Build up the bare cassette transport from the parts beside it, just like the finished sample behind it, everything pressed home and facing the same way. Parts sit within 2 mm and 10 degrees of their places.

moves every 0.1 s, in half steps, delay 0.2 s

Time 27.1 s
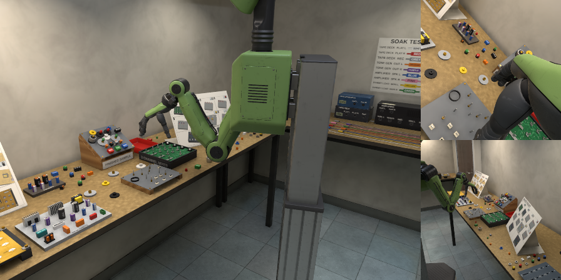C520 R449605560500600500403500524096t515488623i521606624m504606625r487607622e514615548

hold
Rm500498500
Ri498500500m500481499r500489501
Ri496500500m500456485r500458494
Ri495500500m502445462r502437467
Rm502459456r503449447
Ri498500500m502482469r502478457
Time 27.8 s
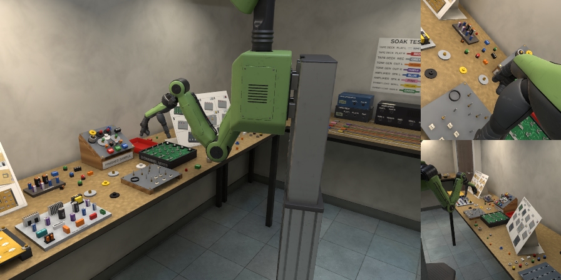C520 R449605560500600500403500524081t515488623i517606624m504561609r488563614e515615548

Rr501496479
Rm500499494r500499493
Rt500501500i500499500m500500495r500500495
R487510512500504500500t500509501i500491501
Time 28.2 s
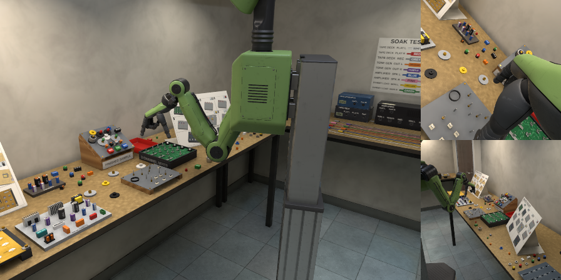C520 R449605560500600500403500524072t515488623i516605624m506543578r490539570e515615548

R465526533500512500500t500513501i500489501
R449540551501518498500t500515501i500485501
R446548561501520498500t500513500i500486500
R449552567500520500500t500513500i500487500
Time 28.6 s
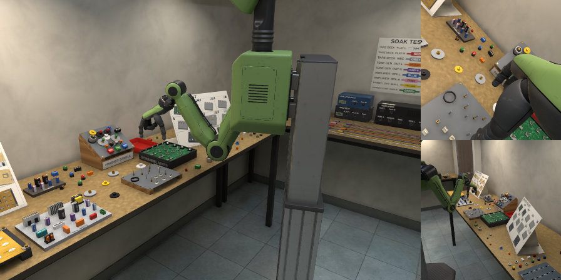C520 R443610566501600500405501531053t515500624i516593625m506544574r490540566e514615552

R451556571500522500500t500514500i500488500
R458556575502522501500t500513500i500488500
R466556578502522501500t500510500i500488500
R473558579502522501500t500509500i500490500
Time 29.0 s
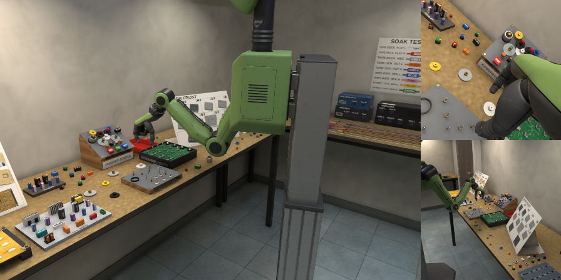C520 R434620579502600500410502544031t515515624i516578625m506544574r490540566e514613558

R477556580502522504500t500507500i500496500
R486548572502518504500t500503500i499497500
R492538559503514503500t500499500i499499500
R496524539502510501500t500507498i500490498m500500499r500500499
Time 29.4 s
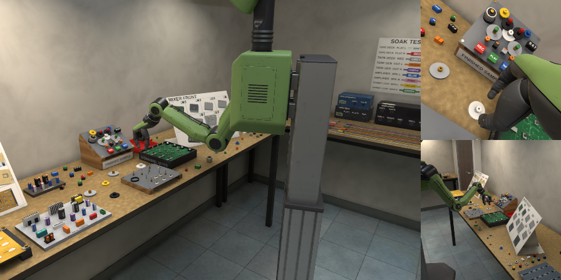C520 R428633596501600500419501558015t515526624i516568625m506543574r490540566e515611568

Rt500501500i500499500m500500501r501500500
Rt500509498i501492498m500500499r500500499
Rt500499501i500504501m500500501r500500501
hold
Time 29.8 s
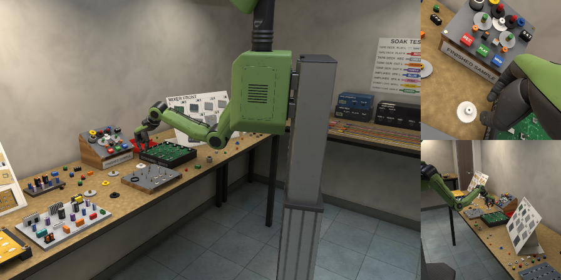C520 R427636601501600500421500561009t515529624i515563625m506543574r490540566e515610570

R495520503500498500500t500496501
R483550504500496500500
R479572503499494502500
R483574501500494503500
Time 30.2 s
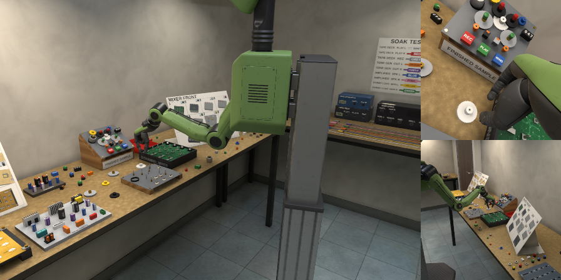C520 R426641602501600500420500560012t515528624i516566625m506543574r490540567e514610570

R493564502
R499546502500498500500
R500526500500498500500
R500510500
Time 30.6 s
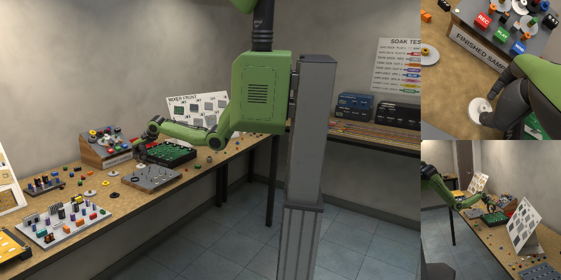C520 R423654602500600500418500558012t515527624i516566626m506543574r490540567e514610568

hold
Ri499501500
Rt500501500i499499500
Rt500505500i500495500
hold
Ri501494500
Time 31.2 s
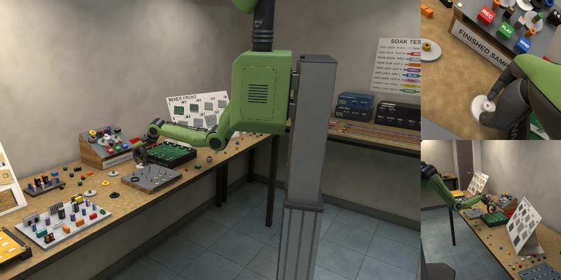C520 R423655602499600500418499557012t515528624i515566625m506543574r490540567e514610568

Rt500499500i501494500
Rt500499500i501494500
Ri501494500
Ri501493500
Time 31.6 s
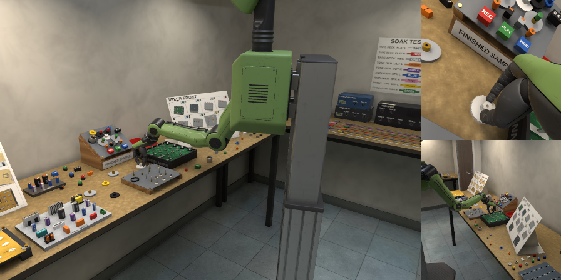C520 R423655602499600500418499557006t515530624i516560626m506543574r490540567e514611568

Rt500502499i500497499
Rt500508498i500494497m500500499r500500499
Rt501512497i501491496m500500497r500500497
Rt501514496i502489495
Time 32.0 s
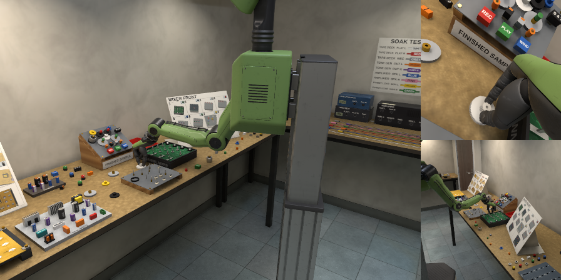C520 R423655602499600500418499557006t515529625i516556627m506543574r490540567e514611568

Rm500500497r500500497
Rt501514497m500500497r500500497
Rt501513497m500500497r500500497
hold
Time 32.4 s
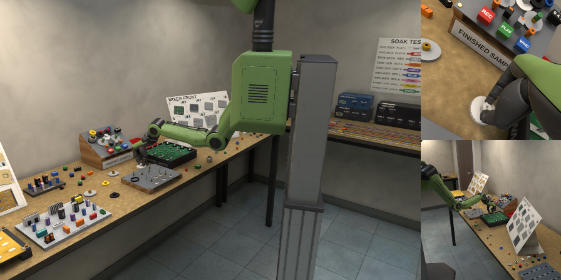C520 R423655602499600500418499557004t515531624i516555626m506543571r490540563e514611568

Ri502488496m500500497r500500497
hold
R500480500500502500500
R499442502m500500497r500501498
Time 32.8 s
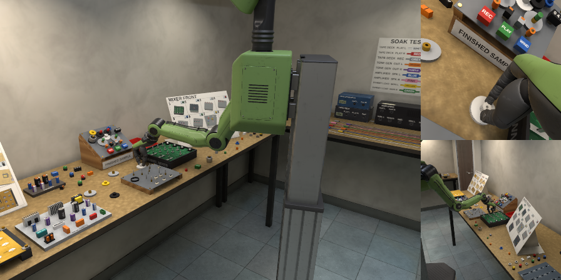C520 R423655602499600500418499557004t515531624i516555626m506544567r490540559e514611568

R502418486502500501500
R512418461501494498500
R525444432500486497500m500501498r500501499
R533472411500478497500
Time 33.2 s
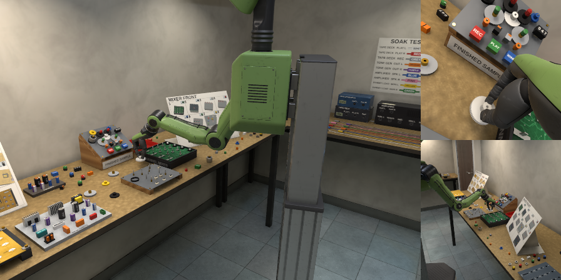C520 R424643600499600501418499558004t515531624i516556626m506544565r490541557e514610568

R540494400498474499500
R544498401500472500500r500501499
R544496414500476500500
R538494433498482499500
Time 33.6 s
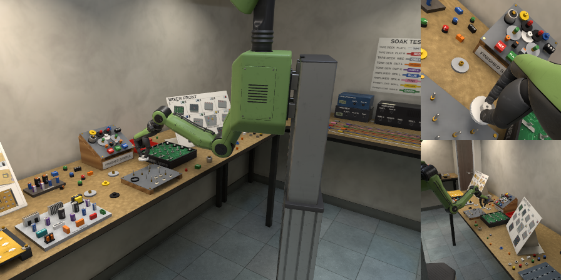C520 R433637580499600501409499541004t515531624i516556626m506545563r490542556e522617557

R523496457497490500500
R510500479
R502502494500498500500
R498500499
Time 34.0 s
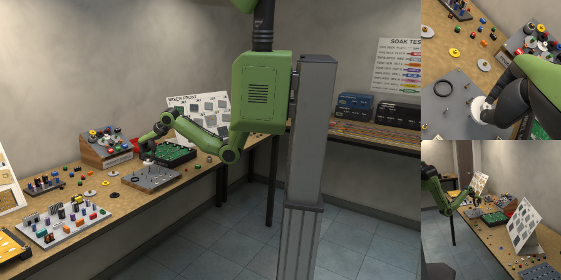C520 R438636570499600500406499533004t515531624i516556626m506545563r490543556e527619551

R498500499
R497514497
R496536499497500500500
R496536499
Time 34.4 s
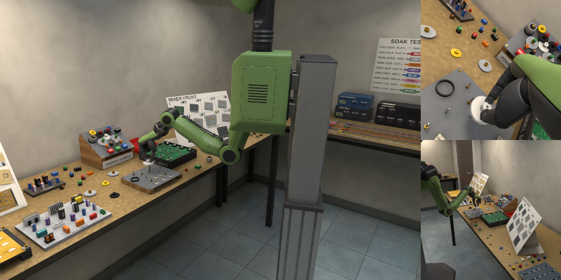C520 R438637570499600501406499533004t515531624i516556626m506545563r490543556e527619551

R498518499
hold
hold
R500500500
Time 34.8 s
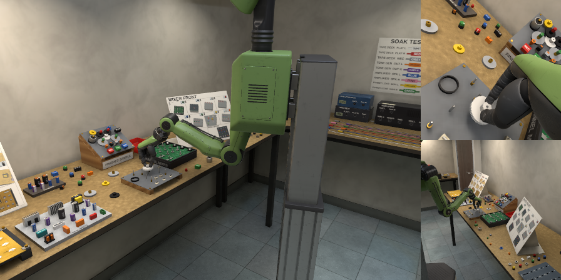C520 R438642570499600500406499533004t515531624i516556626m506545563r490543556e528620550

R502504501500502503500
R500510503
R502512501
R500512500
R500516500
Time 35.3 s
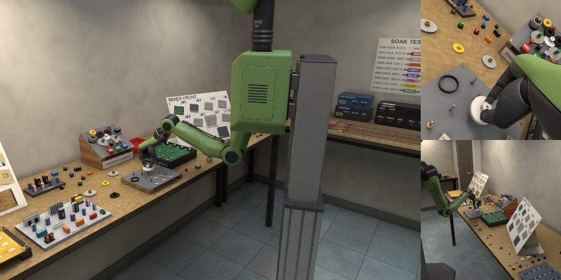C520 R438644570498600500406498534004t515531624i516556626m506545563r490543556e530620550

R500520500
R500522500
R498518499
R500512500
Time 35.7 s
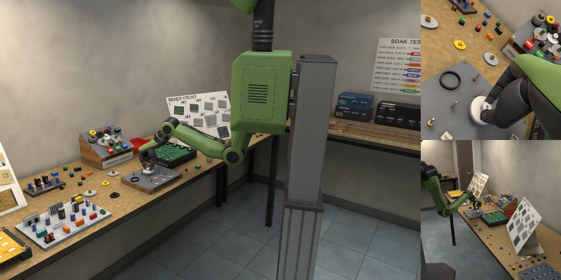C520 R438647570498600500406498534004t515531624i516556626m506545563r490543556e531620550

R500504500
hold
hold
R500500500500500500500t501506499i501494498
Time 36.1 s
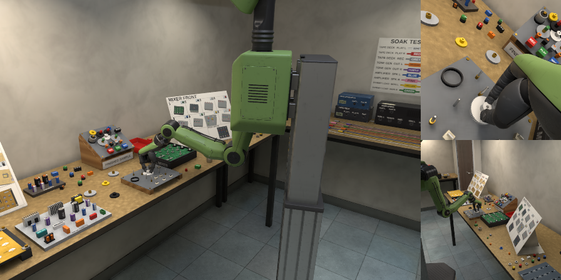C520 R438649570498600500406498534005t515531625i516556626m506545563r490543556e531620549

Rt500501500i500501500
Rt500499500i500502500
R500500500t500497500i500503500
Rt500496500i499503500
R499494502t500493500i499509500m500500502r500499502
R500470500m500500504r500499505
R498446499499502502500t500498499i499505499m500499504r500499506
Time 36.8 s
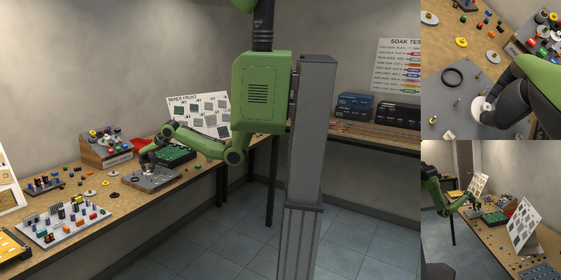C520 R438649570498600500406498534011t515526625i515561626m506545563r490543556e531620549

R498442499t500503500m500499507r500499505
R500452500t500504500m500500504r500499505
R503472500m500501504r500499504
Rm500500502
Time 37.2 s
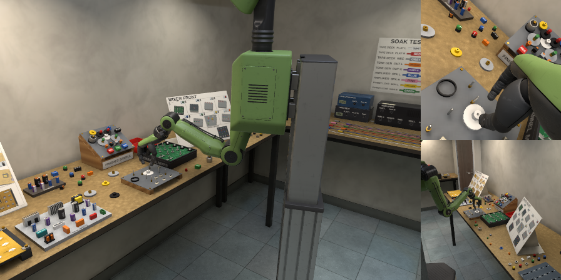C520 R438638570497600499406497535014t515526624i515566625m506544570r490541563e528620550

R500498500500500500500t500501500i500499500m500500502
Rm500500502r500500501
hold
Rm500500502
Rt500499500i500502500
Rt500491502i500512502
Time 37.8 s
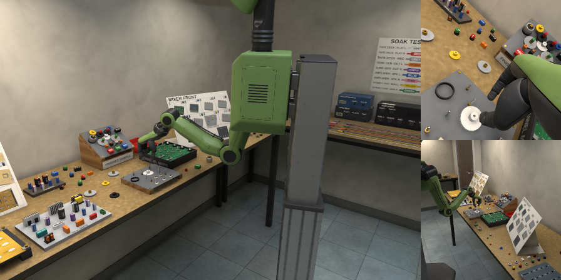C520 R438637570497600499406497535012t515528624i515566625m507544574r490540566e528619551

Rt500477502i500526502
Rt500467500i500534499
Rt500469497i500527496
hold
hold
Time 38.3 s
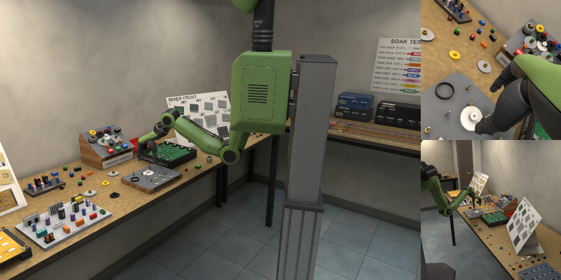C520 R438637570497600499406497535046t515507627i515591627m507544574r490540566e528619551

hold
hold
B504500501
B516500504
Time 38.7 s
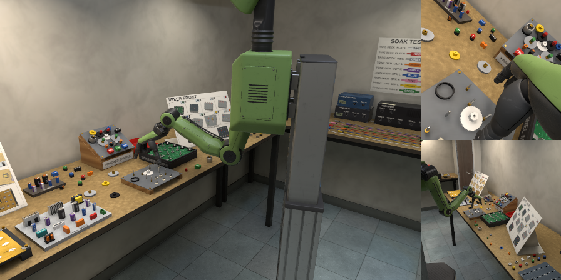C520 R438637570497600499406497535072t515488623i515605624m507544574r490540566e528619551

B533500508
B546500511
B551501512
B549501512
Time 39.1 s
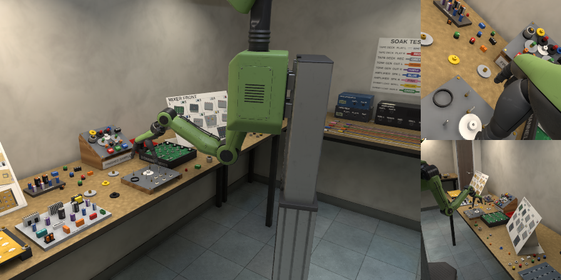C520 R429636570496600499406497534072t515488623i515605624m507544574r490540566e515619553

B540500509
B524500504
B508500506
B500500517
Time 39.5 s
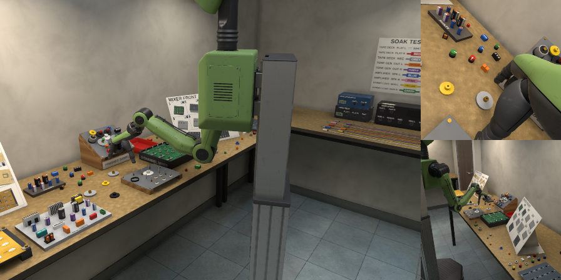C520 R407637571497600499405498531072t515488623i515606624m507544574r490540566e497619555

B499500535
R497500497 B500500551
B500500560
R496502498 B500500561
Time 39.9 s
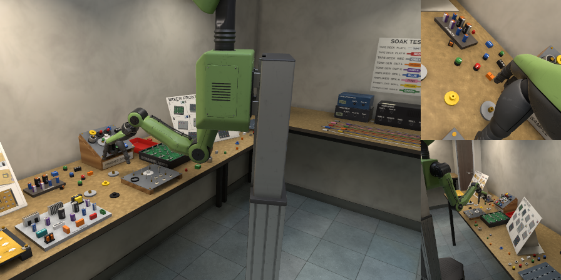C520 R403636562497600499403497524072t515488623i515606624m507544574r490540566e492619552

B500500554
B500500539
B500500520
R499500503
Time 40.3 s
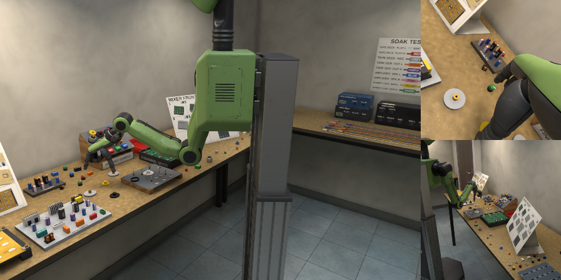C520 R393637540497600498400497507072t515488623i515606624m507544574r490540566e484619546

R502500503
hold
hold
hold
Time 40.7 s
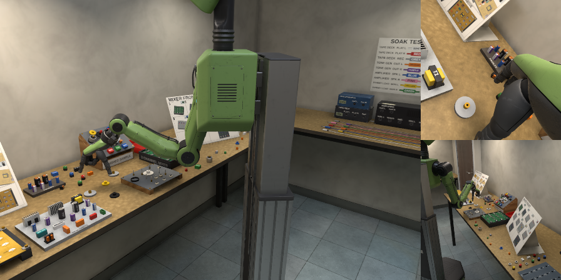C520 R393637538497600499400498505072t515488623i515606624m507544574r490540566e484619546

R537510495502496499500t500504501i500499500
R576522492502494496500t500516502i500491502
R598530489502492496500t500517499i500488501
R596534490503492498500t500514495i500485496
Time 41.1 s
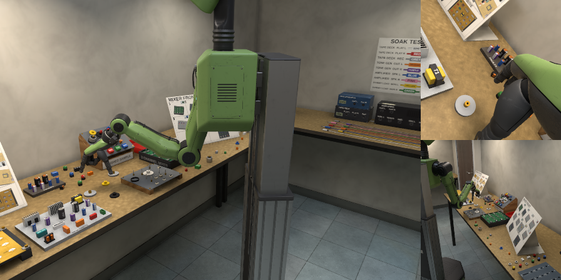C520 R398638538498600499400498504069t515490623i515604624m507544574r490540566e491621546

R565546494502494499500t500510489i500488492
R528550496501496497500t501511485i501486483
R506536498t501511488i501489487
Rt502513492i502490491
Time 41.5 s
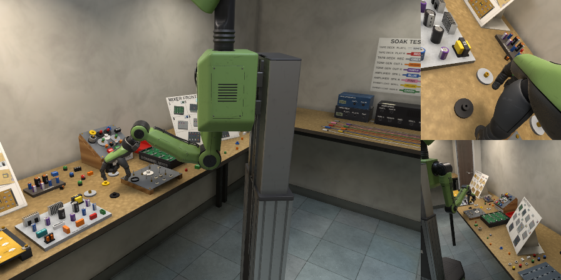C520 R414646537499600500400499499040t515510617i515585619m507544574r490540566e507623545

Rt501510497i501490498
Rt501505499i501495500
Rt501506500i501495500
Rt500501500i500498499
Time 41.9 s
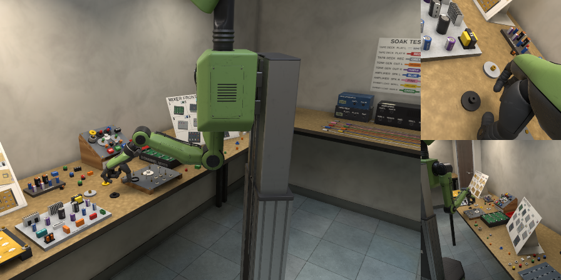C520 R414649536500600501400500498019t517524606i517571608m507544574r490540566e508623545

R499500498t499503498i501491496m500500498r500500498
R499500498t500501500i500497500m499500500r500499500
Rt500501499i500498500r500499500
Rt501509497i501493498m500500498r500500498
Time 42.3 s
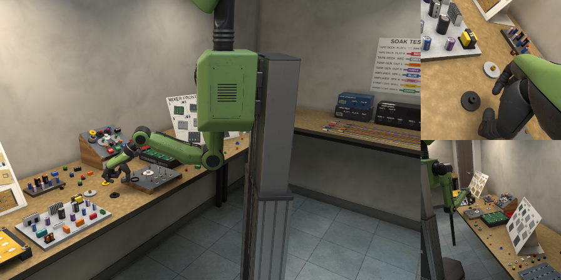C520 R414649536500600501400500498012t517527606i518564606m507544573r490540565e508623545

Rt500501500i500499500m501500500r500501500
Rt500499501i499502501m500500501
R495508492498498501500r500500502
R485524476498494501500
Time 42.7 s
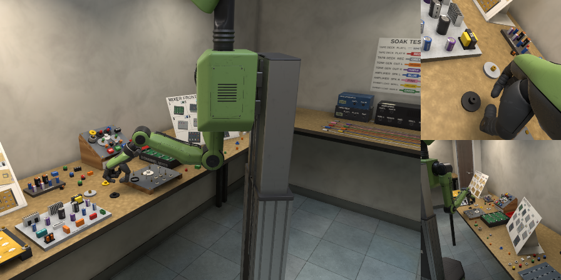C520 R414649536500600501400500498006t517532605i518561606m507544573r490540565e508623545

R483536473498492501500i500501501
R486542483500494500500
R495538492
R501530497
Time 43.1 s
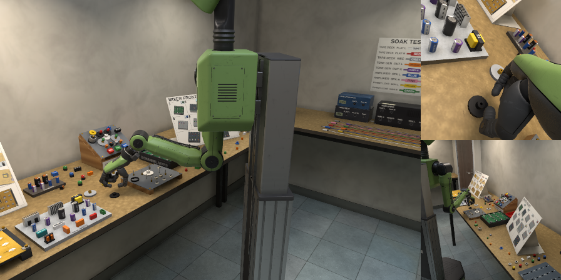C520 R412654533500600500400500495011t517529606i517565607m506544574r490540566e507623542

R502520499
hold
hold
hold
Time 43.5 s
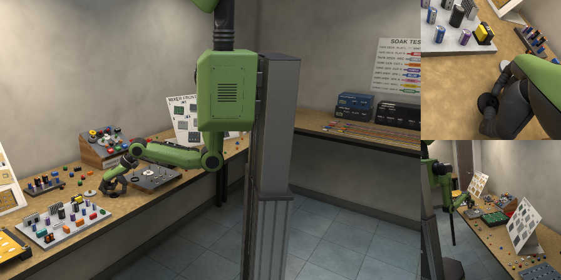C520 R411660532500600500400500494011t517529606i518565607m506544574r490540566e507623541

hold
Ri499501501
Rt500504501i500496501
hold
Rt500504500i500495500
Rt500498500i500495500
Ri500495500
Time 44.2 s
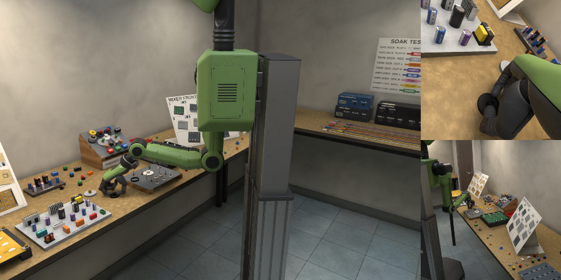C520 R411660532500600499400499494007t517531607i518562608m506544574r490540566e507623541

Ri500495500
Ri500495500
Rt500501500i500499500
Rt501504499i501499499m500500499r500500499
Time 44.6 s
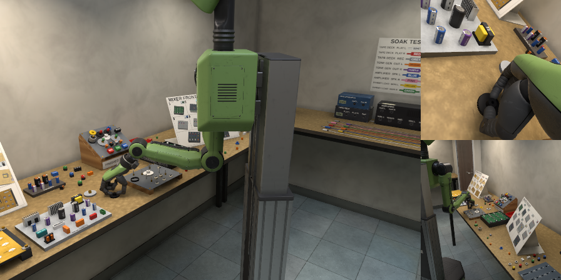C520 R411660532500600499400499494006t517529607i519557608m506544574r490540566e507623541

Rt501506498i501497498m500500497r500500497
hold
Rt500505498i500494498m500500497r500500497
Rm500500497r500500497
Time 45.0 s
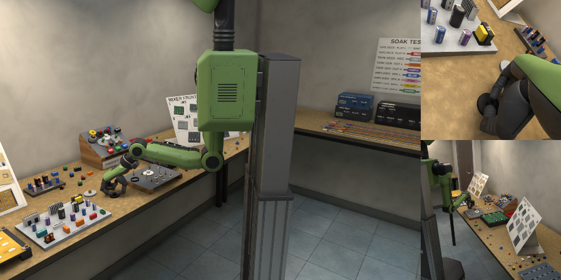C520 R411660532500600499400500494003t518532606i519557607m506544572r490540564e507623541

Rm500500497
R501504502m500500497r500500497
R501494502
R497464499500500500500i501494497m500500497r500501497
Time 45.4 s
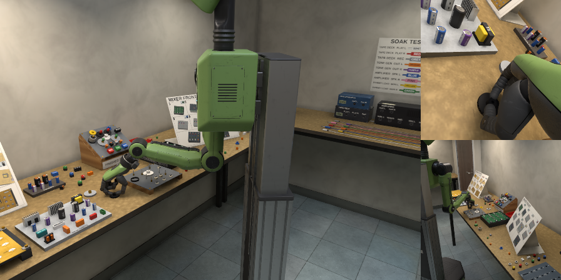C520 R411660532499600499400499494003t518533607i518557608m506544569r490540561e507623541

R497432502
R506414513500506500500t500503498m500500497r500501498
R518422531501514497500
R532450553500522496500m500501498r500501498
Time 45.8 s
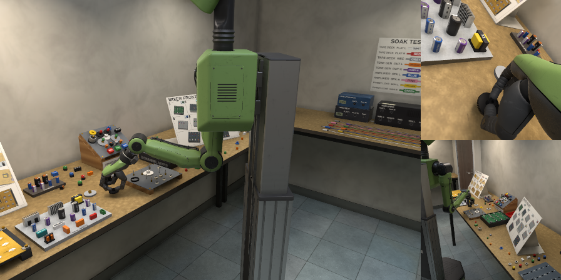C520 R411651532499600499400499494002t517533607i518557608m506544565r490541558e505623542

R540478569501530494500
R543494577500534496500
R541498576501534497500
R541500576502534499500
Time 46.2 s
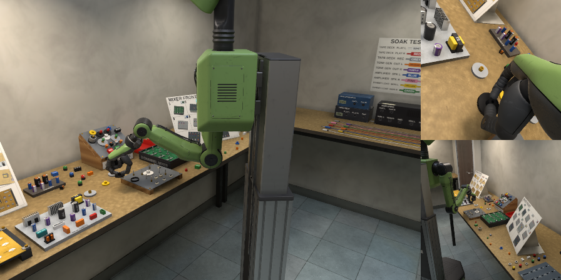C520 R418641544502600499401502512003t517533607i518557608m506545563r490542556e509622556

R541500576503534501500
R542500573501532502500
R537502564500528504500
R529510548500520504500
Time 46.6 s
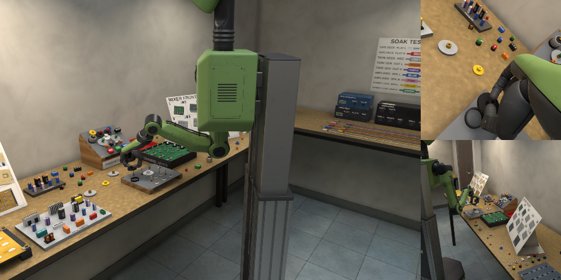C520 R427641559502600499407502536003t517533607i518557608m506545563r490542556e517616574

R518516531501510502500
R507512515
hold
hold
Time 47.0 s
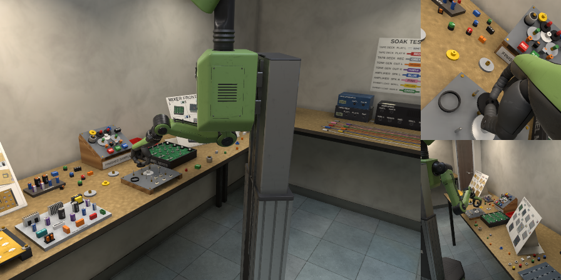C520 R432644569499600499412500547003t517533607i518557608m506545563r490542556e522610583

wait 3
R502500499
hold
hold
R498508501503494501500
R496514500504486500500
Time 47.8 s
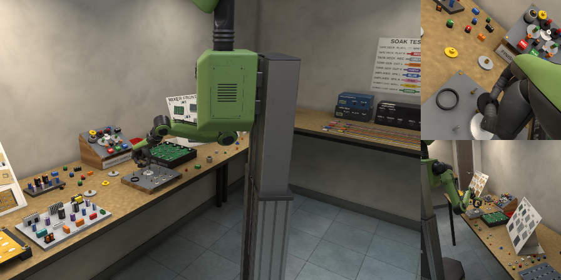C520 R432644569499600500412500547003t517533607i518557608m506545563r490542556e523610583

R496514500504488500500
R498514501
R500516500500496500500
R500522500500494500500
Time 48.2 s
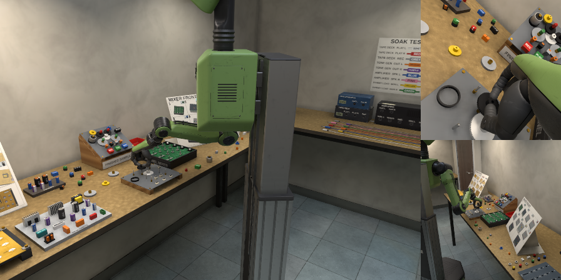C520 R431646569499600502409499541003t517533607i518557608m506545563r490542556e524610583

R500520500
R500518500500496500500
R500516500
R500512500500498500500
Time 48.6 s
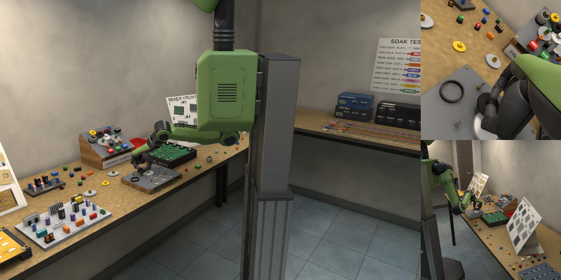C520 R431650569499600502408499538003t517533607i518557608m506545563r490542556e525610582

R500506500
R500504500
hold
hold
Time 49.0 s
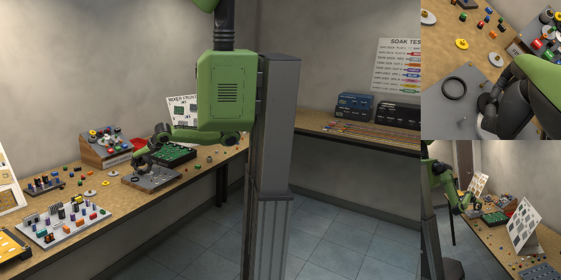C520 R431652569499600502407498537003t517533606i518557608m506545563r490542556e525611582

R500502500500500500500t500501499i501497498
R500500500t501500500i500499500
Rt500498500i500501500
Rt500497500i499503500
Rt500495501i500504500
R498496501500502500500t500494501i499508500m500499503r500499502
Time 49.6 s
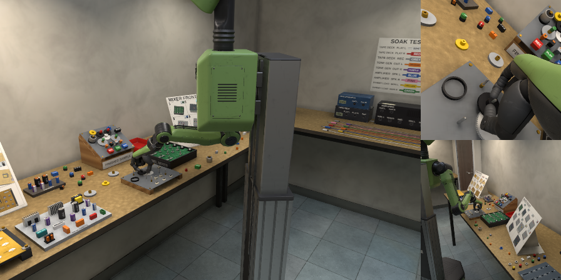C520 R431652569499600502407498537005t517531606i518558608m506545563r490542556e526611582

R494468499500506500500t500494501i499508500m500499506r500499505
R484442498501510502500t500498499i499505500m500500506r500500507
R453450494t500502499i500501500m500500506r500499506
R420474490502500499500i500499500m500500505r500499505
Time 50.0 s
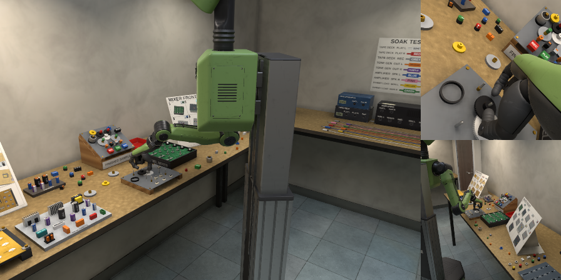C520 R431648569499600502408498540015t517525607i517566608m506544567r490541559e524611582

R402492480501494497500
R400498474499490498500m500500502r500500502
R404502469497488499500r500500501
R416510469496488500500m500500501
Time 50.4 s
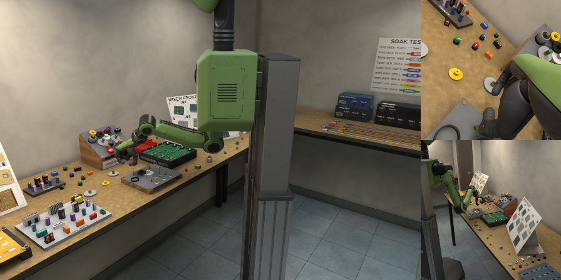C520 R411643565500600503407499538012t517528606i517566608m506544573r490540565e503617571

R447526477498490501500
R480540491498492501500
R499530498
hold
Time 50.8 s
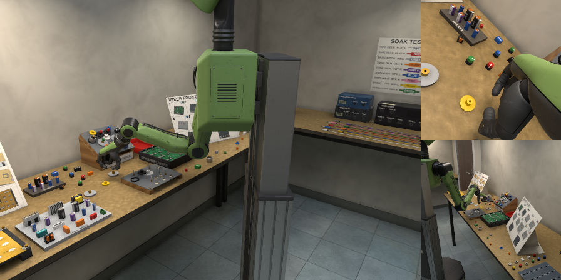C520 R399647560500600501405500531012t517528606i517566608m506544574r490540566e493619564

hold
hold
Rt500501500
Rt500503499i500497499
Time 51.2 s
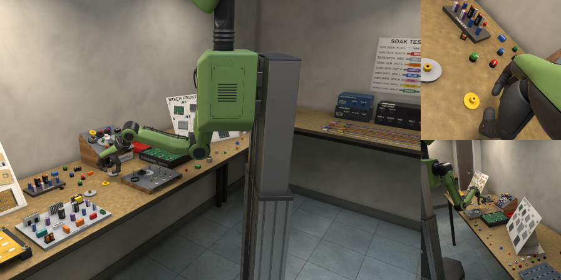C520 R399649560500600501405499530012t517528606i517566608m506544574r490540566e494619563

Rt500502500i500498500
Rt501504499i501496499m500500499r500500499
R497502499t500500501i500499500m500500501r500500501
R484516489500494500500t500502499i500497499m500500499r500500499
R471530481500490500500t500499501i500501501m500500501r500500501
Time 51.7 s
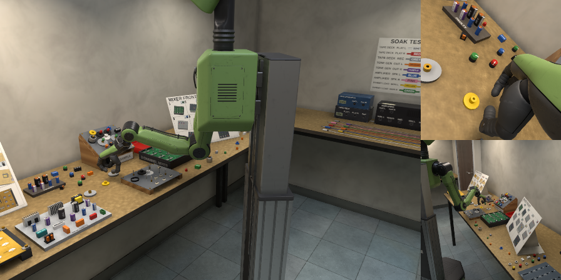C520 R399649560500600501405499531007t518531606i518563607m506543573r490540565e494619563

R475540483500492500500t500499500
R487542491500494500500
R496536498
R502526499
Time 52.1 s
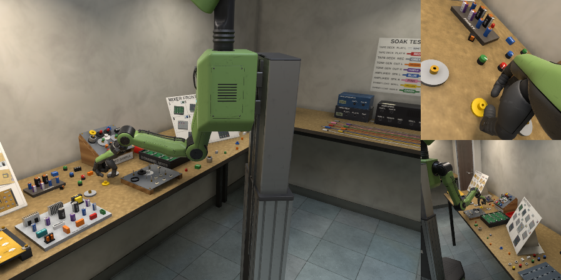C520 R395656557500600500403500525008t518531606i518564608m506543574r490540566e491619559

R502514499
R499506498500500500500
hold
hold
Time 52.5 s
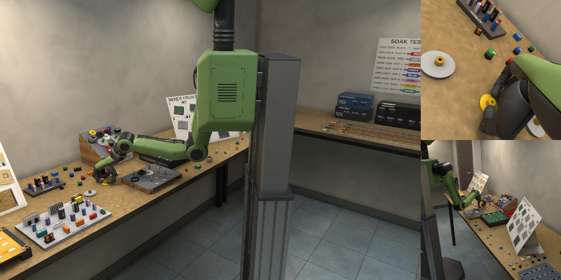C520 R395660557500600500403500524008t518530606i518563607m506543574r490540566e492620559

Ri499501501
Rt500504501i500497501
Ri500496501
Rt500502500
R501504502t500498500i500495500
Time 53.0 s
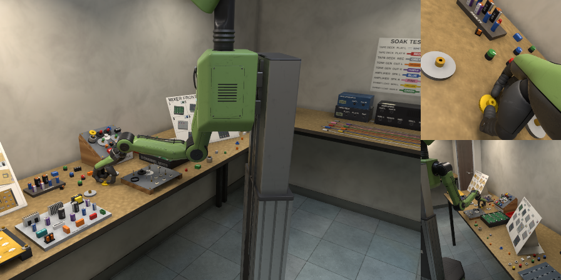C520 R395660557499600500403500524006t517531606i518562607m506543574r490540566e492620559

Ri500495500
hold
Ri500496501
Rt500503499i500500499m500500499r500500499
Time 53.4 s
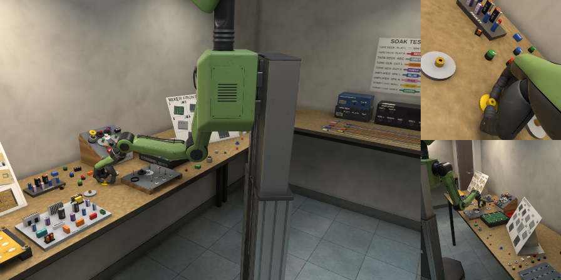C520 R395660557499600500403499524004t517531606i519556607m506543574r490540566e492620559

Rt501506498i501498499m500500497r500500497
Rt501507497i501497498
Rt501504498m500500497r500500497
Rt500504498i500495498m500500497r500500497
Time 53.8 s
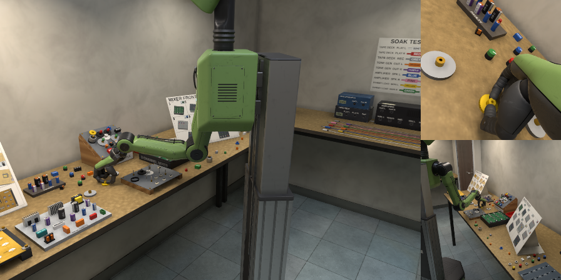C520 R395660557500600500403500524002t518533606i519556607m506543572r490540564e492620559

Rm500500497r500500497
hold
Rm500500497r500500497
R501498502
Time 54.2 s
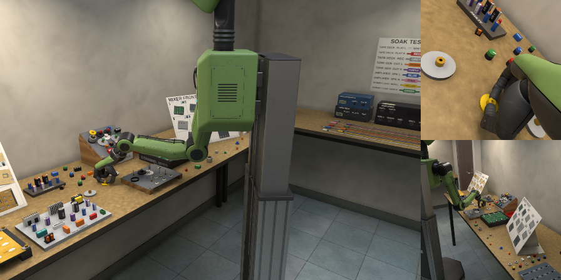C520 R395660557499600500403499524001t518534606i519556607m506544569r490540561e492620559

R497466502500502500500
R497430502500504500500i501494497m500500497r500501498
R515414509500510500500
R542424518500514500500
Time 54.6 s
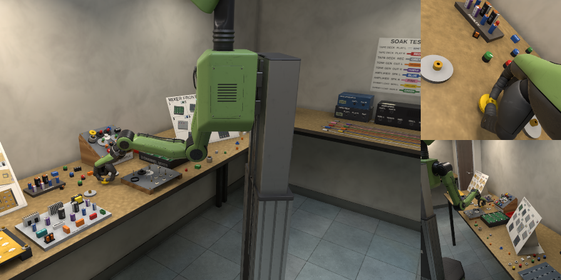C520 R394653557499600500403499526001t518534606i519556608m507544566r490541558e490619560

R569452529502518499500m500501498r500501499
R587480535499520498500
R597496533499520498500
R594500528499516498500
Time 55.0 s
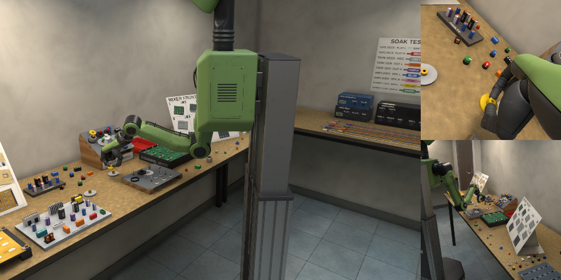C520 R407642563499600500407499538001t518534606i519556608m507544563r490542556e499618568

R570514517
R539526508
R516522502
hold
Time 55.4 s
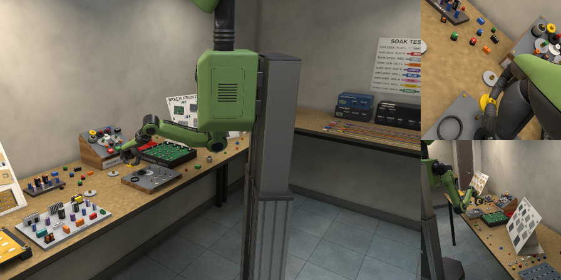C520 R422644567499600500410499544001t518534606i519556608m507545563r490542556e512615576

hold
hold
R502506499501494502500
R502514499504490502500
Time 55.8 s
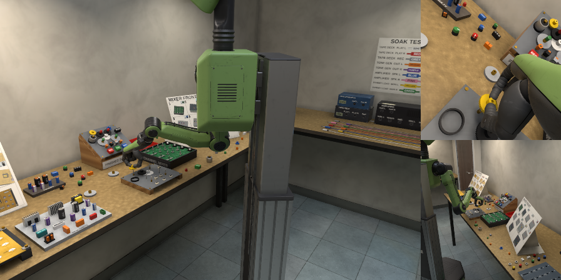C520 R423646567500600500410500544001t518534606i519556608m507545563r490542556e514615577

R503516501503492501500
R500512500501496502500
R500516500500496500500
R500520500500496500500
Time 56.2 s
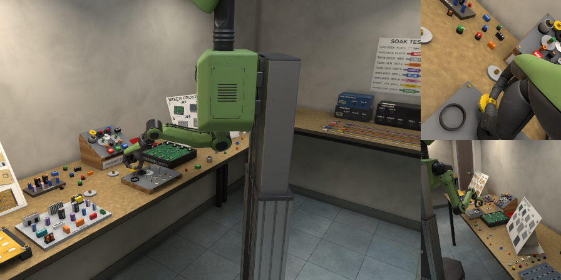C520 R423649567499600501408498539001t518534606i519556608m507545563r490542556e517615577

R502520499500496500500
R499514498
R500508500
hold
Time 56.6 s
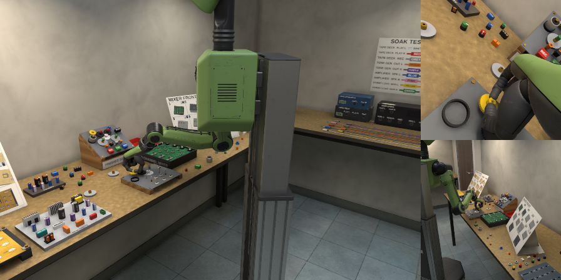C520 R423652567499600502407498537001t518534606i519556607m507545563r490542556e518615576

hold
R500502500500500500500t500501500i501497499
R500500500t500500501i500499500
Rt500498500i500501500
Rt500497501i499503500
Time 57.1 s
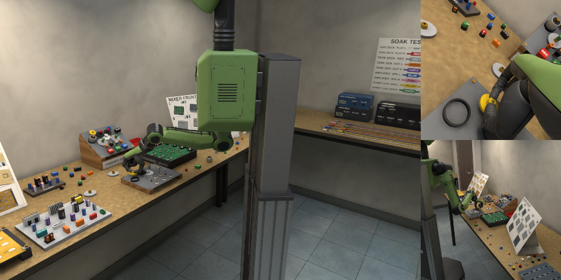C520 R423652567498600501407498536001t518534606i519556608m507545563r490542556e518615576

Rt500496501i499504500
R500496500t500494501i499508500m500499503r500499502
R497468499500504500500t500493501i499508500m500499506r500499505
R487440494503506501500t500496499r500498506
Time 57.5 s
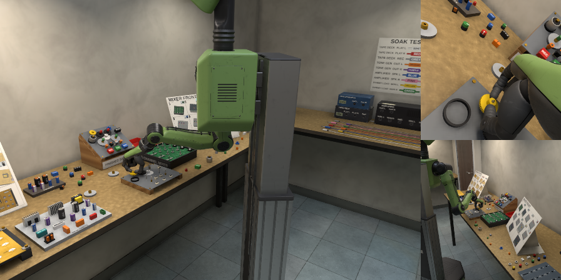C520 R423652567498600501407498537006t518531607i518559608m507545563r490542556e518615576

R459446477502496499500t500501499i500501500m500500506r500499506
R432470458501486497500m500500506r500499505
R417488444500480496500r500500503
R416496440500476496500t500501500r500500502
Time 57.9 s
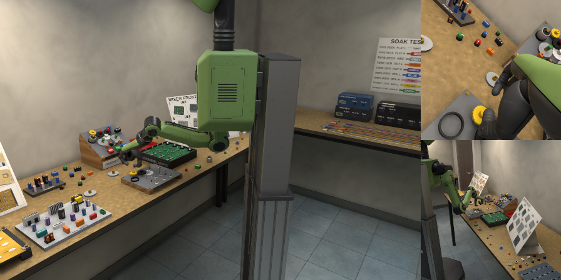C520 R417643564499600502407498536013t518527606i517566607m507543570r490540563e507618570

R423500436499472498500m500500501
R427500431498472501500
R432506427498472501500
R438512433499474503500
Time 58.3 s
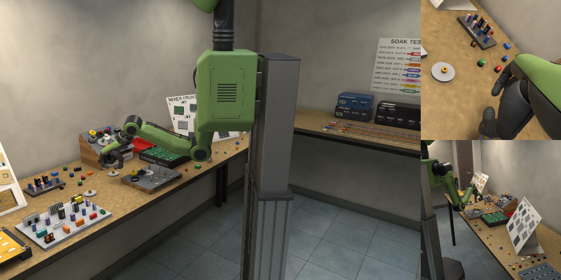C520 R400642551501600502402501518011t518529606i518565607m507543574r490540566e490620555

R462528456499484503500
R484538479498492501500
R500530496
hold
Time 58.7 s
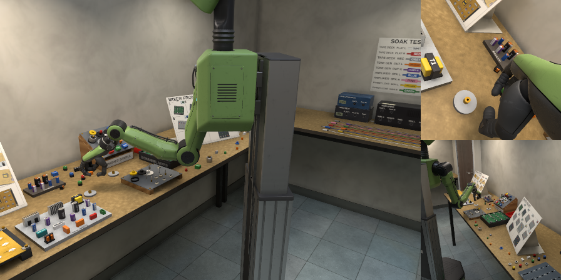C520 R390646539500600501400500503011t518529606i518565607m507543574r490540566e484619546

hold
hold
R487514484498496501500
R477530472498494501500
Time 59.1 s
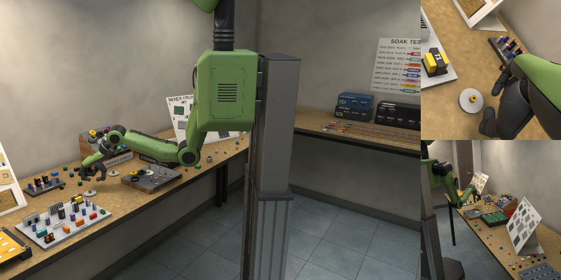C520 R390649539500600501400500502011t518529606i518565607m507543574r490540566e484620546

R479540475498494501500
R490542488500496500500
R497536495
R500526500
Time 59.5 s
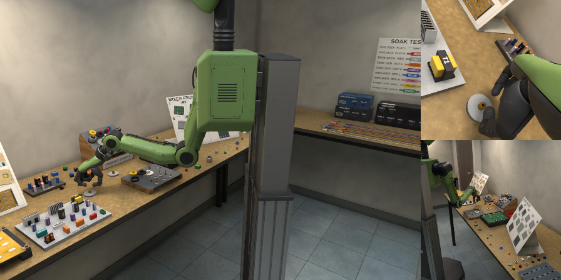C520 R386655535500600500400500499011t517529606i518565607m507543574r490540566e483619543

R500514500
hold
hold
Rt500505500i500496500
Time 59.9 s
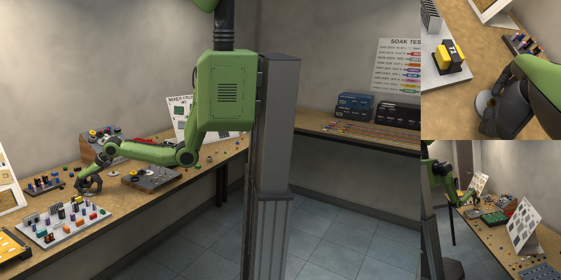C520 R386660534500600500400500498011t517529606i518565607m507543574r490540566e483619543

hold
Ri500496500
Rt500497500i500496501
R500502500t500497500i500496501
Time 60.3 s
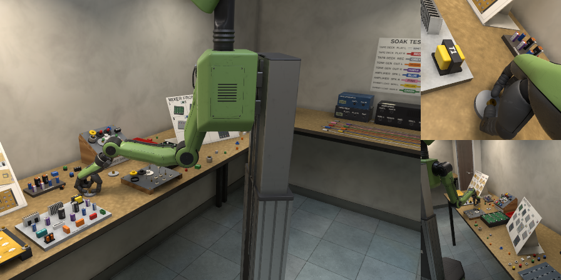C520 R386660534500600500400500498005t517532606i518562607m507543574r490540566e483619543

Ri500496500
Ri500495500
Ri500495500
hold
Rt500502500i500500499
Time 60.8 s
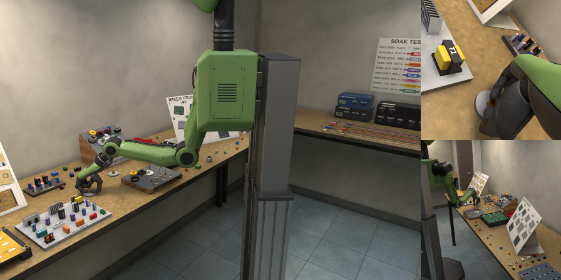C520 R386660534499600500400499498005t517529606i519556607m507543574r490540566e483619543

Rt501506498i501497498m500500498r500500498
Rt501509496i501494496m500500497r500500497
Ri501493496m500500497
Rt501508496i502490495m500500497r500500497
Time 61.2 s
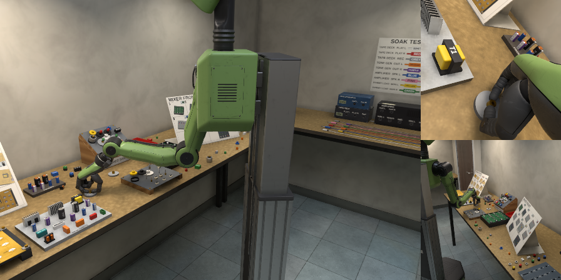C520 R386660534500600500400500498002t518532606i519555607m507543573r490540565e483619543

Rt500507497i502490496m500500497r500500497
Rm500500497
Rm500500497r500500497
R498486501
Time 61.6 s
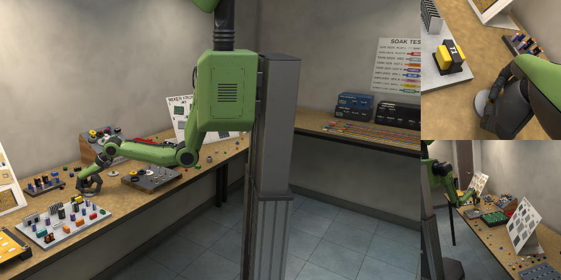C520 R386660534499600500400499498001t519533606i520555608m507543569r490540561e483619543

R497456499t500507496m500500497r500501497
R494426499i501490493m500500497
R496410498498502501500
R497406499m500501498r500501499
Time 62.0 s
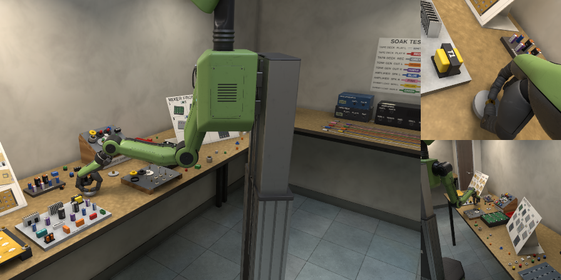C520 R386656534500600500400500498001t518534607i520555609m507543566r490540558e482619543

R497408499500500500500
R497410499
R500412500r500501499
R504424500
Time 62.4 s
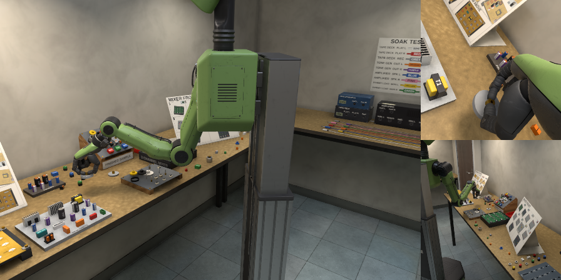C520 R385637534499600499400499499001t518534607i521555608m507544563r490542557e477617542

R504440500
R504460500
hold
R500496500
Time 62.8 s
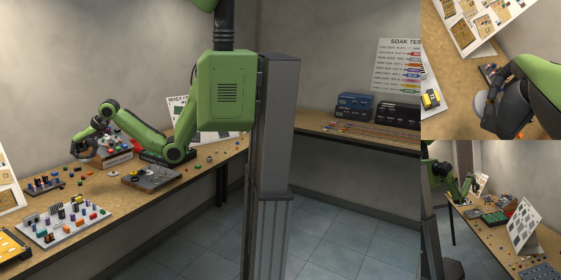C520 R386620534499600500400499499001t518534607i521555608m507544563r490543556e469614542

hold
hold
B499500502
B498500507
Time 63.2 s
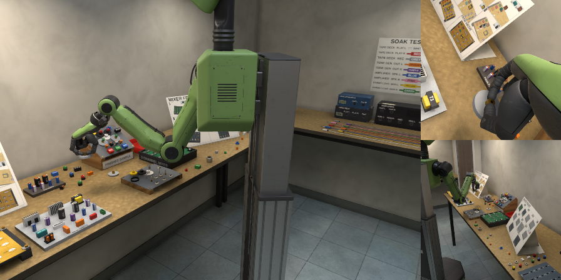C520 R386619534499600500400499499001t518534607i521555608m507544563r490543556e469614542

B495500514
B492500521
B489500528
R502498499 B487500535
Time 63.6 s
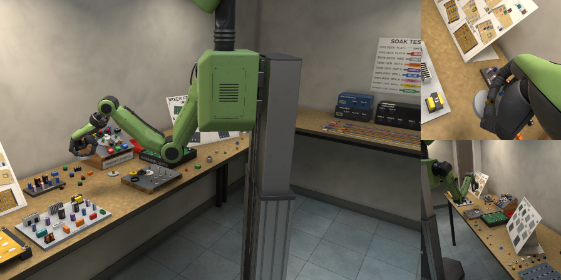C520 R387619529499600500400499495001t518534607i521555608m507544563r490543556e469614540

B484499541
R499498498 B481499548
B479499553
R502498499 B477499558
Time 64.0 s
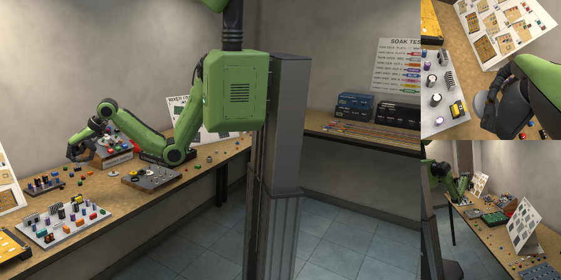C520 R390619516499600499401499485001t518534607i521555608m507544563r490543556e471614536

B475499564
R502500499 B473498569
B472498574
B471498576
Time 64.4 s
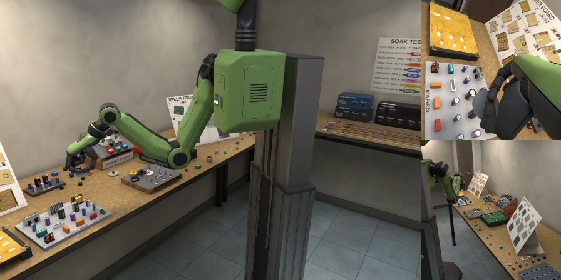C520 R399619493499600499405499468001t518534607i521555608m507544563r490543556e475614527

B469498578
B468497582
B467497585
B467497584
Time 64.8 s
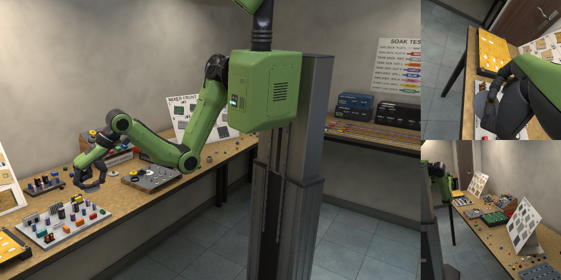C520 R420619462500600499417499445001t518534607i521555608m507544563r490543556e485614514

B466497584
B466497585
Rt501506496i500489492m500501500 B467497585
B467497584
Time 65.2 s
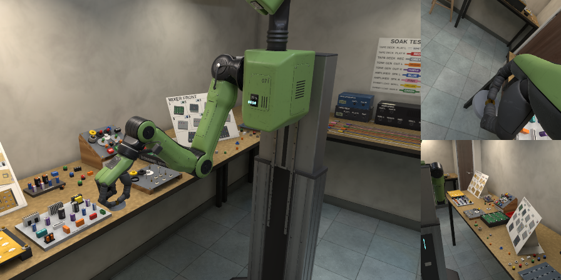C520 R447619439500600499433499425001t518534607i521555608m507544563r490543556e497614506

R501500498 B468497583
Rt501506497i501490493 B469497580
B470497577
B470497573
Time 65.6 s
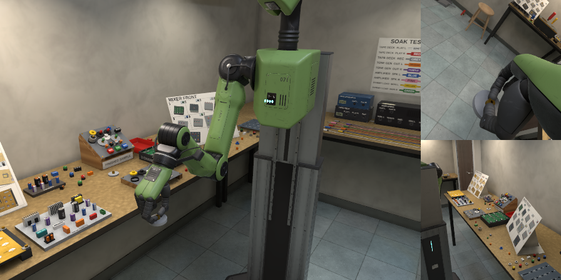C520 R479619424500600499454499411002t519534607i519555608m507545563r490543556e511614501

B472498570
B474498565
B476498561
R498500499 B478498557
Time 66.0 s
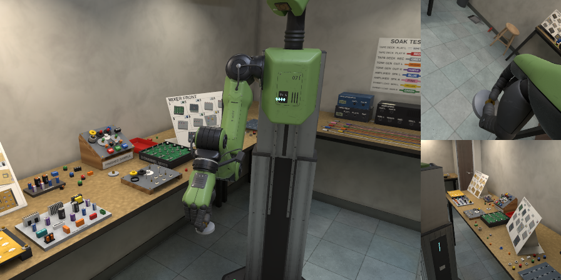C520 R508619418500600499474499404002t520533607i519555608m507545563r490543556e523614499

B481498550
B483498544
R500500500 B485499538
Rt499507496 B488499532
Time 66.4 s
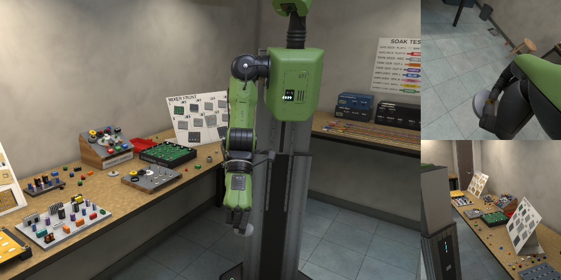C520 R529619417500600499489499401002t520533607i519555608m507545563r490543556e531614500

B490499526
R500500500 B493499520
B496499513
R498498501 B498499505
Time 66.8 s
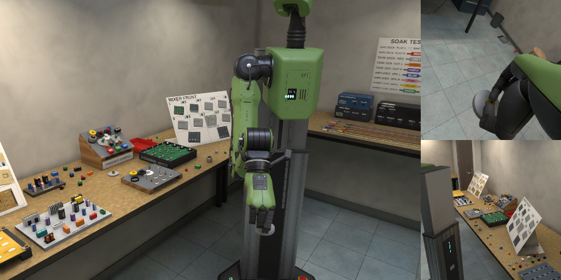C520 R539619418500600499496499400002t519533607i519555608m507545563r490543556e535614501

B494499495
B484499482
R500498503 B472500466
R499496508 B462501448
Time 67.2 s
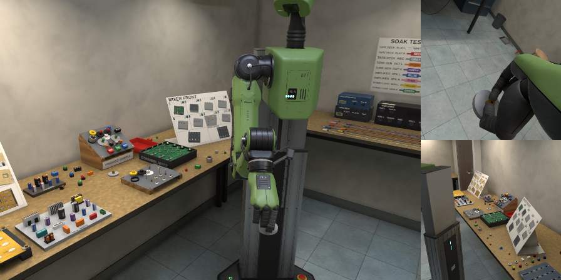C520 R539619420500600500496500400002t519533607i519555608m507545563r490543556e535614504

R497494510499502498500 B453502435
B445504426
B439505419
R501498504t498506496 B436506416
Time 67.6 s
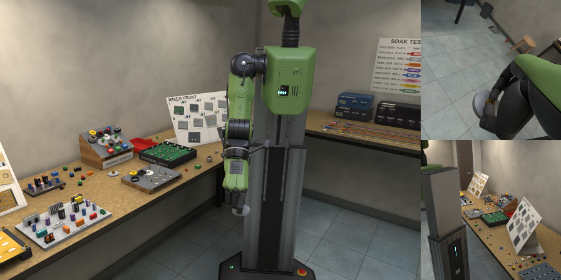C520 R519619448501600499480499402002t519533607i519555608m507545563r490543556e528614531

B434506416
B434506417
B436506422
B441506428
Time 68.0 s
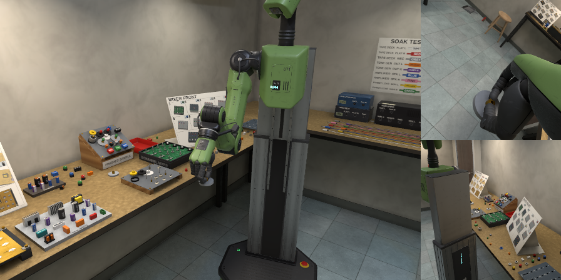C520 R497619493500600499457499410002t518534607i519555608m507545563r490543556e525614571

B447505437
B455504448
R500500496 B464503461
B475502474
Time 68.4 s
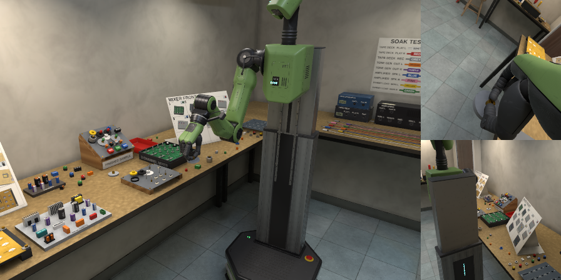C520 R488618534500600499440499420002t518534607i519555608m507545563r490543556e530614604

R498502493502498501500 B487502487
hold
hold
hold
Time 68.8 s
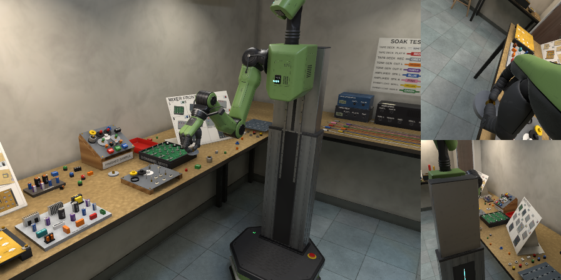C520 R487618545500600499437499422002t518534607i519555608m507545563r490543556e533614613

hold
hold
hold
hold
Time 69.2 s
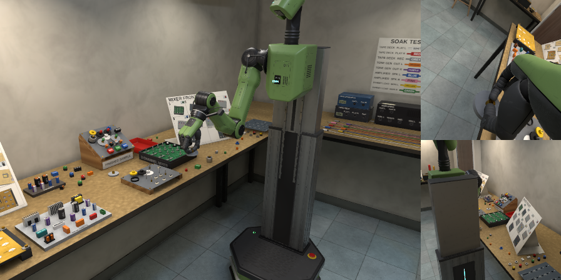C520 R487619544500600499437499422002t518534607i519555608m507545563r490543556e533614613

R470514497503510499500 B500500500
R440528498503518499500
R419538503503524499500
R412542507502526501500
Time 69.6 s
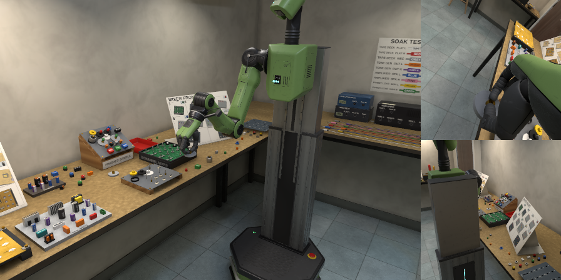C520 R481622544501600501432501426002t518534607i519555608m507545563r490543556e529612614

R409542515502526501500
R410538519499526502500
R411538528499528502500
R412538533499528502500
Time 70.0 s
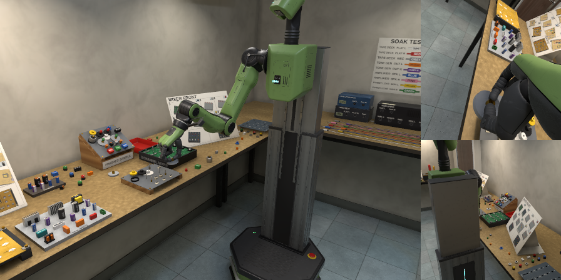C520 R462631546501600502420502440002t518534607i519555608m507545563r490543556e520609616

R412536537499526502500
R418532539499524504500
R434524536497520503500
R452518531497516501500
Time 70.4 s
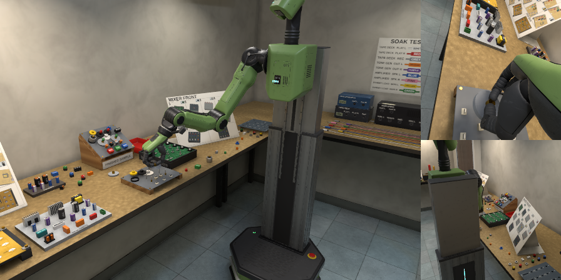C520 R446638552501600501411502455002t518534607i519555608m507545563r490543556e513606619

R473508519499508502500
R491502508
hold
hold
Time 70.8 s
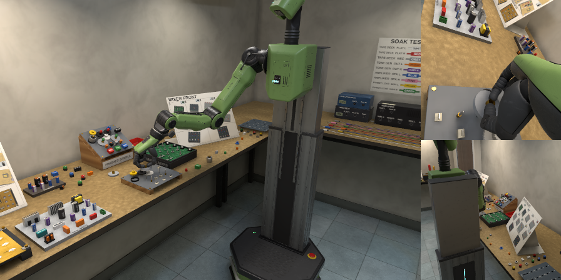C520 R438641557500600500407500463002t518534607i519555608m507545563r490543556e509604621

hold
hold
R498514506501494504500
R496526511503488509500
R497526510502490507500
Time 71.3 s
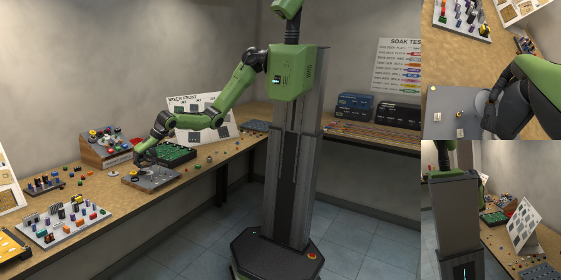C520 R438641557500600500407500463002t518534607i519555608m507545563r490543556e509604622

R499512504501496504500
R500506500t498506497i502489492
R501506498
R501508498500500500500
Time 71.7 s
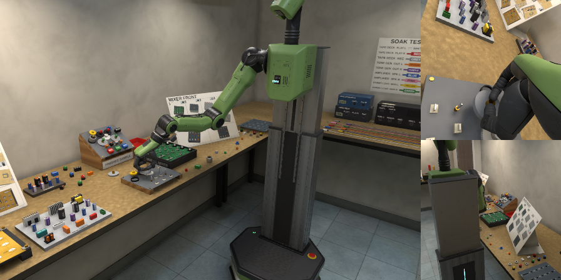C520 R437646559495600501410496457002t518534607i519555608m507545563r490543556e510606624

R502510501
R502516501500498500500
R500520500
R500522500500498500500t502506497i499490493
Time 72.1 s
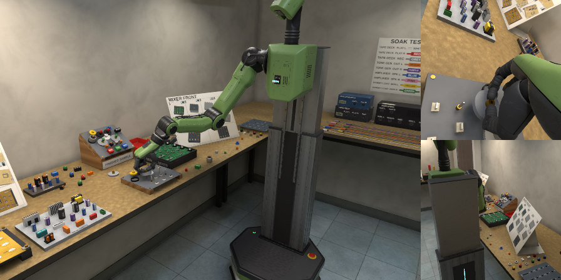C520 R437647558495600501410496457002t516533607i522554608m507545563r490543556e510606624

R500522500500498500500
R500520500500498500500
R500514500
R500506500
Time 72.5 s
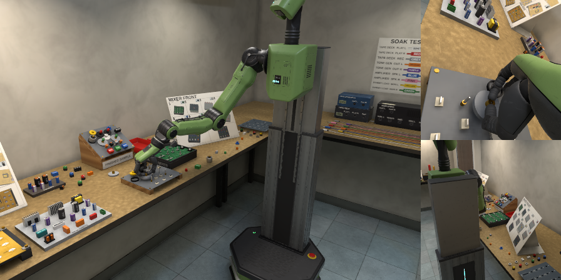C520 R437652558495600501411496456002t517533607i519554608m507545563r490543556e511606624

R500504500
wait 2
R500502500t500503498i501495497
R500500500t499500500i500499500
Rt500498500i500501500
Rt500497500i500503500
Rt500495501i499504499
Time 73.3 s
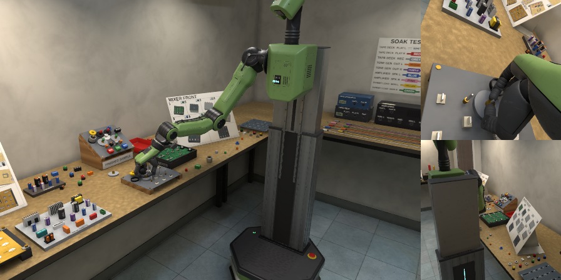C520 R437653558495600501411496455002t517533607i519555608m507545563r490543556e511606624

R500494500t500493500i499509500m500499503r500499502
R500466500500504500500m500499506r500499505
R498432499499506502500t500498499r500497506
R487410500497508503500t500503499m500500506r500498506
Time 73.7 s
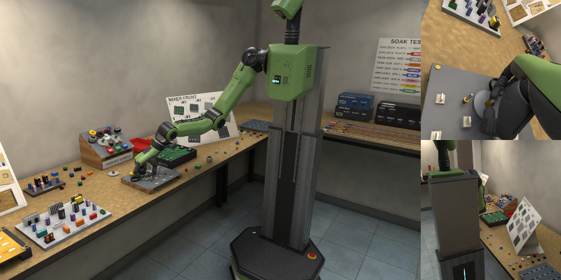C520 R437653558495600501411496455010t517528608i518560607m507545563r490542556e511606624

R475408505496510505500m500499505r500499505
R463408509493512508500m500499505
R458408512493514510500
R459408516493514510500r500500501
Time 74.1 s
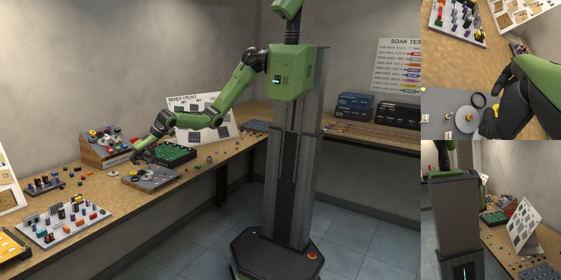C520 R434637559493600500408493461012t517528606i518565608m507544571r490540564e507604624

R463406517491514510500
R467406519491514510500
R468404521490514511500
R469406524490514511500
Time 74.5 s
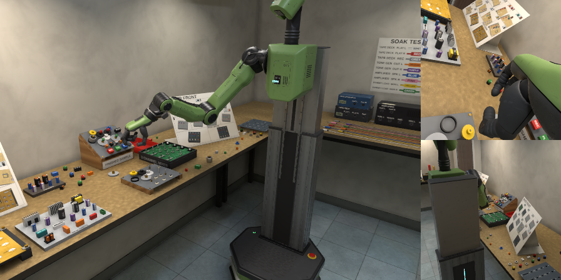C520 R426617562485599494406484471011t517529606i518565608m507543574r490540566e501598625

R473406525491514510500
R477406526491514510500
R483410528491514510500
R488426525491510510500
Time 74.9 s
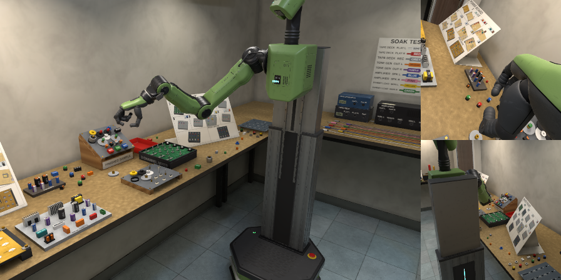C520 R418594567476596488405475483011t517529606i518565608m507543574r490540566e493590627

R491444520493508508500
R494472511
R499490504
hold
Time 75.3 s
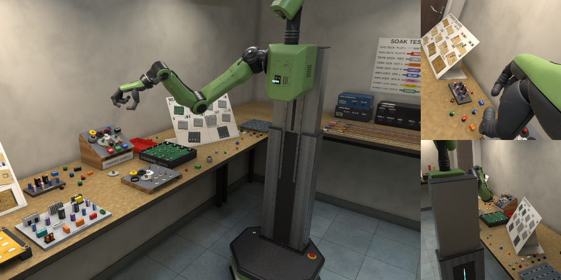C520 R415580571469594484406468492011t517529606i518565608m507543574r490540566e489586629

hold
R500500500
B496500495
B490500485
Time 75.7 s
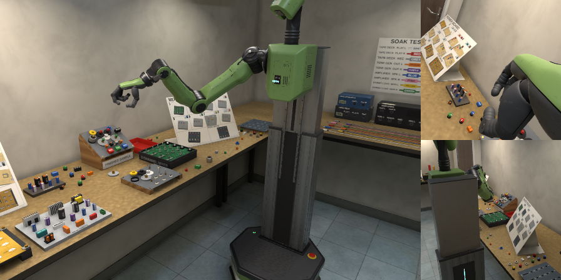C520 R415579571469594484406468492011t517529606i518565608m507543574r490540566e489586629

B483500473
R502496507 B476501463
R502498507 B469501454
R503498505 B463502446
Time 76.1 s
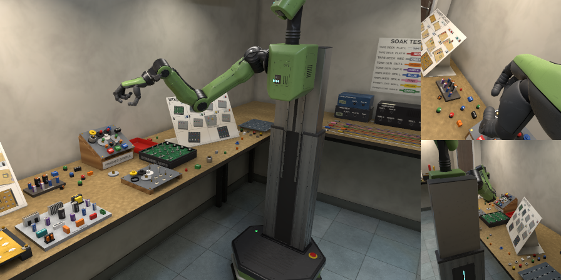C520 R415580585469594486405468497011t517529606i518565608m507543574r490540566e491586637

B458502438
R504496503498502500500 B454503431
B451503426
R502498502500500500500 B448504422
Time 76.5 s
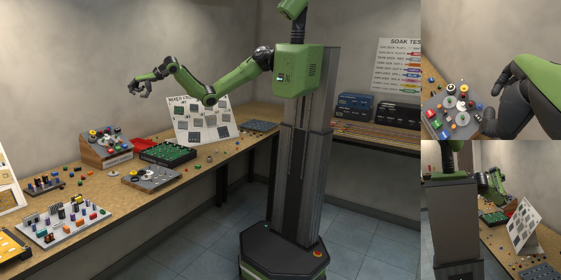C520 R422580638467594493407468517011t517529606i518565608m507543574r490540566e508586675

B447504420
R502498500 B446504419
B447504420
B449504423
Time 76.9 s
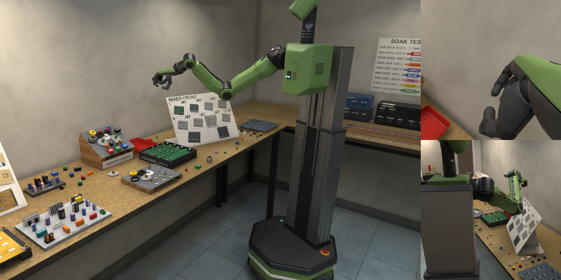C520 R444580697466594501413468538011t517529606i518565608m507543574r490540566e536586712

B452504427
B455503433
B460503440
R500500496 B465502448
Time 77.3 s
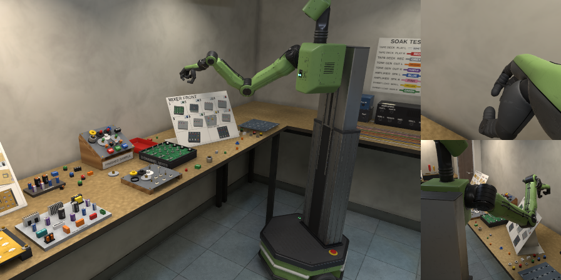C520 R476579746467594508424468556011t517529606i518565608m507543574r490540566e570586740

B472502458
B478501468
R496502497 B485501478
B492501488
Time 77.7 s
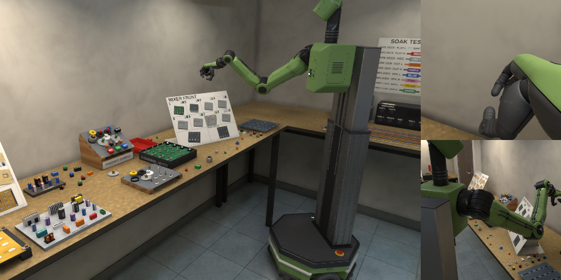C520 R501579771468594512432468566011t517529606i518565608m507543574r490540566e593586753

R496502498
R494502499
hold
R500498500
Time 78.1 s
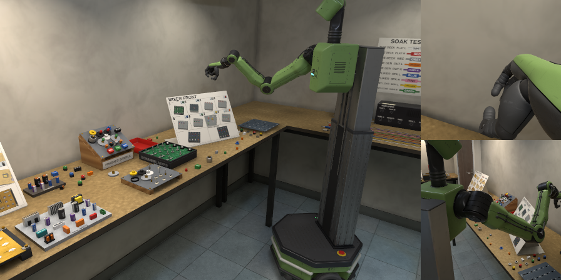C520 R504580773468594513433468567011t517529606i518565608m507543574r490540566e596586754

hold
R502498499
hold
hold
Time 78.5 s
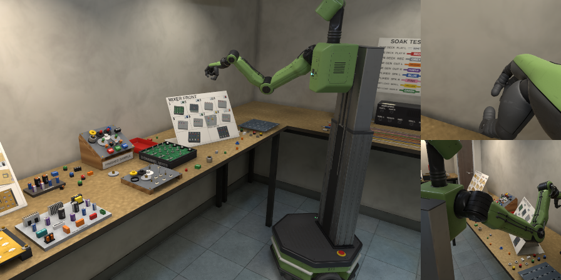C520 R504579774468594513433468567011t517529606i518565608m507543574r490540566e596586755

R498526513499502498500 B500500500
R499554524498504497500
R500570531498506497500
R503570531498506497500
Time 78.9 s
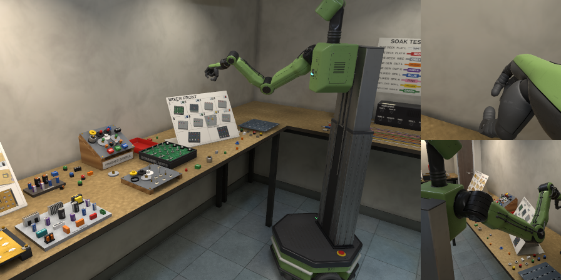C520 R504585776470594513434470568011t517529606i518565608m507543574r490540566e598587755

R506570532498506497500
R508570532498508497500
R512570530498508497500
R513570529498506497500
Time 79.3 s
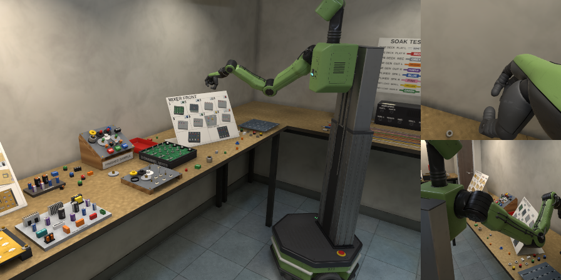C520 R505600783473595512436473572011t517529606i518565608m507543574r490540566e602590757

R515570528498506497500
R517570527497506495500
R519570526497506495500
R522568524497506495500
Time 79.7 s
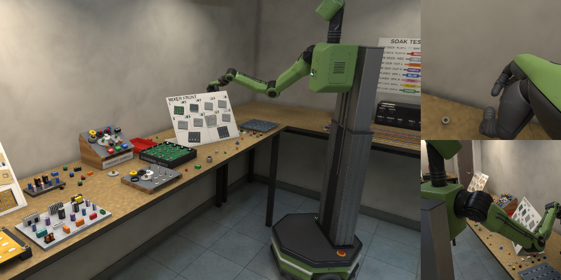C520 R508613788476596512438476575011t517529606i518565608m507543574r490540566e606593758

R526570519496506493500
R529568513496506490500
R528566496495504489500
R527562479494502490500
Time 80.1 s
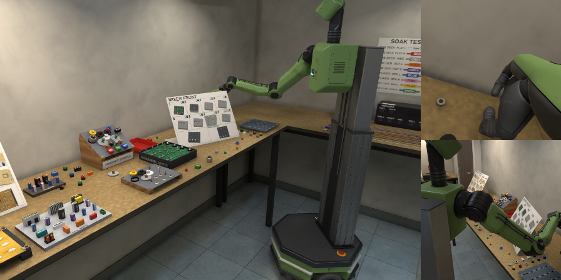C520 R514630793482598510441482579011t517529606i518565608m507543574r490540566e610596759

R520556464493498488500
R512552459492496486500
R505552471491498482500
R502548487493498481500
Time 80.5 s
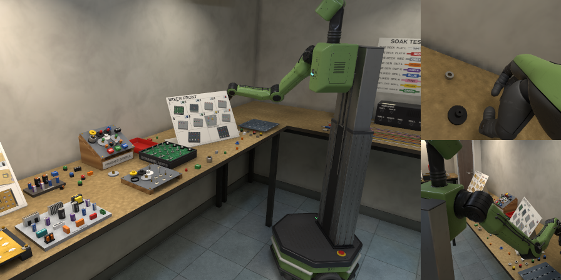C520 R518643787491599505439491579011t517529606i518565608m507543574r490540566e612599755

R498530497496498486500
hold
hold
hold
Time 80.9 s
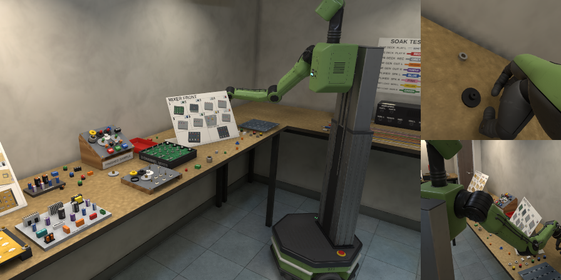C520 R519650785501600501438500579011t517529606i518565608m507543574r490540566e607599752

hold
R479510504498494501500
R459522506498488501500
R460534504498488501500
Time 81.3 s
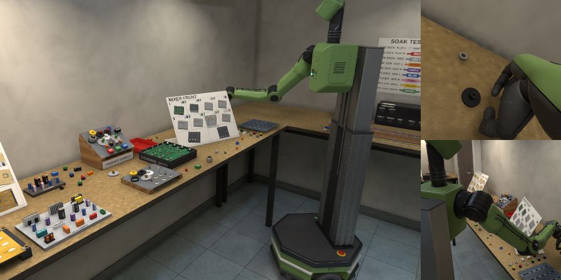C520 R517650786500600501437499578011t517529606i518565608m507543574r490540566e606598751

R476544503498490501500
R491542501500492500500
R500530500501494502500
R502516499
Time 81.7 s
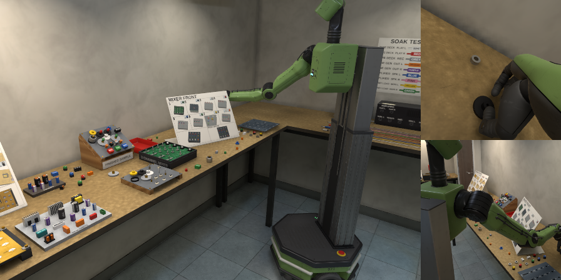C520 R511659786501600500431501572011t517529606i518565608m507543574r490540566e598593747

hold
hold
Ri499501500
hold
hold
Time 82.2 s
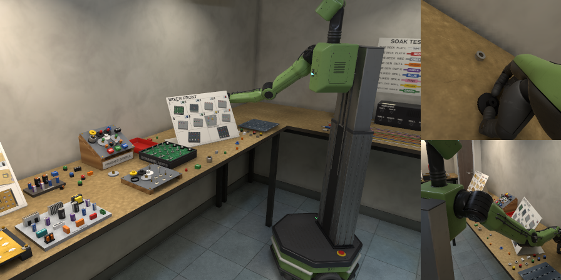C520 R511660786499600500430500571010t517529606i518565607m507543574r490540566e598594747

Rt500505501i500496501
hold
Rt500504500
Rt500498499i500495500
hold
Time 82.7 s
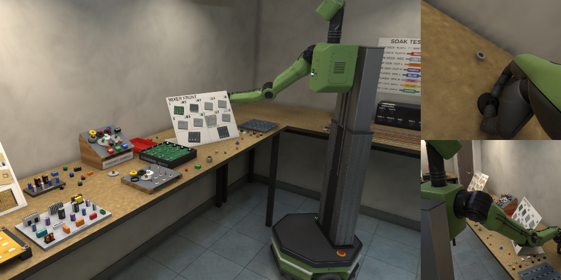C520 R512660786499600500430500572005t517532607i518561608m507543574r490540566e598594747

Rt500497500i500495500
Ri500496501
Ri500496501
Rt500501500i500501500
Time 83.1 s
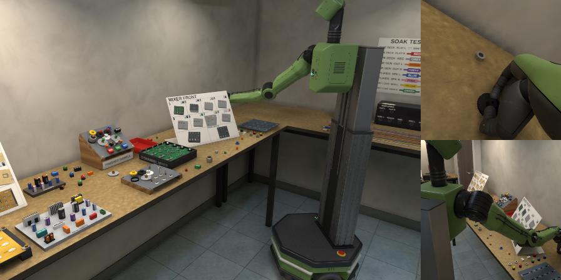C520 R511660786499600500430499572006t517529606i519556607m507543574r490540566e598594747

Rt500504499i500499499m500500499r500500499
Rt501506498i501497498m500500497r500500497
Ri501496498
Rt501505498i501495498m500500497r500500497
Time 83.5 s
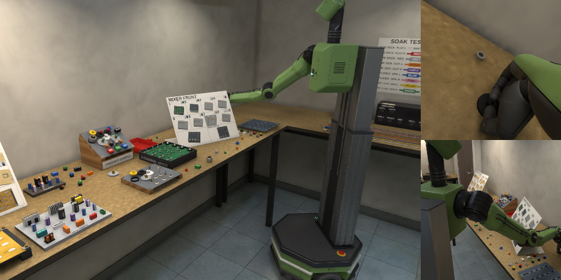C520 R512660786499600500430499572003t517531606i519556607m507543573r490540565e598594747

Rm500500497r500500497
Rm500500497
Rt499503498m500500497r500500497
hold
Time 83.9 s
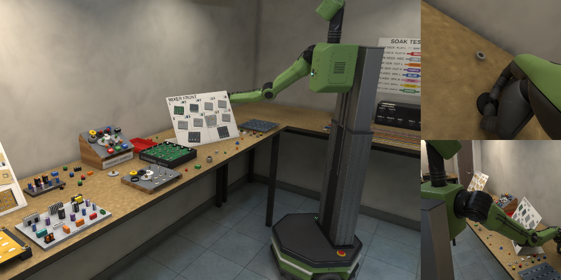C520 R512660786499600500430499571002t518533606i519557608m507543569r490540561e598594747

R498480501498504497500i501494497m500500497r500501497
R497442502497510492500
R496406500496514490500m500500497
R505392497498514489500m500501498r500501499
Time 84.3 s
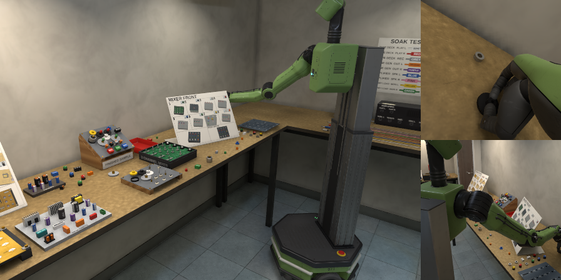C520 R511655786502600499433502574002t518533606i519557608m507543566r490541557e598593748

R515390493500512493500
R524394490505510497500
R534400483506506499500m500501499r500501499
R544406475509504499500
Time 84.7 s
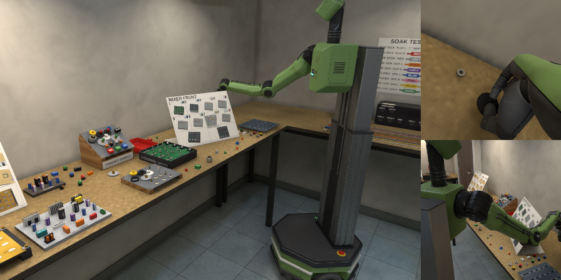C520 R514633785506600500440504580002t518533606i519557608m507544564r490542557e599592752

R554418466509502499500
R564432458509502499500
R572448453507500500500
R579462446507500503500
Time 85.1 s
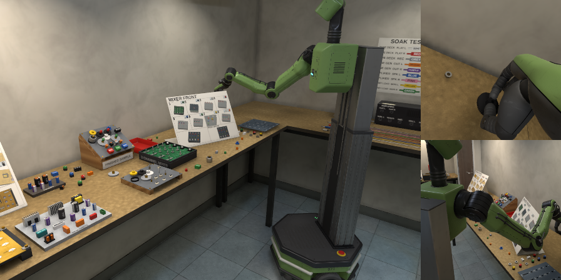C520 R525615779505600506441498581003t518533606i519557608m507545563r490543556e606595756

R585480440507498503500
R589494438505496504500
R590512437502494503500
R590526440499494503500
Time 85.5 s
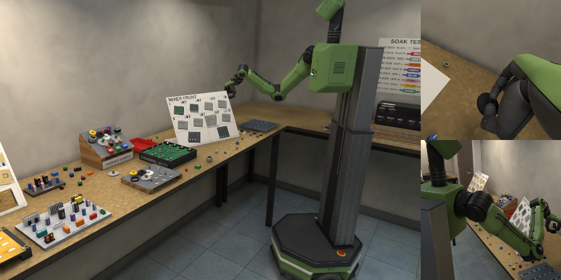C520 R540610769502599511441493580003t518533606i519557608m507545563r490543556e615598759

R583544444497494502500
R576560448491494501500
R572568453490494499500
R571566456487494498500
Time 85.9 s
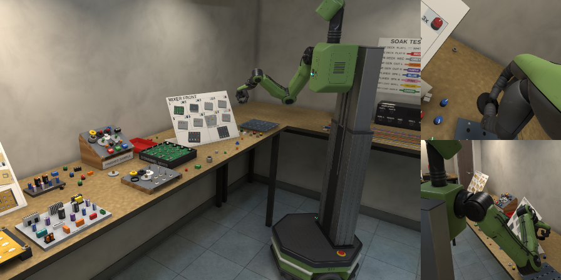C520 R560618756499600509437492577003t518533606i519557608m507545563r490543556e637605761

R565556460487494498500
R554544466489496497500
R536526478
R514512489
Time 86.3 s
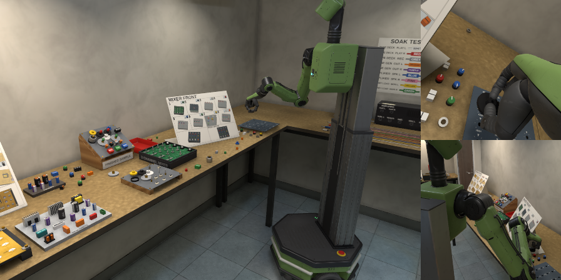C520 R573629749499600502434498575003t518533606i519557608m507545563r490543556e651607761

hold
R499502498500500500500
Rt499502499i501493496
R502500499500500500500
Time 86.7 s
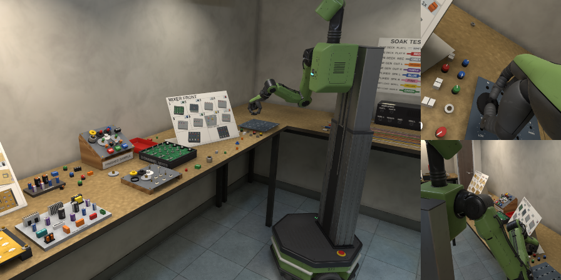C520 R576631747500600500434500575003t518533606i519557608m507545563r490543556e656607760

B500500505
B500500518
R497500499 B500500536
R496498498 B500500552
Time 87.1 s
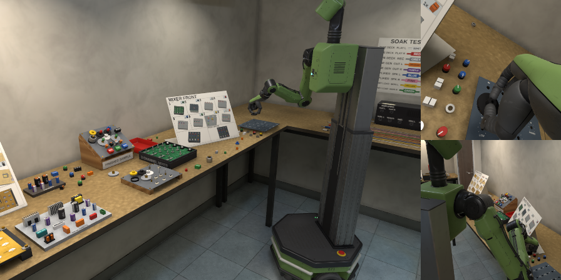C520 R575631745500600500432500574003t518533607i518557608m507545563r490543556e654607760

B500500563
B500500567
R499500498 B500500566
B500500559
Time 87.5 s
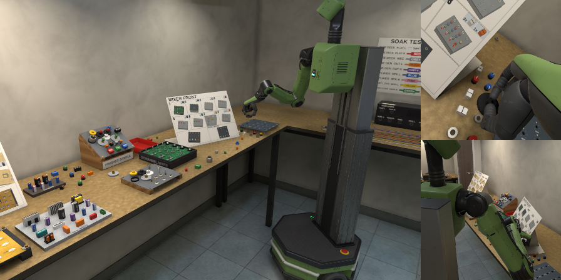C520 R563631727500600500421500561003t518533607i518557608m507545563r490543556e639607755

B500500547
R502500501 B500500531
B500500514
B506500504
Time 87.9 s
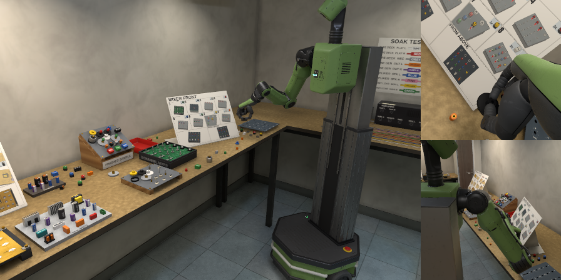C520 R556631711500600500413500549003t518533607i518557608m507545563r490543556e627607750

B516500503
R498502498 B528500506
B538500510
B548501513
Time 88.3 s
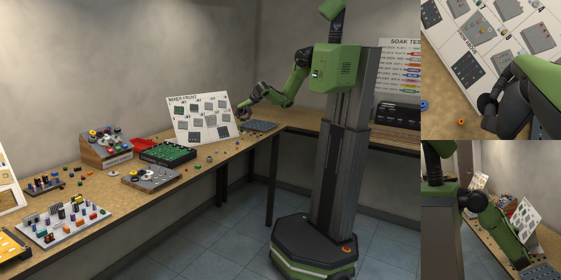C520 R551631707499600500412500547003t518533607i518557608m507545563r490543556e620607747

B556501516
B562501517
B566501518
B568501520
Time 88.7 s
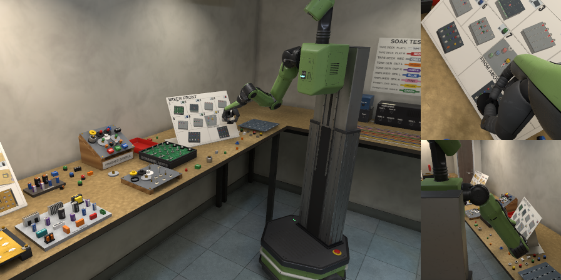C520 R528631692500600500410500543003t518533607i518557608m507545563r490543556e596607735

B568501520
B565501520
B561501518
B554501516
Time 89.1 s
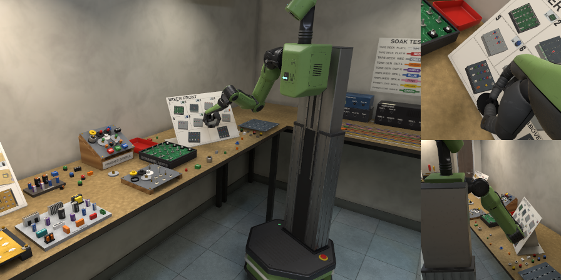C520 R501631671500600500408500538003t518533607i518557608m507545563r490543556e567607718

B546501513
B536500510
B525500506
Rt499501499i502492495 B514500504
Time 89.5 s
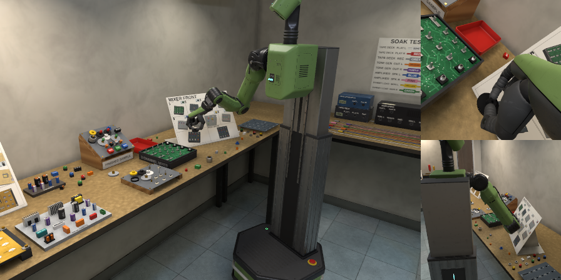C520 R483631655500600500406500534003t518533607i518557608m507545563r490543556e547607705

hold
hold
hold
hold
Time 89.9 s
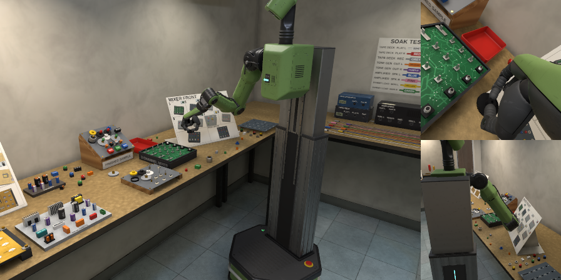C520 R480631653500600500406500534003t517533607i519556608m507545563r490543556e543607703

hold
hold
hold
hold
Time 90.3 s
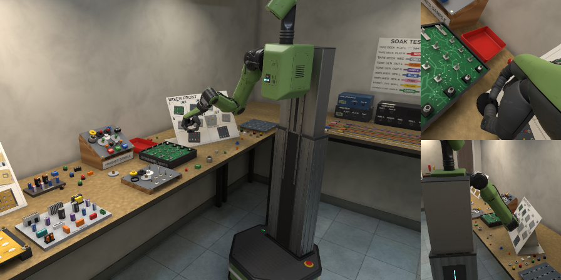C520 R480631653500600500406500534003t517533607i519556608m507545563r490543556e544607703

R471506482500494498500
R442514461500488496500
R423514444500482496500
R419512438500478496500
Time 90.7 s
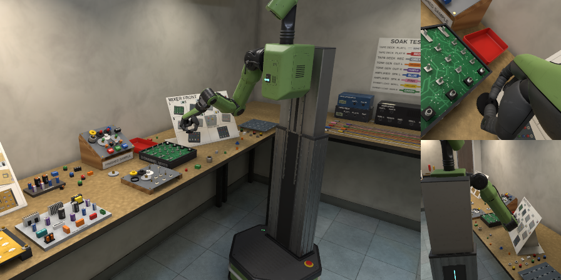C520 R476632650501600500405501531003t517533607i519556608m507545563r490543556e543608701

R422510434500476496500
R428510430498476498500
R432512423498474498500
R436512417498472498500
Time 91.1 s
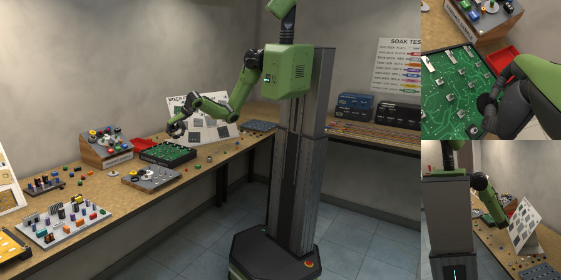C520 R458635635505600500401504514003t517533607i519556608m507545563r490543556e531614678

R441510413498470500500
R447510411496470500500
R453510408496470502500
R459510406496470502500
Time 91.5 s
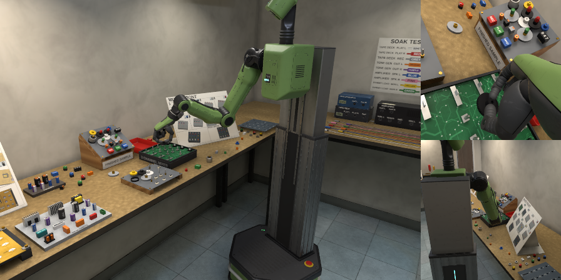C520 R446638617506600500400506493003t517533607i519556608m507545563r490543556e524613660

R465510404496470504500
R469510402498468506500
R475510401498468506500
R479506403498470506500
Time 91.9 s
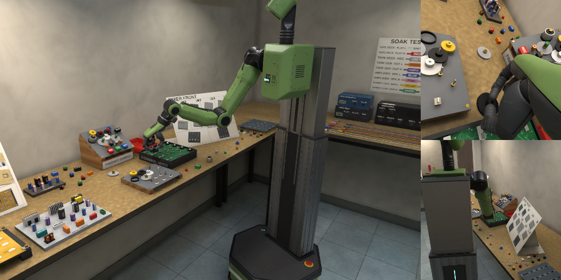C520 R438640597504600500405504470003t517533607i519556608m507545563r490543556e518609644

R488502417498476506500
R493500438498482506500
R498500466498490504500
hold
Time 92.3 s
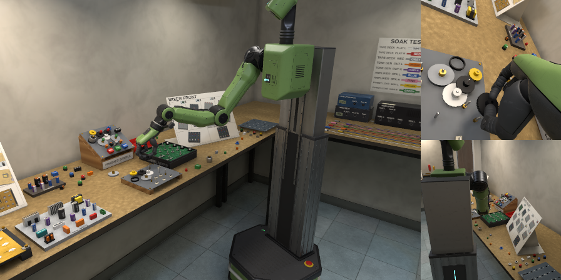C520 R435641580501600500412501453003t517533607i519556608m507545563r490543556e515603632

hold
hold
hold
hold
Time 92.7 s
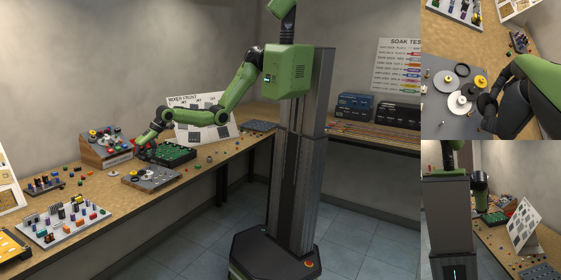C520 R435641578500600499412500452003t517533607i519556608m507545563r490543556e515603631

R500502502
hold
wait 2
R508512494504490504500
R515524489506482508500
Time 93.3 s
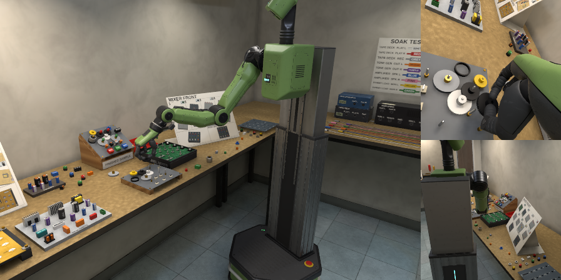C520 R435641578500600499412500452003t517533607i519556608m507545563r490543556e515603632

R514522491504486506500
R506510496502494504500
R500506498
R500508500
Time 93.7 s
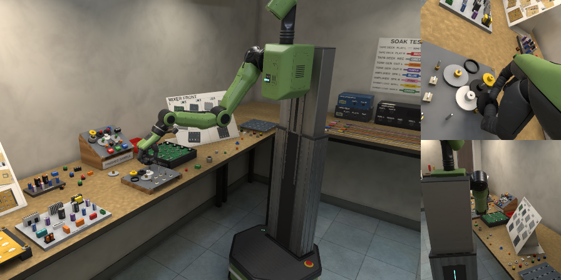C520 R436645577496600502417498445003t517533607i519556608m507545563r490543556e518605631

R500508500
R502510500
R500516500
R500522500500500500500
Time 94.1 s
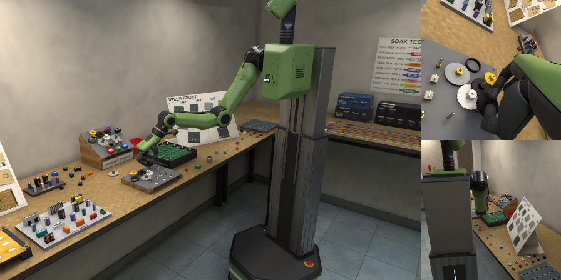C520 R436646577496600502417498444003t517533607i519556608m507545563r490543556e518605631

R500522500
R500518500
R500516500
R500512500t500503498
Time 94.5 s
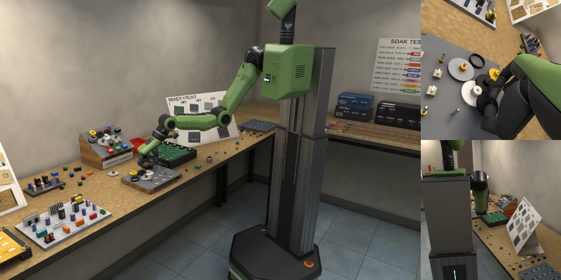C520 R437651577496600502417498444003t517533607i519556608m507545563r490543556e518605632

R500506500
R500504500
hold
hold
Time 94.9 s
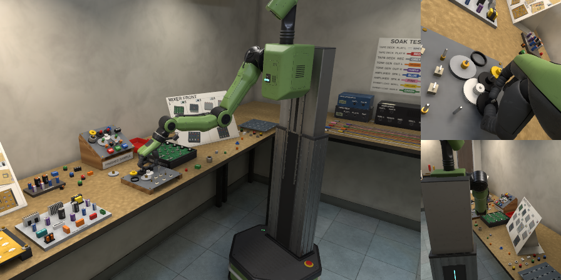C520 R437652577495600502417497444003t517533607i519556608m507545563r490543556e518605632

R500502500t500501499i500496498
R500500500t500500499i500499500
Rt500498500i500501500
Rt500497500i500503500
Rt500496501i500504500
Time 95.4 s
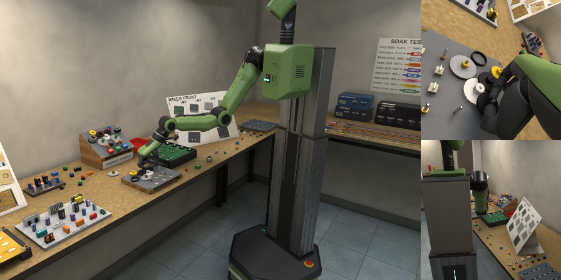C520 R437652577496600502417498444004t518532607i519557608m507545563r490543556e518605632

R500494500t499494502i499509500m500499503r500499502
R502464502t500494501i499507500m500499507r500499505
R508434506t500499499m500498507r500498508
R525426519502498502500t500503499i499501500m499499507
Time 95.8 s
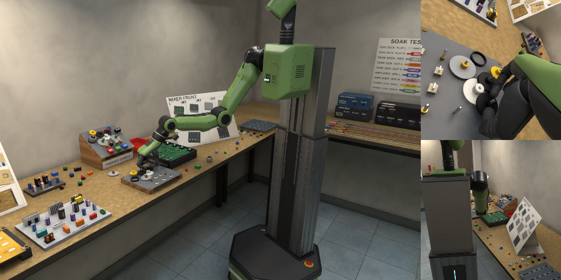C520 R437651577496600502417498444012t517527608i519563608m507544565r490542557e518605632

R544436534504494504500t500503499r500499505
R561450547506494504500m500500503
R571460554508494504500
R579472560508492502500r500500501
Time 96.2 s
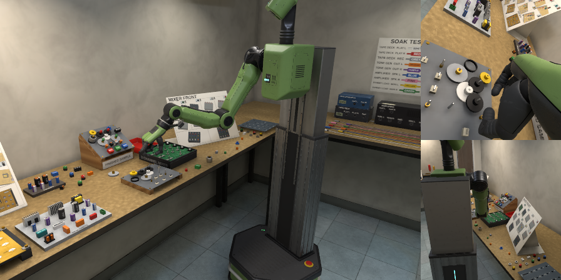C520 R445635584493600504419497442012t517528607i518566608m506543573r490540565e524610636

R583482562508492504500m500501501
R587496561508492504500
R587506561508492502500
R587518559508492502500
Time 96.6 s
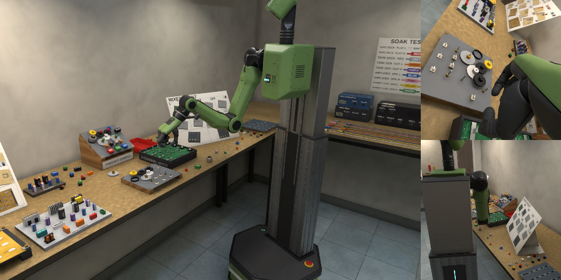C520 R459631595490599508422497438012t517528607i518566608m506543574r490540566e533616643

R585530556508490502500
R583538554508490502500
R579536552506492502500
R566530543504494502500
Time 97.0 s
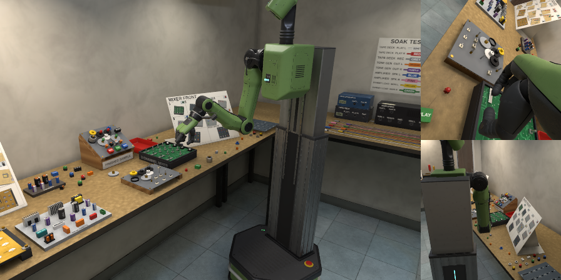C520 R477635608487598513426499433012t517528607i518566608m506544574r490540566e549622655

R550520531504494502500
R527510517
hold
hold
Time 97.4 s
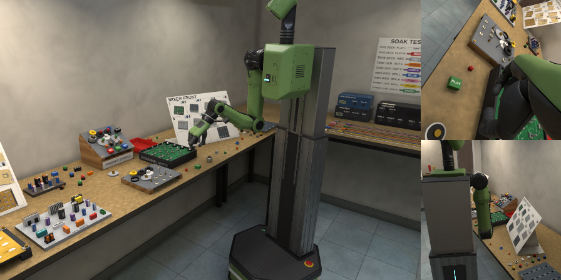C520 R490641616484598515429500429012t517528607i518566608m506544574r490540566e565622667

hold
B499500499
B495500493
B487500480
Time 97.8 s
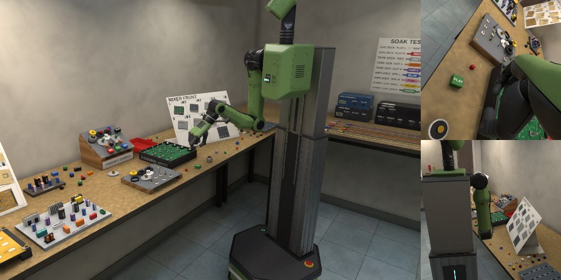C520 R490641616485598515429500429012t517528607i518566608m506544574r490540566e566622668

R502500502 B478501465
B469501451
B461502441
R504498501 B455503432
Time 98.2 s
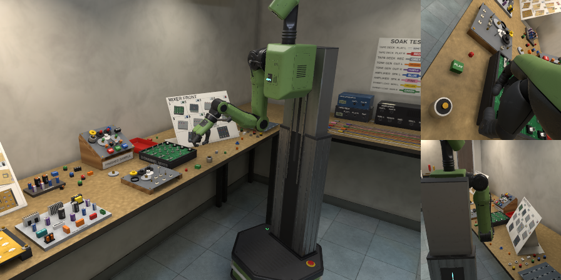C520 R495641627486598517424500435012t517528607i518566608m506544574r490540566e572622672

R502498502500502500500 B452503426
B451503426
R500500500 B450504425
B453503428
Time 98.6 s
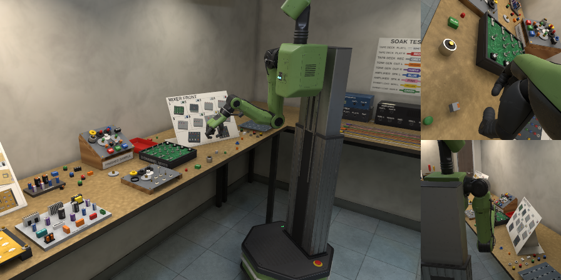C520 R516641662490598519411500454012t517528607i518566608m506544574r490540566e604622688

B457503436
B463502445
B470502456
R496500498 B479501469
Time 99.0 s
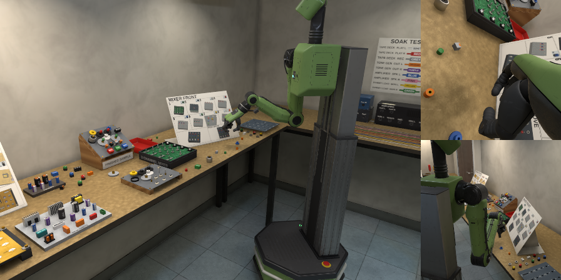C520 R541641686494598521404500472012t517528607i518566608m506544574r490540566e631622695

B488501483
R495502496500498500500
hold
R497502500
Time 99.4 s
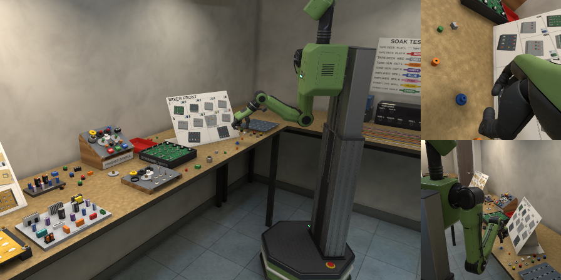C520 R549641693495598521402500478012t517528607i518566608m506544574r490540566e640622696

hold
hold
hold
hold
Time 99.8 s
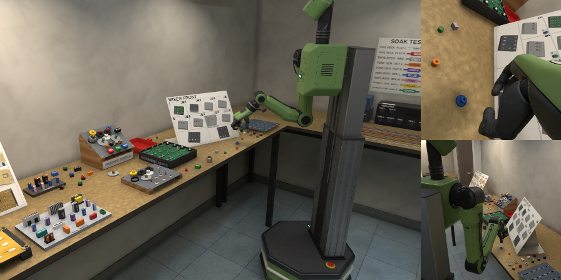C520 R549641692495598521403500478012t517528607i518566608m506544574r490540566e640622696

Rt500503500i500497500
Rt500504498i500496498m500500499r500500499
Rt500502500i500498500m500499500r499500500
Rt501504498i501496498m500500499r500500499
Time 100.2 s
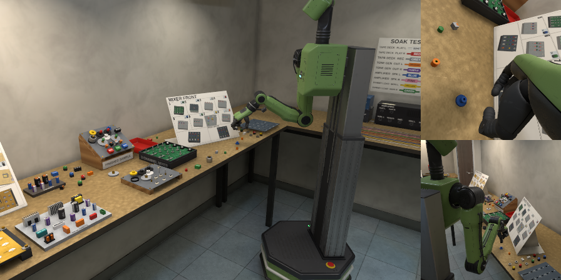C520 R548641692495598521403500478009t517530606i518564608m506544574r490540566e640622696

R499506498t500500501i500500501m500500501r500500501
R489530488500496500500t500502499i500496499m500500499r500500499
R481558479499494498500t500498501i500502501m500500501r500500501
R481570479499494498500
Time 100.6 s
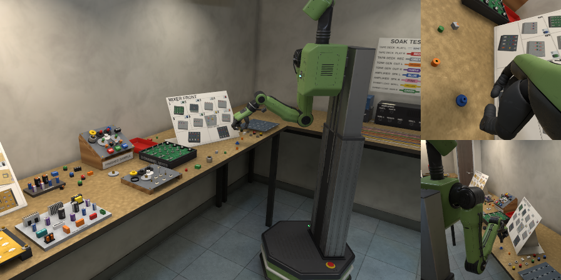C520 R548643692495598521403500476005t518532606i518562607m507543574r490540566e640622694

R484568484498494501500
R493556490
R500538497
R502518499
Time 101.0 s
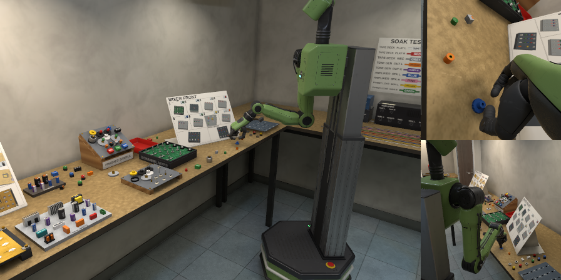C520 R544657688495598520404500473008t518531606i518563608m506544574r490540566e641622691

R500506500
R500502500500500500500
R500500500
hold
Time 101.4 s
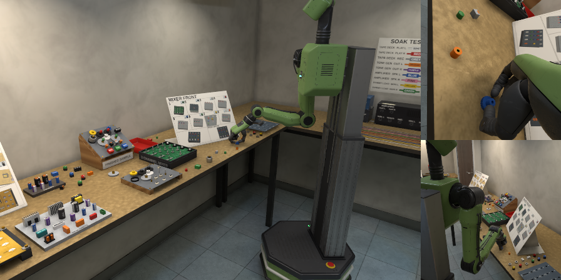C520 R545660688494598520404500473008t518531606i518563608m506544574r490540566e642622691

hold
R499498498
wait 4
Rt500505500i500495500
hold
Ri500495500
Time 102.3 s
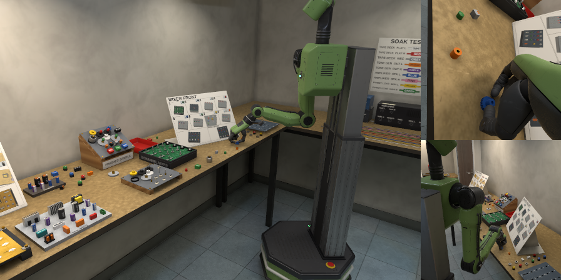C520 R545660688494598520404500473008t518531606i518563608m506544574r490540566e642622690

Ri501495500
Rt500498499i500499499r500500499
Rt500501498i500497498m500500498r500500498
Rt500503497i500497497m500500497r500500497
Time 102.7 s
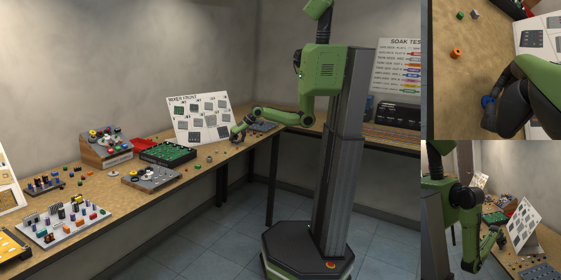C520 R544660688494598520404500473001t518535607i519558608m507544574r490540566e642622690

Rm500500497r500500497
Rt501505499i501496499m500500497r500500497
Rm500500497r500500497
Ri501495499m500500497r500500497
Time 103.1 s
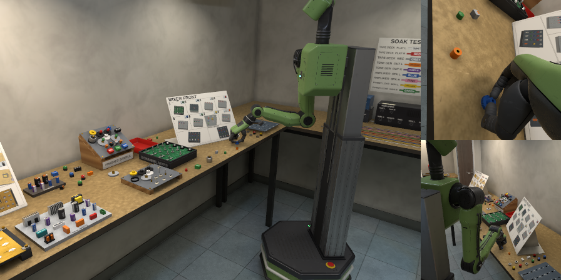C520 R545660688494598520404500473000t518535605i519557607m507544572r490540564e642622690

Rm500500497r500500497
Rt500505498i501494497m500500497r500501497
R497484500
R496454498m500500497r500501498
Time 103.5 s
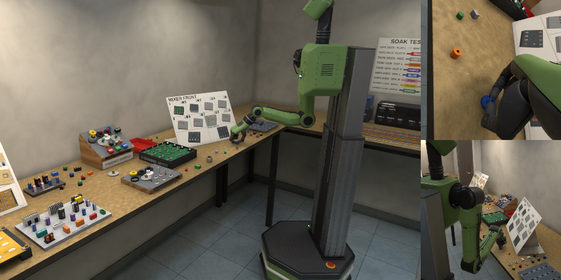C520 R545660688494598520404500473000t518535606i519557608m507544568r490540559e642622690

R493428497
R496414498
R497410500m500501498r500501499
R498408501
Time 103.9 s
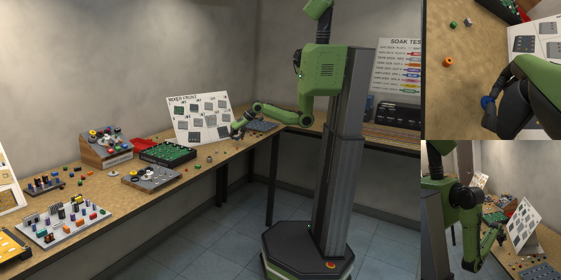C520 R544651688494598520404500473000t518535606i519557608m507544565r490541557e639622690

R498410501
R500412500
R503424500
R504440499
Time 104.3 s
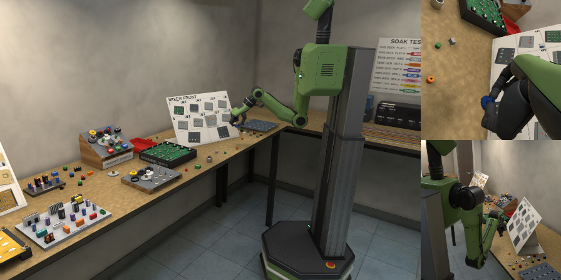C520 R543630688494598520404500473000t518535606i519557608m507545563r490542556e627623690

R504462499
R503482500
hold
hold
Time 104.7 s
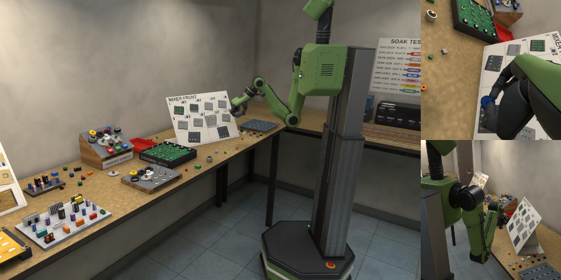C520 R544618688494598520404500473000t518535606i519557608m507545563r490542556e620622690

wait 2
B501500501
B505500508
B513500520
R496502498 B523501532
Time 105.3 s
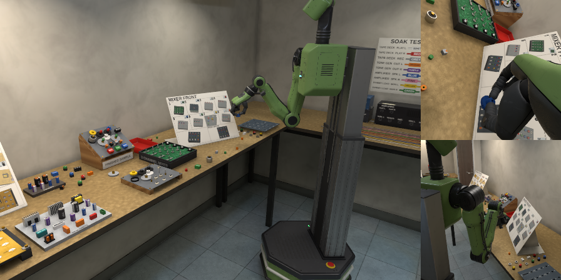C520 R544618687494598520404500472000t518535606i519557608m507545563r490542556e619622690

B532501540
B539501548
B544501557
R499500498 B546502564
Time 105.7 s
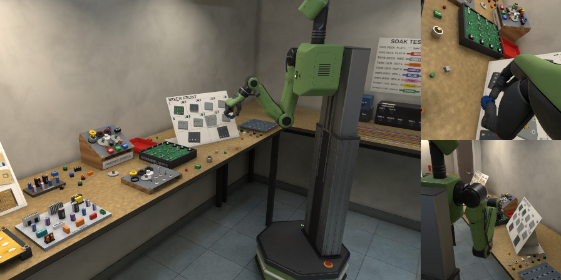C520 R532618675492598519407500462000t518535606i519557608m507545563r490542556e607622686

R500500496 B548502569
B547502569
B544501565
Rt502505498r500501500 B540501559
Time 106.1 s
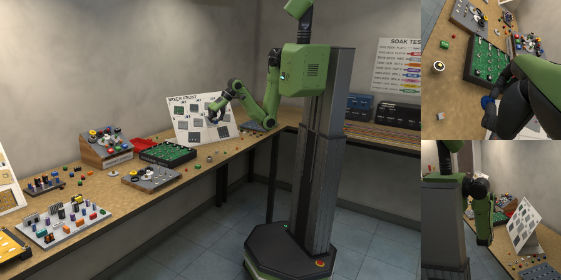C520 R507618644488598517418500442000t518535606i519557608m507545563r490542556e574622669

B533501551
B525500540
R504498502 B516500525
B508499511
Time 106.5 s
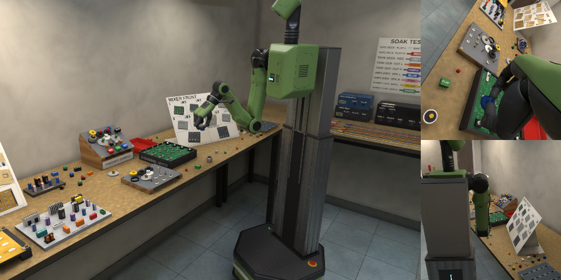C520 R493619618486598515429500429001t519535606i519557608m507545563r490543556e557622656

R504498506 B508499504
R502498504 B518499504
B533499505
B546500505
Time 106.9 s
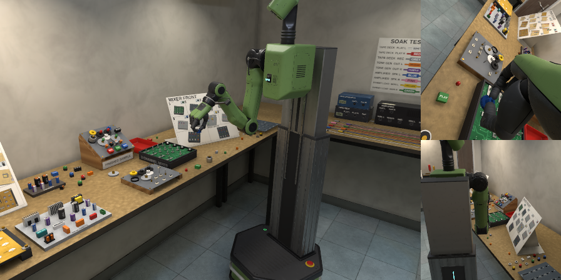C520 R490618613485598514431500427001t519535606i519557608m507545563r490543556e552622653

B555500506
B560500506
B561500505
B557500506
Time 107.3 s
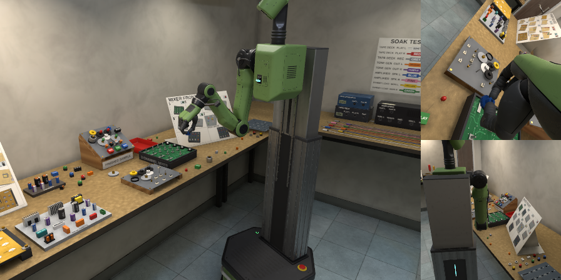C520 R476619602485598514432500426001t519535606i519557608m507545563r490543556e539622644

B549500505
B539499504
B526499503
B511499503
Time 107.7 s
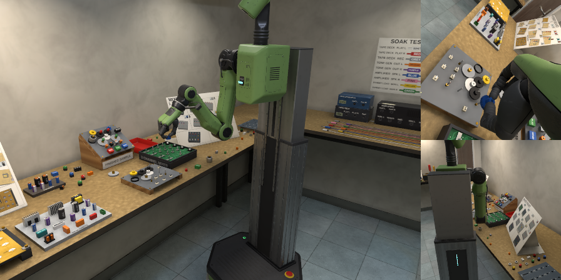C520 R456619587485598514433500425001t519535606i519557608m507545563r490543556e519622630

hold
hold
hold
hold
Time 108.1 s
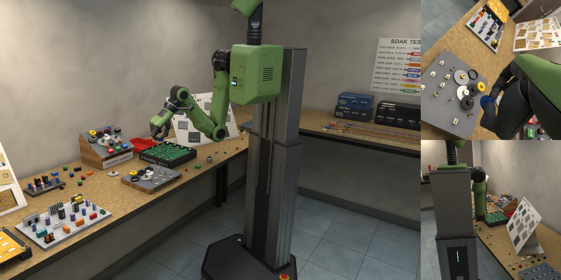C520 R450619583485598514434500425001t519535606i519557608m507545563r490543556e513622626

hold
hold
Rt500504499
hold
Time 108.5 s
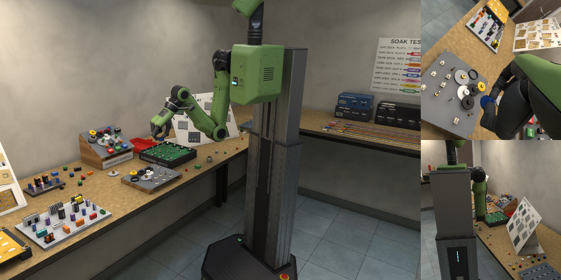C520 R450619583485598514434500425001t519535606i519557608m507545563r490543556e513622626

hold
R478530497500506500500 B500500500
R456560498500510500500
R446578502500514500500
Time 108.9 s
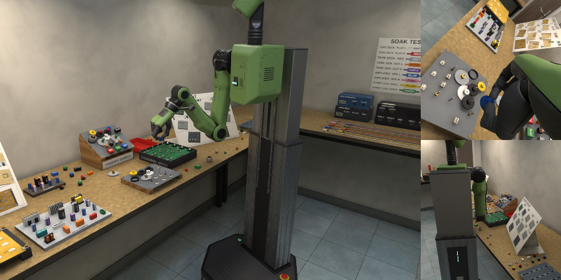C520 R450619583485598514433500425001t519535606i519556608m507545563r490543556e513622627

R446582506500514500500
R454574508500512500500
R468556509500508502500
R482530507
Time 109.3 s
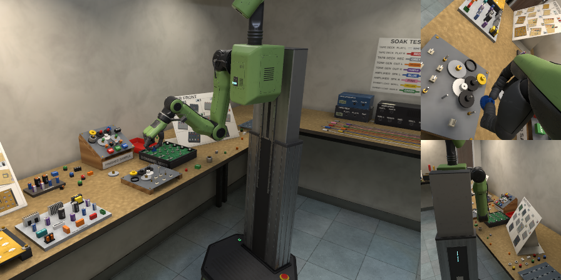C520 R441633583487598515427501431001t519535606i519556608m507545563r490543556e512622632

R494510504498502502500
hold
R500500500500500500500
R500502500
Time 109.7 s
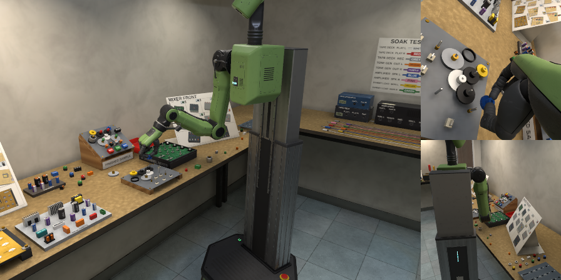C520 R436641585487598515424500434001t519535607i519556608m507545563r490543556e512622636

R500518502502496502500
R498534504504494504500
R498530504
R500516502500498502500
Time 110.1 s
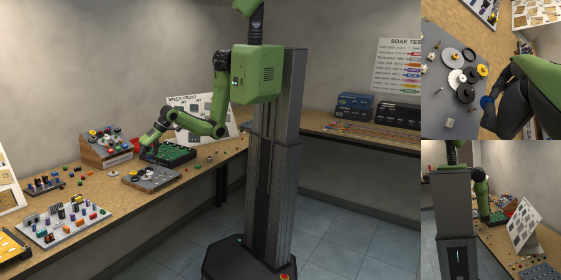C520 R436642585486598516425500434001t519535607i519556608m507545563r490543556e513622636

R500508500
R500506498
R500508498
R500510500
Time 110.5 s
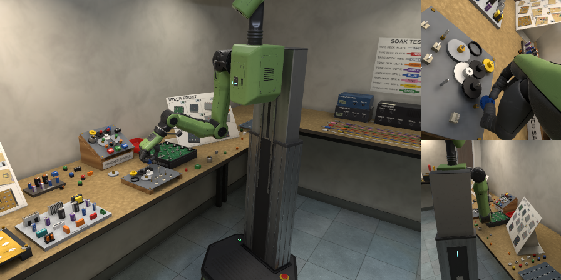C520 R436647585484597517427500432001t519535607i519556608m507545563r490543556e514622638

R500516500
R500520500500498500500t500505497
R500520500
R500514500
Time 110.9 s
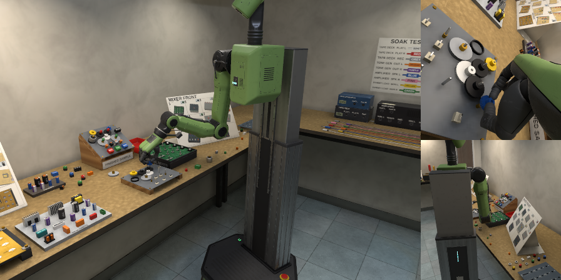C520 R436650585484597516427500432001t519535607i519556608m507545563r490543556e515622638

hold
hold
Rt500504499i500496498
R500500500t500501500i500499500
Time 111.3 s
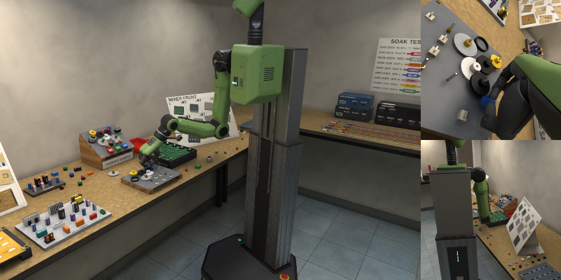C520 R436652585484597516427499431001t518535606i519556607m507545563r490543556e516622638

Rt500499500i500501500
Rt500498500i500502500
Rt500496500i500503499
R498496500t500495501i500504500
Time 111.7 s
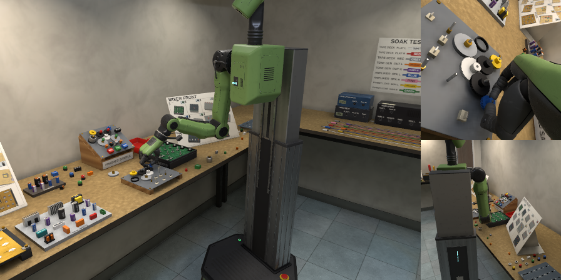C520 R436652585484597516427500431002t518534606i519557608m507545563r490543556e516622638

R496468498t499495500i499507500m500499505r500498504
R490444496500504500500t500498500m500498507r500499505
R460448494500508500500m500498508r500499505
R428466493502514498500t500501500m500500506r500499505
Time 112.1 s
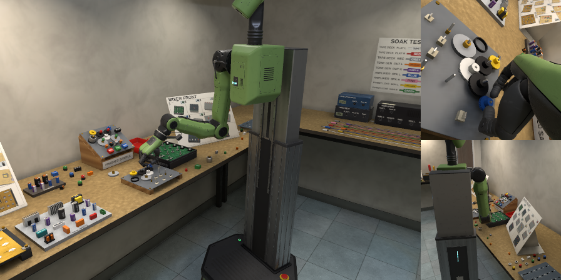C520 R435648585484597516427499432010t518528606i518563607m507544565r490542558e513622637

R410484496502516498500m500501504r500499504
R404494500500518500500r500499504
R406498504500518500500m500500502
R408500508498518500500
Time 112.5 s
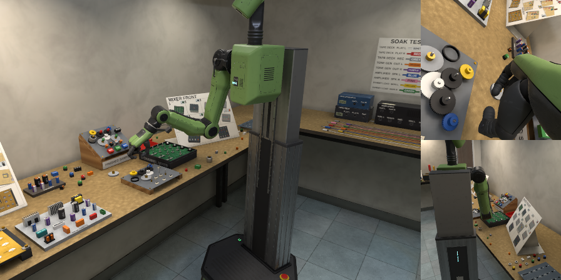C520 R420642584487597519421501439011t518529606i518565607m507543573r490541564e497618632

R410508512498518500500
R421518515498516500500
R450532512
R482538507
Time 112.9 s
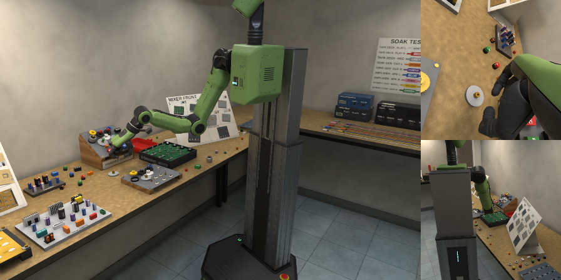C520 R401643585490598520413501451010t518529606i518565607m507543574r490540566e483613629

R498526502
hold
hold
hold
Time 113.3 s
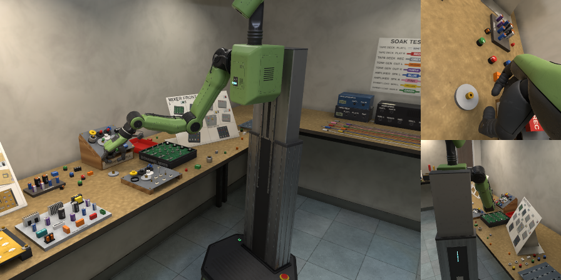C520 R397648586491598519412501453010t518529606i518565607m507543574r490540566e483612629

hold
R497516482498496500500
R495532466498490500500
R495542470
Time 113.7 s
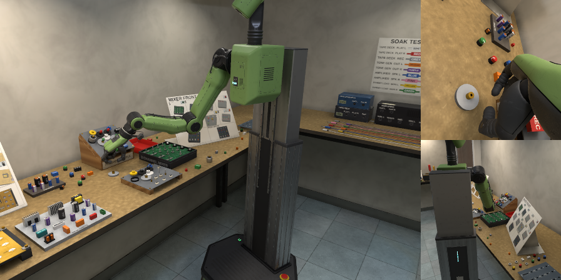C520 R397650585490598519412500452010t518529606i518565607m507543574r490540566e483612628

R497542484498494500500
R500536494
R502526500
R502514500
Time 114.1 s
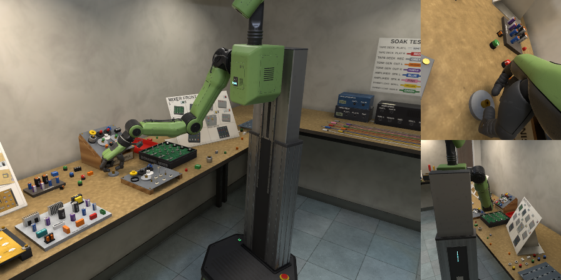C520 R396658581489598518415500448010t518529606i518565607m507543574r490540566e483612625

hold
Ri500500501
hold
Rt500504500i500497501
Rt500505500i500496501
hold
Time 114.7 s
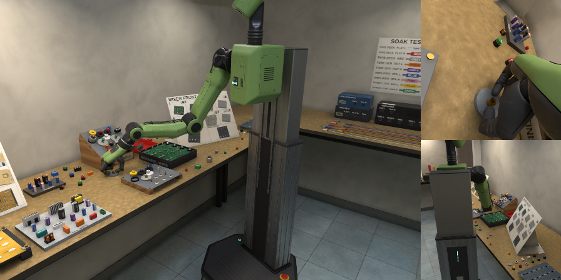C520 R396659581489598517415499447010t518529606i518565607m507543574r490540566e483612625

Ri501496501
Rt500497500i501496501
Ri500496501
Ri500495500
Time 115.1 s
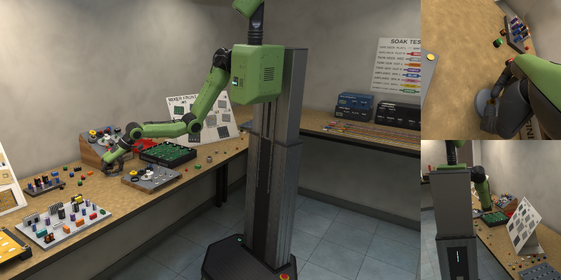C520 R396659581489598517415499447004t518533606i518560607m507543574r490540566e483612625

Ri500496500
Ri500498500
Rt500503499i500499499m500500499r500500499
Rt501507497i501496497m500500497r500500497
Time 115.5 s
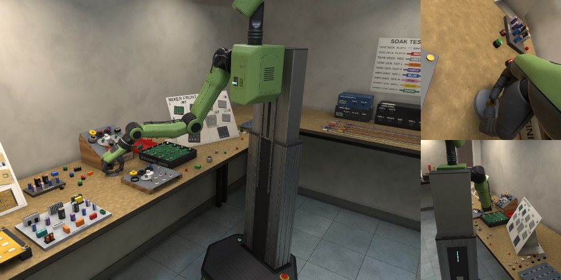C520 R396659580489598517415499447004t518530606i519556607m507543574r490540566e483612625

Rt501510496i501493496
Rm500500497r500500497
Ri501492497m500500497r500500497
Rm500500497
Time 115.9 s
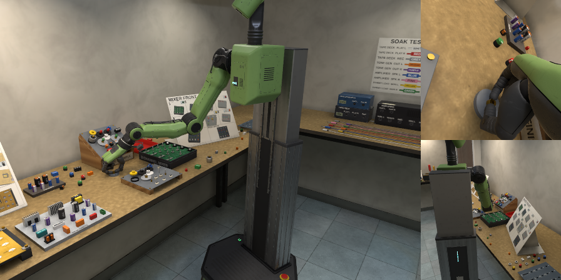C520 R396660581489598517415499447001t518533606i519555606m507543572r490541563e483612625

Ri502491496m500500497r500500497
hold
R500498502m500500497r500501497
R500468500500502500500
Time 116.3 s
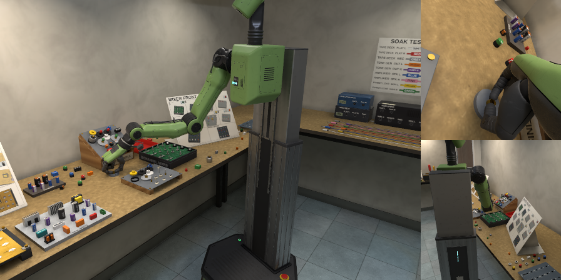C520 R396659581489598517415499447001t518534606i519555607m507543568r490541560e483612625

R502432496t500506497i500492496m500500497r500501498
R520414489500498500500t500504497i500493496r500501498
R545422484502492500500t500503498i500494497m500501498
R575452479502484498500t500504497i501493496r500501499
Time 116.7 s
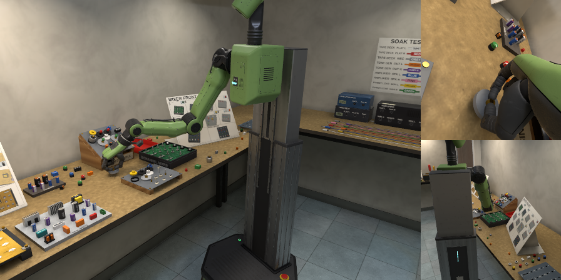C520 R396653580489598517414499448000t518534606i520555608m507543565r490542557e483612625

R593478472502478498500t500505496i501492495m500501499
R601494474502476498500t500506496
R605498478502474498500t500507496i502491494
R607502482500476498500
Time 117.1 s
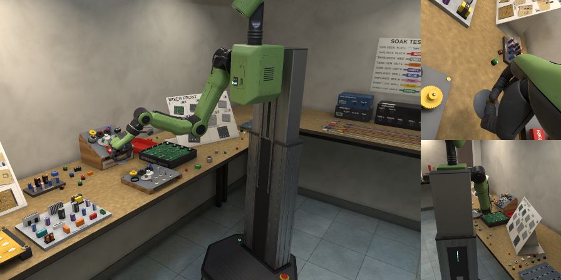C520 R412641576487598516422500438001t518534606i519555608m507544563r490543556e494617625

R608504488498476498500
R606502494498478500500
R600502498498480500500
R574512501498486500500
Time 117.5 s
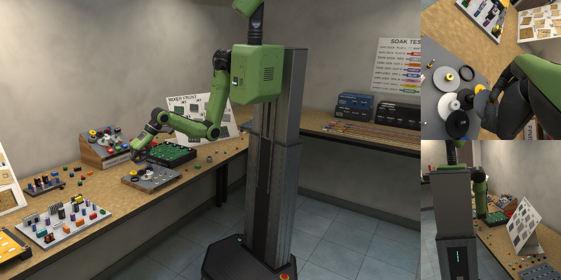C520 R434642573484598514434500425001t518534606i519555608m507545563r490543556e513622625

R546522502500492500500
R522518501
hold
R500500498500500498500
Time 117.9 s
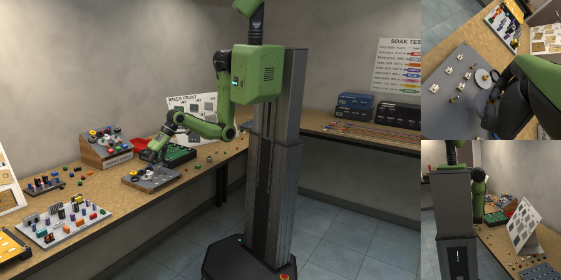C520 R448644574483598512441499420001t518534606i519555608m507545563r490543556e525622626

hold
hold
R500506500496504500500
R500510500494506500500
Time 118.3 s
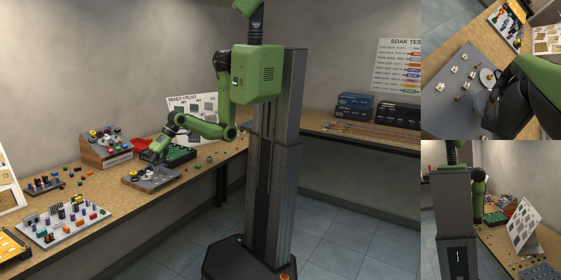C520 R448645573483598512441499420001t518534606i519555608m507545563r490543556e525622626

R500512500496504500500
R500512500
R500518500
R500522500500500500500
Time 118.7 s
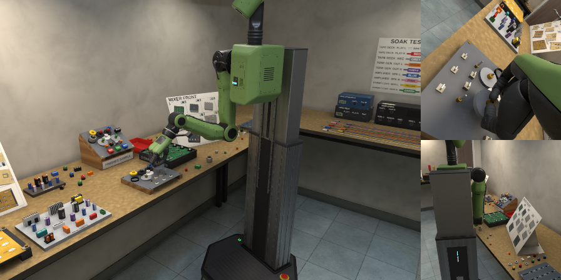C520 R448647573483598510438497421001t518534606i519555608m507545563r490543556e527622627

R500524500
R500522500
R500518500
R500512500
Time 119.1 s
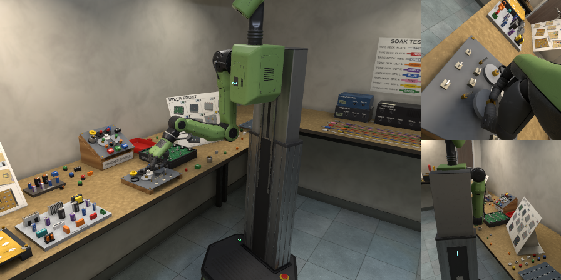C520 R448652573483598510438497422001t518534606i519555608m507545563r490543556e528622628

R500506500
R500504500
hold
hold
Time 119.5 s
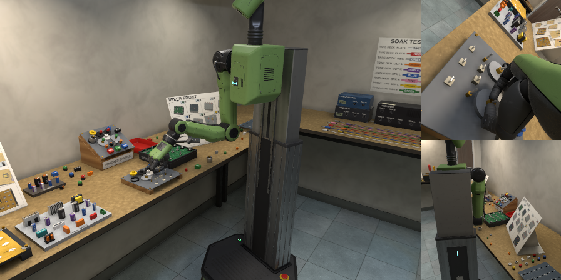C520 R448653573483598509438497422001t518534606i519556607m507545563r490543556e528622628

R500502500500500500500t500503498i501495497
Rt500500501i500499500
R500500500t500498500i500501500
Rt500497500i500503500
Rt500496500i500504500
R500498500t500494500i499508500m500499503r500499502
R500476498t500495501m500500506r500499505
R500454496t500498500m500499507r500499505
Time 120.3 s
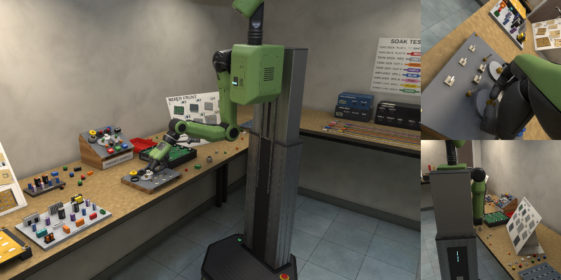C520 R448653573483598510438497422007t518530606i519559607m507545563r490543556e528622629

R498440496500498500500t500502500m499500506r500499506
R500438500m499500505r500499505
R502446502r500499504
R502460502m500500502
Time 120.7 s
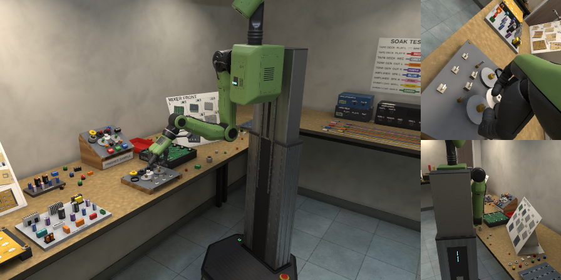C520 R448644573483598509439497421012t518528607i518565608m506544571r490541562e525622626

R502480502500500500500r500500501
Rm500500501r500500501
R500500500
hold
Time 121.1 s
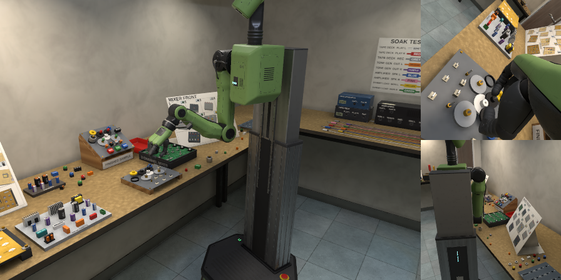C520 R449637573483598509439497421010t518529607i518565608m506543574r490540565e524622625

hold
Rt500497504i499504506
Rt500486513i497516515
Rt501475517i497531516
Rt499466512i499534508
Rt499473504i501522501
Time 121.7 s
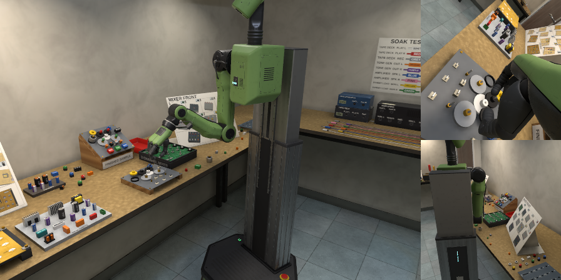C520 R448637573483598509439497421024t518521616i515576620m506544574r490540566e524622624

Rt498485500i501509499
Rt498493499
hold
R500498500
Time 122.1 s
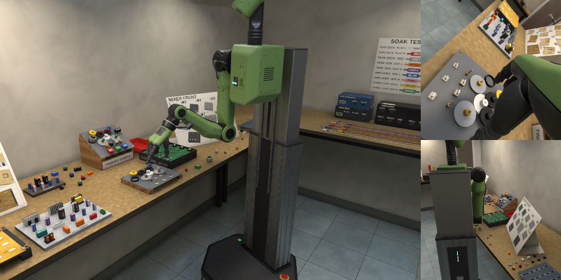C520 R448637573483598509439497421070t516489624i515605624m506544574r490540566e524622624

R500488500e500490500
R500474500e500472500
R500460498e502460500
R502456500e502456500
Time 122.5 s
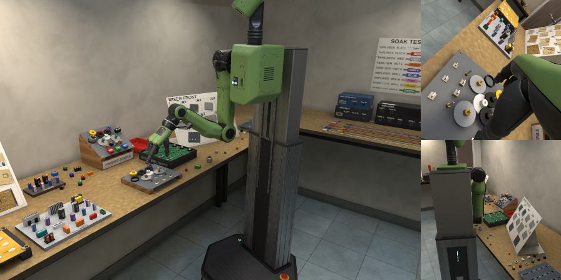C520 R448636573483598509439497421072t515488623i515605624m506544574r490540566e523622624

R502460500e502458500
R500474500e502470500
hold
R500498500
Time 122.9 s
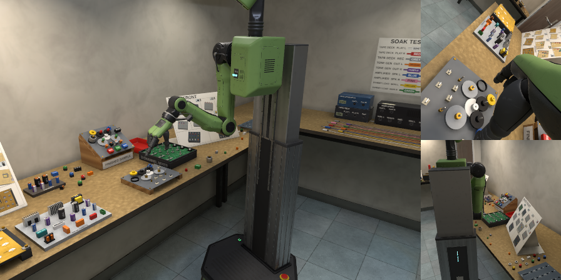C520 R449626573483598509439497421072t515488623i515605624m506544574r490540566e524611624

hold
hold
hold
hold
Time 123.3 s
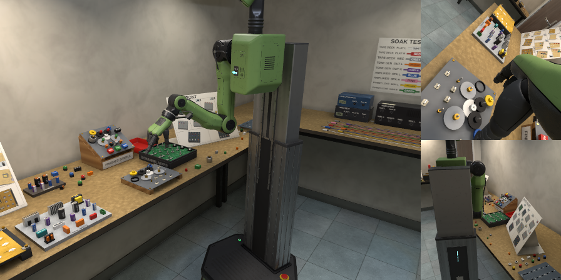C520 R448626573483598509439497421072t515488623i515605624m506544574r490540566e524611624

R478478505500500510500t500507502i500498501
R458460512501500520500t500516502i500490502
R455454514501498522500t500516501i500489501
R464464511501498518500t500511500i500487500
R480478507500500510500t500509500i500489500
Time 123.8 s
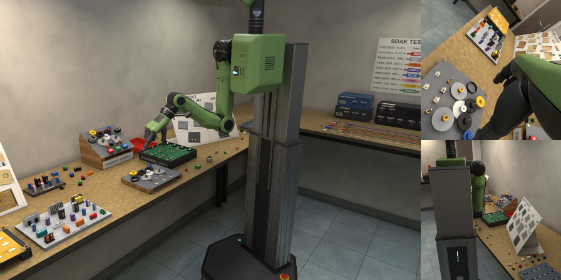C520 R443620575474596509440491421058t515498625i515598626m506544574r490540566e519611627

Rt500513500i500488500
R500498500t500513500i500487500
Rt500510500i500488500
Rt500509500i500488500
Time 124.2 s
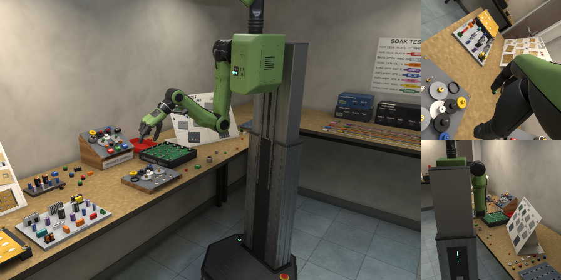C520 R439616576468594509441488420040t515510625i515585626m506544574r490540566e516611628

Rt500508500i500489500
Rt500508500i500495500 B500500506
Rt500504500i500496500 B500500520
Rt500503499i500495499 B500500539
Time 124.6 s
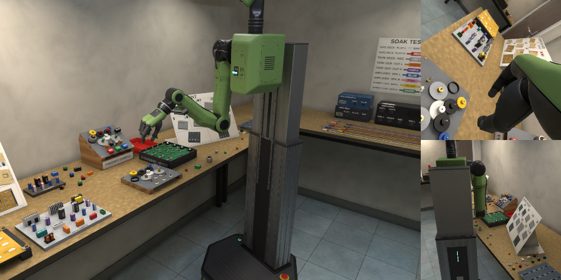C520 R439616576468594509441488420019t515522625i515570626m506544574r490540566e516611628

Rt501512496i502485496m500500498r500500498 B500500553
R500500496t500506499i500495499m500500499r500500499 B500500561
Rt501510498i501493498m500500497r500500497 B500500560
Rt499494502i498508502m500500501r500500501 B500500551
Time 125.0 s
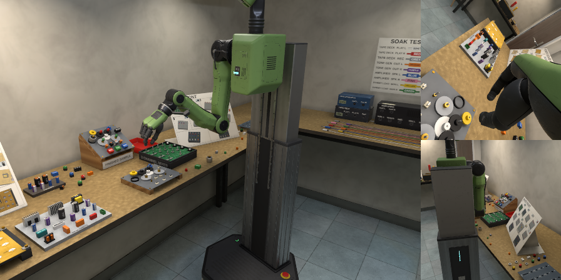C520 R443616561468594505451488414004t516532623i517559623m506544573r490540565e514611621

Rm500500502 B500500535
R500500502m500500502 B500500517
hold
R500500502 B500500500
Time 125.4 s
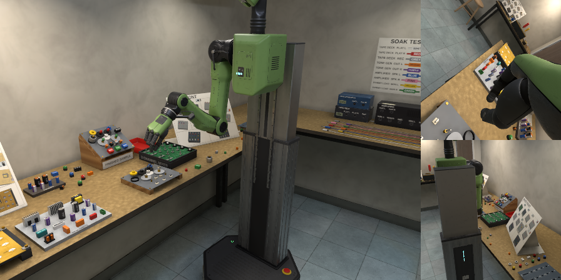C520 R450616546467594501463488408009t515530624i515564625m506544574r490540565e512611615

B500500502
B500500505
B500500507
B500500509
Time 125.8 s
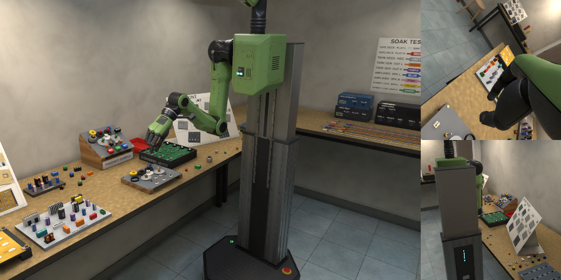C520 R451616545467594501463488408011t515528624i515565625m506544574r490540566e512611615

B500500510
B500500511
B500500512
B500500513
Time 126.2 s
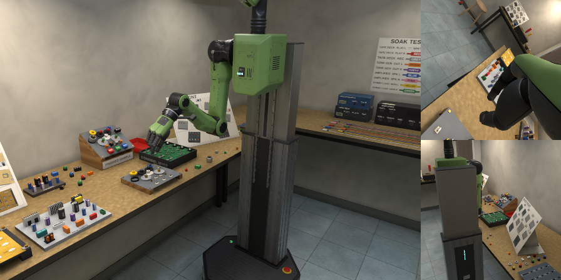C520 R452616543467594500465488407011t515528624i515565625m506544574r490540566e512611614

B500500515
B500500515
B500500516
B500500517
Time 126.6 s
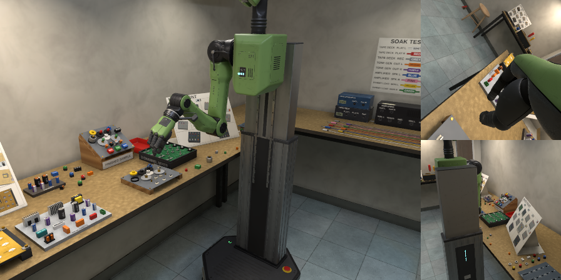C520 R455616538467594499469488406011t515528624i515565625m506544574r490540566e512611612

B500500518
B500500518
B500500518
B500500518
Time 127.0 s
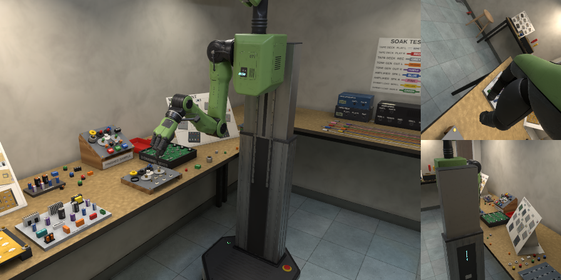C520 R458616533467594497473488404011t515528624i515565625m506544574r490540566e512611610

B500500518
B500500518
B500500517
B500500517
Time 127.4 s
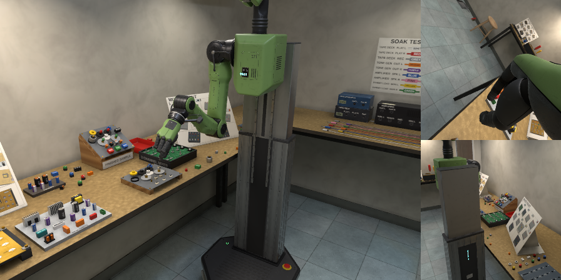C520 R463616527467594495479488403011t515528624i515565625m506544574r490540566e512611606

B500500517
B500500517
B500500515
B500500514
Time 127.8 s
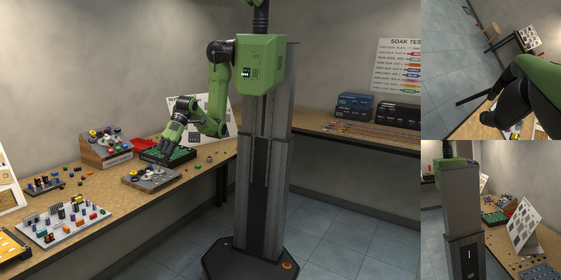C520 R467616522468594494484488402011t515528624i515565625m506544574r490540566e512611604

B500500513
B500500512
B500500511
B500500510
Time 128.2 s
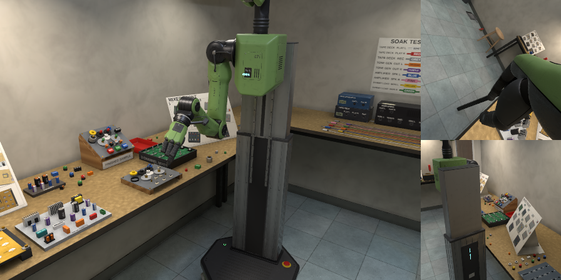C520 R470616519468594492488488401011t515528624i515565625m506544574r490540566e512611602

B500500509
B500500507
B500500505
B500500503
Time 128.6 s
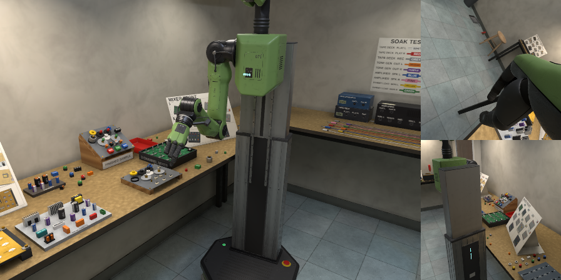C520 R473616516468594491491488401011t515528624i515565625m506544574r490540566e512611601

B500500502
hold
hold
hold
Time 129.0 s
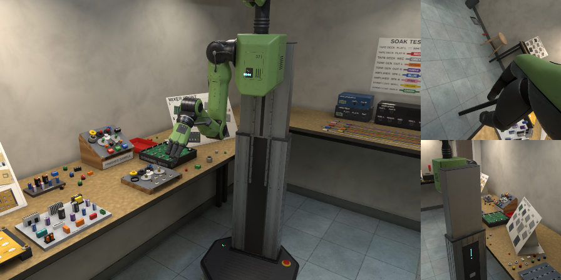C520 R474616515468594491492488401011t515528624i515565625m506544574r490540566e512611600

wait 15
R500498500
R500488500e500488500
R500474500e500474500
R500460500e500462500
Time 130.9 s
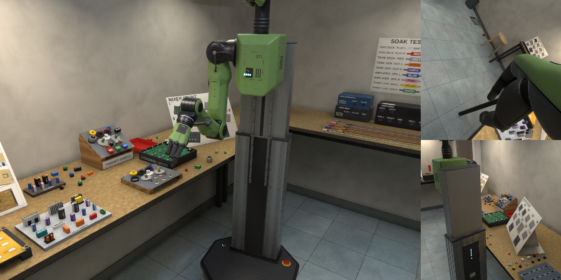C520 R474616515468594491492488401011t515528624i515565625m506544574r490540566e512611600

R500450500e499458495
R500448500e499456495
R500452500e499456497
R500458500e500456500
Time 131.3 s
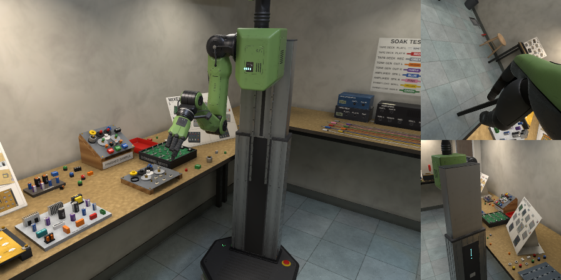C520 R474607515468594491492488401011t515528624i515565625m506544574r490540566e511602599

R500458500e500458500
R500460500e500458500
R500458500e500458500
R500458500e502458501
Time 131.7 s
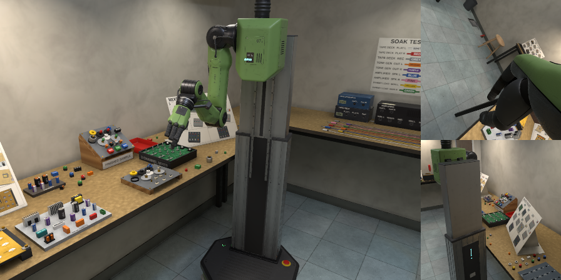C520 R474597515468594491492488401011t515528624i515565625m506544574r490540566e511593599

R500460500e502458501
R500468500e503458506
R500482500e505472507
hold
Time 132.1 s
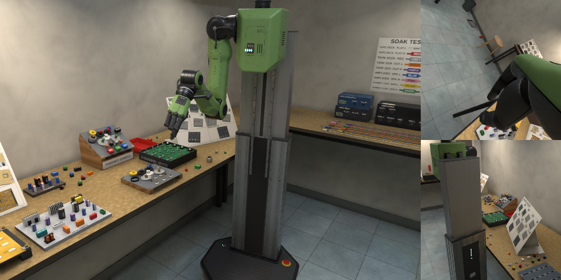C520 R474590515468594491492488401011t515528624i515565625m506544574r490540566e511586599

hold
R500500500
hold
hold
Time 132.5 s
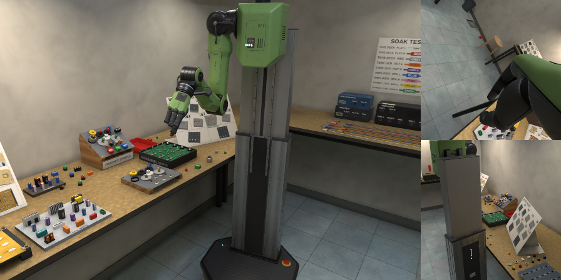C520 R474588515468594491492488401011t515528624i515565625m506544574r490540566e512582600

B502500499
B507500497
B515500494
B523500491
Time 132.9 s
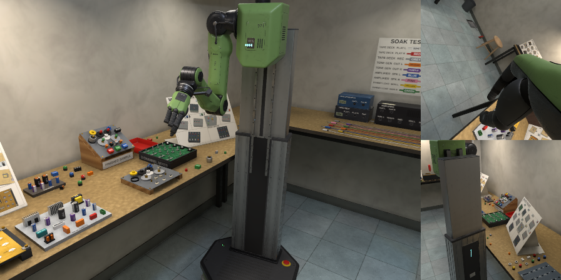C520 R473587515468594491492488401011t515528624i515565625m506544574r490540566e511583600

B530500489
R498502495 B537500486
B544499483
B550499480
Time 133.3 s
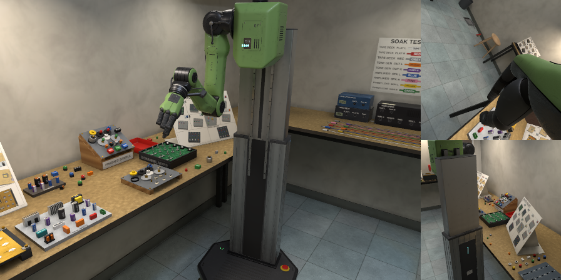C520 R467587508468594492489488401011t515528624i515565625m506544574r490540566e508583593

B555499480
B560499479
B564499476
B568498475
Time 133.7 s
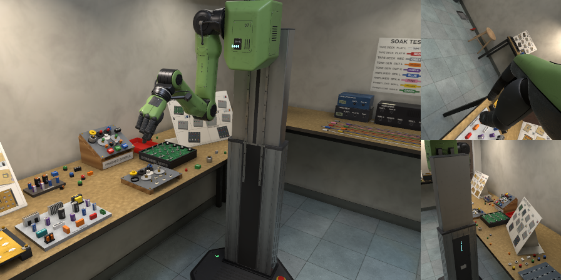C520 R450587492468594494483488402011t515528624i515565625m506544574r490540566e495583573

B570498473
B573498474
B573498474
B574498473
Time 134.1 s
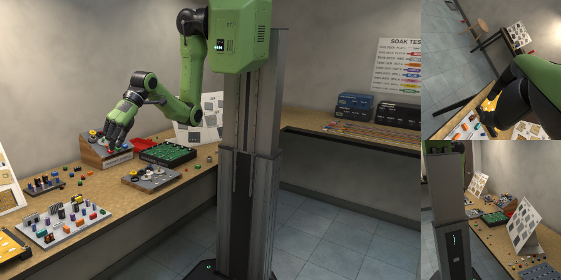C520 R428587474467594497475488404011t515528624i515565625m506544574r490540566e480583552

B573498473
B572498474
B570498475
B567498476
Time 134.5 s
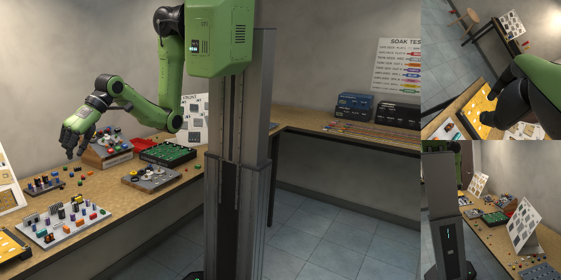C520 R404588458467594499467488406011t515528624i515565625m506544574r490540566e462583530

B563499477
B559499479
B554499480
B549499481
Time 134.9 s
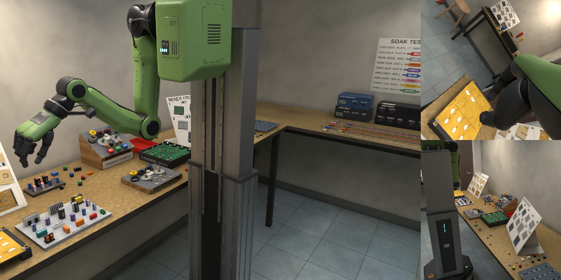C520 R384588446467594501462488408011t515528624i515565625m506544574r490540566e449583517

B542499485
B535499488
B528500491
B521500493
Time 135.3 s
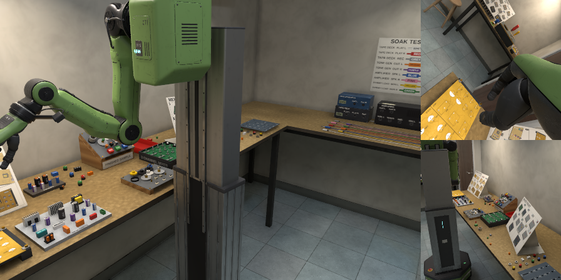C520 R366588437467594503457488411011t515528624i515565625m506544574r490540566e432583502

B514500494
B506500497
B501500509
B499500526
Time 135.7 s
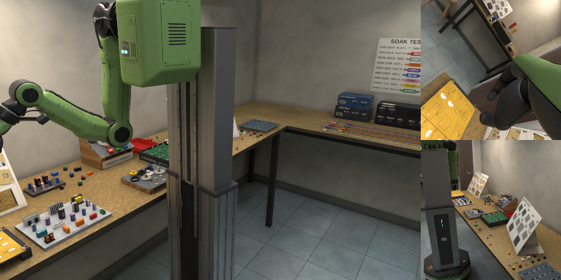C520 R360588434467594504455488411011t515528624i515565625m506544574r490540566e428583498

B499500541
R501500496 B500500546
B500500538
B500500520
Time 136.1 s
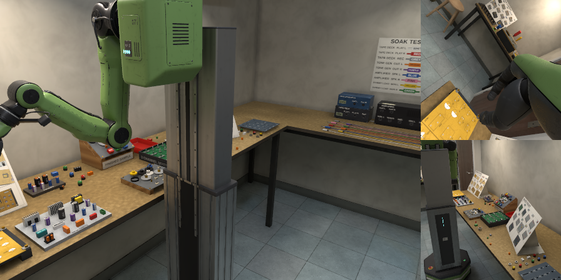C520 R366587425467594501463488408011t515528624i515565625m506544574r490540566e427583495

hold
hold
R499500502
hold
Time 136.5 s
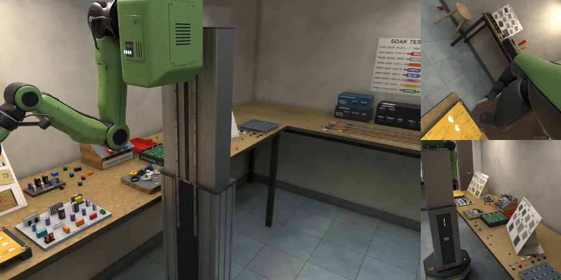C520 R369587419467594499468488406011t515528624i515565625m506544574r490540566e427583492

hold
hold
hold
R484526519499506502500
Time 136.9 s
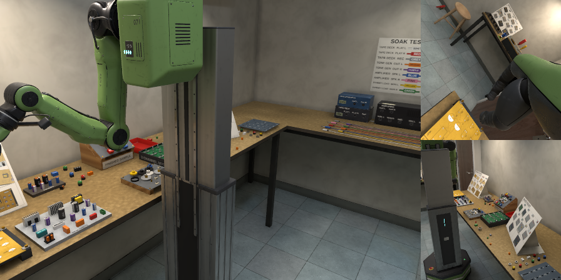C520 R369588419467594499468488406011t515528624i515565625m506544574r490540566e427583492

R469554537501512502500
R461572551501516502500
R457576559501516502500
R457578565501514504500
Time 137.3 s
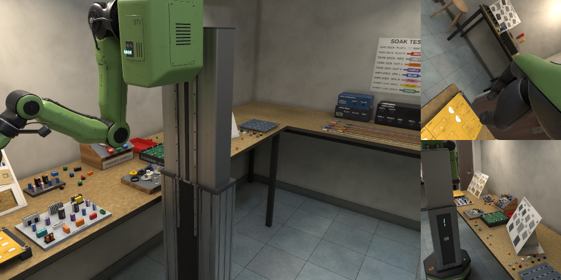C520 R365595424466594502462488408011t515528624i515565625m506544574r490540566e425583498

R459574567499512504500
R460572570499512504500
R459568574498512501500
R460564578498510501500
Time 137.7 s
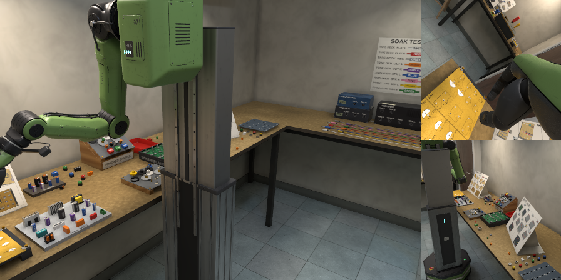C520 R355613439464593506453487413011t515528624i515565625m506544574r490540566e420579521

R463562581498508501500
R466558586496508499500
R467552588496506499500
R468546593496504499500
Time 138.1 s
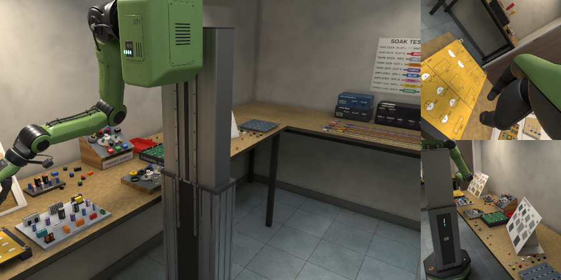C520 R348625454465593506448485416011t515528624i515565625m506544574r490540566e415574532

R471542596495504496500
R477538597493504494500
R486534602494502492500
R496530603492500490500
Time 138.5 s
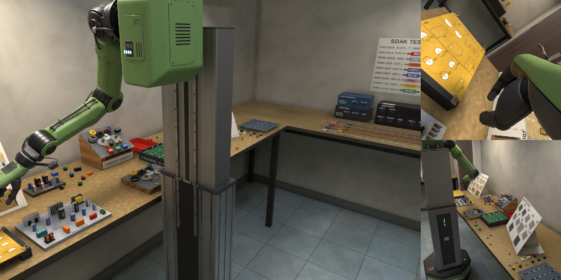C520 R342635474467594504444483419011t515528624i515565625m506544574r490540566e409564546

R504524605491500487500
R510516607492498483500
R511510609491498481500
R509502608491498479500
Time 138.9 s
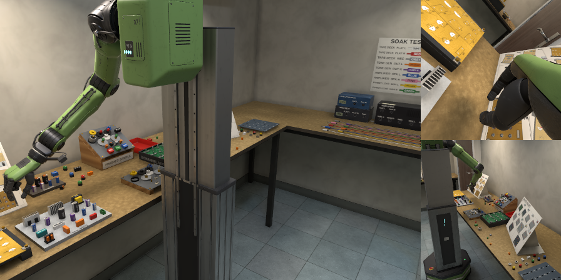C520 R342641499477597497443484420011t515528624i515565625m506544574r490540566e403549560

R507494608491498479500
R496482603493498479500
R484474602495500480500
R471472598500504484500
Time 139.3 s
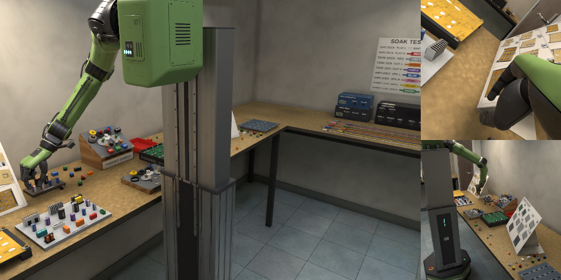C520 R343640522492599491442488420011t515528624i515565625m506544574r490540566e397536565

R461474595505508489500
R455476594508512494500
R455478594509516498500
R456476592508516500500
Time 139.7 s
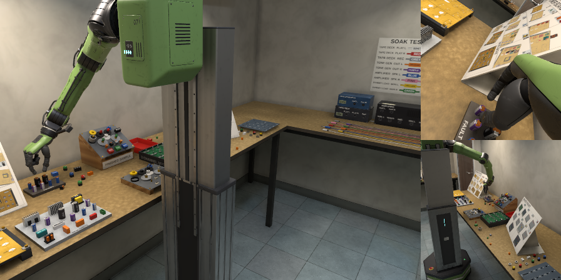C520 R336634542500600493437495423011t515528624i515565625m506544574r490540566e390529566

R460472586508516500500
R468474572508514500500
R477480554506512500500
R488488530504506501500
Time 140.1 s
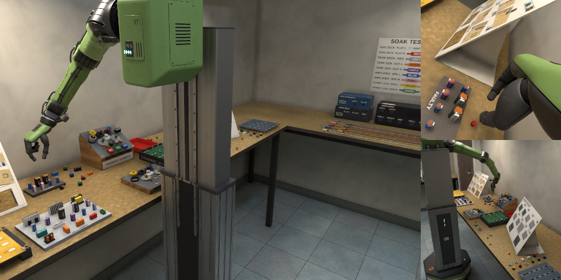C520 R327629560500600498428499430011t515528624i515565625m506544574r490540566e388527565

hold
hold
hold
R500500500
hold
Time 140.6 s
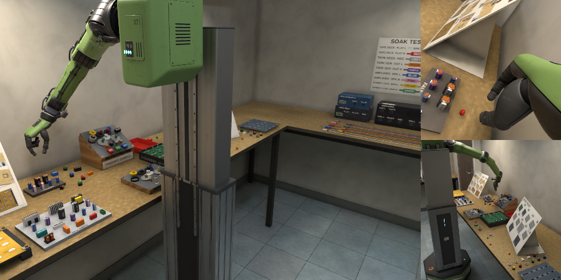C520 R326627564500600500426500432011t515528624i515565625m506544574r490540566e387527565

R500510500e500510500
R500526500e500526500
R500542500e500540500
R498552499e502548501
R498556499e504552499
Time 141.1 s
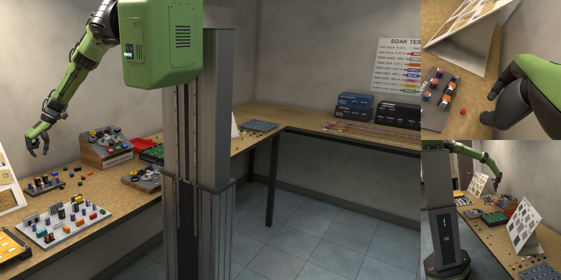C520 R326631564500600500426500432011t515528624i515565625m506544574r490540566e388532565

R500554500e504552499
R499548502e502548501
R498536501e496538501
R498520499
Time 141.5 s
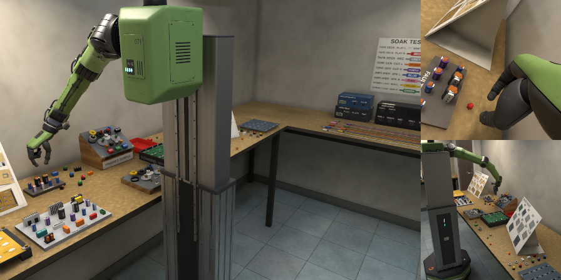C520 R326642564499600500426499433011t515528624i515565625m506544574r490540566e388543565

hold
hold
R502498499
hold
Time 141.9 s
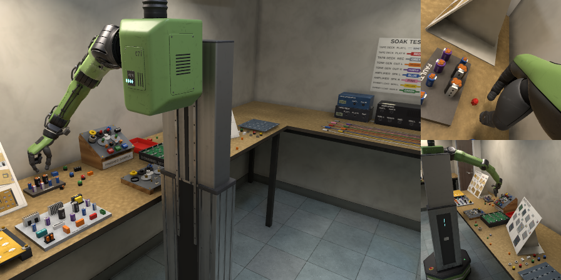C520 R326646564500600500426500432011t515528624i515565625m506544574r490540566e388546565

hold
R492502485500502500500
R484502467501506498500
R486500467
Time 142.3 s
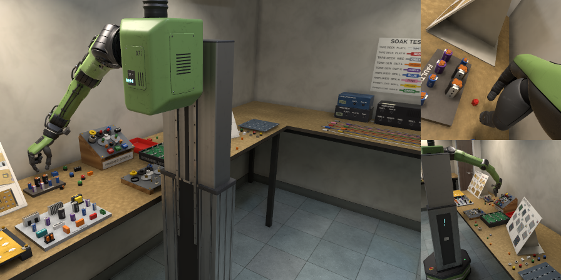C520 R326646564500600500426500432011t515528624i515565625m506544574r490540566e387545564

hold
R499500498
hold
hold
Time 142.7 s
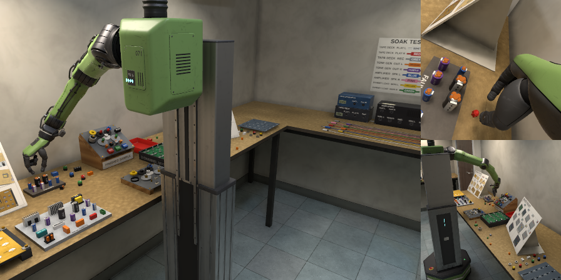C520 R323646559500600500425501434011t515528624i515565625m506544574r490540566e386544564

R501508498e500510500
R501524498e500526500
R500538500e500540500
R499544502e500544500
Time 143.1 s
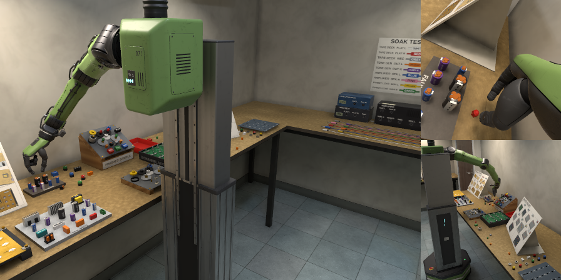C520 R324647559500600500425500434011t515528624i515565625m506544574r490540566e386546564

R498538501e500540500
R498522499
hold
hold
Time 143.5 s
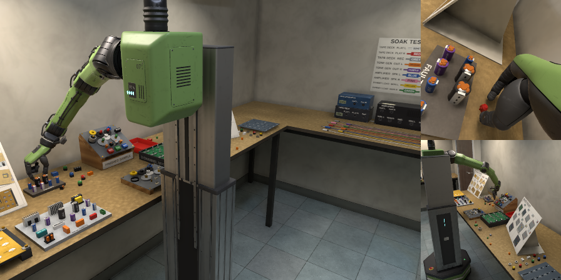C520 R323655559501600500425500434011t515528624i515565625m506544574r490540566e386553564

hold
hold
hold
hold
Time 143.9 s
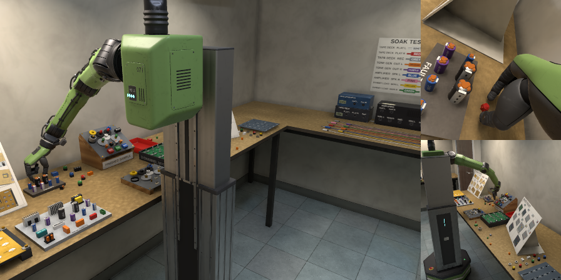C520 R323656559501600500425501434011t515528624i515565625m506544574r490540566e386554564

R502500501500502500500
R502504501500504500500
R500506500499506502500
hold
hold
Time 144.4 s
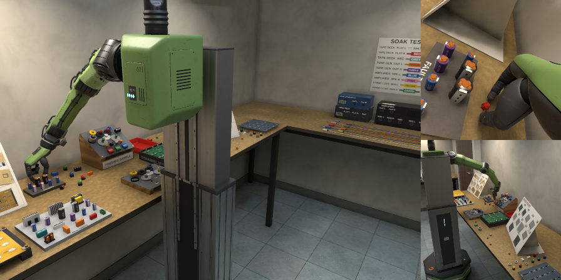C520 R323656559500600500423500436011t515528624i515565625m506544574r490540566e386555564

R502500501500502500500
hold
hold
R502498501500498500500
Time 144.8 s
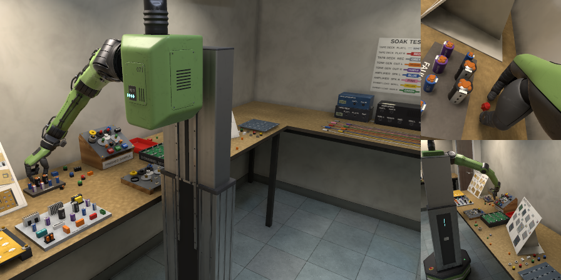C520 R323657559500600500422500437011t515528624i515565625m506544574r490540566e386555564

R502496501500496500500t500499500
R500498500500498500500
R501502498500502500500
hold
hold
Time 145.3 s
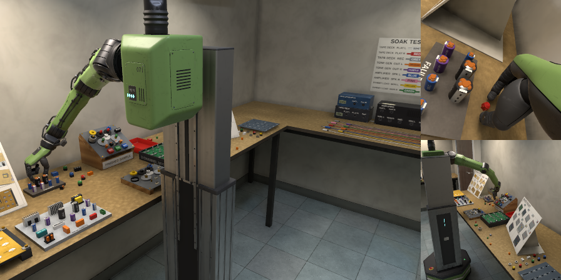C520 R323656559500600500423500436012t515528624i515565625m506544574r490540566e386555564

hold
R500498500t500505500i500496500
hold
Rt500505500i500496500
Rt500505500i500496500
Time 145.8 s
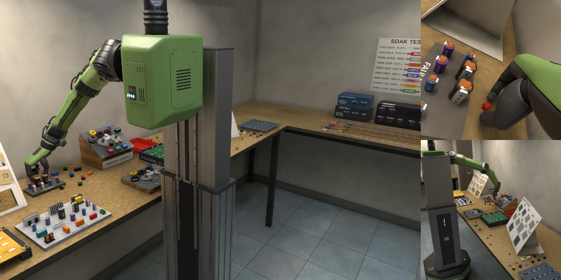C520 R323656559501600500423500437007t515531624i515563625m506544574r490540566e386555564

Rt500504500i500496500
Rt500504500i500495500
Rt500501500i500499500
Rt501505498i501495498m500500499r500500499
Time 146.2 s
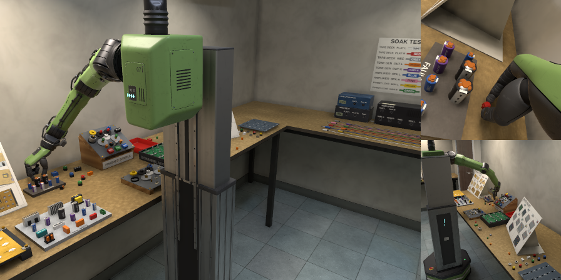C520 R323656559501600500423500437002t515535625i516559626m506544574r490540566e386555564

Rt501509497i501492497m500500497r500500497
hold
R500498500i501492498m500500497r500500497
R500490500m500500497r500500497e500492500
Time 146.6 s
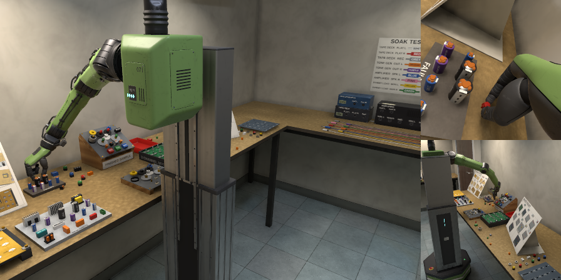C520 R323656559501600500423500437000t515536624i516558625m506544572r490540563e386555564

R501478498m500500497e502478501
R502462499m500500497r500500497e500464500
R502450499e498452499
R502440501m500500497r500501497e494446500
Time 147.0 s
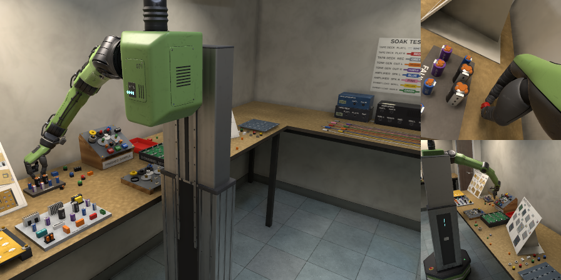C520 R323652559501600499423500437000t515536624i516557625m506544568r490541560e386550564

R502444499e496448499
R502448499e498452499
R502450499m500500497r500501498e498454499
R502450499e500454500
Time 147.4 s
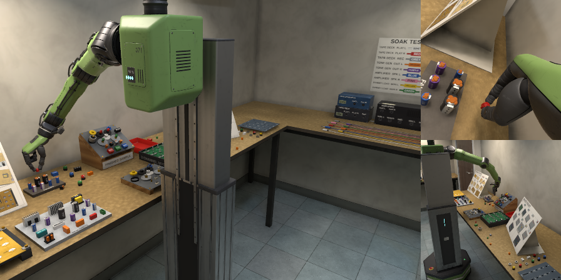C520 R323641559502600499423501436000t515536624i516557625m506544566r490541557e386539564

R502452499e500456500
R502456499e502458501
R502466499e506466502
R502482499e504482501
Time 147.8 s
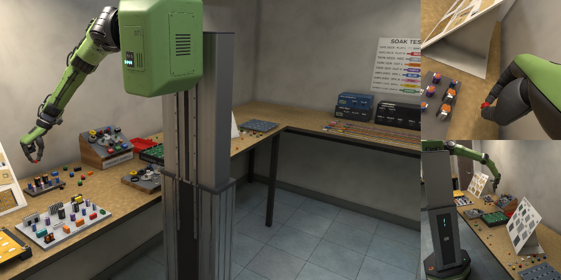C520 R323631559501600499423501436000t515536624i516557625m506544563r490542556e386529564

hold
R500500500
hold
hold
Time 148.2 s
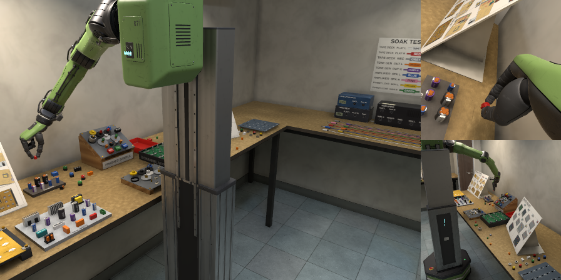C520 R323629559501600500423500437000t515536624i516557625m506544563r490542556e386527564

R517508467497494497500
R533516432493488496500
R543520412493484496500
R549518406493484496500
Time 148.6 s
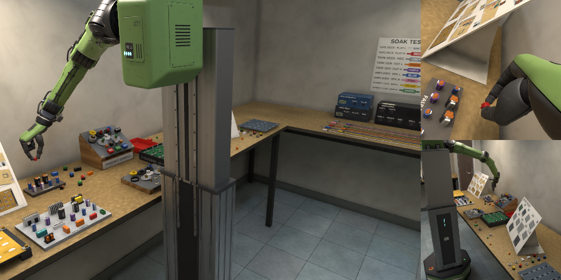C520 R327631552502600497425500433000t515536624i516557625m506544563r490542556e387527564

R554516403492484498500
R554516403494488500500
R548522403498496508500
R540526399503502513500
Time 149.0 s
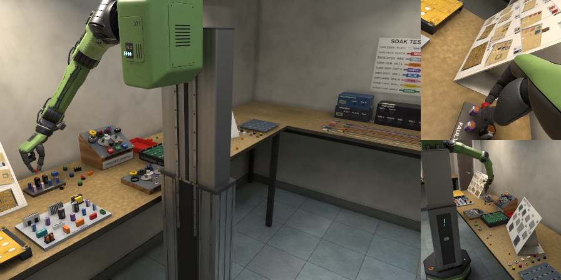C520 R338635532504600493433498426000t515536624i516557625m506544563r490542556e389528565

R537520396505506514500
R534508393506508514500
R534492391508508510500
R538476394508510508500
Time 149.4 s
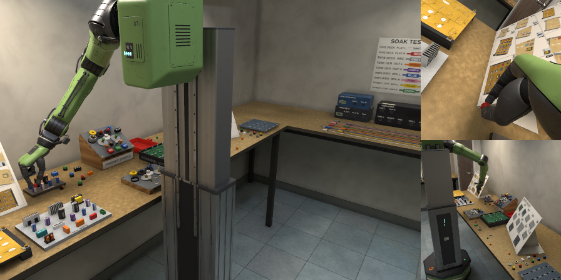C520 R345639510495600496431493428000t515536624i516557625m506544563r490542556e397538565

R542466402507510506500
R548458408505510504500
R556454418502510499500
R563452424501510496500
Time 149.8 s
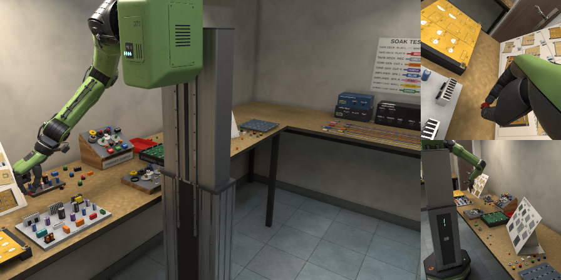C520 R353634492490599501427493432000t515536624i516557625m506544563r490542556e402545563

R566450427499510496500
R565444431498510493500
R565438437496510491500
R562434442496510491500
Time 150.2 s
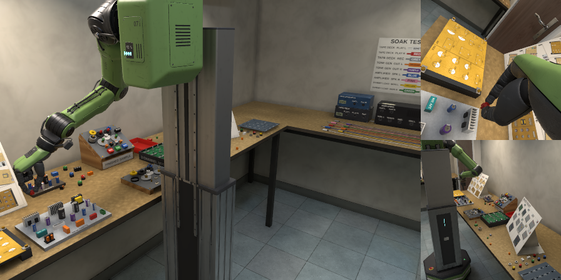C520 R367621473493600502421496439000t515536624i516557625m506544563r490542556e415559556

R552442454496508491500
R538458469498506493500
R521478483
R508492494499500498500
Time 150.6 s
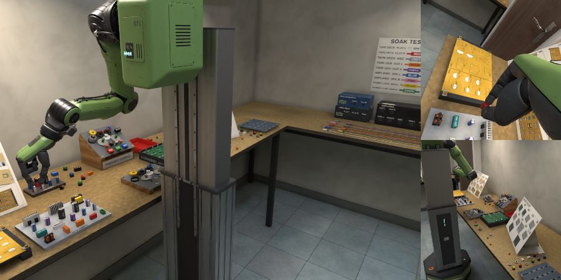C520 R378609464499600500417499444000t515536624i516557625m506544563r490542556e425568547

hold
hold
hold
hold
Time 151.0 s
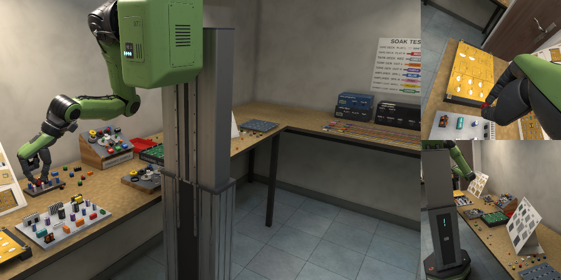C520 R379608463500600499417500444000t515536624i516557625m506544563r490542556e426569546

B498500497
B494500488
B487500474
B480501460
B474501448
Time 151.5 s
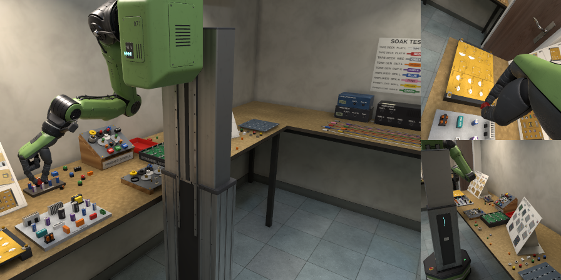C520 R379608466500600500416500446000t515536624i516557625m506544563r490542556e429569550

R503498507 B469502439
B464502432
R502500502500500500500 B461503426
B461503424
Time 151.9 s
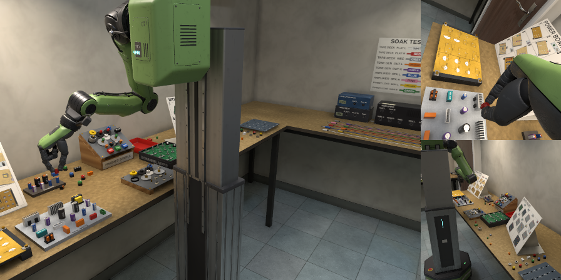C520 R385608491500600499409500460000t515536624i516557625m506544563r490542556e450568567

R502498500 B461503424
B462503427
B464502431
B468502439
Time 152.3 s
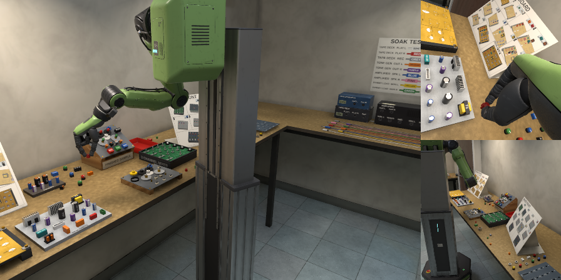C520 R399608519500600499402500478000t515536624i516557625m506544563r490542556e473568580

B472502447
B478501458
R497500497 B486501473
B493500486
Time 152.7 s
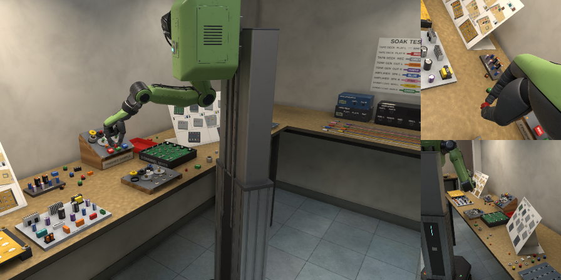C520 R418608545499600499400499499000t515536624i516557625m506544563r490542556e504568590

B498500489
B500500479
B501500461
B500500446
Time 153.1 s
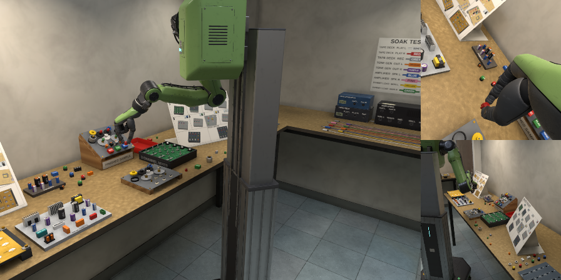C520 R422608550500600499400500503000t515536624i516557625m506544563r490542556e509569590

B500500440
R503500501 B500500444
B500500456
B500500475
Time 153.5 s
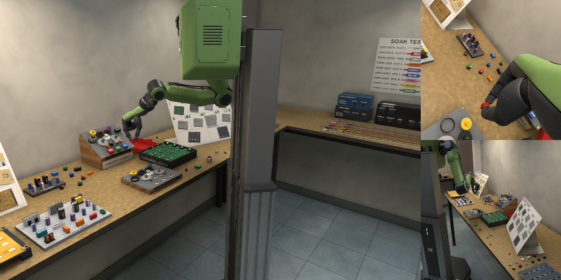C520 R429608564500600499402500519000t515536624i516557625m506544563r490542556e522569590

hold
R499500498
hold
hold
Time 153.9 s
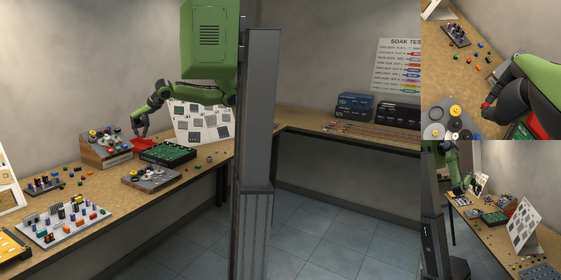C520 R433608569500600499403500525000t515536624i516557625m506544563r490542556e526569589

hold
hold
R500508500e500508500
R500522500e500522500
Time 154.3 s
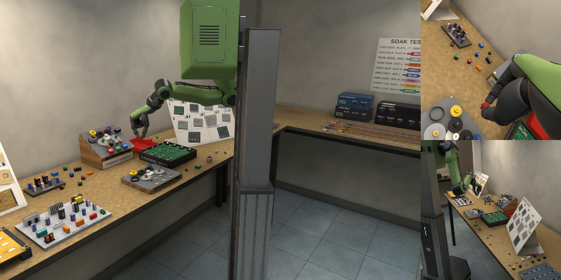C520 R433608569500600499403500525000t515536624i516557625m506544563r490542556e526569589

R500536500e500536500
R500548500e501542497
R500554500e504544495
R502550499e502544496
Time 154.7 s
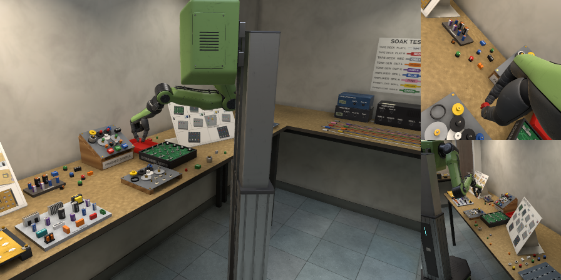C520 R432616569500600499403500525000t515536624i516557625m506544563r490542556e526575589

R501544497e502544499
R501542497e500544500
R500546500e500544500
R500546500e500544500
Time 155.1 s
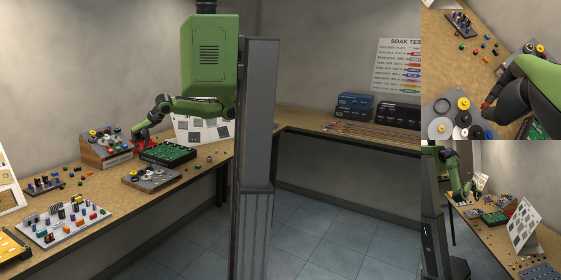C520 R433626569500600499403500524000t515536624i516557625m506544563r490542556e526585589

R500544500e500544500
R499534498e498544501
R499522498e498534504
hold
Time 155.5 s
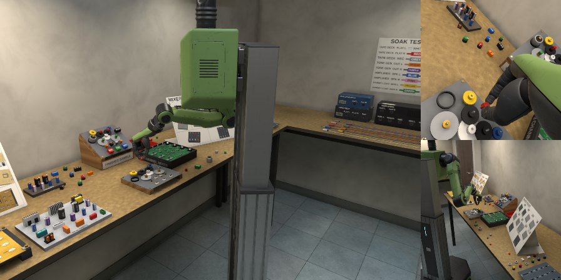C520 R432635569500600499403500525000t515536624i516557625m506544563r490542556e526594589

hold
hold
hold
R497518499500498500500
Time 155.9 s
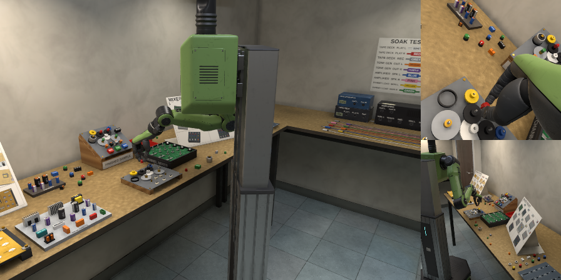C520 R432636569500600499403500525000t515536624i516557625m506544563r490542556e526596589

R494534499500496500500
R496530501
R500516500
R500508500
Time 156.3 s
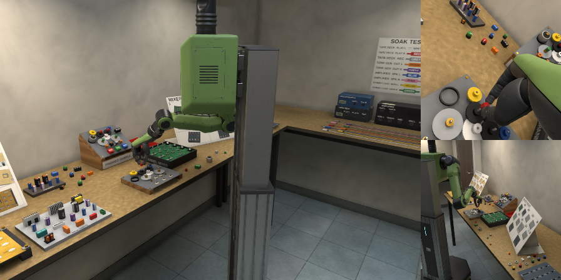C520 R432641569500600499403500523000t515536624i516557625m506544563r490542556e526597587

R500506500
R500508500500498500500
R500510500
R500512500
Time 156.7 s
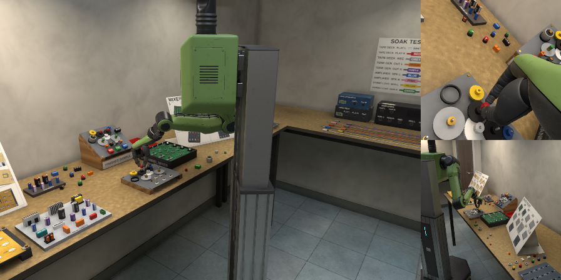C520 R432642569500600499403500522000t515536624i516557625m506544563r490542556e527597587

R500512500500498500500
R500508500
hold
R500504500
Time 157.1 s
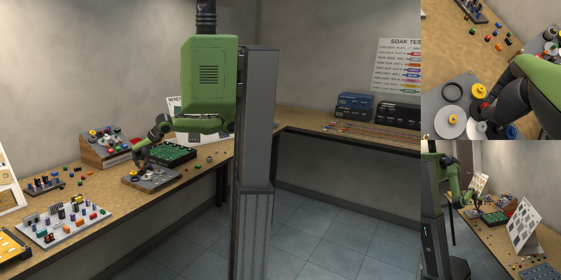C520 R432644569499600499402500521000t515536624i516557625m506544563r490542556e527597586

hold
Rt502511497i502490496m500501500r500501501
R500504500t503521492i504480491m500500501r500500502
R500506500t504530486i506471485m500500501r500500501
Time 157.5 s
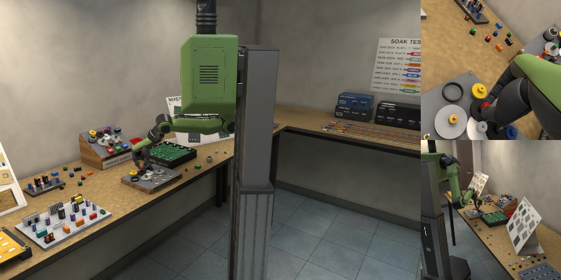C520 R432644569499600499402500521000t515536624i516557625m506544563r490542556e527597586

R502510499t505531486i506472485
R503514501t505531486i506472485m500501499r500501499
R503516501
R503518501501500497500t506530486
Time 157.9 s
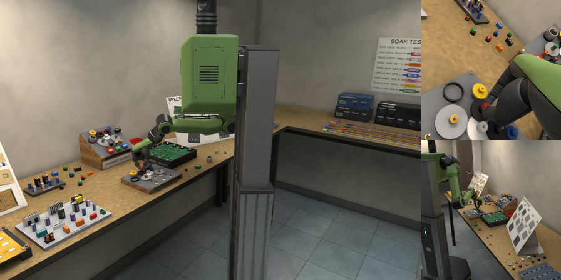C520 R432645568499600499402499521000t514537624i516556625m506545564r490543557e527597585

hold
R504516502501500497500t505531485
hold
hold
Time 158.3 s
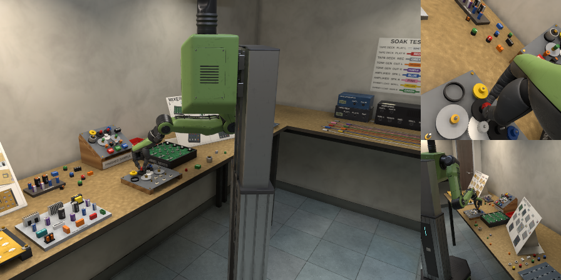C520 R432645568499600499402499520000t513537624i516556625m507545563r490543556e527597585

R501508502t505523491i504478490
R501502502500500500500t502508498i501492498
R500502500t501499500i500501500
R500498500t500498500i499502500
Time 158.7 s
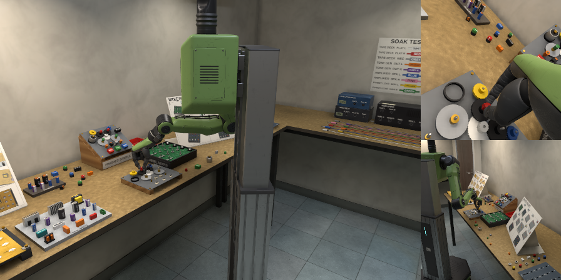C520 R432645568499600499402499520000t512537624i517556625m507545563r490543556e527597585

R489474502500506500500t500497500i499503500
R473450506501510502500t500497500i499504500
R443450515501516504500t502495500i500505500m500498503r500498504
R417466523501518504500i499504500m500499504r500499505
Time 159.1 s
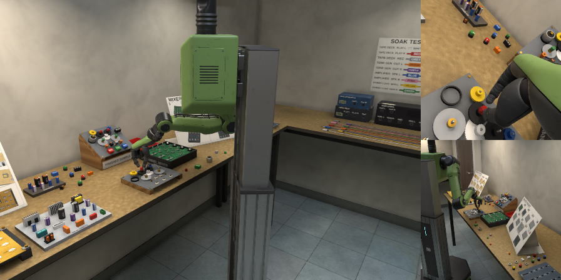C520 R429639569498600499403498524004t512533624i516559625m507545563r490543556e524598587

R402474526499520506500t502497500m500499507r500499505
R399474525499520506500m500500504r500499505
R401472524497518507500t501500500i500501500r500499504
R403470523497518507500m500500502r500499504
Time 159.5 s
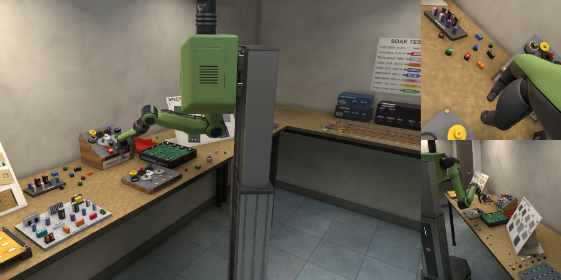C520 R410633573494600499407495537009t514529624i515564625m507544569r490542562e505604586

R403472523494518506500r500499502
R400476522493518507500m500500502
R401476520492516505500m500500502
R401472517492516505500m499500502
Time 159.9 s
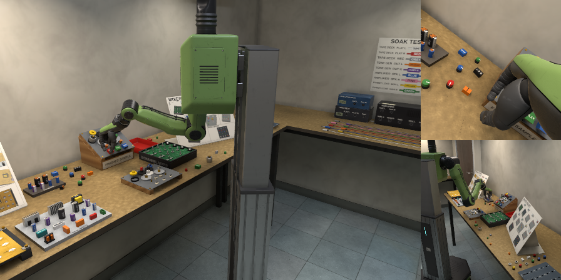C520 R389627578490599496413493549009t515530624i515565625m507543571r490540566e484605582

R402470514490514507500m499500502
R402470511490514507500m500500502
R401470510487514506500
R403472508487514506500
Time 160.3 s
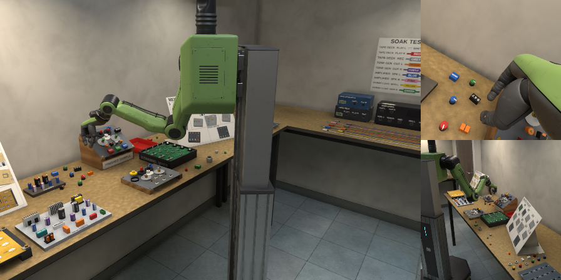C520 R367622580485598490419494559009t515530624i515565625m506543573r490540566e464601578

R403472506486514507500
R407472501486512507500
R425472499489510505500
R446478497491506504500
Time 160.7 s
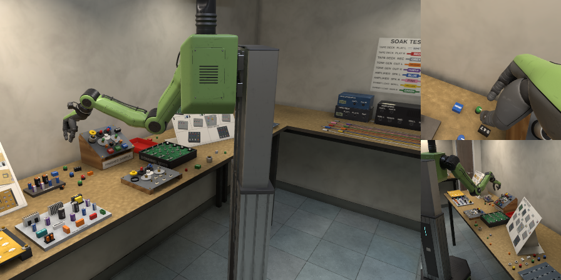C520 R346616580480596481426498567009t515530624i515565625m507543574r490540566e445593574

R471486500
R491494501
hold
hold
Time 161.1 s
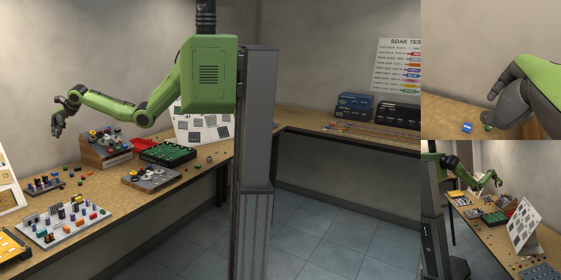C520 R339612579479595477428500569009t515530624i515565625m507543574r490540566e439588572

hold
hold
R501502502
hold
hold
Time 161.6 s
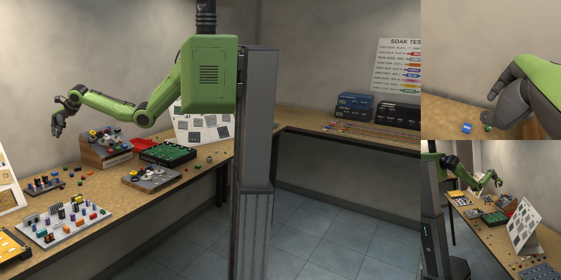C520 R339612580478595478428500569009t515530624i515565625m507543574r490540566e439588572

hold
R500504500
R500516500e500516500
R500532500e500532500
R500546500e502544499
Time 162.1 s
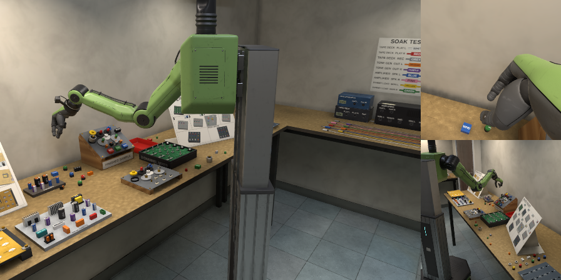C520 R339613580478595478428500569009t515530624i515565625m507543574r490540566e439588572

R500554500e503546501
R502550499e502546499
R500542500e500544500
R500540500e500542500
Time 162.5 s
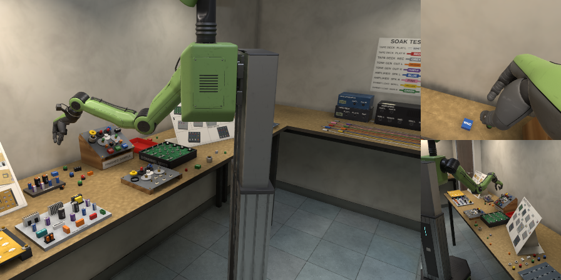C520 R339622580478595478428500569009t515530624i515565625m507543574r490540566e439596572

R500540500e500542500
R500542500e500542500
R500538500e500542500
R500528500e498540501
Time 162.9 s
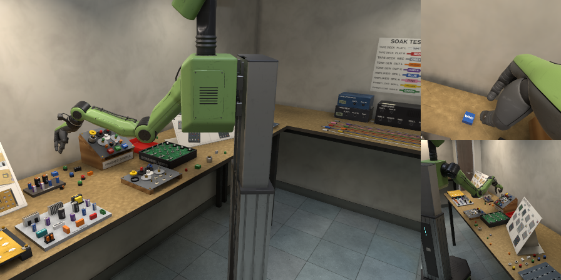C520 R339632580478595478428500569009t515530624i515565625m507543574r490540566e439607572

R500512500e497524502
hold
hold
R502502499500500500500
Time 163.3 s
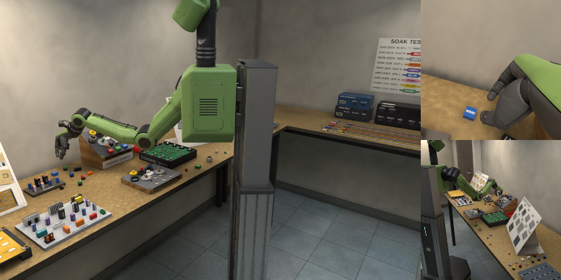C520 R339637580478595478428500569009t515530624i515565625m507543574r490540566e439613572

hold
Rt501496500i500504500
Rt501494500i500506500
Rt500494500
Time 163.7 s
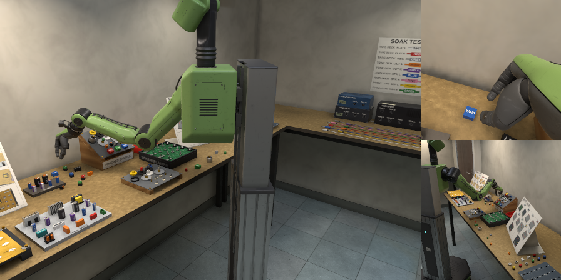C520 R339637580478595478428499569009t515530624i515565625m507543574r490540566e439613572

hold
R497504499
R482526495497500502500
R466554489493500504500
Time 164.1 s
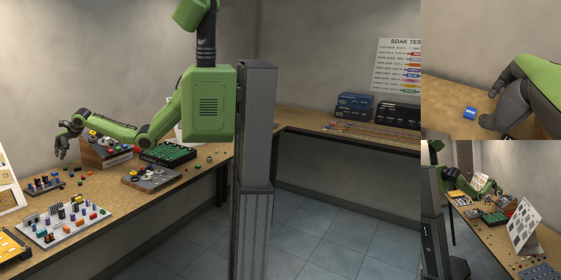C520 R339637580478595478428499569018t515524624i515570625m507543574r490540566e439613572

R465572487493500504500
R475574490496498505500
R490560495498498504500
R500542500
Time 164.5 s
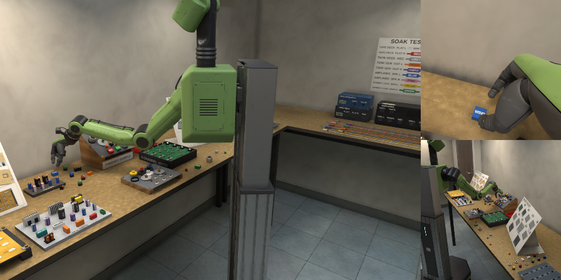C520 R333649577476593474427501569019t515523624i515570625m507543574r490540566e436611569

R501524502
hold
R500500500
hold
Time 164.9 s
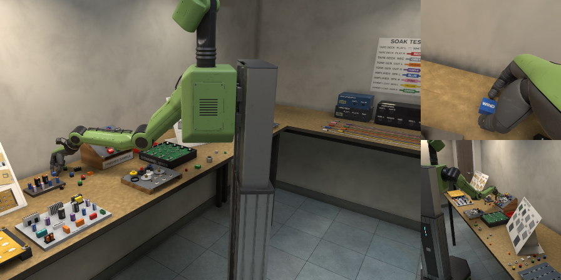C520 R332657577475593473427500568019t515523624i515570625m507543574r490540566e436611568

Rt500503500i500497500
Rt500504500i500496500
Rt500504500i500496500
Rt500504500i500496500
Rt500503500i500496500
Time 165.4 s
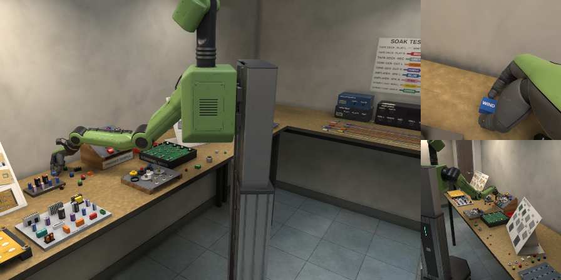C520 R332657577475593473427500568015t515526624i515568625m507543574r490540566e437611569

Rt500503500i500496500
Rt500503500i500495500
Rt500501500i500497500
Rt500510497i501489496m500500498r500500498
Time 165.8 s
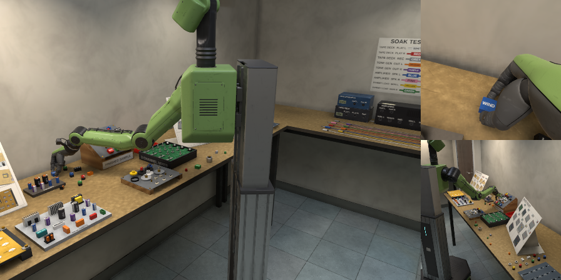C520 R332657577475593473427500568010t515529624i515564626m507543574r490540566e437611569

Rt502518494i503482493m500500497r500500497
Rt502522492i504479491m500500497r500500497
Ri503481492m500500497r500500497
Rt502522492i503480492m500500497r500500497
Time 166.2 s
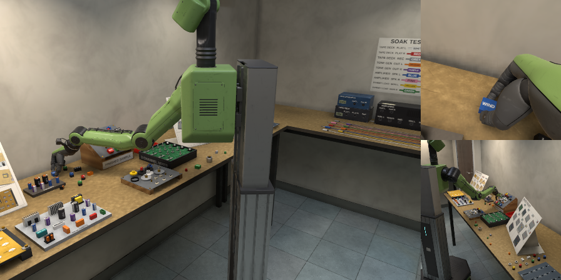C520 R332657577475593473427500568008t515530624i516561625m507544572r490540564e437611569

Rm500500497r500500497
Rt502521493m500500497r500500497
R500496500
R498468501499502503500m500500497r500501498
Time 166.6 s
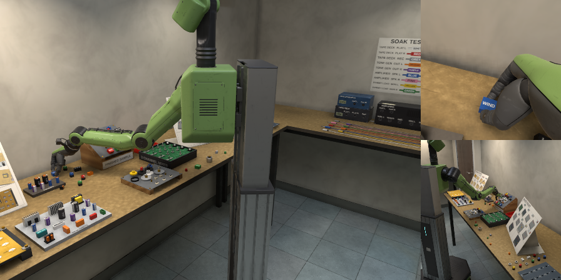C520 R332657577475593473427500568007t515531624i515562625m507544569r490540560e437611569

R497434499498504508500
R502410492499504510500m500500497r500501498
R508404483500500507500
R517406467501496504500
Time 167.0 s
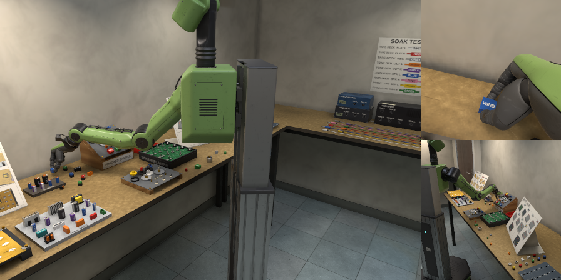C520 R332647577471592473428498570007t515531624i515562625m507544565r490541558e438612570

R523412451500492500500m500501499r500502499
R533418440502488496500
R539422439502484496500
R549430437502484496500
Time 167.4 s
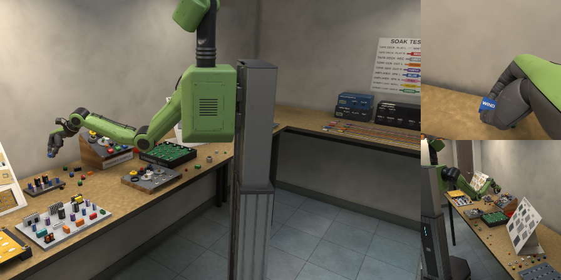C520 R336628570470591472426496567007t515531624i515562625m507544563r490543556e438613567

R557438437502482496500
R564454434502480496500
R571470430501480494500
R577488428499478496500
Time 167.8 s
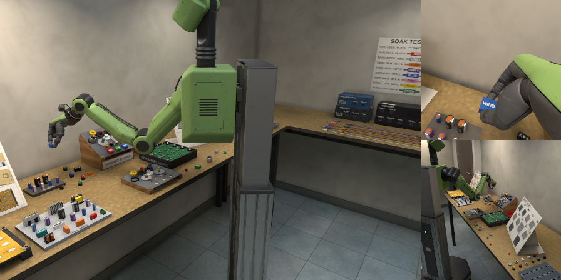C520 R347613558475592471418496558008t515531624i515562625m507545563r490543556e439615562

R579504431499478496500
R579526439499480496500
R577546445498482497500
R570564454498484497500
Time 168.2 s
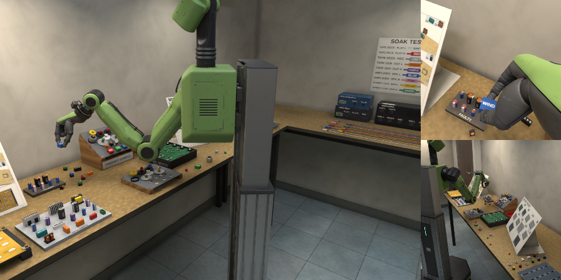C520 R364612544481593469411497545008t515531624i515562625m507545563r490543556e447622554

R565574460498486497500
R564576466499488498500
R564572470499488498500
R557558477499492498500
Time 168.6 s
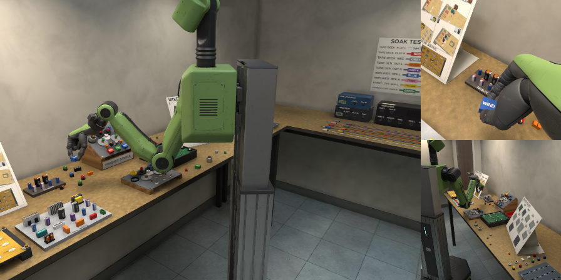C520 R379625535487593466406499535008t515531624i515562625m507545563r490543556e466631547

R547544484499494498500
R527524490
hold
hold
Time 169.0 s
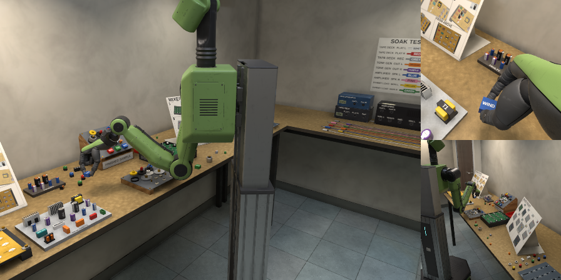C520 R389636531489593465405500530008t515531624i515562625m507545563r490543556e478634544

hold
R500500500
B499500499
B492500493
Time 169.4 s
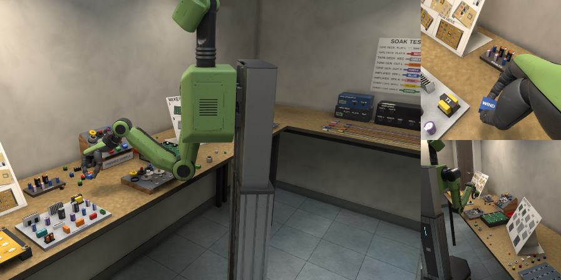C520 R390637531490593464404500529008t515531624i515562625m507545563r490543556e480634544

B478500483
B462501472
B451502463
B447502461
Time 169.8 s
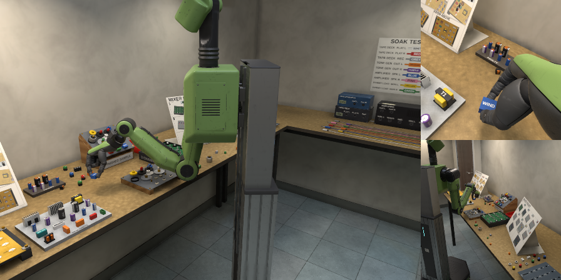C520 R396638535489593465405501532008t515531624i515562625m507545563r490543556e484634545

R503498500 B451502465
B462501473
R494504500500500500500 B479500484
B489500492
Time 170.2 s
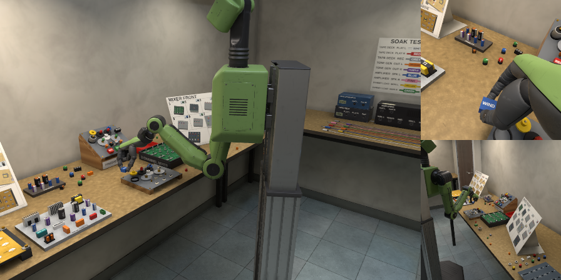C520 R422637548484593466409500543008t515531624i515562625m507545563r490543556e509634548

R492504500 B484500487
B469501474
B455502463
R514492500 B448502458
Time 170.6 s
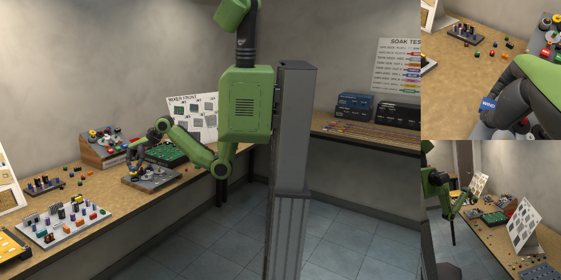C520 R431638553483593467412501547008t515531624i515562625m507545563r490543556e523634548

B448502459
B456502465
R494504500 B469501475
hold
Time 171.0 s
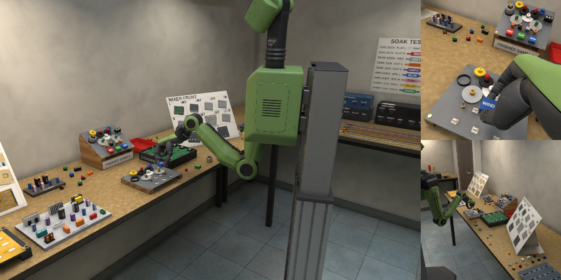C520 R460637563479593470418500558008t515531624i515562625m507545563r490543556e549634547

R494502501
hold
hold
hold
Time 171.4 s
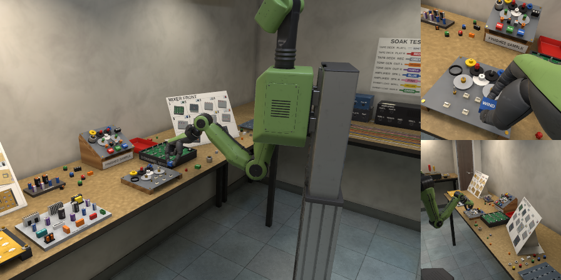C520 R463637563478593470419500559008t515531624i515562625m507545563r490543556e553634546

hold
hold
hold
hold
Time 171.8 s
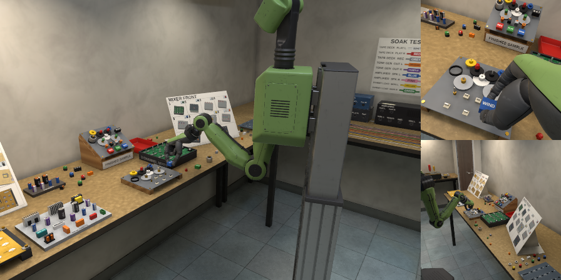C520 R464637563478593470419500559008t515531624i515562625m507545563r490543556e553634546

hold
R502520501500502500500
R499538504
R501544506500502500500
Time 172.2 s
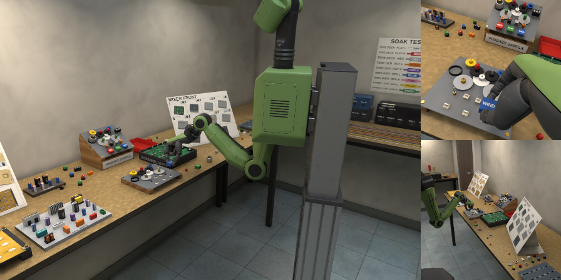C520 R464638564478593470419500559008t515531624i515562625m507545563r490543556e553634546

R502536504500502500500
R503520502
R502506501
hold
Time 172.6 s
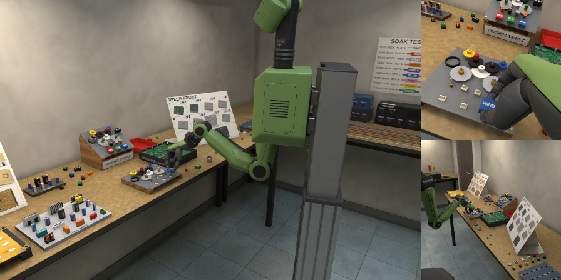C520 R464646564478593470420500560008t515531624i515562625m507545563r490543556e557635546

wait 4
R498498499
Rt501522492
hold
hold
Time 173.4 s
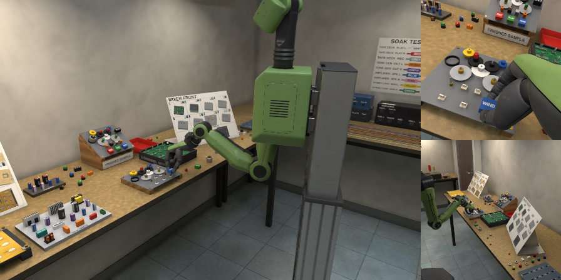C520 R464645564478593470420500560008t515531624i515562625m507545563r490543556e557635546

R500508500
R500514500499502502500
R500514500
R500512500
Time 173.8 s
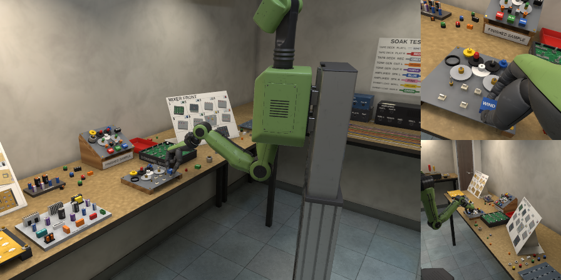C520 R464647564478593470421500561007t514531624i515562625m507545563r490543556e558635546

R500514500
R500514500
hold
hold
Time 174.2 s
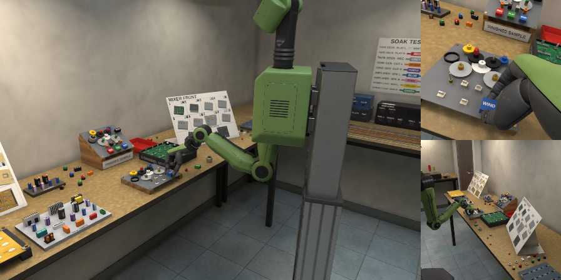C520 R464650564477593470421500561007t514531624i515562625m507545563r490543556e560635546

R500504500
hold
Rt503517495i503485495
R500502500500500500500t501506499i501495499
Rt500499500i500501500
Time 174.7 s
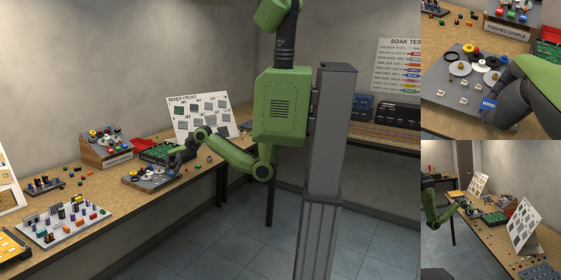C520 R464650564477593470421500561007t514531624i515562625m507545563r490543556e560635546

Rt499498500i499502500
Rt499497500i499503500
Rt499497500i500504500
R498498499
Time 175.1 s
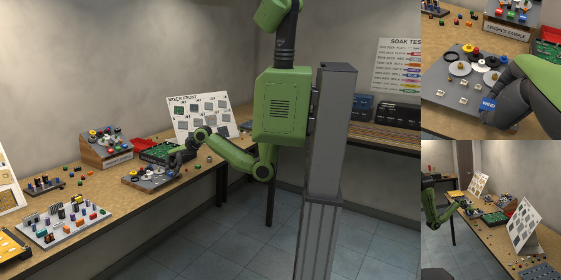C520 R464650564476593470421499561010t515529624i515563625m507545563r490543556e560635545

R498486499505492496500i500504500
R495472496512482494500i500504500
R495476496516476492500t500499500m500500502r500499502
R495486496520472490500t501499500m500499505r500499505
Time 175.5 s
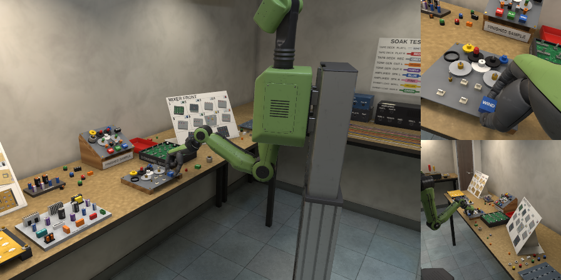C520 R464649564478593471420499560014t514526624i515566625m507545563r490543556e559635546

R498494496522468492500m499500506r500499505
R498496496522468492500m499500506r500499505
R496496495520468490500m500500505r500499505
R495494496520468490500m500499504r500499504
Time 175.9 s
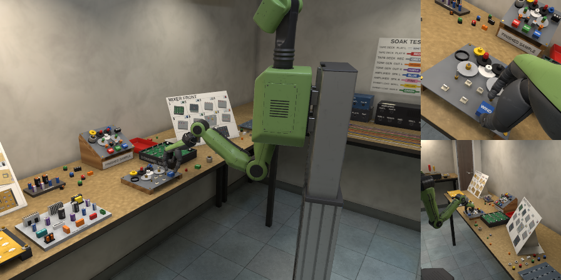C520 R464645564489598483408497539016t515525624i515568625m506544568r490542560e553634546

R497496498522468492500m500500503r500499503
R498496499519470492500
R498496499511480496500m500500501
R498498499
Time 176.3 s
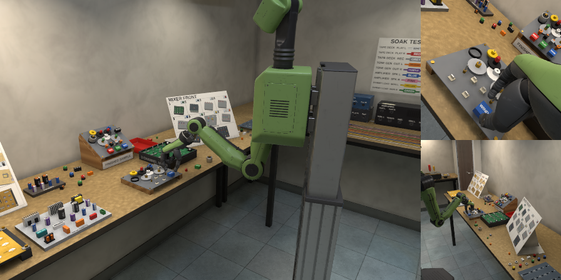C520 R464645564498600497401499516016t515525624i515568625m506544573r490541565e548633545

hold
R500500500500500500500
Rt500503500i499498500
R500500500t500504500i499497500
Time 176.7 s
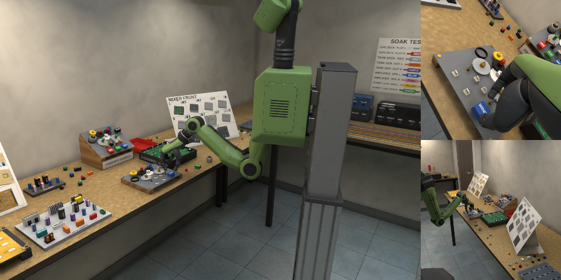C520 R464644564499600500401499510016t515525624i515568625m506543574r490540566e547633545

R500502500498500499500
Rt500503500i500496500
R500502500t500503500i500496500
R500502500500500500500t500503500i500496500
R500504500t500503500i501496500
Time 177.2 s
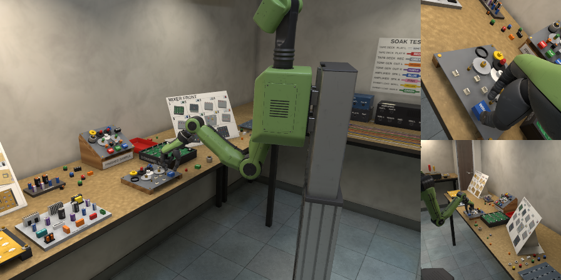C520 R464644564500600500401500510009t515530624i515565625m506543574r490540566e547633545

Rt500503500i501496500
R500502500t500503500i501496500
R500502500t500503500i500496500
R500504500t500503500i500496500
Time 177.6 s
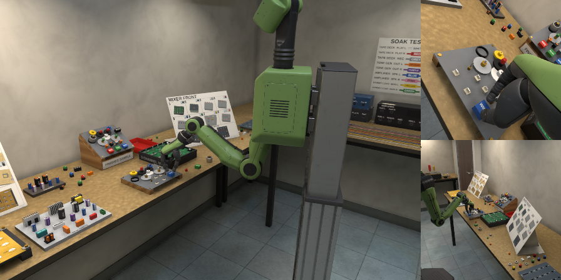C520 R464645564500600500401500510003t515533624i516560625m506543574r490540566e547633545

R500504500t500503500i500496500
R500506500t499503500i500496500
R503508500t500503500i501496500
R503510500t500504500i501496500
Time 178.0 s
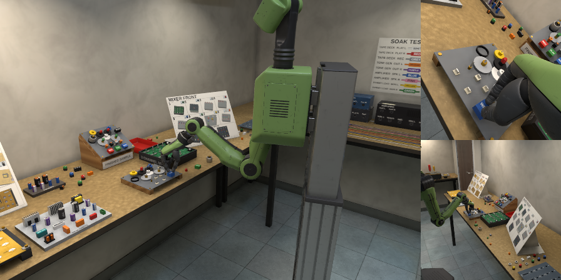C520 R464646564500600500401500510000t515537624i516555625m506543574r490540566e548633545

R503512500t500504500
R503514500498502499500t500504500
R504516501t500504499i500494498
R504518501t501510496i502487495m500500498r500500498
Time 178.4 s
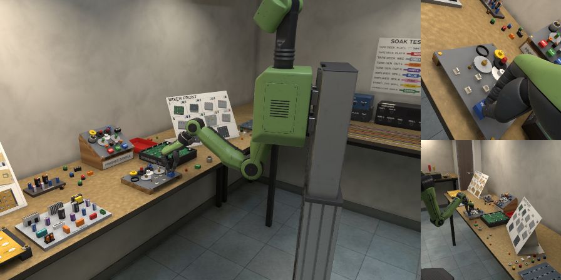C520 R464646564499600500401499510000t515539624i517554626m506543574r490540566e548633545

Rt502516493i503481492m500500497r500500497
Rt502517493i504481492m500500497
R500508500500498497500m500500497r500500497
R498500499m500500497r500500497
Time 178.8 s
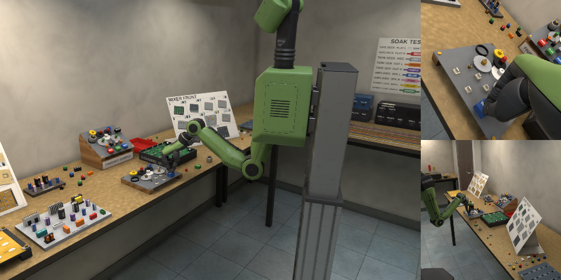C520 R464646564499600500401499512000t515542624i518551625m506543572r490540563e549633545

R497492500m500500497
R498486499m500500497r500500497
Rm500500497
Rm500500497r500501497
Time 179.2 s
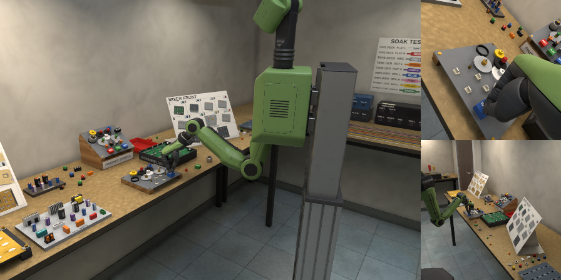C520 R463646564500600499401500511000t514542624i517551625m506544568r490540560e548633545

R500498500m500500497
Rm500501498
R500496500i503483493r500501499
R500482500500498500500t502508496i502491496m500500502r500500501
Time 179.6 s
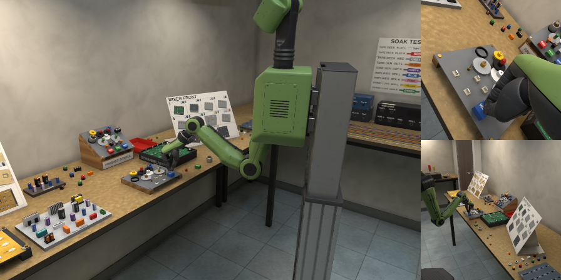C520 R464645564500600499401500511000t514542624i517551625m506544564r490541557e547633545

R500466500t501495499i500505499m500500506r500499505
R500462500t501486500i498516500
R500470500t500486501i498516501m500500506r500499506
R500482500m500500502r500500505
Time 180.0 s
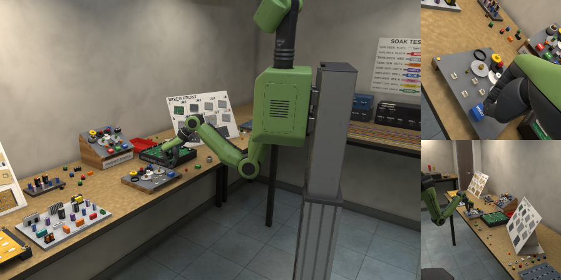C520 R464640564500600500400500510000t515539623i517552625m506544568r490541560e544632546

Rm500500502r500500504
Rt500499500m500500502
hold
Rm500500502
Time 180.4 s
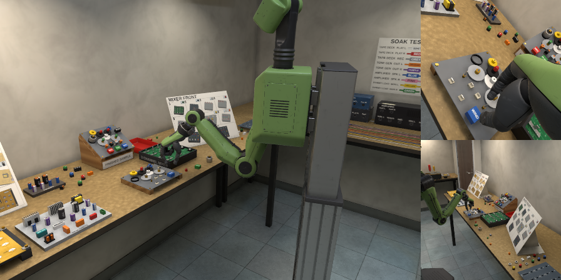C520 R464637564500600499400500510014t515527624i516567626m506544571r490540565e543632546

B501500492
B502500479
B504500462
R502500501t500501501 B505500449
B507500437
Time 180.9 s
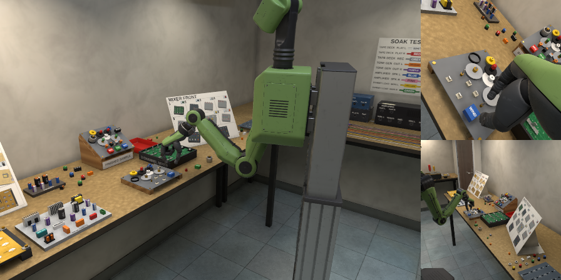C520 R465637567500600499401500512014t515527624i515567626m507544574r490540566e544632547

R502500501t500501500 B508500429
B508499424
B508499424
B508499427
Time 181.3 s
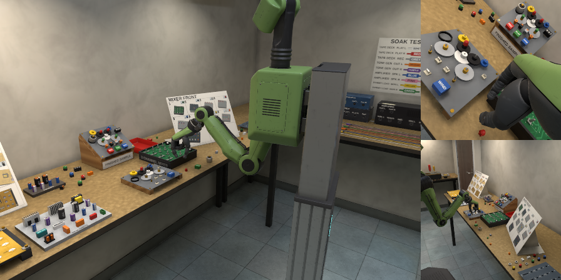C520 R475637585500600500404500529013t515528625i515567626m507544574r490540566e549632553

B507500433
B506500442
B505500455
B504500470
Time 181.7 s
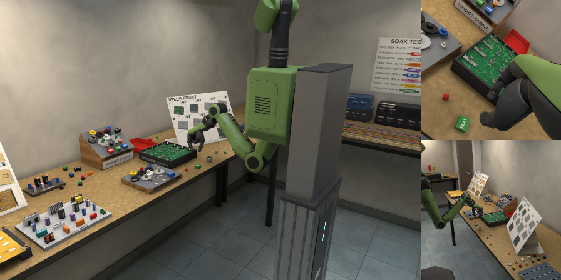C520 R493637607500600500413500550013t515528624i515567626m507544574r490540566e558632559

R498500500 B502500486
hold
hold
hold
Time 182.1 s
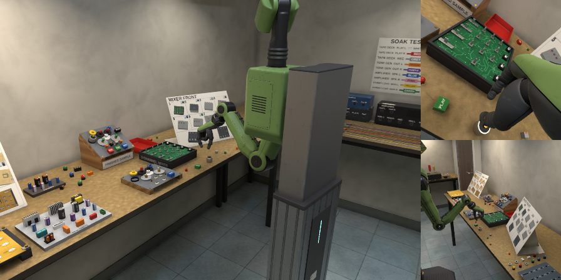C520 R500637614500600499418500557013t515528624i515567626m507544574r490540566e561632560

R500500500
hold
hold
R507504534499512496500
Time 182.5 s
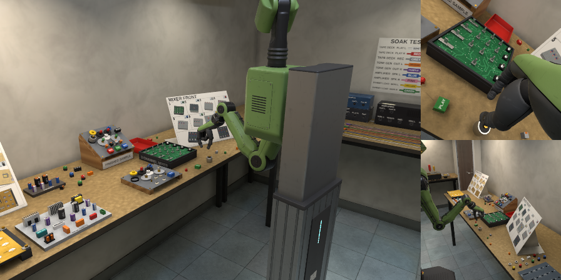C520 R500637614500600499417500556013t515528624i515567626m507544574r490540566e560632560

R515506569495524491500
R521504593496532489500
R527502598495536491500
R533500597497536491500
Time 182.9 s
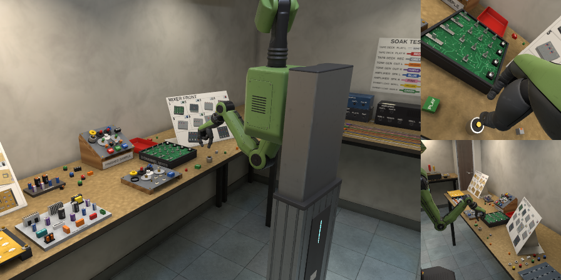C520 R501637622504600497424504565013t515528624i515567626m507544574r490540566e562630571

R539498596499536492500
R543498594501536494500
R547500595503538496500
R554500594503538496500
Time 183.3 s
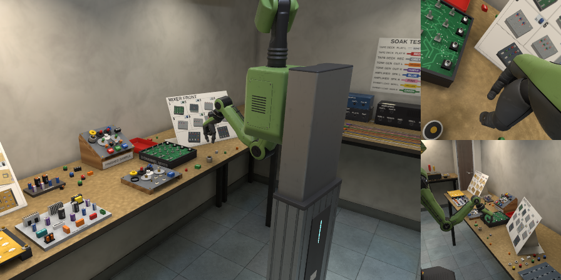C520 R507638640508599494442510581013t515528624i515567626m507544574r490540566e565626584

R558500593505536497500
R560498591504536499500
R563496587504536499500
R567498586506538501500
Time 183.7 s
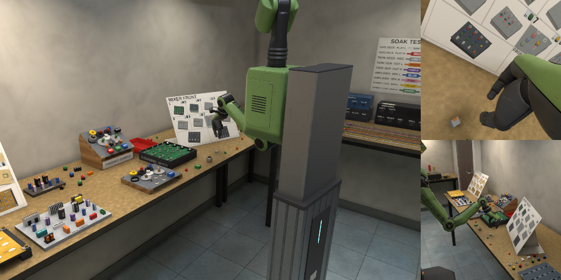C520 R519638662509599493469510595013t515528624i515567626m507544574r490540566e572619600

R569498584506536501500
R574500579506536501500
R577500575508536503500
R579500572508536503500
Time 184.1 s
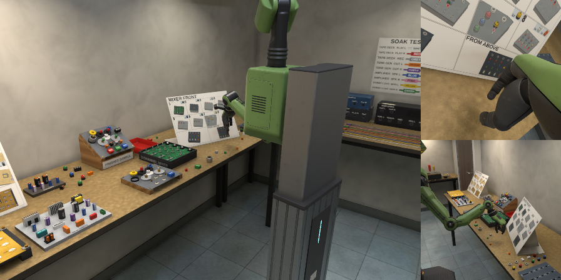C520 R533637681507600493496507600013t515528624i515567626m507544574r490540566e578612609

R584500570510536504500
R582506566510534504500
R576518555508528503500
R551532535506516503500
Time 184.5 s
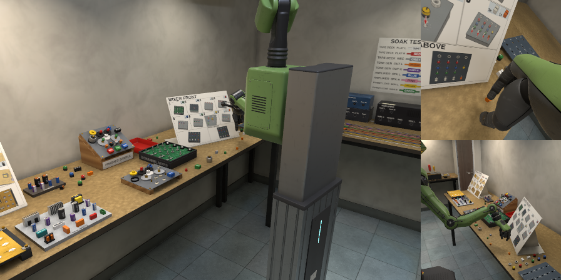C520 R549638696503600498523502597013t515528624i515567626m507544574r490540566e585606615

R522544512
R504532499
R501512496
hold
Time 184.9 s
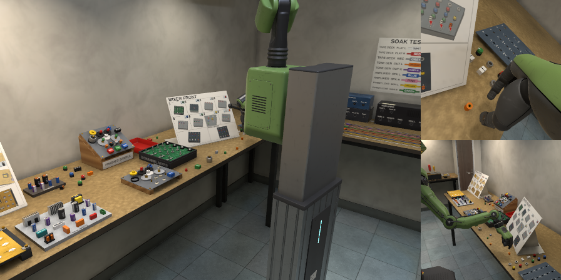C520 R558645703501600500532500595013t515528624i515567626m507544574r490540566e587606615

hold
R490514515500492500500
R481530527500484500500
R482540521500486500500
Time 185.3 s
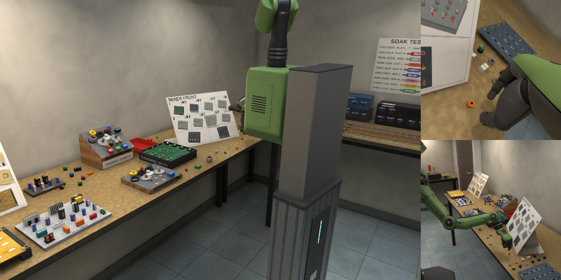C520 R558646702501600500532499595013t515528624i515567626m507544574r490540566e587606615

R492540509500492500500
R498536502502496502500
R500526500
R500514498500498500500
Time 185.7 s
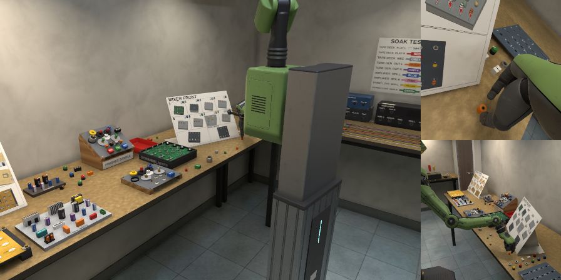C520 R555653706501600500524500597013t515528624i515567626m507544574r490540566e583605616

hold
Ri499500500
R500502500
Ri499499499
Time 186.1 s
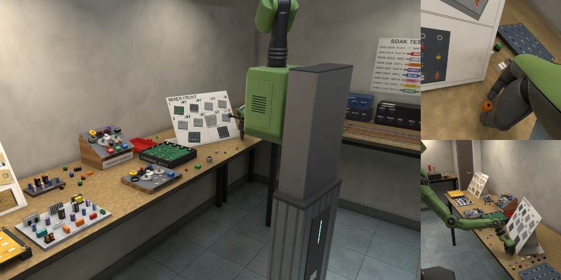C520 R555656706500600500522500598013t515528624i515567626m507544574r490540566e583606615

Rt500503500i500495499
R500500500t500504500i500495500
R500498500
Rt500504500i500496500
Rt500503500i501495500
Rt500503500i501495500
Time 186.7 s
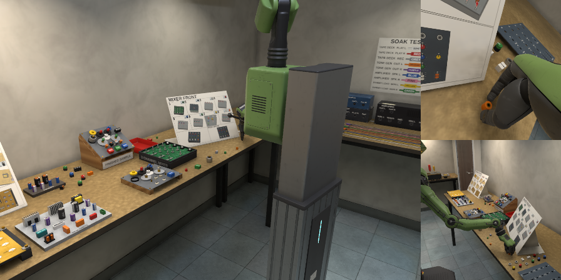C520 R555656706500600500522500598008t515531624i515563626m507544574r490540566e583606616

Rt500504500i501495500
Rt500502500i500497500
Rt500503499i500495498
Rt501506498i501492497m500500497r500500497
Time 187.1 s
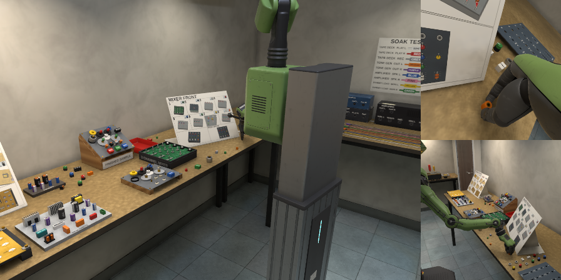C520 R555656706500600500522500598003t515534624i516559626m507544574r490540566e583606616

hold
R500492500t501509498i502492498m500500497r500500497
R500462502502502498500i501492498m500500497r500500497
R497430504500504498500t500508498m500500497r500500497
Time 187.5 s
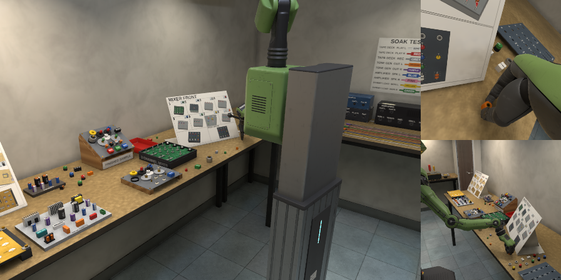C520 R555656706500600500522500598002t515534624i516557625m507544571r490541563e583606616

R484414489498502498500m500500497r500500497
R466418472499494496500
R446448449497482495500t501507498m500500497r500501498
R430480434495472493500
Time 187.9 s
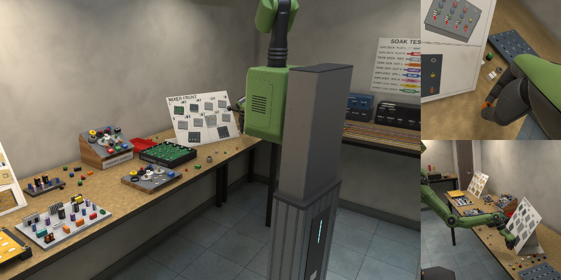C520 R553642705502600500523499597001t515535624i516557626m507544568r490541560e583604617

R423498423493466493500
R424500419493466495500m500500498r499501499
R429500415495466495500
R433500412494466497500
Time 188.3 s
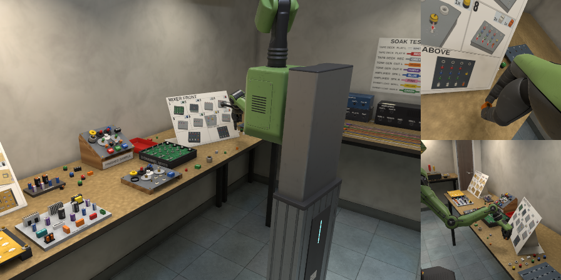C520 R539637691507600498503502600001t515535624i516557626m507544565r490542558e579611611

R438500409494466497500
R442502407494466497500
R447506404496466499500
R451504401496466501500
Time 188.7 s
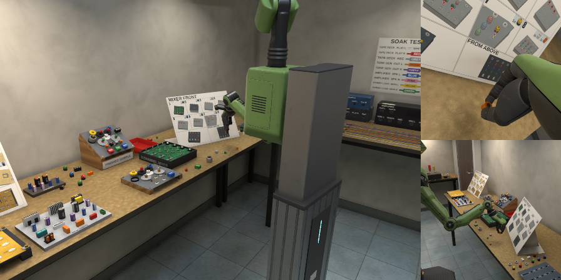C520 R526637672510599497478505597001t515535624i516557626m507544564r489542557e575618602

R456502398496466501500
R460500396496466501500
R466500395495468503500
R473500394497468506500
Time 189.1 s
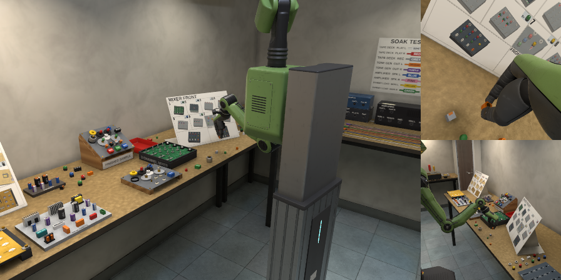C520 R517638651510599498454507589001t515535624i516557626m507544564r489542557e572626589

R481502392499468506500
R487504391499468506500
R493502392499468508500
R499498396501472508500
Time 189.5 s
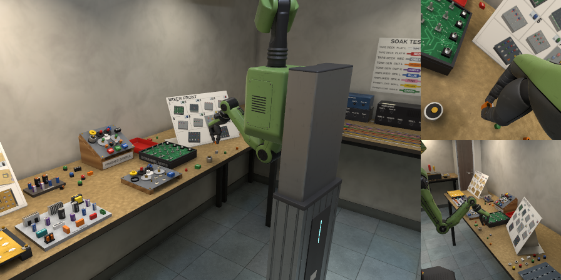C520 R513638629507600499435505575001t515535624i516557626m507544564r489542557e571632572

R504494414501478508500
R505492434501484506500
R502496464500490502500
hold
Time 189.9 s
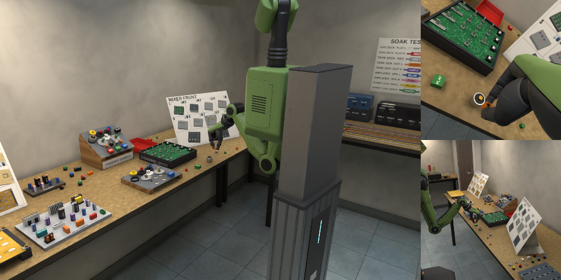C520 R513637609501600501421500562001t515535624i516557626m507544564r489542557e572635555

R498500498498500500500
R498500500
hold
B501500507
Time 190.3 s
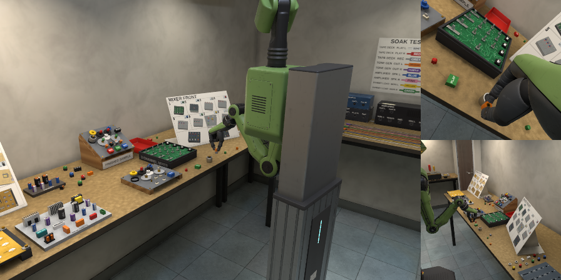C520 R513637606501600501420500559001t515535624i516557626m507544564r489542557e571635553

B504500519
B506500535
B508500548
R496500499 B510501559
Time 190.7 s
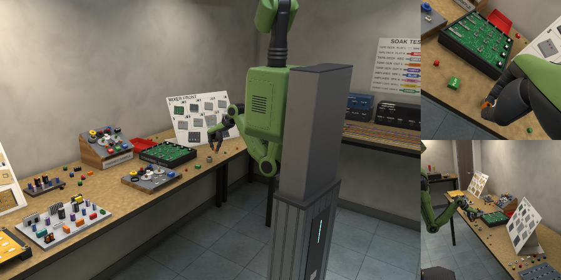C520 R509636605500600501418500557001t515535624i516557626m507544564r489542557e568635554

B512501567
B513501572
B514501575
B514501575
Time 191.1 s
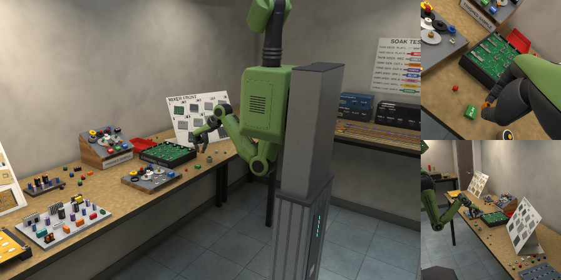C520 R489636596500600500409500541001t515535624i516557626m507544564r489542557e555635556

B513501572
B512501567
R501500498 B510501559
B508500548
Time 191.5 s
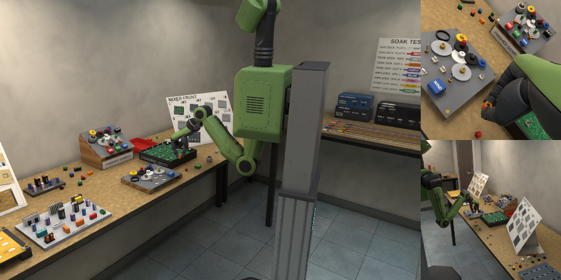C520 R467637580500600500402500520001t515535624i516557626m507544564r489542557e541635556

B506500535
B504500521
R502500501
hold
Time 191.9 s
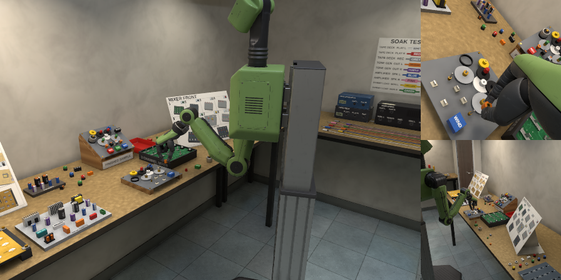C520 R456637569500600501400500507001t515535624i516557626m507544564r489542557e533635554

hold
hold
hold
R504522501500504500500t502508498i501493498
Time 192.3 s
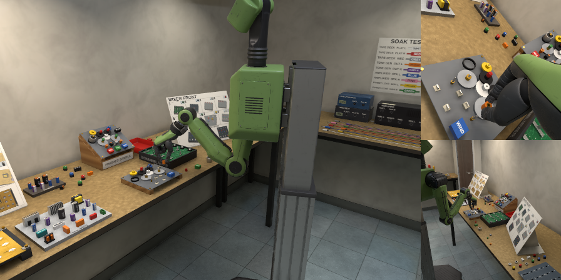C520 R456637568500600501400500507001t515535624i516557626m507544564r489542557e534635555

R509542505499506501500
R507534504
R504512501500502500500
hold
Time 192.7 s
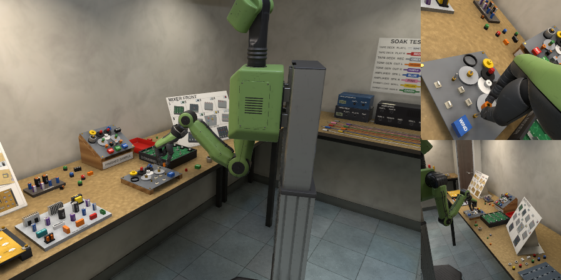C520 R457642569500600500400500510001t515535624i516558626m507544564r489542557e539635554

hold
R499504501
R499508501
R500512500
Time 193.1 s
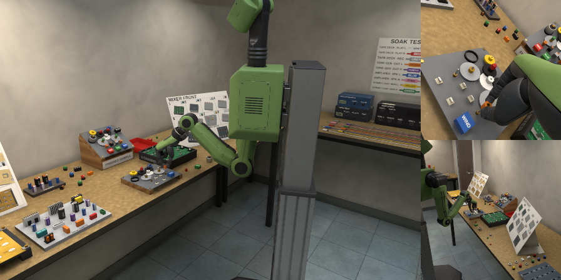C520 R457643569500600500401500510001t516535625i516558626m507544564r489542557e539635555

R500512500
R500516500
R500520500
R500518500
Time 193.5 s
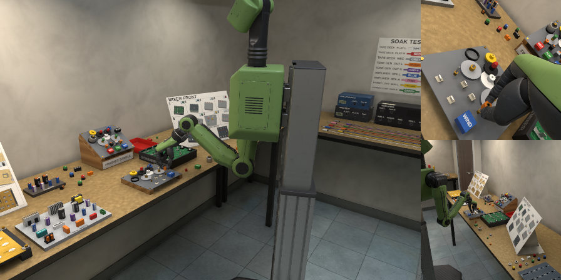C520 R457645569500600500401500510001t516535625i516557626m507544564r489542557e541636554

R500514500
hold
hold
hold
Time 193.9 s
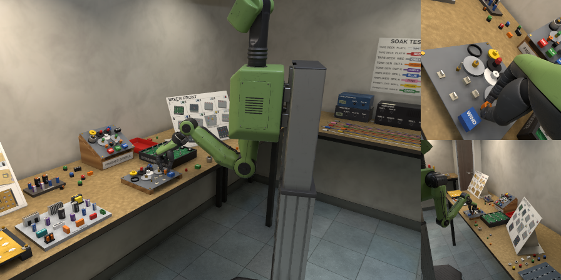C520 R457648569500600500401500510001t516535625i516557626m507544564r489542557e543636554

R499500501t501506498i501495498
Rt500502499i500498499
Rt500499500i500501500
R499500499t500498500i500502500
Rt500497500i499504500
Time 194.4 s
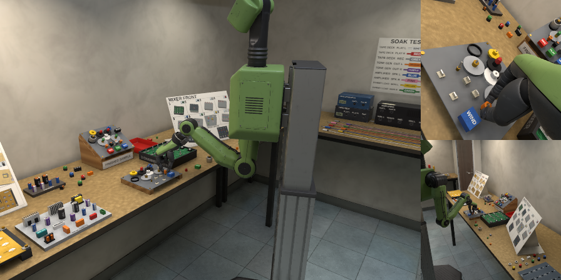C520 R457648569500600501401500510002t516534625i516557626m507544564r489542557e543636554

R500496500t500496500i499505500
R500472500t500496500i499506500m500501503r500499504
R499450499t500498500m500500504r500499505
R499444499500498500500r500499506
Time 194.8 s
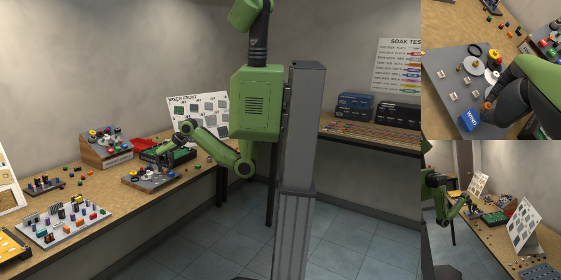C520 R457648569500600500401500510008t515530625i515562626m507544564r489542558e541636554

R501454499m500497505r501499505
R501472499i500499500m500498505
R500490500
hold
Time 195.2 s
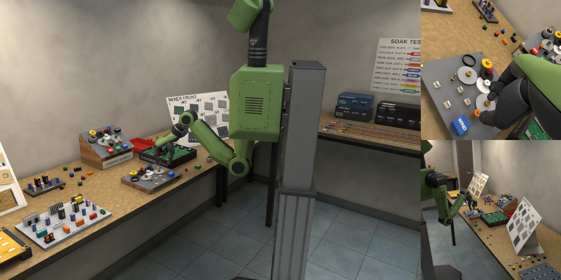C520 R457637569500600500400500509010t515529625i515565626m507543570r490541565e535635555

Rm499501502
B501500500
B509500502
B523500506
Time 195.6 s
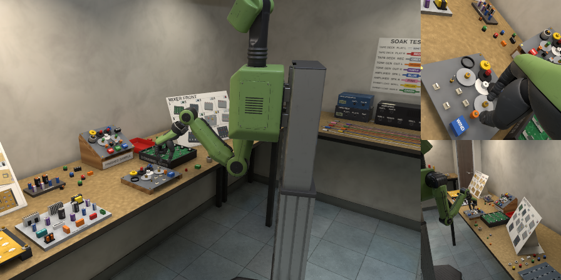C520 R457637569500600500400500509010t515529625i515564626m506543573r490540566e535635555

B538500510
B549501514
B555501516
B555501514
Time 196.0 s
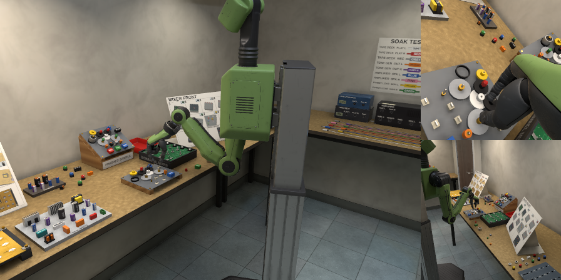C520 R445636569500600500400500507010t515529625i515564626m506543574r490540566e526635557

B550501512
B540500510
B525500506
hold
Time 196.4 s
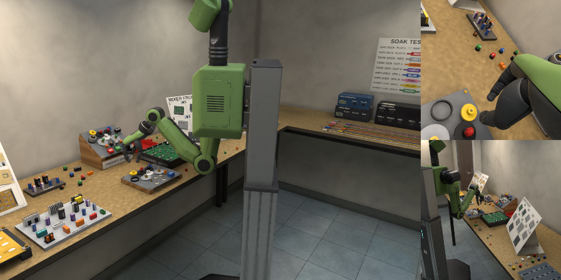C520 R418637569500600500400500503010t515529625i515564626m506543574r490540566e497635560

hold
hold
hold
hold
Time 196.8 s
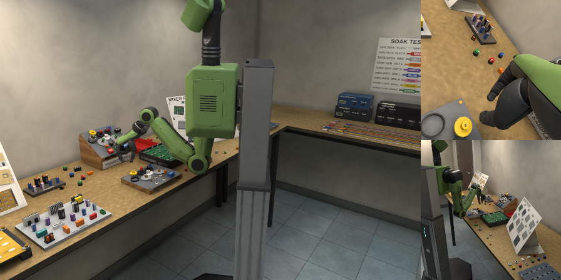C520 R417636568500600500400500502010t515529625i515564626m506543574r490540566e495635560

hold
hold
R490472524500512503500i500501500
R477444548499524504500
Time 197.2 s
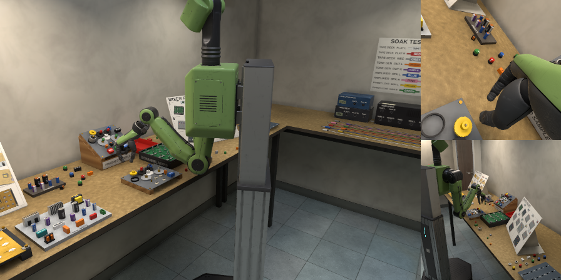C520 R416637569500600500400500502010t515529625i515564626m506543574r490540566e495635560

R469426563500532506500
R474424567498536507500
R478432569498538507500
R482444573500538506500
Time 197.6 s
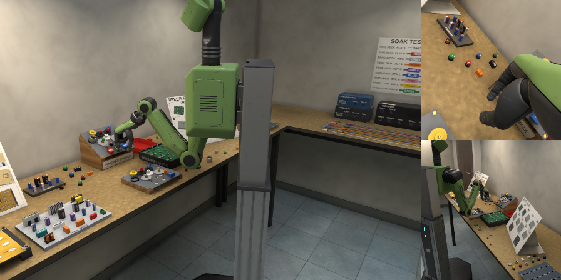C520 R411623580496600500403496524010t515529625i515565626m506543574r490540566e482632574

R482460579501538504500
R482472585501538504500
R485478587501538504500
R489480589501538504500
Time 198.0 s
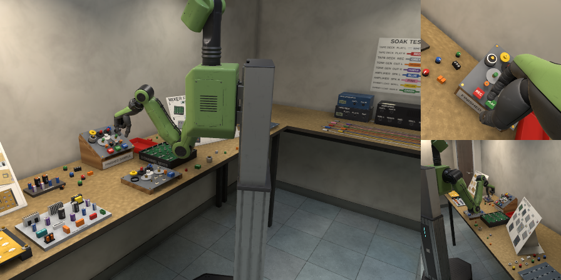C520 R406614596492600501413493550010t515529625i515565626m506543574r490540566e475626591

R490486590501538501500
R492492592500538500500
R494496592500538500500
R500498592500538500500
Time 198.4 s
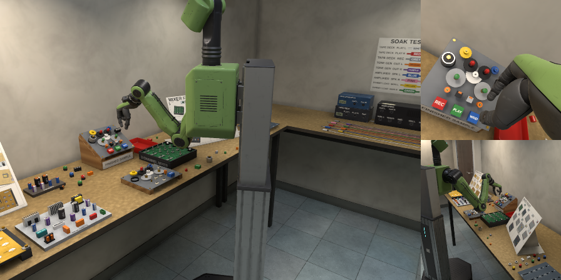C520 R404611613492600504428492569010t515529625i515565626m506543574r490540566e474621602

R503500592500538497500
R504500591499538499500
R506502589499540499500
R509504589499538499500
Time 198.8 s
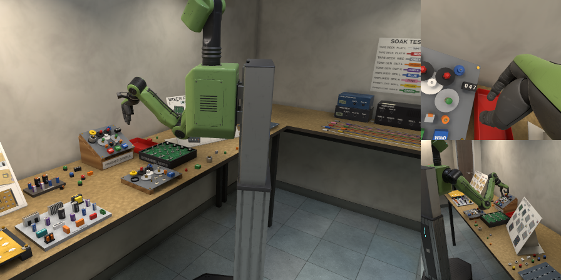C520 R404611634495600505454493588010t515529625i515565626m506543574r490540566e474612615

R511510586497538500500
R511512584497538500500
R516512582496538499500
R520512581496538499500
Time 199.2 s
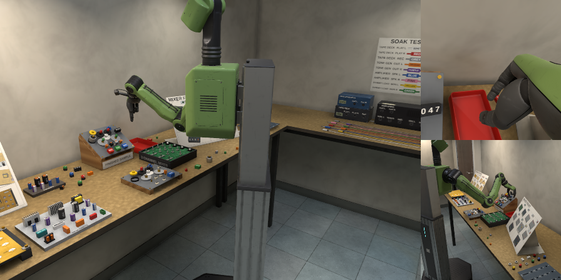C520 R405613652497600504481496598010t515529625i515565626m506543574r490540566e474606622

R526516578499538501500
R528520581500538503500
R531528581501538504500
R533536580504538507500
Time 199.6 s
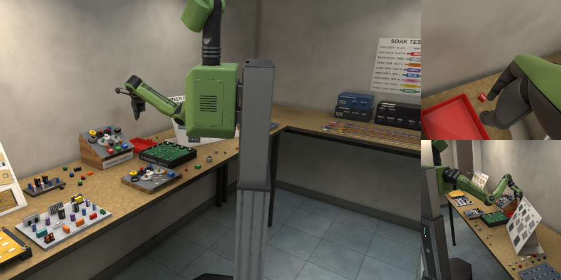C520 R409616667497600502505498600010t515529625i515565626m506543574r490540566e474601626

R534546578507538510500
R537552578508536511500
R544554580510536513500
R550554577511534514500
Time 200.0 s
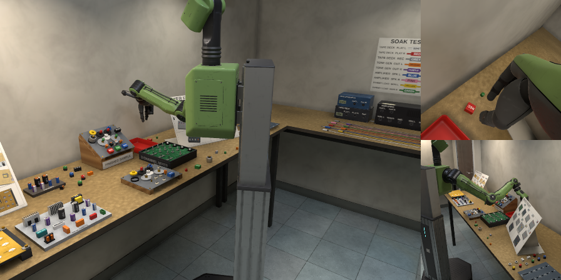C520 R416625687492599506536497593010t515529625i515565626m506543574r490540566e477598631

R554558570511532511500
R551562559507530510500
R536562532500520506500
R521556507497510500500
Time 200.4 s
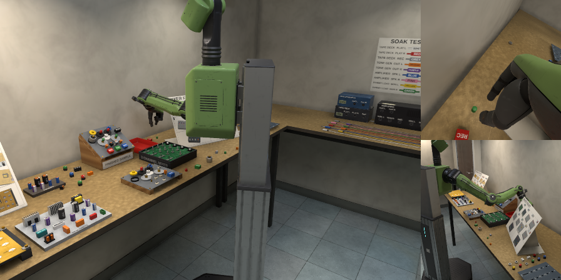C520 R427638702486598515557496582010t515529625i515565626m506543574r490540566e481597633

R507534496
hold
R501500499500500500500
hold
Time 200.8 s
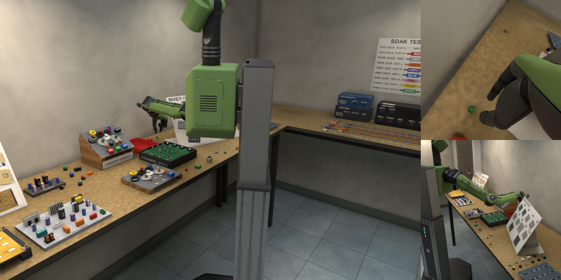C520 R429646703486598514561497579010t515529625i515565626m506543574r490540566e481598632

R499502501500498500500
R490512515499490501500
R483526525497482503500
R486538522497480503500
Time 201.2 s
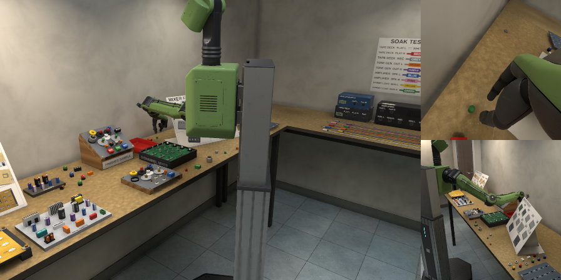C520 R429646704486598514560497580010t515529625i515565626m506543574r490540566e481598632

R493542513499484501500
R497536506500490503500
R500526500
R500514497501498501500
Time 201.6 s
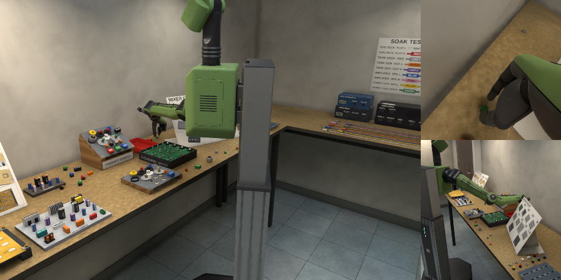C520 R426655708483598510549500587010t515529625i515565626m506543574r490540566e477597631

R501506499500498500500
R500502500t500499500
hold
Rt499505500i500494500
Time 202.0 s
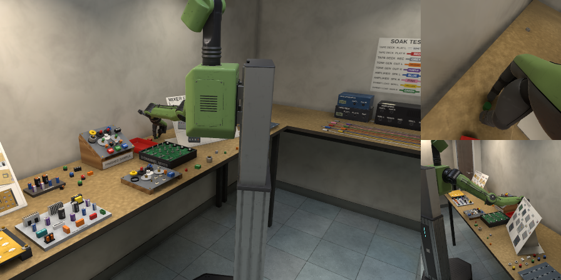C520 R426657708482598510548500588010t515529625i515565626m506543574r490540566e477598630

Rt500505500
R500500500t500506500i501493500
Rt500505500i501493500
Rt500505500i501493500
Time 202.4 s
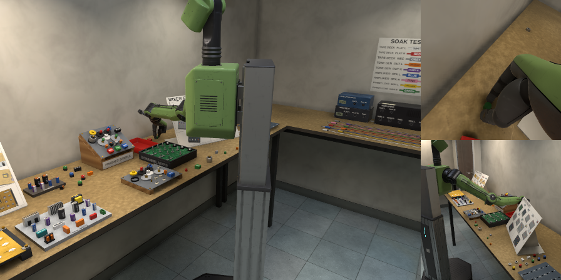C520 R426656708482598510548500588004t515533625i516559626m506543574r490540566e477598630

Rt500502499i500496499
R501500499t501507498i501493497m500500499r500500499
Rt501508497i502491496m500500497r500500497
Rt501508498i501497498
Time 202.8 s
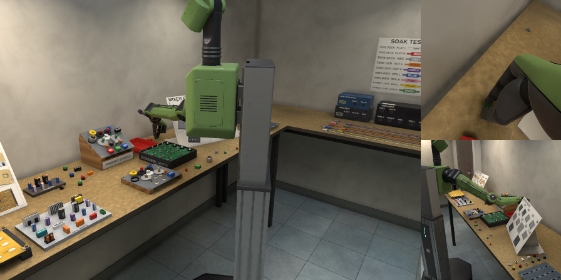C520 R426656708482598510548500588002t515533625i516555626m506543574r490540565e477598630

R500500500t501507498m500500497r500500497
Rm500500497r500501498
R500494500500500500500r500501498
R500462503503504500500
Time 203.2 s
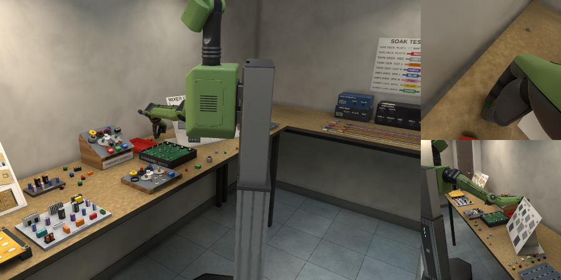C520 R426657708482598510548500588001t515534624i516557626m506543570r490541562e477598630

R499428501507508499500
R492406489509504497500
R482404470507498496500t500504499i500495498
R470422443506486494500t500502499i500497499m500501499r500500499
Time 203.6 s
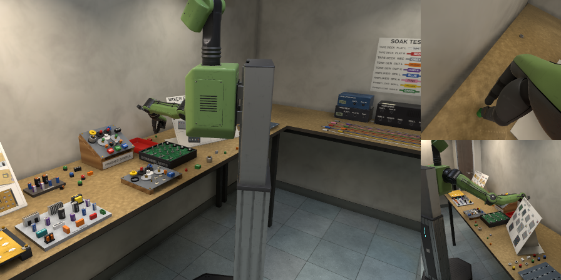C520 R426644708483598514551496586000t516538623i517553625m506543569r490541561e480597632

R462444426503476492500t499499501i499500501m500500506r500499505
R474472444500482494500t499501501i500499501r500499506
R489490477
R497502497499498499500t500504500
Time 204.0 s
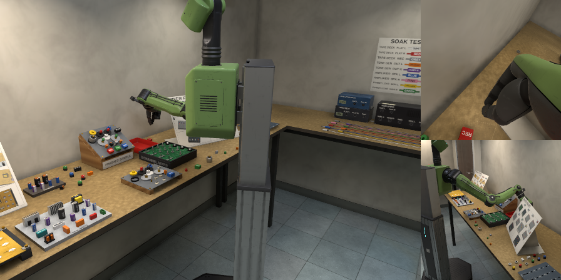C520 R420631695485598516540491591000t515538624i516553625m506543573r490540564e483599632

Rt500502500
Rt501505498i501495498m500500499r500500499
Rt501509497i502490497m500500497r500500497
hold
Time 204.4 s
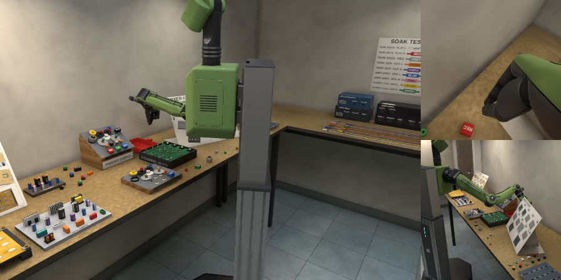C520 R419631695486598515540492591000t515540624i517552625m506543574r490540566e483599632

R496498482500490494500t501505498i501494498
R486496457500478489500t500498499i499503499m500500501r500500501
R484496440500470486500t500491500i498513500m500500502r500500502
R484496435499468484500t500490500i498517501m500500503r500500502
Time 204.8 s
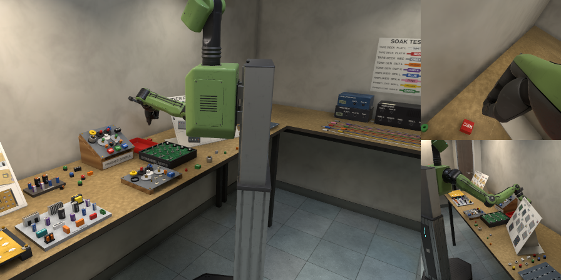C520 R419631693488598514535491593000t515539624i517549625m506543572r490540563e483599632

R487498435499466484500i498512501
R491498436499466484500
R492498435499466484500t500499500
R495498432499468484500
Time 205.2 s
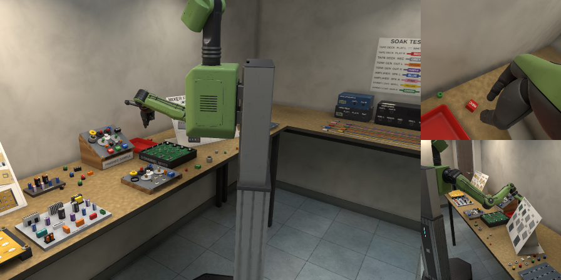C520 R416630677497599513507488599010t515529624i515565626m506543575r490540566e487604629

R498496432499468484500
R501496432500466483500
R507498432500466483500
R510500432500468486500
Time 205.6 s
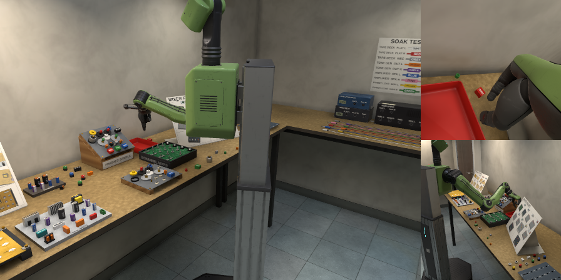C520 R417630663505599513481488598010t515529624i515565626m506543575r490540566e490608626

R512498432500468486500
R514498431500466486500
R518498430502466484500
R522498431502466484500
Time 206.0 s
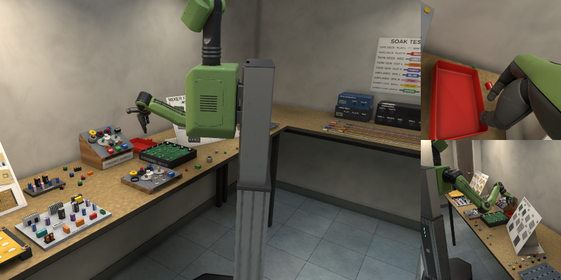C520 R420629649512598516457490590010t515529624i515565626m506543575r490540566e494613623

R525498434502466484500
R526500435502466487500
R532500435502468487500
R535500435502468487500
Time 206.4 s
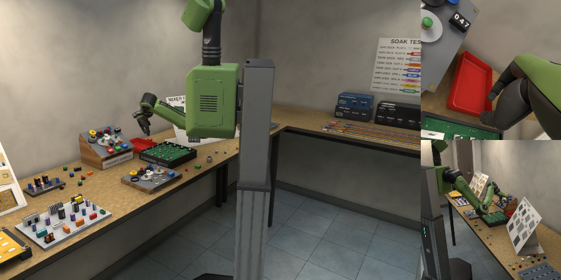C520 R426629636518596522435494576010t515529624i515565626m506543575r490540566e498616619

R536500437502466487500
R539498437503466489500
R539496443503468489500
R536496451502472490500
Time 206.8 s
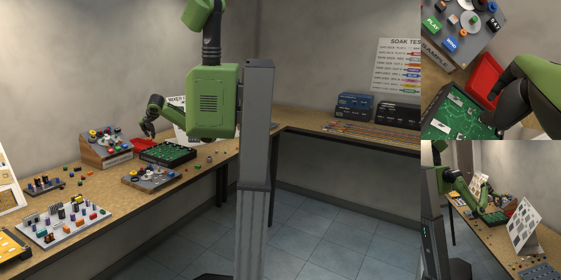C520 R434628623519594529418499557010t515529624i515565626m506543575r490540566e505620615

R525498468502482493500
R509500486500492497500
R500500497
hold
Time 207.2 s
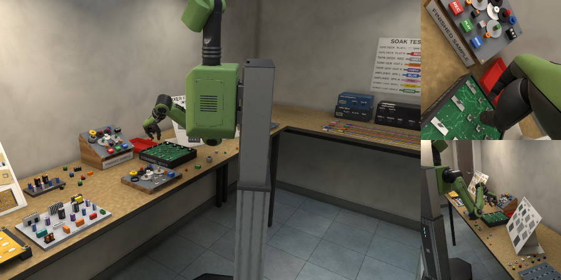C520 R440627616519592533411502545010t515529624i515565626m506543575r490540566e509622612

hold
B500500507
B500500523
R499500499 B500500541
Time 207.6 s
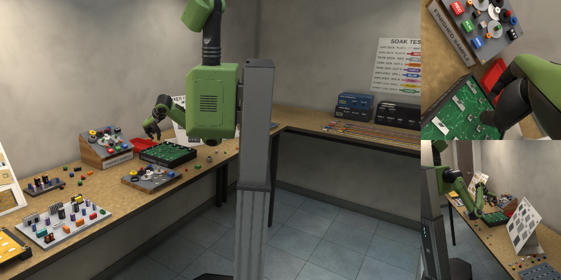C520 R439627616519592533411503545010t515529624i515565626m506543575r490540566e508622612

B500500552
B500500551
B500500541
B500500522
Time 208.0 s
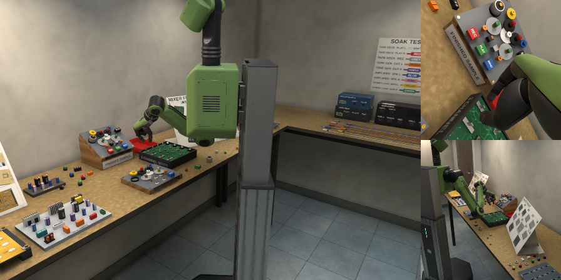C520 R427628604515592535405503532010t515529624i515565626m506543575r490540566e496622610

hold
hold
hold
hold
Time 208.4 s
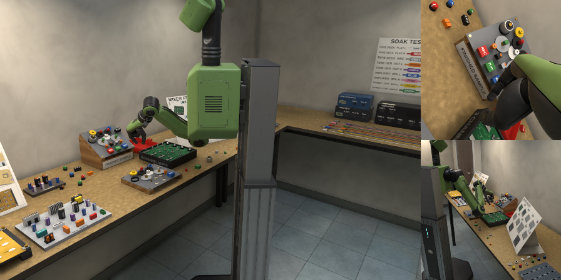C520 R424627600513592536404503528010t515529624i515565626m506543575r490540566e492622609

hold
R484480516499512510500
R467460534502522521500
R461450543501528526500
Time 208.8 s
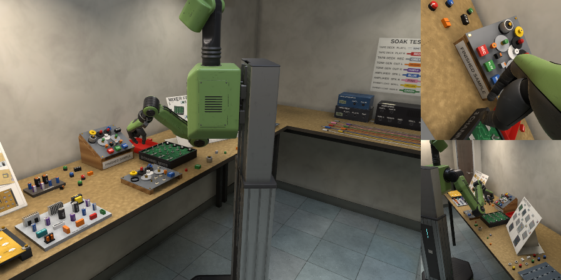C520 R423626602512593535405500532010t515529624i515565626m506543575r490540566e492621610

R463450545501528526500
R465448545499528527500
R466450547499528527500
R466458550497530524500
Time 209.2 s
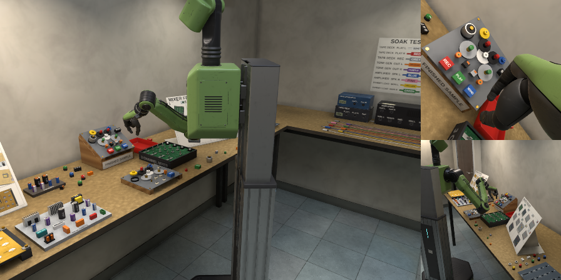C520 R414616611501594534415483550010t515529624i515565626m506543575r490540566e485614618

R466470554496532519500
R469480557495534518500
R471486558493534514500
R474492558492536513500
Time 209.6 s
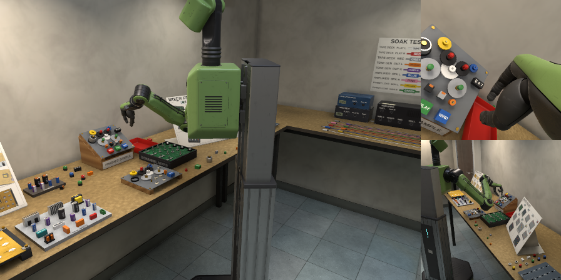C520 R407609622494595531433473569010t515529624i515565626m506543575r490540566e480608623

R476498557492536513500
R479502558492536513500
R481504561491536511500
R484506559492536510500
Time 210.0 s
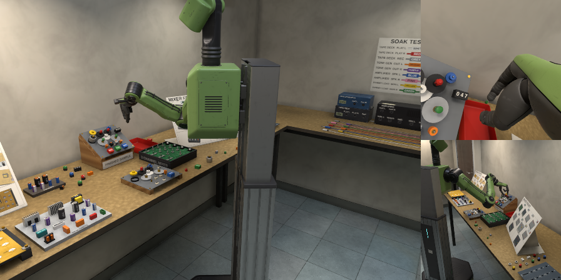C520 R402608632493596527452474584010t515529624i515565626m506543575r490540566e476605625

R487508559492536510500
R489512558492536510500
R490516557491536508500
R495518557491536508500
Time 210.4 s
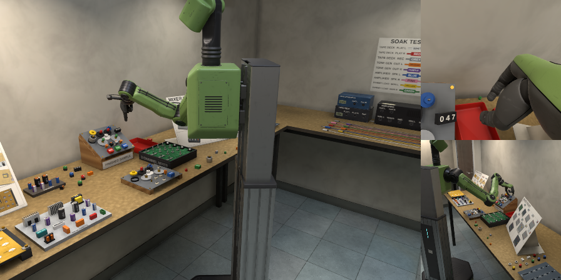C520 R398610644493597521478477595010t515529624i515565626m506543575r490540566e472602626

R499520556492536510500
R501526555493536512500
R502532557493536512500
R503540558496534512500
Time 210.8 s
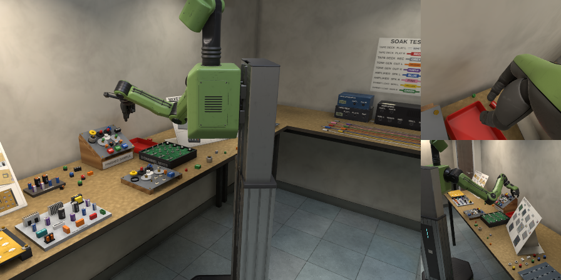C520 R397615658491598516509485598010t515529624i515565626m506543575r490540566e468599626

R505550562498534516500
R510560561500534517500
R514566560501534519500
R520568559503534519500
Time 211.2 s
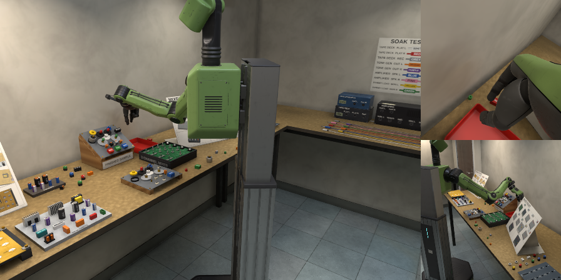C520 R397625671485597517536490593010t515529624i515565626m506543575r490540566e467599626

R524568556503534519500
R526558550503528515500
R523546538503522512500
R516526520503514508500
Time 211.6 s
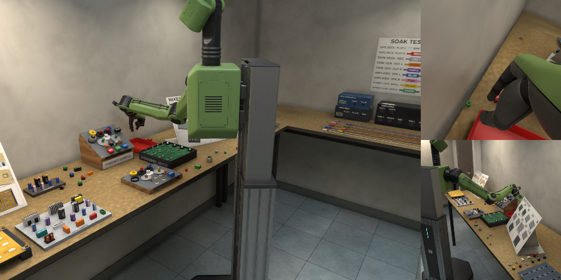C520 R401638682477595522556494583010t515529624i515565626m506543575r490540566e468600626

hold
hold
hold
hold
hold
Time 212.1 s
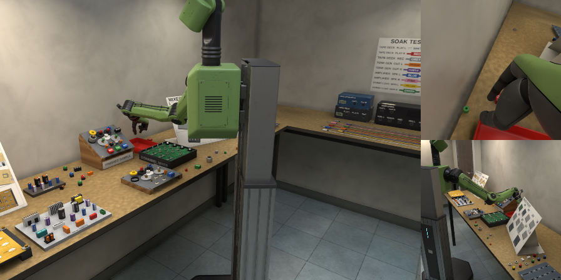C520 R403643686475593525562496578010t515529624i515565626m506543575r490540566e468600625

R487516523498490501500
R476534543497480502500
R475550541497476502500
R480554528498478504500
R488546515498482504500
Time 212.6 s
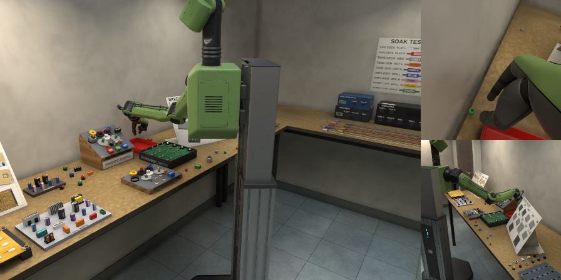C520 R400647691472594521555498583010t515529624i515565626m506543575r490540566e465599625

R492532506499488503500
R497518499
R500506500500498500500
R500500500
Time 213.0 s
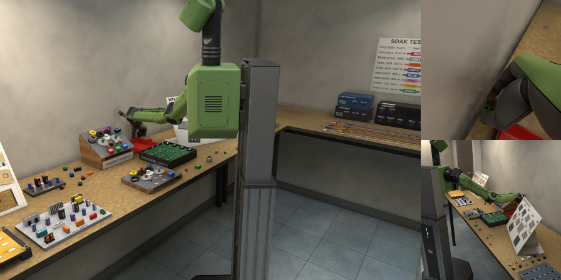C520 R397656694468593516546500589010t515529624i515565626m506543575r490540566e463599623

hold
Rt500504500i501494499
Ri501494500
Rt500504500i501494500
Rt500504500i500496500
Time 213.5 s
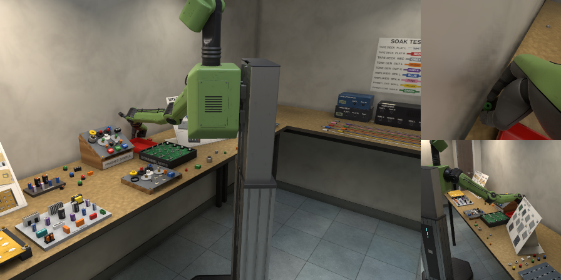C520 R397656694468593516545500589009t515530624i515564626m506543575r490540566e463599623

Rt500504500i501494500
Rt500502500
Rt500503499i501495498m500500499
Rt501508497i501491496m500500497r500500497
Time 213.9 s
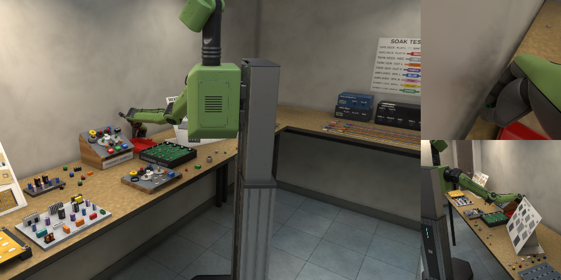C520 R397656694468593516545500589002t515534625i516557626m506543575r490540566e463599623

hold
Rt501510497i501492497m500500497r500500497
Rm500500497r500500497
R500494500m500500497
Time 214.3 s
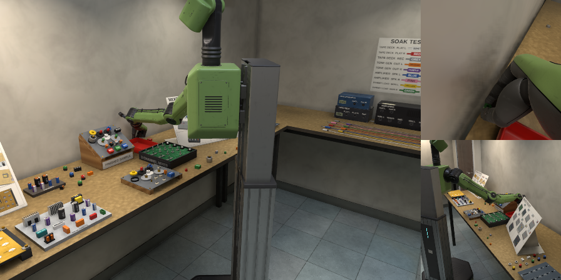C520 R397657694468593516545500589001t515534624i516556625m506543572r490540563e463599623

R501470502505508504500t501506499i501494499m500500497r500500497
R501440504508516509500t501505499i501496499m500500497r500501498
R501426502509518510500
R500424493509518510500r500501500
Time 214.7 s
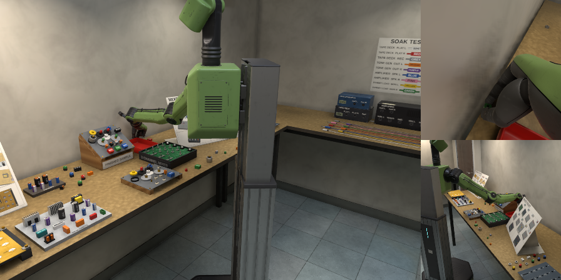C520 R397652694467592520549499587001t515534624i516556626m506544568r490541560e465599625

R497434478508510504500i501494498
R495440465506500498500t501506498i501493498
R491448451506488491500t501507498i501492498m500500499
R489456440505478487500t501508498i501492497m500501498r499501499
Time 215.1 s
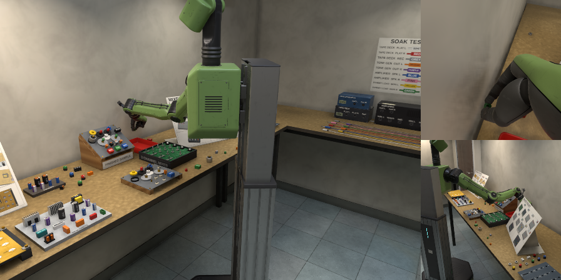C520 R397637692464589528557497582001t515534624i517556626m506544567r490542559e469598627

R489460437504474485500t501509498i501491497m500501498r499501498
R491462436504474485500m500501498r500501498
R491462433504474485500m500500498r500501498
R493462432505472487500t501509497
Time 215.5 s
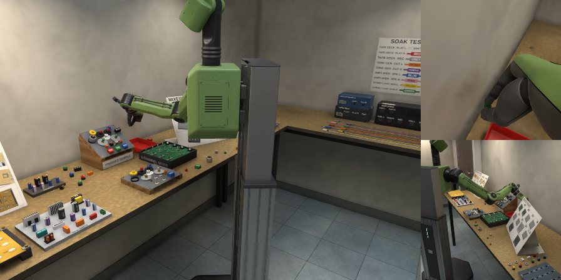C520 R395628679468591527543488590001t515534624i516556626m506545565r490543558e472599628

R494462434505472487500
R497464435505470487500
R497464432505470487500
R497466432505468487500
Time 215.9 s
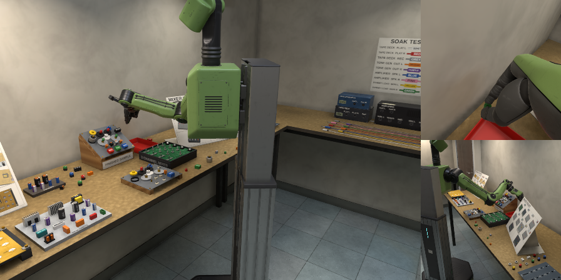C520 R395620665472593525522481596001t515535624i516556626m506545564r490543556e475600629

R497466432507468488500
R496470430507466488500
R497474427504466488500t501508498
R496478426504466488500
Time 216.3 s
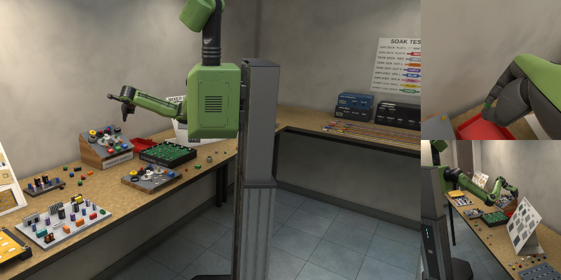C520 R395612651475594523497475597001t515535624i516556626m506545564r490543556e476601628

R497480427505464489500t501507498i501492497
R498480429506464491500t501505499i500495499m500500501r500499501
R500482428506464491500m500500502r500499502
R501482430506464491500m500499503r500499503
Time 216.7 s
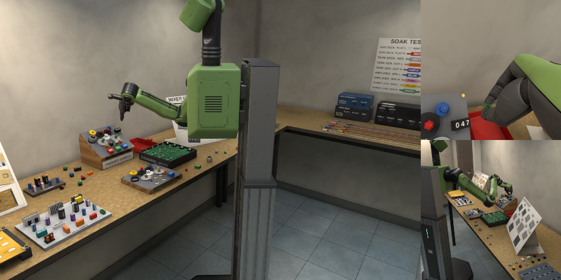C520 R395607636477595521471472592001t515534624i516556626m506545564r490543556e475604625

R504484430507464493500r500499502
R505484432507466493500
R505486436506468494500
R505488443507472496500
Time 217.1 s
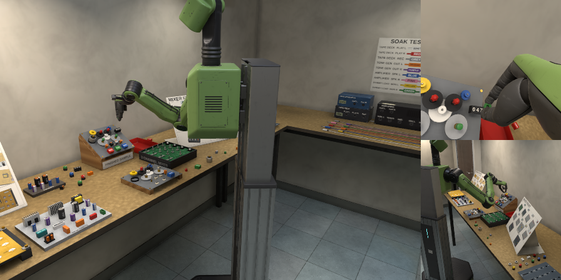C520 R395604621477595520446470579001t515534624i516556626m506544566r490542559e473609620

R504492466503482498500i501495498m500500501r500500501
R501498487
hold
hold
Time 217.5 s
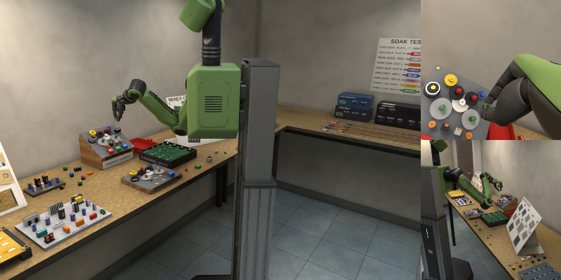C520 R397601612476595520433469568001t515534625i516556626m506544567r490542560e472611617

hold
B500500491
B500500476
R501500502 B500500458
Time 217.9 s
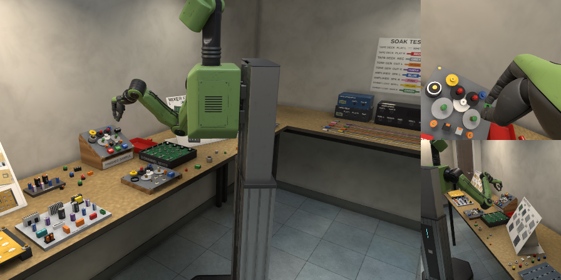C520 R396602612476595520433469568001t515534625i516556626m506544568r490542560e472611616

R502500503500500500500 B500500444
R504500502 B500500435
B500500431
B500500433
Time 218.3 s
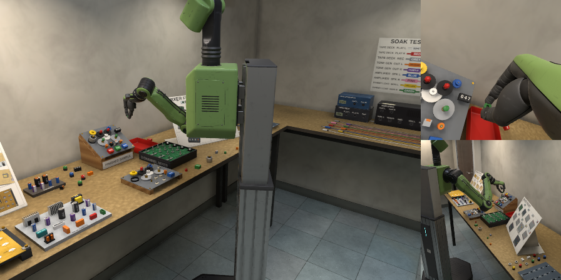C520 R412602630480595524445469578001t515534625i516556626m506544568r490542560e487611623

B500500440
B500500451
B500500466
B500500484
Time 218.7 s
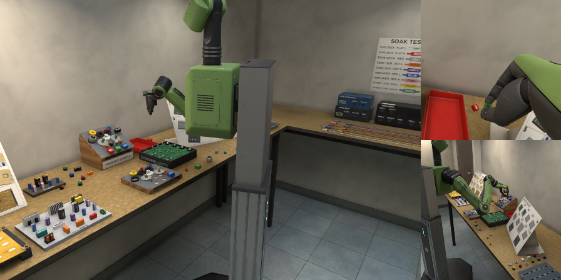C520 R433602647484595527460469586001t515534625i516556626m506544568r490542560e506611626

R496498499 B494500497
B483500502
B469500501
B457500501
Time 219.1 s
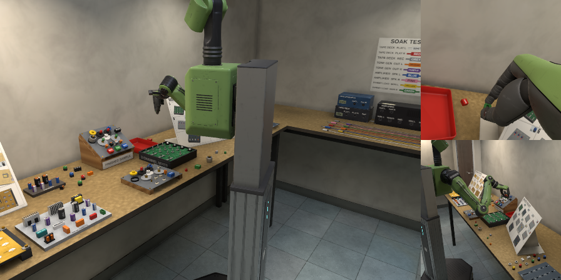C520 R438602649486595527462470587001t515534625i516556626m506544568r490542560e511611626

R510496497 B447500501
B441500501
B437500500
B437500500
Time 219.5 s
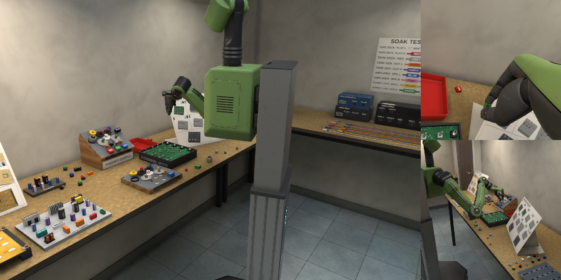C520 R459602641485595527462469587001t515534625i516556626m506544568r490542560e531611619

B441500500
B448500501
B458500501
B470500501
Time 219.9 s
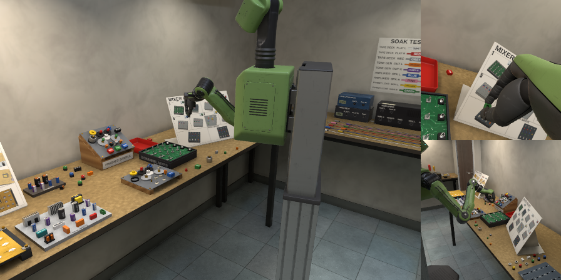C520 R483601633485595527462469587001t515534625i516556626m506544568r490542560e555611611

B485500500
B496500504
B501500514
B501500529
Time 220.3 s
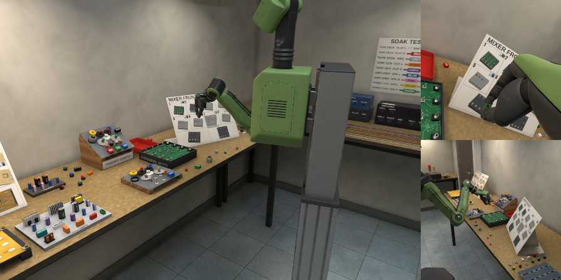C520 R490601630485595527461469587001t515534625i516556626m506544568r490542560e562611608

B500500544
R501498496 B500500556
B500500565
R496500499 B500500571
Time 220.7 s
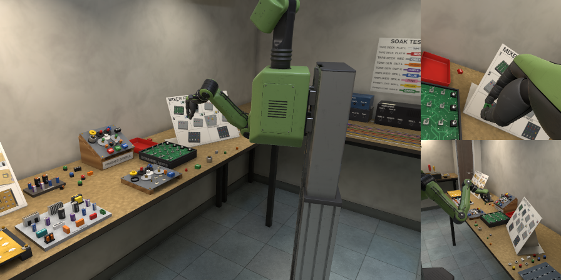C520 R478602622482595525453469583001t515534625i516556626m506544568r490542560e554611607

B500500575
B500500576
B500500574
B500500568
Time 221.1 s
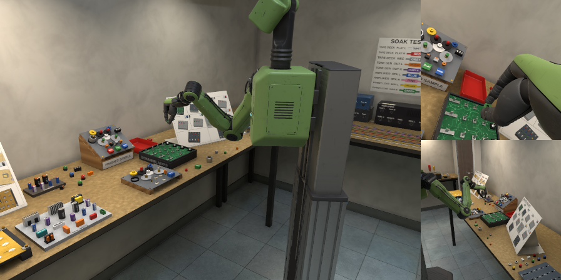C520 R455602600478595521437470571001t515534625i516556626m506544568r490542560e533611601

B500500558
R500500500500500500500 B500500547
R503500501 B500500535
B500500521
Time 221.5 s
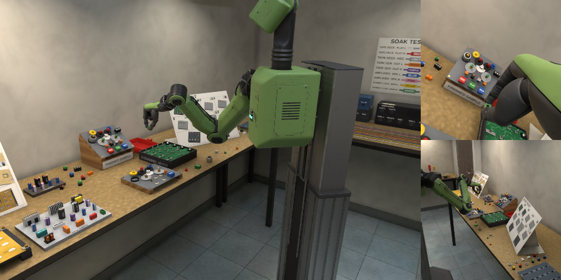C520 R438602574474595516424470557001t515534625i516556626m506544568r490542560e511611590

hold
R501500502
hold
hold
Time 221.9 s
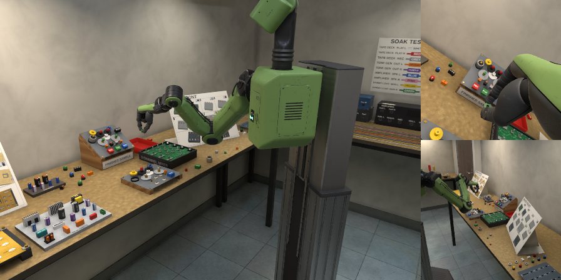C520 R435602569473595515422469554001t515534625i516556626m506544568r490542560e508611588

hold
R492508486506486498500
R484518472512472493500
R483524466516466491500
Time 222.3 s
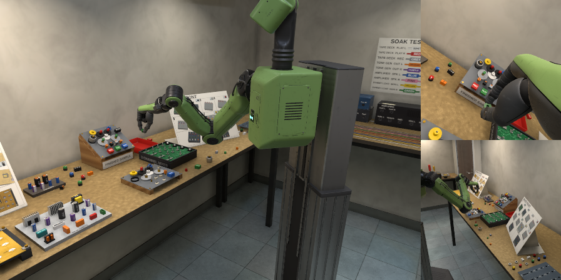C520 R435602568473595516420469551001t515534625i516556626m506544568r490542560e509612587

R484522463517466493500
R485524465515468494500
R487524464516468496500
R488526462517466495500
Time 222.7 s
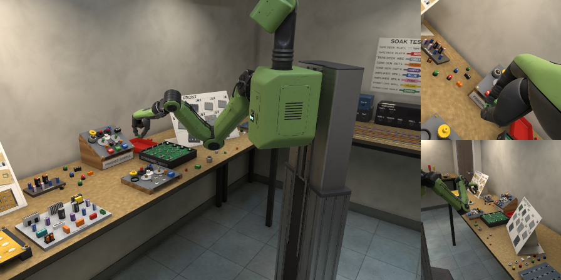C520 R432607562475595520409470529001t515534625i516556626m506544568r490542560e509616582

R488528462517466495500
R488530462518468497500
R490530461517468499500
R492530460517468499500
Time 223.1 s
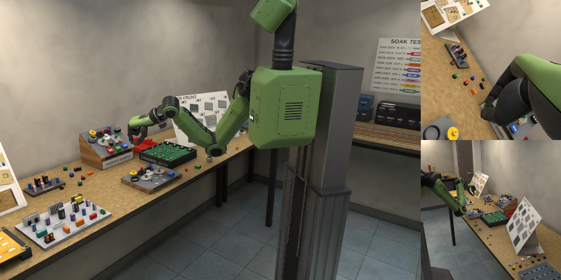C520 R429612555473593526404471503001t515534625i516556626m506544568r490542560e511621575

R493532459519468498500
R493532459519468498500
R493532457520468500500
R495534457520468500500
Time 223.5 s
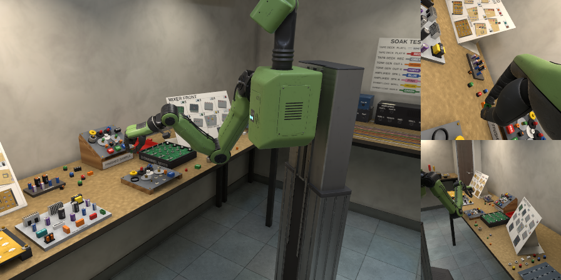C520 R427619546466589532407474473001t515534625i516556626m506544568r490542560e516627566

R497534458520468502500
R497534458520470502500
R498532460521470504500
R500532459523470503500
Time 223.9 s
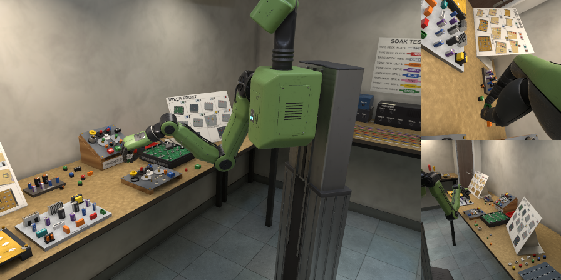C520 R426626537457583536416479449001t515534625i516556626m506544568r490542560e521631557

R500530459524470505500
R501530461523472508500
R501528462524474509500
R500524465524474509500
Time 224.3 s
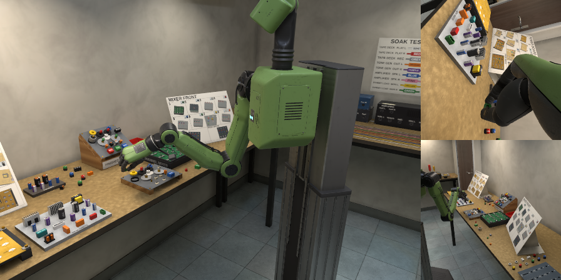C520 R425632529446574540430487430001t515534625i516556626m506544568r490542560e526633548

R499522468526474511500
R500518470525476513500
R499514472523478514500
R501508482515486509500
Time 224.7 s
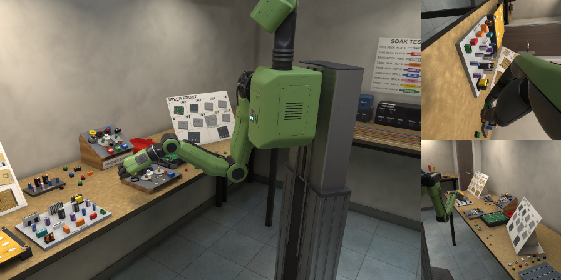C520 R424637523433562541445496416001t515534625i516556626m506544568r490542560e532635542

hold
hold
hold
R498526496
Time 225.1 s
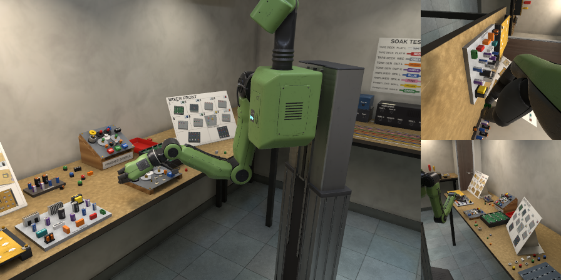C520 R424637521428556541450500413001t515534625i516556626m506544568r490542560e534635539

R497552493500498500500
R499568492
R501566493
R500556496
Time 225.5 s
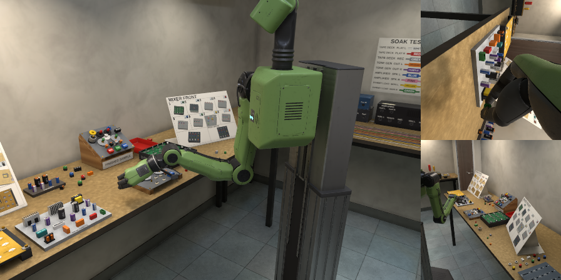C520 R424646520428556541451500413001t515534625i516556626m506544568r490542560e537635539

R501542497
R502530499
R502520499
R502510499
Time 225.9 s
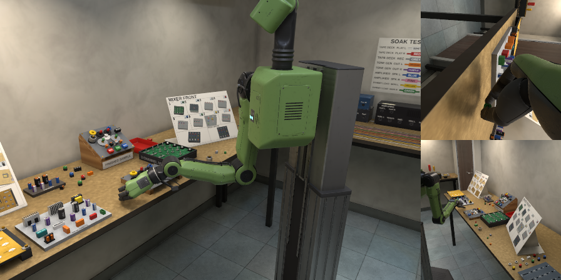C520 R424655519428556540451500413001t515534625i516556626m506544568r490542560e538636539

hold
R499500498
hold
hold
hold
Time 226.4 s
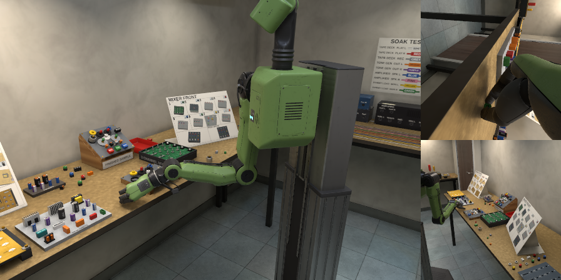C520 R424657519428556540451500413001t515534625i516556626m506544568r490542560e539636539

hold
R499500498
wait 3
Rt501503499i500498499
R499500498t500499500i500499500
Rt500498500i500501500
Rt500497500i500503500
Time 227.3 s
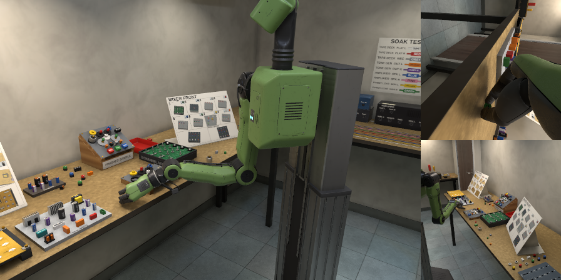C520 R424657519428556540451500413001t515534625i516557626m506544568r490542560e539636539

Rt500496500i500504500
Rt500494500i499510500m500500502r500499501
Rt500497500i499507500m500499503r500499503
Rm500499504r500499504
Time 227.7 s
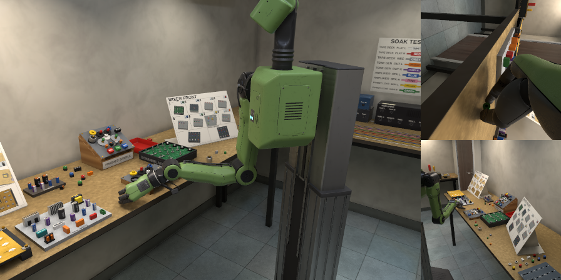C520 R424657519428556540451500413007t515530625i516560626m506544568r490542560e539636539

R499494498t500501500m500499503r500499504
R497466497m500500502
R494434496m500501502r500500502
R497414497
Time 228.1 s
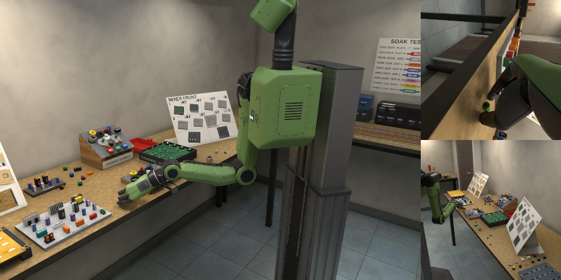C520 R424657518428556540451500413012t515528625i515566626m506543572r490540564e539636539

R500410500m500501502
R503422501
R503442503
R503468501
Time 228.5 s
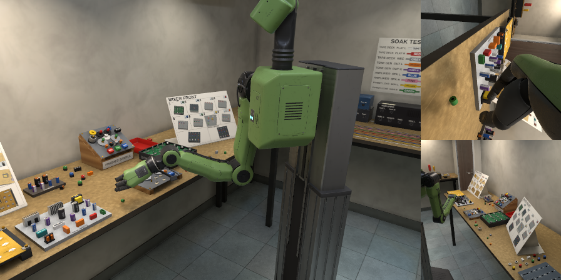C520 R423641518428556540451500413012t515528625i515566626m506544574r490540566e534635537

R501488502500500500500
hold
hold
hold
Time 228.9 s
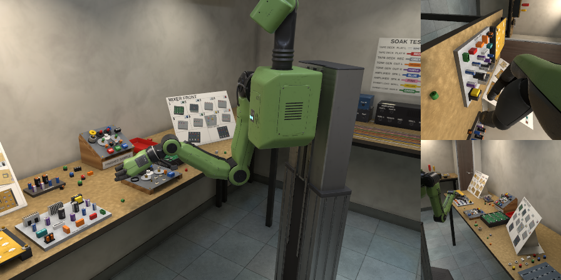C520 R424633518428556540451500413012t515528625i515566626m506544574r490540566e532635537

Rt500496501i500505501
Rt500484502i499518502
Rt500470501i500531500
Rt500466498i500532497
Rt500475496i501522496
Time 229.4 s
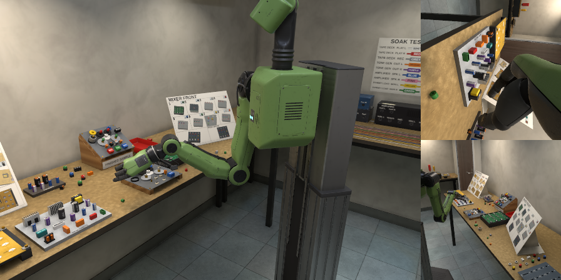C520 R424633518428556540451500413036t515513627i514584628m506544574r490540566e532635537

hold
hold
hold
hold
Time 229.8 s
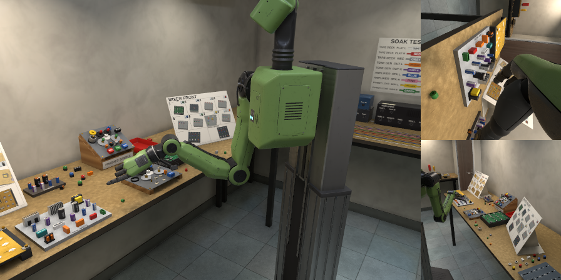C520 R424633518428556540451500413072t515488623i515606624m506544574r490540566e532635537

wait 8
B500500501
B500500505
B500500513
B500500523
R499500498 B500500534
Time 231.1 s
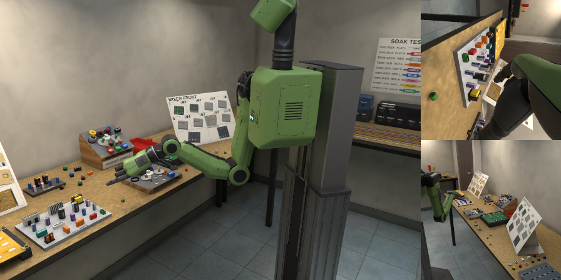C520 R424633517427556539452500412072t515488623i515606624m506544574r490540566e532635536

B500500543
R501500497 B500500552
R501500497 B500500559
B500500566
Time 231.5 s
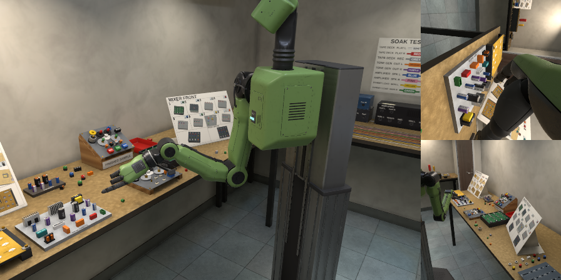C520 R423633498423556530464500407072t515488623i515606624m506544574r490540566e528635531

R500500498 B500500572
B500500577
B500500580
B500500582
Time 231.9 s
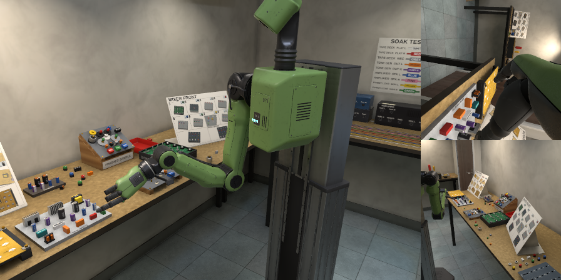C520 R427633467418556513484500401072t515488623i515606624m506544574r490540566e523635521

B500500583
B500500583
B500500581
B500500578
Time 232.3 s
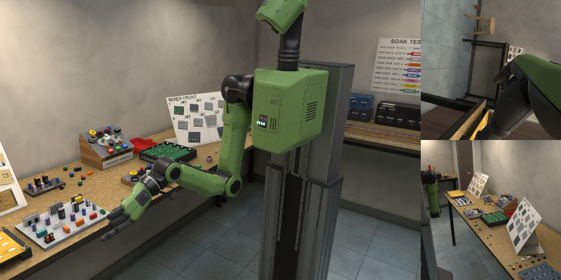C520 R440633433418556493508500400072t515488623i515606624m506544574r490540566e520635508

B500500573
B500500568
B500500561
B500500554
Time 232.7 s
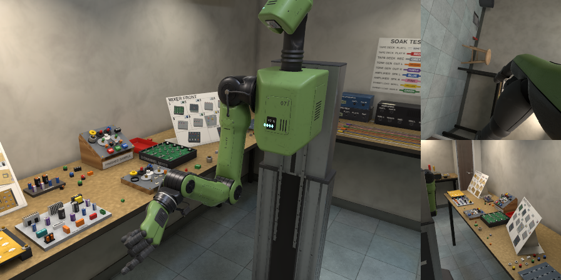C520 R456633409421556477527500404072t515488623i515606624m506544574r490540566e520635499

B500500545
R500500500 B500500536
B500500526
R499500502 B500500516
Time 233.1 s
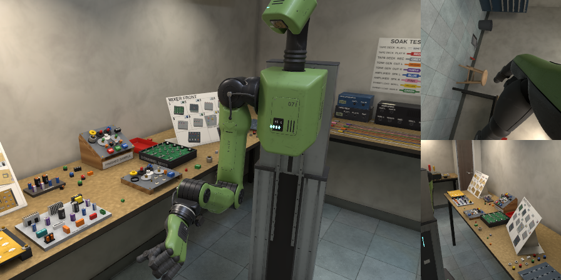C520 R473633391425556465543500409072t515488623i515606624m506544574r490540566e522635490

B499500507
B491500507
B477500515
R502496504 B462499525
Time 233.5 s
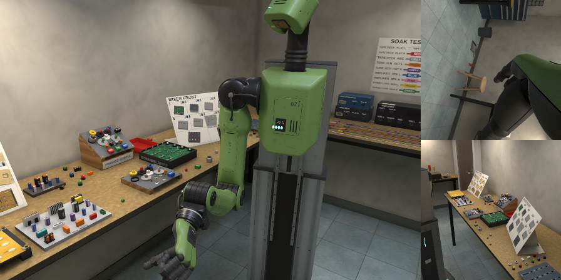C520 R477633389427556462546500411072t515488623i515606624m506544574r490540566e522635489

B451499534
R504496505 B443498539
B440498542
B442498541
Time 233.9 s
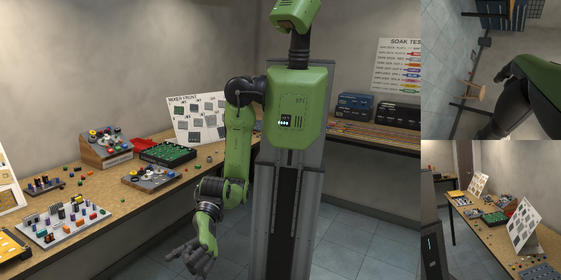C520 R495633400430556456553500416072t515488623i515606624m506544574r490540566e530635503

B449498536
B459499528
B472499518
R497502497 B487500508
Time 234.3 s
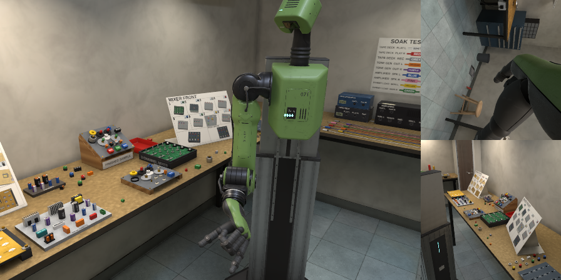C520 R513633413435556448562499422072t515488623i515606624m506544574r490540566e537635519

hold
hold
hold
hold
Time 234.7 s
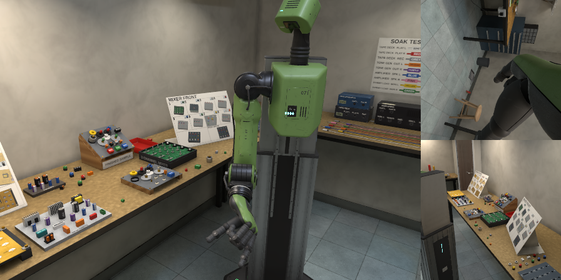C520 R515633415436556448563500423072t515488623i515606624m506544574r490540566e538635522

R501498501
hold
hold
hold
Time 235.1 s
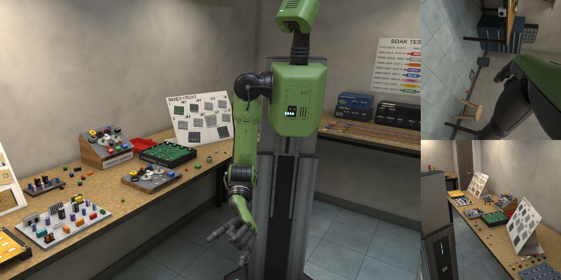C520 R515633415436556448563500423072t515488623i515606624m506544574r490540566e538635522

hold
hold
hold
R474502511499512490500t500512502i499488502
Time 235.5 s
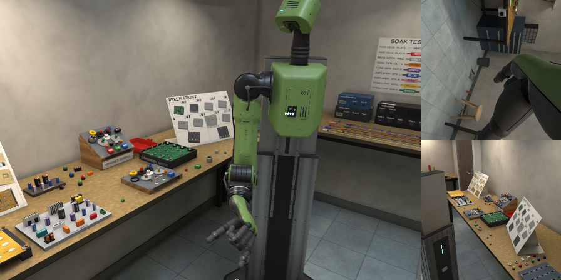C520 R515633415436556448563500423072t515488623i515606624m506544574r490540566e538635522

R448502524496522479500t500516501i499482499
R433502535494528475500t500515498i500484497
R432504539494528475500t500511493i500488488
R435504542494526477500t500511485i501489484
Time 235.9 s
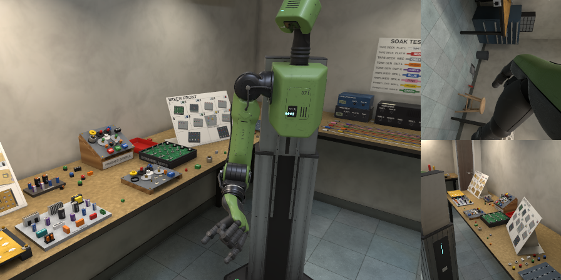C520 R507634419437563454552491415048t515503624i515588623m506544574r490540566e528634526

R436504546492524480500t501510485i501490487
R436506549490522482500t501511489i501490494
R438508551492520483500t501511495i501490499
R440506548493516484500t501510498i501495500
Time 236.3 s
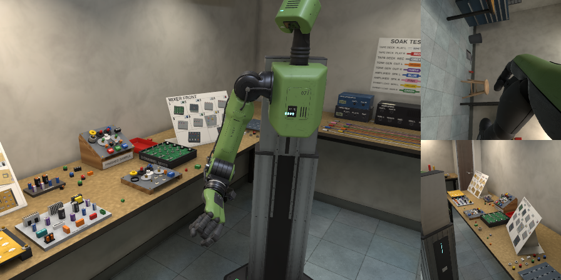C520 R493635429440570462534479408028t516516608i516575608m506544574r490540566e510631537

R445506546493514484500t501503500i501495500
R450504546493510484500
R456504544496506484500i500498500
R462504541499506484500t500502500
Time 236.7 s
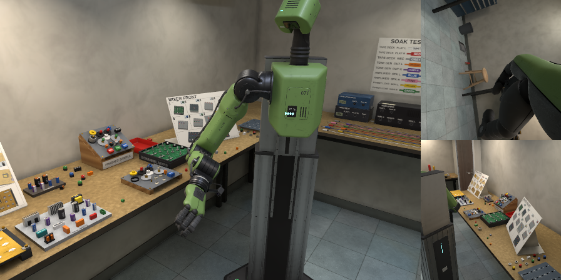C520 R482637440445575464522471407017t517524607i518567608m506544574r490540566e490619551

R467506541501506482500t500503500
R472508542506508483500t500501499i500498499
R473510547510512482500t500504498i501495498m500500498r500500498
R471512554514518483500t500501499i500499499m500499500r501500500
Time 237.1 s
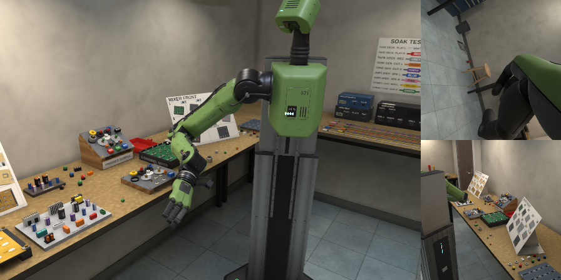C520 R475638447452581466515469406015t517526607i517567608m506544574r490540566e477605557

R467516558517522486500t500501500i500502501
R463522551514524486500m500500501r500500501
R457530539511522483500
R459536518504508479500
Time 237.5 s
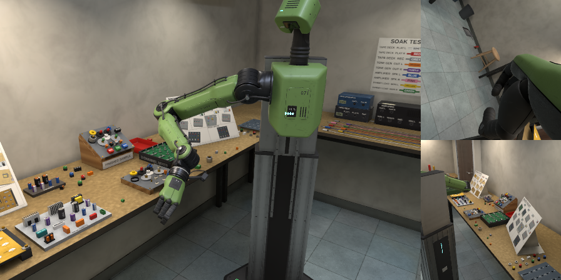C520 R469641459458589480500478402012t517527606i518566607m506543574r491540566e464583558

R465538498497494475500
R470536490493488473500
R475530491490484473500
R477522497490482473500
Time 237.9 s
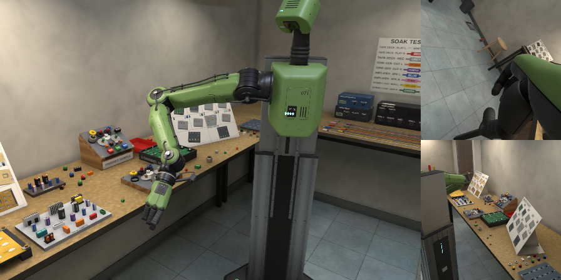C520 R461649461473595483493481402013t517527606i518567608m506544574r490540566e458570554

R476518504490482473500
R477512511492484472500
R477508520492484472500
R477500525493482473500
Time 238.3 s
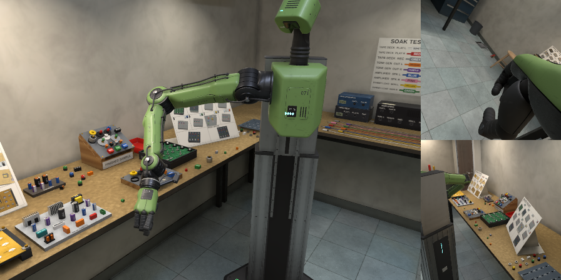C520 R457654461495597475501475403013t517527606i518567608m506544574r490540566e458569554

R479494532493482473500
R479488538493482473500
R481484544493482473500
R481478552494482472500
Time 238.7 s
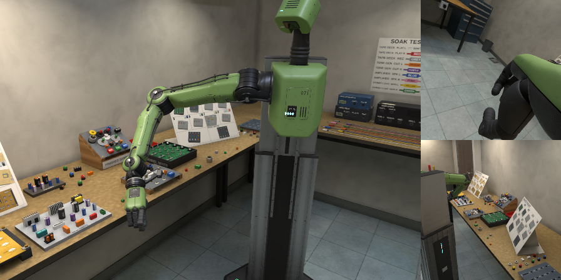C520 R452653468520593470508468406013t517527606i518567608m506544574r490540566e458569555

R483474559494482472500
R477470568497484472500
R470470578499488473500
R457478587502498476500
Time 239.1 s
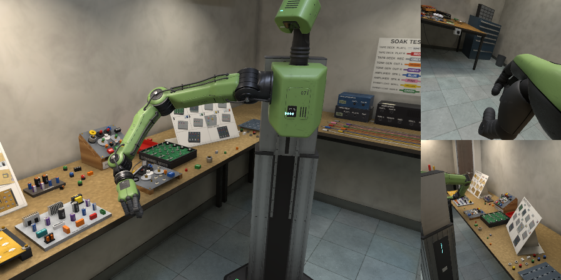C520 R449648480542586471513462408013t517527606i518567608m506544574r490540566e459570556

R449488593506508480500
R442500594510518484500
R440508593513524487500
R442510586516530490500
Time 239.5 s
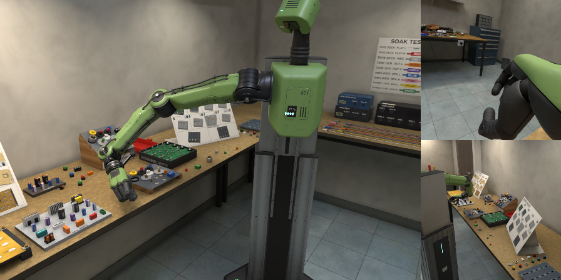C520 R438645499553580471503464407013t517527606i518567608m506544574r490540566e460573558

R445510580520532492500
R447512572523532492500
R453512563521532493500
R457510554521532493500
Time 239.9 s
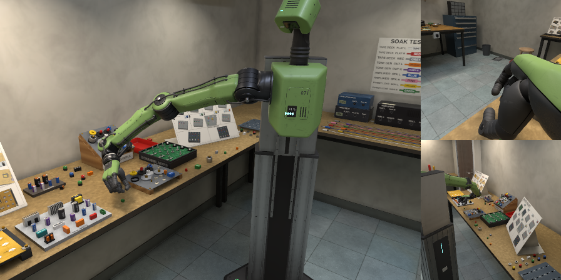C520 R426647516552580470479478405013t517527606i518567608m506544574r490540566e462576561

R462510547524530493500
R464510541524530493500
R469508537520526494500
R480504523511516497500
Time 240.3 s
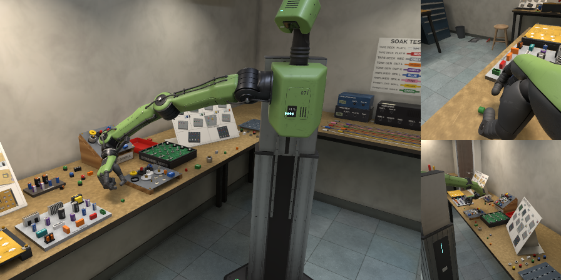C520 R417649527549582472457495410013t517527606i518567608m506544574r490540566e462576563

hold
R500500500500502500500
hold
R503502494500498500500
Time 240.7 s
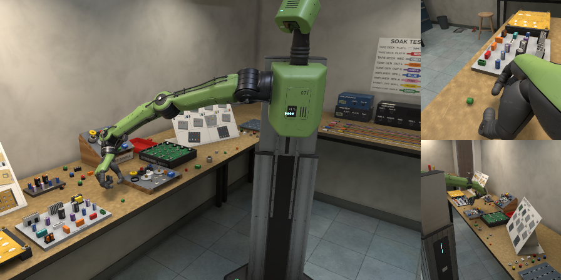C520 R414650530549583472450500413013t517527606i518567608m506544574r490540566e462575563

R517514472501492501500
R533526448501486501500
R537538449501492501500
R530544465500502503500
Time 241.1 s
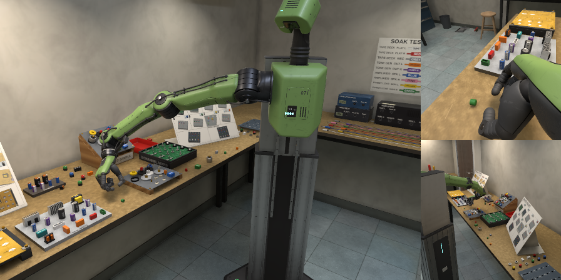C520 R418653524550583475455500411013t517527606i518567608m506544574r490540566e462574563

R521540485500508503500
R513530493499508501500
R506516497
R503506497500502500500
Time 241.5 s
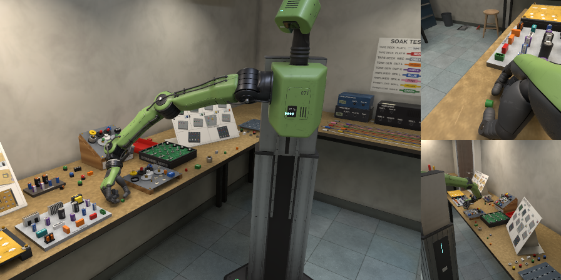C520 R423661520548584473452499412013t517527606i518567608m506544574r490540566e463576565

R501504499t500500501
hold
Rt500503501i500496500
Rt500504501
Ri500495500
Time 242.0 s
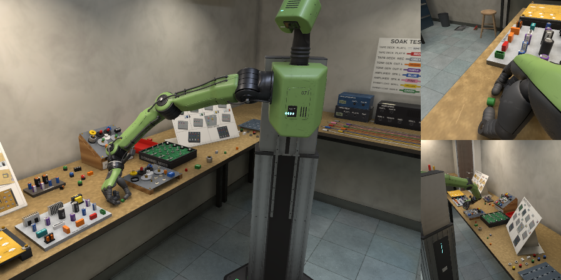C520 R423661519547584473451499413012t518528606i518566607m506544574r490540566e463577565

Rt499503500i500496500
Rt499503500i501496500
Ri501496500
Rt499503500i500496500
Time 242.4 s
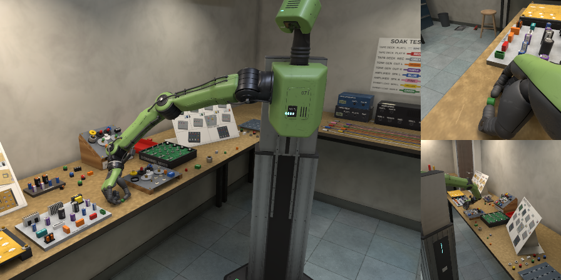C520 R423661519547584473451499413005t519532606i518561607m507544574r490540566e463577565

Rt499503500i500496500
Rt499503500i500496500
Rt499500500i500499500m500500499
Rt499502499i500498499m500500497r500500497
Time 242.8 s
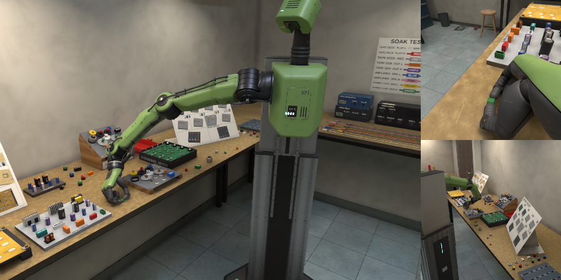C520 R423661519547584473451499413002t519534606i518557607m507544574r490540566e463577565

hold
Rt499504499i500497499m500500497r500500497
Rm500500497r500500497
hold
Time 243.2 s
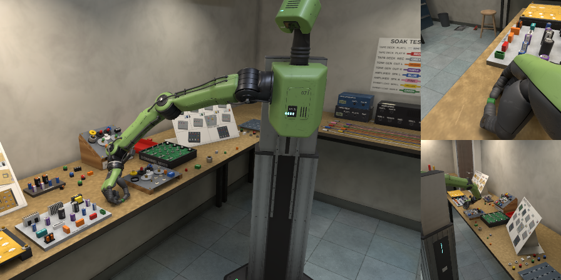C520 R423661519547584473451499413001t519534606i519557607m507544571r490540563e463577565

Ri501496499m500500497r500500497
hold
R500498500500498500500m500500497r500501498
R500470497499486499500
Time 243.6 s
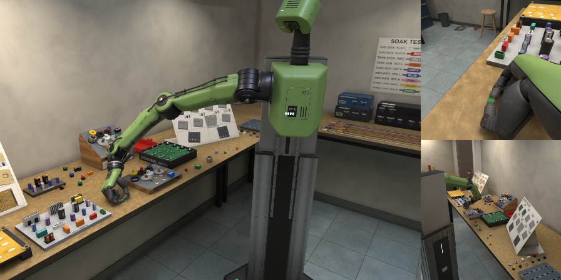C520 R423661519547584473451499413001t518534606i519556607m507544568r490540560e463577565

R499438496497472497500
R490416493499466499500i500497498m500501499r500501499
R480410489499466504500t501504498m500501499
R456424479497482514500r500501499
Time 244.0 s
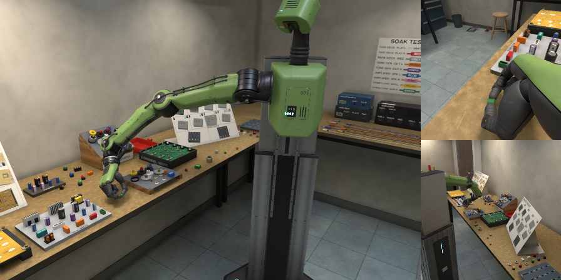C520 R422651519552583480466499406001t517534606i519556608m507544566r490541559e460571561

R434442470496498524500
R421458471494512528500
R418470477496520530500t500502499i500498499
R419478481497522531500i500497499m500500501r500500501
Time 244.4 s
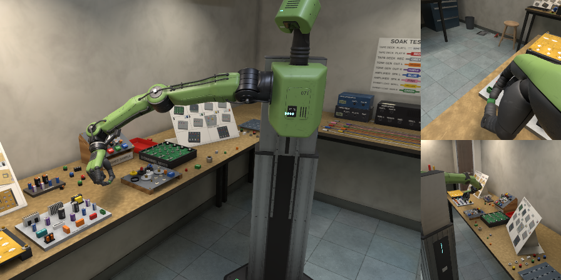C520 R409638513540590480472492404001t518534606i519556608m507545565r490542558e457566554

R421482486500524531500t501503499
R422486490501526530500t501504499i501495498
R425490495501526530500m500500499r500500499
R426492503504528527500
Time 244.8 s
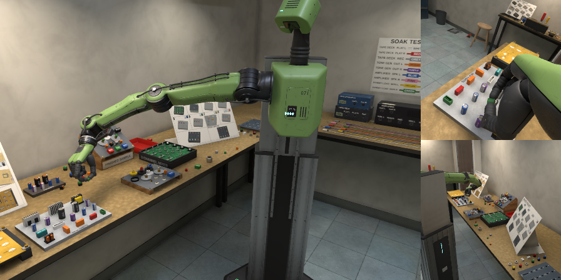C520 R393634510519595475460484410001t518534606i518557608m507545566r490542558e457566552

R431492510506530525500
R433490512508530523500
R438492517510532521500
R442492518511532520500
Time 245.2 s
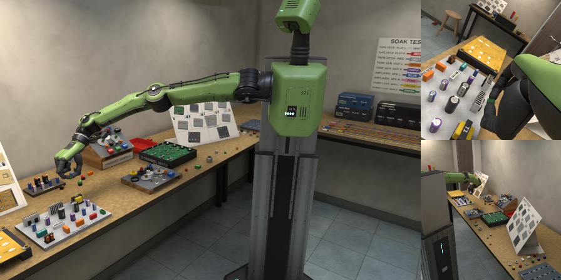C520 R375632511493597478444478420001t518534606i519556608m507545565r490542557e457565551

R446492520513532518500
R452494517511532517500
R459496513510534516500
R466498508508534517500
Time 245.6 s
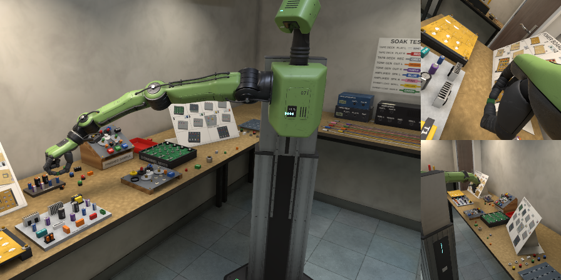C520 R365630515478597488432476431001t518534606i519556608m507545565r490542557e456563550

R473500504508534517500
R479502501506534520500
R486500500506532523500i500497498
R487494501503528525500
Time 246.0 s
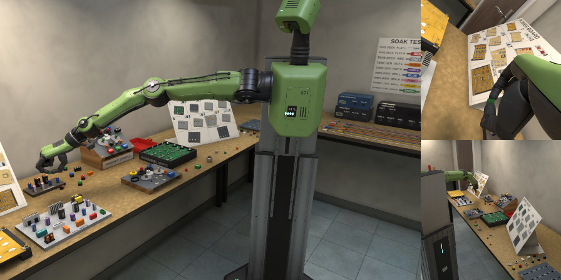C520 R357630517466594501420471448001t518534606i519556608m507545565r490542557e455559548

R486484506501524530500
R484474515503522531500m500500501r500500501
R480462523504520533500t500503499i500497499e503510514
R479456532508522531500m500499502r500499502e506524528
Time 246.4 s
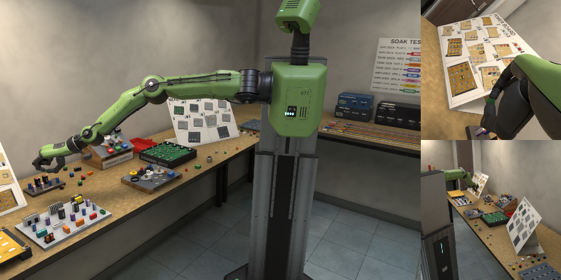C520 R353628519449585510418455464001t518534607i519556608m507545565r490542557e455556544

R479458544510524527500m500499502
R483466551513528521500
R491476554514532517500
R504496552514534509500
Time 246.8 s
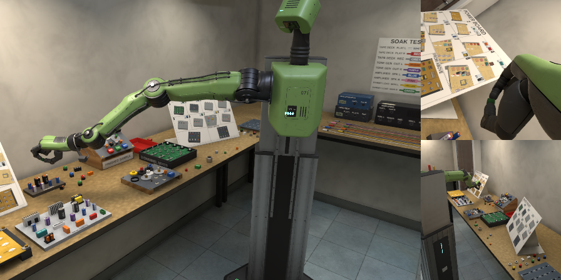C520 R348618528435571527424440476001t518534607i518557608m507544567r490541559e456562549

R514508548516534501500
R522522540514534494500
R528526531513532487500
R534530523511532483500
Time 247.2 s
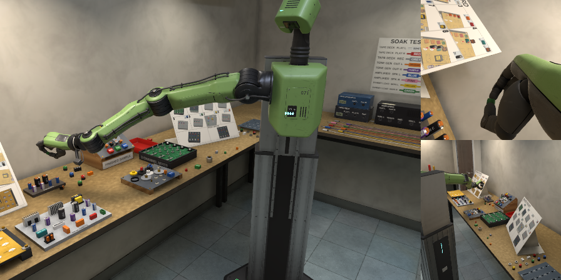C520 R350619539443566550421440489001t518534607i518557608m507544567r490541559e458571550

R538528519510532482500
R540522517507532482500
R541516516506532480500
R544512516506532480500
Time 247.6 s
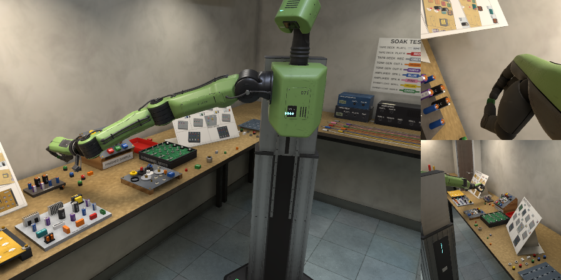C520 R358625545466568565413451505001t518534607i518557608m507544567r490541559e459579545

R547510516503532480500
R551510514503532480500
R557512512504532479500
R562512506504532479500
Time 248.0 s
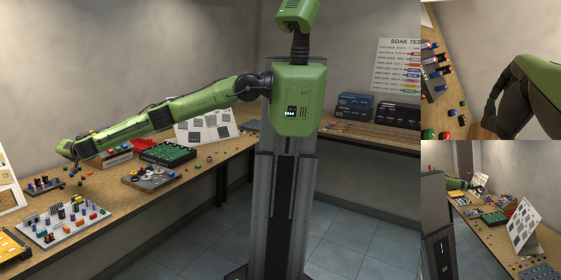C520 R368628548489569572410462522001t518534607i518557608m507544567r490541559e460581540

R568512500504532479500
R572514496503532477500i501496498
R575518493503532477500
R576520486502530476500t501504498i501495497m500501499r500500499
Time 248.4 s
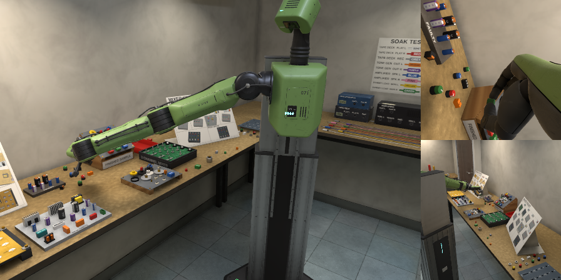C520 R384631548520566573413477544001t518534607i518557608m507544567r490541559e461584534

R581526479500530475500m500501498r500501499
R582528472500528475500r500501498
R581528468500526475500
R569522471500522477500
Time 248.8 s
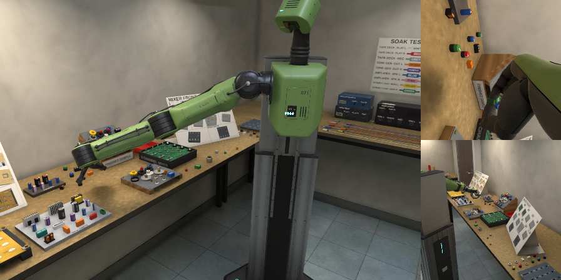C520 R402636544546559566422492562001t519534607i519556608m507545565r490542558e463587528

R554516475500516480500
R531508486500510489500i501496498
Rt500503499i501497499r500500501
Rm500500501r500499502
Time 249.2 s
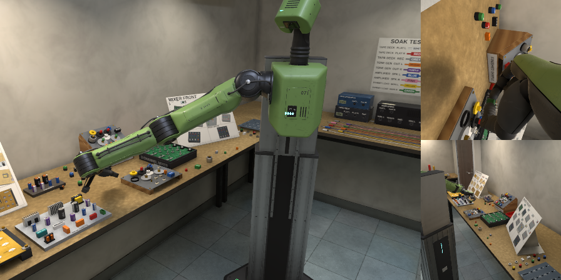C520 R413640538561552560429502571001t519534606i519556608m507545565r490542557e464589523

R500500500m500499502
Ri500497498r500499502
hold
B501500497
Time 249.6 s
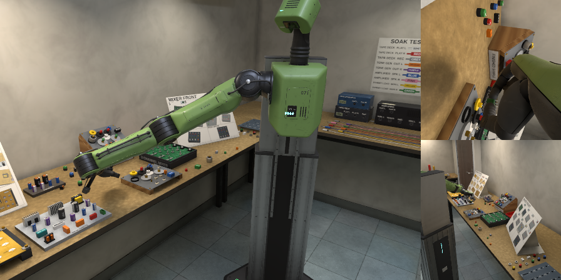C520 R414640539561552559430502571001t519534607i519556608m507544567r490541559e464589523

B506500488
B513500474
B519499460
R499500499 B525499447
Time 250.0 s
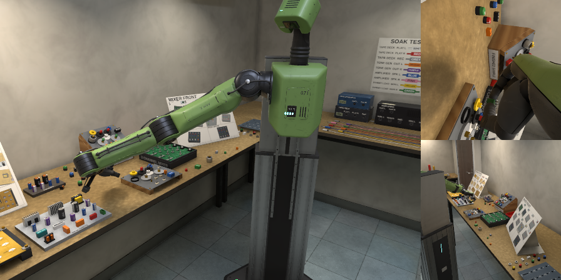C520 R413639542563552557432502573001t519534607i519556608m507544567r490541560e463589524

R500500503 B530498438
R500500503 B534498431
R499500502 B536497426
B537497423
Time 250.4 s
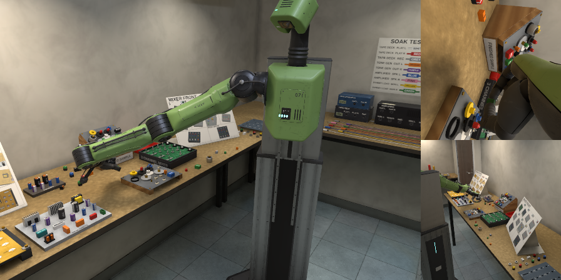C520 R412639560572552546446502584001t519534607i519556608m507544567r490541560e458589534

B538497422
B537497426
B534497430
B531498438
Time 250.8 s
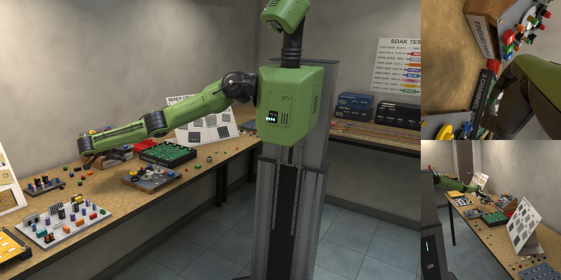C520 R415639583581552528466502594001t519534607i519556608m507544567r490541560e455589547

B526498449
B521499459
R500500498 B514499471
B508499484
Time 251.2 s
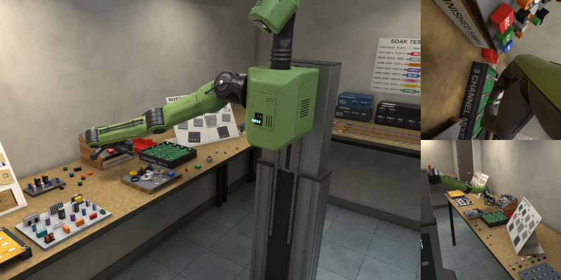C520 R420640598584552516481502598001t519534607i519556608m507544567r490541560e454589555

R501498496
hold
hold
hold
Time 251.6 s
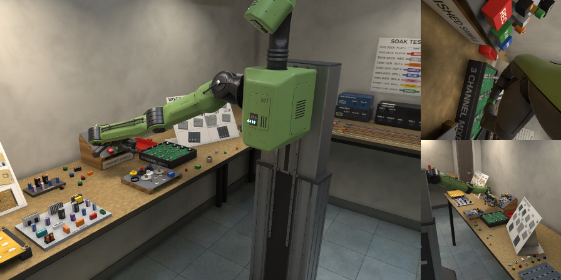C520 R421639601584552512484502599001t519534607i519556608m507544567r490541560e454589559

hold
R496524497502488500500 B500500500
R493548495504474501500
R495564493504468503500
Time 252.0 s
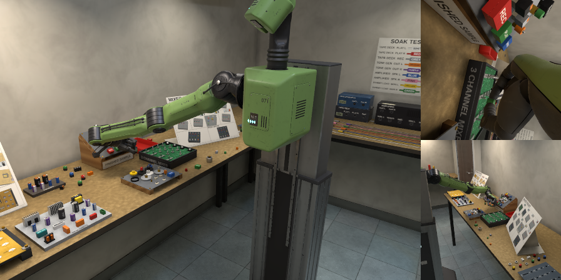C520 R421640601584552513484501599001t519534607i519556608m507544567r490541560e454589559

R497564493502470502500
R501558496500476502500
R500546498498482502500
R500532500498486502500
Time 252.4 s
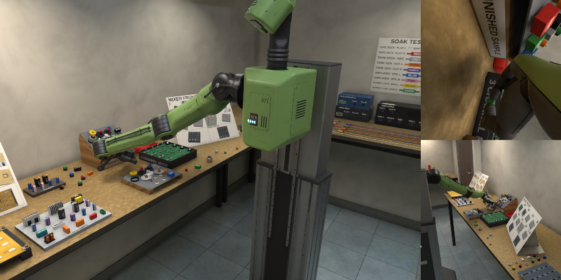C520 R420653600579553532463499593001t519534607i519556608m507544567r490541560e459597560

R498522498498490502500
R500512498
R500504500500500502500
R500502500
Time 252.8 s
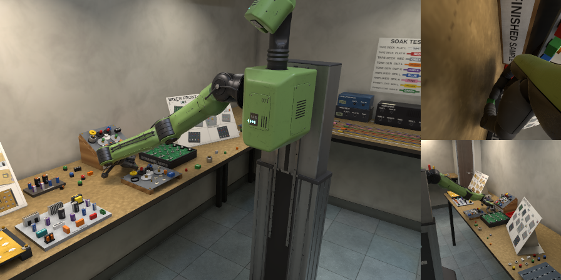C520 R420659600575554538454500589000t518535606i518556608m507544567r490541560e463601560

hold
Rt501502499
R500500498t500501500i500499500
R498498498t500499500i500501500
Rt500498500i500502500
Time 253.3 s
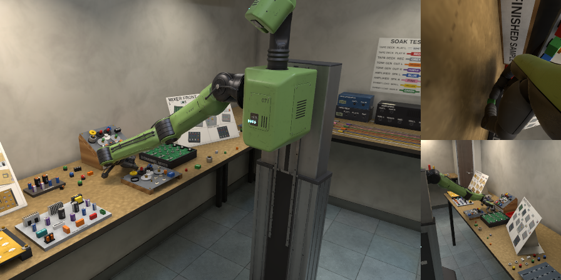C520 R420659600574555538455500589001t517534606i518557608m507544567r490541560e463601560

Rt500496501i499503499
Rt500495501i499504499
Rt500494500i499508500m500500503r500499503
Rm500500505r500499504
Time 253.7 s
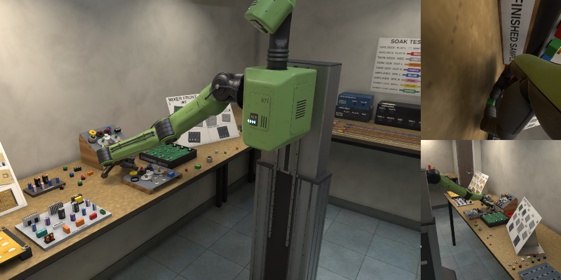C520 R420659600575555538454500589005t517531607i518559608m507544567r490541560e463601560

Rt500499499m500500505r500499504
Rm499500504r500500503
hold
hold
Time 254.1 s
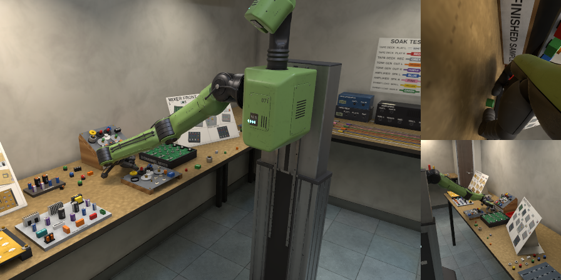C520 R420659600575555538455500589013t517527606i517566608m507543573r490540565e463601560

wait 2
R494474501500512500500
R489446504498524502500m500500501
R489434504497532504500
R496436501496532501500
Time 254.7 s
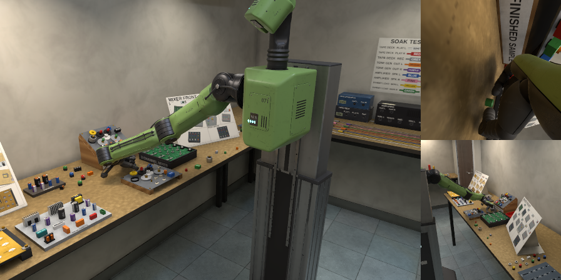C520 R420657600576555536457500590013t517527606i517567608m506543574r490540566e461600560

R502438500494532501500
R506440501492530501500
R509448497490528498500
R511456496490526498500
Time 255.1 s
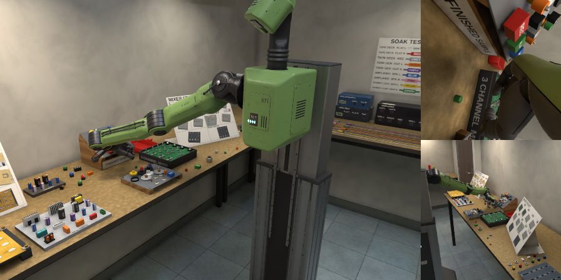C520 R418642600581557513482504598013t517527606i517567608m506543574r490540566e452588557

R509474497494516499500
R504490499
hold
hold
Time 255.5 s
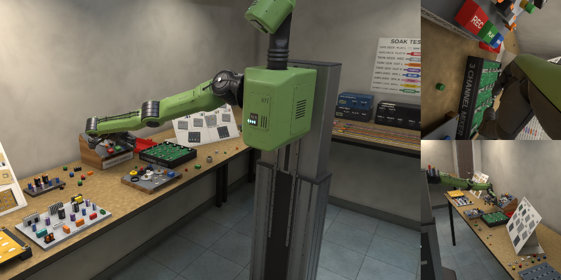C520 R420635599582557497497509600013t517527606i517567608m506543574r490540566e449582556

hold
Rt500498504i499504505
Rt501488514i498516515
Rt500474518i497530516
Rt499467512i499532508
Rt498474504
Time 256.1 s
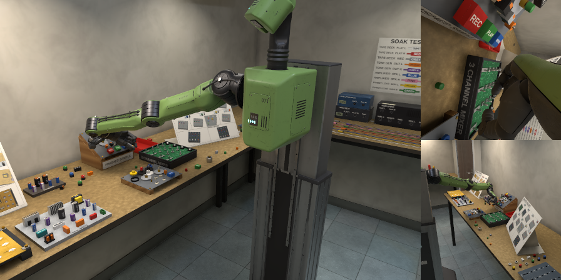C520 R420635599582557497497509600025t518520616i515578620m506543574r490540566e449582556

Rt498486499i501509499
Rt498494499
hold
hold
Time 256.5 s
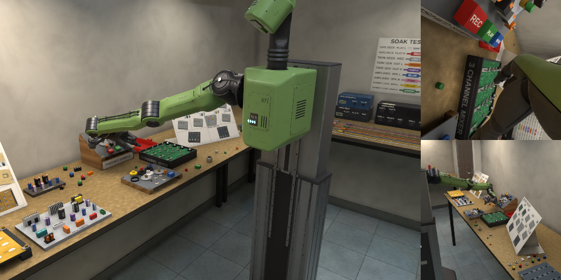C520 R420635599582557498497509600070t516490624i515606624m506543575r490540566e449582556

hold
hold
R473498479501490508500t500507502i500492502
R444496458499480516500t500516502i500483502
R431494442498474522500t500515501i500484501
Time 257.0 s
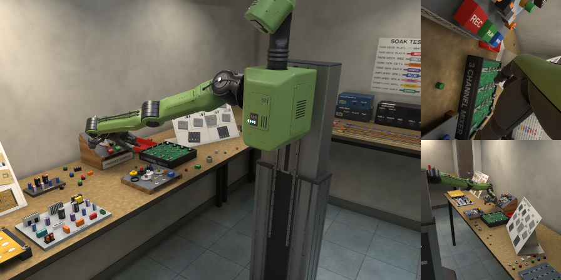C520 R420635598582557498496509600071t515488623i515605624m506543575r490540566e449583556

R432492436498472524500t500510500i500489500
R434490432496474524500t500507499i500490499
R439492431494474525500t500511500i500488500
R442498425494474525500t500511500i500488500
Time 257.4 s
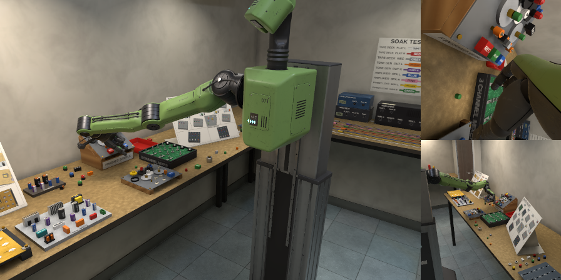C520 R405634587571569512476508597046t515504625i515587625m506543575r490540566e450586554

R446502422494474525500t500511500i500488500
R449506418492476525500t500509500i500488500
R451506417489476527500t500509500i500495500
R454506413487478526500t500510500i500495500
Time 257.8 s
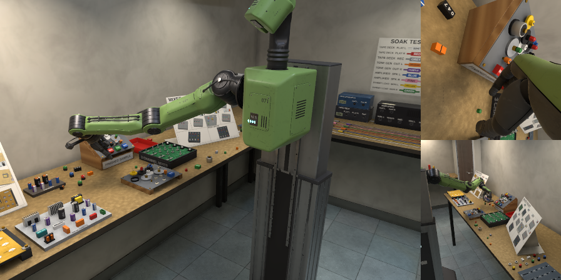C520 R392634571554582521456506590026t515517625i515572625m506543574r490540566e451590550

R458504410487478526500t500504499i500494499m500500499
R463504409485478526500t501515496i502481495m500500497r500500498
R467506407485478526500t500504499i500497499m500501500r500500501
R470506404484478526500t501514497i501490497m500500499r500500499
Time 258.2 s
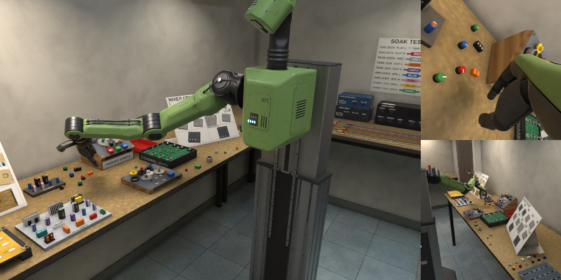C520 R383636552534592520441504581012t515526624i516564625m506543574r490540566e452595545

R474506402484480526500t499495502i498510503m500500502r500500501
R480504403482480523500i499508502
R483502406482482523500
R489500419483484519500t500497501
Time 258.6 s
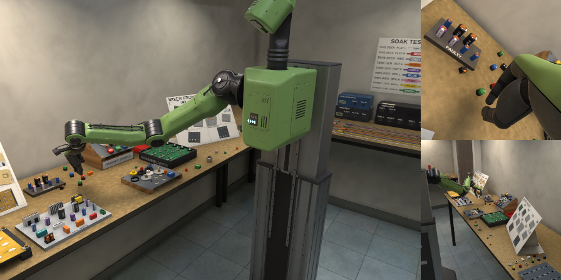C520 R376637532513598513429500570002t515534623i516559624m506543574r490540565e454600541

R494498438487488514500
R496498465493494507500
hold
hold
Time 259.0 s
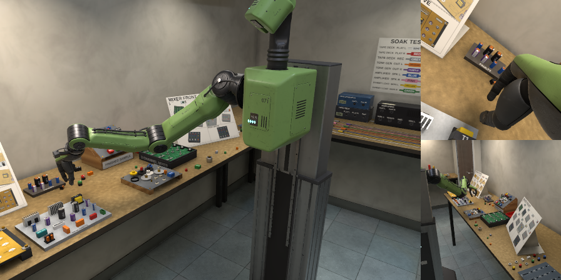C520 R374637518501600504422498563011t515528625i515564625m506543575r490540566e456603538

hold
B497500500
B488500500
R502498500 B475500501
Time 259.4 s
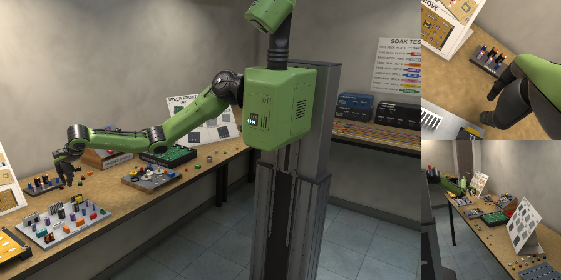C520 R374637516500600503422499562011t515528625i515565625m506543575r490540566e456603537

R506496503500500502500 B462500501
B451500501
B443500502
B437500503
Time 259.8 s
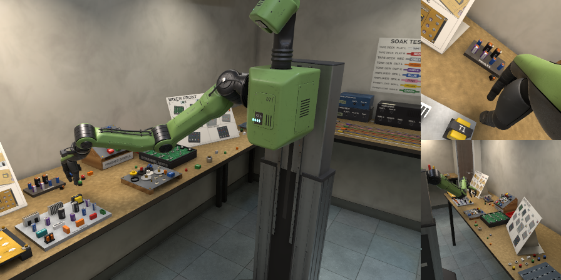C520 R382637523500600503422498562011t515528625i515565625m506543575r490540566e466603548

B435500503
B437500503
B441500503
B448500503
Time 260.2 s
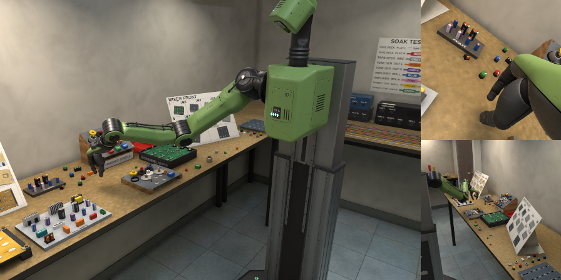C520 R400637542500600502421498562011t515528625i515565625m506543575r490540566e485603566

B457500502
B469500501
R496502497 B483500500
B494500496
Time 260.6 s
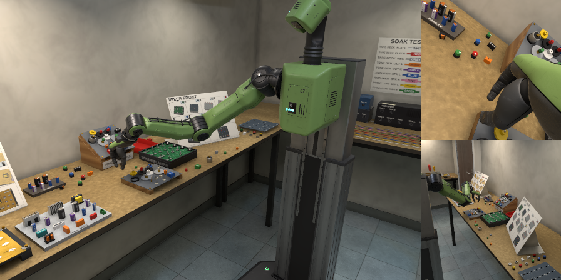C520 R415637555499600502421498561011t515528625i515565625m506543575r490540566e498603579

B500500483
B501500465
R501498504 B501500449
R503498506 B500500442
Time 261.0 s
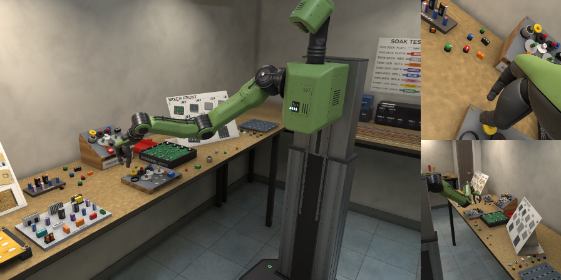C520 R416637562500600503423498563011t515528625i515565625m506543575r490540566e500603585

B500500444
B500500455
B500500473
hold
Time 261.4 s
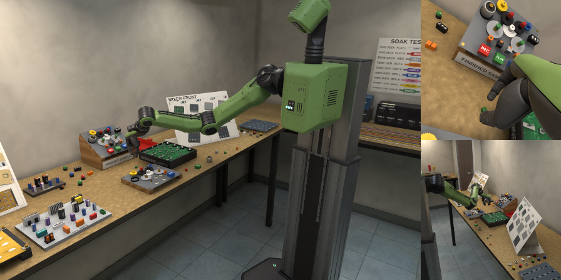C520 R421637594500600503434498575011t515528625i515565625m506543575r490540566e506603602

R500498496
hold
R500500500
hold
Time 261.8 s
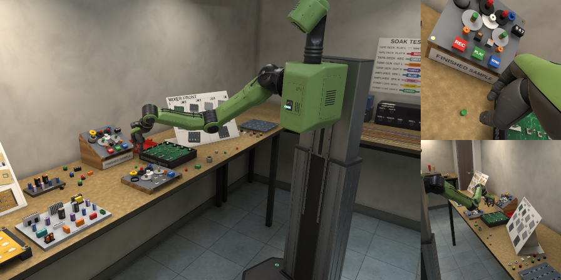C520 R422637599500600502436498577011t515528625i515565625m506543575r490540566e507603603

hold
hold
R490532498498494500500
R482564499498488500500
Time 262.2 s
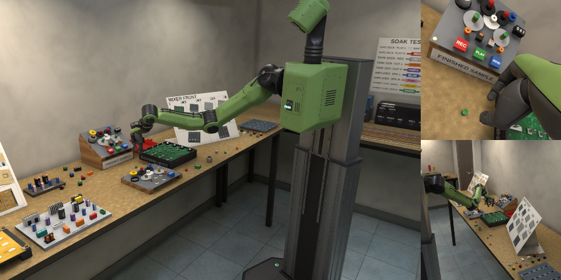C520 R422637599500600502436498577011t515528625i515565625m506543575r490540566e507603603

R484578499498486500500
R488574498498488500500
R494558498498492500500
R498538498498494502500
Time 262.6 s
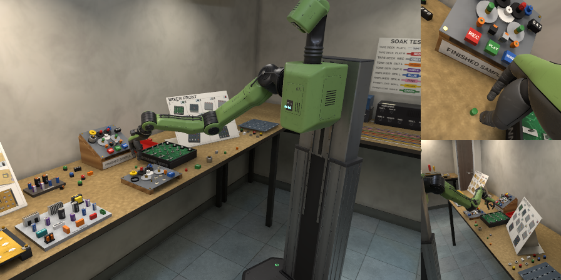C520 R419650599500600501430500572011t515528625i515565625m506543575r490540566e508606601

R502520498
hold
hold
R500502502
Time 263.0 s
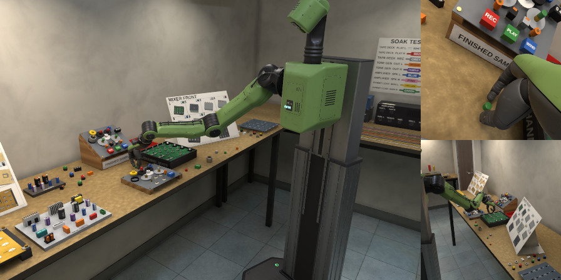C520 R418657598500600500428500569010t515529625i515565625m506543575r490540566e509607600

Rt500505500i500497500
R500500500t500506500i500496500
R502500500t500507499
Rt500507499i500496500
Ri500496500
Rt500504500i500496500
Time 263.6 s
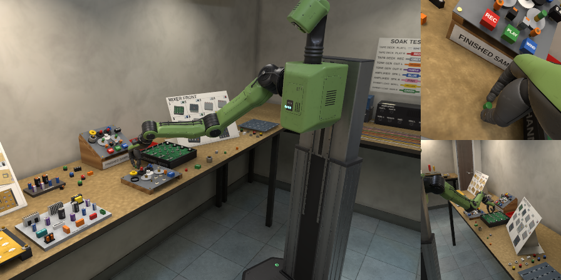C520 R418657598500600500428500569003t515534624i516561625m506543574r490540566e509607600

Rt501502499i501497499m500500499
R500500500t501507497i501493497m500500497r500500497
Ri501493497
Rt501509498i501492498m500500497r500500497
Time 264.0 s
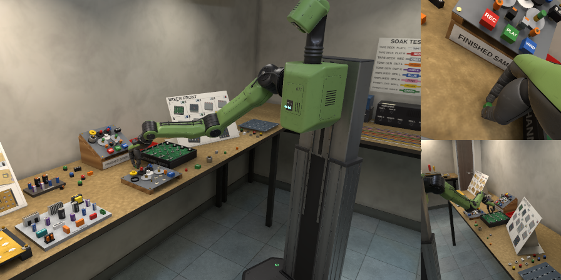C520 R418656598500600500428500569001t514536625i516559626m506543574r490540566e509607600

Rt501507498i501494498m500500497r500500497
R500494500t500504499i500497499m500500497
R498468500500504500500m500500497r500501498
R498436498502506500500
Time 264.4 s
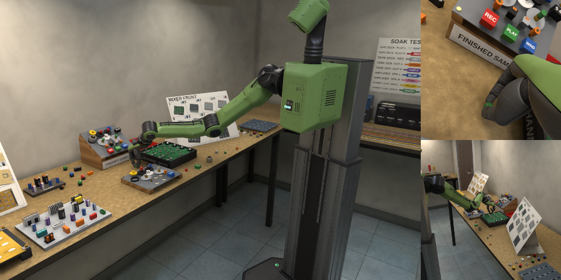C520 R418657598500600500428500569000t515536624i516559625m506544570r490540561e509607600

R499418486502504500500t501504499
R507418472502500500500
R516440445502488498500
R525468423500476498500t501506499i501494499m500500499
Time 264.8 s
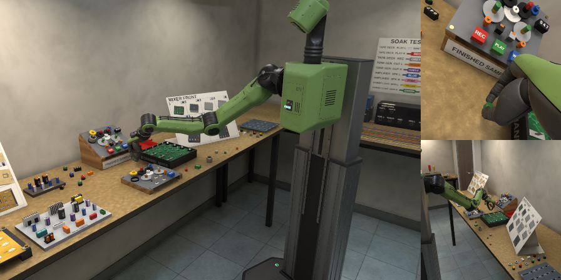C520 R418643597500600501430499571000t515536624i516559625m506544568r490541560e507604601

R531488411500468498500t501507498i501494498m500500498r500501499
R535496409500466498500i501493498r500501498
R537500411498466498500t501508497i501492497m500500497r500501498
R541502412498466498500t501507498i501494498m500501498r500501498
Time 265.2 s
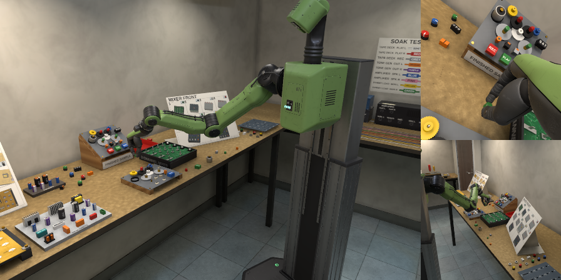C520 R424637581500600502418499557000t515536624i516559625m506544567r490542559e510609597

R545504414498466500500t501506498
R543506422498468500500t500503499i500497499m500500501r500499500
R532520445498476500500m500499502r500499502
R517530469498484500500m500499502
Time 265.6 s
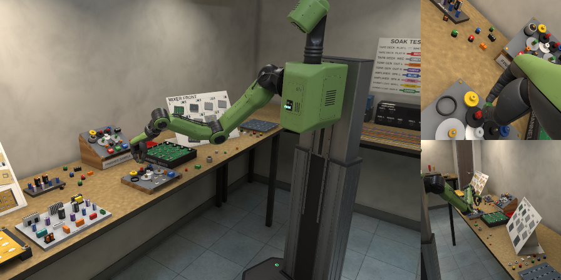C520 R433637563500600501407500535000t515536624i516559625m506545564r490543557e516615592

R507526486m500500502
Rr500500501
hold
hold
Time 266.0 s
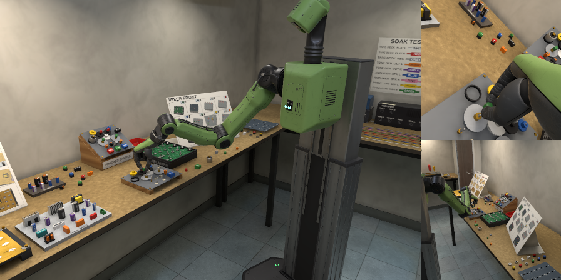C520 R436642558500600500403500526001t515536624i516559625m506544567r490542559e519618591

R508500498
R514502497
R512502500
hold
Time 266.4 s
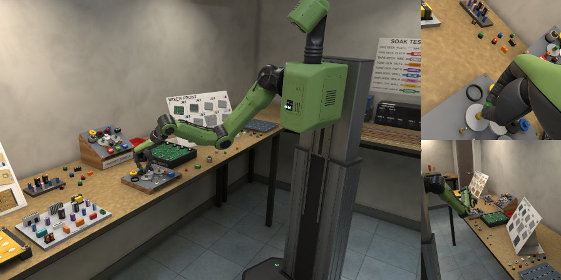C520 R437642557500600500403500526001t515536624i516559625m506544567r490542560e519618591

hold
hold
R500504498500498500500
R500510498
R500514500500498500500
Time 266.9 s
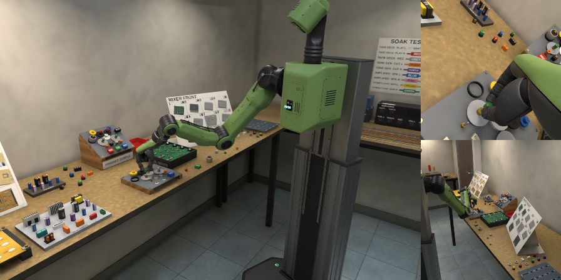C520 R438642557500600500403500526001t515536624i516559625m506544567r490542560e520619592

R500512500
R500510500500498500500
R500510500
hold
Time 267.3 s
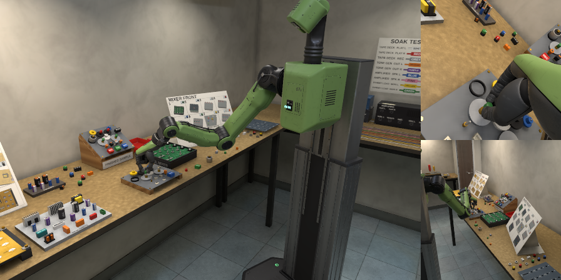C520 R438644557500600500403500525001t515536624i516559625m506544567r490542560e521619592

hold
hold
Rt500502500i500498500
Rt501500500i500500501
Rt500499500i500501500
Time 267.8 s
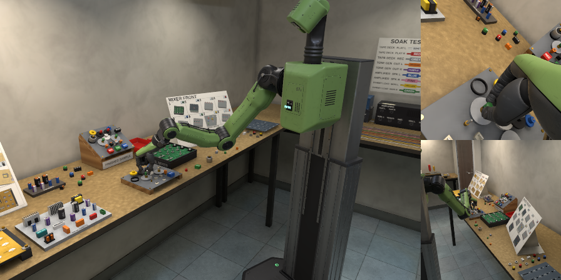C520 R438646557500600500403500524001t515536624i516559625m506544567r490542560e521620592

Rt500497499i500503499
Rt500496500i500504499
R500498500
R500488502500502500500t500497500m500500502r500499503
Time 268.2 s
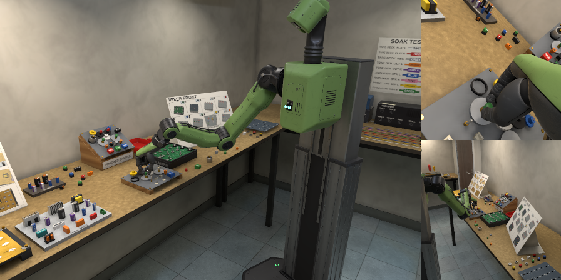C520 R438646557500600500403500524004t515534624i516561625m506544568r490542560e521620592

R500478504500504500500t500498500m500499504r500499504
R500482504i499500500m500499505r500499505
hold
Rm500500502
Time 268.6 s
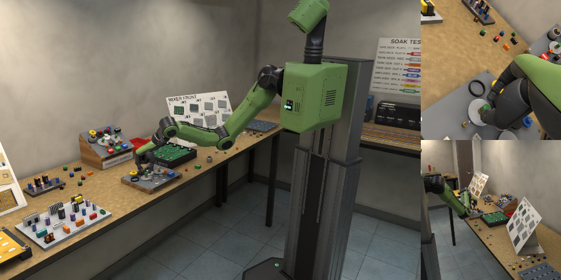C520 R438643558500600500403500526009t515530624i516564625m506544569r490541562e520619592

Rm500500502r500500501
R500502500
R502510500
R502516500500498500500
R500516500
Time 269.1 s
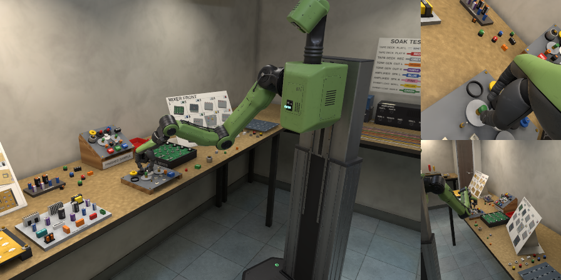C520 R438643558500600500403500526009t515530624i515564625m507543574r490541566e520619592

R500510500
R500506500
R500504500
hold
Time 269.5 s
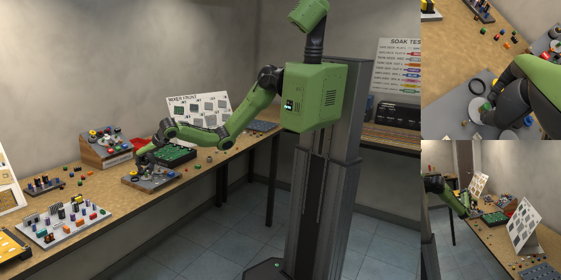C520 R438645558500600500403500525009t515530624i515564625m507543574r490541566e521619592

hold
hold
Rt500504500i500496500
R502500498
Ri500496500
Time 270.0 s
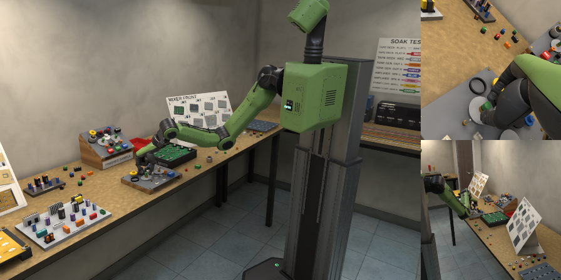C520 R438646558500600500403500525008t515531624i515563625m507543574r490541566e521619592

Rt500503500i500496500
Rt500503500i500496500
Rt500503500i500495500
Rt501502499i501497499
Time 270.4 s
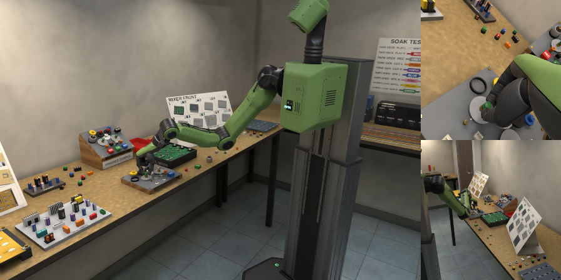C520 R439646558500600500403500525002t515534624i516559626m507543574r490541566e521620592

Rt501506498i501493497m500500498r500500498
R500500500t501508498i501492497m500500497r500500497
Rt501508498m500500497
Rm500500497r500500497
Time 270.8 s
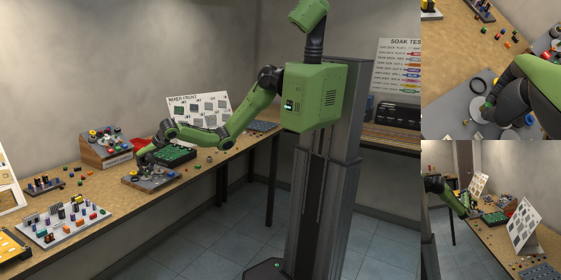C520 R438646558500600500403500525001t515535624i516558625m507543573r490541564e521620592

Rm500500497r500500497
Rm500500497
Rm500500497r500501497
hold
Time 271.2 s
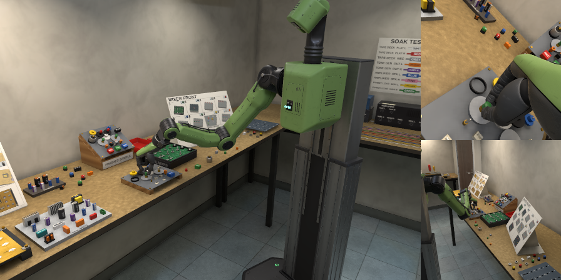C520 R438646558500600500403500525000t515535624i516558625m507543569r490541561e521620592

Rm500500497r500501497
hold
Rm500500497r500501498
hold
Rt502515495i503485494m500501499r500501500
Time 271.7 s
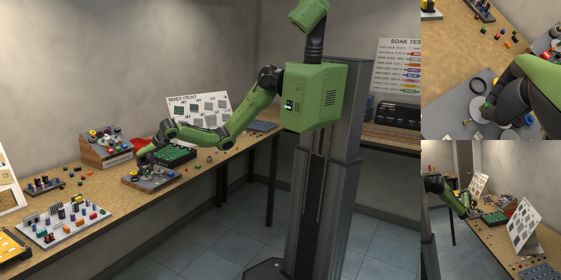C520 R438646558500600500403500525000t515535624i516558625m507544565r490542557e521620592

R500502500t503525489i505475488r500500501
R502506500500498500500t504530486i506471485
R502510502i505471485m500501499r500500499
R502514502t504526488i505473487
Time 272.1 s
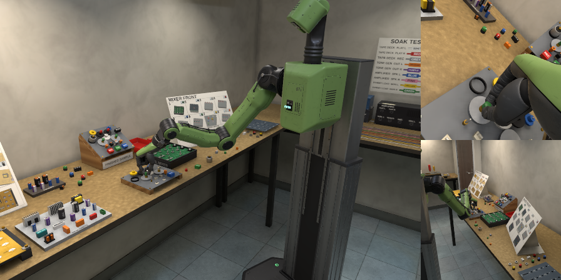C520 R439646558500600500403500525000t514537623i516557625m507544564r490543557e521620593

R502516502t505528487i506471485
R502516502
R502514502i506470484
hold
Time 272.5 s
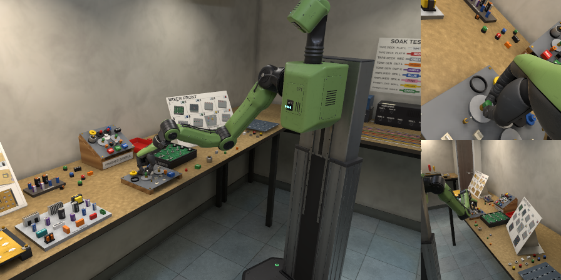C520 R439648559500600500403500525000t512540622i516556625m507545563r490543556e522620593

Rt507515492i505474486
Rt508514493i505475487
R506502494t508511495i504478489r500500501
R502502498500500500500t507499501i501490495m499500503r500499504
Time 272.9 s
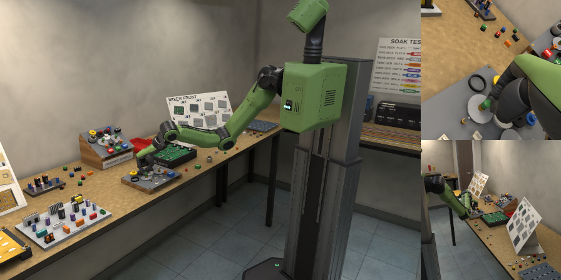C520 R438648559499600500403500525000t509551618i517553624m507545563r490543556e522620593

R500502500t506484505i499505500m500497507r500500507
Rt505480506i498511502m500497508r500498508
R502488498500502500500t506482505m500499507r500498506
R500460498500504500500t506487503m500501504
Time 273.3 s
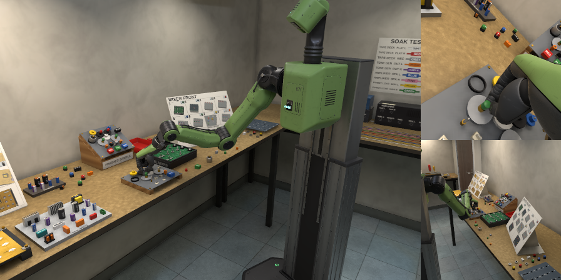C520 R438649559499600500403499525000t510540622i516557624m507543569r490542563e522620593

R498442500502504502500m500500502
R500444502502504500500t501499501m500500502
R500462504502504500500t500501500
R500482502
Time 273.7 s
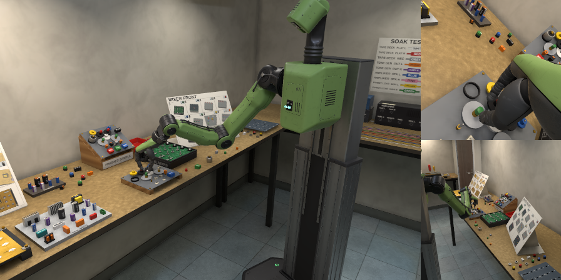C520 R438640559498600501404498527010t515528625i515563626m507543573r490540566e520618593

hold
hold
R500502498
hold
R500498498
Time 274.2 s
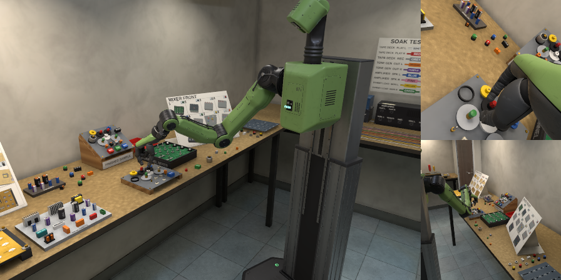C520 R438637560499600501404498528009t515529624i515563626m507543575r490540566e518617593

R500490500500500500500e500490500
R500478500e500478500
R500466500e500466500
R502456500e500460500
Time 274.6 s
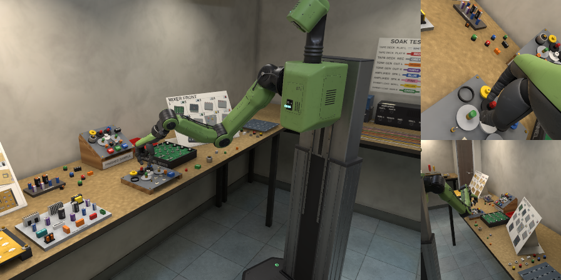C520 R438635560499600501404499528009t515529624i515563626m507543575r490540566e518615593

R502448500e498454500
R500446500e496452500
R500448500e498454498
R500454500e498456500
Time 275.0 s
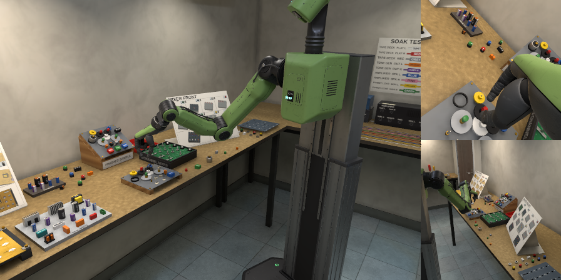C520 R438626559499600501404498528009t515529624i515563626m507543575r490540566e518608593

R500456500e500458500
R500460500e500458500
R500460500e500458500
R500458500e500458500
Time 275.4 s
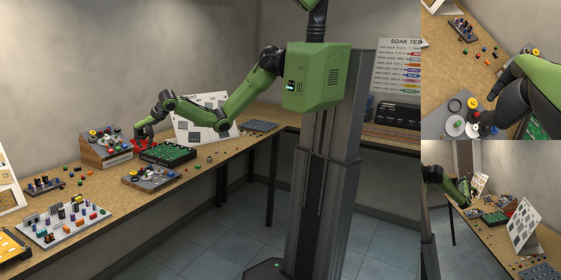C520 R438615559499600501404498528009t515529624i515563626m507543575r490540566e517596592

R500456500e500458500
R500456500e500458500
R500456500e500458500
R500458500e500458500
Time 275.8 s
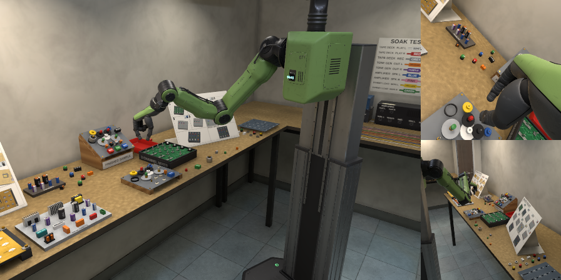C520 R438605559499600501404498528009t515529624i515563626m507543575r490540566e517587592

R500458500e500458500
R502460500e502458500
R502456500e500456500
R500456500e500456500
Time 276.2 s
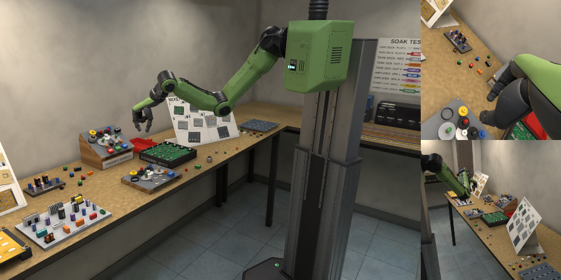C520 R438598559499600501404498528009t515529624i515563626m507543575r490540566e517580592

R500462500e502458500
R500474500e504466502
R500486500e504480500
hold
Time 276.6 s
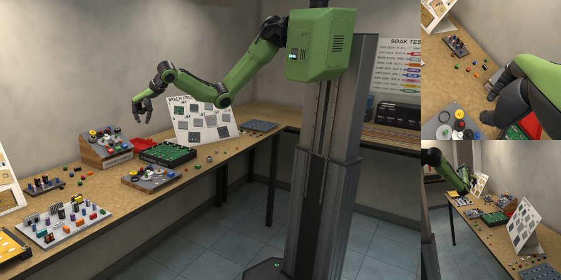C520 R438589559499600501404498528009t515529624i515563626m507543575r490540566e517571593

hold
hold
hold
hold
B501500495
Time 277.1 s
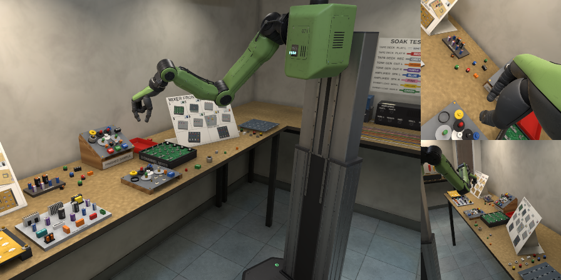C520 R438588560499600501404499528009t515529624i515563626m507543575r490540566e518568593

B505500481
B511500462
R498502502 B514499449
B515499445
B513499452
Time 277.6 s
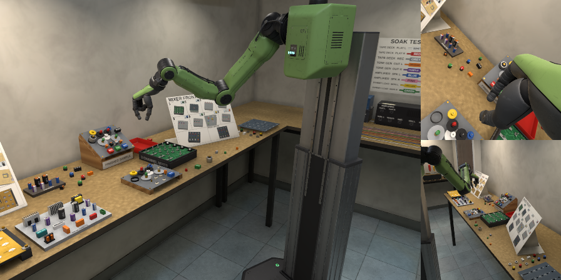C520 R436588570499600501406498535009t515529624i515563626m507543575r490540566e519568599

B509500469
B503500488
R503496495
hold
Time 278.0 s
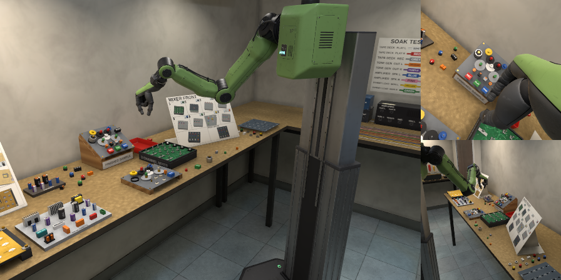C520 R435589588499600501411499546009t515529624i515563626m507543575r490540566e520568605

hold
hold
R514522524505498503500i500501500
R531544546510496506500t500491500i500510500
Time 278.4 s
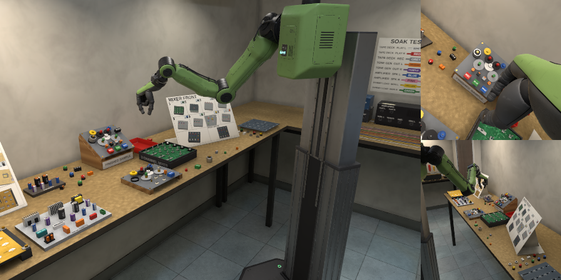C520 R436588588499600501411499546009t515529624i515563626m507543575r490540566e521568605

R545554561514494507500t500490500i500511500
R553554568514492509500
R559556567514488509500
R563556559514484507500
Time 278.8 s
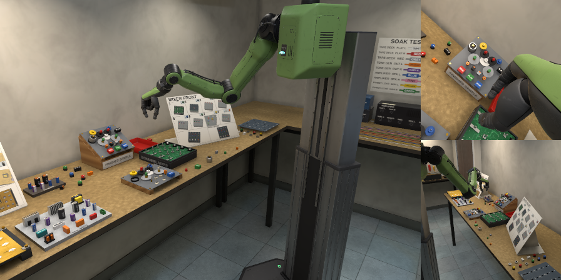C520 R441596596496600508410493543019t515523625i515571626m507543575r490540566e529570614

R568556554512482506500
R573556549507480503500
R579556541504478499500
R583554532499474496500
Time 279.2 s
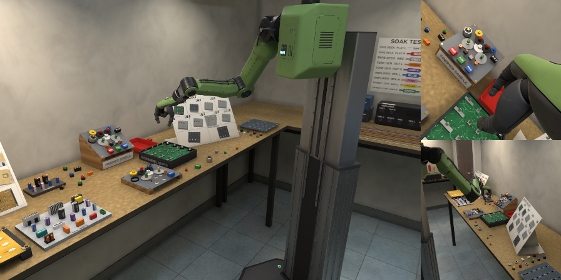C520 R455609611488598517406483530024t515520624i515575626m507543575r490540566e550563638

R585554521496474493500
R589556512493474489500
R590556508493474487500
R594554507492476485500
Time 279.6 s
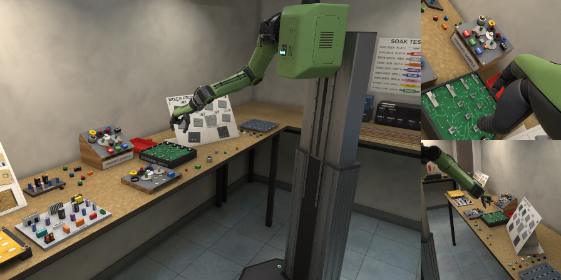C520 R473620618488598514402487513024t515520624i515575626m507543575r490540566e561551651

R596550506490478484500
R596546508490478484500
R594542509488480484500
R588542508489484486500
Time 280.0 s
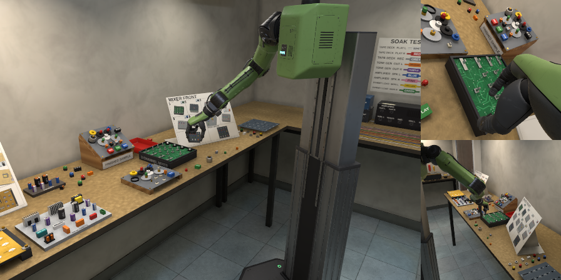C520 R492631619497600506400497495024t515520624i515575626m507543575r490540566e568543656

R561544506492490494500
R533544503496496501500
R512526499
hold
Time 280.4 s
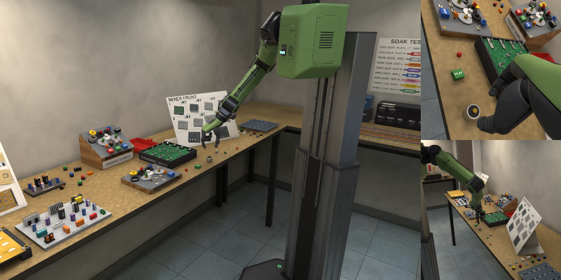C520 R508641620503600500401503485024t515520624i515575626m507543575r490540566e577544655

hold
R485514499500510502500
R475530498501516504500
R481540496501514504500
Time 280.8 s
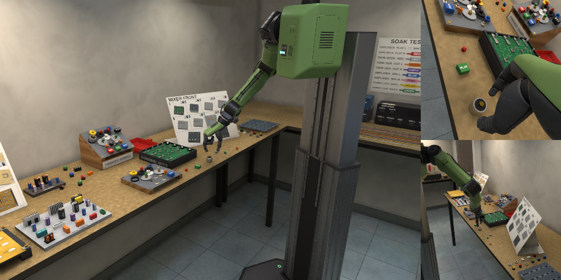C520 R508643620503600500401503486024t515520624i515575626m507543575r490540566e578547653

R491540496500508502500
R497534497
R499526496500502500500
R500514498
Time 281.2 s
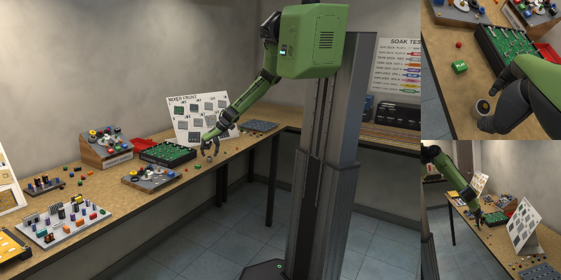C520 R505651620500600500400500495024t515520624i515575626m507543575r490540566e581557645

hold
R500500498500500500500
hold
Rt500505500i500494500
Rt500506500
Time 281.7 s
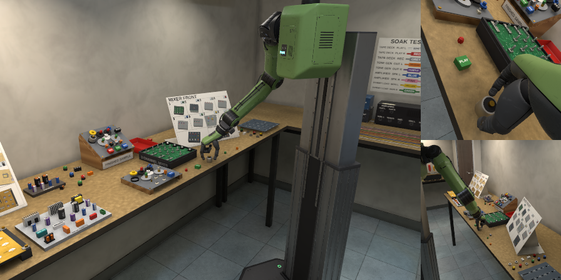C520 R505654619500600500400500495024t515520624i515575626m507543575r490540566e581559644

Rt500506500i500493500
Rt500505500i500493500
Rt500504500i500493500
Rt500505499i501493498m500500499
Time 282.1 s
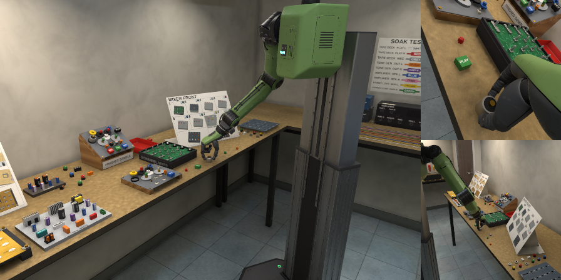C520 R505654619500600500400500495015t515525625i515568626m507543575r490540566e581559644

Rt501516495i502483494m500500497r500501498
Rt502526491i504475490r500500497
Rt503529489i505474489m500500497r500500497
Rt503529489i505473489m500500497r500500497
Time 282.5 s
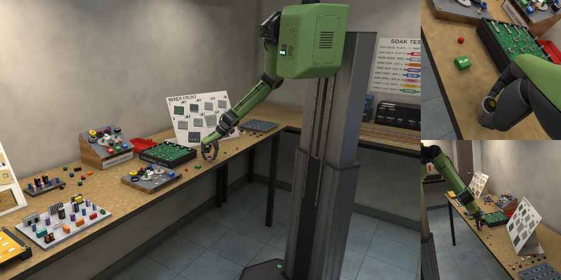C520 R505654619500600500400500495013t515526624i515565625m507543572r490541564e581559644

Rt502525492i502475491m500500497r500500497
Rt504515496i493483494m500500497
Rt508511498i493486496m500500497r500501497
R500494502i499486496m500500497
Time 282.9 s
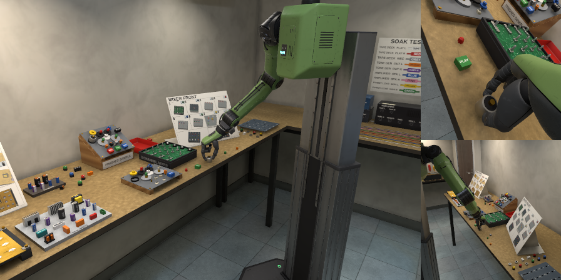C520 R505654619500600500400500495012t512528624i518566626m507543569r490540560e581559644

R496464509m500500497r500501497
R491432514501498498500t501515496i502488496m500500497
R483414508503496497500
R473412498503498497500t499514496i502487496m500501498r500501499
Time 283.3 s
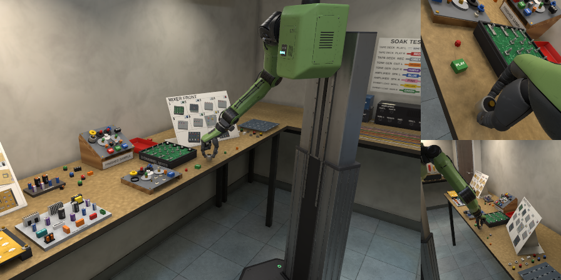C520 R504647621501600500400501495013t518526625i515565626m507543565r490542557e578552650

R447424500507504503500t499516495i502484495
R419440506511508510500t499518495i503482495m500501499r500501499
R404452510512512516500t500520494i503480493
R397462509512516518500t500523493i504477492
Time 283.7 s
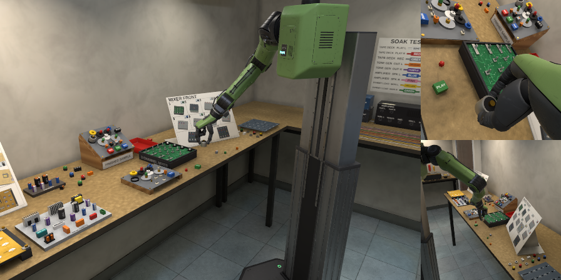C520 R493631622499600505400499497013t517527624i515566625m507544563r490543556e565540658

R397472499512518518500t501524492i504476491
R397480483509518514500t501527491i505473490
R401490461506516509500t501528490i505472489
R403496446503512503500
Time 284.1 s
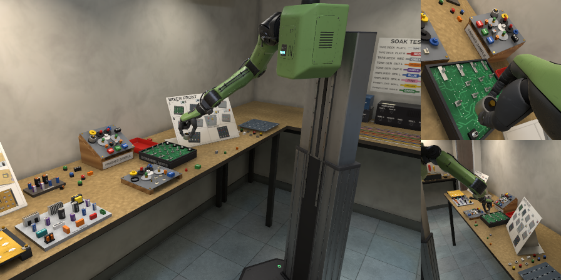C520 R472625622488598514401487509013t517527624i516566625m507545563r490543556e560552650

R408502433501508498500t503528490
R415504425499504494500
R425506417494498493500t507528490i500472488
R433506413492496494500
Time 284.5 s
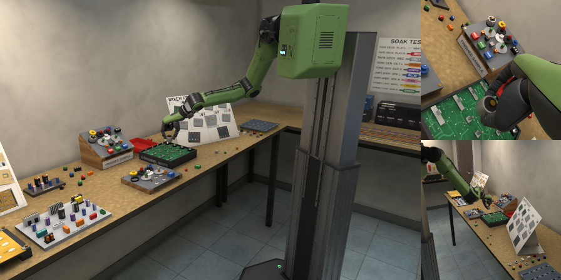C520 R453625608490598516402487515012t513528624i520565626m507545563r490543556e549571628

R438510410492492494500
R440516409492490492500t505529489i505473489
R442524409490490494500
R445528406490488494500
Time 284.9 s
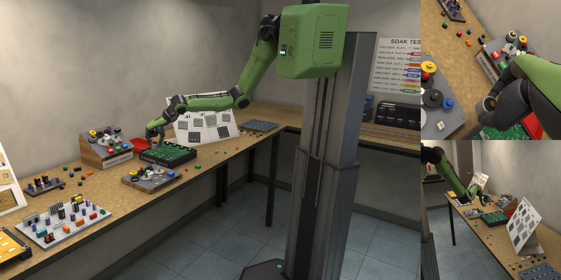C520 R441628592494599511401493512013t517527624i515565625m507545563r490543556e539576611

R453526402490486494500t501528490
R458522399491484496500
R465526403493484497500
R473534412493484497500
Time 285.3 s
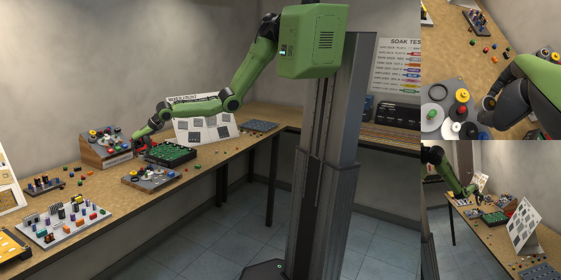C520 R430633571499600504400499503013t518527624i517565625m507545563r490543556e527576592

R485544444496488499500
R497548476
R501534498500498500500
hold
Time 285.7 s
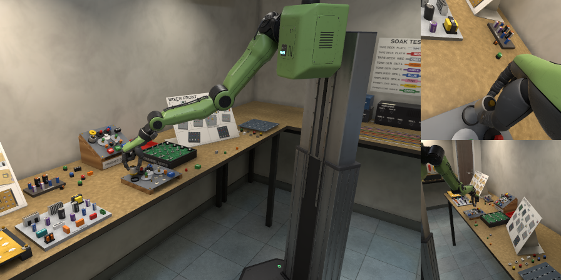C520 R425641556501600500400501493013t518527624i517565625m507545563r490543556e517570578

hold
Rt500521494i502479493m500501500
R502500500t499516495i501484495
R505504497502496500500t499518494i501482494
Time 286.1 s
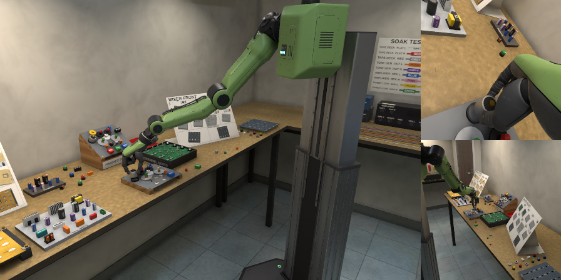C520 R426644556501600500400501492013t518527624i517565625m507545563r490543556e515568577

R511506493504492499500t500519494
R509506494
R503506497
R500506500
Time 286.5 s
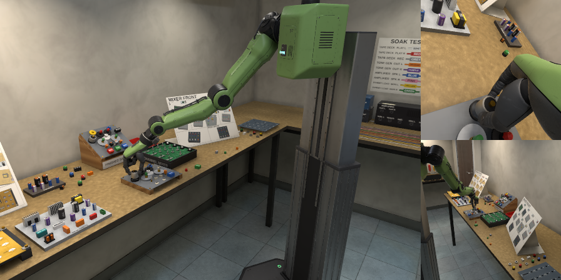C520 R427645555501600502401501489014t517527624i515565625m507545563r490543556e516569576

R500510500500498500500
R500510500
R500510500
R502516501
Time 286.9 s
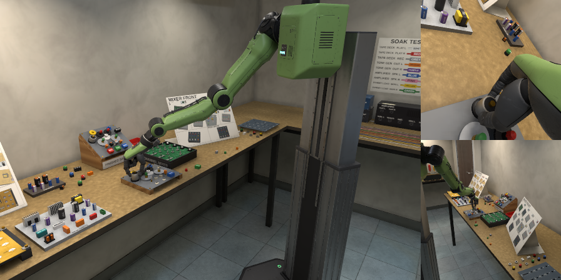C520 R427647555501600502401501488014t517527624i515565625m507545563r490543556e515569576

R505524503t500523493i504477492
R505528505t500526491i505473489
R506528507t501530489i506469487
R506522507t502533487i506467485
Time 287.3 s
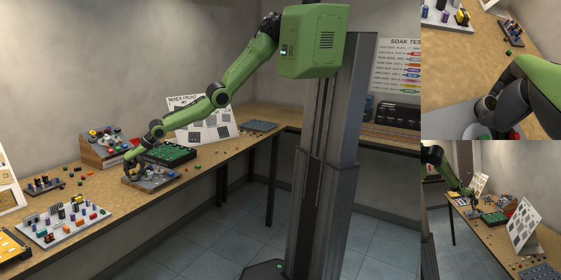C520 R427649555500600502401500488013t516527624i515565625m507545563r490543556e513566574

Rt503537484i507464483
Rt504539482i508463481
R506520507501500498500
Rt503539483
hold
Rt503530489i506471488
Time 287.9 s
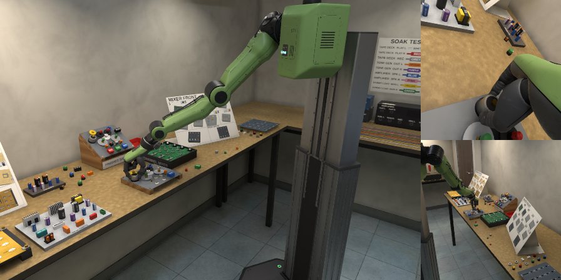C520 R427650554499600501401500487013t516527624i515565625m507545563r490543556e512565574

R503512503500500498500t501511497i502490497
R502502501500500500500t500499500i500501500
Rt500498500i500502500
R500498502t500497500i500503500
R500476500500502500500t500496500i500503500
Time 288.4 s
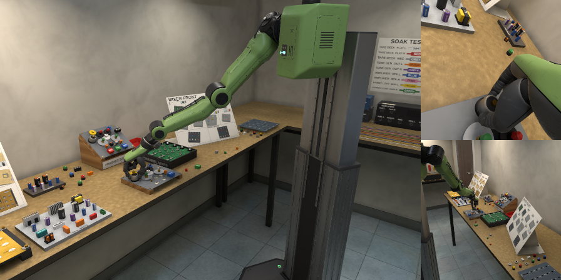C520 R427650554499600501401500487016t516525624i515567625m507545563r490543556e514567575

R501454504500504500500t500494500i500505500m500499505r500498504
R506444519500506500500t499496500m500498507r500497506
R515448540502510500500t499499500m500498507r500497507
R526462568502514501500m499500506r500499506
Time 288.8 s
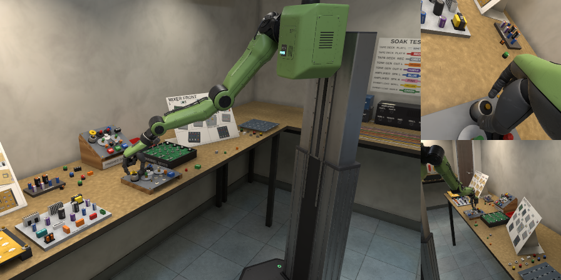C520 R427642556499600502401500490023t516520624i515572625m507544567r490541559e519571579

R535474590505518503500m499500505
R544480601505520503500r500501503
R547478598505518505500
R552474593505516505500
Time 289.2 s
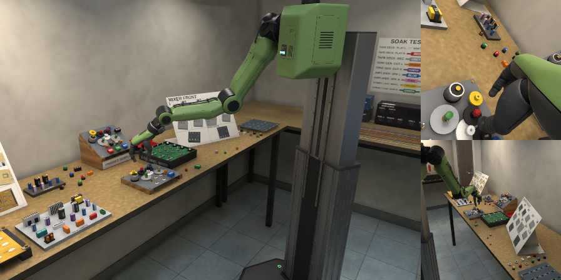C520 R434635573498600505400498502023t515521624i515573625m506543574r490540565e529577593

R559468587507516504500
R565472586507514504500
R569480585506512507500
R573490586504510507500
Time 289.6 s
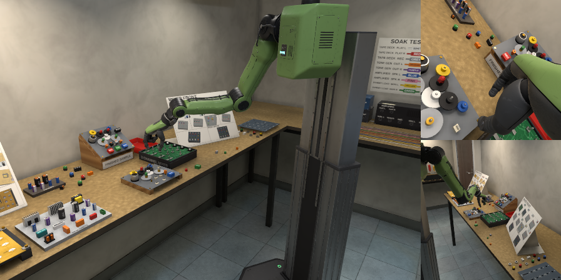C520 R446629592494599509401493513023t515521624i515573625m506543574r490540566e542577612

R575498583503508505500
R581500576501504504500
R587502564499500502500
R595514546495498497500
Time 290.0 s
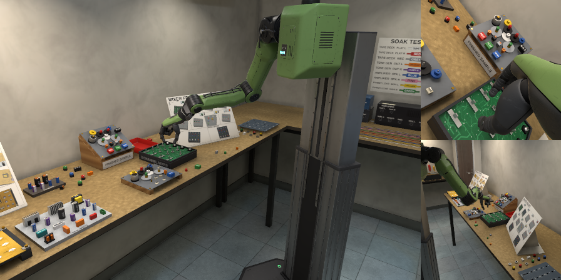C520 R462627610490599511402488519023t515521624i515573625m506543574r490540566e556568633

R599528528490494492500
R603538517489492490500
R599540510489492488500
R585532505489496488500
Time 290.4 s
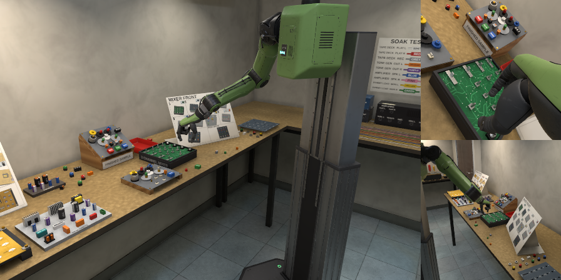C520 R479631617493600506402492516023t515521624i515573625m506543574r490540566e564558646

R566522503491496490500
R538512504
R515504503
hold
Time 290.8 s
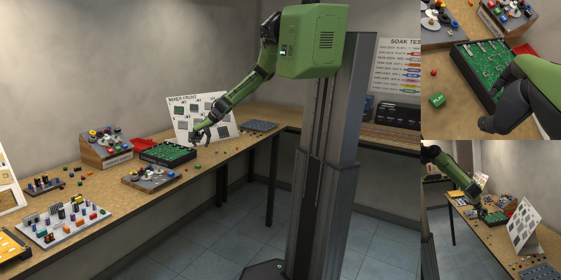C520 R496637619500600500401500513023t515521624i515573625m506543574r490540566e572550652

hold
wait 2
R502500500
R504500499
hold
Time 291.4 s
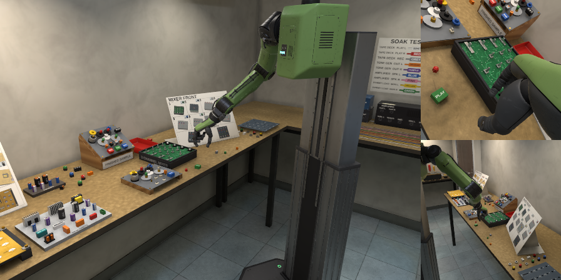C520 R496637619501600500401501513023t515521624i515573625m506543574r490540566e572550652

hold
R500500500
hold
B499500495
B497500483
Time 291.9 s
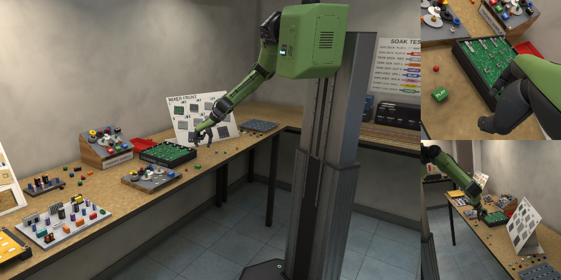C520 R497637619501600500401501512023t515521624i515573625m506543574r490540566e573549652

B494500465
B492500449
R505500503 B490501438
R503500503500502500500 B489501434
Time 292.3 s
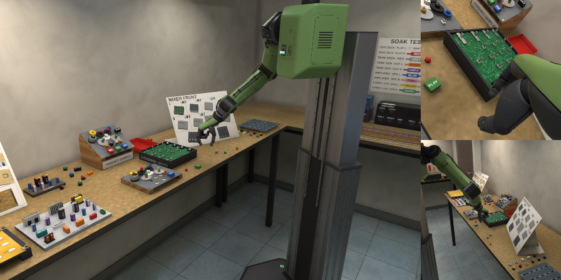C520 R505637628501600500402501521023t515521624i515573625m506543574r490540566e584550655

B490501437
R499498498500500500500 B491501445
B493500458
B496500476
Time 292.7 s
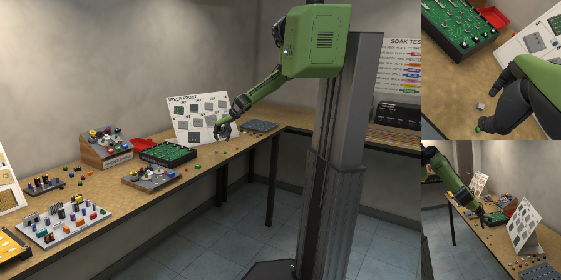C520 R524637645501600499407501538023t515521624i515573625m506543574r490540566e603549658

R496500498
hold
hold
hold
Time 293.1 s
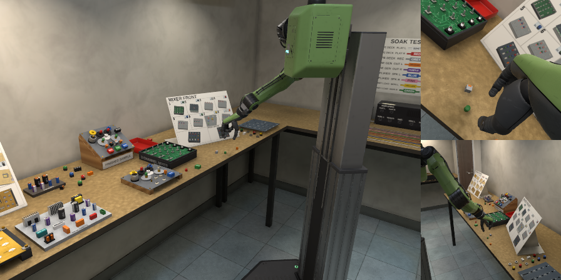C520 R531637650501600499410501543023t515521624i515573625m506543574r490540566e613550658

hold
hold
hold
hold
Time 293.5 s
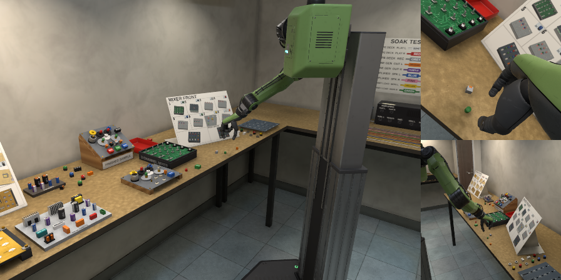C520 R531637649501600499410501543023t515521624i515573625m506543574r490540566e613550658

Rt500504500i500496500
hold
Ri500496500
Rt500503500i500496500
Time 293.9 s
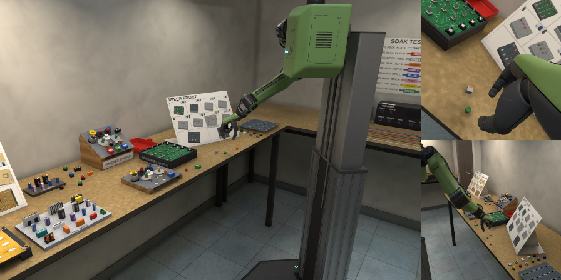C520 R530637649501600499410501543020t515522624i515572625m506543574r490540566e613550658

Rt500503500i500496500
Ri500496500
hold
Rt501513497i502487496m500500498r500500498
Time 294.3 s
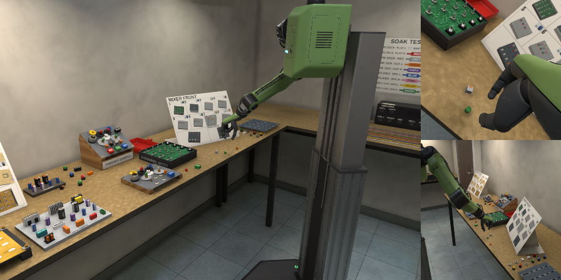C520 R531637649501600499410501543014t515526624i515567625m506543574r490540566e613550658

Rt500501500i500498500m500500501r500499500
Rt501510497i501490497m500500499r500500498
R496514500t499495502i498506502m500500501r500500501
R485544502501500502500
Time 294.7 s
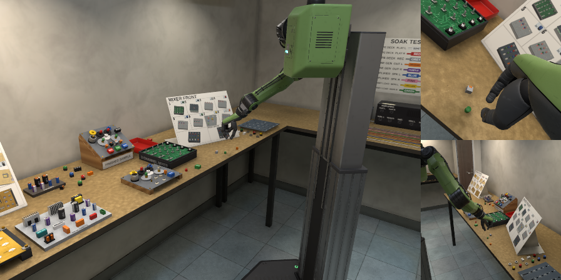C520 R531637649501600499410501543004t515533623i516560624m506543574r490540565e613550658

R478568502
R479576496
R485566495
R492550495500498500500i500501500
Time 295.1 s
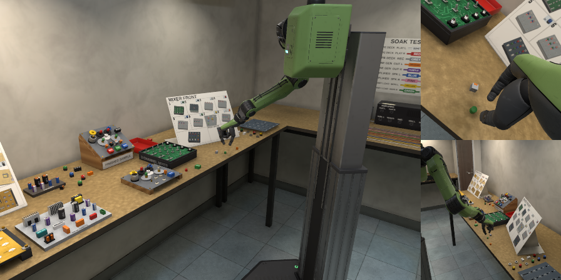C520 R528647650500600500410500543010t515529625i515564625m506543574r490540566e613559650

R497530499
R500512500
hold
hold
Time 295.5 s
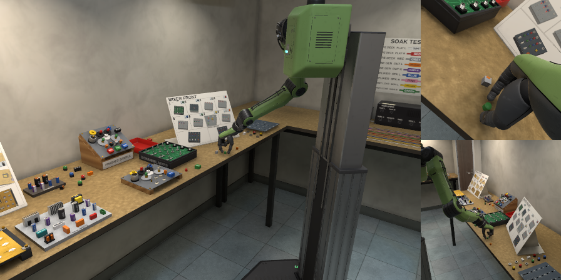C520 R526657649500600500409500542010t514529625i515565625m506543574r490540566e610567641

Rt501499500
Rt501505500i500496500
R500500500
Rt501506500i501495500
Rt500505500i500495500
Rt500505500i500495500
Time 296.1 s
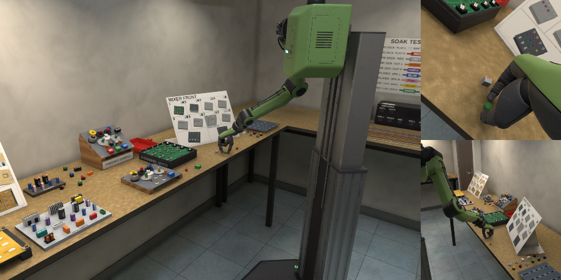C520 R526657649500600500409500542006t515532625i515563625m506543574r490540566e610567641

Rt500505500i500495500
Rt500503499i500497499
Rt501507497i501493497m500500498r500500498
Rt501509496i502491496m500500497r500500497
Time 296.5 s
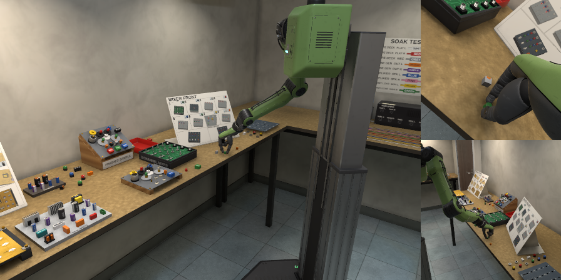C520 R526656649500600500409500542001t515535625i516559626m506543574r490540566e610567641

R500500500t501510497i502491497m500500497
Rm500500497r500500497
Rm500500497r500500497
Rt500507498i500494498m500500497
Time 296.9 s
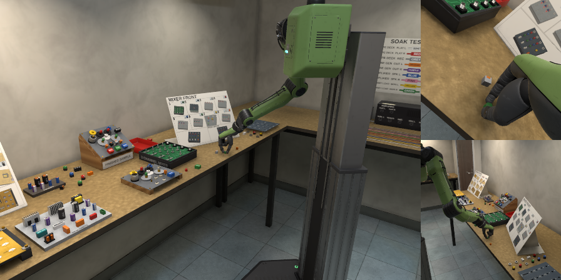C520 R526657649500600500409500542000t515536624i516558625m506543571r490540563e610567641

R497500499t501505499i500495499m500500497r500501497
hold
Rr500501499
R499500498r500500501
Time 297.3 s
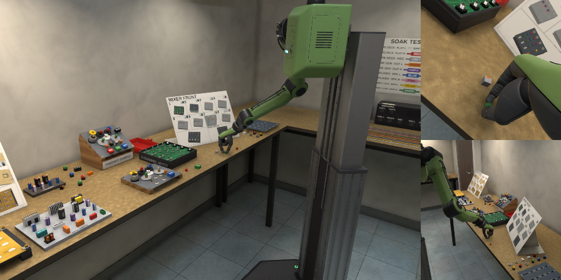C520 R526656649500600500409500542000t515536625i516558626m506544567r490541559e610568641

hold
R500496500
R499466505501502502500m500500501
R495432508
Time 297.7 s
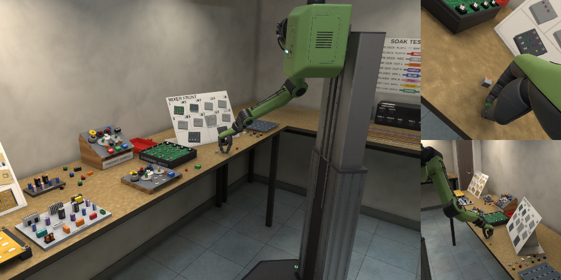C520 R526656649500600500409500542000t515536625i516558626m506544567r490541560e610568641

R485414490503502501500
R472416470504500500500
R450444448507494500500t501507498i501494498
R431476432508488498500i501493498m500500499r500501499
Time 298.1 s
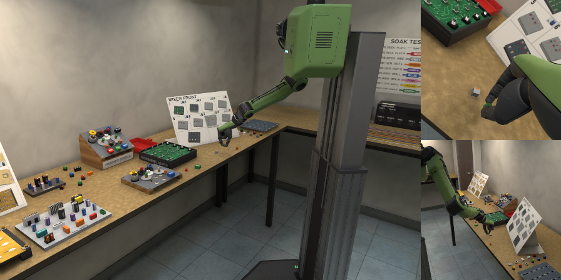C520 R524645649499600501410499544000t515536625i516558626m506544568r490541560e611561649

R424498420507486496500i501494498
R423502416502484496500t501505498i501495498
R428502415500484496500r500500501
R432502415498482497500m500500501
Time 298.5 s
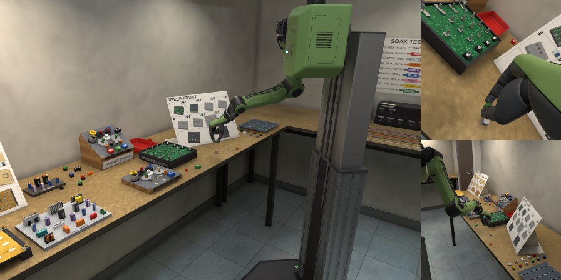C520 R512637636500600506407498537000t515536625i516558626m506544567r490542559e605571639

R435500411496482498500i500495499r500499501
R436500410496480498500
R436500410496478498500
R437504407496478500500
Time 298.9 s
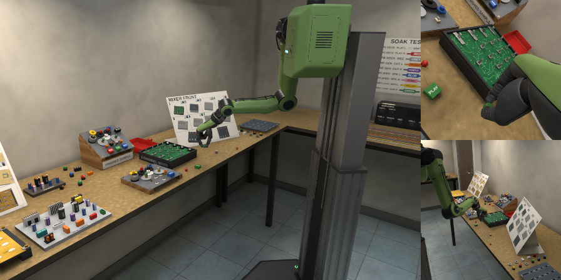C520 R495638615502600505403501524000t515536624i516559626m506544568r490542560e589583617

R439504406496478500500
R441502407496476500500
R446498407497476502500t500506499i501494498
R450494409495478503500t500505499
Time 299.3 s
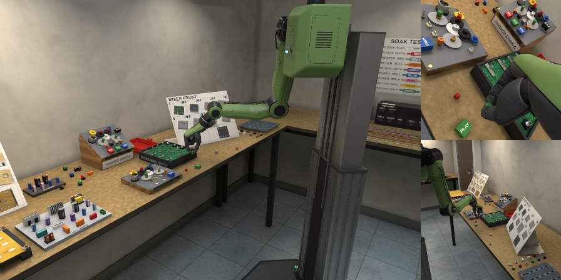C520 R484638599503600503400502509000t515536624i516559626m506544568r490541560e580586605

R458490418496480505500i501495498
R468490435498484504500
R483494461498490501500
hold
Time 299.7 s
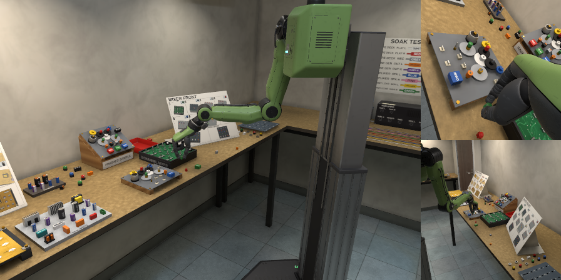C520 R473637580501600501400501493000t515536625i516558626m506544568r490541560e569585592

hold
hold
hold
hold
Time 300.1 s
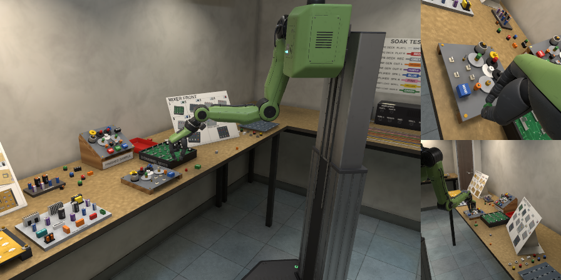C520 R471637575500600500401500488000t515536625i516558625m506544568r490541560e567585588

B508500500
B523500500
B538500500
B546500501
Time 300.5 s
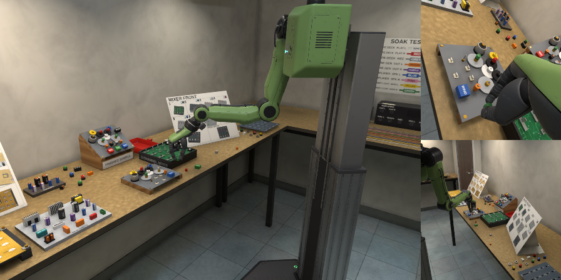C520 R470636575500600500401500488000t515536625i516558625m506544568r490541560e566585588

B544500501
B533500501
B516500501
hold
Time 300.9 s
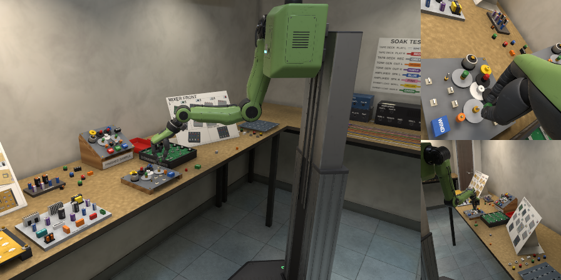C520 R448637573501600500401501488000t515536625i516558625m506544568r490541560e546585587

hold
hold
hold
hold
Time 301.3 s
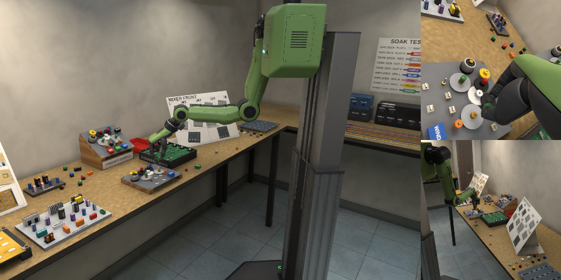C520 R450636573500600500401500488000t515536625i516558625m506544568r490541560e545585586

hold
hold
R508518498t502506499
R510536497
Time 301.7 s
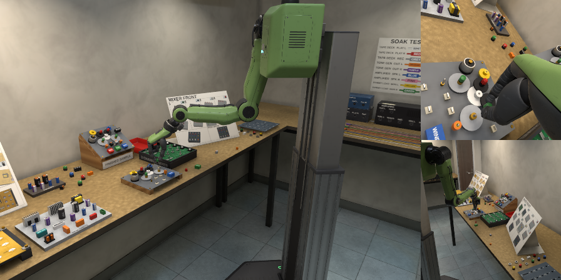C520 R449636573500600500401500488000t515536625i516558625m506544568r490541560e545585587

R507534496
R502516499
R502508499
R502506499
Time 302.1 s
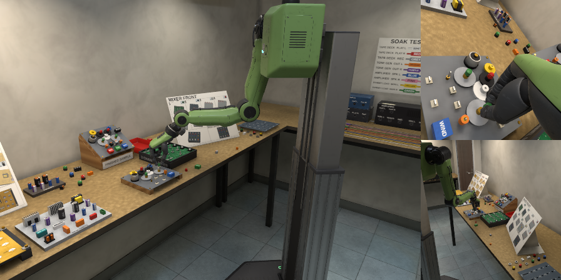C520 R450642573500600500401500488000t516536625i516558625m506544568r490541560e546585586

R500508500
R500510500
R500512500
R500512500
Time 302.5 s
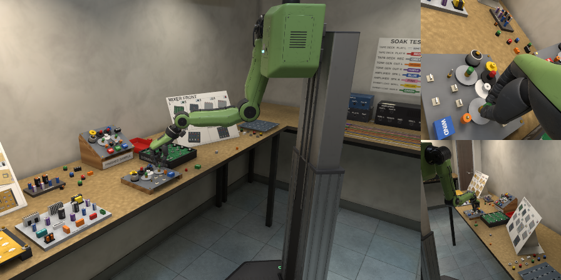C520 R450644573500600500401500488000t516536625i516558625m506544568r490541560e546585586

hold
R500506500500500500500t499506498
Rt499507498i500494499
Rt500508497i501493498m500500499r500501499
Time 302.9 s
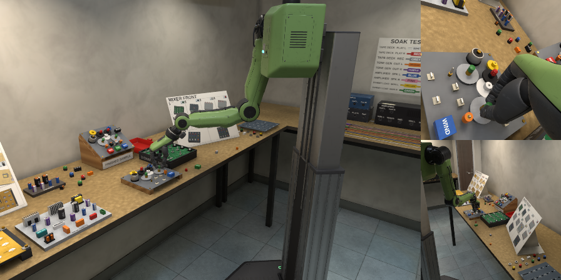C520 R450645573500600500401500488000t516536625i516558625m506544568r490541560e546585586

Ri501491497m500500498
R501500502t501512495i502487495r500501498
R501502502t501515495i502485495m500500497r500501498
R502506503t501516494i503483493r500501497
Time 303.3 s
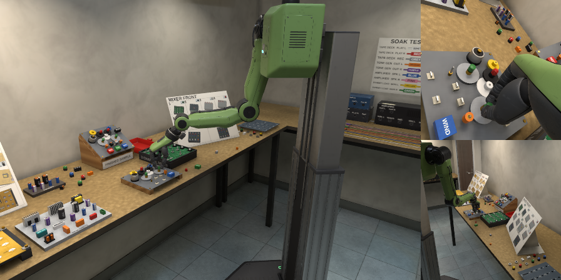C520 R450646573500600500401500488000t516537624i516558626m506544567r490542559e545585586

R504510502t502519493i504480492m500501498
R505512504t502522491i504477490m500501498
R505514504t503525489i504475488
Rt503525488i502472486
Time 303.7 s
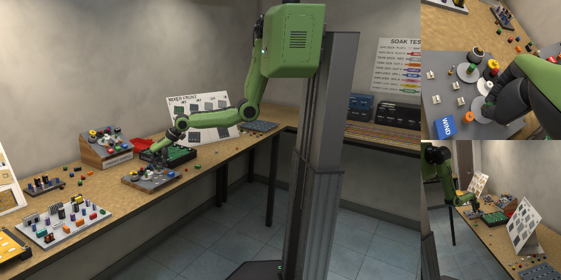C520 R450647573500600500401500488000t516539624i520557625m506545564r490543556e546585586

Rt504528487i503470484
Ri504475486
Rt499519490i505475486
R503504510t494483504i498508501m500499508r500498507
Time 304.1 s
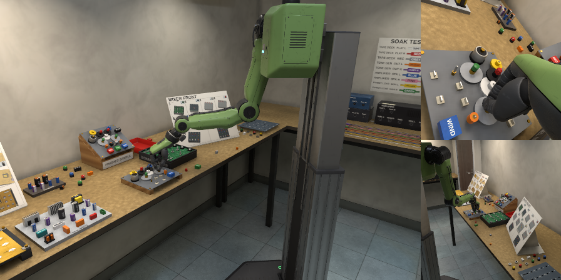C520 R450648572500600500401500488000t521549620i517553624m506545563r490543556e545585586

R503502505t494480504i498511501
R503500501500500500500t494480504r500499507
R502496499t496487502i499509501r500499505
Rt498496500i499503500m500500502r500499503
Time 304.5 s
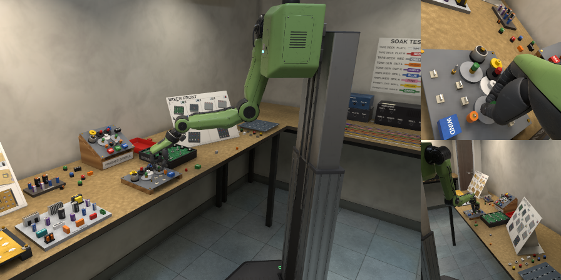C520 R450648572500600500401500488002t517535624i516561625m506544570r490541562e545585586

R500498496500500500500i500501500m500500502
R500498496t500501500i500499500m500500502
R498486497m500500502
R499474498
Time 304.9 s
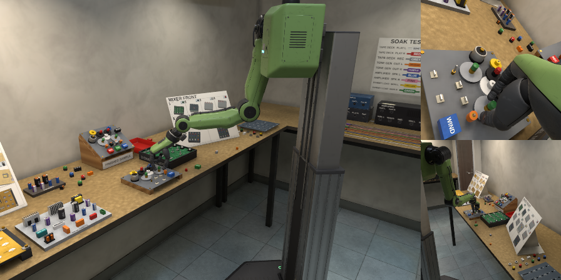C520 R451647572500600499401499488011t515529624i515565625m507544573r490540566e546585586

R500474507
R498482513502502499500
R497492511
R497498507
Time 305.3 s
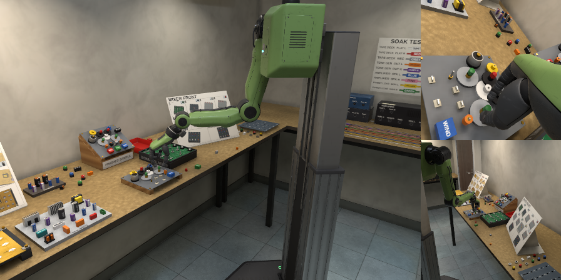C520 R450643573500600499401500488010t515529624i515565625m507544574r490540566e546585586

R499500503
hold
hold
hold
hold
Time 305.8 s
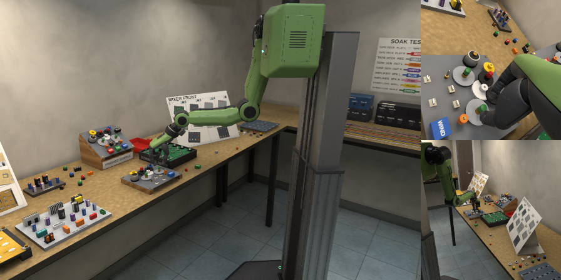C520 R450642573500600500401500489010t515529624i515565625m507544574r490540566e546585587

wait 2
R499510498
R498518497
R497516499
R497510499
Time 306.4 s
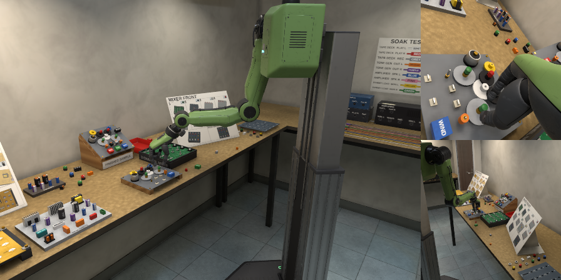C520 R450644573500600500401500489010t515529624i515565625m507544574r490540566e545585587

R500506500
R500504500
hold
R500500500
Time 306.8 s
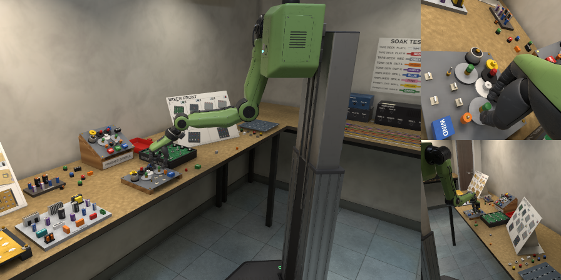C520 R450646573500600500401500489010t515529624i515565625m507544574r490540566e545585587

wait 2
Rt500504500i500496500
Rt500505500
Rt500505500i500495500
Rt500505500i500495500
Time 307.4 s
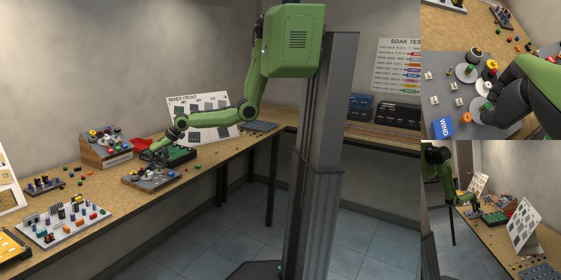C520 R450646573500600500401500489006t515532624i515562625m507544574r490540566e545585587

Rt500504500i501495500
Rt500501500i500498500
Rt501504498i501495498m500500499r500500499
Rt501509497i501491497m500500497r500500497
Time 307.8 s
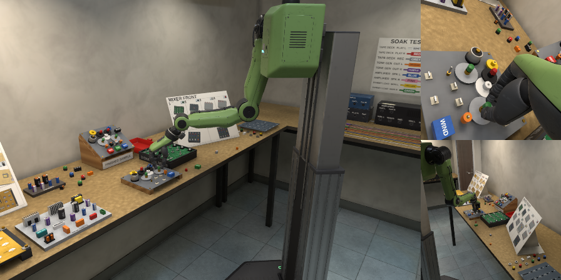C520 R450646573500600500401500489002t515535625i516559626m507544574r490540566e545585587

hold
Rm500500497r500500497
Rm500500497r500500497
Rm500500497
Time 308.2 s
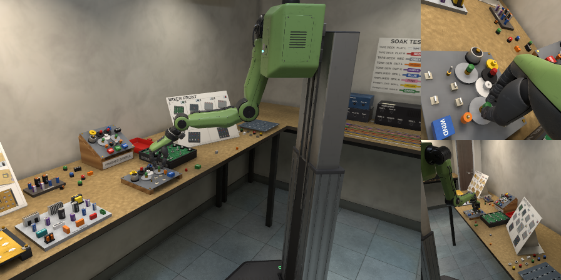C520 R450646573500600500401500489000t515536624i516558626m507544571r490540563e545585587

Rm500500497r500500497
hold
Rm500500497r500501497
hold
hold
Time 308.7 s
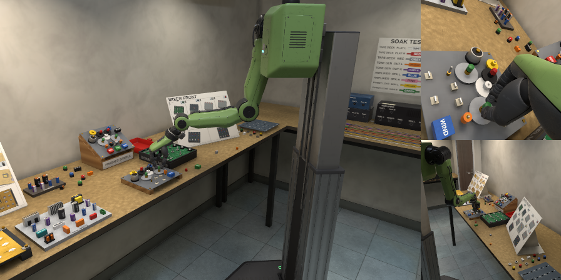C520 R450646573500600500401500489000t515536624i516558626m507544567r490540559e545585587

R500502500t501516494i503484494m500500498r500502499
R501504502t503526489i505475488r500501500
R503508501t504531485i506470484r500501499
R503512501
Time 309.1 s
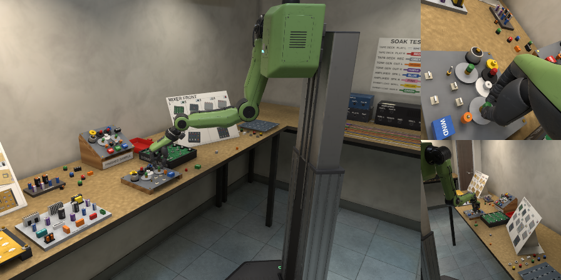C520 R450646573500600500401500489000t515536624i516557625m507544564r490542557e545585587

R505514501m500501499
R505516501
hold
hold
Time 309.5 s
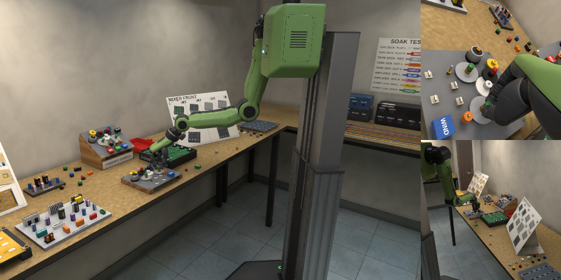C520 R450647573499600500401499489000t515537624i516557625m507545564r490543556e545585587

hold
R504510502
Rt504523491i504477490
R503506501t501508497i501492497
R502502499499500498500t500499500i500501500
R502502499t500498500i500502500
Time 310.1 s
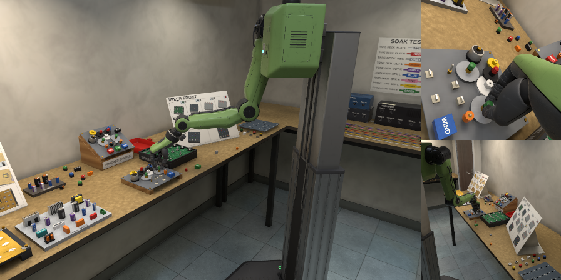C520 R450647573499600500401499489000t514537624i516557625m507545563r490543556e545585587

R500496500t500497500i500502500
R506468506500502500500t500496500i500503500
R517442513500504500500t501495500i500504499m500499505r500499504
R547452535500510500500i499503500m500500504r500499505
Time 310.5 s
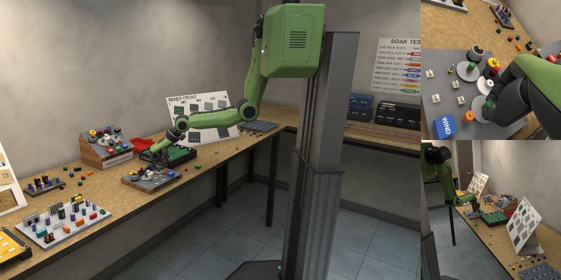C520 R450647573500600499401500489003t514535624i516560626m507545563r490543556e545585587

R575480555500514500500t501498501i499502500m499500505r500499505
R591496562502516499500r500499505
R593500561502514499500i500499500m500498505r500499505
R594504555502514499500
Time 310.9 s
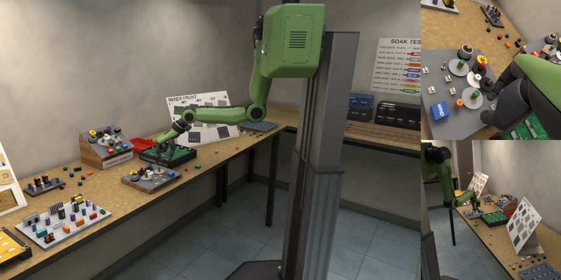C520 R461638582499600499400499497010t515530624i515565625m506545568r490541562e561587594

R589512547501512497500m500499504
R557530529
R523544512m500501502
R504534502500500500500
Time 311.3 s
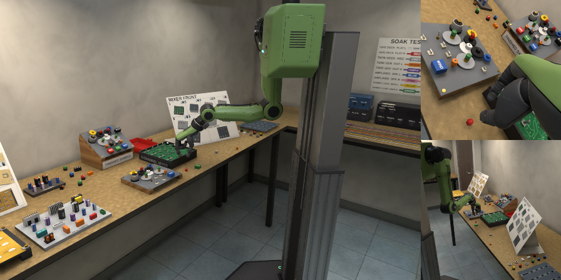C520 R478639592500600500400500505008t515530625i515564625m507543572r490540566e575586602

hold
R499502498
hold
Rt500498500i500502500
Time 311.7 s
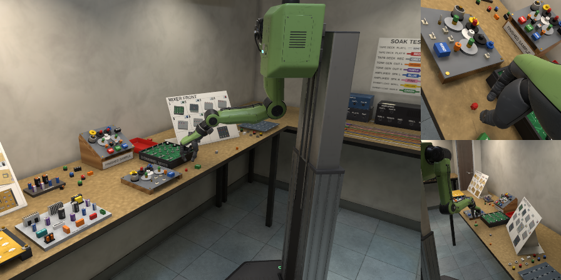C520 R481646593500600500400500506009t515530625i515564625m507544574r490541566e578585602

hold
hold
R500500500
R499502498
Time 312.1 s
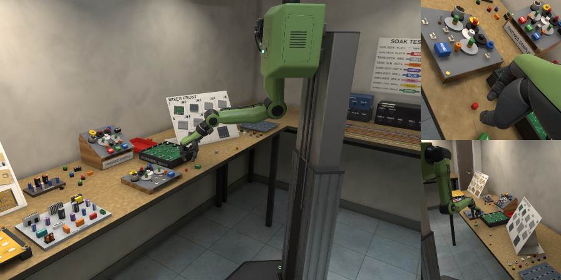C520 R481646593500600499400500506011t515529625i515565625m507544574r490541566e578585602

R490518495501498502500
R480534491501494502500
R483542491
R491540496
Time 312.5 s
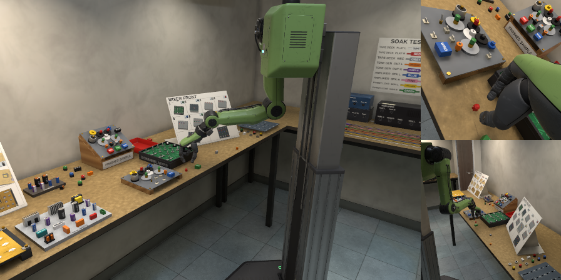C520 R479649592500600500400500504012t515528625i515566625m507544574r490541566e575586601

R497534499
R500524500
R503512501
hold
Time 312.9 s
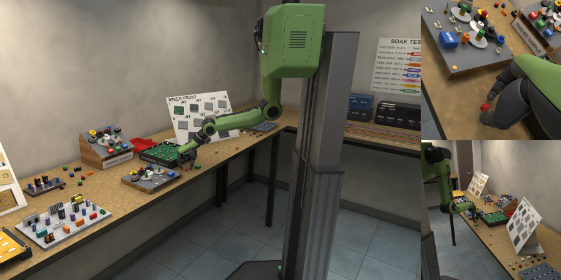C520 R478656591500600500400500503012t515528625i515566625m507544574r490541566e572586599

hold
hold
R500500500t500506500i500495500
hold
R500500500t500506500i500495500
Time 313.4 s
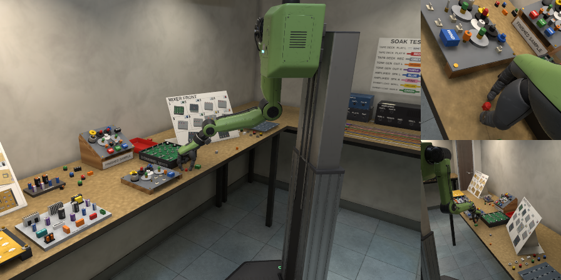C520 R478657591500600500400500503011t515529625i515565625m507544574r490541566e572586599

Rt500506500i500495500
Rt500505500i500495500
hold
Rt501505498i501495498m500500499
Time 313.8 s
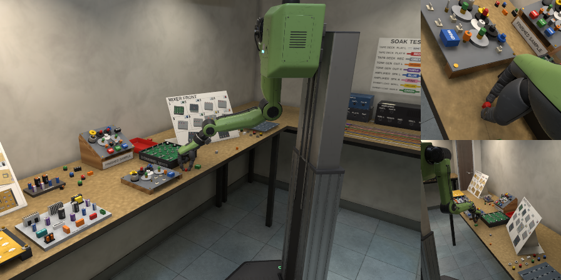C520 R478656591500600500400500503002t515535625i516559626m507544574r490541566e572586599

Rt501509496i501491496m500500497r500500497
hold
Rt501510497i501491497m500500497r500500497
R500494500m500500497r500500497
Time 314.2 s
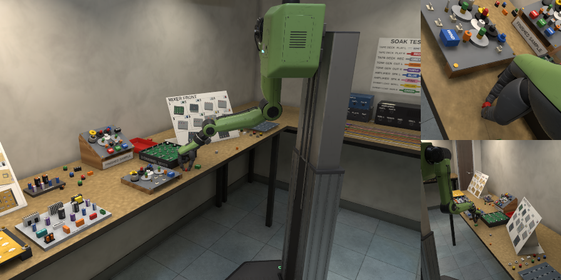C520 R478657591500600500400500503000t515536624i516558625m507544572r490541564e572586599

R497464499m500500497
R492430498m500500497r500500497
R477414493
R459418490m500500497r500501497
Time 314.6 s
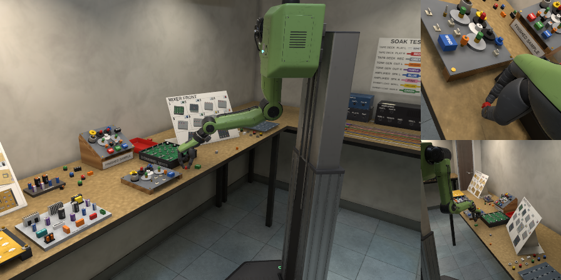C520 R478649591499600500400499503000t515536624i516558625m507544569r490541560e574586600

R429446482500498500500
R407478474500496500500m500500497r500501498
R396496467499492498500
R397498464499492498500m500500497r500501498
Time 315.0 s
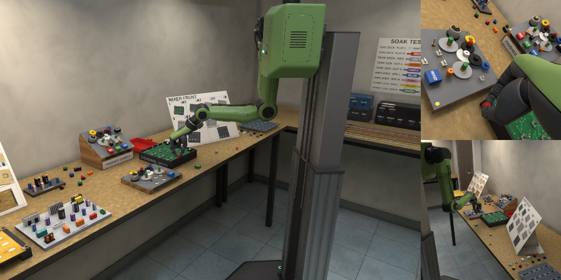C520 R464638588499600500400499502000t515536624i516558625m507544566r490542558e562587597

R400498462500490500500
R408500460500490500500
R431510467500492500500
R459520478
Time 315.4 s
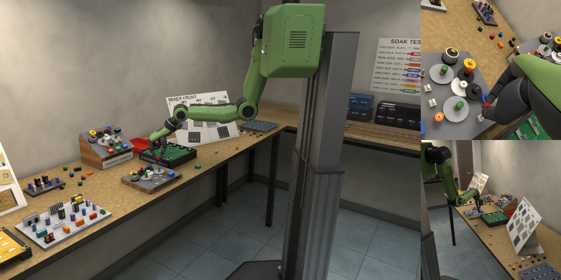C520 R446638581500600500400500496000t515536624i516558625m507544563r490543556e545585592

R483516491499498503500
R496504498
hold
hold
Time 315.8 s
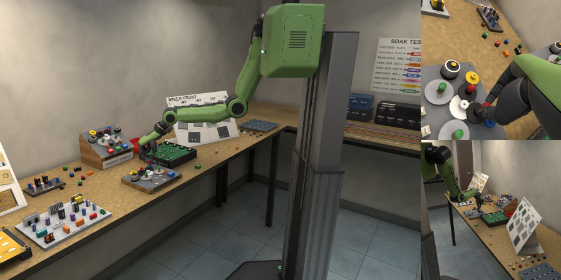C520 R437640577500600500400500493000t515536624i516558625m507544563r490543556e534581588

R502508499
R502514499
R503514498
R502510499
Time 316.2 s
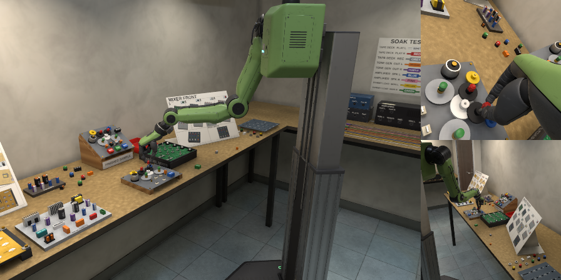C520 R438642577500600500400500493000t515536624i516558625m507544563r490543556e534581588

R500512500
R500512500
R500508500
hold
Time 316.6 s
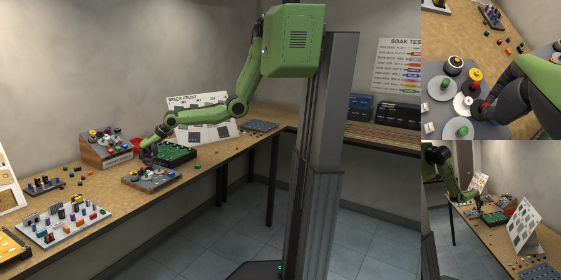C520 R438644577500600500400500493000t515536624i516558625m507544563r490543556e533581588

hold
R500504500t503517494i503484494m500500501r500500501
R500506500t505527488i505474488
R503510501t505532485i506470485
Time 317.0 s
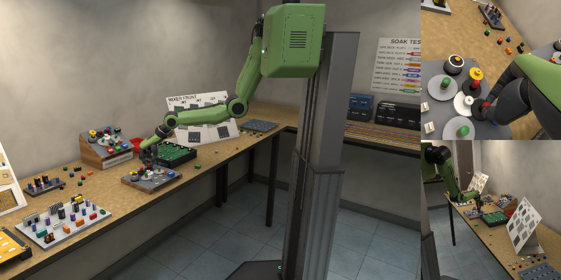C520 R438644577499600500400499493000t515536624i516558625m507544563r490543556e533581588

R505516501
R505520501501500497500m500501499
R505520501t506531485r500501499
R505520501
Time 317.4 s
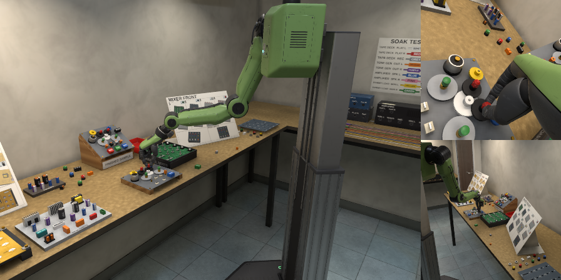C520 R438645577499600500400499493000t514538624i516557625m507545563r490543557e533581588

hold
R504516502
hold
Rt504524490i504477489
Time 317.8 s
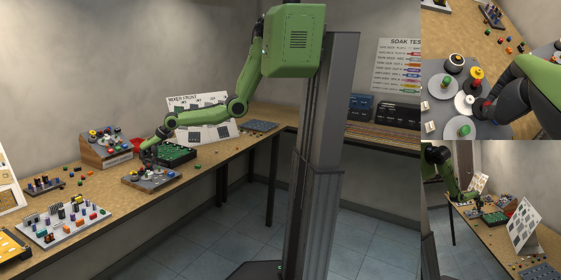C520 R438645577499600500400499493000t514538624i516558625m507545563r490544556e533581588

R503508501t501508497i501492497
R502502499500500500500t500499500i500501500
R499502498t500498500i499502500
R501498502t500497500i499503500
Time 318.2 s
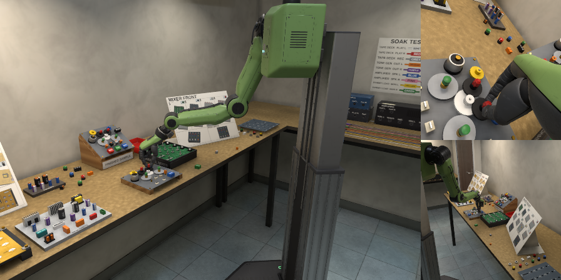C520 R438645577499600500400499493001t514536624i516559625m507545563r490544556e534581588

R507472512502502499500t500496500i499503500
R515448528502506499500t500494500i499505500m500498503r500498504
R530454557503512498500t501496500i500503500m500499504r500497506
R545476583506516499500m499499507r500498507
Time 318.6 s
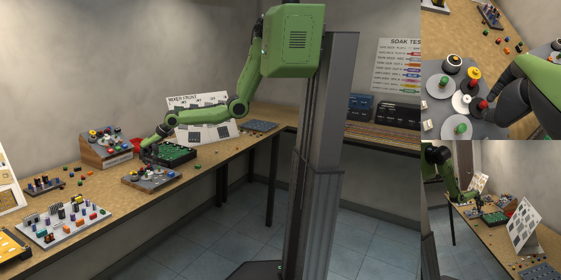C520 R439640579499600500400499495007t514532624i515563625m507545563r490543556e536582590

R555490595506518499500m499500504r500499506
R557490594507518500500i500499500
R558484591509518499500m500500502r500500503
R562478587509516499500
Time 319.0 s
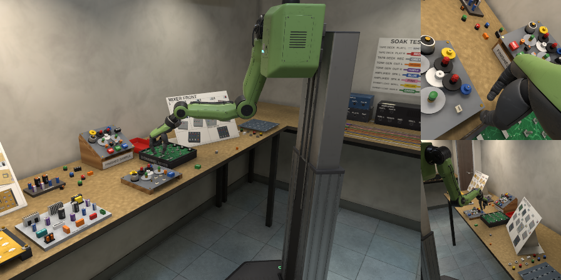C520 R450636598500600505400500507010t515530624i515565626m506544569r490541564e547585602

R565472585510516501500m500500502r500500501
R569468580510514501500m500500502
R571470579510512501500m500500502
R573478578510512501500m500500502
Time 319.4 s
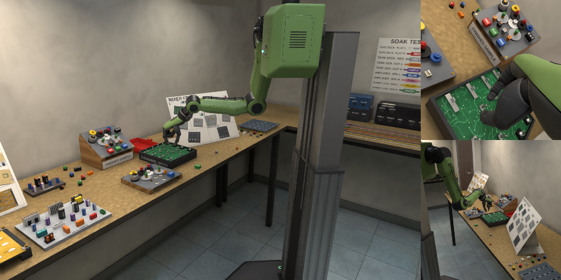C520 R464630616500599511402498519009t515530624i516564626m506543571r490541566e561583617

R574488579508510502500m500500502
R575496581507508503500m500500502
R576498580507506503500
R578498575
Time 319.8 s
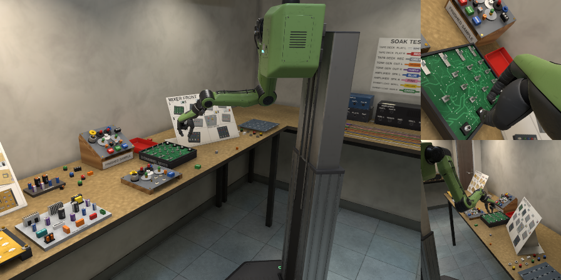C520 R477627631500599517403495525009t515530624i516564626m506543573r490541566e572576631

R582500563500498500500
R586508549495494496500
R590524530490490492500
R595540518487488489500
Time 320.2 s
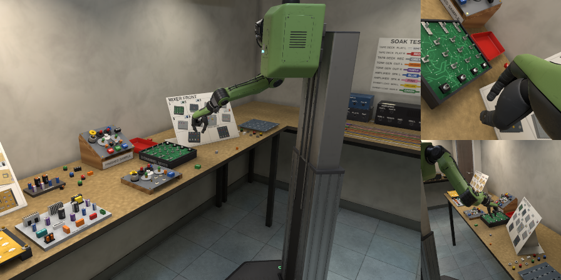C520 R496627647499598517403495525009t515530624i516564626m506543574r490541566e585552656

R594552513487488489500
R584558512488490491500
R555560506493494497500
R525554499497498502500
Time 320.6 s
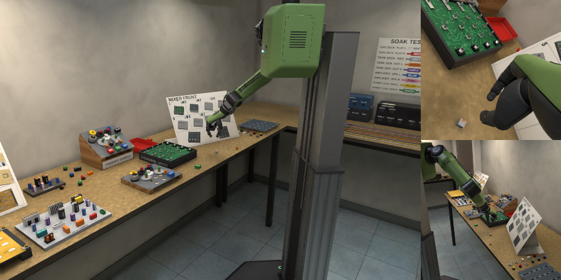C520 R515638650505600508401504516009t515530624i516564626m506543574r490541566e591542660

R504532495
R501512497
hold
hold
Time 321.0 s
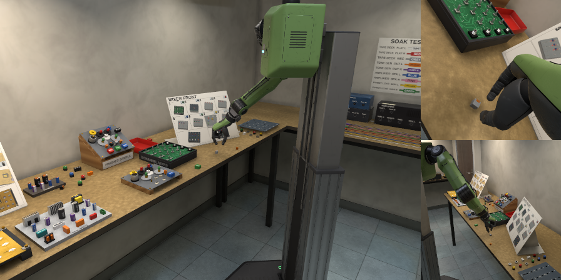C520 R518645650504600507401503516009t515530624i516564626m506543574r490541566e595548655

hold
hold
R486516499504500502500t500498500i500502500
R473534498505502504500
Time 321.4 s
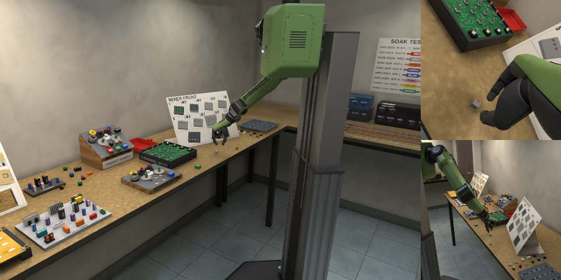C520 R519645650504600507401503516009t515530624i516564626m506543574r490541566e595548655

R477542497505502504500
R489540497503502501500
R497534499501502502500
R499524498
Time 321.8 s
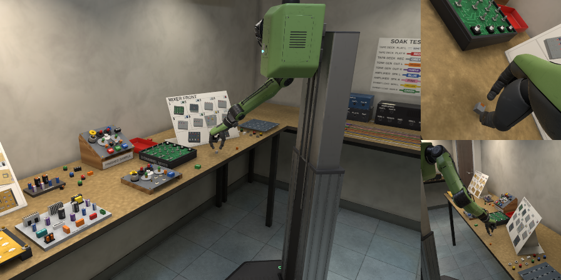C520 R515653649502599510401500517012t515528624i516566626m506543574r490541566e595559646

R499512498
hold
Ri499500500
hold
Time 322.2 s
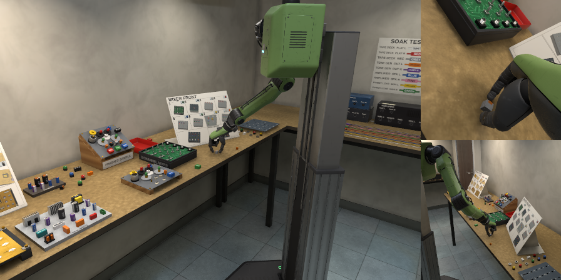C520 R515656649501600510402500517012t515528624i516565625m506543574r490541566e594561644

hold
hold
R503500501i500501500
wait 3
R500498500t500504500i500495500
hold
R499498498500498500500i500495500
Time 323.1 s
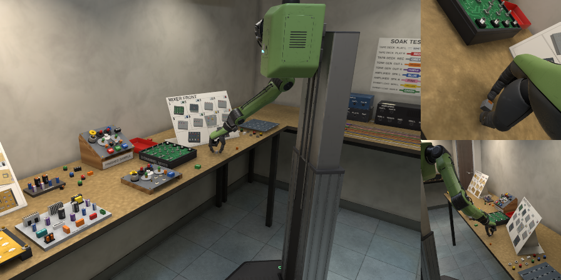C520 R515656649501600510402500517012t515528624i515566625m506543574r490541566e594561644

Rt500503500i501495500
R502498499500500500500t500503500i501495500
Rt500503500i501495500
R500500500t500499500i500498499
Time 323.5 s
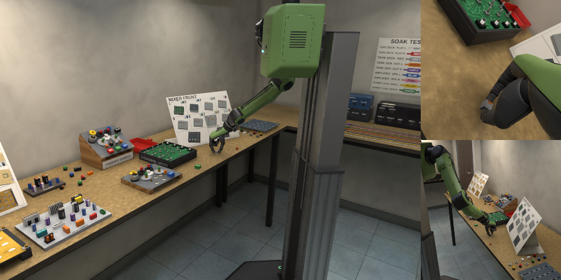C520 R515656649501599510401500517004t515532624i516560626m506543574r490541566e594561644

Rt501505498i501494497m500500499r500500499
Rt501511497i501489496m500500497r500500497
Rt502515496i502488496
R500494500m500500497r500500497
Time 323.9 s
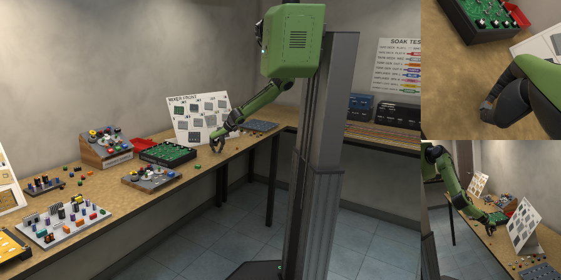C520 R515656649501600510401500517003t515532624i516557625m506544574r490541565e594561644

R500470507i502487496m500500497r500500497
R499446514502498499500t501513496i502486495m500500497
R499432510501496497500m500500497r500500497
R498430501498496497500
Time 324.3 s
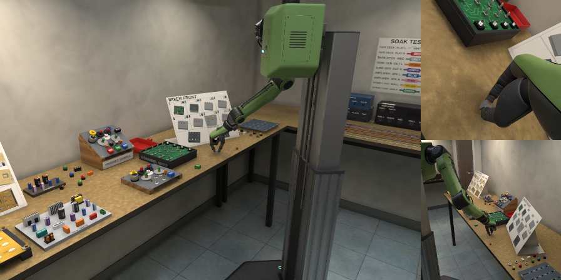C520 R515654650502600510401500517001t515534624i516557625m506544570r490541562e595559646

R499440491498496497500m500500497r500501497
R501454486498496497500
R503474489
Rm500500497r500501498
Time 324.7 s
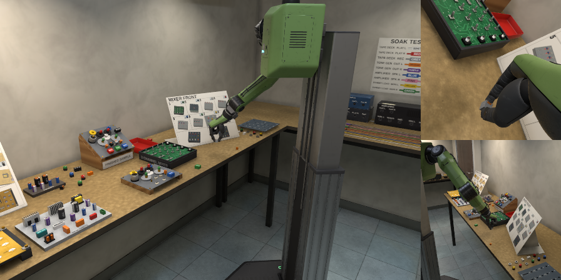C520 R514639650504600509401502514001t515534624i516557625m507544567r490541558e591542660

R502500499500500500500
hold
Rm500501499r500501499 B500500501
B499500505
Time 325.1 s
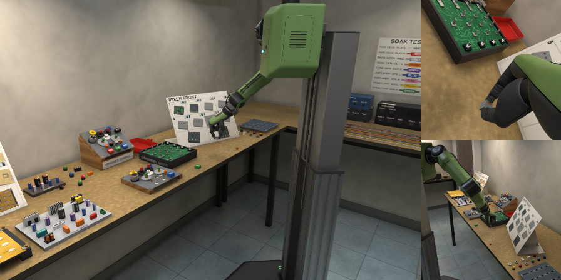C520 R515637649504600509401503513001t515534624i516557625m507544564r490542556e591541661

B496500514
B493500525
B491500535
B489500544
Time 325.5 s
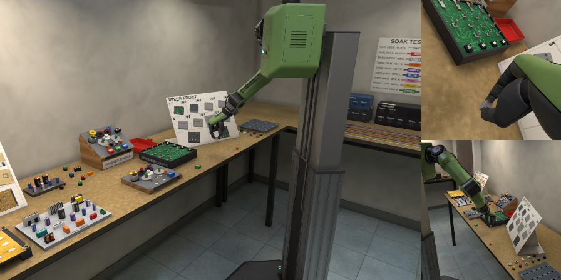C520 R513637647504600509401503510002t515534624i516557625m507545563r490543555e588541662

R499498498 B486499552
B484499560
B482499566
B481499571
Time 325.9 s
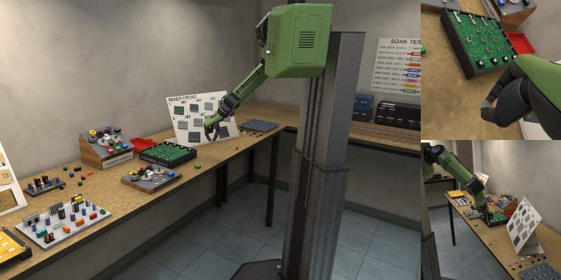C520 R507637639503600509400503499002t515534624i516557625m507545563r490543555e580541662

B480499576
R499500498 B479498580
B478498583
B478498583
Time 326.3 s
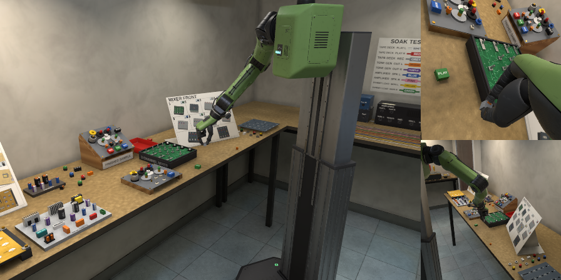C520 R498636622501600510402503478002t515534624i516557625m507545563r490543555e565541660

B478498582
B478498580
B479498577
B481498572
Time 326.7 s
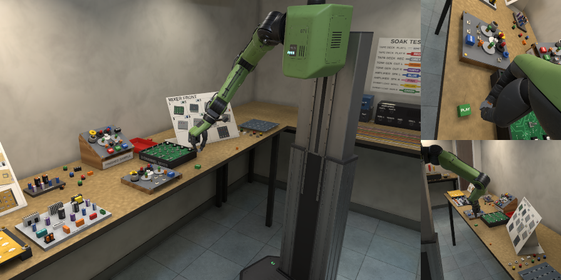C520 R491637597498600510412503453002t515534624i516557625m507545563r490543555e544541651

B482499567
B484499561
B486499554
R500500500 B488499546
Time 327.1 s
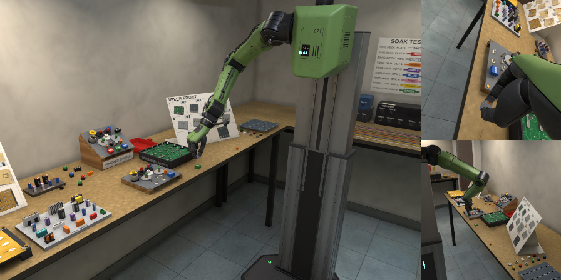C520 R491637580497600509422503437002t515534624i516557625m507545563r490543555e535541644

B490499536
R499500502 B493499527
B496499517
hold
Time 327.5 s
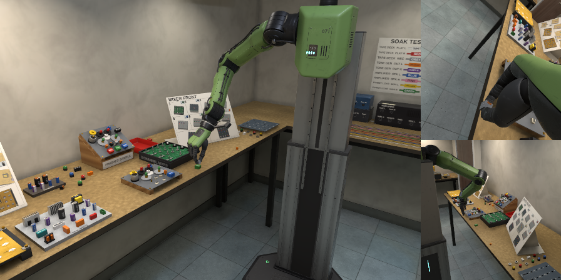C520 R493637568495600509432503427002t515534624i516557625m507545563r490543555e527541637

hold
R500500500
hold
hold
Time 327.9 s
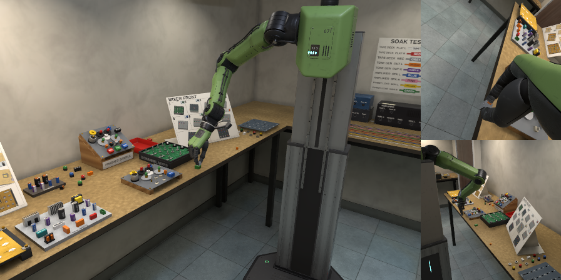C520 R494637565495600509434503425002t515534624i516557625m507545563r490543555e526541635

R473502501501514503500 B500500500
R446502501504530506500
R436502501503536508500
R436502501503536508500
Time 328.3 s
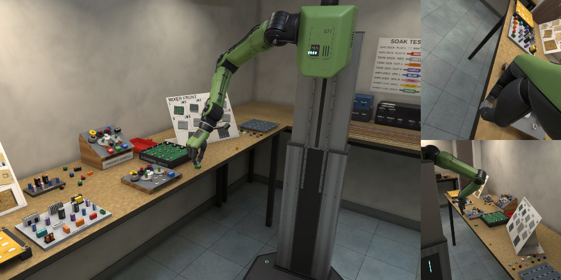C520 R490637565494599509429503429002t515534624i516557625m507545563r490543555e526541635

R437500502501536507500
R442498501501538507500
R446496503501538507500
R446496501499536506500
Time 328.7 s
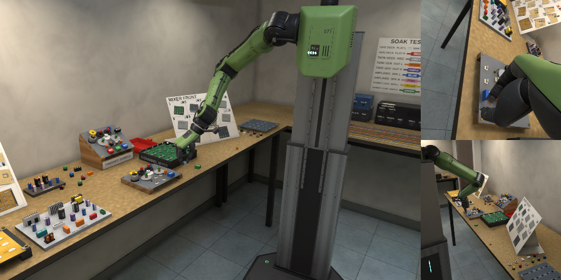C520 R475637566492599513411499454002t515534624i516557625m507545563r490543555e525549629

R450496503499536506500
R454496503499536506500
R457496502499536506500
R462496502498536504500
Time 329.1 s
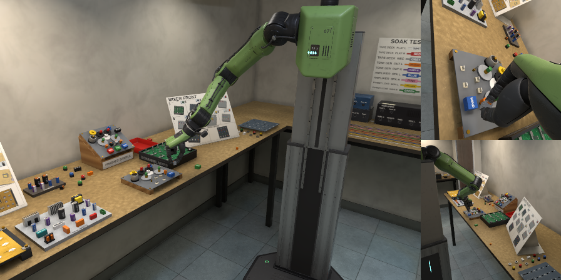C520 R466637567491599514403495476002t515534624i516557625m507545563r490543555e525553625

R465496504498538504500
R468496503498538504500
R473498501496536503500
R477498498497536501500
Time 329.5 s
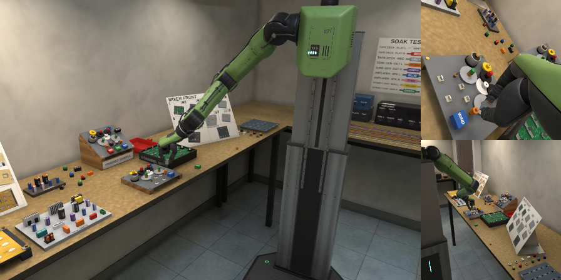C520 R458637568493599515401492507002t515534624i516557625m507545563r490543555e524560615

R479498497497538501500
R482498496497538501500
R487498494498536499500
R493498492498536499500
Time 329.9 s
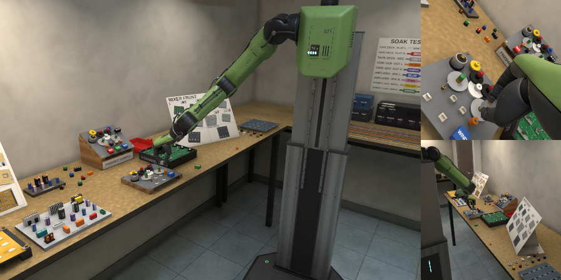C520 R453637567496599514406492534002t515534624i516557625m507545563r490543555e522564606

R494496489498536499500
R498496486499534497500
R500498491499522497500
R500498496
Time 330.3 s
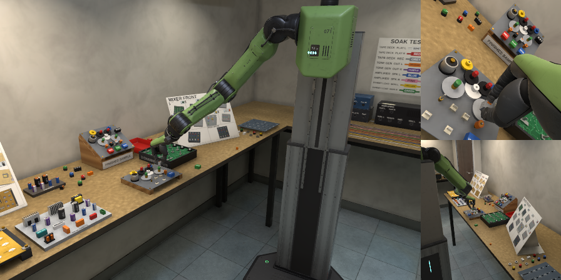C520 R453637565501599513417494555002t515534624i516557625m507545563r490543555e521567599

hold
hold
R502516501498500499500
R500532500495502497500
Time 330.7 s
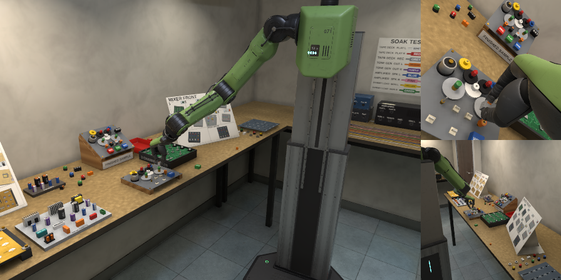C520 R453636564502599512420494560002t515534624i516557625m507545563r490543555e520568595

R501536498495502497500
R501530498496502498500
R503518499
hold
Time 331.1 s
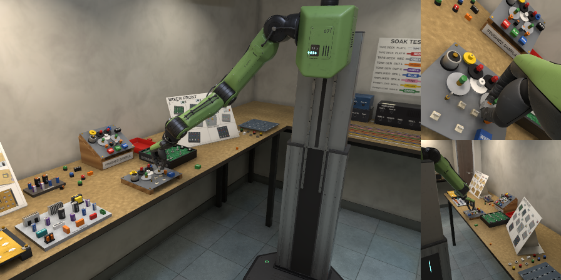C520 R453642563504599510421498561002t515534624i516557625m507545563r490543555e521569593

R500498500500500500500
hold
R500500500
hold
R500500500
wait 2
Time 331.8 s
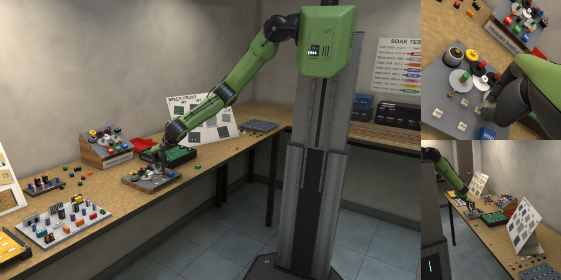C520 R453644563505599509421498562002t515534624i516557625m507545563r490543555e522569591

R498506499
R498510499498500499500
R501512498
R500510500498500499500t502514495i502487495
R500506500
hold
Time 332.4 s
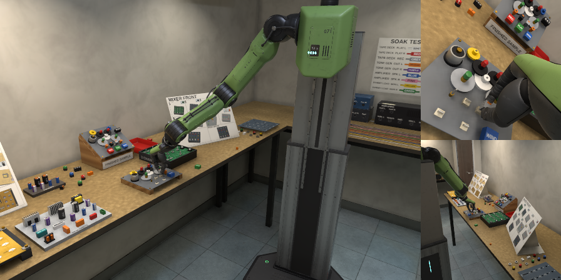C520 R453646563506600508421500562002t515534624i516557625m507545563r490543555e522570590

hold
R500502500t503517494i503483493r500500501
R500504500t505528487i506472486m500500501
Rt506536481i508465479
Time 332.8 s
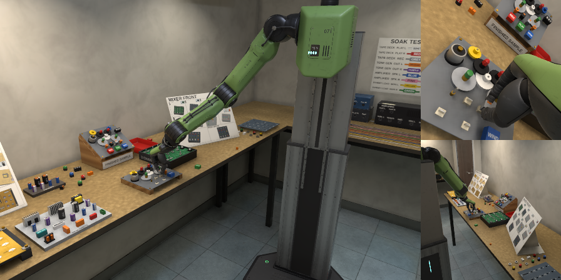C520 R453646563506600508421500562002t515535624i516557625m507545563r490543555e522570590

R500504500t506536481i508465479m499500500
R500506500t505536481i508463478m500500499
R501510503
R501514503499500497500
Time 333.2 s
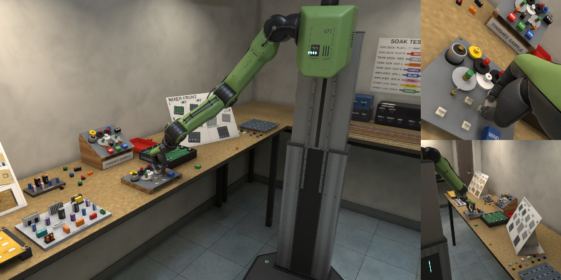C520 R453647563506600507421500562000t515536623i516557625m506545564r490543556e522570590

R502516505
R502518505
R501520507
R501522507499500497500
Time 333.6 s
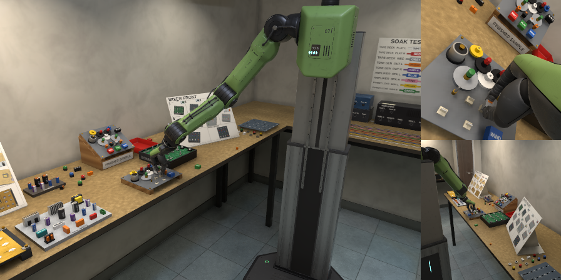C520 R453648563506600507421501562000t513536623i516557625m507545563r490543556e522570589

R501522507
Rt509536481r500500499
hold
hold
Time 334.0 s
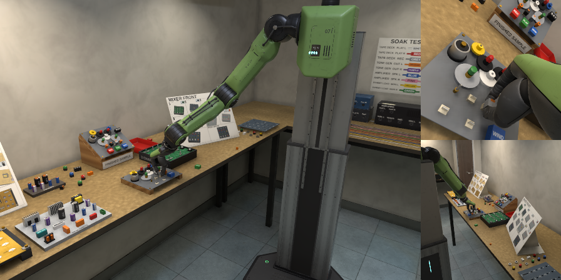C520 R453650563507600506421502562000t513536623i516557625m507545563r490543556e522570588

R499506502t504520493i503480492
R498498499500500500500t499500500i499500500r500500501
R498496499t499499500i500501500
Rt500498500i500502500
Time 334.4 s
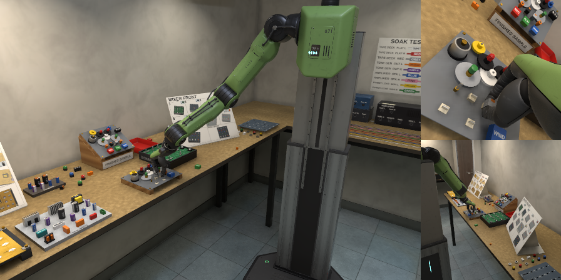C520 R453650563507600506421502562001t514535624i516557626m507545563r490543555e522571588

Rt500498499i500503499
R501494498t500496500i499506500m500500502r500499502
R503478499502500501500t501496500i499505500m500500504r500498505
R505462498505502504500t502498501m500499504r500497507
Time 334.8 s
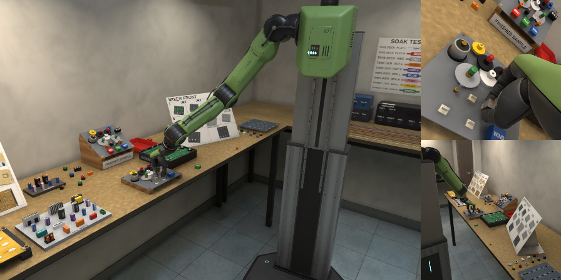C520 R453650563507600506421502562006t513532623i516560625m507545563r490543556e522570588

R511462496505502503500m500499507r500498506
R516472494504502500500m499500504r500499504
R511484494503502499500m499501504r500500503
Rm500500502
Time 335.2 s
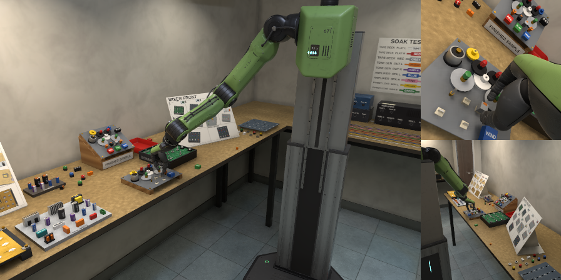C520 R454643563505599509422499562010t515529624i515565626m507544569r490540564e522570592

Rm500500502
Rm500500502
R503498499500498500500t500499500i500501500m500500502
R512484488503490499500
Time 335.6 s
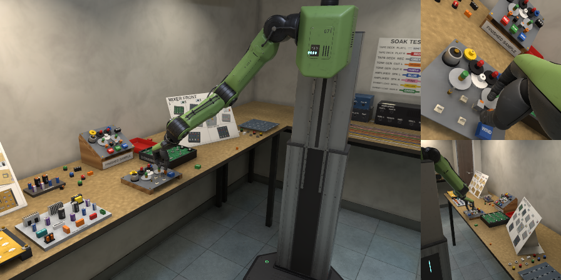C520 R455642562506599510422498563010t515529624i515565626m506544572r490540566e522570592

R525472481504480497500
R536478470502472496500
R544492468499466493500
R550500464497462492500
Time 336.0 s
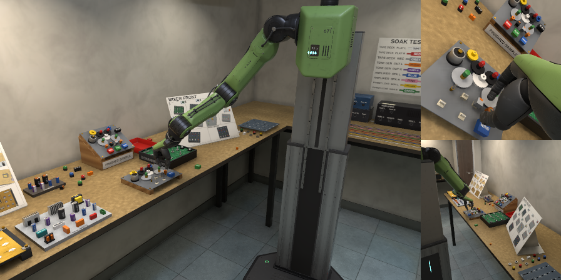C520 R458638559506599512416498555011t515528624i515566626m506544574r490540566e524570596

R552502465497460492500
R554502466499462493500
R556502466497462492500
R557502467497462492500
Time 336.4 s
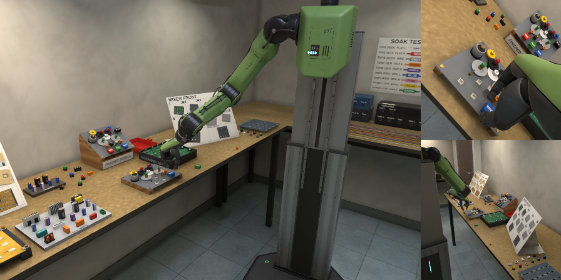C520 R467637553507599512406503533012t515528624i515566626m506544574r490540566e528571600

R556502469496462494500
R558502470496462494500
R560504471495462496500
R560504471494462495500
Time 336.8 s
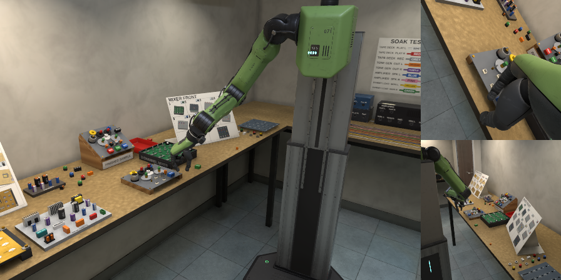C520 R479637547509599513400508506012t515528624i515566626m506544574r490540566e533572605

R563502470493462497500
R564500472493462497500
R563502474492462498500
R563502474491462500500
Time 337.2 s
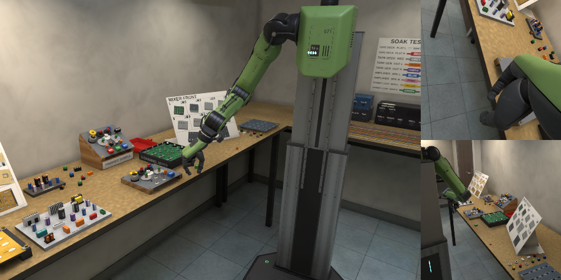C520 R493637540508599511404511474012t515528624i515566626m506544574r490540566e542574610

R563502474491462500500
R564502477490462502500
R563500479489464504500
R560496480489464506500
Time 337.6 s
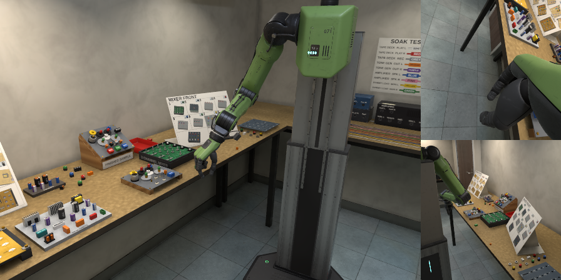C520 R506638535505600507415508447012t515528624i515566626m506544574r490540566e551575614

R555496482490468507500
R535498487494482504500
R513500495497494501500
hold
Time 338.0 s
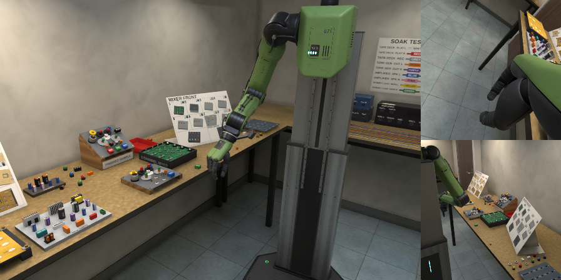C520 R517637531500600501430500428012t515528624i515566626m506544574r490540566e559575617

hold
B499500501
B494500507
B485500519
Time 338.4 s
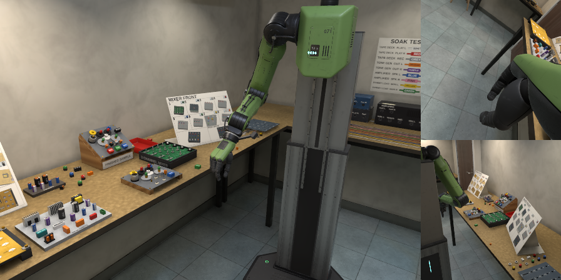C520 R518637531499600500431500428012t515528624i515566626m506544574r490540566e559575617

R502498501 B474499534
B464498548
B455498558
R502498501 B448497565
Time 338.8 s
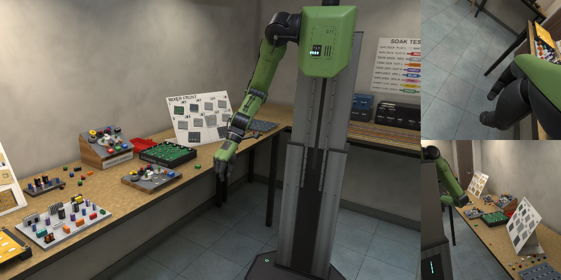C520 R524637530500600500436500423012t515528624i515566626m506544574r490540566e560575620

B443496572
B441496576
B442496575
B444496573
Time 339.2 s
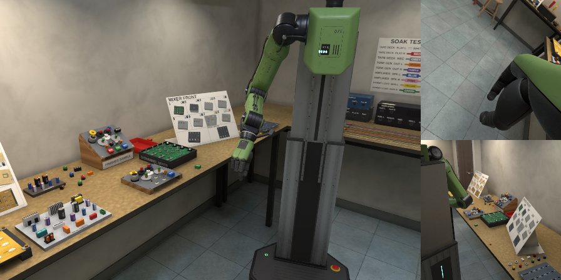C520 R543637533499600500453500412012t515528624i515566626m506544574r490540566e559575629

B447497567
B454497558
B462498549
B472499536
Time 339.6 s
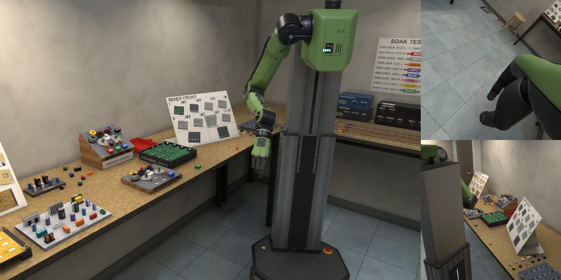C520 R561637541499600500472500404012t515528624i515566626m506544574r490540566e557575637

R501502497 B482499521
R499502498
B495499495
B489500482
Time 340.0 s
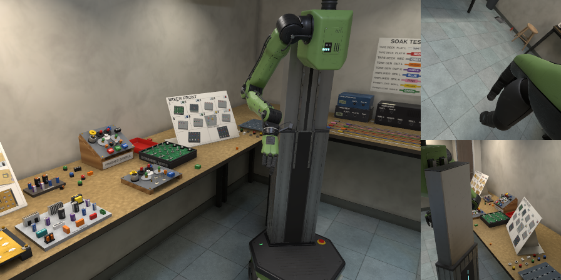C520 R568637545500600500482500402012t515528624i515566626m506544574r490540566e556575640

B480500469
R499496510 B473500456
R498496511 B467501444
B461502433
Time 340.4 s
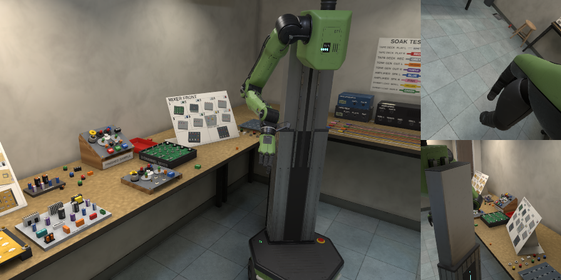C520 R564637551499600501477500403012t515528624i515566626m506544574r490540566e556575648

B456503426
R500500500 B452503422
B451504420
B450504418
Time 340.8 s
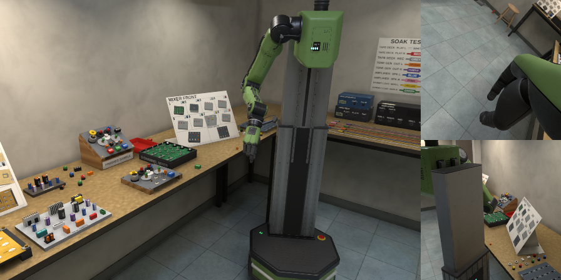C520 R551637581500600500460500408012t515528624i515566626m506544574r490540566e560574677

B450504419
B452504423
B456503428
B461503437
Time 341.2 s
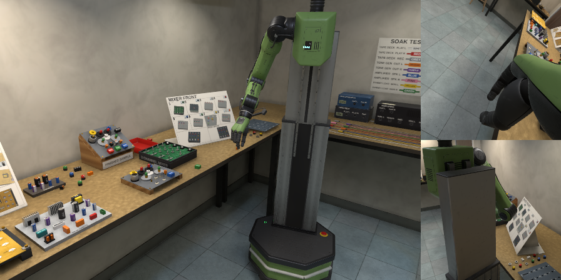C520 R542637627500600500438500422012t515528624i515566626m506544574r490540566e578574721

B466503446
R500500496 B472502456
B479501470
B487501482
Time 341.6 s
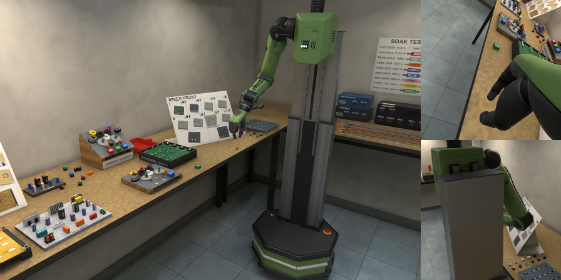C520 R543637656499600500426500433012t515528624i515566626m506544574r490540566e590574739

hold
R498502493
hold
hold
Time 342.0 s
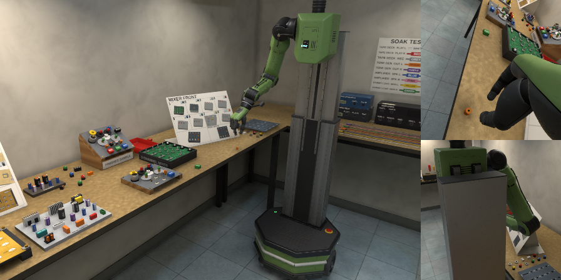C520 R545637668499600500422500438012t515528624i515566626m506544574r490540566e597575747

R501498503
hold
hold
hold
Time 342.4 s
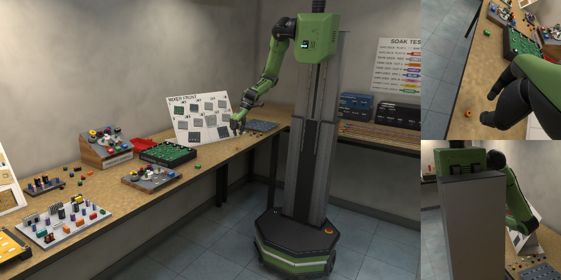C520 R544637667500600500422500438012t515528624i515566626m506544574r490540566e597575747

R496534492 B500500500
R493566487500498500500
R495580488500496500500
R497572491
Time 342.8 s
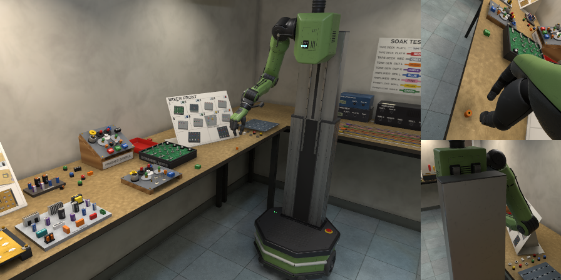C520 R544639666500600500422500437012t515528624i515566626m506544574r490540566e598575745

R499558496500498500500
R501538498
R500518500
R500506500
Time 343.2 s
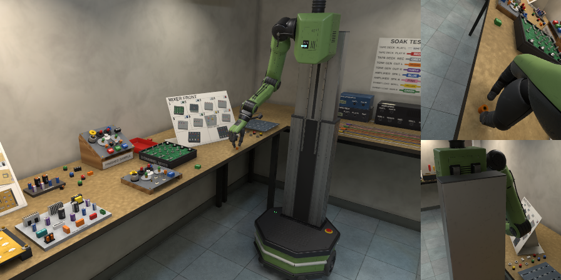C520 R543655664500600500424501436012t515528624i515566626m506544574r490540566e600580737

R501502503500500500500
hold
Rt500505500i500496500
R500500500i500495500
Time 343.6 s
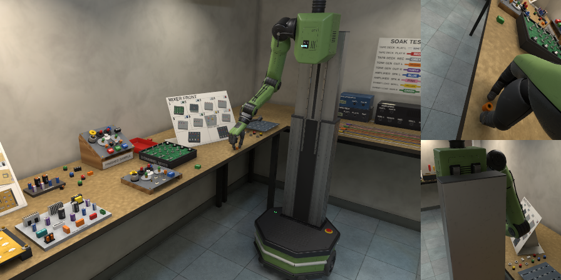C520 R543657664500600500424500435012t515528624i515566625m506544574r490540566e600580737

R498500499t500505500i500494500
Rt501505500i501494500
Ri501494500
Rt500505500i501493500
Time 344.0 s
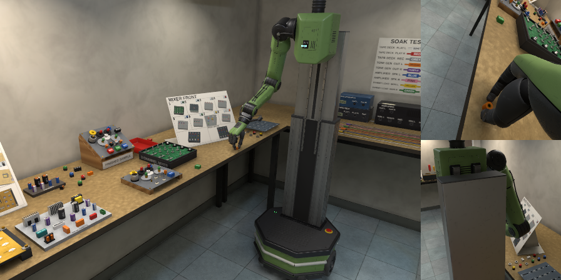C520 R543656664500600500424500435004t515533624i515561626m506544574r490540566e599580737

Rt500503499i501495498
Rt500507497i501492496m500500498r500500498
Rm500500497r500500497
Rt501510498i501491498m500500497
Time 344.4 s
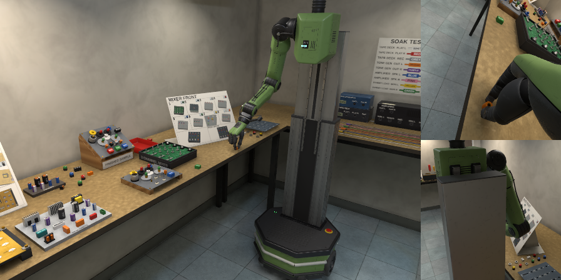C520 R543656664500600500424500436002t515534625i516558626m506544574r490540566e599580737

Rt501509498i501492498m500500497r500500497
R500494500m500500497r500500497
R499474497500502500500
R495448496m500500497r500500497
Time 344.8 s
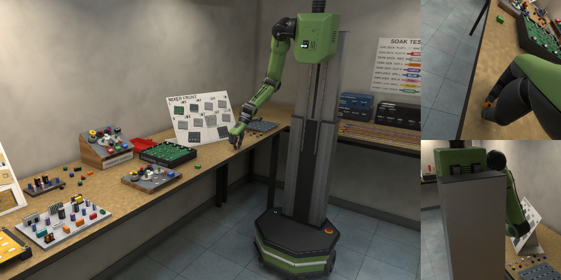C520 R543656664500600500424500436001t515535625i516557626m507544570r490540562e600580737

R497430497500504500500
R503426499m500500497r500501498
R504438499500502500500
R504454499500502500500
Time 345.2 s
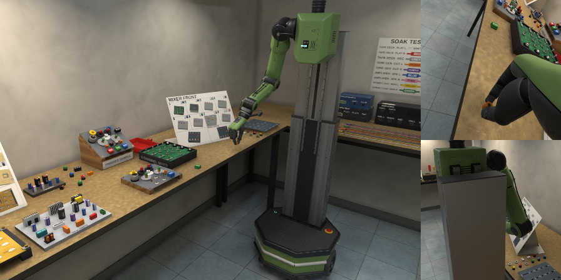C520 R542645664500600500422500437001t515535625i516558626m507544567r490540559e598578741

R502474501t502509498m500500499r500501499
R502492501
hold
hold
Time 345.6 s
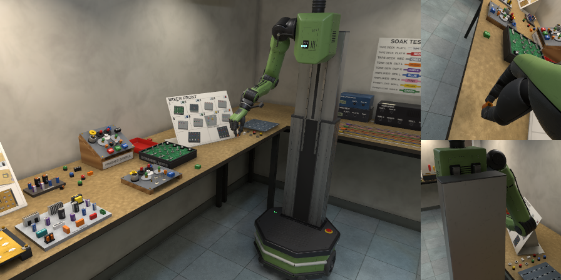C520 R543637664500600500421500438001t515535625i516558626m507544565r490542558e597576744

B501500500
B508500497
B521500492
B536500486
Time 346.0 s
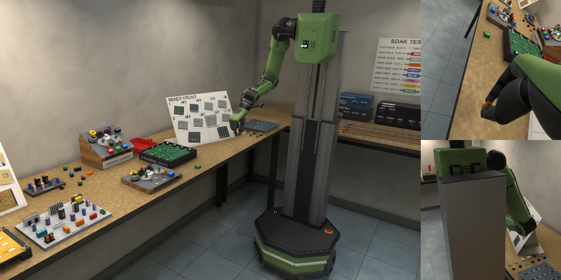C520 R543637664500600500421500438001t515535625i516558626m507544565r490542557e597577743

B549499481
B557499478
B560499477
B558499479
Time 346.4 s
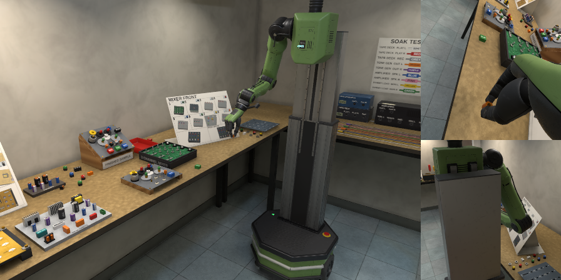C520 R532637655500600500419500441001t515535625i516558626m507544565r490542557e587576730

B551499480
B540499485
B527499491
B513500498
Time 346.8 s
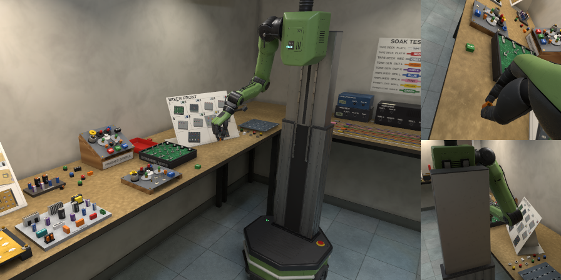C520 R515637643500600500416500446001t515535625i516558626m507544565r490542557e576577716

B510500509
B520500523
B536501537
R490504488 B549502547
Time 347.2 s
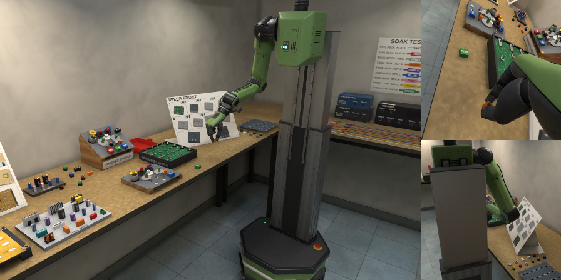C520 R512637639500600500416500446001t515535625i516558626m507544565r490542557e571577710

B557502554
R498502491 B560503556
B557503555
B550502548
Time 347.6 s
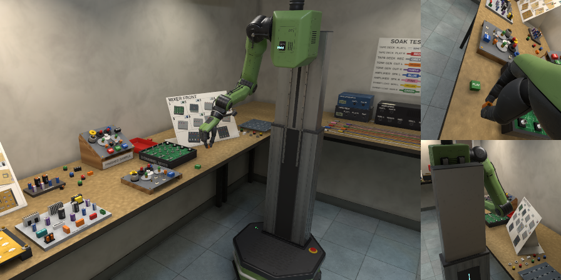C520 R501637606500600500424500435001t515535625i516558626m507544565r490542557e549577684

B539501537
B525501524
B511500511
R502496510
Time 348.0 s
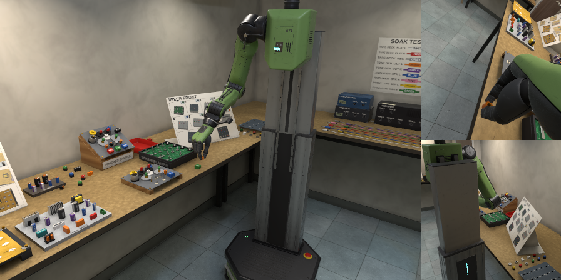C520 R497637576500600501434500425001t515535625i516558626m507544565r490542557e535577663

hold
hold
hold
R498502495
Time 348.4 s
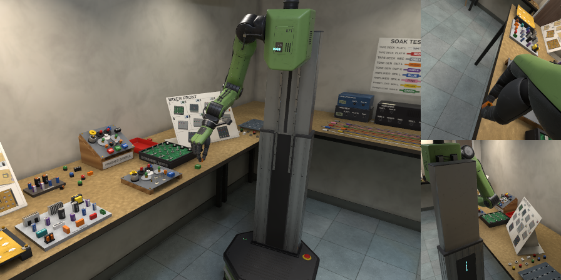C520 R497636575500600500434500425001t515535625i516558626m507544565r490542557e535576663

hold
hold
hold
hold
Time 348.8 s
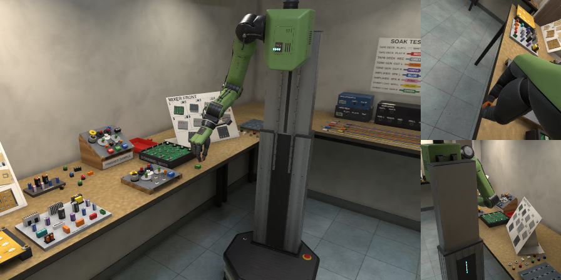C520 R497637574500600500434500425001t515535625i516558626m507544565r490542557e535577663

R496502495
R471504482502506501500
R442506469502514501500
R421504458502520501500
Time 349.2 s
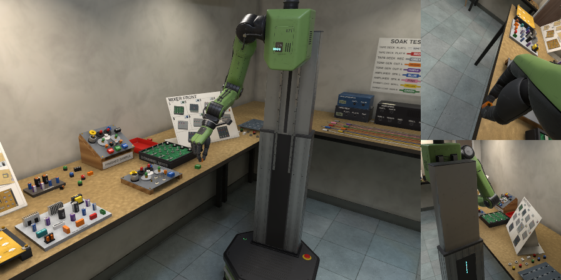C520 R496637574500600500434500425001t515535625i516558626m507544565r490542557e534577661

R411500455502522501500
R405496457501522503500
R405496461501522503500
R404496463499524502500
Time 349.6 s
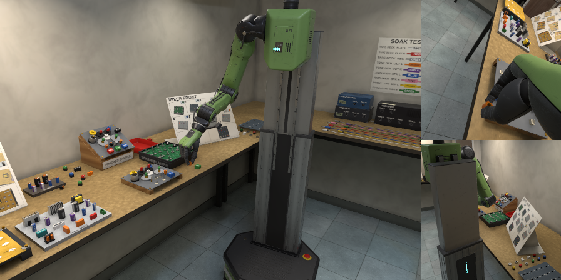C520 R479638565499600502424500435001t515535625i516558626m507544565r490542557e524580647

R403496462499526502500
R404496463498526499500
R410496466498524499500
R424494473498520499500t501510497i501492498
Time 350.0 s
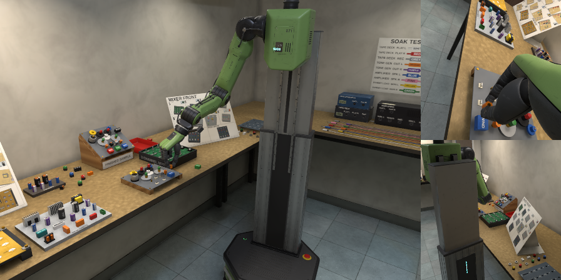C520 R460638557499600501413500450001t515535625i516558626m507544565r490542557e513579632

R443490483498516499500
R468492492
hold
R499498502
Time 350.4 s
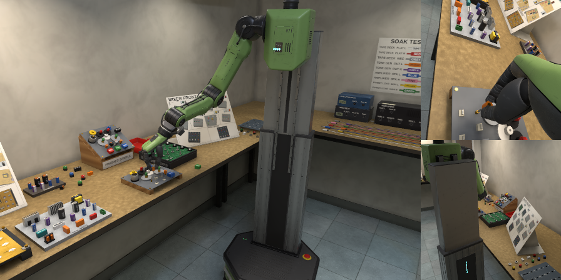C520 R445637551501600500407501462000t515536625i516559626m507544565r490542557e507577622

hold
R499502502
R500522504499498502500
R501540507497494501500
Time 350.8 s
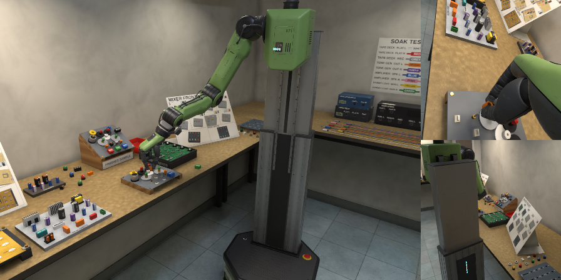C520 R445637551500600500407500462000t515536625i516559626m507544565r490542557e507577622

R503534506
R502512501500498500500
hold
hold
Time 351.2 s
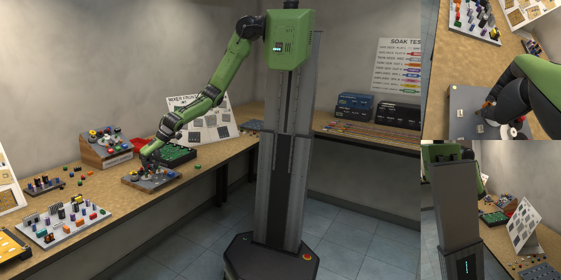C520 R445642552500600499408500460000t515536625i516559626m507544565r490542557e508577622

hold
hold
R500504500
R498510499500498500500
R500512500
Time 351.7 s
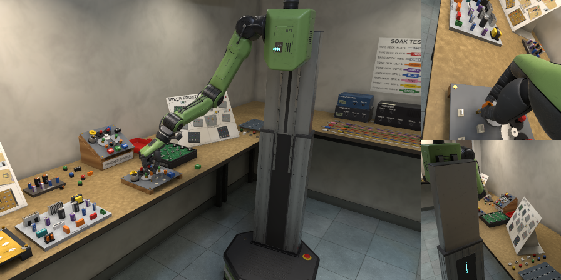C520 R445643552500600499408500460000t515536625i516559626m507544565r490542557e508577622

R500512500500498500500
R500516500500496500500
R500520500
R500518500500496500500
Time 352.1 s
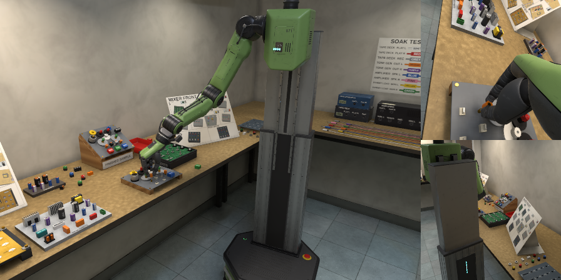C520 R445645552500600500409500458000t515536625i516559626m507544565r490542557e508577621

R500514500
hold
hold
hold
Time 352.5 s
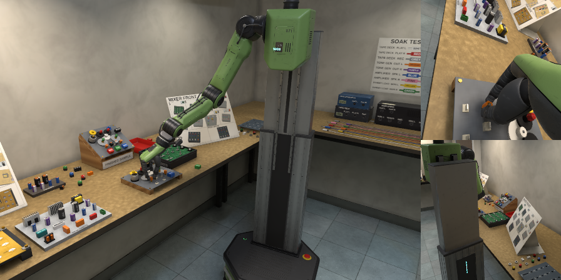C520 R445649552500600500410500456000t515536625i516558626m507544565r490542557e509578620

Rt500507498i501493498
R500500500t500502499i500498499
Rt500499500i500501500
Rt500498500i500502500
Rt500497500i499503500
R500494500t500496500i499504500
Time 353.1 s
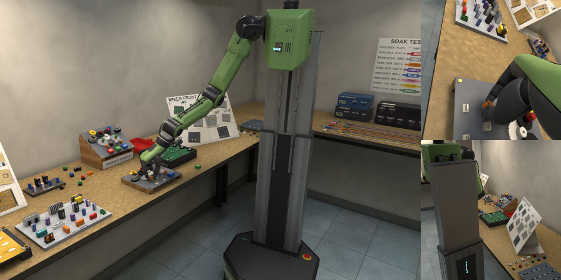C520 R445648552500600500410500457002t515535625i516560626m507544565r490542557e509578620

R498466499500504500500t500495500i499505500m500499503r500499504
R498436499499508502500i500503499m500498504r500499505
R499414497501510503500m500499507r500499506
R499404497502512501500r500499505
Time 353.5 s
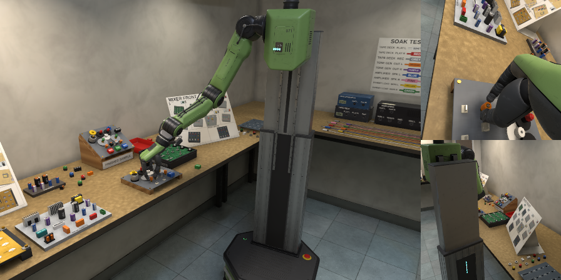C520 R445644552500600500409499458009t515530625i515564626m507544566r490541559e508577622

R500402496502514501500m499501504
R501410498502512501500
R504426500501510503500t500501500m500501502r500500501
R505444503502508501500
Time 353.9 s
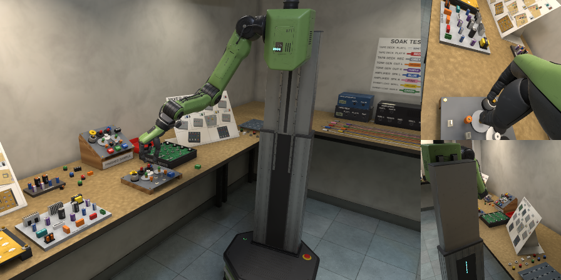C520 R444624551498600500406498467010t515529625i515565625m506543572r490540565e504575625

R504470502i500499500m500500501
R500488500500502500500
hold
hold
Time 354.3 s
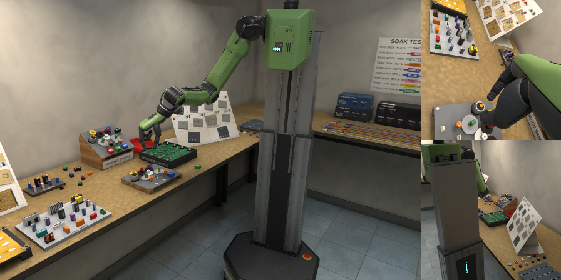C520 R445614552497600501404498471010t515530625i515565625m506544574r490540566e502574626

B501500499
B506500492
B516500479
R498502499 B527499464
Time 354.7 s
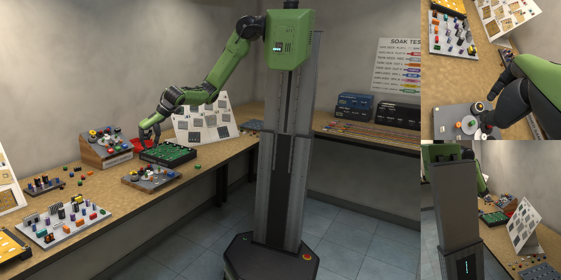C520 R445614552497600501404497472009t515530625i515564625m506543574r490540566e502574625

B538498450
B546498440
B552497433
R499502502 B555497428
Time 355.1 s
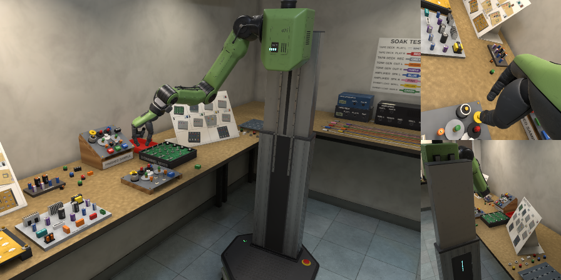C520 R434614558497600501402497481009t515530625i515564625m506543574r490540566e498574626

B555496427
R500500502500500500500 B553497430
B548497437
B541498446
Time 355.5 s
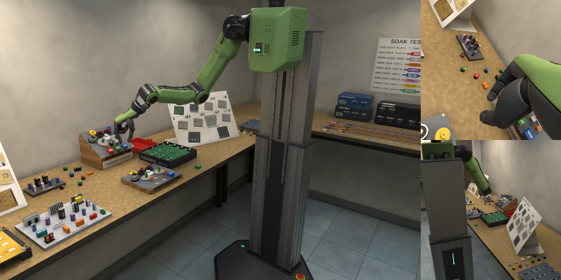C520 R410614576497600502400497505009t515530625i515564625m506543574r490540566e487574627

B532498457
B521499473
R504496500 B509499489
R504496498
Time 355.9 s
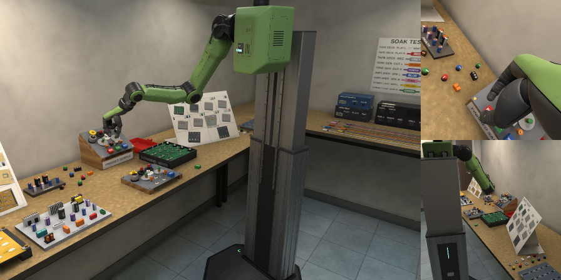C520 R397615589498600502402498520009t515530625i515564625m506543574r490540566e482574628

hold
hold
hold
hold
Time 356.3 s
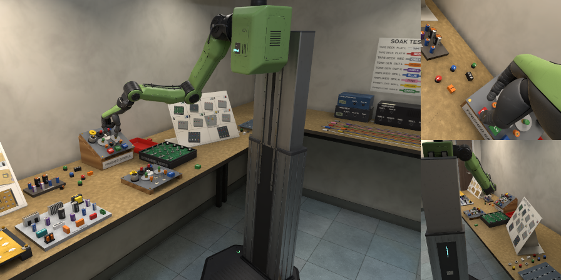C520 R396614589498600502402498520009t515530625i515564625m506543574r490540566e482574627

R506508536506504500500t500493500i499507500 B500500500
R516514574512508502500
R522516598516508502500i500506500
R522512606516508502500
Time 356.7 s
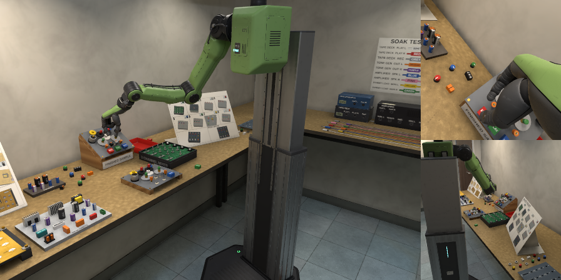C520 R397615595498600505402497522014t515527625i515567625m506544574r490540566e483573633

R520508606518508504500
R520502606520506504500
R524494606520504504500
R526490606522502504500
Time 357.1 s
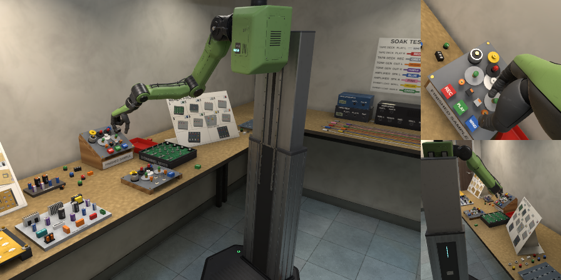C520 R401617614496599516404492526020t515523625i515571625m506543574r490540566e486568645

R524496606522500502500
R518506602520498500500
R514526600516498496500
R512546596512498494500
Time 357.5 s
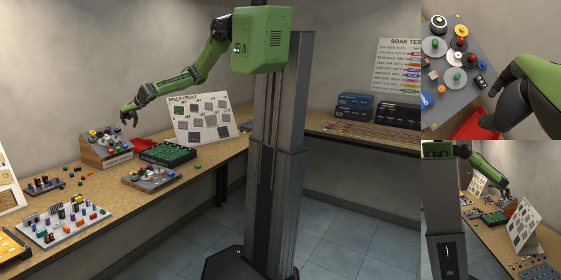C520 R406617640494594532405485526020t515523625i515571625m506543574r490540566e489553665

R516554594510498492500
R518552596508498492500
R522546596508498492500
R526540598508498492500
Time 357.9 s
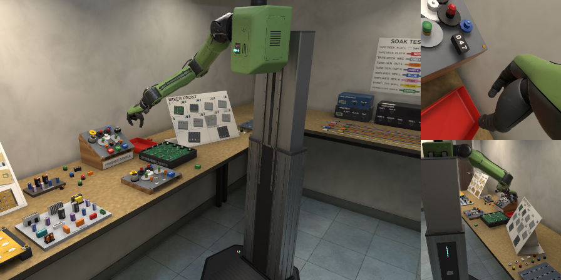C520 R409626661497591540403487523020t515523625i515571625m506543574r490540566e491548670

R530534600508496492500
R530530598506498492500
R528522584506498494500
R522514564504498496500
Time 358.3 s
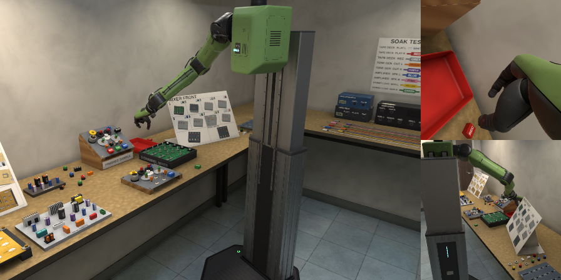C520 R414634680502589545402492520020t515523625i515571625m506543574r490540566e493546672

R512504536
R504500512502500500500
hold
hold
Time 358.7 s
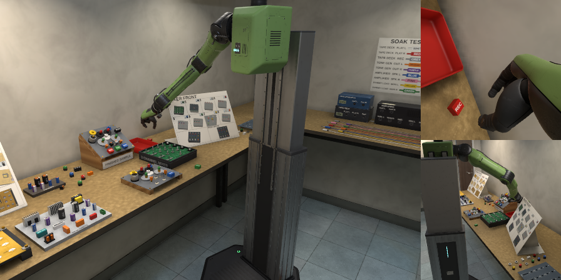C520 R419637694504588547402494519020t515523625i515571625m506543574r490540566e494544674

R500500498500500500500
hold
hold
R500500498
hold
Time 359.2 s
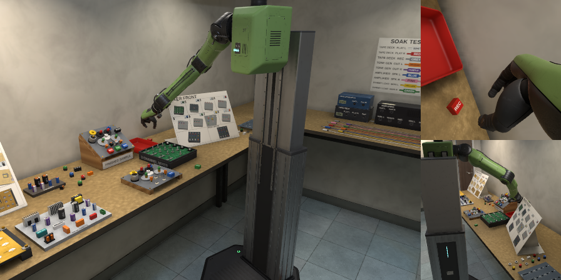C520 R419637694504588547402495519020t515523625i515571625m506543574r490540566e494544673

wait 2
R492518508500508500500
R486538514498514502500
R486552510496516500500
R490554504494514498500
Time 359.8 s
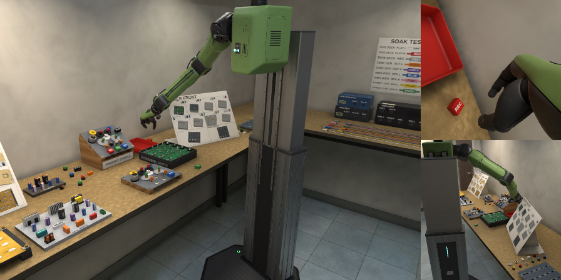C520 R418640695506588547403494523020t515523625i515571625m506543574r490540566e494547672

R494552498494510496500
R498546496496508496500
R500534496496506496500
R500524496
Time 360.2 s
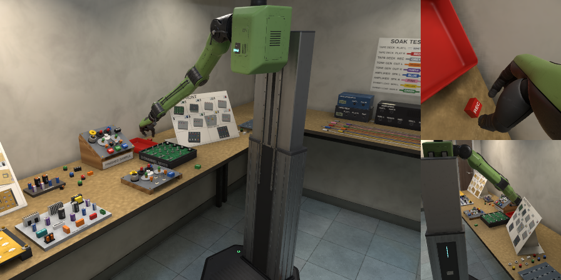C520 R416653695512590542405498532020t515523625i515571625m506543574r490540566e489561657

R500512498498500498500
hold
R502498500500500500500
R502498502
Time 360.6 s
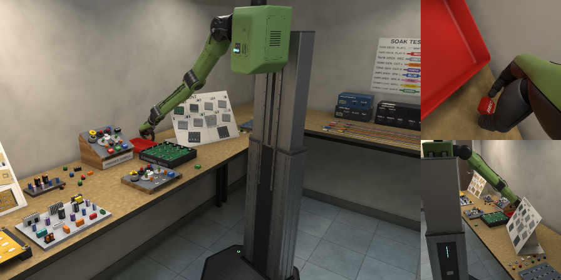C520 R417656694514590541406500533020t515523625i515571625m506543574r490540566e486563653

hold
hold
Rt500507500i499495500
hold
Rt500507500i500495500
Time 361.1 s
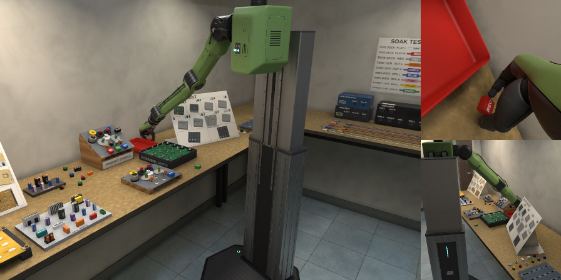C520 R417656694514590541406500533019t515523625i515571625m506543574r490540566e486563653

Rt500506500i500494500
Rt500505500i501494500
Rt501505498i501495498
Rt501514495i502487495m500500498r500500498
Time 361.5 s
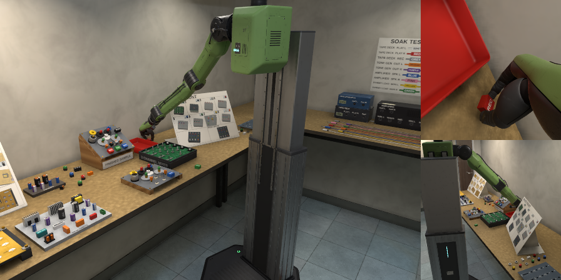C520 R417656694514590541406500533010t515530625i515567626m506543574r490540566e486563653

Rt502522491i503479492m500500497r500500497
Rt502523492i503478493m500500497
Rm500500497r500500497
Rt502521492i504478492m500500497r500500497
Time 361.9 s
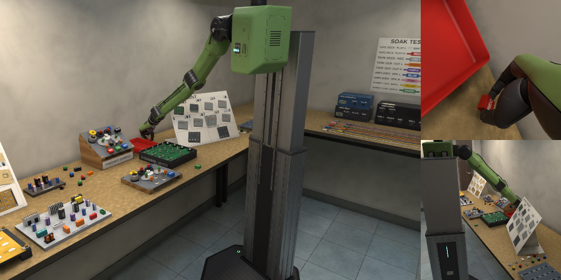C520 R417656695514590541406500533007t515532624i515565625m506544572r490540564e486563653

Rm500500497
Rm500500497r500500497
R498484508502498502500
R494454522506494506500m500500497r500501497
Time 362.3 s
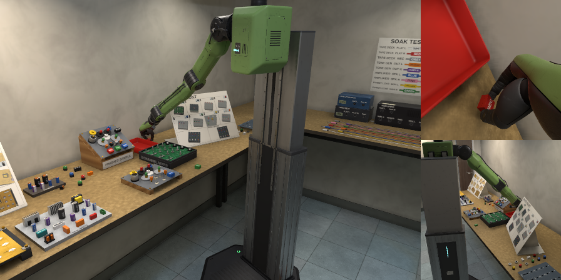C520 R417656695514590541406500533008t515531624i516564625m506544568r490540561e486563653

R494430522506488510500
R498424508504482508500t503522492m500500497r500501498
R502430480502480506500
R506440450498478502500
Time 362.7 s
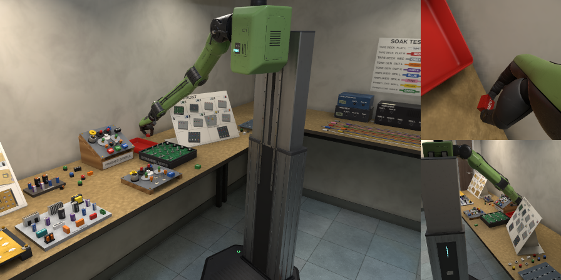C520 R415646698507589544404494527008t515531624i516564625m506544565r490541557e492553666

R510450424496478500500m500501499r500502499
R514460408492480498500
R522468400490484498500
R532474400490486496500
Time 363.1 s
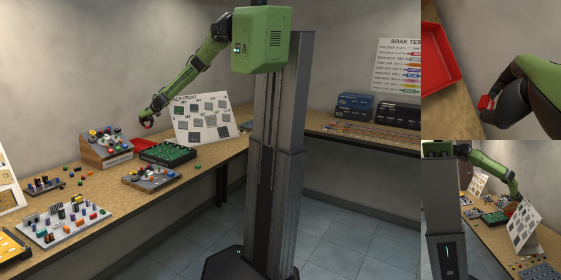C520 R416633687499590544401493512008t515531624i516564625m506544563r490543556e492538676

R542478402490486494500
R552480406490486492500
R558482410490486490500
R564486414490488490500
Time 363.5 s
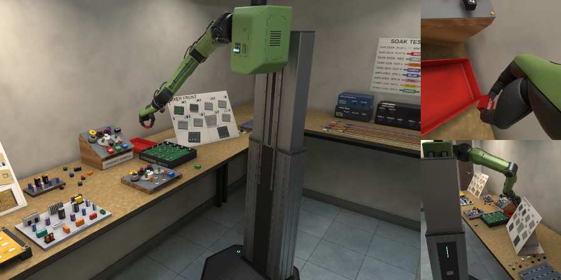C520 R423627665497593537400497501008t515531624i516564625m506545563r490543556e489529679

R564492418492490492500
R558500418494492494500
R546504416496492494500
R536508414496492496500
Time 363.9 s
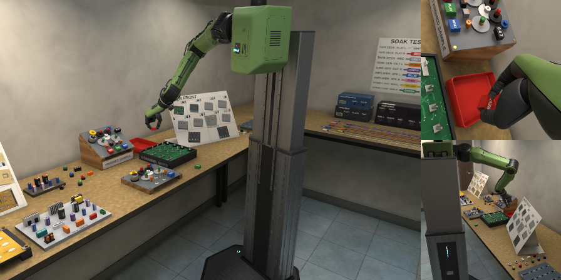C520 R435625647500595531400503493008t515531624i516564625m506545563r490543556e493531680

R526506408496492496500
R522504400494490494500
R520498394492486494500
R516492394492486494500
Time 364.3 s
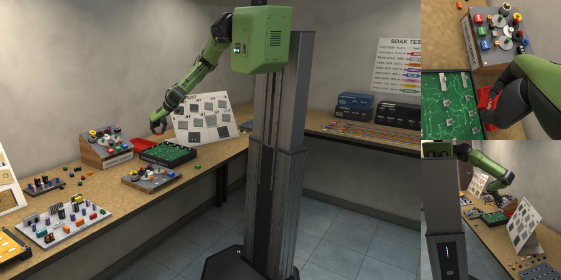C520 R443626628502596529401506487008t515531624i516564625m506545563r490543556e507552672

R514492394490484494500
R514496392488482494500
R514506394486480494500
R514516394484480496500
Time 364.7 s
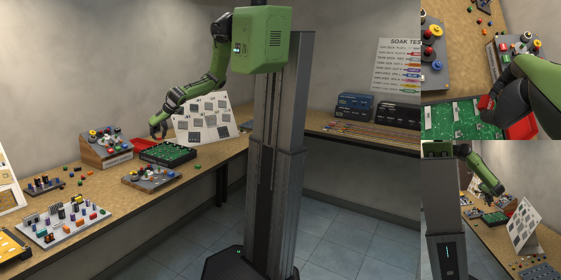C520 R446625605503597523403509476008t515531624i516564625m506545563r490543556e515570656

R516524396484480496500
R518526398484480498500
R516522396482480500500
R516516396482480502500
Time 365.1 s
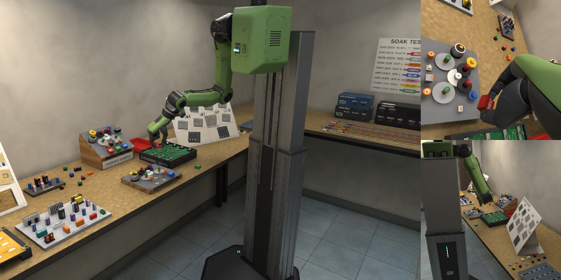C520 R448628586503599515407508463008t515531624i516564625m506545563r490543556e521579641

R514510406484484502500
R512506422488486502500
R508502446492490502500
hold
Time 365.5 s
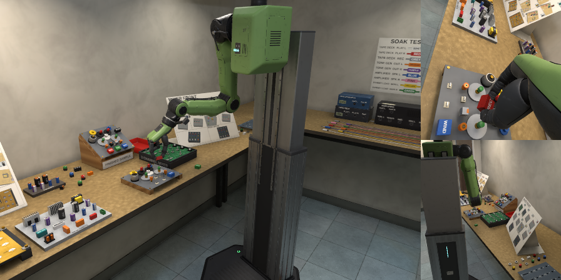C520 R452631562501600502414502449008t515531624i516564625m506545563r490543556e528585620

R502500494
hold
hold
hold
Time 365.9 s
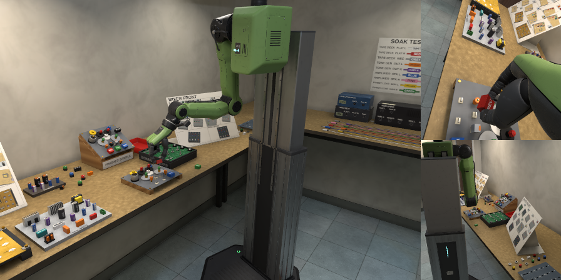C520 R452632557500600500416500446008t515531624i516564625m506545563r490543556e529586617

B500500501
B500500508
B500500521
Rt504522492 B500500536
R500500498 B500500550
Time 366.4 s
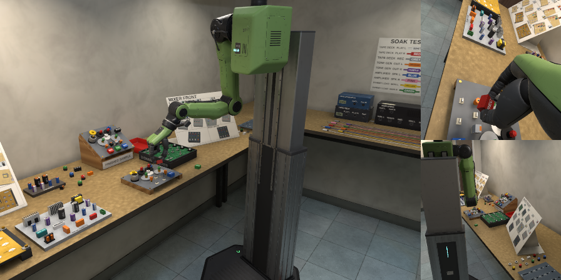C520 R453632556500600500416500446008t515531624i516564625m506545563r490543556e529586617

R500500496 B500500561
B500500569
B500500573
B500500575
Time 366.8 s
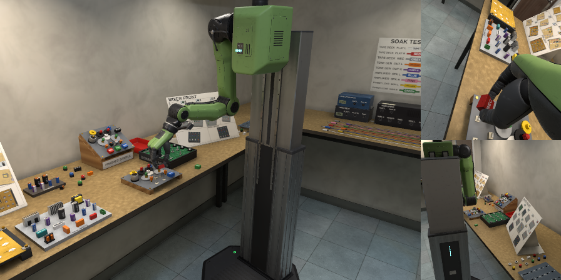C520 R458632539500600500426500433008t517531624i516564625m506545563r490543556e523586610

B500500572
B500500567
B500500559
B500500548
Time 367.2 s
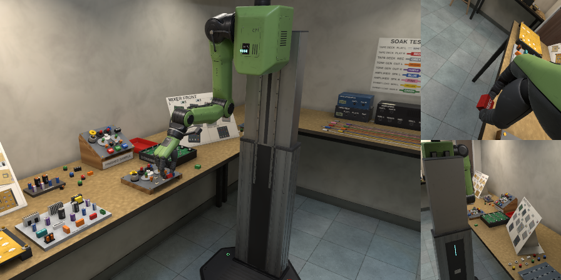C520 R469632518500600500442500419008t517531624i516564625m506545563r490543556e517586602

B500500534
B500500519
Rt501522492 B501500510
R499500502 B504500515
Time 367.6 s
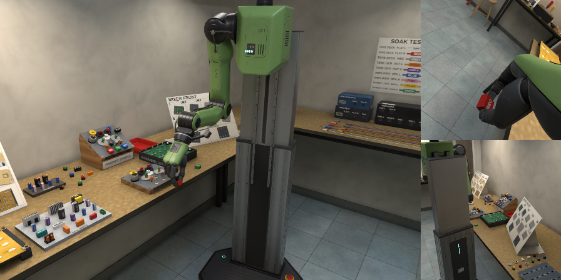C520 R478632507500600500453500412008t517531624i516564625m506545563r490543556e515586597

B507500532
R501500498 B510500549
B512501561
R502500497 B514501566
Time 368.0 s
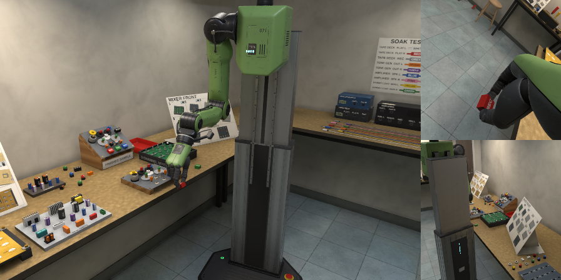C520 R482632501500600500459500409008t516531624i516564625m506545563r490543556e513586591

B514501564
B512501556
B509500543
B505500526
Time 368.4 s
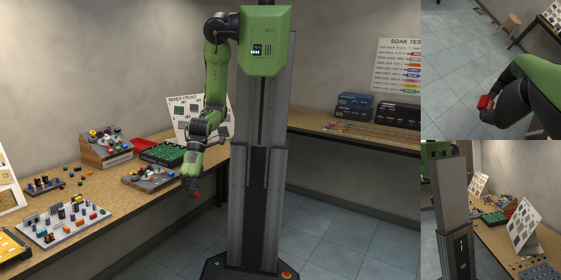C520 R497632482500600500477500403008t516531624i516564625m506545563r490543556e510586577

hold
R498498504
hold
R500500500
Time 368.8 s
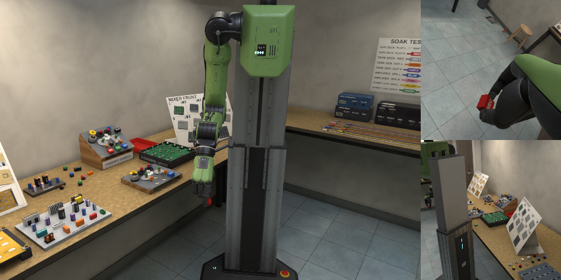C520 R503632476500600500483500401008t516531624i516564625m506545563r490543556e510586573

hold
hold
R500500500
hold
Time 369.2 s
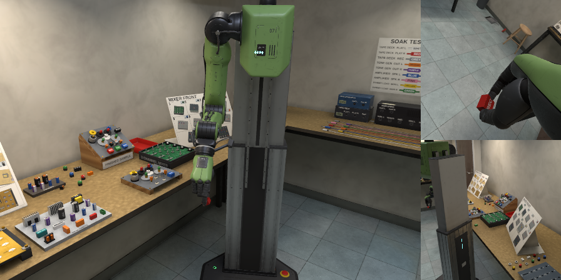C520 R502632476500600500483500401008t516531624i516564625m506545563r490543556e510586574

hold
hold
R479504519510510496500
R459508538520522495500
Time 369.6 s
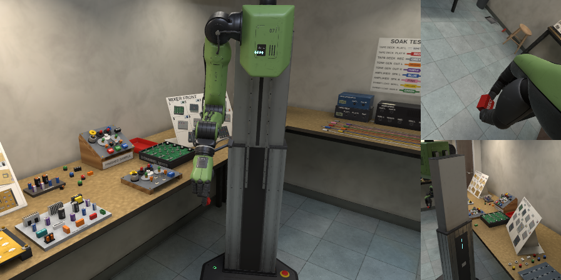C520 R502632477500600500483500402008t516531624i516564625m506545563r490543556e510586574

R446506547524528497500
R443504547523530498500
R441504549523532501500
R441504549521532502500
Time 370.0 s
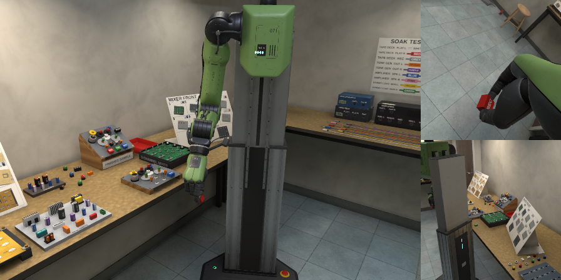C520 R495633483503599511470512405008t516531624i516564625m506545563r490543556e503585575

R440502547521532505500
R437502547520532506500
R434502547518532508500
R433502545518534511500
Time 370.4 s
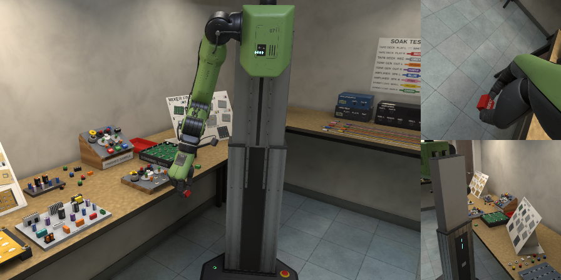C520 R481633495506596527446526420008t516531624i516564625m506545563r490543556e489582576

R433502542516534512500
R433500542515532513500
R433502545514532515500
R432502544511532515500
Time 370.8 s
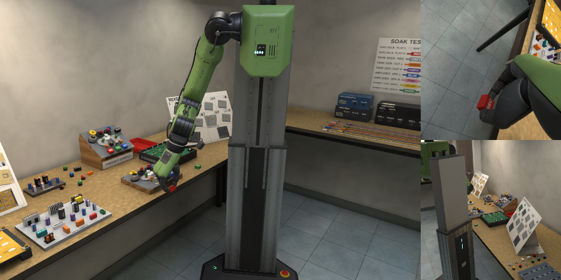C520 R468634505507593536427530439008t516531624i516564625m506545563r490543556e480578577

R430504542509534516500
R430502542511532517500
R430502542511532517500t501522492
R430502540509532519500
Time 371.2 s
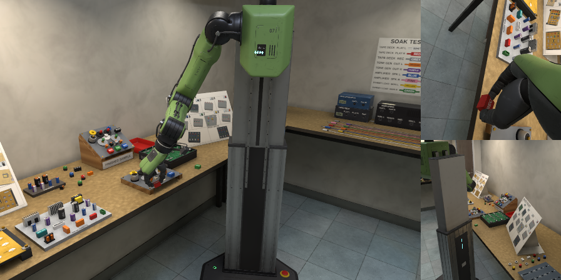C520 R455635513507591541413526458008t516531624i516564625m506545563r490543556e473575578

R430502540506532519500
R430504540505532520500
R430506542503532521500
R430506540503532521500
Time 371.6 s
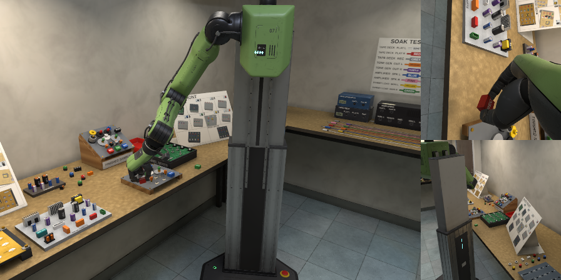C520 R439636523505589545402514484008t516531624i516564625m506545563r490543556e465570577

R430510540502532520500
R436518537501532518500
R446542530500532511500
R459560521497530506500
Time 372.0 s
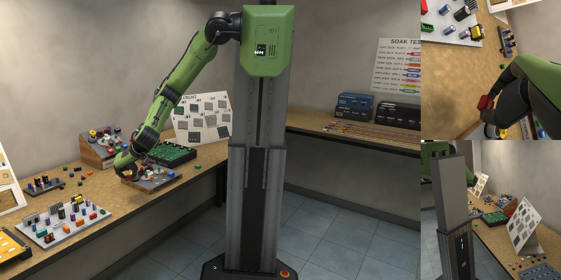C520 R426638530504589546400501506008t516531624i516564625m506545563r490543556e462568575

R481566512496524498500
R497560506496518496500
R504546504496512496500
R506530503497508497500
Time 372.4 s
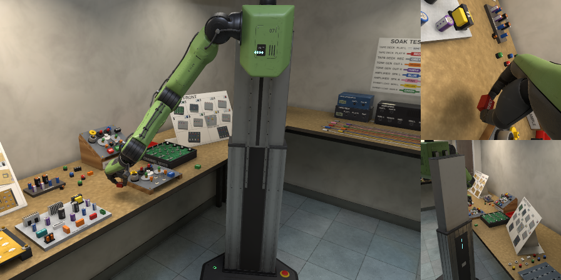C520 R418649534510590543404497527008t515531624i516564625m506545563r490543556e463571567

hold
R501504499
hold
hold
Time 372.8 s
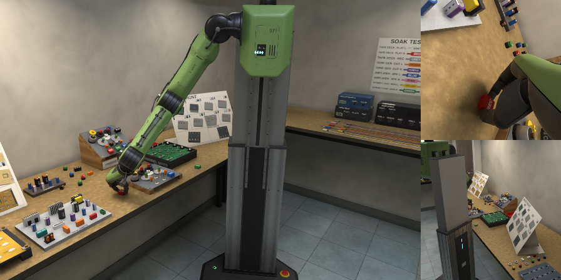C520 R418656535515590541406500534008t515531624i516564625m506545563r490543556e466573562

R503500500t501516495i502484495
Rt501506499i501494499
Rt500499500i500501500
Rt500498500i500502500
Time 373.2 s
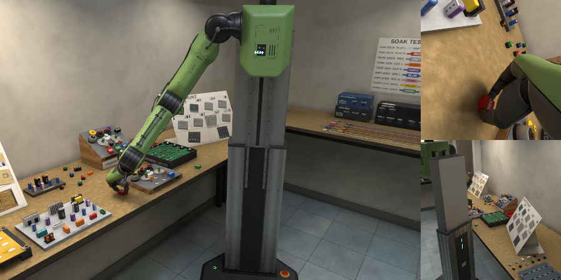C520 R419656535515590541406500533009t515531624i515565625m506545563r490543556e466573562

Rt500497500i500503500
Rt500496500i500504500
Rt500494500i500505500m500499505r500498504
Ri500503500m500498507r500497506
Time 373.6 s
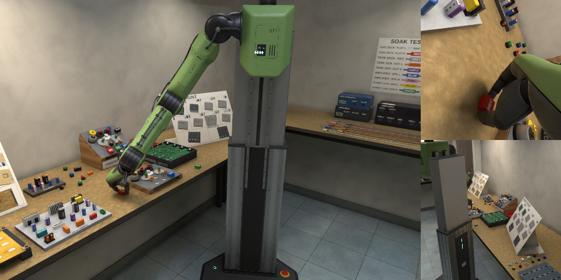C520 R419656535515590541406500533014t515527624i516568625m506545563r490543556e466573562

Rm500499509r500498507
Rm500500506r500499506
Rm500501504r500500504
hold
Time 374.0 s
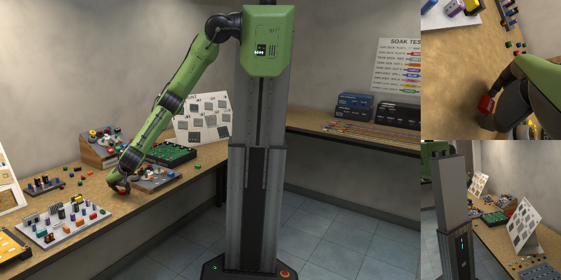C520 R419656535515590541406500533019t515523624i516571625m506543572r490540563e466573562

Ri499500500r500500501
Rm500500501r500500501
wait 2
R497466500503492503500
R494432500504484507500
R497418503502478511500
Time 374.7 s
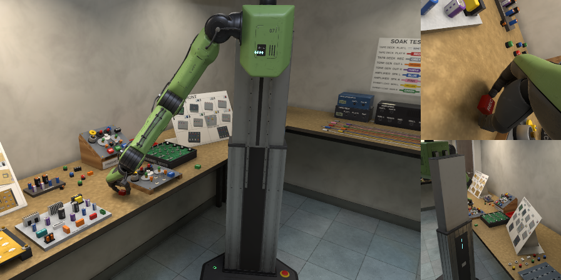C520 R419656535515590541406500533020t515523624i515572625m507543574r490540566e466573562

R501422507497478514500
R498442510487484518500
R494466511477488519500
R495486513468492516500
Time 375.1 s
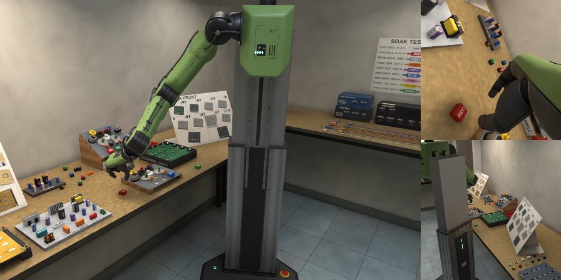C520 R417638536498592539402490518020t515523624i515572625m507543574r490540566e459565578

R501494510464494511500
R508498506464496506500
R515502505463498501500
R522512507463500496500
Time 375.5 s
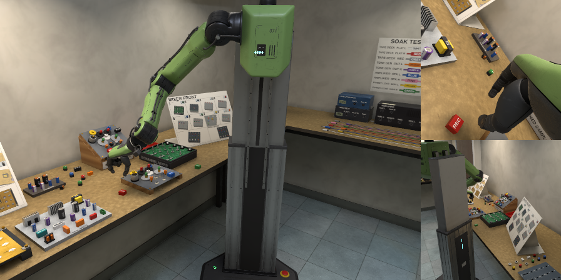C520 R417636537488598516402486516020t515523624i515572625m507543574r490540566e455556590

R527522505468504492500
R520536504481510491500
R511546500493514493500
R506534497499510496500
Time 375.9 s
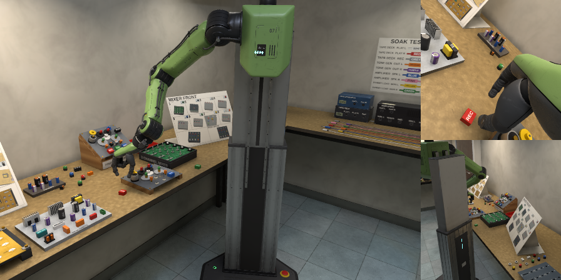C520 R421640537492600495402493520020t515523624i515572625m507543574r490540566e453551595

hold
hold
hold
R487516498497504500500
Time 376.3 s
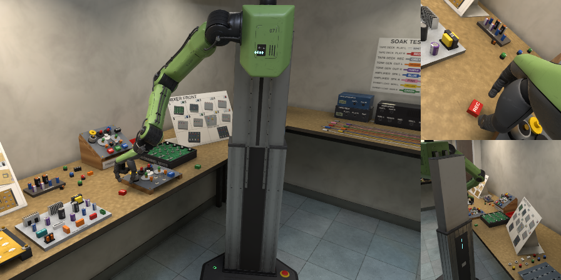C520 R422645537495600494403497526020t515523624i515572625m507543574r490540566e458556594

R476534492496508498500
R482542492497510497500
R492538497500510497500
R499530499500508497500
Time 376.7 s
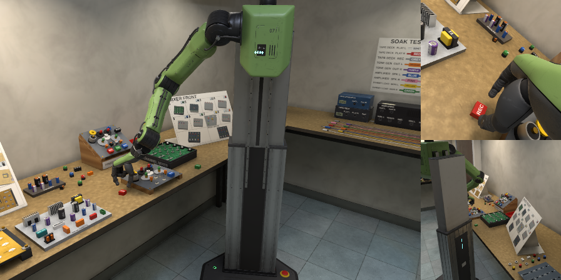C520 R419650536495600492404498530020t515523624i515572625m507543574r490540566e459559592

R500522500500504497500
hold
R500502500
hold
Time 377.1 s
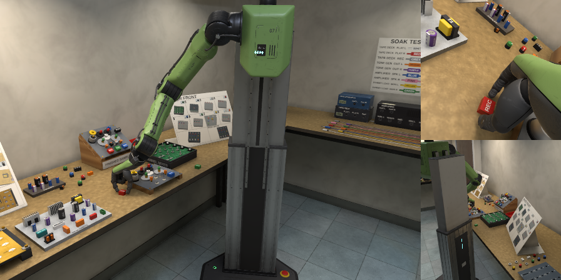C520 R419656536498600493406500534020t515523624i515572625m507543574r490540566e463565588

R500500500
Rt500504500i500495500
Rt500505500
Ri500494500
Rt500504500i501494500
Rt500504500i501494500
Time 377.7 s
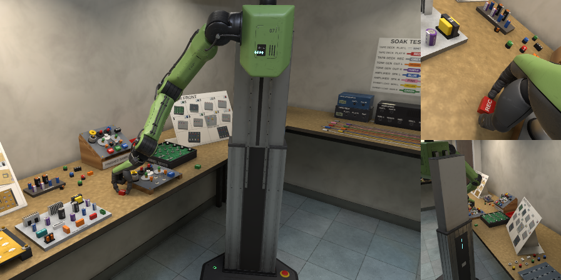C520 R419656536498600493406500534014t515526624i515568626m507543574r490540566e463565588

Rt500504500i500496500
Rt501507498i501492497m500500499r500500499
Rt501515495i502484494m500500497r500500497
Rt502522492i504477491
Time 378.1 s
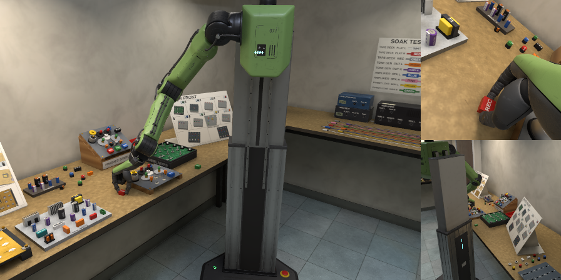C520 R419656535498600493406500534011t515528625i515564626m507544574r490540566e463565588

Ri504479492m500500497r500500497
Rt502522492m500500497r500500497
Rm500500497
Ri502478492m500500497r500500497
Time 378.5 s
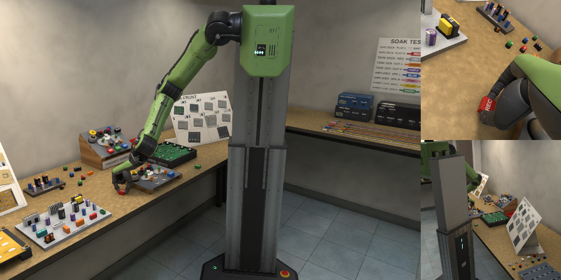C520 R419656536498600493406500534009t515530624i517563625m507544571r490541562e463565588

R500494500
R493466504500494506500t503521493m500500497r500501497
R490436507498486510500
R510422507497486508500m500500497r500501498
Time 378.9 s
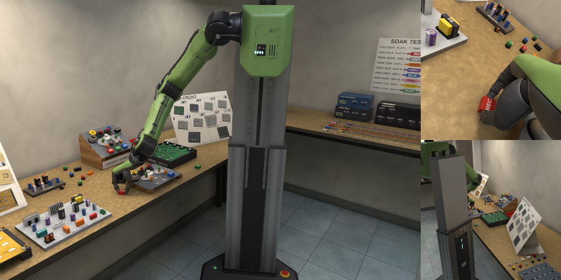C520 R419656536497600493406500534008t515530624i517563625m507544568r490541559e463564588

R534424510495492507500
R554446518497510503500t503521493m500501498r500501499
R565474527497526500500
R567492528496534498500
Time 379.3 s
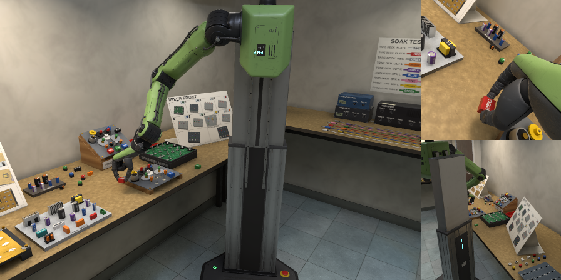C520 R420641537492599490404495526008t515530624i516563626m507544564r490542557e454552596

R564498528496536498500
R562500530497536497500
R561502528497534497500
R563502527500534497500
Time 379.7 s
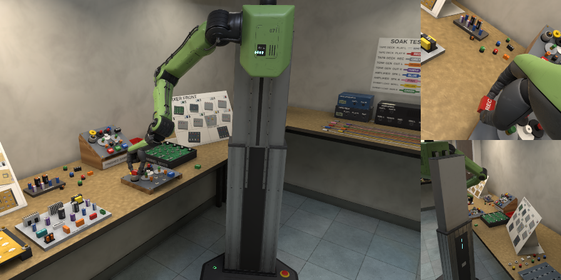C520 R433637543490599489412496547009t515530624i516563626m507545563r490543556e459553600

R563500527500536497500
R566500524500536497500
R566502524500536497500
R567502523503536497500
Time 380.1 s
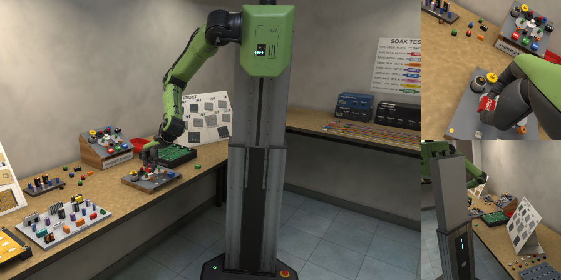C520 R448637550489599491429499570009t515530624i516563626m507545563r490543556e470561603

R568500521504534496500
R564496517504530496500t504521493m500500499r500501499
R553496514503524497500
R532498508501514499500
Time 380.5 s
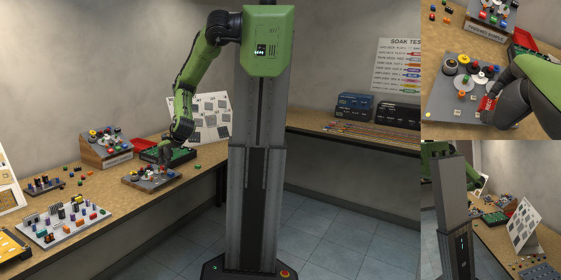C520 R462637555489599495449499586009t515530624i516563626m507545563r490543556e481567604

hold
hold
hold
R501500499
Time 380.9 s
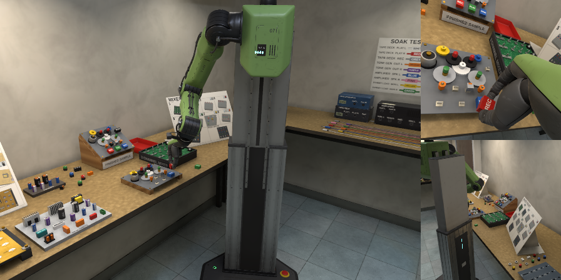C520 R467636556490599497456498590009t517530624i516563625m507545562r490544556e484568604

hold
B507500496
B520500490
B534500484
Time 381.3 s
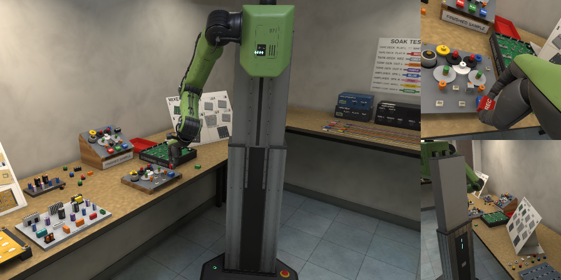C520 R467636556490599497456498590009t517530624i516563625m507545562r490544556e484568603

B546499480
B555499475
B561499472
B563499471
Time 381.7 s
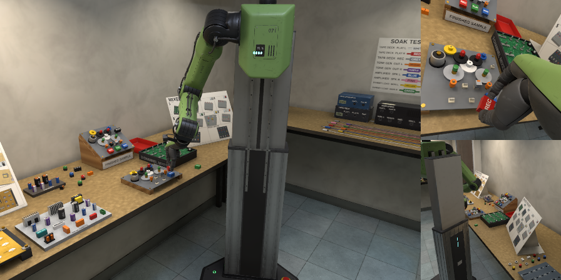C520 R464636546490599497461498592009t517530624i516563625m507545562r490544556e483568590

B561498470
B556499472
R500500503 B548499478
B536499483
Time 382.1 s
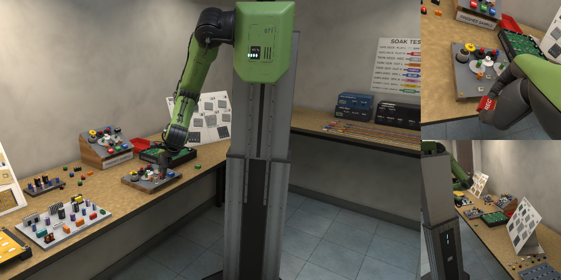C520 R458636528490599499470498595009t517530624i516563625m507545562r490544556e481568571

R502500504 B523500488
B510500495
B504500493
B505500484
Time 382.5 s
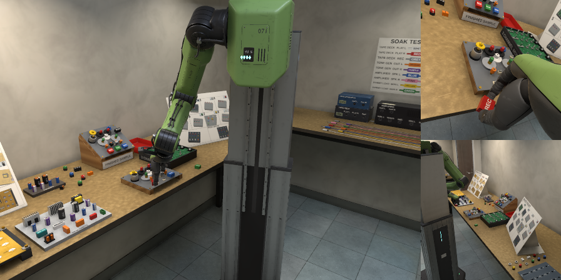C520 R454637518490599499474498596009t517530624i516563625m507545562r490544556e480568563

B511500472
Rt501521493 B517499461
R498500496 B522499452
B526499444
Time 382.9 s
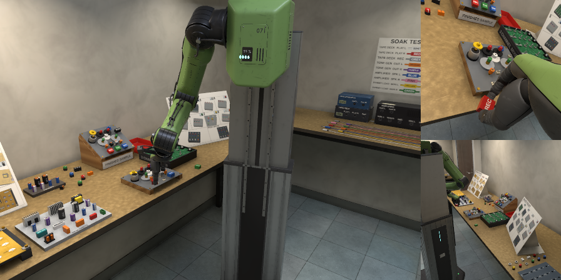C520 R454636521490599499478498597009t517530624i516563625m507545562r490544556e481568563

B529498437
R502500501500502500500 B531498429
B533498426
B535497423
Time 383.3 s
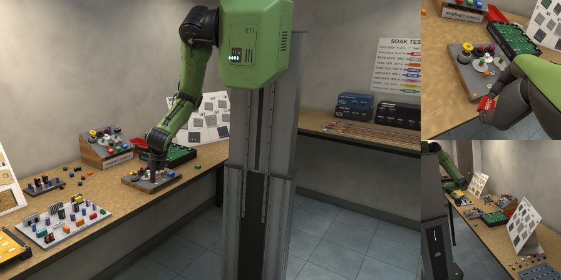C520 R452636526490599501494498600009t517530624i516563625m507545562r490544556e485568563

B537497419
B536497420
R500500502 B536497421
B535497423
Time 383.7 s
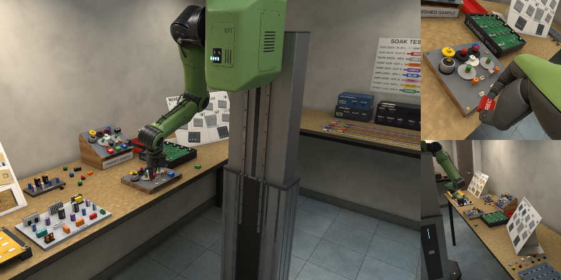C520 R451636534490599504520498598009t517530624i516563625m507545562r490544556e493568562

B533497427
B530498433
B527498441
B524498448
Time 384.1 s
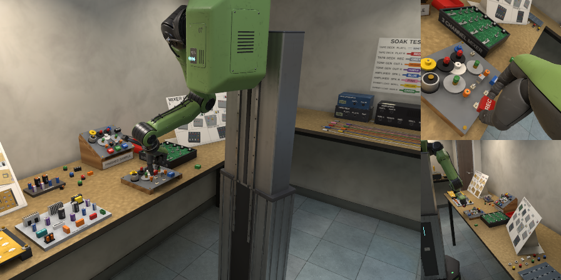C520 R451636542491599506542498591009t517530624i516563625m507545562r490544556e499568559

R500500500 B520499456
B515499467
B510499476
B506499486
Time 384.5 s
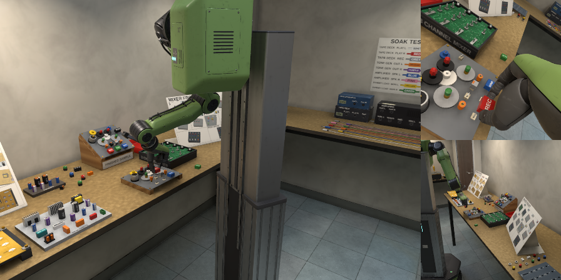C520 R452636546492599507554498584009t517530624i516563625m507545562r490544556e501568557

R500498500
hold
hold
hold
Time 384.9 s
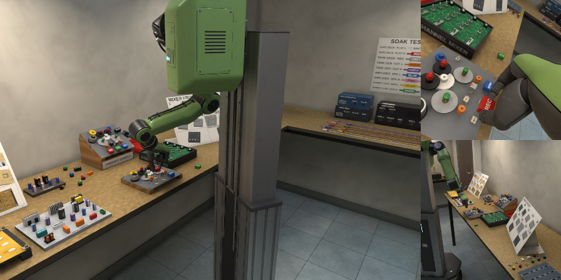C520 R452636548493599508557498582009t517530624i516563625m507545562r490544556e501568556

R500520498498502500500 B500500500
R500540498496504499500
R499544496
R499534496496502499500
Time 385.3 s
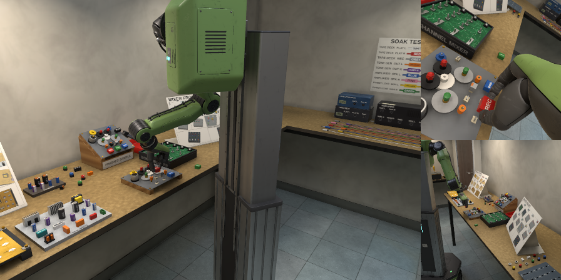C520 R452639547493600507558499581009t517530624i516563625m507545562r490544555e501569555

R501520496
hold
R500500500
hold
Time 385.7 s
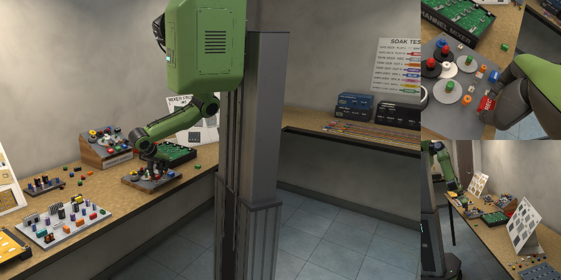C520 R452645547494600505559500581009t517530624i516563625m507545562r490544555e501571553

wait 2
R500506500500502500500t503531487i505468484m500500501
R500510500t504536483i507463480
R500512498t504538482i507462479
R500512498
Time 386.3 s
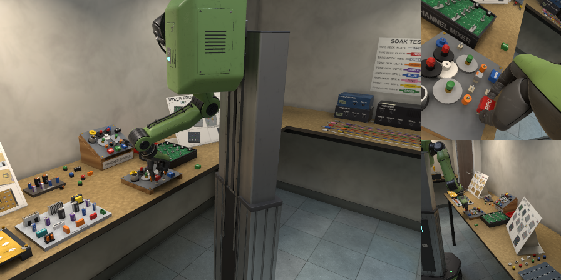C520 R452646547494600505560500580009t517530624i516562625m507545563r490544555e501571552

R500512500500502498500
R500512500
R500512500
R502512501
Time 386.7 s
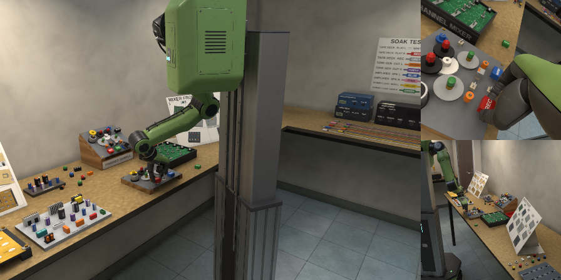C520 R452649547494600505560500580008t517530624i515562625m507545563r490544555e500572551

R502512501
R502514501498500500500
hold
R503512503
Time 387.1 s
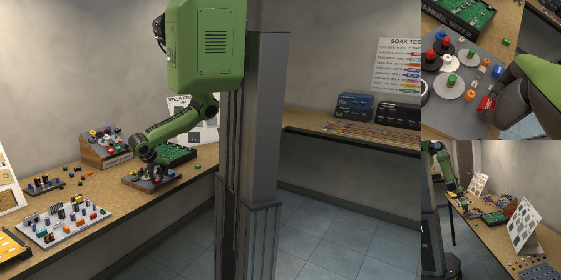C520 R452650547494600504561500580008t517530624i515562625m507545563r490544555e500572551

hold
hold
R500506502t501520493i504480492
R500502500t499500500i500499500
R500502500t500499500i500501500
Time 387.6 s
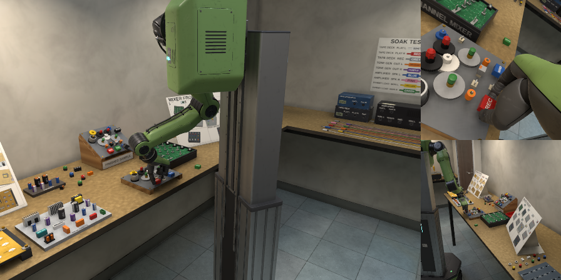C520 R452650547494600504560500580008t517530624i516562625m507545563r490544555e500572551

R498496500500500500500t500498500i499502500
R500464502500494500500t500497500i500503500
R499434502502486500500t500495500i500505500m500500502r500499502
R491436504498474500500t499496500m500499506r500499505
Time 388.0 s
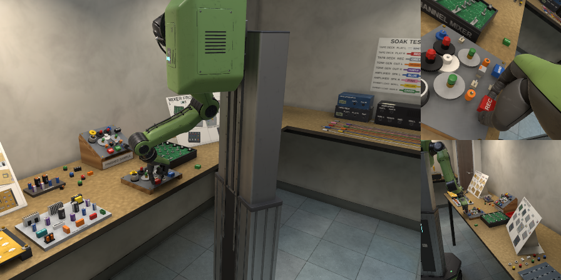C520 R452647547494600504559500581013t517527624i516566625m507545563r490544555e501571552

R483456506494466499500t498498500m500500506r500499505
R475476508492464500500m500500506r500499505
R471490507492464500500m499500505r500499505
R470498505492462500500m499499504r500499504
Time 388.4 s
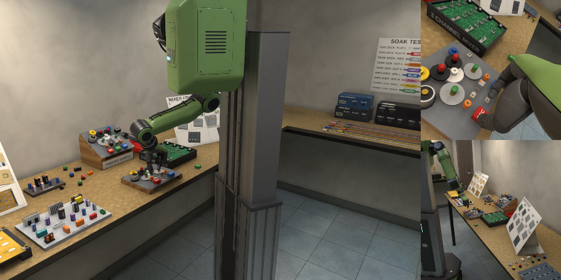C520 R449637548494600499540503591019t516524624i516570625m507544570r490542561e501566560

R472498504491462498500m500500502r500499503
R474498504494462499500m500500501r500499502
R476500503494464499500m500500501
R476500503494464499500
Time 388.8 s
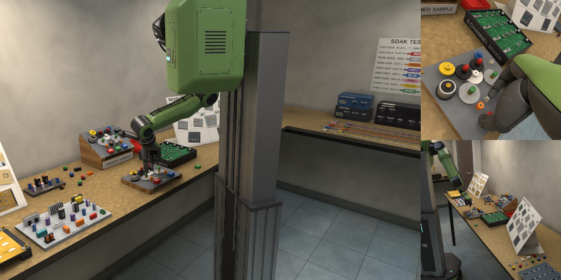C520 R443637548496600492514509599018t515524624i516570625m506544573r490541565e499562565

R474500502496464499500
R474498502496462499500
R478500501496462499500
R480500501496462499500
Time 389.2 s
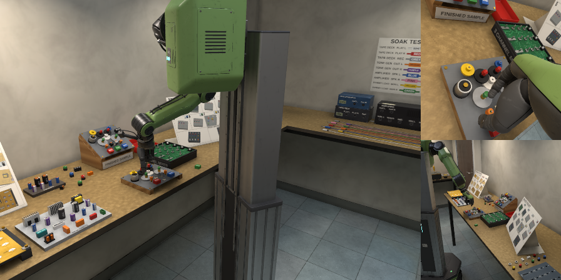C520 R438637549499599488491512599018t515524624i516570625m506543574r490540566e498559568

R478498501498462499500
R477498499498464499500
R479500499498464499500
R481500498498462499500
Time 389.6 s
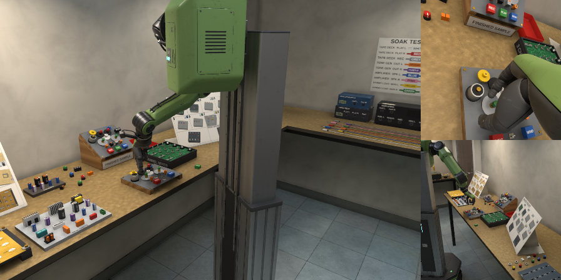C520 R433637549505599486460515591018t515524624i516570625m506543574r490540566e495554574

R481498498500462500500
R481498498500462500500
R481500498500462500500
R483500498500464500500
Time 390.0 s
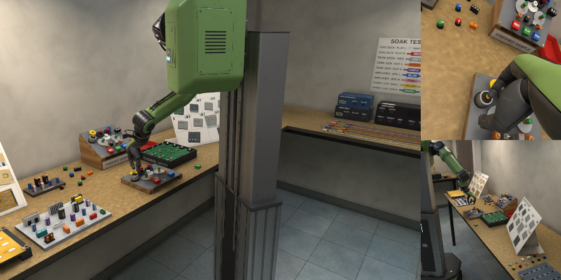C520 R429637548509599488437515576018t515524624i516570625m506543574r490540566e492551577

R483500498502464500500
R483500496502462500500
R485500495502462501500
R485500495502462501500
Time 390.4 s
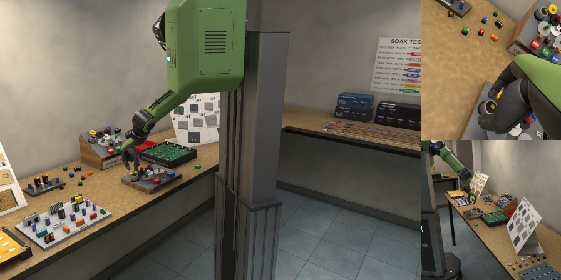C520 R426637548513599492419515556018t515524624i516570625m506543574r490540566e489548580

R485500495502464501500
R487500495502464501500
R487500495502462501500
R487500495503462503500
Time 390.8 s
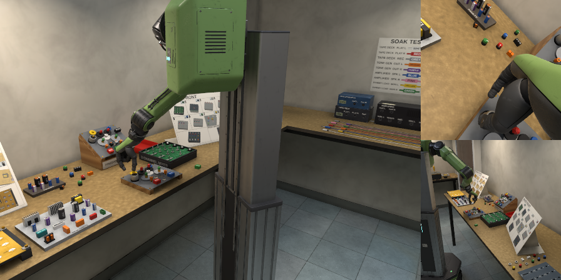C520 R423637547513599497406513532018t515524624i516570625m506543574r490540566e487545582

R487500495503464503500
R488500494505464503500
R488500493505462505500
R488500493505462505500
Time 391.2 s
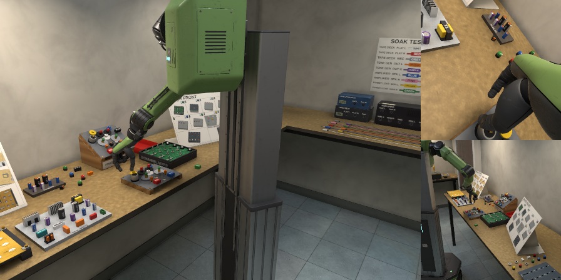C520 R420637546511599504401510506018t515524624i516570625m506543574r490540566e485543583

R488500494506464507500
R490500494504464507500
R490498494504466507500
R493498496503478505500
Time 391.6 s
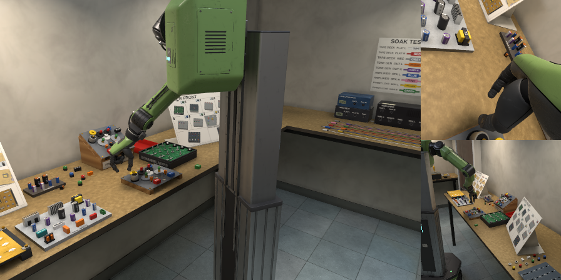C520 R417637545504599509403506479018t515524624i516570625m506543574r490540566e483542584

R498500499
R500500500500500500500
hold
hold
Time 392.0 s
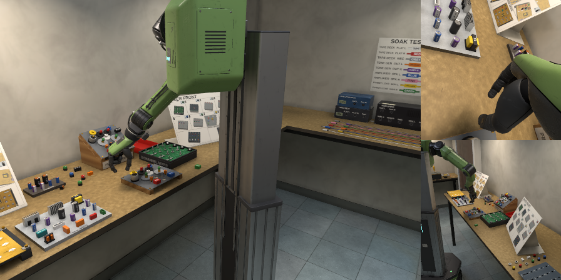C520 R416637545501599511405504469018t515524624i516570625m506543574r490540566e482541585

B496500506
B487500516
B478499527
R506498499 B469499537
B461498546
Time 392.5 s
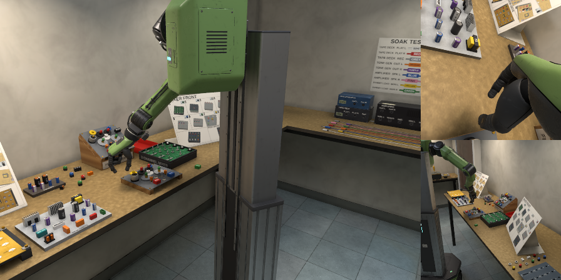C520 R417637543501599511406505467018t515524624i516570625m506543574r490540566e482541585

B453498555
B447497564
R500500500 B442496570
B438496576
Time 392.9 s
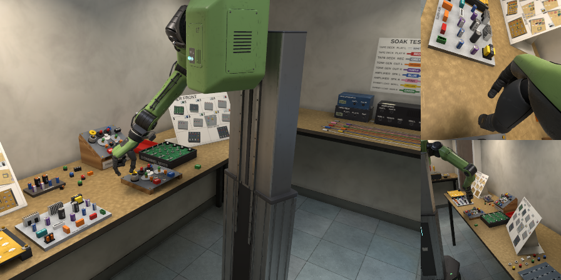C520 R424637537499599511412505453018t515524624i516570625m506543574r490540566e482541588

B436496578
B435495580
B434495581
R498500500 B435495578
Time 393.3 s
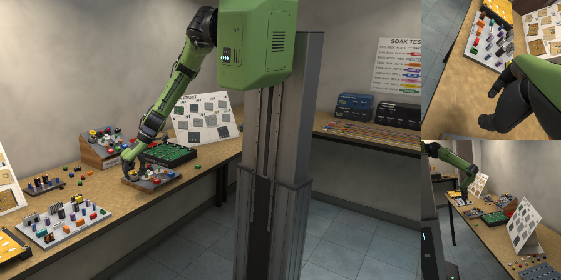C520 R436637529497599511424504435018t515524624i516570625m506543574r490540566e481541592

B438495575
B443496569
B448497562
B454497555
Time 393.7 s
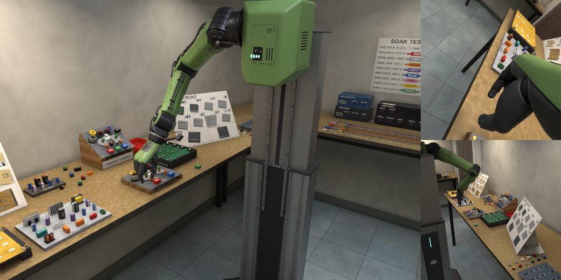C520 R450637524494599509442504419018t515524624i516570625m506543574r490540566e479541596

B462498548
R498502499 B470498536
B478499525
B487499514
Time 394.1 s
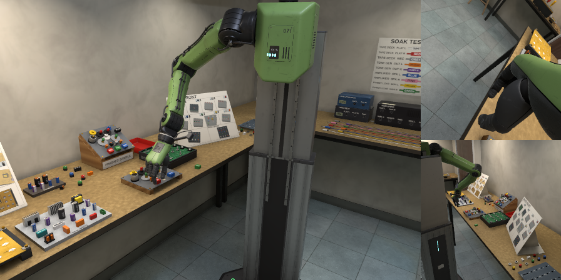C520 R459637523493599508455504411018t515524624i516570625m506543574r490540566e477541598

R498500499 B494499506
R498500499 B493499503
B483499504
B472499504
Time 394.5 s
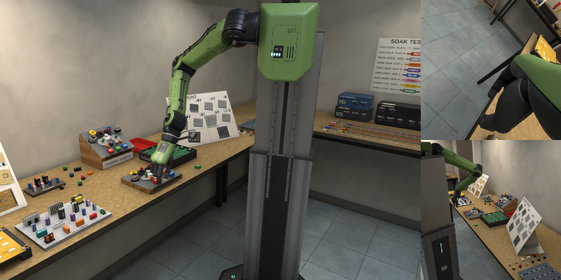C520 R461637524493599508458504409018t515524624i516570625m506543574r490540566e477541600

B462499501
B453499500
B445500501
B439500502
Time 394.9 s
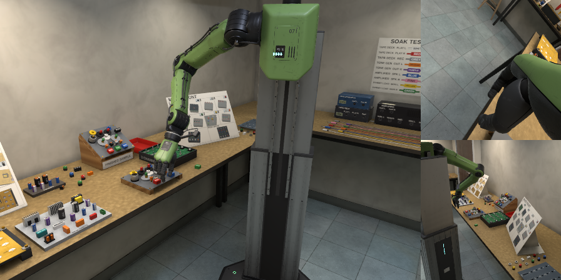C520 R466637533493599508460505408018t515524624i516570625m506543574r490540566e480541612

B435500504
B431500505
B430500505
B431500505
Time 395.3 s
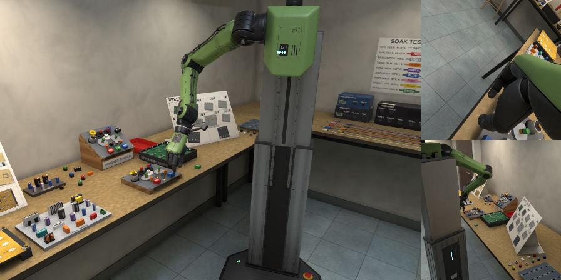C520 R474637557492599508462505408018t515524624i516570625m506543574r490540566e488541636

B434500506
B438500505
B443500505
B449500505
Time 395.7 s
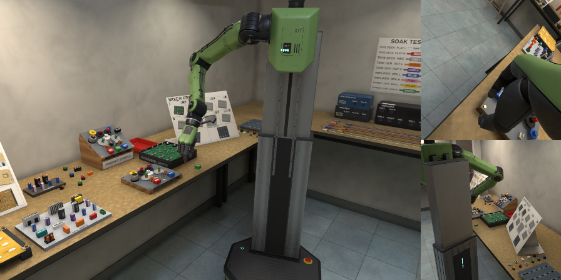C520 R483637583492599508464504407018t515524624i516570625m506543574r490540566e495541661

B458500505
B468500503
B478500502
B488500501
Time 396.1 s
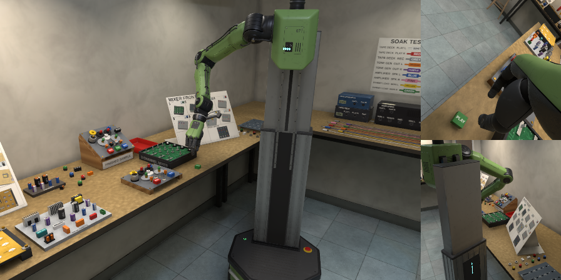C520 R489637599492599508465504406018t515524624i516570625m506543574r490540566e499541675

hold
hold
hold
hold
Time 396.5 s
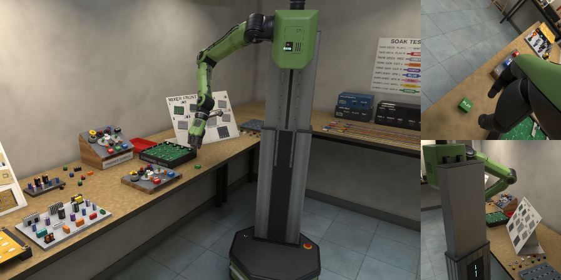C520 R490637605492599508465504407018t515524624i516570625m506543574r490540566e500541681

hold
hold
hold
R500504497
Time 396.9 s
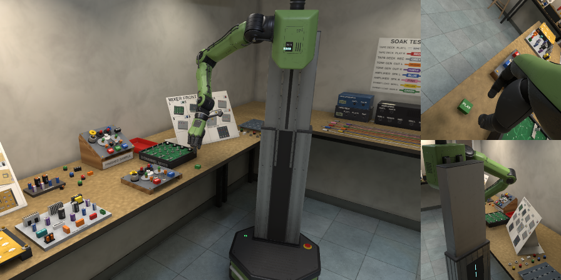C520 R490637604492599508465504406018t515524624i516570625m506543574r490540566e500541681

R499528492497504503500
R500556484495508506500
R505572481496508505500
R508572481497508503500
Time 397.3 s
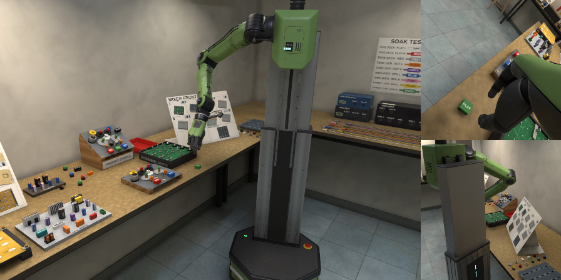C520 R490639603491599507464503407018t515524624i516570625m506543574r490540566e503544681

R508560486
R503542493
R501522498
hold
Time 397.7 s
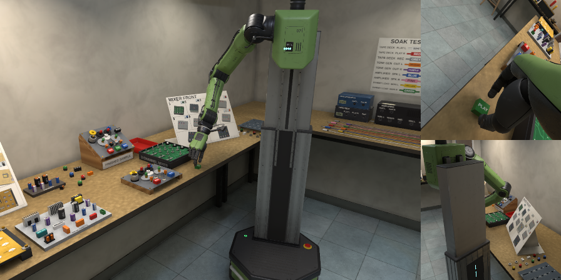C520 R492653600489599506459501409018t515524624i516570625m506543574r490540566e519561677

hold
hold
Rt500504500i500495500
hold
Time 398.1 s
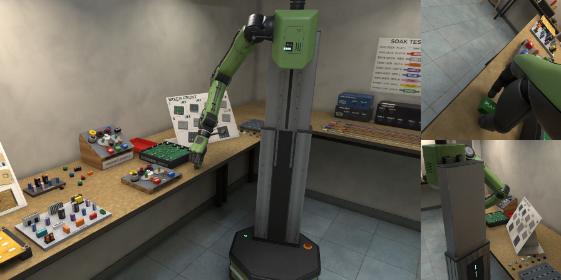C520 R492656600489599505459500409018t515524624i516570625m506543574r490540566e520563676

Rt500504500i500495500
Rt500503500i500495500
Rt500503500i500495500
Rt500503500i500494500
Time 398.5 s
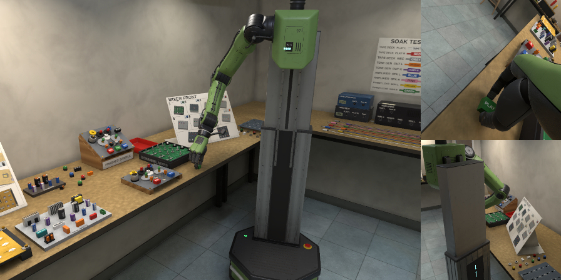C520 R492656600489599505459500409011t515528624i516565626m506543574r490540566e520563676

Rt500503499i500495498
Rt501512497i502488496m500500498r500500498
Rt501520493i503481492m500500497r500500497
Rt502523492i503480492
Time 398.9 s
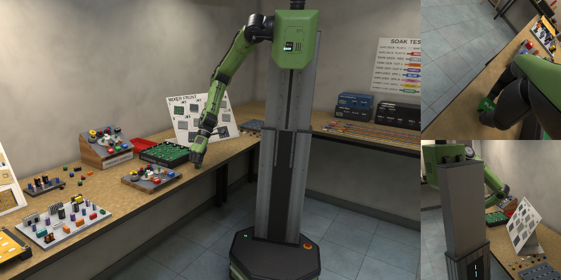C520 R492656600489599505459500409009t515528624i516561625m506544574r490540566e520563676

Ri503479492m500500497r500500497
Rm500500497r500500497
Rm500500497
Rm500500497r500500497
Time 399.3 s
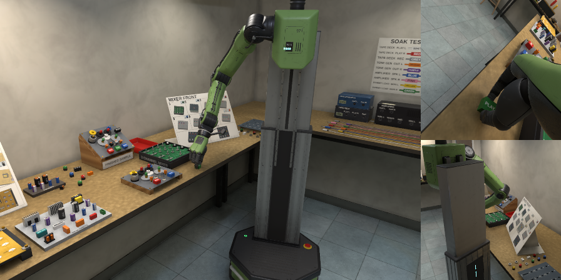C520 R492656600489599505459500409007t515530624i515561625m506544570r490540562e520563676

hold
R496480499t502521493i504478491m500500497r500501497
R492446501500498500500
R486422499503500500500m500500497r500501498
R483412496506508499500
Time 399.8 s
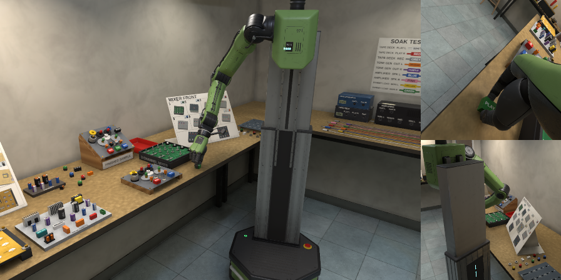C520 R491655600489599505459500409007t515530624i515561625m506544567r490541558e519562677

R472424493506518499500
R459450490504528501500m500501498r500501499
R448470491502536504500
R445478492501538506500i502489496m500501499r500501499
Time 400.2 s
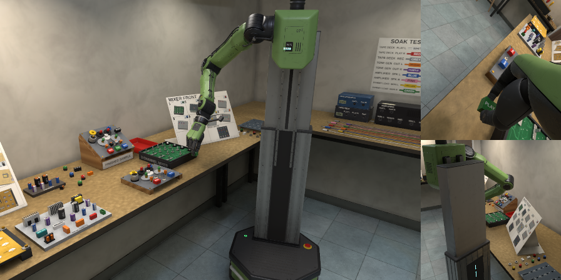C520 R487638599489599509454503411007t515530624i515561625m506544564r490542557e505549679

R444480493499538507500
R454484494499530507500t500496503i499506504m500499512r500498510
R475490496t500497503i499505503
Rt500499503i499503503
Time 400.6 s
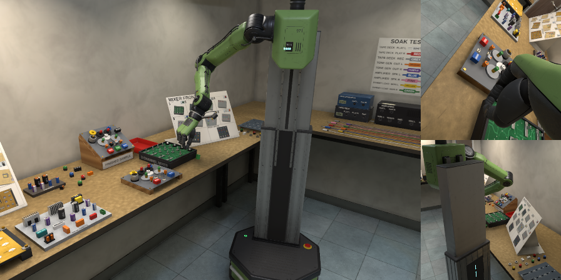C520 R476633598489599512432502427000t516540621i518550622m506545562r490543556e499546674

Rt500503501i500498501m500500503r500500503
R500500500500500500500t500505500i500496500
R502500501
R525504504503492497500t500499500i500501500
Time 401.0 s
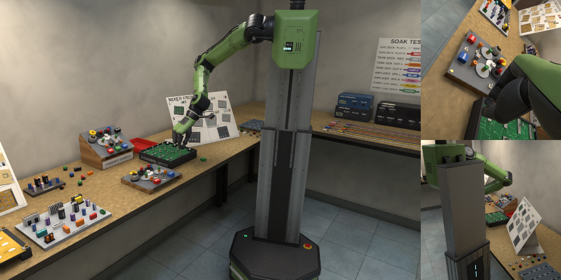C520 R473631597488598513427500431000t515539625i516553626m506544574r490540566e498546673

R558508511505478494500t500491500i499509500
R586508515506470492500t500484500i499517500
R597506519508466491500t500484500i499517500
R602506520506464492500
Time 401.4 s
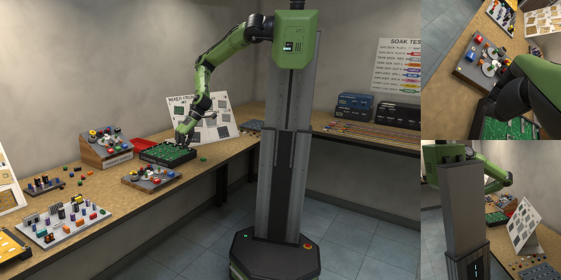C520 R480633599490598514435504424000t515535625i516557626m506544575r490540566e501547676

R601508522505462494500
R600510519502462494500
R598508515498462496500
R595506512497464497500
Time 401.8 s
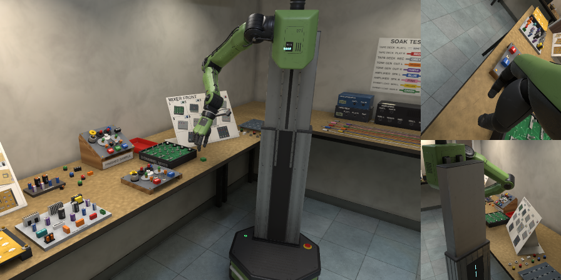C520 R499634602491598516454510412020t515523625i515571626m506544575r490540566e509549682

R589506510494466501500
R582508507492468504500
R574506503492470507500
R568504501491474508500
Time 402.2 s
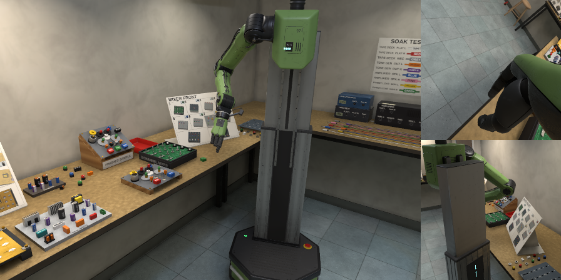C520 R520636604487599510482508402020t515522625i515571626m506544575r490540566e531555690

R561502498490476510500
R541500500494484508500
hold
hold
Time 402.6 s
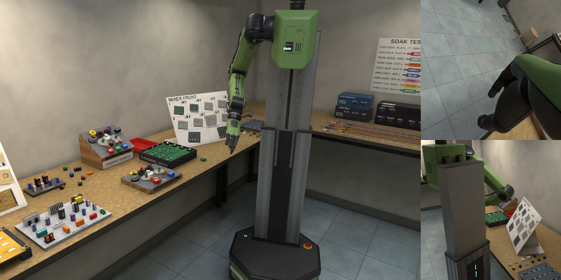C520 R534637603480598500500500400020t515522625i515571626m506544575r490540566e548558693

hold
R499500502
hold
B501500499
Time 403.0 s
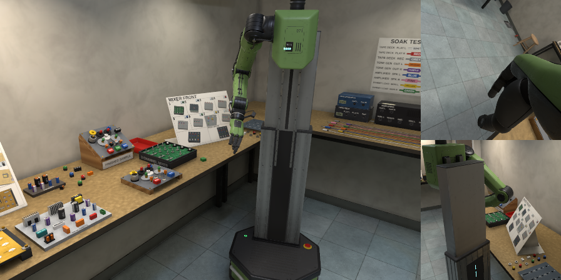C520 R534637603479598500502500400020t515522625i515571626m506544575r490540566e548557693

B503500493
B507500483
B512500472
B517499462
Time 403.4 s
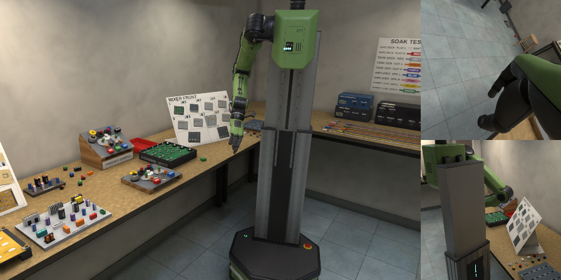C520 R534637604479598500500500400020t515522625i515571626m506544575r490540566e549557693

B521499453
B525499445
B529498438
B532498430
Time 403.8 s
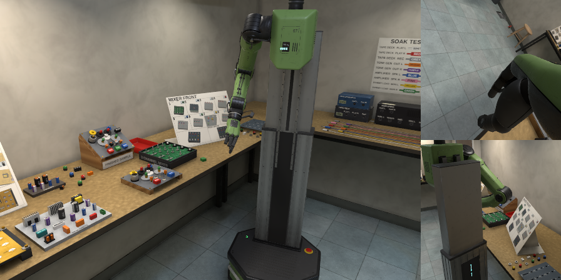C520 R529637605479598502490500400020t515522625i515571626m506544575r490540566e553557692

B534498426
B535498422
B536497419
R499500502 B537497418
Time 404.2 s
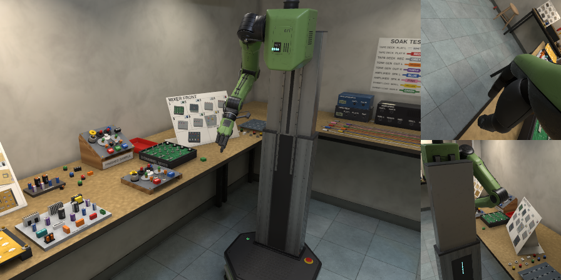C520 R519637608480598507468500405020t515522625i515571626m506544575r490540566e563557687

B537497420
B536497422
B534497424
B532498429
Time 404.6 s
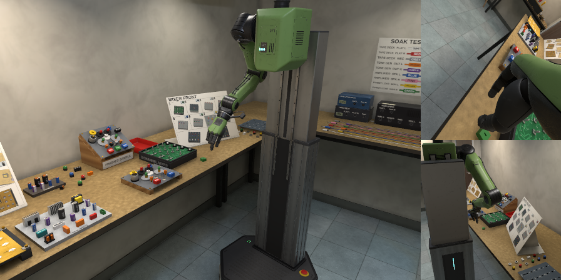C520 R509637614483598512446501416020t515522625i515571626m506544575r490540566e570557681

B529498436
B526498442
B523498450
B519499460
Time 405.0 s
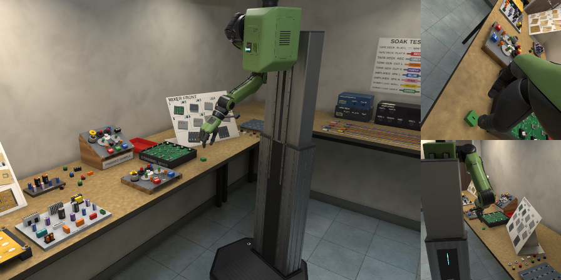C520 R502637621486598515430501429020t515522625i515571626m506544575r490540566e576557674

R500500498 B514499470
B509499479
R502500500 B504499489
hold
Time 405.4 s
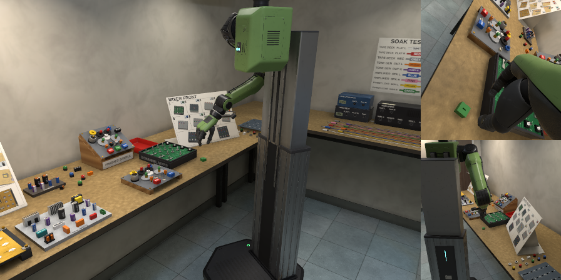C520 R498637625487598517422501437020t515522625i515571626m506544575r490540566e577557670

R502500500
hold
hold
B500500500
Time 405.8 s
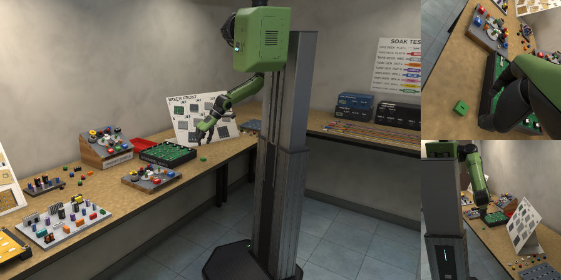C520 R498637626487598517422500438020t515522625i515571626m506544575r490540566e577557670

B498500504
B492500512
B485500522
B477499532
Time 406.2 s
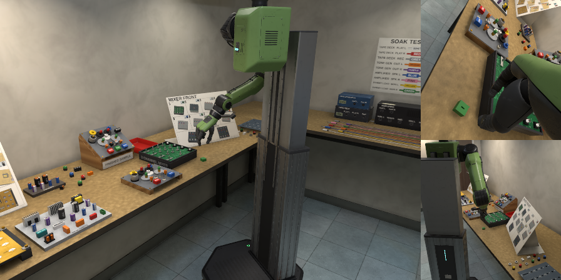C520 R498637625487598517422501437020t515522625i515571626m506544575r490540566e577558670

B470499541
B464499549
B459498557
R500500500 B454498567
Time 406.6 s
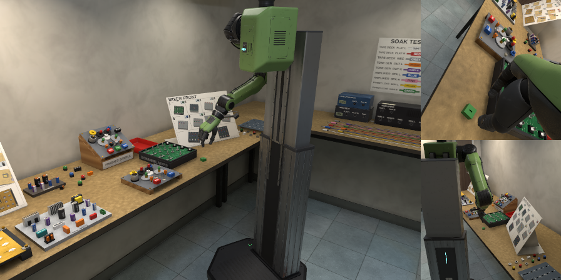C520 R504637622486598515430501429020t515522625i515571626m506544575r490540566e578558677

B451497572
R502500500 B448497577
B446496580
B445496581
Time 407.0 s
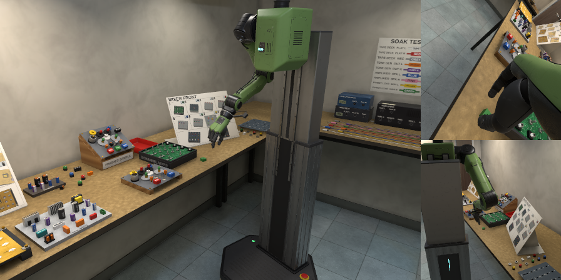C520 R515637619483598512443501418020t515522625i515571626m506544575r490540566e579558685

B445496581
B447496578
B450496576
B453497570
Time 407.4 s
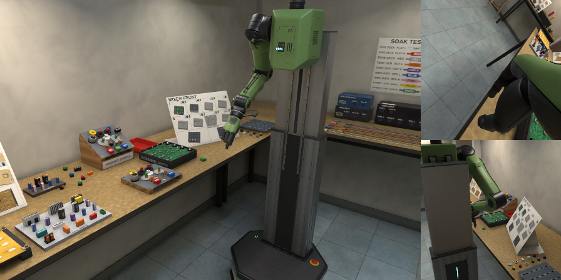C520 R531637619481598508464501407020t515522625i515571626m506544575r490540566e577558697

B457497562
B462498555
B469498547
R498500499 B475498537
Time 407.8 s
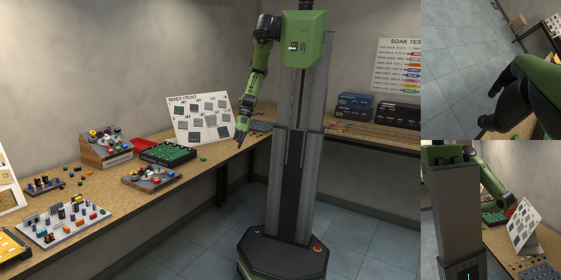C520 R545637621479598503487500401020t515522625i515571626m506544575r490540566e572558709

B482499526
B489499515
hold
R498500499
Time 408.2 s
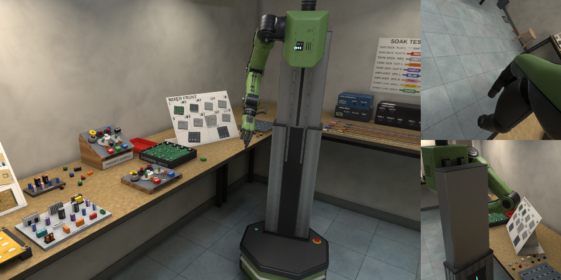C520 R551637623479598501496500400020t515522625i515571626m506544575r490540566e569558712

hold
hold
hold
hold
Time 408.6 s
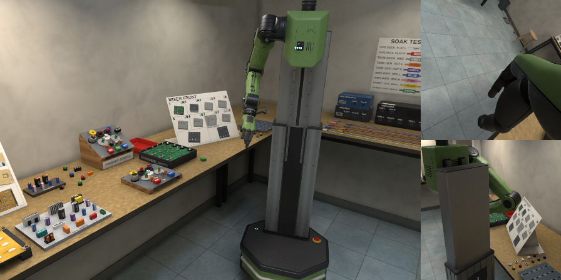C520 R551637624479598501497501400020t515522625i515571626m506544575r490540566e569557713

hold
hold
R482504501496488509500t500499500i500501500 B500500500
R464508506493474517500
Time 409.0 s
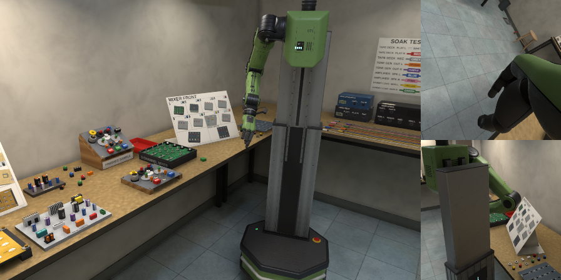C520 R551637624479598501497500400020t515522625i515571626m506544575r490540566e569557713

R453508510492468521500
R453508510490468520500
R454508508490468520500
R454508508490468520500
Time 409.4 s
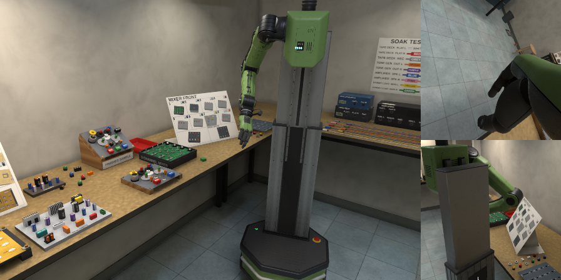C520 R543638625469595491515496401022t515521625i515572626m506544575r490540566e556553714

R453506510490468520500
R451506513490468520500
R449508515490468520500
R448510517489468522500
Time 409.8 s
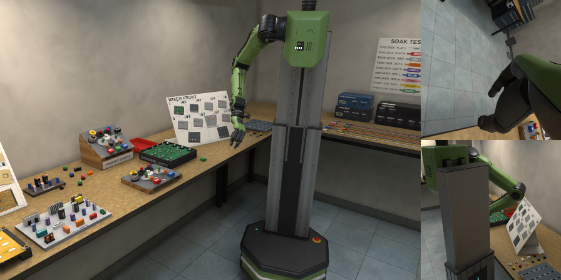C520 R534639626461589478536493407022t515521625i515572626m506544575r490540566e547550714

R445514517488472523500
R443518517485474527500
R444520519483478527500
R446522523482482529500
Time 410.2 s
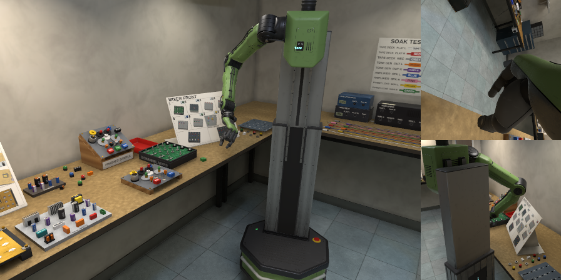C520 R521641629453578459560494420022t515521625i515572626m506544575r490540566e536547711

R451522523483484530500
R458518524484488528500
R477510515491492518500
R492504504497498508500
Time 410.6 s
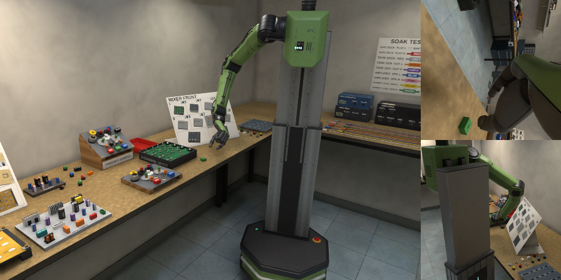C520 R509645633445561443571498430022t515521625i515572626m506544575r490540566e537552707

hold
hold
hold
hold
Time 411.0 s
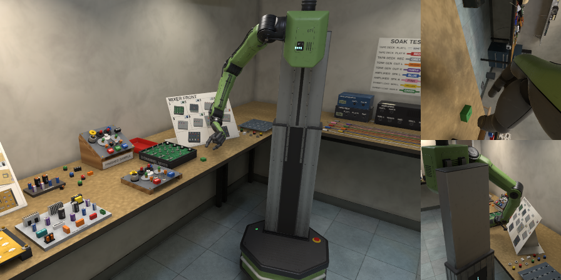C520 R507645634443556440573500431022t515521625i515572626m506544575r490540566e537553706

R486516475500510500500
R473534453500520500500
R468546449502524501500
R471546462502522501500
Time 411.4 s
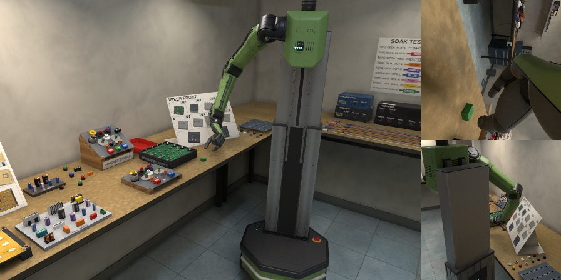C520 R504648630439556444567499426022t515521625i515572626m506544575r490540566e539558703

R478538476500516500500
R485528487500512500500
R493516492
hold
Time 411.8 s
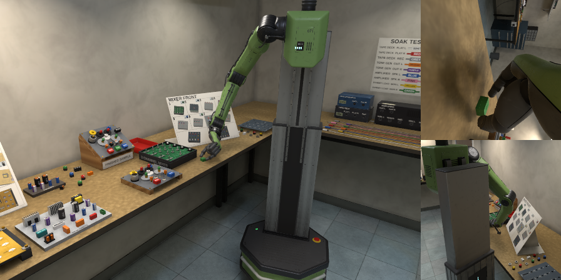C520 R499656624433556452558500419022t515521625i515572626m506544575r490540566e542565696

hold
hold
Rt500506500i500493500
hold
Rt500506500i500492500
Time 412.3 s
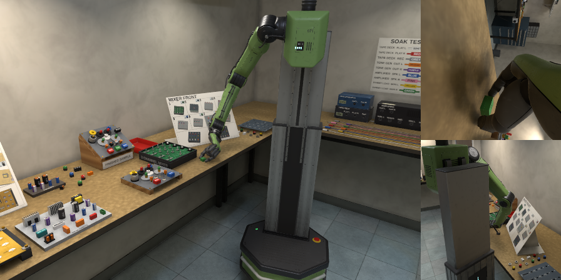C520 R499657624432556453557500418020t515522625i515571626m506544575r490540566e543567694

Rt500505500i500492500
Rt500505500i501492500
Rt500503499i500495498
Rt500507498i501492497m500500498r500500499
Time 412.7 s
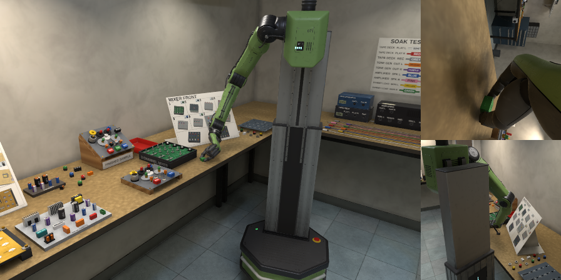C520 R499657624432556453557500418011t515527625i515563627m507544575r490540566e543567694

Rt501512496i502489495m500500497r500500497
Rt501514496i502488496m500500497
Rm500500497r500500497
Rt501512497m500500497r500500497
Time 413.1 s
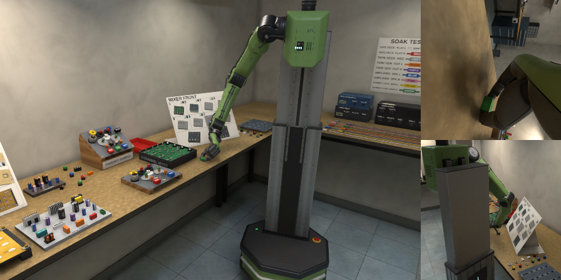C520 R499657624432556453557500418010t515528624i516562625m507544572r490540564e543567694

Rm500500497
Rm500500497r500500497
R496480502500494500500
R490448507499484502500m500500497r500501497
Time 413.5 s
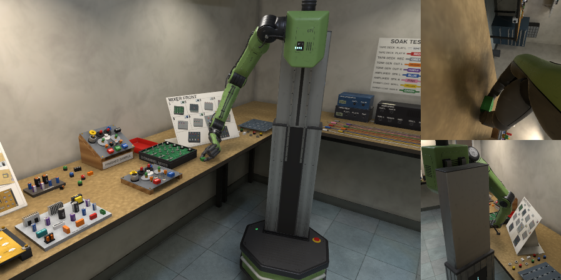C520 R499657624432556453557500418010t515528624i515562625m507544569r490540561e543567694

R488422509500474497500
R498412506500470490500m500500497r500501498
R506424502501476481500
R512448501504488471500m500501498r500501498
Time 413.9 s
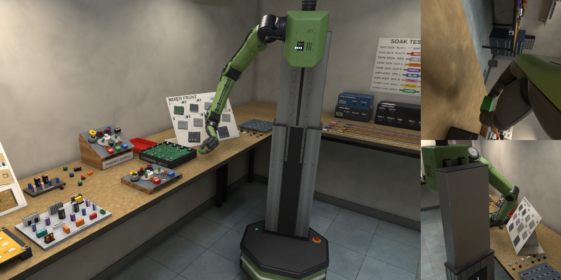C520 R497646625439557445567499426010t515528624i515562625m507544566r490541558e536559699

R512468501506500465500
R508482503508508466500
R505490504508512466500
R505494506508514466500
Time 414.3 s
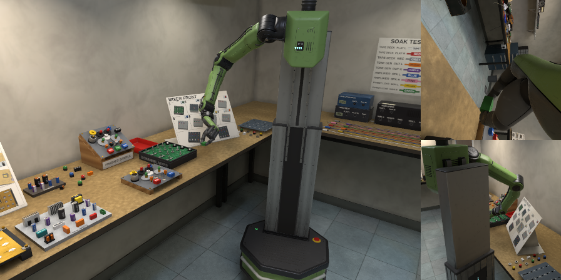C520 R500636625458572444569485429010t515528624i515562625m507545563r490542556e523543703

R506496505508516466500
R505496504509518467500
R506498502510518470500
R506498502510520470500
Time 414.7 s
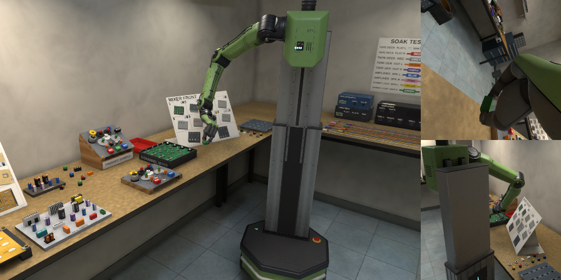C520 R502635627472584453555474421010t515528624i515562625m507545563r490542556e520540702

R506500502510520470500
R506500502510522470500
R508500503507522470500
R506500502507522470500
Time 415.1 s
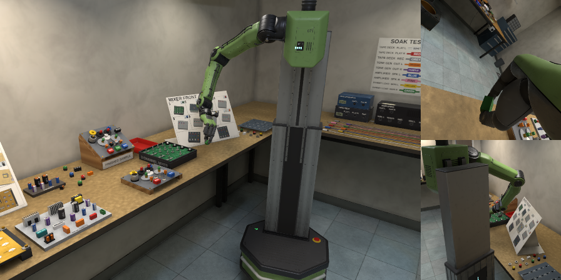C520 R504636627485592463536470412010t515528624i515562625m507545563r490542556e518539702

R506502502508524472500
R507502500508524472500
R507502500507524473500
R504500501507524473500
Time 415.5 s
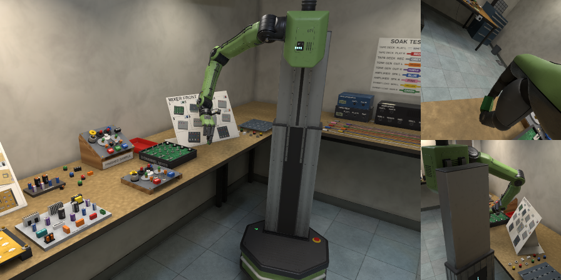C520 R505636628498595469516470406010t515528624i515562625m507545563r490542556e518538702

R504500501507524473500
R506500499507526473500
R506500499506526472500
R504500498505526474500
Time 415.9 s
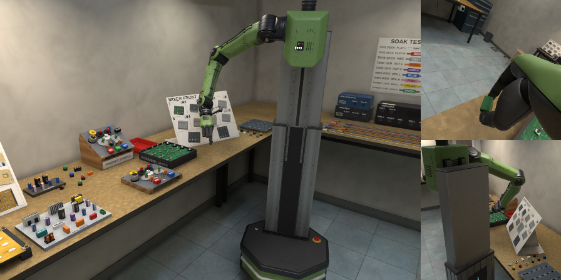C520 R507636628512596474494474404010t515528624i515562625m507545563r490542556e518538702

R504502498506526475500
R504502498506526475500
R503502500505528474500
R502502497503528475500
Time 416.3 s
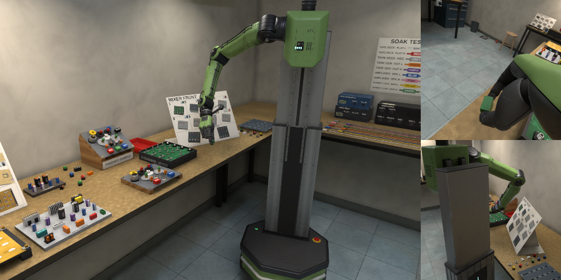C520 R508636628527593474468483407010t515528624i515562625m507545563r490542556e518538702

R502502497503528475500
R502502497503528475500
R501504498503528475500
R500504497502528477500
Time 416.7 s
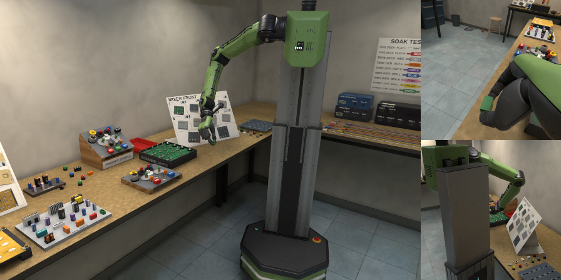C520 R509637627539587469447494416010t515528624i515562625m507545563r490542556e519539703

R500504497501522481500
R501502498502512491500
hold
hold
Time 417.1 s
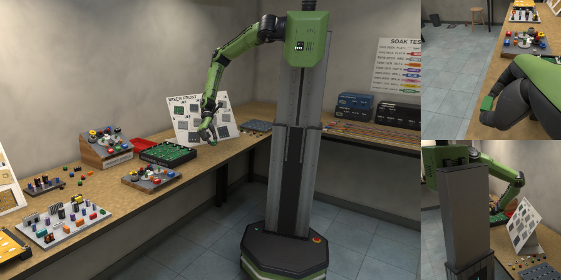C520 R509637627544582464434503425010t515528624i515562625m507545563r490542556e521540703

B499500499
B490500496
B475500489
B461501482
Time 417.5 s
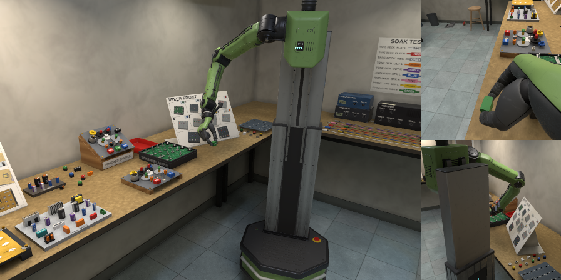C520 R510637627544582464434503425010t515528624i515562625m507545563r490542556e521540703

B455501478
B458501480
B469501486
B485500494
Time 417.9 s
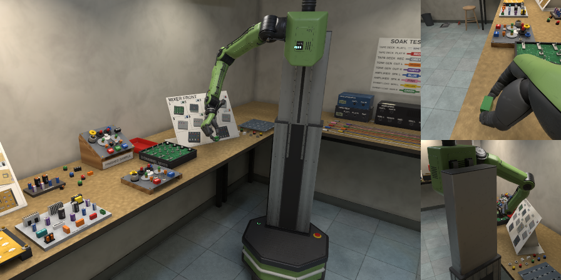C520 R515637652542582462430502429010t515528624i515562625m507545563r490542556e530540726

hold
hold
hold
hold
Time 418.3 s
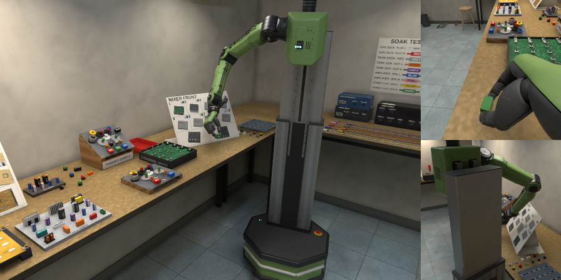C520 R515637655542582461429503430010t515528624i515562625m507545563r490542556e532540731

hold
hold
hold
hold
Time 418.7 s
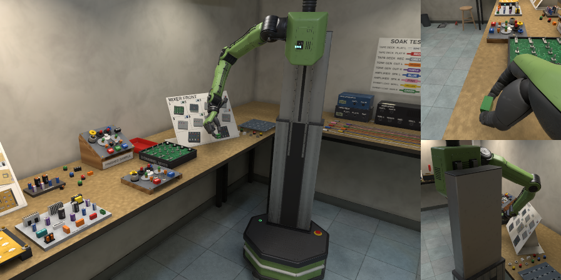C520 R516637656542582461429503429010t515528624i515562625m507545563r490542556e532540731

hold
hold
R498524506499510502500
R496550507500522504500
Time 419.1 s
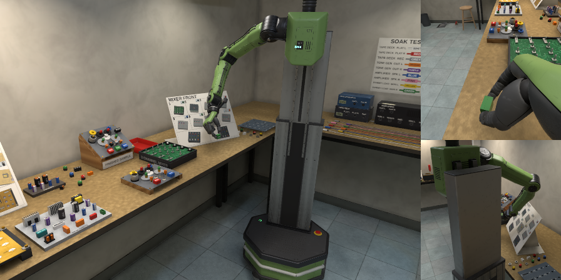C520 R515637655542582461429503429010t515528624i515562625m507545563r490542556e532540731

R498564506500526504500
R501564506501524503500
R505554503499520502500
R504542500500514500500
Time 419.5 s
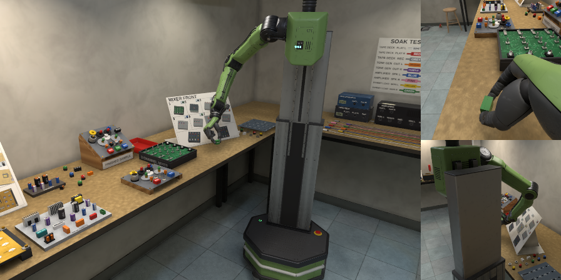C520 R515649657532583455418500442010t515528624i515562625m507545563r490542556e543553730

R503530499502508501500
R501522498502506501500
hold
hold
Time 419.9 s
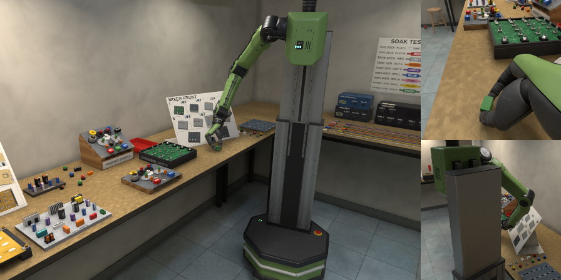C520 R515656657529583452414500449010t515528624i515562625m507545563r490542556e549559727

R500500500
hold
Rt501509498i501492498m500500499
R501500503t500503499i500497499m500500499
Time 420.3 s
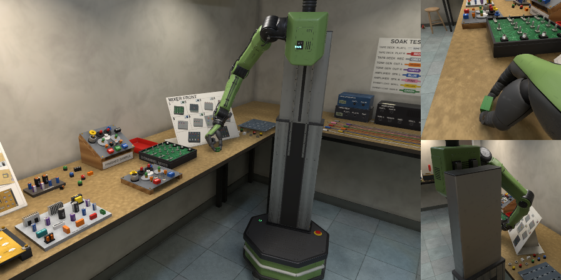C520 R515656657528583452414500449010t515528624i515562625m507545563r490542556e549560727

R500500504t500499500i500501500m500500501
R500500504t500498500i500502500m500500501
Rt500497500i500503500
Rt500496500i500504500
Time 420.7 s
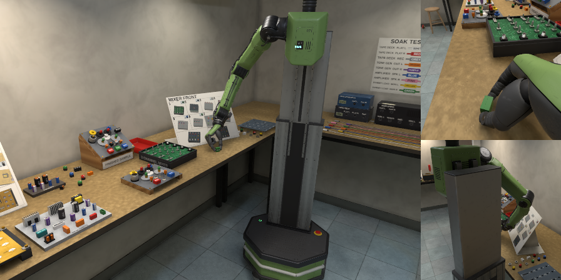C520 R515656657529583453414500449013t515527624i515564626m507545564r490542556e549559727

Rt500494500i500508500m500500503r500499505
Rt500497500i500506500m500499507
Rm499498508r500499505
R500494500500498500500m499499506r500499505
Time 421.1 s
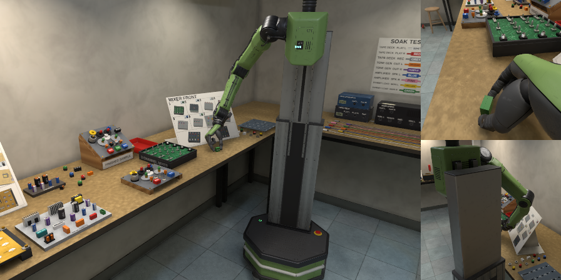C520 R515656657529583453414500449021t515521624i515571626m507544567r490541559e549559727

R491464504499488502500m500500504r500499505
R484432506501474503500
R495420504502466501500r500500502
R511428498503464499500
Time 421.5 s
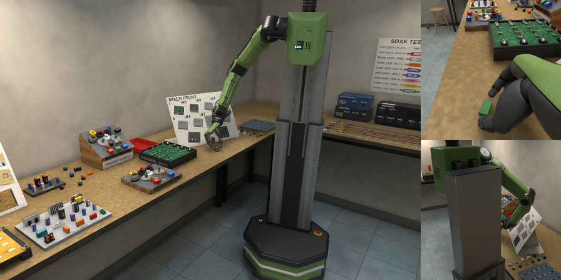C520 R514651658531583454417500444021t515521624i515572626m506543573r490540565e547557728

R527448496503464507500
R537468497501464513500
R540484500500466519500
R538494500499468523500
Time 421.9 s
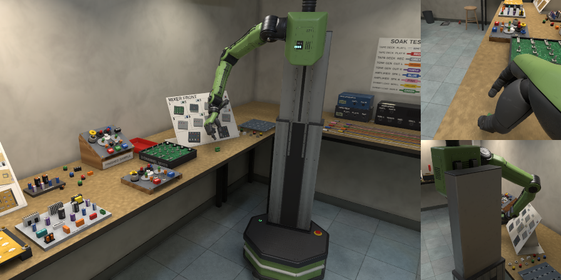C520 R518638658538586467437498422022t515521624i515572626m507544574r490540566e533540732

R537500502500470526500
R535502501500472526500
R533502500499474528500
R533502497499474528500
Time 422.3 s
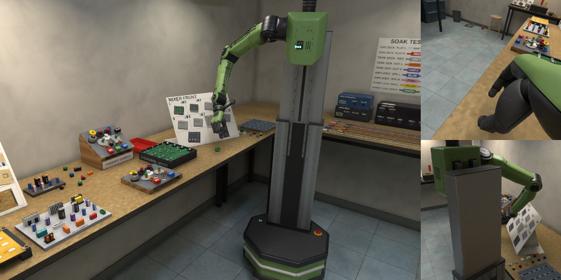C520 R526638659528592474457488410022t515521624i515572626m507544574r490540566e535539734

R532502499500474531500
R532502499500476531500
R531502496498476529500
R529502495498476529500
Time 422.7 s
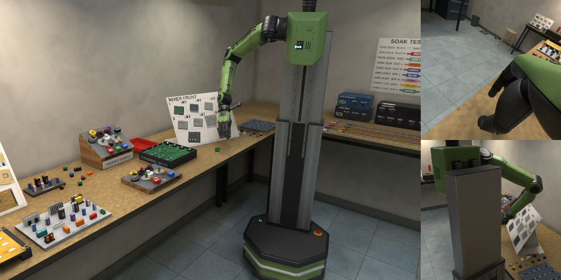C520 R532639658512597477479480404022t515521624i515572626m507544574r490540566e540541736

R528502494499478532500
R526502493499478532500
R525502490499478532500
R525502490499480532500
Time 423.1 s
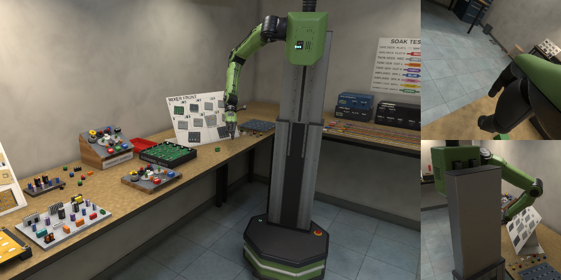C520 R537639657495597477497476403022t515521624i515572626m507544574r490540566e545543738

R525502490500480533500
R523502491499480535500
R522504488499482535500
R522504488499484535500
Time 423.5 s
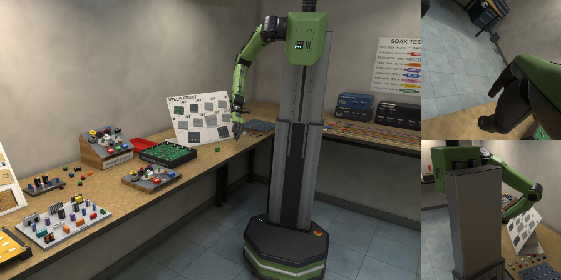C520 R541640655473592473520478405022t515521624i515572626m507544574r490540566e557548740

R522506488499484535500
R519506488501484536500
R519508486504486535500
R519510486504486535500
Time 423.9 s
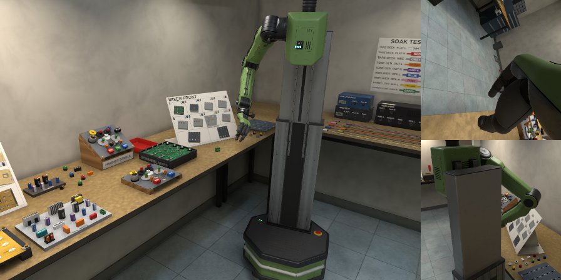C520 R545641652456584469534483408022t515521624i515572626m507544574r490540566e566551740

R520512484504486535500
R520510484505486534500
R512506489503492521500
hold
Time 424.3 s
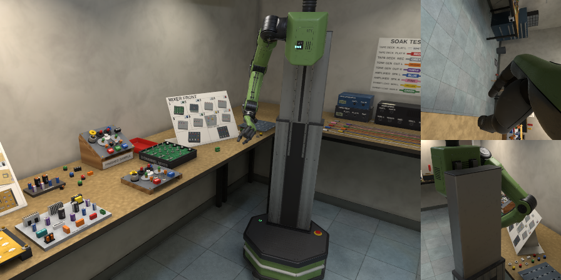C520 R548642649439571465546496411022t515521624i515572626m507544574r490540566e578557738

hold
R499500502500500500500
hold
hold
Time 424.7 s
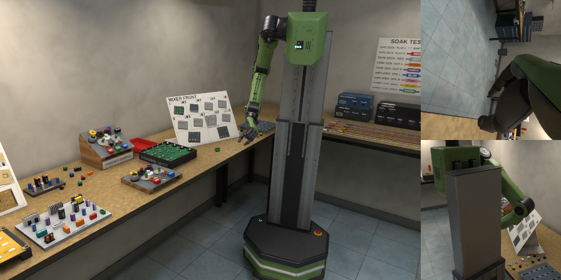C520 R549643648435567464548500413022t515521624i515572626m507544574r490540566e582559736

hold
B507500504
B518500511
R498500496 B532501520
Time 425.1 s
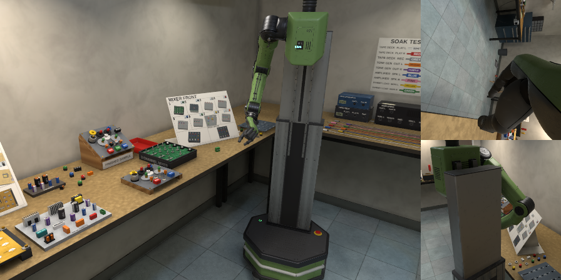C520 R549643647435567464549500413022t515521624i515572626m507544574r490540566e582558735

B543501529
B553502534
B560502538
B564503539
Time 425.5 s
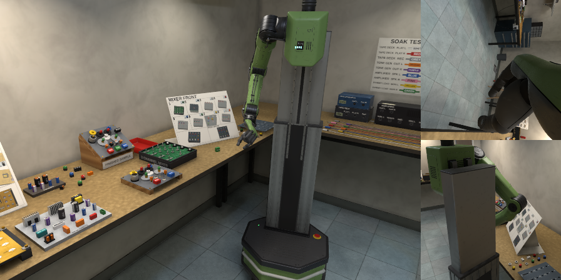C520 R546643630437567460554500416022t515521624i515572626m507544574r490540566e575558723

B565503539
B564502538
B559502534
B552502531
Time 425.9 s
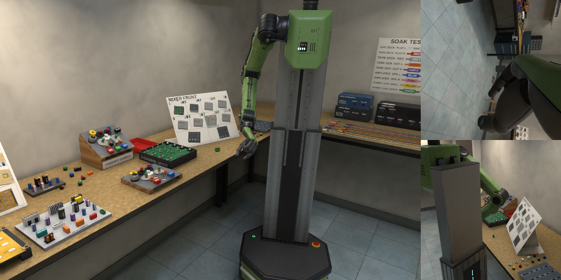C520 R543643590443567453564500423022t515521624i515572626m507544574r490540566e559558683

B542501525
B530501517
B517501510
B506500502
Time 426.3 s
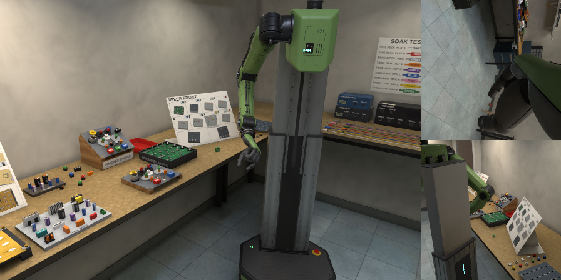C520 R543643566447567449570501429022t515521624i515572626m507544574r490540566e552558660

B501500494
B502500488
B505500481
B507500475
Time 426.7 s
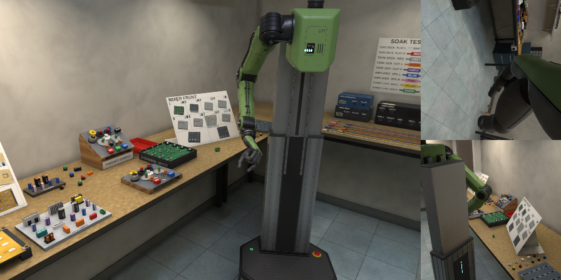C520 R543643566447567449569500428022t515521624i515572626m507544574r490540566e552558659

B509500469
B511500463
B513500457
R499500501 B514500452
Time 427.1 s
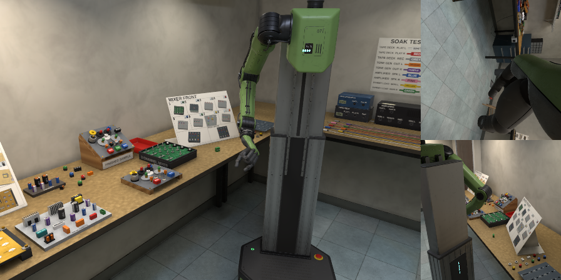C520 R539643567443567453564500423022t515521624i515572626m507544574r490540566e555558660

B516500446
B517499441
B519499436
B520499432
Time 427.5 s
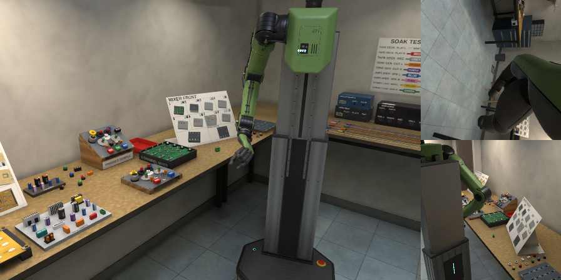C520 R532643573436567463550500414022t515521624i515572626m507544574r490540566e563558662

B521499428
B522499424
B524499421
B525498417
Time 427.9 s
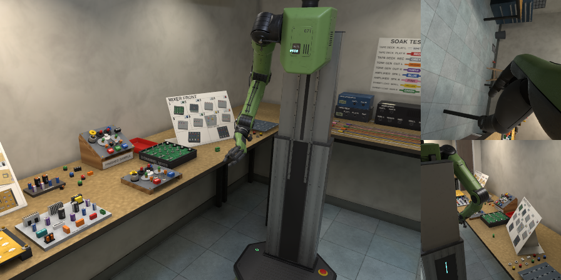C520 R524643582430567477532500405022t515521624i515572626m507544574r490540566e573558662

R500500500 B525498414
B525498413
B525498412
B526498411
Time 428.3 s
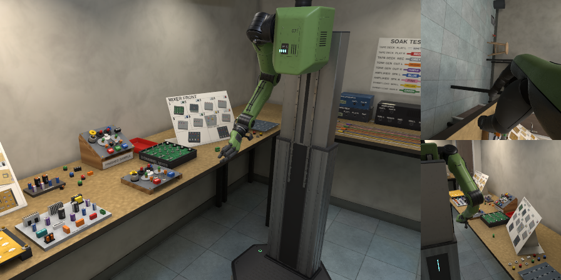C520 R518643591426567492511500401022t515521624i515572626m507544574r490540566e581558660

B526498411
B526498411
B526498411
B526498412
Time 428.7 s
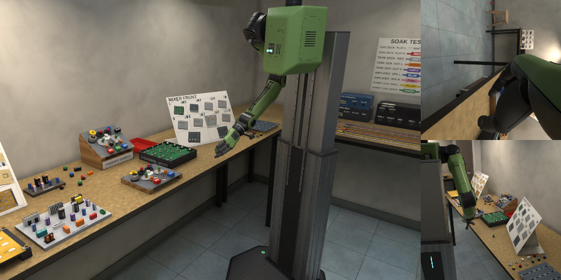C520 R514643605427567511485500401022t515521624i515572626m507544574r490540566e593558656

B526498413
B525498416
B524498419
B523498422
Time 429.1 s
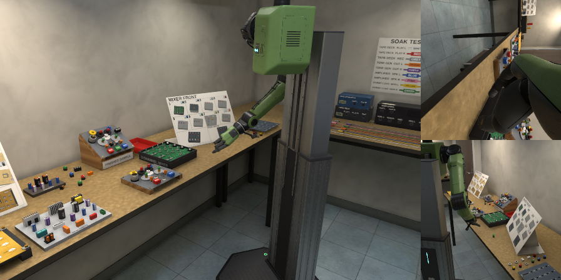C520 R514643621433567531458500409022t515521624i515572626m507544574r490540566e604558646

B522498426
B521498430
B519498435
B518498439
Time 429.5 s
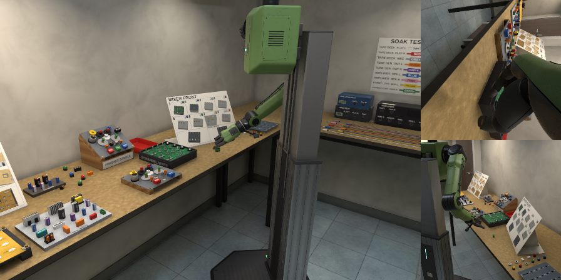C520 R517643633442567545439500421022t515521624i515572626m507544574r490540566e611558637

B517498444
B516498450
B514499456
B512499461
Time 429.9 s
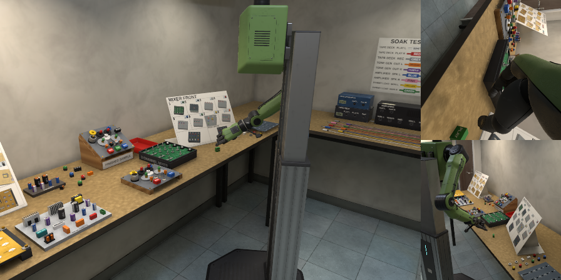C520 R521643642450567555426500433022t515521624i515572626m507544574r490540566e614558630

B510499466
B508499471
B506499478
R498500499 B505499484
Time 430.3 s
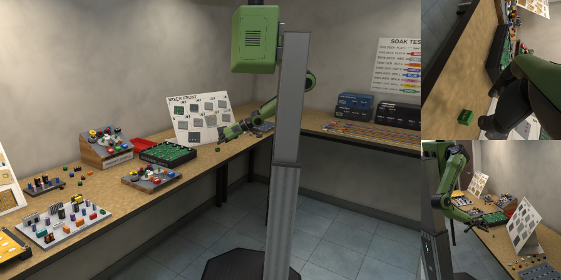C520 R524643646456567560420500440022t515521624i515572626m507544574r490540566e615558625

B503499491
hold
hold
hold
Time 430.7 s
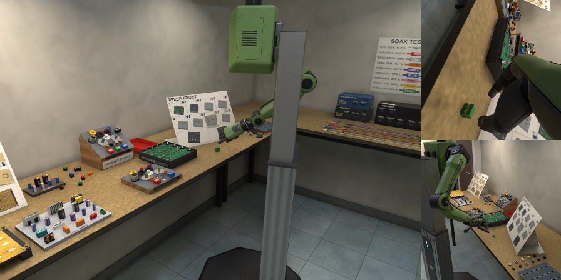C520 R524643648458567561418500443022t515521624i515572626m507544574r490540566e615558624

R483522512500504500500 B500500500
R467544525500508500500
R464552530500508500500
R475548526500506500500
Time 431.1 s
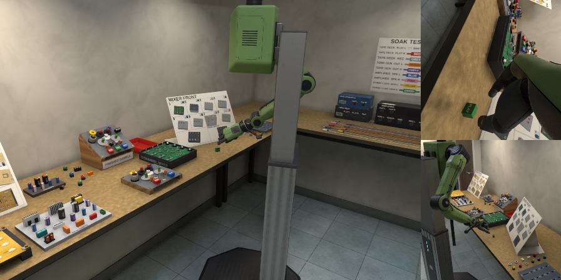C520 R521647650459567562416500445022t515521624i515572626m507544574r490540566e611563624

R485538519500504500500
R492526514500504500500
R495514506
hold
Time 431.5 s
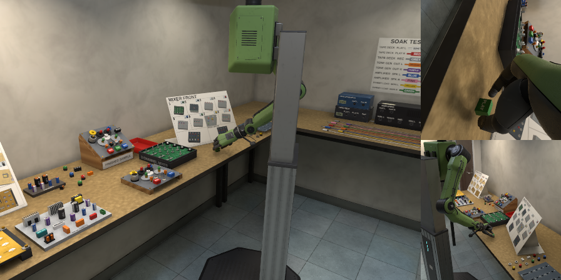C520 R517655654461567563415500448022t515521624i515572626m507544574r490540566e605568625

hold
hold
Rt500505500i500494500
hold
Ri500494500
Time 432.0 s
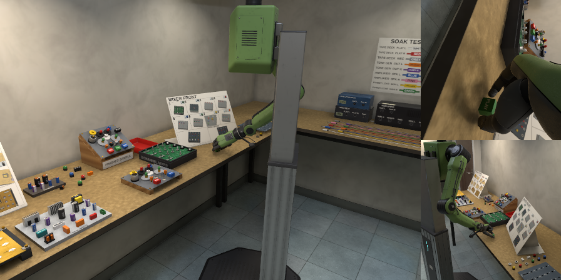C520 R517656655462567563414500448021t515522624i515572626m507544574r490540566e603569625

Rt500504500i500494500
Rt500504500i500494500
Rt500504500i501494500
Rt500502500i500496499
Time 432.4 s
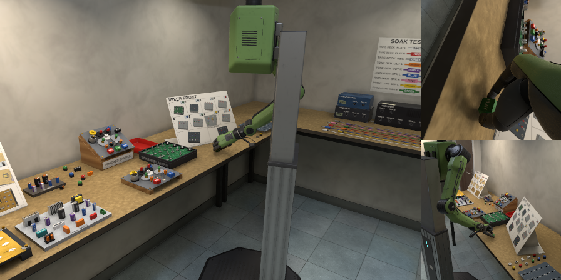C520 R517656655462567563414500448012t515527624i515565626m507544574r490540566e603569625

Rt500506498i501492497m500500499r500500499
Rt501511497i502489496m500500497r500500497
Rt501513496i502489496
Rm500500497r500500497
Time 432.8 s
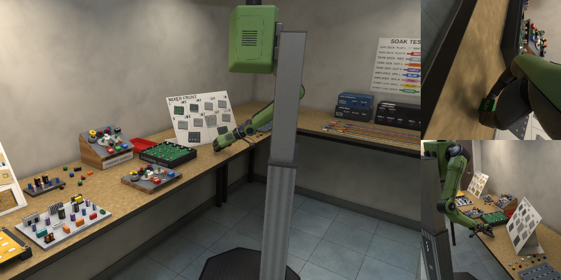C520 R517656655462567563414500448011t515527625i515562625m507544573r490540565e603569625

Ri501489497m500500497r500500497
Rt501512497m500500497
R500500500m500500497r500500497
hold
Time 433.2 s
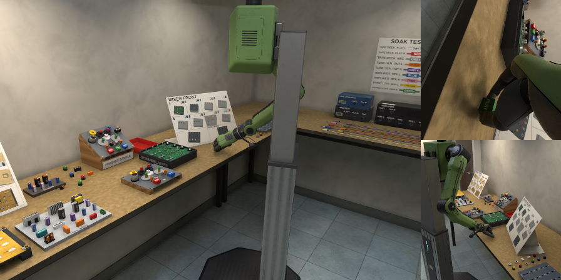C520 R517656655462567563414500448010t515528624i515562625m507544569r490541561e603569625

R502486501500498500500m500500497r500501497
R503460505500494500500
R506438505500492500500m500500497r500501498
R503428502500490500500
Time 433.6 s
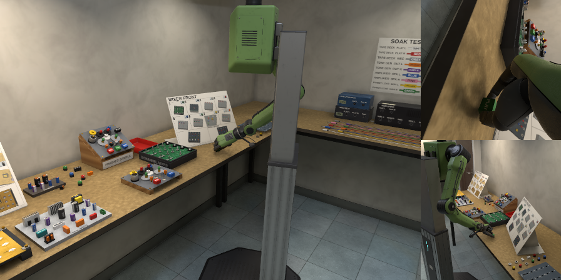C520 R517654655461567563415500448010t515528624i515562626m507544566r490541558e606567626

R500434497500490500500i502488496m500501498r500501499
R498446493500492500500
R498464493500494500500
hold
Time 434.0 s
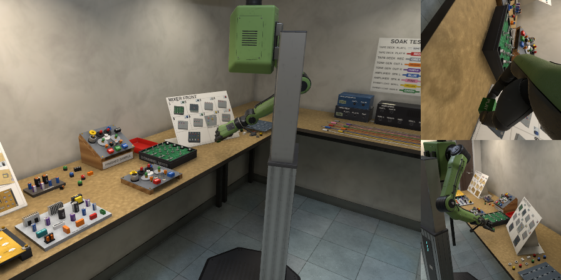C520 R517640655457567560419500442010t515528624i515562625m507545563r490542556e613559633

hold
hold
hold
hold
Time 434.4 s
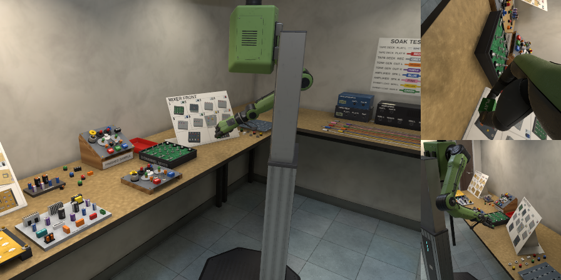C520 R517637655456568559420500440010t515528624i515562625m507545563r490543556e614558634

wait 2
B497500503
B488500510
R502500501 B474500521
B461499532
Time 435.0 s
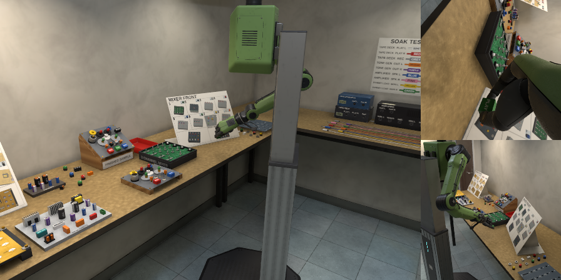C520 R517637654456568559420500440010t515528624i515562625m507545563r490543556e614558634

B450498541
R505498497 B442498547
B437497550
B436497553
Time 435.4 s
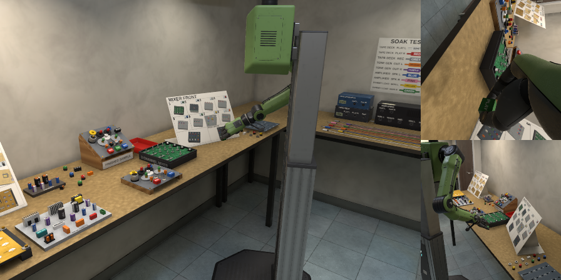C520 R526637646450568554427500432010t515528624i515562625m507545563r490543556e623558636

B438497552
B443498547
B452498541
B462499532
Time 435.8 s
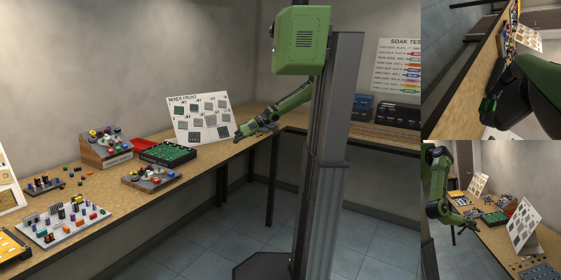C520 R544637634441567545440500420010t515528624i515562625m507545563r490543556e642558641

B475499521
B489500510
R496502500 B498500510
B501500524
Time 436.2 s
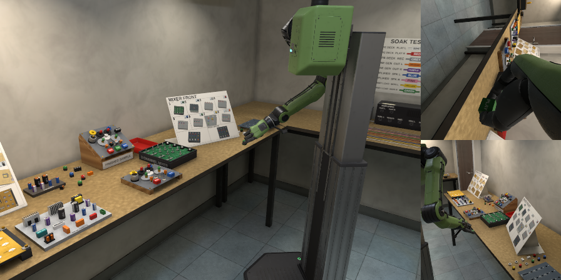C520 R551637630438567541445500416010t515528624i515562625m507545563r490543556e648558644

B501500543
R500498500 B501500557
B500500565
B500500568
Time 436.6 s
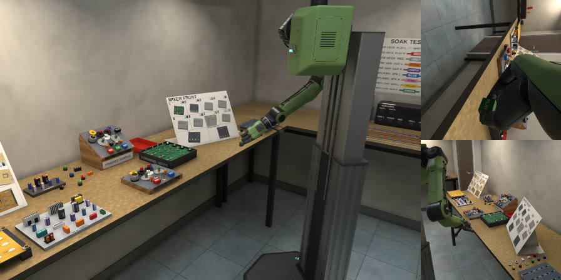C520 R545637625435567535452500412010t515528624i515562625m507545563r490543556e643558646

R499500498 B500500565
B500500556
B500500541
B500500524
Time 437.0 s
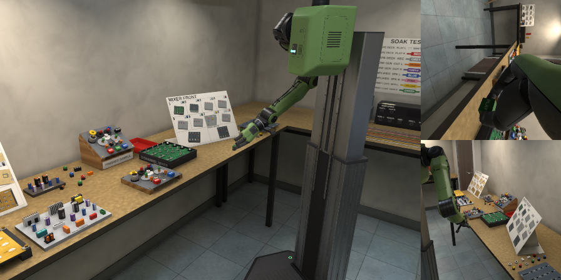C520 R536637610430567522470500405010t515528624i515562625m507545563r490543556e628558650

R502500501
hold
hold
hold
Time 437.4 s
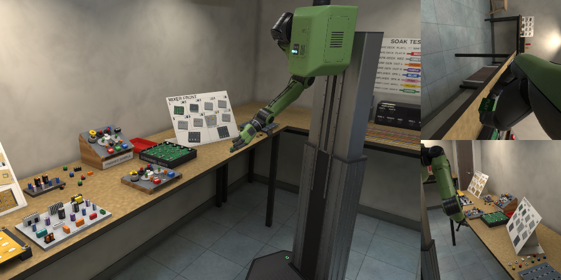C520 R533637605428567518476500403010t515528624i515562625m507545563r490543556e621558650

hold
R498498509490506490500
R494494518478512482500
R491492523472516478500
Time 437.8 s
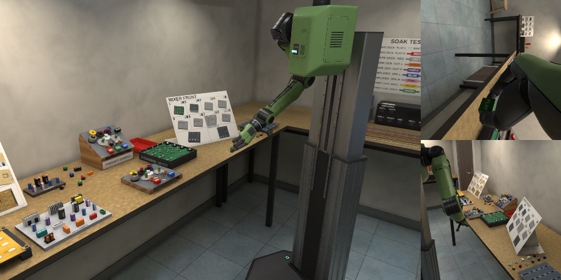C520 R533637606430570518474498403010t515528624i515562625m507545563r490543556e620558652

R490494521474516477500
R492494518474516477500
R491494516474518477500
R492496518476518477500
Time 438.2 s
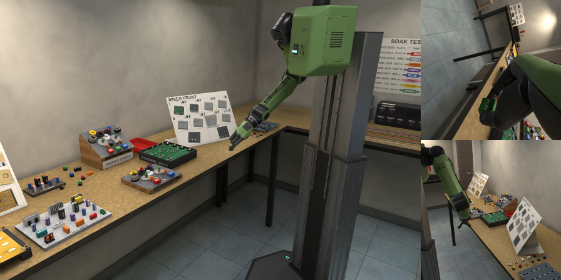C520 R532637610443581511463487408010t515528624i515562625m507545563r490543556e615554659

R490498521476520477500
R488500521476520477500
R486500522477522479500
R486500520477522479500
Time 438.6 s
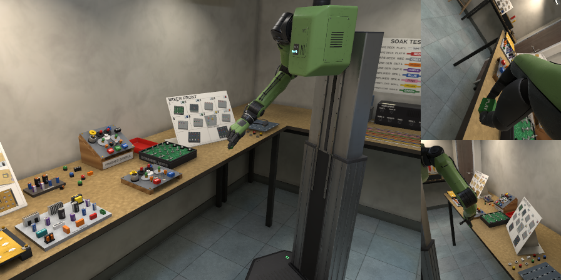C520 R531636614461592501446478419010t515528624i515562625m507545563r490543556e605549667

R486500520477522479500
R484500522479522480500
R483500522479524480500
R482500522477524481500
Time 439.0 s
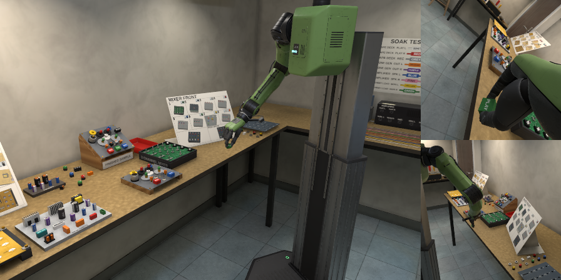C520 R528636618476596490430475433010t515528624i515562625m507545563r490543556e598545671

R482500522477524481500
R481502525477524481500
R479502525478526482500
R479500525478526482500
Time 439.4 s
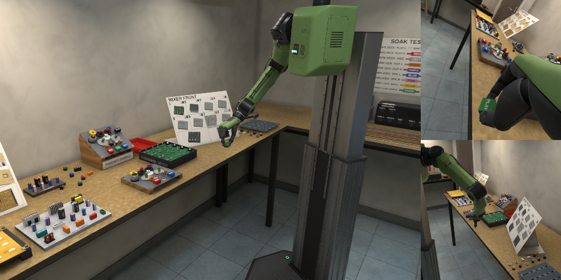C520 R525636623487596477416477450010t515528624i515562625m507545563r490543556e593543673

R477500526478526482500
R475500526478526484500
R476502528478528484500
R476502528478528486500
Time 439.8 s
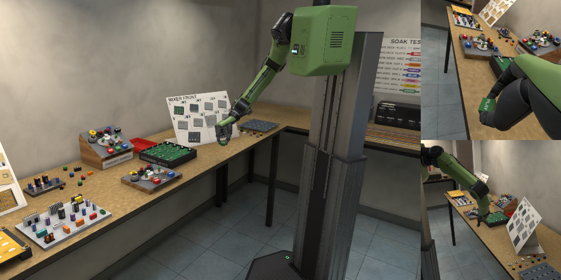C520 R521636627493593465407481468010t515528624i515562625m507545563r490543556e590542674

R474502529478528486500
R472502529478528486500
R472504529477530489500
R472506531477530489500
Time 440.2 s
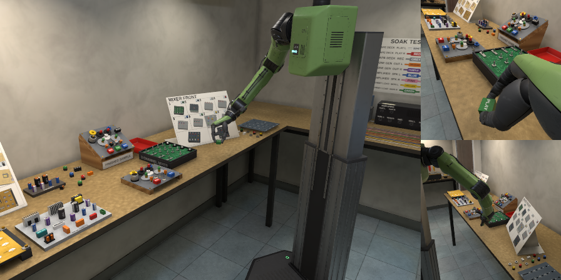C520 R515636633495587451401488490010t515528624i515562625m507545563r490543556e587543674

R472506531479530490500
R472506529479530490500
R473506527480528492500
R484504518487518495500
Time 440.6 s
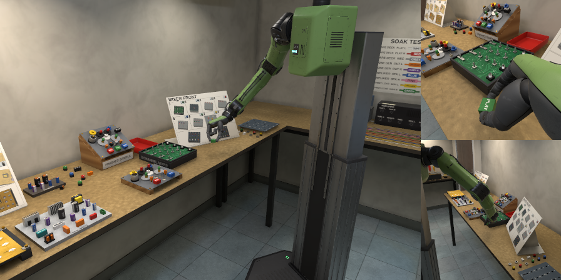C520 R508637640489577438401498516010t515528624i515562625m507545563r490543556e585547672

hold
hold
hold
R502526502502510502500
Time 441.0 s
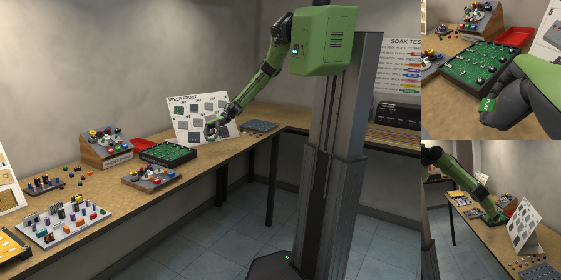C520 R506637642485574434403502524010t515528624i515562625m507545563r490543556e585548671

R505554505502518502500
R509566502502520502500
R510566498502518502500
R507556496500516502500
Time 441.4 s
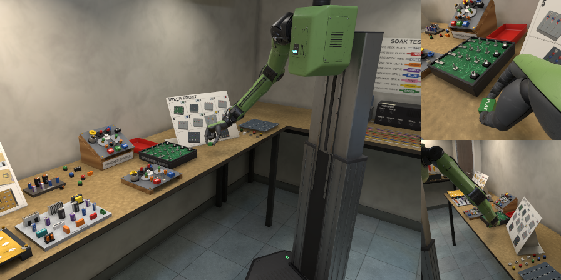C520 R507646643478574437406501533010t515528624i515562625m507545563r490543556e588557664

R503542495500512500500
R500530498502508500500
R500520498
R502510500500502500500
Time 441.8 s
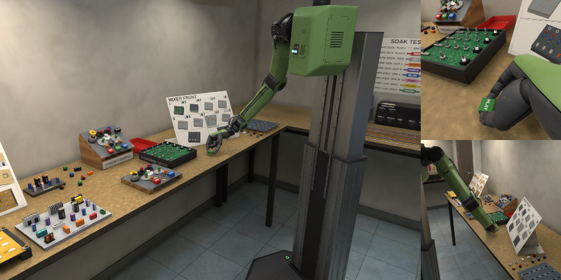C520 R508656642472574439409500542010t515528624i515562625m507545563r490543556e588565656

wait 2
R500502500
Rt500509498i501491498
Rt500503499i500497499
Rt500499500i500501500
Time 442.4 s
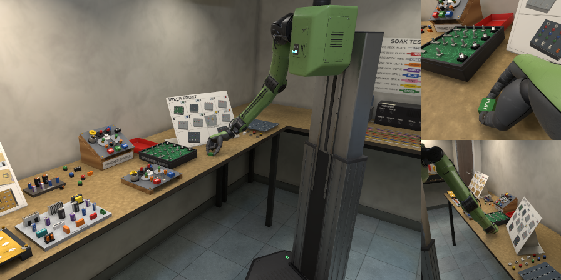C520 R508657642472574439409500542010t516528624i515562625m507545563r490543556e588566655

Rt500498500i500502500
R500500500t500497500i500504500
Rt500496500i500505500
Rt499493500i499510500m500498503r500499504
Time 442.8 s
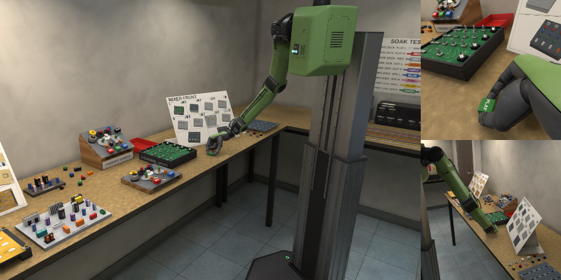C520 R508657642472574439409500542014t516526624i516564625m507545563r490543556e588566655

Rt499493500i500510500m500498507r500498506
Rt498494500i499509500m499498508r500498507
R498494502500498500500t499501500i500502500m499500508r500499506
R496466509502490502500t500510499i501491499m499501504r500500503
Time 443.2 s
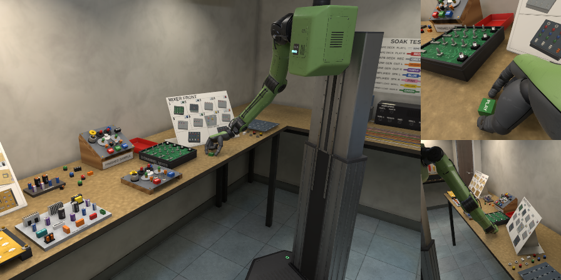C520 R508657642472574439409500542024t516519624i515574625m507543569r490541562e588566655

R491434514502482500500t501521496i502480496m500501499r500501499
R492412508501480494500t503530491i504471491m500500497r500500497
R495412495499482486500t500500501i500500501m500500501r500500501
R495438489501496479500t499485504i498515504r500499503
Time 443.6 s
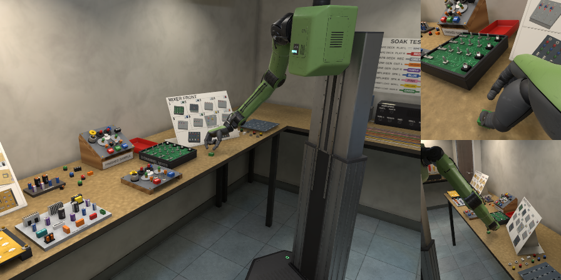C520 R507648644477575438406500535004t516533622i517561623m506543572r490541564e588560661

R496468491507514476500
R497486495509526477500m500500501
R500492498510528481500m500500501
R504496501513530485500
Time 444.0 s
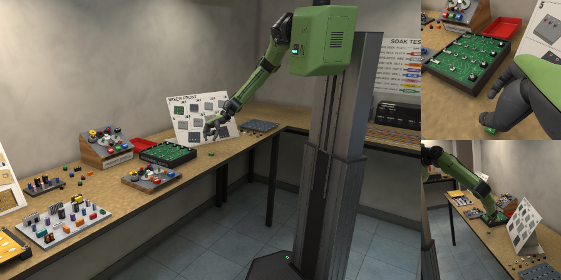C520 R506637643488580442409515539017t515524624i516570625m506543574r490540566e583542674

R507496503513532487500
R511496502514532489500
R515496503514532489500
R521498501512534491500
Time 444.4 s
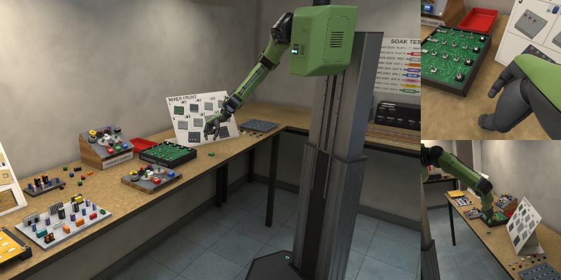C520 R507636643484587453423519560019t515523625i516570625m506543574r490540566e582540675

R523500501512534491500
R525502503514532491500
R529502502514532491500
R531502499514532489500
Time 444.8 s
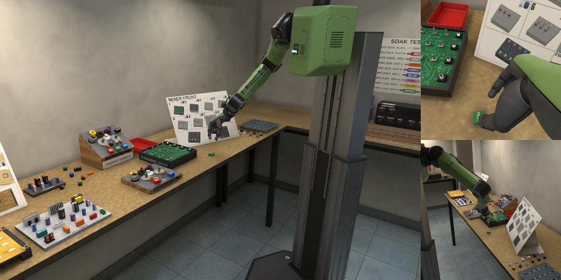C520 R511636644480591464439517577019t515523625i516570625m506543574r490540566e585543674

R533502499515532486500
R536502498515532486500
R540502495513530485500
R540502495513530483500
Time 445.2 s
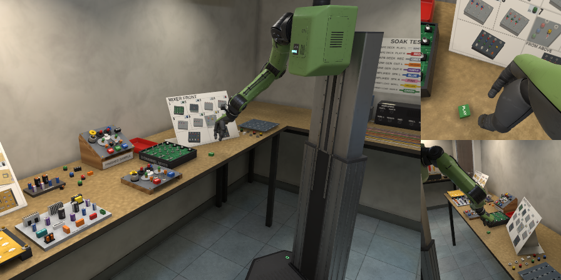C520 R519637645482596481463512592019t515523625i516570625m506543574r490540566e590552668

R541500493513530483500
R545500492512530481500
R547502491510530481500
R549502489510530481500
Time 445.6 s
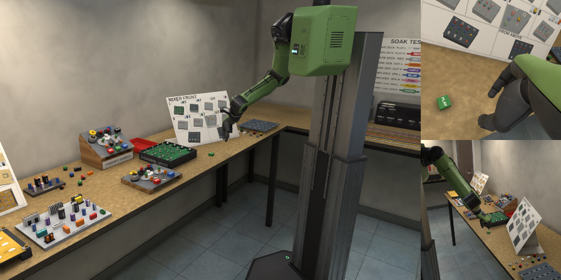C520 R528637644491599492485507599019t515523625i516570625m506543574r490540566e594560661

R551500489510530479500
R548498485510528479500
R544498486508524482500
R526500490504514489500
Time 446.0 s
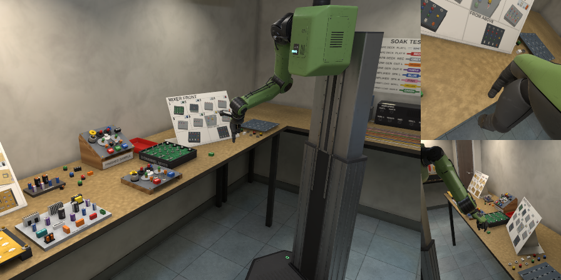C520 R539637642505600500508500600019t515523625i516570625m506543574r490540566e596567653

R509500496501506496500
R500500500
hold
hold
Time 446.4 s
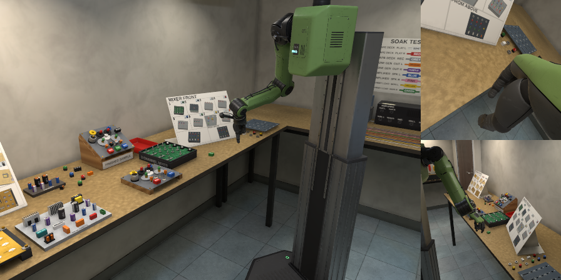C520 R543637641509600501514497599019t515523625i516570625m506543574r490540566e596569650

B507500497
B520500490
B535499482
B547499476
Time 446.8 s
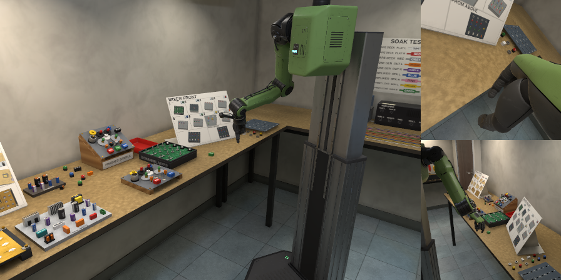C520 R541637641509600501515498599019t515523625i516570625m506543574r490540566e594569649

R493502498 B556499473
B561498470
B562498467
B560498470
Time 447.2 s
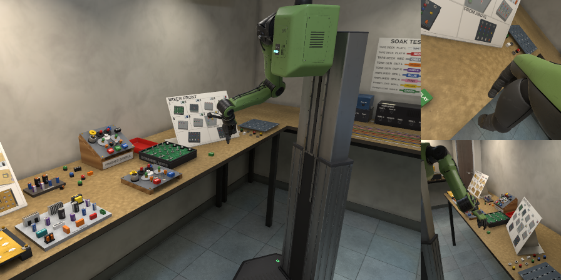C520 R525637638510600500523497597019t515523625i516570625m506543574r490540566e580569643

B554499474
B544499478
B530499484
R504498500 B516500492
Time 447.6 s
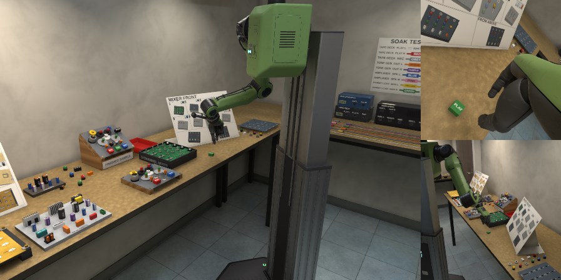C520 R511637637510600500530497595019t515523625i516570625m506543574r490540566e567569638

hold
hold
hold
hold
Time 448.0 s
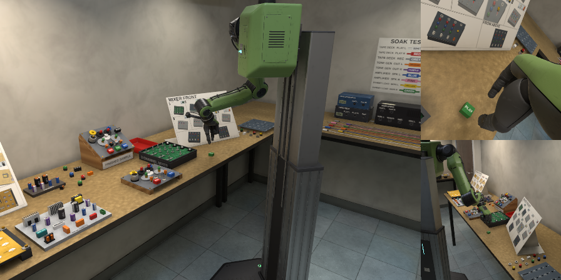C520 R507637637510600499532497595019t515523625i516570625m506543574r490540566e561569636

hold
hold
hold
R501504502
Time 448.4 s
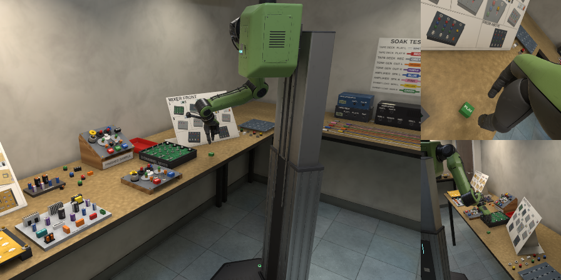C520 R507637637510600499532497595019t515523625i516570625m506543574r490540566e562569636

R500532511499502498500
R500562520497504497500
R500574520497506497500
R502570514497508499500
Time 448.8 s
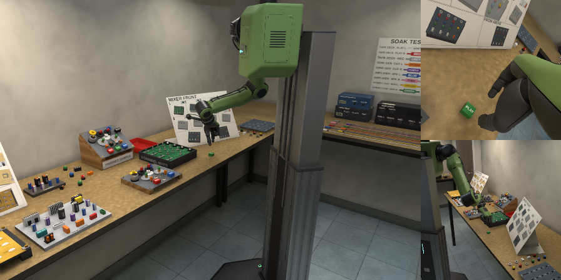C520 R508641638510599499533498594019t515523625i516570625m506543574r490540566e561569636

R501554508498508501500
R503536501498508501500
R501518497
R500506500
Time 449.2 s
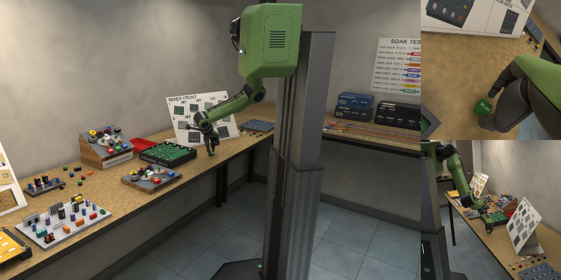C520 R508655641511599496539500592019t515523625i516570625m506543574r490540566e558574630

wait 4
R499498498
hold
hold
hold
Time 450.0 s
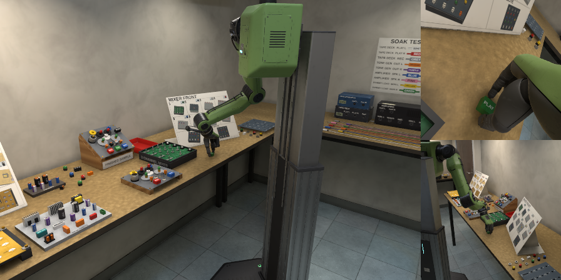C520 R508656641511599496539500592019t515523625i516570625m506543574r490540566e557574630

Rt500506500i500496500
hold
Rt500506500
Rt500505500i500496500
Rt500504500i500496500
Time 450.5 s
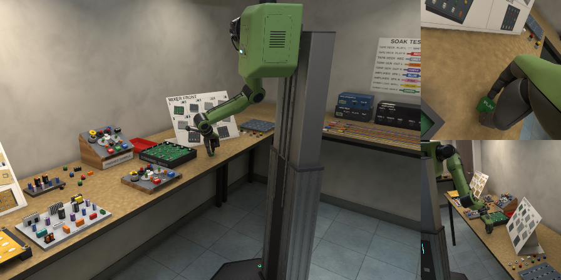C520 R508656641511599496539500592012t515529625i516567625m506543574r490540566e557574630

Rt500505500i500496500
Rt500504499i500496499
Rt501513496i501488496m500500497r500501498
Rt502520492i503480493r500500497
Rt502522491i503479492m500500497r500500497
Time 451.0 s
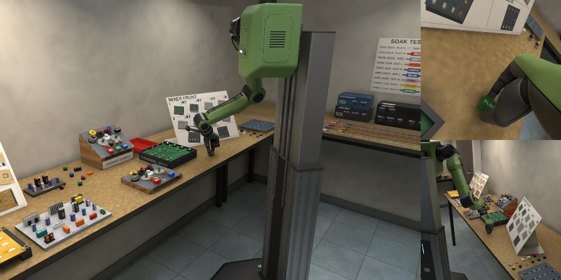C520 R508656641511599496539500592008t515531625i516565626m506543574r490540566e557574630

Rt502522492i504478492m500500497r500500497
Rm500500497r500500497
Rm500500497r500500497
Ri502478492m500500497r500500497
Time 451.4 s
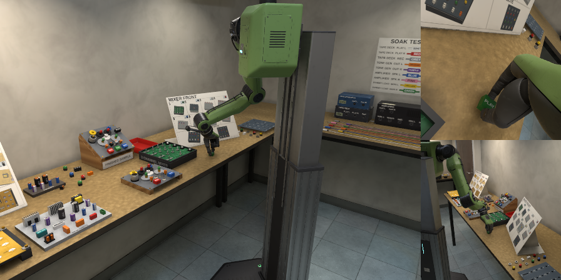C520 R508656641511599496539500592006t515533624i516564625m506543570r490540562e557574630

hold
R501484502502496499500t504522492m500500497r500501497
R502458504503492501500
R502436504504488500500m500500497
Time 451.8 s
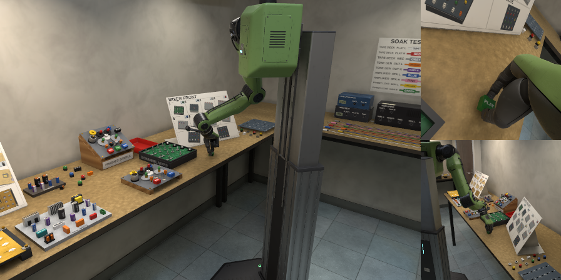C520 R508656641511599496539500592006t514533624i517564625m506544567r490540559e558574631

R502428499504486500500m500501498r500501499
R501434497504486500500
R503448497502488499500
R503466497502492499500t504522492m500501499r499501499
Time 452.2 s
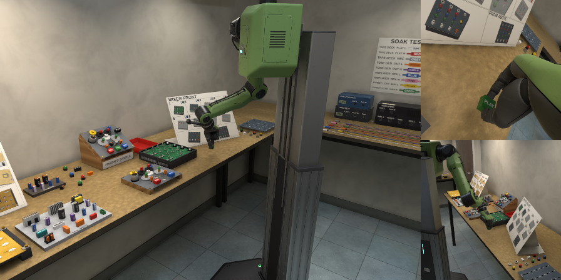C520 R508644641511599499532497595006t514533624i517564625m506544564r490541557e561569636

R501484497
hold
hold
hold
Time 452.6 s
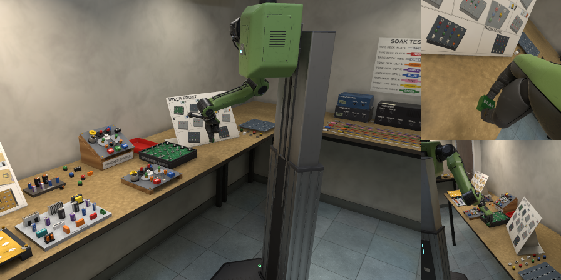C520 R508636641511599501526496596007t515533624i517564625m506545562r489543555e562566639

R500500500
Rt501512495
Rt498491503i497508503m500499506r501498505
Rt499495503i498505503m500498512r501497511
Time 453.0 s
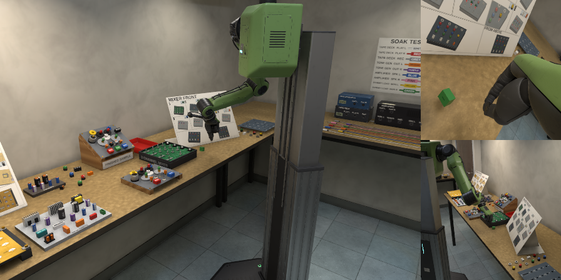C520 R508636641511599501526496596000t517543621i518553622m506545562r489543555e562566639

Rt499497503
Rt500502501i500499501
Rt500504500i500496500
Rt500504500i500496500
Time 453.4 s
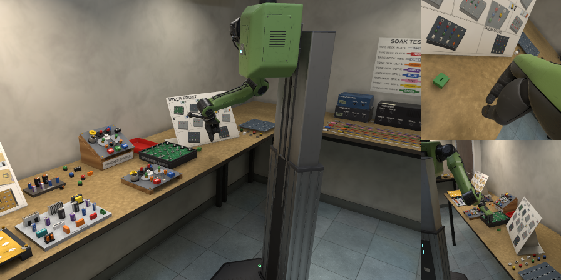C520 R508636641511599502526496596000t515538624i516558625m506543573r490540565e562566639

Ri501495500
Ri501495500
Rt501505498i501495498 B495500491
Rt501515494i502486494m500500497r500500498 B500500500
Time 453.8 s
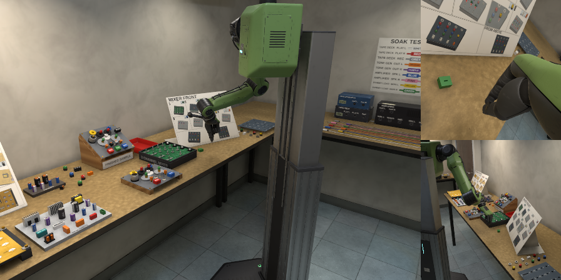C520 R508636641511599502526496596000t515542625i516555626m506543574r490540566e562566639

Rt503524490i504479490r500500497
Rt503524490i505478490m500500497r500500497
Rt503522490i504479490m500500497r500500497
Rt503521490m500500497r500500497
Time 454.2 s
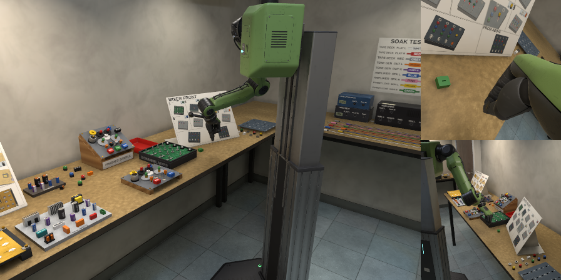C520 R509636641511599501526496596000t514544624i516553625m506543572r490540564e562566639

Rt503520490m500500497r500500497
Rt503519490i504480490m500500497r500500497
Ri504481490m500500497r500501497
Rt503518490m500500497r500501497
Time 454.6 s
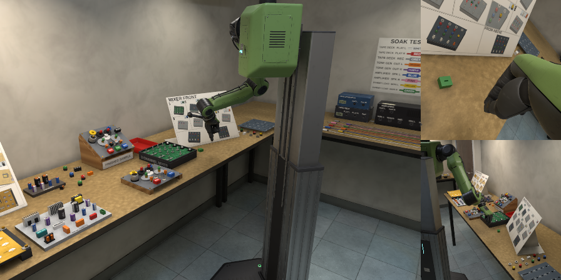C520 R509636641511599501526496596000t514545623i517553625m506543568r490540560e562566639

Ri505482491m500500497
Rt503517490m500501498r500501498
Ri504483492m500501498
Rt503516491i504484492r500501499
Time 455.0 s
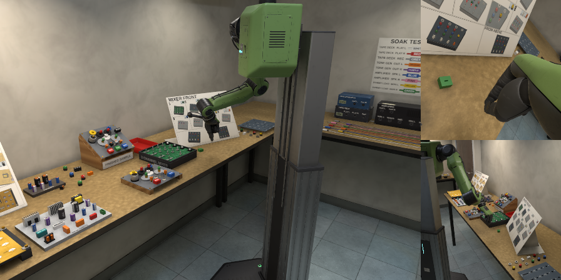C520 R508636641511599502526496596000t514544622i517552624m506544564r490541557e562566639

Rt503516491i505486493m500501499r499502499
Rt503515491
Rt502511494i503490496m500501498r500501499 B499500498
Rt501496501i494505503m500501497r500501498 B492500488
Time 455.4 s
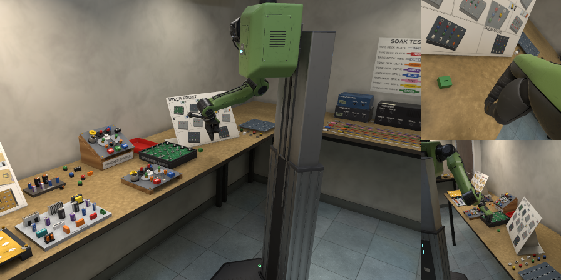C520 R508636641511599502526496596000t514544621i518552624m506545563r490542556e562566639

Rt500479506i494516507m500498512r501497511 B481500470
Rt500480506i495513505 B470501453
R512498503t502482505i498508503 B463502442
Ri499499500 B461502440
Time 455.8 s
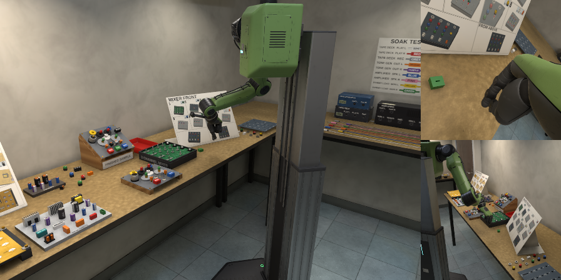C520 R517637645512599501532495595000t512543619i519554626m506543567r490541560e576566641

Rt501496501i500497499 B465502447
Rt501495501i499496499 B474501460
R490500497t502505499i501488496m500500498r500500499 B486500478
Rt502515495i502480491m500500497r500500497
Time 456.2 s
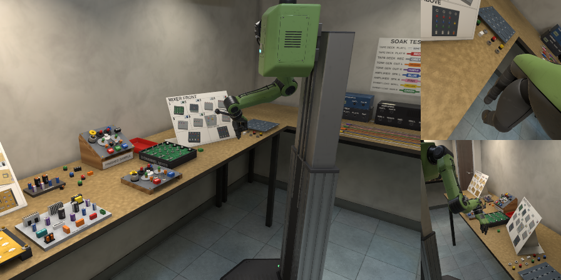C520 R551636654510599499547496588004t514530623i518556627m506543574r490541566e605566640

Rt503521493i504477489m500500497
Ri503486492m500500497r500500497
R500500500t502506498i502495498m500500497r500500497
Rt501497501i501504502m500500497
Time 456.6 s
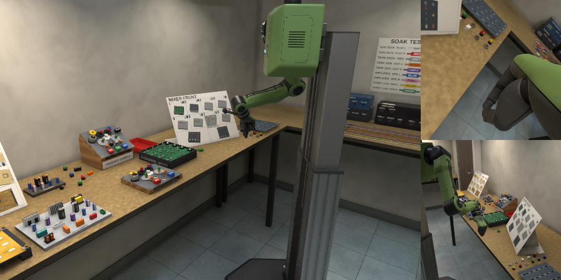C520 R554636654511599499549496587000t514535621i518544623m506544572r490541564e607566640

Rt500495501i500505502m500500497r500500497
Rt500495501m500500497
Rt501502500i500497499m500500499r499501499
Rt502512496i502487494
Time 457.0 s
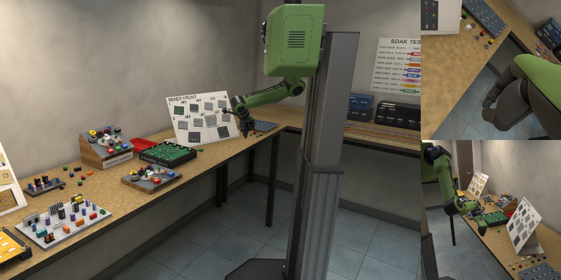C520 R555636654511599499549496587000t515533622i519549625m506544567r490541560e606566640

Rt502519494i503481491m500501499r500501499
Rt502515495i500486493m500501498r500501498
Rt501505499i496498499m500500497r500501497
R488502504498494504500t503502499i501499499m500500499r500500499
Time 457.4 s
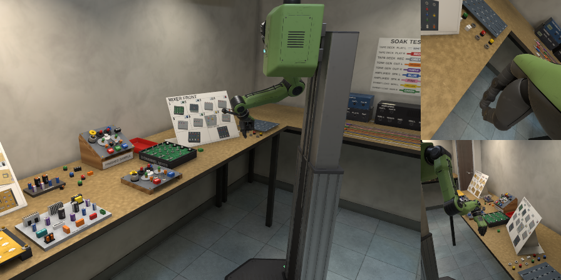C520 R554636654511599499549496587000t514537621i521544623m506544566r490542559e606566640

R466508511495482514500t503494501i500512503m500499504r500499503
R451510518495474519500t501485502i498525503m500500506r500497507
R445508517494470522500t501483502i497527502m500500506r500498507
R445508514494470522500i497518500m500500506r500499506
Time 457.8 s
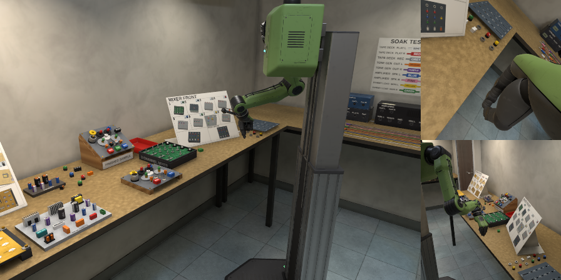C520 R551637655507600498544499590000t514536621i519548624m506544565r490542558e606566641

R446508511494470522500t500495501
R446506511496470521500
R447506510496470521500t500501501
R449506509496470521500i500499500
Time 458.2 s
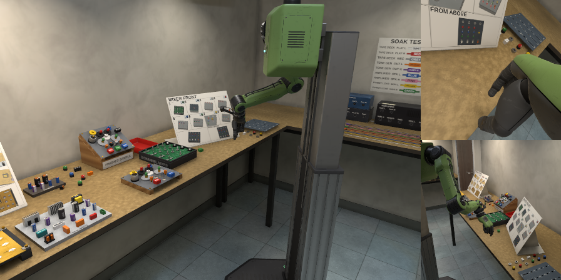C520 R539639658492599493523508597024t515519623i516574626m506543573r490540566e606563645

R450506508494470522500
R452506507496470521500
R455506507496468521500t500501500i499499500
R454506505496468521500
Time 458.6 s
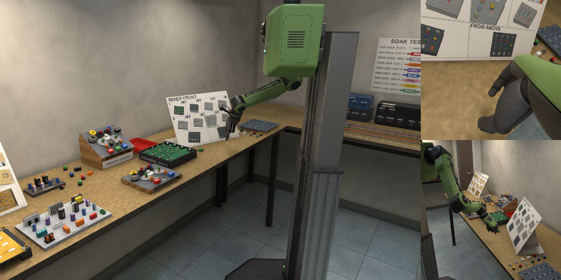C520 R526641660478597485496514599023t515520624i515573626m506544574r490540566e605560649

R456506506496470521500
R458506504497470520500
R461506502499470521500
R463508501499470521500
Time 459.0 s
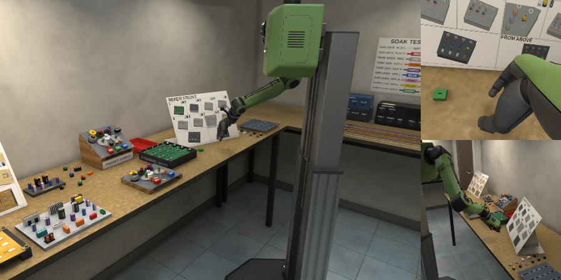C520 R516642661469592477472514595022t515521624i515573626m506544574r490540566e603559651

R466510501501470522500
R467512500501470522500
R470510498503470523500
R479506499503478518500
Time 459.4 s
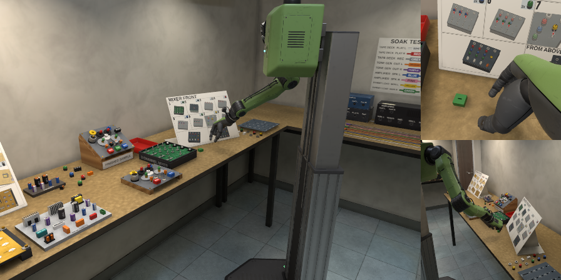C520 R509644660461587469449508586022t515521624i515573626m506544574r490540566e601561650

R490502500502490509500
R497500500
hold
hold
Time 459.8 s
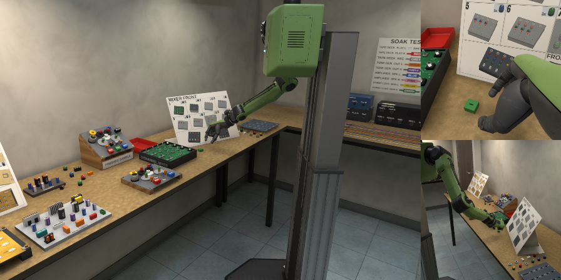C520 R505645660457583465438501579022t515521624i515573626m506544574r490540566e600562649

hold
R472516496501506502500
R448530492501512502500
R446540489501512502500
R460544488
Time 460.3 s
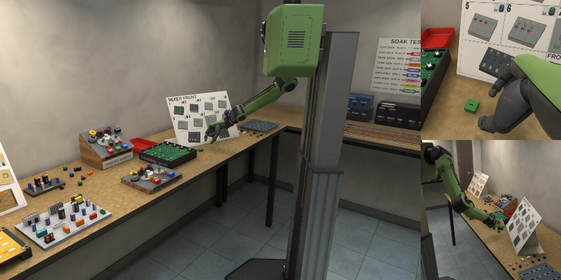C520 R503646660456583466440501580022t515521624i515573626m506544574r490540566e598565647

R479540489500504500500
R488528491
R495516496
hold
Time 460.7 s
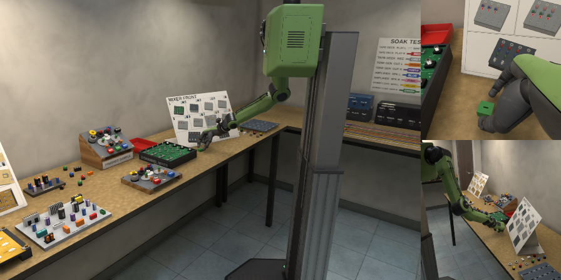C520 R494656657454583469445501583022t515521624i515573626m506544574r490540566e588575637

hold
Rt500504500i500494500
Rt500505500i500493500
Rt500505500i500492500
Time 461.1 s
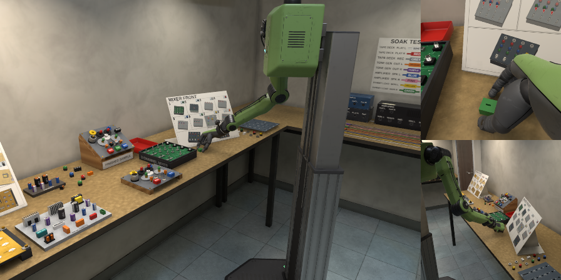C520 R494657657453583469445500583022t515521625i515572626m506544574r490540566e588575637

Rt500505500i501491499
Rt500504500i501491499
Rt500505500i501492499
Rt499500500i500498500
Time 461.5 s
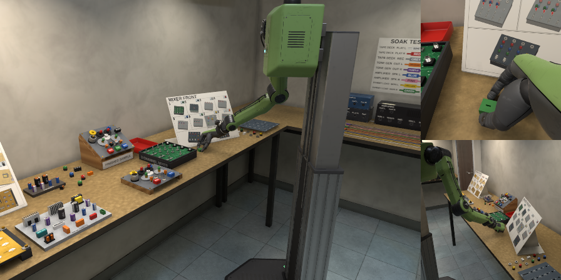C520 R493657657453583469445500583012t516527625i515564626m506544574r490540566e587575637

R502502499t499504499i500495498r500501499
Rt500508498i501491497m500500497r500500497
Rt500511497i502488496
Rm500500497r500500497
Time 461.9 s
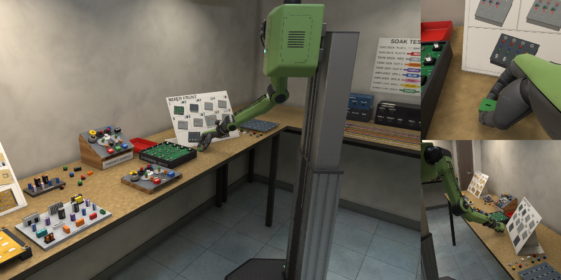C520 R494657657453583469445500583009t516528624i515561625m506544573r490540565e588575637

Rt500511497i502488497m500500497r500500497
Rt500507498i501492498m500500497
Rt499506498i500493498m500500497r500500497
Rt500508498i501492497m500500497r500501497
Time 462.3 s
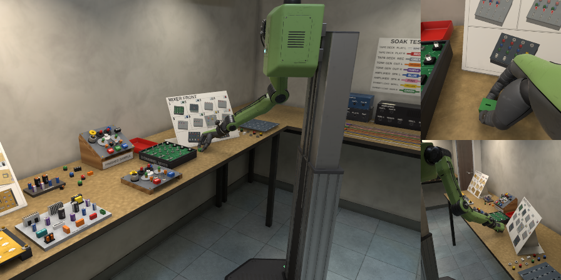C520 R494657657453583469445500583008t516529624i516561626m507544570r490540562e588575637

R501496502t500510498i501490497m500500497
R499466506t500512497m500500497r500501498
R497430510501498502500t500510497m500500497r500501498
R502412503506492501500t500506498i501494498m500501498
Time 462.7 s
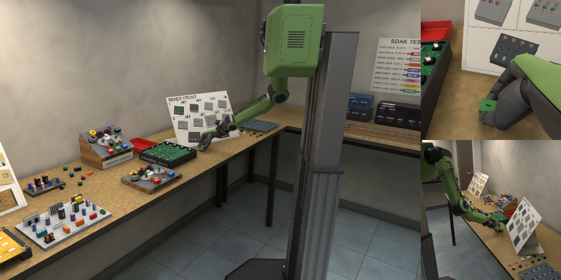C520 R494656657454583469445501583009t516528624i516561625m507544566r490541558e588575637

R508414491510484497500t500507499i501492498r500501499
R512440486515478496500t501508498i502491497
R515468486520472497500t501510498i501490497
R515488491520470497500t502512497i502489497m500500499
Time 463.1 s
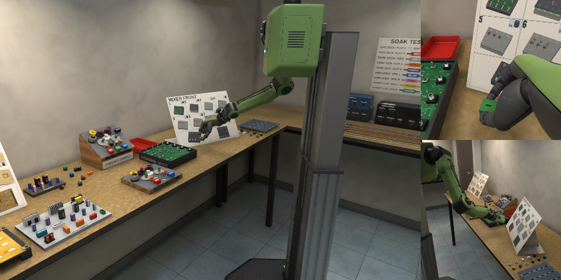C520 R495638657458586470437496577010t515528624i516561625m507545563r490542556e596564649

R515494493523470497500t501508498i501493498
R516498495523470497500t501505499i501496499m500500501r500500501
R515498493523470497500m500500502
R516500495522472499500m500499503r500500502
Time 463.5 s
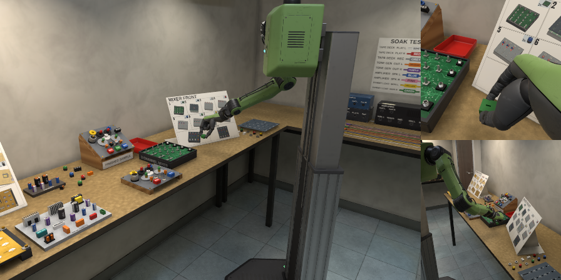C520 R498636656465590476423487562009t515528624i516561626m507545563r490542556e598561651

R515500496523472497500i500494498
R515498496524472499500
R515498496523472500500
R516498498523472500500
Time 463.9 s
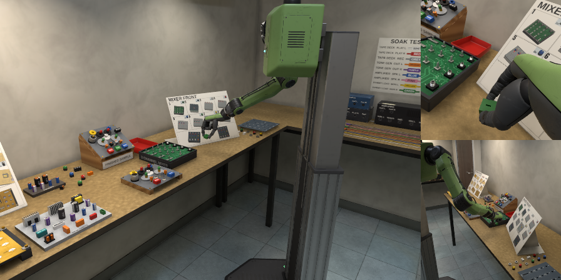C520 R502636655471595486410478539009t516528624i515561625m507544566r490542558e600558653

R514498499524472499500
R514500499524472499500
R516500498523472500500
R514500499524472502500
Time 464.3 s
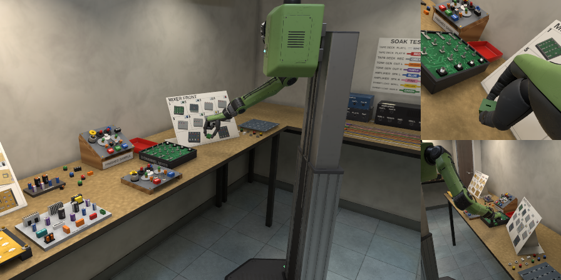C520 R504636655473596496405474518009t516528624i515561625m507544566r490542558e601556655

R514498499524470502500
R514498499524472502500
R513498500524472502500
R513498500522472503500
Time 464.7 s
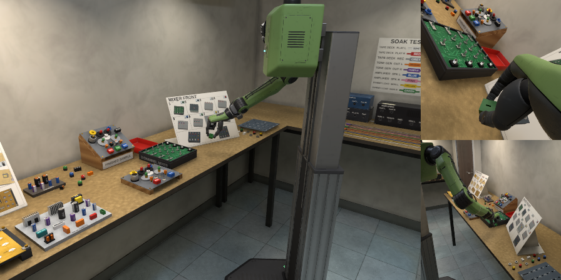C520 R508636656471595508404472490009t516528624i515561625m507544566r490542558e603553656

R513498500522472503500
R513498500524472505500
R513500500524472505500
R513500500525474506500
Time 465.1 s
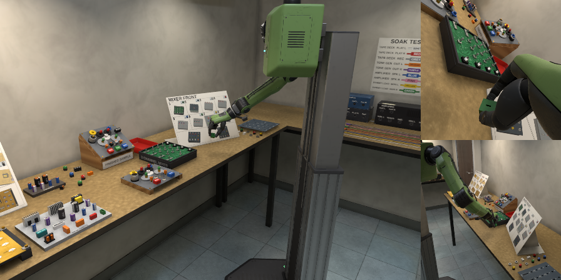C520 R510636656466592518410473466009t516528624i515561625m507544566r490542558e604551658

R512500499525474506500
R512500499525474506500
R511500501526474508500
R511502501526474508500
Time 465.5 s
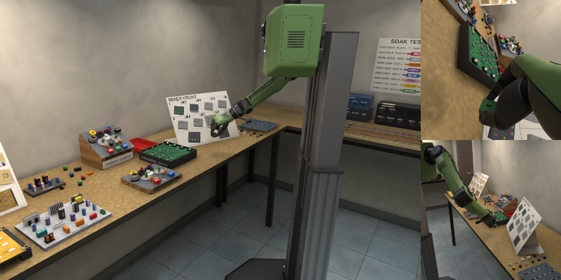C520 R512636656458587526418477447009t516528624i515561625m507544566r490542558e605550658

R512504499526476511500
R510504497526476511500
R510506500527478512500
R510508500527480512500
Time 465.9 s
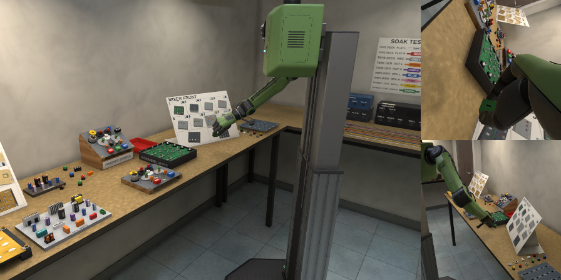C520 R514636657446577534433485427009t516528624i515561625m507544566r490542558e607550657

R510508497528480514500
R510508497528480514500
R510508497527482512500
R506504498516490508500
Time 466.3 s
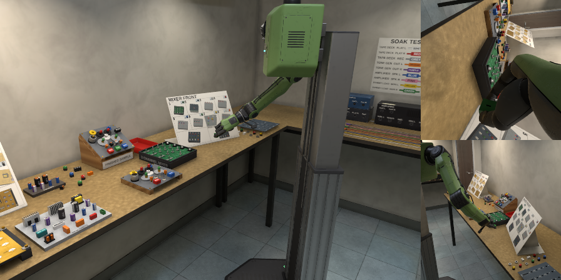C520 R516637657433563540446495416009t516528624i515561625m507544566r490542558e609553653

R502502499505496504500
hold
hold
R500536500502514499500
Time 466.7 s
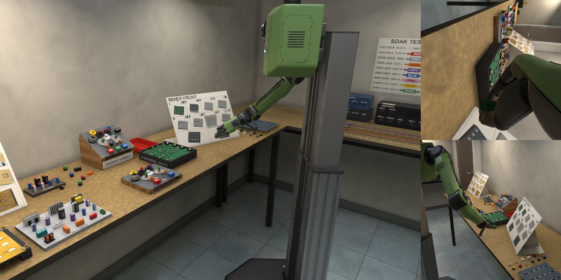C520 R517637656429557541450499413009t516528624i515561625m507544566r490542558e610554652

R500572500503526500500
R498580494501526502500t500507499m500500501r500499501
R497568492500520500500t500508498i501493498r500499500
R498550494499514498500t500509498i501492498m500501499r500500499
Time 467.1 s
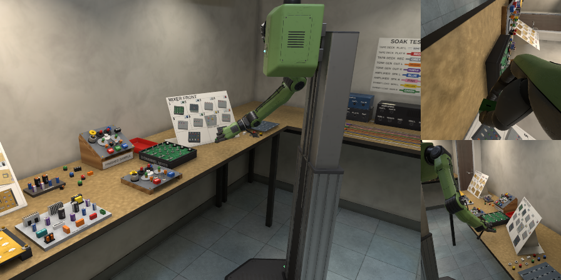C520 R517649657434556551439500421009t516528624i515561625m507544566r490542559e608565641

R499534496t501507498i501493498r500501498
R502516499502504499500t501506499i501494499
Rt501505499i501495499r500500501
Rm500500501
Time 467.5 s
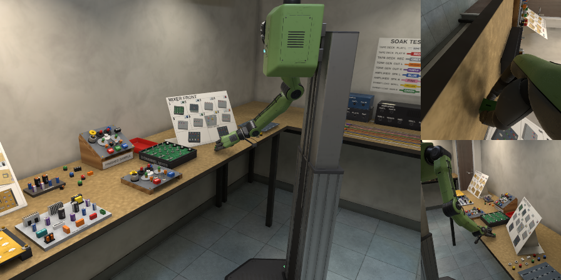C520 R516657656438556555434500425009t515529624i515561625m507545565r490542558e604570635

R500500500500500500500i501494498
hold
Rt500504499i500496499
Rt500501500i500499500
R498498501t500499500i500501500
Rt500498500i500502500
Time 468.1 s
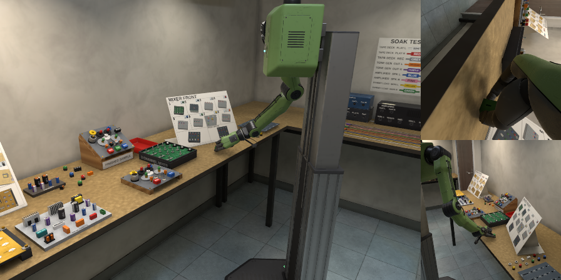C520 R517657656438556555433500425010t515528624i515562626m507545566r490542559e604571635

Rt500497500i500503500
Rt500496500i500504500
Rt500494500i500509500m500500502r500499503
Rt500496500r500499505
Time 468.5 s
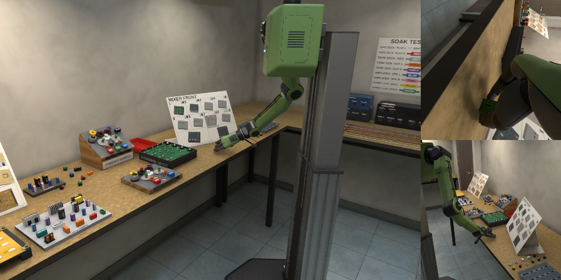C520 R516657656439556555433500425015t515525625i515565626m507545566r490542559e604570635

Ri500505500m500498505r500499505
Rm499500505r500499504
R501494502500498500500m499500505
R503462510500490500500
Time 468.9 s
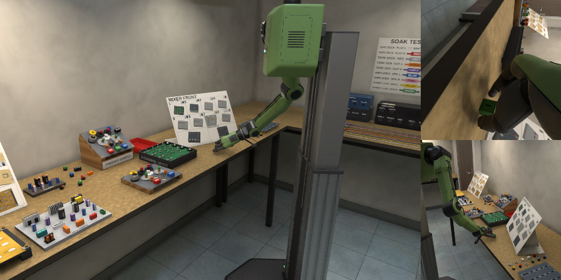C520 R516657656438556555433500425022t515521625i515573626m507543570r490541564e604570635

R503430518502482499500r500500501
R501416517495482491500m500500501
R499424511488488484500
R497448510485502477500
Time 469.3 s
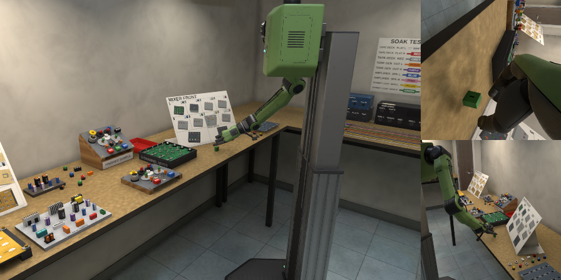C520 R517645659435558549441501419022t515521625i516573626m506544573r490540566e608560646

R498474514485516474500
R500488520488526474500
R501492522490530477500
R503494523491532482500
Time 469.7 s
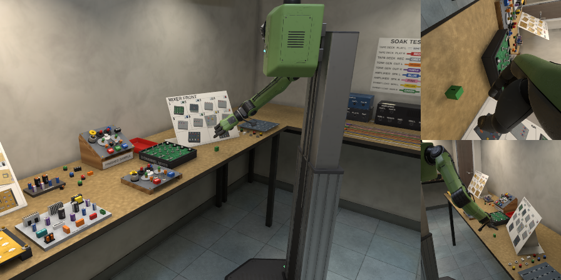C520 R517638662451574547434504425022t515521625i516573626m506544574r490540566e607548658

R504496522492534483500
R506496521493534485500
R506498518493536488500
R508498517494538489500
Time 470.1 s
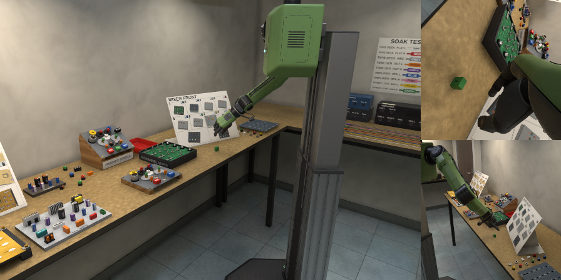C520 R519637666471581551421509440022t515521625i516573626m506544574r490540566e605546661

R509500515495538491500
R511500514495538491500
R512502516497538492500
R511500514498538494500
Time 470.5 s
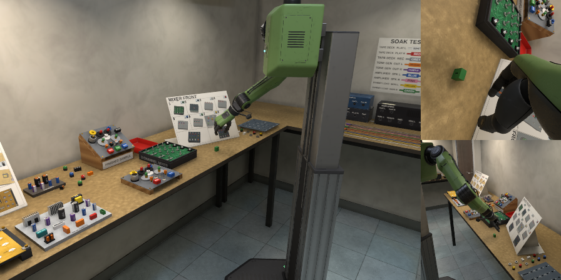C520 R522637670494585552407514466022t515521625i516573626m506544574r490540566e603546662

R511500511498538494500
R513500510499538496500
R515502509499538496500
R513502507499538496500
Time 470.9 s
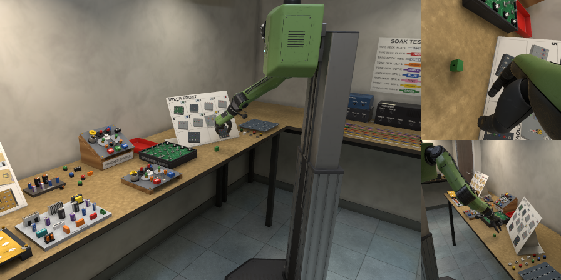C520 R525637673512586549402518493022t515521625i516573626m506544574r490540566e603548660

R515502506500538497500
R515500506500540497500
R516500505502540496500
R515502503502538496500
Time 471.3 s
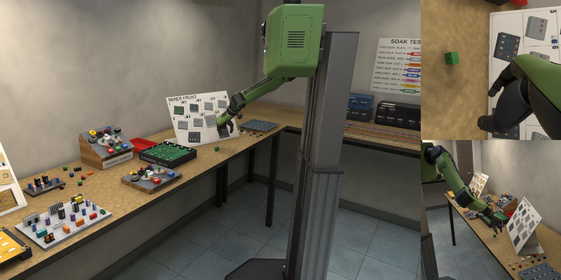C520 R529638674526586544404520518022t515521625i516573626m506544574r490540566e602551658

R516502501502538496500
R516502501504538495500
R516502498502538493500
R515502496504538495500
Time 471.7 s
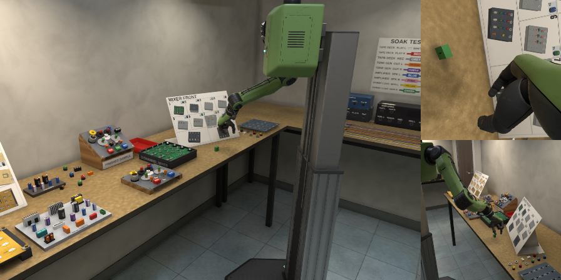C520 R533638674542584534415523548022t515521625i516573626m506544574r490540566e600558654

R516502495504538495500
R515502493504538495500
R514502492504538495500
R515502491504538495500
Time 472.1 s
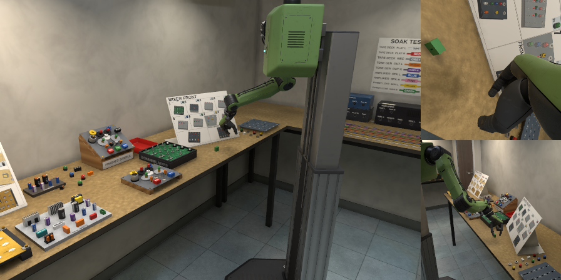C520 R537639673553582522433525570022t515521625i516573626m506544574r490540566e597563650

R515504491504538495500
R514504489504538495500
R513504487505538494500
R515504486506538495500
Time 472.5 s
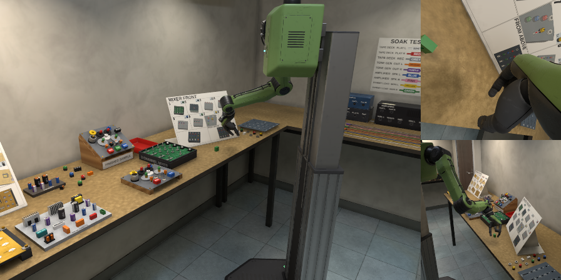C520 R541640670560580508456524586022t515521625i516573626m506544574r490540566e592568646

R513506485506538495500
R513506485508538494500
R512506483508538494500
R511506481508538494500
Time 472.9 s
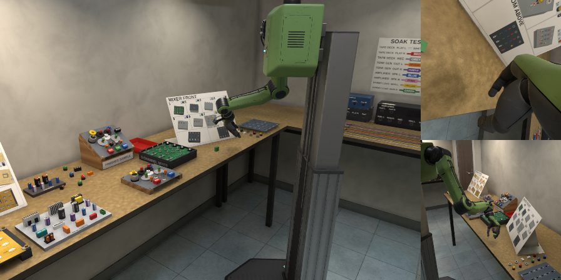C520 R544641666563577494483521596022t515521625i516573626m506544574r490540566e587572642

R510506480510536493500
R511504479510536493500
R510504480510534493500
R505502486506522495500
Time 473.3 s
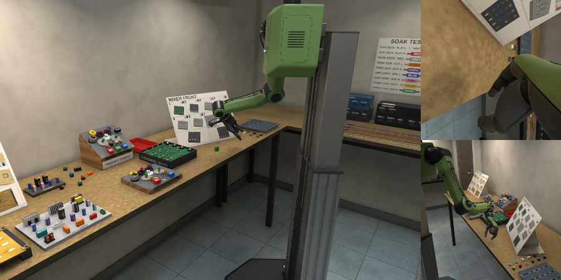C520 R546642662564575483507516598022t515521625i516573626m506544574r490540566e583574639

R502500496503508498500
hold
hold
hold
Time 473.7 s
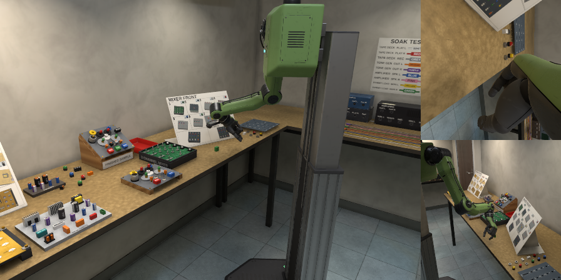C520 R547642660563574478521511597022t515521625i516573626m506544574r490540566e580576637

B500500501
B500500509
B500500523
R499498498 B500500540
B500500554
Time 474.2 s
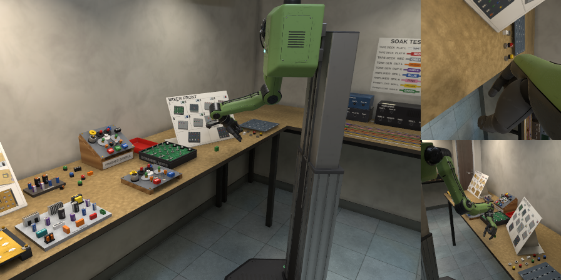C520 R544642659564574480518511598022t515521625i516573626m506544574r490540566e577576637

R496498498 B500500565
B500500570
B500500571
B500500568
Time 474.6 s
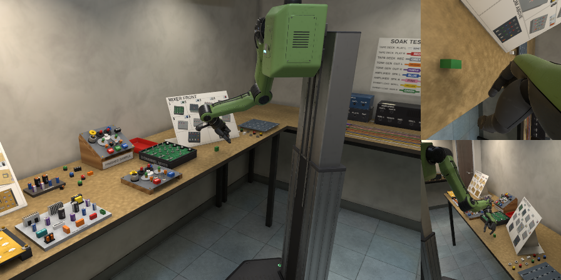C520 R528642651566574490503511599022t515521625i516573626m506544574r490540566e567576635

B501500561
B501500549
B501500535
R502502499 B500500518
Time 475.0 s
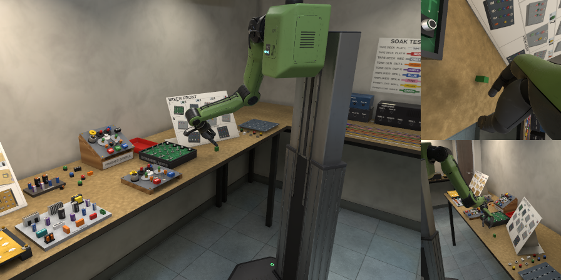C520 R509642636567574504482511598022t515521625i516573626m506544574r490540566e549576627

R502502501 B503500502
B510500486
R500500500 B519499474
R498502499 B528499463
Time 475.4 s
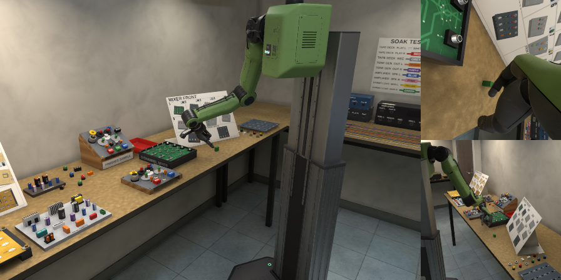C520 R507642635567574505481511597022t515521625i516573626m506544574r490540566e546576626

B537499455
B545498445
B551497435
B555497428
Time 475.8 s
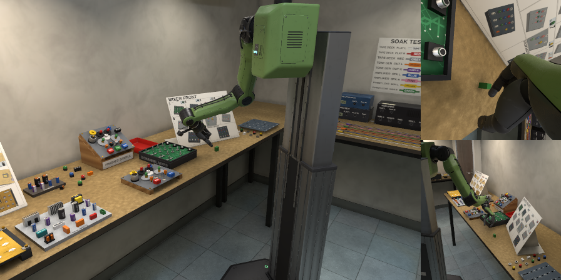C520 R505642640567574496494511599022t515521625i516573626m506544574r490540566e543576627

B558496425
R501500502 B559496422
R501500502 B559496422
B557496426
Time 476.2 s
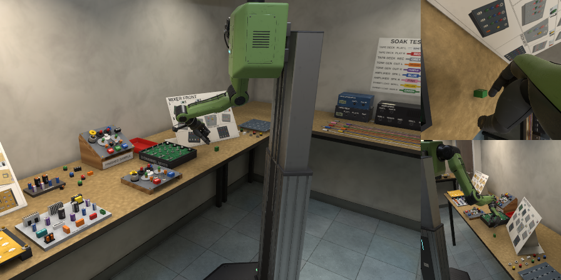C520 R503642649564574481516511598022t515521625i516573626m506544574r490540566e537576628

B553496429
B548497437
B541498447
B533498457
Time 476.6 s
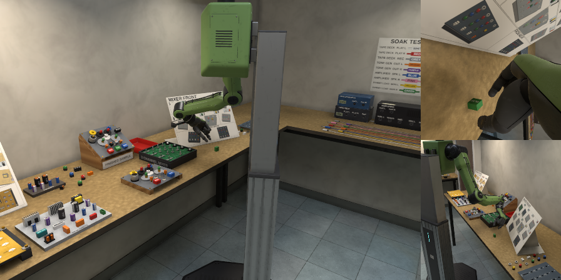C520 R503643659559574468536511593022t515521625i516573626m506544574r490540566e532576631

R501498498 B524499467
B515499480
R501498498
hold
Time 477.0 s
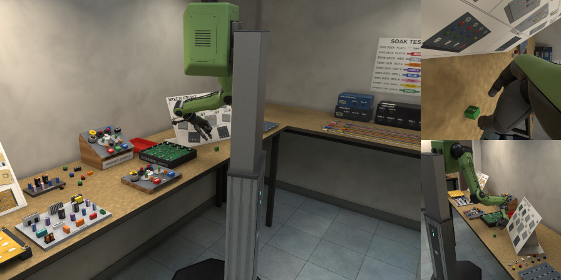C520 R503643663556574462545511589022t515521625i516573626m506544574r490540566e530576632

hold
hold
hold
hold
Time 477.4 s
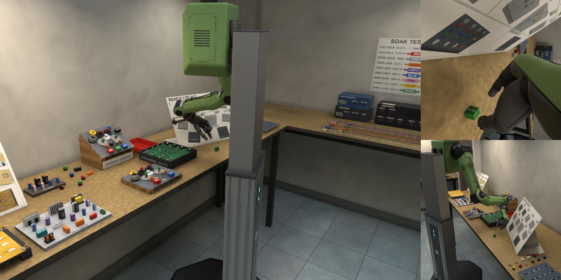C520 R503642663555574462545511588022t515521625i516573626m506544574r490540566e529576632

hold
hold
R516514499502510494500
R530528497502520487500
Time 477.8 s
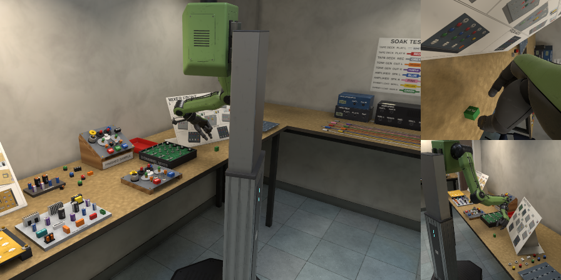C520 R503642663555574462546511588022t515521625i516573626m506544574r490540566e529576632

R535536494502526484500
R533538492504524485500
R528538489504522488500
R524536485502518491500
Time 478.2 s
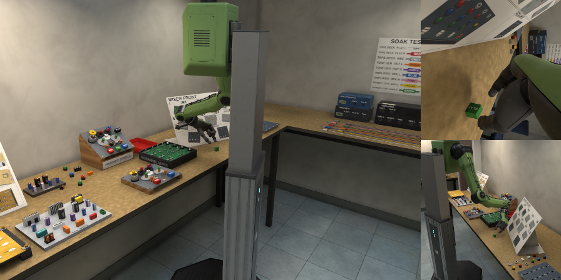C520 R510649662556569454560504580022t515521625i516573626m506544574r490540566e524578631

R516530485502512494500
R510522490502508497500
R506510495501504498500
R501504498
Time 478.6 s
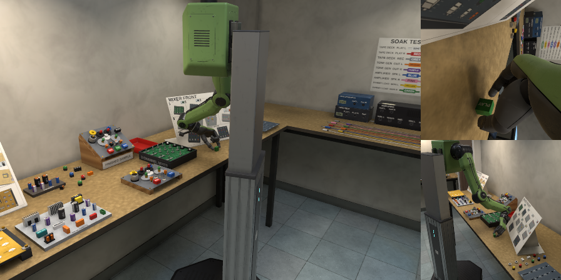C520 R514656659554567450568500573022t515521625i516573626m506544574r490540566e520579630

R500500500
hold
Rt500505500i500495500
Ri500494500
Rt500505500i500494500
Rt500505500i500494500
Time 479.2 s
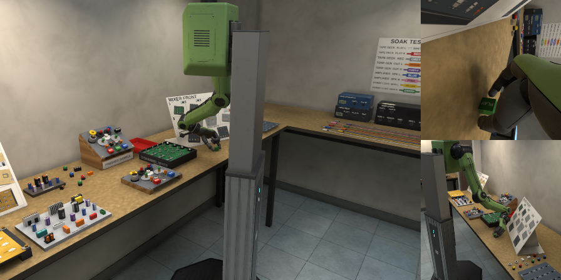C520 R514656659554567449569500573021t515522625i516572626m506544574r490540566e519579630

Rt500505500i500494500
Rt500505500i500494500
Rt500505500i500495500
Rt500504499i500494498
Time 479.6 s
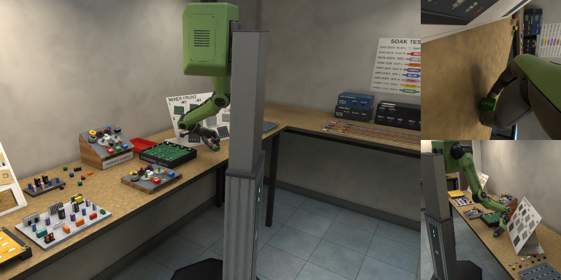C520 R514656659554567449569500573010t515529625i516564626m506544574r490540566e519579630

Rt500508497i501490496m500500498r500500498
Rt501512496i502487495m500500497r500500497
Ri502489496
Rm500500497r500500497
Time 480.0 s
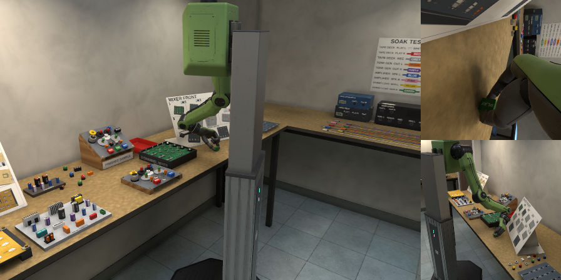C520 R514656659554567449569500573009t515529625i515562626m506544574r490540566e519579630

Rt501512497m500500497r500500497
Ri501490497m500500497
Rm500500497r500501497
R500498500500498500500
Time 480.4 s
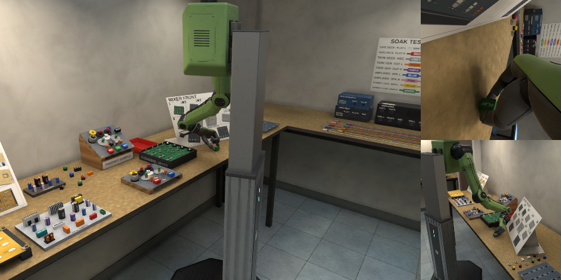C520 R514656659554567449569500573009t515529624i516561625m506544569r490540561e519579630

R502484507501490506500m500500497r500501497
R505468514503478510500
R504458511500474513500m500500497r500501498
R502454504499472512500
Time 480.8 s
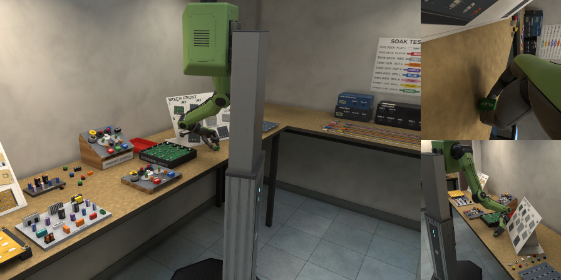C520 R514654660555569452565501576009t515530624i515562625m506544566r490542558e525578630

R501452496499472512500
R498450489497472510500
R496452485496472509500
R498458486497476508500
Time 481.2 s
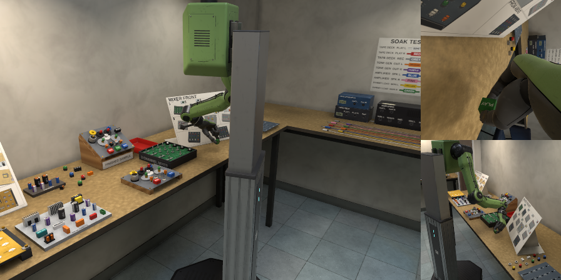C520 R515644661557574464547506588009t515530624i515562625m506544564r490542556e539574631

R500474490
R499492494499496502500
hold
hold
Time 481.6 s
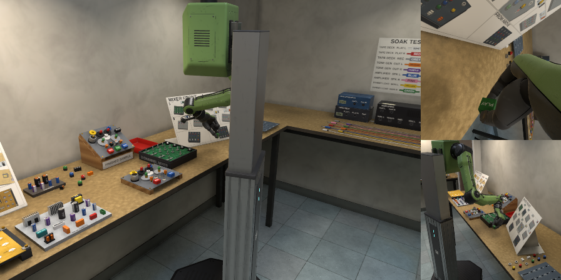C520 R515637659558576471534509594008t515530624i515562625m506544564r490542556e545571631

hold
B499500494
B499500484
B498500470
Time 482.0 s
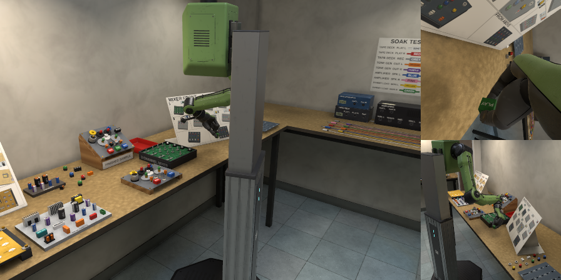C520 R515637659558576471534510594008t515530624i515562625m506544564r490542556e545571631

R503500500 B497500458
B496500447
B496500437
B495500430
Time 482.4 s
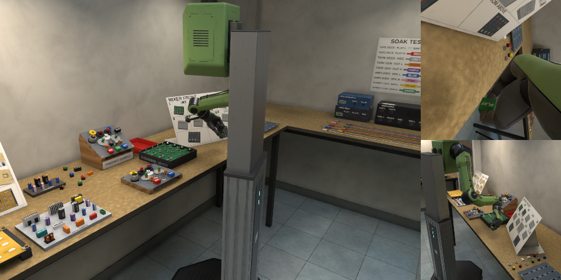C520 R526637658556576466542510590008t515530624i515562625m506544564r490542556e555571627

B494500425
B493500420
R503500499 B494500418
B494500418
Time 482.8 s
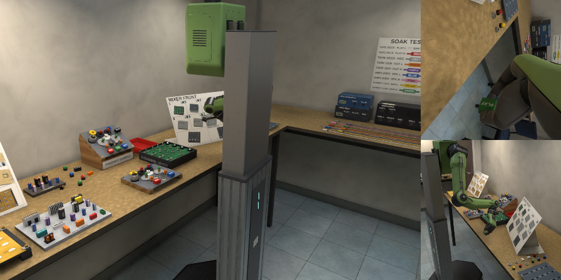C520 R546637654549576456557510581008t515530624i515562625m506544564r490542556e568571619

B494500422
B493500426
B494500432
R500498500 B495500440
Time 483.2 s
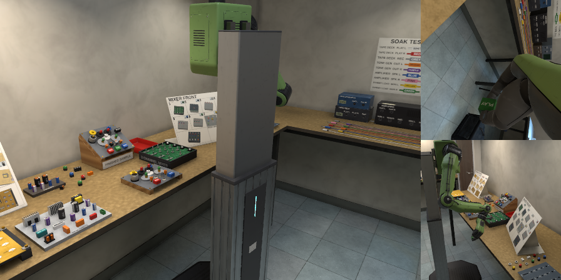C520 R574637641536576446576510564008t515530624i515562625m506544564r490542556e588571600

B496500451
R498498502 B496500462
B497500475
B499500487
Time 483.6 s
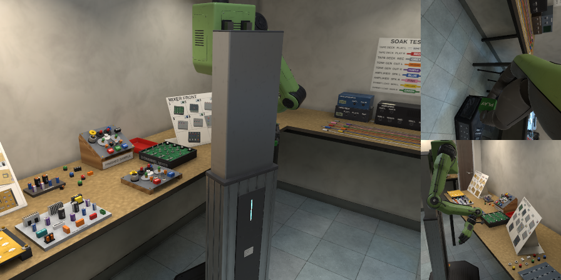C520 R590637629527576440586510551008t515530624i515562625m506544564r490542556e596571588

R498498502 B500500496
B499500498
B499500498
hold
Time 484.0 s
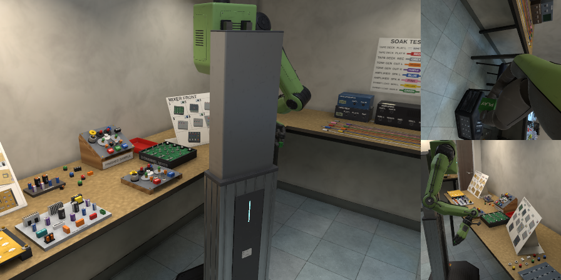C520 R593637627524576439588510547008t515530624i515562625m506544564r490542556e597571586

R502500498
hold
hold
hold
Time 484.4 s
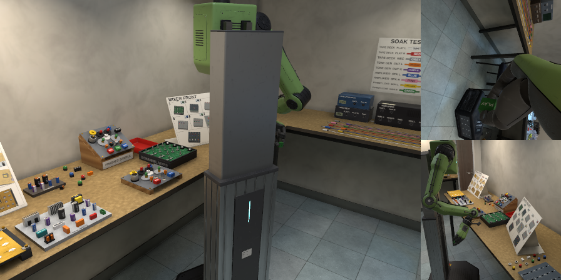C520 R594637626524576439588510547008t515530624i515562625m506544564r490542556e598571585

hold
R479500512507492509500
R456500524516486519500
R444498529520482524500
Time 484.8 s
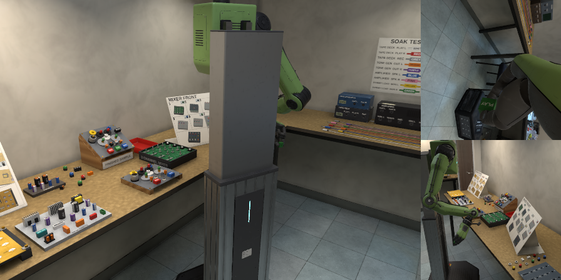C520 R594637626524576439588510547008t515530624i515562625m506544564r490542556e598571585

R442496529520482524500
R440496527520482524500
R438498527520482526500
R438500525520482526500
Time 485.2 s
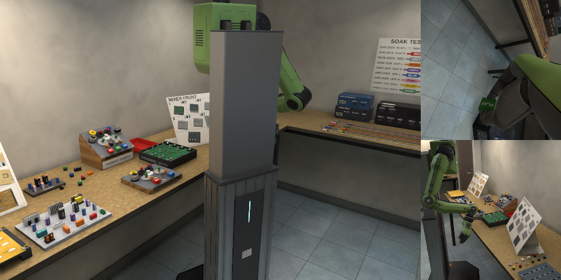C520 R582637633517587454578517560008t515530624i515562625m506544564r490542556e598571583

R438500525518484527500
R436500526520486526500
R436500526521486528500
R436502524521486528500
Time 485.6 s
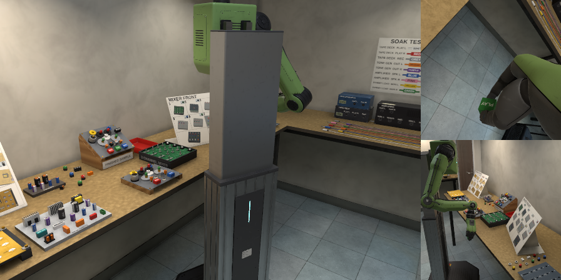C520 R568637640504595468566522572008t515530624i515562625m506544564r490542556e597572580

R434502524521486528500
R434500524521488528500
R434500524521488528500
R436500522521488528500
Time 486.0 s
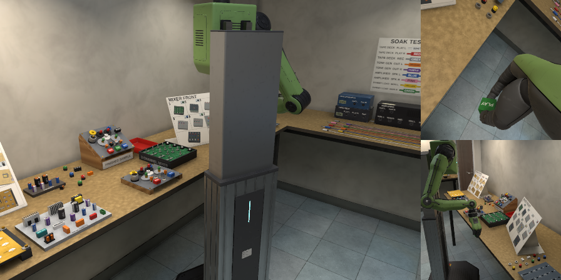C520 R554637645487597482553523581008t515530624i515562625m506544564r490542556e594573577

R438500522521488528500
R438500522521488528500
R437502520523488528500
R439504519523488528500
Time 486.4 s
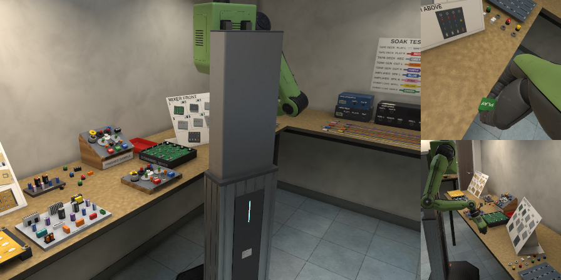C520 R541637650470595492543520588008t515530624i515562625m506544564r490542556e591575574

R441504517523490528500
R443504517524490526500
R445504515524490526500
R449500511524492524500t501513496m500501499r500501499
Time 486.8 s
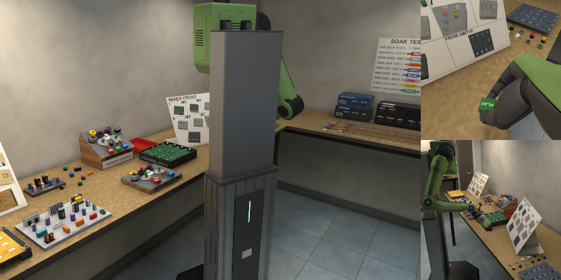C520 R526638655450586505531512594008t515530624i515562625m506544564r490542556e584578570

R455498508522494522500
R472498504513496515500
hold
hold
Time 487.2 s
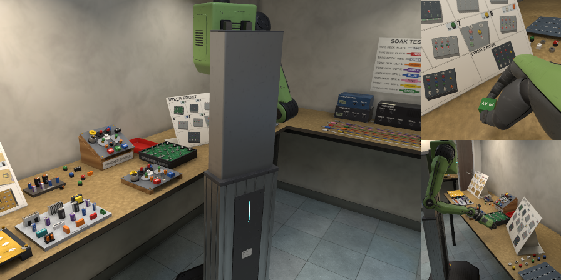C520 R515637658436575515524501597008t515530624i515562625m506545563r490543556e579580567

R502500500500500500500
R500504500
R500528500
R500552502
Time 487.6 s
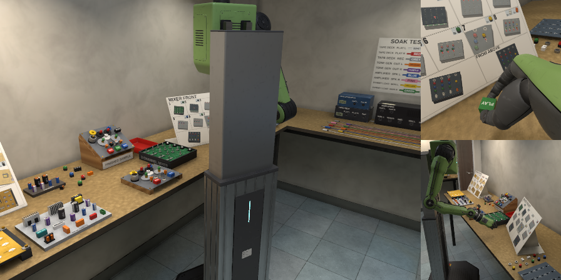C520 R515637658435574516524500597008t515531624i515562625m506545563r490543556e579580567

R500566500
R502566500
R502554500
R502540500
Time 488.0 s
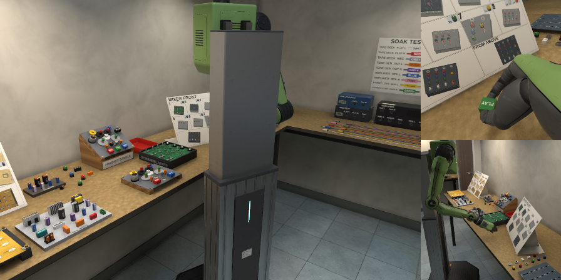C520 R515648658435574516524500597008t515531624i515562625m506545563r490543556e574582569

R500528500
R500520500
hold
hold
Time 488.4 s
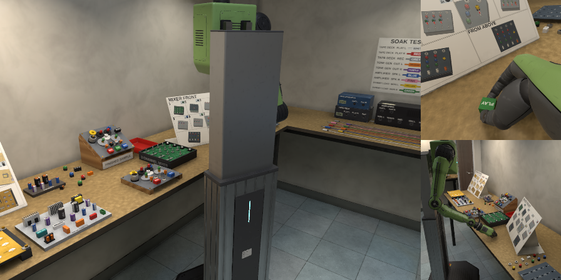C520 R515656658435574516524500597008t515531624i515562625m506545563r490543556e571583572

R502502500
hold
Rt500508498i501492498
R500502500t500503499i501497499
R498500498500500500500t500499500i500501500
Rt500498500i500502500
Rt500497500i500503500
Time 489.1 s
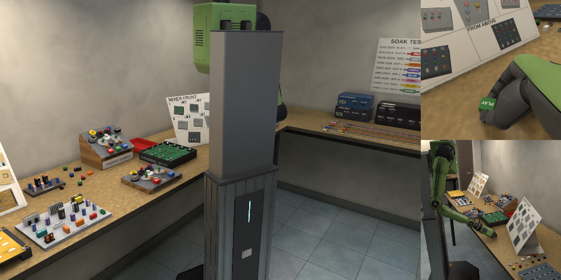C520 R515657658435574516524500597009t516530624i515563625m506545563r490543556e570583572

Rt500496500i500504500
Rt499492500i499509500m500498503r500498504
Rt499491500i499509500m500499506r500497506
Rt499492500i499508499r500498507
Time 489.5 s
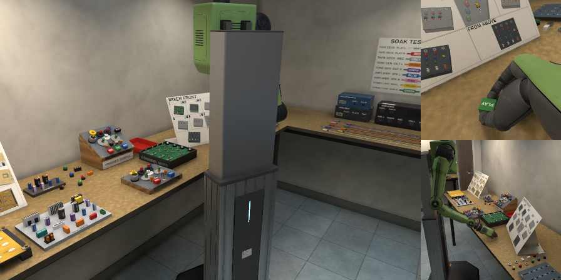C520 R515657657435574516524500597015t516527624i515567625m506545563r490543556e570583571

R500496500t499496501i500503500m500500506r500499506
R500464502t500504500i501496500m500499506r500500505
R506430503500498498500t501518497i502483497m500499503r500500501
R526416498501494492500t503531491i504471491m500500498r500500497
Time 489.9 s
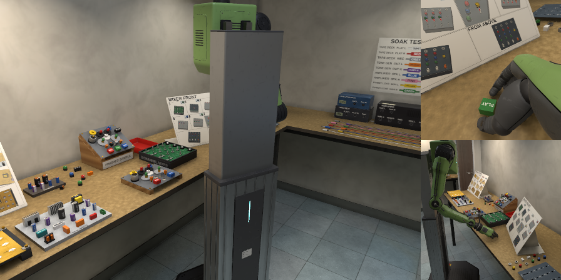C520 R515657657435574516524500597026t515518624i515575625m506544569r490541563e571583571

R547422490503490484500t500502500i500498500m500500501r500500501
R571450486502486476500t499488503i498512504
R583480487504482472500m500500502
R587496488503480470500i499507501m500501501
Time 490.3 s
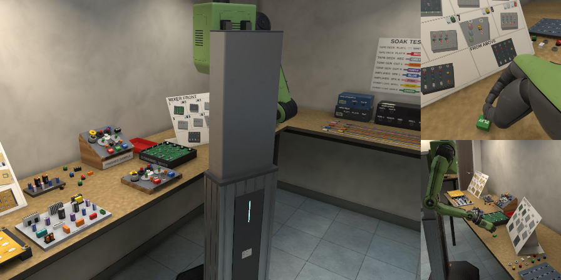C520 R522640657441579514519497598000t516536621i517558622m506543572r490540564e587576568

R585498491503478468500
R580494491503478468500m500500501
R575492489501478470500
R570492492501476470500
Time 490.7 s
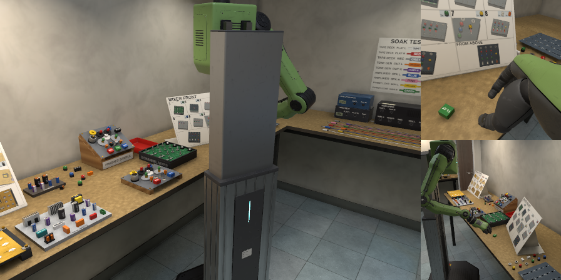C520 R539639654456590509505492600018t515523624i515570625m506544574r490540566e600568572

R566494492502476472500
R564496492502474472500
R562498495502474472500
R558500495502474472500
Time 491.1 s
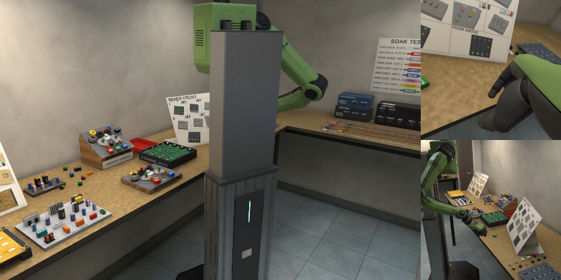C520 R557637652478597504484492598019t515523624i515570625m506543574r490540566e615554580

R558502497502474472500
R558502497502474472500
R558500499502474472500
R554498499500472474500
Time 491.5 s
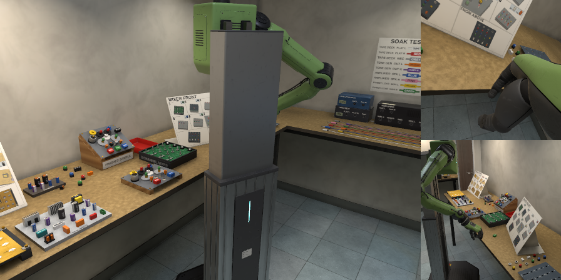C520 R570638651498600503464496593019t515523624i515570625m506543574r490540566e622544586

R552498501500472474500
R551496504500472474500
R545496504500476478500
R526496504499484486500
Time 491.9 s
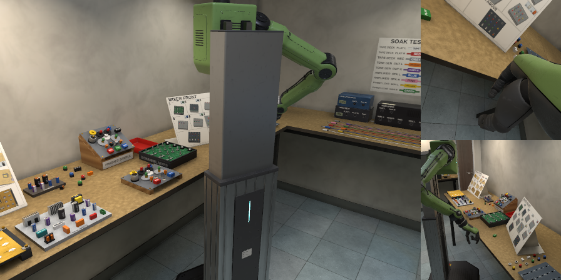C520 R583637652517598505446505584019t515523624i515570625m506543574r490540566e625536593

hold
hold
hold
hold
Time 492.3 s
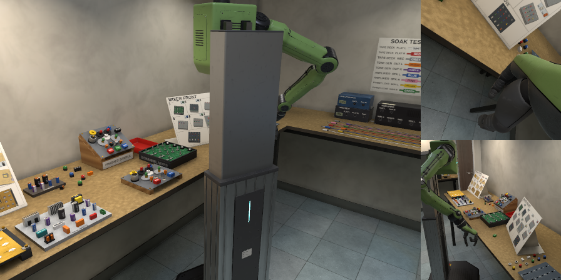C520 R588637652524597507438510578019t515523624i515570625m506543574r490540566e626533596

R500500500 B499500503
R500500500500500500500 B497500508
B495500514
B493500518
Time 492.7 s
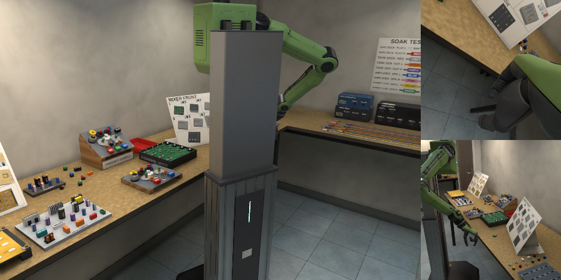C520 R587637652524597507438510578019t515523624i515570625m506543574r490540566e626533596

B492500522
B490500525
B489500530
R498500500 B487500534
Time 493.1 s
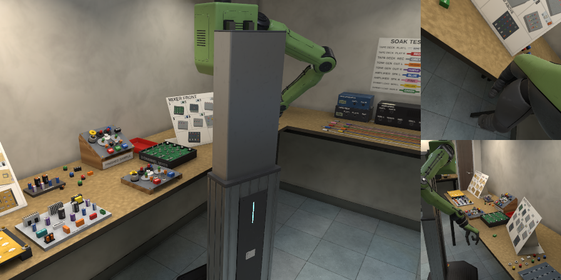C520 R583637653524597509434510574019t515523624i515570625m506543574r490540566e625533599

B486499539
B484499542
B483499545
B481499549
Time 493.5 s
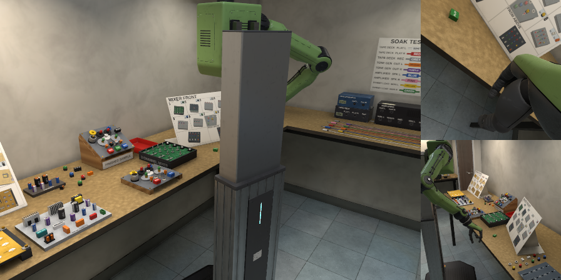C520 R572637655522597511425510565019t515523624i515570625m506543574r490540566e621533606

B480499554
B479499557
B478499560
B476499563
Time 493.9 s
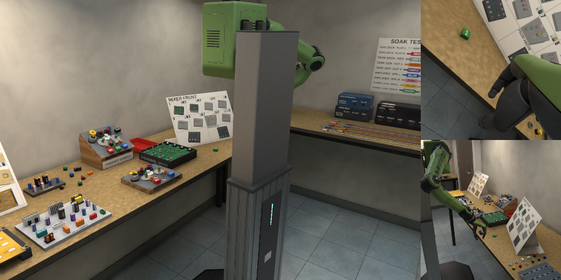C520 R560637655520597515416510553019t515523624i515570625m506543574r490540566e615533614

B475498566
B474498570
R498498499 B473498572
B472498574
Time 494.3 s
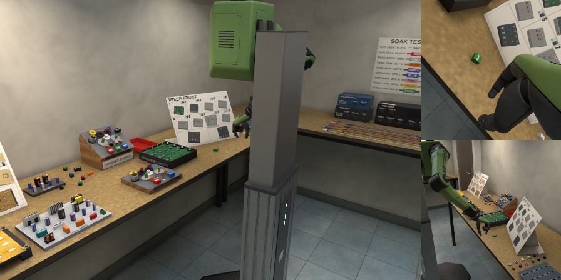C520 R544637652517597519407510536019t515523624i515570625m506543574r490540566e606533623

B472498577
B471498579
B470497581
B469497583
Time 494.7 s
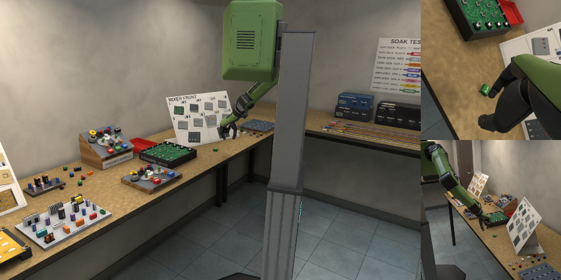C520 R528636646513597522402510517019t515523624i515570625m506543574r490540566e597533629

B468497583
B468497584
B468497586
B467497587
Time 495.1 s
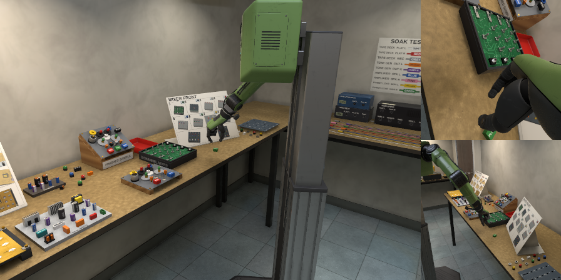C520 R511636634508597524401510492019t515523624i515570625m506543574r490540566e582533634

B467497587
B467497588
B467497589
B467497589
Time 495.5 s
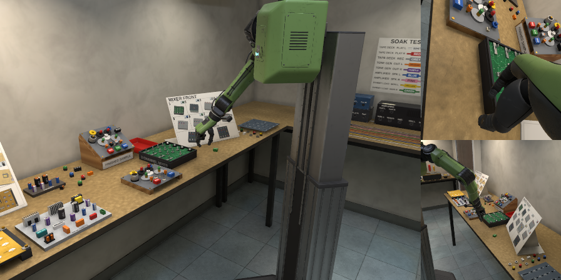C520 R496636615500597525407510463019t515523624i515570625m506543574r490540566e561533636

B467497589
B467497589
B467497587
B468496587
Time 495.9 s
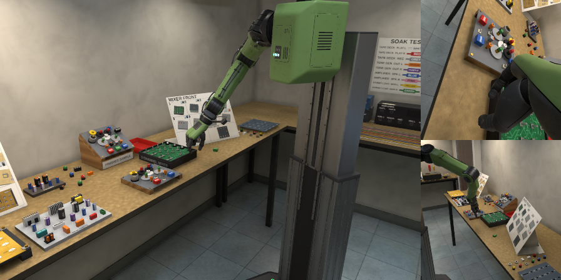C520 R487636595494597524420510440019t515523624i515570625m506543574r490540566e545533632

B468496586
B469497583
B469497580
B470497580
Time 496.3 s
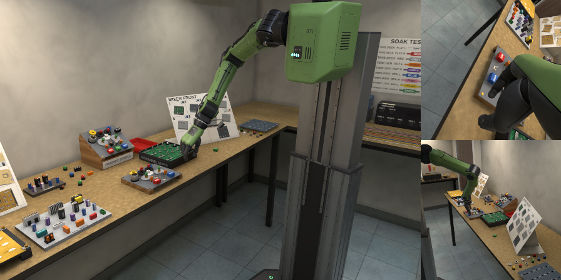C520 R484636576488597522436510424019t515523624i515570625m506543574r490540566e533533627

B470497579
B471497576
B472497573
B474497570
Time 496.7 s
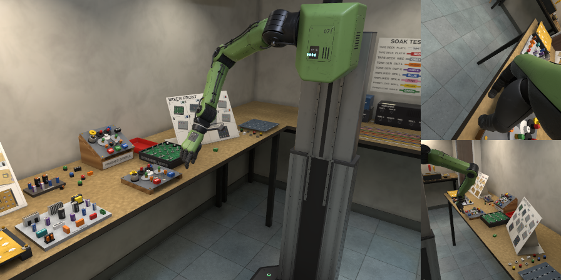C520 R485636556483597519456510411019t515523624i515570625m506543574r490540566e521533617

B474497566
B475497563
B476498560
B478498556
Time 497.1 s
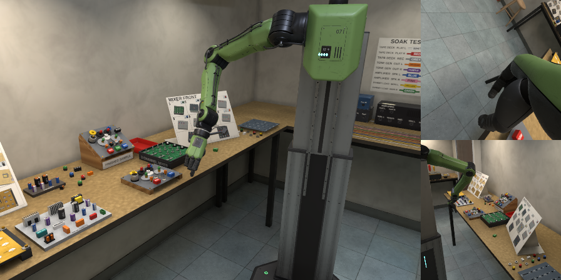C520 R491636539479597515477510403019t515523624i515570625m506543574r490540566e512533606

B479498553
B480498551
B481498547
R500502500 B483498543
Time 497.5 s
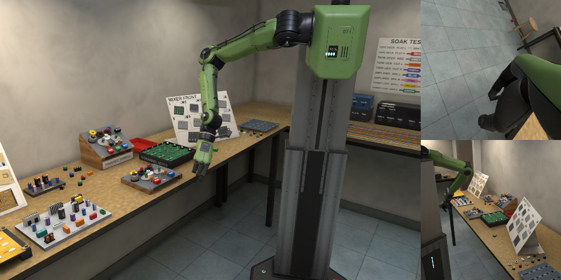C520 R499636525477597510497510401019t515523624i515570625m506543574r490540566e506533593

B485498539
R500500500 B486498536
B487498533
B488498529
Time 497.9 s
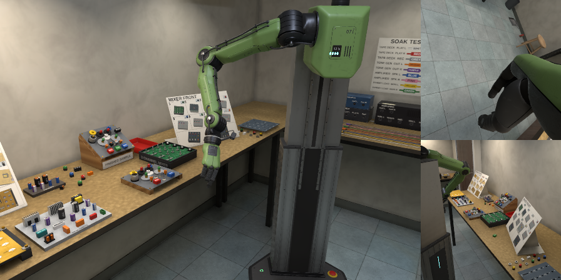C520 R506637517476597507509510401019t515523624i515570625m506543574r490540566e504533585

B490499524
R498500501 B492499520
B494499517
B495499515
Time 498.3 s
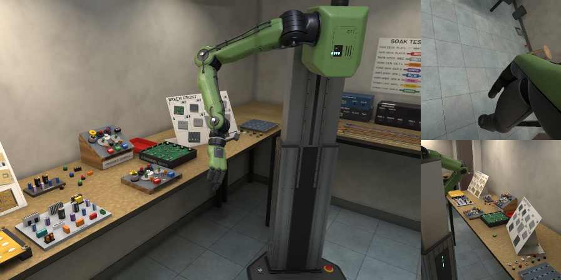C520 R510637512475597505517510402019t515523624i515570625m506543574r490540566e503533580

B496499511
B498499507
B498499503
B494499500
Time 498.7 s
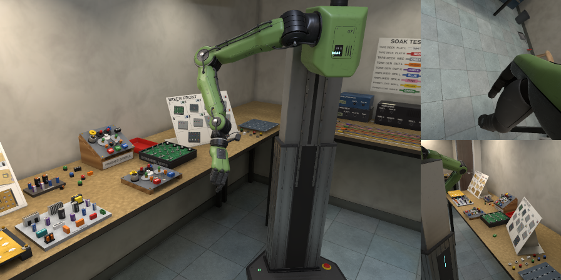C520 R512637511475597505520510403019t515523624i515570625m506543574r490540566e503533579

B485499494
B475499486
B465500476
B456501467
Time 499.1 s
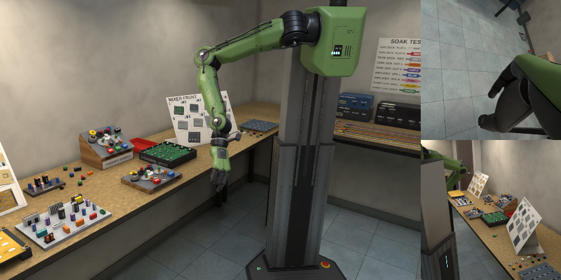C520 R512637514475597505521510403019t515523624i515570625m506543574r490540566e502532583

R500500507 B449502463
B442503462
B437503462
B433504462
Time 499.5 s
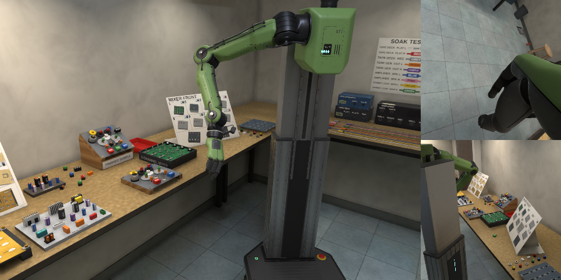C520 R507637539475597506516510402019t515523624i515570625m506543574r490540566e501533603

B431504462
B428505463
B428505465
B429505468
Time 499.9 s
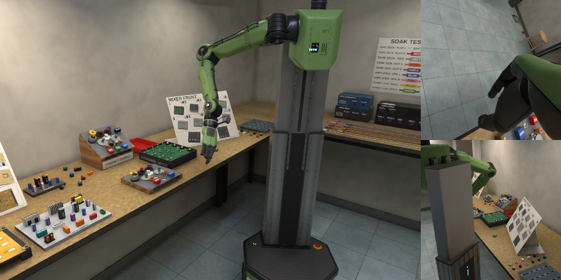C520 R502637584476597508505510401019t515523624i515570625m506543574r490540566e504533652

B432504472
B437504475
B442504477
B448503481
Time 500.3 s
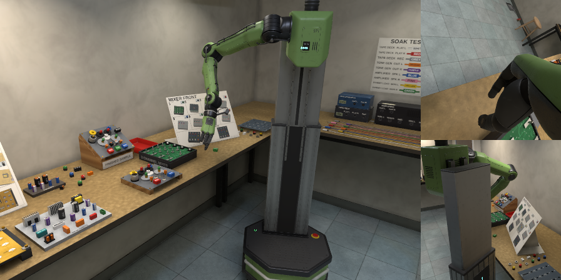C520 R501637625477597510495510401019t515523624i515570625m506543574r490540566e510533692

B455503486
B463502489
B472502492
B481502496
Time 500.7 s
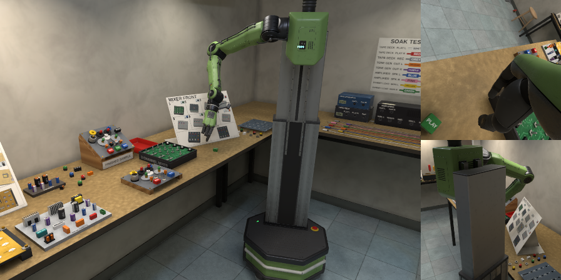C520 R503637651478597512489509401019t515523624i515570625m506543574r490540566e516533718

B491502499
hold
hold
hold
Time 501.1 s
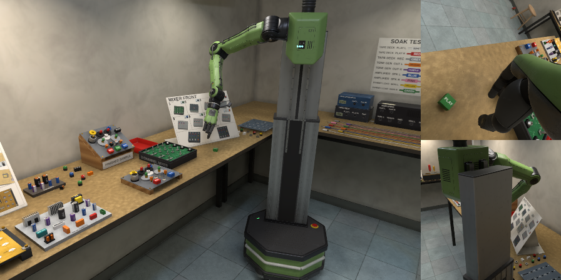C520 R504637657478597512489509401019t515523624i515570625m506543574r490540566e517533724

hold
hold
hold
hold
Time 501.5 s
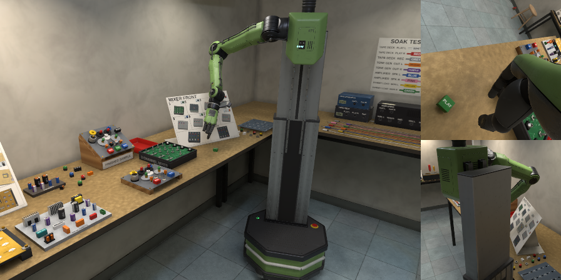C520 R504637656478597512489510401019t515523624i515570625m506543574r490540566e517533723

hold
R519518503496496499500 B500500500
R538538508492492501500
R543550508490492502500
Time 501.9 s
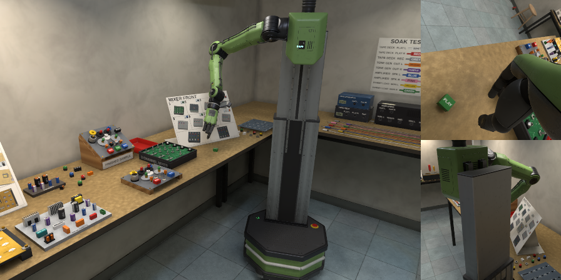C520 R504637657478597512489510401019t515523624i515570625m506543574r490540566e517533724

R537552502489496504500
R524556499492502504500
R513554497496506502500
R507544498499508502500
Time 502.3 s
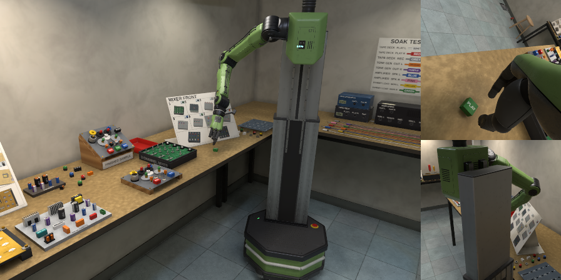C520 R513649658476597503492502400019t515523624i515570625m506543574r490540566e535550730

R506532500500506500500
R503516500500504500500
hold
hold
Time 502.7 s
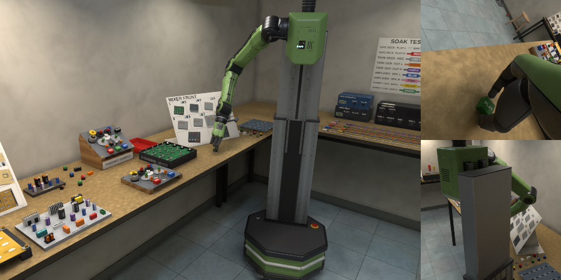C520 R514656657475597504488501401019t515523624i515570625m506543574r490540566e541557729

hold
Rt500506500i500496500
hold
Ri500496500
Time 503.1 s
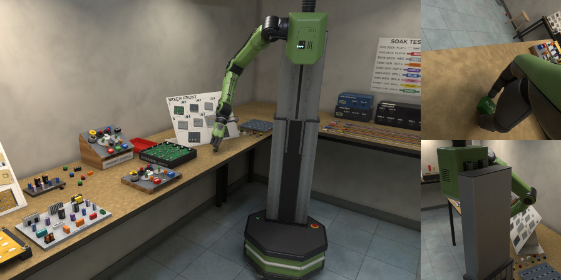C520 R514656657475597504487501401017t515524624i515569625m506543574r490540566e541557729

Rt500505500i500496500
Rt500504500i500496500
Rt500504500i500496500
Rt500503499i500497499
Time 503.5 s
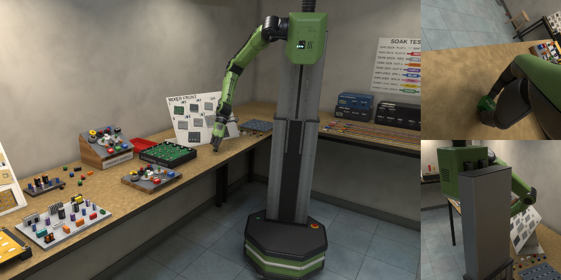C520 R514656657475597504487501401010t515530625i515565625m507543574r490540566e541557729

Rt501508497i501492497m500500498r500500498
Rt501513496i502487496m500500497r500500497
Rt501514496i502487496m500500497
Rm500500497r500500497
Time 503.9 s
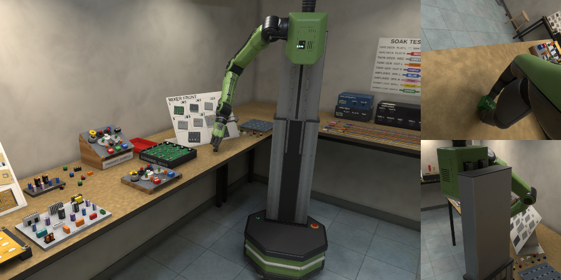C520 R514656657475597504487501401008t515531624i515564625m507543573r490541565e541557729

Rm500500497r500500497
Rm500500497
Rm500500497r500500497
hold
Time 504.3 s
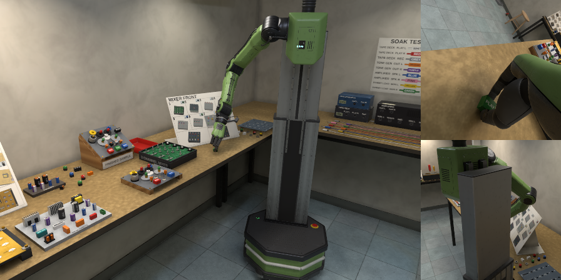C520 R514656657475597504487501401007t515531624i515563625m507544569r490541561e541557729

R497484500500498500500m500500497r500501497
R487456503503492500500
R485436503506488500500m500500497r500501498
R492430501507486498500
R504434495507484495500
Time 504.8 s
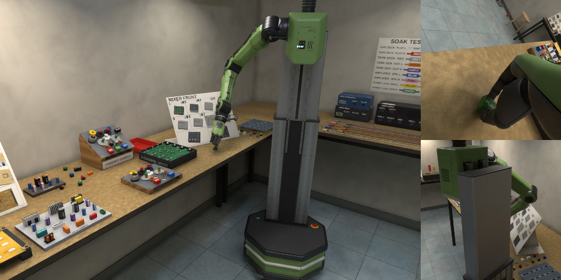C520 R512650658475597504491502400007t515531624i515563625m507544565r490541558e533549730

R515444494508484494500t502513496m500501499r500501499
R517462496507490495500
hold
hold
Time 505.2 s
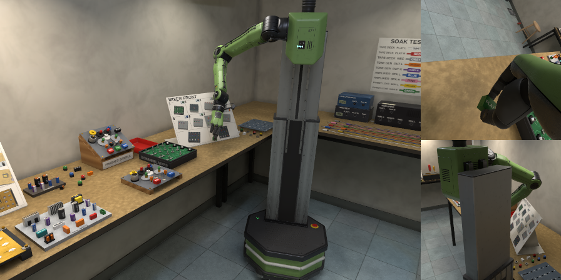C520 R513638657478597507502507400007t515531624i515563625m507544563r490542556e520534727

R500500503
hold
B502500500
B510500500
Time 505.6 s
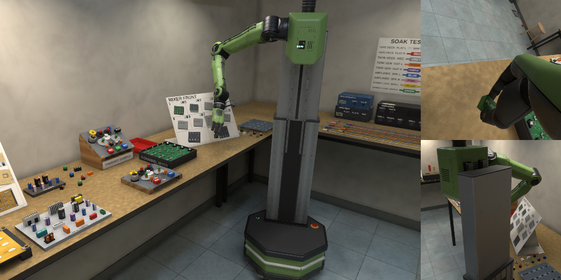C520 R514637657478597507503508400008t515532624i515563625m507545563r490543556e520533727

B520500500
B531500497
B541500495
B550499495
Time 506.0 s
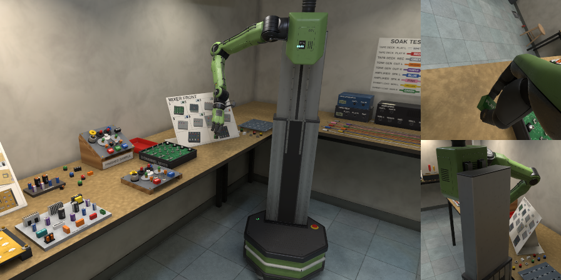C520 R514637653478597507503508400008t515532624i515563625m507545563r490543556e519533722

B557499496
B563499498
B567499499
B569499499
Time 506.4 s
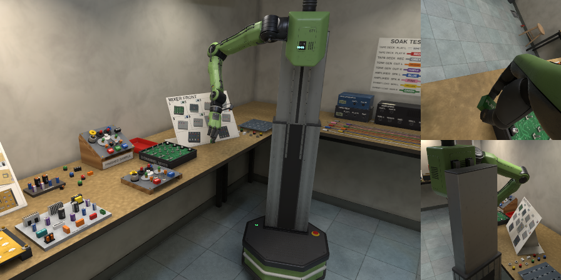C520 R508637631478597507503508400008t515532624i515563625m507545563r490543556e512533697

B569500500
B567500501
B564500500
B559500499
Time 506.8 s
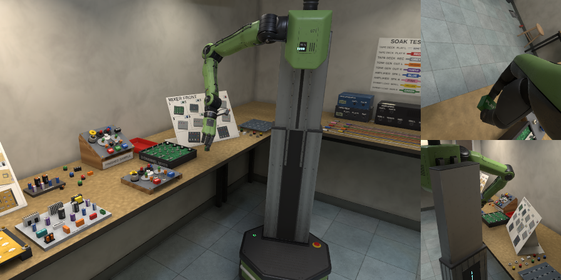C520 R501637602478597508503508400008t515532624i515563625m507545563r490543556e505533669

B553500500
B544500500
B535500500
B525500500
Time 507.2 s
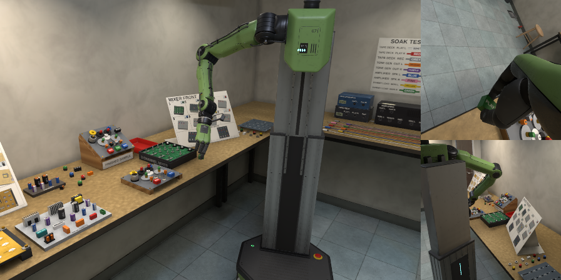C520 R495637578478597508502509400008t515532624i515563625m507545563r490543556e500533647

B514500500
hold
hold
hold
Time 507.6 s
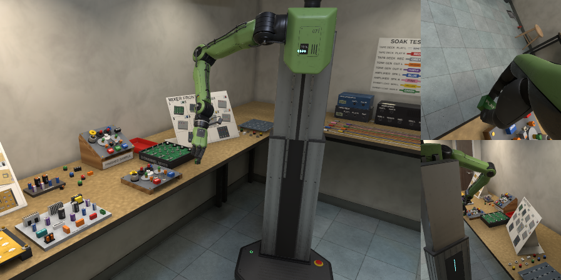C520 R492637570478597508502509400008t515532624i515563625m507545563r490543556e498533640

hold
hold
hold
hold
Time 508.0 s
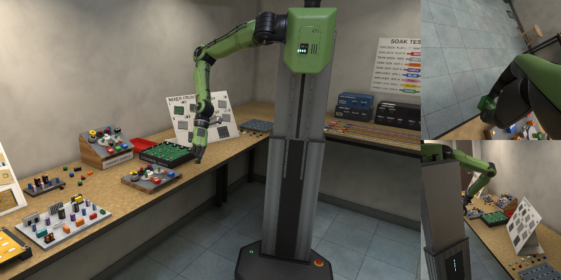C520 R493637571478597508502508400008t515532624i515563625m507545563r490543556e498533640

hold
R475502495502514504500
R449504489502530507500
R436504486504538508500
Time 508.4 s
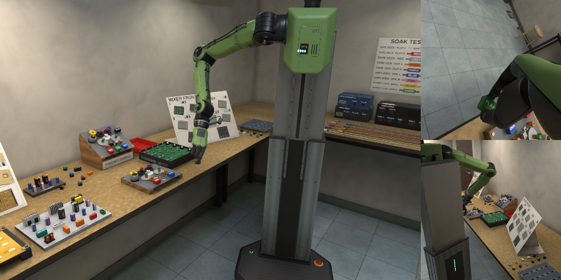C520 R492637570478597508502508400008t515532624i515563625m507545563r490543556e498534640

R438502487502538510500
R438500490501536508500
R442498491498536509500
R442498491499536510500
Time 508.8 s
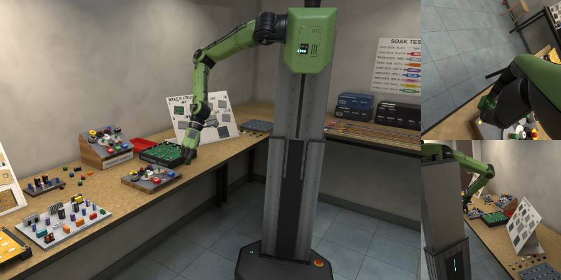C520 R481637568476596515478510403008t515532624i515563625m507545563r490543556e498537638

R445498491498536509500
R447496492498536509500
R450496495498538509500
R455496494496538507500
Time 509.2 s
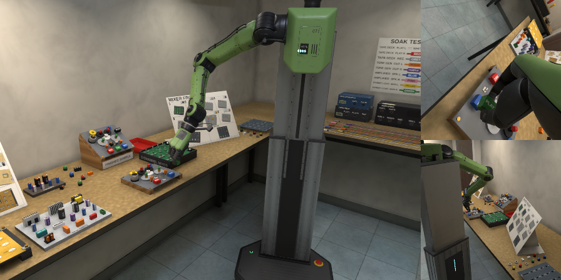C520 R469637567475595521453507412008t515532624i515563625m507545563r490543556e499541635

R457496495496536507500
R460496495496536507500
R464498496498538506500
R469498497496538505500
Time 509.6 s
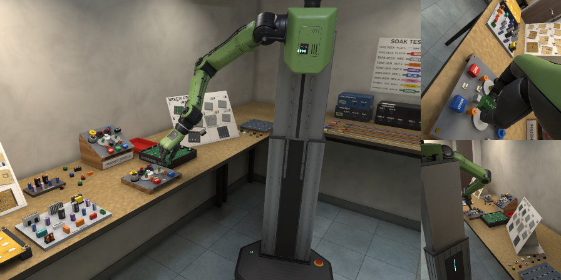C520 R458636567477594526428501431008t515532624i515563625m507545563r490543556e501548630

R470496498496536505500
R472496500496536505500
R477496499496536505500
R480498499495538503500
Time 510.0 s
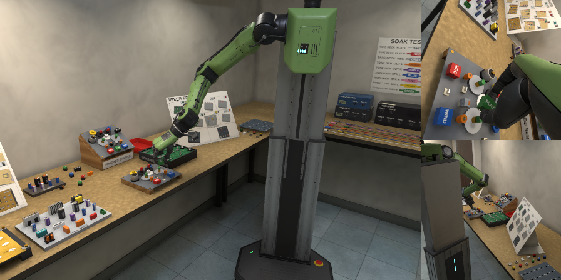C520 R452636566481594529412496453008t515532624i515563625m507545563r490543556e502554625

R483498499495538503500
R487498497497538503500
R490498497497536503500
R495500496496536502500
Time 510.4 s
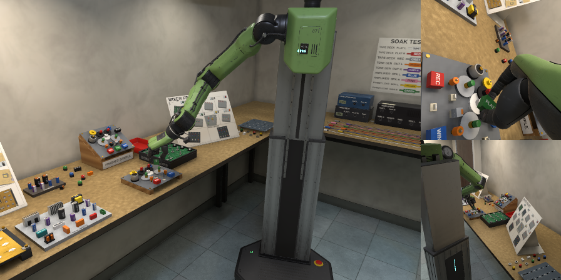C520 R448636566487595530402493479008t515532624i515563625m507545563r490543556e504559618

R497500497496538502500
R499500494497538500500
R502500491497536500500
R506500490497536500500
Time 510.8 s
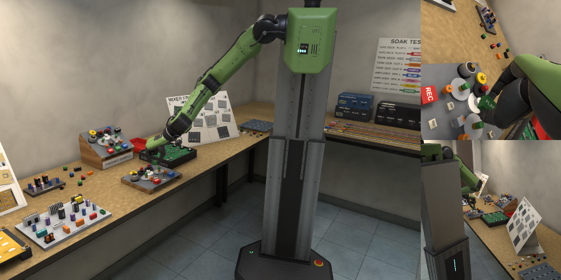C520 R447637565494595530401492507008t515532624i515563625m507545563r490543556e505564610

R510500488497538500500
R513500487497538500500
R517500486498538499500
R520498483500538497500
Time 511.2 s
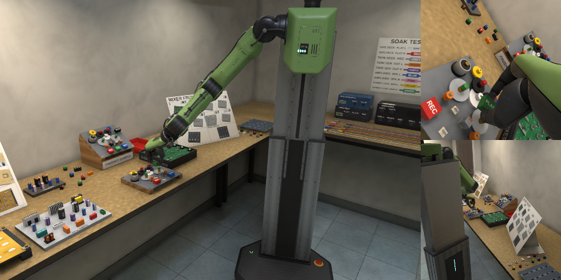C520 R449637562502596528406492534008t515532624i515563625m507545563r490543556e507567600

R522496480501534498500
R516496487501522498500
hold
hold
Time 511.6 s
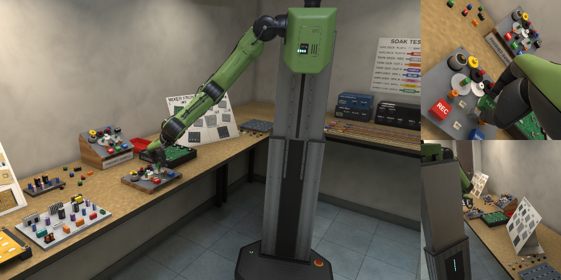C520 R453637559511596526418494557008t515532624i515563625m507545563r490543556e508569591

hold
hold
R512516486494492498500
R525534476491486495500
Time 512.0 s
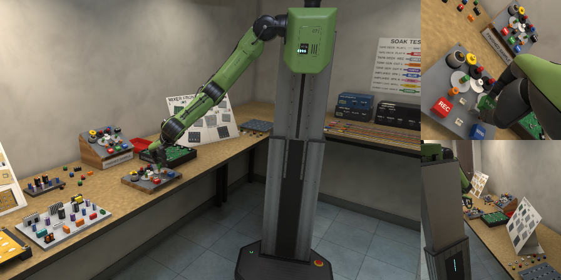C520 R454637559511596526419494558008t515532624i515563625m507545563r490543556e508569591

R523542482491490495500
R509540492493496496500
R501526498497500497500
hold
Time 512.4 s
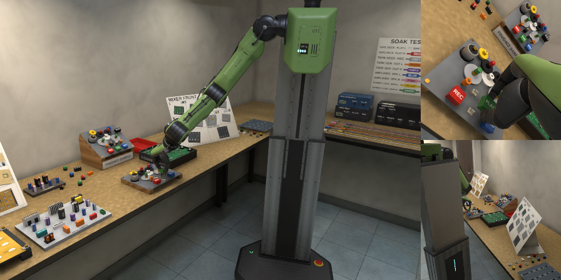C520 R457642555513597522415499553008t515532624i515563625m507545563r490543556e510571591

hold
hold
R503504500t502517494i503484495
R503510500498502499500t503529488i505473488m500500501r500500501
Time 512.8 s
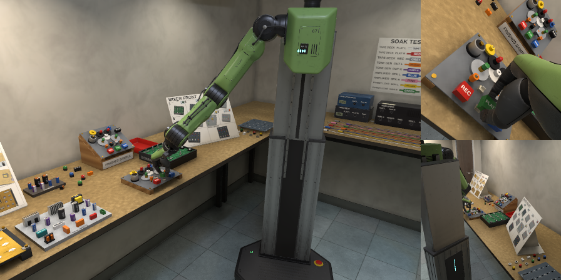C520 R457646555514597521415501553008t515532624i515563625m507545563r490543556e511571590

R500512500t505537482i507465482
R500512500m499500500
R500512500498500499500i507464481r500500499
R502512501
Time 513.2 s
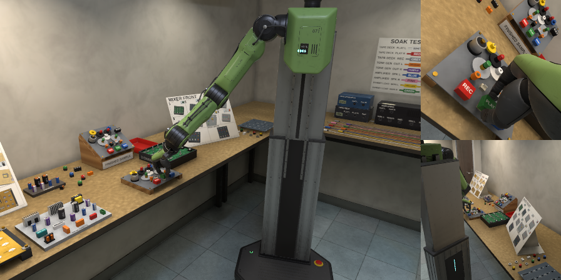C520 R458648555515597520416502554006t515533624i515563625m507545564r490543557e512571588

R499512502
R499512502498502499500
R500516503
R501518506498500499500
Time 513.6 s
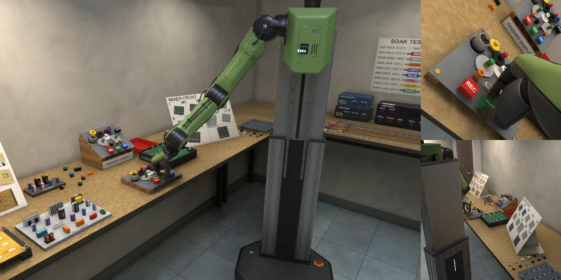C520 R458650555515597519416503554006t514533624i516563625m506545563r490543556e512571587

R501516506
R501516506
hold
hold
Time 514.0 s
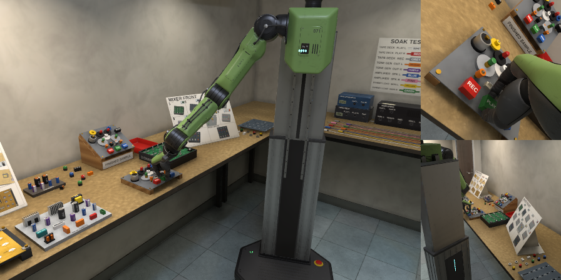C520 R457650555515597518416503555006t514533624i516563625m506545563r490543556e512571587

R500508503500500500500t503520493i503481493
R500502500t500501500i500499500
R500502500t500498500i500501500
R500496500t500498500i500502500
R503468500503496503500t500497500i500503500
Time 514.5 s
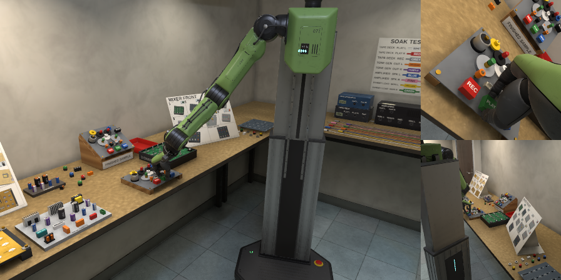C520 R457650555515597518416503555008t513531624i516564625m506545563r490543556e512572587

R501434498505492507500i500503500
R501410498508492509500t500497500m500500501r500500501
R501400498511492509500t501496500i500501500m500499505r500498505
R503398497512494507500m500498507r500499505
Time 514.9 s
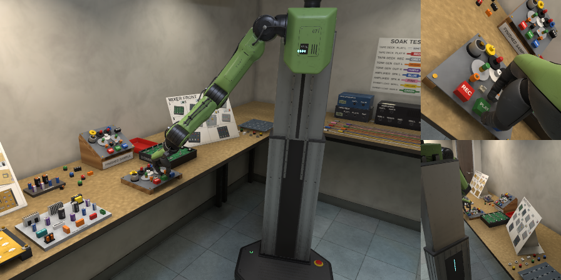C520 R457641555511597521414498552013t513528624i516567625m506545563r490543556e510570594

R504402498512496507500t502498500m500499507r500499505
R506418499510498506500m500500505r500499505
R506438502507498504500m500501504r500499505
R503466503i499500500m500500502
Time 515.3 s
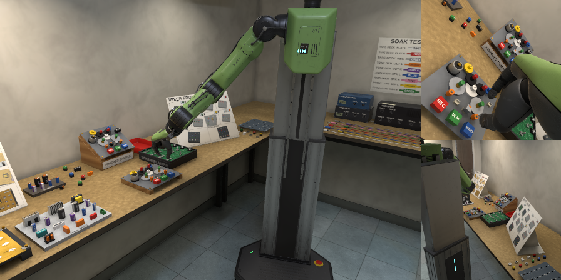C520 R458620555504596529413489548016t515525624i516568625m506543571r490541561e505566598

R502488501502500501500m500501502
hold
hold
B500500499
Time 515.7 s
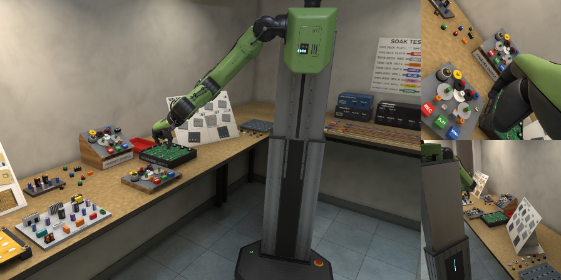C520 R458614555502595531413487547016t515525624i515569625m506543574r490540566e504565599

B503500494
B509500484
B517500472
B523499460
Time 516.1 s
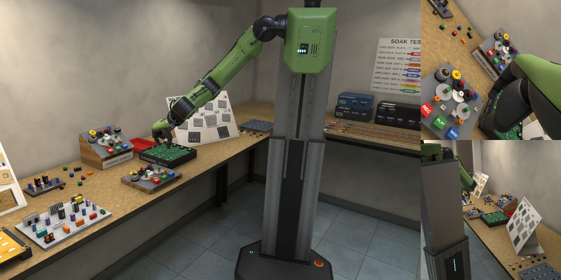C520 R457614557503595531414487548017t515525624i515569625m506544574r490540566e503565599

R497502498 B529499450
B534498442
B538498434
R500500500500502500500 B542497427
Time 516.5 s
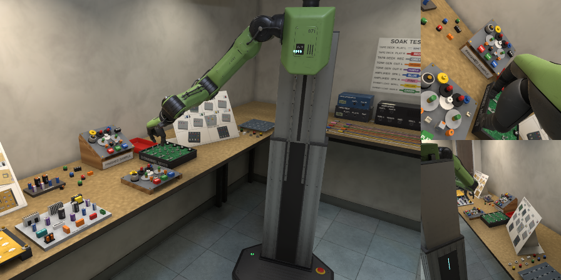C520 R449614566507595530421487560017t515525624i515569625m506544574r490540566e501565602

B545497424
R500502500 B547497421
B547496420
B546496420
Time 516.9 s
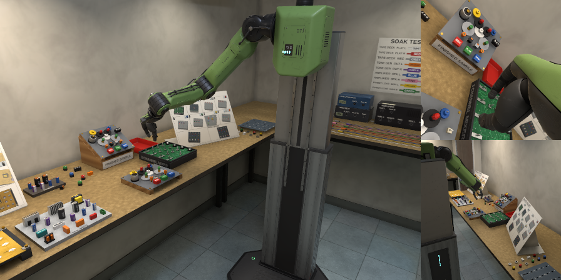C520 R440614584514595528437486576017t515525624i515569625m506544574r490540566e498565608

B545497424
B543497429
B539497434
B535498441
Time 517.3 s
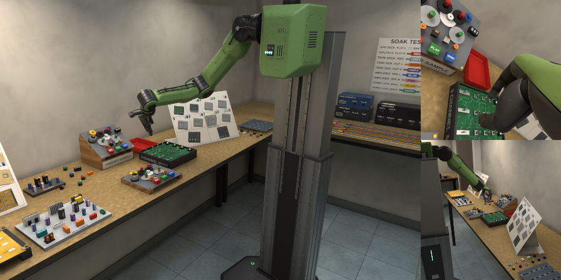C520 R434614605520595524456487589017t515525624i515569625m506544574r490540566e496565614

B530498451
B524499460
R502498500 B517499471
B510499482
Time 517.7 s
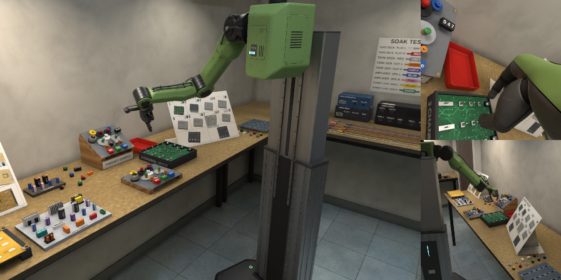C520 R433615619523595521470487594017t515525624i515569625m506544574r490540566e496565619

B505499492
R502498500500498500500 B508499499
B519499502
R496500498 B532499504
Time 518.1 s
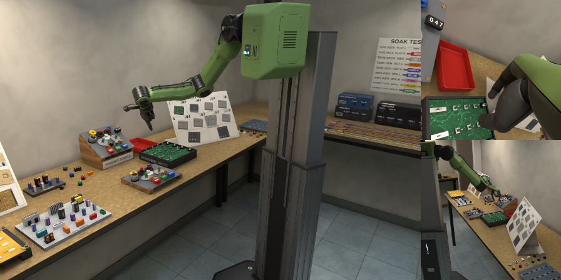C520 R433614622524595520473487595017t515525624i515569625m506544574r490540566e496565619

B543500508
B553500510
B560500509
B564500509
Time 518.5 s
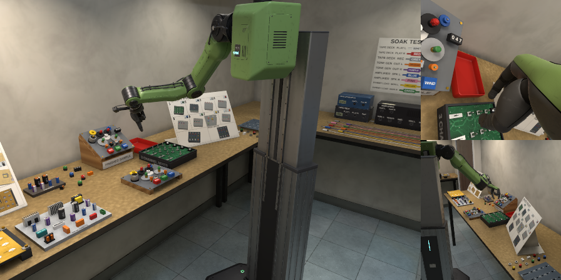C520 R417614611523595520471487595017t515525624i515569625m506544574r490540566e480565610

B565501510
B563501509
R500500498 B559501507
B552500506
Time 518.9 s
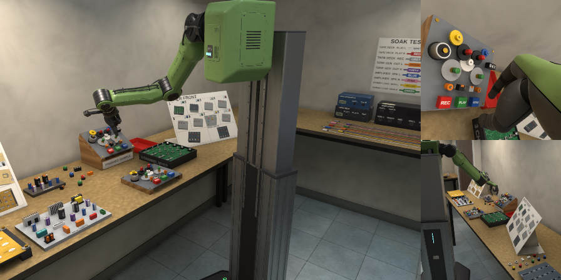C520 R392614594523595521469487594017t515525624i515569625m506544574r490540566e455565594

B541500505
B529500505
B517500504
hold
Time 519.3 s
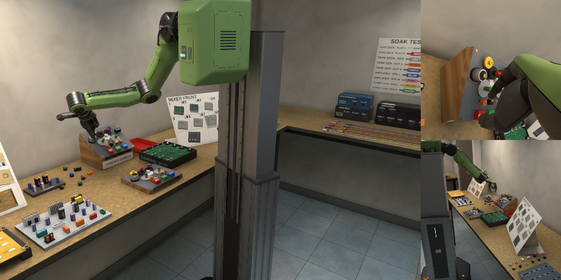C520 R376614583523595521468487594017t515525624i515569625m506544574r490540566e441565585

hold
hold
hold
hold
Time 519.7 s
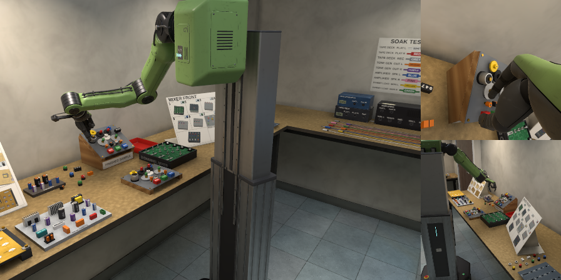C520 R374614581523595521468487594017t515525624i515569625m506544574r490540566e437565582

hold
hold
hold
R481520511496494506500t500502500i500499500
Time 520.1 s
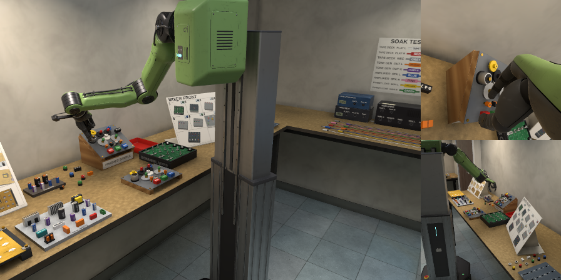C520 R374614581523595521468487594017t515525624i515569625m506544574r490540566e437565582

R459542522493486512500t501510498i502491498m500500498r500500499
R447554529491482515500t500503500i500497500m500499500r501500500
R445556529489480517500t501511497i502489497m500500498r500500498
R451558529489480519500t499499500i499501500m500500501r500500501
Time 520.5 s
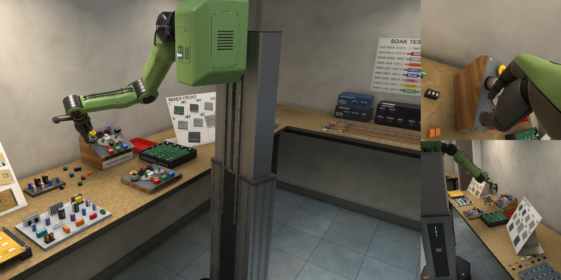C520 R367622585515597519461488591008t516531623i516563624m506544573r490540565e437565582

R459558526489480519500t499495501i499504501
R465562524489478513500m500500502
R471566520490478507500
R481562511492480496500
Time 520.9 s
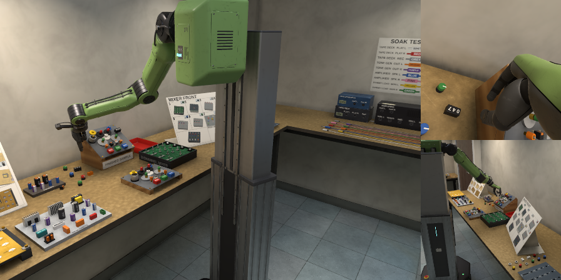C520 R357634590502599512449491586012t515528624i515566625m506544574r490540566e438565582

R492552502495484490500
R500530500500490492500
R502508500
hold
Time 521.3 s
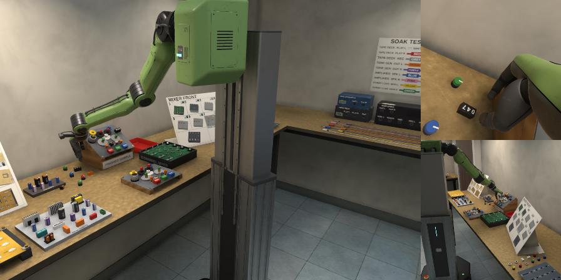C520 R355645591506599509440497580014t515526624i515566625m506544574r490540566e435567577

hold
R492516496492498508500
R483532491487496513500
R486540493488494509500
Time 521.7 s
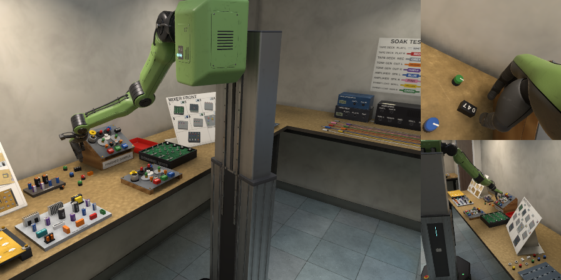C520 R354646591504600507439497579014t515526624i515567625m506544574r490540566e435567577

R492538496492492504500
R498532500494492502500
R502524500496494500500
R502512500
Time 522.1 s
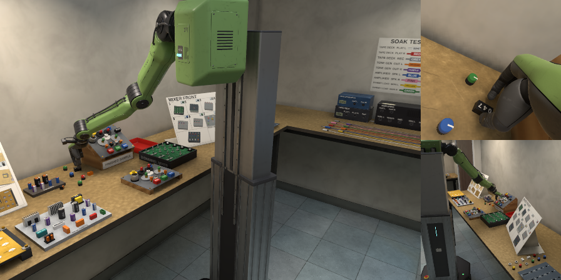C520 R352654590499600500435499576014t515526624i515567625m506544574r490540566e433568572

hold
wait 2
Rt501504500i500497500
Rt500505500i500496500
Ri500496500
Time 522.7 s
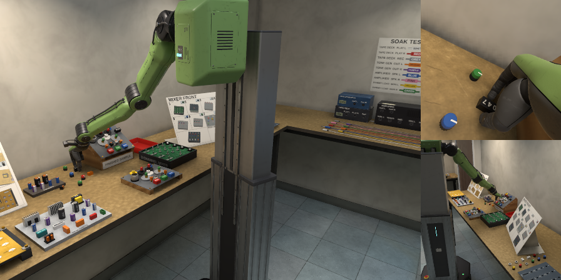C520 R352656590500600500434500575014t515526624i515566625m506544574r490540566e432568571

Rt500504500i500496500
Rt500503500i500496500
Rt500504500i500496500
Rt500501500i500499500
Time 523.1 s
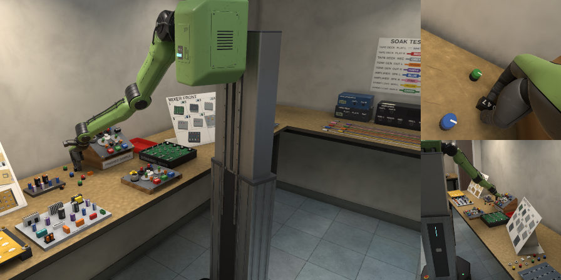C520 R352656590500600500434500575006t515532624i515562625m506543574r490540566e432568571

Rt501506498i501493498m500500499r500500499
Rt501513496i502487495m500500497r500500497
Rt502516495i503484494
Rm500500497r500500497
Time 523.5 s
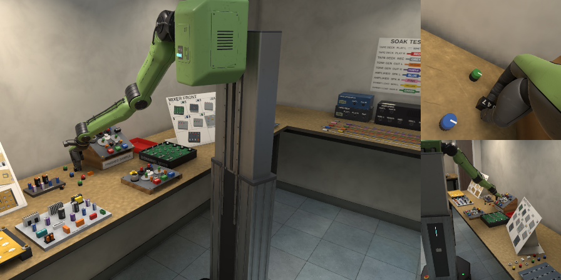C520 R352656590500600500434500575004t515533624i516560625m506544574r490540566e432568571

Rt502517494i503485494m500500497r500500497
Rm500500497
Rm500500497r500500497
hold
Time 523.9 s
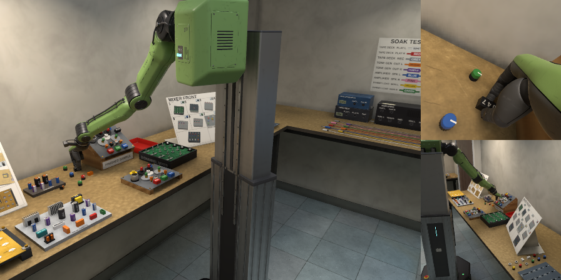C520 R352656590500600500434500575003t515534624i517559625m506544570r490540561e432568571

R500494500500502500500t502515495i502484494m500500497r500501497
R496468502504508502500
R496440504506512504500m500500497r500501498
R502426500508510506500
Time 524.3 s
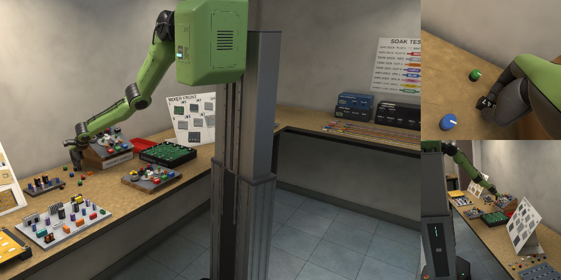C520 R352653590499600501436499577003t515534624i517560625m506544566r490541558e433568573

R511428489508506506500m500501497r500501498
R521444479508492504500
R530464470506478502500
R536486466504468500500
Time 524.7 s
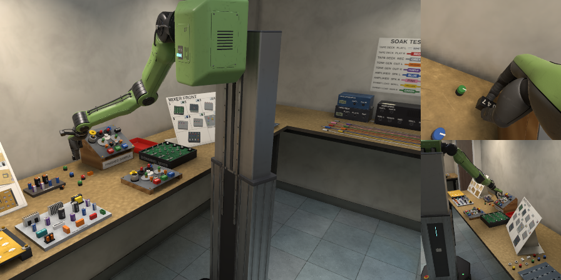C520 R354639589495600507438492578003t515534624i517560625m506545563r490542556e439565583

R538496464502466498500
R542504460500464498500
R544504458498464498500
R548504457498466498500
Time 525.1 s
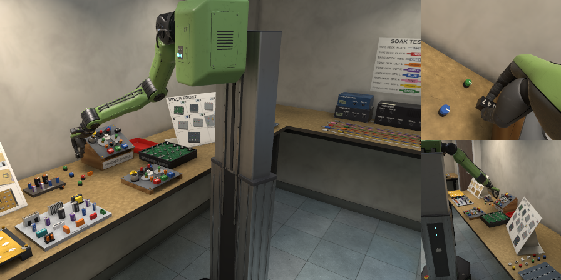C520 R362636581494600507421491561003t515534624i517560625m506545563r490542556e448563591

R552504455498466496500
R558504453496466496500
R560502453496466496500
R556500457496470496500
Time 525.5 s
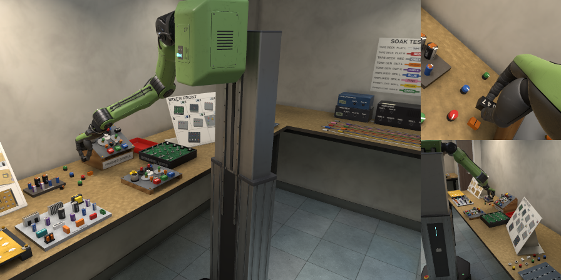C520 R373637572495600504408493539003t515534624i517560625m506545563r490542556e456560597

R546500466496478496500
R527502481496488498500
Rt503516495r500501500
R504502498
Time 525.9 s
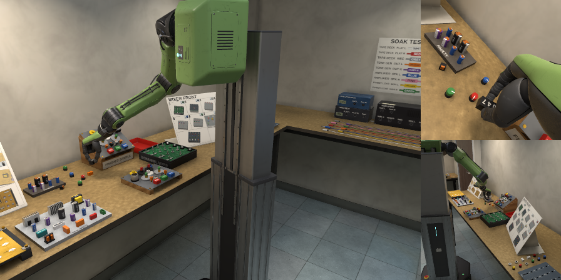C520 R382636565496600501403496524003t515534624i517560625m506545563r490542556e461558601

hold
B499500501
B495500507
B486500518
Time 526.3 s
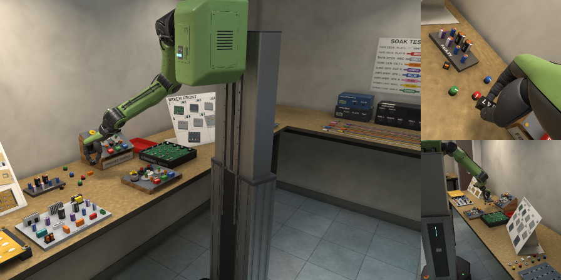C520 R382637565496600500403496523003t516534624i517560625m506545563r490543556e461558601

B476499532
R502498500 B466499543
B457498553
R502498500 B450497562
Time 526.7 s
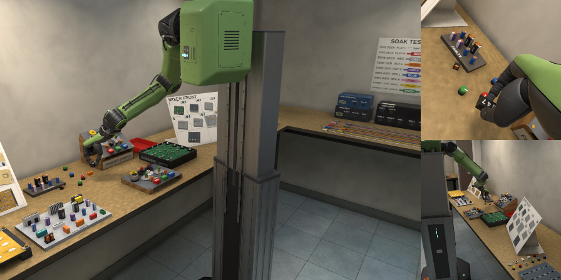C520 R385637559496600500401496515003t516534624i517560625m506545563r490543556e461558602

R500498500500498500500 B444497571
B441496574
R500500500 B439496578
B439496578
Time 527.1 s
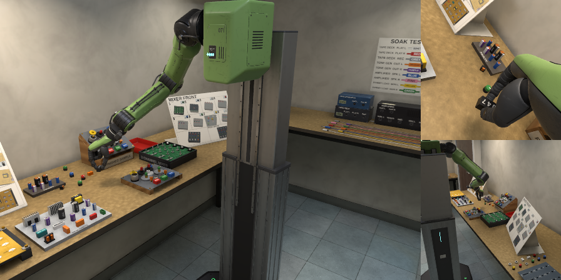C520 R395637548496600500400496497003t516534624i517560625m506545563r490543556e462558603

B440496575
B444496571
B450497564
B457497554
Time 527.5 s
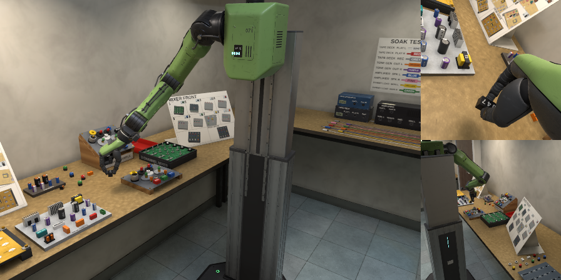C520 R411637536496600499404496472003t516534624i517560625m506545563r490543556e462558606

R498502499 B465498544
B475499531
B485499518
R498500499 B494499506
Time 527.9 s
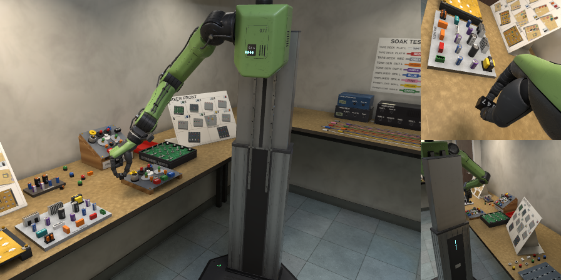C520 R421637532497600498409496459003t516534624i517560625m506545563r490543556e462558608

R497500501 B500499491
B501499476
R499502502500502500500 B500499461
B500499448
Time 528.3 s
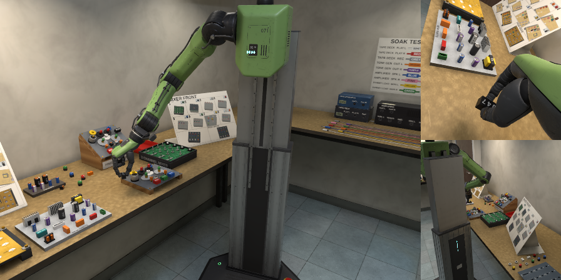C520 R420637536497600498408496461003t516534624i517560625m506545563r490543556e463558612

R501498505 B500499436
R501498503 B500499430
B500499426
B500499428
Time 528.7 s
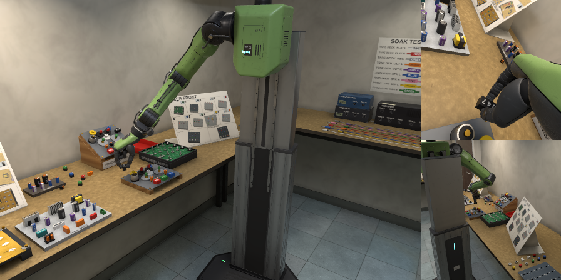C520 R417637561496600499402496479003t516534624i517560625m506545563r490543556e472557628

B500499433
B499499441
B499499451
R500500498 B499499465
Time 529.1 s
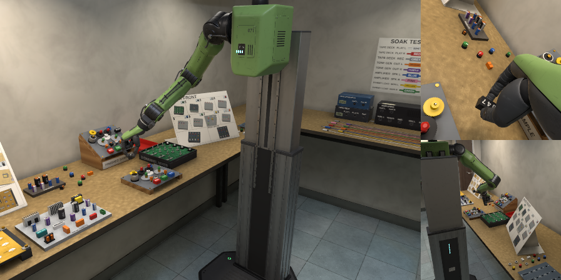C520 R418637589496600500400496499003t516534624i517560625m506545563r490543556e485557643

B500499481
R499500496
R499500494t503516494
hold
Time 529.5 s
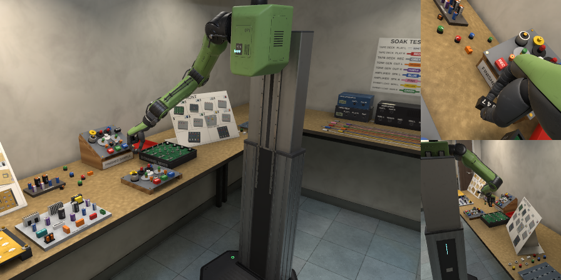C520 R419637599496600500400496506003t516534624i517560625m506545563r490543556e491558648

hold
hold
R497536506500498498500 B500500500
R497572510501494496500
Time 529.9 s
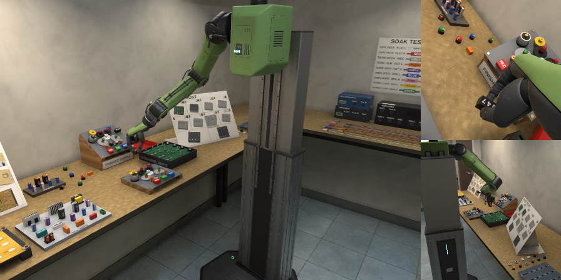C520 R419637598496600500400496505003t517534624i517560625m506545563r490543556e491558647

R501580508499492496500
R503566506499494496500
R505548505500496498500
R506532501500496498500
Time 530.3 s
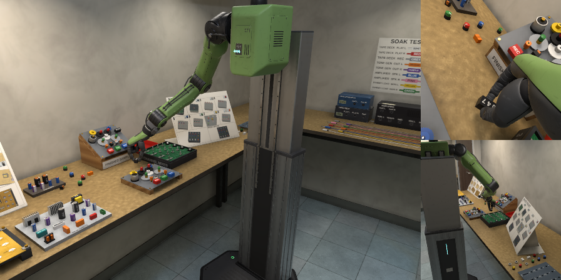C520 R420652599499600499400499501003t517534624i517560625m506545563r490543556e494566640

R502516500
hold
hold
R500500500t502512496i501488496
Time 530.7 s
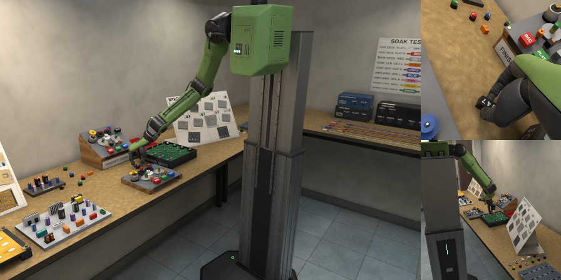C520 R420656600500600499400500499003t517534624i517559625m506545563r490543556e495568638

Rt500504499i500496499
Rt500499500i500501500
Rt500498500i500502500
Rt500497500i500503500
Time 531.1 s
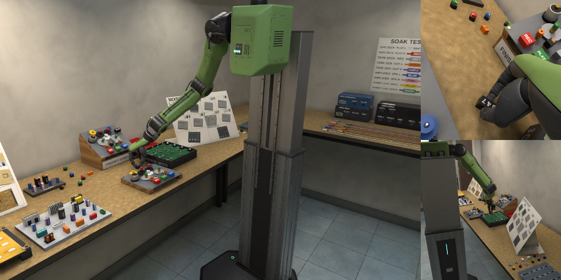C520 R420656600500600499400500499005t517533624i516561625m506545563r490543556e495568638

Rt500496500i500504500
Rt499495500i499504500m500499505r500498504
R502498498i499503500m500499506r500497506
Ri499502500m500500507r500498507
Rt499499500m500498504r500499506
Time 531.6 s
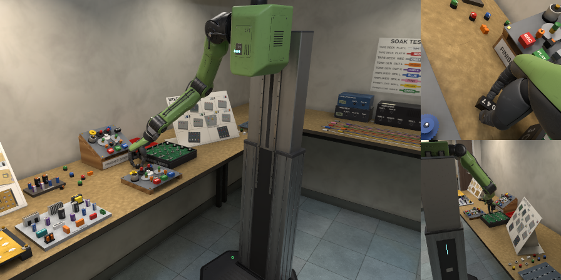C520 R420656600500600500400500499012t516528624i516565625m506544565r490542558e495568638

R500494500t499496500i499504500m500499504r500500504
R496464501500504502500t500493500i500507500m500499503r500500503
R493428505501508504500t500493500
R493410505501516504500i500504500m500501502
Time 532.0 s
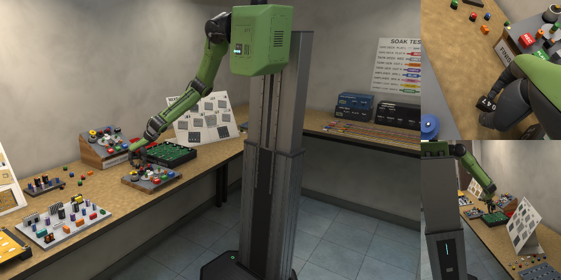C520 R420655600500600499400500500016t515525624i515569625m506542572r490540565e495567640

R496412503501526504500
R491432505501534504500
R489454509502536502500
R487468510501538504500
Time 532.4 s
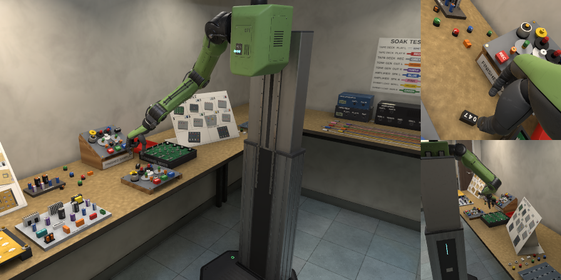C520 R419637601497600500401497514025t515519624i515574625m506543574r490541566e489557648

R486472512501538504500
R486476514501538504500
R488480515502538502500
R490484513502538502500
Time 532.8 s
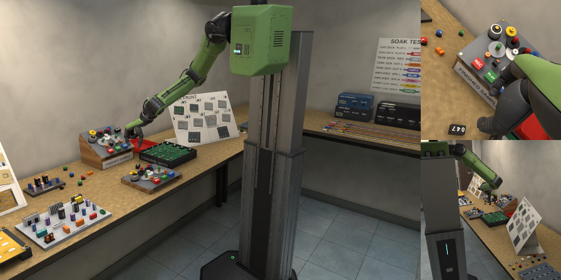C520 R416630603495600502409494541025t515519624i515574625m506543574r490541566e486558646

R490486511502538502500
R493490509502538502500
R497496506500538500500
R499500504500538500500
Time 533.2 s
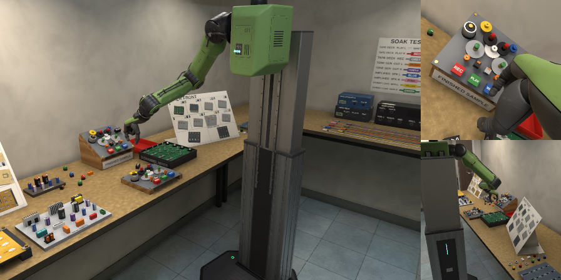C520 R414627606493600505424492564025t515519624i515574625m506543574r490541566e484562640

R502502502500538498500
R504506499500538498500
R506510497498538498500
R507516495498538498500
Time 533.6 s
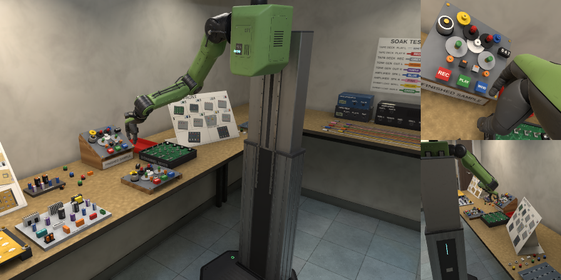C520 R414627606496600506445493583025t515519624i515574625m506543574r490541566e482567632

R509520491499538496500
R512524487499538496500
R512526485499538496500
R515528482501538494500
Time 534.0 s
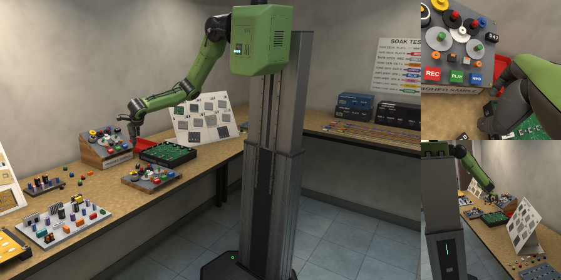C520 R416631605500600505470495595025t515519624i515574625m506543574r490541566e480572623

R517524478501534494500
R512514483501520496500
hold
R500500500
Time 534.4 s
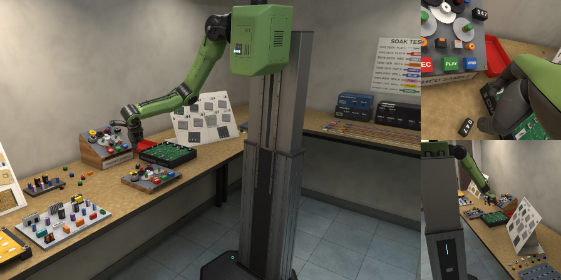C520 R419636601504600505493496600025t515519624i515574625m506543574r490541566e479574614

R500500502500500500500
R500500500 B499500501
B493500509
B484500522
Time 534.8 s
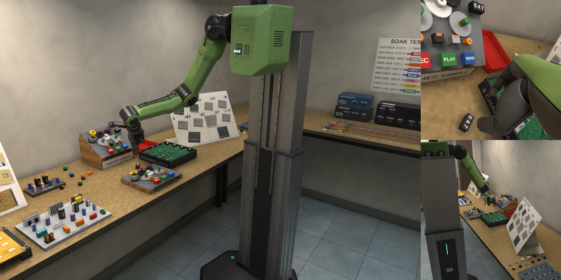C520 R419637601505600505496495600025t515519624i515574625m506543574r490541566e478575613

B478499528
B483500521
hold
hold
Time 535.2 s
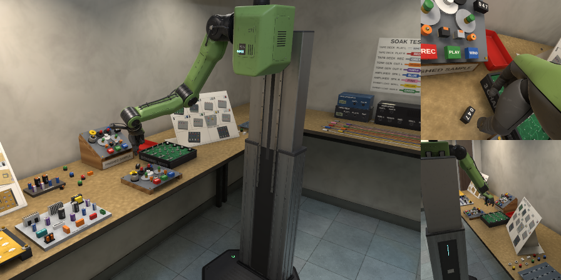C520 R421637596505600505491495599025t515519624i515574625m506543574r490541566e480575612

hold
hold
hold
hold
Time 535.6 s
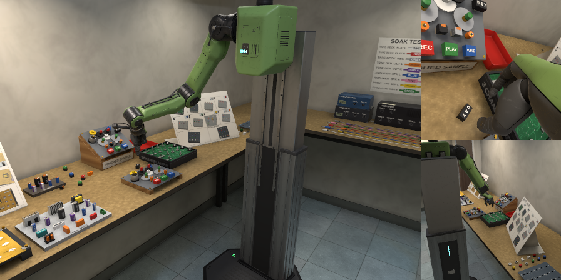C520 R422637596505600505490495599025t515519624i515574625m506543574r490541566e481575613

hold
hold
hold
hold
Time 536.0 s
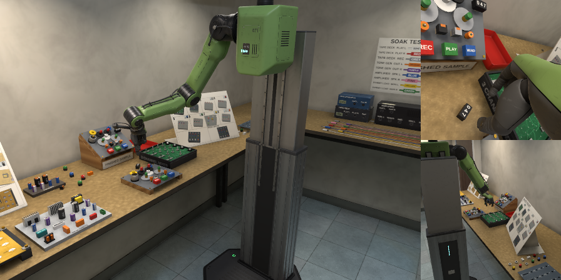C520 R423636597505600505489495599025t515519624i515574625m506543574r490541566e481575613

R494528509499502496500
R485558515498504491500
R485574513496506491500
R490570508495506493500
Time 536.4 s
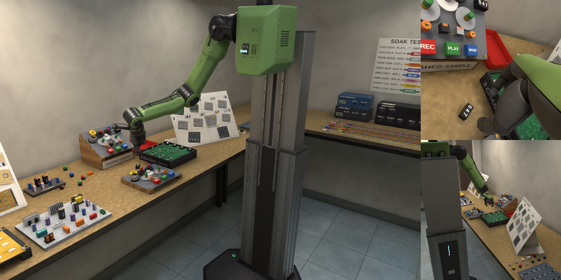C520 R422641598507600505490496599025t515519624i515574625m506543574r490541566e479575609

R497556505497508495500
R502538502496508499500
R502520500
hold
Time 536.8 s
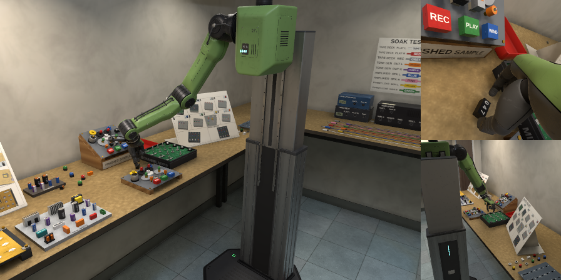C520 R420653599512599502495499600025t515519624i515574625m506543574r490541566e476575603

hold
hold
hold
hold
hold
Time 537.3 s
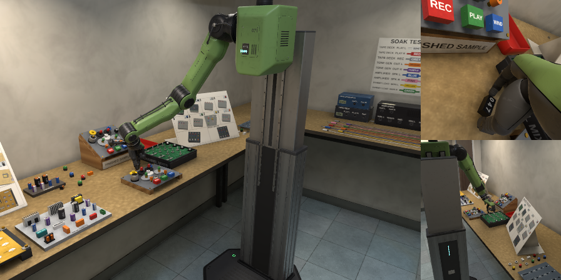C520 R420656599512599501496500600025t515519624i515574625m506543574r490541566e476575601

R500500502
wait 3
Rt500505500i500495500
hold
Ri500495500
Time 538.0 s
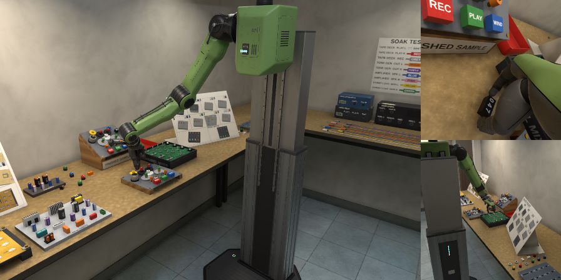C520 R420656599512599501496500600024t515520624i515573625m506543574r490541566e476575601

Rt500504500i500495500
Ri500495500
Rt500503500i500495500
Ri500496499
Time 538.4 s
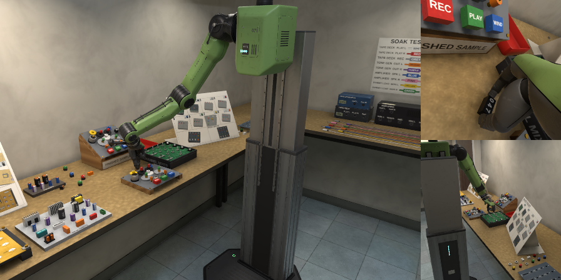C520 R420656599512599501496500600016t515525624i515568626m507543574r490541566e476574601

Rt500509498i501490497m500500498r500500498
Rt501516496i502485495m500500497r500500497
Rt501517495i502485495m500500497
Rt502518495i503484495m500500497r500500497
Rm500500497r500500497
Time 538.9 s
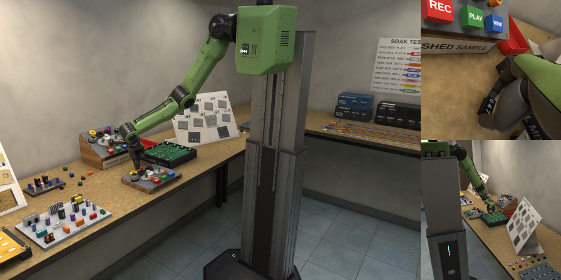C520 R420656599512599501496500600014t515525624i515565625m507544572r490541564e476574601

Rm500500497
Rm500500497r500500497
hold
R500484500502498500500m500500497r500501497
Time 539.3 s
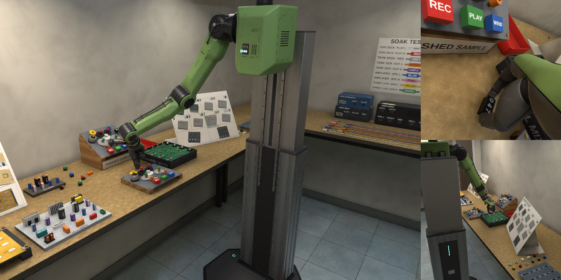C520 R420656599512599501496500600014t515526624i516565625m507544568r490541561e476574601

R496458501504492501500
R495438503506488501500m500500497r500501498
R500430502506488501500
R506436499506488501500
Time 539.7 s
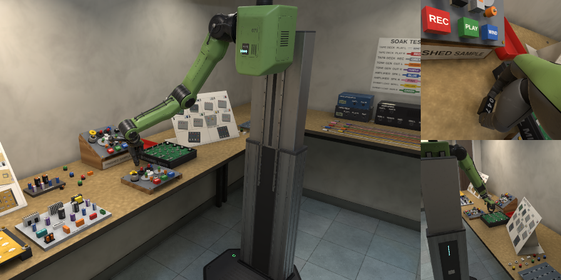C520 R419648600511599504492497600014t515526624i516565625m507544564r490542557e477574606

R507446497504490501500m500501499r500501499
R507464497504494501500
hold
R502496500
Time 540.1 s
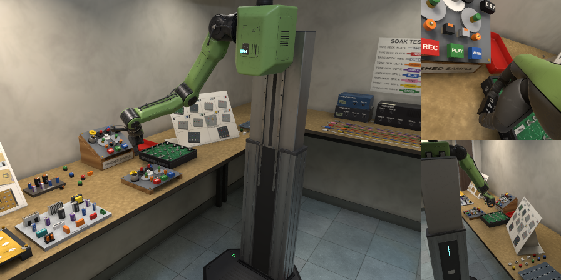C520 R420637600509599508485494599014t515526624i516565625m507544563r490543556e479574613

R500500500500500498500
hold
hold
hold
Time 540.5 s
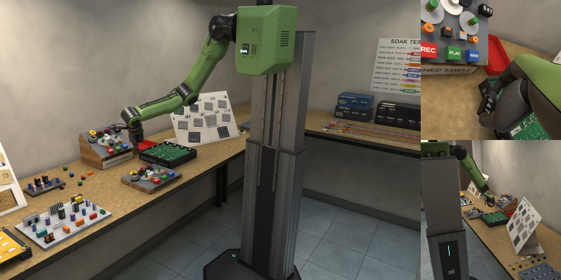C520 R421637600510599508484493599014t515526624i516565625m507545563r490543556e479574613

B498500505
B493500518
B485500537
R502498498 B478499554
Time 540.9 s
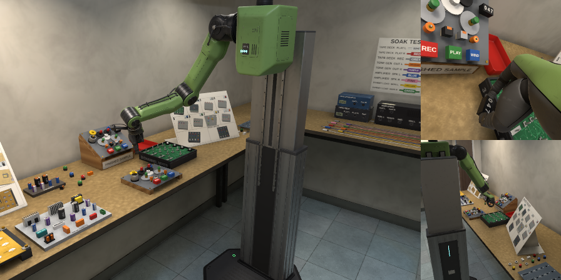C520 R421637599510599508484493598014t515526624i516565625m507545563r490543556e479574613

B475498564
B475498564
R500500500500498500500 B479499555
B485499540
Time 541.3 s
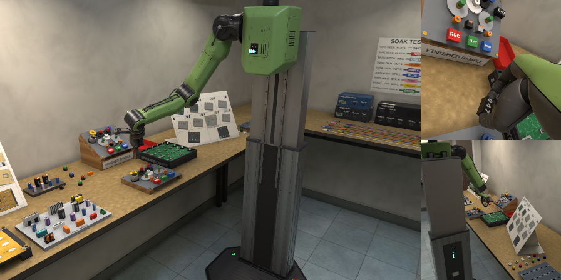C520 R425636582508599510467494594014t515526624i516565625m507545563r490543556e480574606

R496500498500500500500 B492499521
R498500499
hold
R500502500
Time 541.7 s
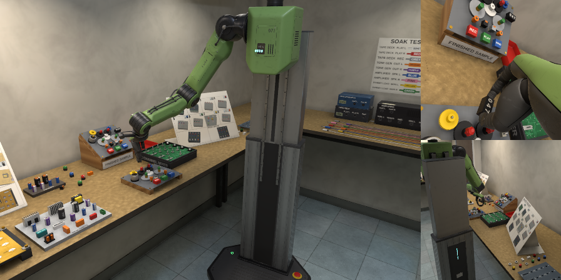C520 R428636575507599510459494591014t515526624i516565625m507545563r490543556e480573603

Rt503517495
hold
hold
hold
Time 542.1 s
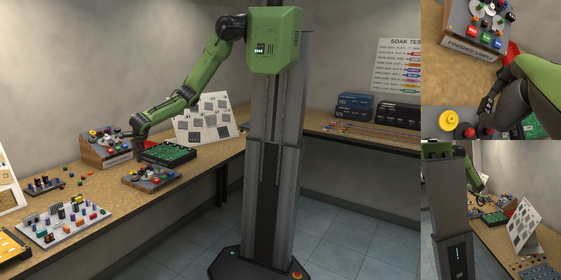C520 R427637576508599510460494591014t516526624i516566625m507545563r490543556e480574603

R489502513499484502500 B500500500
R478504527498468504500
R475502532498462504500
R480500528499462502500
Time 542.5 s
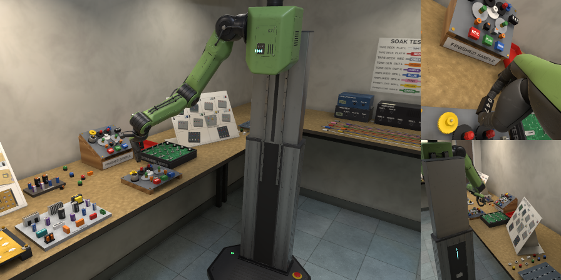C520 R426637577506599510453494588014t517526624i516566625m507545563r490543556e480573605

R482500523499462502500
R485498517499462502500
R486498515502462501500
R490498515502462501500
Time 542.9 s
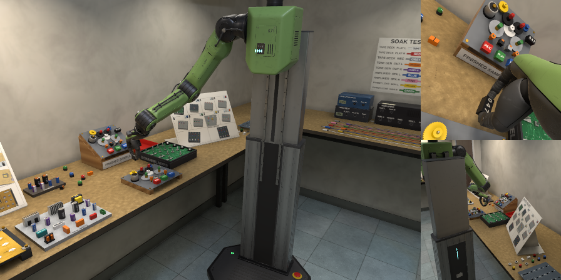C520 R421637583501599511428493569014t517526624i516566625m507545563r490543556e480569619

R494498513502462501500
R497500510502462501500
R498500508503462499500
R502500505503462499500
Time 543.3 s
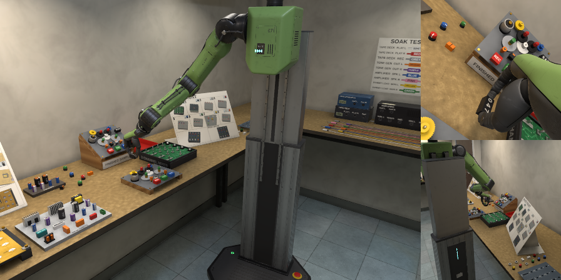C520 R419637586498599512412492546014t517526624i516566625m507545563r490543556e480565628

R503500504503462499500
R507500504501462498500
R511500501501462498500
R513500500504462497500
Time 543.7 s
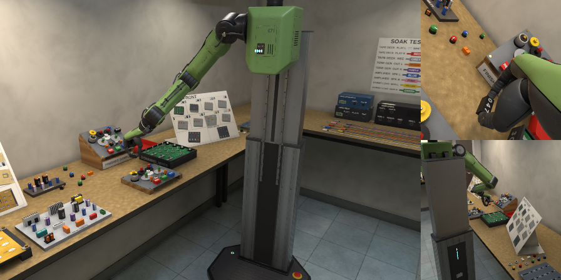C520 R419637587495599513402493519014t517526624i516566625m507545563r490543556e480559635

R516500499504462497500
R519500498502464496500
R521500497502464496500
R524500496502462496500t500517495
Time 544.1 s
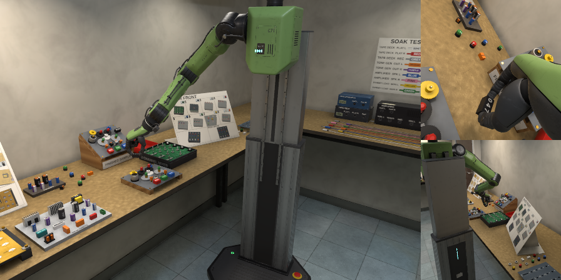C520 R422637587494599514400495495014t517526624i516566625m507545563r490543556e479555640

R528502493503462495500
R531502495503462495500
R536502495503462495500
R538502496501464494500
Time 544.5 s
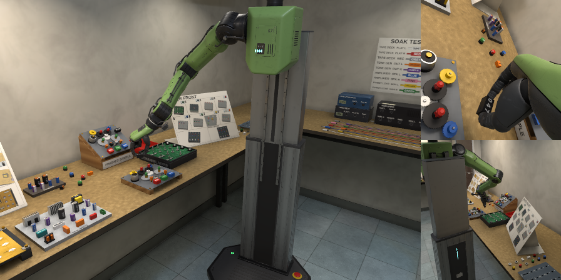C520 R428637586493599514407498464014t516526624i516566625m507545563r490543556e478548646

R540502495501464494500
R542500496500462496500
R544500497500462496500
R546500496498462495500
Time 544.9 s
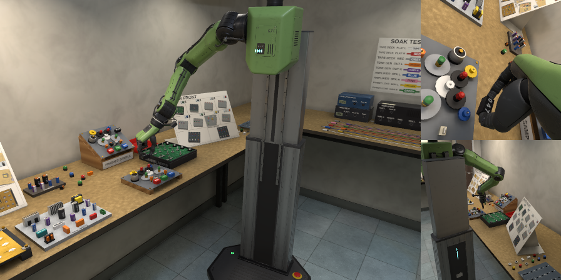C520 R436637585493599513420502440014t516526624i516566625m507545563r490543556e477543649

R548498497498464495500
R547496500498468495500
R530498501499480497500
R511498501499492497500
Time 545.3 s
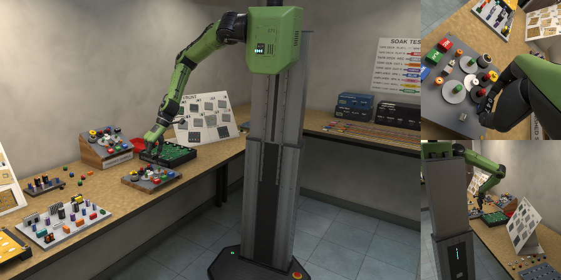C520 R445637584493599511436504423014t516526624i516566625m507545563r490543556e477539651

hold
hold
R500516504499500502500
R501532507498500504500
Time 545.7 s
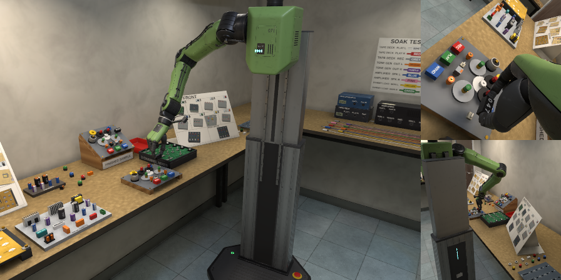C520 R447637584494599510441505419014t516526624i516566625m507545563r490543556e476537652

R501534507
R501528503496500503500
R500516500
R500506500t502517496
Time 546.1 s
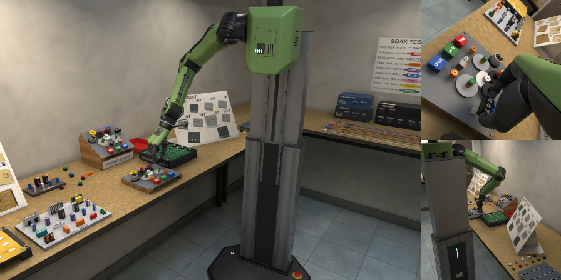C520 R447643586492599508441502419014t516526624i516566625m507545563r490543556e483545652

hold
hold
R503504499
R503508499
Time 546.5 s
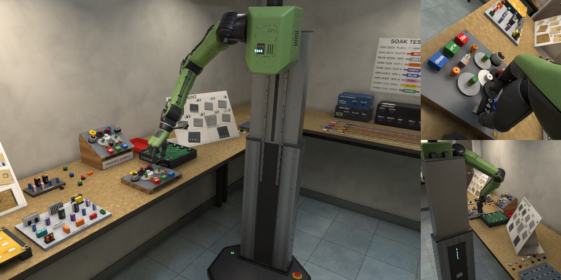C520 R447644585492599508441502419014t516526624i516566625m507545563r490543556e484545652

R503510499499500502500
R501510498
R500510500
R500510500
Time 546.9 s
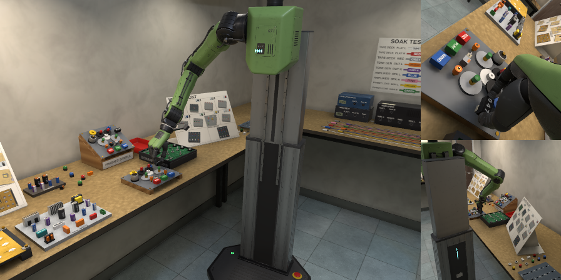C520 R447646585491599507441501419014t516526624i516566625m507545563r490543556e486548652

hold
hold
R500500500
hold
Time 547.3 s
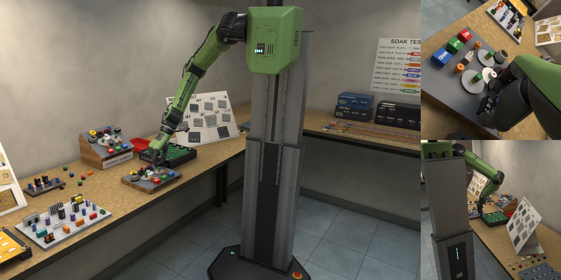C520 R447647585491599507441500419014t516526624i516565625m507545563r490543556e488549651

Rt503521493i502481494
R500502500t504533487i505469487m500500501r500500501
R500504500t505539483i507464483
R499508502500500500500t504539482i507463482
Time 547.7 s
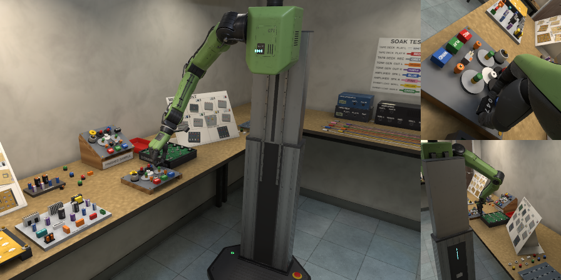C520 R447647585491599507441500419013t517527624i515565625m507545563r490543556e488549651

R501514503r500500499
R501518503500502500500m500500499
R500522504i507463482
Rt503538483i507462481
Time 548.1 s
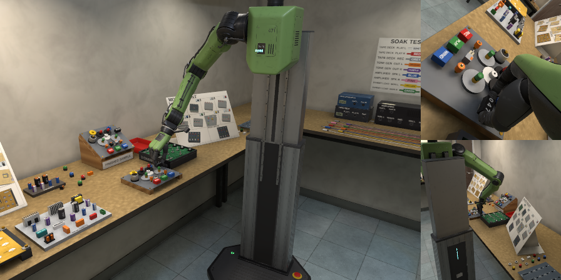C520 R448648586490599507441500419013t516527624i515565625m507545563r490543556e489551651

hold
hold
R499508502t502520494i504479493
R500502500t501500500i500499500
R500502500t500499500i499501500
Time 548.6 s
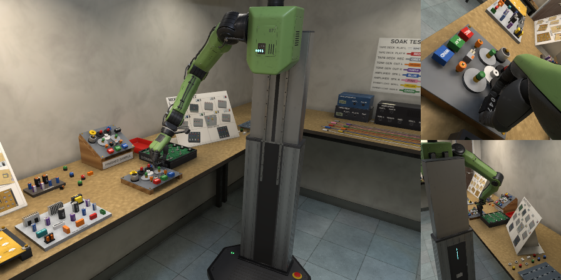C520 R448649585490599507441500420013t516527624i515565625m507545562r490543556e489551651

R500498500t500498500i499503500
R499470502503496499500t500498500i500504500
R494442499504494497500t499495500i500506500m500499503r500499503
R476434490504506497500i500504500m500499506r500499505
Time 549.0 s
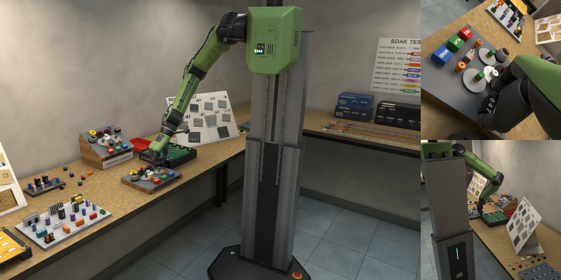C520 R447647585491599508441501419018t516523624i515568625m507545562r490543556e487549652

R457442483503522499500t499498500r500499505
R443456481501532503500m500500506r500499506
R439468484499536506500t500501500m499500506r500499505
R438472485496538509500r500499504
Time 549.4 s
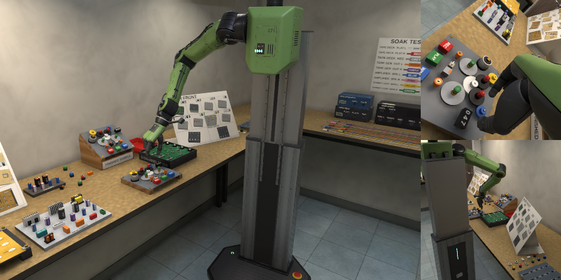C520 R441635583493599510434503425023t515520624i515572625m507543568r490541561e476538651

R439470488495538511500
R439470488493536510500r500500501
R440472486493536510500m500500501r500500501
R442472487492538512500
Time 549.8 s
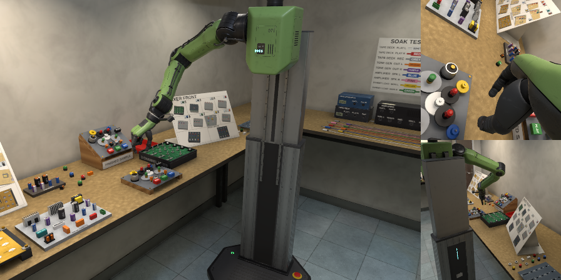C520 R428629581490599509416497445023t515521624i515573625m506543573r490540565e470537647

R445470489492538512500
R448470492490536511500
R450470493490536511500
R452470494490536511500
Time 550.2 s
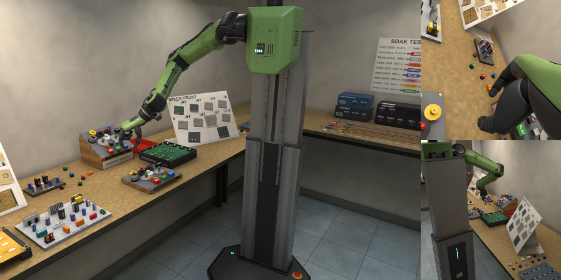C520 R415622578484598506405486474022t515521624i515573625m506543574r490540566e468540642

R456472494488536510500
R458472495488536510500
R462472497488536510500
R463470498489536508500
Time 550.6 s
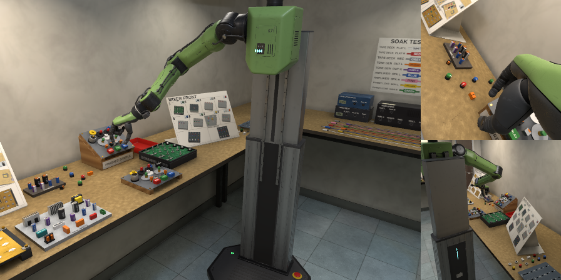C520 R406618577479598503402479498022t515521624i515573625m506543574r490540566e468543639

R467470499489536508500
R470472499488536507500
R470472501487536509500
R473472500487536509500
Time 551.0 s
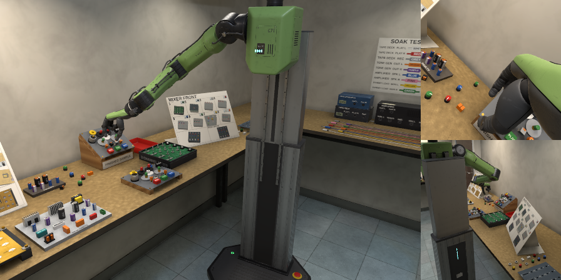C520 R398611576473596501408474529022t515521624i515573625m506543574r490540566e467549632

R477472502488536507500
R479474501488536507500
R479474501488534507500
R482474500486534506500
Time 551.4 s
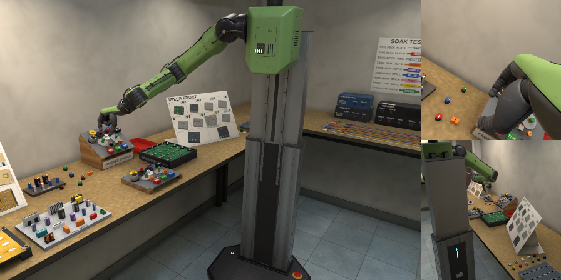C520 R393606576468595500419473552022t515521624i515573625m506543574r490540566e466551627

R487474500486536506500
R488474501486536506500
R491474500486536506500
R494474499486536506500
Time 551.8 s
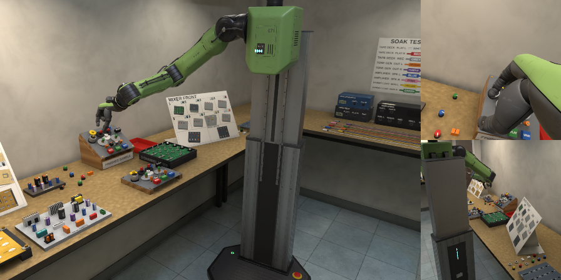C520 R389601576464593499436476574022t515521624i515573625m506543574r490540566e464554621

R496476500487536505500
R496476500488536505500
R498474499488536505500
R502474496488536505500
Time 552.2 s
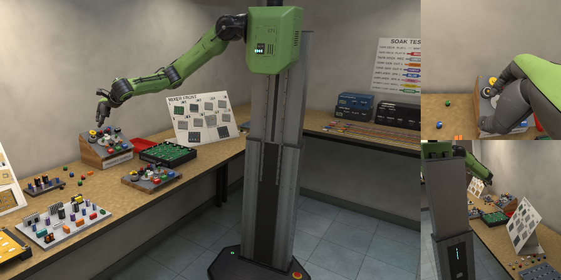C520 R388596576460591499459483590022t515521624i515573625m506543574r490540566e462555614

R504476497488536505500
R506474496488538505500
R507476495488536505500
R506484496494522504500
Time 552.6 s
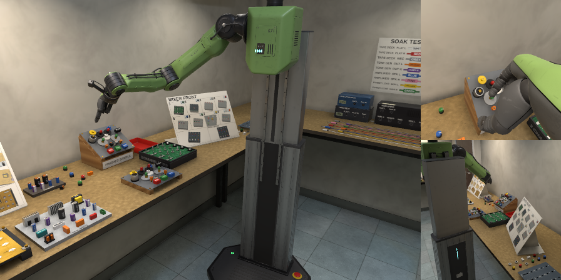C520 R388590575456590503489491599022t515521624i515573625m506543574r490540566e459555604

hold
hold
hold
B503500499
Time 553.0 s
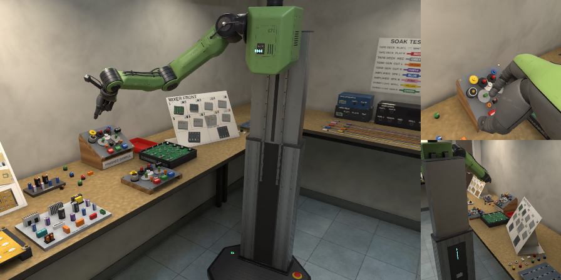C520 R389588575455589505499494600022t515521624i515573625m506543574r490540566e459554602

B513500497
B528500494
B542500492
B552500489
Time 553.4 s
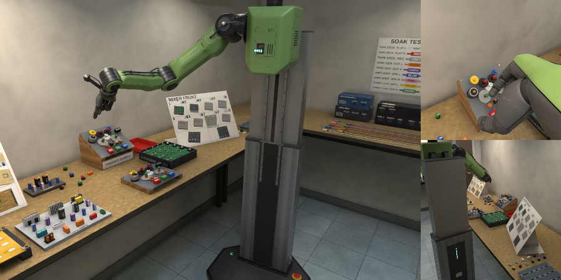C520 R387587574455589505499494600022t515521624i515573625m506543574r490540566e458554601

B559499487
B562499486
B560499488
B555499489
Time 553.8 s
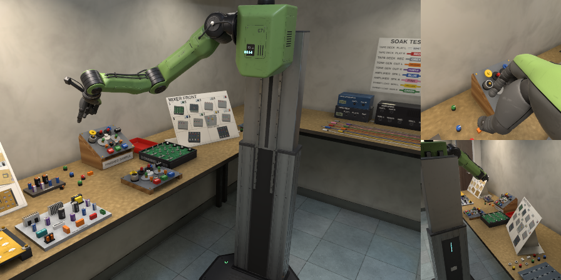C520 R375588559455589507503494600022t515521624i515573625m506543574r490540566e448554586

B547500490
B535500494
B521500496
hold
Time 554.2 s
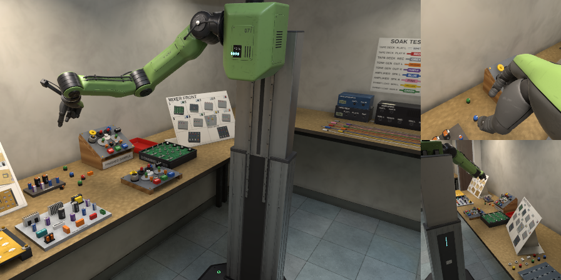C520 R363588544456589508506494600022t515521624i515573625m506543574r490540566e435554567

hold
hold
hold
hold
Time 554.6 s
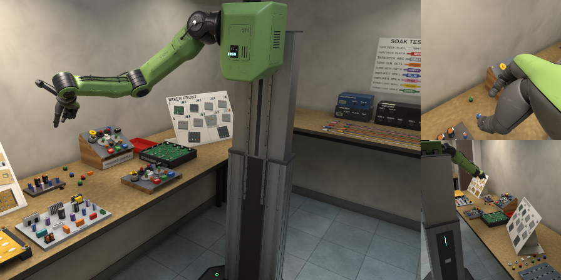C520 R363588545455589508506494600022t515521624i515573625m506543574r490540566e434554566

hold
hold
hold
hold
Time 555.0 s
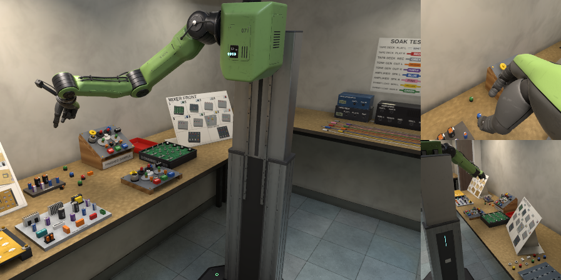C520 R362588544455589508506494600022t515521624i515573625m506543574r490540566e434554566

hold
hold
R500504500
R502512501e500514500
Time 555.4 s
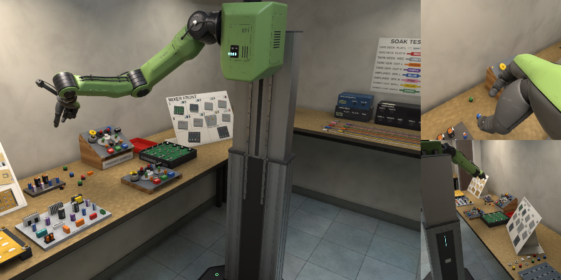C520 R362588544455589508506494600022t515521624i515573625m506543574r490540566e434554566

R502524501e500528500
R500536500e498538499
R498544499e500542500
R499554497e503546499
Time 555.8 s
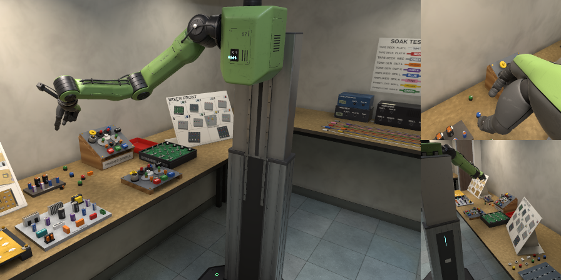C520 R363593544455589508506494600022t515521624i515573625m506543574r490540566e434559566

R501556498e503548499
R502552501e502548501
R500546500e500546500
R501546498e500546500
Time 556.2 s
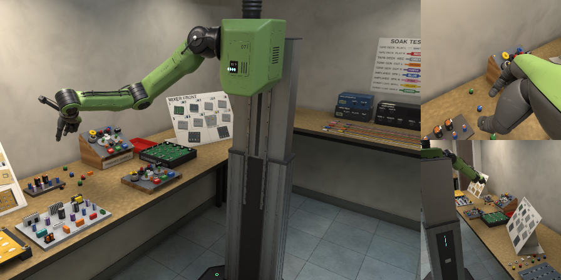C520 R362603544456589508506494600022t515521624i515573625m506543574r490540566e435567566

R501544498e500546500
R500544500e500544500
R500544500e500544500
R500546500e500546500
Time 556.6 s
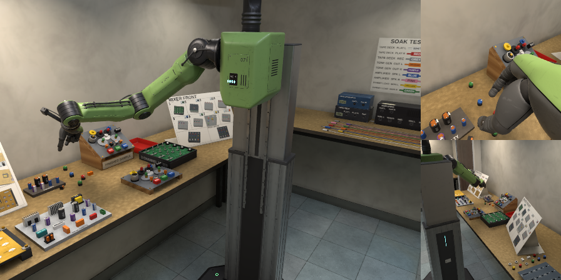C520 R363613544455589508506494600022t515521624i515573625m506543574r490540566e435577566

R501548498e501546498
R501548498e500546500
R501544498e500544500
R500544500e500544500
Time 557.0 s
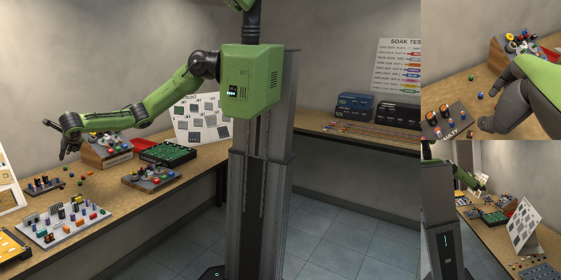C520 R363624544455589508506494600022t515521624i515573625m506543574r490540566e435590566

R500544500e500544500
R500542500e498544499
R501534498e498542499
R499522497e498530499
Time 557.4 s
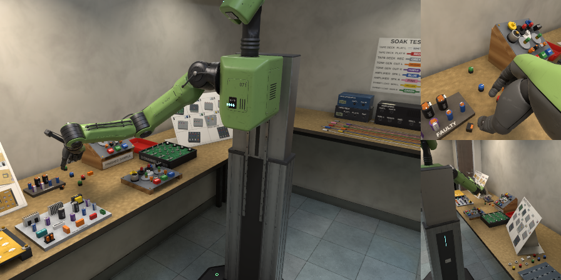C520 R363633544455589508506494600022t515521624i515573625m506543574r490540566e435597566

R500512500
R500502500
hold
hold
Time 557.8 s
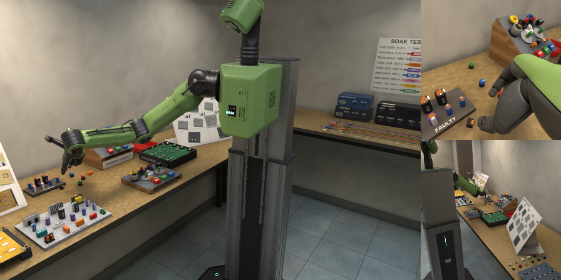C520 R362637544455589508506494600022t515521624i515573625m506543574r490540566e434603566

hold
Rt500505500i500496500
hold
Ri500495500
Rt500504500i500495500
Ri500495500
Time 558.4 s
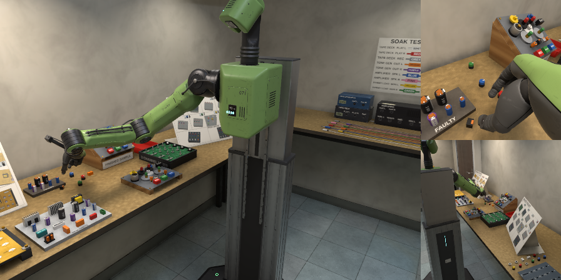C520 R362637544455589508506494600017t515525624i515570625m506543574r490540566e434603566

Rt500503500i500496500
Rt500504499i500495499
Rt500499500i500499500
Rt500505499i501494499
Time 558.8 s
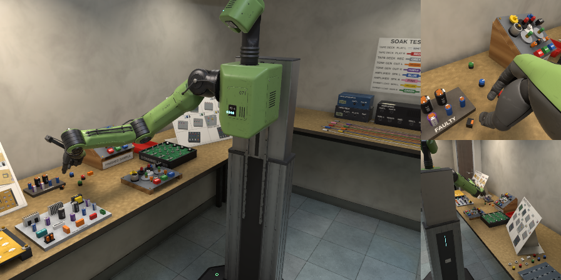C520 R362637544455589508506494600010t515529624i515564625m506543574r490540566e434603566

Rt501514496i502486495m500500498r500500497
R494510500500498500500t500499500i500501500m500501500r499500500
R473536502496492499500t500496502i499506502r500500501
R457560505494488498500t499493503
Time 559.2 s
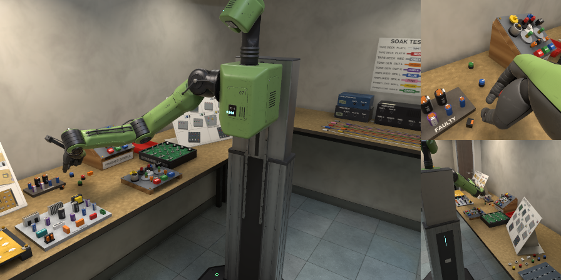C520 R362637544455589508506494600000t516537622i517554622m506543573r490540565e434603566

R462576504493484497500m500500501
R475576503494484498500
R490562503496488499500
R497540501497492501500
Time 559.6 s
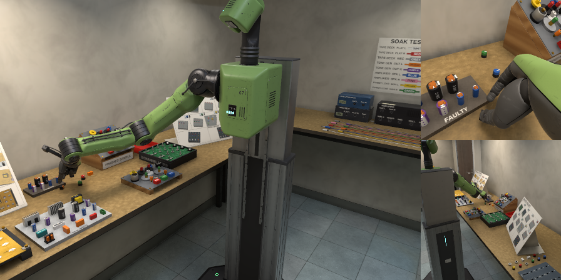C520 R355652545457590499495499600009t515530625i516563626m506544574r490540566e436605564

R500518500
R500506500
Rt499499500
hold
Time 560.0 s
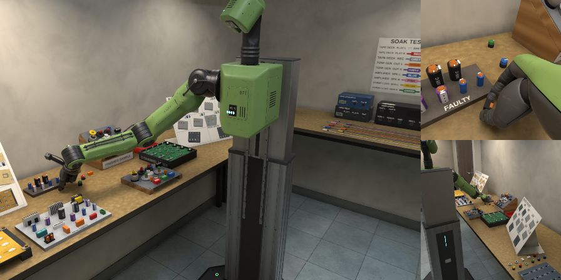C520 R354657544457590496492500600007t515531624i516563626m506544575r490540566e437607564

Rt499505500i500494500
R502502501t500505500
R502502501500500500500t500505500i501493500
R501502503t500503499i501497499
Rt500508497i501492497m500500499r500500498
Rt501513496i502487495m500500497r500500497
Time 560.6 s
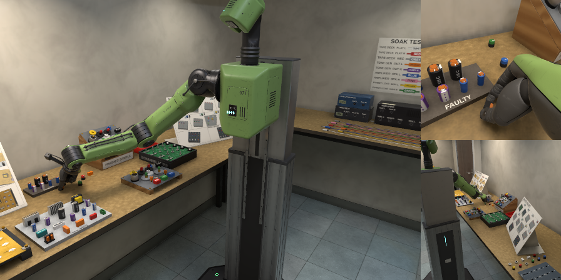C520 R354656544457590496492500600003t515533625i516559626m506544574r490540566e437607564

Rt501516495i502485495
Rm500500497r500500497
Rm500500497r500500497
Rm500500497
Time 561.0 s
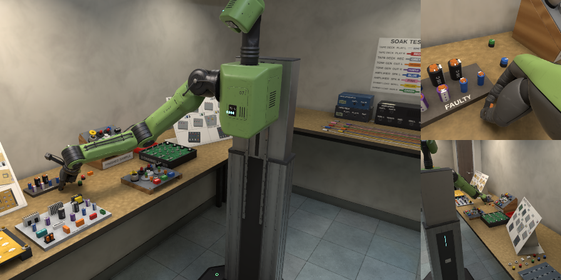C520 R354657544457590496492500600002t516534625i516558626m506544572r490540564e437607564

Rm500500497r500500497
R499492502500502500500
R500468500502506501500m500500497r500501497
R499442497504510501500t501512496i502489496m500500497r500501497
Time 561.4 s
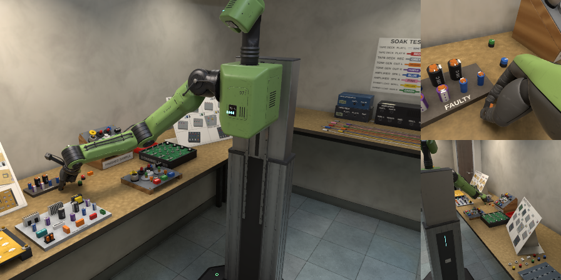C520 R354657544457590496492500600002t516534625i516557626m506544569r490540561e437607564

R499428497504512500500t500508498i501493498m500500497
R500428500504512500500t500507498i501494498m500500497r500501499
R502440501502510501500m500500499
R501456503502508501500r500501501
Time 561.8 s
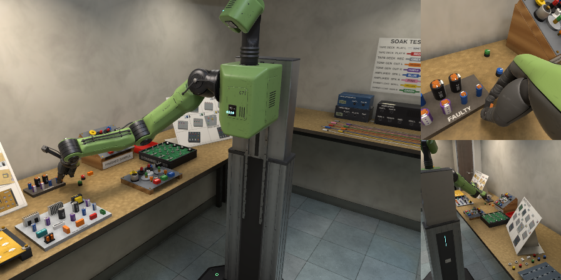C520 R354645544456590501499498600003t515534625i516558626m506545565r490541557e433603563

R501478503t501507498
hold
Rm500500501
hold
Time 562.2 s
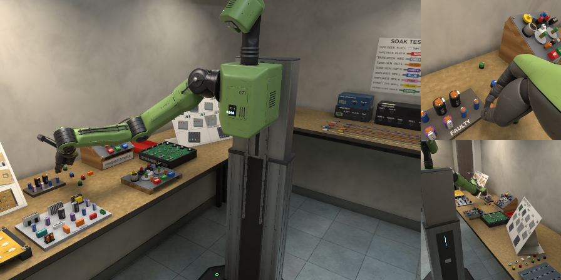C520 R354637545456590504503497600003t515534625i516558626m506545564r490542558e432601563

R502498501
R502492501e501492498
R500482500e499482497
R501470498e499470497
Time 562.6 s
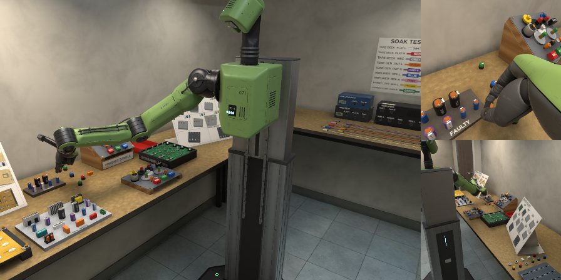C520 R354637545456590505503497600003t515534624i516558626m506545565r490543558e432600563

R501460498e499462497
R500450500e498456499
R502446501e498454499
R502448501e498454499
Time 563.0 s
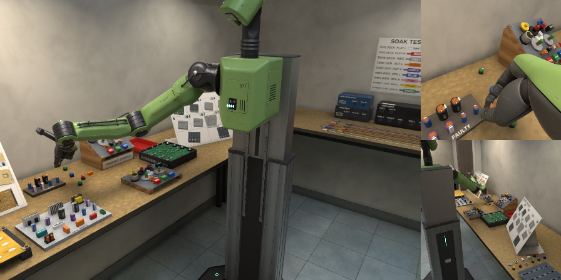C520 R354628544456590504503497600003t515534624i516558626m506545565r490543558e432593563

R502454501e500454500
R500454500e498454499
R500454500e499454497
R500452500e498454499
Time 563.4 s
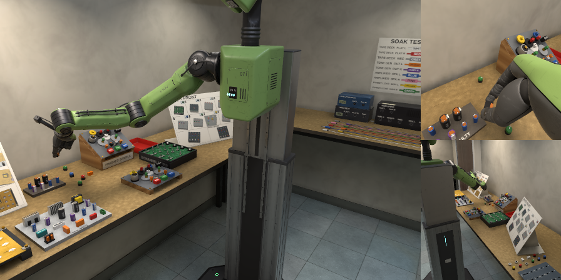C520 R354619544456590505503497600003t515534624i516558626m506545565r490543558e432585563

R502452501e500454500
R502454501e500454500
R502454501e500454500
R502456501e501454498
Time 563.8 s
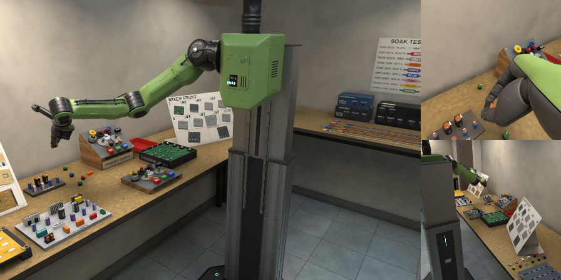C520 R354609544456590505503497600003t515534624i516558626m506545565r490543558e432575563

R500452500e498454499
R500454500e498454499
R500452500e498454499
R502454501e500456500
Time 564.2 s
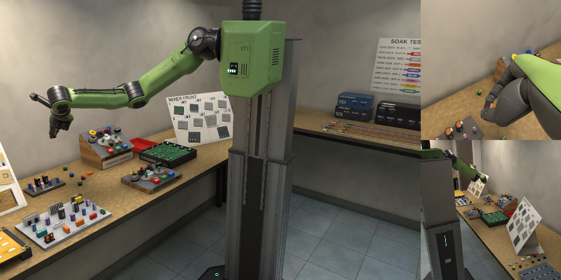C520 R354598544456590505503497600003t515534624i516558626m506545565r490543558e432563563

R502458501e501456498
R502468501e503460499
R500480500e501474498
R500492500
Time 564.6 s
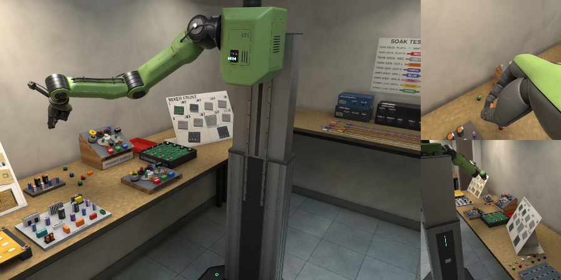C520 R354590545456590505503497600003t515534624i516558626m506545565r490543558e432555563

hold
Rt502507498
hold
hold
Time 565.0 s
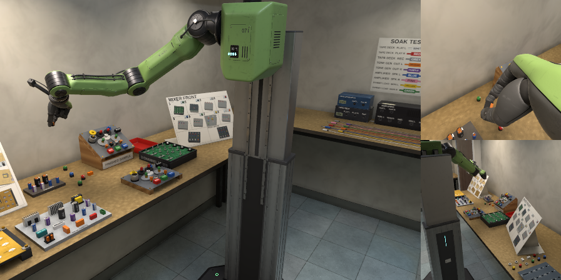C520 R354589545456590504503497600003t515534624i516558626m506545565r490543558e432552563

R501526496502486501500
R502554494504470501500
R507568494504462501500t500508498i501492497
R507564494504462501500t500507498i501493498
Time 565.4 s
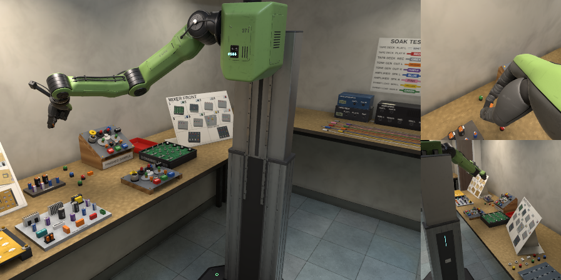C520 R355592544456590502497496600003t516534624i516558626m506545565r490543558e433553564

R511562494502462501500
R513560494502462501500t501507498
R517558494502462501500
R521554496502462501500
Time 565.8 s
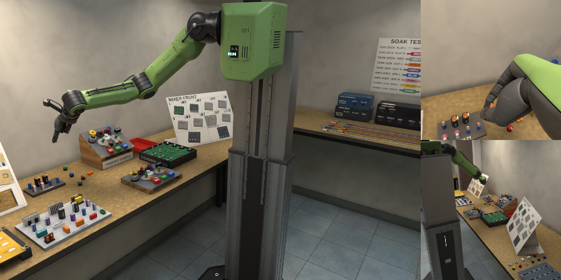C520 R357607543456589490466493594003t516534624i516559626m506545565r490543558e440558574

R523550496500462500500
R525548497501462498500t500508498i501492497
R529544498501462498500t500507498m500500499
R530542499501460498500
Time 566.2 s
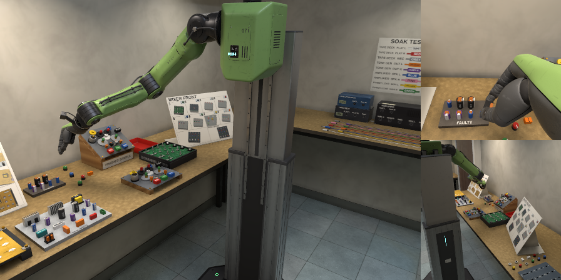C520 R361617542460590481444493583003t516534624i516559626m506545565r490543558e444559581

R532538500499460497500t501509498
R537534500499462497500t501507498i501493498
R539532500500462496500
R540530503500462496500
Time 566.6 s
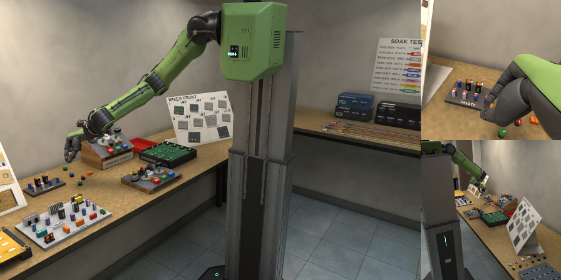C520 R369626542470590470421494561003t516534625i516558625m506545565r490543558e450557592

R542526502500462496500m500500501
R546524503500462496500
R547520506500462496500
R549518507500462496500
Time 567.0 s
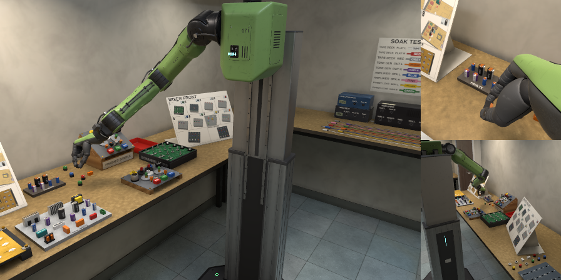C520 R378632542482591463407496536003t516534624i516558626m506545565r490543558e452553599

R551514507498462495500
R553512508498462495500
R554508511498462495500t500508498
R556506511499462493500t500507498
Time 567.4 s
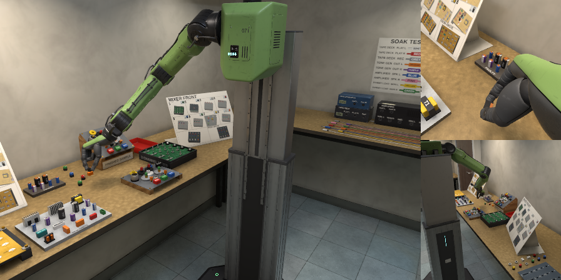C520 R387635543494591459401499512003t516534624i516558626m506545565r490543558e453549604

R554504511498464495500
R548502510498470495500
R529500507499482497500
R511500504
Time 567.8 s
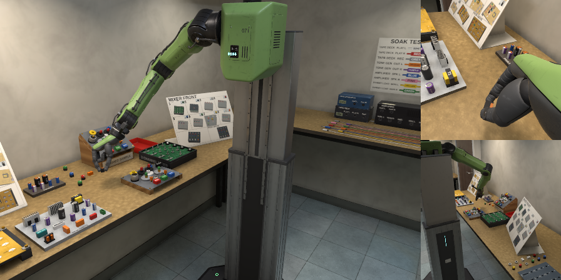C520 R399637545509591459401503485003t516534624i516558626m506545565r490543558e454543609

R502498501500498500500
hold
B499500501
B492500511
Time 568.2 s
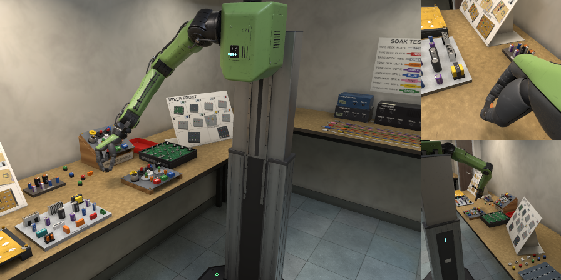C520 R402636546512590459402504480003t516534624i516558626m506545565r490543558e453541610

R502500501 B480499529
B468499545
R505496502 B464498550
B469499544
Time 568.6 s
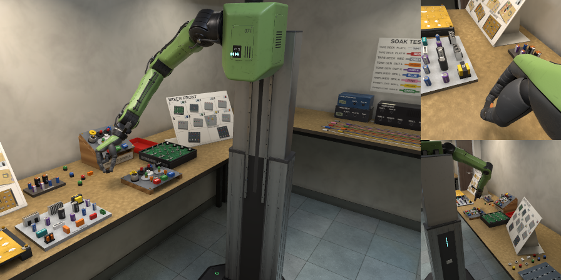C520 R405637541516591460404505473003t516534624i516558626m506545565r490543558e452541610

B481499528
R496504495 B489500514
B483500518
B470499534
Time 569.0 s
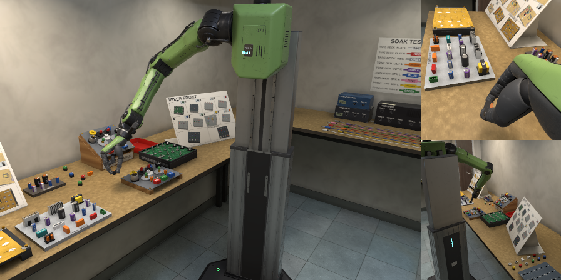C520 R411636537519590462407504464003t515534624i516558626m506545565r490543558e451541609

B461498544
B465499539
B478499523
R495504494
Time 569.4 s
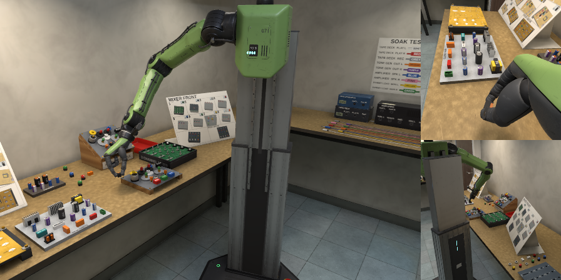C520 R419636536523590464411504454003t515534624i516558626m506545565r490543558e451541611

R491506488
hold
hold
hold
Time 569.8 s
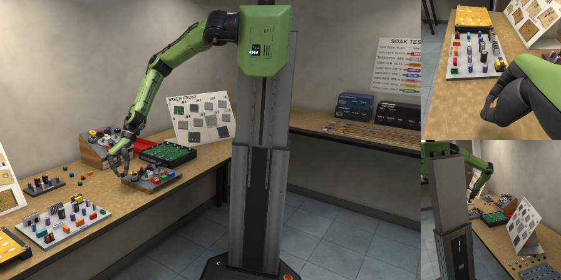C520 R419637534524591465412505453003t515534624i516558626m506545565r490543558e451541611

hold
hold
hold
hold
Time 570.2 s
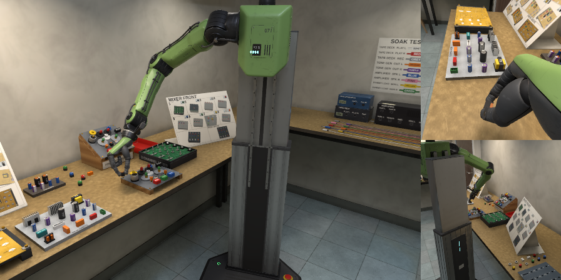C520 R420637535523590464412504453003t515534624i516558626m506545565r490543558e451541611

hold
R492522507498506503500
R484548508496512505500
R492564504496514505500
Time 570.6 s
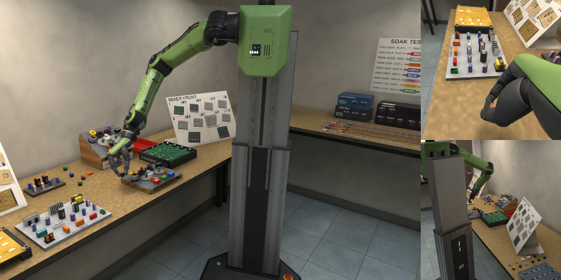C520 R419637535523590464412504453003t515534624i516558626m506545565r490543558e451541611

R502568501498512503500t501508498i502491497m500500499
R508558499499510502500t501510497i502490496r500500499
R511542496t501507498i501493498
R511530496500504500500
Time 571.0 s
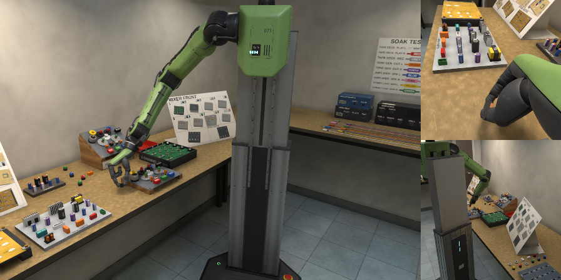C520 R418650536517590460408500462003t516534624i516558626m506545565r490543558e461555609

R508524496r500500501
hold
hold
R500500500
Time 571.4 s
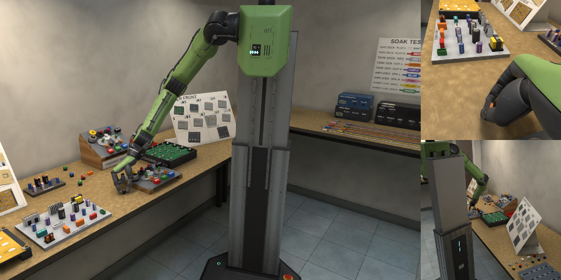C520 R420656535516590459407500464003t516534624i516559626m507545565r490543558e467563606

hold
Rt500505499i501494498
R502498501t500502500i500498500
R503496500t500499500i500501500
Rt500498500i500502500
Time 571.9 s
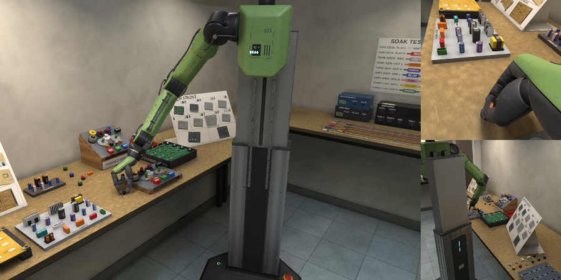C520 R420656535516590459407500464004t515533625i516559626m507545565r490543558e467563606

Rt500497500i500503500
R500500500t500496500i499504500
Rt500496500i499506500m500500502r500499504
Rm500497504r500499505
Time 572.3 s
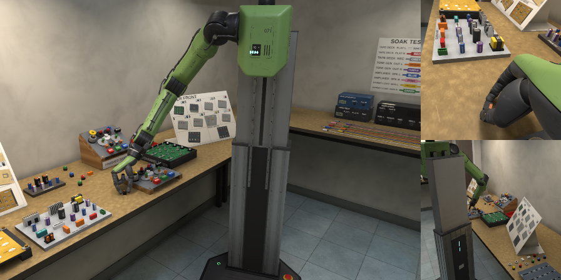C520 R420656535516590459407500464008t515530625i516562626m507545565r490543558e467562606

Rm500498505r500498506
Rm500499504r500499504
Rr500499503
Rm500500502
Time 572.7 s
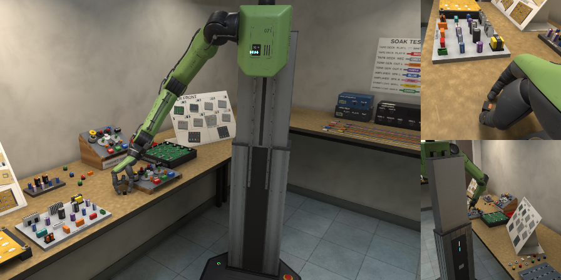C520 R420656535516590459407500464012t515528625i515567626m507542569r490541564e467562606

R501500498m500500502
Rm500500502
Rm500500502
R500500500
Rm500501502
R496480502500496500500i500499500
R486446505500492500500
R483420502503490500500
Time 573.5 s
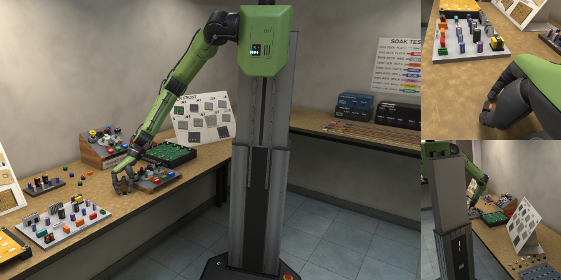C520 R420656535516590459407500464012t515527625i515567626m507543573r490540566e466561607

R489412494508494496500
R490430487508508496500
R481462488508524499500
R473486492508534503500
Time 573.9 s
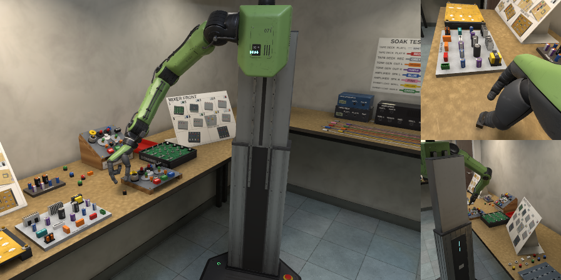C520 R417640535519591463409503460012t515527625i515566626m507543574r490540566e453545611

R471492495508536506500
R474496500508538506500
R477498500506538505500
R482498501506538505500
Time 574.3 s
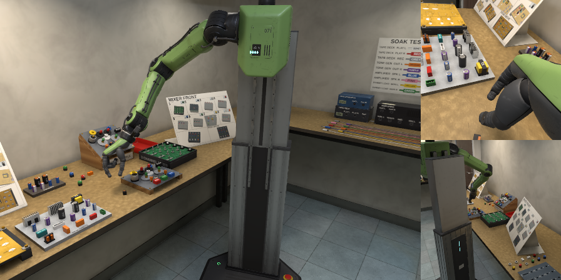C520 R411636534508593465401502483012t515527625i515566626m507543574r490540566e453546609

R487498500506536505500
R492498501508536503500
R496500502506538502500
R502500501507538501500
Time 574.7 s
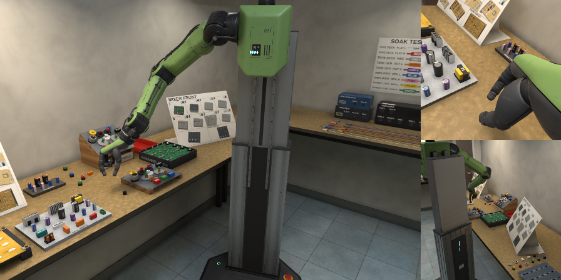C520 R408636534497595468400499507012t515527625i515566626m507543574r490540566e455551606

R506500499508536499500
R511500499510536497500
R516500500511538496500
R521500499511538496500
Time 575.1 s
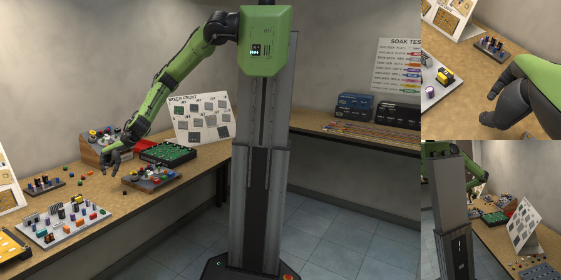C520 R407636535489596475406498534012t515527625i515566626m507543574r490540566e459558601

R525500497511536493500
R532502495511534493500
R536502493510534490500
R540500491511536489500
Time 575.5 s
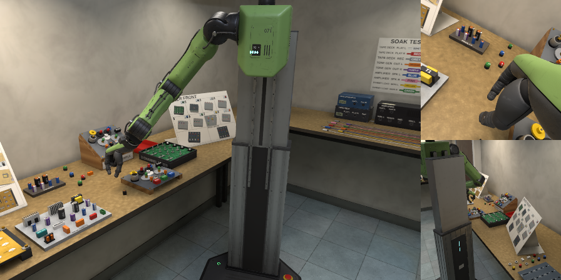C520 R412637535487598487420497561012t515527625i515566626m507543574r490540566e464568591

R545500487511536489500
R550500485511532489500
R550498485511530489500
R538496487510522490500
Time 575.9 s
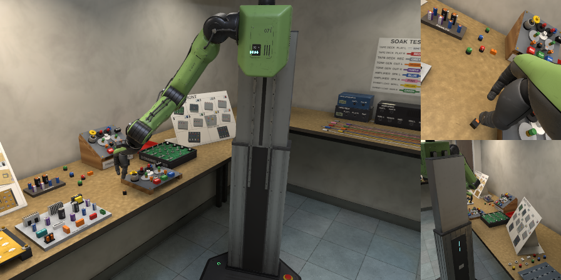C520 R422637533493600498438497579012t515527625i515566626m507543574r490540566e469574580

R519498492
hold
R500500500500500500500
R500500500
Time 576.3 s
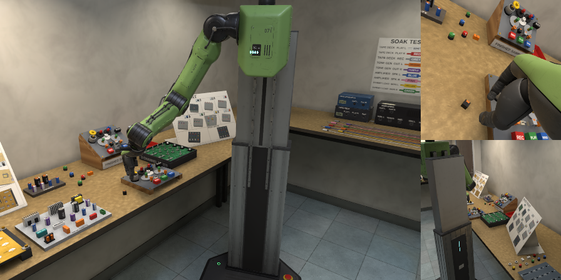C520 R428636531498600504449496586012t515527625i515566626m507543574r490540566e470576574

B503500495
B512500484
B521500475
B521500478
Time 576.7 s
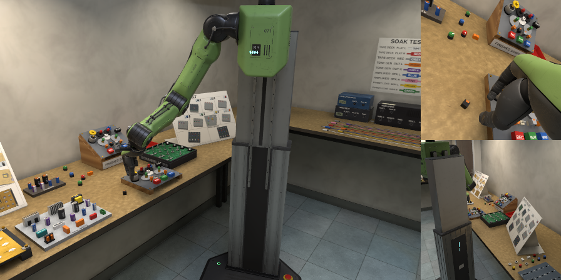C520 R428636532498600504450496586012t515527625i515566626m507543574r490540566e470576575

B512500492
hold
hold
hold
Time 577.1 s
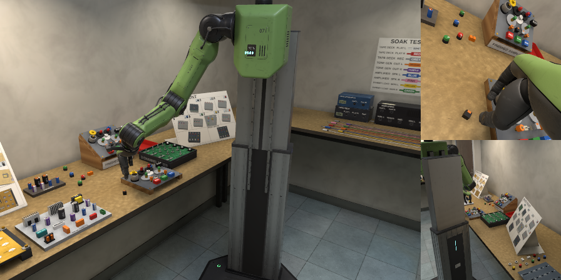C520 R423637532499600504455496589012t515527625i515566626m507543574r490540566e468576573

hold
hold
hold
hold
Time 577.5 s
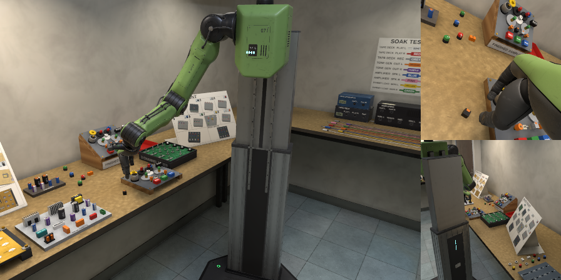C520 R424636533499600504455496589012t515527625i515566626m507543574r490540566e468576573

hold
hold
hold
R492534502499502497500
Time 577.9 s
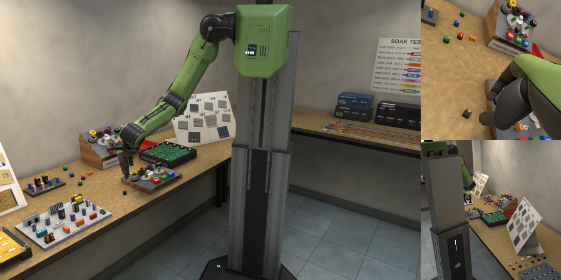C520 R424636533499600504455496589012t515527625i515566626m507543574r490540566e468576573

R484566506500504493500
R486580507500506493500
R489574505497508493500
R495558504498508496500
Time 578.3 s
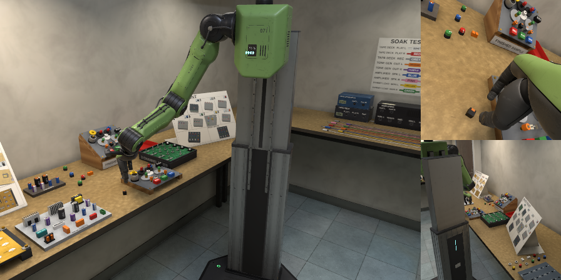C520 R422643534501600504456497590012t515527625i515566626m507543574r490540566e469576571

R499538502498508499500
R502520501
hold
hold
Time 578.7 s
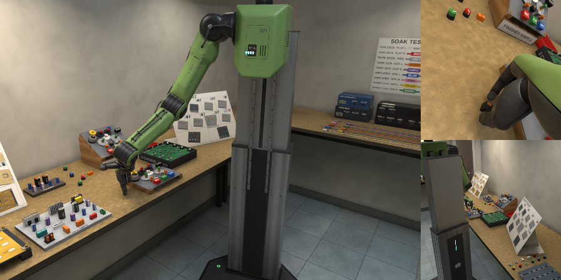C520 R420656535505600502462500592012t515527625i515566626m507543574r490540566e469577563

R500502500t500505500i501494500
R501500498t500506500i501493500
R501500498t500506500i501493500
Rt500506499i501492499
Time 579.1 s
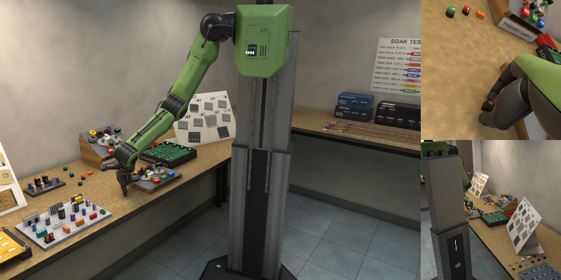C520 R420656535505600502462500592010t515530625i515565626m507543574r490540566e469577563

Rt500505500i501493500
Rt500502499i500496499
Rt501507498i501492497m499500499r500500499
Rt501513495i502487494m500500497r500500497
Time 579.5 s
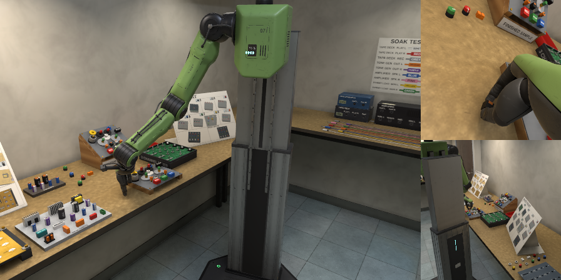C520 R421656535505600502462500592002t515534625i516558627m507543574r490540566e469577563

Rt501516494i502485494
Rt501515495i502486495m500500497r500500497
R500494500t502515495m500500497r500500497
R497462498503494502500i503485495m500500497
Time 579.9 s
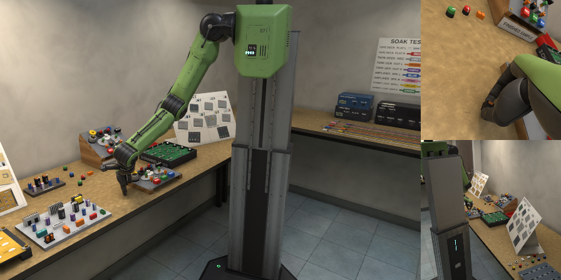C520 R421656535505600502462500592001t515535624i516557626m507543571r490540563e470577563

R496430499505488503500m500500497r500500497
R504418512506482506500
R516424533506480506500m500500497r500501497
R536450561504478508500
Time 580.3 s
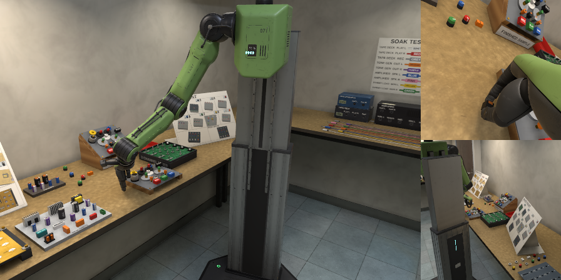C520 R420647534503600504457497590001t515535624i517557626m507544568r490540560e468576570

R550474582504478508500m500500497r500501498
R561490592502480504500
R566496591500480500500
R570500586499480497500m500501498r500501499
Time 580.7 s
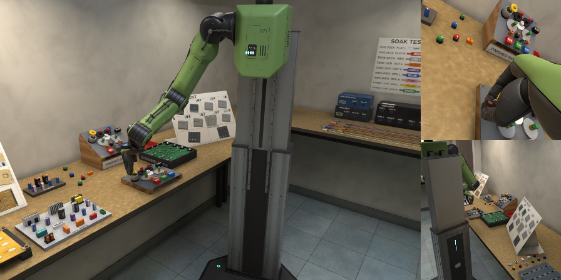C520 R428637548496600507443492582001t515535624i517557626m507544565r490541557e471571593

R570500579499482494500
R561498563498486492500
R549496545497490493500
R528498523
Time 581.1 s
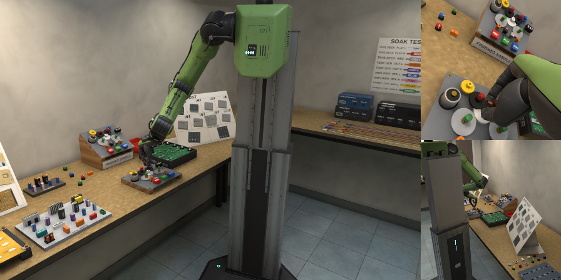C520 R442637566497600506432494573001t515535624i517557626m507545563r490542556e476562613

R510500507
hold
Rt503515495r500501500
hold
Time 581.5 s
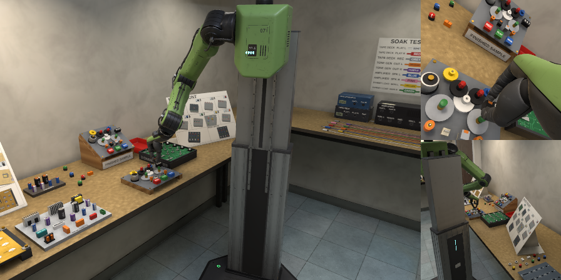C520 R447636570499600505430496571001t515535624i517557626m507545563r490542556e477559617

hold
B499500505
B495500519
B490500538
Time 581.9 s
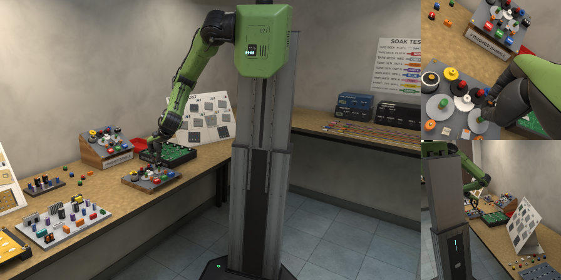C520 R447636570500600505430496571001t516535624i517557626m507545563r490543556e477559616

R501500498 B486499551
B485499554
B487499547
B491500532
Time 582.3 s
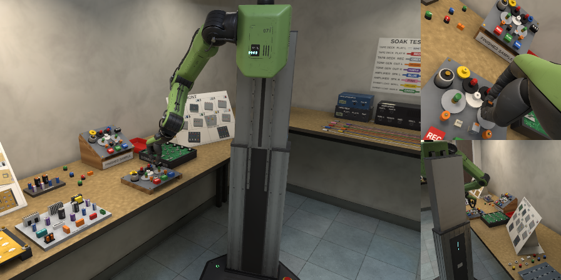C520 R448636563499600505423496564001t516535624i517557626m507545563r490543556e473560612

hold
R500500500t504515495
hold
hold
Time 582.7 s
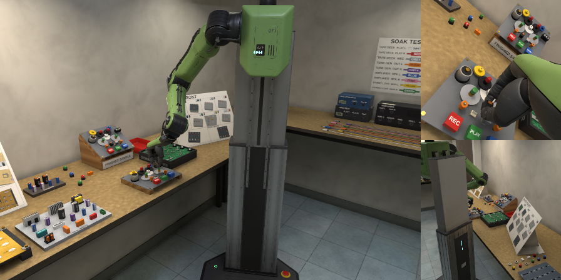C520 R450636556499600505417496556001t516535624i517557626m507545562r490543556e470560607

hold
R497518503499502499500
R496534504500504497500
R497538506500504497500
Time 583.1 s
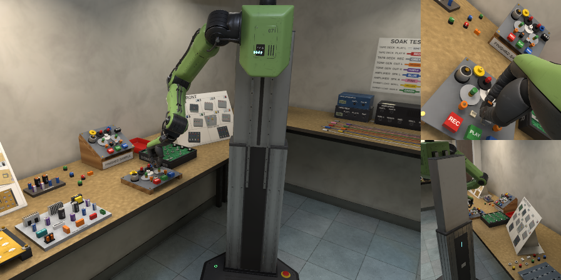C520 R450636557499600505418496557001t518535624i517557626m507545562r490543556e470559608

R497530506500504497500t501515495i501485494
R499518504
hold
hold
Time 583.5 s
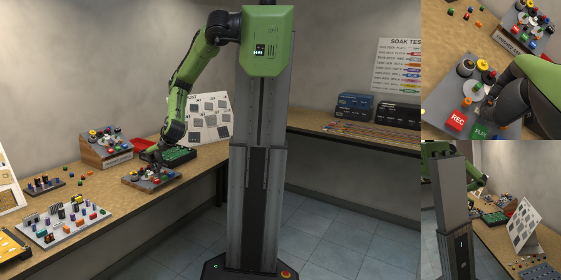C520 R449644558501600504419498559001t518535624i516557626m507545562r490543556e473562606

hold
R499504499499490496500t500514496
R497510497499480493500
R499512499500484494500
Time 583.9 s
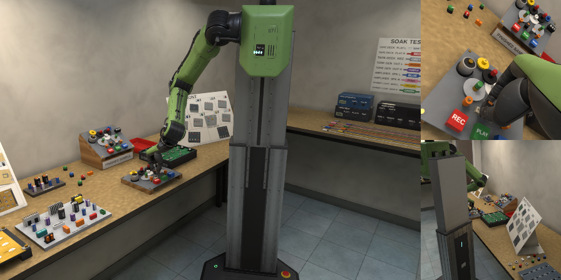C520 R449645558502600504418500557001t517534624i516557626m507545562r490543556e473562607

R500510500
R500506500
hold
R501502499500500500500
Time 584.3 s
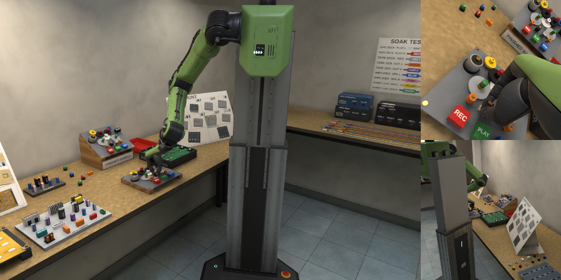C520 R448647558505600504414502551001t517534625i516557626m507545562r490543556e473562607

hold
Rt501519493i504482492m500500501
Rt502530486i506470484r500499501
Rt504538480i507463478
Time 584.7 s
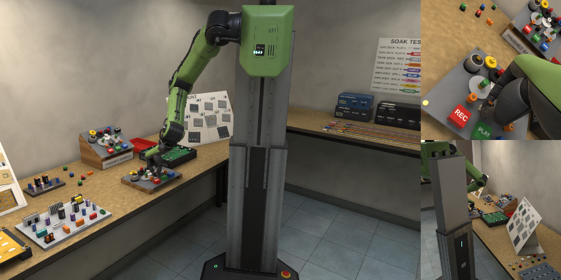C520 R448647558505600504414502551001t517535624i516557626m507545562r490543556e473562607

R500502500t506538480i505463477
R500504500r500501499
R501506501500502500500t509537480m500500499
R501508501
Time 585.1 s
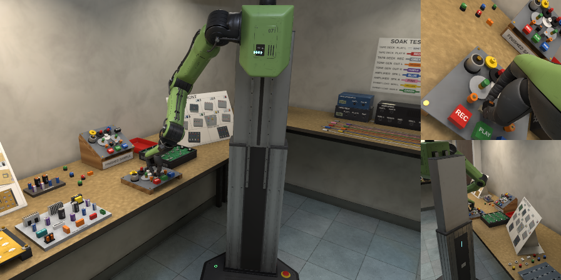C520 R448647557505600504414502551000t513536624i517557625m507545563r490543556e473562607

R500512503
R500516503499500499500
R499518504
R496518504
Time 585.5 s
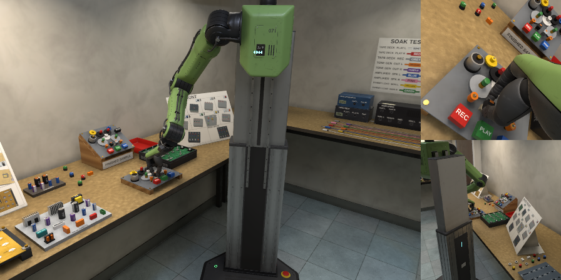C520 R449648557505600504415502552000t515537623i516558626m507545563r490543556e473562607

R497516503501502499500t505535482
R497514503
hold
Rt503536480
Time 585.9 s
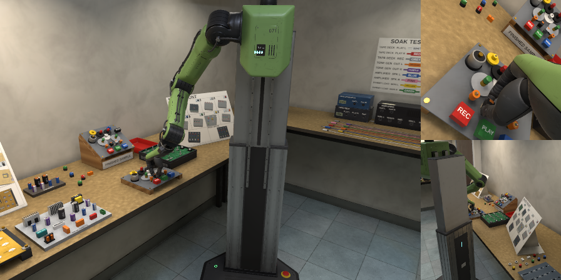C520 R449649558506600504415503552000t517537624i516558626m507545562r490543556e474563606

hold
hold
R499506501t502520492i504479491
R500500500t501500500i500499500
R500500500t500498500i500501500
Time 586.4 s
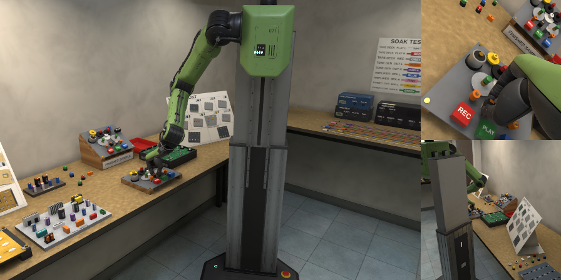C520 R449649558506600504415503553000t517537624i516558626m507545562r490543556e474563606

R500496500500498500500t500497500i500502500
R500470500500492503500t500497500i499503500
R503440500500488506500t500495500i500505499m500500502r500499502
R511420500499488507500t499496500m500499507r500499505
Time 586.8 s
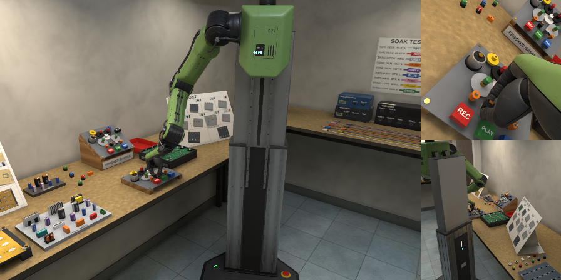C520 R449647557505600504414502550005t517533624i515561626m507545562r490543556e473562607

R523412500497490506500i500502500m500499505r500499505
R533410501496496507500m500498505r500499505
R537412503494502506500m500498504r500499505
R540416506494504506500r500499504
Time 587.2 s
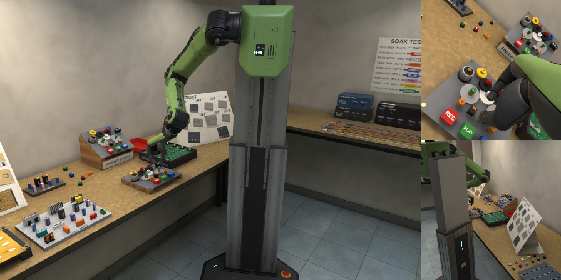C520 R453629557500600502411499545010t516529624i515565626m507543568r490542561e466551612

R540420509496504504500m500500502r500499503
R534434509497504503500m500501502r500499502
R524452507497502503500
R513474504499502501500
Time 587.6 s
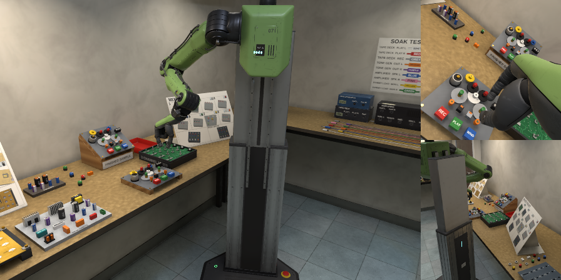C520 R460614559497600498412498547009t516529624i515564626m507542571r490541565e462546614

Rm499501501
Rm499501501
R500500500m500501501
hold
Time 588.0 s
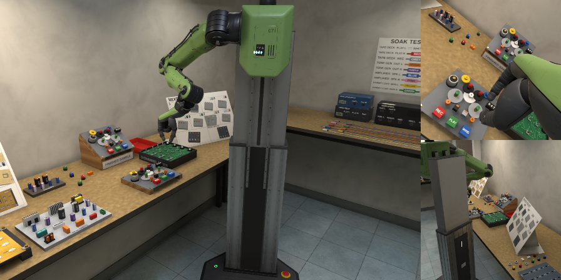C520 R462609559496600497412498548010t516529624i515564626m506543573r490540566e461543615

hold
hold
hold
hold
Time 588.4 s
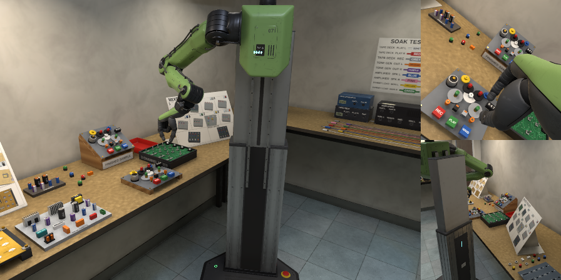C520 R462609559496600497412498548010t516529624i515564626m507543574r490540566e461543615

hold
hold
hold
hold
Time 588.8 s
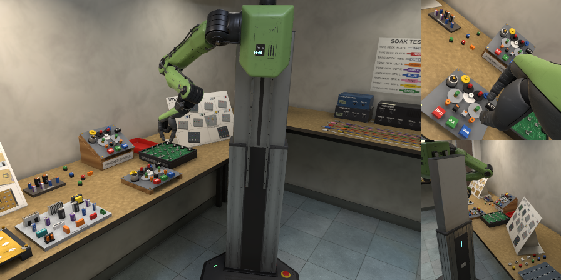C520 R462609559496600498412498548010t516529624i515564626m507543574r490540566e461543615

done
